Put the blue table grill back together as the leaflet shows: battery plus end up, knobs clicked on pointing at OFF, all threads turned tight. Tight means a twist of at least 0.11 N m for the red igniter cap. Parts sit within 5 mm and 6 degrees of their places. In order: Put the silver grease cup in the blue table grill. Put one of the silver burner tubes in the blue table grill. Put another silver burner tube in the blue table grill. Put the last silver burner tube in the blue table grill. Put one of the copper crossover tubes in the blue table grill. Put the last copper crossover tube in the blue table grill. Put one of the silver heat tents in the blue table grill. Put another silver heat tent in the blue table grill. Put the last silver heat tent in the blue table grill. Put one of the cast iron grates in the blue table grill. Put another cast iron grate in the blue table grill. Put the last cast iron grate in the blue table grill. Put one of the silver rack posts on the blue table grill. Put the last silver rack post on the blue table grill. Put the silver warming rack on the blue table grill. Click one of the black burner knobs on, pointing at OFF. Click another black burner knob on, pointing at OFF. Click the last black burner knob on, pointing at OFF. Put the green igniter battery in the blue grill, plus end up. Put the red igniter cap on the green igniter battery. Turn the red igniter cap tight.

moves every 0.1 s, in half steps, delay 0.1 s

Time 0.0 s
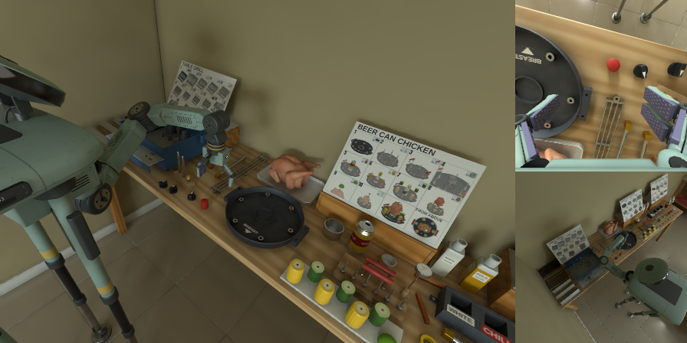C536 R477650442500600500409500542120e399611484

hold
R500494500
R500480500e500482500
R500464500e500464500
R500458500e500456500
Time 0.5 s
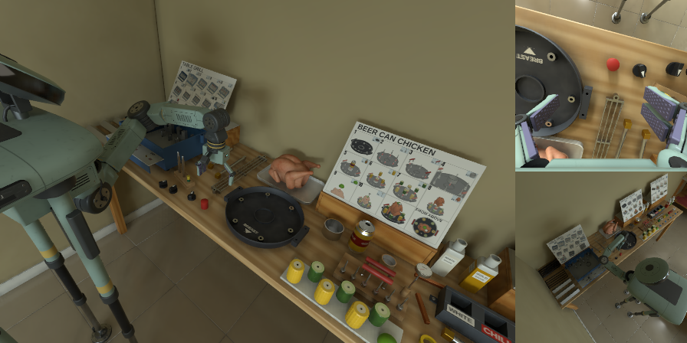C536 R477646442500600500409500542120e399607483

R500466500e500462502
R500480500e500478502
hold
hold
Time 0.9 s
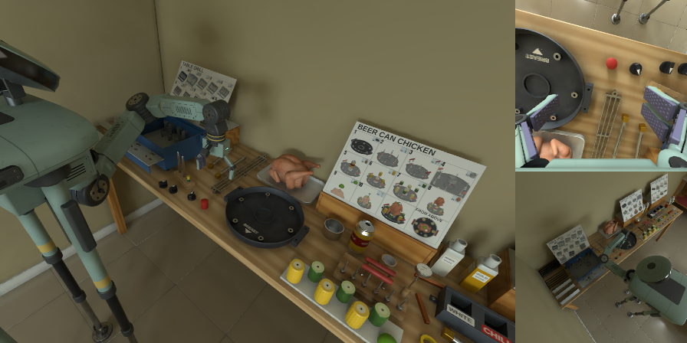C536 R476642442500600500409500542120e399602484

hold
hold
hold
B500499499
B501495498
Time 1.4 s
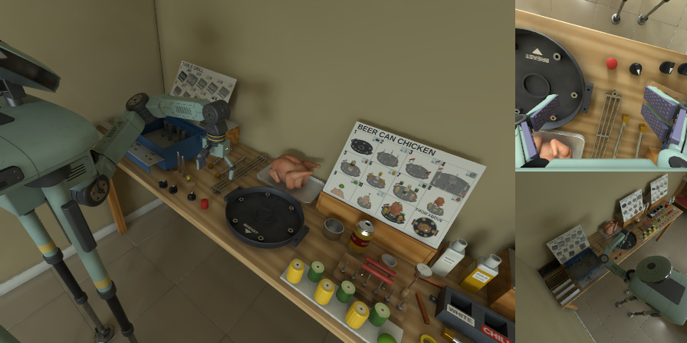C536 R477641442500600500409500542120e400602484

B503490496
B505484494
B506479492
B506475490
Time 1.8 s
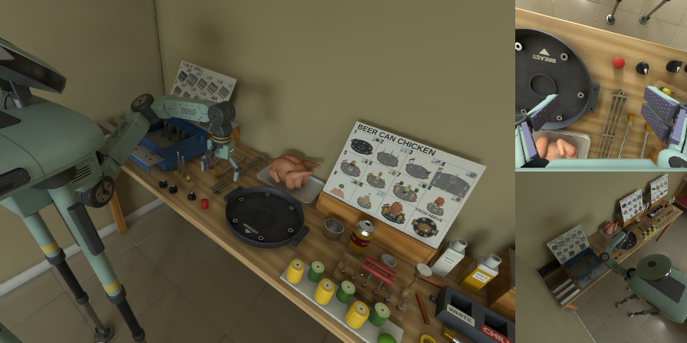C536 R484641439500600500410500544120e408602482

B507472488
B509468487
B510464485
B510460484
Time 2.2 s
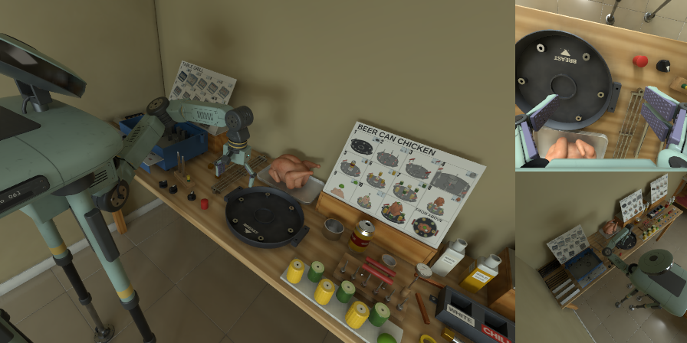C536 R501641431500600500412500547120e426602477

B511458483
B511457483
B512456482
B512455481
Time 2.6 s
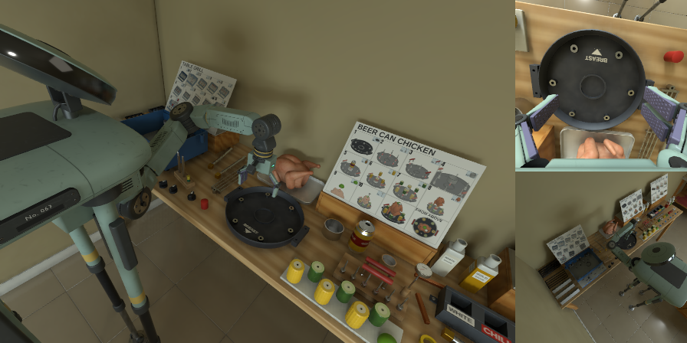C536 R522641420500600500414500551120e450602470

B512454481
B511456482
B511457483
B511459483
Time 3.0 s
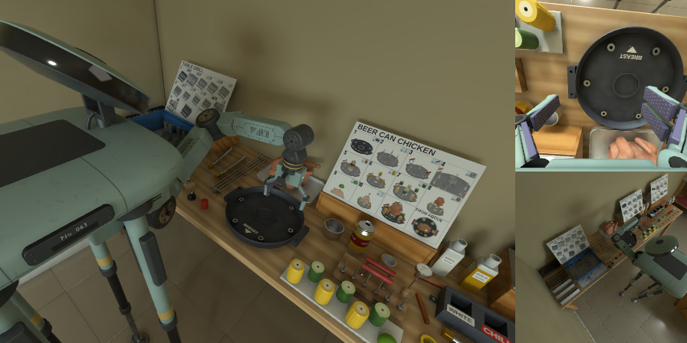C536 R545641407500600500417500556120e475602461

B510461484
B509464485
B508468487
B508472488
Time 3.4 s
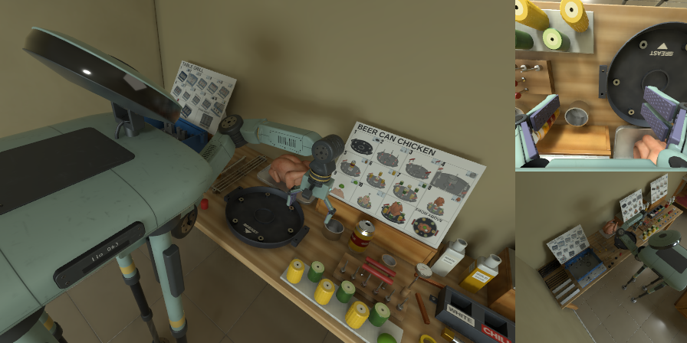C536 R563641396500600500420500559120e495602452

B507476490
B506480492
B504485494
B502490496
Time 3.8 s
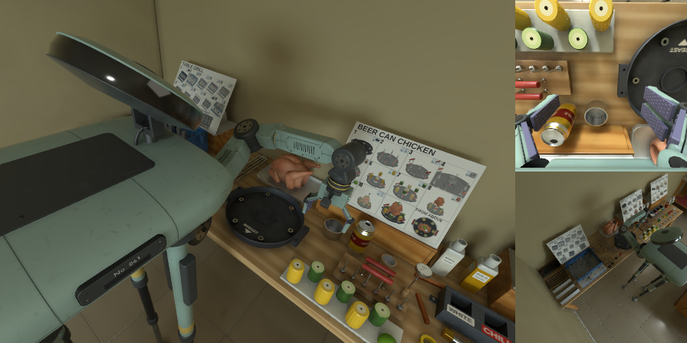C536 R573642389500600500421500561120e507602447

hold
hold
hold
hold
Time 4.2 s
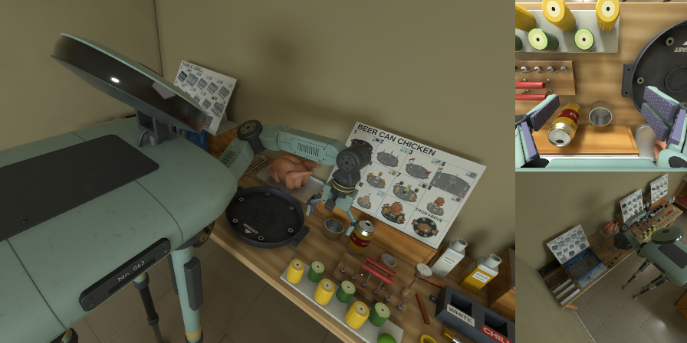C536 R573641388500600500421500562120e508602446

hold
hold
hold
R510502500500492500500
R523502499500484500500
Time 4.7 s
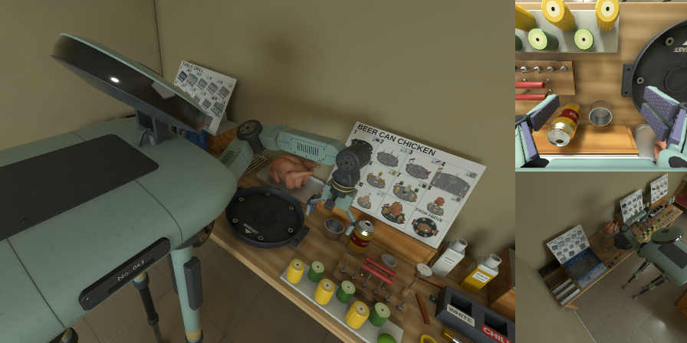C536 R574641388500600500421500561120e508602446

R536504496500476500500
R544506495500468500460
R559506494500458500460
R571508495500450500460
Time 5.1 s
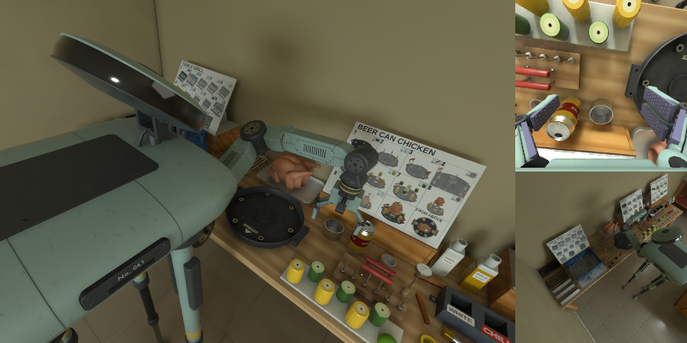C536 R582642387500600500410500544118e514600442

R577508492500446498460
R579508493500444498460
R579508493500444498467e556516459
R579510493500444498500e558526458
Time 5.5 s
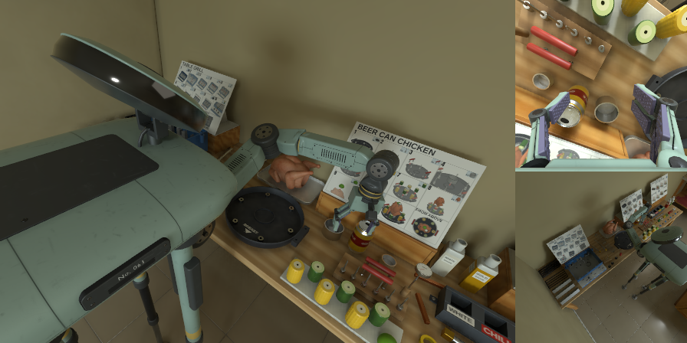C536 R598644386499600500400499506087e525600432

R579512493500444498500
R579512493502444498500
R579514493500442498500
R579516493500444498500
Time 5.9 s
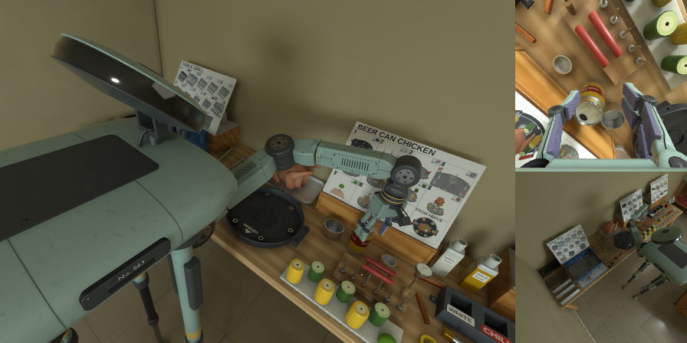C536 R614646384499600500406499467068e536604421

R581518493500442498500
R580518491502444498500
R567522494502452498500
R554532496500462498500
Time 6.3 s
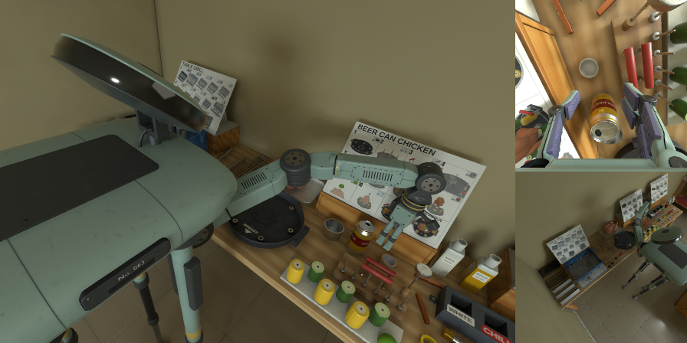C536 R630650383499600500426499432068e547609404

R537546498501474496500
R521558498
R506556499500496498500
R502542500
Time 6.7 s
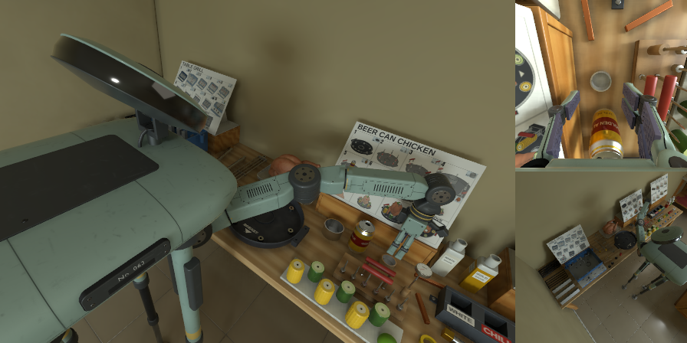C536 R637660382500600500438500422068e550615401

R500522500
hold
hold
hold
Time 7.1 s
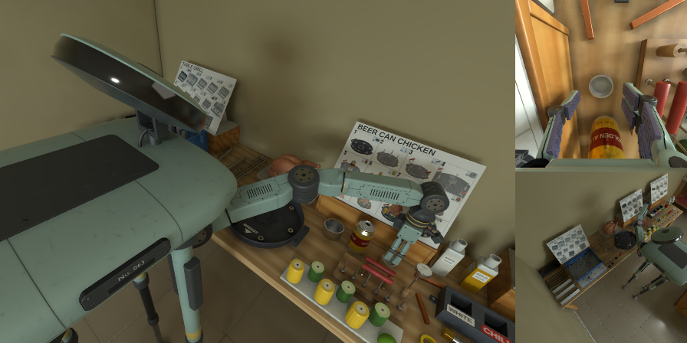C536 R637664382500600500438500421068e550616402

R500514500
R500530500
R500546500502500500500
R500550500
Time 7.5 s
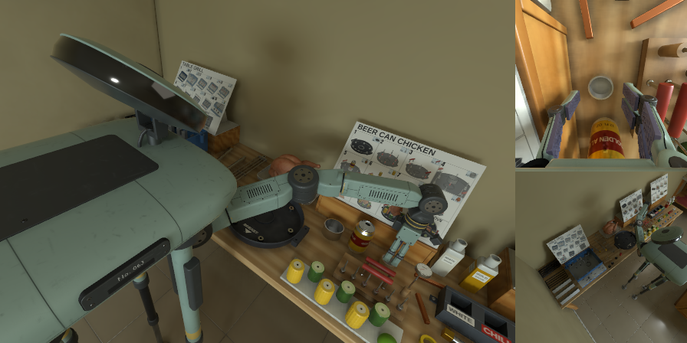C536 R637668382500600500438500421068e550618404

R500544500
R500530500
R500514500
hold
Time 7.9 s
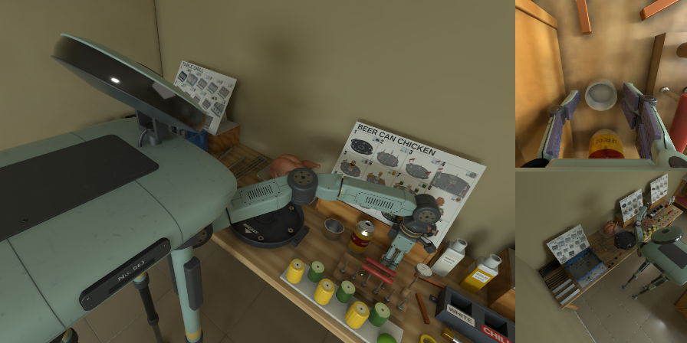C536 R637676382500600501438501421068e550621406

hold
R500500498500500498474
hold
R500500500
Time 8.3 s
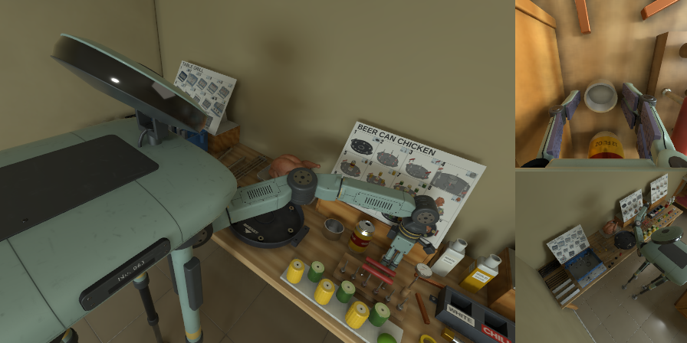C536 R637676382501600501438501421060e550621406

hold
hold
hold
hold
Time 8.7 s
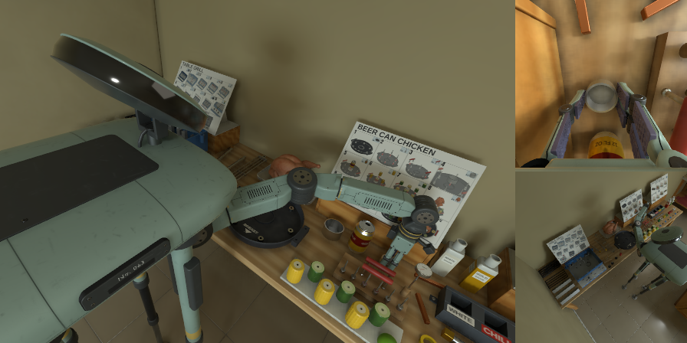C536 R637676382501600501438501421048e550621406

R500500500500500502492
R500498500
R500484500
R498464502
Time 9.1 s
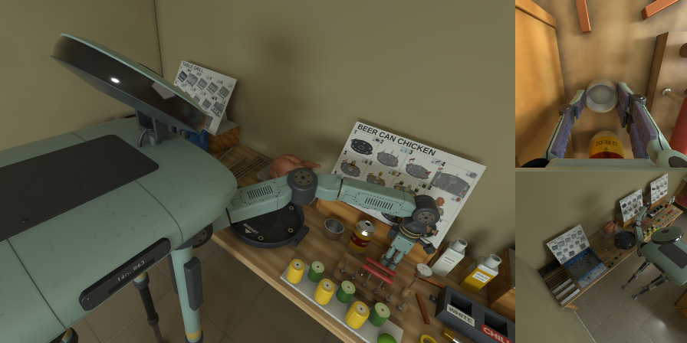C536 R637675382500600501439501421048e550620405

R493442505
R488426508500498500500
R478410516500496500500
R466396523500496500500
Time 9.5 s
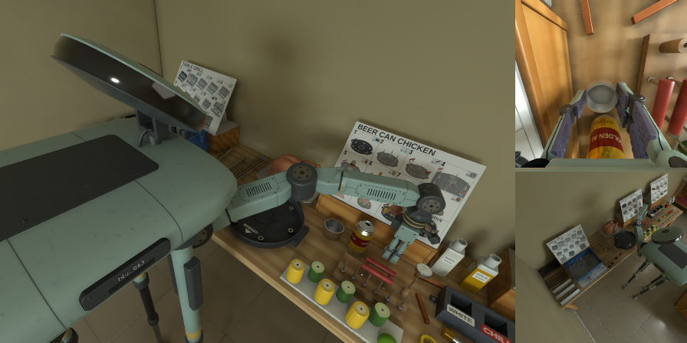C536 R634660384500600501440501420048e548613406

R457390527500496500500
R453396529500494502500
R445422535500492502500
R433454545500492502500
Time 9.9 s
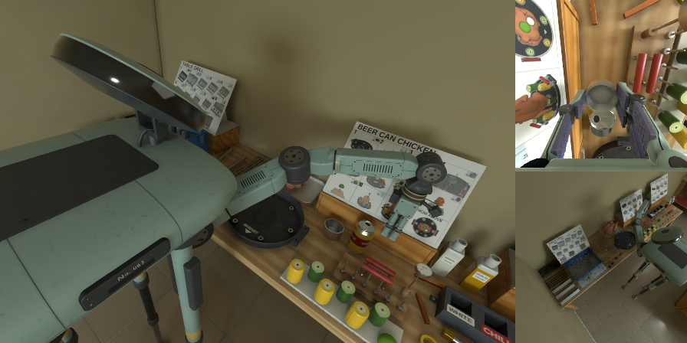C536 R625640390501600501443501418048e540602413

R416478557500490502500
R403492567500488502500
R395498569498486502500e406492600
R392498571498486502500e408504592
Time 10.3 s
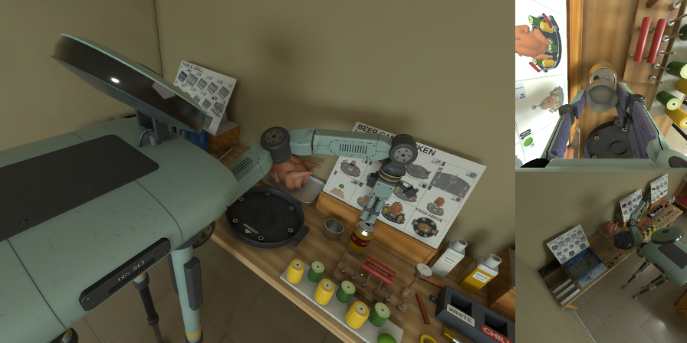C536 R605636403501600501450502414048e522597433

R397498569500488502500
R399500570499488504500
R397500569499486504500
R395500569498486502500
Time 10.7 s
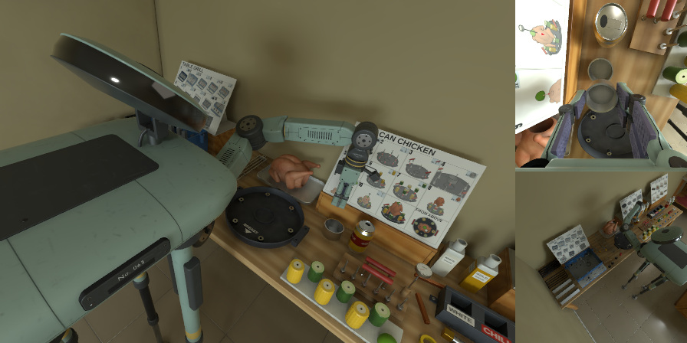C536 R584636418501600501458501409048e501597447

R397498567498488502500
R397498569500488502500
R396498571500486502500
R396500571500486502500
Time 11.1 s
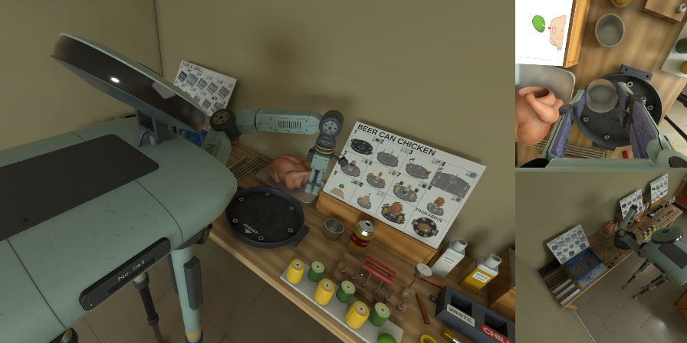C536 R562635432501600501467501406048e478598455

R396500571500486502500
R399500570500486502500
R397498569500486502500e395512495
R397498569498488502500e394508487
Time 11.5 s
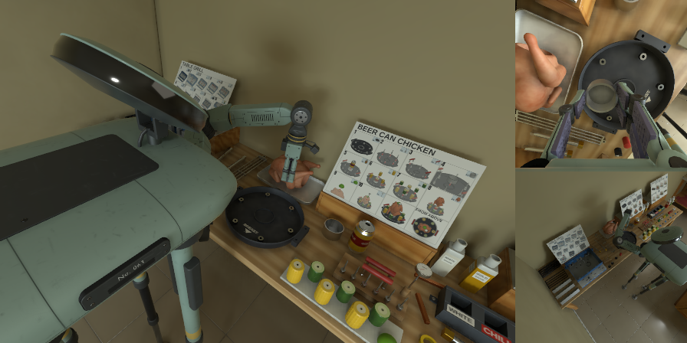C536 R541635447501600501476501403048e455601456

R397498567498488502500
R394498571500486500500
R397498569502486500500
R397498569500486502500
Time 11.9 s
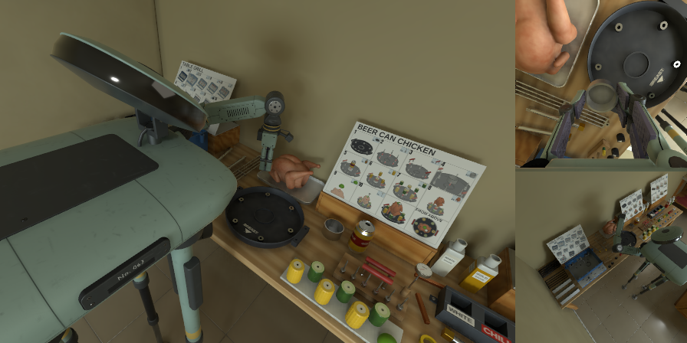C536 R516635463501600501486501401048e434604452

R397498569500486502500e424508465
R397500567500486502500e427498457
R395498569502486500500e432482446
R397498567502486500500e443488453
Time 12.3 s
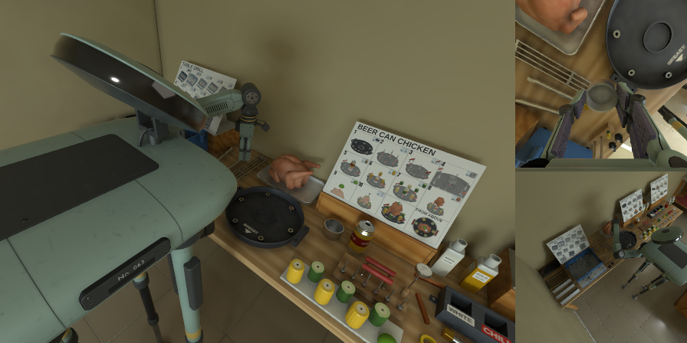C536 R498634475501600500495500400048e419605443

R395498569500486500500
R397498567500486500500
R395498567500486502500e467502472
R396498565502484502500e475482466
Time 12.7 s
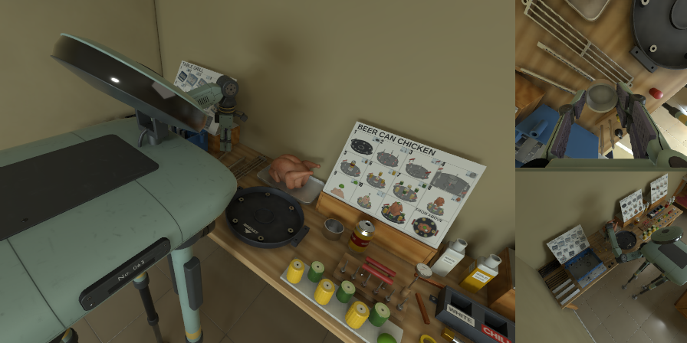C536 R476634489501600500505500400048e410606437

R396496565502486502500e480484471
R395498567502486500500e485498484
R398498566502486500500
R394500565502484500500
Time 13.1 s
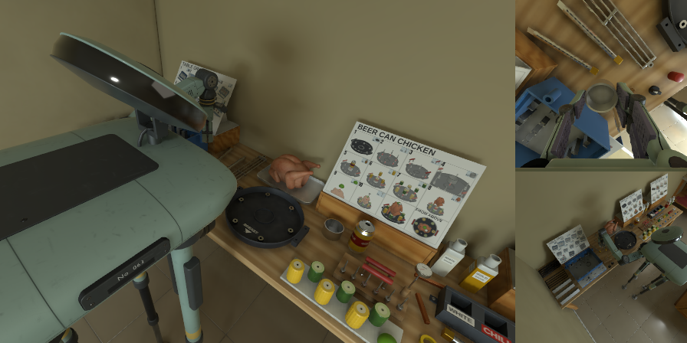C536 R451633505501600500517500401048e407605433

R396498563502486500500
R396500563502486502500
R403508561502486502500
R410522556502486502500
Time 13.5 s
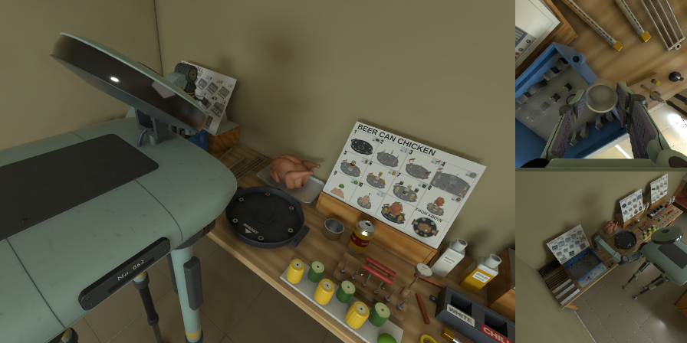C536 R429634517501600500527499404048e408606435

R420550548502488502500
R429576544502490502500
R434592541502492500500
R436594539502492500500
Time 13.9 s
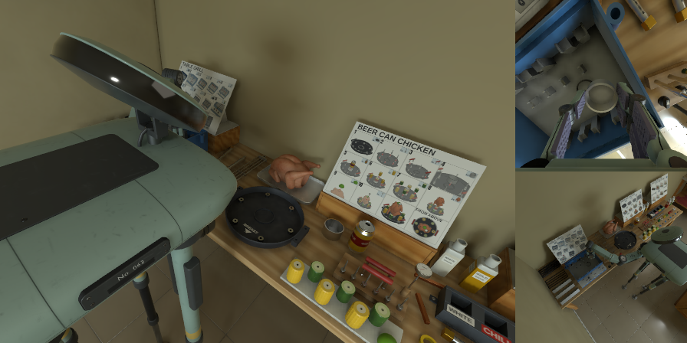C536 R416647525501600500533500406048e409613439

R450584532502492500500
R466572523
R483558513500498502500
R494542507
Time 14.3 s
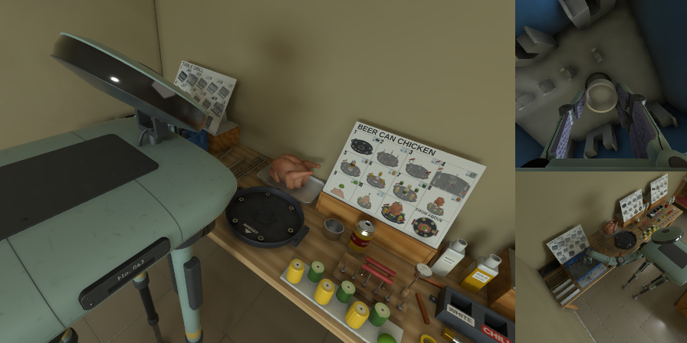C536 R407663530501600500537500407048e408620441

R501522504
hold
hold
hold
R500502500502500500500
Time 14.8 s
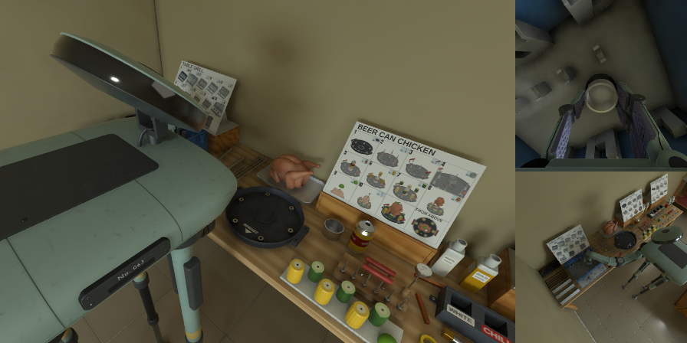C536 R407666530500600500537500407048e408622442

R500506500
R500508500502500500500
R502510500502500500500
R500510500
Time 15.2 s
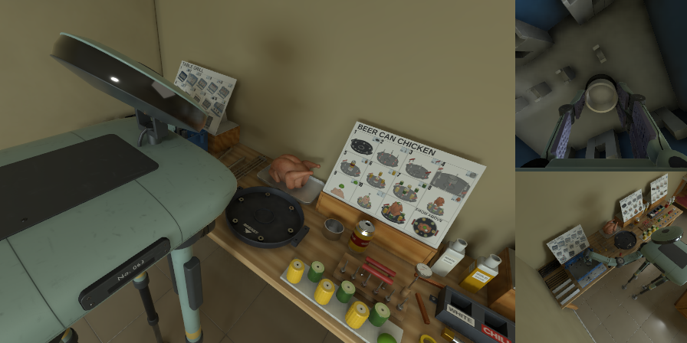C536 R407667530500600501537501407048e407623441

R500508500
R500508500
R500510500
R500510500
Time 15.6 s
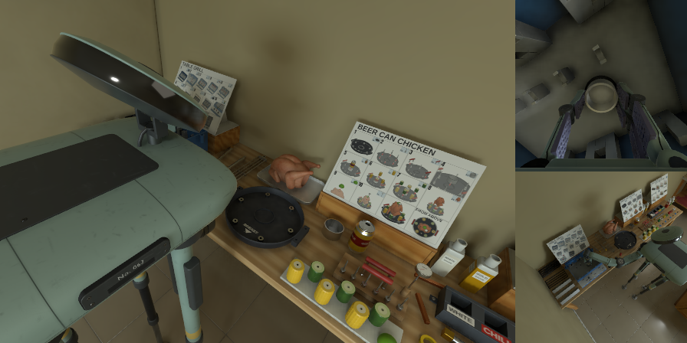C536 R407669530499600502537502407048e406624440

R500508500
R500506500
hold
hold
R500504500500500500511
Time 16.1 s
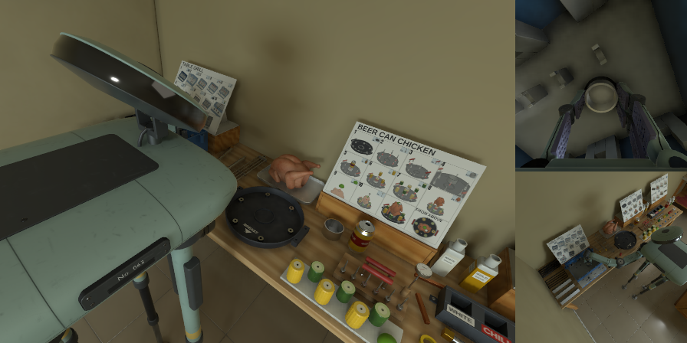C536 R407670530500600502537502407048e406624440

hold
hold
hold
R500490500
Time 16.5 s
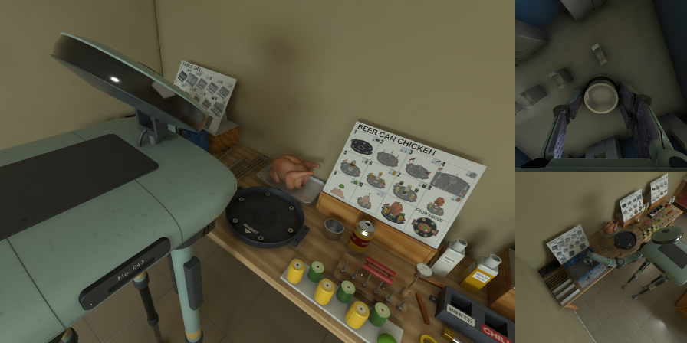C536 R407671530500600502537502407059e406624440

R500472500
R507452497500498500500
R515436495500496500500
R530424492500494500500
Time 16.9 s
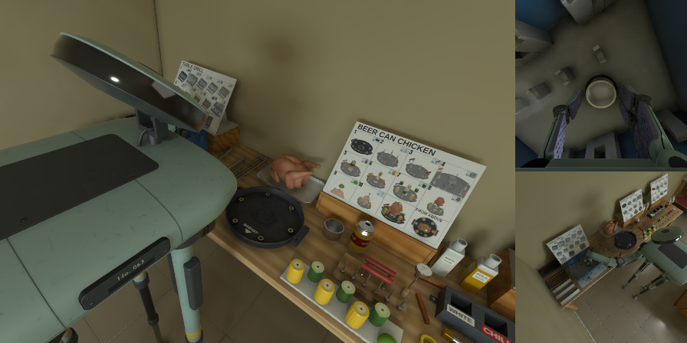C536 R408664530500600502538502408059e407620440

R548412486500490500500
R564412481500486500472
R570418479500484500500
R583436475498482500500
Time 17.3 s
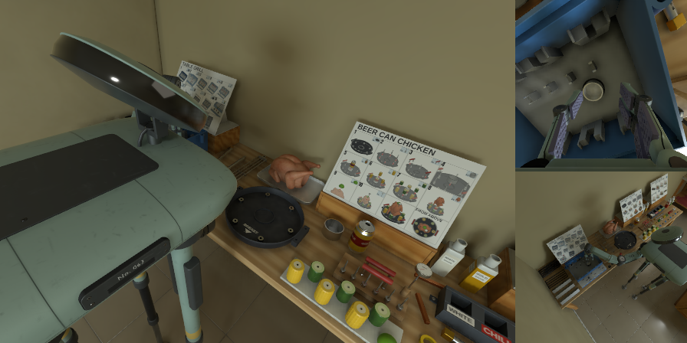C536 R419646527499600502546502411058e410610440

R594466474498480498500
R607488470498478498500
R610498467498476500500
R612504467498476500500
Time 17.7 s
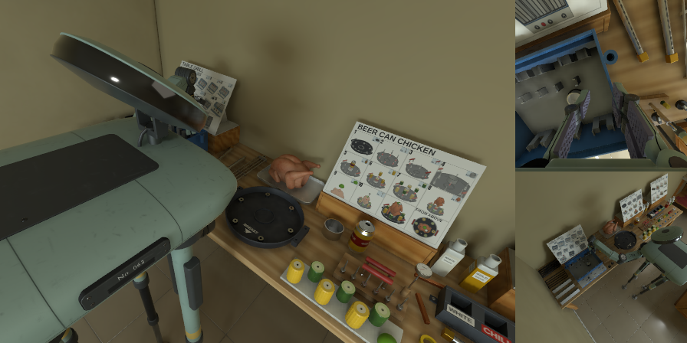C536 R439639521499600502558502419031e412607439

R612512467498476498500
R605528470498476498500
R598550472498478498500
R596568472498478498500
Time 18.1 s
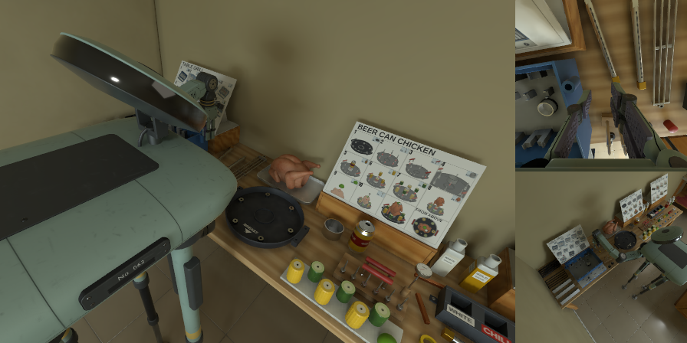C536 R461643514499600501571501430031e414607441

R592574473498480498500
R581566477500484498500
R568558480500486498500
R549548484500488498500
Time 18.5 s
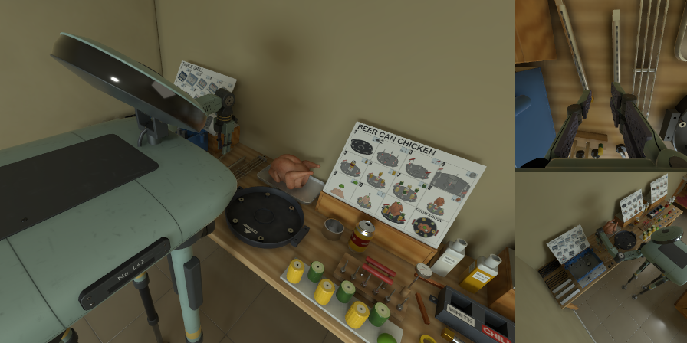C536 R479657509499600501580501440031e417611445

R533538491
R517524496500496500500
R509510498
R502502498
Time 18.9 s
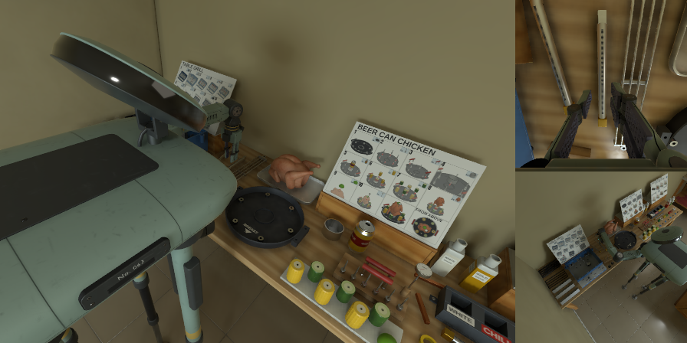C536 R486664507499600501583501445031e419613447

hold
hold
hold
R500516500
R500534500498500500500
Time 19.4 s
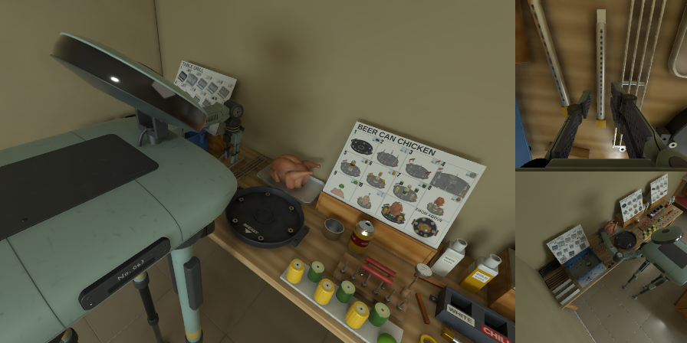C536 R486664507500600501583501445031e418614447

R500552500
R500556500
R500548500
R500532500
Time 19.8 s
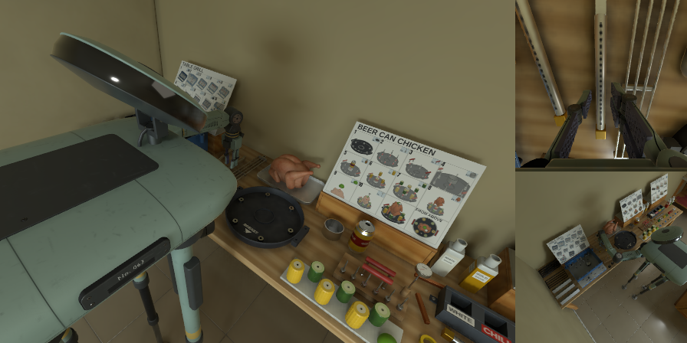C536 R486676507500600500583500445031e417619448

R500518500
hold
hold
hold
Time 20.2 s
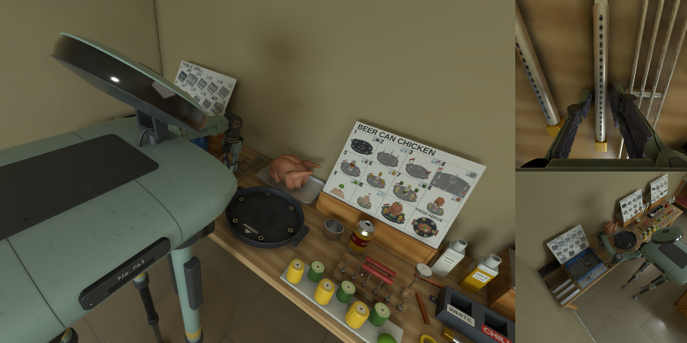C536 R486678507500600500583500445031e417620448

R500498500500500500478
hold
hold
hold
hold
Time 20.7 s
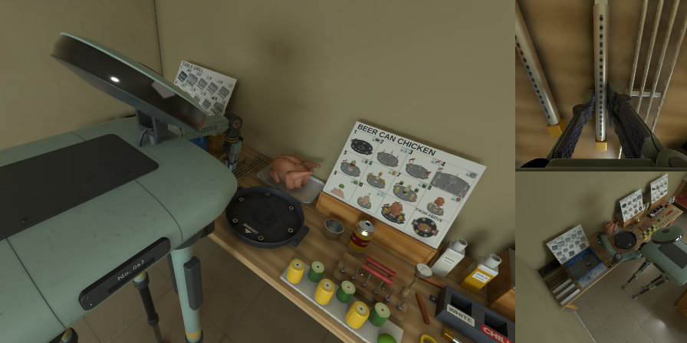C536 R486678507500600500583500445017e417620448

hold
hold
hold
R498492500
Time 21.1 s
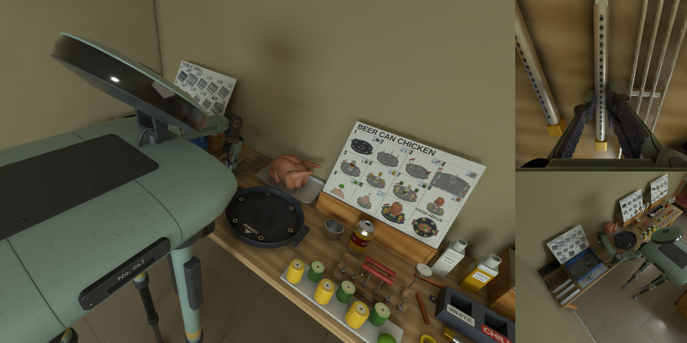C536 R486678507500600500583500445017e417620448

R496478501
R487460501
R473446500
R453436500500502500500
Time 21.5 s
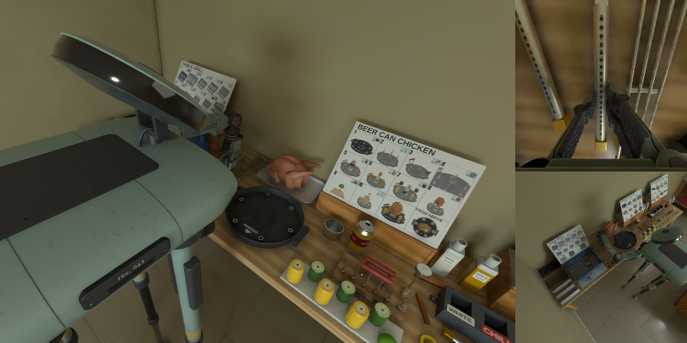C536 R484672507500600500583500445017e416617446

R430426503500504500500
R416422502
R409422503500504500500
R407420502
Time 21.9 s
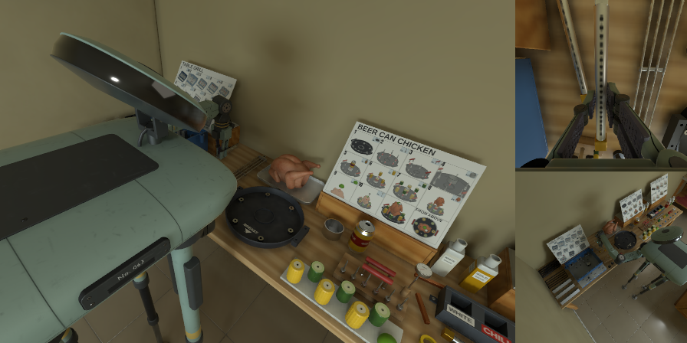C536 R469657507500600500582500443017e410610439

R407420502500504502500
R407428502500504502500
R403438501500504500500
R405460502500504500500
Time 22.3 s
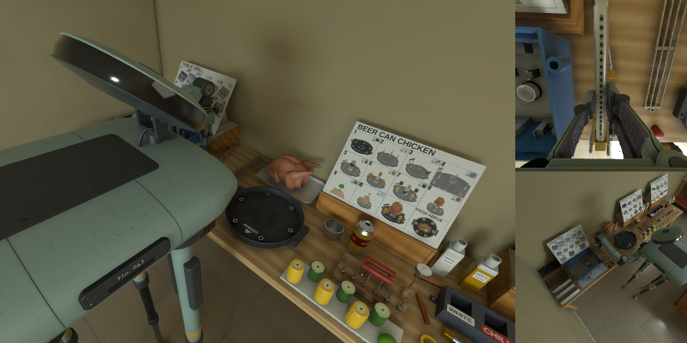C536 R449641508500600500580500440017e405605432

R418482502
R434502502500502502500
R455512500
R473512500
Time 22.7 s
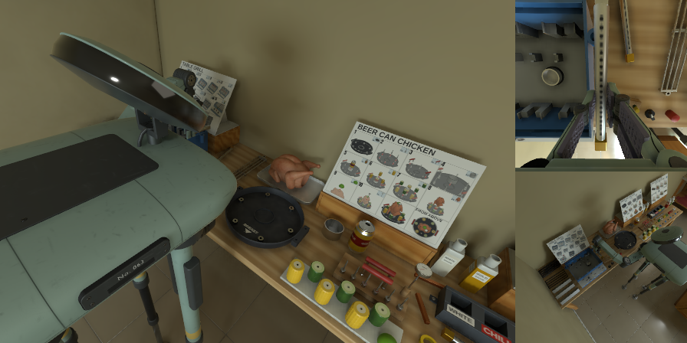C536 R433638508500600500579500439017e402606428

R487508501
hold
hold
hold
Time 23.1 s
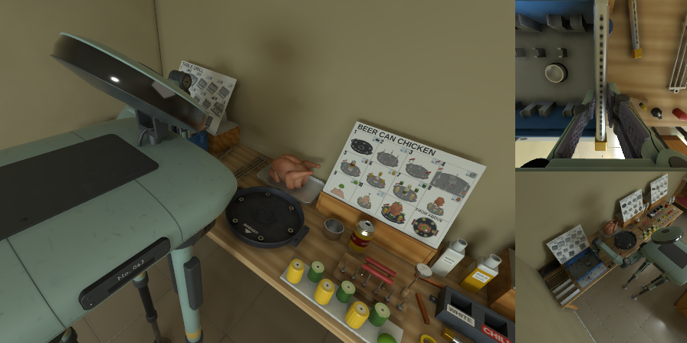C536 R431640508500600500579500439017e401606428

B500502500
B500507500
B500514500
B500521501
B500528501
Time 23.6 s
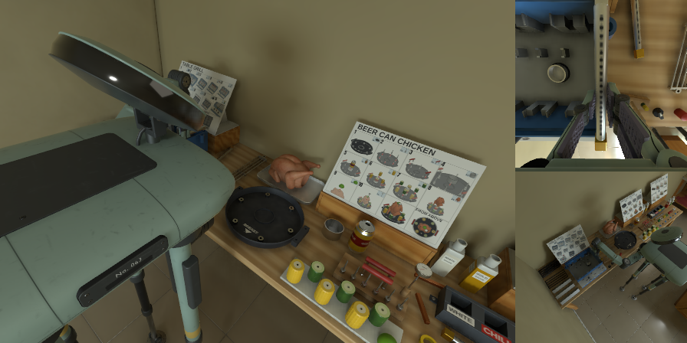C536 R428640511500600500579500439017e397606431

B501533501
R500498500 B501538500
B501540500
B500541501
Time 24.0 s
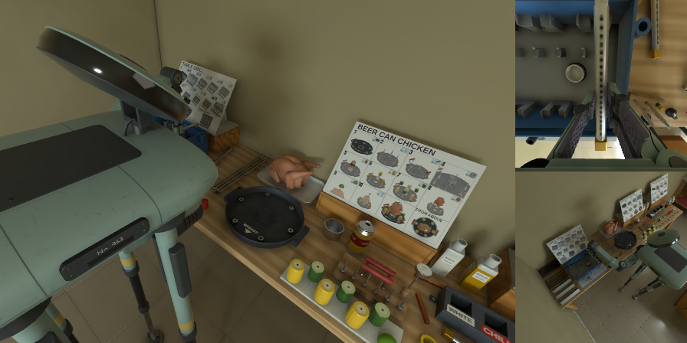C536 R417640520500600500579500439017e385606440

B500541501
B501540501
B501537501
B501532501
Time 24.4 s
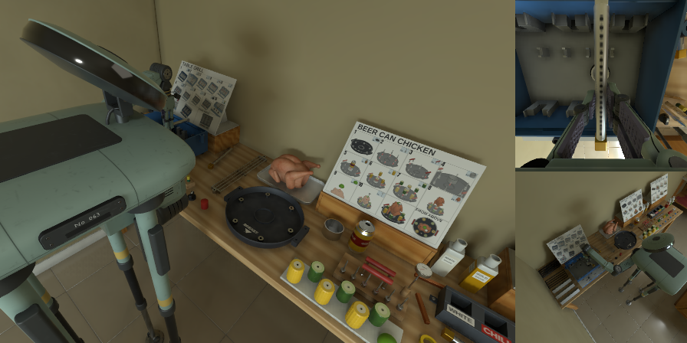C536 R403639530500600500579500439017e372606451

B500526500
B500520500
B500513500
hold
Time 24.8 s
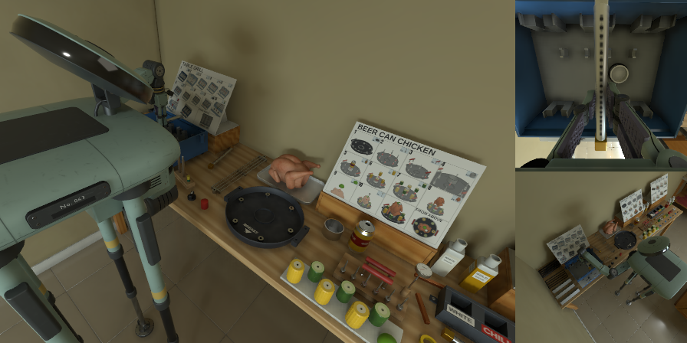C536 R394640537500600500579500439017e365606456

hold
hold
hold
hold
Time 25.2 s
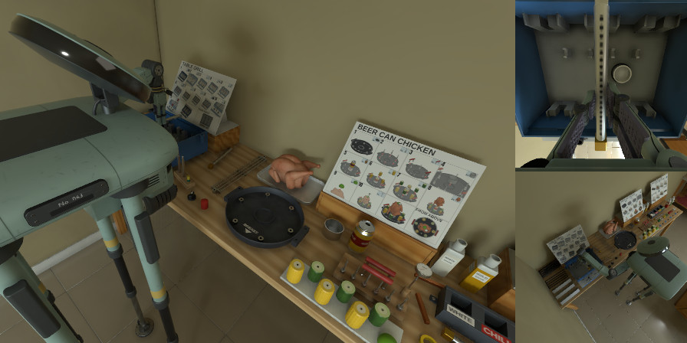C536 R394639537500600500579500439017e365606456

R502510502
R506518501500502500500
R504524501
R500524500
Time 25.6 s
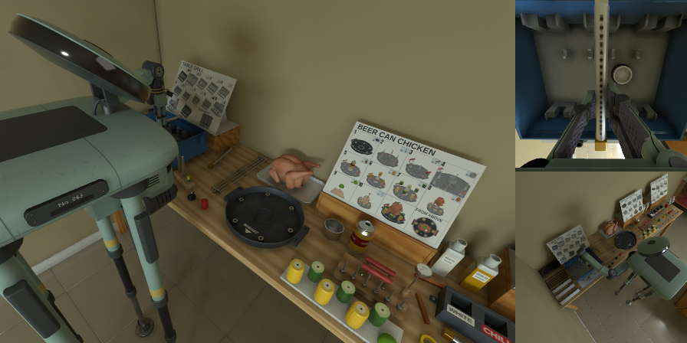C536 R395642537500600500579500438017e364608457

R500514500
R500504500
hold
hold
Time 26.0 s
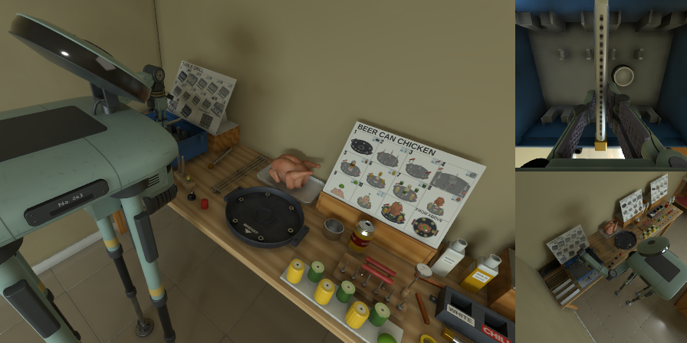C536 R394645537500600500579500438017e363609456

R500500500
R500504500498500500500
R500506500
R500508500
R500508500500500502500
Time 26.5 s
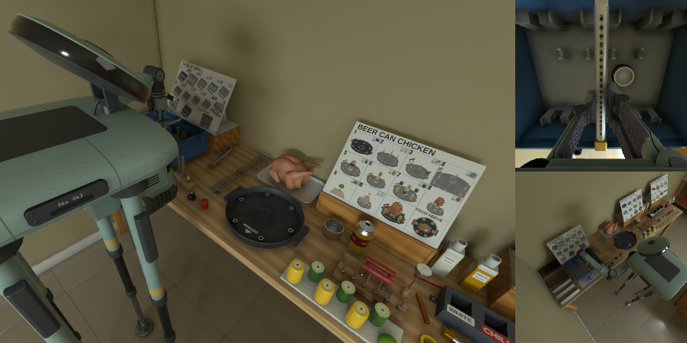C536 R395646537500600499579499438017e363609457

R500508500
R500508500
R500508500
R500510500
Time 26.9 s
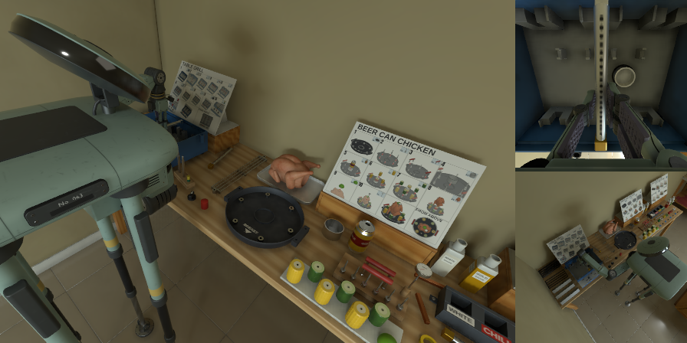C536 R394648538499600499579500438017e363610457

R500510500
R500512500
R500510500
R500510500
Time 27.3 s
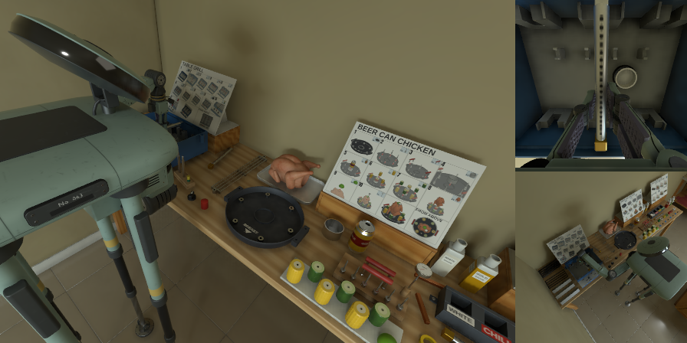C536 R394651538499600499579500438017e363611457

R500510500
R500512500
R500510500
R500510500
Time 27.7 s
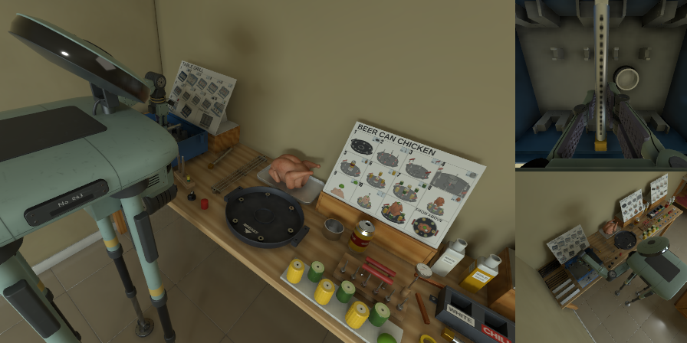C536 R394653538499600499579500438017e362613457

R500512498
R500512498
R500512500
R500510500
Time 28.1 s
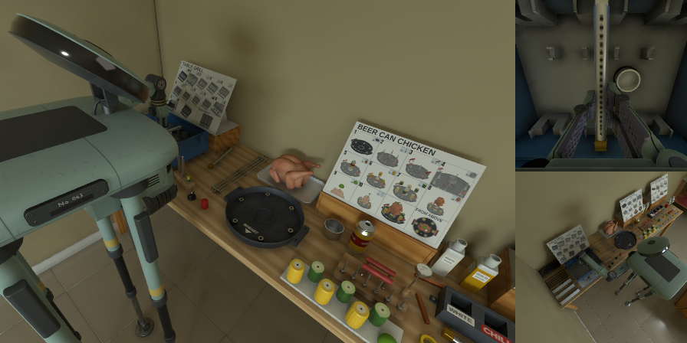C536 R395656537499600499579500438017e361614456

R500510500
R500510500
R500510500
R500510500
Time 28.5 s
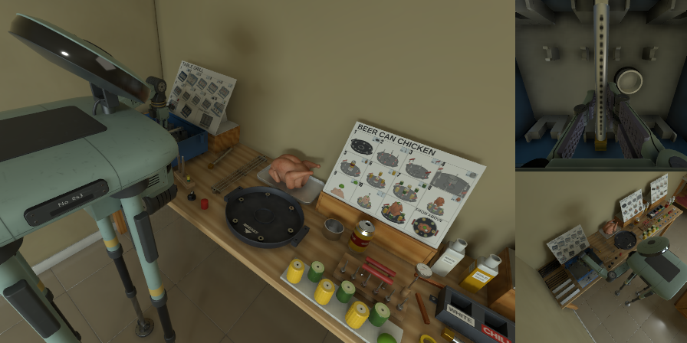C536 R395658537499600499579500438017e361615456

R500510500
R500514500
R500516500
R500514500
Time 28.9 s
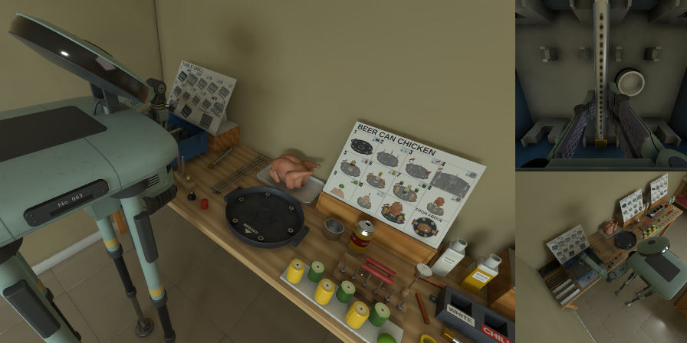C536 R395660537500600500579500438017e360616456

R500512500
R500512500
R500514500
R500500500500500500500
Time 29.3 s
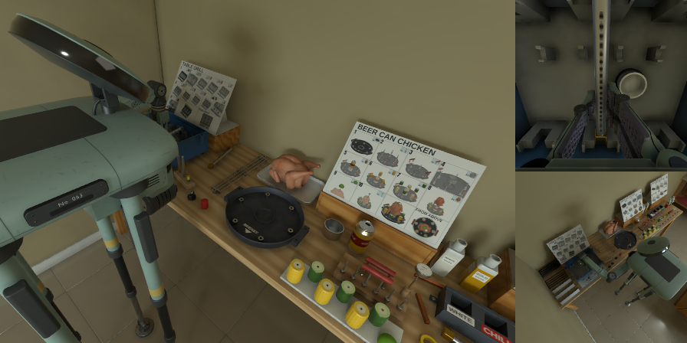C536 R395662537500600500579500438017e360617456

hold
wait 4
R500496500
R500484500498500502500
R500468500
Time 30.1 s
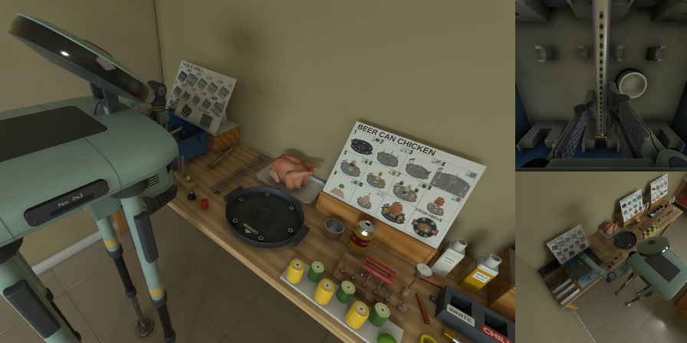C536 R395662537500600500579500438017e360616456

R500458500500500500500
R500460500
R500474500
hold
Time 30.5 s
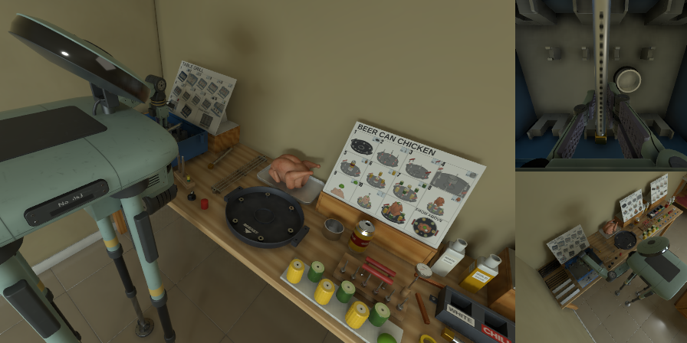C536 R394654538500600499579500438017e362613456

hold
hold
hold
R500498500498500502500
R500498500497500503500
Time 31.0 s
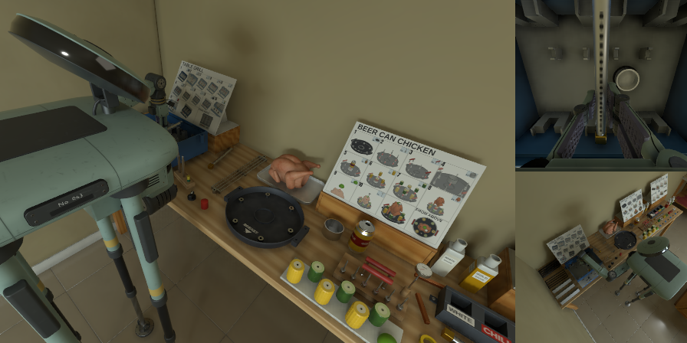C536 R394654537499600499579500438017e362613457

R502500500495500505500
R500500500
R500498500495500503500
R498498500495500505500
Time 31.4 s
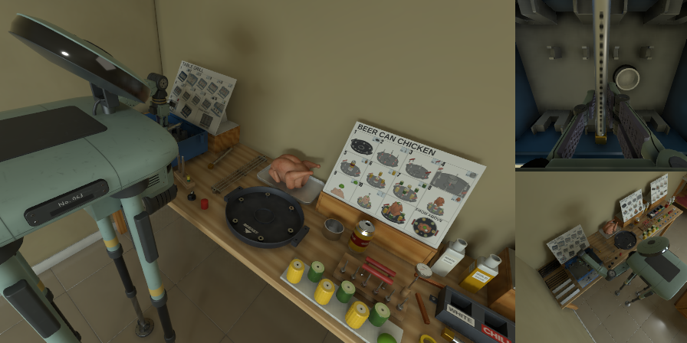C536 R395654537496600495579500438017e364612458

R500500500495500505500
R502500500495498505500
hold
R500498500497500503500
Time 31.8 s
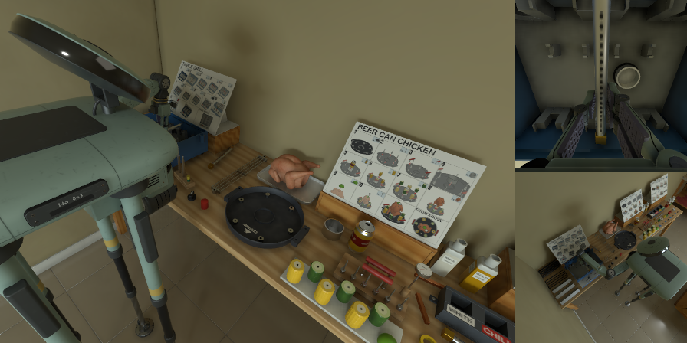C536 R395654538493599492579500439017e366611460

R500500500495500505500
R500500500495500505500
R500506500
R498508500
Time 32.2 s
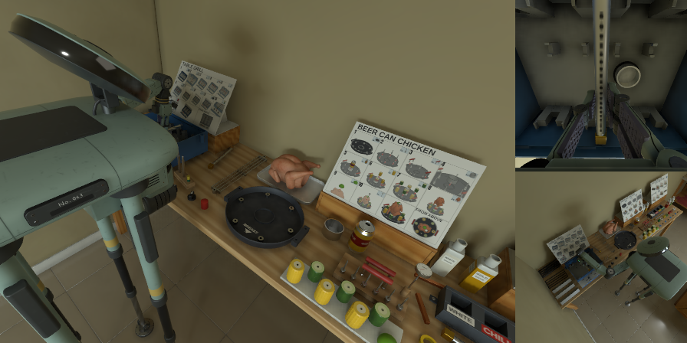C536 R395654538491599489579501439017e367611462

R500510500
R500512500
R500512500
R500510500
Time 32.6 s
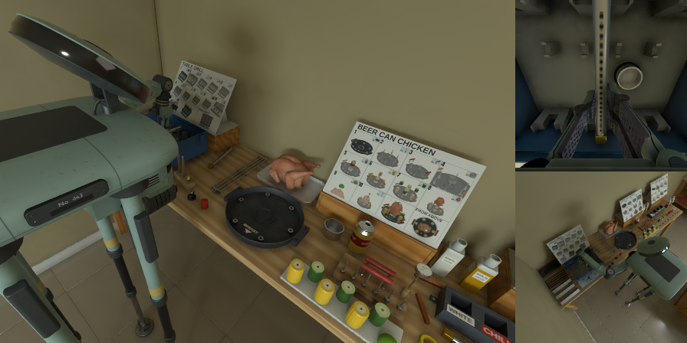C536 R395657537491599489579501439017e367612462

R500510500
R500512500
R500510500
R500510500
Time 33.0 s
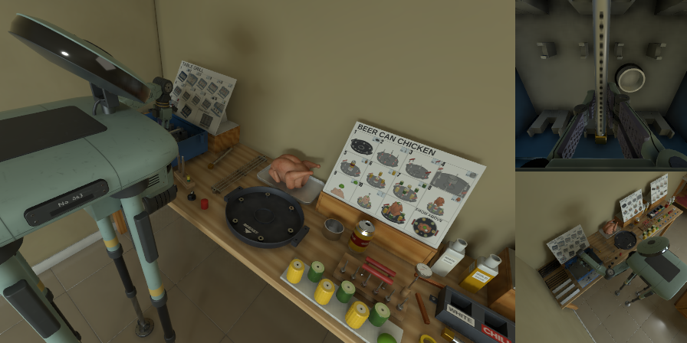C536 R395659538491599489579501439017e366613462

R500510500
R500512500
R500512500
R500512500
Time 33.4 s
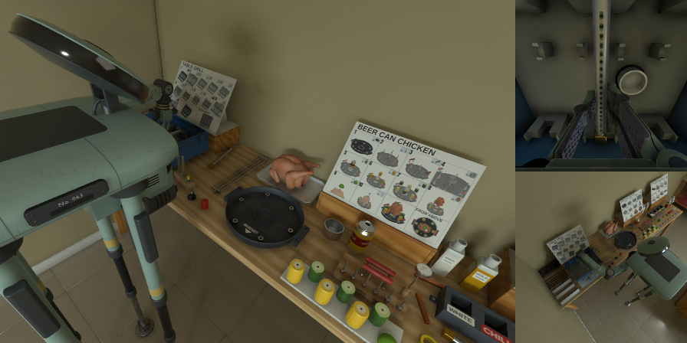C536 R395662538491599489579501439017e366614462

R500510500
R500510500
R500510500
R500510500
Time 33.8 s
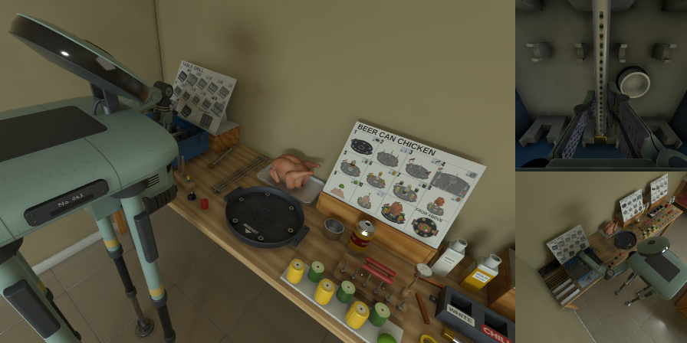C536 R395664538491599489579501439017e365615462

R500510500
R500508500
R500506500
R500500500500500500500
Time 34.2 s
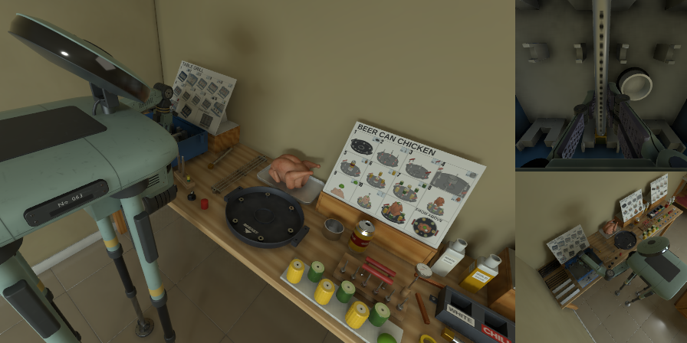C536 R395665538491599490579501439017e365616462

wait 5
R500500500498500500510
R500500500498500500509
hold
hold
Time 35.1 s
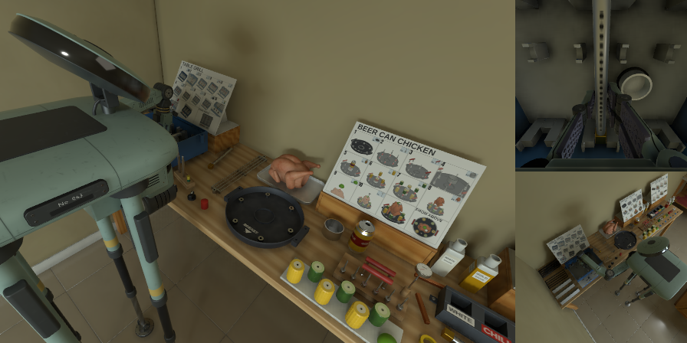C536 R395665538491599489579500439026e365616462

hold
R502490500
R502474502
R506456501
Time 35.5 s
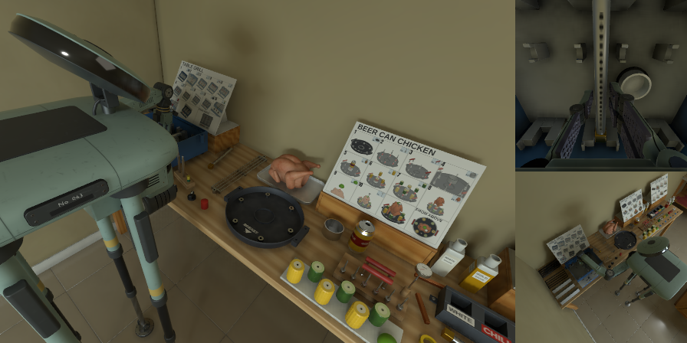C536 R395663538491599489579500439026e366615462

R508444500
R528440494502498498500
R553442483502496498505
R578446472502494498500
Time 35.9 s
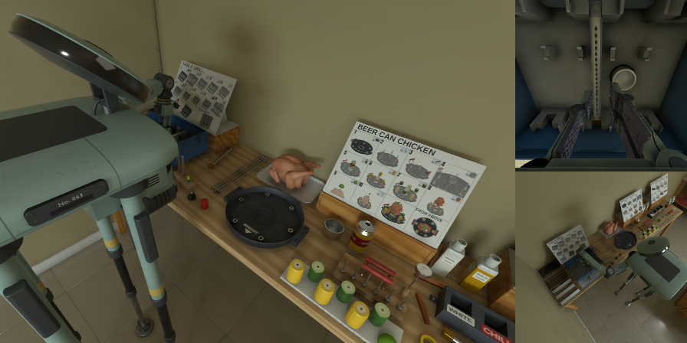C536 R401651536492599490580501440026e368609462

R592448463503492497500
R597452458503490497500
R598452454505490497500e517480506
R602460453505490497500e517494514
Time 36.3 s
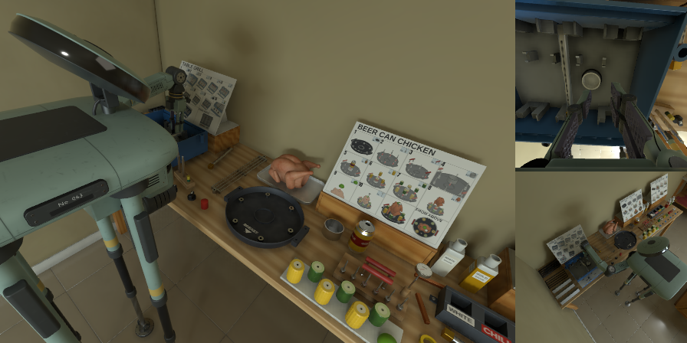C536 R421641528494600493584501445031e372603462

R604474453503490495500e520500519
R608490458503490495500e528494522
R613500461503490495500
R608520473503492495500
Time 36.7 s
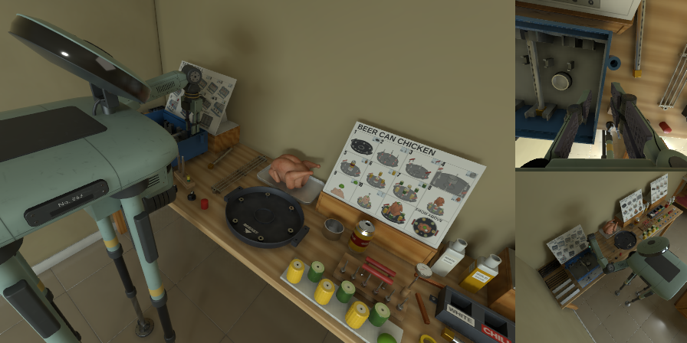C536 R443637519497600496588501452031e377601467

R595544486503492495500
R582568500503492497500
R574584510503492497500
R562586516503496497500
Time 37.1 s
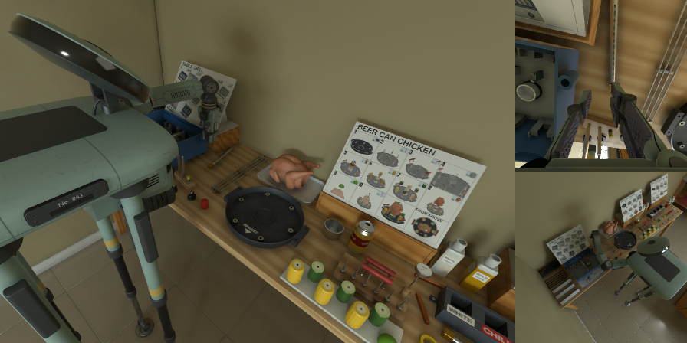C536 R461649517499600498590500457031e385604474

R543574518
R528558514502498498500
R514544509
R505530505
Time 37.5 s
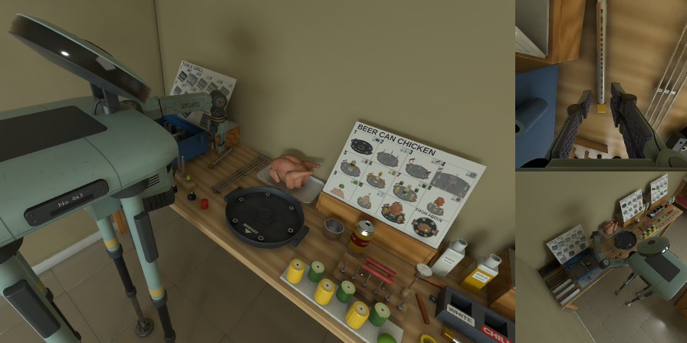C536 R468662520500600499591500458031e389609478

R502514502
hold
hold
R500516500
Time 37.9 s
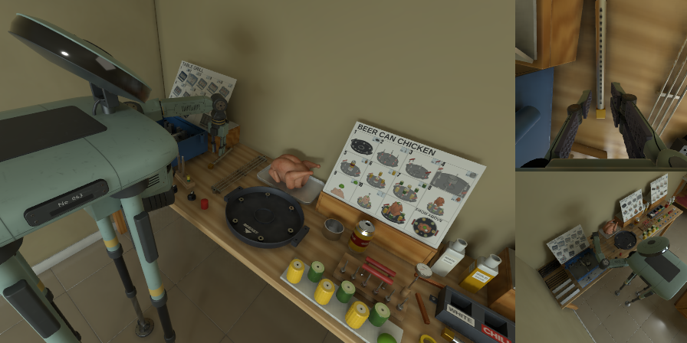C536 R468664520500600499591500458031e389610479

R500534500
R500550500
R500556500
R500548500
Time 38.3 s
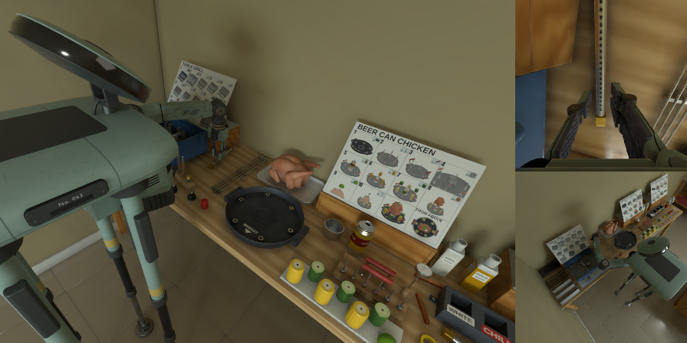C536 R469675520500600499591500458031e388614480

R500534500
R500516500
hold
hold
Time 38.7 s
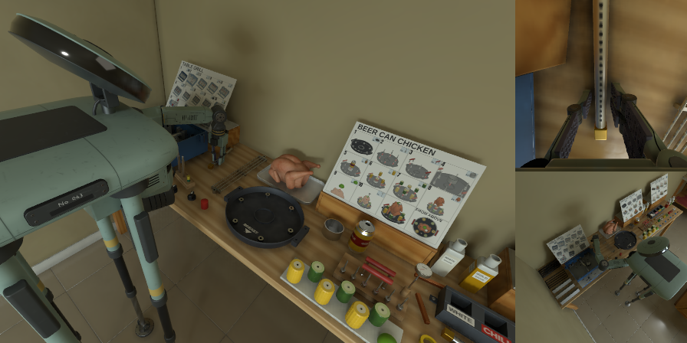C536 R469678520500600499591500458031e388616480

hold
R500500500500500500478
hold
hold
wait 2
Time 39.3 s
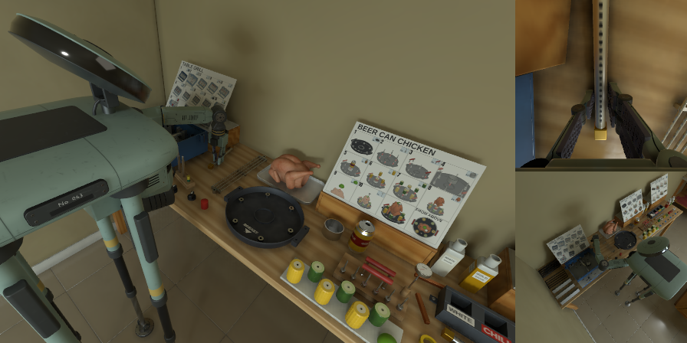C536 R469678520500600499591500458017e387616480

hold
hold
hold
R500490500
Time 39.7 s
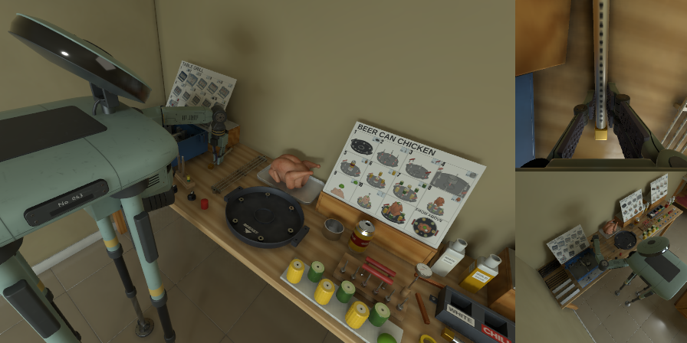C536 R469678520500600499591500458017e388616480

R498476498
R496456489500502500500
R493444478
R484430462500502500500
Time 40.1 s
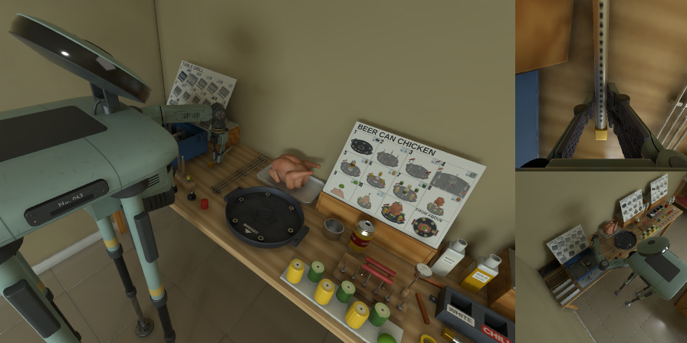C536 R468672519500600499590500457017e387612478

R472422443500504500500
R457416435500506500500
R443414440500506500500
R429414458498506502500
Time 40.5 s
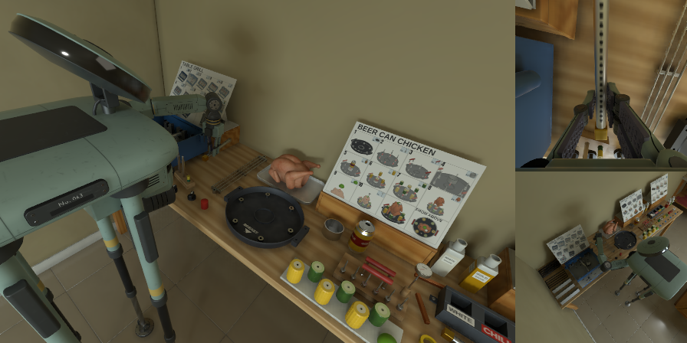C536 R461655507500600501589500454016e378605469

R418412474498508502500
R411428495498508502500
R401452513500506502500
R394474528500506500500
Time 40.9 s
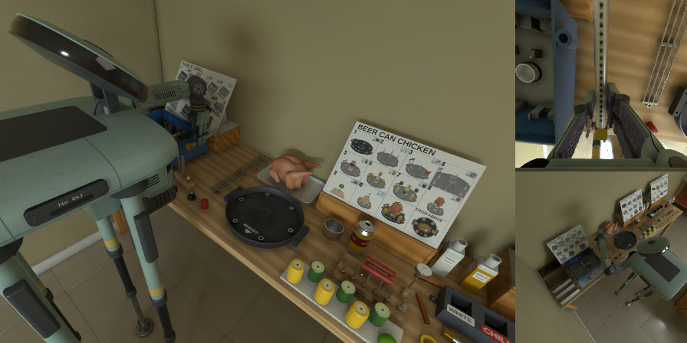C536 R444639503500600500586500450017e368602457

R391490541500506500500
R390498552500506502500e470512467
R391500558500506502500e480498469
R392500562502506500500e486502481
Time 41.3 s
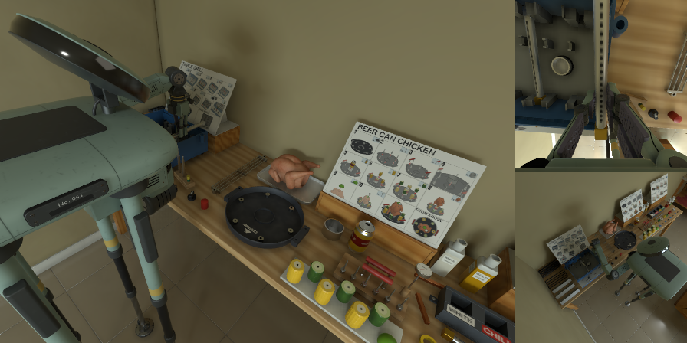C536 R421637512500600499584499446016e361605451

R393500567502506500500
R397500567502506502500
R399500570502504502500
R400500572502504500500
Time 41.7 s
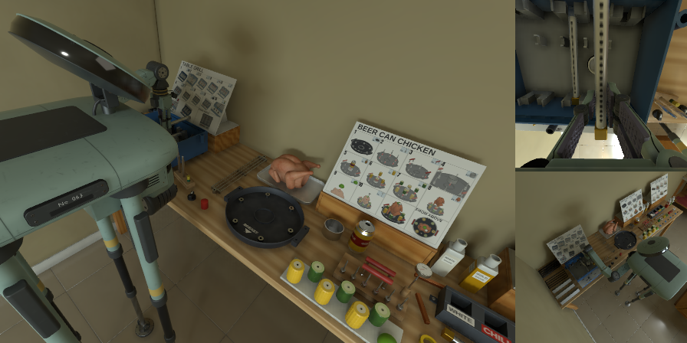C536 R399637526500600499582499442016e360608451

R397502576502504500500
R404502573502504502500
R406502574503504503500
R421508562503504503500
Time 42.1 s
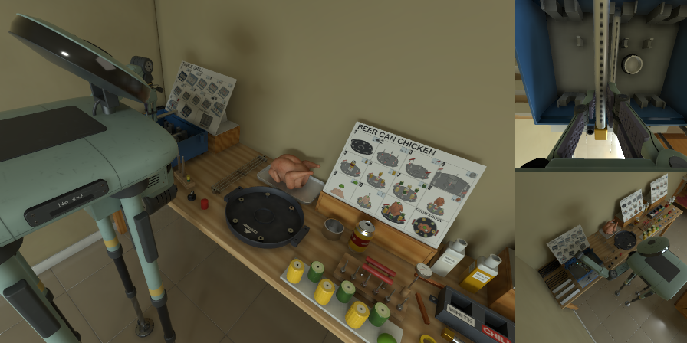C536 R379637541501600499580498440016e366609460

R439520546
R465530529502502502500
R482536517502502502500
R494528507
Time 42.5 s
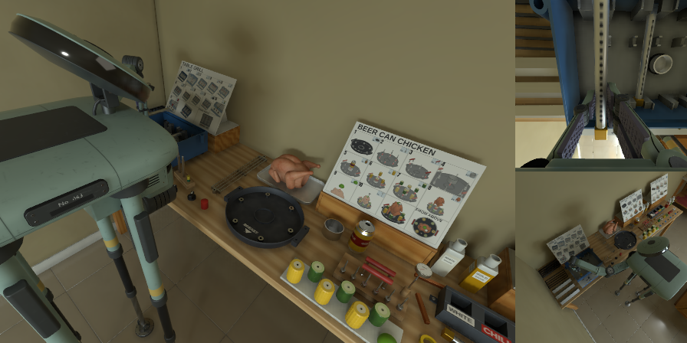C536 R368642549501600499579499438016e370611464

R500514502
hold
hold
R500500500
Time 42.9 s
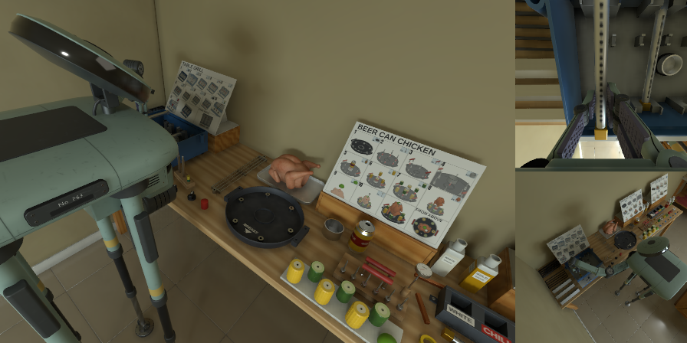C536 R367645550500600500578500438016e369612464

R500502500
R500506500
R500508500
R500508500
R498506500
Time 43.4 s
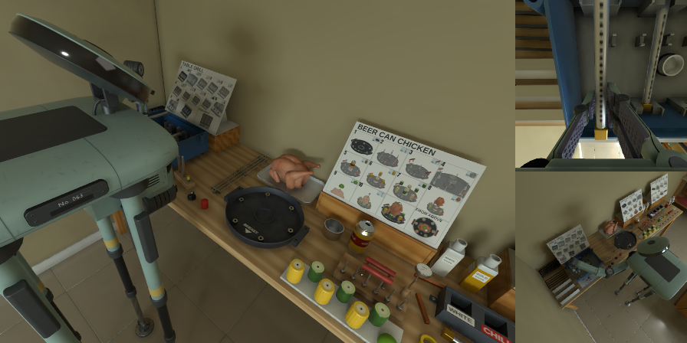C536 R367646550500600500578500438016e368613464

R498508500
R500508500502498500500
R500510500
R500510500500500500500
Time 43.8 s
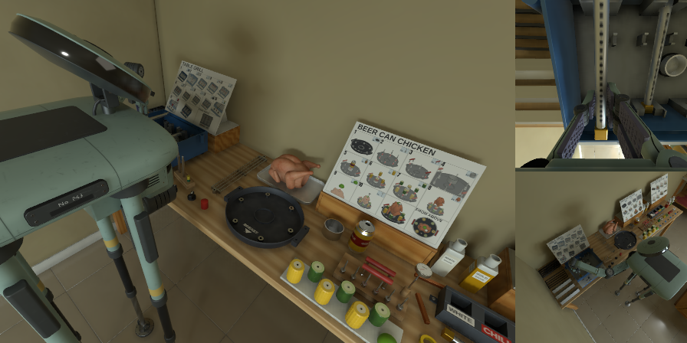C536 R367648550500600500579501439016e367614463

R500510500
R502510500
R500510500
R500512500
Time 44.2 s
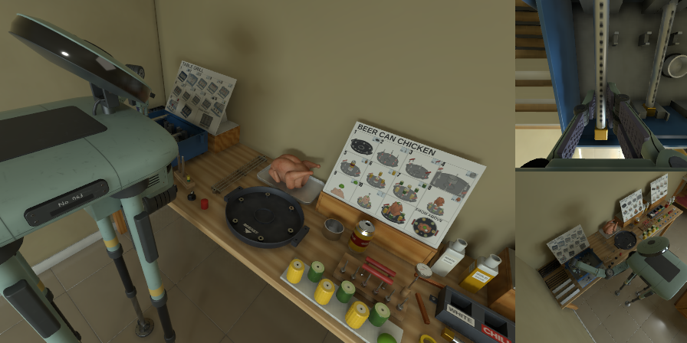C536 R367650550500600500579500438016e367615463

R500512500
R500512500
R500510500
R500510500
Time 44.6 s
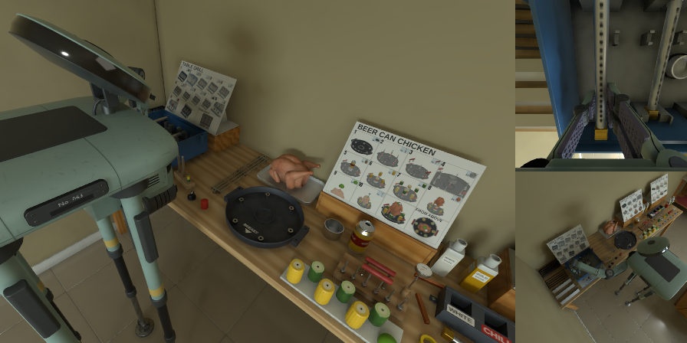C536 R367653550500600500579500438016e366616463

R500510500
R500510500
R500510500
R500510500
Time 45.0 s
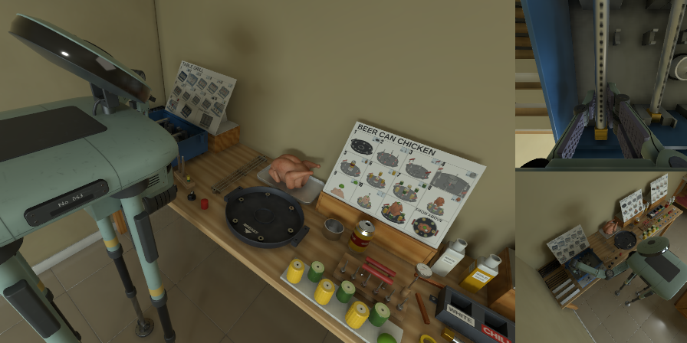C536 R367656550500600500579500438016e365618463

R500510500
R500512498
R500512498
R500512500
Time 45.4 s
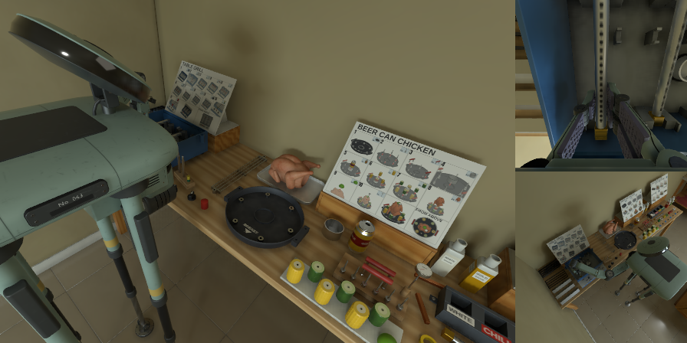C536 R367658550500600500579500438016e364619462

R500510500
R500510500
R500510500
R500510500
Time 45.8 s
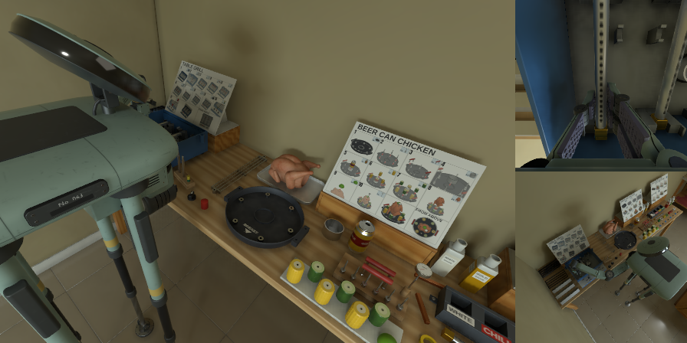C536 R367660550500600500579500438016e364620462

R500510500
R500512500
R500512500
R500512500
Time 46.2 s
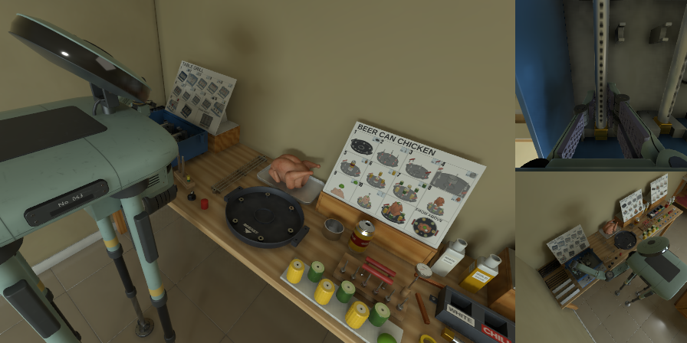C536 R367663550500600500579500438016e363621462

R500510500
R500510500
R500508500
R500504500
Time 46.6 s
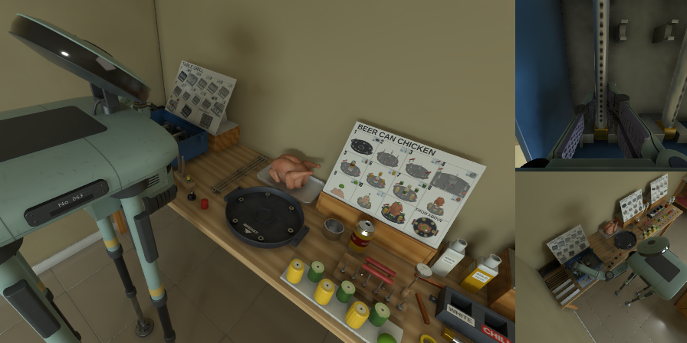C536 R367665550500600500579500438017e363623461

hold
hold
R500502500500500500510
R500502500500500500509
hold
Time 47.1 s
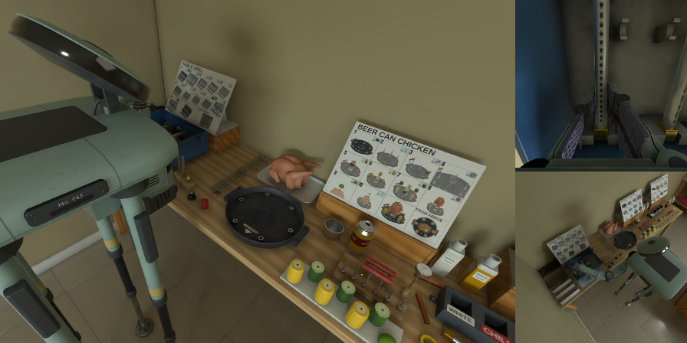C536 R367666550500600500579500438023e363623461

hold
R500490500
R500474500
R500458498
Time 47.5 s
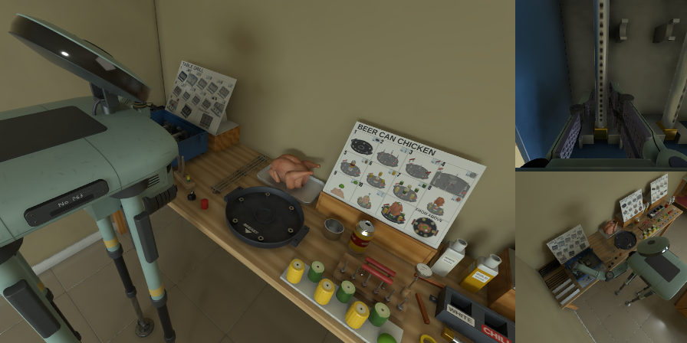C536 R367663550500600500579500438026e363621462

R504446493
R519446480
R539452462e486464468
R560464442e476460452
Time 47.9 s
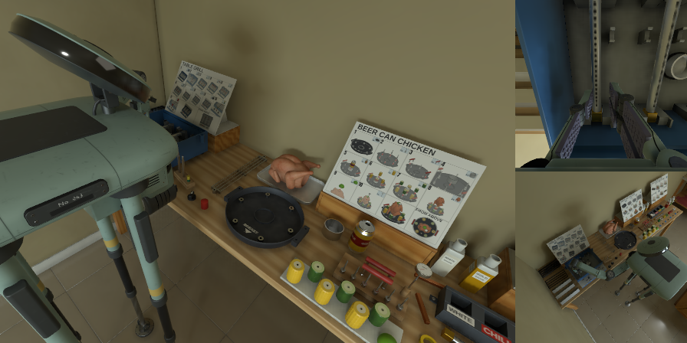C536 R371653546500600500579501438026e363615459

R575468430e475464447
R586470425498500500505
R590472426498500498500
R594470425
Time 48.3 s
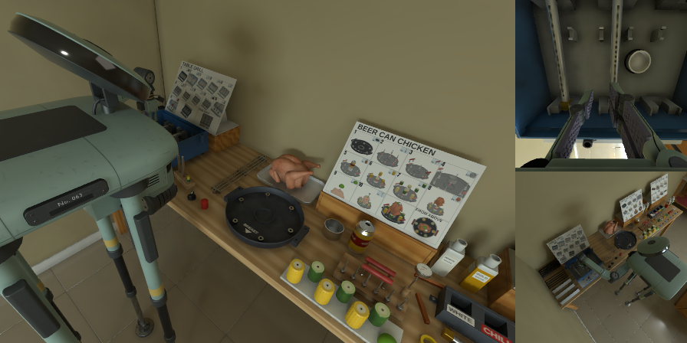C536 R388646531499600501579501438031e358609449

R594470425
R594470426
R594470426e504484491
R594474426e506488499
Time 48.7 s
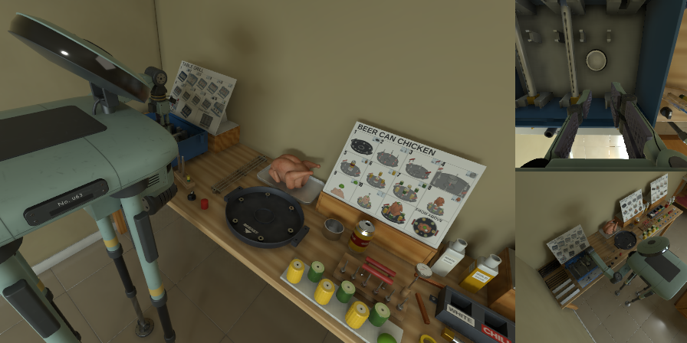C536 R407640515499600501579501438031e357604444

R596480425e506498510
R592490428e509496514
R591504430e512502521
R584524436e511506523
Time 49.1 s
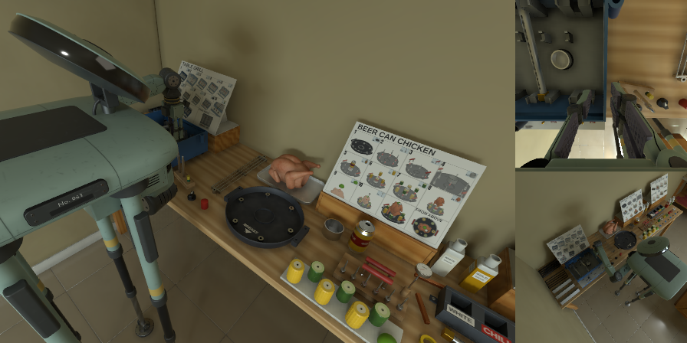C536 R427638500499600501579501438031e359603446

R576550443e507512522
R561564454e506514520
R545564465e504522521
R530554476e501532523
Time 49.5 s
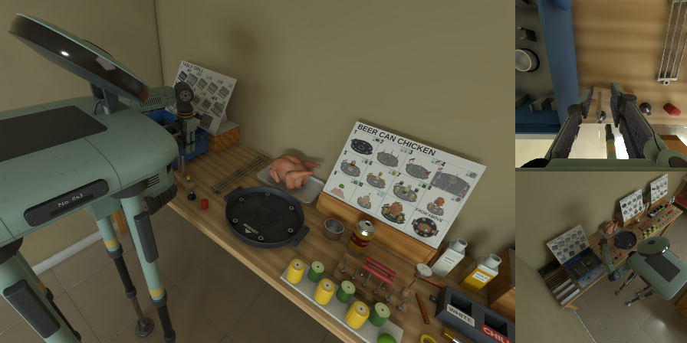C536 R440649490499600500579501438031e361605450

R517542487e500530518
R510530494
R505514497
hold
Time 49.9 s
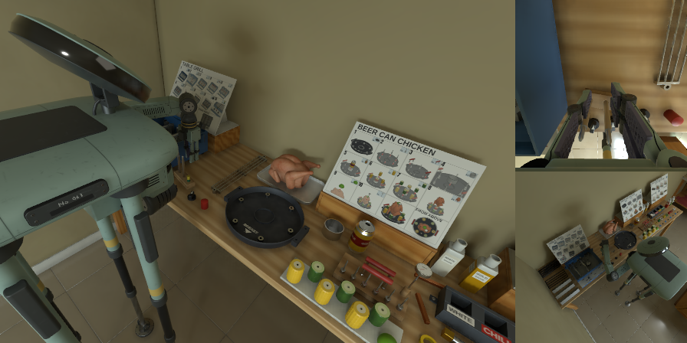C536 R442656488500600500579500438031e360610453

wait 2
B500499500
B500496500
B500492500
B500488500
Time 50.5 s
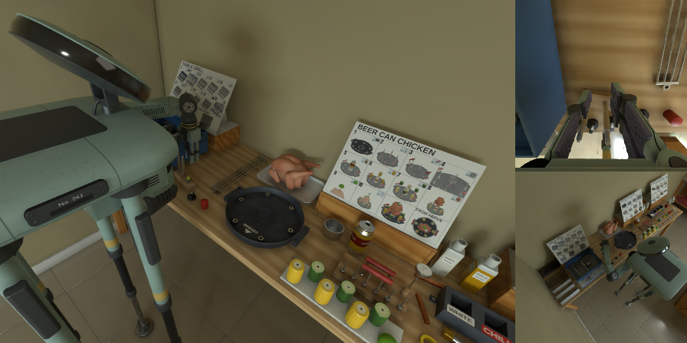C536 R443656487500600500579500438031e362610452

R500500500 B500483500
B500479500
B500475500
B500472500
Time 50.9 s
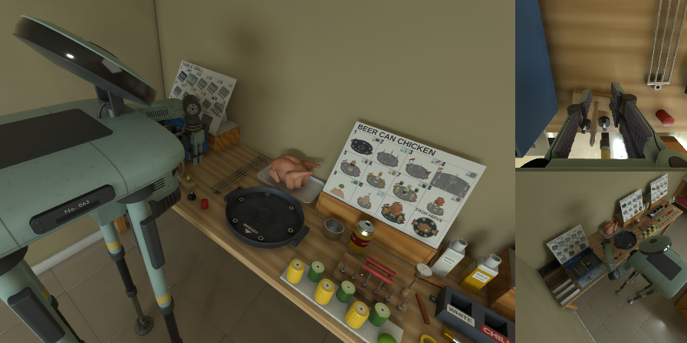C536 R449656483500600500579500438031e368610447

B500468500
B500465500
B500462500
B500461500
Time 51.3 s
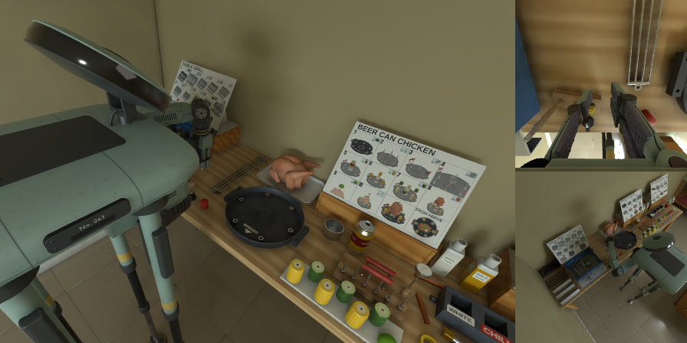C536 R460656474500600500579500438031e379610438

B500458500
B500456500
B500455500
B500454500
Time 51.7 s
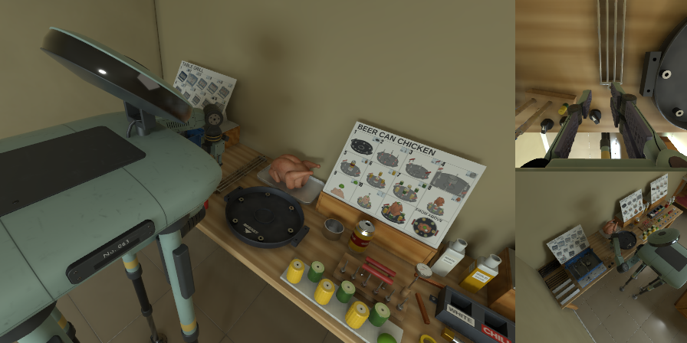C536 R474656464500600500579500438031e394610427

B501454501
B501455501
B500455500
B500455500
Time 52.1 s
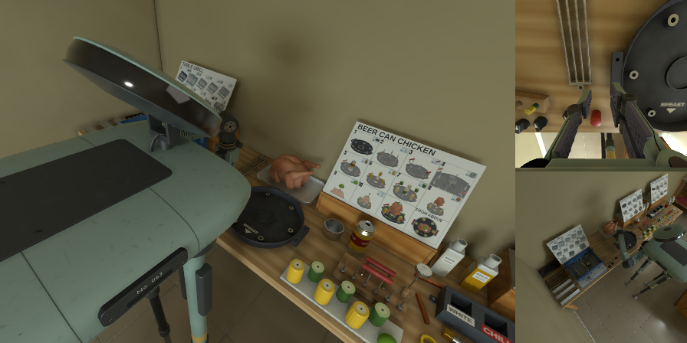C536 R489656452500600500579500438031e409610415

B500456500
B500459500
B500462500
B500463500
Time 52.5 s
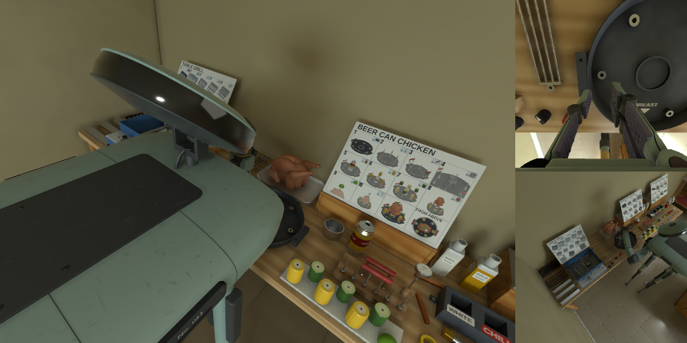C536 R503656441500600500579500438031e423610405

B500466500
B500468500
B500472500
B500477500
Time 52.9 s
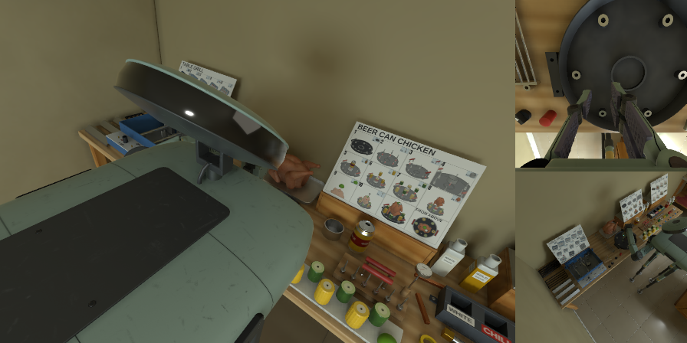C536 R514656433500600500579500438031e433610396

B500480500
B500484500
B500488500
B500493500
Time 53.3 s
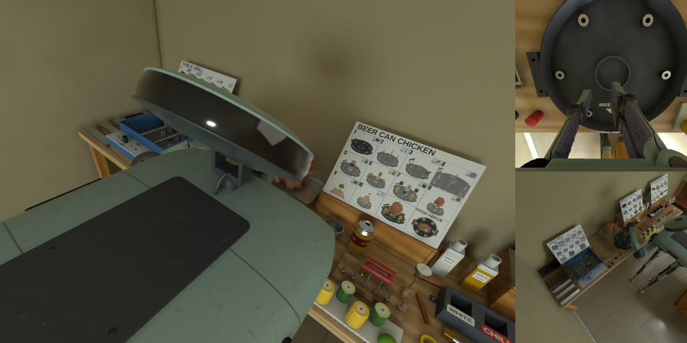C536 R520656428500600500579500438031e439610392

hold
hold
hold
R511500488500504500500
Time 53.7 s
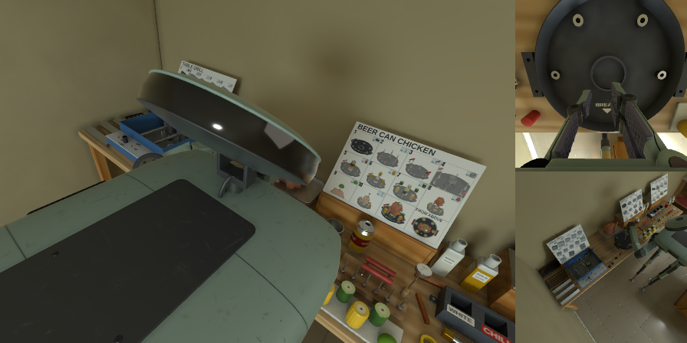C536 R521656427500600500579500438031e439610392

R524498475500508500500
R537498461500514500500
R548496451500518500500
R563496436500522500500
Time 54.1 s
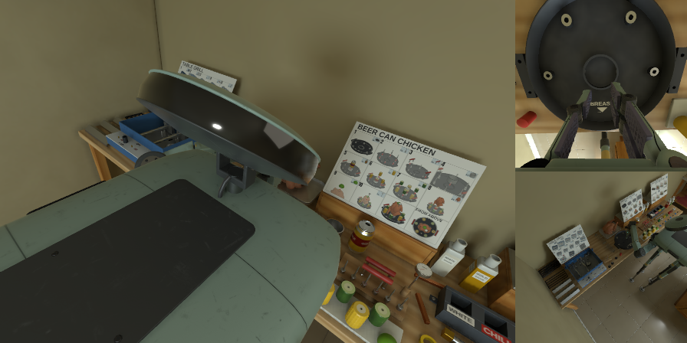C536 R527655421500600500574500433031e442608395

R576496423500526500500
R580496417500528500500
R582496416498528500500e574486563
R582496416498528500500e586498574
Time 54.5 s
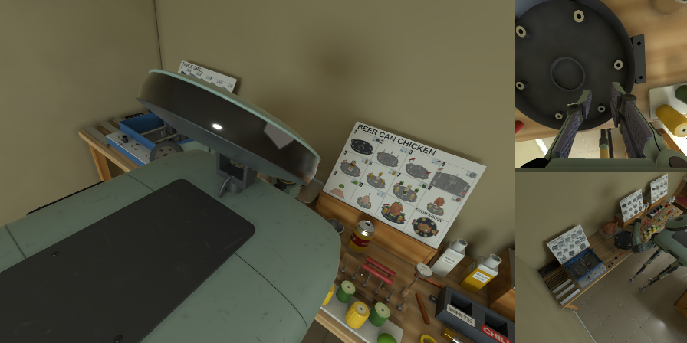C536 R542654405499600501560501420031e455602405

R584496418498528498500e602508578
R584494416498528498500e615504572
R586494416498530500500e632504568
R584494418498530500500e640502553
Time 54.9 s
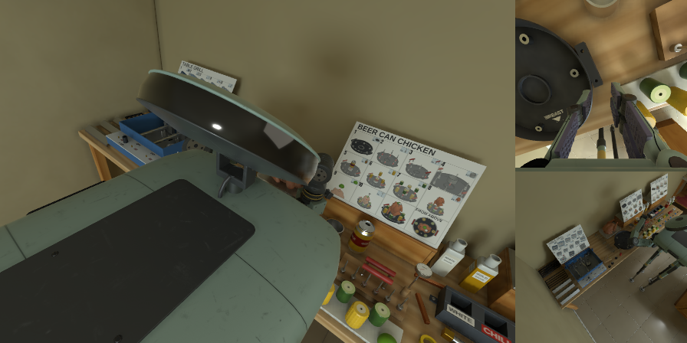C536 R560653388500600501543501410031e479602420

R586496416498530500500e650508545
R587496419498528498500e653508530
R587496423498528498500e647500510
R589498423498528498500e649514500
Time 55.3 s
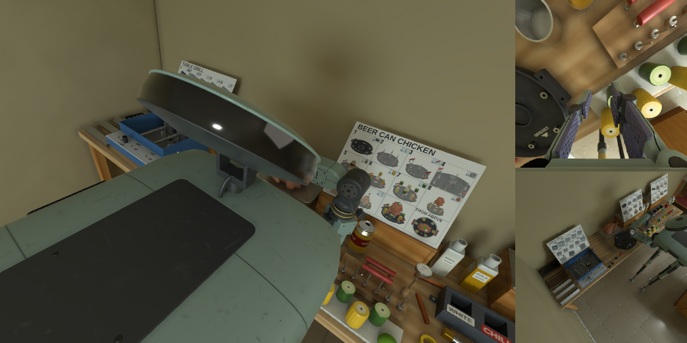C536 R577652371499600500523501403031e511602426

R591498422498528498500e649512486
R593500422498528500500e637502471
R590500428500528498500e618490458
R594500426500530498500e616494450
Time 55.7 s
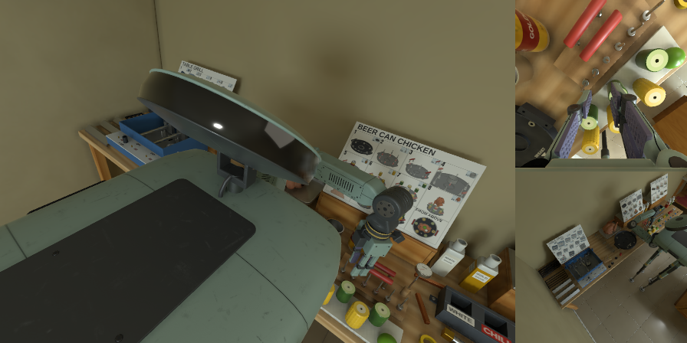C536 R596652354499600500502500400031e540603420

R595500431498530498500
R597500431498530498500
R596500435500528498500
R600502436500528498500
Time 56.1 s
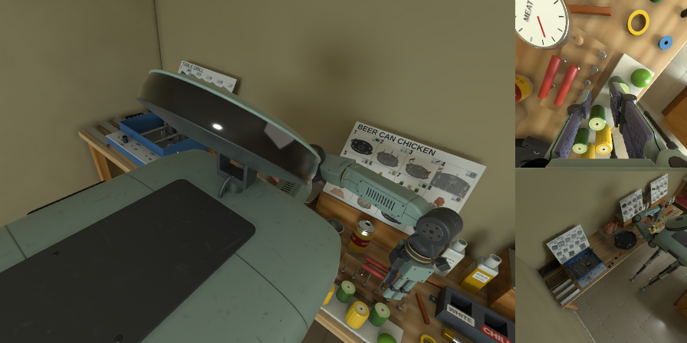C536 R616652339499600500481500402031e562603407

R601506440498528498500
R603514443498528498500
R604520445498530498500
R604526447501528496500
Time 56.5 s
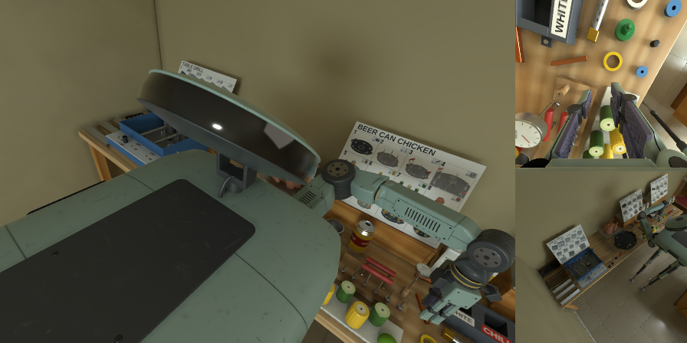C536 R636654326498600500461499408031e579607391

R607526452501528496500
R606526456498528498500
R603526459498526498500
R591526467501522496500
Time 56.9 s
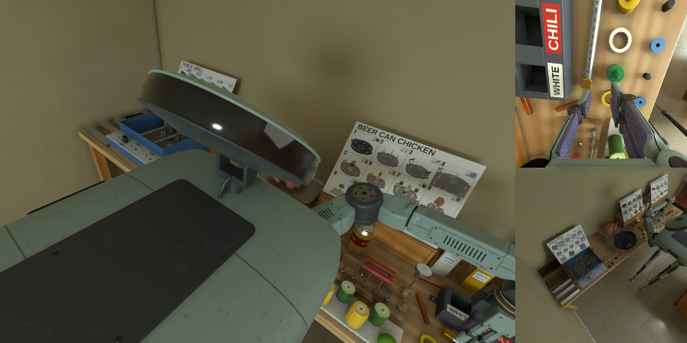C536 R658659315498600499443498418031e592613370

R573522475501518496500
R554518485501512496500
R541516493501508496500
R525508499
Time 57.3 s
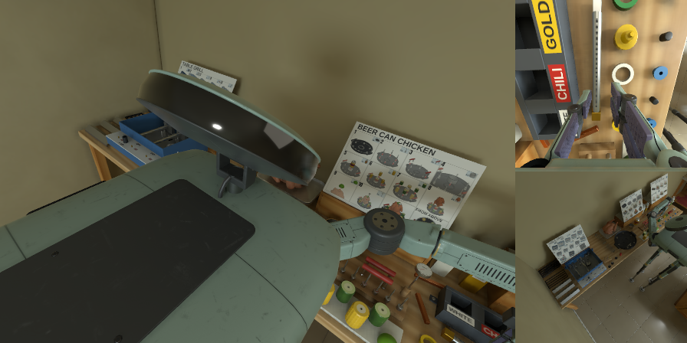C536 R671664310499600500434499425031e596617356

hold
R502500502
hold
R500504500
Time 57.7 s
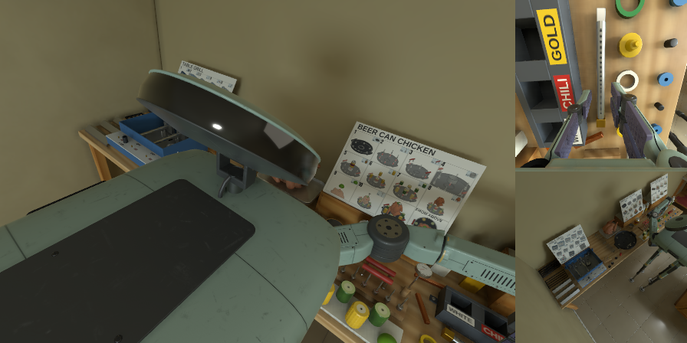C536 R673664310500600500433500425031e597617355

R502516500
R502532500
R502548500
R500556500
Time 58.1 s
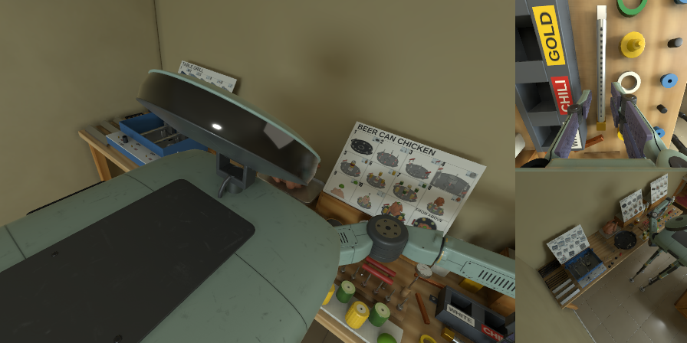C536 R674669310500600500433500425031e597620356

R500548502
R500532502
R500516500498500500500
hold
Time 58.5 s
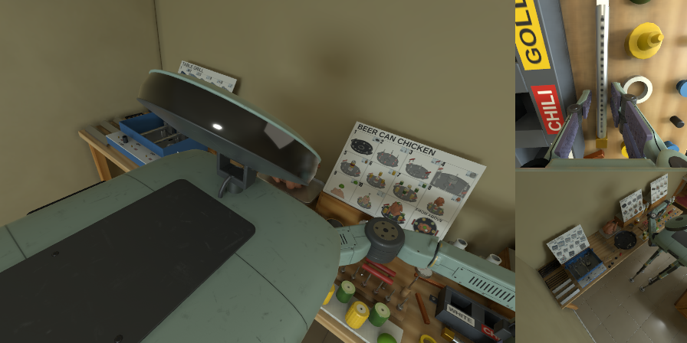C536 R674678310500600500433500425031e598624358

R500500500
hold
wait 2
R500500500500500500478
hold
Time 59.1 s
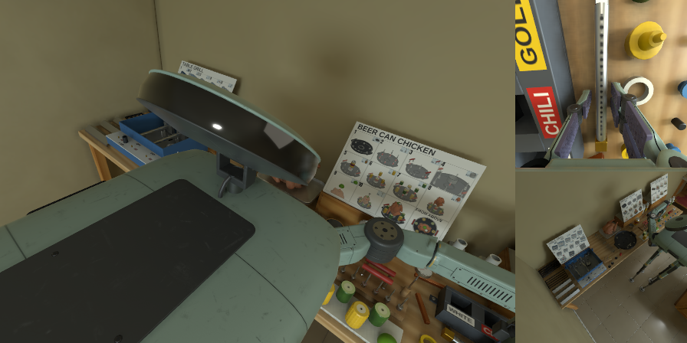C536 R674678310500600500433500425030e597624358

hold
hold
hold
hold
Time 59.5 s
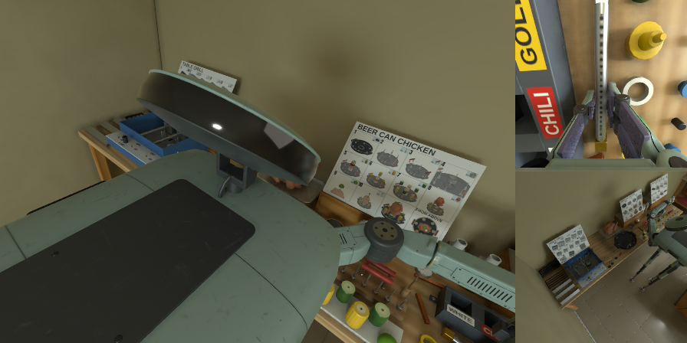C536 R674678310500600500433500425017e597624358

hold
hold
R500490502
R498474502
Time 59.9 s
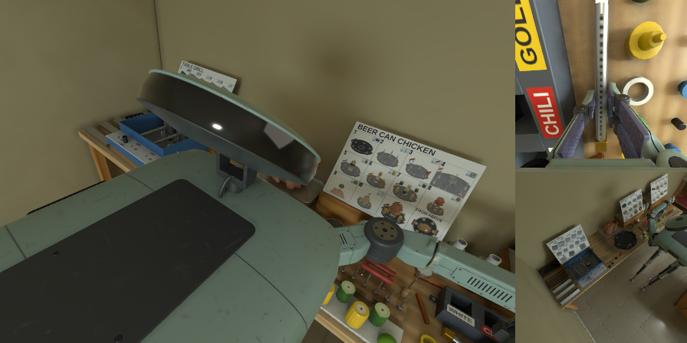C536 R674678310500600500433500425016e597623358

R489454506500498500500
R472442514500494500500
R453432527500492500500
R430426538500488500500
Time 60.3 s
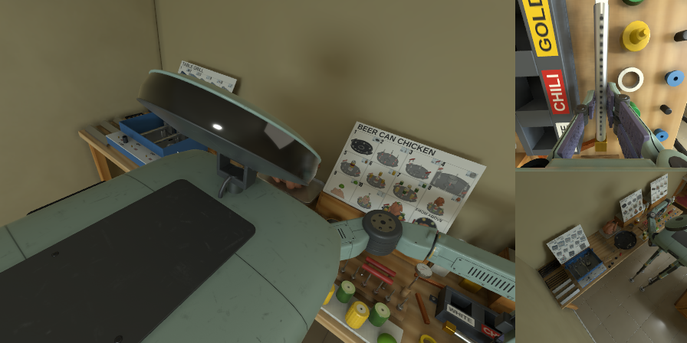C536 R668667313501600500436500423016e595617365

R414424545500484502500e452442588
R410424548500484502500
R407426551500484502500
R402432554500484502500
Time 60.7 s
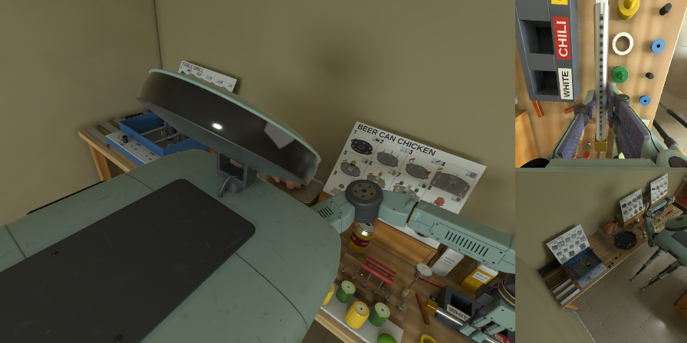C536 R650651322502600500445501416016e584605383

R402442556499482504500
R399448558499480504500
R399452560499480504500
R398454562502482502500e423488569
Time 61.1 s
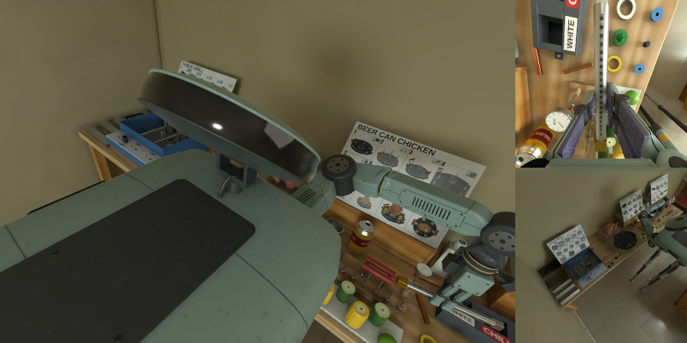C536 R630640334501600499457500410016e568598399

R400454564502482502500e430508567
R402456564499482504500e425508563
R401466566499480504500e413500559
R395480569500480502500
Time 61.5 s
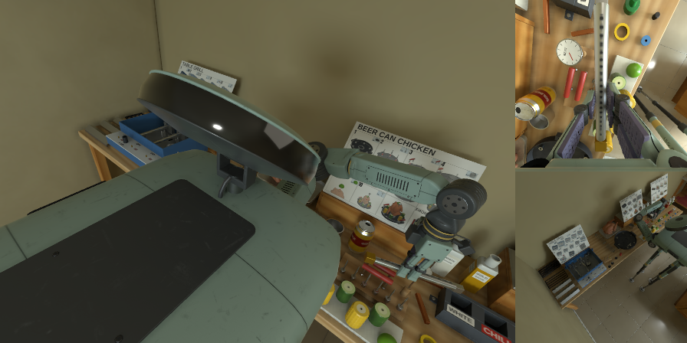C536 R609631348501600499469500405016e551598412

R392492571502480502500
R394498571500480502500e379506547
R399502570499480504500e376512540
R398502574499480504500
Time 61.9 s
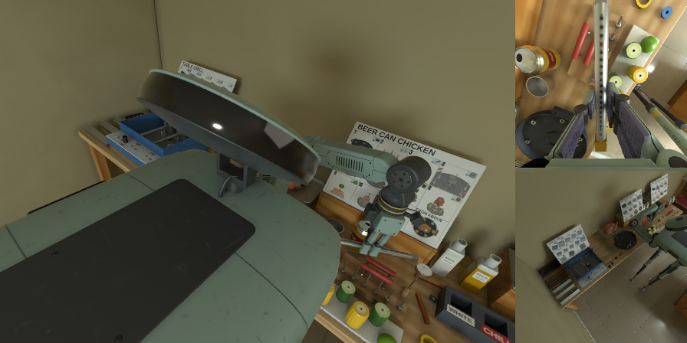C536 R587631363501600500483500401016e526600423

R400502574500480502500
R399504576500480502500e351516508
R399504576500480502500e341504488
R399502578502480502500e333500469
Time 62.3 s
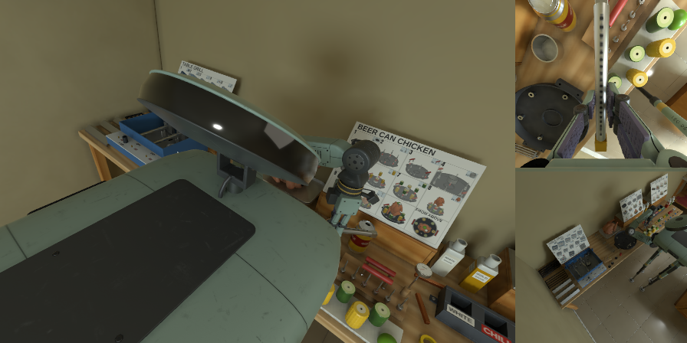C536 R566632378501600500498500400016e496604425

R401502579500480502500e337502452
R400502580500480502500e340500434
R405502579500480500500e359504424
R406502582502480500500e374500413
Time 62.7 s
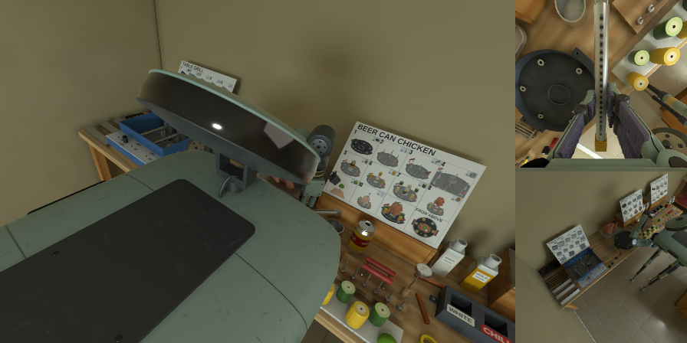C536 R546632395501600499512499401016e464605413

R404504583502478502500e388494404
R404502583502478502500e404484397
R408502582502480500500e428492410
R405502586500480500500e442494418
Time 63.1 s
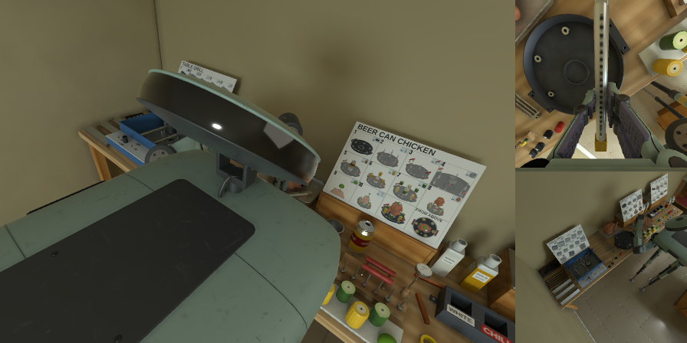C536 R526633412500600500527500404016e443604394

R407502586500480500500e459506444
R409502589502480500500e469502454
R411504589502480500500e478494458
R408504590502480502500e488494471
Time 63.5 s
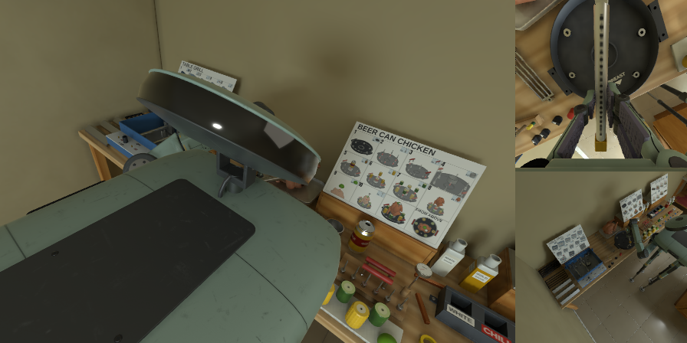C536 R507634430501600499540499409016e436604383

R410502591502480502500e492506490
R414502592502480500500e497510503
R414504594502480500500
R411504595502480500500
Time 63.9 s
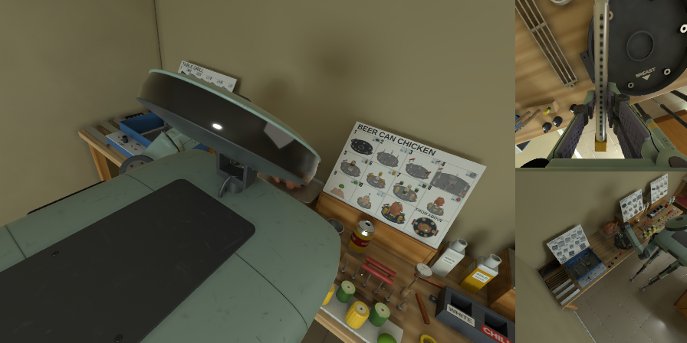C536 R489635449501600499553499415016e436606383

R416504594504480501500
R418504593503480503500
R420504595502482502500
R417504598502480502500
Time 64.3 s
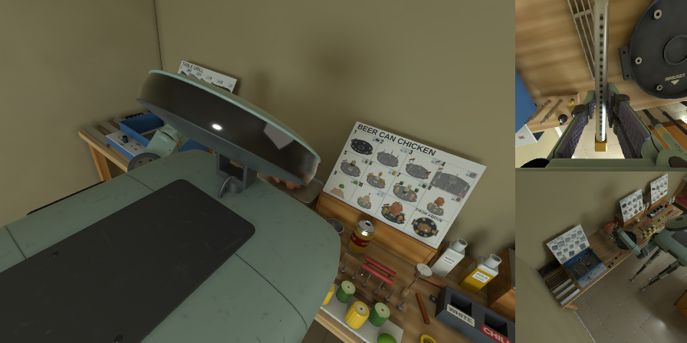C536 R471636468501600499564499424016e439607390

R417504598502480500500
R422504595503482503500
R429506589503482503500
R442508577503484503500
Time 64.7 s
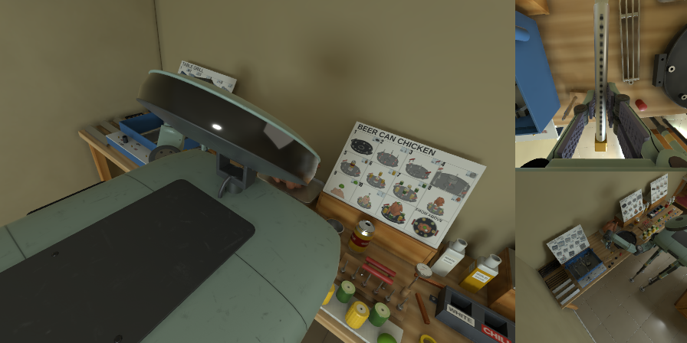C536 R455637487501600499574499433016e450607403

R456510560502488502500
R470514543502492502500
R482512527
hold
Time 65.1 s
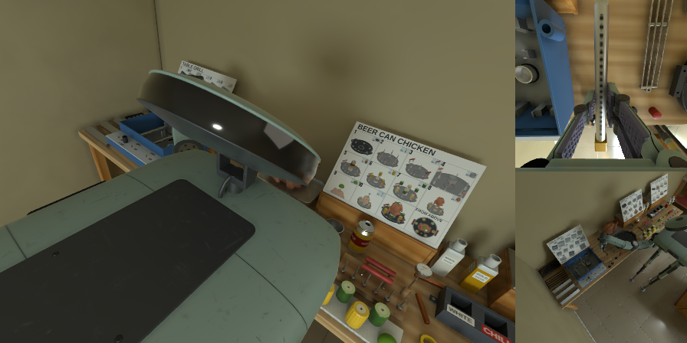C536 R447639496500600500579499438016e461609413

R499502504
hold
hold
hold
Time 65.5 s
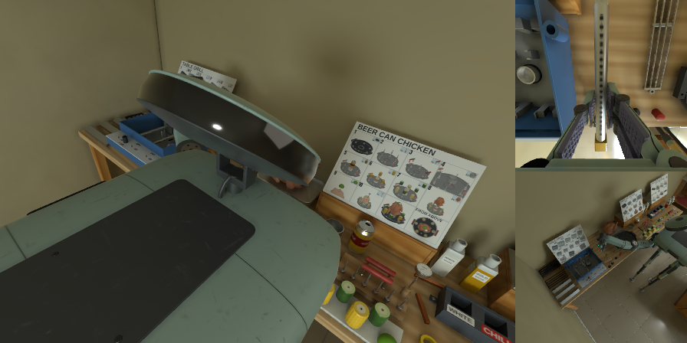C536 R447639497500600500579500438016e461609413

hold
B500504500
B500511500
B500520500
B500527500
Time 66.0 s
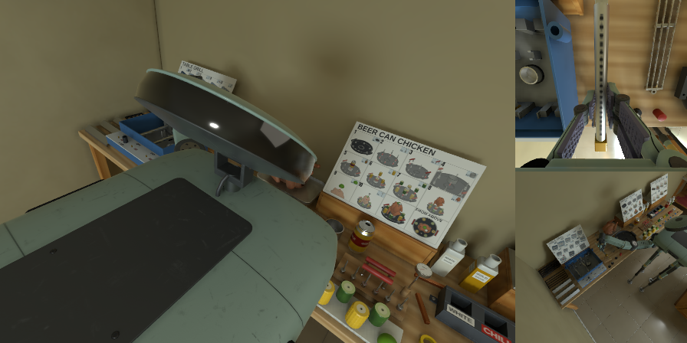C536 R444639499500600500579500438016e458609415

B500533500
B500537500
B500539500
B500539500
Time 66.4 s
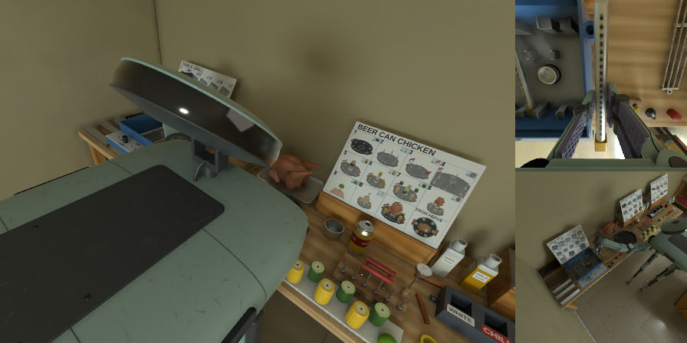C536 R432639508500600500579500438016e446609424

B500539500
B499535500
B499531501
B500523501
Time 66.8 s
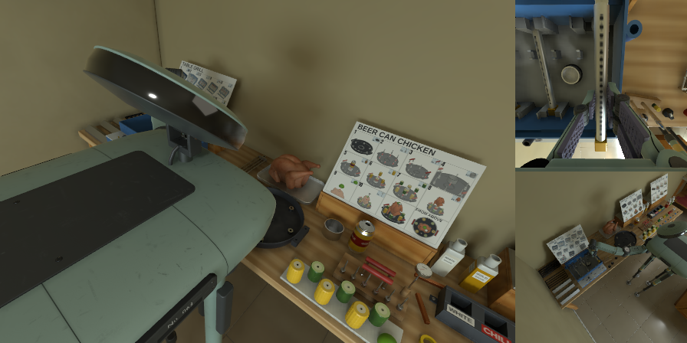C536 R420640517500600500579500438016e434609433

B500516500
B500508500
hold
hold
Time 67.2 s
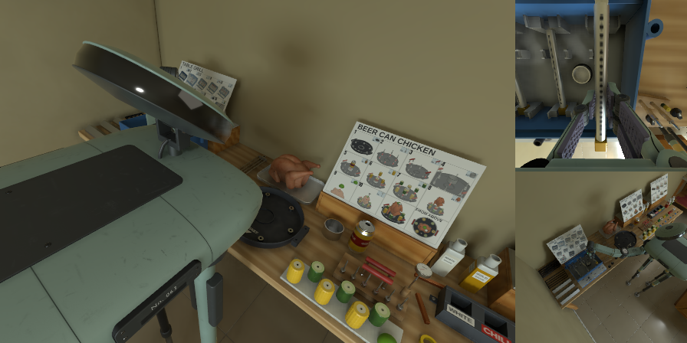C536 R416639520500600500579500438016e430609436

hold
hold
hold
R502508498
R504518499
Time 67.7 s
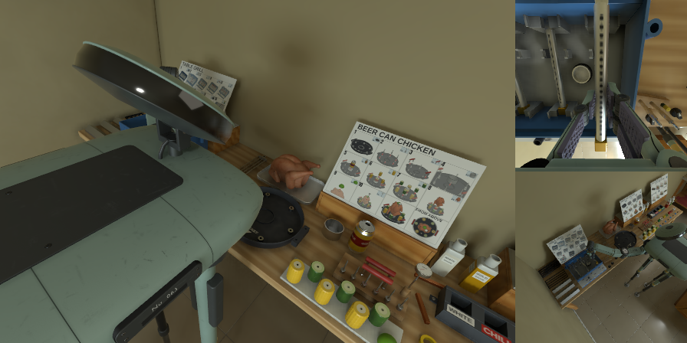C536 R417639520500600500579500438016e430609436

R504526499
R502522498
R500514498
hold
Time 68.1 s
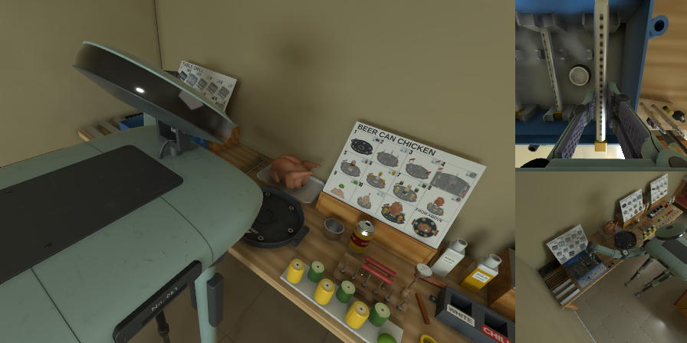C536 R417644520500600500579500438016e426611434

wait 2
R500500500
R500504500
R500508500
R500508500
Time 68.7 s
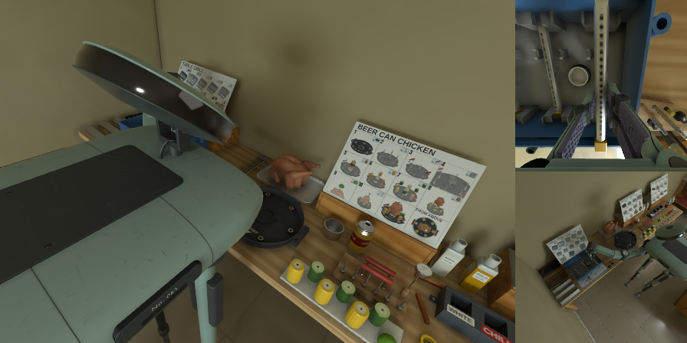C536 R417645520500600500579500438016e426612434

R500506500
R500506500
R500508500
R500510500
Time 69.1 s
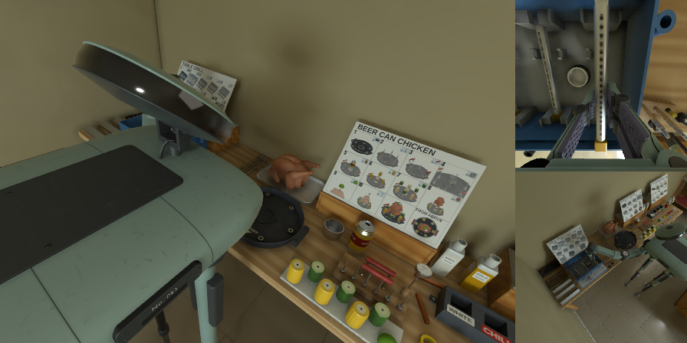C536 R417647520500600500579500438016e425613434

R500510500
R498510500
R498512500500498498500
R500512500
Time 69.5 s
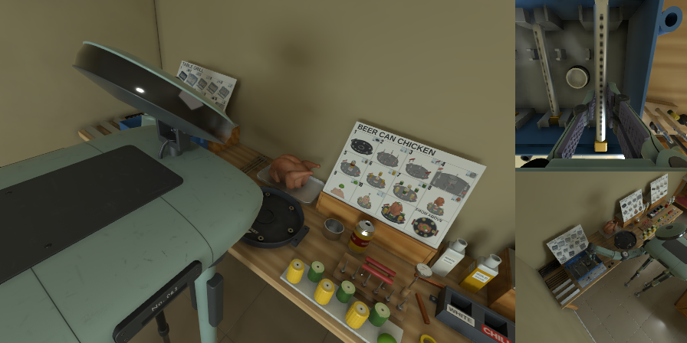C536 R417649520500600500579500438016e424614433

R500510500
R500510500
R500510500
R500512500
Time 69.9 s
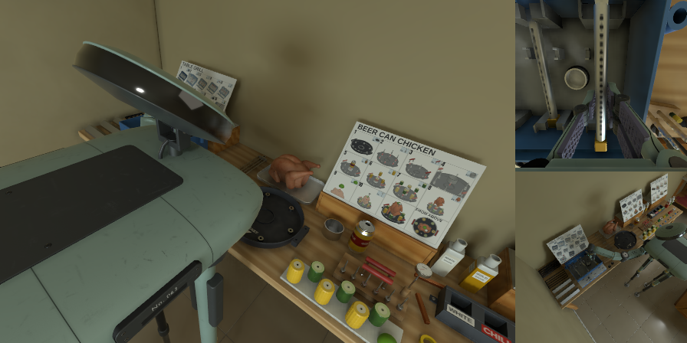C536 R417652520501600500579499439016e423615433

R500510500
R500510500
R500510500
R500512498
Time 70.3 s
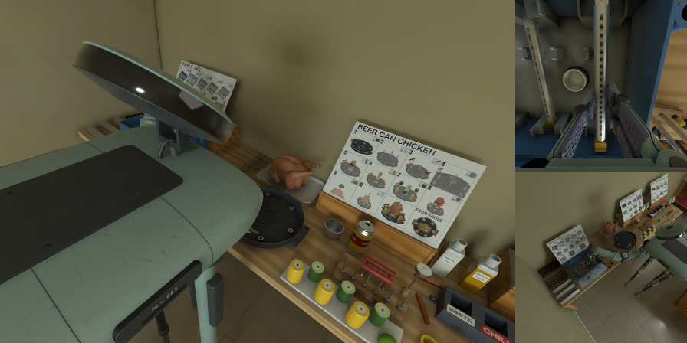C536 R417654520501600500579500439016e422616432

R500512498
R500510500
R500510500
R500510500
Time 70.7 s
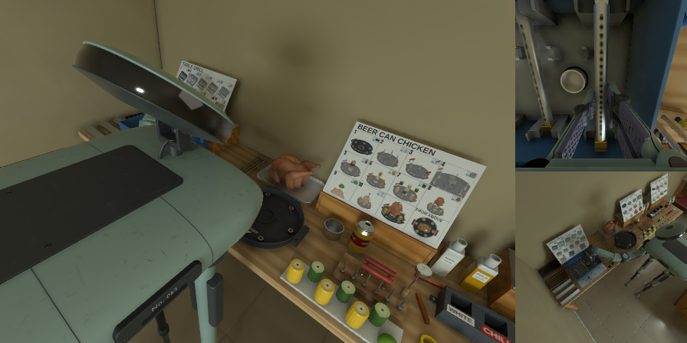C536 R417657520501600500579499439016e421618432

R500510500
R500510500
R500512500
R500512500
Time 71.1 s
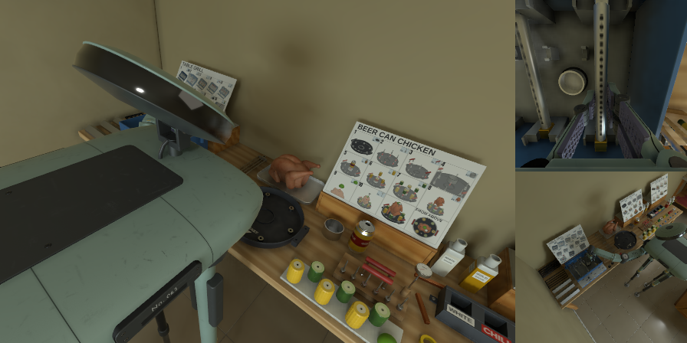C536 R417659520501600500579500439016e420619432

R500510500
R500510500
R500510500
R500512500
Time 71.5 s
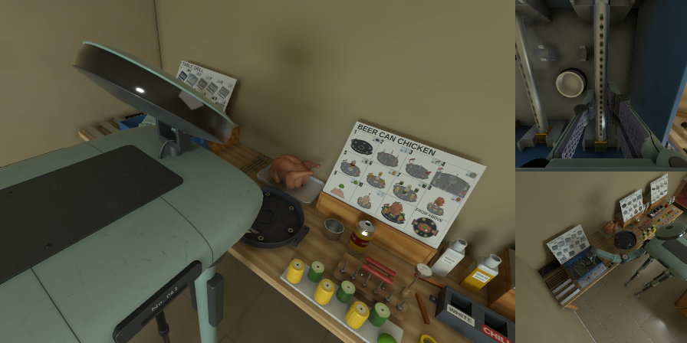C536 R417662520501600500579499439016e419620431

R500510500
R500510500
R500510500
R500510500
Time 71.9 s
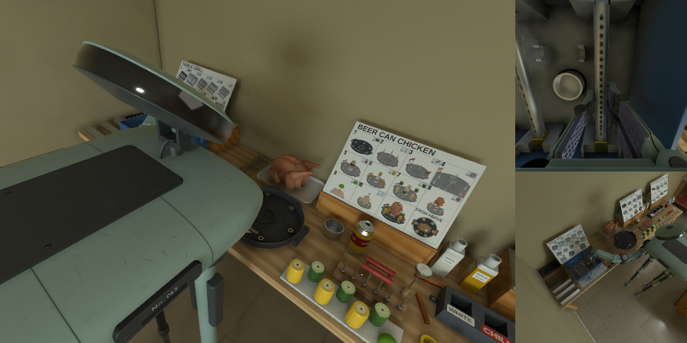C536 R417664520501600500579500439016e419621431

R500508500
hold
hold
R500502500500500500510
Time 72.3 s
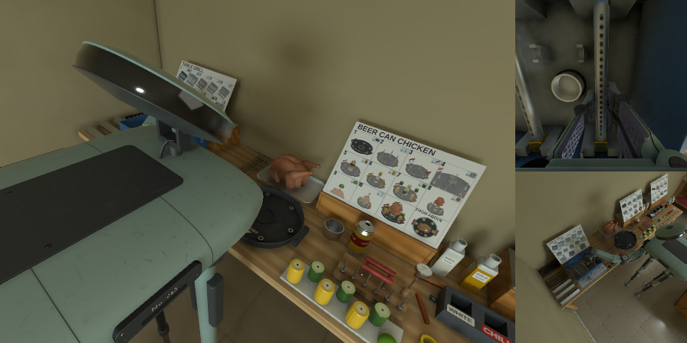C536 R417665520501600500579500439016e418622431

R500502500500500500509
hold
hold
R500490500
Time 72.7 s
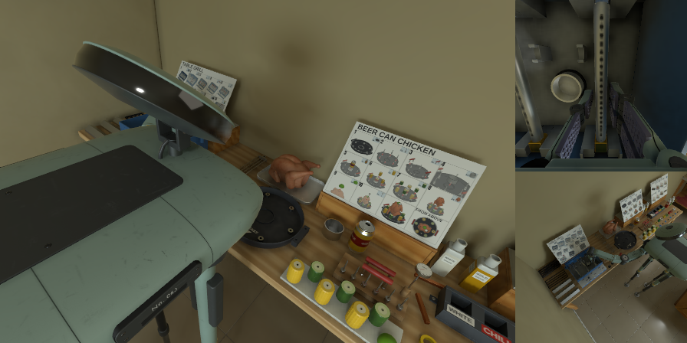C536 R417666520500600500579500439026e418622431

R500474500
R502454500
R502438498
R510420494
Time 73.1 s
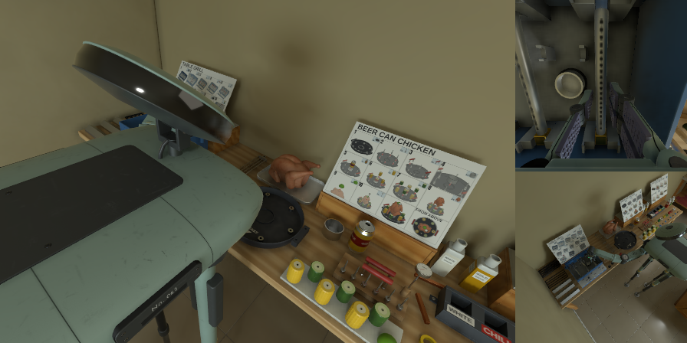C536 R417657520501600500579500439026e421618432

R519404486
R532410474
R542430466
R552460458
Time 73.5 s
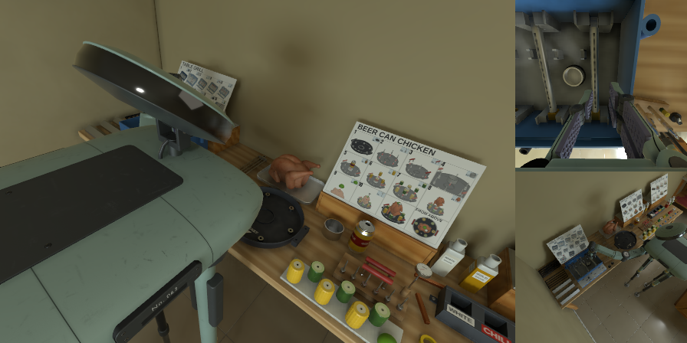C536 R423640515500600501579500439026e422609429

R567482445
R568508441
R556534451
R543564462
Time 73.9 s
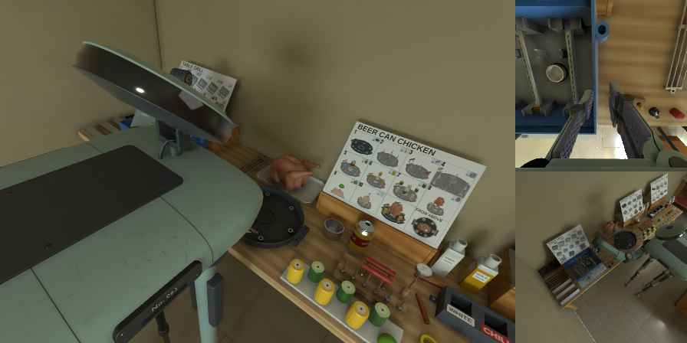C536 R435639505500600501579501439026e414608421

R531590470
R522598474
R513586480
R507568485
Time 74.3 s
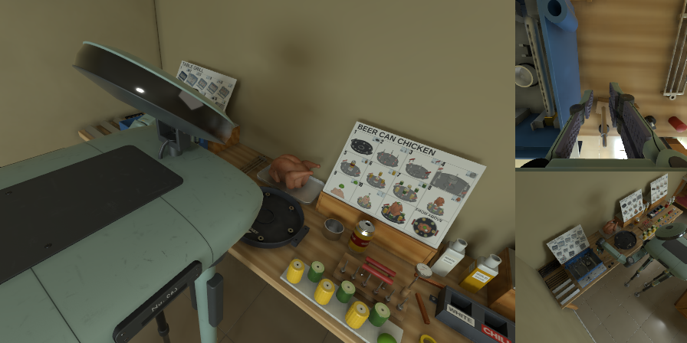C536 R441656499500600501579500439026e408617417

R504550493
R501532496
hold
hold
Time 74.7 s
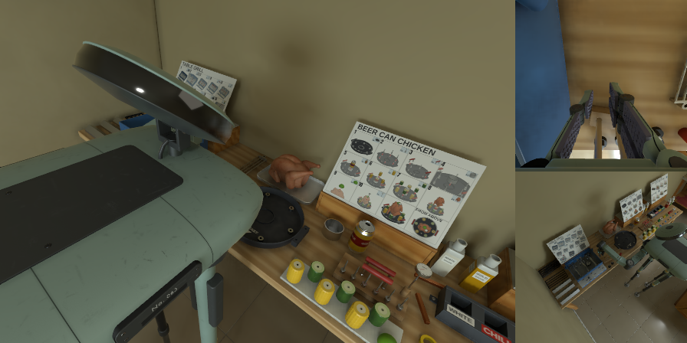C536 R442666498500600500579500439026e406620416

hold
hold
B500499500
B500495500
B500486500
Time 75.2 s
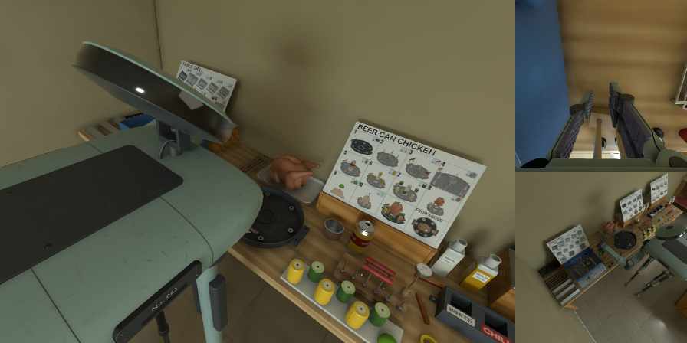C536 R442665497501600500579500439026e406620415

B500477500
B500469500
B500465501
B500463501
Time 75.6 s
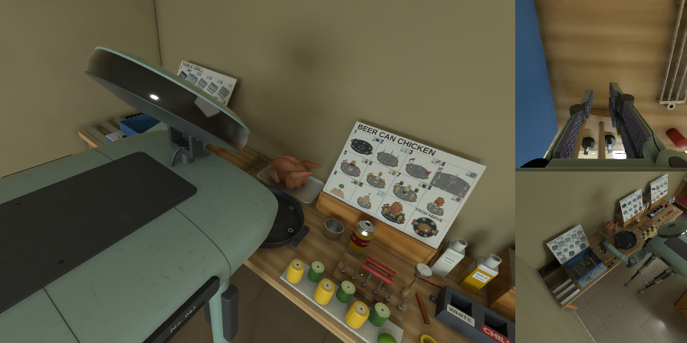C536 R451665490501600500579500439026e416620408

B500466501
B500471500
B500479500
B500488500
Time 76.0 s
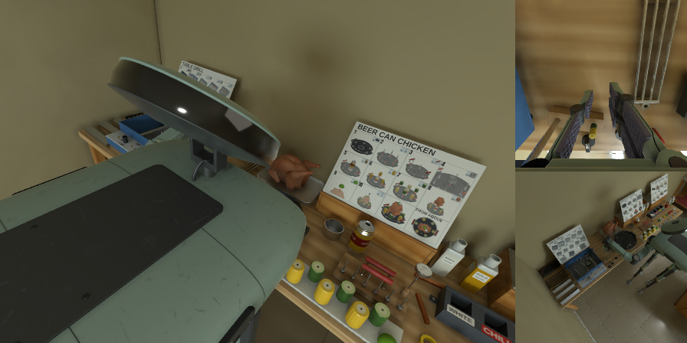C536 R461665482500600500579500439026e425620401

hold
hold
hold
hold
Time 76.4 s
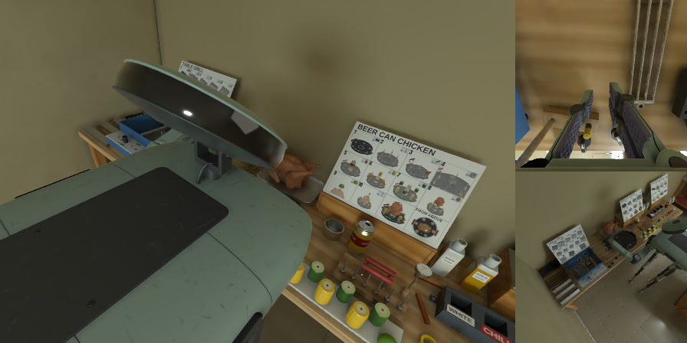C536 R462665482501600500579500439026e426620400

hold
hold
R514498493500502500500
R531496482500506500500
R547492471502510500500
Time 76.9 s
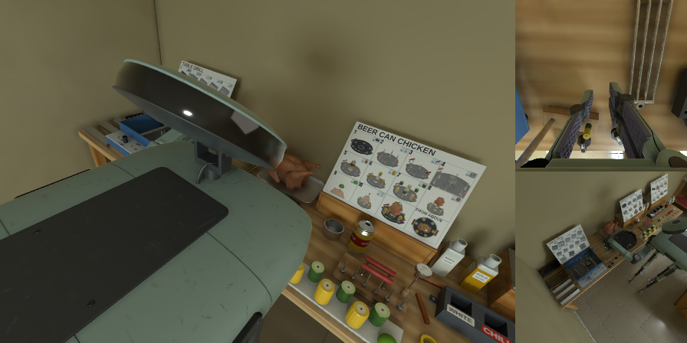C536 R464665481501600500579500438026e426620400

R559490466502512500500
R579488456502516500500
R596486447502520500500
R603486441500520500500
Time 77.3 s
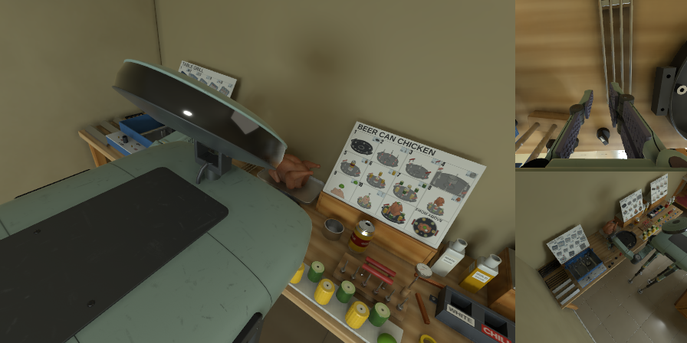C536 R478663473500600502572502431026e426618399

R606484439500520500500
R605484441500520500500
R607484442502522498500
R607484440502522498500
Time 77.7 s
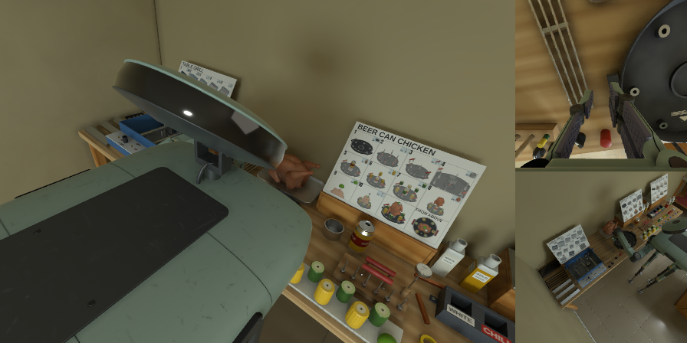C536 R500660460499600503561503421026e431614404

R605486441500520498500
R605484441500520500500
R603484443500522498500
R605484441502522498500
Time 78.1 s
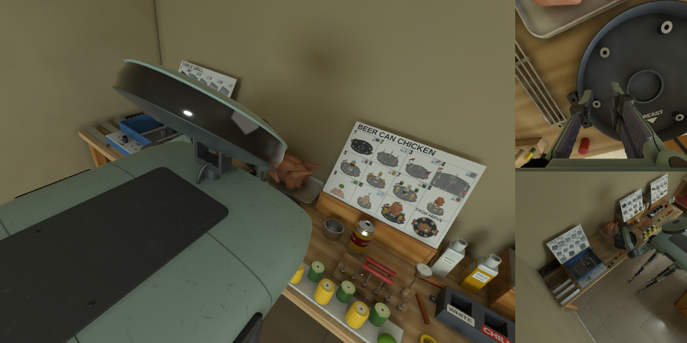C536 R522656448500600505548505412026e440609412

R605486441502520498500
R607484440502522498500
R605484443500520498500
R607484440500522498500e594500556
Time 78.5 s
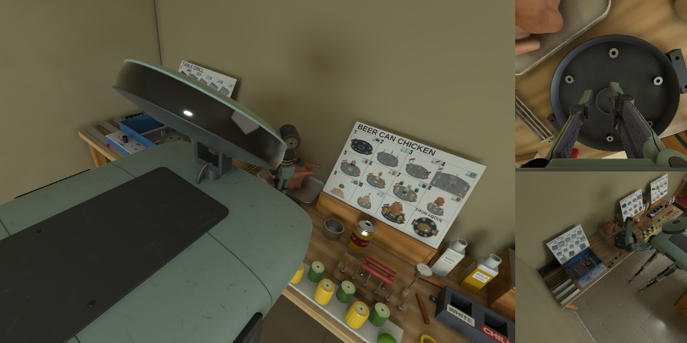C536 R544653435501600507534506406026e456603421

R605486441500520498500e600512557
R605486441502520498500e603498543
R605484441502522498500
R606484439502522498500e614500529
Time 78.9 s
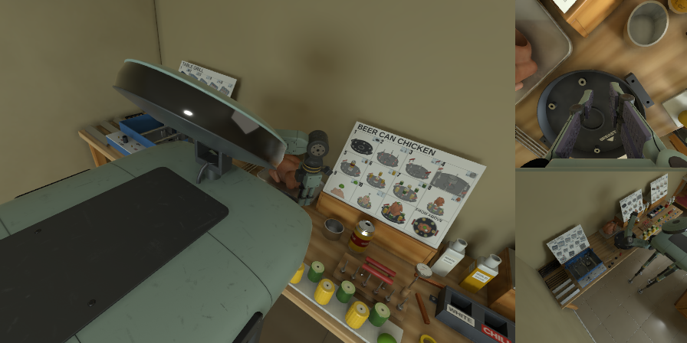C536 R566650423502600508519507402026e478602430

R605484441500522498500e619510526
R607486440501522496500e620502512
R605486441503520497500e613488496
R606484439503520497500
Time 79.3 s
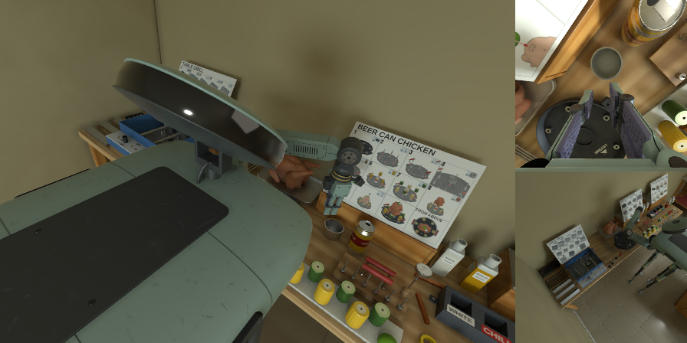C536 R587647410505600508504508400026e503602433

R605486441502520498500
R605490443503522497500
R607494440503522497500
R605506441503522497500
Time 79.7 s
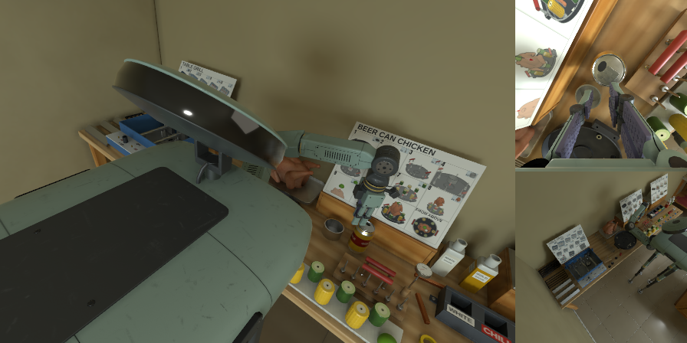C536 R610644397507599509489510401026e527599427

R605516443501520496500
R602528445501520496500
R600536444501520496500
R600540444503520497500
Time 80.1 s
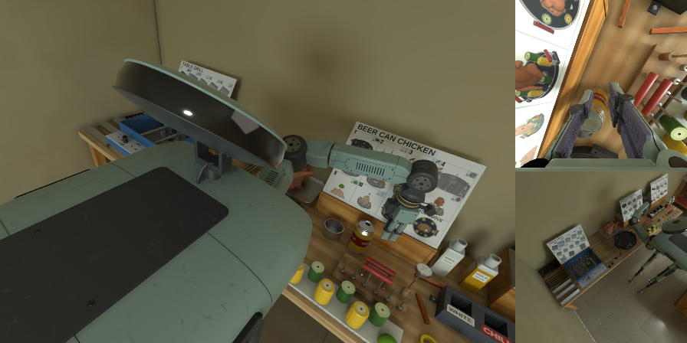C536 R631648385509599509474511404026e548602418

R602540445503520497500
R600540446501520494500
R597538450501520494500
R581536456501518496500
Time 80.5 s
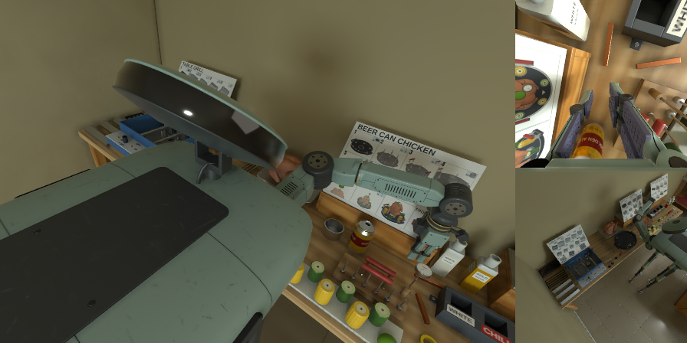C536 R652657373512599508461512409026e566609404

R565534467501514496500
R546532479501508496500
R527530490500504498500
R513518499500502498500
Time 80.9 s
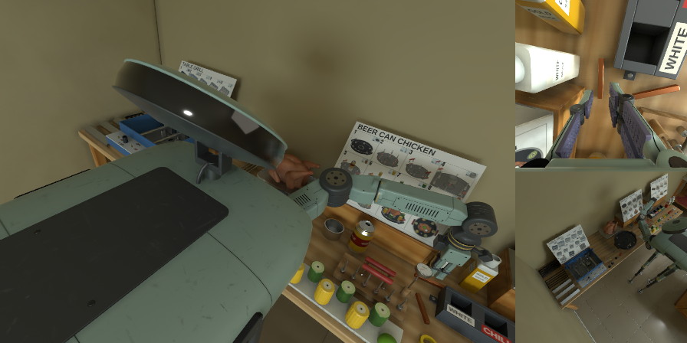C536 R664663366513599508453513412026e574614396

R504508501
hold
hold
hold
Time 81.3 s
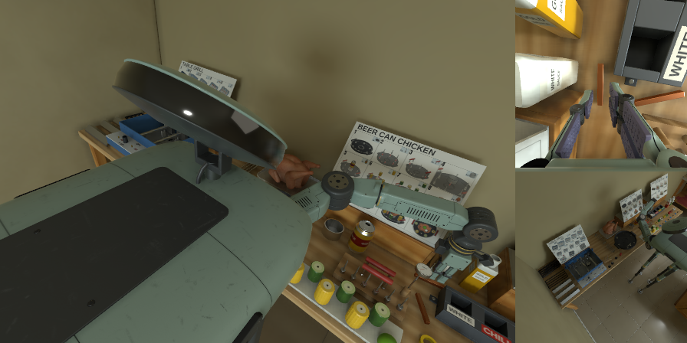C536 R665665366514599508453513413026e574614396

hold
R503514505
R507528508502500498500
R508544508
R509548506
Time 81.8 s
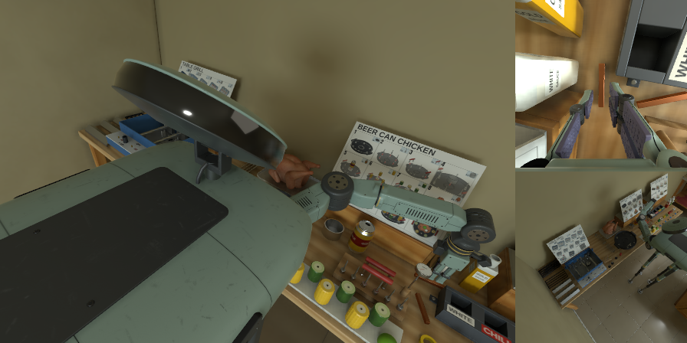C536 R666670367514599509453515413026e574617396

R507542504
R505532503
R502516502
hold
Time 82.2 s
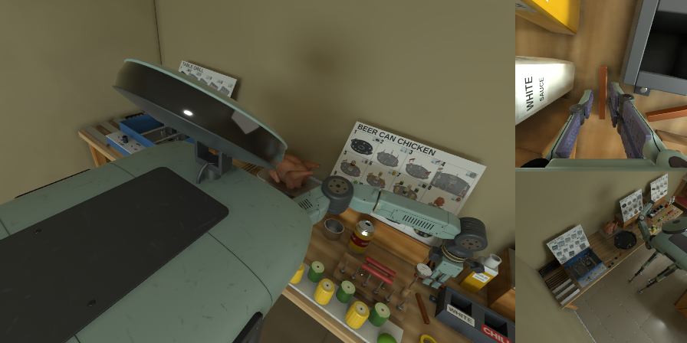C536 R667677367514599509453515413026e575620397

R500500500
hold
R500500500500500500474
R500500500
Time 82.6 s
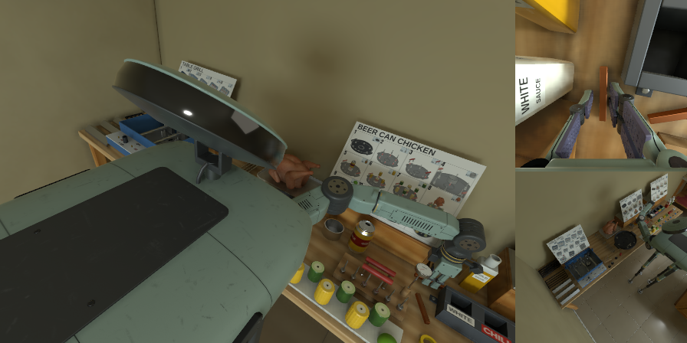C536 R667677367515599509453515413025e575620397

hold
hold
hold
hold
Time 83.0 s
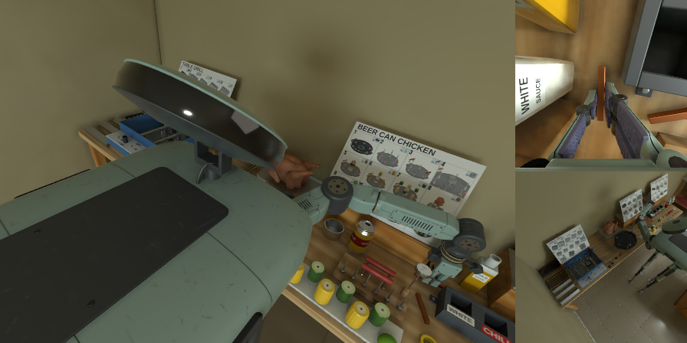C536 R667677367515599509453515413012e575620397

hold
hold
R500498500
R500484500
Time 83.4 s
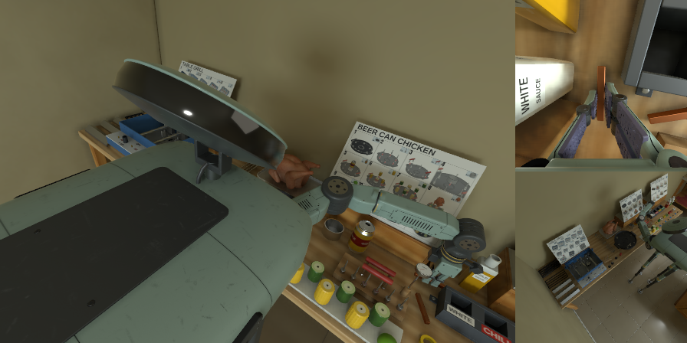C536 R667677367515599509453515413011e575620397

R500464500
R498444502
R493432505
R474432517
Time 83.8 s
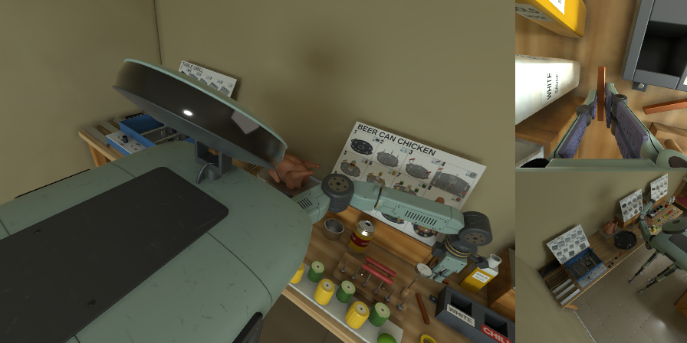C536 R667667368515599509453515413011e574615396

R454436531
R430442550
R413446559
R406448563
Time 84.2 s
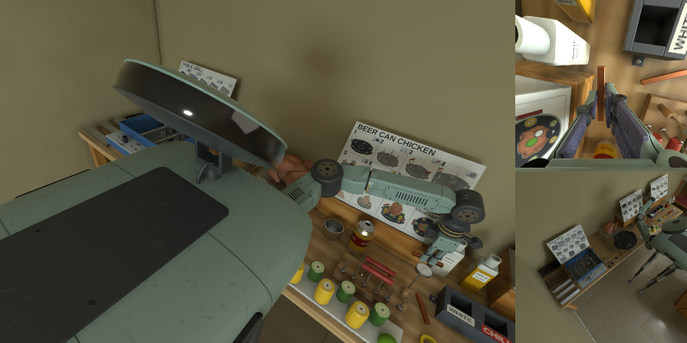C536 R654654377516598509453515413011e562607407

R404448565
R402450564
R402456564e408484556
R399472568
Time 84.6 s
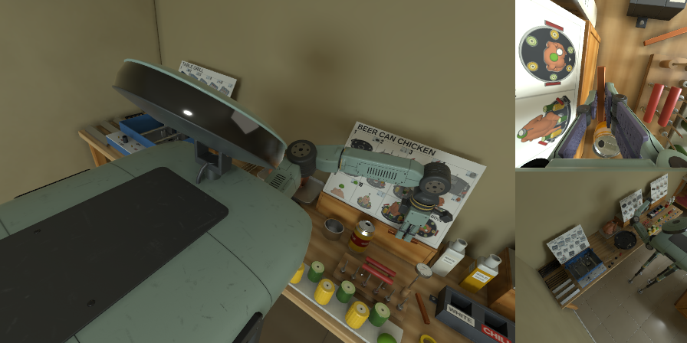C536 R634644390516598509453515413011e543601420

R396486571
R396496571
R394500571
R395504569
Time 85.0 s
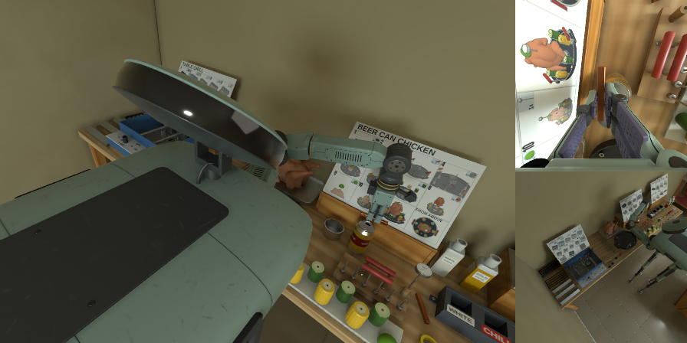C536 R612642405515598509453515413011e520602431

R394508571
R397514569
R396520571
R399524570
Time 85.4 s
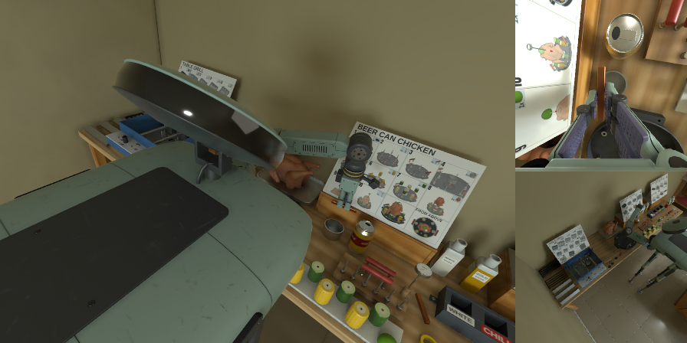C536 R590644419515598509453515413011e496607435

R397526569
R397526569
R397524567e400548488
R397524567
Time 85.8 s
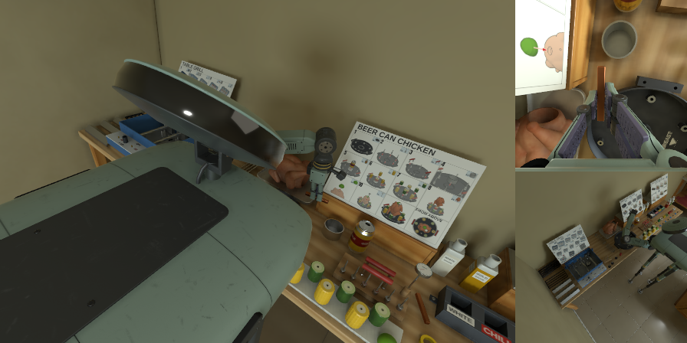C536 R569650434515598509453515413011e473616434

R399526568e408538474
R397526569e403506456
R399524566e414506454
R399524568e422520456
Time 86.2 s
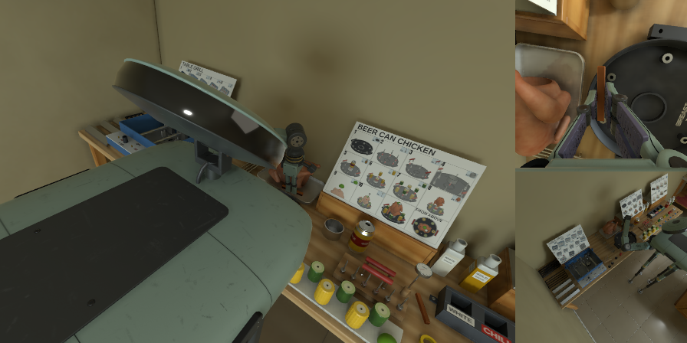C536 R548655448515599509453515413011e454621427

R399526568e433532461
R399524568e443532463
R401522566
R418520556
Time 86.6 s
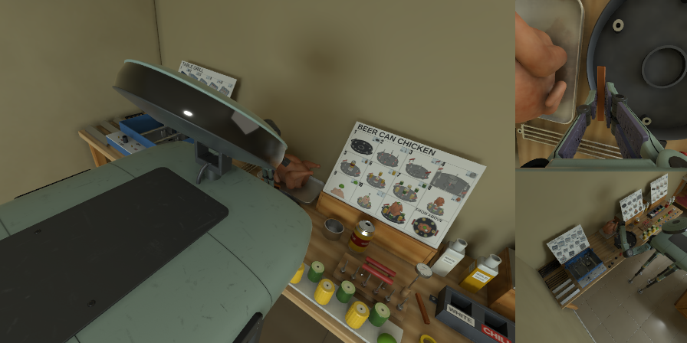C536 R527660462515598508453515413011e441628419

R430520546
R452516532
R466512523
R483506513
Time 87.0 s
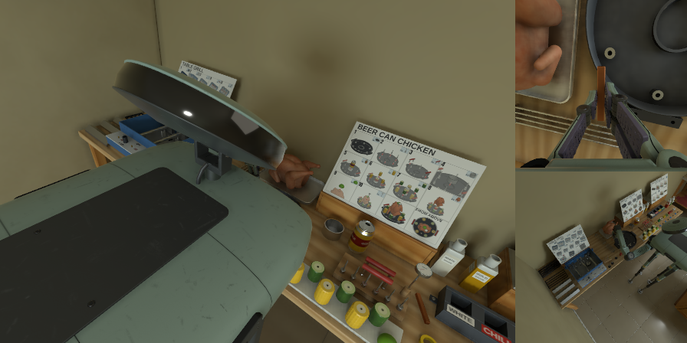C536 R515664470515599508453515413011e436631415

hold
hold
hold
B500502500
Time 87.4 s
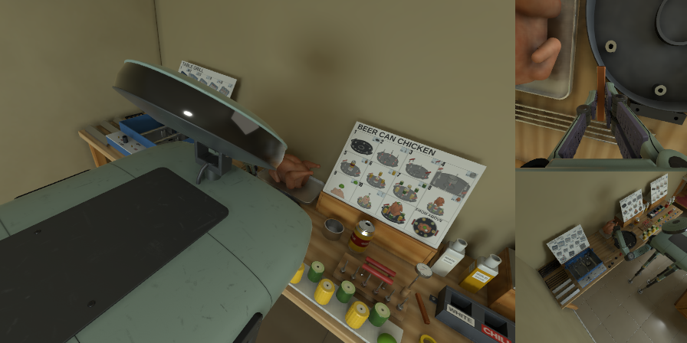C536 R515664470514599509453515413011e436631415

B500507500
B500514500
B500522500
B500529499
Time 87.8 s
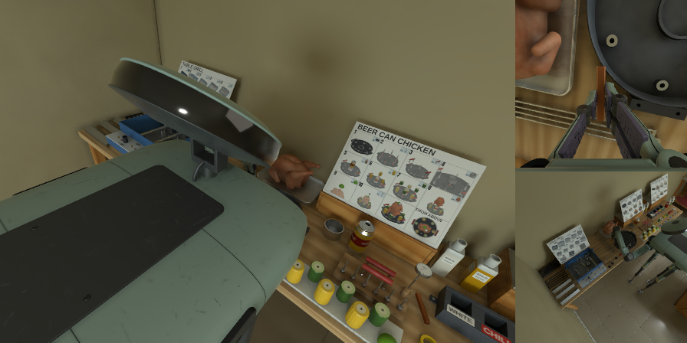C536 R511664473514599509453515413011e432631418

B500534499
B501537499
B501539500
B500541500
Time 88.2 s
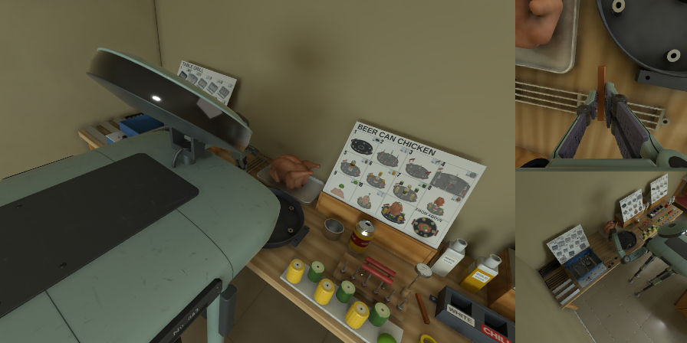C536 R499664483514599509453515413011e420631427

B500541499
B500538499
B500535499
B500530500
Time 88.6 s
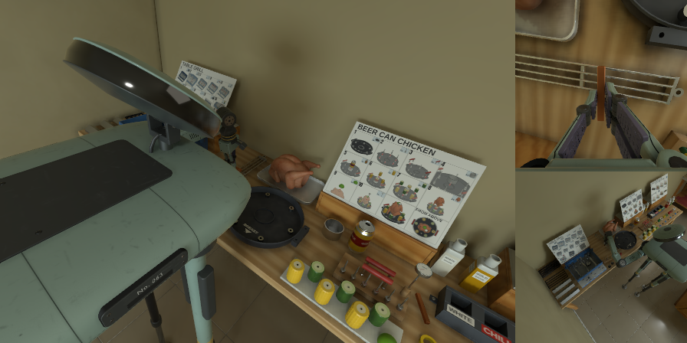C536 R487664492515599509453515413011e408631437

B501524500
B501516500
B500508500
hold
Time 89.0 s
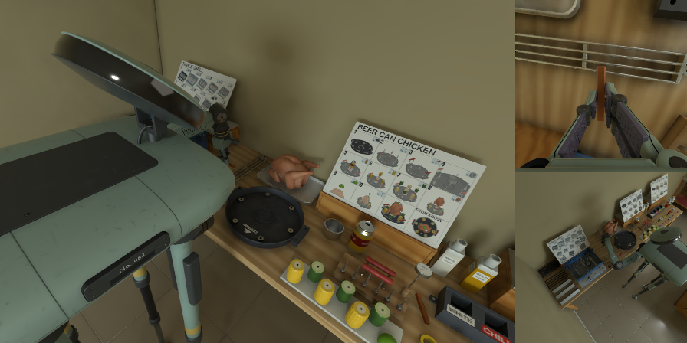C536 R481664497515599508453514413011e402632442

hold
hold
hold
hold
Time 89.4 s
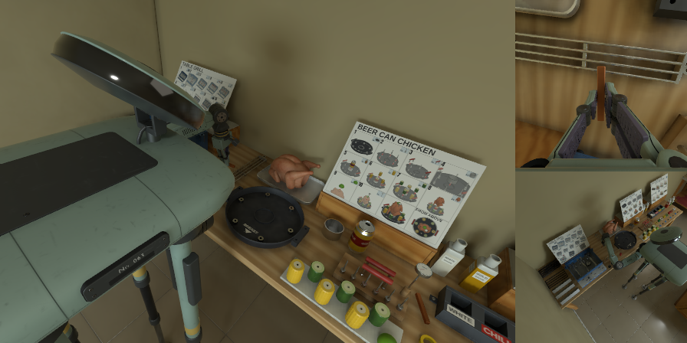C536 R481664497515599509453515413011e402631442

hold
R493486505
R481472512
R469458522500502500500e496470491
R457450529500504500500e495448485
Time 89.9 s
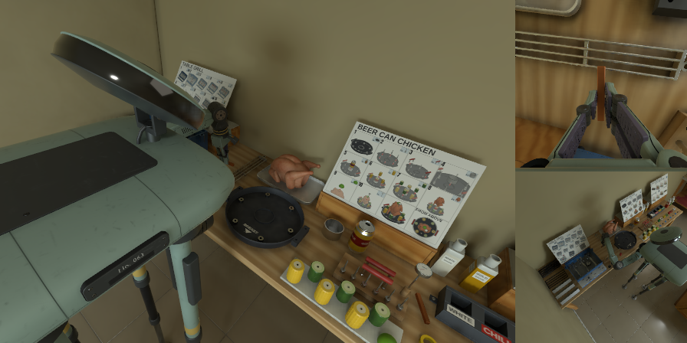C536 R478660499515599509453515413011e401628441

R438438540500504502500e498440483
R426428547500504502500e500432480
R421424552500506500500e509438488
R416424557500506500500
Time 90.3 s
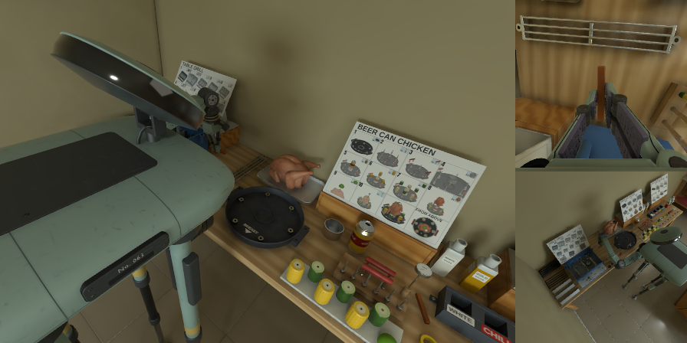C536 R465647507514599507450514415011e402615438

R411446558500506502500
R406470563500506502500
R401488566500506502500
R397500567500506502500
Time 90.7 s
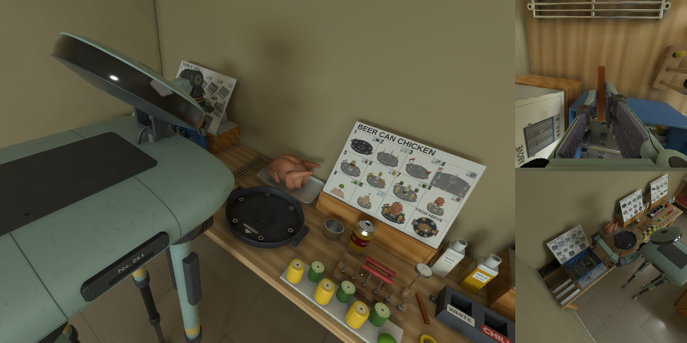C536 R446636520515599505446513417011e406612441

R402514564499506504500
R406528563501506504500
R418554556501504504500
R428574550502504502500
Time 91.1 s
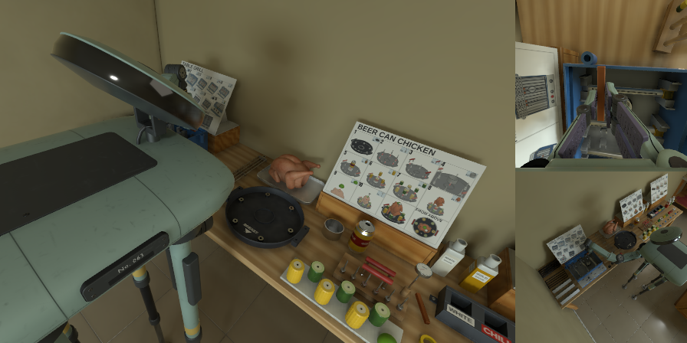C536 R426639533515599504442512420011e414613448

R442580539500504502500
R461570526
R480558516
R492544508502500502500
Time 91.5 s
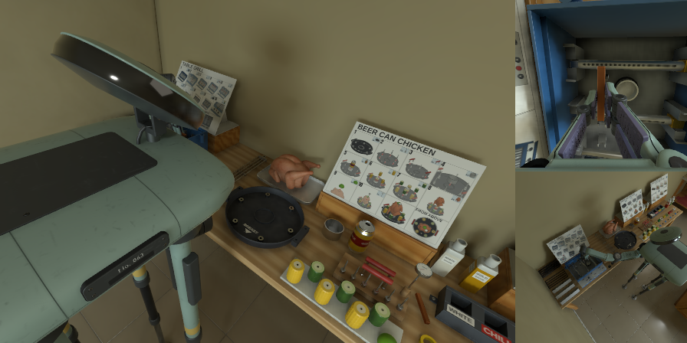C536 R415654540515599503440511421011e418619452

R497526503
hold
hold
hold
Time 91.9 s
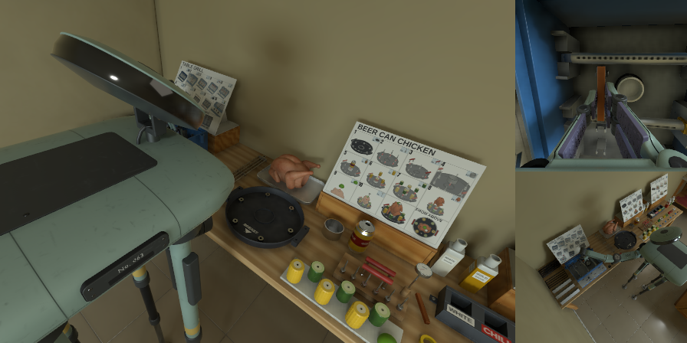C536 R415659541514599504440511421011e417621452

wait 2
R500502500
R502506502498500502500
R502508502
R504508501
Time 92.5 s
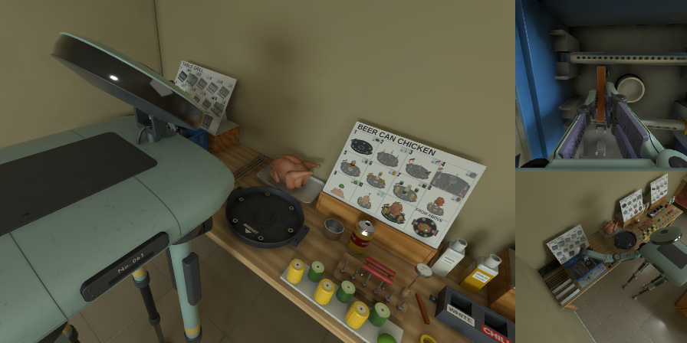C536 R415660541513599502440510421011e418621453

R500508500
R500508500
R500510500
R500510500
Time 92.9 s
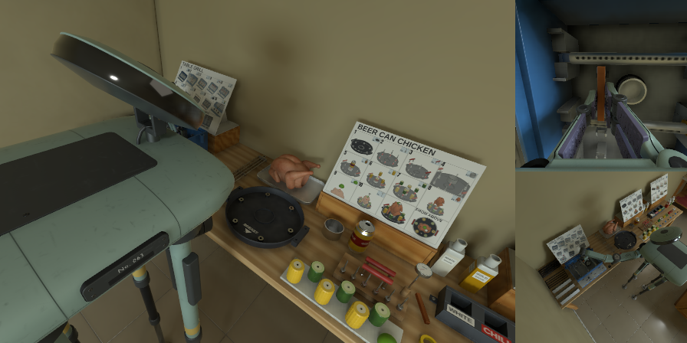C536 R415662541513599503440510421011e417622452

R500512500
R500510500
R500506500
R500504500
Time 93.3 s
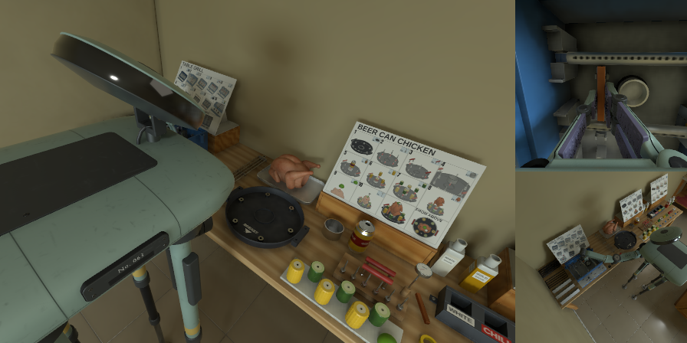C536 R415664541513599503440510421011e416623452

hold
hold
R500500500
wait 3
R500500500500500500510
hold
hold
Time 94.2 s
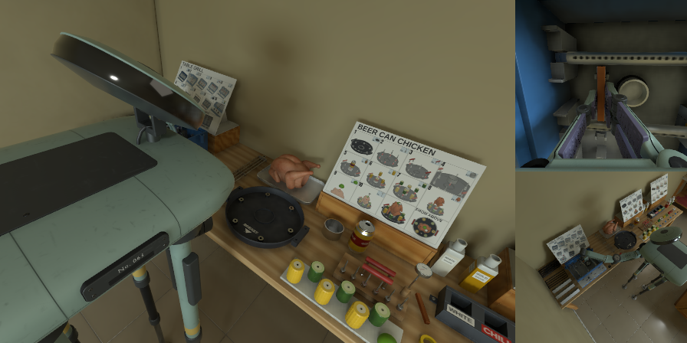C536 R415664541513599503440510421014e416623452

hold
R500494500
R500478498
R506460493
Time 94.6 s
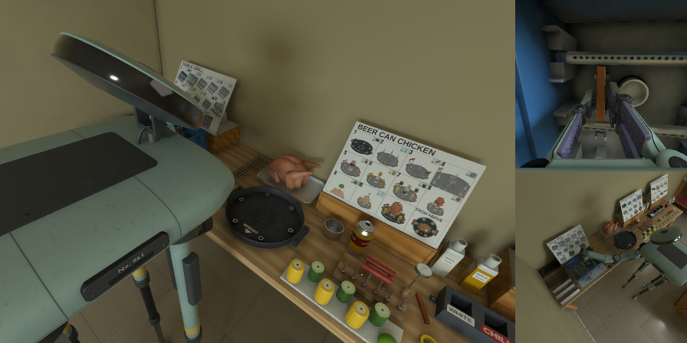C536 R415663541513599503440510421021e417622452

R516446483
R533438470
R553430454
R570428442
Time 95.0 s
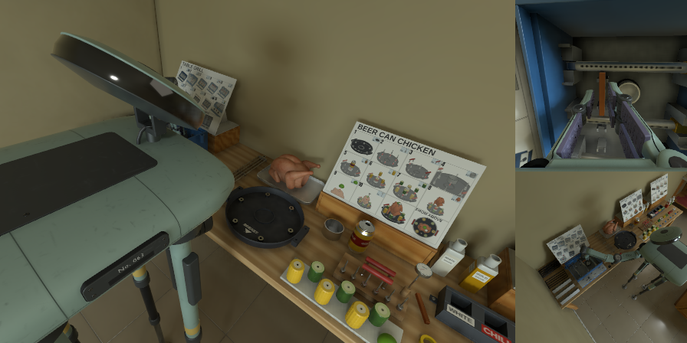C536 R420651537513599503440510421021e412617447

R580436434
R587450429
R592474424e468472458
R594500425e472476461
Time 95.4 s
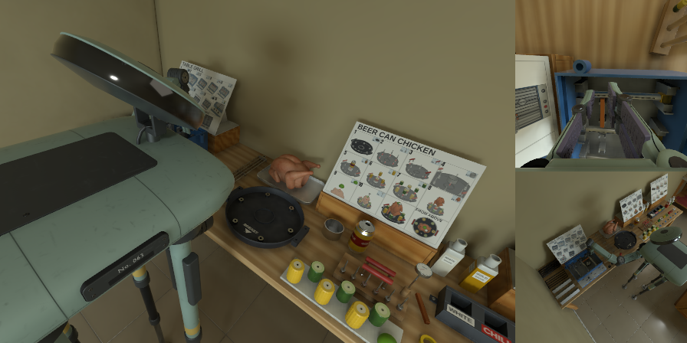C536 R439639521512599504440510421021e405611439

R595524423
R592538424
R592546424
R594546425
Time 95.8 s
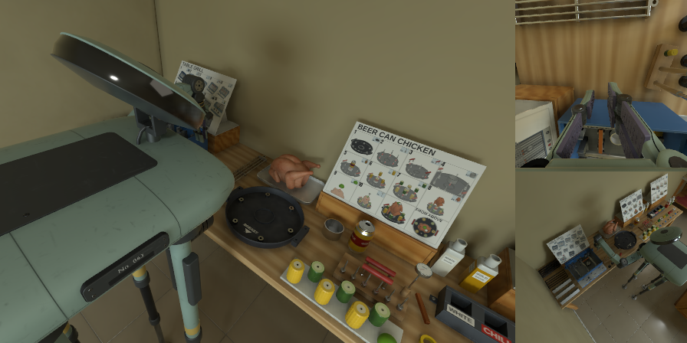C536 R458645505512599503440510421021e400611433

R594548426
R592548426
R590548428
R585546431e508518518
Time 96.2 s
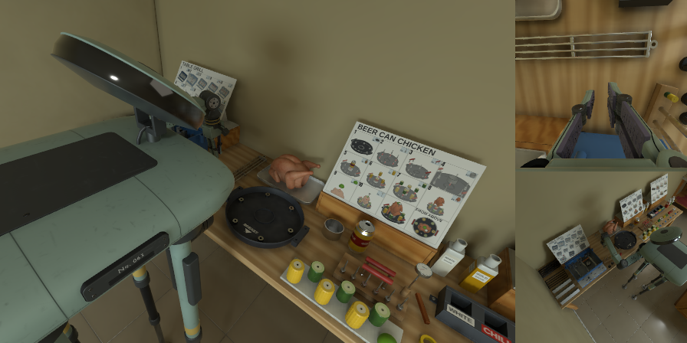C536 R475654491512599503440510421021e399613434

R572540442e512518521
R554532459
R537528469
R525522481
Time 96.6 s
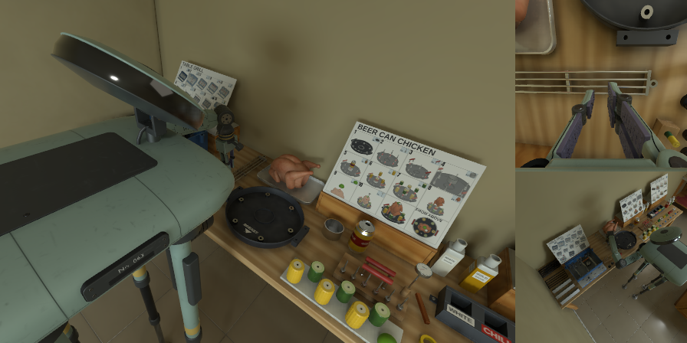C536 R488662480512599503440510421021e402616438

R510512490
R502504498
hold
hold
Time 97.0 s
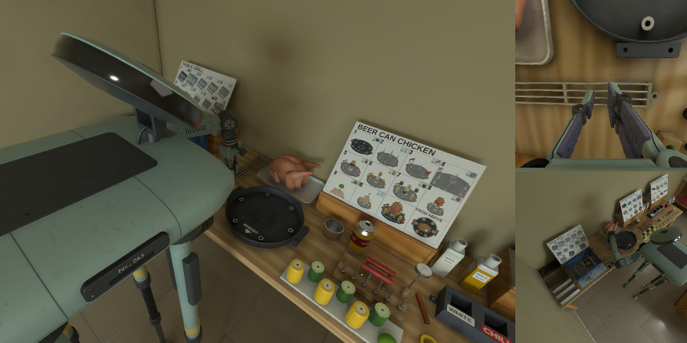C536 R490664479513599503440510421021e402616438

B500499500
B500493500
B500483500
B500474500
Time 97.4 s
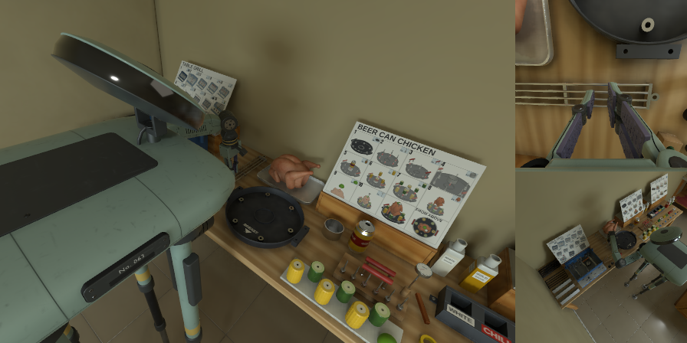C536 R492664477513599502440510421021e404617436

B500468500
B500465500
B500464500
B500468500
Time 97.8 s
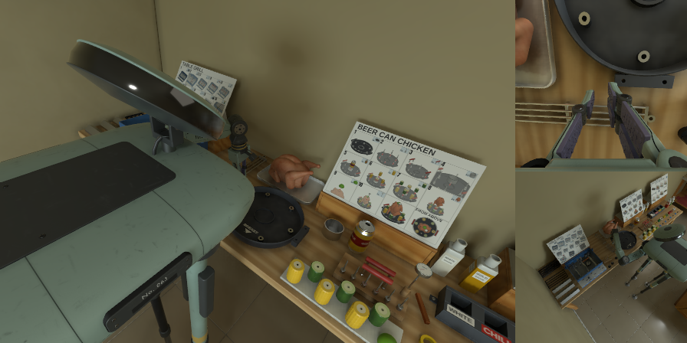C536 R504664468513599503440510421021e415616428

B500474500
B500483500
hold
hold
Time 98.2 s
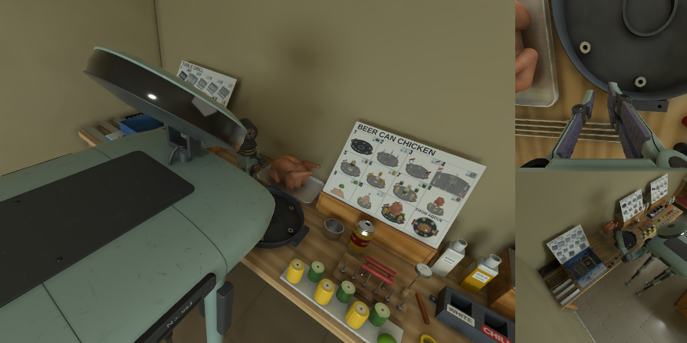C536 R511664463513599503440510421021e422616423

hold
R515498489 B500499500
R532494476
R549490464500502500500
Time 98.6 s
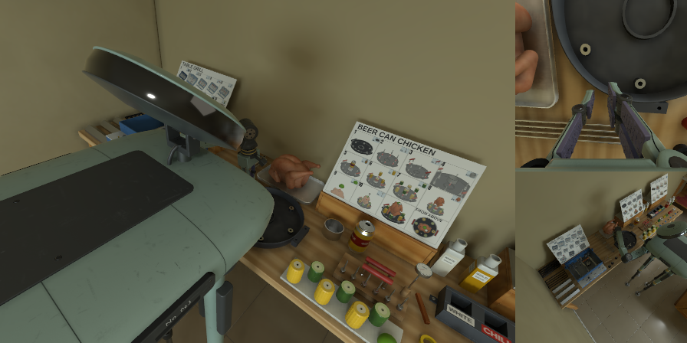C536 R513663461513599503440510421021e423616424

R561486454500504500500
R578482443500506500500
R593480432498510500500
R602480426498512502500
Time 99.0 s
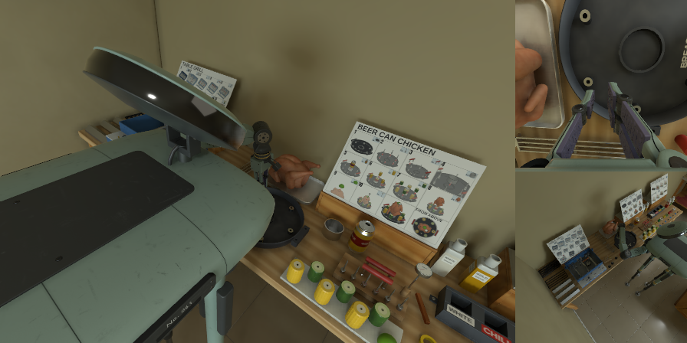C536 R529660450513599502437510423021e433610430

R605480425498514502500e592492557
R602478428496514499500e597502554
R601478430496514499500e601488543
R604478429498514500500e615498544
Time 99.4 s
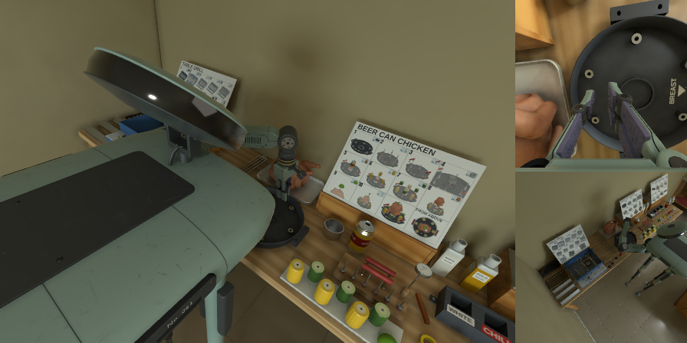C536 R550656435512599499429508430021e454607441

R606478427498514500500e622506539
R604480429496514499500
R603480431496516499500
R604478429496516499500e629504508
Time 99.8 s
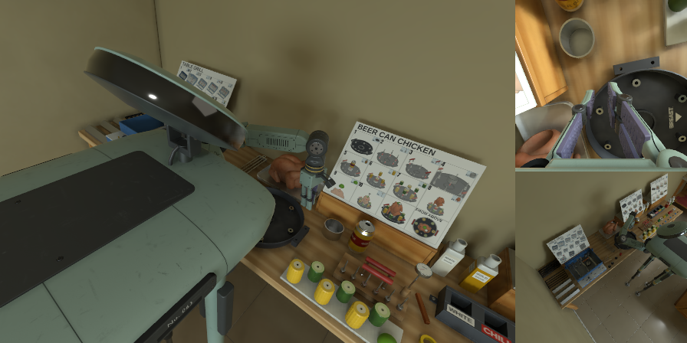C536 R572651419511599496422506438021e480606446

R605480431498516500500e633514501
R605480433498518500500e628504487
R603480433498518500500
R603480433498518500500
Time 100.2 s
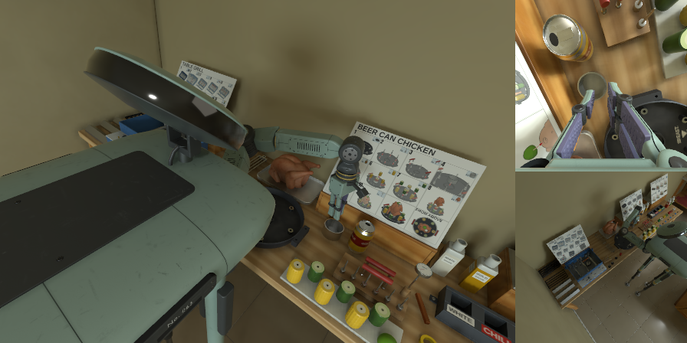C536 R594647405509599492415504448021e507606444

R603484433498520500500
R605490431496522499500
R605498431496522501500
R601510432498524502500
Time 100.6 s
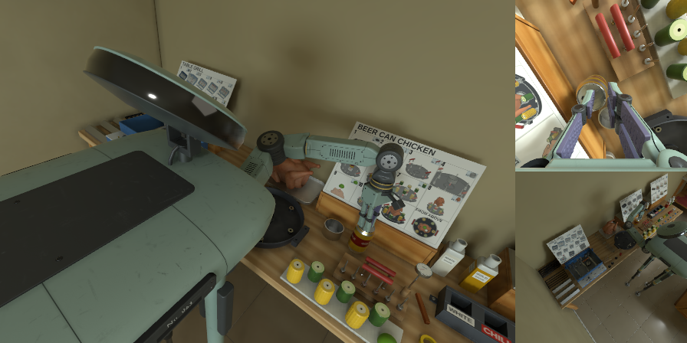C536 R615644390506599488408501461021e531606432

R599520430498526500500
R595530431498526500500
R589536431498526502500
R581538428498530502500e580522407
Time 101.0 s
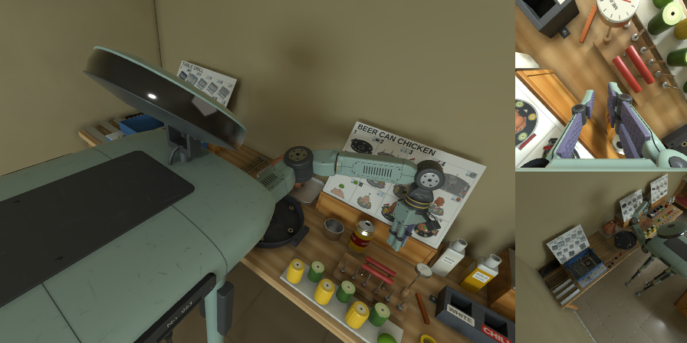C536 R635650375501599486402498479021e552611415

R577540421498534502500e572522397
R561538417498536502500
R548538414497536503500
R529534424498532502500
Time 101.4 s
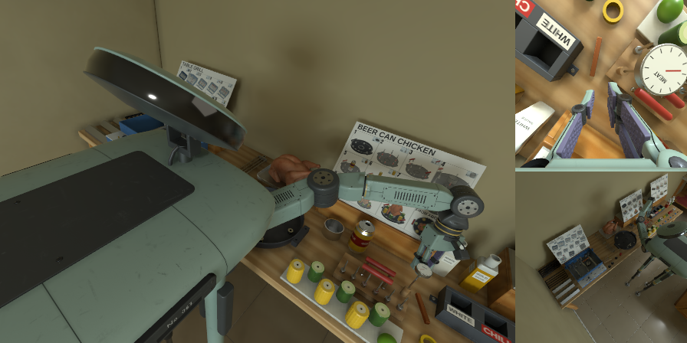C536 R648658357494598484400494504021e567616392

R512532437498528502500
R503530458500520500500
R500530473500512500500
R501518488
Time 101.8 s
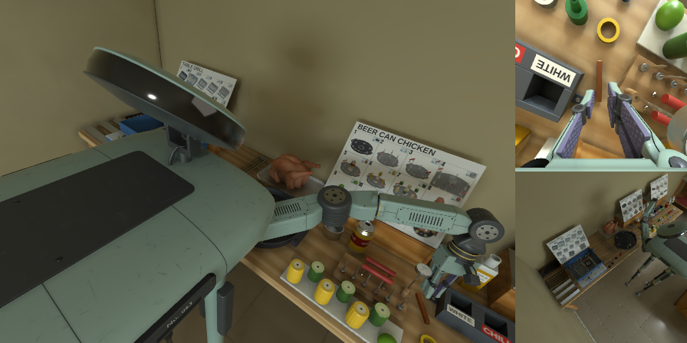C536 R649664347490598484402493520021e571620383

hold
hold
R500500500
R500502500
R498514498
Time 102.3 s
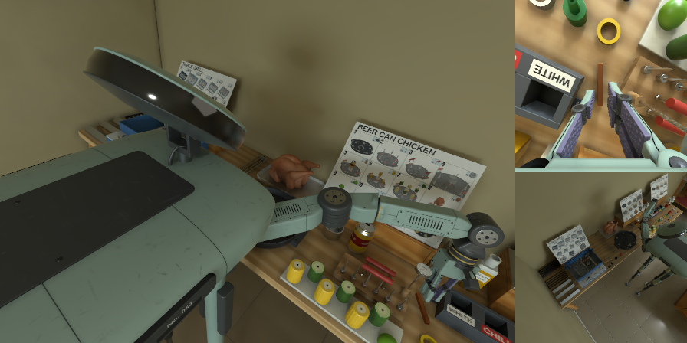C536 R650665346490598484402494520021e571620383

R497530497
R495544495
R495550493
R495544493
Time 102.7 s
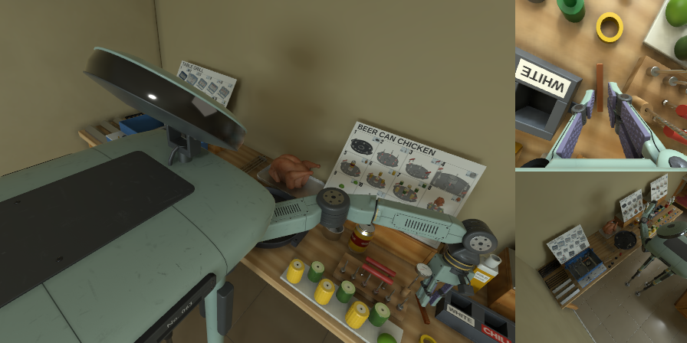C536 R649673345490598484402493520021e571624386

R497532495
hold
R500504500
hold
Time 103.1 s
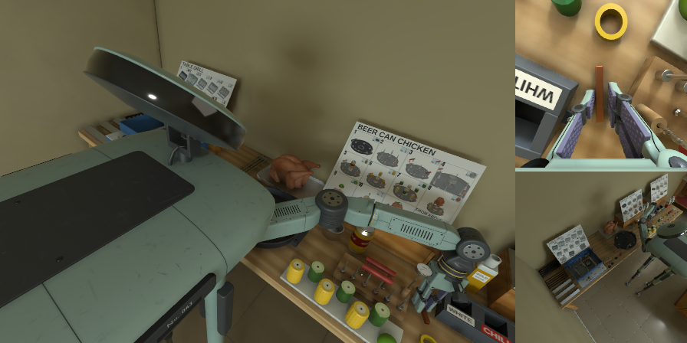C536 R648677345490598484402494520021e571626388

hold
R500500498500502500479
hold
R500500500500500500500
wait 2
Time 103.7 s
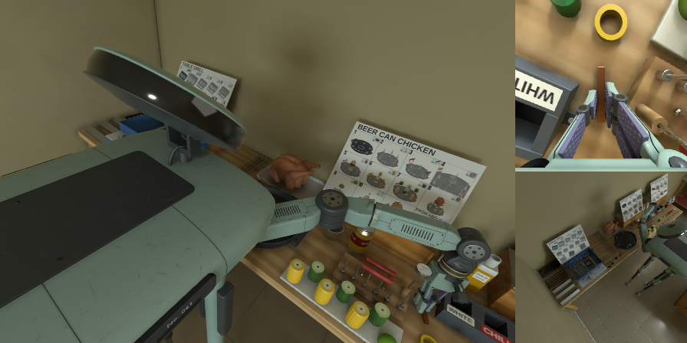C536 R648677345490598484402494520012e571626387

hold
hold
hold
R500498500
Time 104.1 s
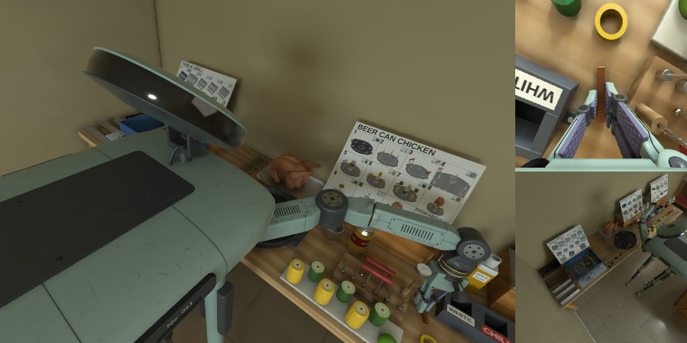C536 R648677345490598484402494520011e571626387

R500484500
R500466500
R500444500
R500428500
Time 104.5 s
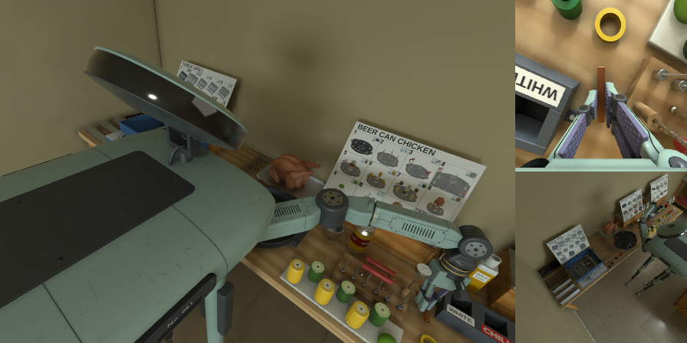C536 R648673345490598484402494520011e570623386

R500416500
R501410504
R503428525500496500500
R504448548500492500500
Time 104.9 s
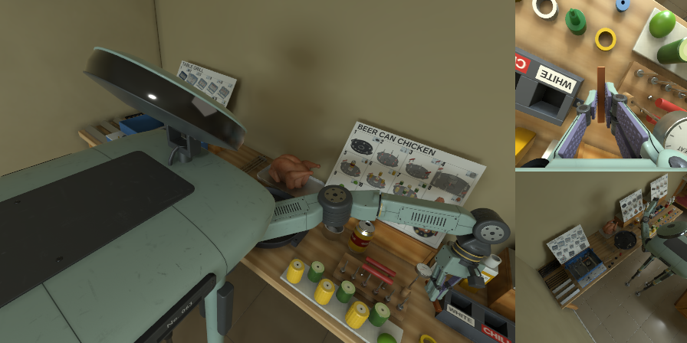C536 R649655345490598484402494520011e570615380

R497458579500486500500
R483460597500484500500
R460458600500482500500
R440456595500482500500
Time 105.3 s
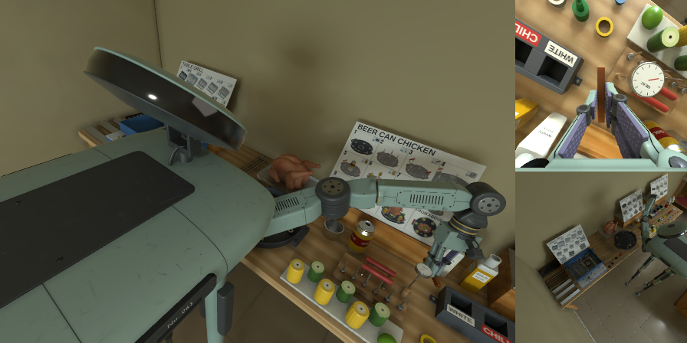C536 R647646362492598483401494510011e565611393

R424456584500482502500
R415458569500484502500
R404462563500484502500
R398470555500484502500
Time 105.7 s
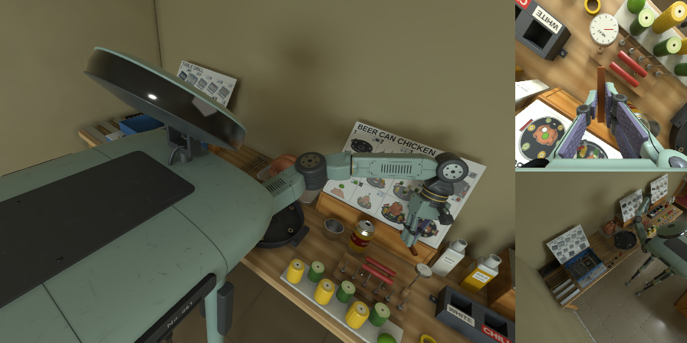C536 R631637379496598483400495498011e549605416

R392484552499484504500
R389496547499484504500e395488579
R395512538498486502500e399496568
R401528533500486502500
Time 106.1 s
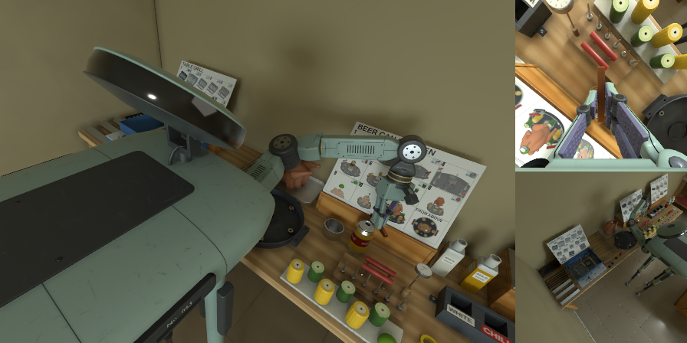C536 R608635390497598482401495486011e527603433

R405548532500486502500
R405560530498484502500
R406566528498482502500
R416562527498484502500
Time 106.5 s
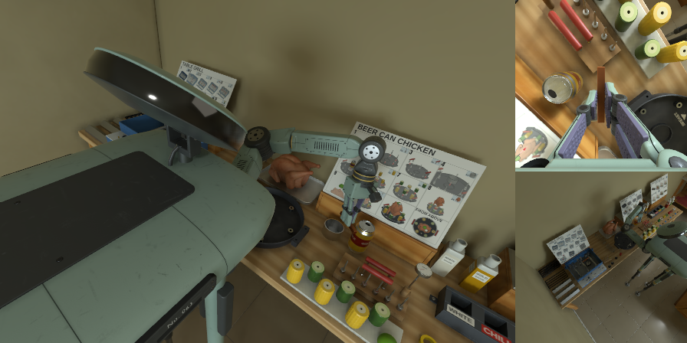C536 R588645396500598482403495475011e506608444

R438562519500486502500
R462558512500490502500
R485548505
R495540503
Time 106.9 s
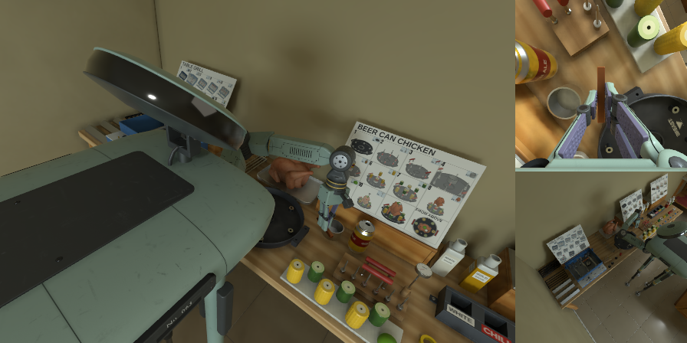C536 R577657400500598482406494466011e495614448

R500524500
hold
R500500500
hold
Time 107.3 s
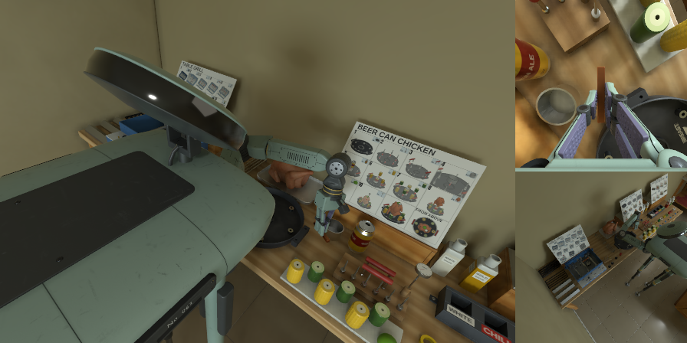C536 R577661400500598481406494466011e495615449

hold
B500502500
B500505500
B500508500
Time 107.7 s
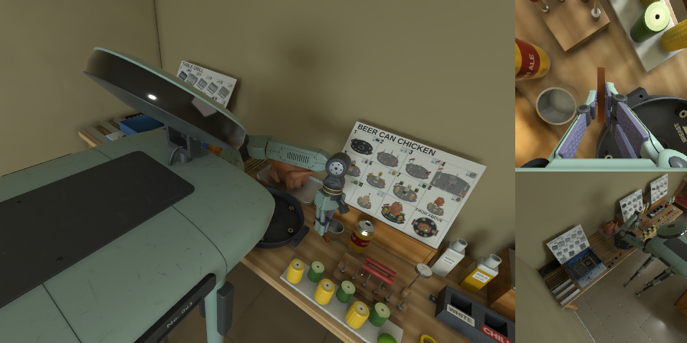C536 R576661401500598482406494466011e495615449

B500512500
B500515500
B500519500
B500522500
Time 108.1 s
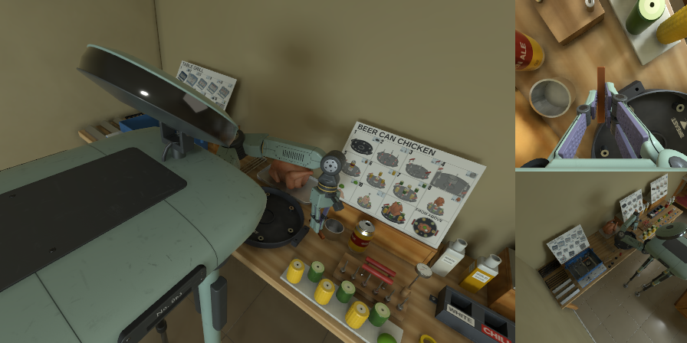C536 R571661404500598482406494466011e490615453

B500525500
B500528500
B500531500
B500533500
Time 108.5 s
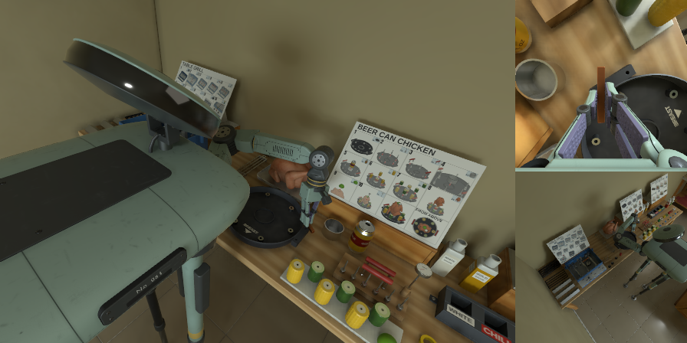C536 R562661411500598482406494466011e481615460

B500536499
B500538499
B500540500
B500542500
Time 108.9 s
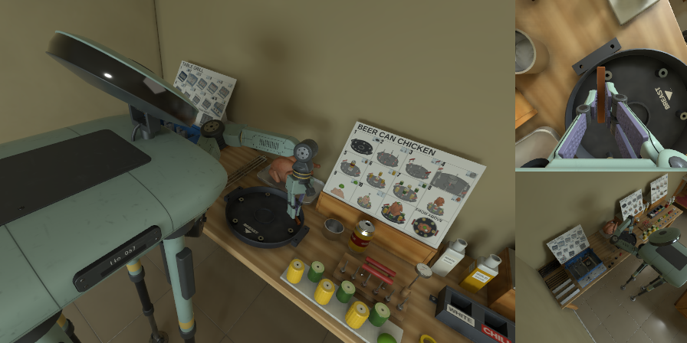C536 R550661421500598482406494466011e468615470

B500543500
B500544500
B500545500
B500546500
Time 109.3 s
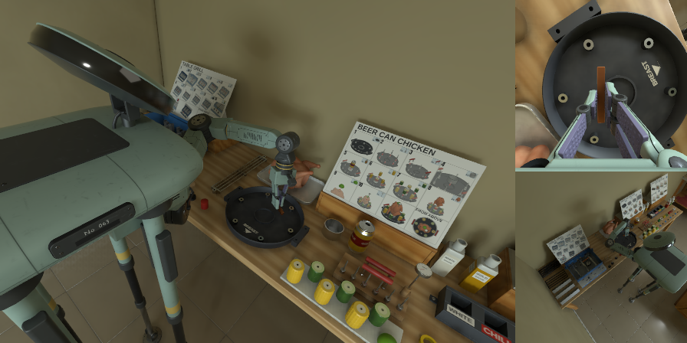C536 R535661432500598481406494466011e454615481

B500546500
B500547500
B500547499
B500547499
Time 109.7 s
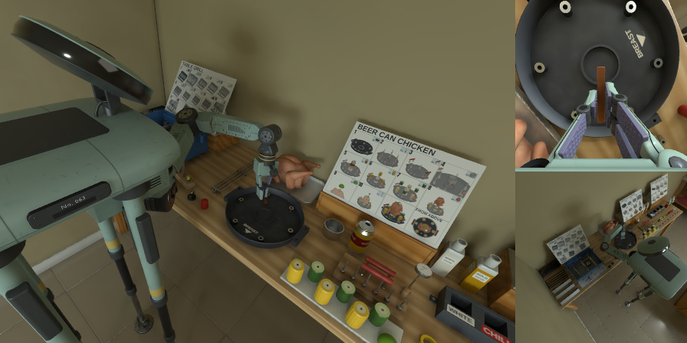C536 R520661444500598481406494467011e438615493

B500545500
B500544500
B500544500
B500543500
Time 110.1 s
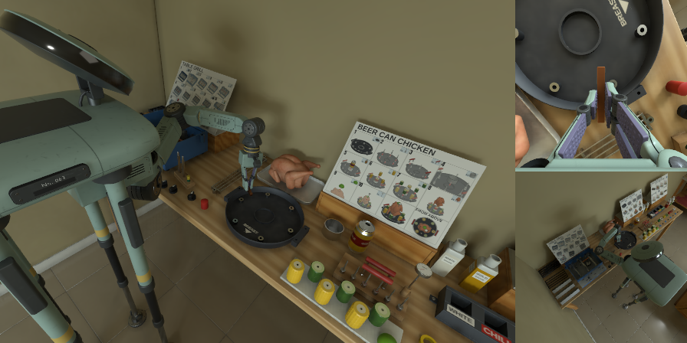C536 R505661455500598482406494467011e424615504

B500540500
B500538500
B500536500
B500534500
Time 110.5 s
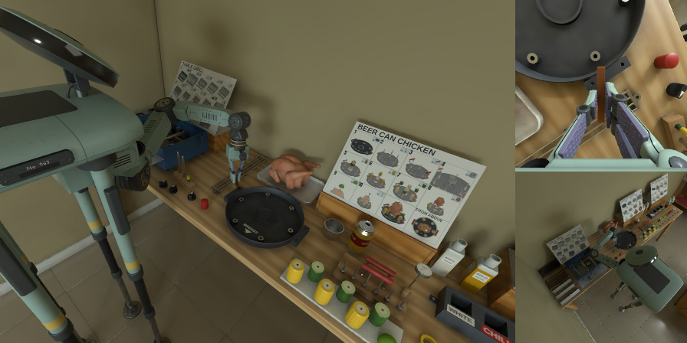C536 R492661465500598481406494467011e411615514

B500532500
B500529500
B500526499
B500523499
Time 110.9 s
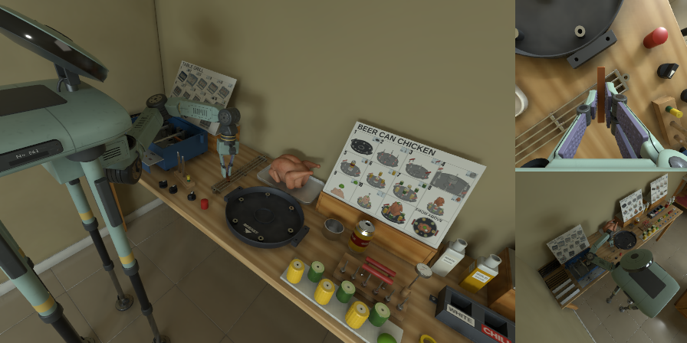C536 R482661473500598481406494467011e401615522

B500520500
B500517500
B500514500
B500510500
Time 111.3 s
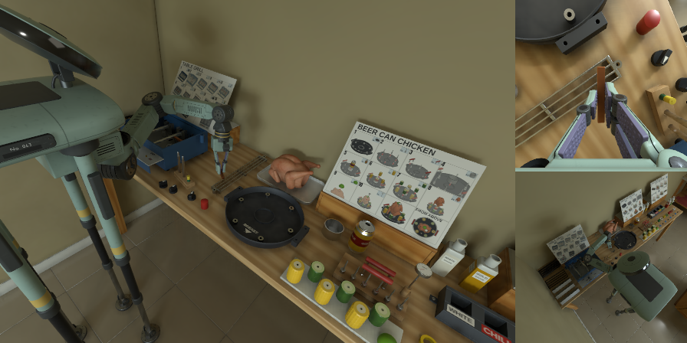C536 R476661477500598481406494467011e395615526

B500506500
hold
hold
hold
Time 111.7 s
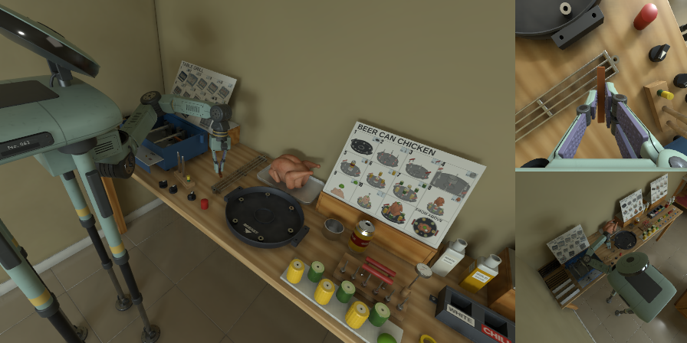C536 R475661478500598481406494467011e394615527

R495486505
R487470512500498500500
R476460523500494500500
R464458535500492500500
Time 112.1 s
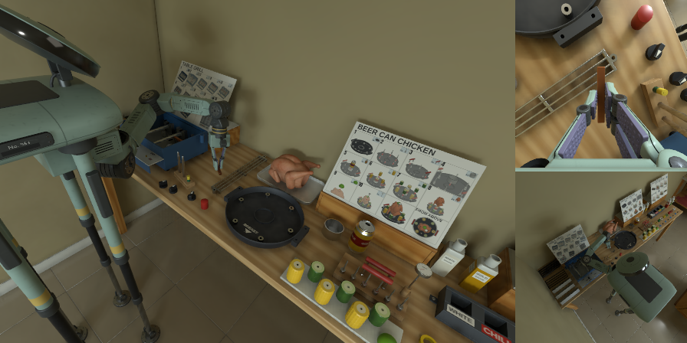C536 R473656481501598482406494465011e391613527

R445454553500490500500
R432448565500488500500
R427446570500486500500
R427444572500486502500
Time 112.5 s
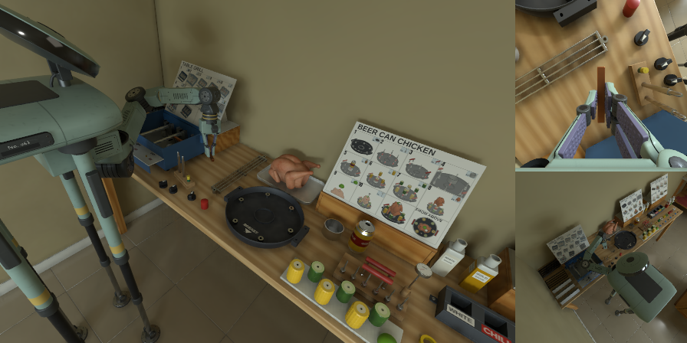C536 R460646493503598482410495457011e374612527

R424444575500486502500
R422450575500486502500e425488479
R422464577500484502500e416472465
R419478578502484502500e416478463
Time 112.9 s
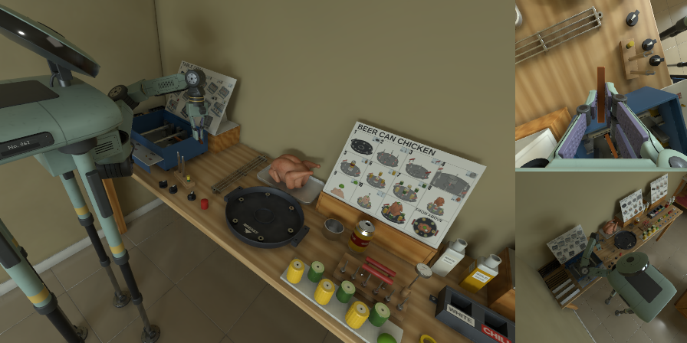C536 R443636509505598482415494448011e356609522

R417490580502484500500e421496466
R414498584500484500500e423492460
R414510585500484502500e430496462
R416520582502484502500e441506469
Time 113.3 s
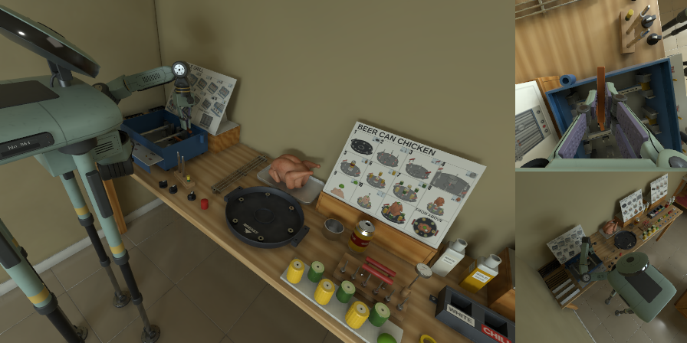C536 R426635526507598482422494438011e341608514

R419532580502484500500e443500463
R419538580502484500500e450504466
R419538578502484500500e460516477
R422540577502486500500e468528487
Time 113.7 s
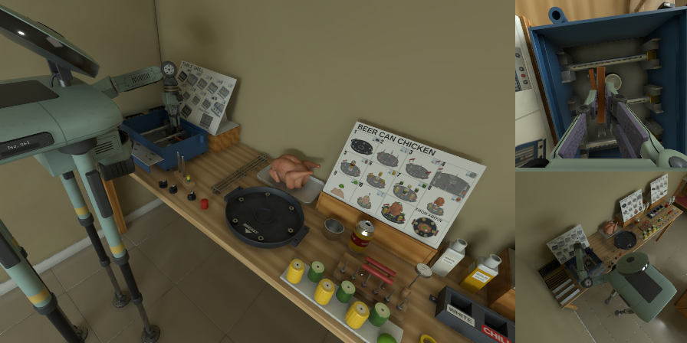C536 R409642543509598483429495429011e330610508

R422542575500486500500e471512481
R430542568502486500500e480496481
R445544555502488502500e485502486
R463546537502492502500e489516495
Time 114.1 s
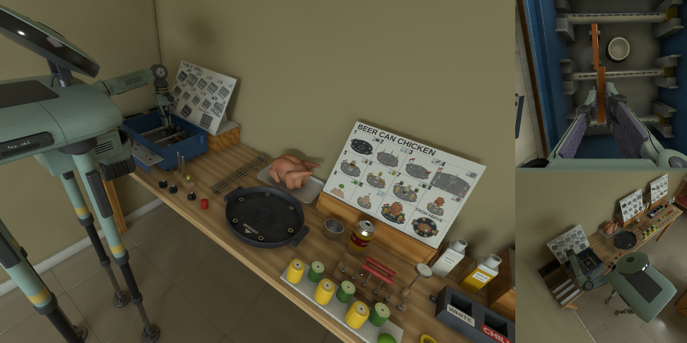C536 R393652558510598484437494423011e325612505

R484544519e490522500
R494538507e492518500
R500522500
hold
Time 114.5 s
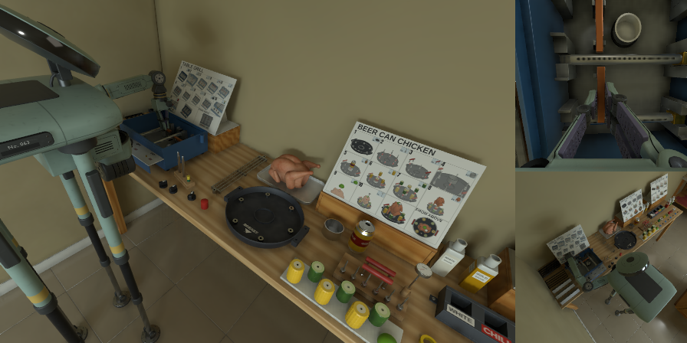C536 R392659560510598485438494422011e324616505

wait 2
R500500500500500498500
R502504500
R502508498500498498500
R502508498
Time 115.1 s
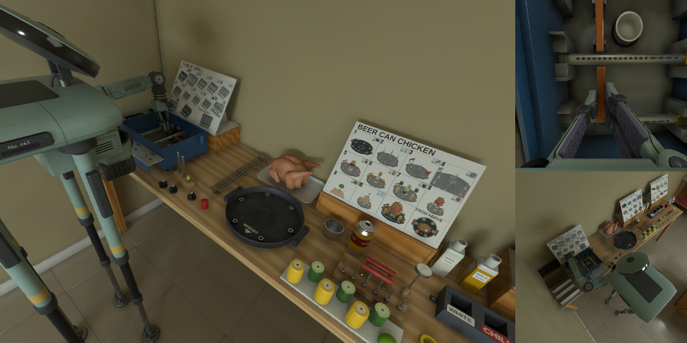C536 R392659560511598485438495422011e323617505

R500508500
R500508500
R500510500
R500510500
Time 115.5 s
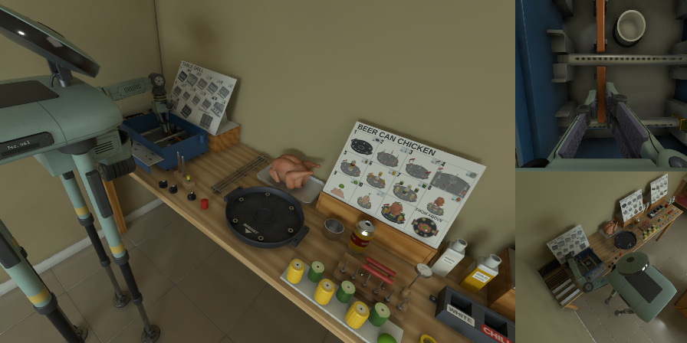C536 R392661559511598485438495422011e323618505

R500510500
R500510500
R500510500
hold
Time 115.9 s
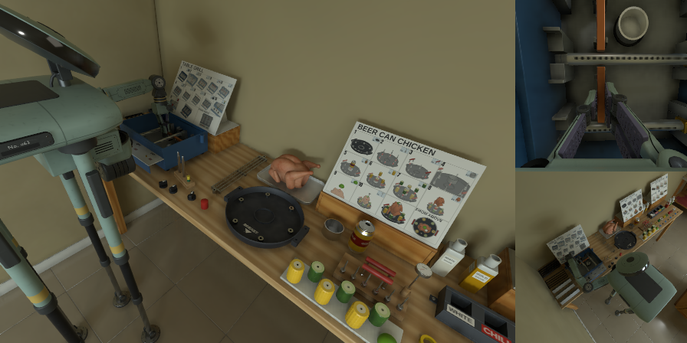C536 R392663559511598485438495421011e323619505

hold
R500500500
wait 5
R500500500500500500510
hold
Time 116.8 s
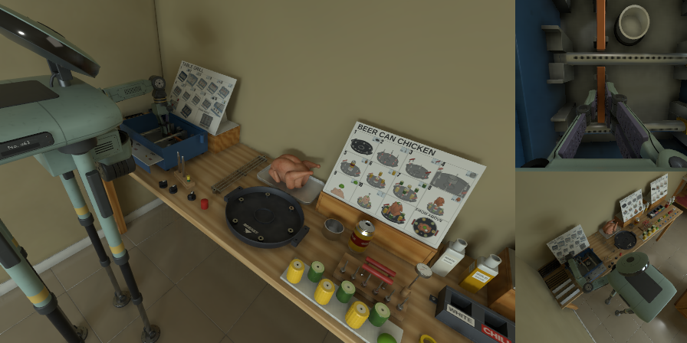C536 R392664559511598485438495421011e323619505

hold
hold
hold
hold
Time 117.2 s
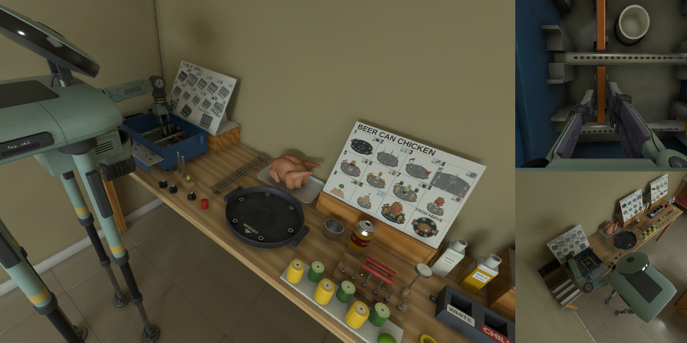C536 R392664559511598485438495421021e323619505

R498492502
R495476503
R488458508
R474442515502500500500
R454432523503500503500
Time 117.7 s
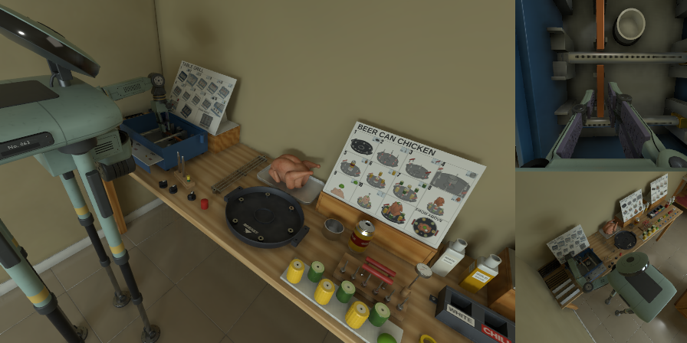C536 R391658561511598485438496421021e323615504

R432424532505500503500
R414426538505500503540
R403440542505500505540
R396464545507500506540
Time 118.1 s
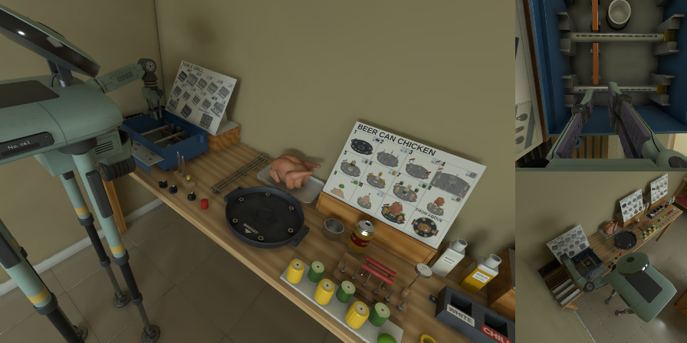C536 R375642567510599489438497421023e323609502

R391494548508500508540
R387524549508500508500
R391552550507500508500
R398568545507500506500
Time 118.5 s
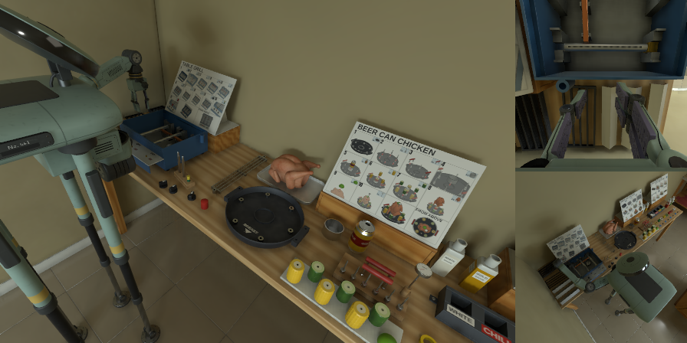C536 R353642577506600494438499421056e321611500

R400576544507500506500
R409570539507500506500
R425562535507500506500
R447550525505500505500
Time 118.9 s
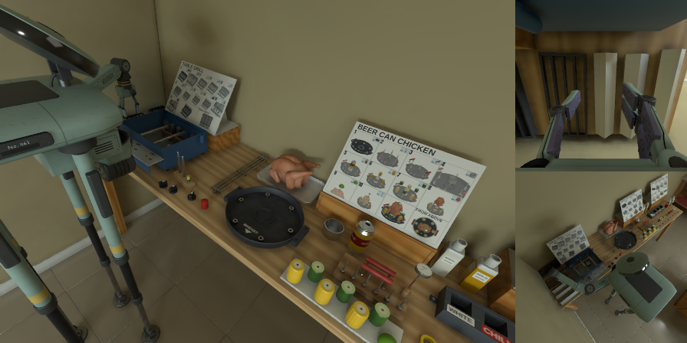C536 R333657586503600498438500421066e319618501

R464542517
R477532511503500503500
hold
hold
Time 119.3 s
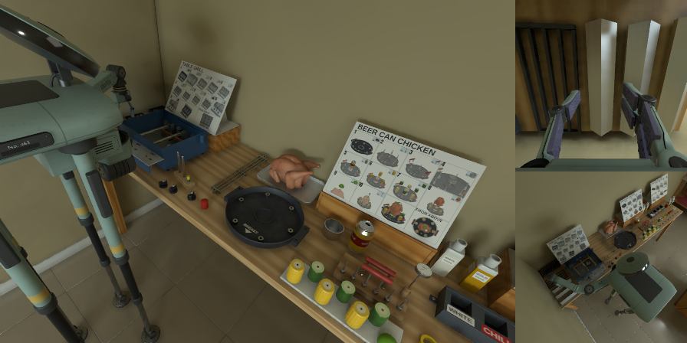C536 R326664589501600500438500421066e318621501

R500500500
hold
R500508500
R500522502
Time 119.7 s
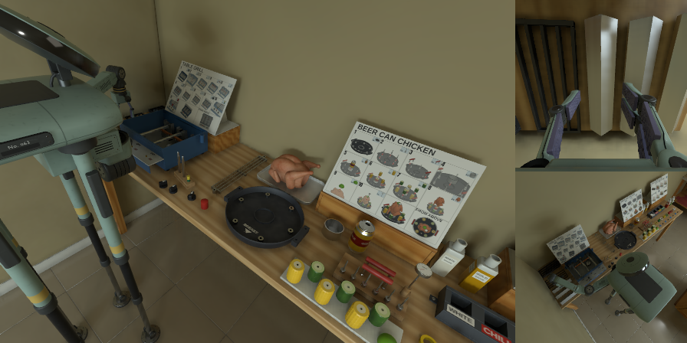C536 R326664589500600500438500421066e318622501

R500540502
R500554502500498502500
R500554502
R500542500500500500500
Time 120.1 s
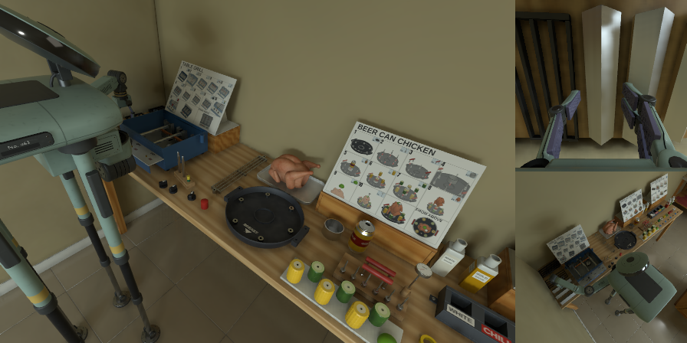C536 R326673590500600500439500421066e317626501

R500526500
R500512500
hold
hold
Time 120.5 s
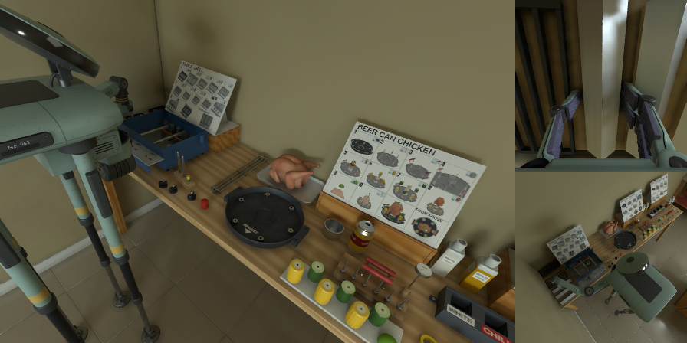C536 R326678590500600500439500421066e316628501

hold
R500500500500500500481
hold
hold
hold
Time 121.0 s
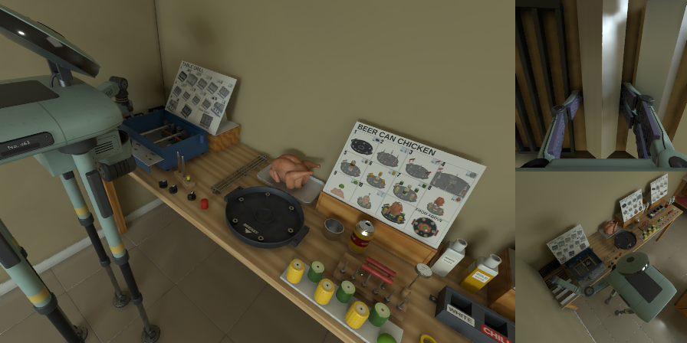C536 R326678590500600500439500421056e316628501

hold
hold
hold
hold
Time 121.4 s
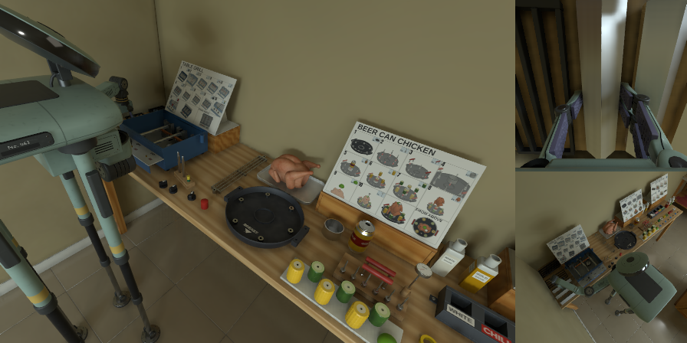C536 R326678590500600500439500421055e316628501

R500492500
R500478500
R502458500500496500500
R502442500500490500500
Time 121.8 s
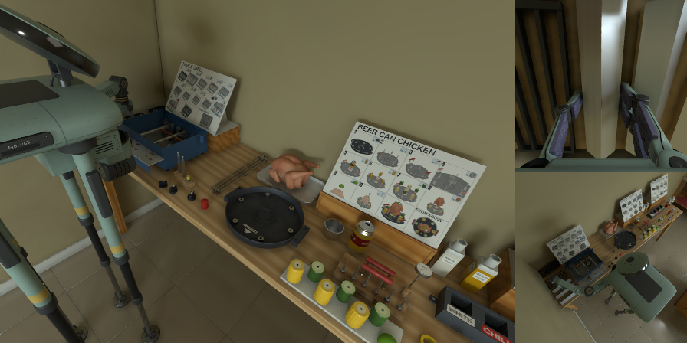C536 R326675590500600500439500421055e317626501

R504428501500482500500
R509414498500470500500
R515404495500462500500
R521402490500460500500
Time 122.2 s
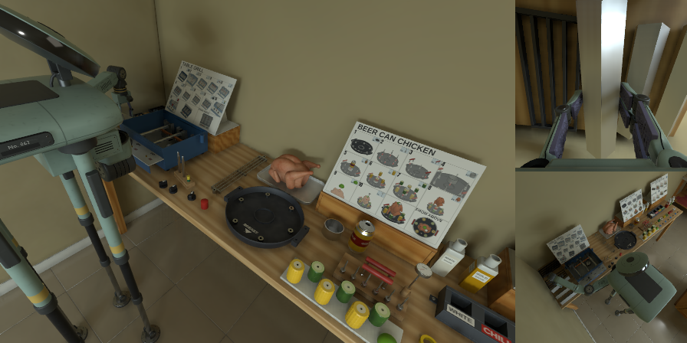C536 R327660590500600500453500412055e320617502

R528406486500460500500
R533416481500460500500
R540434476500458500500
R550460468498456500500
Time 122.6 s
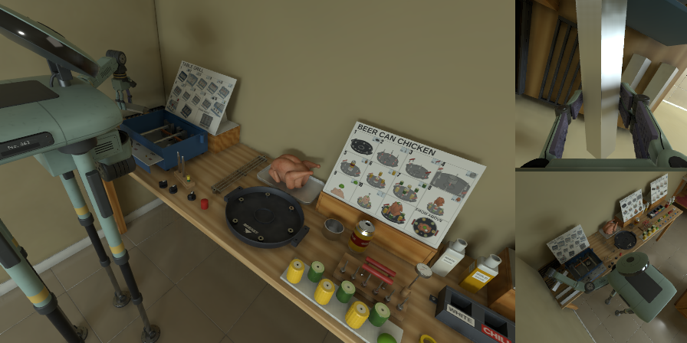C536 R333641586500600501481500402055e323608501

R560482460498452500500
R566496453498452500500
R575498447500452498500
R578500441500454498500
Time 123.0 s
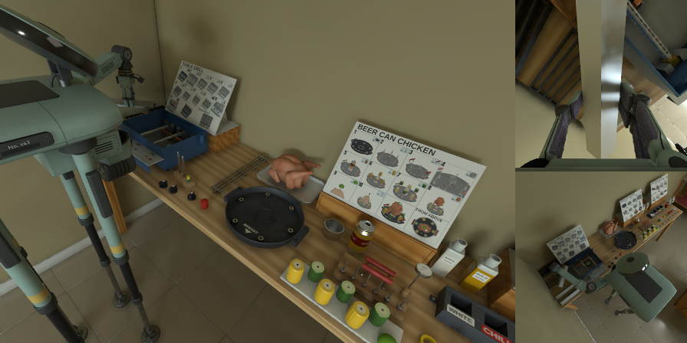C536 R346638577499600500516500401055e320604495

R578500441498458498500e488494481
R583500438498460498500e490500488
R585500439498462498500e493508496
R586498437498464500500e498500498
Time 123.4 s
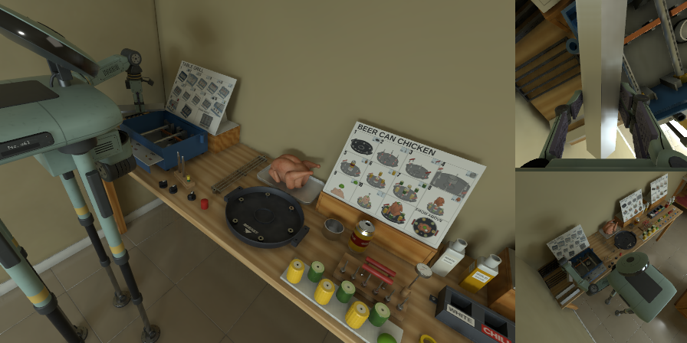C536 R365638563500600501548501412055e317604492

R586500435498466500500e502500502
R586500435498466498500e505496503
R588500435498468498500e510500512
R586500435498470498500e514502519
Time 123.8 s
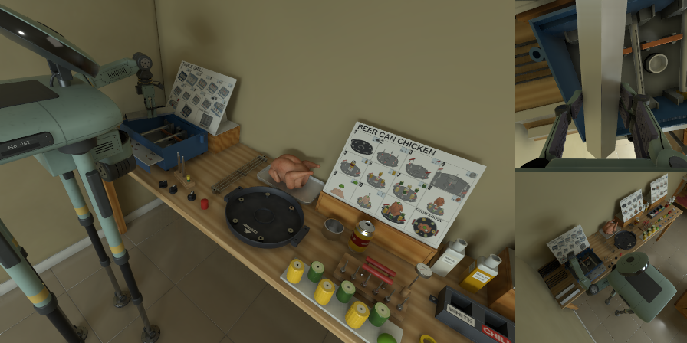C536 R381638552500600500566500425055e319603492

R576506445500474500500e513498515
R557518457500480498500
R537528473498488498500
R519534486
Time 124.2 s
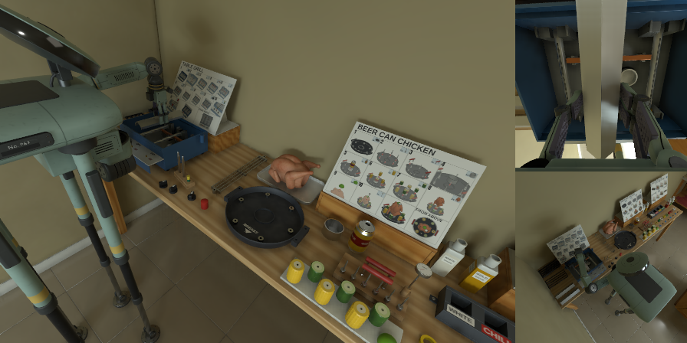C536 R395640541499600501578501437055e321602495

R507528495
R502516498500500500500
hold
hold
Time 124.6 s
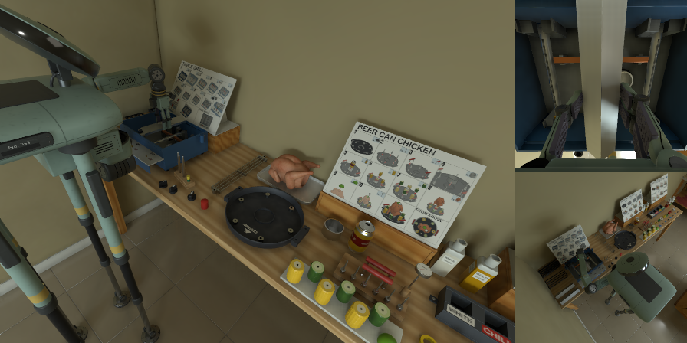C536 R396645540500600500579500438055e320604495

hold
hold
R498504500500498500500
R498508500
R500510500
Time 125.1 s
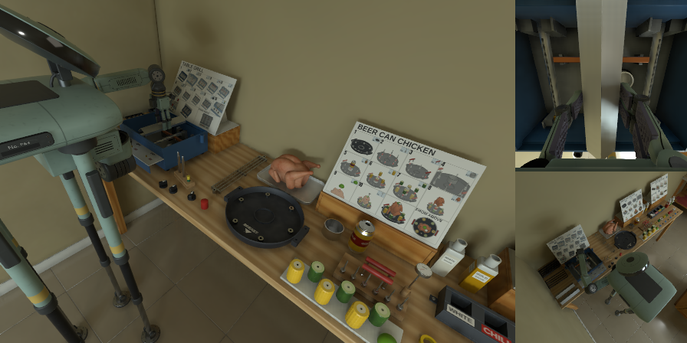C536 R396646540500600500579500439055e320604495

R500508500
R500508498
R500508498
R500508500
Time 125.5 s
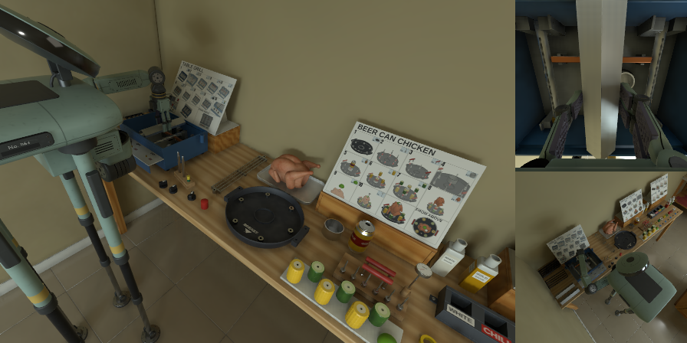C536 R396648540500600500579500439055e320605495

R500510500
R500510500
R500510500
R500510500
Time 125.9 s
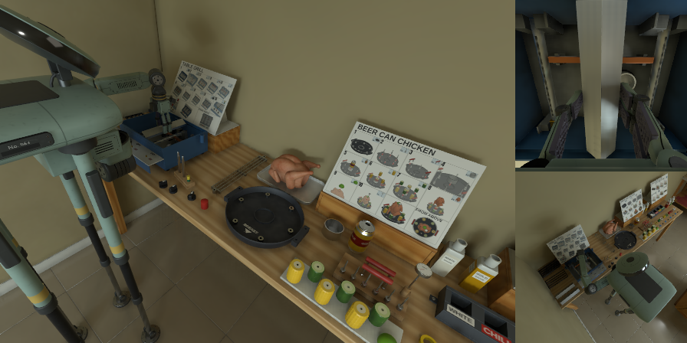C536 R396650540500600500579500439055e319606495

R500512500
R498510500
R498510500
R500512500
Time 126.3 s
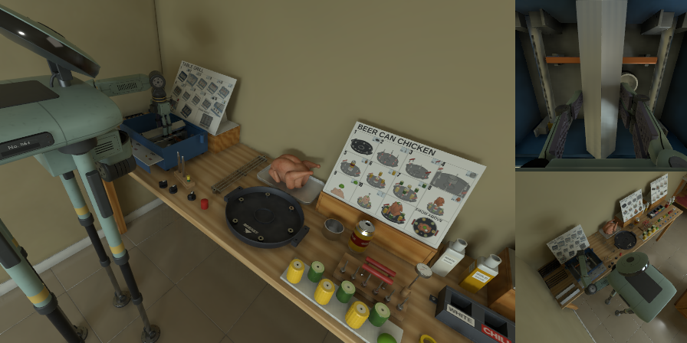C536 R396653540500600500579500439055e319607496

R502512500
R500510500
R500510500
R500510500
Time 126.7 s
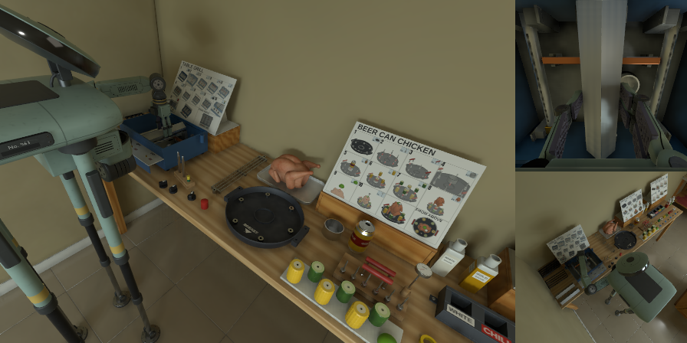C536 R396655540500600500579500439055e318608496

R500510500
R500510500
R500512500
R500512500
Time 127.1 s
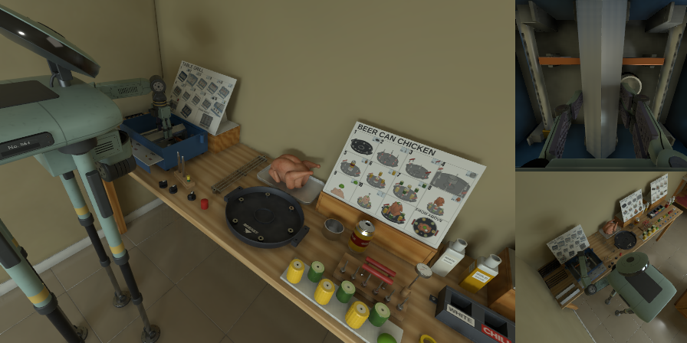C536 R396658540500600500579500439055e318609496

R500510500
hold
R500504500
R500500500
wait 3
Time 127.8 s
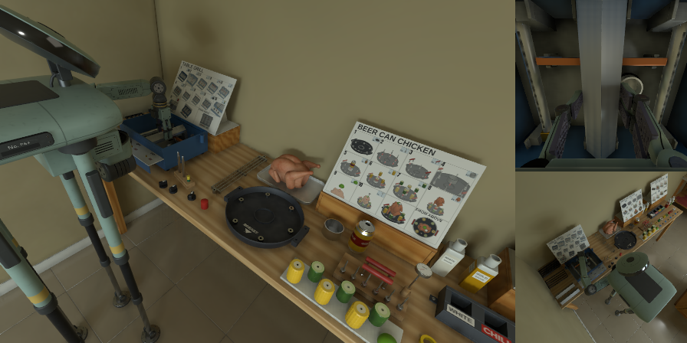C536 R396659540500600500579500439055e318610496

hold
hold
R500500500500500500510
R500500500500500500508
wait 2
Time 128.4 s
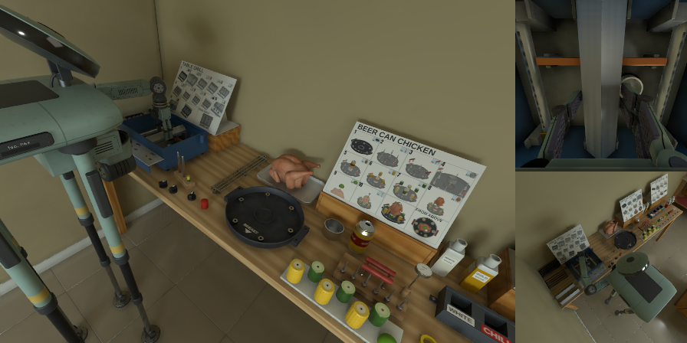C536 R396659540500600500579500439063e318610496

R500492500
R498476500
R491458502500496500500
R483448504500490500500
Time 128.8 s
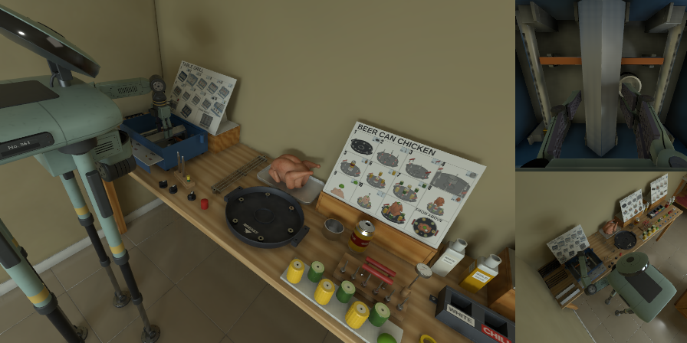C536 R395654540500600500580500440063e318608495

R464448506500482500500
R439458509500472500500
R417466515500460500505
R408474517500456500500
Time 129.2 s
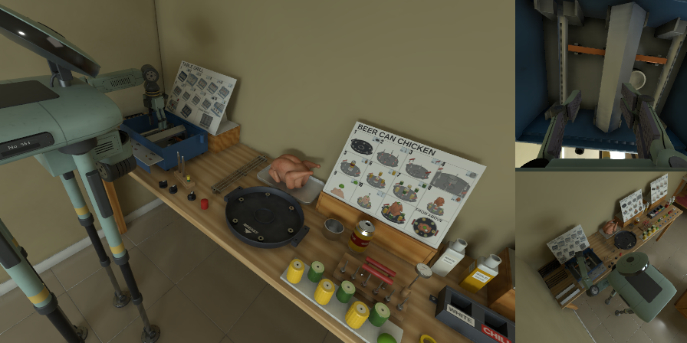C536 R384645542500600500590500456064e314604488

R409480515500456500500e473504457
R408480517500456502500e474508461
R408484517500456502500
R406488516500454502500
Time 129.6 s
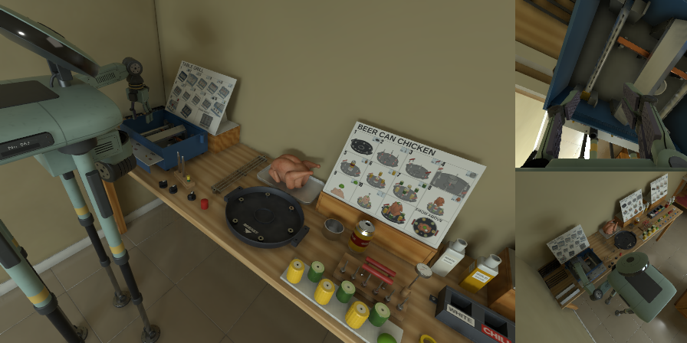C536 R365641545500600500599500487068e309605479

R404494516500454500500
R406496516500456500500e481514473
R406500516500456502500e484516478
R406502516500454502500
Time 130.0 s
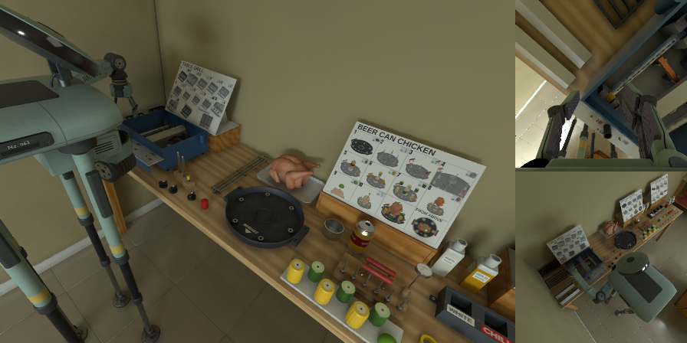C536 R345640549501600500598499520068e305606472

R406512516500454502500
R413526516502458502500e491500476
R413544516502458502500e491502477
R417554515502460500500
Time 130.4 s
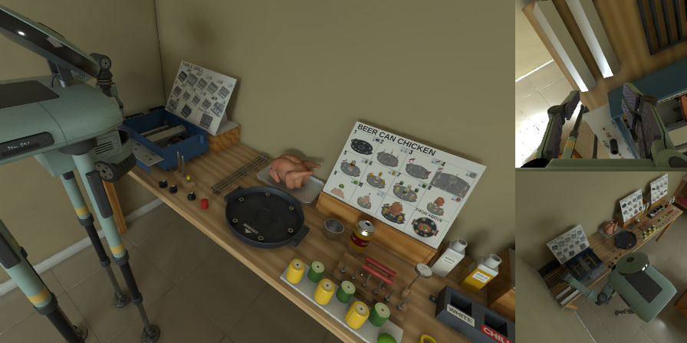C536 R326645552500600500587500550068e303607468

R419560513500462500500
R421562513500462500500
R431556514502466502500
R444548510502474502500
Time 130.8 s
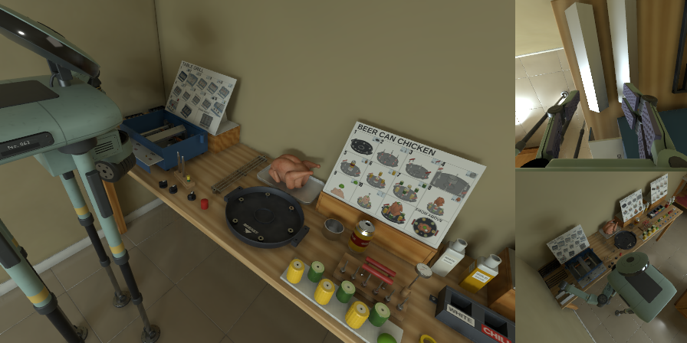C536 R310657555500600500570500572068e301612467

R459540507502480502500
R472532504500486500500
R483522502500492500500
hold
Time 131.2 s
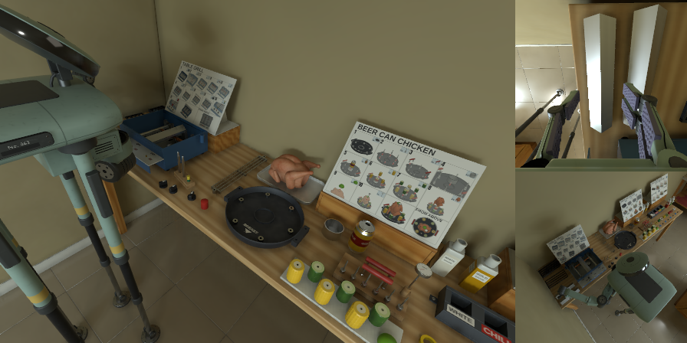C536 R303664556500600500562500579068e300616467

hold
R500500500
hold
R502510500
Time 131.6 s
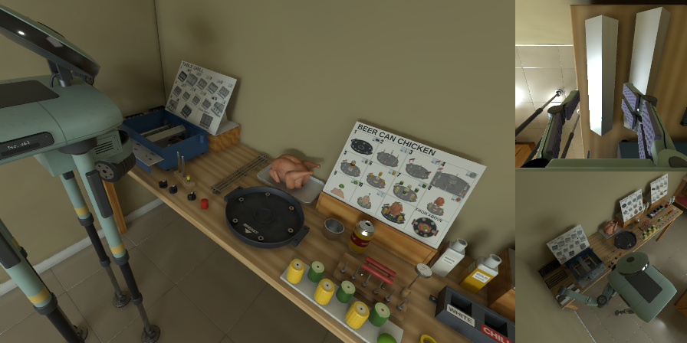C536 R303664556500600500561500579068e300616467

R504524499
R504540499
R502554500
R500554500
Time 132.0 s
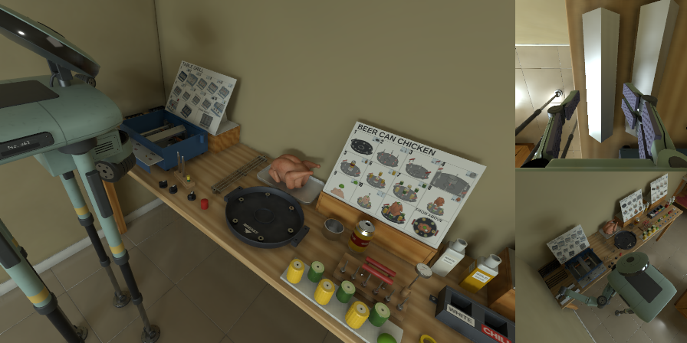C536 R303672556500600500561500579068e299619466

R500542500
R500524500
hold
hold
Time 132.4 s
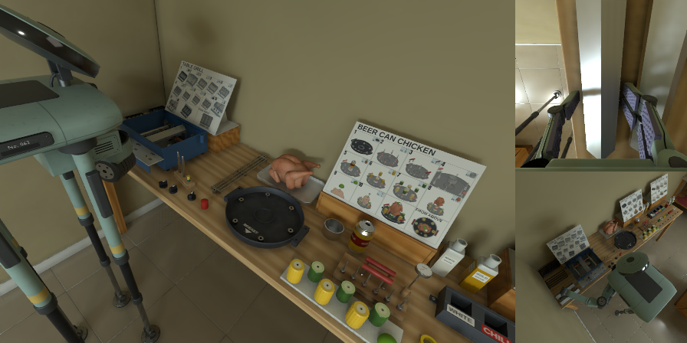C536 R303678556500600500561500579068e298622466

hold
R500500500500500500479
hold
hold
hold
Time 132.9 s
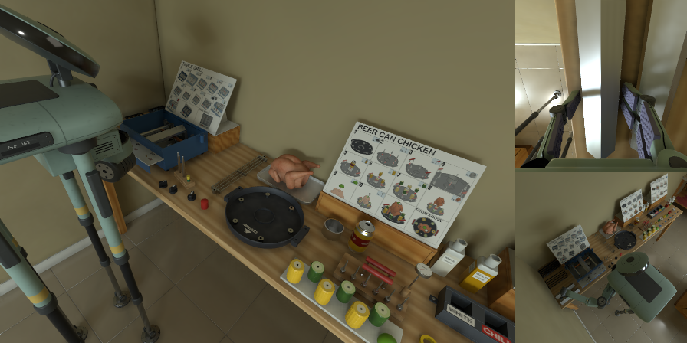C536 R303678556500600500561500579058e298622466

hold
hold
hold
hold
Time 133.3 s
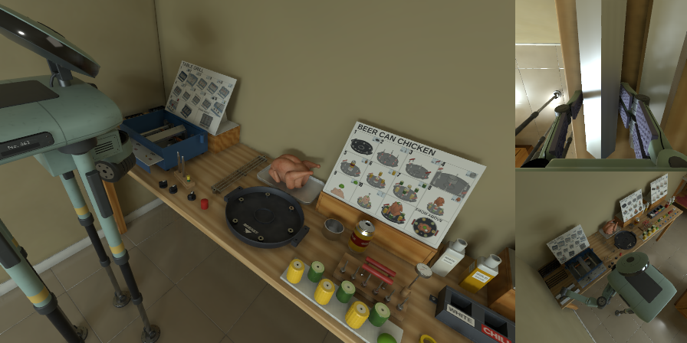C536 R303678556500600500561500579055e298622466

R500490500
R502474498
R505452497500502500500
R510432494500504500500
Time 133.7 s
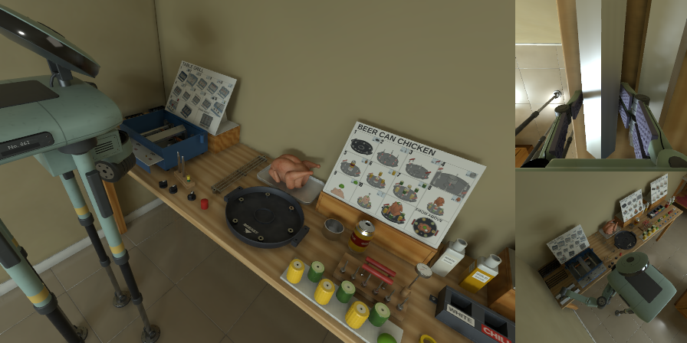C536 R304675556500600500562500579055e299619466

R517414489500508500500
R528398484500514500500
R544398477500520500500
R560410470500526500500e509466488
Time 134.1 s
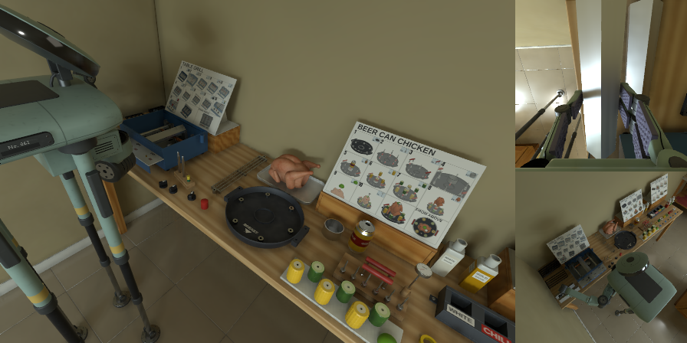C536 R308656553500600501567500574055e301610464

R574424463498532500500e505482489
R580440460498536500500e502490492
R587452460498538500500e500498498
R595464457498540500500e500500500
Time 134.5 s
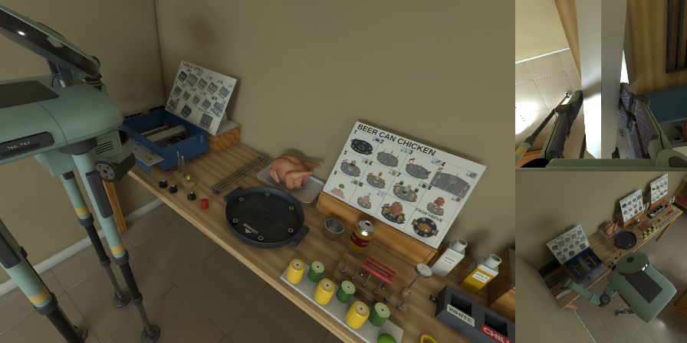C536 R324641546499600501583500556055e302607462

R599482460498540500500
R600492463498540500500
R602498465498542498500
R601500467498542498500
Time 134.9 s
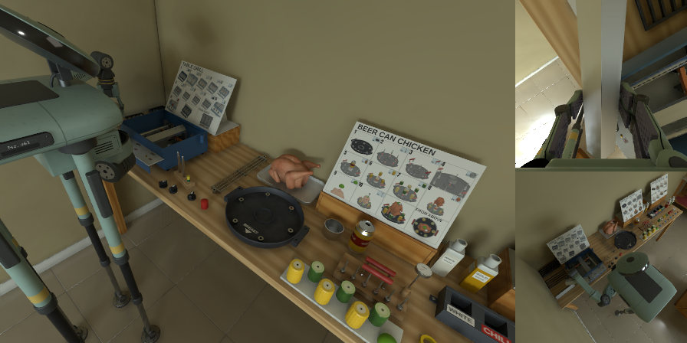C536 R347637536499600501597501526055e302606464

R605502470498542498500
R607502470498540498500
R610502473500540498500
R610500475500540498500
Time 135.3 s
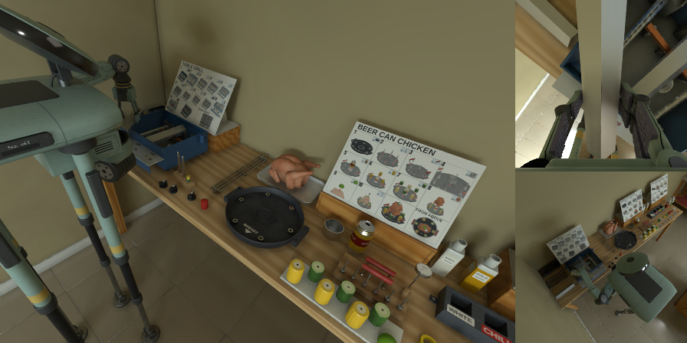C536 R366637531499600500600501501055e306605472

R609500477498542500500
R609500479498540500500
R609500481500538498500e548500580
R610500483500538498500e555502584
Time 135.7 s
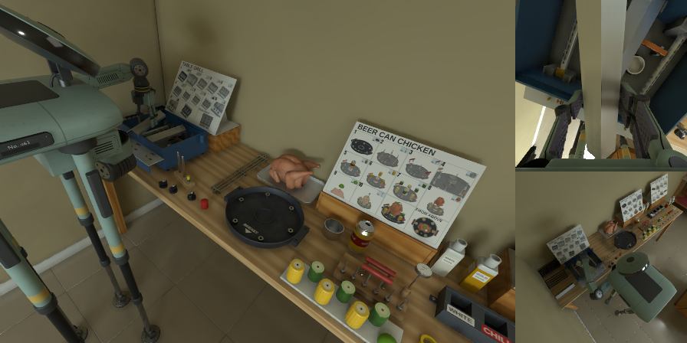C536 R388637526499600500596501472055e314602486

R610500485500540498500e565506588
R609500487498538498500e574500582
R594506490500532498500e565502566
R571518493500524498500e551502546
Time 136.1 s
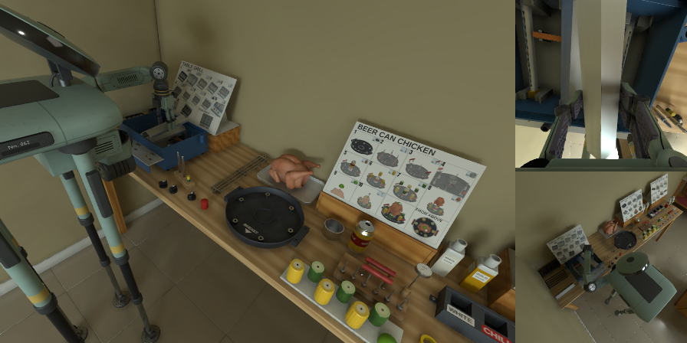C536 R411638523500600500585500447055e329602503

R546528498500516498500
R523536499
R508528500500502500500
R502514500
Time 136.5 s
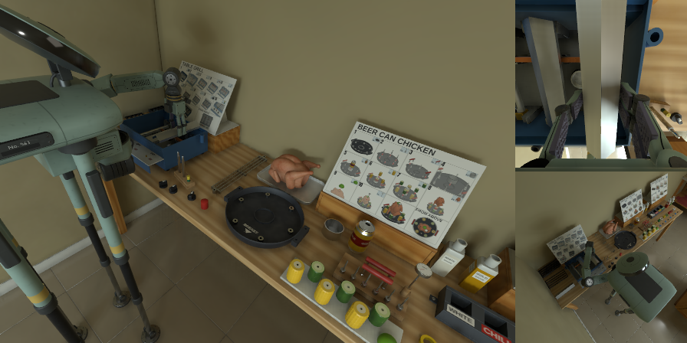C536 R419644522500600500579500439055e333604507

hold
hold
hold
R498502500
R496504499
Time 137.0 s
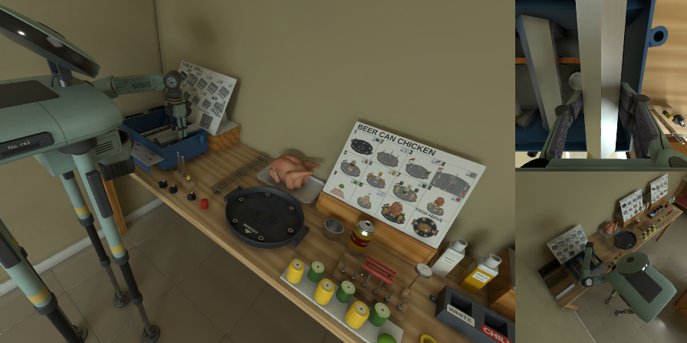C536 R420645522500600500579500438055e333604507

R496508499
R498508498
R500508498
R500508500
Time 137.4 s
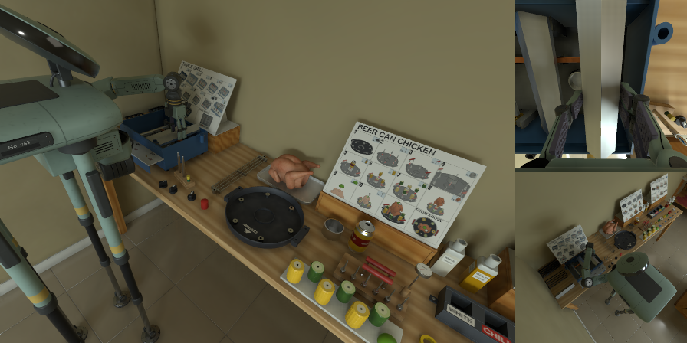C536 R419647522500600500579500438055e332605507

R500508500500500498500
R500508500
R500510500
R500510500
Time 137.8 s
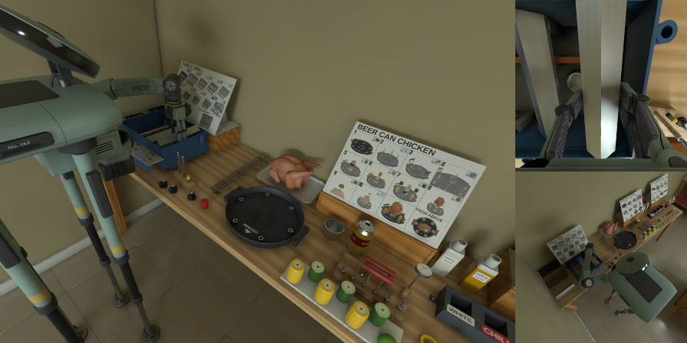C536 R419649522501600500579500438055e331606507

R500512500
R500510500
R500510500
R500510500
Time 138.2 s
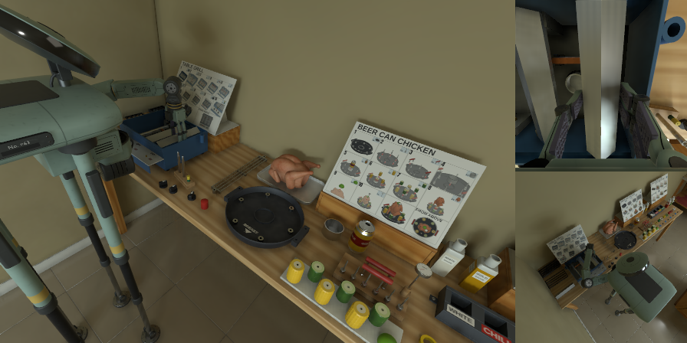C536 R419651522501600500579500438055e331607508

R500512500
R500510500
R500510500
R500510500
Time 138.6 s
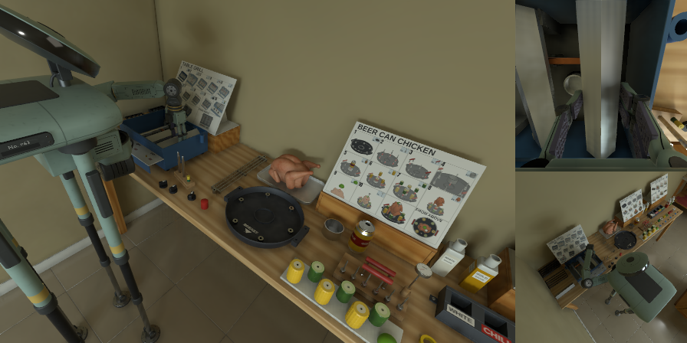C536 R419654522501600500579500438055e331609508

R500512500
R498512500
R498512500
R500510500
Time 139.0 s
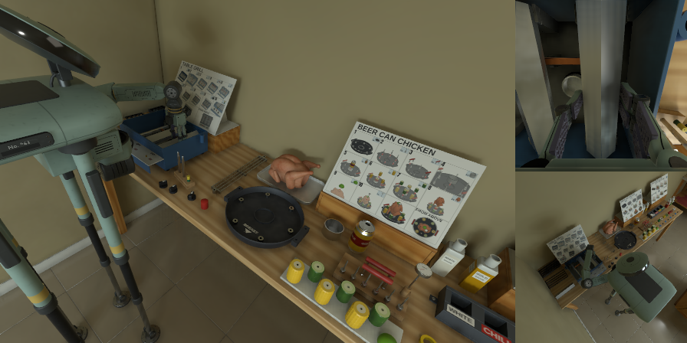C536 R419656522501600500579500438055e330610508

R500510500
R500510500
R500508500
R500506500
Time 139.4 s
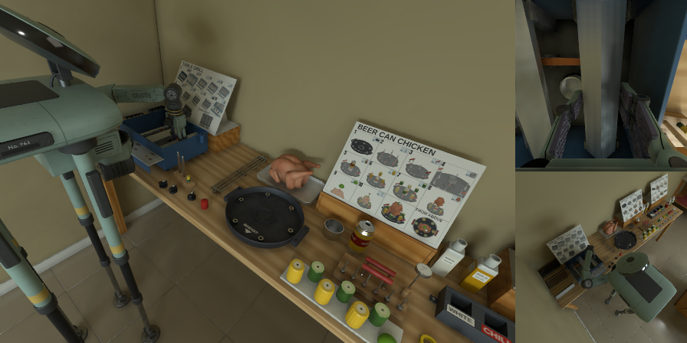C536 R419659522500600500579500439055e330610508

hold
R500500500
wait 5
R500500500500500500510
R500500500500500500508
hold
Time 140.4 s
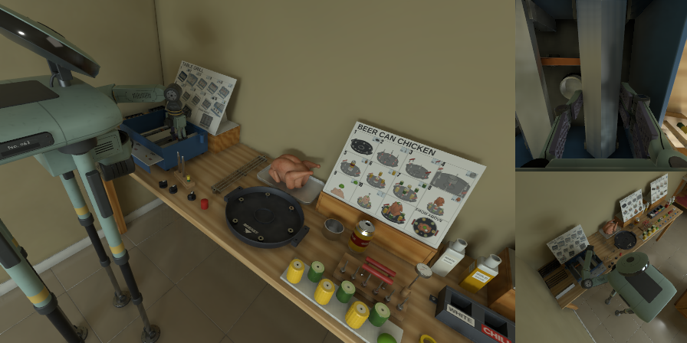C536 R419659522500600500579500438057e330610508

hold
R500496500
R500482500
R498464502
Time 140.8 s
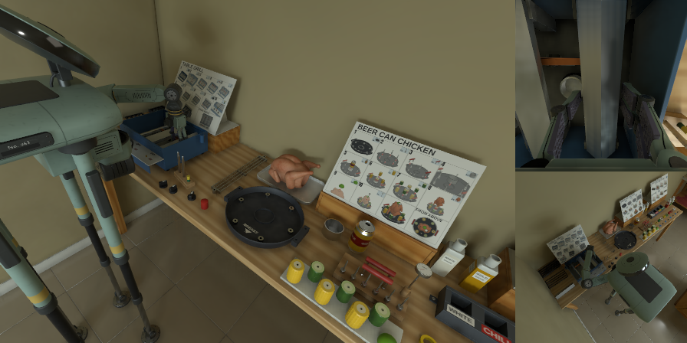C536 R419658522500600500579500438063e330610508

R489450506500496500500
R475448513500490500500
R449458526500478500500
R427472535500468500500
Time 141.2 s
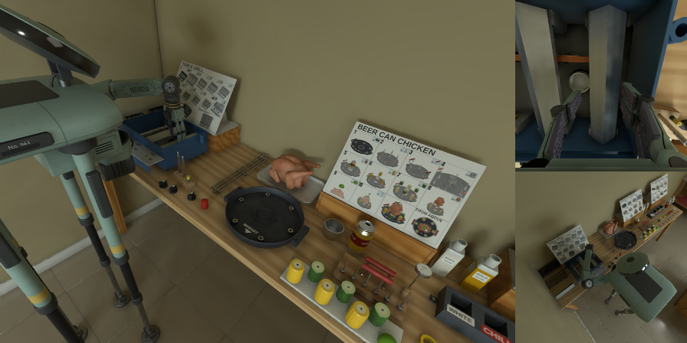C536 R415648524501600501582500442063e327606504

R412482544500462500500
R406486547500460500504
R406490547500460502500
R401488548500458502500
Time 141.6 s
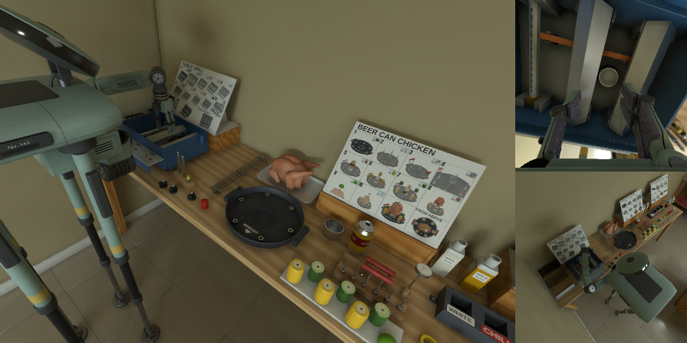C536 R397644533501600501594499467064e317607493

R403488548500458502500
R403488548500458500500
R406490547502460500500
R406490547502460502500
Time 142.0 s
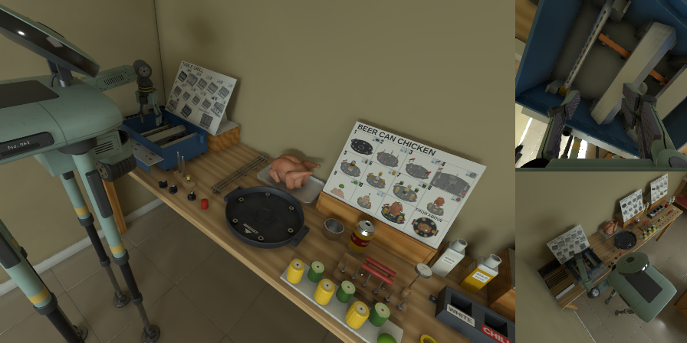C536 R377642543501600500600499497067e311607485

R406490547500460502500
R405492549500458502500
R403496548502458502500
R406502547502460502500
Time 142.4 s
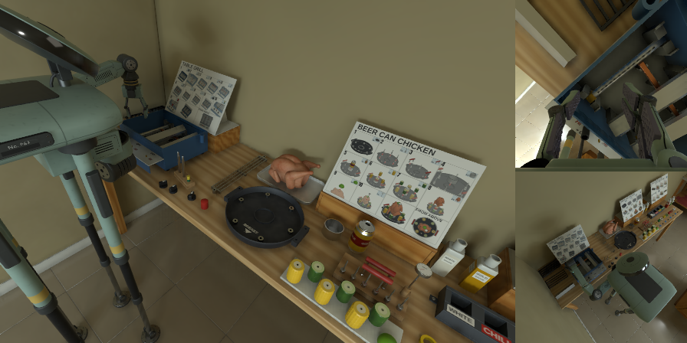C536 R357640553501600500596499526067e309606481

R406512547502460500500
R410524546500462500500
R412544546500462502500
R417560543502464502500
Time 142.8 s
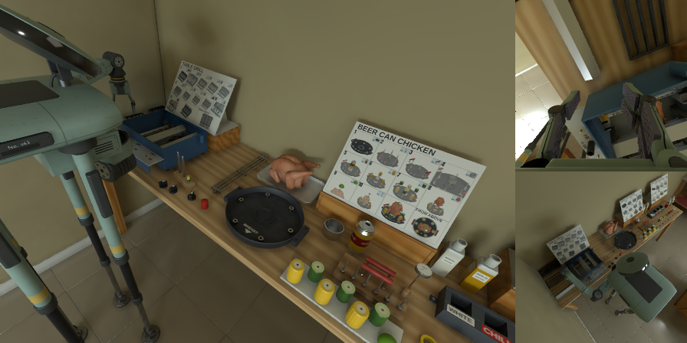C536 R337643563501600500585499553067e308609481

R421570542502466502500
R426568539502468500500
R437560535502472500500
R451550526502478502500
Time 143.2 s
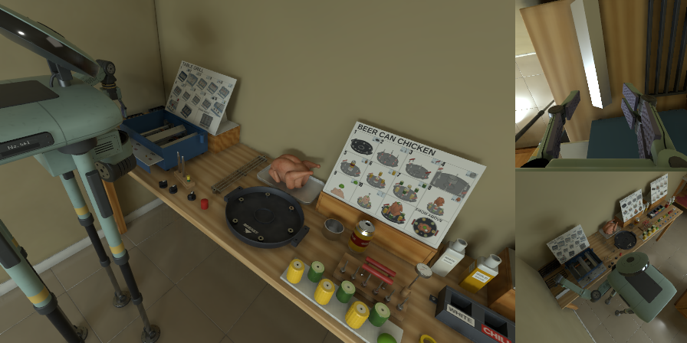C536 R321657571501600500570500572067e307615484

R467540519502486502500
R481530512502492500500
R490518508502496500500
hold
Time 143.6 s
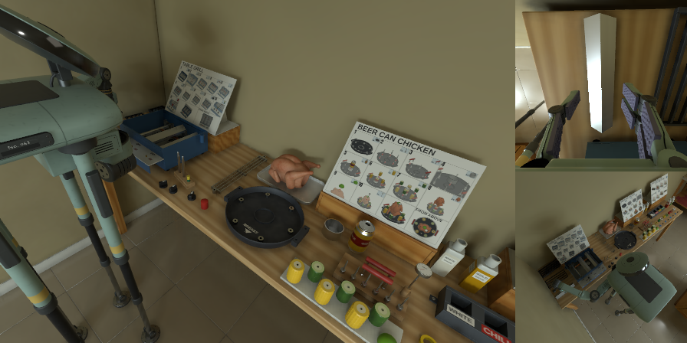C536 R314664574500600500562500578067e307618485

R502500500
hold
R502504500
R502518500
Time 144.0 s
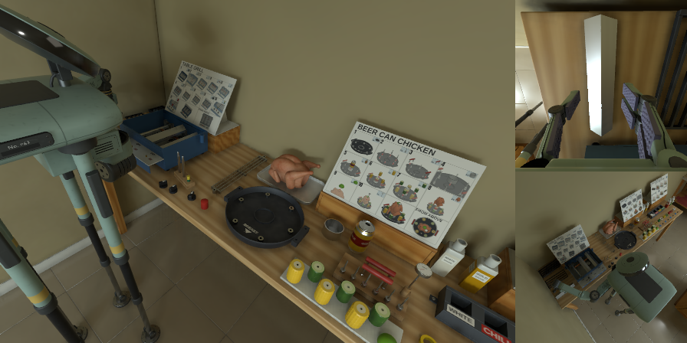C536 R314665575500600501562500578067e307618485

R502534498500498500500
R502550498
R500556498e491532502
R500546500e493530503
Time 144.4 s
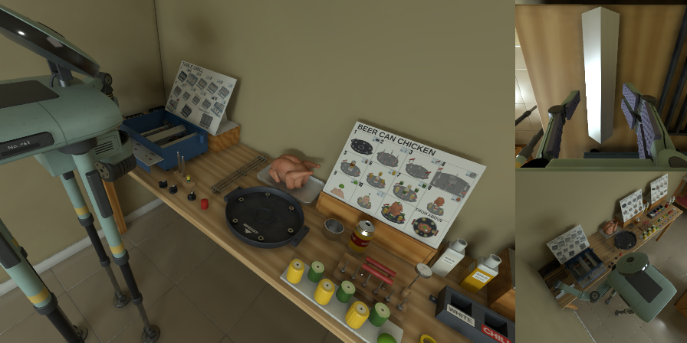C536 R314672574500600500561500579067e306623485

R500532500500500500500
R500514500
hold
hold
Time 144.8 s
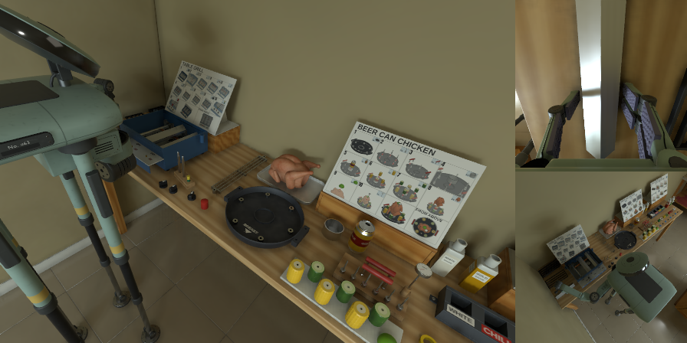C536 R314678574500600500561500579067e305626485

R500500500500500500479
hold
hold
hold
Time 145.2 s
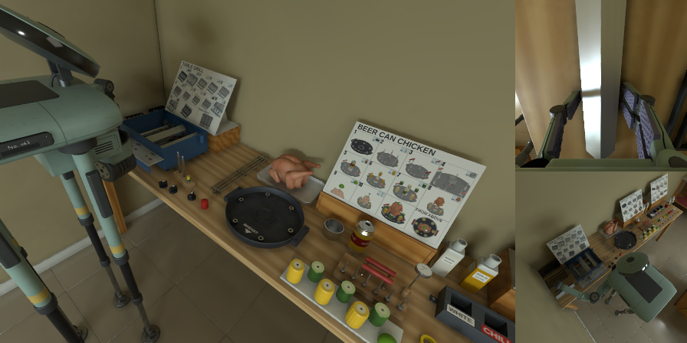C536 R314678574500600500561500579058e305626485

hold
hold
hold
hold
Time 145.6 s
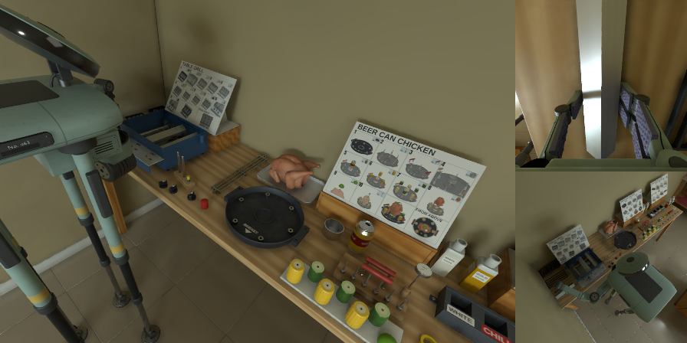C536 R314678574500600500561500579055e305626485

hold
R502490500
R502474500500502500500
R505456505500508500500
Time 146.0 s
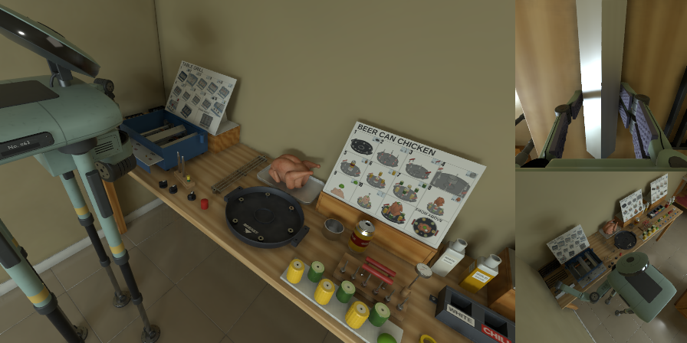C536 R315676575500600500562500579055e305625485

R510442510500516500500
R518430518500526500500
R530424523500538500500
R538418523500546500500
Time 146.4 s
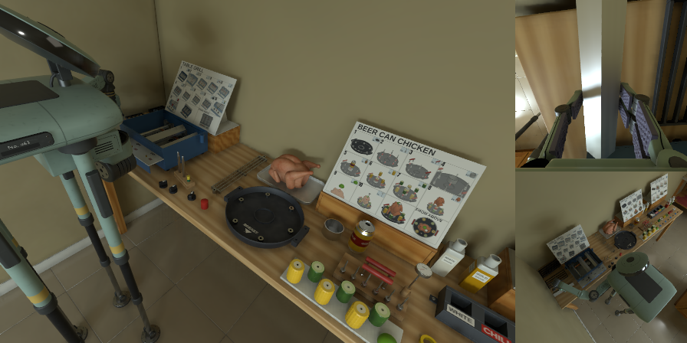C536 R319660579500600500578499563055e310618489

R543416518500548502500
R544418512500546502500
R550416507500548500500
R553430499500548500500
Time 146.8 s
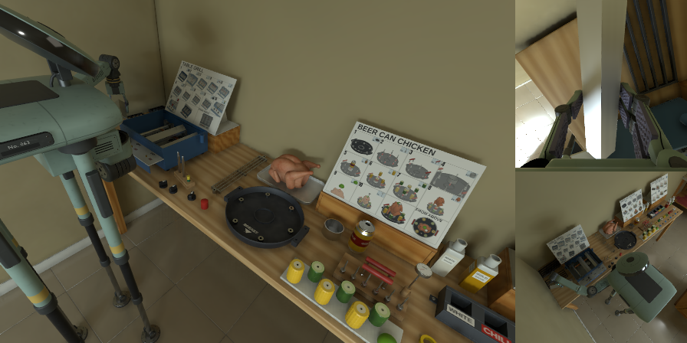C536 R328645581500600500593500536055e317610495

R559446492500548500500
R567466484500552500500
R573484477500554500500
R576498470498554500500
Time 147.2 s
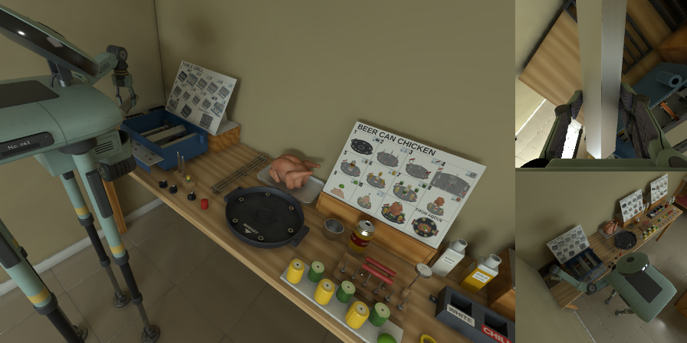C536 R341637578499600501600501500055e319607495

R580500462498554500500
R579500458498550498500
R580498452498548498500
R579500450498544500500
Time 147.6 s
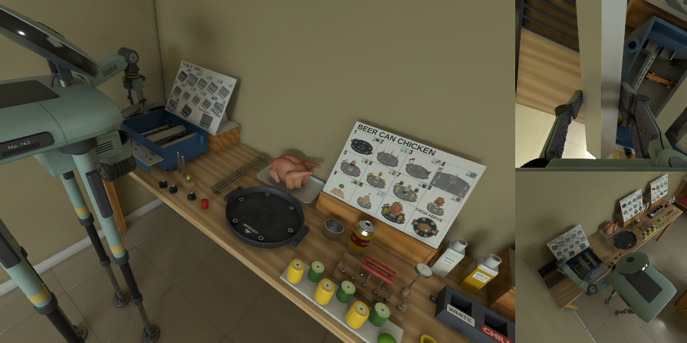C536 R358637569500600500593501463055e318607494

R579500448500542500500
R568508453498536498500e500488492
R549520466498524498500e498488489
R527530477498514498500e493504494
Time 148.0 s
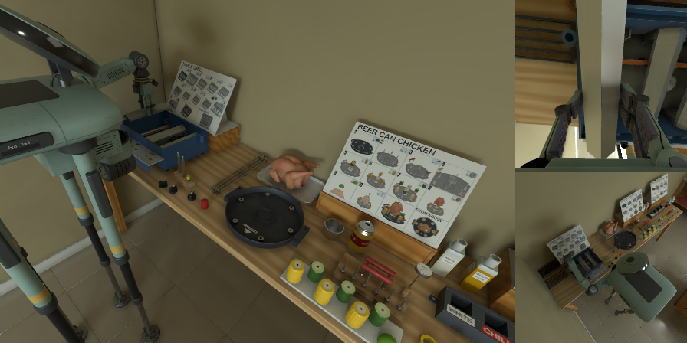C536 R372639559499600500580501441055e317606493

R513536488e492512498
R505528497500502500500e494512501
Re498506502
hold
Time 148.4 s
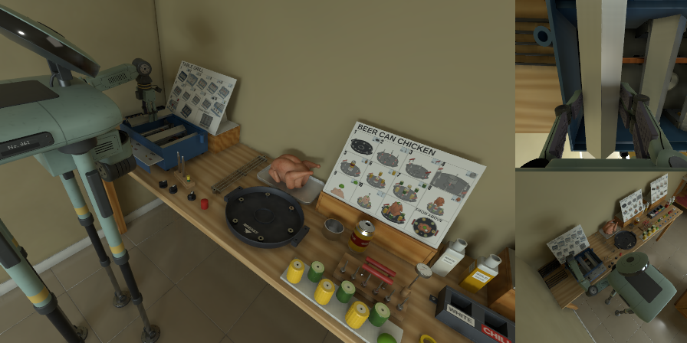C536 R374645558500600500579500438055e316608493

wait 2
R498502500
R498504498500500498500
R498506498
R498508500
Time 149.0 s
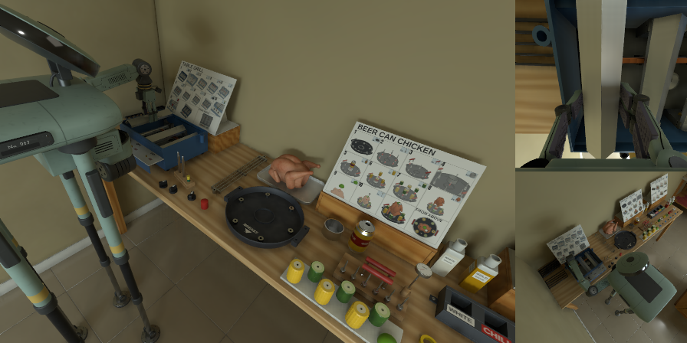C536 R374646558500600500579500438055e315609492

R498508500498498500500
R498508500
R500508500
R500510500
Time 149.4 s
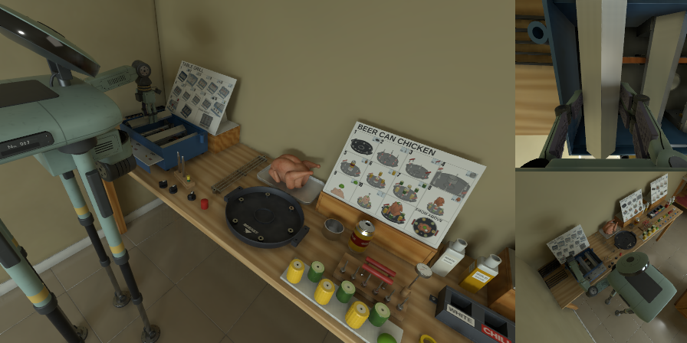C536 R373647558501600500579499439055e315610492

R500510500
R500510500
R500510500
R500510500
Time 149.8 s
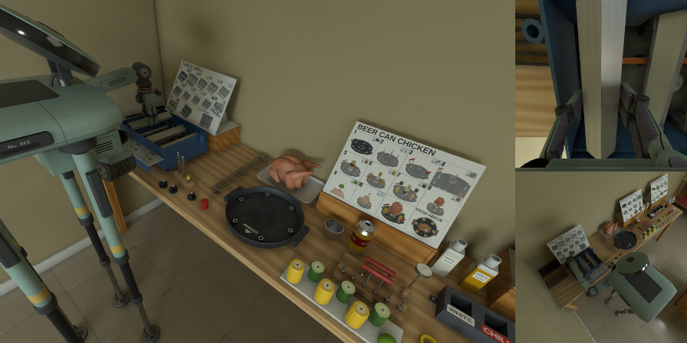C536 R373650558501600500579499439055e315611493

R500510498
R500510498
R500510500
R500512502
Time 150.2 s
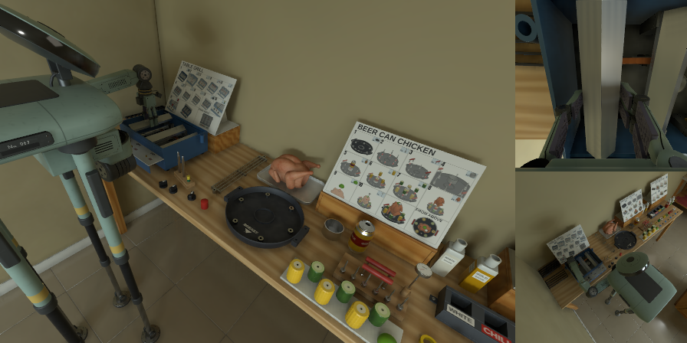C536 R373652557500600500579499439055e314612492

R500512500
R500510500
R500510500
R500512500
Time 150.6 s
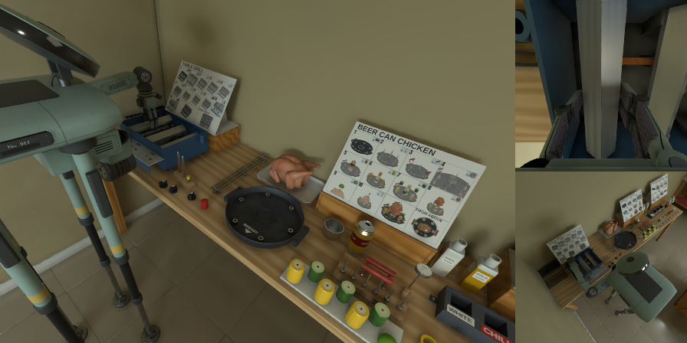C536 R373655558501600500579499439055e314613493

R500512500
R498510500
R500510500
R500510500
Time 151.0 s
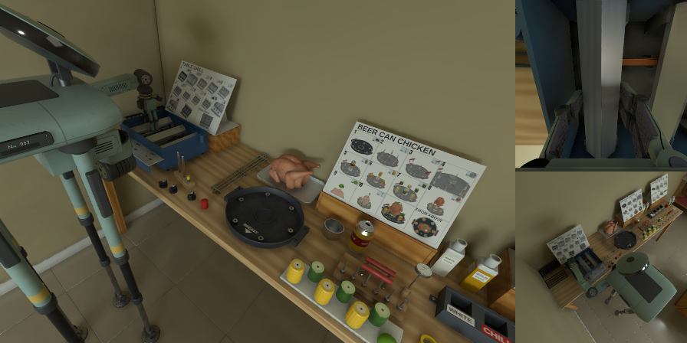C536 R373657558500600500579499439055e313614493

R500508500
hold
R500502500500500500500
hold
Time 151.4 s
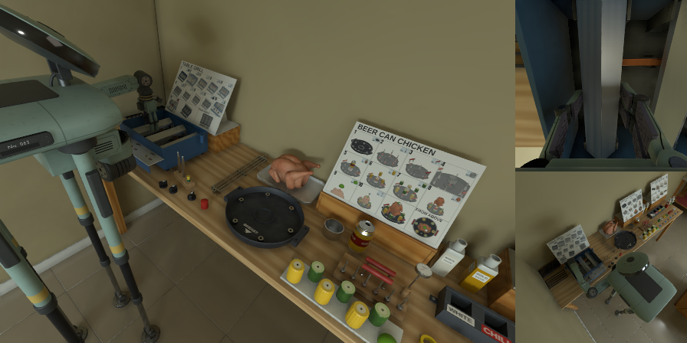C536 R373659558500600500579500439055e313615492

hold
R500504500500500500510
R500504500500500500508
hold
hold
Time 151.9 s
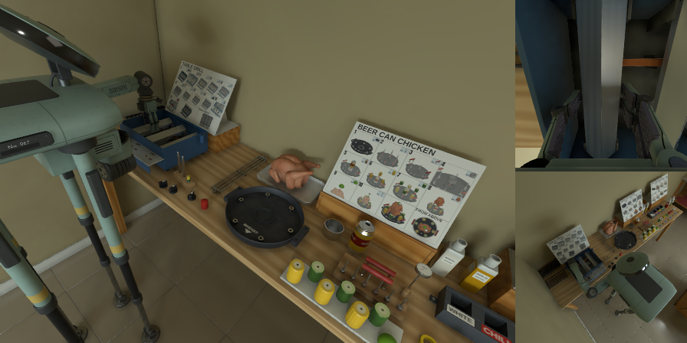C536 R373659558500600500579500439063e313615492

R500496500
R500480500
R500460500
R500440500500496500500
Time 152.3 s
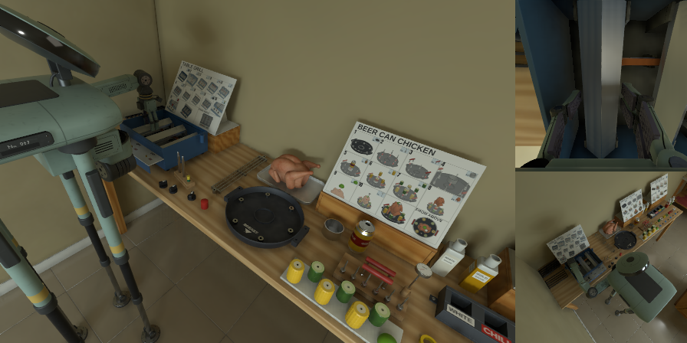C536 R373655558500600500579500439063e313613492

R500430500500488500500
R500440500500470500500
R500454500500452500503
R500476500500436500500
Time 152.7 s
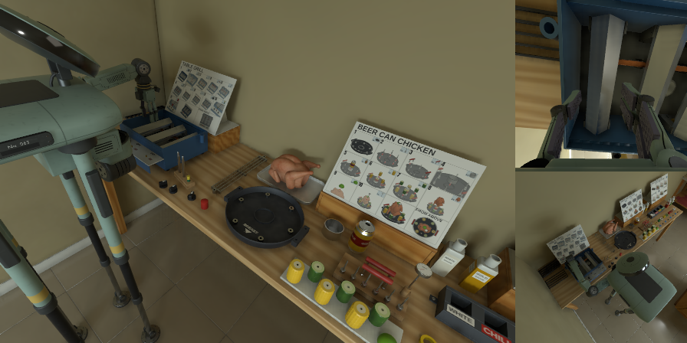C536 R373643558501600500590500456063e316605491

R500492500500432500500e505486495
R500498500498438500500e502504502
R500498500500450500500
R500500500500462500500
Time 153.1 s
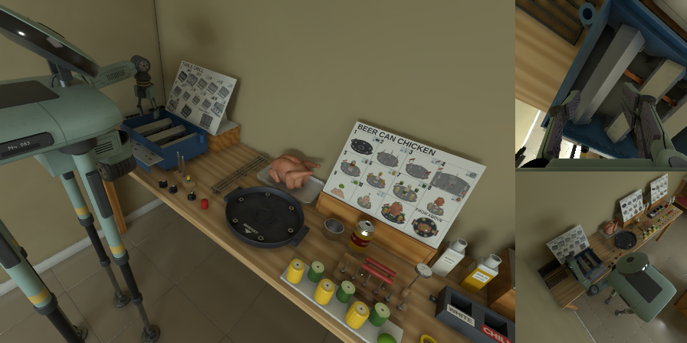C536 R373641558501600500600499499066e317604491

R500500500500474500500e500498500
hold
R500500500
R500500500500500500500
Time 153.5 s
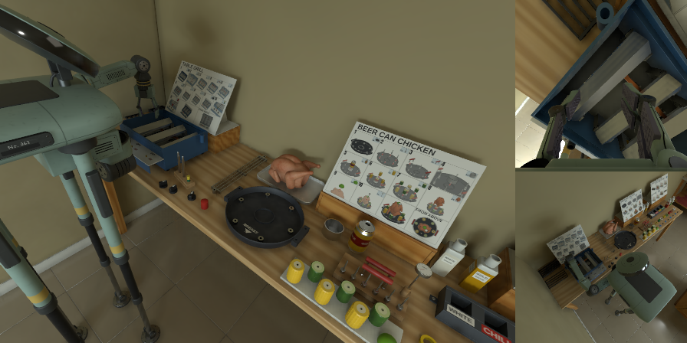C536 R373641558501600500599499511066e317603491

hold
R500500500
Re498518510
Re496538520
Re495544521
hold
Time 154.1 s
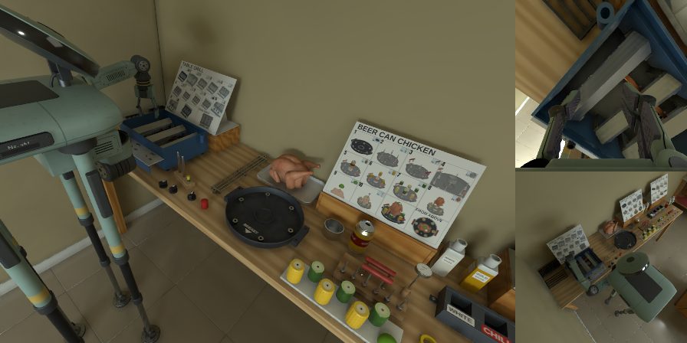C536 R373641558501600500599499511066e316609494

hold
hold
hold
B500503500
B500509500
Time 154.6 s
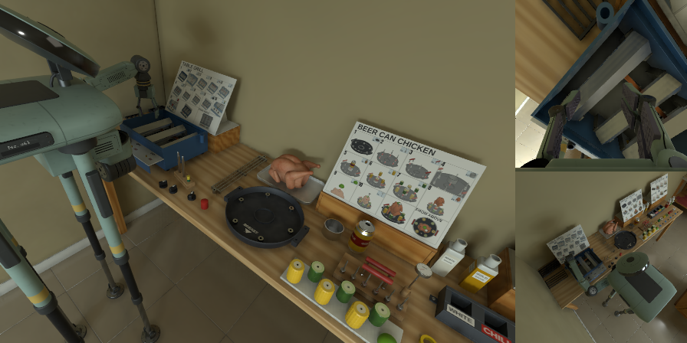C536 R373641558501600500599499510066e316610494

B500515500
B500521500
B500526500
B500531500
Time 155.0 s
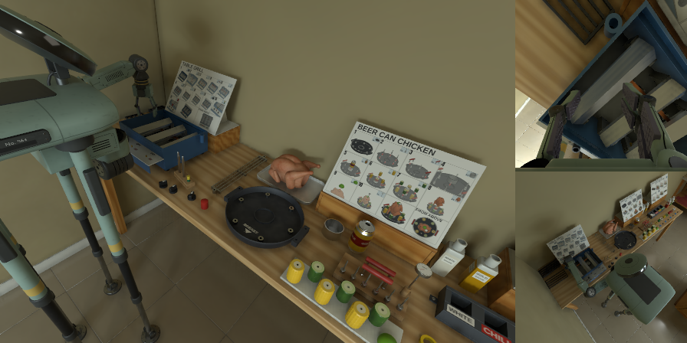C536 R368641562500600500599499510066e309610499

B500534500
B500538500
B499541500
B499542500
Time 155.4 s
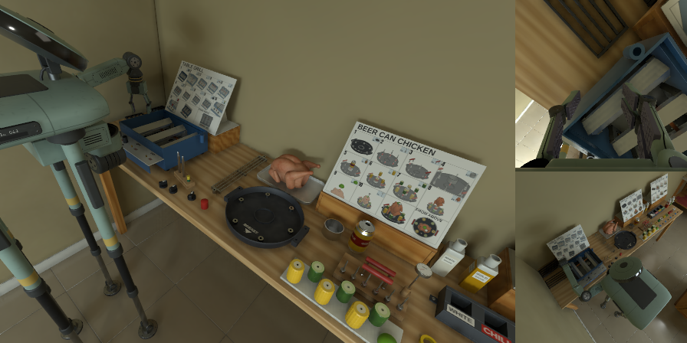C536 R356641571501600500599499510066e297610509

B500543499
B500544499
B500543500
B500541500
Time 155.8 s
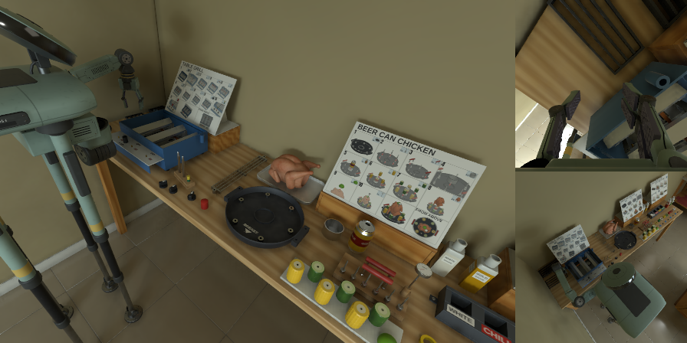C536 R342641582501600500599499510066e283610520

B500539500
B500536500
B500532500
B500528500
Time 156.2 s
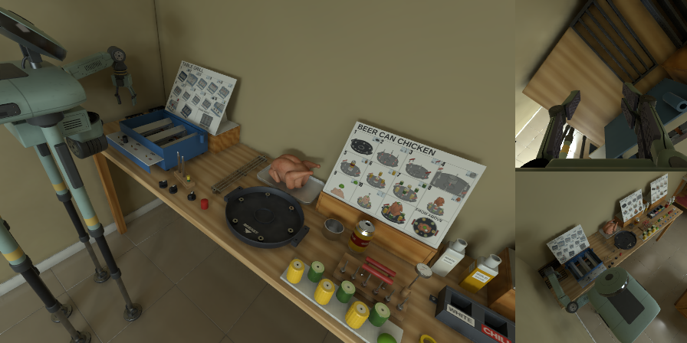C536 R329641592501600500599499510066e271610529

B500523500
B500517500
B500511500
B499506500
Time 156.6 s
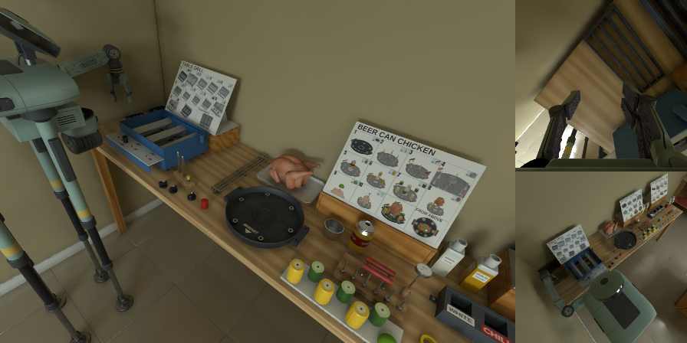C536 R322641597501600500599499510066e265610534

hold
hold
hold
hold
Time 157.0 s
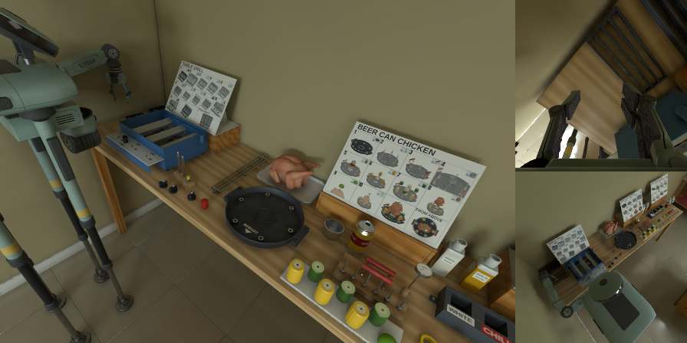C536 R321641598501600500599499510066e264610534

hold
hold
R507508506500492500500
R514518509500484500500
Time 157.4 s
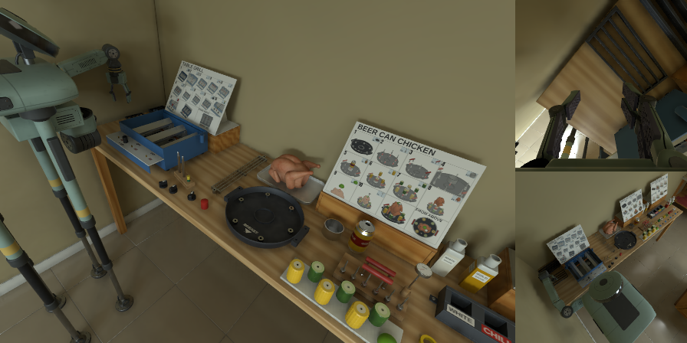C536 R322642598501600500599499512066e264610534

R523530515500476500500
R528538521500468500500
R537548527500458500500
R544556532500450500500
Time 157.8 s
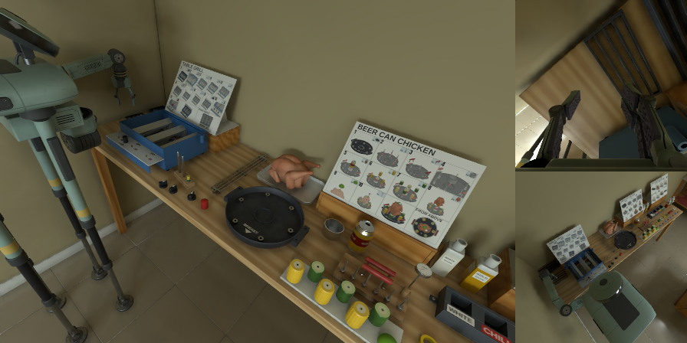C536 R328650602500600500594500535066e267611539

R548560533500448500500
R548562533500446500500
R541552527500454500500
R532542523502464500500
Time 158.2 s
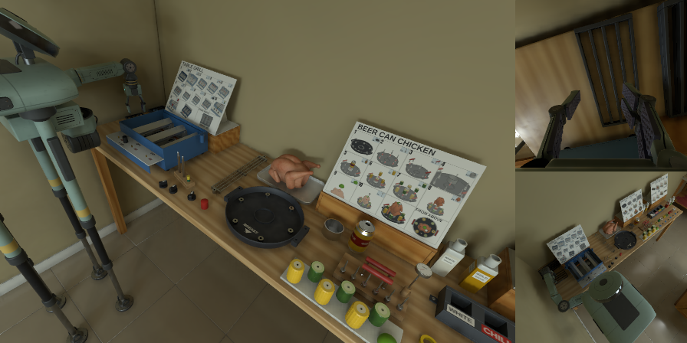C536 R337662609500600499575501566066e274613546

R523530517502474500500
R516520512500480498500
R509512506
hold
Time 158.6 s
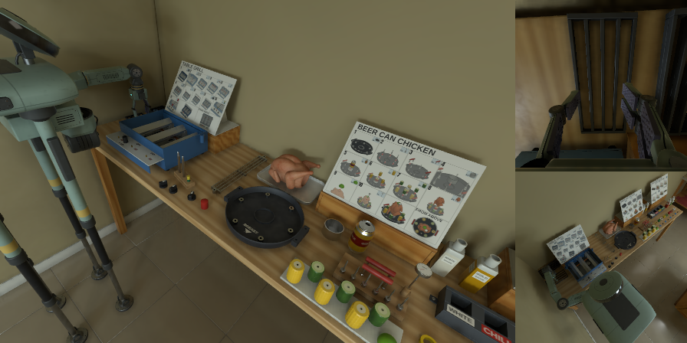C536 R341667611500600499564500577066e277614549

R500500500502500500500
hold
hold
R502512502
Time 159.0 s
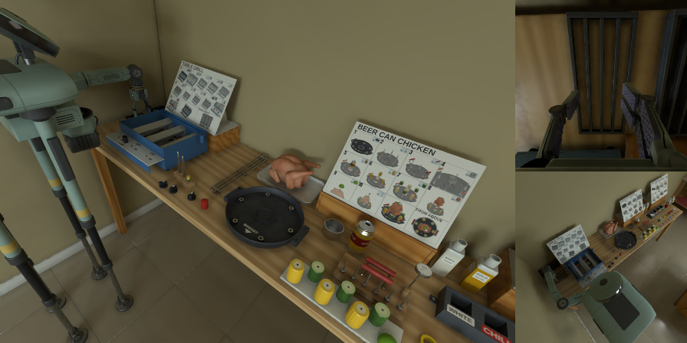C536 R341667612500600500564500577066e276614549

R502526502
R502540502
R500546500
R500540500
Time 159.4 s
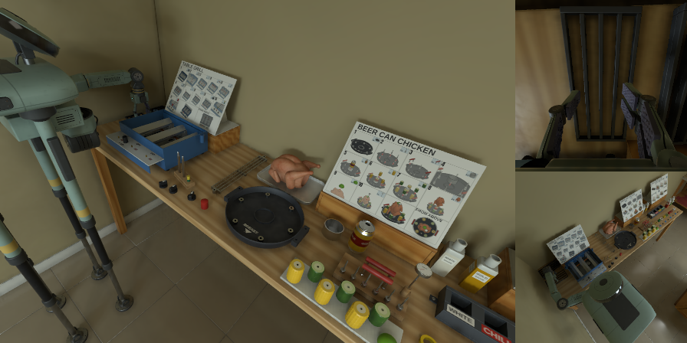C536 R341674612500600500564500577066e276618549

R498528500
R500514500
hold
hold
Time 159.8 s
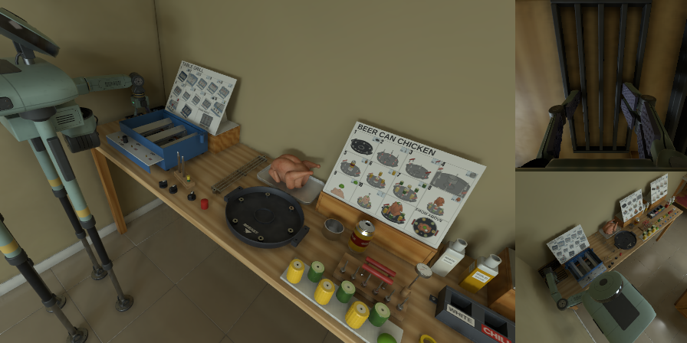C536 R341678612500600500564500577066e276619550

hold
R500500500500500500484
hold
hold
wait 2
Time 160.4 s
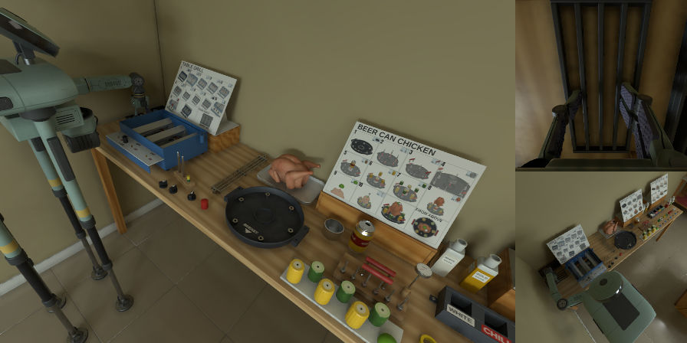C536 R341678612500600500564500577060e276619550

hold
hold
hold
R500490500
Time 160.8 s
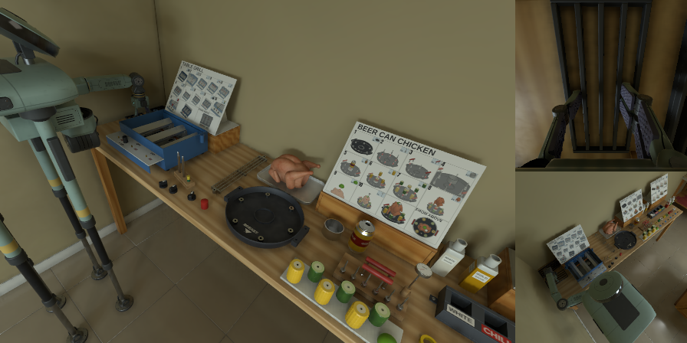C536 R341678612500600500564500577060e276619550

R500476500
R500452500
R500432500
R500408500
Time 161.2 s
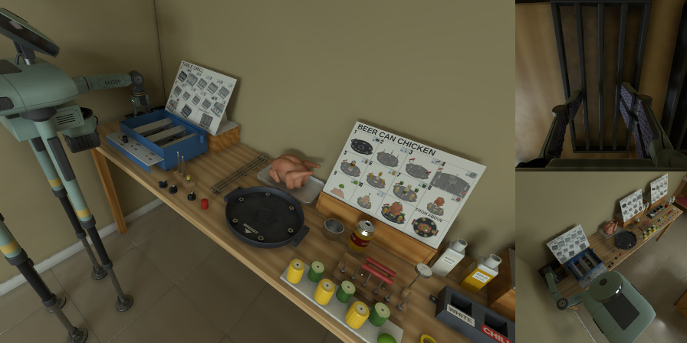C536 R341672612500600500564500577060e276616549

R500388500e515458495
R501380496500502500500e519454496
R504382493500506500500
R508400481500518500500
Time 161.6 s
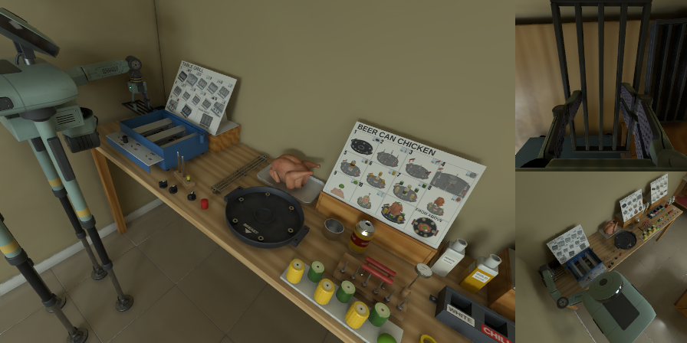C536 R341647611500600500566500575060e280606548

R514426466500530500500
R519458453500542500500
R525480442500550500500
R531492433500554500500
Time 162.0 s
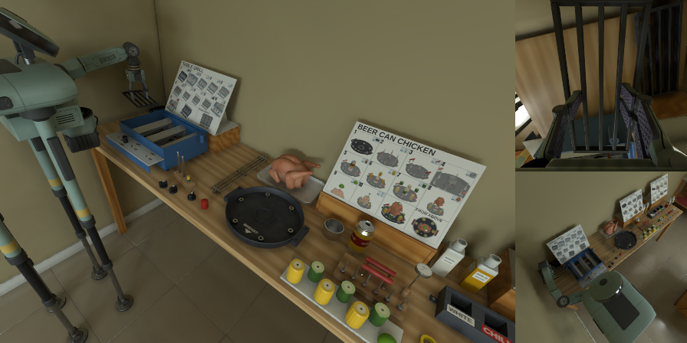C536 R344637604500600500582500558060e280602546

R534494428500556500500
R536494428500554500500
R539494427498552500500
R541496427498552500500
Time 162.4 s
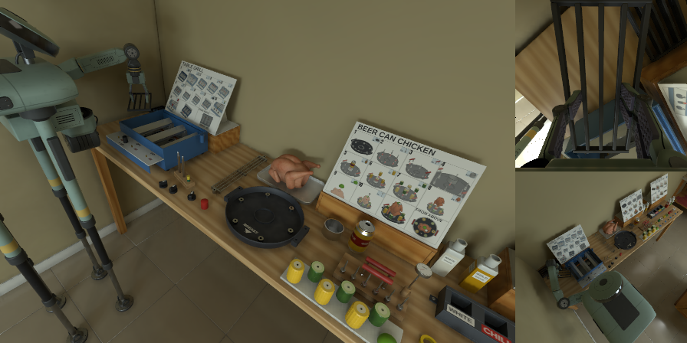C536 R352637589500600501598500521060e278604545

R543496427498552500500
R544496430498552500500
R546496430498552500500
R548496433500552500500
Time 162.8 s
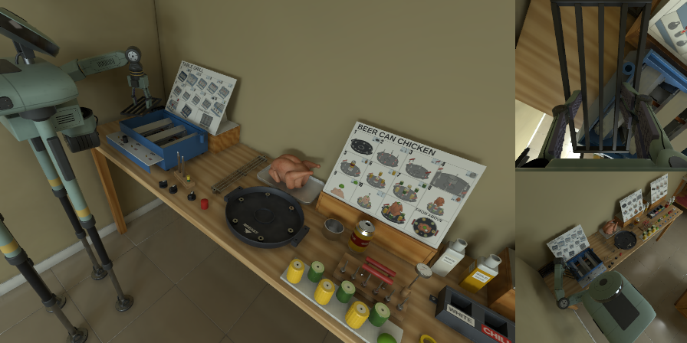C536 R361637574500600500598500483060e280605547

R549498435500552500500
R545500442500548500500e534514530
R539504455498540500500e531516527
R527510469498528500500e522512519
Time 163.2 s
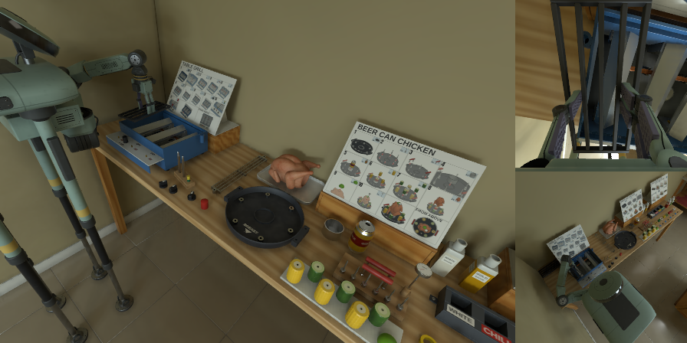C536 R370637561500600500586500448060e287608553

R516516483498518500500e509500506
R508516490500510500500e500494498
Re497492495
R500498498
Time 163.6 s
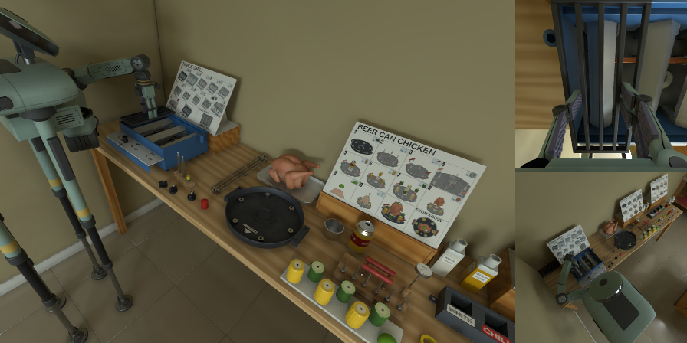C536 R373641558500600500579500438060e287608554

hold
hold
R500498500
R500500500
R500502500
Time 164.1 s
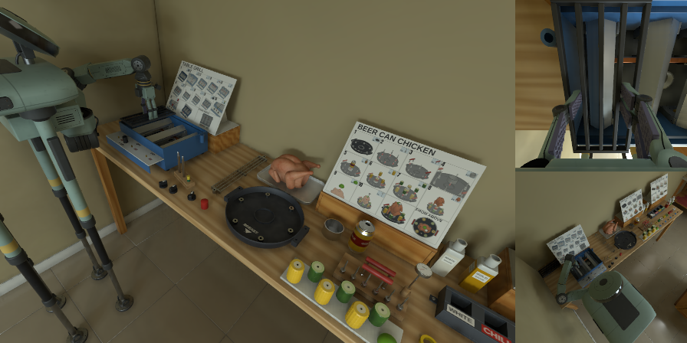C536 R374642558500600500579500439060e287608554

R500502500
R500504500
R500504500
R500504500
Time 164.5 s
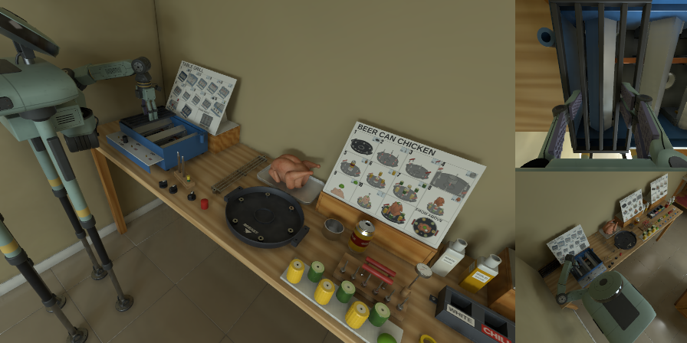C536 R374643558500600500579500439060e287608554

R498504500
R498506500
R500508500
R500508500
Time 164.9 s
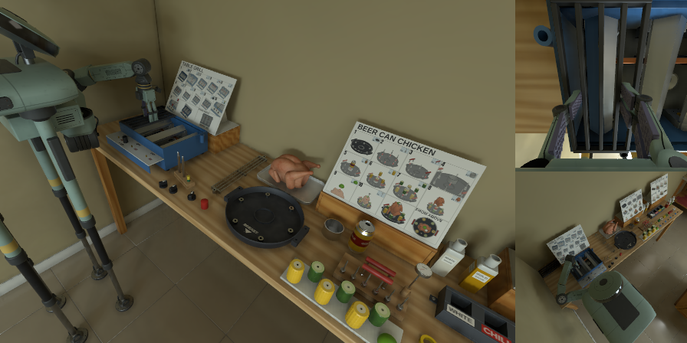C536 R373646558500600500579500439060e287609554

R500506500
R500504500
R500504500
hold
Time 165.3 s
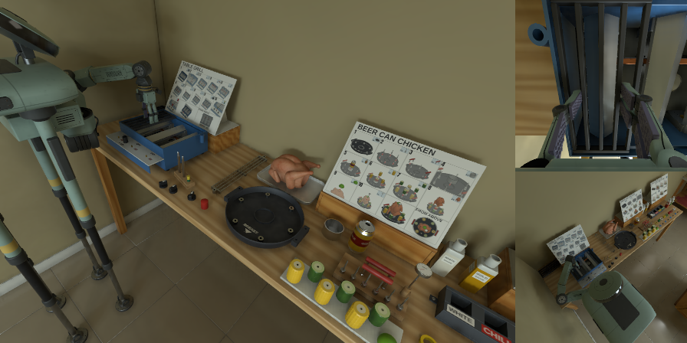C536 R374647558500600500579500439060e286610554

R500496500
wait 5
R500500498500500500510
R500500498500500500506
hold
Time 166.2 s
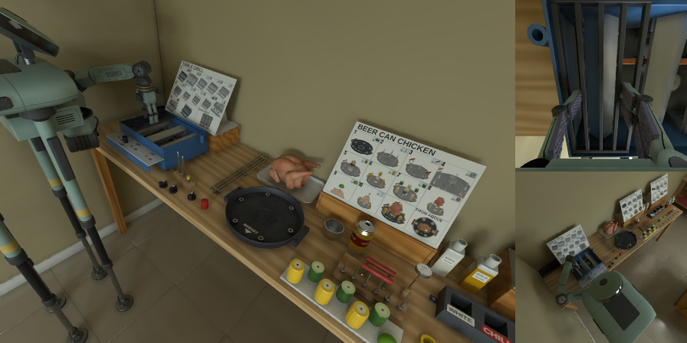C536 R374647558500600500579500439066e286610554

hold
R500498500
R500484502
R499468504
R497456512500506500500
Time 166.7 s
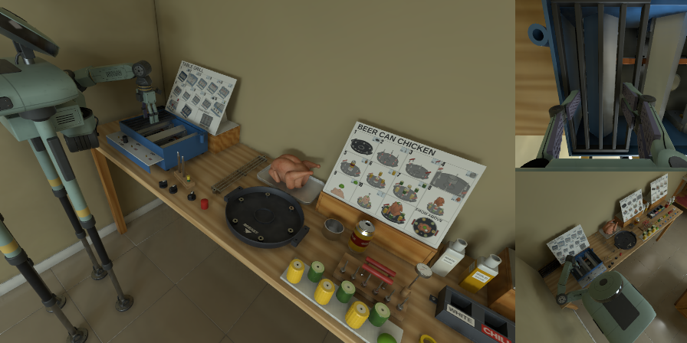C536 R374645558500600500579500439066e287609554

R495454521500514500500
R490468545500528500500e505488497
R483486566500542502500e497492495
R478498581500550502500e494488490
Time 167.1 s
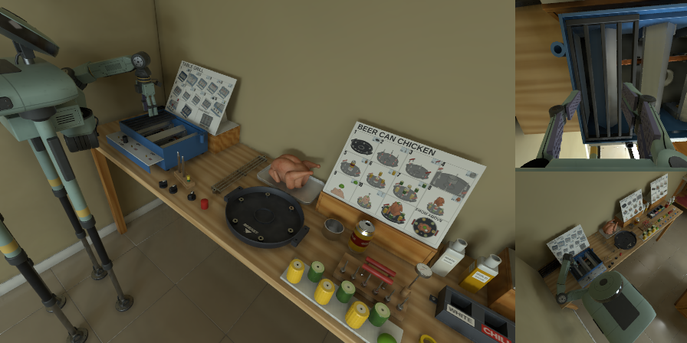C536 R372637567500600500566500425066e288607553

R477500585500554500500e498502500
R475500587500554500500e502504502
R477502587502554500500e505500503
R478500591502554500500e512504509
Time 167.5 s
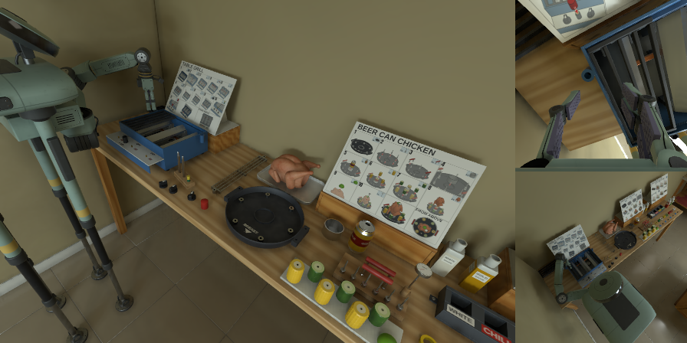C536 R367637583500600499537499407066e288606553

R482500590502554498500e518504512
R486510593502552498500e520498511
R489516596502552500500e529504517
R493528595502548500500
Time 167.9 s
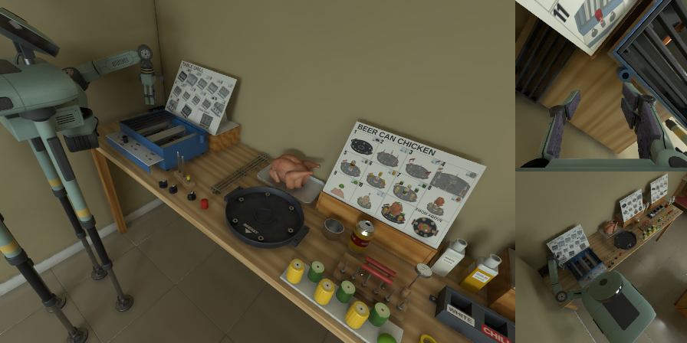C536 R364638602500600499499499400066e293607557

R499540596502546500500
R505550597502544500500
R509554598502540500500
R512556597504536501500
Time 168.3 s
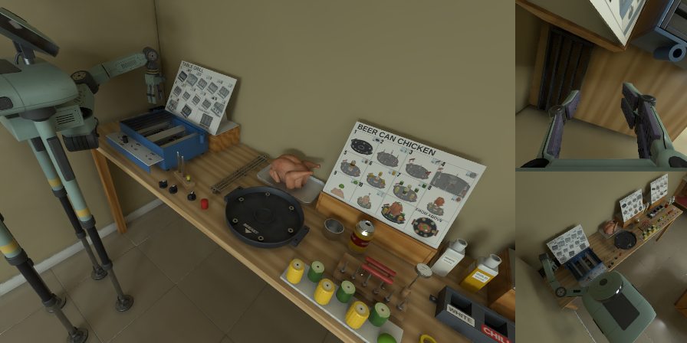C536 R364646622500600498467498406066e304614563

R515560598504536499500
R517554582504530499500
R514550567502522500500
R511542545504514501500
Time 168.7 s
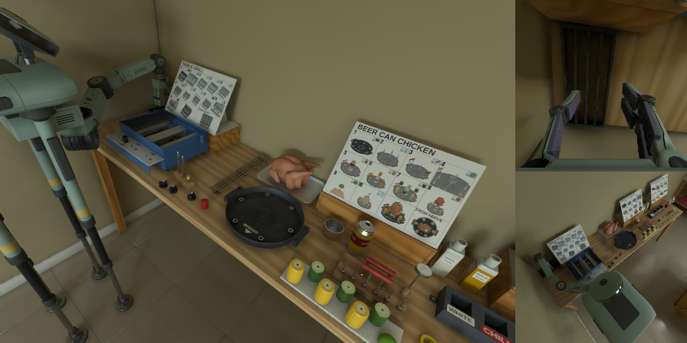C536 R366658640500600499445499416066e320619569

R509538524
R504524511502502500500
R503510505
hold
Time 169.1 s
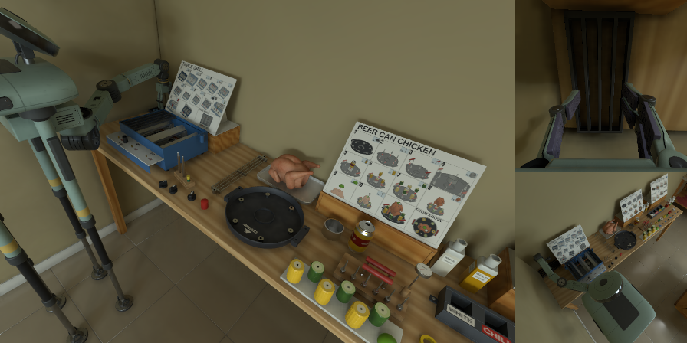C536 R367664645500600499442499419066e323622569

R500500500502500500500
hold
hold
R502512500
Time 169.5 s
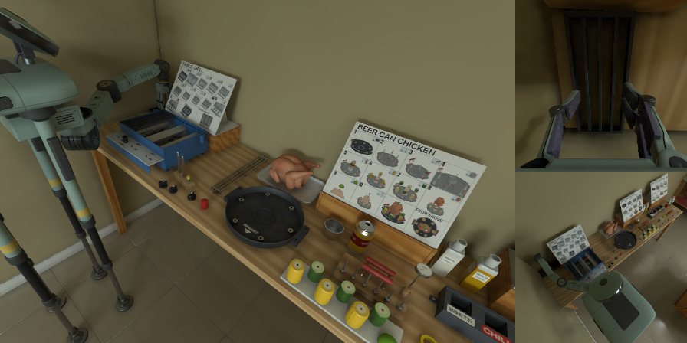C536 R367664645499600500442500419066e322622569

R502528500
R500542502500498498500
R500546502
R500538500
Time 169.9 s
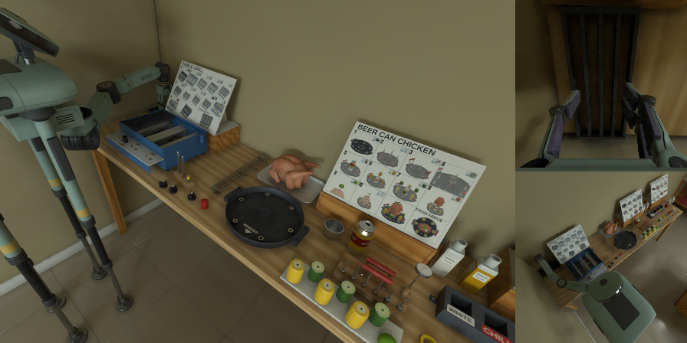C536 R368670645500600500442500418066e320626570

R500528500
R500514500
hold
hold
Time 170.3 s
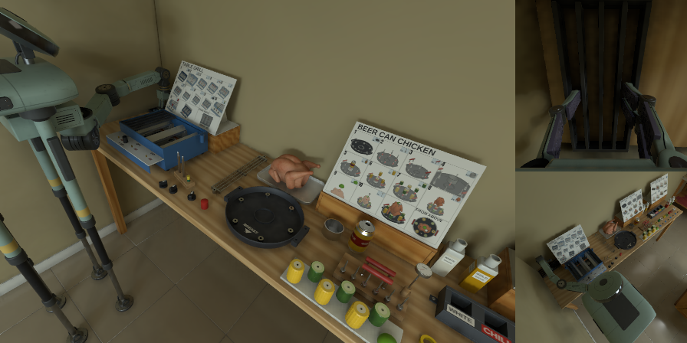C536 R368675645500600500442500418066e319627570

R500500498500500500484
hold
R500500500
hold
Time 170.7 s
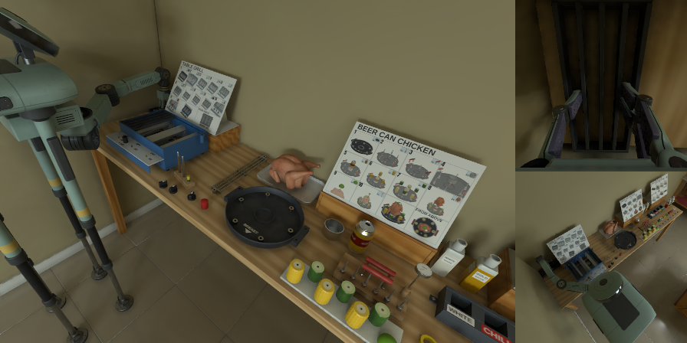C536 R368675645500600501442501418060e319627570

hold
hold
R498498500
R498484500
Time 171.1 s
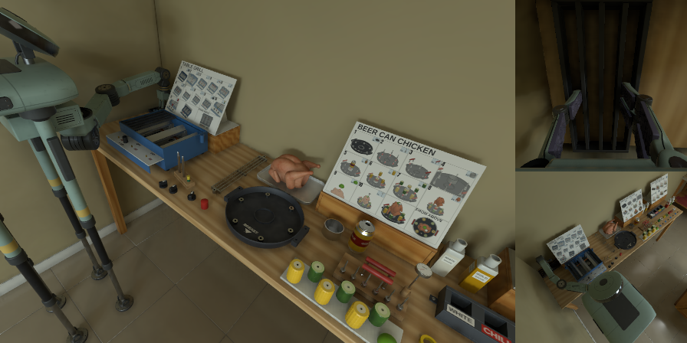C536 R368675645500600501442501418060e319627570

R495466497
R492446490
R485434482
R480438477
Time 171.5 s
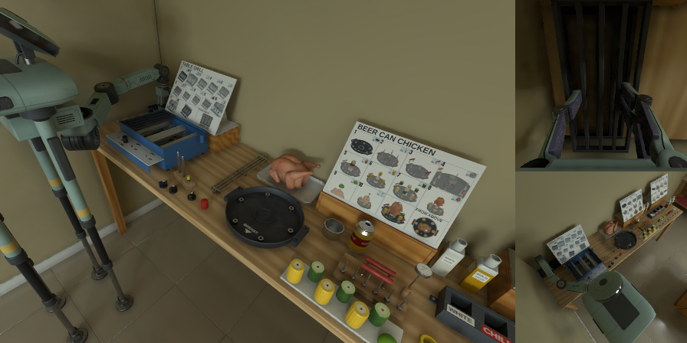C536 R366667644500600500442500418060e317623569

R477444473
R474448470
R474448470
R474448468
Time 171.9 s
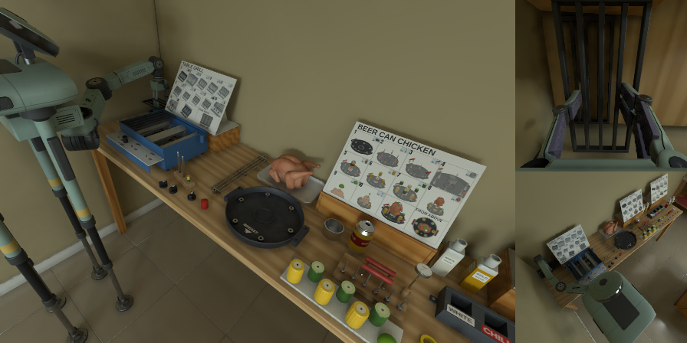C536 R361657638500600501442501418060e309618566

R472446467
R469442463
R463438455
R450434438
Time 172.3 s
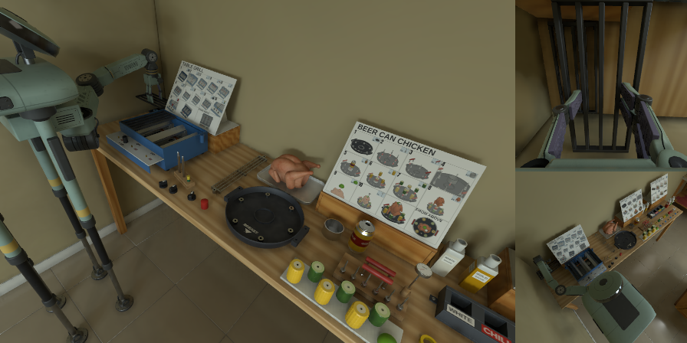C536 R355646630500600501442501418060e301613562

R442432420500498500500e422452446
R448442411498490500500e423450438
R461452409498476500500
R482464416498458500500
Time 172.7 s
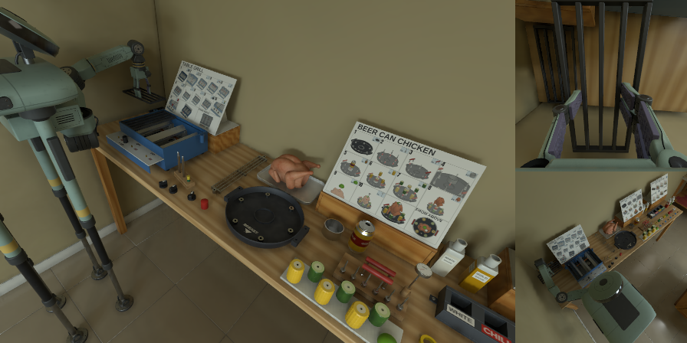C536 R344635612500600501449501414060e285604550

R499472428498446502500
R517476432498440502500e484486480
R529478433498440500500e492498492
R540480431498444498500e498508502
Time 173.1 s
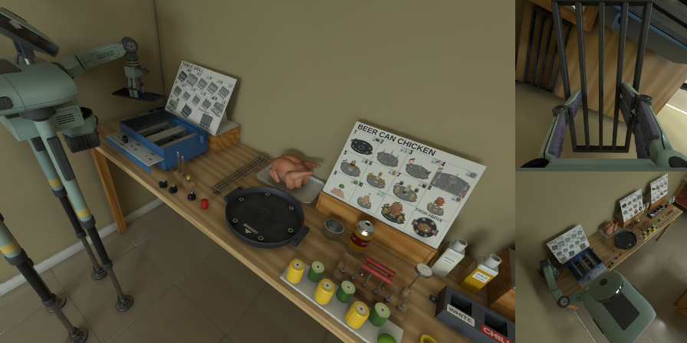C536 R346630597499600501489501401060e280601545

R548482433498448498500e505498503
R557490428498450500500e511492505
R563498426498452500500e516498512
R568506423498456500500e520494511
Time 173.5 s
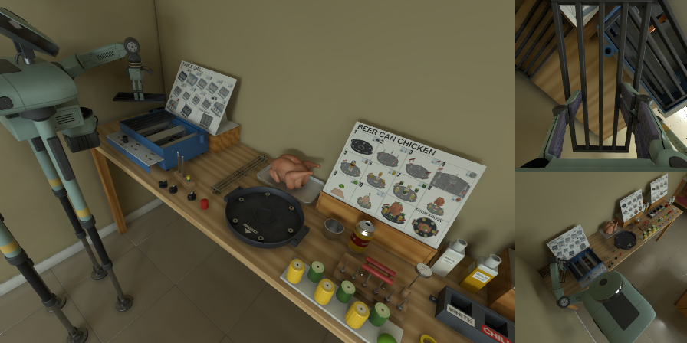C536 R357629583499600501526501404060e282600546

R572510424498458498500e524490511
R575512420500462498500e533494519
R575512420500464498500e537488518
R575514418498466500500e544476514
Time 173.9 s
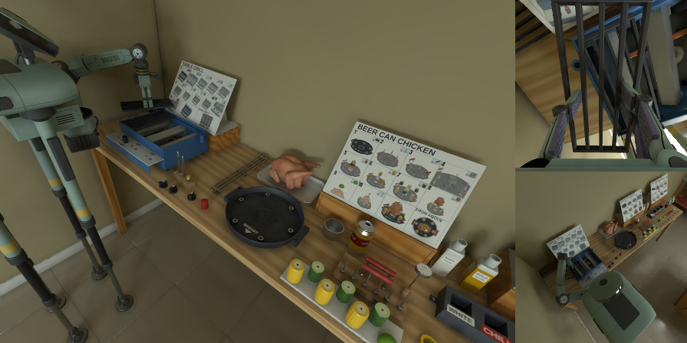C536 R372632566500600501554501416060e288598549

R575512418498468500500e553486522
R580512415498470498500e564502535
R577514419498472498500e571508538
R564516430498476500500e568514537
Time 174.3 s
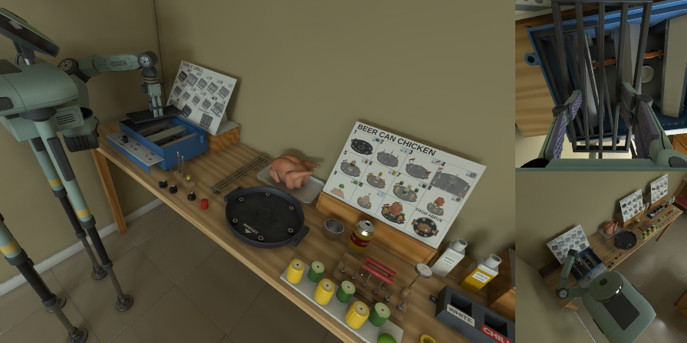C536 R388636549500600500571501430060e300596554

R551516446498482500500e557514529
R537518461498488498500e539506517
R524518475500492498500
R511510486
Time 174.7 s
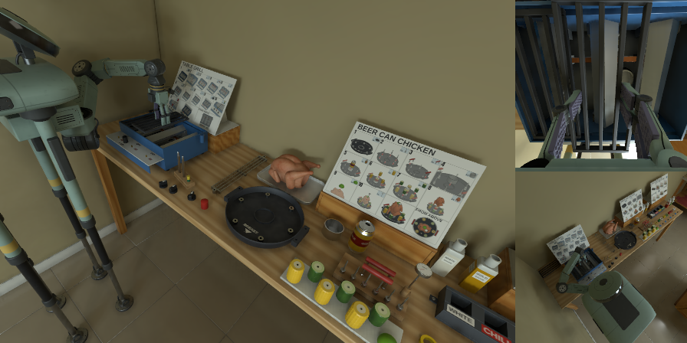C536 R396640540500600500578500438060e309597558

hold
hold
hold
R502498500
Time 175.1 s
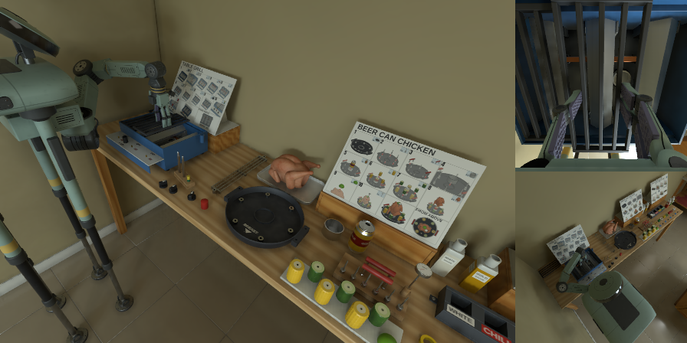C536 R396641540500600500579500438060e309597558

R502500502e508516510
R502504502502498502500e511522515
R500504502e511522515
R500504500e506516510
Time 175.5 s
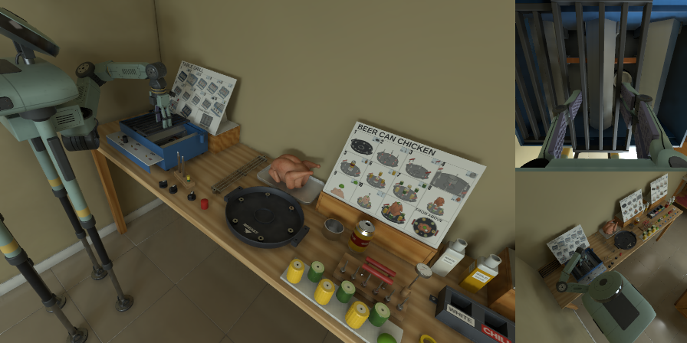C536 R397643540499600501579501439060e311601560

R500504500
R500504500
R500504500
R500506500
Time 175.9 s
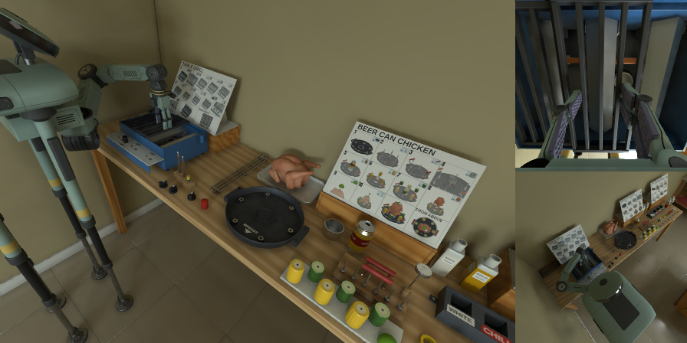C536 R397644540499600501579501439060e312603561

R500508500
R500508498
R498506498
R498506500
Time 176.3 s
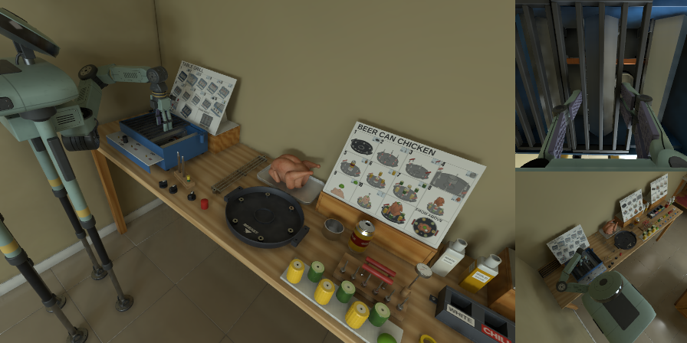C536 R397647540499600501579501439060e311603562

R500504500
R500496500
hold
hold
hold
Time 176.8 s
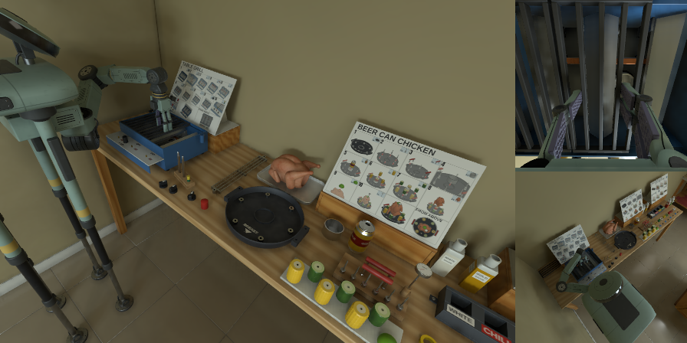C536 R397647540499600501579501439060e311604562

hold
hold
R500496500500500500510
R500500500500500500506
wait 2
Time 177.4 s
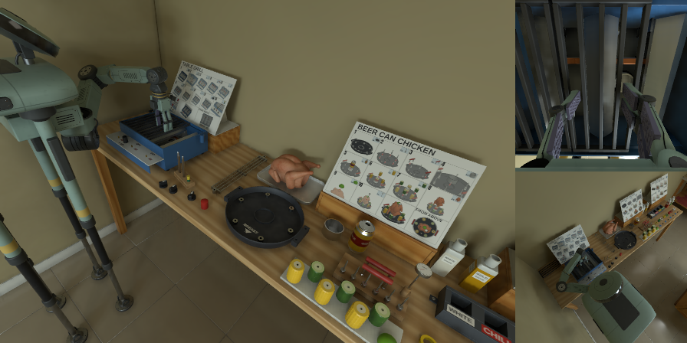C536 R397647540499600501579501439066e311604562

hold
R500490500
R500474502
R498460510500504500500
R493456521500510500500
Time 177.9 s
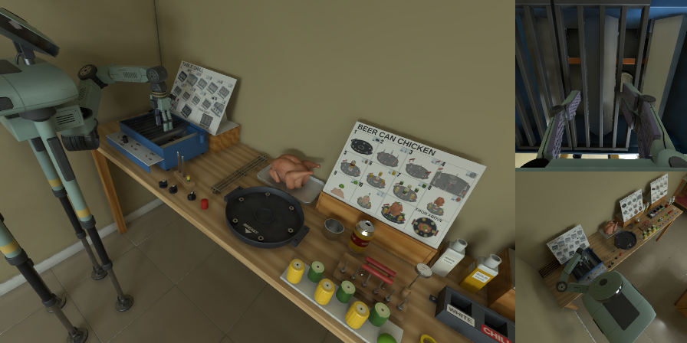C536 R397644540499600501579501439066e311602561

R483466541500520500500
R472484563500530500500
R462496580500538500500e461524500
R456498587500542500500e455516492
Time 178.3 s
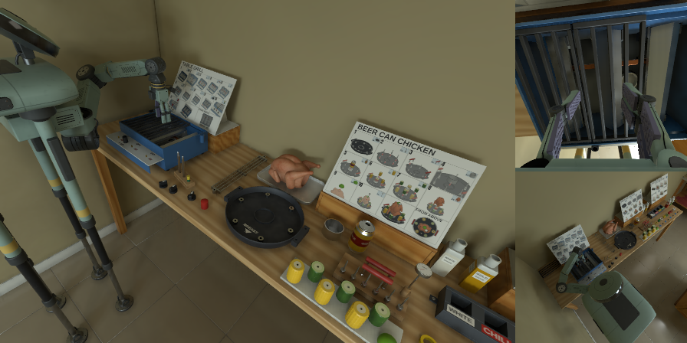C536 R392638550500600500568500426066e306606561

R450496587500544500500e451502483
R447498583500546500500e454504484
R447498583502546500500e459496481
R447498583502546500500e465500484
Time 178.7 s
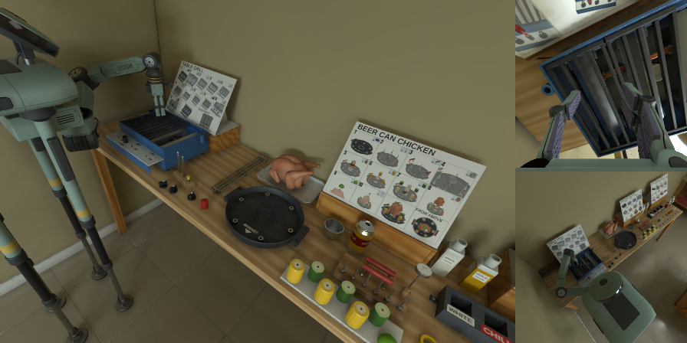C536 R382638568500600500541500409066e296607558

R449498585502546500500e471494483
R450500587500546500500e480496487
R453500592502544500500
R459500593502544500500e502498500
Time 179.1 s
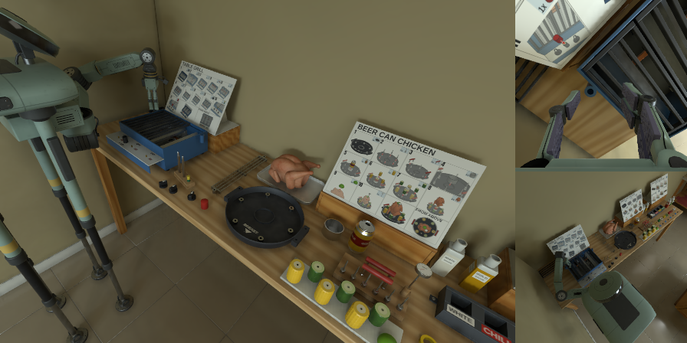C536 R370637589500600500505500400066e292607556

R469506596502544502500e513494505
R476512599502542500500e524502513
R484524601502540500500
R489536604502538500500
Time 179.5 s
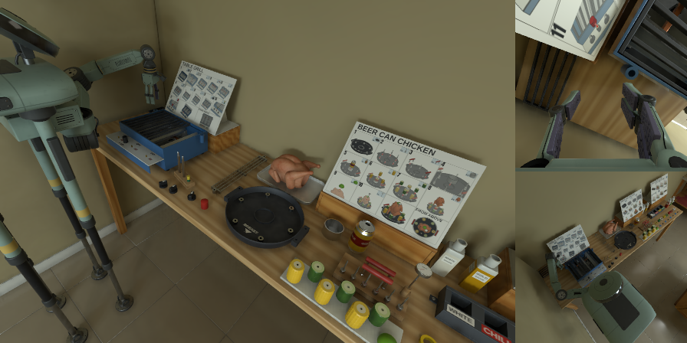C536 R365639607500600499479499402066e296609559

R498548600502534500500
R506558595502532500500
R510566594502530500500
R514570593502528500500
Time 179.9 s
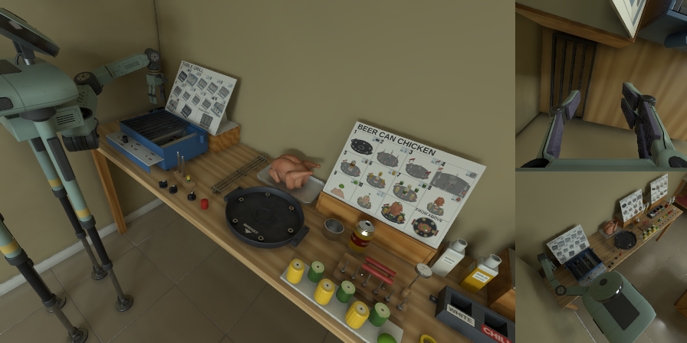C536 R364651630500600498453499412066e308615565

R517566582504522501500
R517556563504516501500
R513546542504510501500
R510542527502506498500
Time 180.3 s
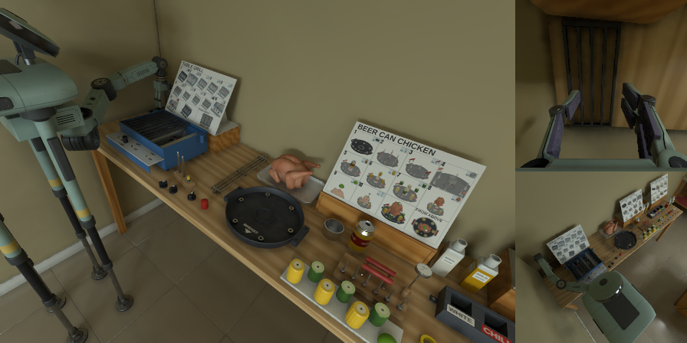C536 R367662643499600499443499418066e321621569

R507528514
R503512505
R504502501502500500500
hold
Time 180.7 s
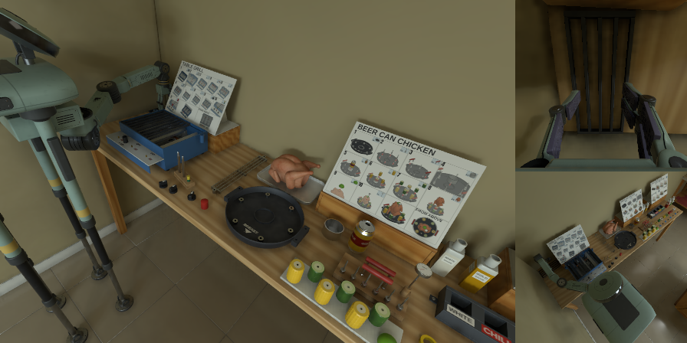C536 R367667645500600499441500419066e322623570

hold
hold
R500512500
R502526500
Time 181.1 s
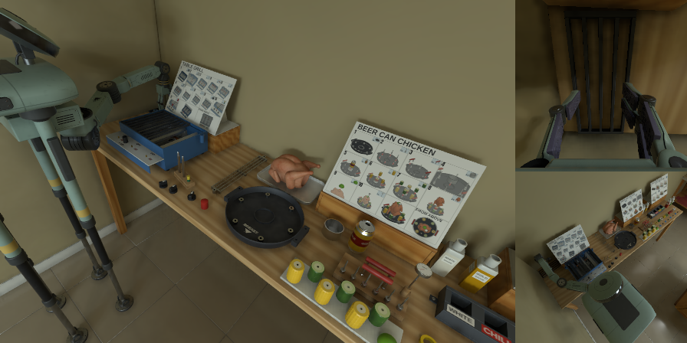C536 R368668645500600500441500419066e322623570

R502542500
R500546500
R500542500
R500528500
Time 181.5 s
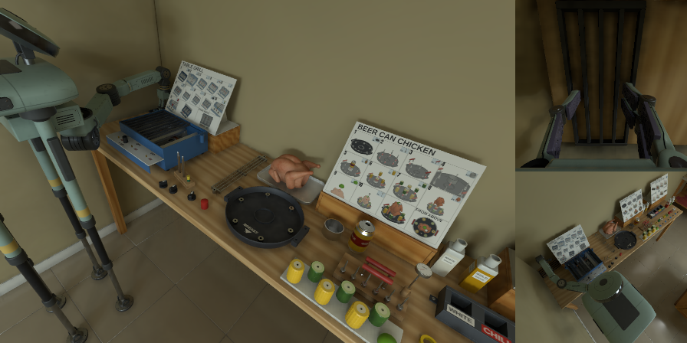C536 R368676645500600500442500419066e320628570

hold
R500504500
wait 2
R500500500500500500484
hold
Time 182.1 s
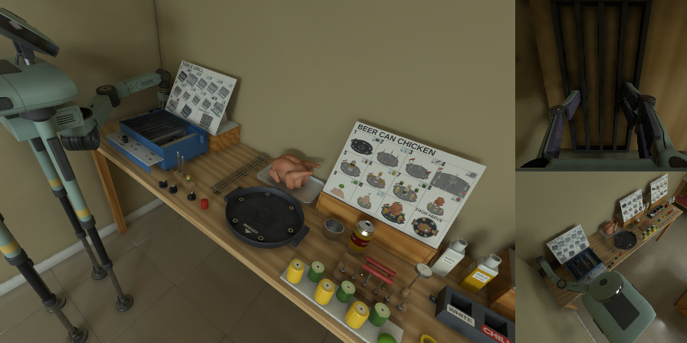C536 R368678645500600500442500419066e319629570

hold
hold
hold
hold
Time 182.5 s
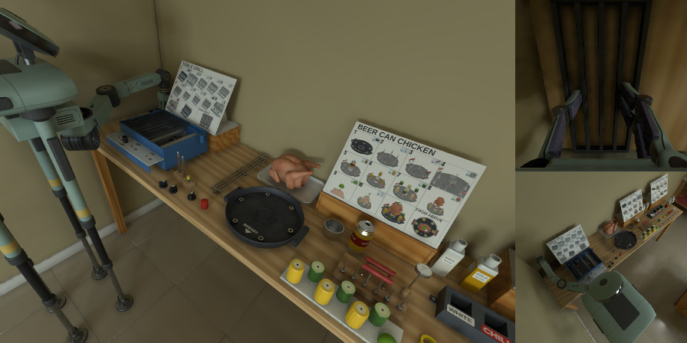C536 R368678645500600500442500419060e319629570

hold
hold
R500492498
R498476498
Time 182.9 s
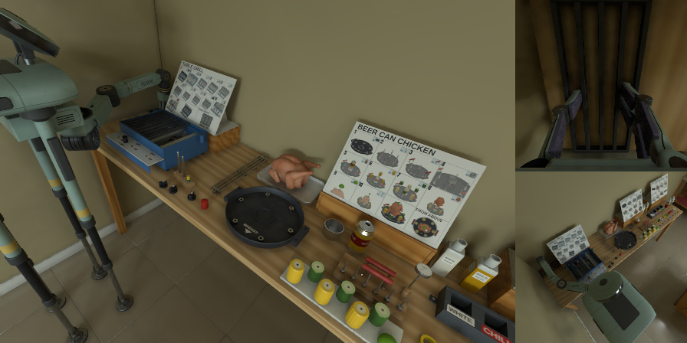C536 R368678645500600500442500419060e319629570

R495456493
R490440488
R484436480
R478442477
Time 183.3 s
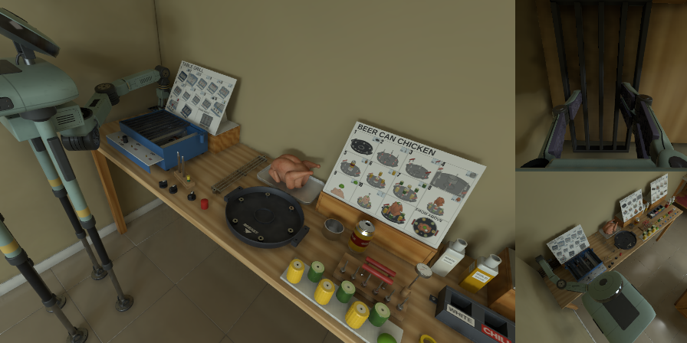C536 R367670644500600500441500419060e317624569

R472440467
R466430460
R458416450
R454408441
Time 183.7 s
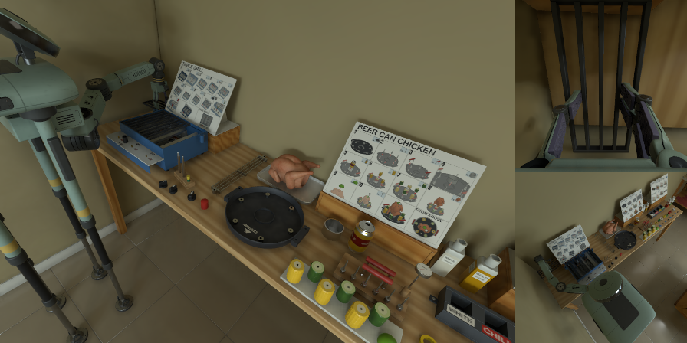C536 R361657637500600500442500419060e307617565

R448408429500496500500
R447420425500488500500
R448438419498476500500e428454447
R453460414498466500500e425454439
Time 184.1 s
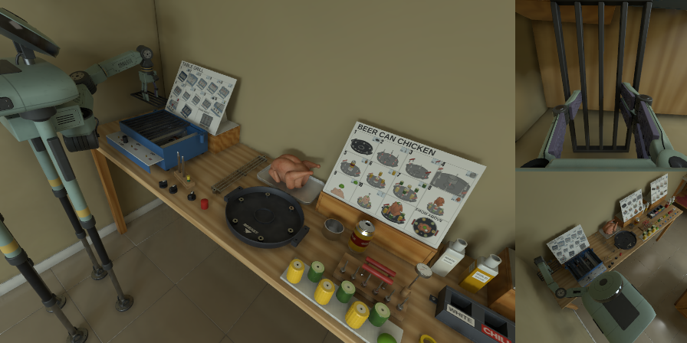C536 R350641622500600501447501415060e291608556

R462480410498460500500
R475490409498454500500
R491494410498452500500
R506494409498452500500e463492463
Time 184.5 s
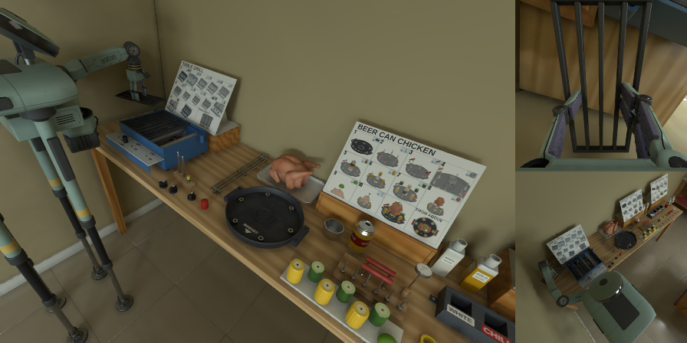C536 R343637603500600501475501403060e278603544

R522494411498454500500e476504480
R537496414498454500500e488500489
R551496415498456500500e502498500
R563496420498460500500e513500513
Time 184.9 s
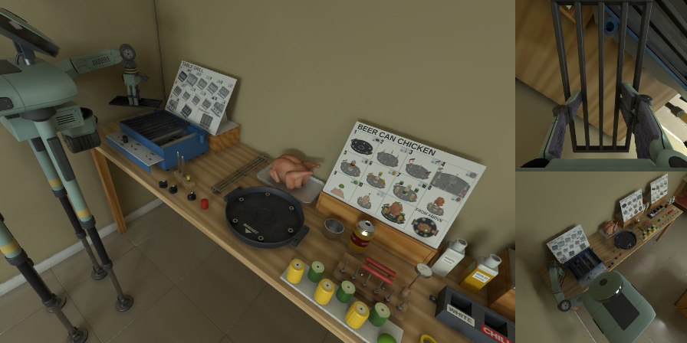C536 R348637585499600501509501400060e274602541

R573496420498462498500e524496520
R576496425498466498500e534490524
R580494423498468498500e543484526
R587494423498470500500e555490537
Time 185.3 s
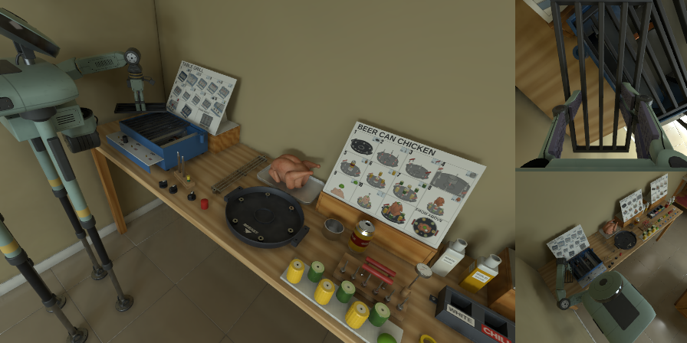C536 R363637568499600500536501407060e281600545

R586494427500472500500e563480532
R590496428500472498500e570482534
R590496426498474498500e580488538
R594496426498476498500e593500545
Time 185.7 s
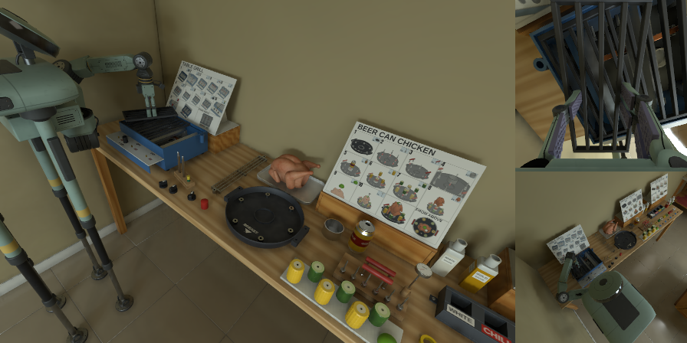C536 R381637553499600501556501417060e296597552

R592496428500478500500e603504543
R594494426500478500500e611502537
R592496428500480498500e612504529
R591496430498480498500e618510522
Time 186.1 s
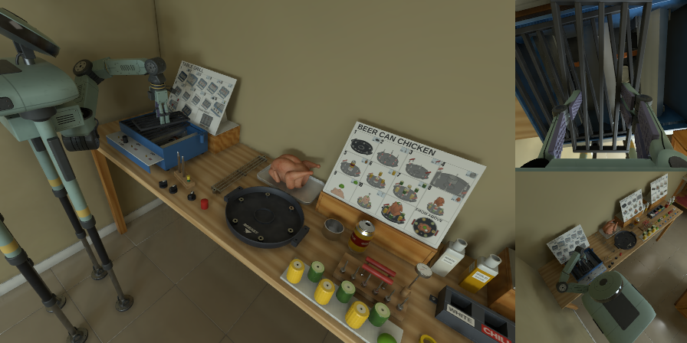C536 R400637538499600501569501428060e319597560

R582498436498484498500e608512513
R569504448500486498500e586500500
R552510460500490498500e559492494
R534514475498494500500e539504498
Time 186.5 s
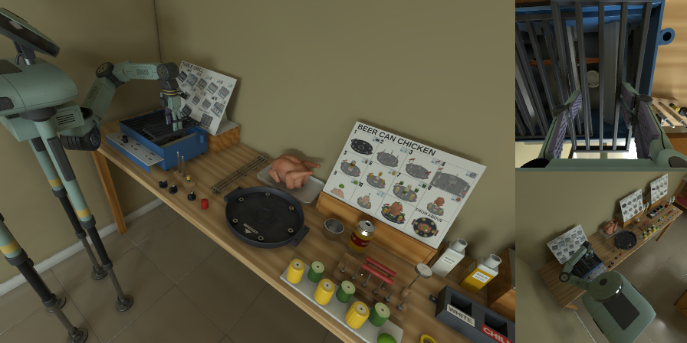C536 R416639525499600501577501437060e337597561

R519512486e525516506
hold
R500496498500500498500
hold
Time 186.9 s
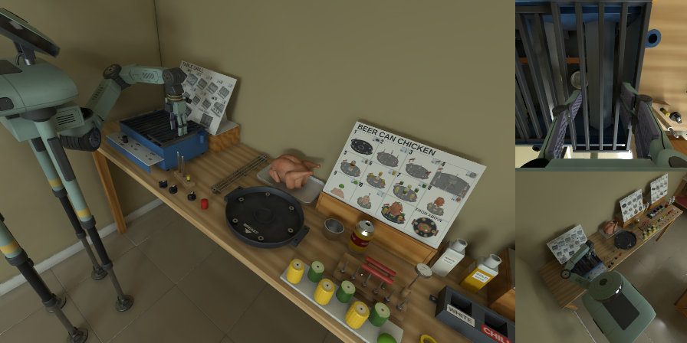C536 R420641523499600500579500438060e341600561

R500496500
R500498500
R500500500
R498502500502498500500
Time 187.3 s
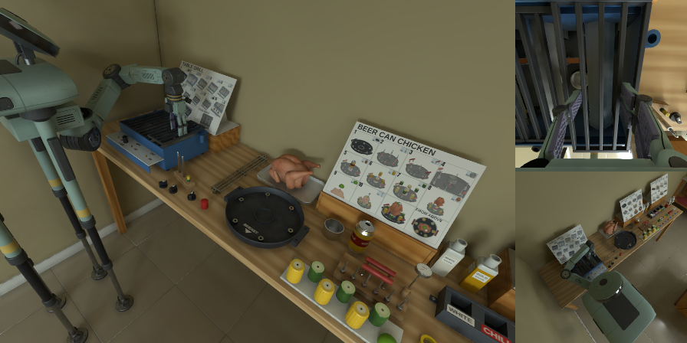C536 R420641522500600500579500438060e341600561

R498504500
R498504500
R500502500
R500504500
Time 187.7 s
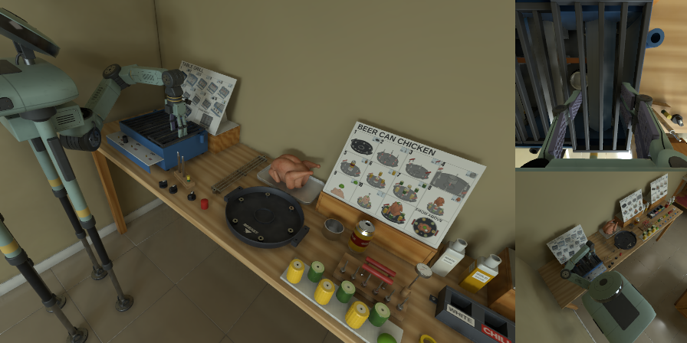C536 R420643522500600501579501439060e340600562

R500506498
R498506500
R498506500
R500506500
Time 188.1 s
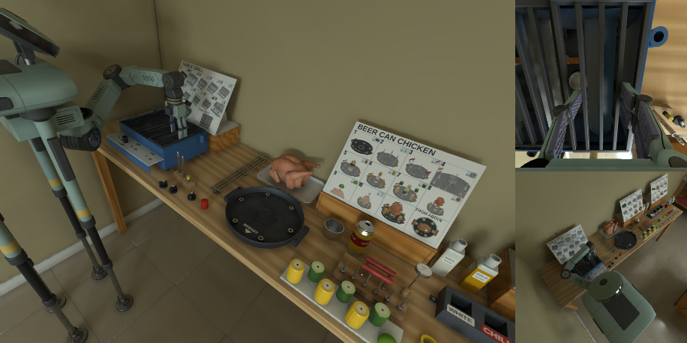C536 R420645522500600501579501439060e340601562

R500508500
R500506500
R498504500
hold
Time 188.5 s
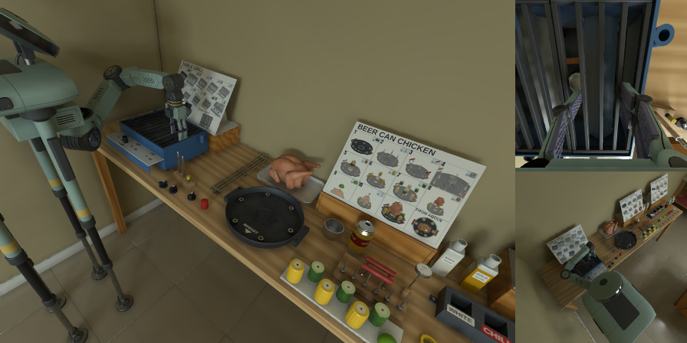C536 R420647522500600500579500439060e340602563

R500494500
hold
hold
hold
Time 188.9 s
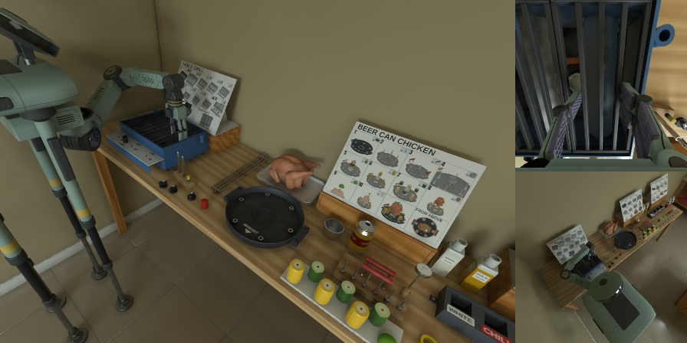C536 R420647522500600501579501439060e340601562

hold
hold
R498500500500500500510
R498500500500500500506
hold
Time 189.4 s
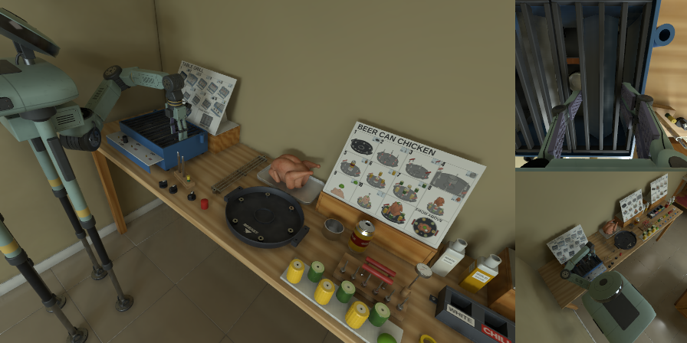C536 R419647522500600501579501439066e340601562

hold
R500496500
R502480498
R503462495
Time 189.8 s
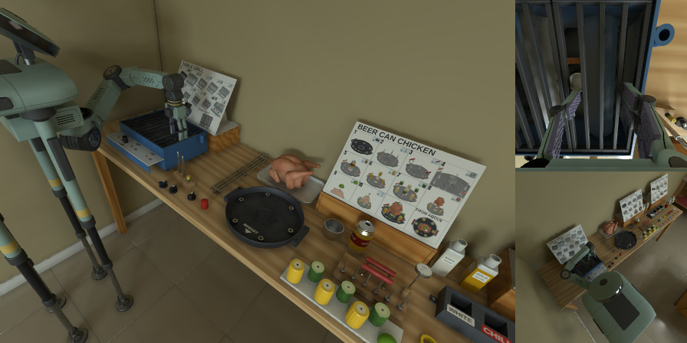C536 R420646522500600501579501439066e340601562

R506454483500502500500
R509456461500506500500e532484486
R518470428500510500500e566504490
R526488401500514500460e582502483
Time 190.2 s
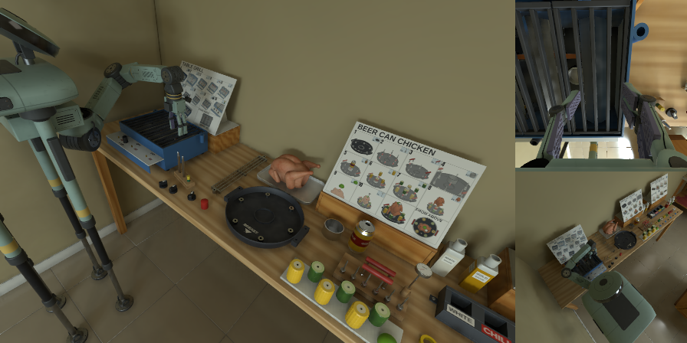C536 R422637514500600501577501436066e347598560

R530498384500516500500e587486468
R527498385500514500500e592496465
R525500397498512500500e591512469
R520508420498510500500e569512474
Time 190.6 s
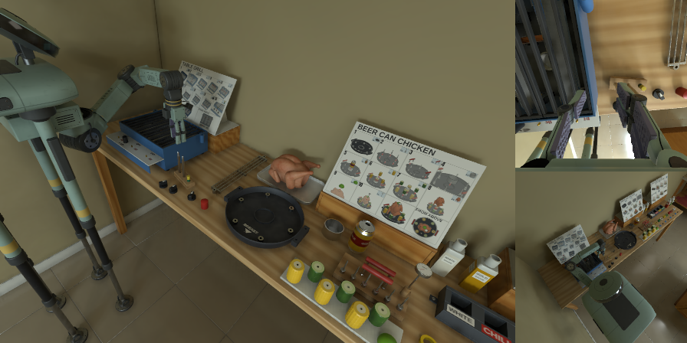C536 R427637491500600501570501428041e366598553

R514518448498508500500
R506522471
R503516488
hold
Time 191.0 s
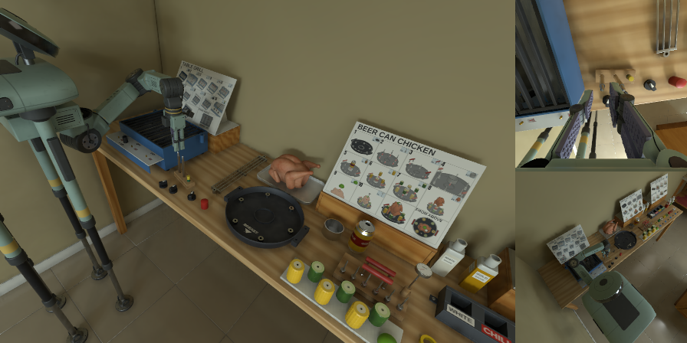C536 R429640483500600500567500426026e372599550

hold
R500514502
R500534502
R500554502
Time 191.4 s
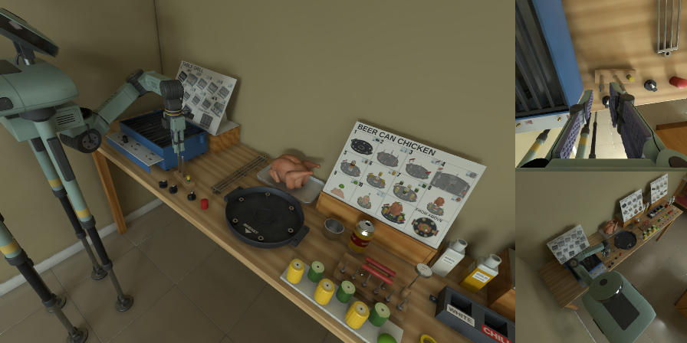C536 R429644484500600500567500426026e372600551

R500564502
R500564502
R500560500
R500546500
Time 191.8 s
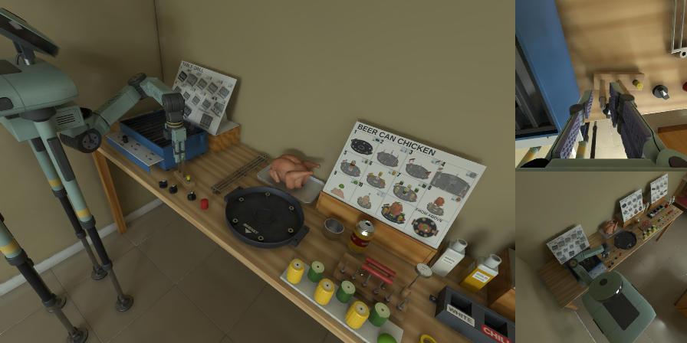C536 R429657484500600500567500426026e372605553

R500532500
R500514500
R500504500
hold
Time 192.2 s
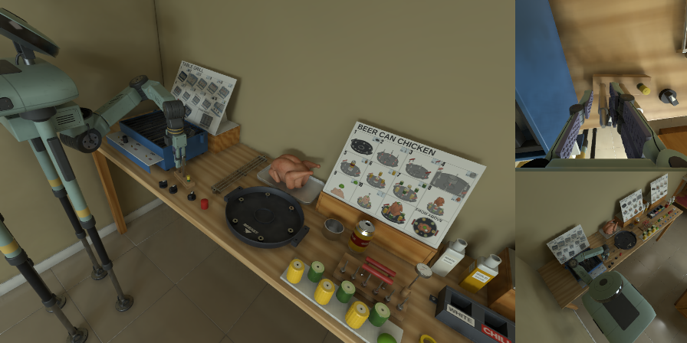C536 R429661484500600500567500426026e373607554

hold
R500500500500500500474
hold
hold
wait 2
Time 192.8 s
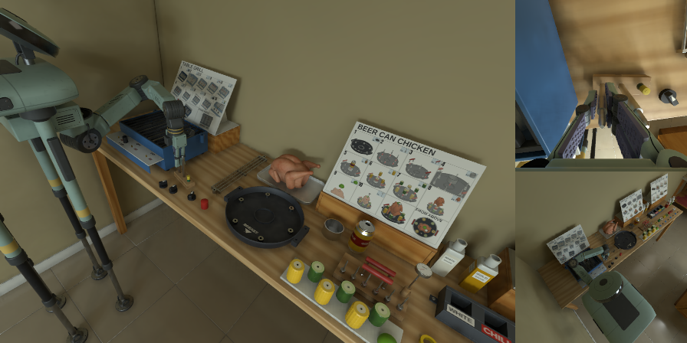C536 R429661484500600500567500426010e373607554

hold
hold
hold
R500490500
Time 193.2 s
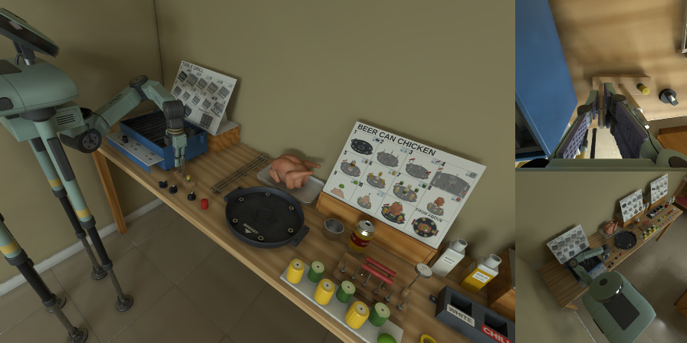C536 R429661484500600500567500426009e373607554

R500476500e500496498
R500456502e499488496
R497440503e493478492
R493420513e485470493
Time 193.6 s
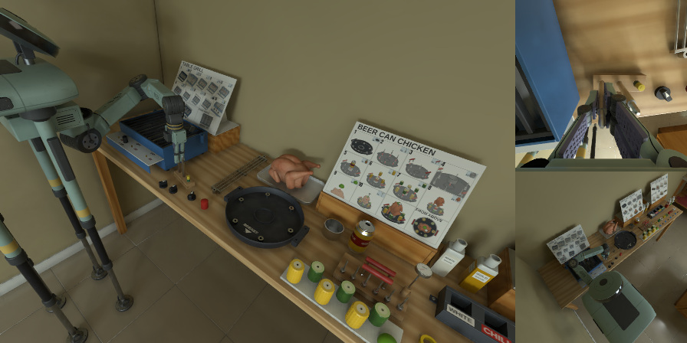C536 R429653484500600500567500426009e372604553

R487402524
R480392535
R477394540
R473408547
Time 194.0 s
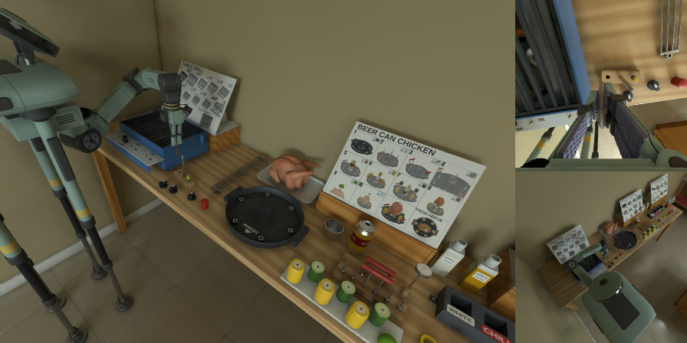C536 R425631491500600500567500426009e365597553

R470434555
R459460573e449512526
R450486589
R442498604e415532541
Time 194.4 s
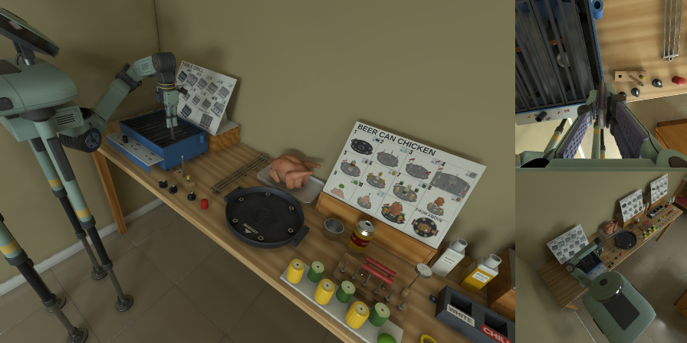C536 R417621505501600500567499426009e354598558

R440500608e395514530
R439500609e382500515
R439500609e384498505
R439502609e388496496
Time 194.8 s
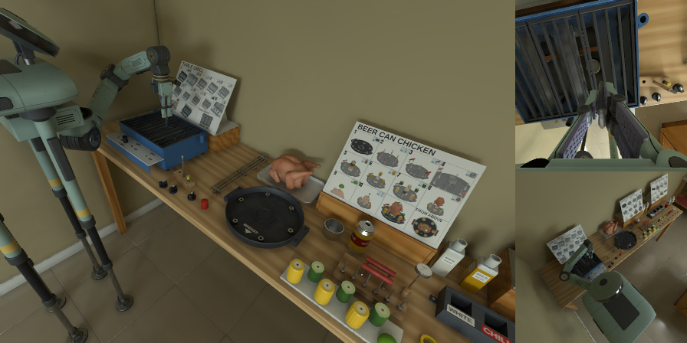C536 R404621528500600500567500426009e331600562

R439500609e403504495
R440500608e409500486
R440500608e414494479
R440500606e425492477
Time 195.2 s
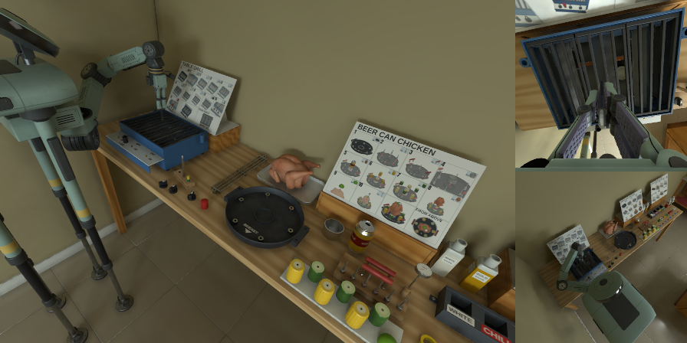C536 R392622550500600499567499426009e311600560

R440500608e440502483
R442500606e449496479
R442500606e459500483
R446502597502502500500e471508492
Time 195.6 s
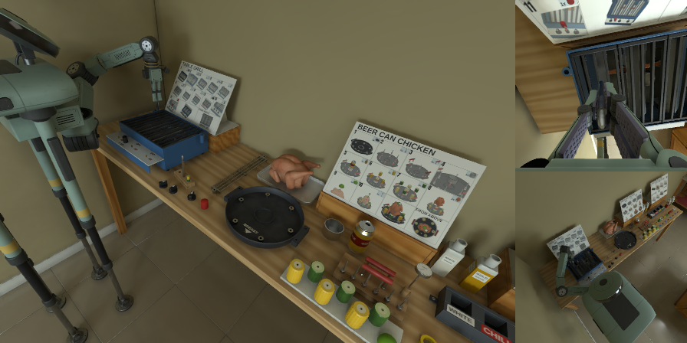C536 R379621573500600499567499426009e300600556

R456508578e480510498
R469514557e482494490
R482520537e484490488
R489518520e489498494
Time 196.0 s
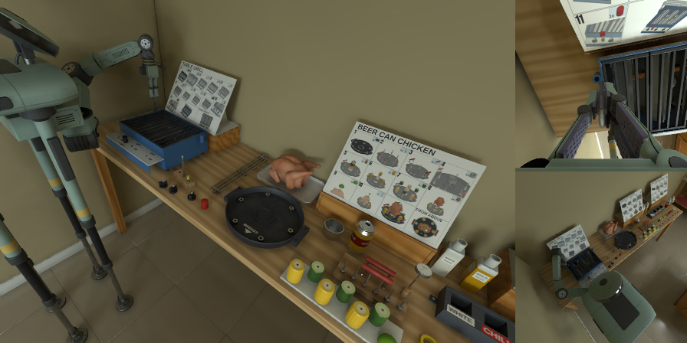C536 R372624585500600500566500425009e296600554

R496512509
hold
hold
hold
hold
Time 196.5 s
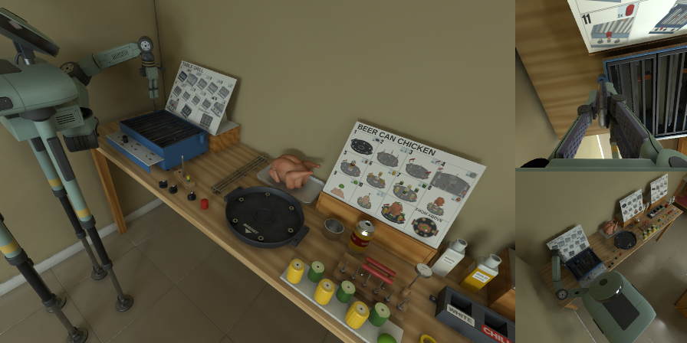C536 R371625587500600500566500425009e295600554

R502504500
R502506500
R500508500
R500508498
R500508500
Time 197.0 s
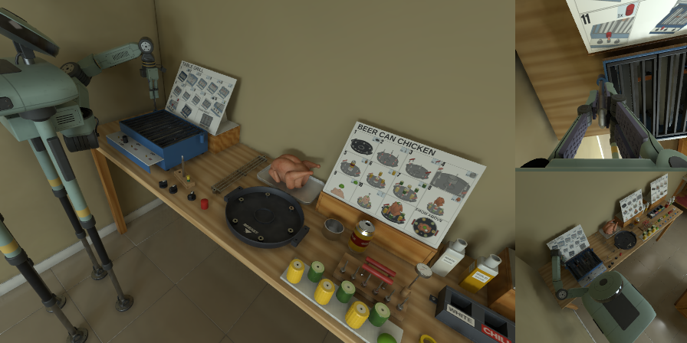C536 R371627587500600500566500425009e295601554

R500508500
R500510500
R500510500
R500512500
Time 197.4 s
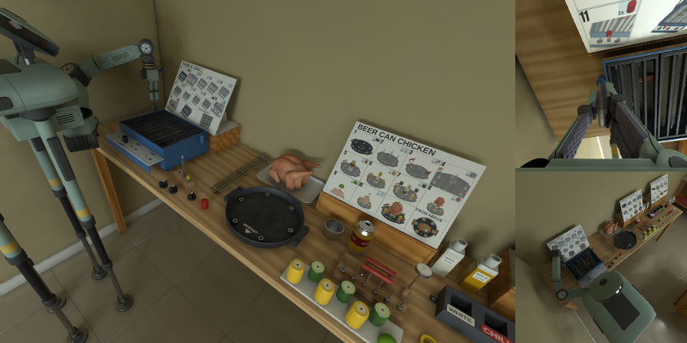C536 R371629587500600500566500425009e294602555

R500512500
R500512500
R500510500
R500510500
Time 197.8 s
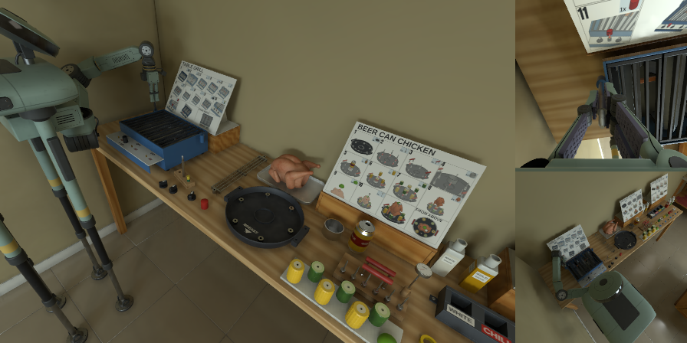C536 R371631587500600500566500425009e294603555

R500512500
R500512500
R500512500
R500510500
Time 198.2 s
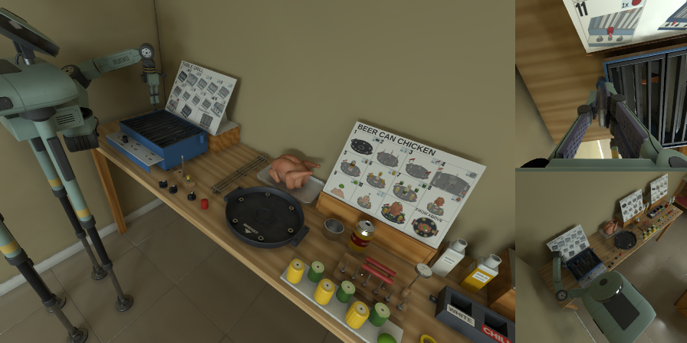C536 R371634587500600500566500425009e293605555

R500510500
R500512500
R500510500
R500508500
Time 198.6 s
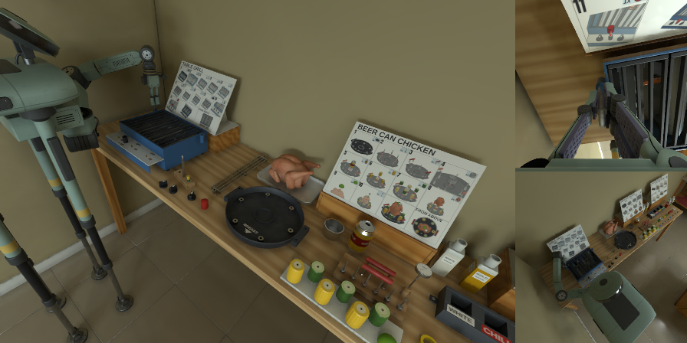C536 R371636587500600500566500425009e292606555

hold
hold
hold
R500500500500500500515
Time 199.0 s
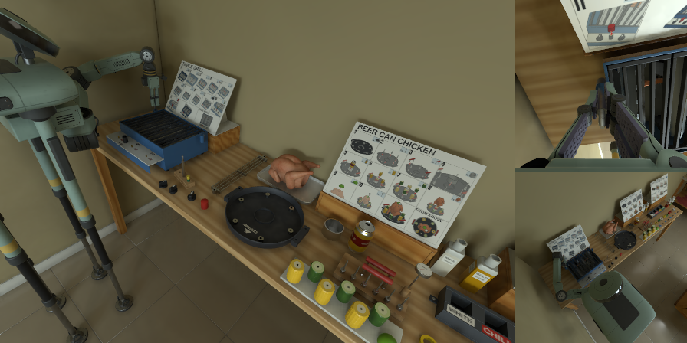C536 R371637587500600500566500425009e292606555

hold
hold
hold
hold
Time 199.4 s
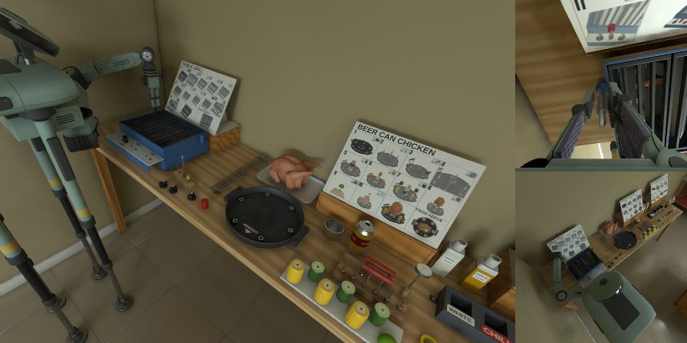C536 R371637587500600500566500425024e292606555

hold
R500492500
R500476500
R500454500
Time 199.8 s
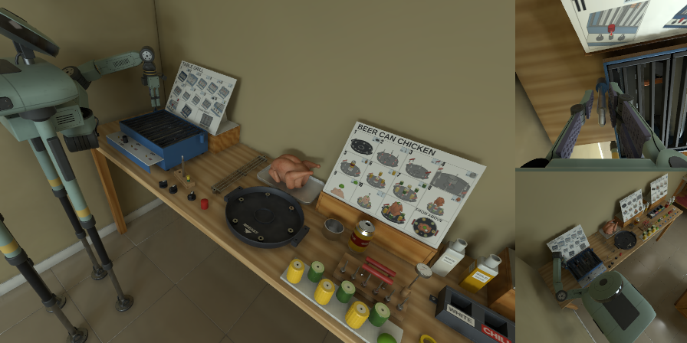C536 R371635587500600500566500425024e293605555

R500438500
R502426498
R503416497
R509424486
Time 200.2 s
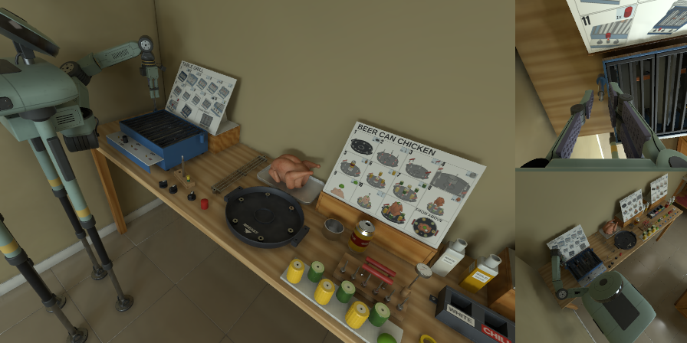C536 R372620586500600500566500425024e297598553

R520448465
R533480444
R546502420
R558514404500500500504
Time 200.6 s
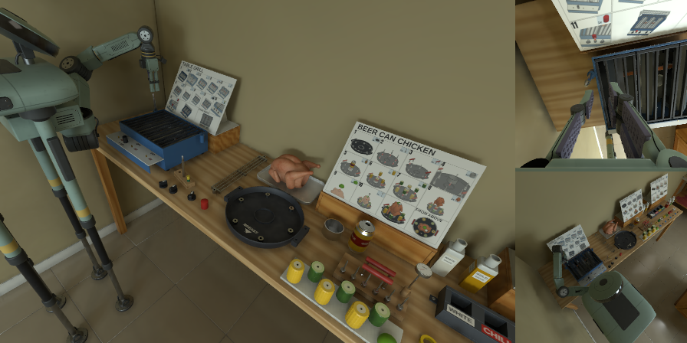C536 R378614575500600500566500425024e300592552

R559520398
R562524397e530492504
R559524398e543508520
R562524397e551504519
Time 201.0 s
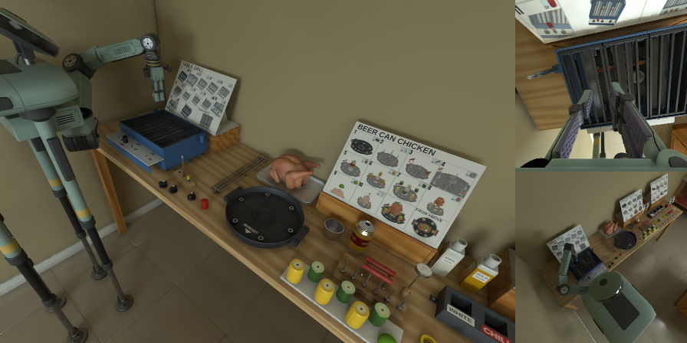C536 R391618554500600501566501425028e307591553

R562524397e562508524
R560524396e574512525
R562524397e587518525
R562524397e591510516
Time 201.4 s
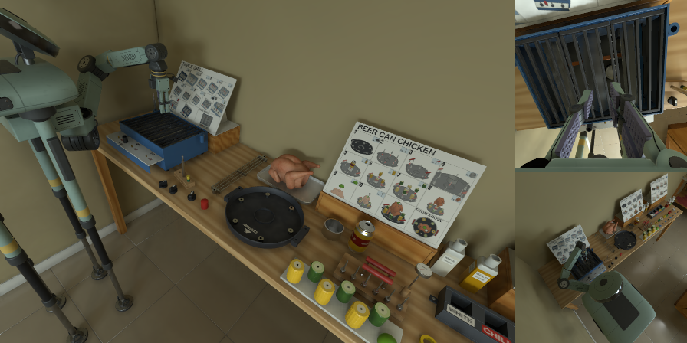C536 R403623532500600501566501425028e322592557

R562524397e598510509
R562524397e609516508
R562524397e609514497
R559524398e611516488
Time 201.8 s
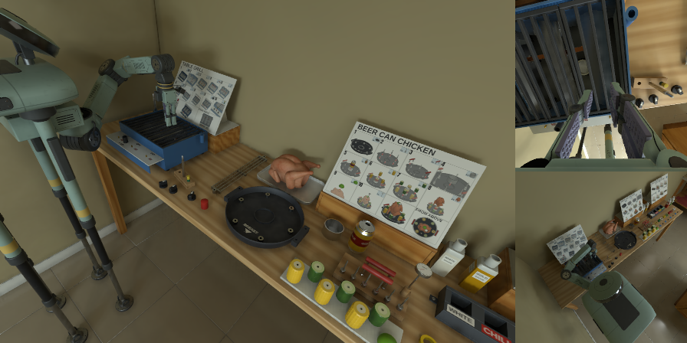C536 R416628510500600500566501425028e345594558

R559524398e611512477
R562524397e606504466
R561524399e607512460
R555524408e597516458
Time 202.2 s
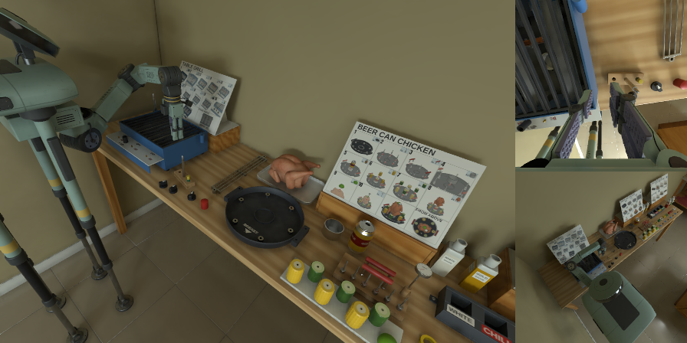C536 R429633489499600501566501425028e368596551

R545524426e570508462
R530524449498498498500e543504473
R519526469
R511524486
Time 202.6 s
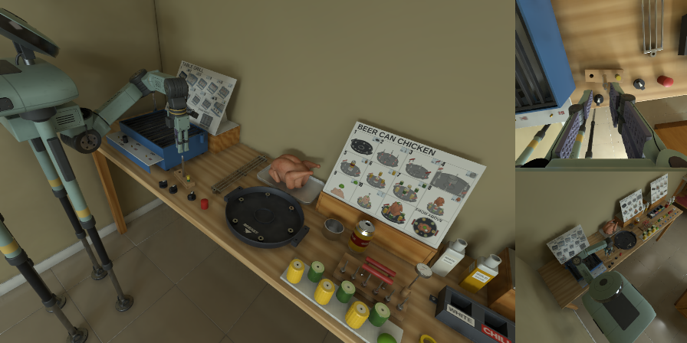C536 R436639477500600500567500426028e380597544

hold
hold
R500500500
hold
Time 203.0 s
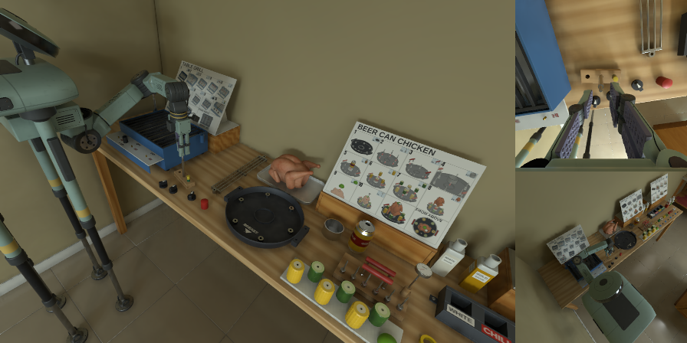C536 R436640476500600500567500426028e380598544

R500508500
R498522502
R498542502
R500560502
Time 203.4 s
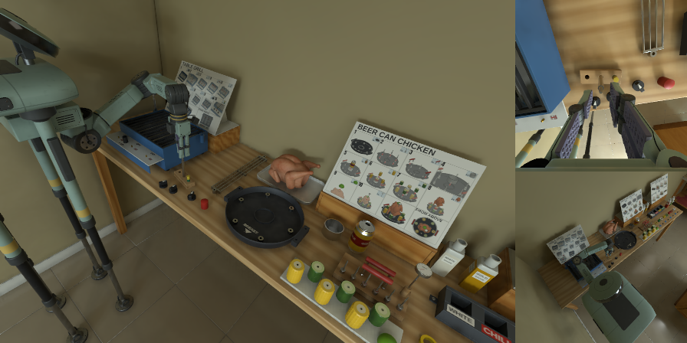C536 R436645476500600500567500426028e380600545

R500566500
R500566502
R500552500
R498540500
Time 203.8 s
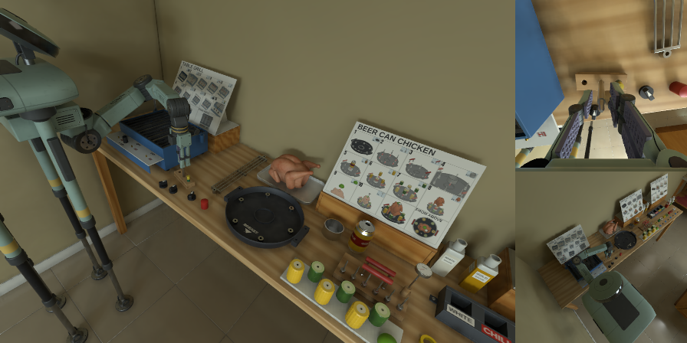C536 R436658476500600500567500426028e381604548

R500524500
hold
hold
hold
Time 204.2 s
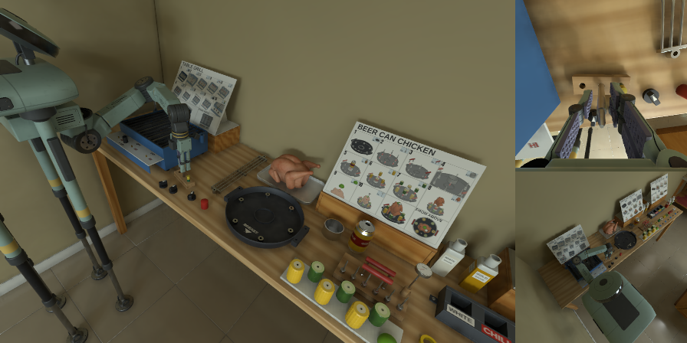C536 R436661476500600500567500426028e381606548

R498500500500500502472
hold
R500500500
hold
hold
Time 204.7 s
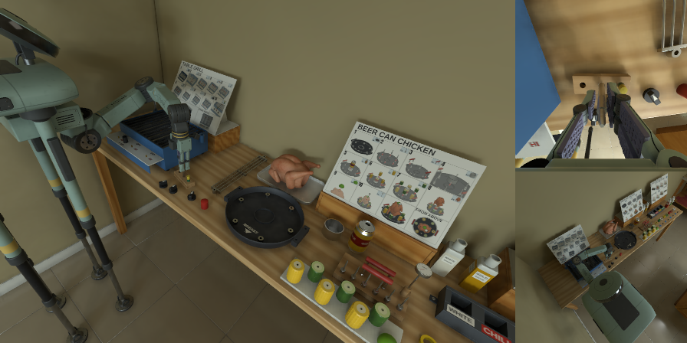C536 R436661476499600500567500426011e381606548

hold
hold
hold
R500490500
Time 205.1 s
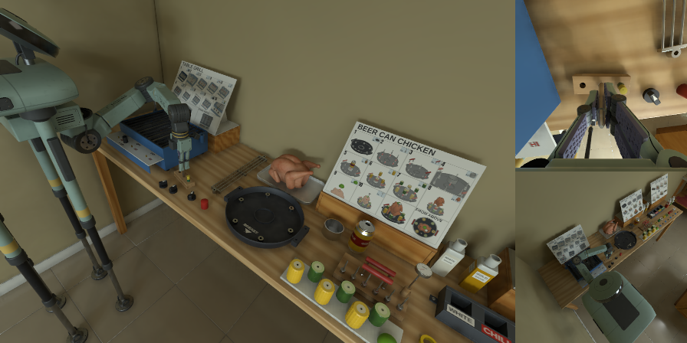C536 R436661476499600500567500426009e381606548

R500474500500500498500
R502454502
R501436506e495480493
R505426524
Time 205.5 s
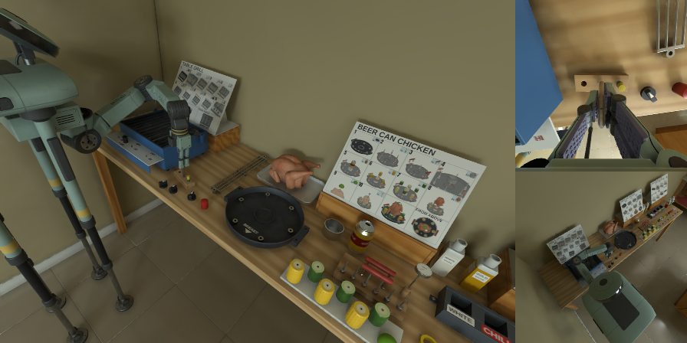C536 R436654476500600500567500426009e380602547

R513428552
R519432580
R523432599
R524434606
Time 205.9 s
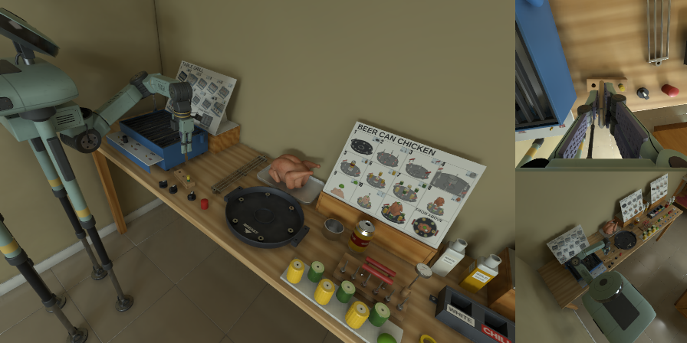C536 R439639489500600499567499426009e374600550

R523436608
R523436609
R523438608502502500500
R522454597e498498500
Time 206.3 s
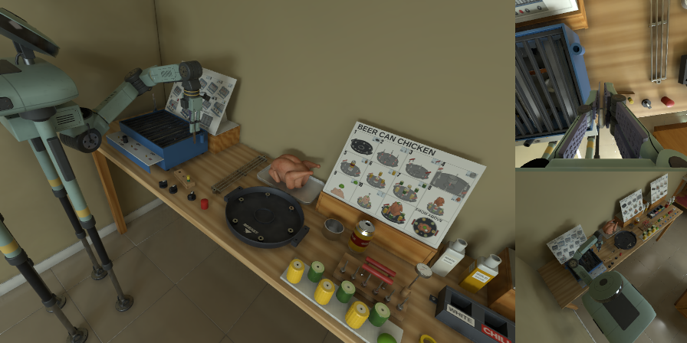C536 R444625512500600499567499426009e369597551

R519480582502500500500
R514508558
R508528530
R503528513
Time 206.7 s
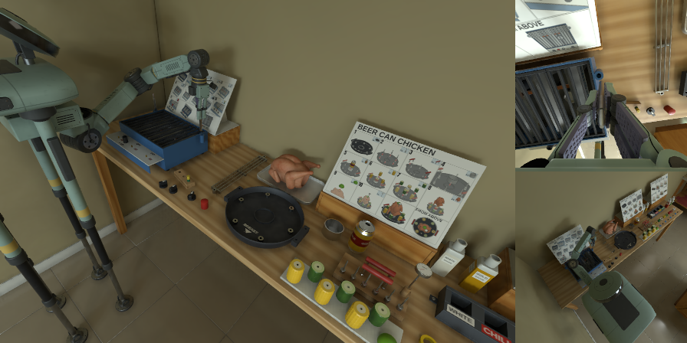C536 R447622527500600499567500426009e369599553

R501516504
hold
hold
hold
R500504498
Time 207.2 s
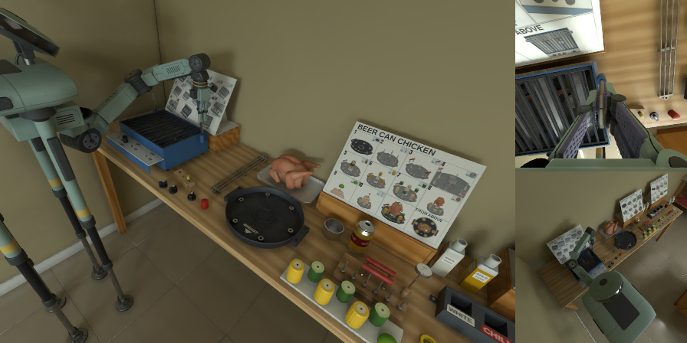C536 R447626528500600500567500426009e368600553

R500508498
R500510500
R500508500
R500508500
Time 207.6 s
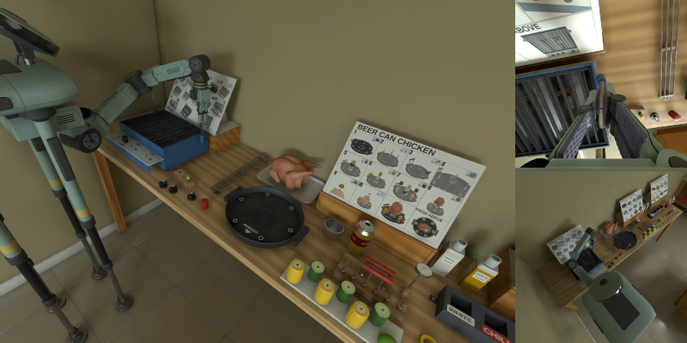C536 R447627528500600500567500425009e368601554

R500508500
R500510500
R500510500
R500512500
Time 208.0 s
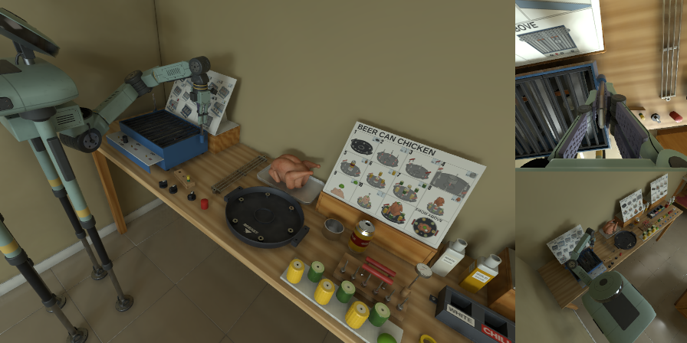C536 R447629528500600500567500425009e368602554

R500512500
R500512500
R500510500
R498510500502500500500
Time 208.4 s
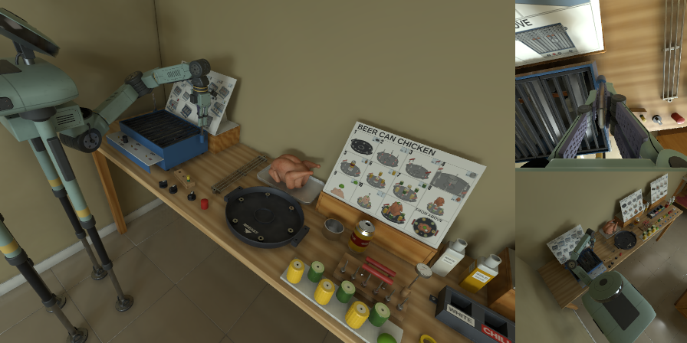C536 R447632528500600500567500425009e368603555

R498512500
R500512500
R502512500
R500512500
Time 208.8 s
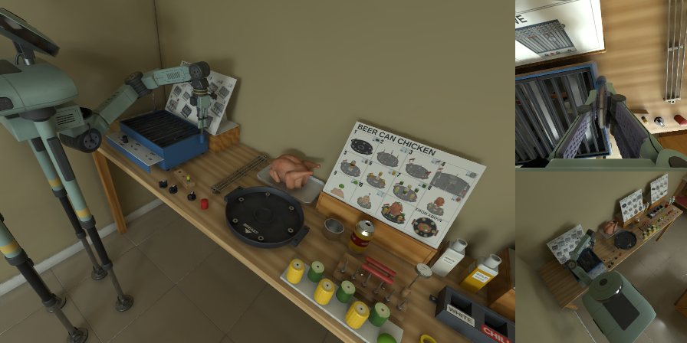C536 R447634528500600501567501425009e368604556

R500512500
R500510500
R500510500
R500508500
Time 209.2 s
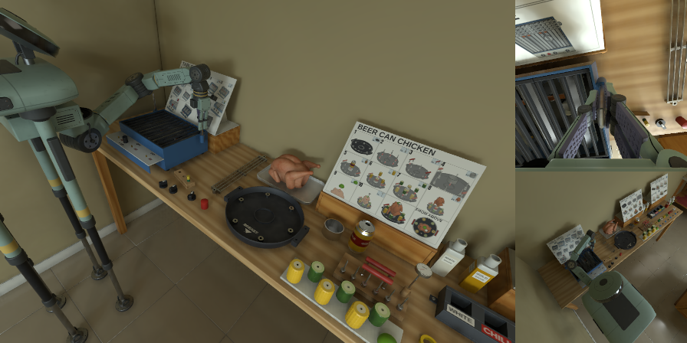C536 R447636528500600501567501425009e367605556

R500506500
hold
R500500500
hold
hold
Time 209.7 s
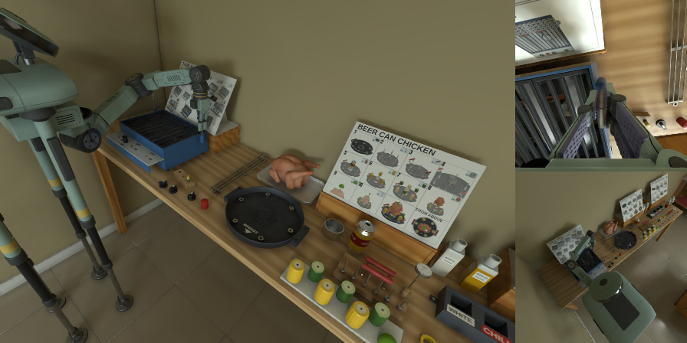C536 R447637528500600501567501425009e367605556

hold
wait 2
R500500500500500500515
hold
hold
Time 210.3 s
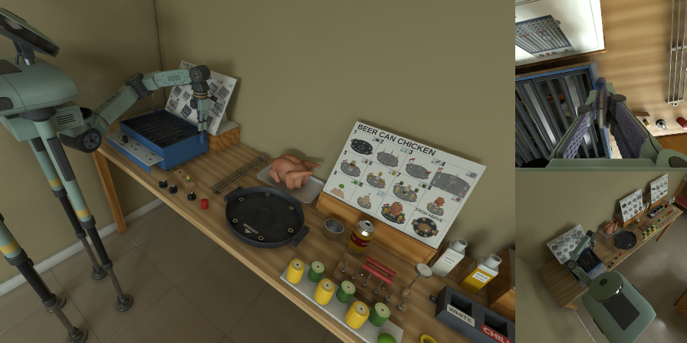C536 R447637528500600501567501425013e367605556

hold
hold
R500486500
R500470500
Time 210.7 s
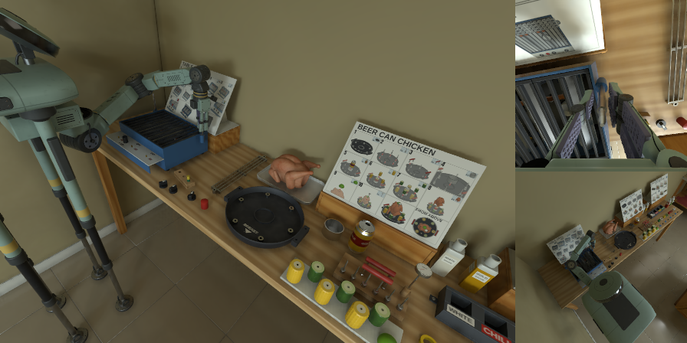C536 R447637528500600501567501425024e367605556

R500448498
R500436498
R504426499
R513426499
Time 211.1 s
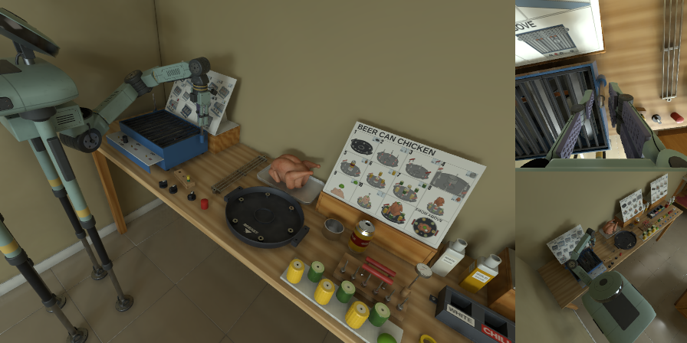C536 R447625527500600501567501425024e369599552

R532448495500498500500
R551480491500494500540
R571522485500492500540
R583554477500492500540
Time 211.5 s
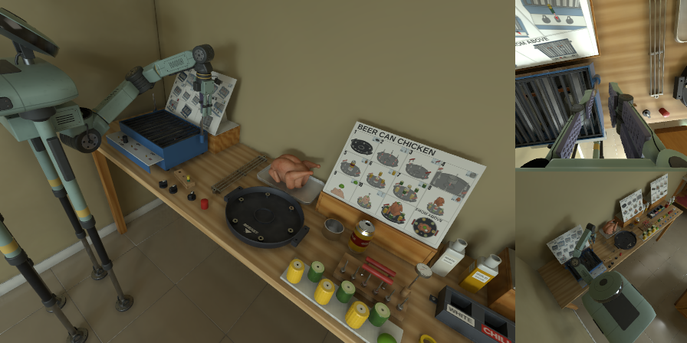C536 R455617526500600500569500427027e378596544

R585574467500492500538
R582582463500492498500
R579582458500490498500
R578584452500490498500
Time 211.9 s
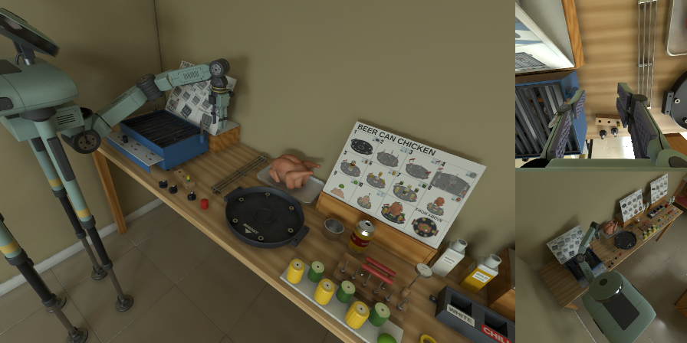C536 R472632519499600500573500431060e392603537

R575584447500492498500
R573584446500492498500
R575584449500490498500
R572582450500490498500
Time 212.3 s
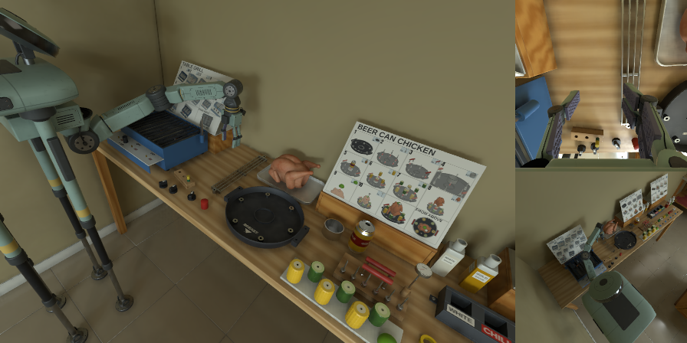C536 R488648509499600500577501436068e405611525

R560570460500492498500
R548558470
R535546479501498496500
R525536487
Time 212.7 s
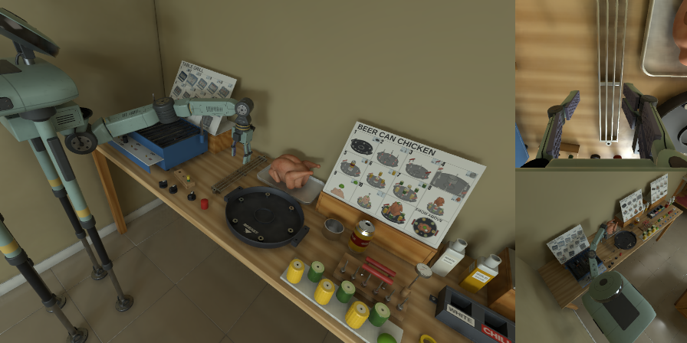C536 R499662501499600499580500440068e412618514

R513522495500498498500
hold
hold
hold
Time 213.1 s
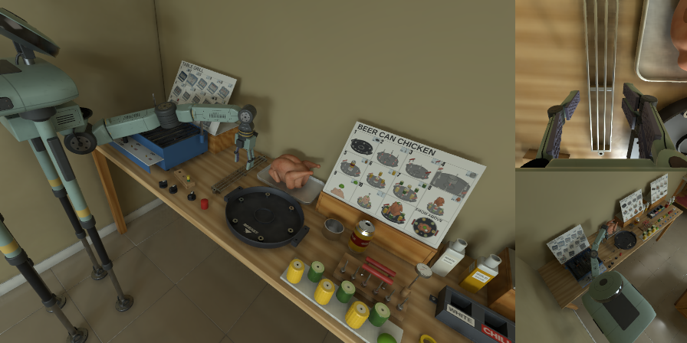C536 R502665500500600500581500441068e413620513

R500516500
R500532498
R502546500
R502552500
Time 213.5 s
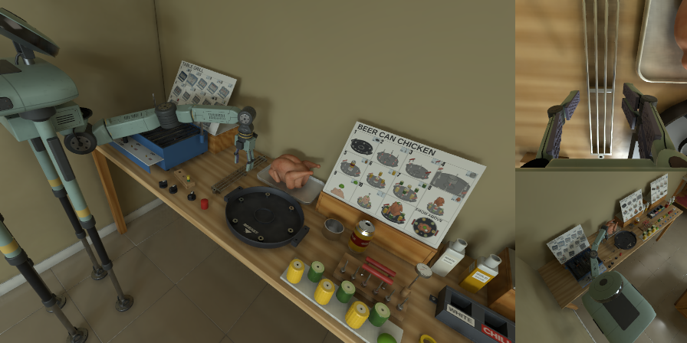C536 R502670500500600500581500441068e413622514

R500544500502500500500
R500532500
R500514500
hold
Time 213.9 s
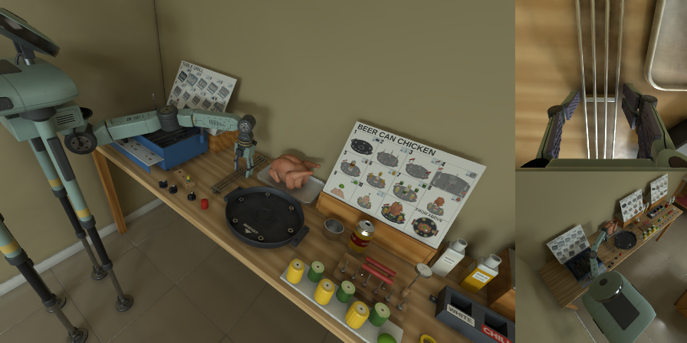C536 R502678500500600501580500441068e413626516

hold
hold
R500500500500500500477
hold
hold
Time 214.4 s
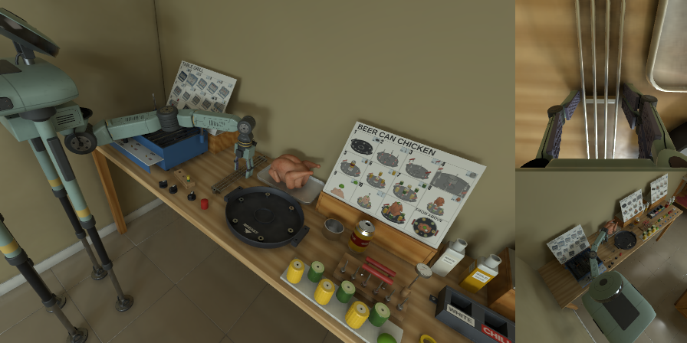C536 R502678500500600501581500441064e413626516

hold
hold
hold
hold
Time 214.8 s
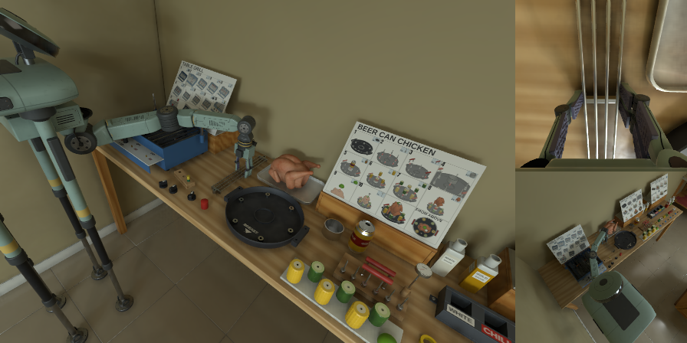C536 R502678500500600501581500441055e413625516

hold
R500492500
R498476500
R491456502500504500500
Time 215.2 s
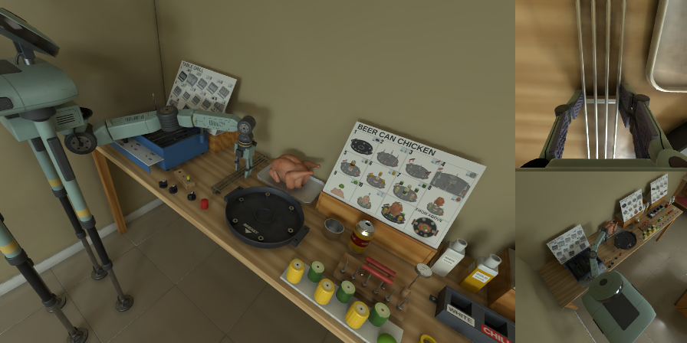C536 R502677500500600501581500441055e413625516

R480442506500508500500
R464430513500514500500
R447420517500522500500
R436416521498528502500
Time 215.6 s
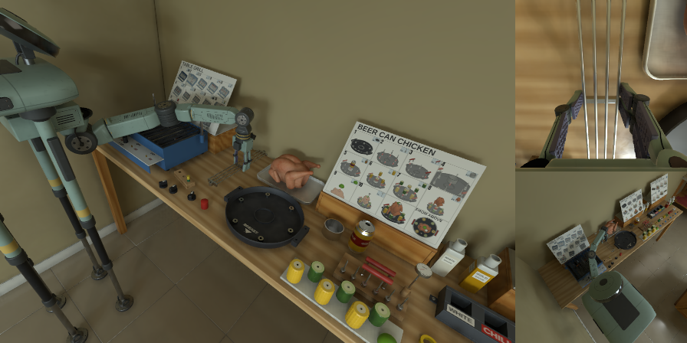C536 R495663502501600501574500433055e408617523

R431414524498530502500
R431414526500530502500e452464549
R430414528500530502500
R430412528500530502500
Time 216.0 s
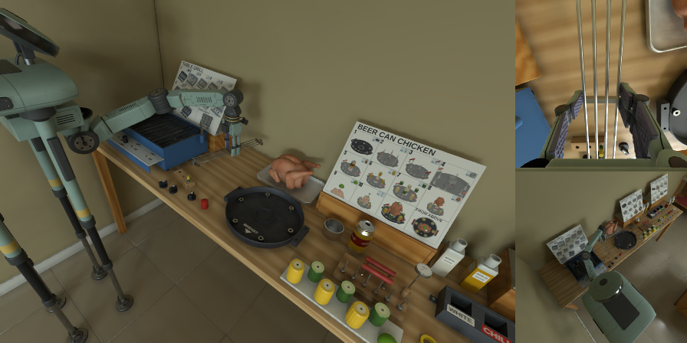C536 R482647507501600501559500419055e397609534

R432414528500530502500
R434414531500530502500
R436416531500528502500
R433412532500530502500
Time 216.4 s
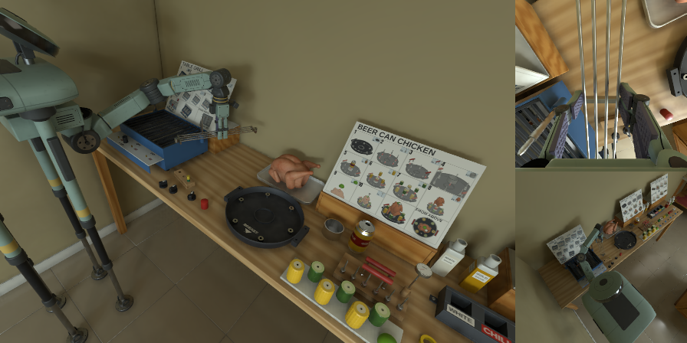C536 R468630513500600500540500408055e387601540

R433416534500532502500
R430430540500534500500e444466522
R427458543500536500500e432474532
R422478548500538502500e424484539
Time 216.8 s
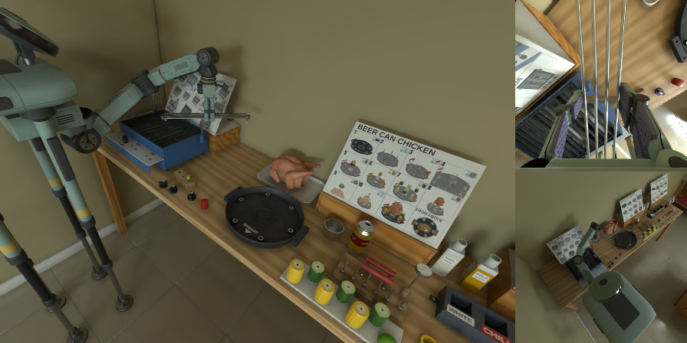C536 R454615521501600500517500401055e375594546

R421490552500540502500e422494540
R420496558500542502500e417500541
R419500560500540502500e419502535
R421498560500540502500e418500529
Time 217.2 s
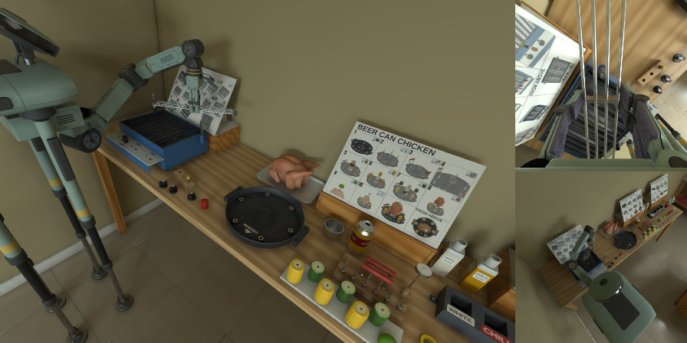C536 R437613532501600500487500401055e358594554

R423498563500542502500e417500523
R427498564500542502500e420498517
R428498568500542502500e422498511
R438500560500536502500e433500508
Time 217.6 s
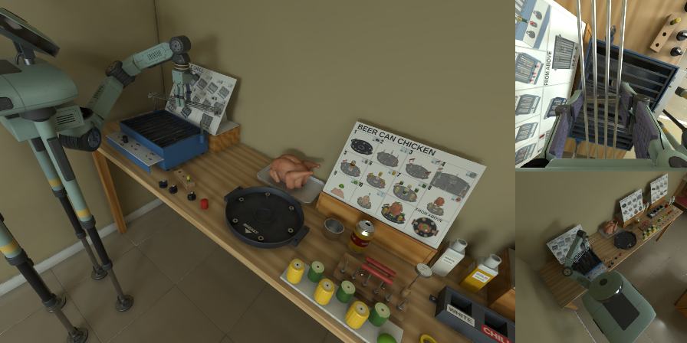C536 R422613545500600500457500410055e341594559

R448504552500528502500e445504506
R463512539500520502500e459510507
R478520526500514500500e474514509
R489518512
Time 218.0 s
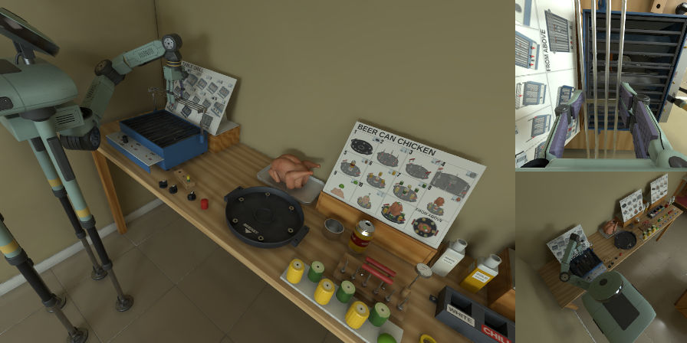C536 R412615555500600499440499420055e331596561

R495508503502502500500
hold
hold
hold
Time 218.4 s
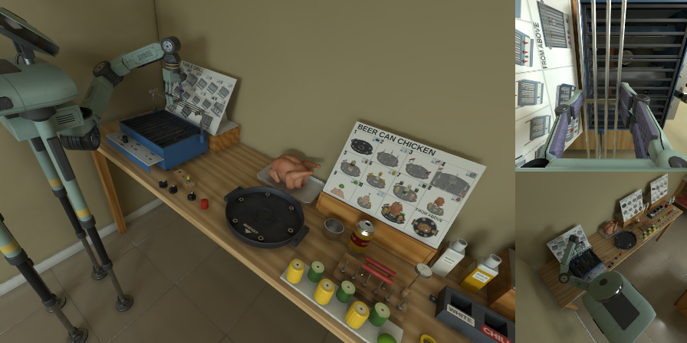C536 R411617556500600500438500421055e330597561

R500500500
R500502502
R500504502
R500506502
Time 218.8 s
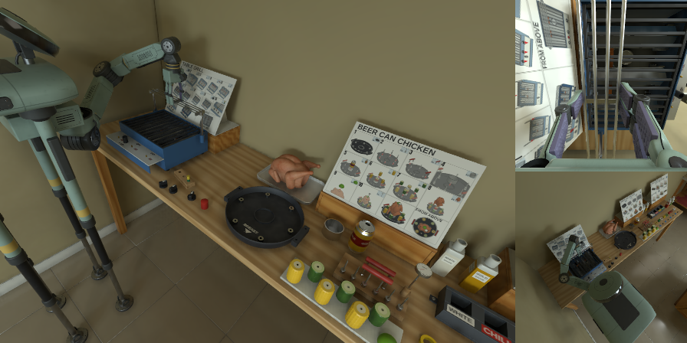C536 R411618556500600500438500421055e330597561

R500506500
R500506500
R500506500
R500508500
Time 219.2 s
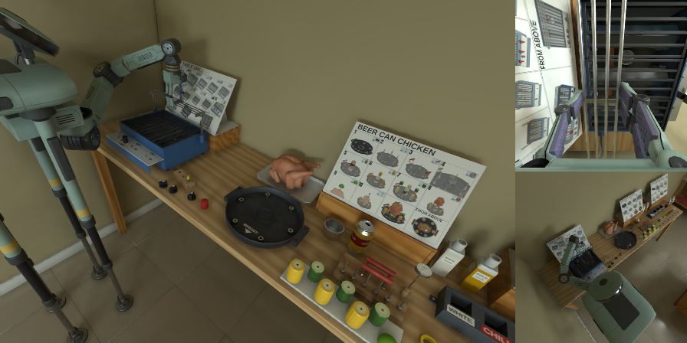C536 R411620556500600500438500421055e330598561

R500510500
R500510500
R500508500
R500508500
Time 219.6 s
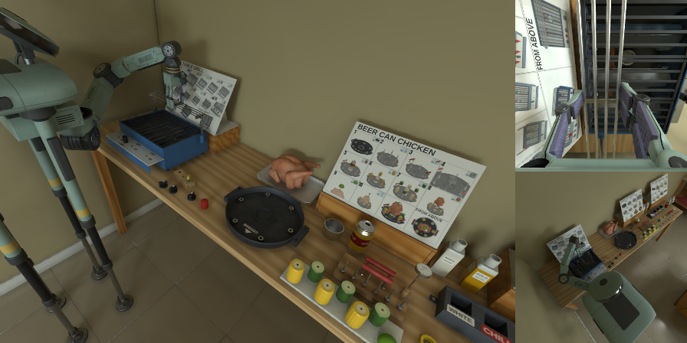C536 R411622556500600500438500421055e329599562

R500510500
R500510500
R500508500
R500506500
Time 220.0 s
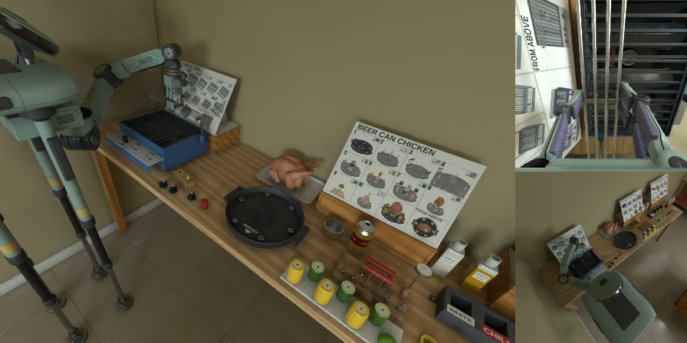C536 R411625556500600500438500421055e329601563

R498504500
hold
hold
hold
R500502498500500500511
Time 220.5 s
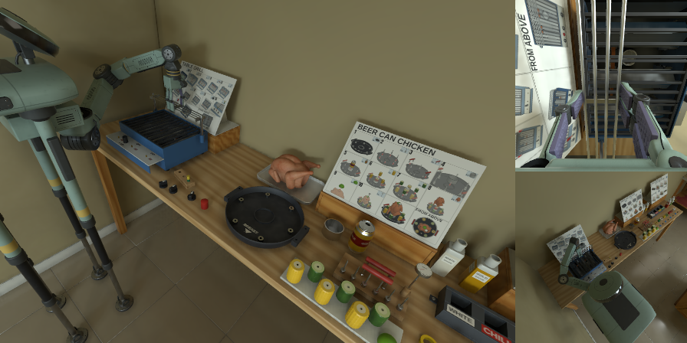C536 R411625556500600500438500421055e328601563

hold
R500500500
hold
hold
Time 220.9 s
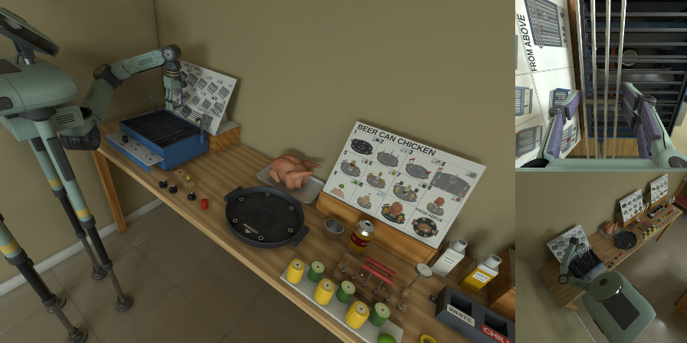C536 R411625556500600500438500421066e329601563

hold
R500492500
R500476500
R501460494500502500500
R503452486500504500500
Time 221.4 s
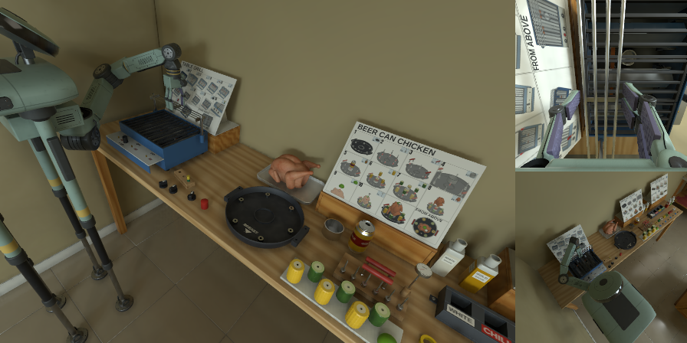C536 R411622556500600500438500421066e330599562

R505458468500508500500
R511474441500514500500
R517488414500520500500
R523496396500524500500
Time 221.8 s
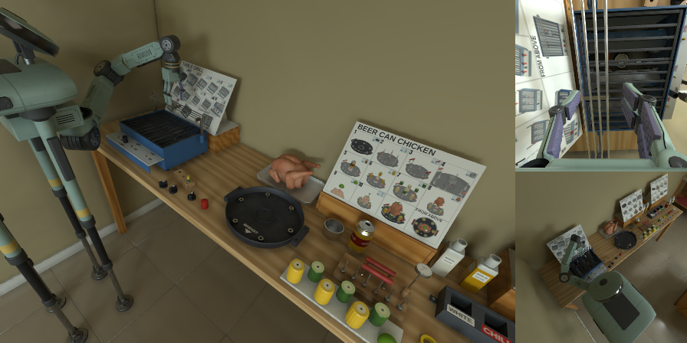C536 R412615547500600500433500426066e334595560

R524502391500526500461
R524510389500528500500
R526524391498528500500
R529540398498528500500
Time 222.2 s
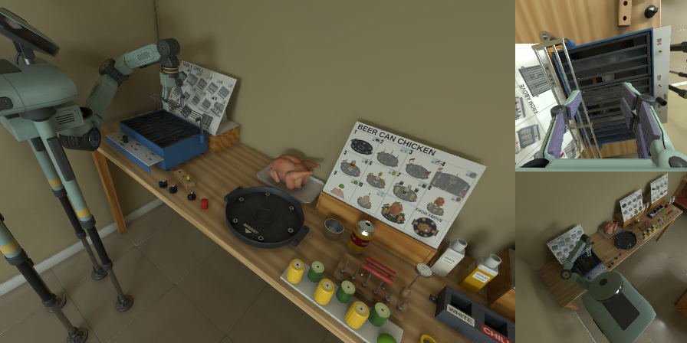C536 R417616524500600501420501441056e344592557

R529550404498526502500
R530556400498526500500
R532554403498526500500
R534554403498528500500
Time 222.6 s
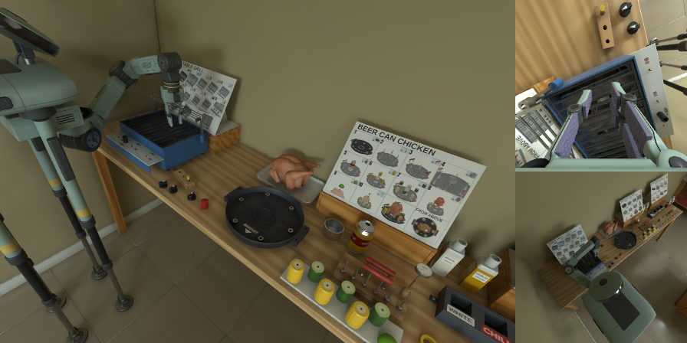C536 R423626503500600500410500457027e357594554

R537552408498528500500e592536481
R539554406498528498500e599546477
R541554409498526500500e589532466
R541554407500528500500
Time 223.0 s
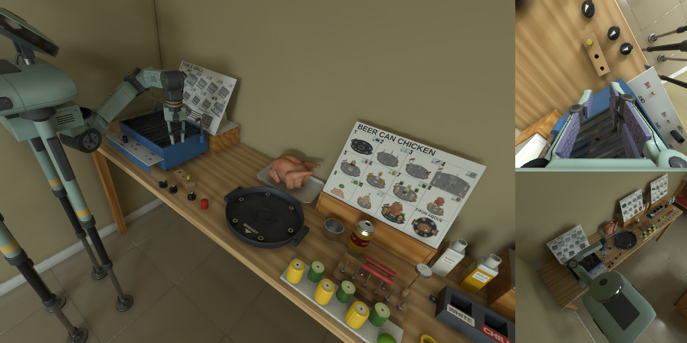C536 R431637484500600500403500476027e376600549

R544552409500528498500
R546554412498528498500
R548554414498528500500
R549552417498528500500
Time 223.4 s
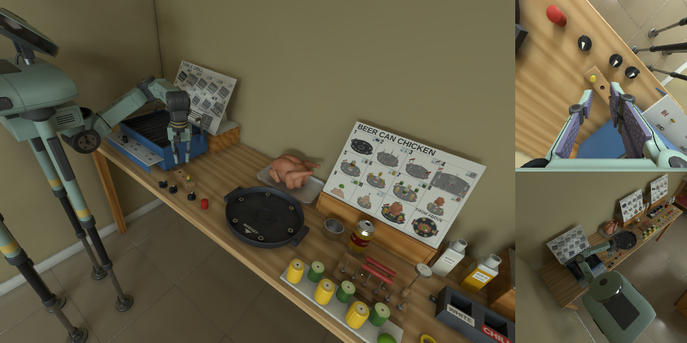C536 R440649465499600500400499496027e392604537

R547550424498526498500
R540544441498520498500
R527540461498514498500
R517536477498510498500
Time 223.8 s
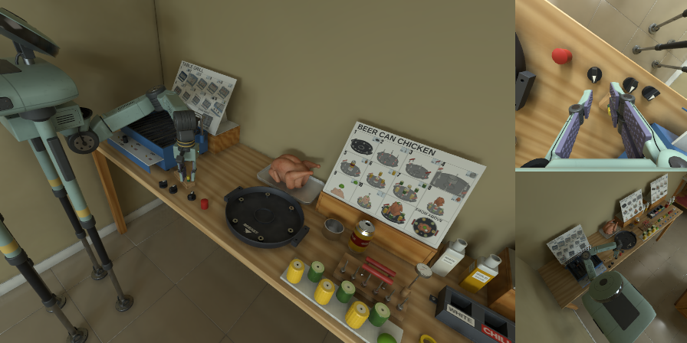C536 R448659450499600500401499513027e403609526

R510526490
R505512497
hold
R500500502500500500500
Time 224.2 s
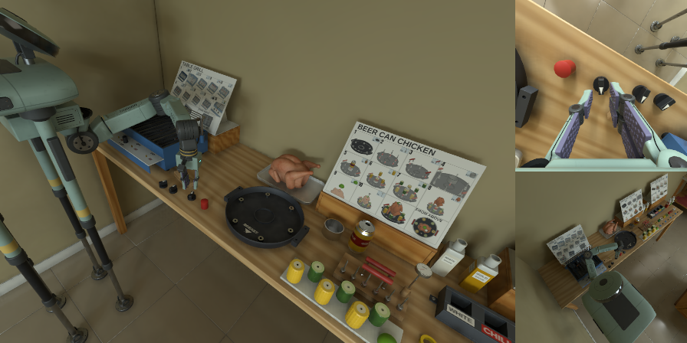C536 R450663448500600500401500516027e404611526

hold
R500508500
R500522500500498500500
R500538502
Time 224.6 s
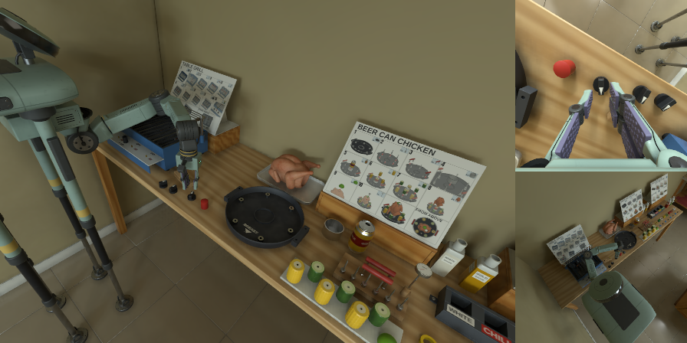C536 R450665448500600500401500516027e404612526

R500550502
R500548500
R500536500
R500524500
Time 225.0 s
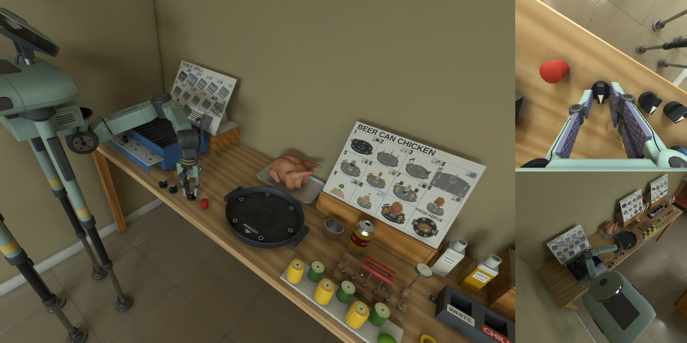C536 R450674448500600500401500515027e405616527

hold
hold
hold
R500500500500500500473
hold
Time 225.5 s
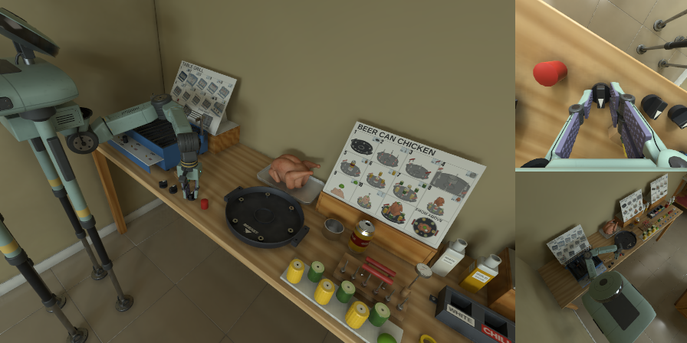C536 R450676448500600500401500515027e405616527

hold
hold
hold
hold
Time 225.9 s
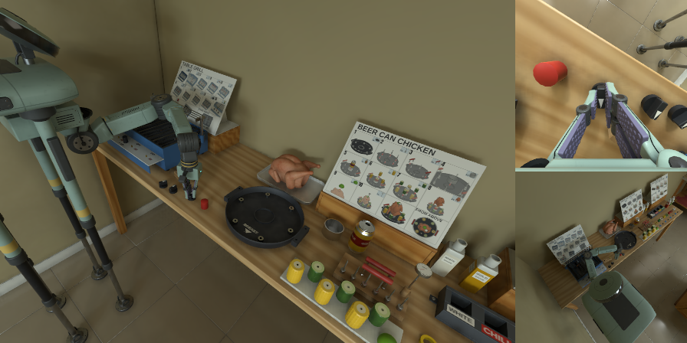C536 R450676448500600500401500515011e405616527

hold
hold
R500492502
R497476503
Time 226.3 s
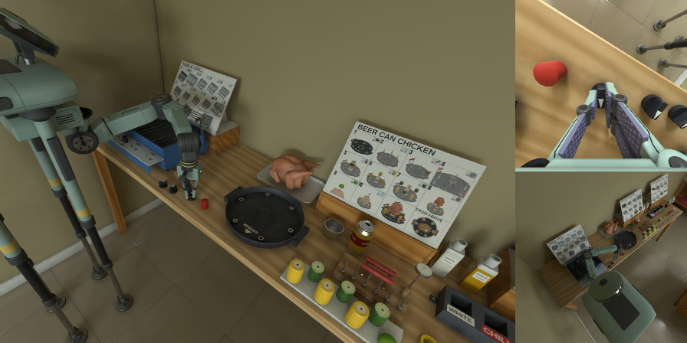C536 R450675448500600500401500515011e405616527

R488462508500502500500
R476452515500506500500
R457448529500512500500
R435448543500516500500
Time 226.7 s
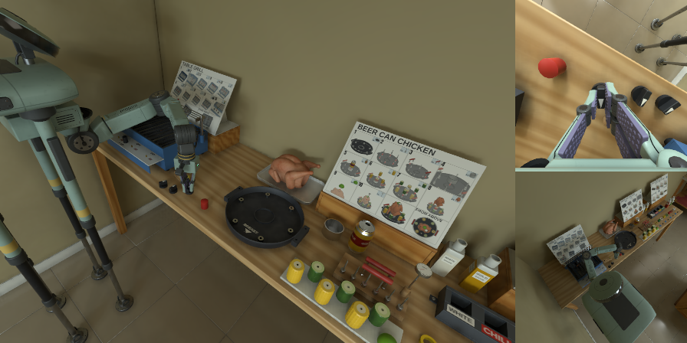C536 R445666452500600500402501520011e401612531

R421450552502520500500
R413452559502522502500
R411456560502522502500
R411456560500522502500
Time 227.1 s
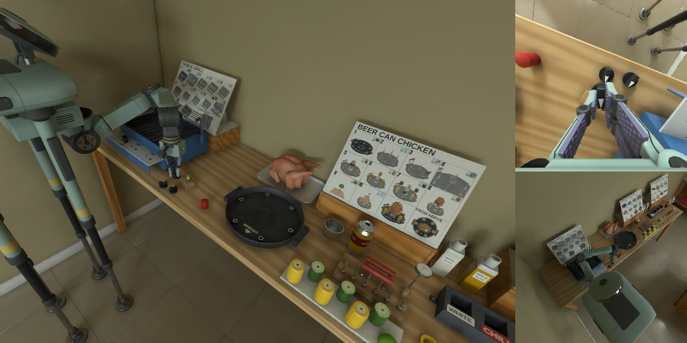C536 R425655465502600500407501536011e388608544

R411458558502524502500
R411462560501524504500
R411468560501522504500
R409476562500522502500e407504549
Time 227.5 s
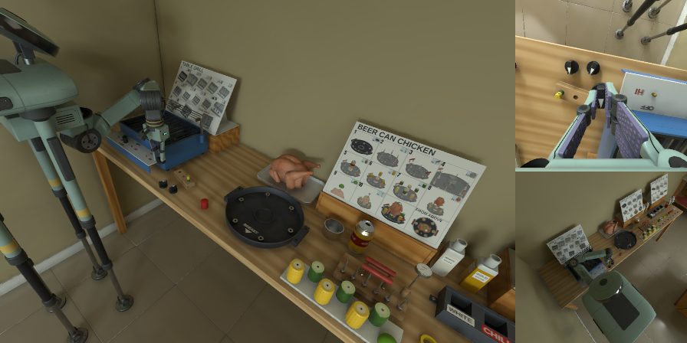C536 R407647478501600500414501551011e373610556

R416486555502522502500e409502543
R433498545502518502500e413496532
R452508530501512504500e429494523
R469518522500508502500e454506514
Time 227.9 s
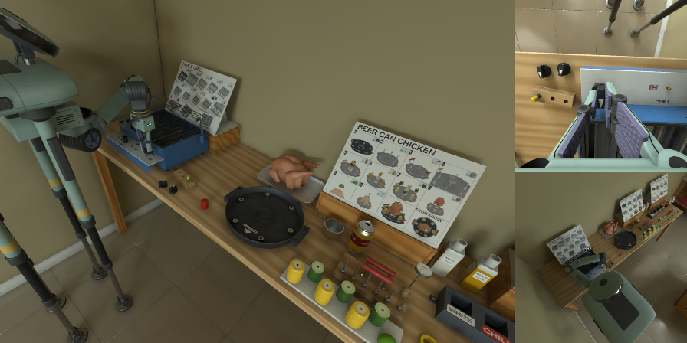C536 R395647486501600500420500560011e354609563

R481518512
hold
hold
hold
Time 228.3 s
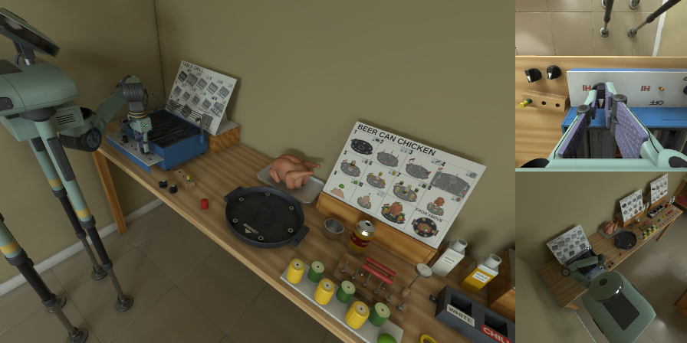C536 R392649487501600500421500561011e351611565

R500502500
R500506500
R498508500502500502500
R498508500
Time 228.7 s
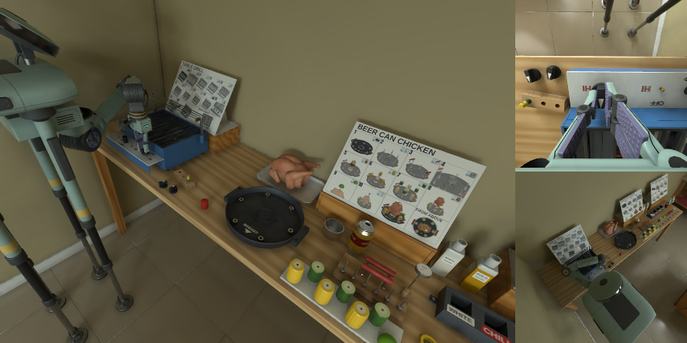C536 R392650487500600500421500561011e352612565

R500508500
R500508500
R500510500
R500510500
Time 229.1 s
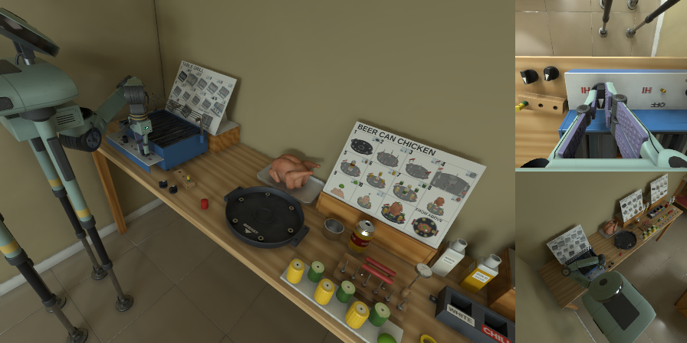C536 R392652487499600501421499561011e352612565

R500510500
R500512502
R500510502
R500506500
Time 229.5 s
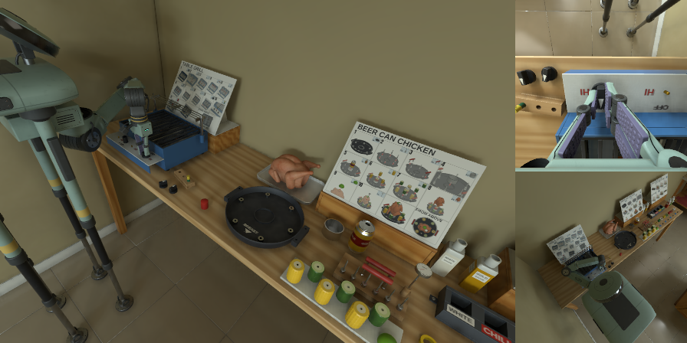C536 R392654487500600500421499561011e352614565

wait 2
R500504500
R500508500
R500512500
R500514500500500500500
R500516500
R500516500
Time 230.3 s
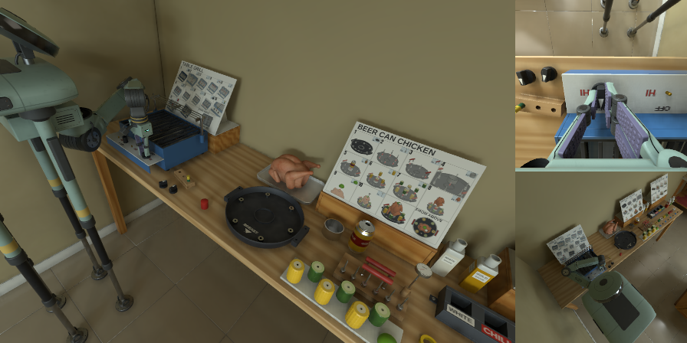C536 R392654487500600500421500561011e352614565

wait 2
R500510500
R500502500
R500498500
R500496500
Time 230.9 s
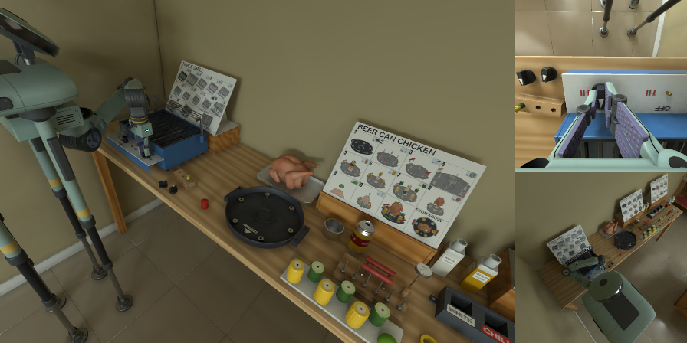C536 R392654487500600500421500561011e352614565

hold
hold
R500500500
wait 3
R500500500500500500512
hold
hold
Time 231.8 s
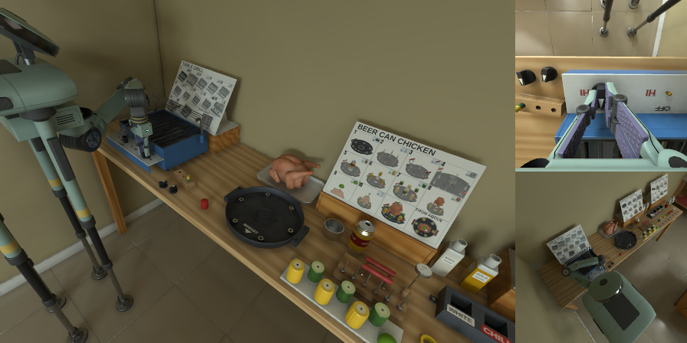C536 R392654487500600500421500561017e352614565

hold
hold
hold
R500494500
R500480500
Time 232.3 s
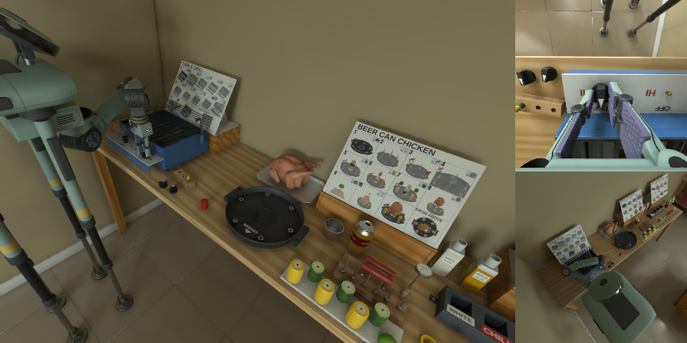C536 R392654487500600500421500561023e352614565

R502466498
R505454495
R517454487
R535468473500498500500
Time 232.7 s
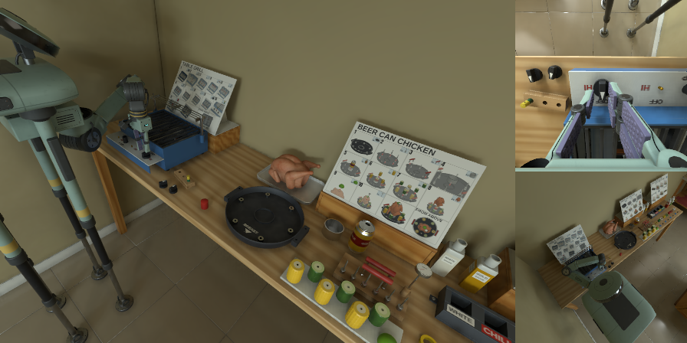C536 R394645486500600500421500561023e354609563

R555490457500496500504
R575512447500496500500
R588526444500494500500
R597536448
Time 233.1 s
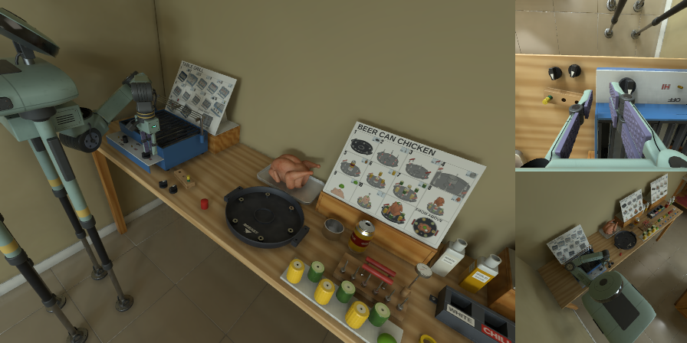C536 R408646476499600501419499559027e368603555

R601538459498496498500
R604538472498494498500
R596538484
R577536492
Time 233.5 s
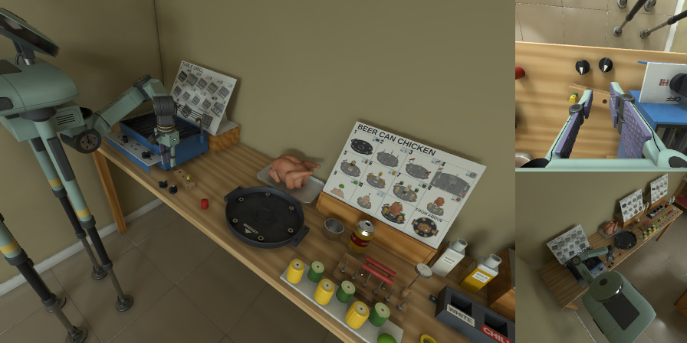C536 R429654469498600500417498556027e383604546

R556534498499498496500
R534532501
R518526502
R506514501
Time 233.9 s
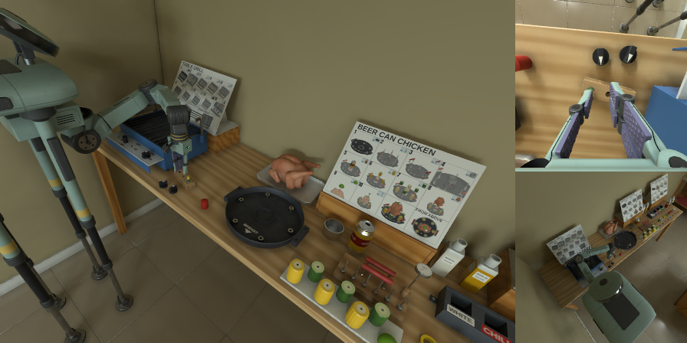C536 R437661469500600500417500555027e387607544

hold
hold
hold
B497500500
B486500500
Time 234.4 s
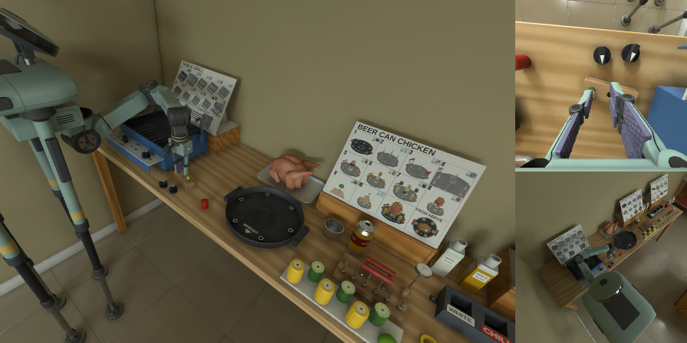C536 R437661469500600500417500555027e387608544

B472499500
B463499499
B466499499
B481500500
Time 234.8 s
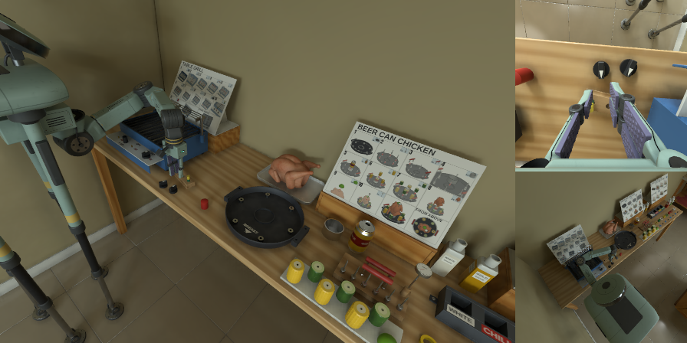C536 R429661458500600500417500555027e380608534

hold
hold
hold
hold
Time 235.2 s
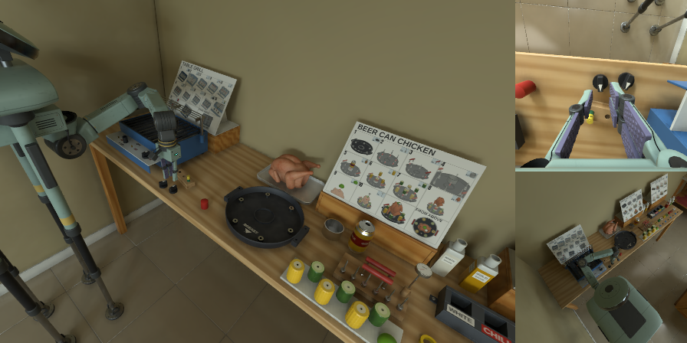C536 R429661458500600500417500555027e379608533

hold
hold
R498516498
R499536494500498500500
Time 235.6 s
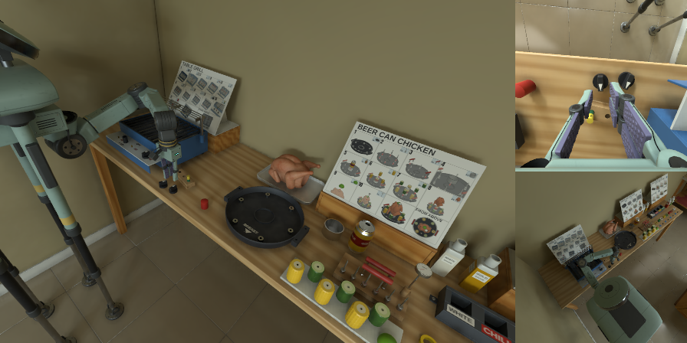C536 R429661458500600500417500555027e379608533

R499554494
R500558498
R498550500
R498536500
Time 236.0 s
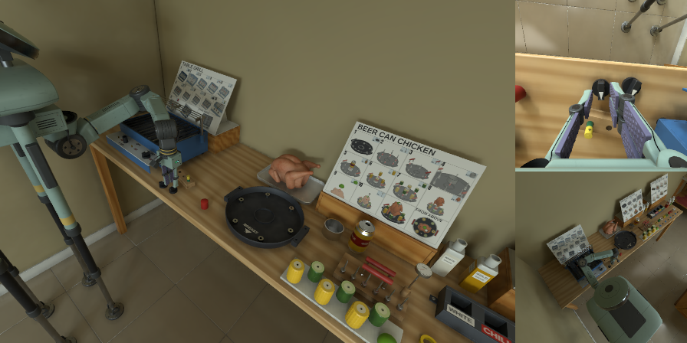C536 R429672457500600500416500554027e381613534

R500518500
hold
hold
hold
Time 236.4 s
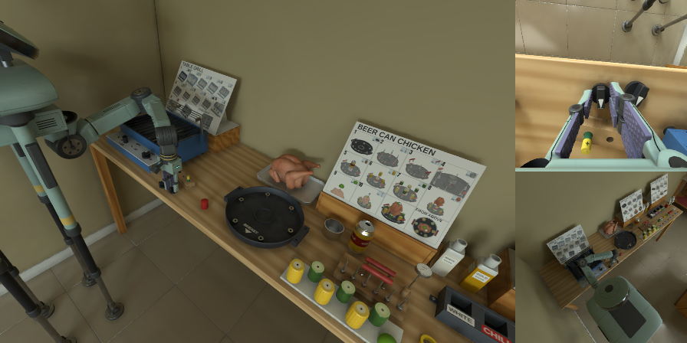C536 R428676457500600500416500555027e381614534

R500500500500500500473
hold
hold
hold
hold
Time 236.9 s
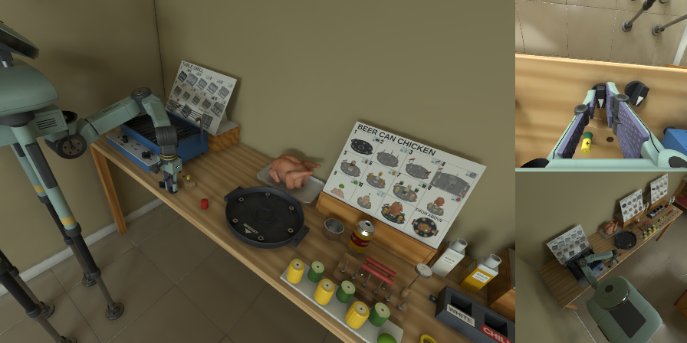C536 R428676457500600500416500555011e381614534

hold
hold
hold
R500490502
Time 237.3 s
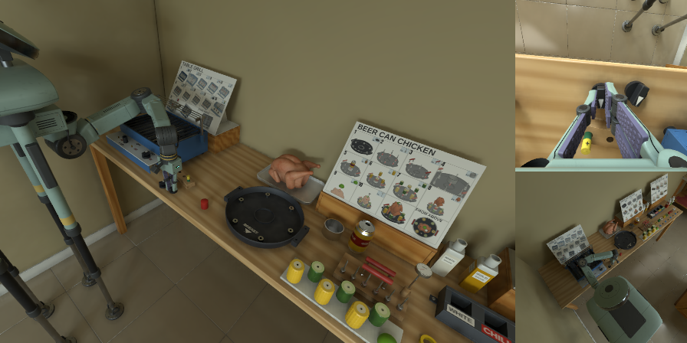C536 R428676457500600500416500555011e381614534

R498474502
R490454508
R478440516
R459432530
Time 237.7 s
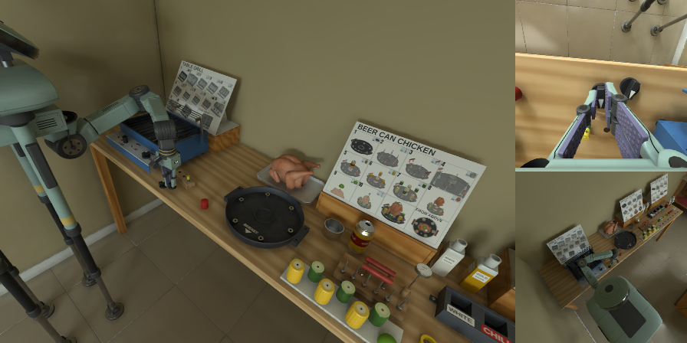C536 R426667459500600500416500554011e378610535

R438422548
R426422559500502502500
R418424564
R413430569502504502500
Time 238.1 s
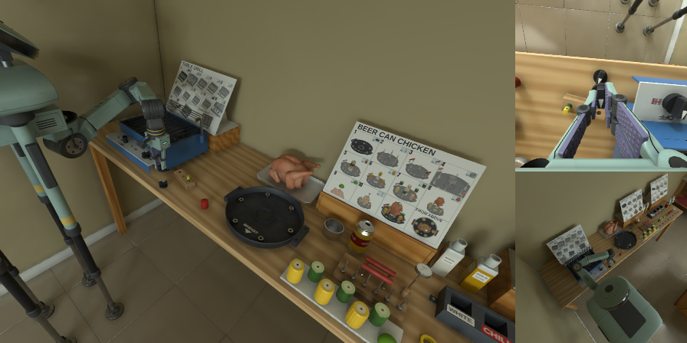C536 R412651470501600499417501555011e361605544

R408440572
R404460573
R401478577500502502500e379520537
R400494580500504502500e351512527
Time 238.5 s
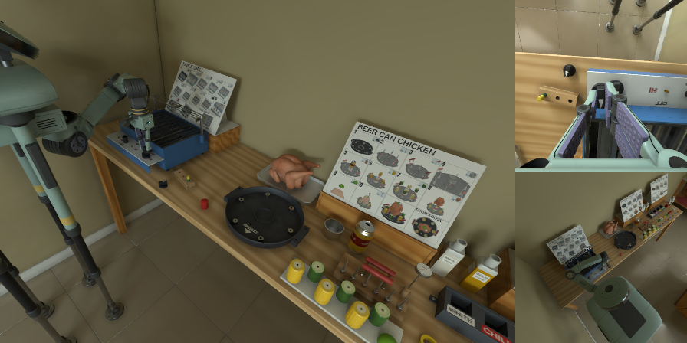C536 R392642485502600500418502557011e338608553

R400508580501506504500e334506511
R408518574501506504500e335506495
R427524562502506502500e356504483
R449526546e396506481
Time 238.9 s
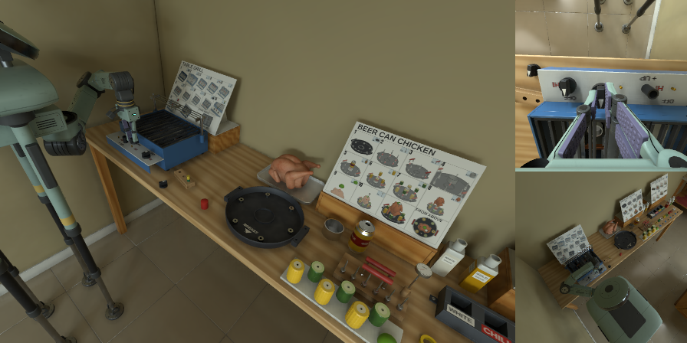C536 R374645501501600500420501560011e305610553

R469530530500504502500e432508485
R484524517e459504489
R492512507
R498502502
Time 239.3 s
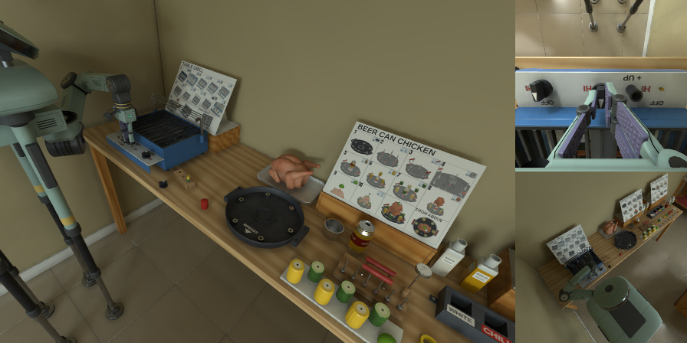C536 R369649505500600500421500561011e295611551

hold
hold
R500502500
R500504500
R500506500502500498500
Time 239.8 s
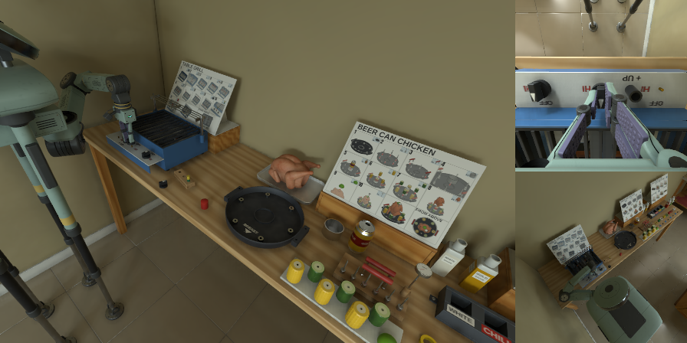C536 R369650505500600500421500561011e294611551

R500508500
R500508500
R500508500
R500508500
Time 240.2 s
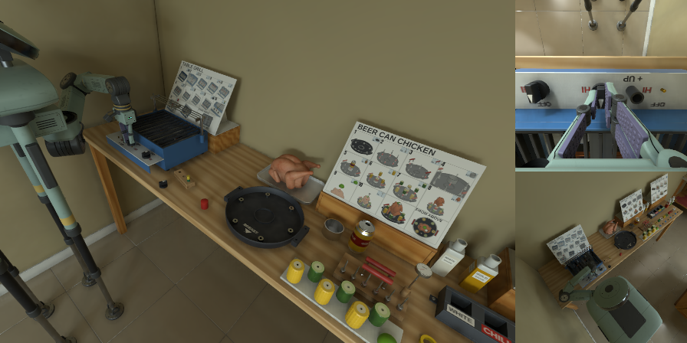C536 R369651505501600501421500561011e294612551

R500510500
R500512500
R500512500
R500508500
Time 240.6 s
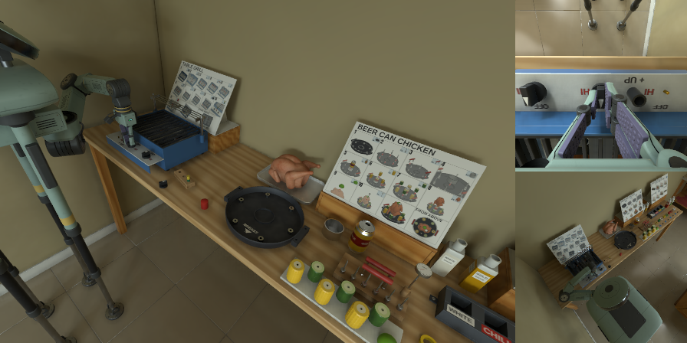C536 R369654505501600501421500561011e294613551

R500504500
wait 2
R500504500
R500508500
R500510500
R500514500
R500516500
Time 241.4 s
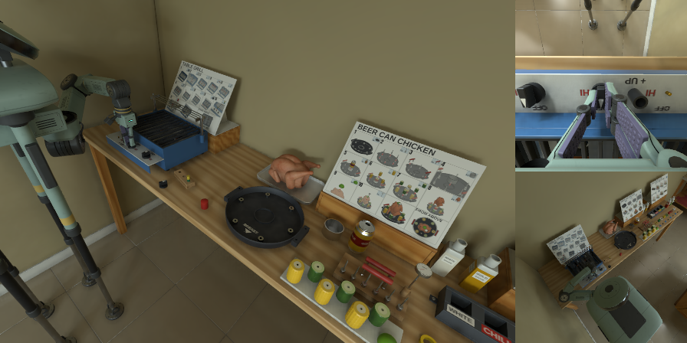C536 R369654505501600501421500561011e294613551

R500516500
hold
hold
R500508500
R500502500
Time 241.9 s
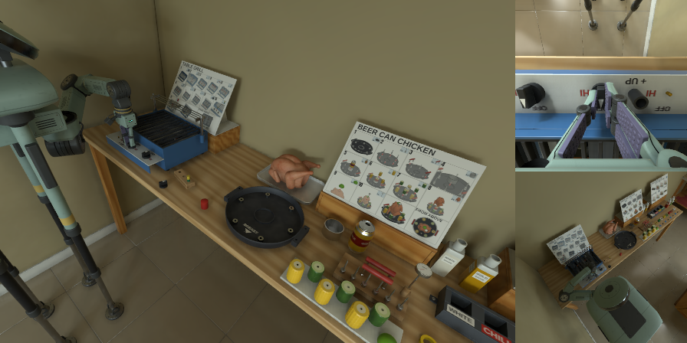C536 R369654505500600500421500561011e294614552

R500498500
R500496500
R500494500
hold
hold
R500500500
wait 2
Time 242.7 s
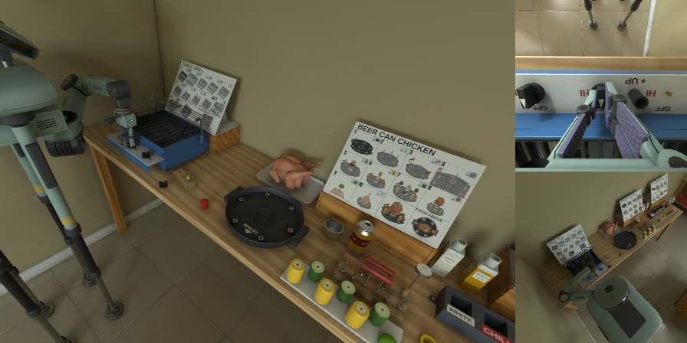C536 R369654505500600500421500561011e294614552

hold
R500500500500500500512
hold
hold
hold
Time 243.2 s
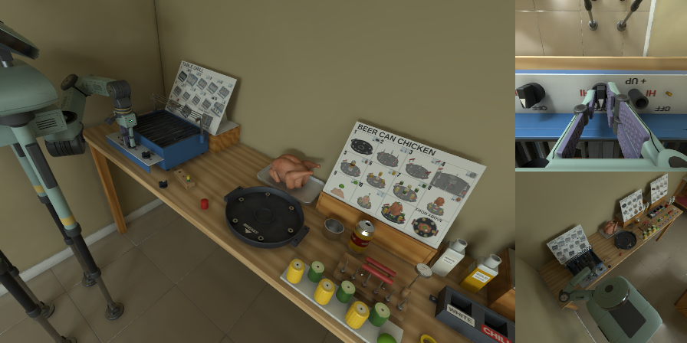C536 R369654505500600500421500561023e294614552

hold
hold
R500494500
R500478500
R502460500
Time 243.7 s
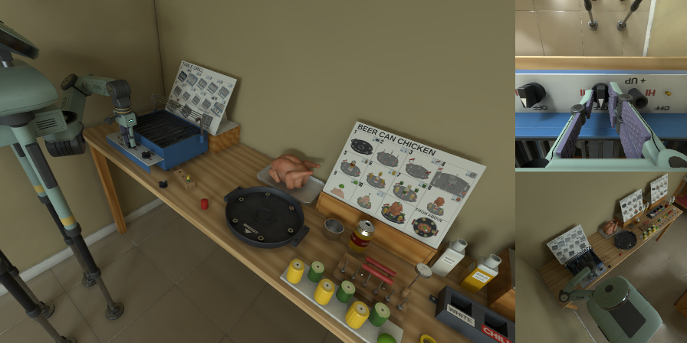C536 R369653505500600500421500561023e294613551

R505444497
R515446489500504500500
R533462472500508500500
R555480453500512500504e575448496
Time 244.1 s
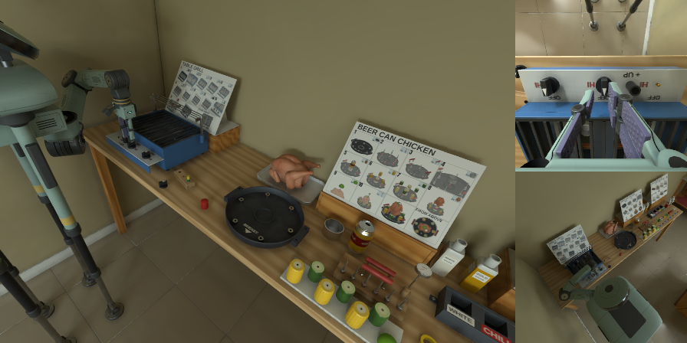C536 R372642502501600500423500563023e300606551

R576492433500514500500
R589498421500518500500e641466500
R594500418498518500500e660490498
R596506419498520500500e666508491
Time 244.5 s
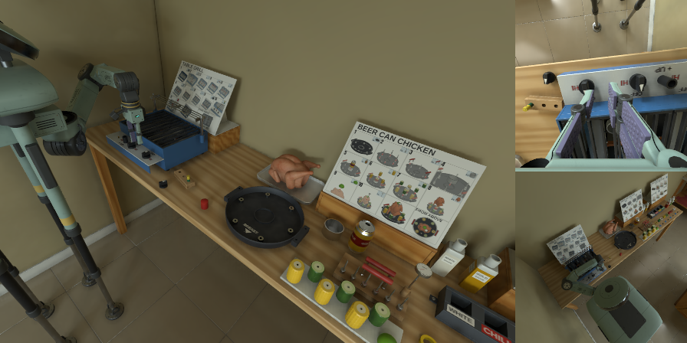C536 R390641487500600500431500572023e327598550

R596518417498520498500e659512478
R592534418500518498500e652530472
R581550428500516498500e626532466
R569562439498514498500e593528469
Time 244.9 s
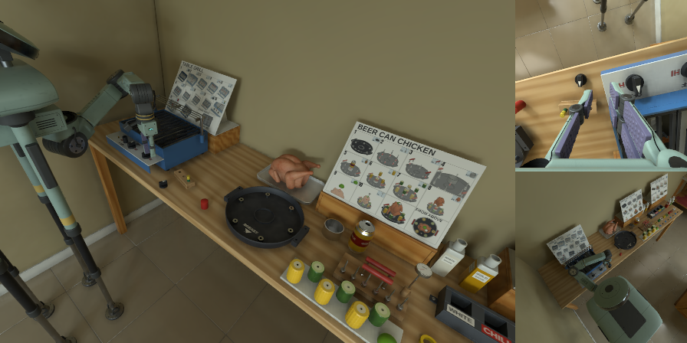C536 R408647471499600501441499581027e358602544

R548568459498510498500
R528568475498506498500
R512558490
R505542495
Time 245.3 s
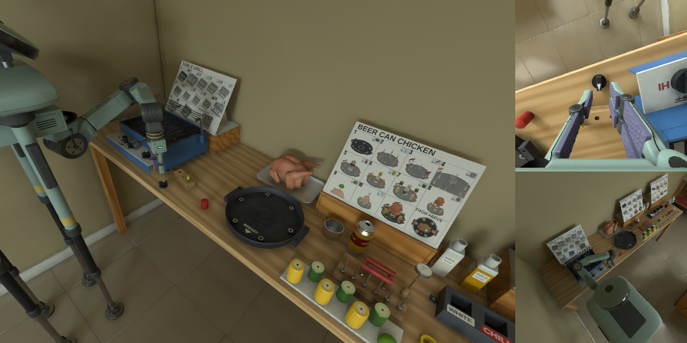C536 R416661465500600500445500583027e368607541

R500520498
hold
hold
R500514500500496500500
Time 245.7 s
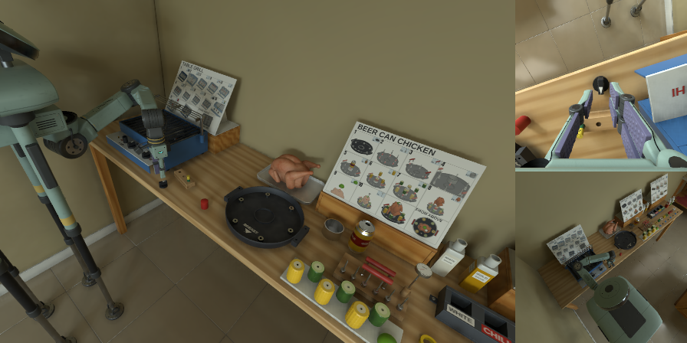C536 R416663464501600500445500583027e368608541

R502530500500494500500
R502546500
R500552500500498500500
R498544500
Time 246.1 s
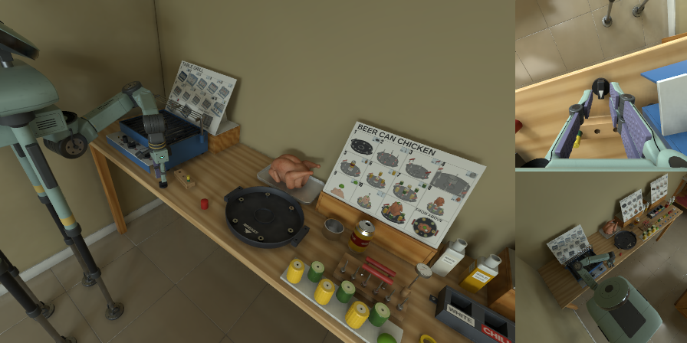C536 R416672464500600500443500582027e369612542

R500530500
R500514500
R500506500
hold
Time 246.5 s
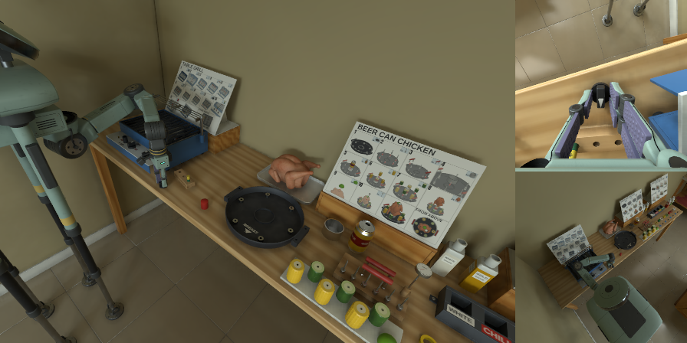C536 R416676464500600500442500582027e370613542

hold
R500500500500500500473
hold
hold
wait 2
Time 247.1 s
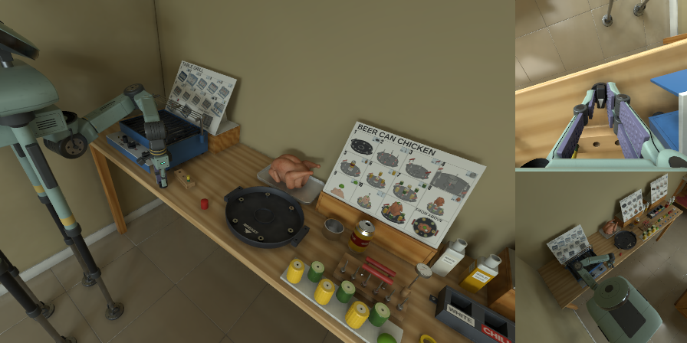C536 R416676464500600500442500582011e370613542

hold
hold
hold
R500490500
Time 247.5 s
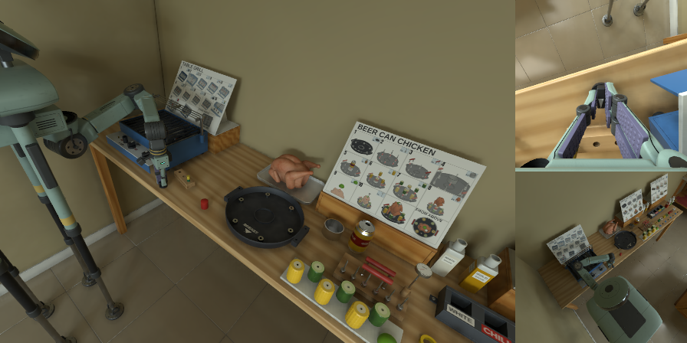C536 R416676464500600500442500582011e370613542

R500474502
R495454505
R488438510500498500500
R480418516
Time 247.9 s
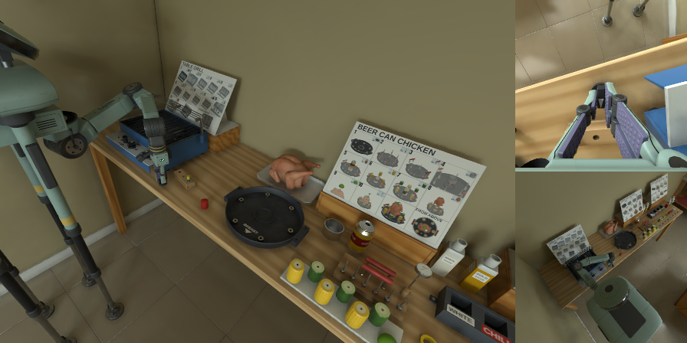C536 R415669465500600500442500582011e367610542

R470400526500496502500
R455398539502494502500
R440416550502492502500
R425436563500490502500
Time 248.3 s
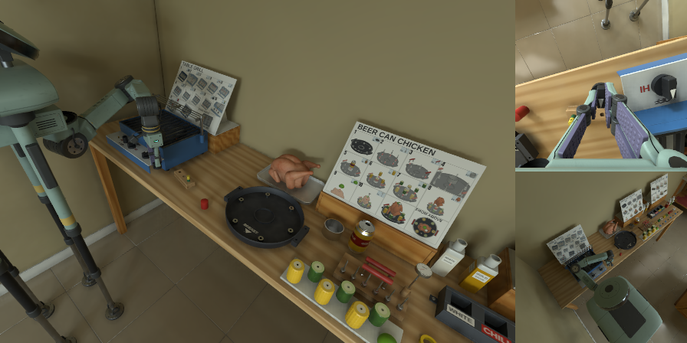C536 R407649471501600500439500580011e355603546

R415458571500490502500
R407476578502490502500
R402488581502488502500e372530533
R402494583502488502500e347516517
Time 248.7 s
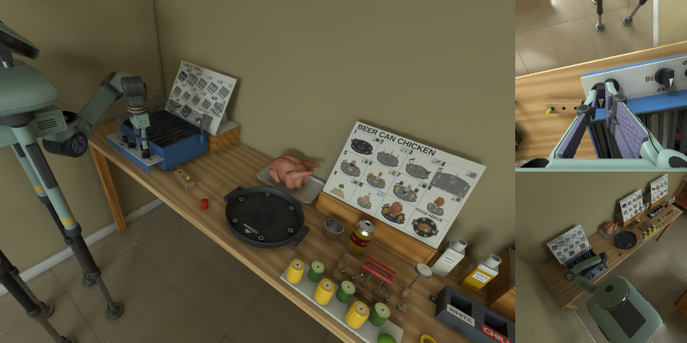C536 R390641486501600500434501575011e331608554

R402498583502488502500e323502496
R402498581500488502500e316496472
R400498582500488502500e311496448
R402500581500488502500e323500430
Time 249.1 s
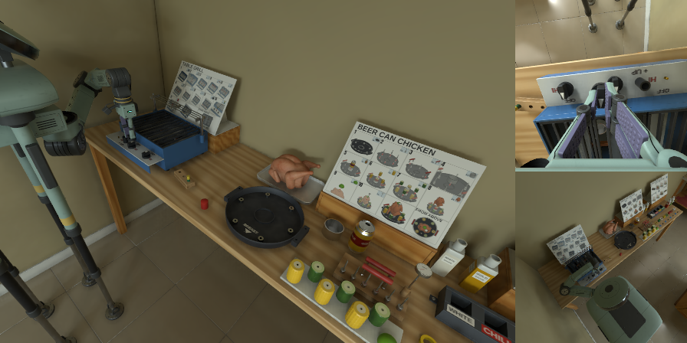C536 R369640503501600500428501569011e293609550

R404504581502488502500e332496408
R417514570502490502500e362492402
R435528551502492502500e401502421
R457538536e437504443
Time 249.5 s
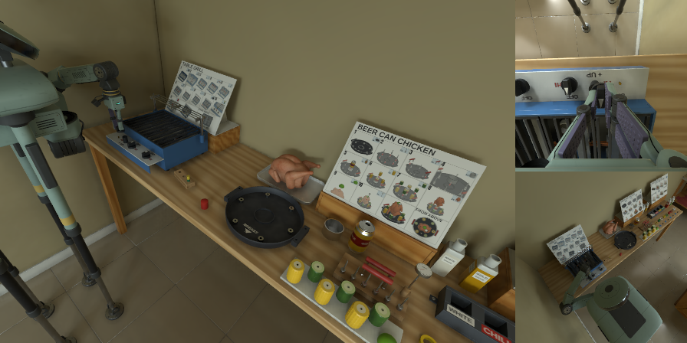C536 R351642519500600500422500563011e264609532

R477540522500498500500e461506463
R490530510500498500500e480502479
hold
hold
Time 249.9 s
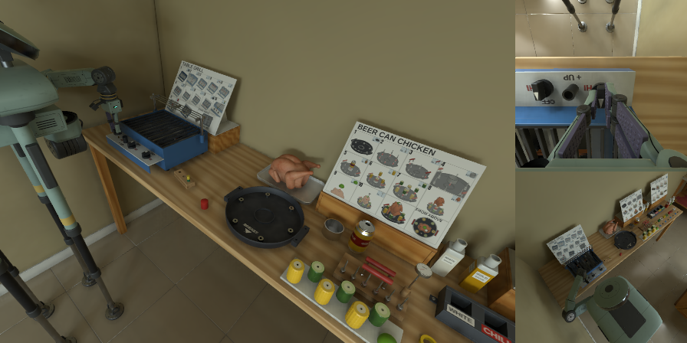C536 R346649523500600500421500562011e259610527

hold
R500502500
R498506502502498500500
R498508502
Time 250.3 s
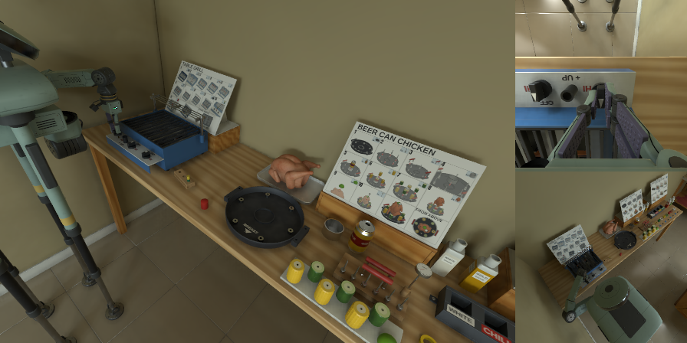C536 R346650523500600500421500561011e259610527

R498508502
R500510500
R500510500
R500508500
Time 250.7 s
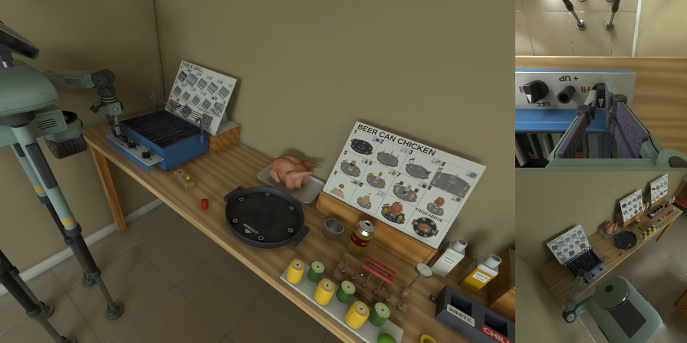C536 R346652523500600501421499561011e258611527

R500510500
R500512500
R500512500
R500498500
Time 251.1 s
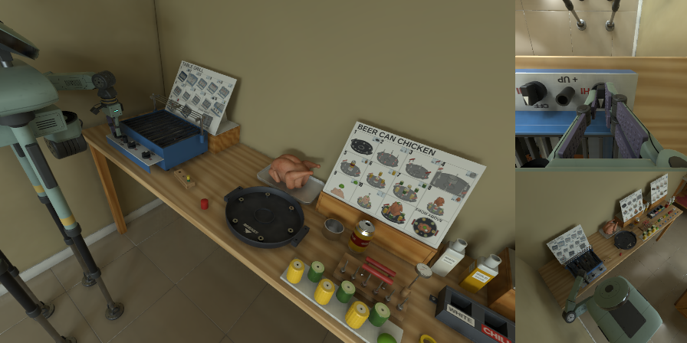C536 R346654523500600501421500561011e258612527

R500490500500500500500
hold
hold
hold
hold
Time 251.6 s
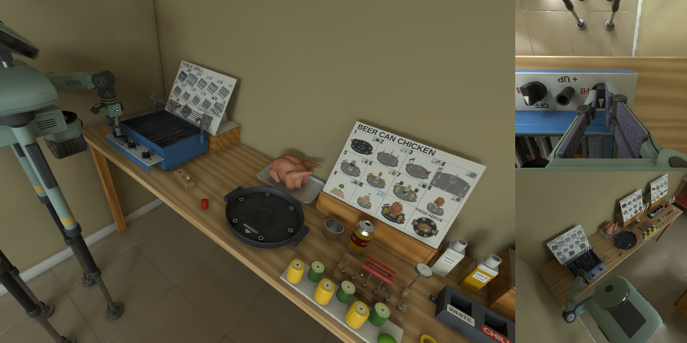C536 R346652523500600501421500561011e258612527

R498492500
R498486500
R500490500
hold
hold
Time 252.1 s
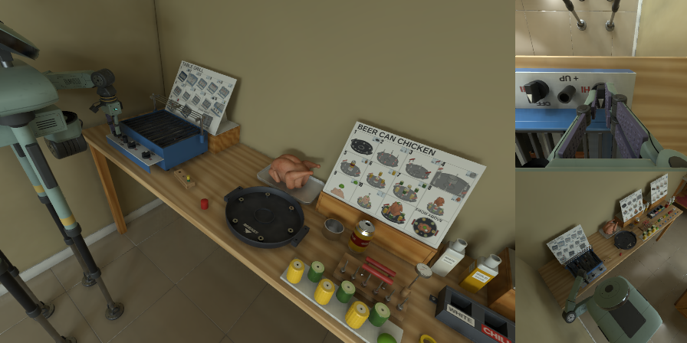C536 R346651523500600501421500561011e259611527

hold
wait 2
R500504500
R500506500
R500508500
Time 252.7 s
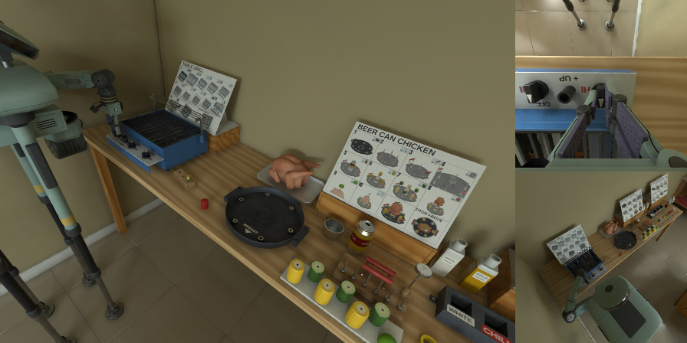C536 R346651523500600501421500561011e258612527

R500510500
R500512500500500498500
R502512500
R500512500
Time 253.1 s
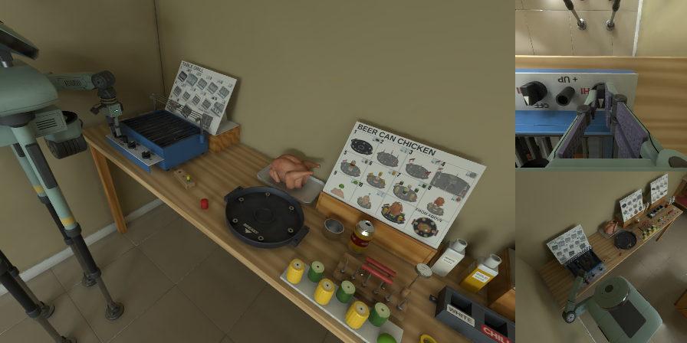C536 R346654523501600501421500561011e258613527

hold
hold
R500500500
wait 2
R500504500
R500508500
R500510500
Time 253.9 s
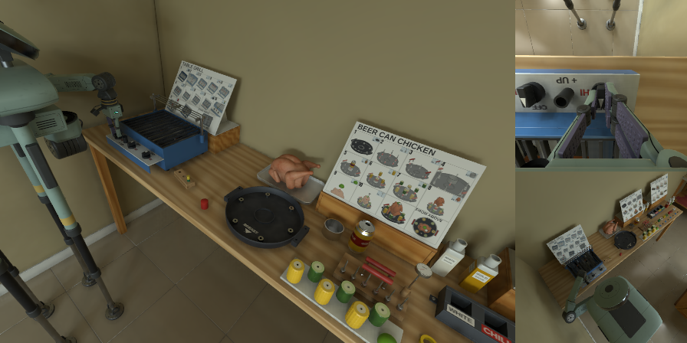C536 R346654523501600501421500561011e258614527

R500514500
R500516500
R500516500
hold
hold
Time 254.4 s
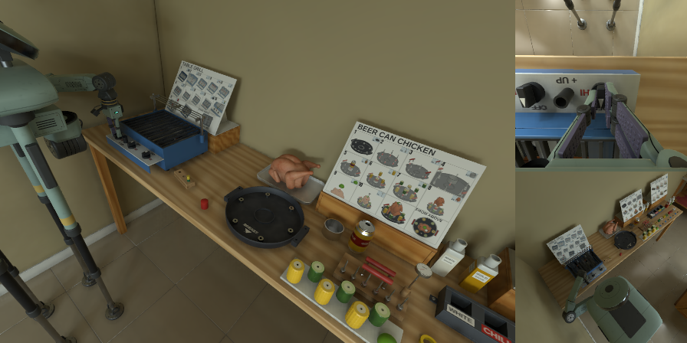C536 R346654523501600501421500561011e258614527

R500508500
R500502500
R498498500
R498496500
R500494500e499490496
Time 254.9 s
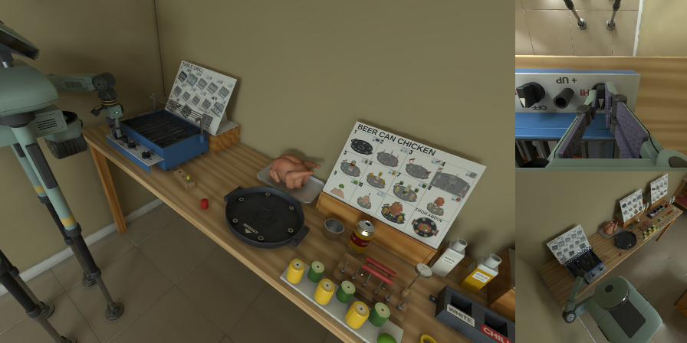C536 R346654523501600501421500561011e258614527

hold
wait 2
R500500500
hold
hold
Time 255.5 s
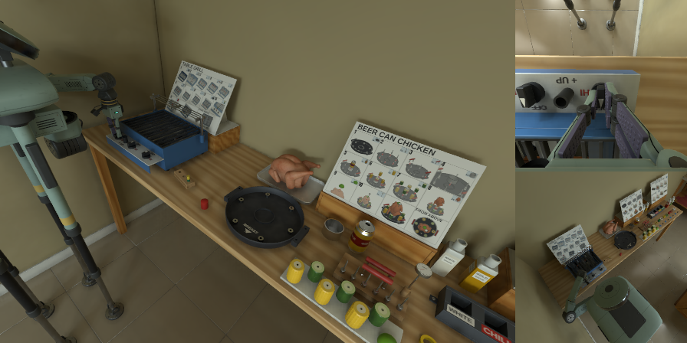C536 R346654523501600501421500561011e258613527

hold
R500500500500500500512
hold
hold
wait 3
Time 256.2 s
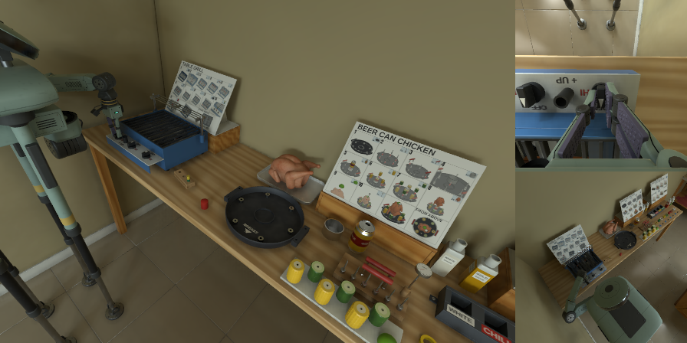C536 R346654523501600501421500561019e258613527

hold
hold
hold
R500486500
R500468500
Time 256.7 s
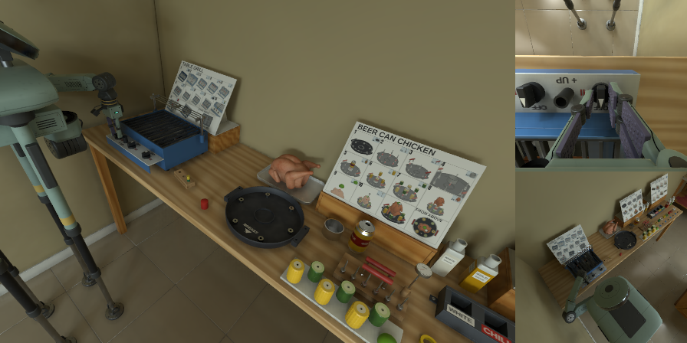C536 R346653523501600501421500561023e258613527

R507452495
R516444491e520460500
R542446476
R570456462500498500500e576448543
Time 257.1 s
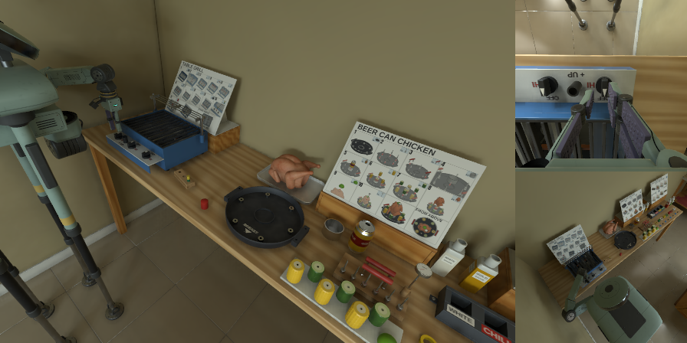C536 R350643521501600501421500561023e263605528

R593468449e606450560
R603478443500498500505e627458565
R607486440498496500500e646478571
R612494439e661494568
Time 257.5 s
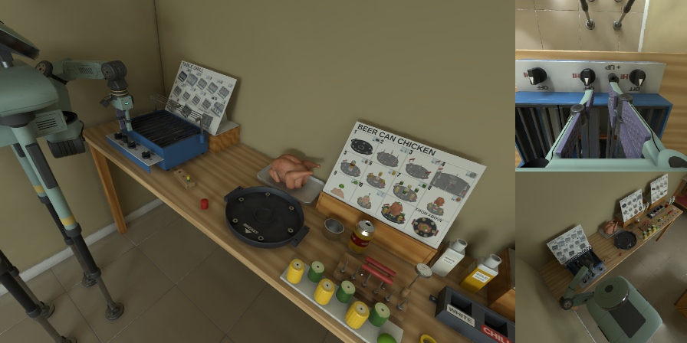C536 R371637509500600501419499559027e289596541

R614500437e672506558
R612502437500498498500e672512538
R612502437500496498500e668512518
R610502438e650506498
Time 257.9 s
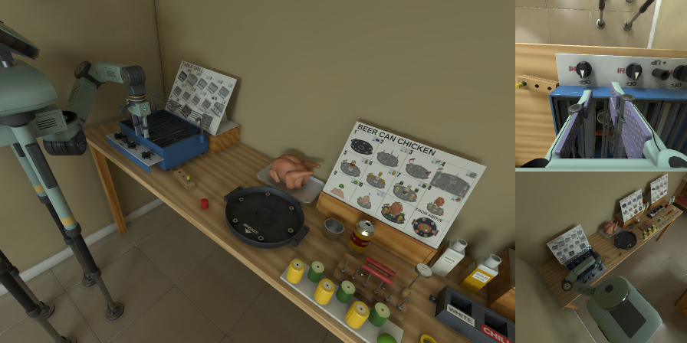C536 R394637496500600501418499558028e325597549

R609500440498498498500e649514486
R612502439498498498500e639510471
R612518439498496498500
R607534442e617522460
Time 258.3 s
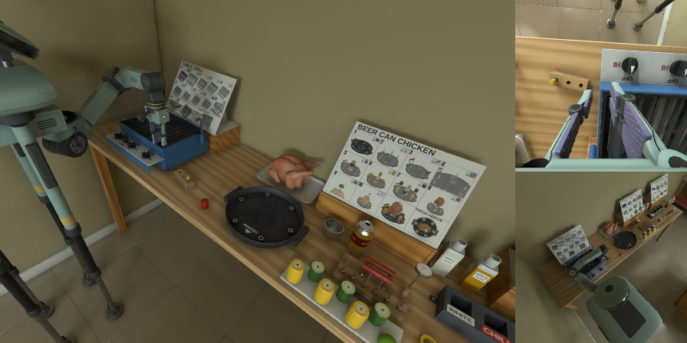C536 R417638483499600500417499556028e354597543

R600550446500498498500e610542465
R597562450500498498500
R583564457
R563556467
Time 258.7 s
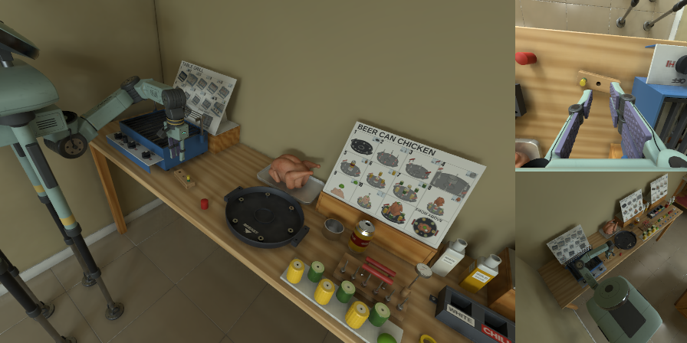C536 R437649472499600501417499555028e375604534

R541548480
R527542490498498498500
R511528496
hold
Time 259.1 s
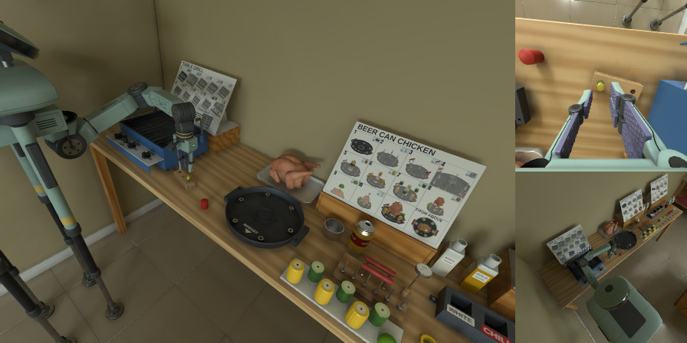C536 R443657468500600500416500554028e380608532

R500504502
hold
hold
hold
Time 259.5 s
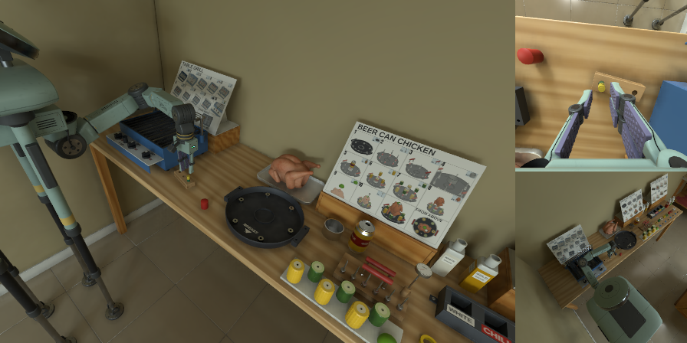C536 R443658468500600500416500554028e380608532

R500512500
R500528502
R500542502
R502544502
R500538500
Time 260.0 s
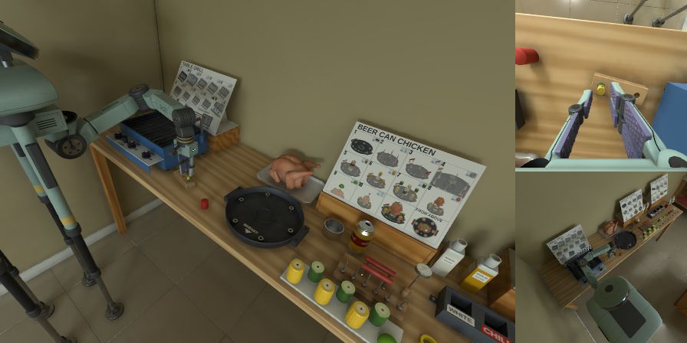C536 R443664469500600500416500554028e380611533

R500526500
R500514500
hold
hold
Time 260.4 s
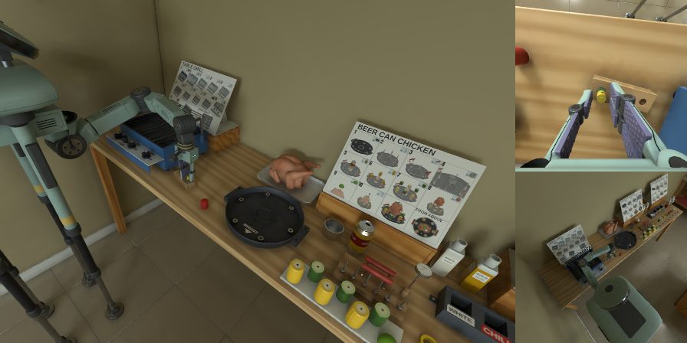C536 R443669469500600500416500554028e380613534

R500500500
R500500500500500500479
hold
hold
hold
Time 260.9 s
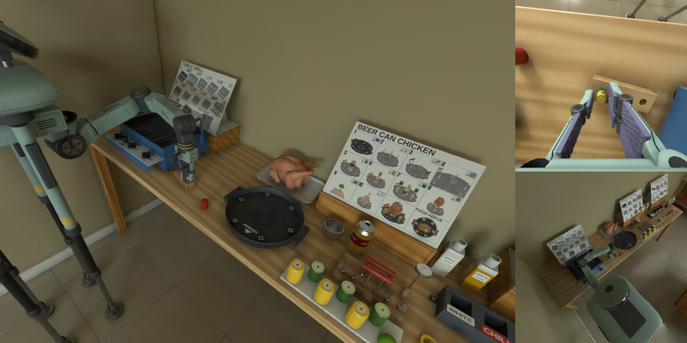C536 R443669469500600500416500554015e380613534

hold
hold
hold
hold
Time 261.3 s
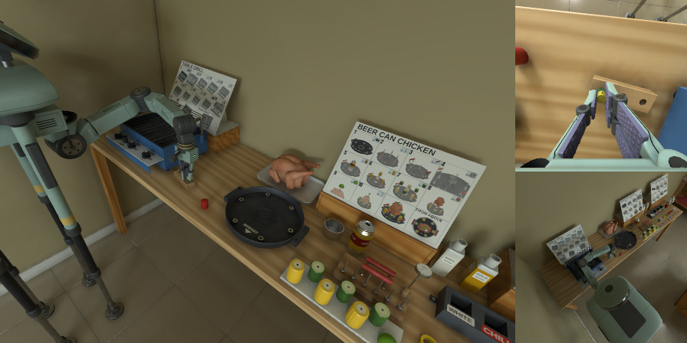C536 R443669469500600500416500554011e380613534

R500498500
R500482500
R500462500
R496442501
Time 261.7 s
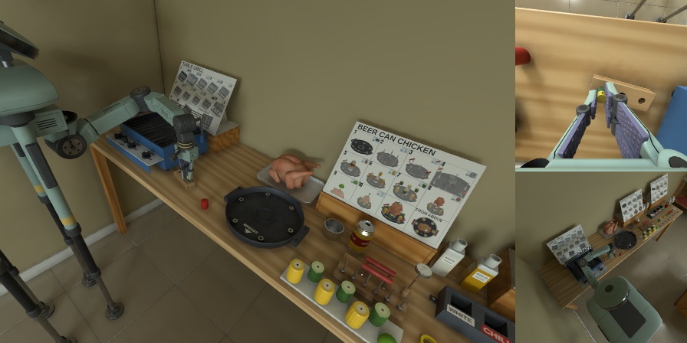C536 R443665469500600500416500554011e380611534

R487432503
R462428512
R436430521
R414430530
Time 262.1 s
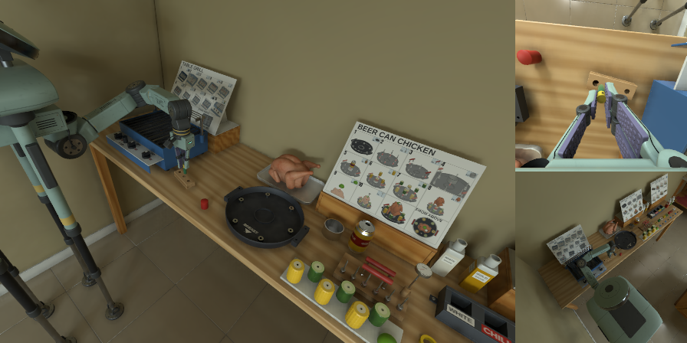C536 R436650471501600500416501554011e374605536

R402434538
R394440542
R392448546
R386458553
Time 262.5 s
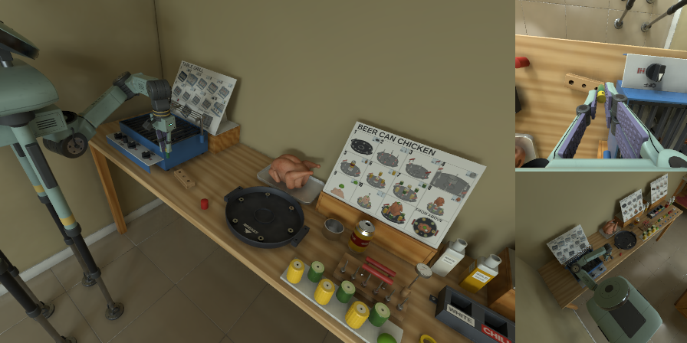C536 R414638480502600500416501554011e355601544

R385472559
R386484563
R387492565e375520530
R389496568e348506514
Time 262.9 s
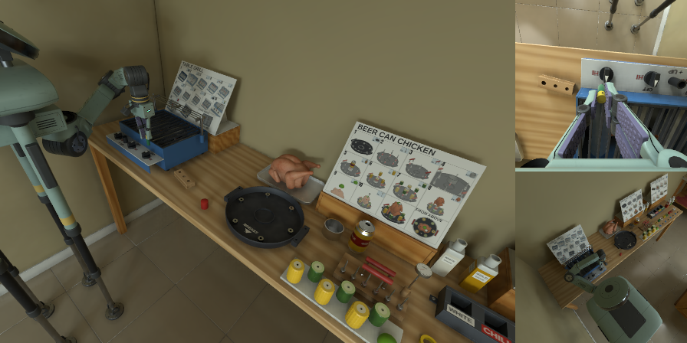C536 R391633492502600500416501554011e331605553

R388496570e333500496
R390496574e319498475
R396498573e329502460
R413506563e357508454
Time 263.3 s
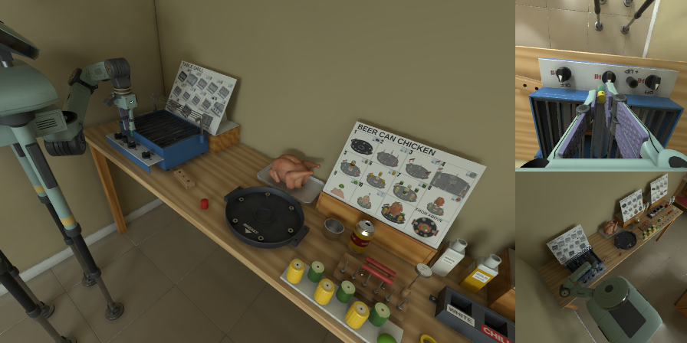C536 R368633507501600500416501554011e295606549

R432514549e388506453
R459526530502502502500e423500459
R478530516e454502476
R495522505
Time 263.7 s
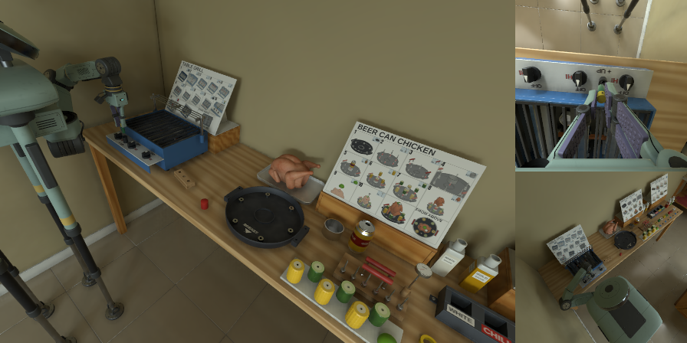C536 R358637514500600500416500555011e278607541

R500508502
hold
hold
R500502500
R500506500
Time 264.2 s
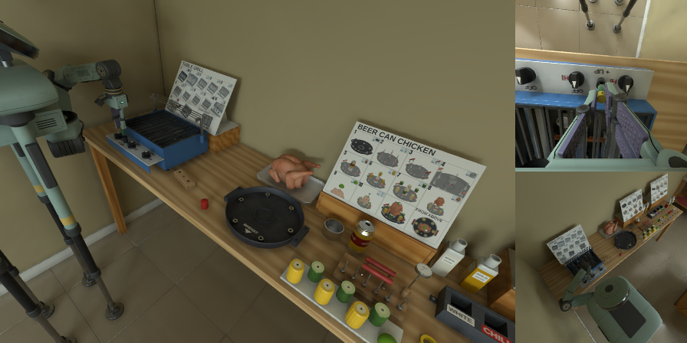C536 R358638514500600500416500555011e278608541

R500508500
R500508500
R502508500
R502508500
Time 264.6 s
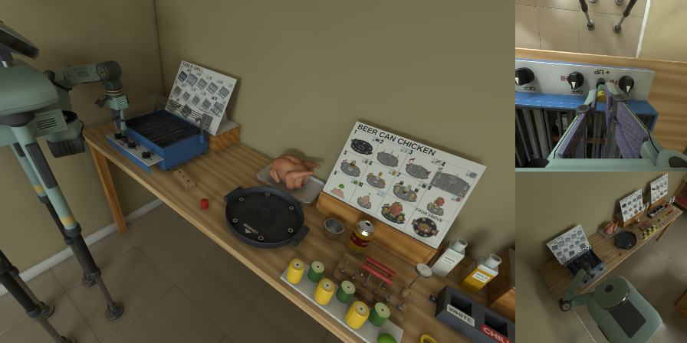C536 R358640514500600500416500555011e278609542

R500508500
R500510500
R500512500
R500512500
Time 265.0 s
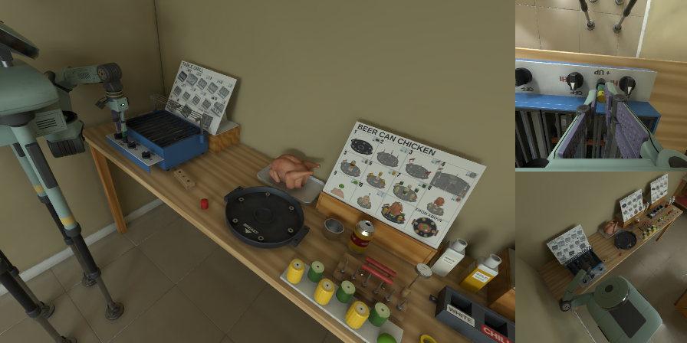C536 R358642515500600500416500555011e277610542

R500512500
R500512500
R500512500
R500512500
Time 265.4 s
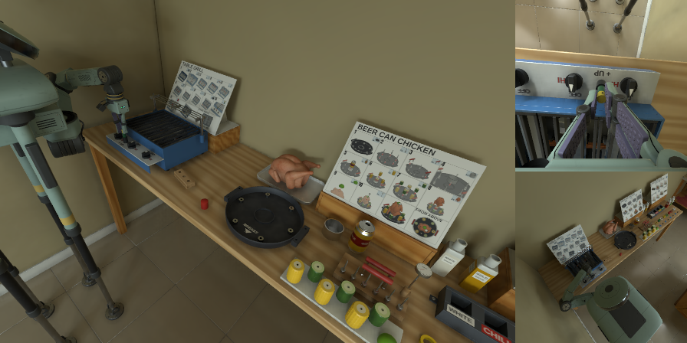C536 R359645514500600500416500555011e277611543

R500512500
R500512500
R500510500
R500510500
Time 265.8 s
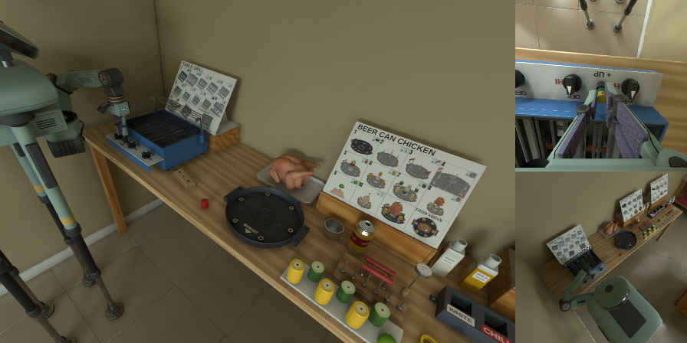C536 R358647514500600500416500555011e277612543

R500510500e492494492
R500510500e487488487
Re488486487
R500500500e500500500
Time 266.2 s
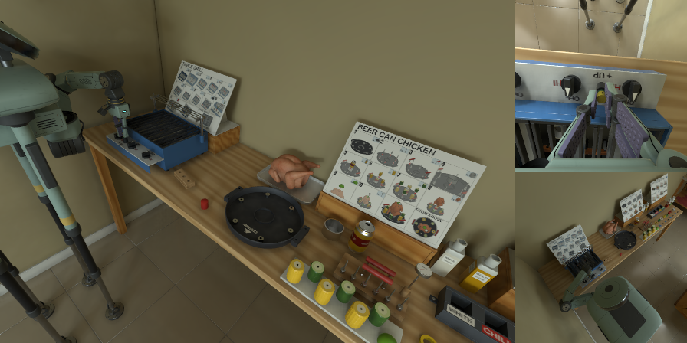C536 R358649515500600500416500555011e275611541

Re503506505
hold
hold
hold
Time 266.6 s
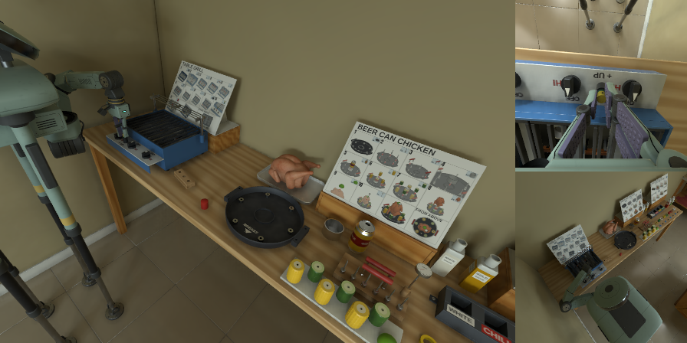C536 R359649514500600500416500555011e276612542

hold
R500500500500500500512
hold
hold
hold
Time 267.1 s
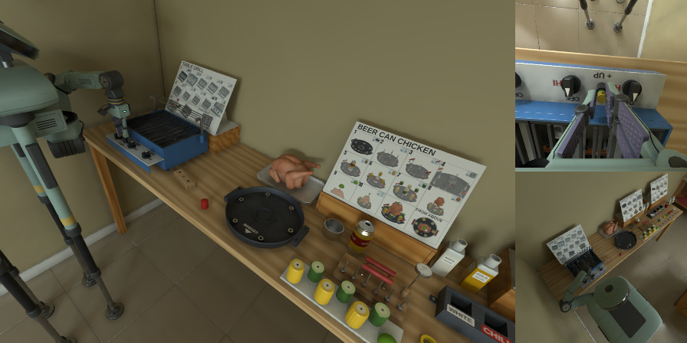C536 R359649514500600500416500555022e276612542

hold
R500488500
R500472500
R503456495500498500500
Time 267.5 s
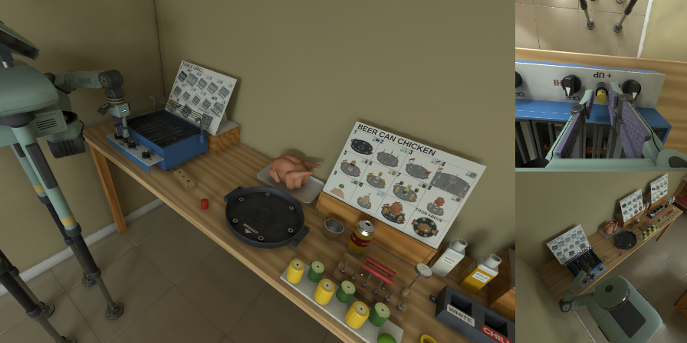C536 R359646515500600500416500555023e276610541

R509450488500494500500
R524460475500484500500
R540480458500474500500
R556496441500466500500e562436499
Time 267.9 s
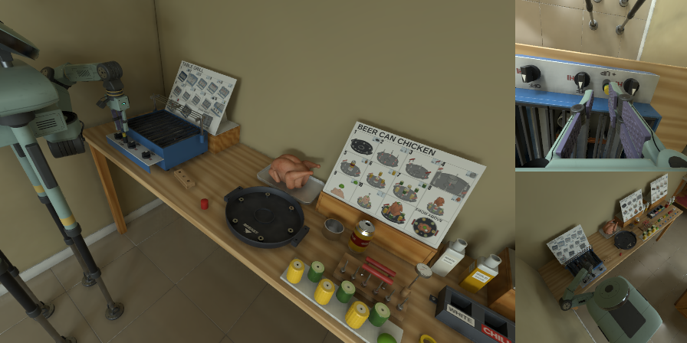C536 R363638509500600501411500545023e282600540

R564506432500460500522e590456520
R571512428498456500500e614472531
R575514428498456498500e624484531
R575516430498456498500e628490524
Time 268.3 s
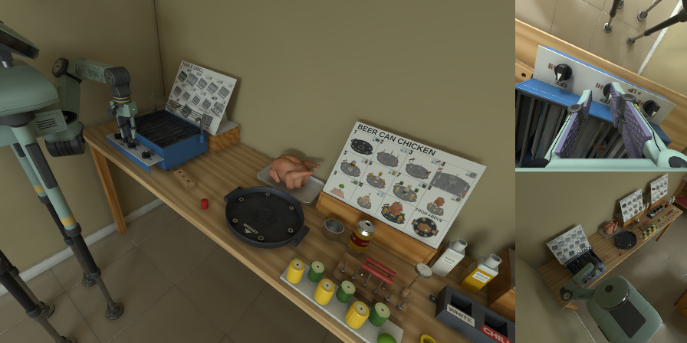C536 R377640495500600501402499517037e303592544

R575514430498456498500e632494515
R576514435498456498500e632500506
R578514435498456498500e635508499
R578516435500456500500e635516493
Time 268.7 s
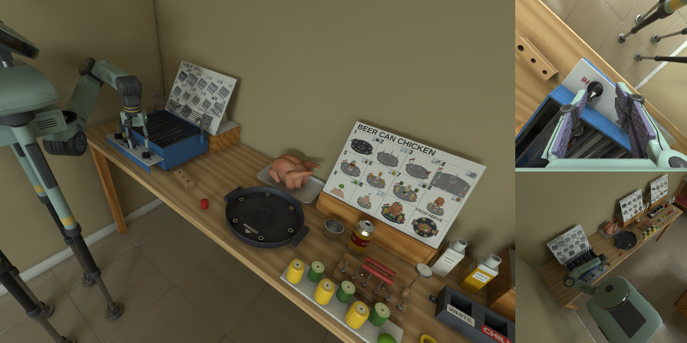C536 R393643481500600501401500485045e331591546

R579518438500456498500e634526486
R581520438500456498500e633538480
R582520442498456498500e624546474
R585520441498456498500e622554467
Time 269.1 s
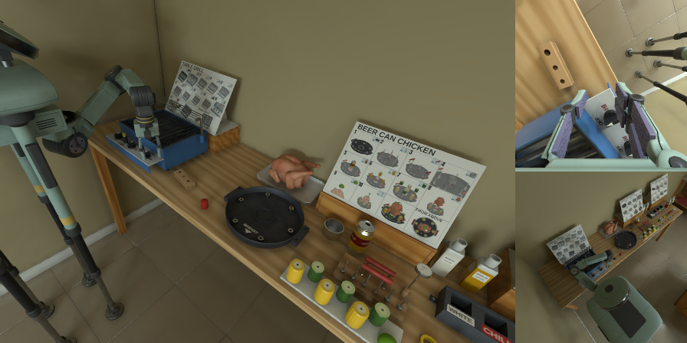C536 R410646468499600501411500455045e359598541

R584520445500456498500e602536457
R584520445500456498500e585518449
R585520447500456498500e579522448
R585520449498458498500e572518444
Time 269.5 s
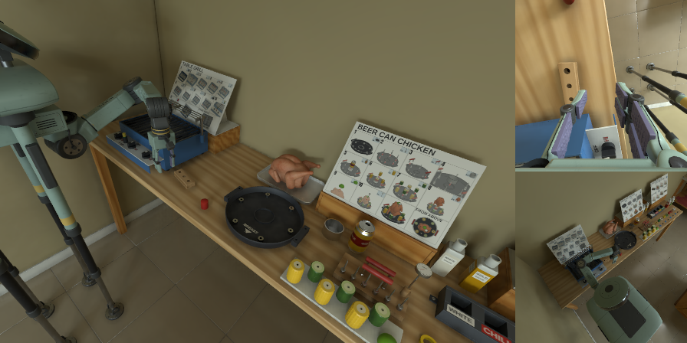C536 R427650456499600501429500429045e379604530

R589522450498456498500e560508440
R588520452500456498500
R590520454500458498500
R592520455500458498500
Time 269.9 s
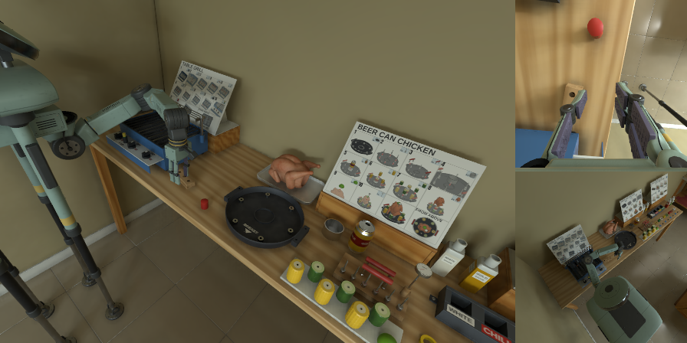C536 R446654446499600500455500411045e391605516

R589520458500458498500
R580520464501462496500
R564520471501470496500
R547526482498478498500
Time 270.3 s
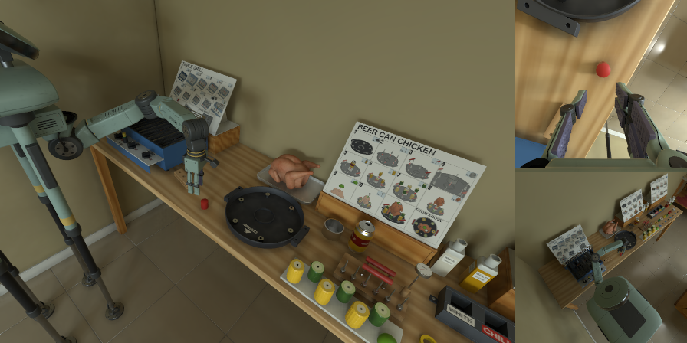C536 R462658438499600501480500402045e400607502

R529530490498488498500
R515526497500494498500
hold
hold
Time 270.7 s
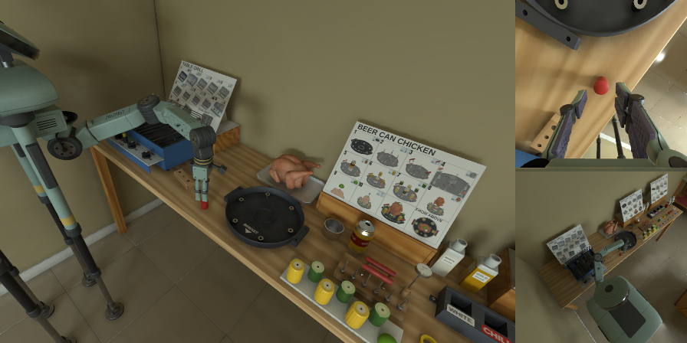C536 R466662436500600501486500401045e402609499

R500502500
R500506500
R500506500498500500500
R500502500
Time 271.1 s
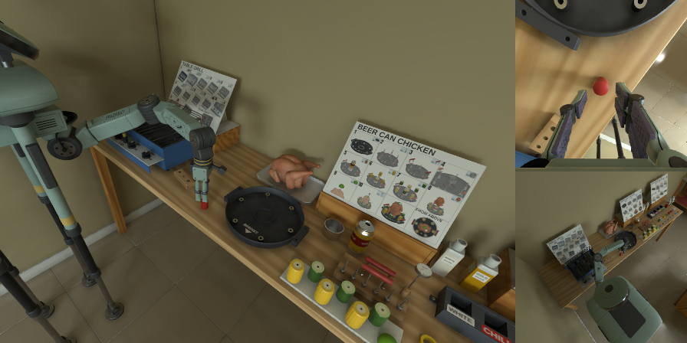C536 R466663436500600500486500401045e402610500

hold
hold
R498514500
R498528500
R500542502502498500500
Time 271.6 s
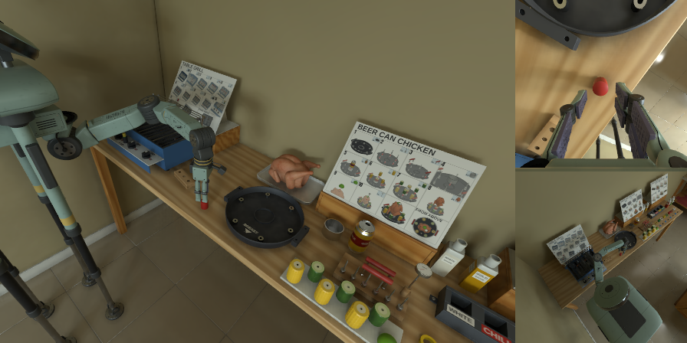C536 R465666436500600500486500401045e402611501

R500544500
R498538500
R500526500
R500516502
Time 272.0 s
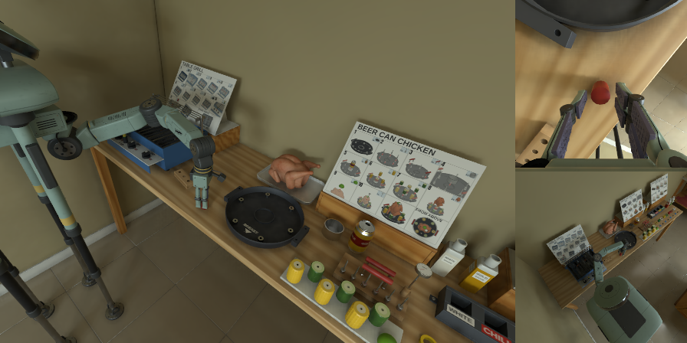C536 R465673436500600501487500401045e403614501

R500506500
hold
hold
R500500500500500500474
hold
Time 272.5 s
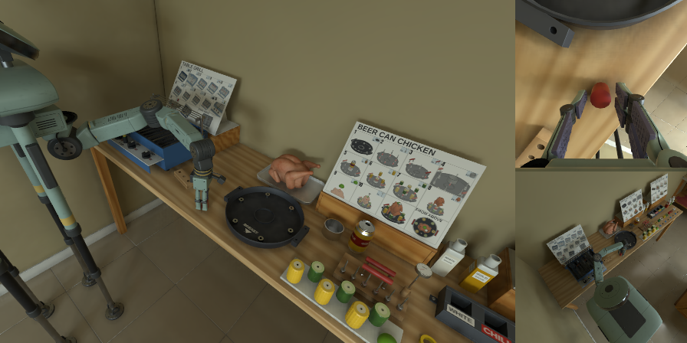C536 R465674436500600500487500401045e403614501

hold
hold
hold
hold
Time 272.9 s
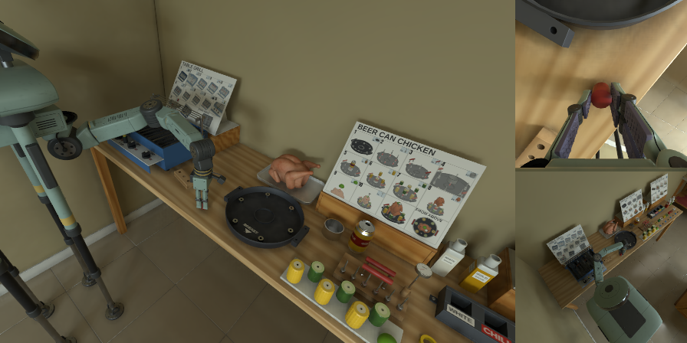C536 R465674436500600501487500401029e403614501

hold
hold
R500490500
R500474500
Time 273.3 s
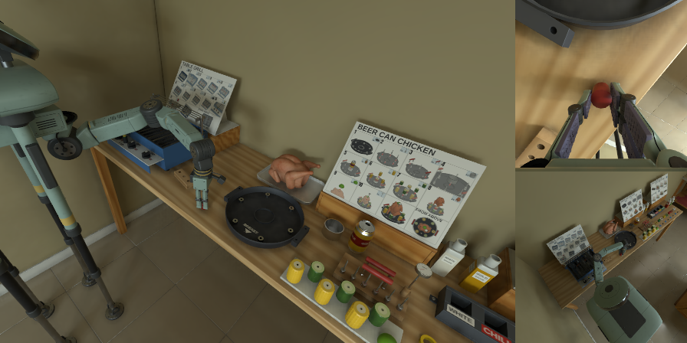C536 R465674436500600501487501401029e403614501

R492460507500496500500
R481452514500490500500
R461452526500480500500
R443460543500468500500e464482560
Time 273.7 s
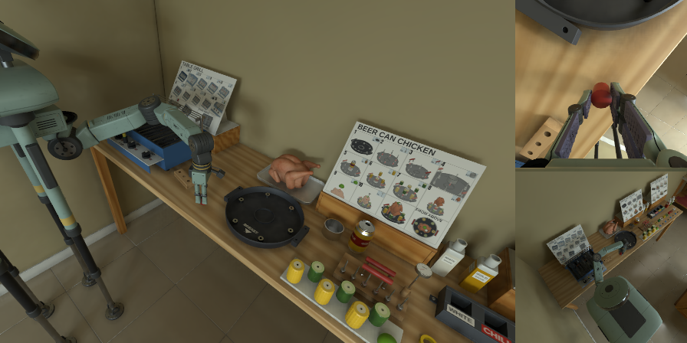C536 R463666438501600500492500400029e400609505

R429466554500460502500e457494576
R422468559500458502500e449488575
R422468557500456502500e442480569
R420466558500454502500e444494570
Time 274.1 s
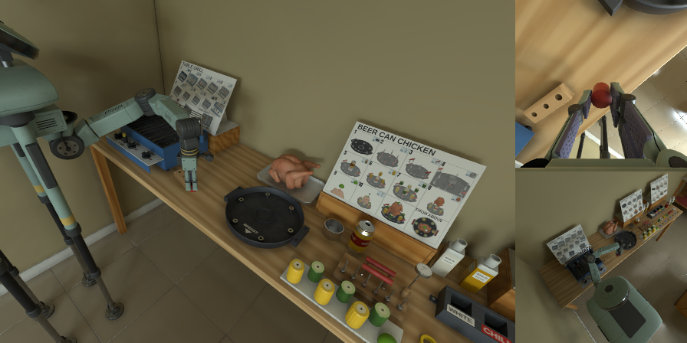C536 R448659449501600500519500402029e389605520

R419466560499456504500e440498567
R421466560499456504500e431486561
R422466559502456502500e425476553
R420466558502456502500
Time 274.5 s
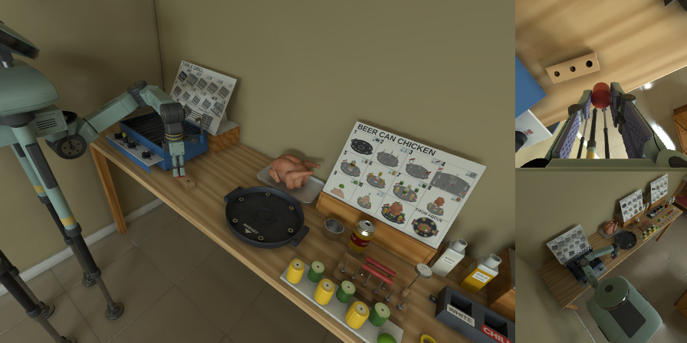C536 R432651461501600500550499413029e374603534

R422468559500458502500e426494549
R421466560500456502500e427510552
R422468559500456502500e421504544
R420468558500456502500e408490535
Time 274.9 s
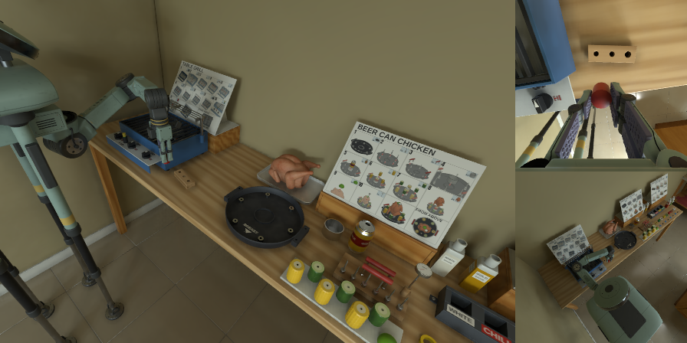C536 R415644473501600500574499433029e358602544

R420468558500456502500e401488530
R419470560500454502500e396490526
R419476560499454504500e393496522
R419482560499456504500e390502517
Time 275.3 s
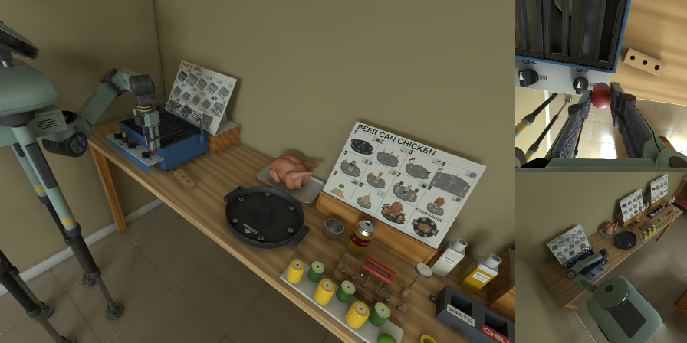C536 R398638486501600500591499459029e335600550

R419486560500456502500e384502507
R419486562502454502500e372496496
R419486562502454502500
R419486560500456502500
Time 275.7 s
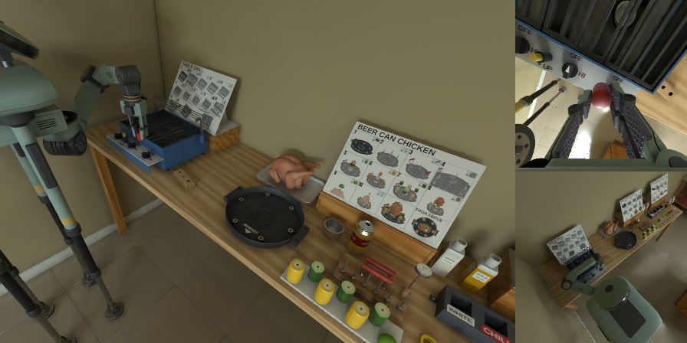C536 R382635498500600500600500491029e310601550

R419488560500456502500
R417490560500454500500
R427494554500458500500e387506455
R439504546500466502500e404504454
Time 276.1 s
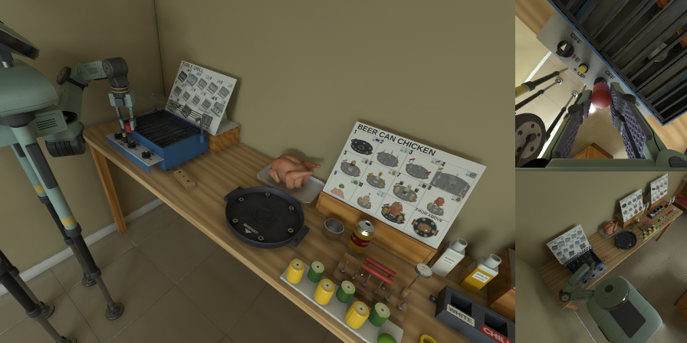C536 R365633510501600500597499523029e285605544

R458516532502476502500
R476528517502486500500
R490526508
hold
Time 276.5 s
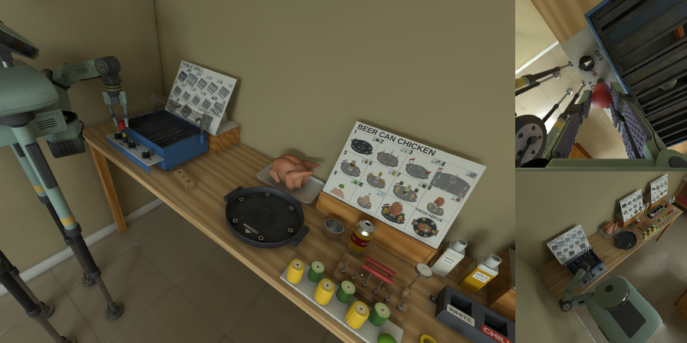C536 R357637516500600501593500537029e276608540

hold
hold
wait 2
R503502497
R506502493
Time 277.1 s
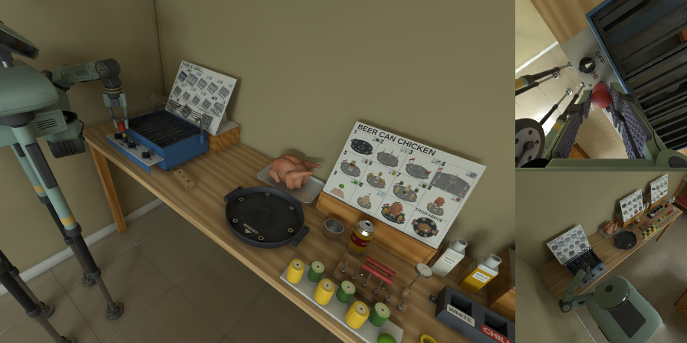C536 R357638516500600501593500537029e276608540

R506504491498500502500
R504504491
R503506495
R503506497
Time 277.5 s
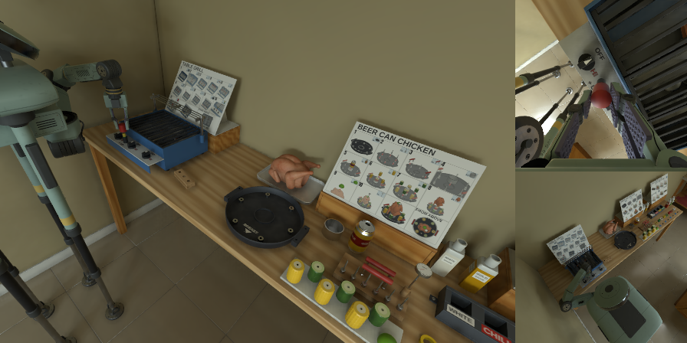C536 R358639514499600500593501537029e277607541

R500508498
R500510500
R500512502
R500512500
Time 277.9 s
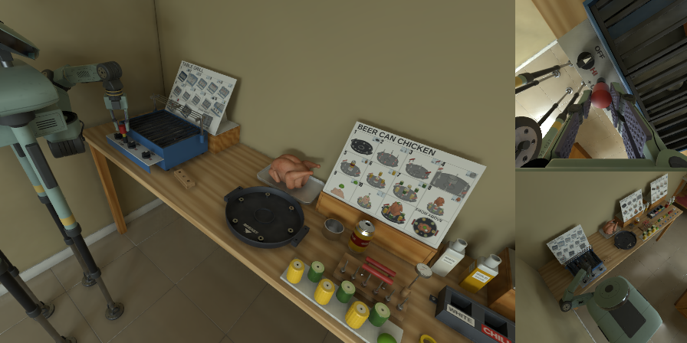C536 R358640514500600500593501537029e277608541

R500512500
R500512500
R500512500
R500512500
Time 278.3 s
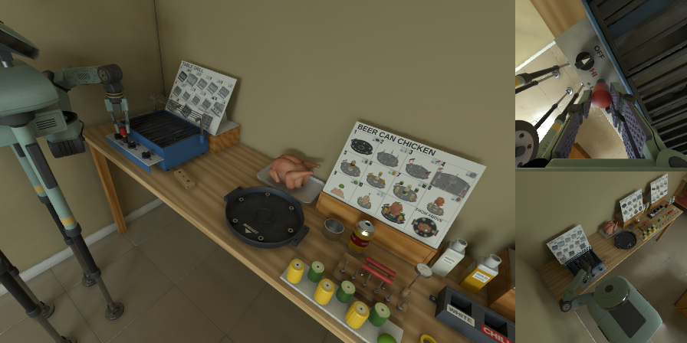C536 R358643514500600500593501537029e277609541

R500512500
R500512500
R500510500
R500506500
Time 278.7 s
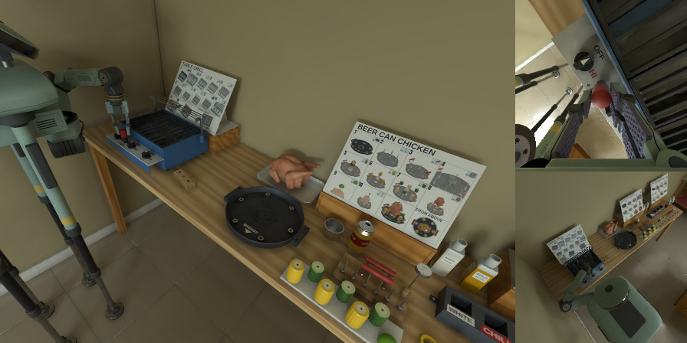C536 R358646514499600500593501537029e276610541

R500500500
hold
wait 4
R500500500500504500500
R500502500500536500500
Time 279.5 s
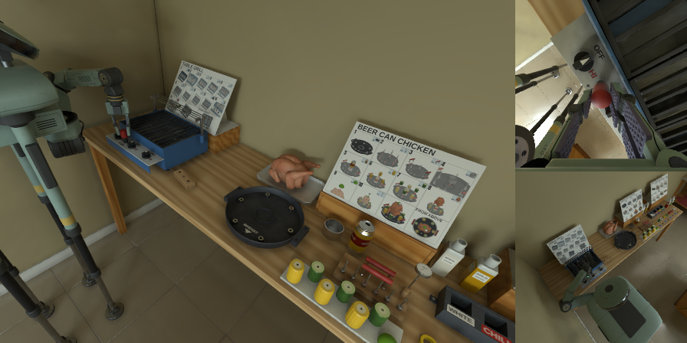C536 R358646514500600500593501536029e276610541

R500502500500574500500
R500504500500594500500
R500504502500598500500
R500504502500598500500
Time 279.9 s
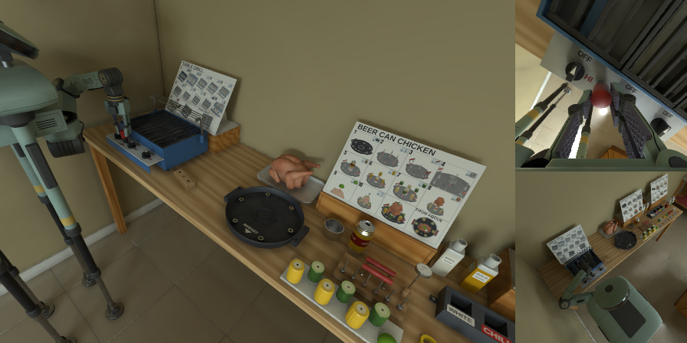C536 R358646514499600499598500478029e283621549

R502502500500600500500
R502504500502596500500
R502504500502598500500
R502502500500600498500
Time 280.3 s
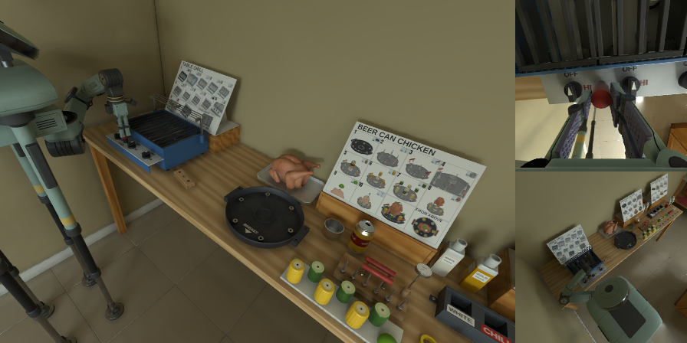C536 R358647514499600500558501419029e291630554

R504502501500598500500
R504502501500598500500
R504502499498598498500
R504504499498598498500
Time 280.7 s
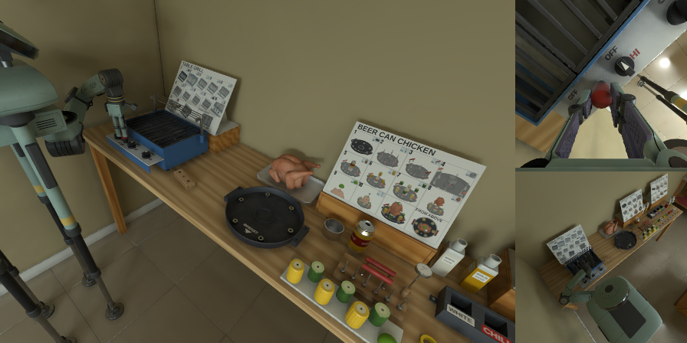C536 R358647515499600501491501400029e291630554

R502504498498598498500
R502502498498598500500
R503502497498598500500
R503502497498598500500
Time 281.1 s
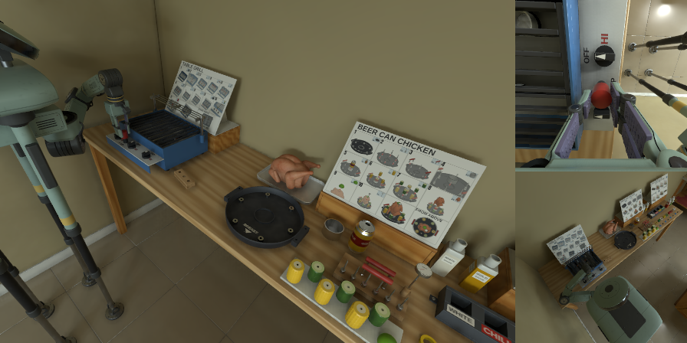C536 R358647515500600501428501431029e291630554

R503504497498596500500
R503504497498596500500
R501504496498600500500
R501502496498600500500
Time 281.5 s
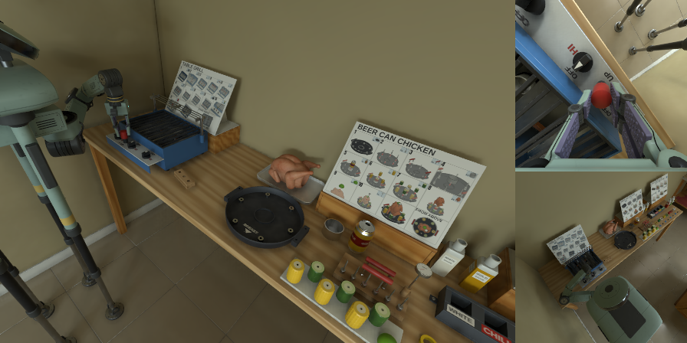C536 R358647515501600501400501494029e291631554

R501502496500598500500
R501504496500600502500
R501504496500600502500
R500502498500598502500
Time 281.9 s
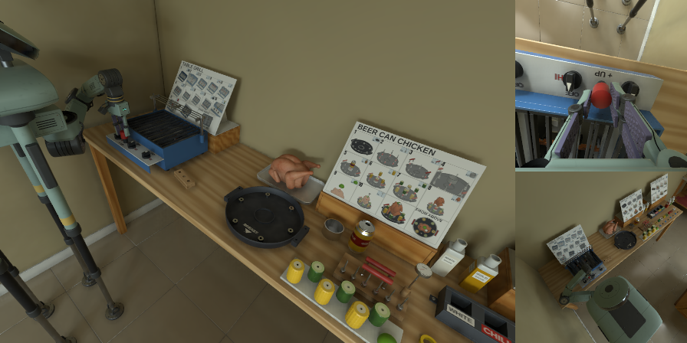C536 R359647515501600500427500568029e291631554

R498502498500598502500
R498504498500598502500
R498504498500586502500
R498504498500546502500
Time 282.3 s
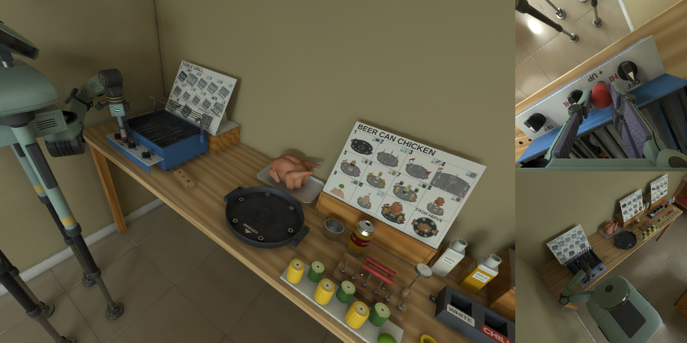C536 R359647514501600500477500597029e291631554

hold
hold
R500500500500500500500
hold
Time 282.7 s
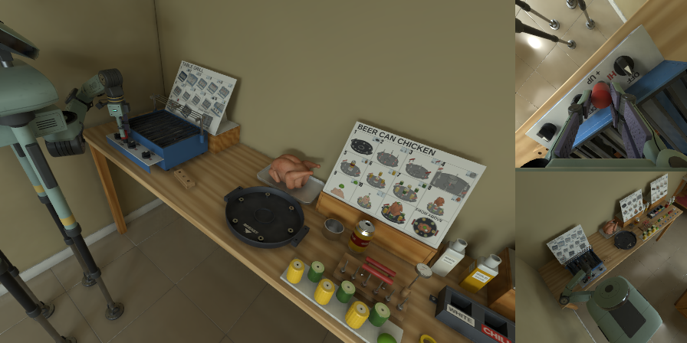C536 R359647514501600500484501599029e291631554

hold
hold
R500500500500498500510
R500500500500500500507
R500500500500500500500
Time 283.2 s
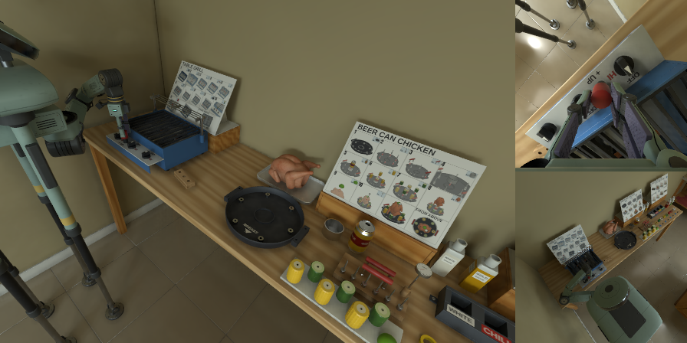C536 R359647514501600500484501599036e291631554

hold
hold
R500500500500472502500e460448475
R498502498500428502500e402372425
R496502499500398500500e394350397
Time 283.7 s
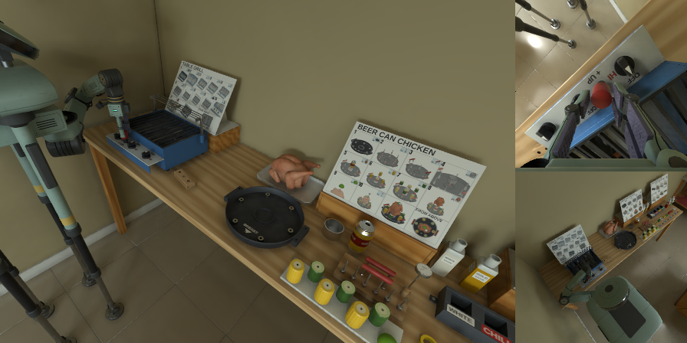C536 R359647515500600499470501595036e281619548

R498500500500390498500
R502500502500388498500e462430438
R502500500500388498500e481460463
R500500500500388498500e489476477
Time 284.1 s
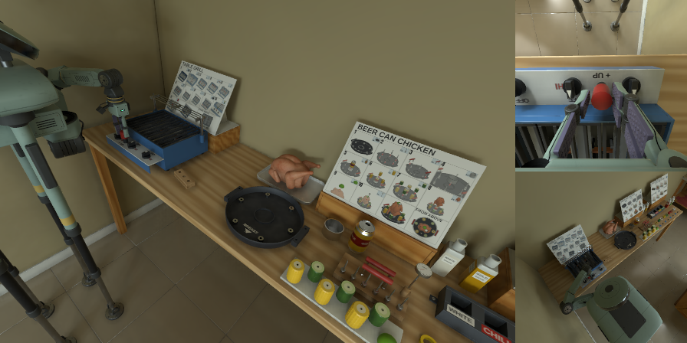C536 R358647515500600500411500546036e271601534

R500500500498388500500e496492491
R500500500498390500500e502502502
R500500500500388500500e503508507
R500500500500390500500e500500500
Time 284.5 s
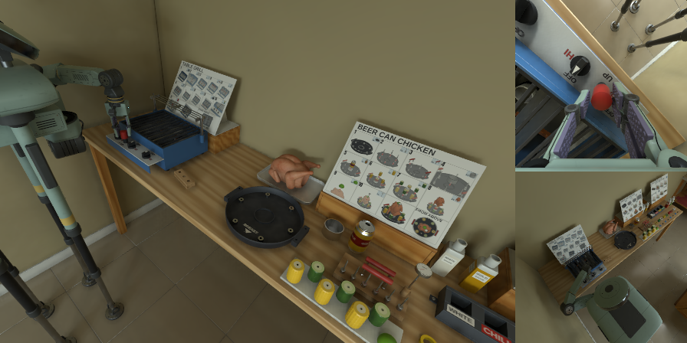C536 R358647514500600500405500468036e271601533

R500500500500388500500e499494496
R500500500500388500500e498496498
R500500500500390500500e502500500
R500500500500388500500e502504502
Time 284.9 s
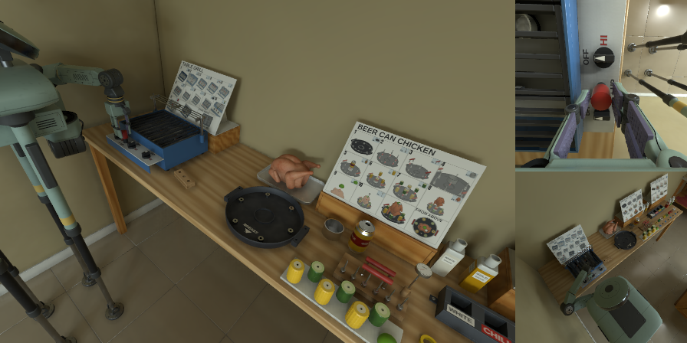C536 R358647514500600500457500410036e271600532

R500500500500388500500e503504505
R500500500500388500500e503504505
R500500500500390500484e501504504
R500500500500416500500e500500500
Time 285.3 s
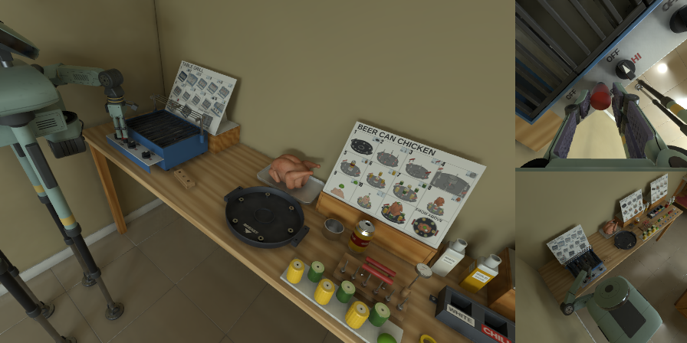C536 R358647514500600500535500406036e271601533

R500500500500458500500
hold
hold
hold
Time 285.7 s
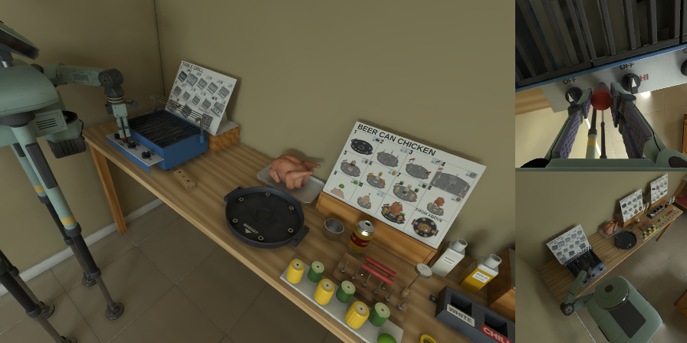C536 R358647515500600500561500420029e271600533

hold
R500500498500528500500
R500500498500572500500
R500500498500604500500
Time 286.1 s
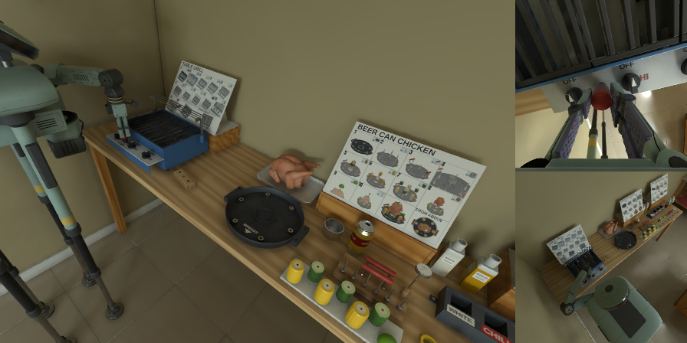C536 R358647515500600501550501413029e273605537

R500500498500614500500e523544536
R500500498500614500500e506512510
R500500498500612500500e500504502
R500500498500612500500e503506505
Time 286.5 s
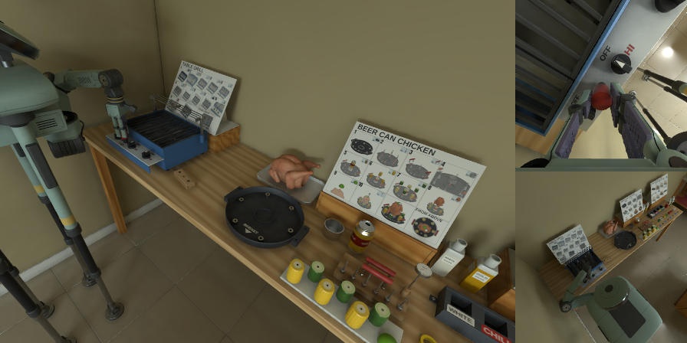C536 R358647515500600501473501404029e276611541

R500500500500612500500e502502500
R500500500500612500500e498498498
R500500500500610500500e497496495
R500500500500612500500e497494495
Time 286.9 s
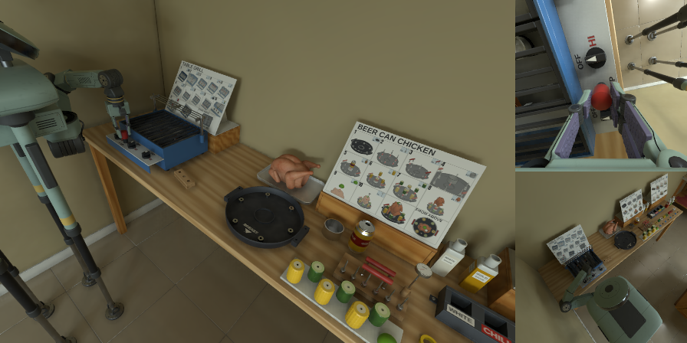C536 R358647514500600500412501453029e275611541

R500500500500612500500e497496495
R500500500500612500500e502504502
R500500500500610500500e503504503
R500500500500610500500e500500500
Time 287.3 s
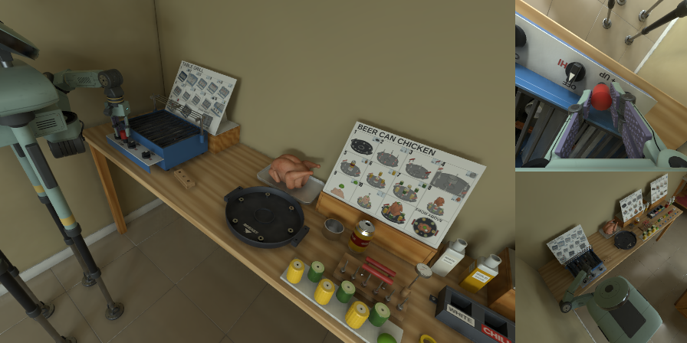C536 R358647514500600500405500531029e275611541

R502500500500610500500e498496498
R502500500500610500500e503506507
R502500500500612498500e508516512
R502500500500584498500e512518513
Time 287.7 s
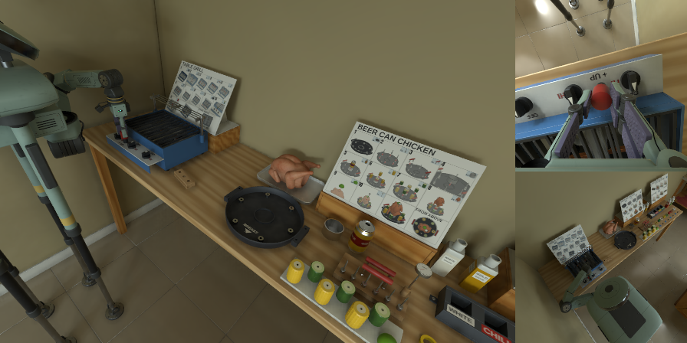C536 R358648514500600500457500590029e276612542

R502500500500540500500
hold
hold
R500500500500500500500
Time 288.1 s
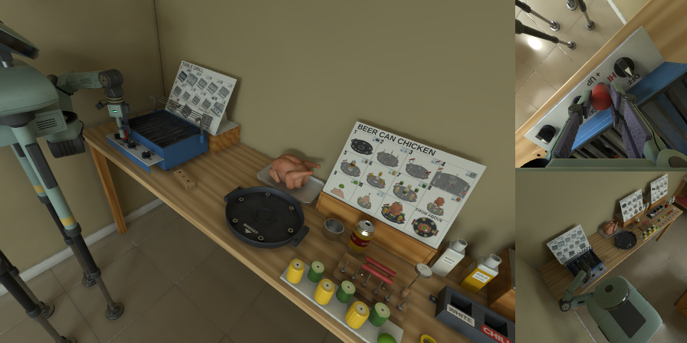C536 R358648514500600500483500599029e277614543

hold
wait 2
R500500500500500500510
R500500500500500500507
hold
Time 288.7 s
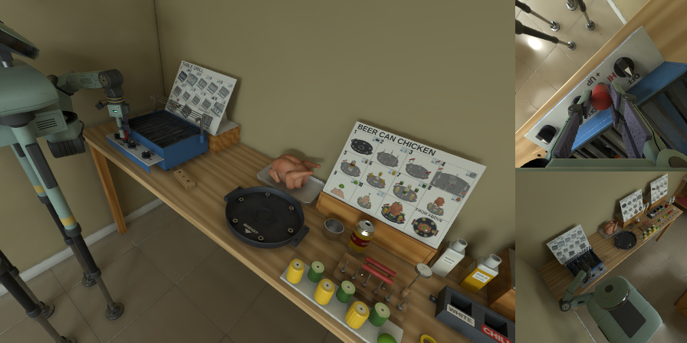C536 R358648514500600500484500599033e277614543

hold
R500500500500494500500
R502500500500456498500
R502500500500412498500e466436448
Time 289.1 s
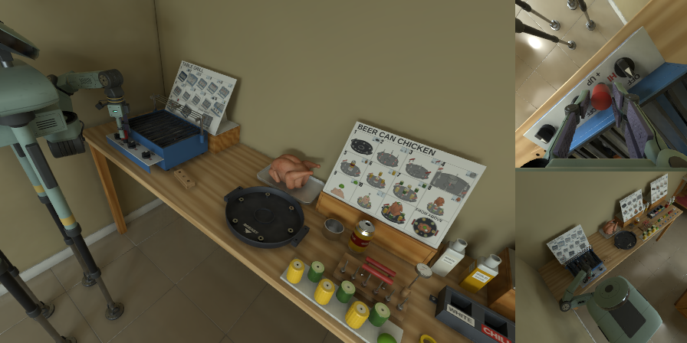C536 R358648514500600500472500596036e276612542

R500500498500386500500
R500498500500384500500e478444452
R500500500500384500500e492480482
R500500500500384498500e497500497
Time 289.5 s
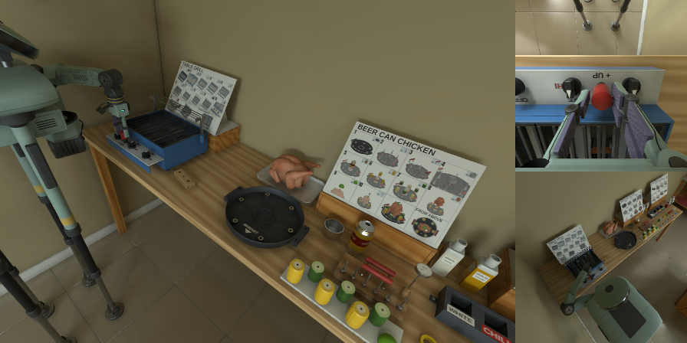C536 R358648514500600500410500544036e271600532

R500500500500384500500e498502502
R500500500500384500500e501504504
R500500500500384500500e502502502
R500500500500384500500e500502502
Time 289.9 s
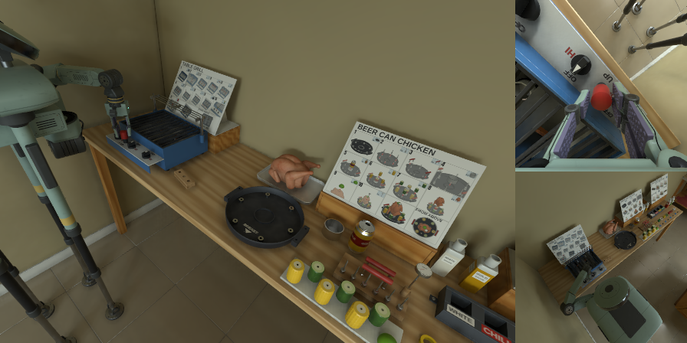C536 R358648514500600501408500461036e271601533

R500500500500384500500e500500502
R500500500500382500500e500500502
R500500500500384500500e500498500
R500500500500384500500e500502502
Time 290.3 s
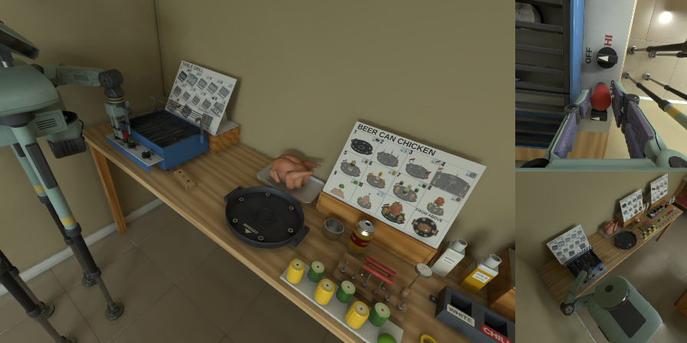C536 R358648514500600500467500405036e271600533

R500500500500384500500e500500500
R500500500500382500500e500502500
R500500500500384500500e500498498
R500500500500388500484e500498498
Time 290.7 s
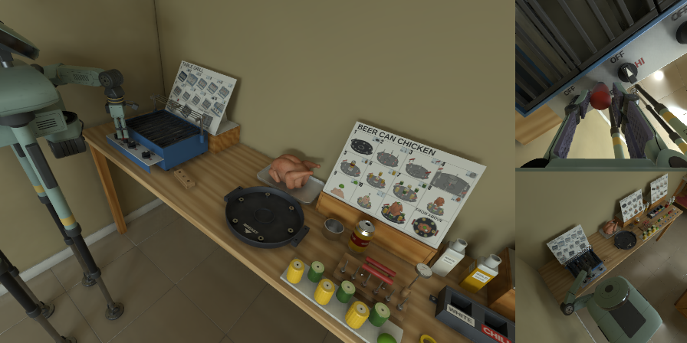C536 R358648514499600500550500413036e271600533

R500500500500426500500e498496498
R500500500
hold
R500500498500500500500
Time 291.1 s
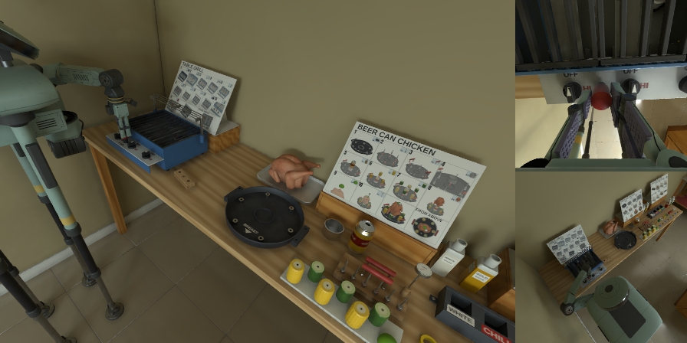C536 R358648515499600500575500434029e271600532

hold
R500500498500506500500
R500500498500542500500
R500500498500584500500
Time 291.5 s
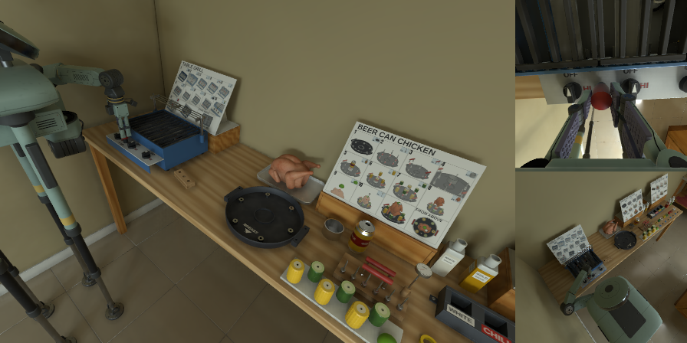C536 R358648515499600500568501427029e272602534

R500500498500608500500e528560551
R500500498500614500500e523544536
R500500498500614500500e511522517
R500500498500614500500e502504502
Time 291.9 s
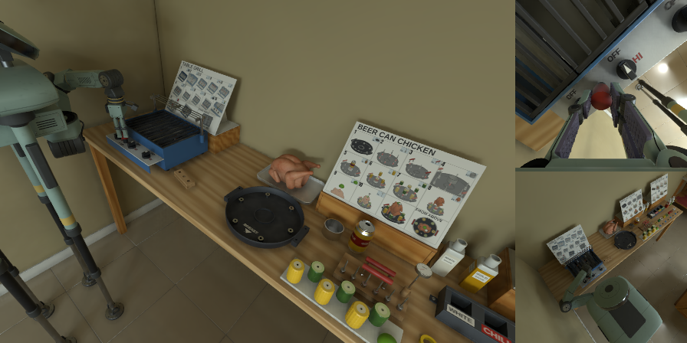C536 R358648515500600501497501400029e276611542

R500500498500614500500e497496497
R500500498500614500500e495494495
R500500498500612500500e498502500
R500500498500612500500e502506502
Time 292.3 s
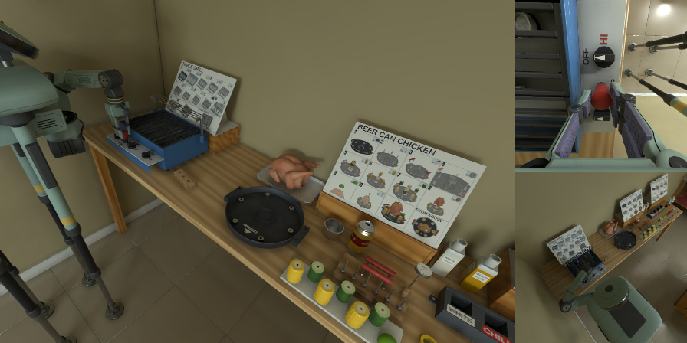C536 R358648514500600501426501433029e276611541

R500500498500614500500e502504502
R500500500500612500500e498498498
R500500500500610500500e497498497
R500500500500610500500e497498497
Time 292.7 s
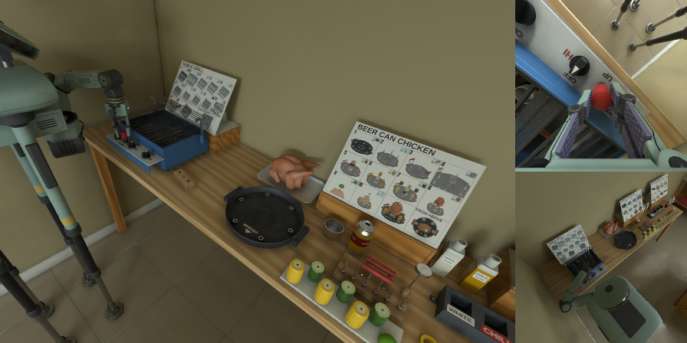C536 R358648514500600500400500507029e275611541

R500500500500614500500e502504502
R500500500500612500500e503504503
R500500500500610500500e500498498
R502500500500606500500e505506505
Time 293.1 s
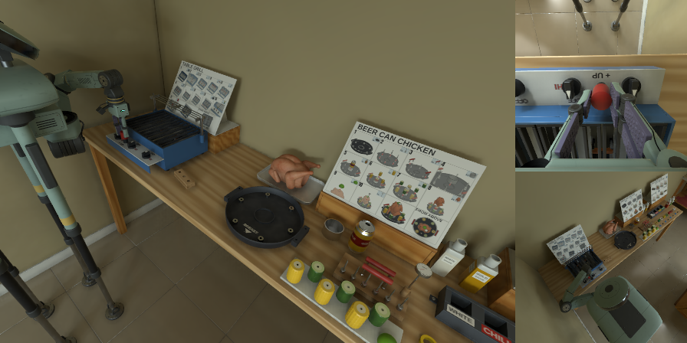C536 R358648514500600500437500577029e275611541

R502500500500570500500
R502500500500532500500
hold
hold
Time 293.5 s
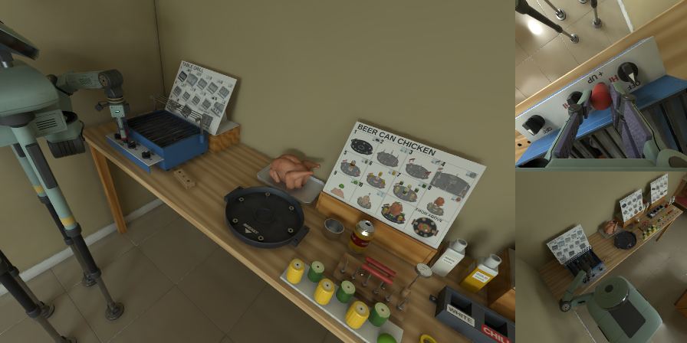C536 R358648514500600500464500593029e277614543

R502498500500498500510
R502498500500498500507
R500500500
hold
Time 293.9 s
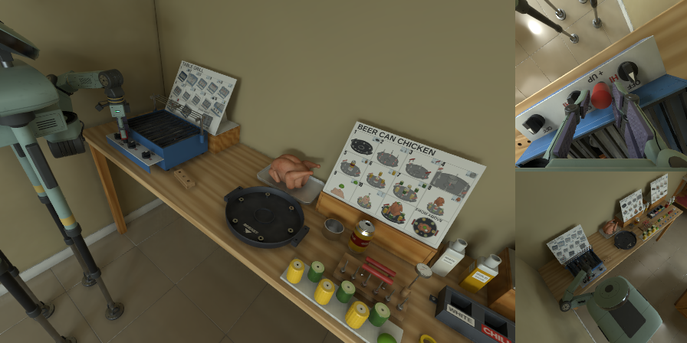C536 R358648514500600500463500593036e277613543

R500500500500496500500
R500500500500460500500e483468476
R500500500500418500500
R498500500500394500500e463424435
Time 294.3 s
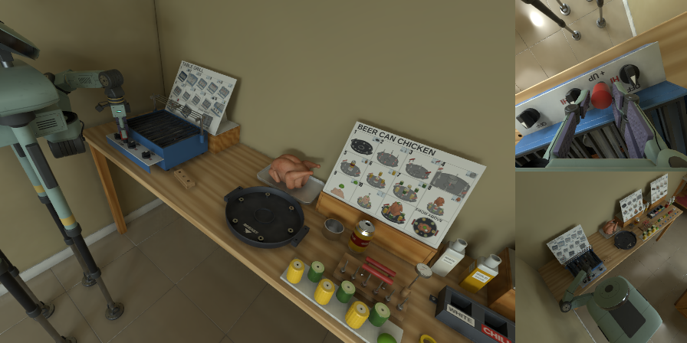C536 R358648514500600500431500572036e274607538

R500500500500390500500e476446452
R500500500500390498500e490480479
R500500500500388498500e498502500
R500500500500390500500e501506506
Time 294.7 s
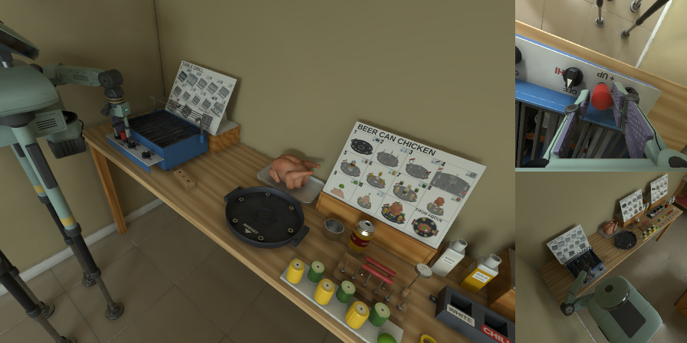C536 R358648514500600501401500511036e271600532

R500500500500390500500e503504505
R500500500500388500500e501504504
R500500500500386500500e501504504
R500500500500388500500e501504504
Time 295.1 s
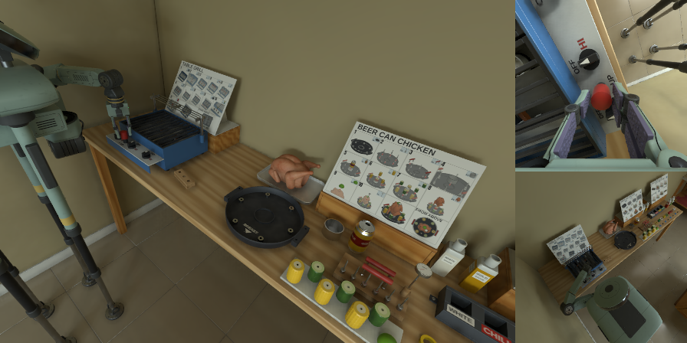C536 R358648514500600501424500435036e271601533

R500500500500390500500e498496498
R500498500500390500500e499494496
R500500500500390500500e500496498
R500500500500388500500e501504504
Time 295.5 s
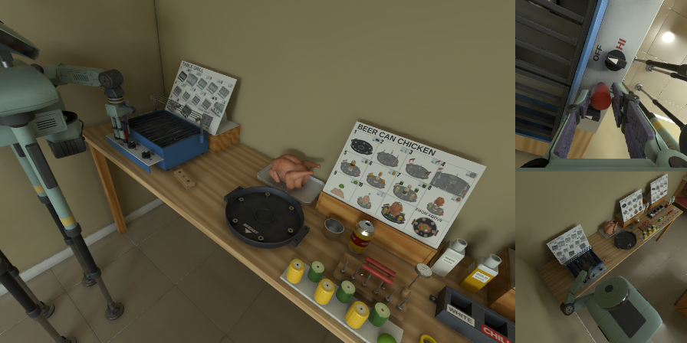C536 R358648514499600500493500400036e271600533

R500500500500390500500e501504504
R500500500500388500500e501506504
R500500500500394500484e502504502
R500500500500428500500e502502502
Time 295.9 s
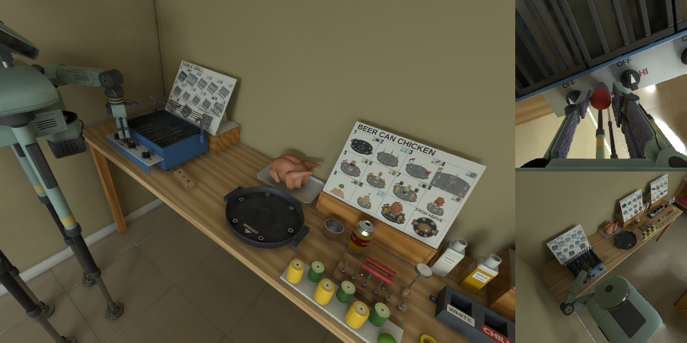C536 R358648514499600500566500425036e272601533

R500500500500472500500
hold
hold
hold
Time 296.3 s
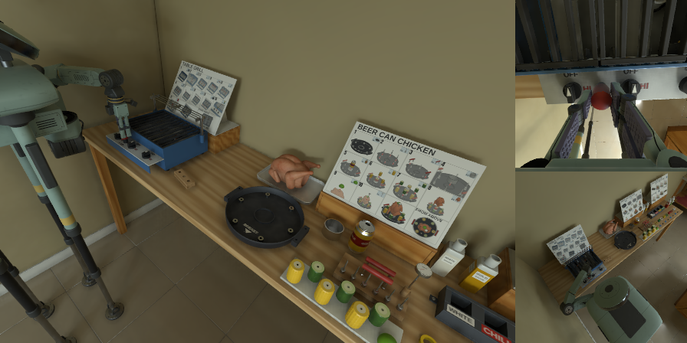C536 R358648515499600500575501434029e271601533

hold
hold
R500500498500506500500
R500500498500540500500
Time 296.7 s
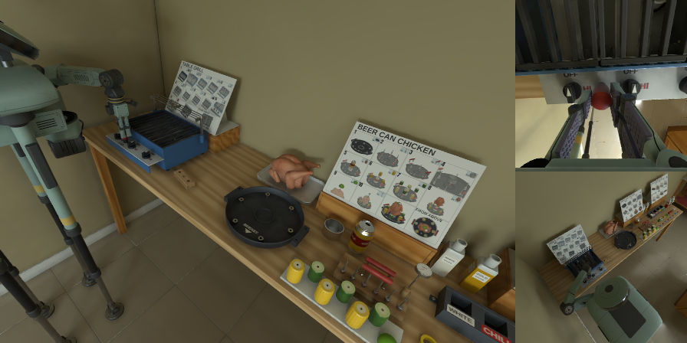C536 R358648515499600500574501433029e272601534

R500500498500582500500
R500500498500606500500e524550542
R500500498500612500500e517534526
R500500498500614500500e506514510
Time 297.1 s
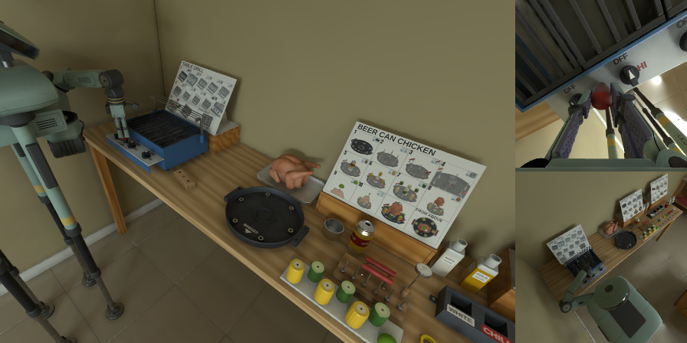C536 R358648515499600501517501401029e276610541

R500500498500612500500e500500500
R500500498500614500500e495496497
R500500498500612500500e495494495
R500500498500612500500e501506504
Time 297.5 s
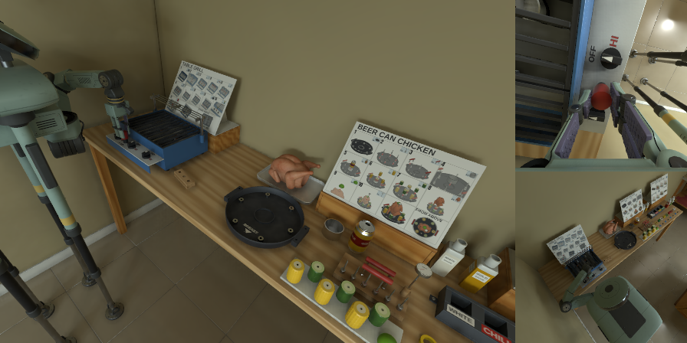C536 R358648514500600501441501420029e275610541

R500500500500612500500e503510507
R500500500500610500500e500504502
R500500500500610500500e497498495
R500500500500610500500e497496495
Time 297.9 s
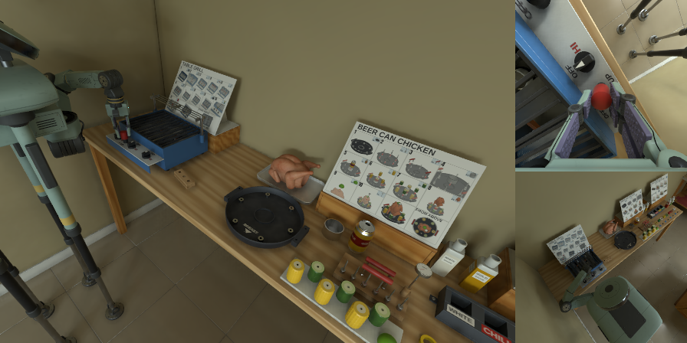C536 R358648514500600500400500497029e275611541

R500500500500612500500e500502500
R500500500500612500500e502504502
R500500500500610500500e502500500
R502500500500610500500e498496498
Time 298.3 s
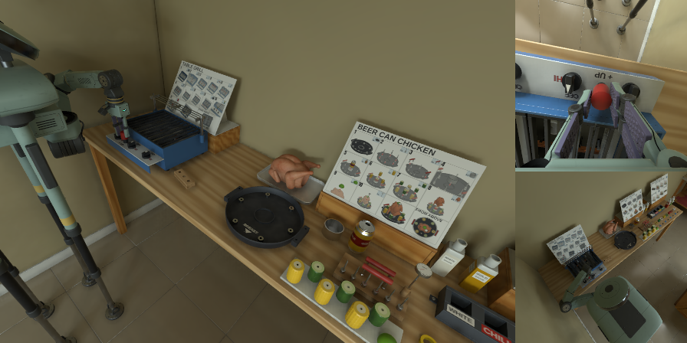C536 R358648514501600500429500570029e275612541

R502500500500606500500e497492495
R502500500500570500500e497490493
hold
R502500500500506500500
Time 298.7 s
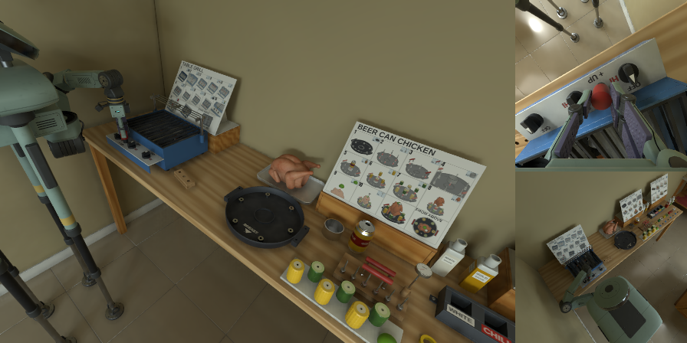C536 R358648514500600500463500593029e275610540

hold
hold
R500500500500500500500
hold
hold
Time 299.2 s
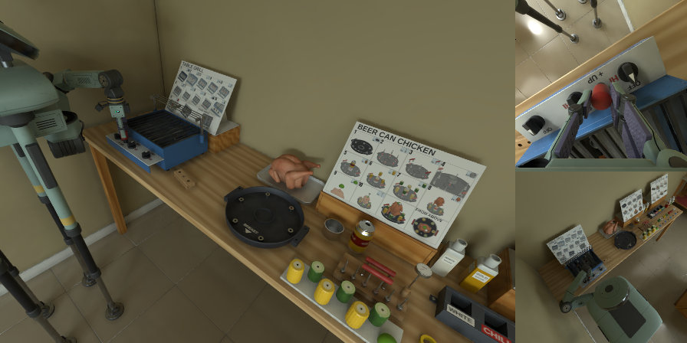C536 R358648514500600500464500593029e275611540

hold
R500500500500500500510
R500500500500500500507
hold
hold
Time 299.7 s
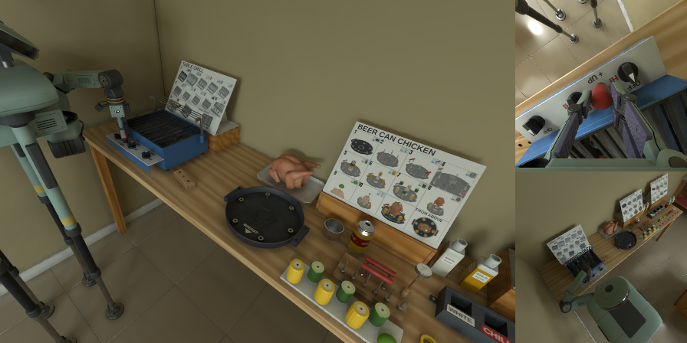C536 R358648514500600500464500593036e275611541

R500500500500498500500
R500500500500466500500
R502500500500422500500e475442454
R500500500500394500500e476440450
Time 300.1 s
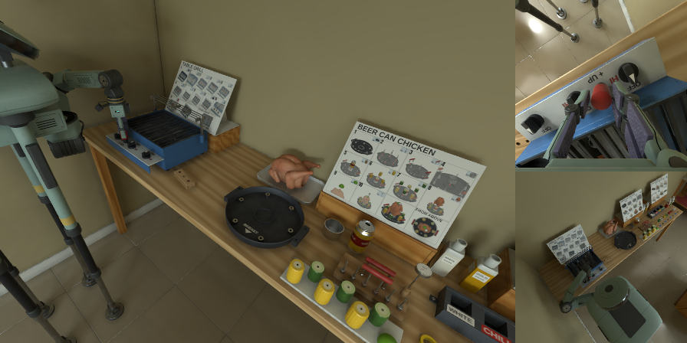C536 R358648514500600500449500586036e272605536

R500498500500388500500e489472475
R500500500500388500500e498498498
R500500500500388500500e497494493
R500500500500388500500e495492493
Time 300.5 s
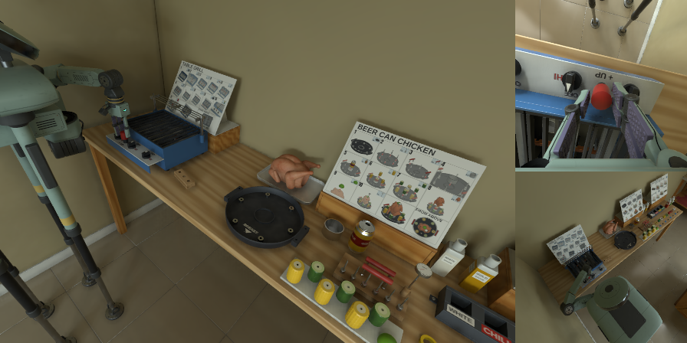C536 R358648514500600500403500523036e271601533

R500500500500390500500e498496498
R500500500500388500500e502502502
R500500500500388500500e502504502
R500500500500386500500e501504504
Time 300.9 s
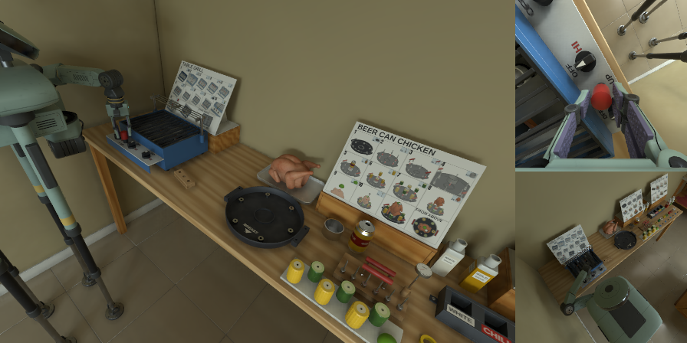C536 R358648514500600500416500445036e271601532

R500500500500388500500e501502504
R500500500500388500500e501504504
R500500500500388500500e501506504
R500500500500388500500e503506505
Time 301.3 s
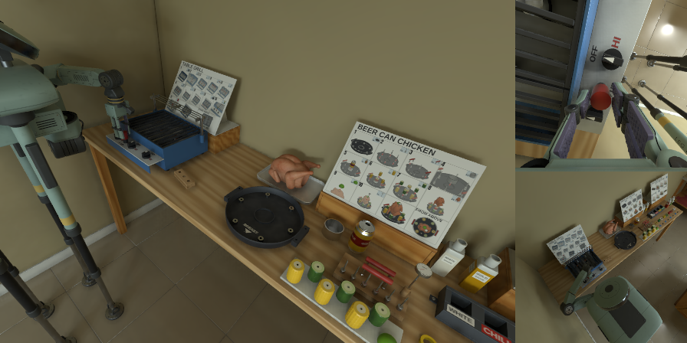C536 R358648514500600500481500402036e271601533

R500500500500386500500e501494496
R500500500500386500500e498490491
R500500500500388500484e499496496
R500500500500422500500e500498498
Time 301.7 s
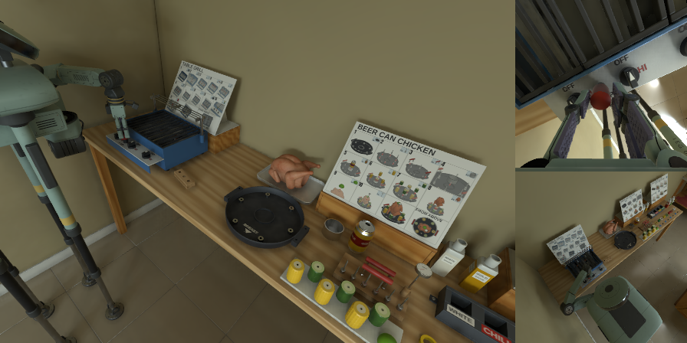C536 R358648514500600500559500419036e271600532

R500500500500464500500
R500500498500492500500
hold
hold
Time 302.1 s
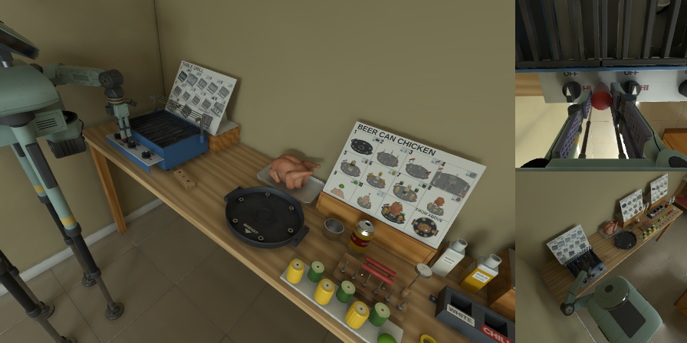C536 R358648515500600500578501437029e271600532

hold
R500500498500532500500
R500500498500574500500
R500500498500602500500
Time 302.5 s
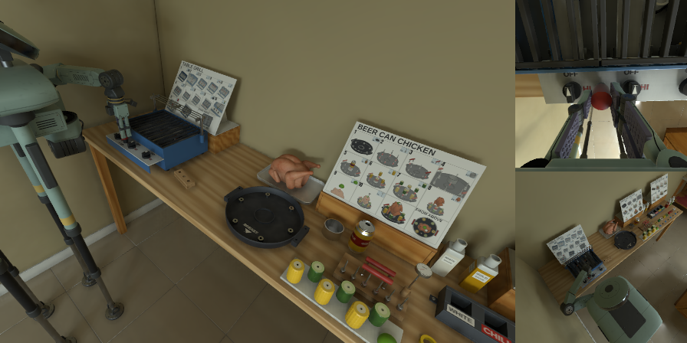C536 R358648515500600500568501427029e273604536

R500500498500610500500e526550541
R500500498500610500500e511518515
R500500498500610500500e503506505
R500500498500610500500e502502500
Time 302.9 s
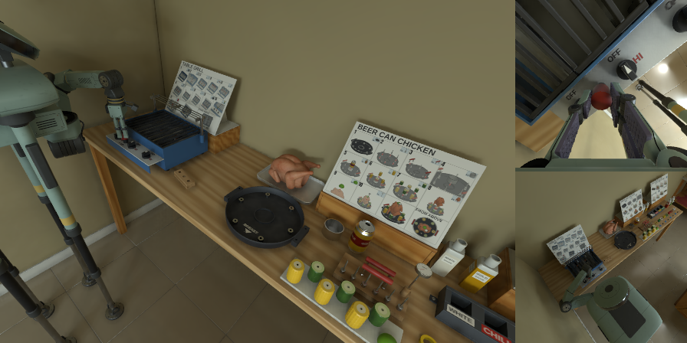C536 R358648515500600501497501400029e276611541

R500500498500610500500e499496496
R500500498500608500500e495492493
R500500498500606500500e502504502
R500500500500590500500e502504502
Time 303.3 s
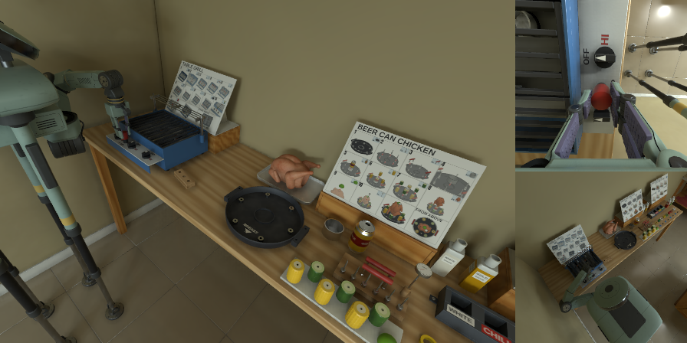C536 R358648514500600501428501431029e275611541

R500500500500568500500e500500500
R500500500500550500500e495490493
R500500500500546500500e502500500
R500500500500546500500e502502500
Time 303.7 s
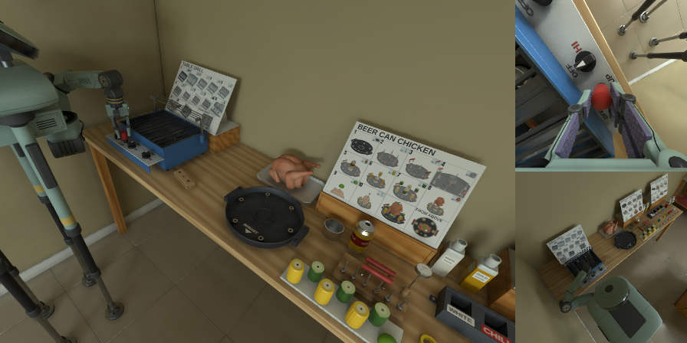C536 R358648514500600500404500472029e275611541

R500500500500546500500e500502500
R500500500500546500500e503504503
R500500500500546500500e500496498
R500500500500546500500e500500500
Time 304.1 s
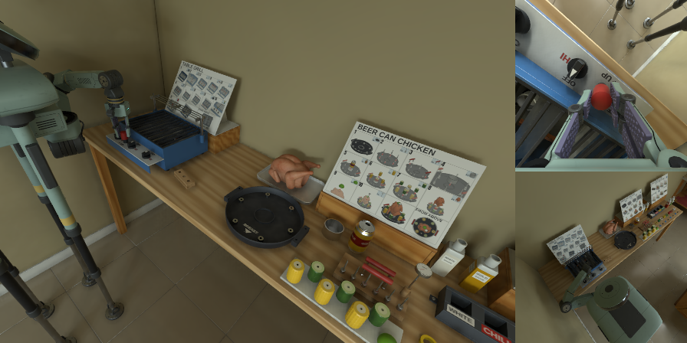C536 R358648514500600500400500506029e275611541

R500500500500546500500e502504502
R500500500500544500500e500498498
R500500500500544500500e502502502
R500500500500546500500e502500500
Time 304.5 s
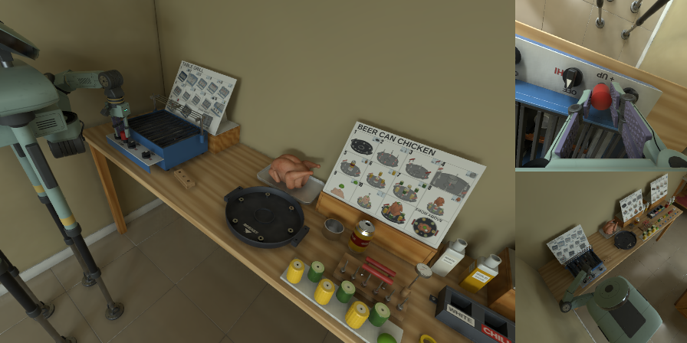C536 R358648514500600500407500537029e275611541

R502500500500546500500e500498500
R502500500500544500500e502502502
R502500500500546500500e500500500
R502500500500546500500e500502502
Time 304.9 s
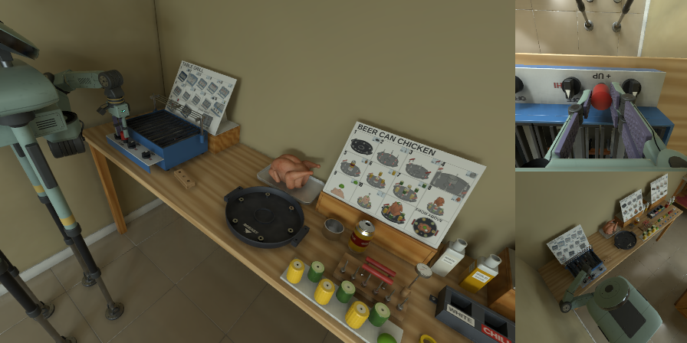C536 R358648514500600500425500566029e275611541

R502500500500544500500e501504504
R502500500500546500500e498498500
R502500500500544500500
R502500500500532500500e504512509
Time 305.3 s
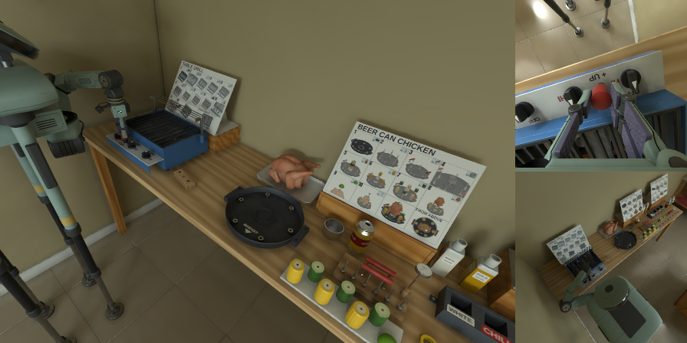C536 R358648514500600500450500587029e276612542

hold
hold
R502500500500500500510
R502500500500498500507
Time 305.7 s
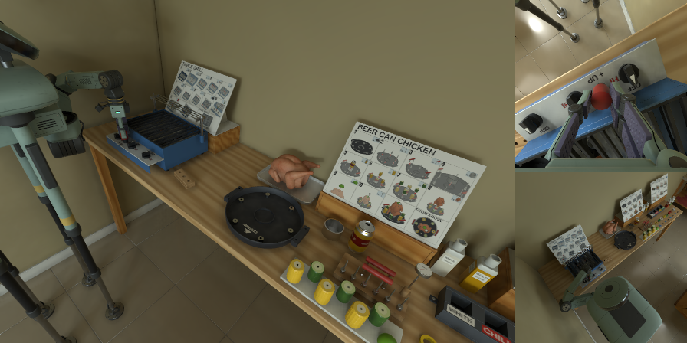C536 R358648514500600500460500592029e276613542

hold
hold
hold
R500500500500466500500
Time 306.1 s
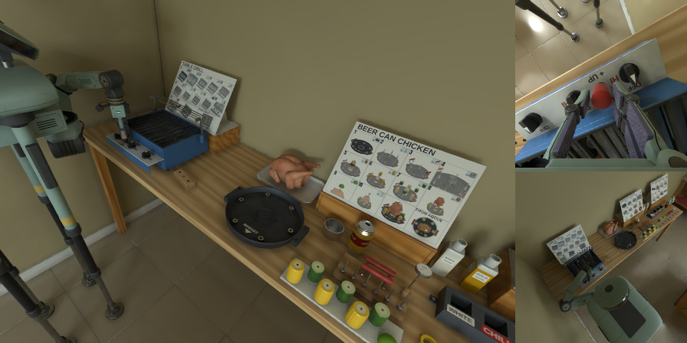C536 R358648514500600500459500591036e276613542

R500500500500420500500e469444454
R498500500500388500500
R498500500500380498500e476446450
R500500500500380498500e490482481
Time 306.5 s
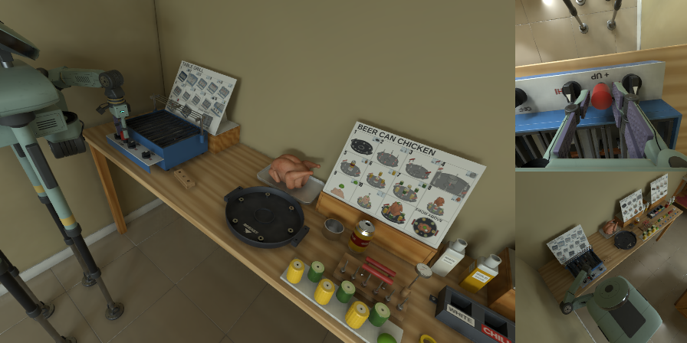C536 R358648514500600500415500553036e271601532

R500500500500382500500e501504504
R500500500500380500500e502502502
R500500500500382500500e502500502
R500500500500380500500e498496498
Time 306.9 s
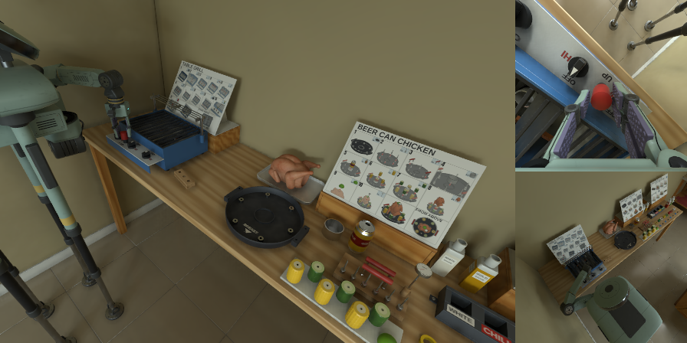C536 R358648514500600501405500470036e271601533

R500500500500382500500e500500500
R500500500500382500500e503506507
R500498500500380500500e502500502
R500500500500380500500e502502502
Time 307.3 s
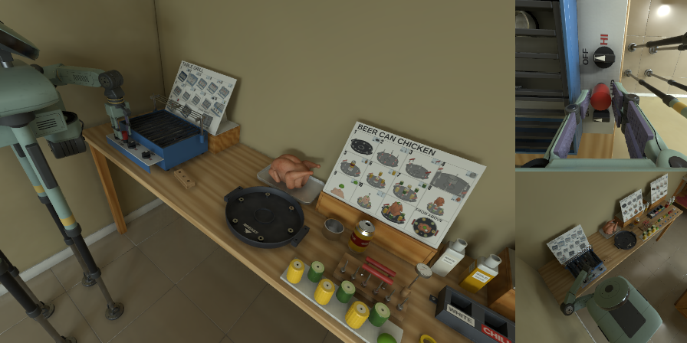C536 R358648514500600500460500409036e271601533

R500500500500378500500e498498498
R500500500500380500500e500502502
R500500500500382500484e503506507
R500500500500414500500e506514511
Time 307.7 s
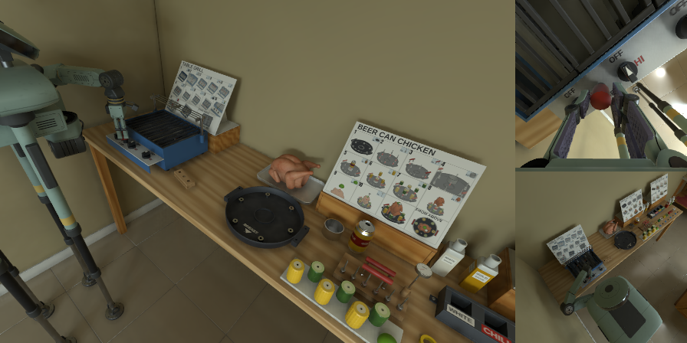C536 R358648514499600500544500410036e271601533

R500500500500462500500
hold
R502500498500500500500
hold
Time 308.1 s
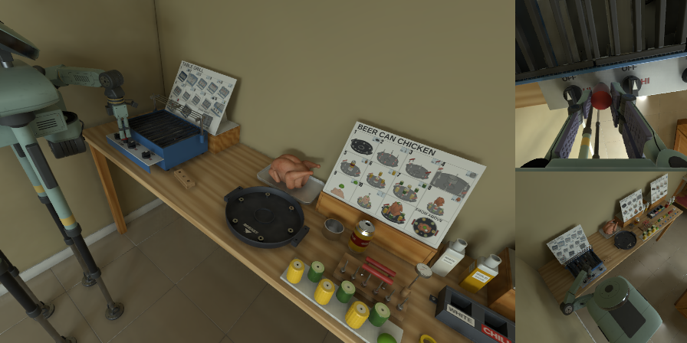C536 R358648514499600500567501426029e272602534

hold
R500500498500514500500
R500500498500532500500
R500500498500546500500
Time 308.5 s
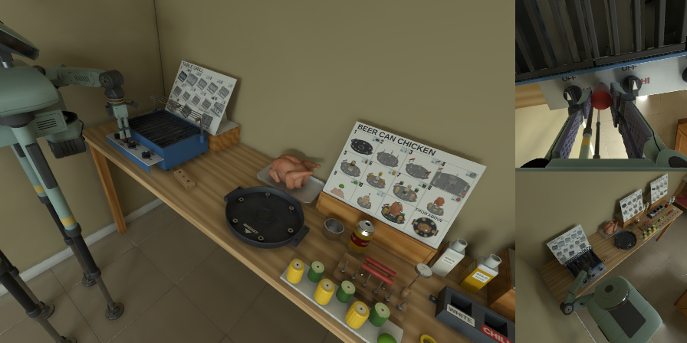C536 R358648514499600500562501422029e273604536

R502500498500550500500
R502500498500550500500
R502500498500550500500e512524521
R500500498500550500500e503508507
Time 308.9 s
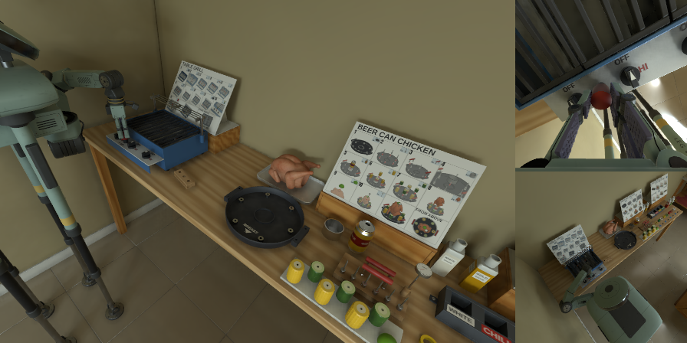C536 R358648514499600500533501405029e276610541

R500500498500550500500
R500500500500492500500e502500500
hold
hold
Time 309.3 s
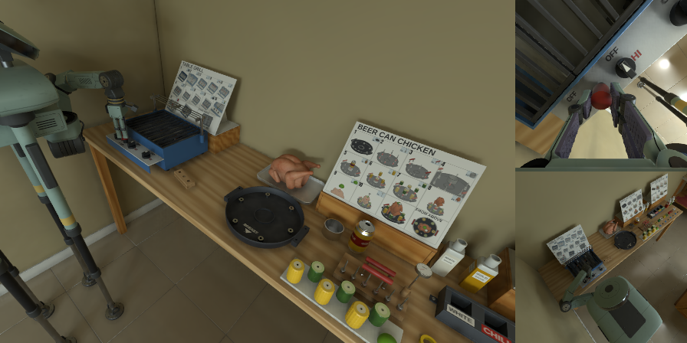C536 R358648515499600500523500403029e276610541

hold
hold
R500500500500508500500
R500500500500516500500
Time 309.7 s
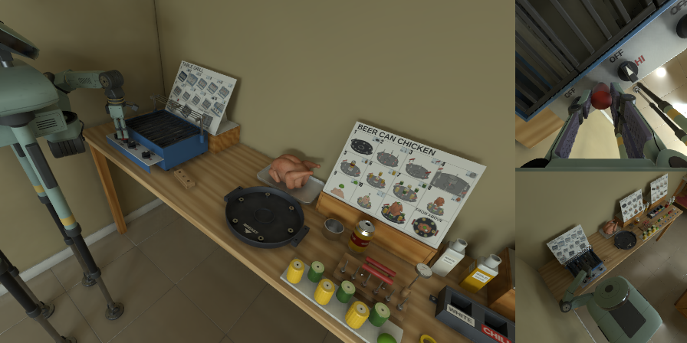C536 R358648515499600500522500402029e276611541

R500500500500520500500e503504503
R500500500500520500500e498498498
R500500500500520500500e497494495
R500500500500518500500e497494495
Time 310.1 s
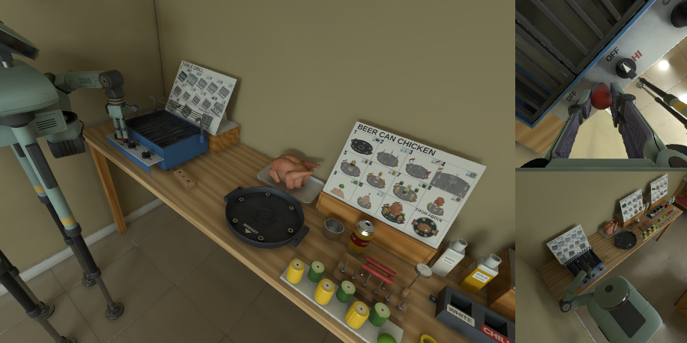C536 R358648515499600500509500400029e276611541

R500500500500512500500
hold
hold
R500500500500504500511
hold
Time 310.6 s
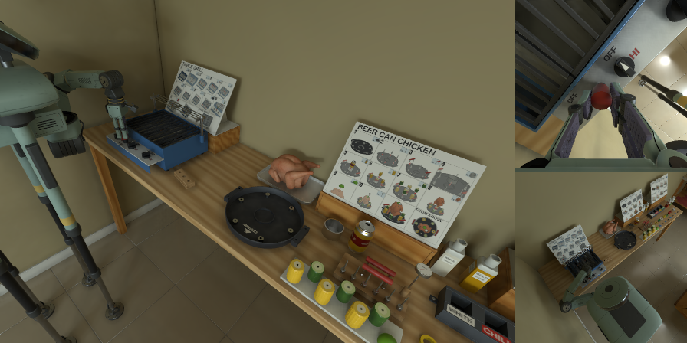C536 R358648515500600500505500400029e275610541

hold
hold
R500496500
R500484500500498500500
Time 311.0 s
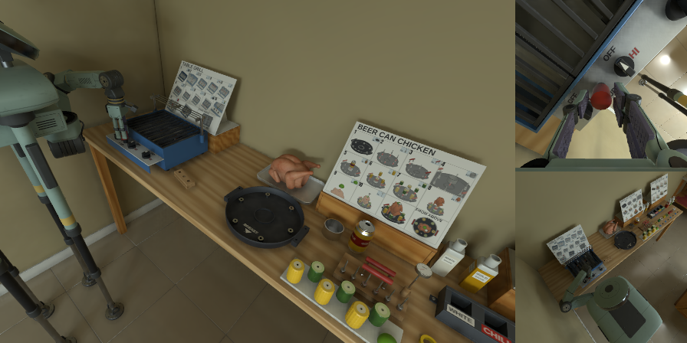C536 R358648515500600500504500400040e276611541

R500466498
R497448493500498500500
R490434488
R479418475
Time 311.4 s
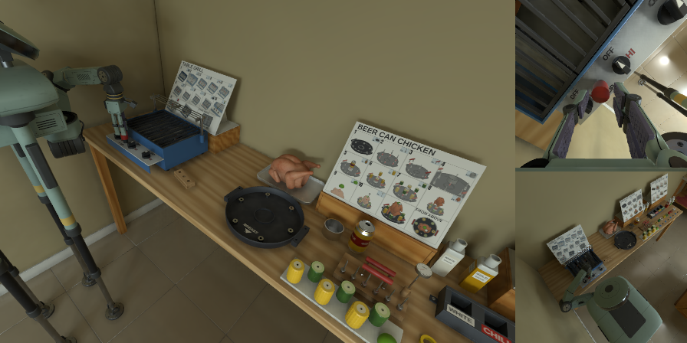C536 R358640514500600500505500400040e276606539

R469410463500500500540
R470420461
R473436465
R478456471
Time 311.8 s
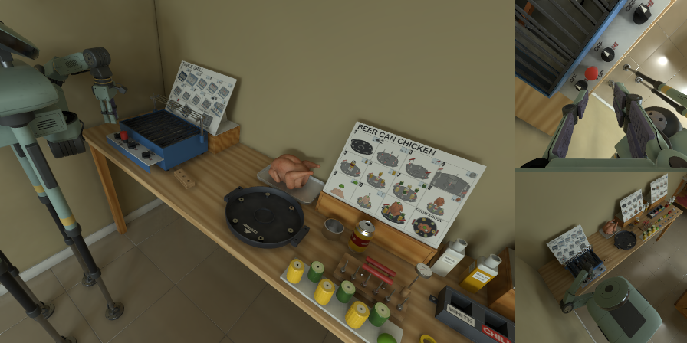C536 R352623507500600501505501400047e275599534

R483472476e503490497
R490486488e507500506
hold
R500500500
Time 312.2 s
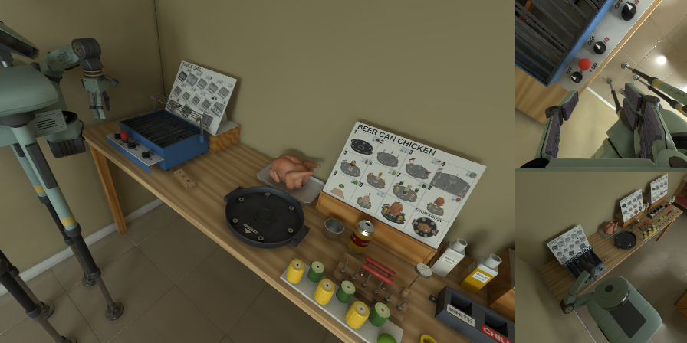C536 R349618503500600501505501400080e275598534

hold
hold
hold
hold
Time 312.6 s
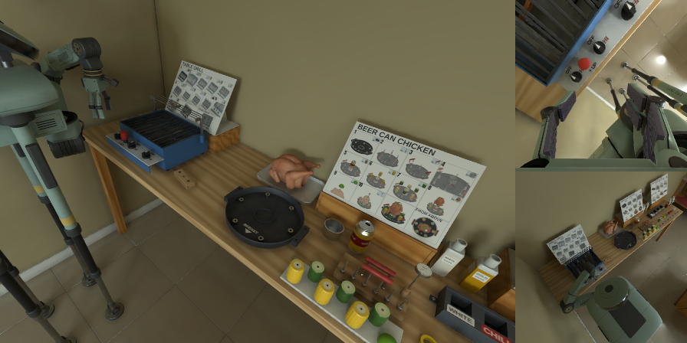C536 R349618503500600500505500400080e275598534

hold
hold
hold
hold
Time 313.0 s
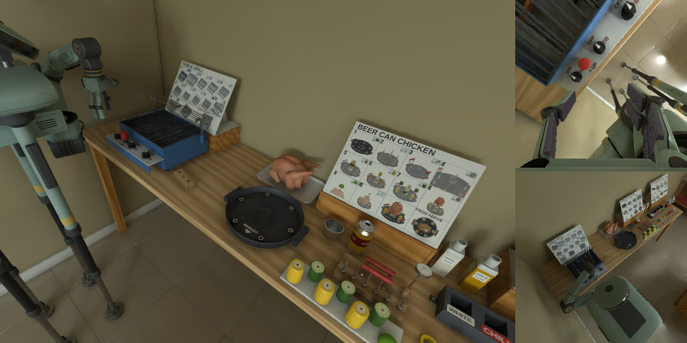C536 R349618503500600500505500400080e275598534

done
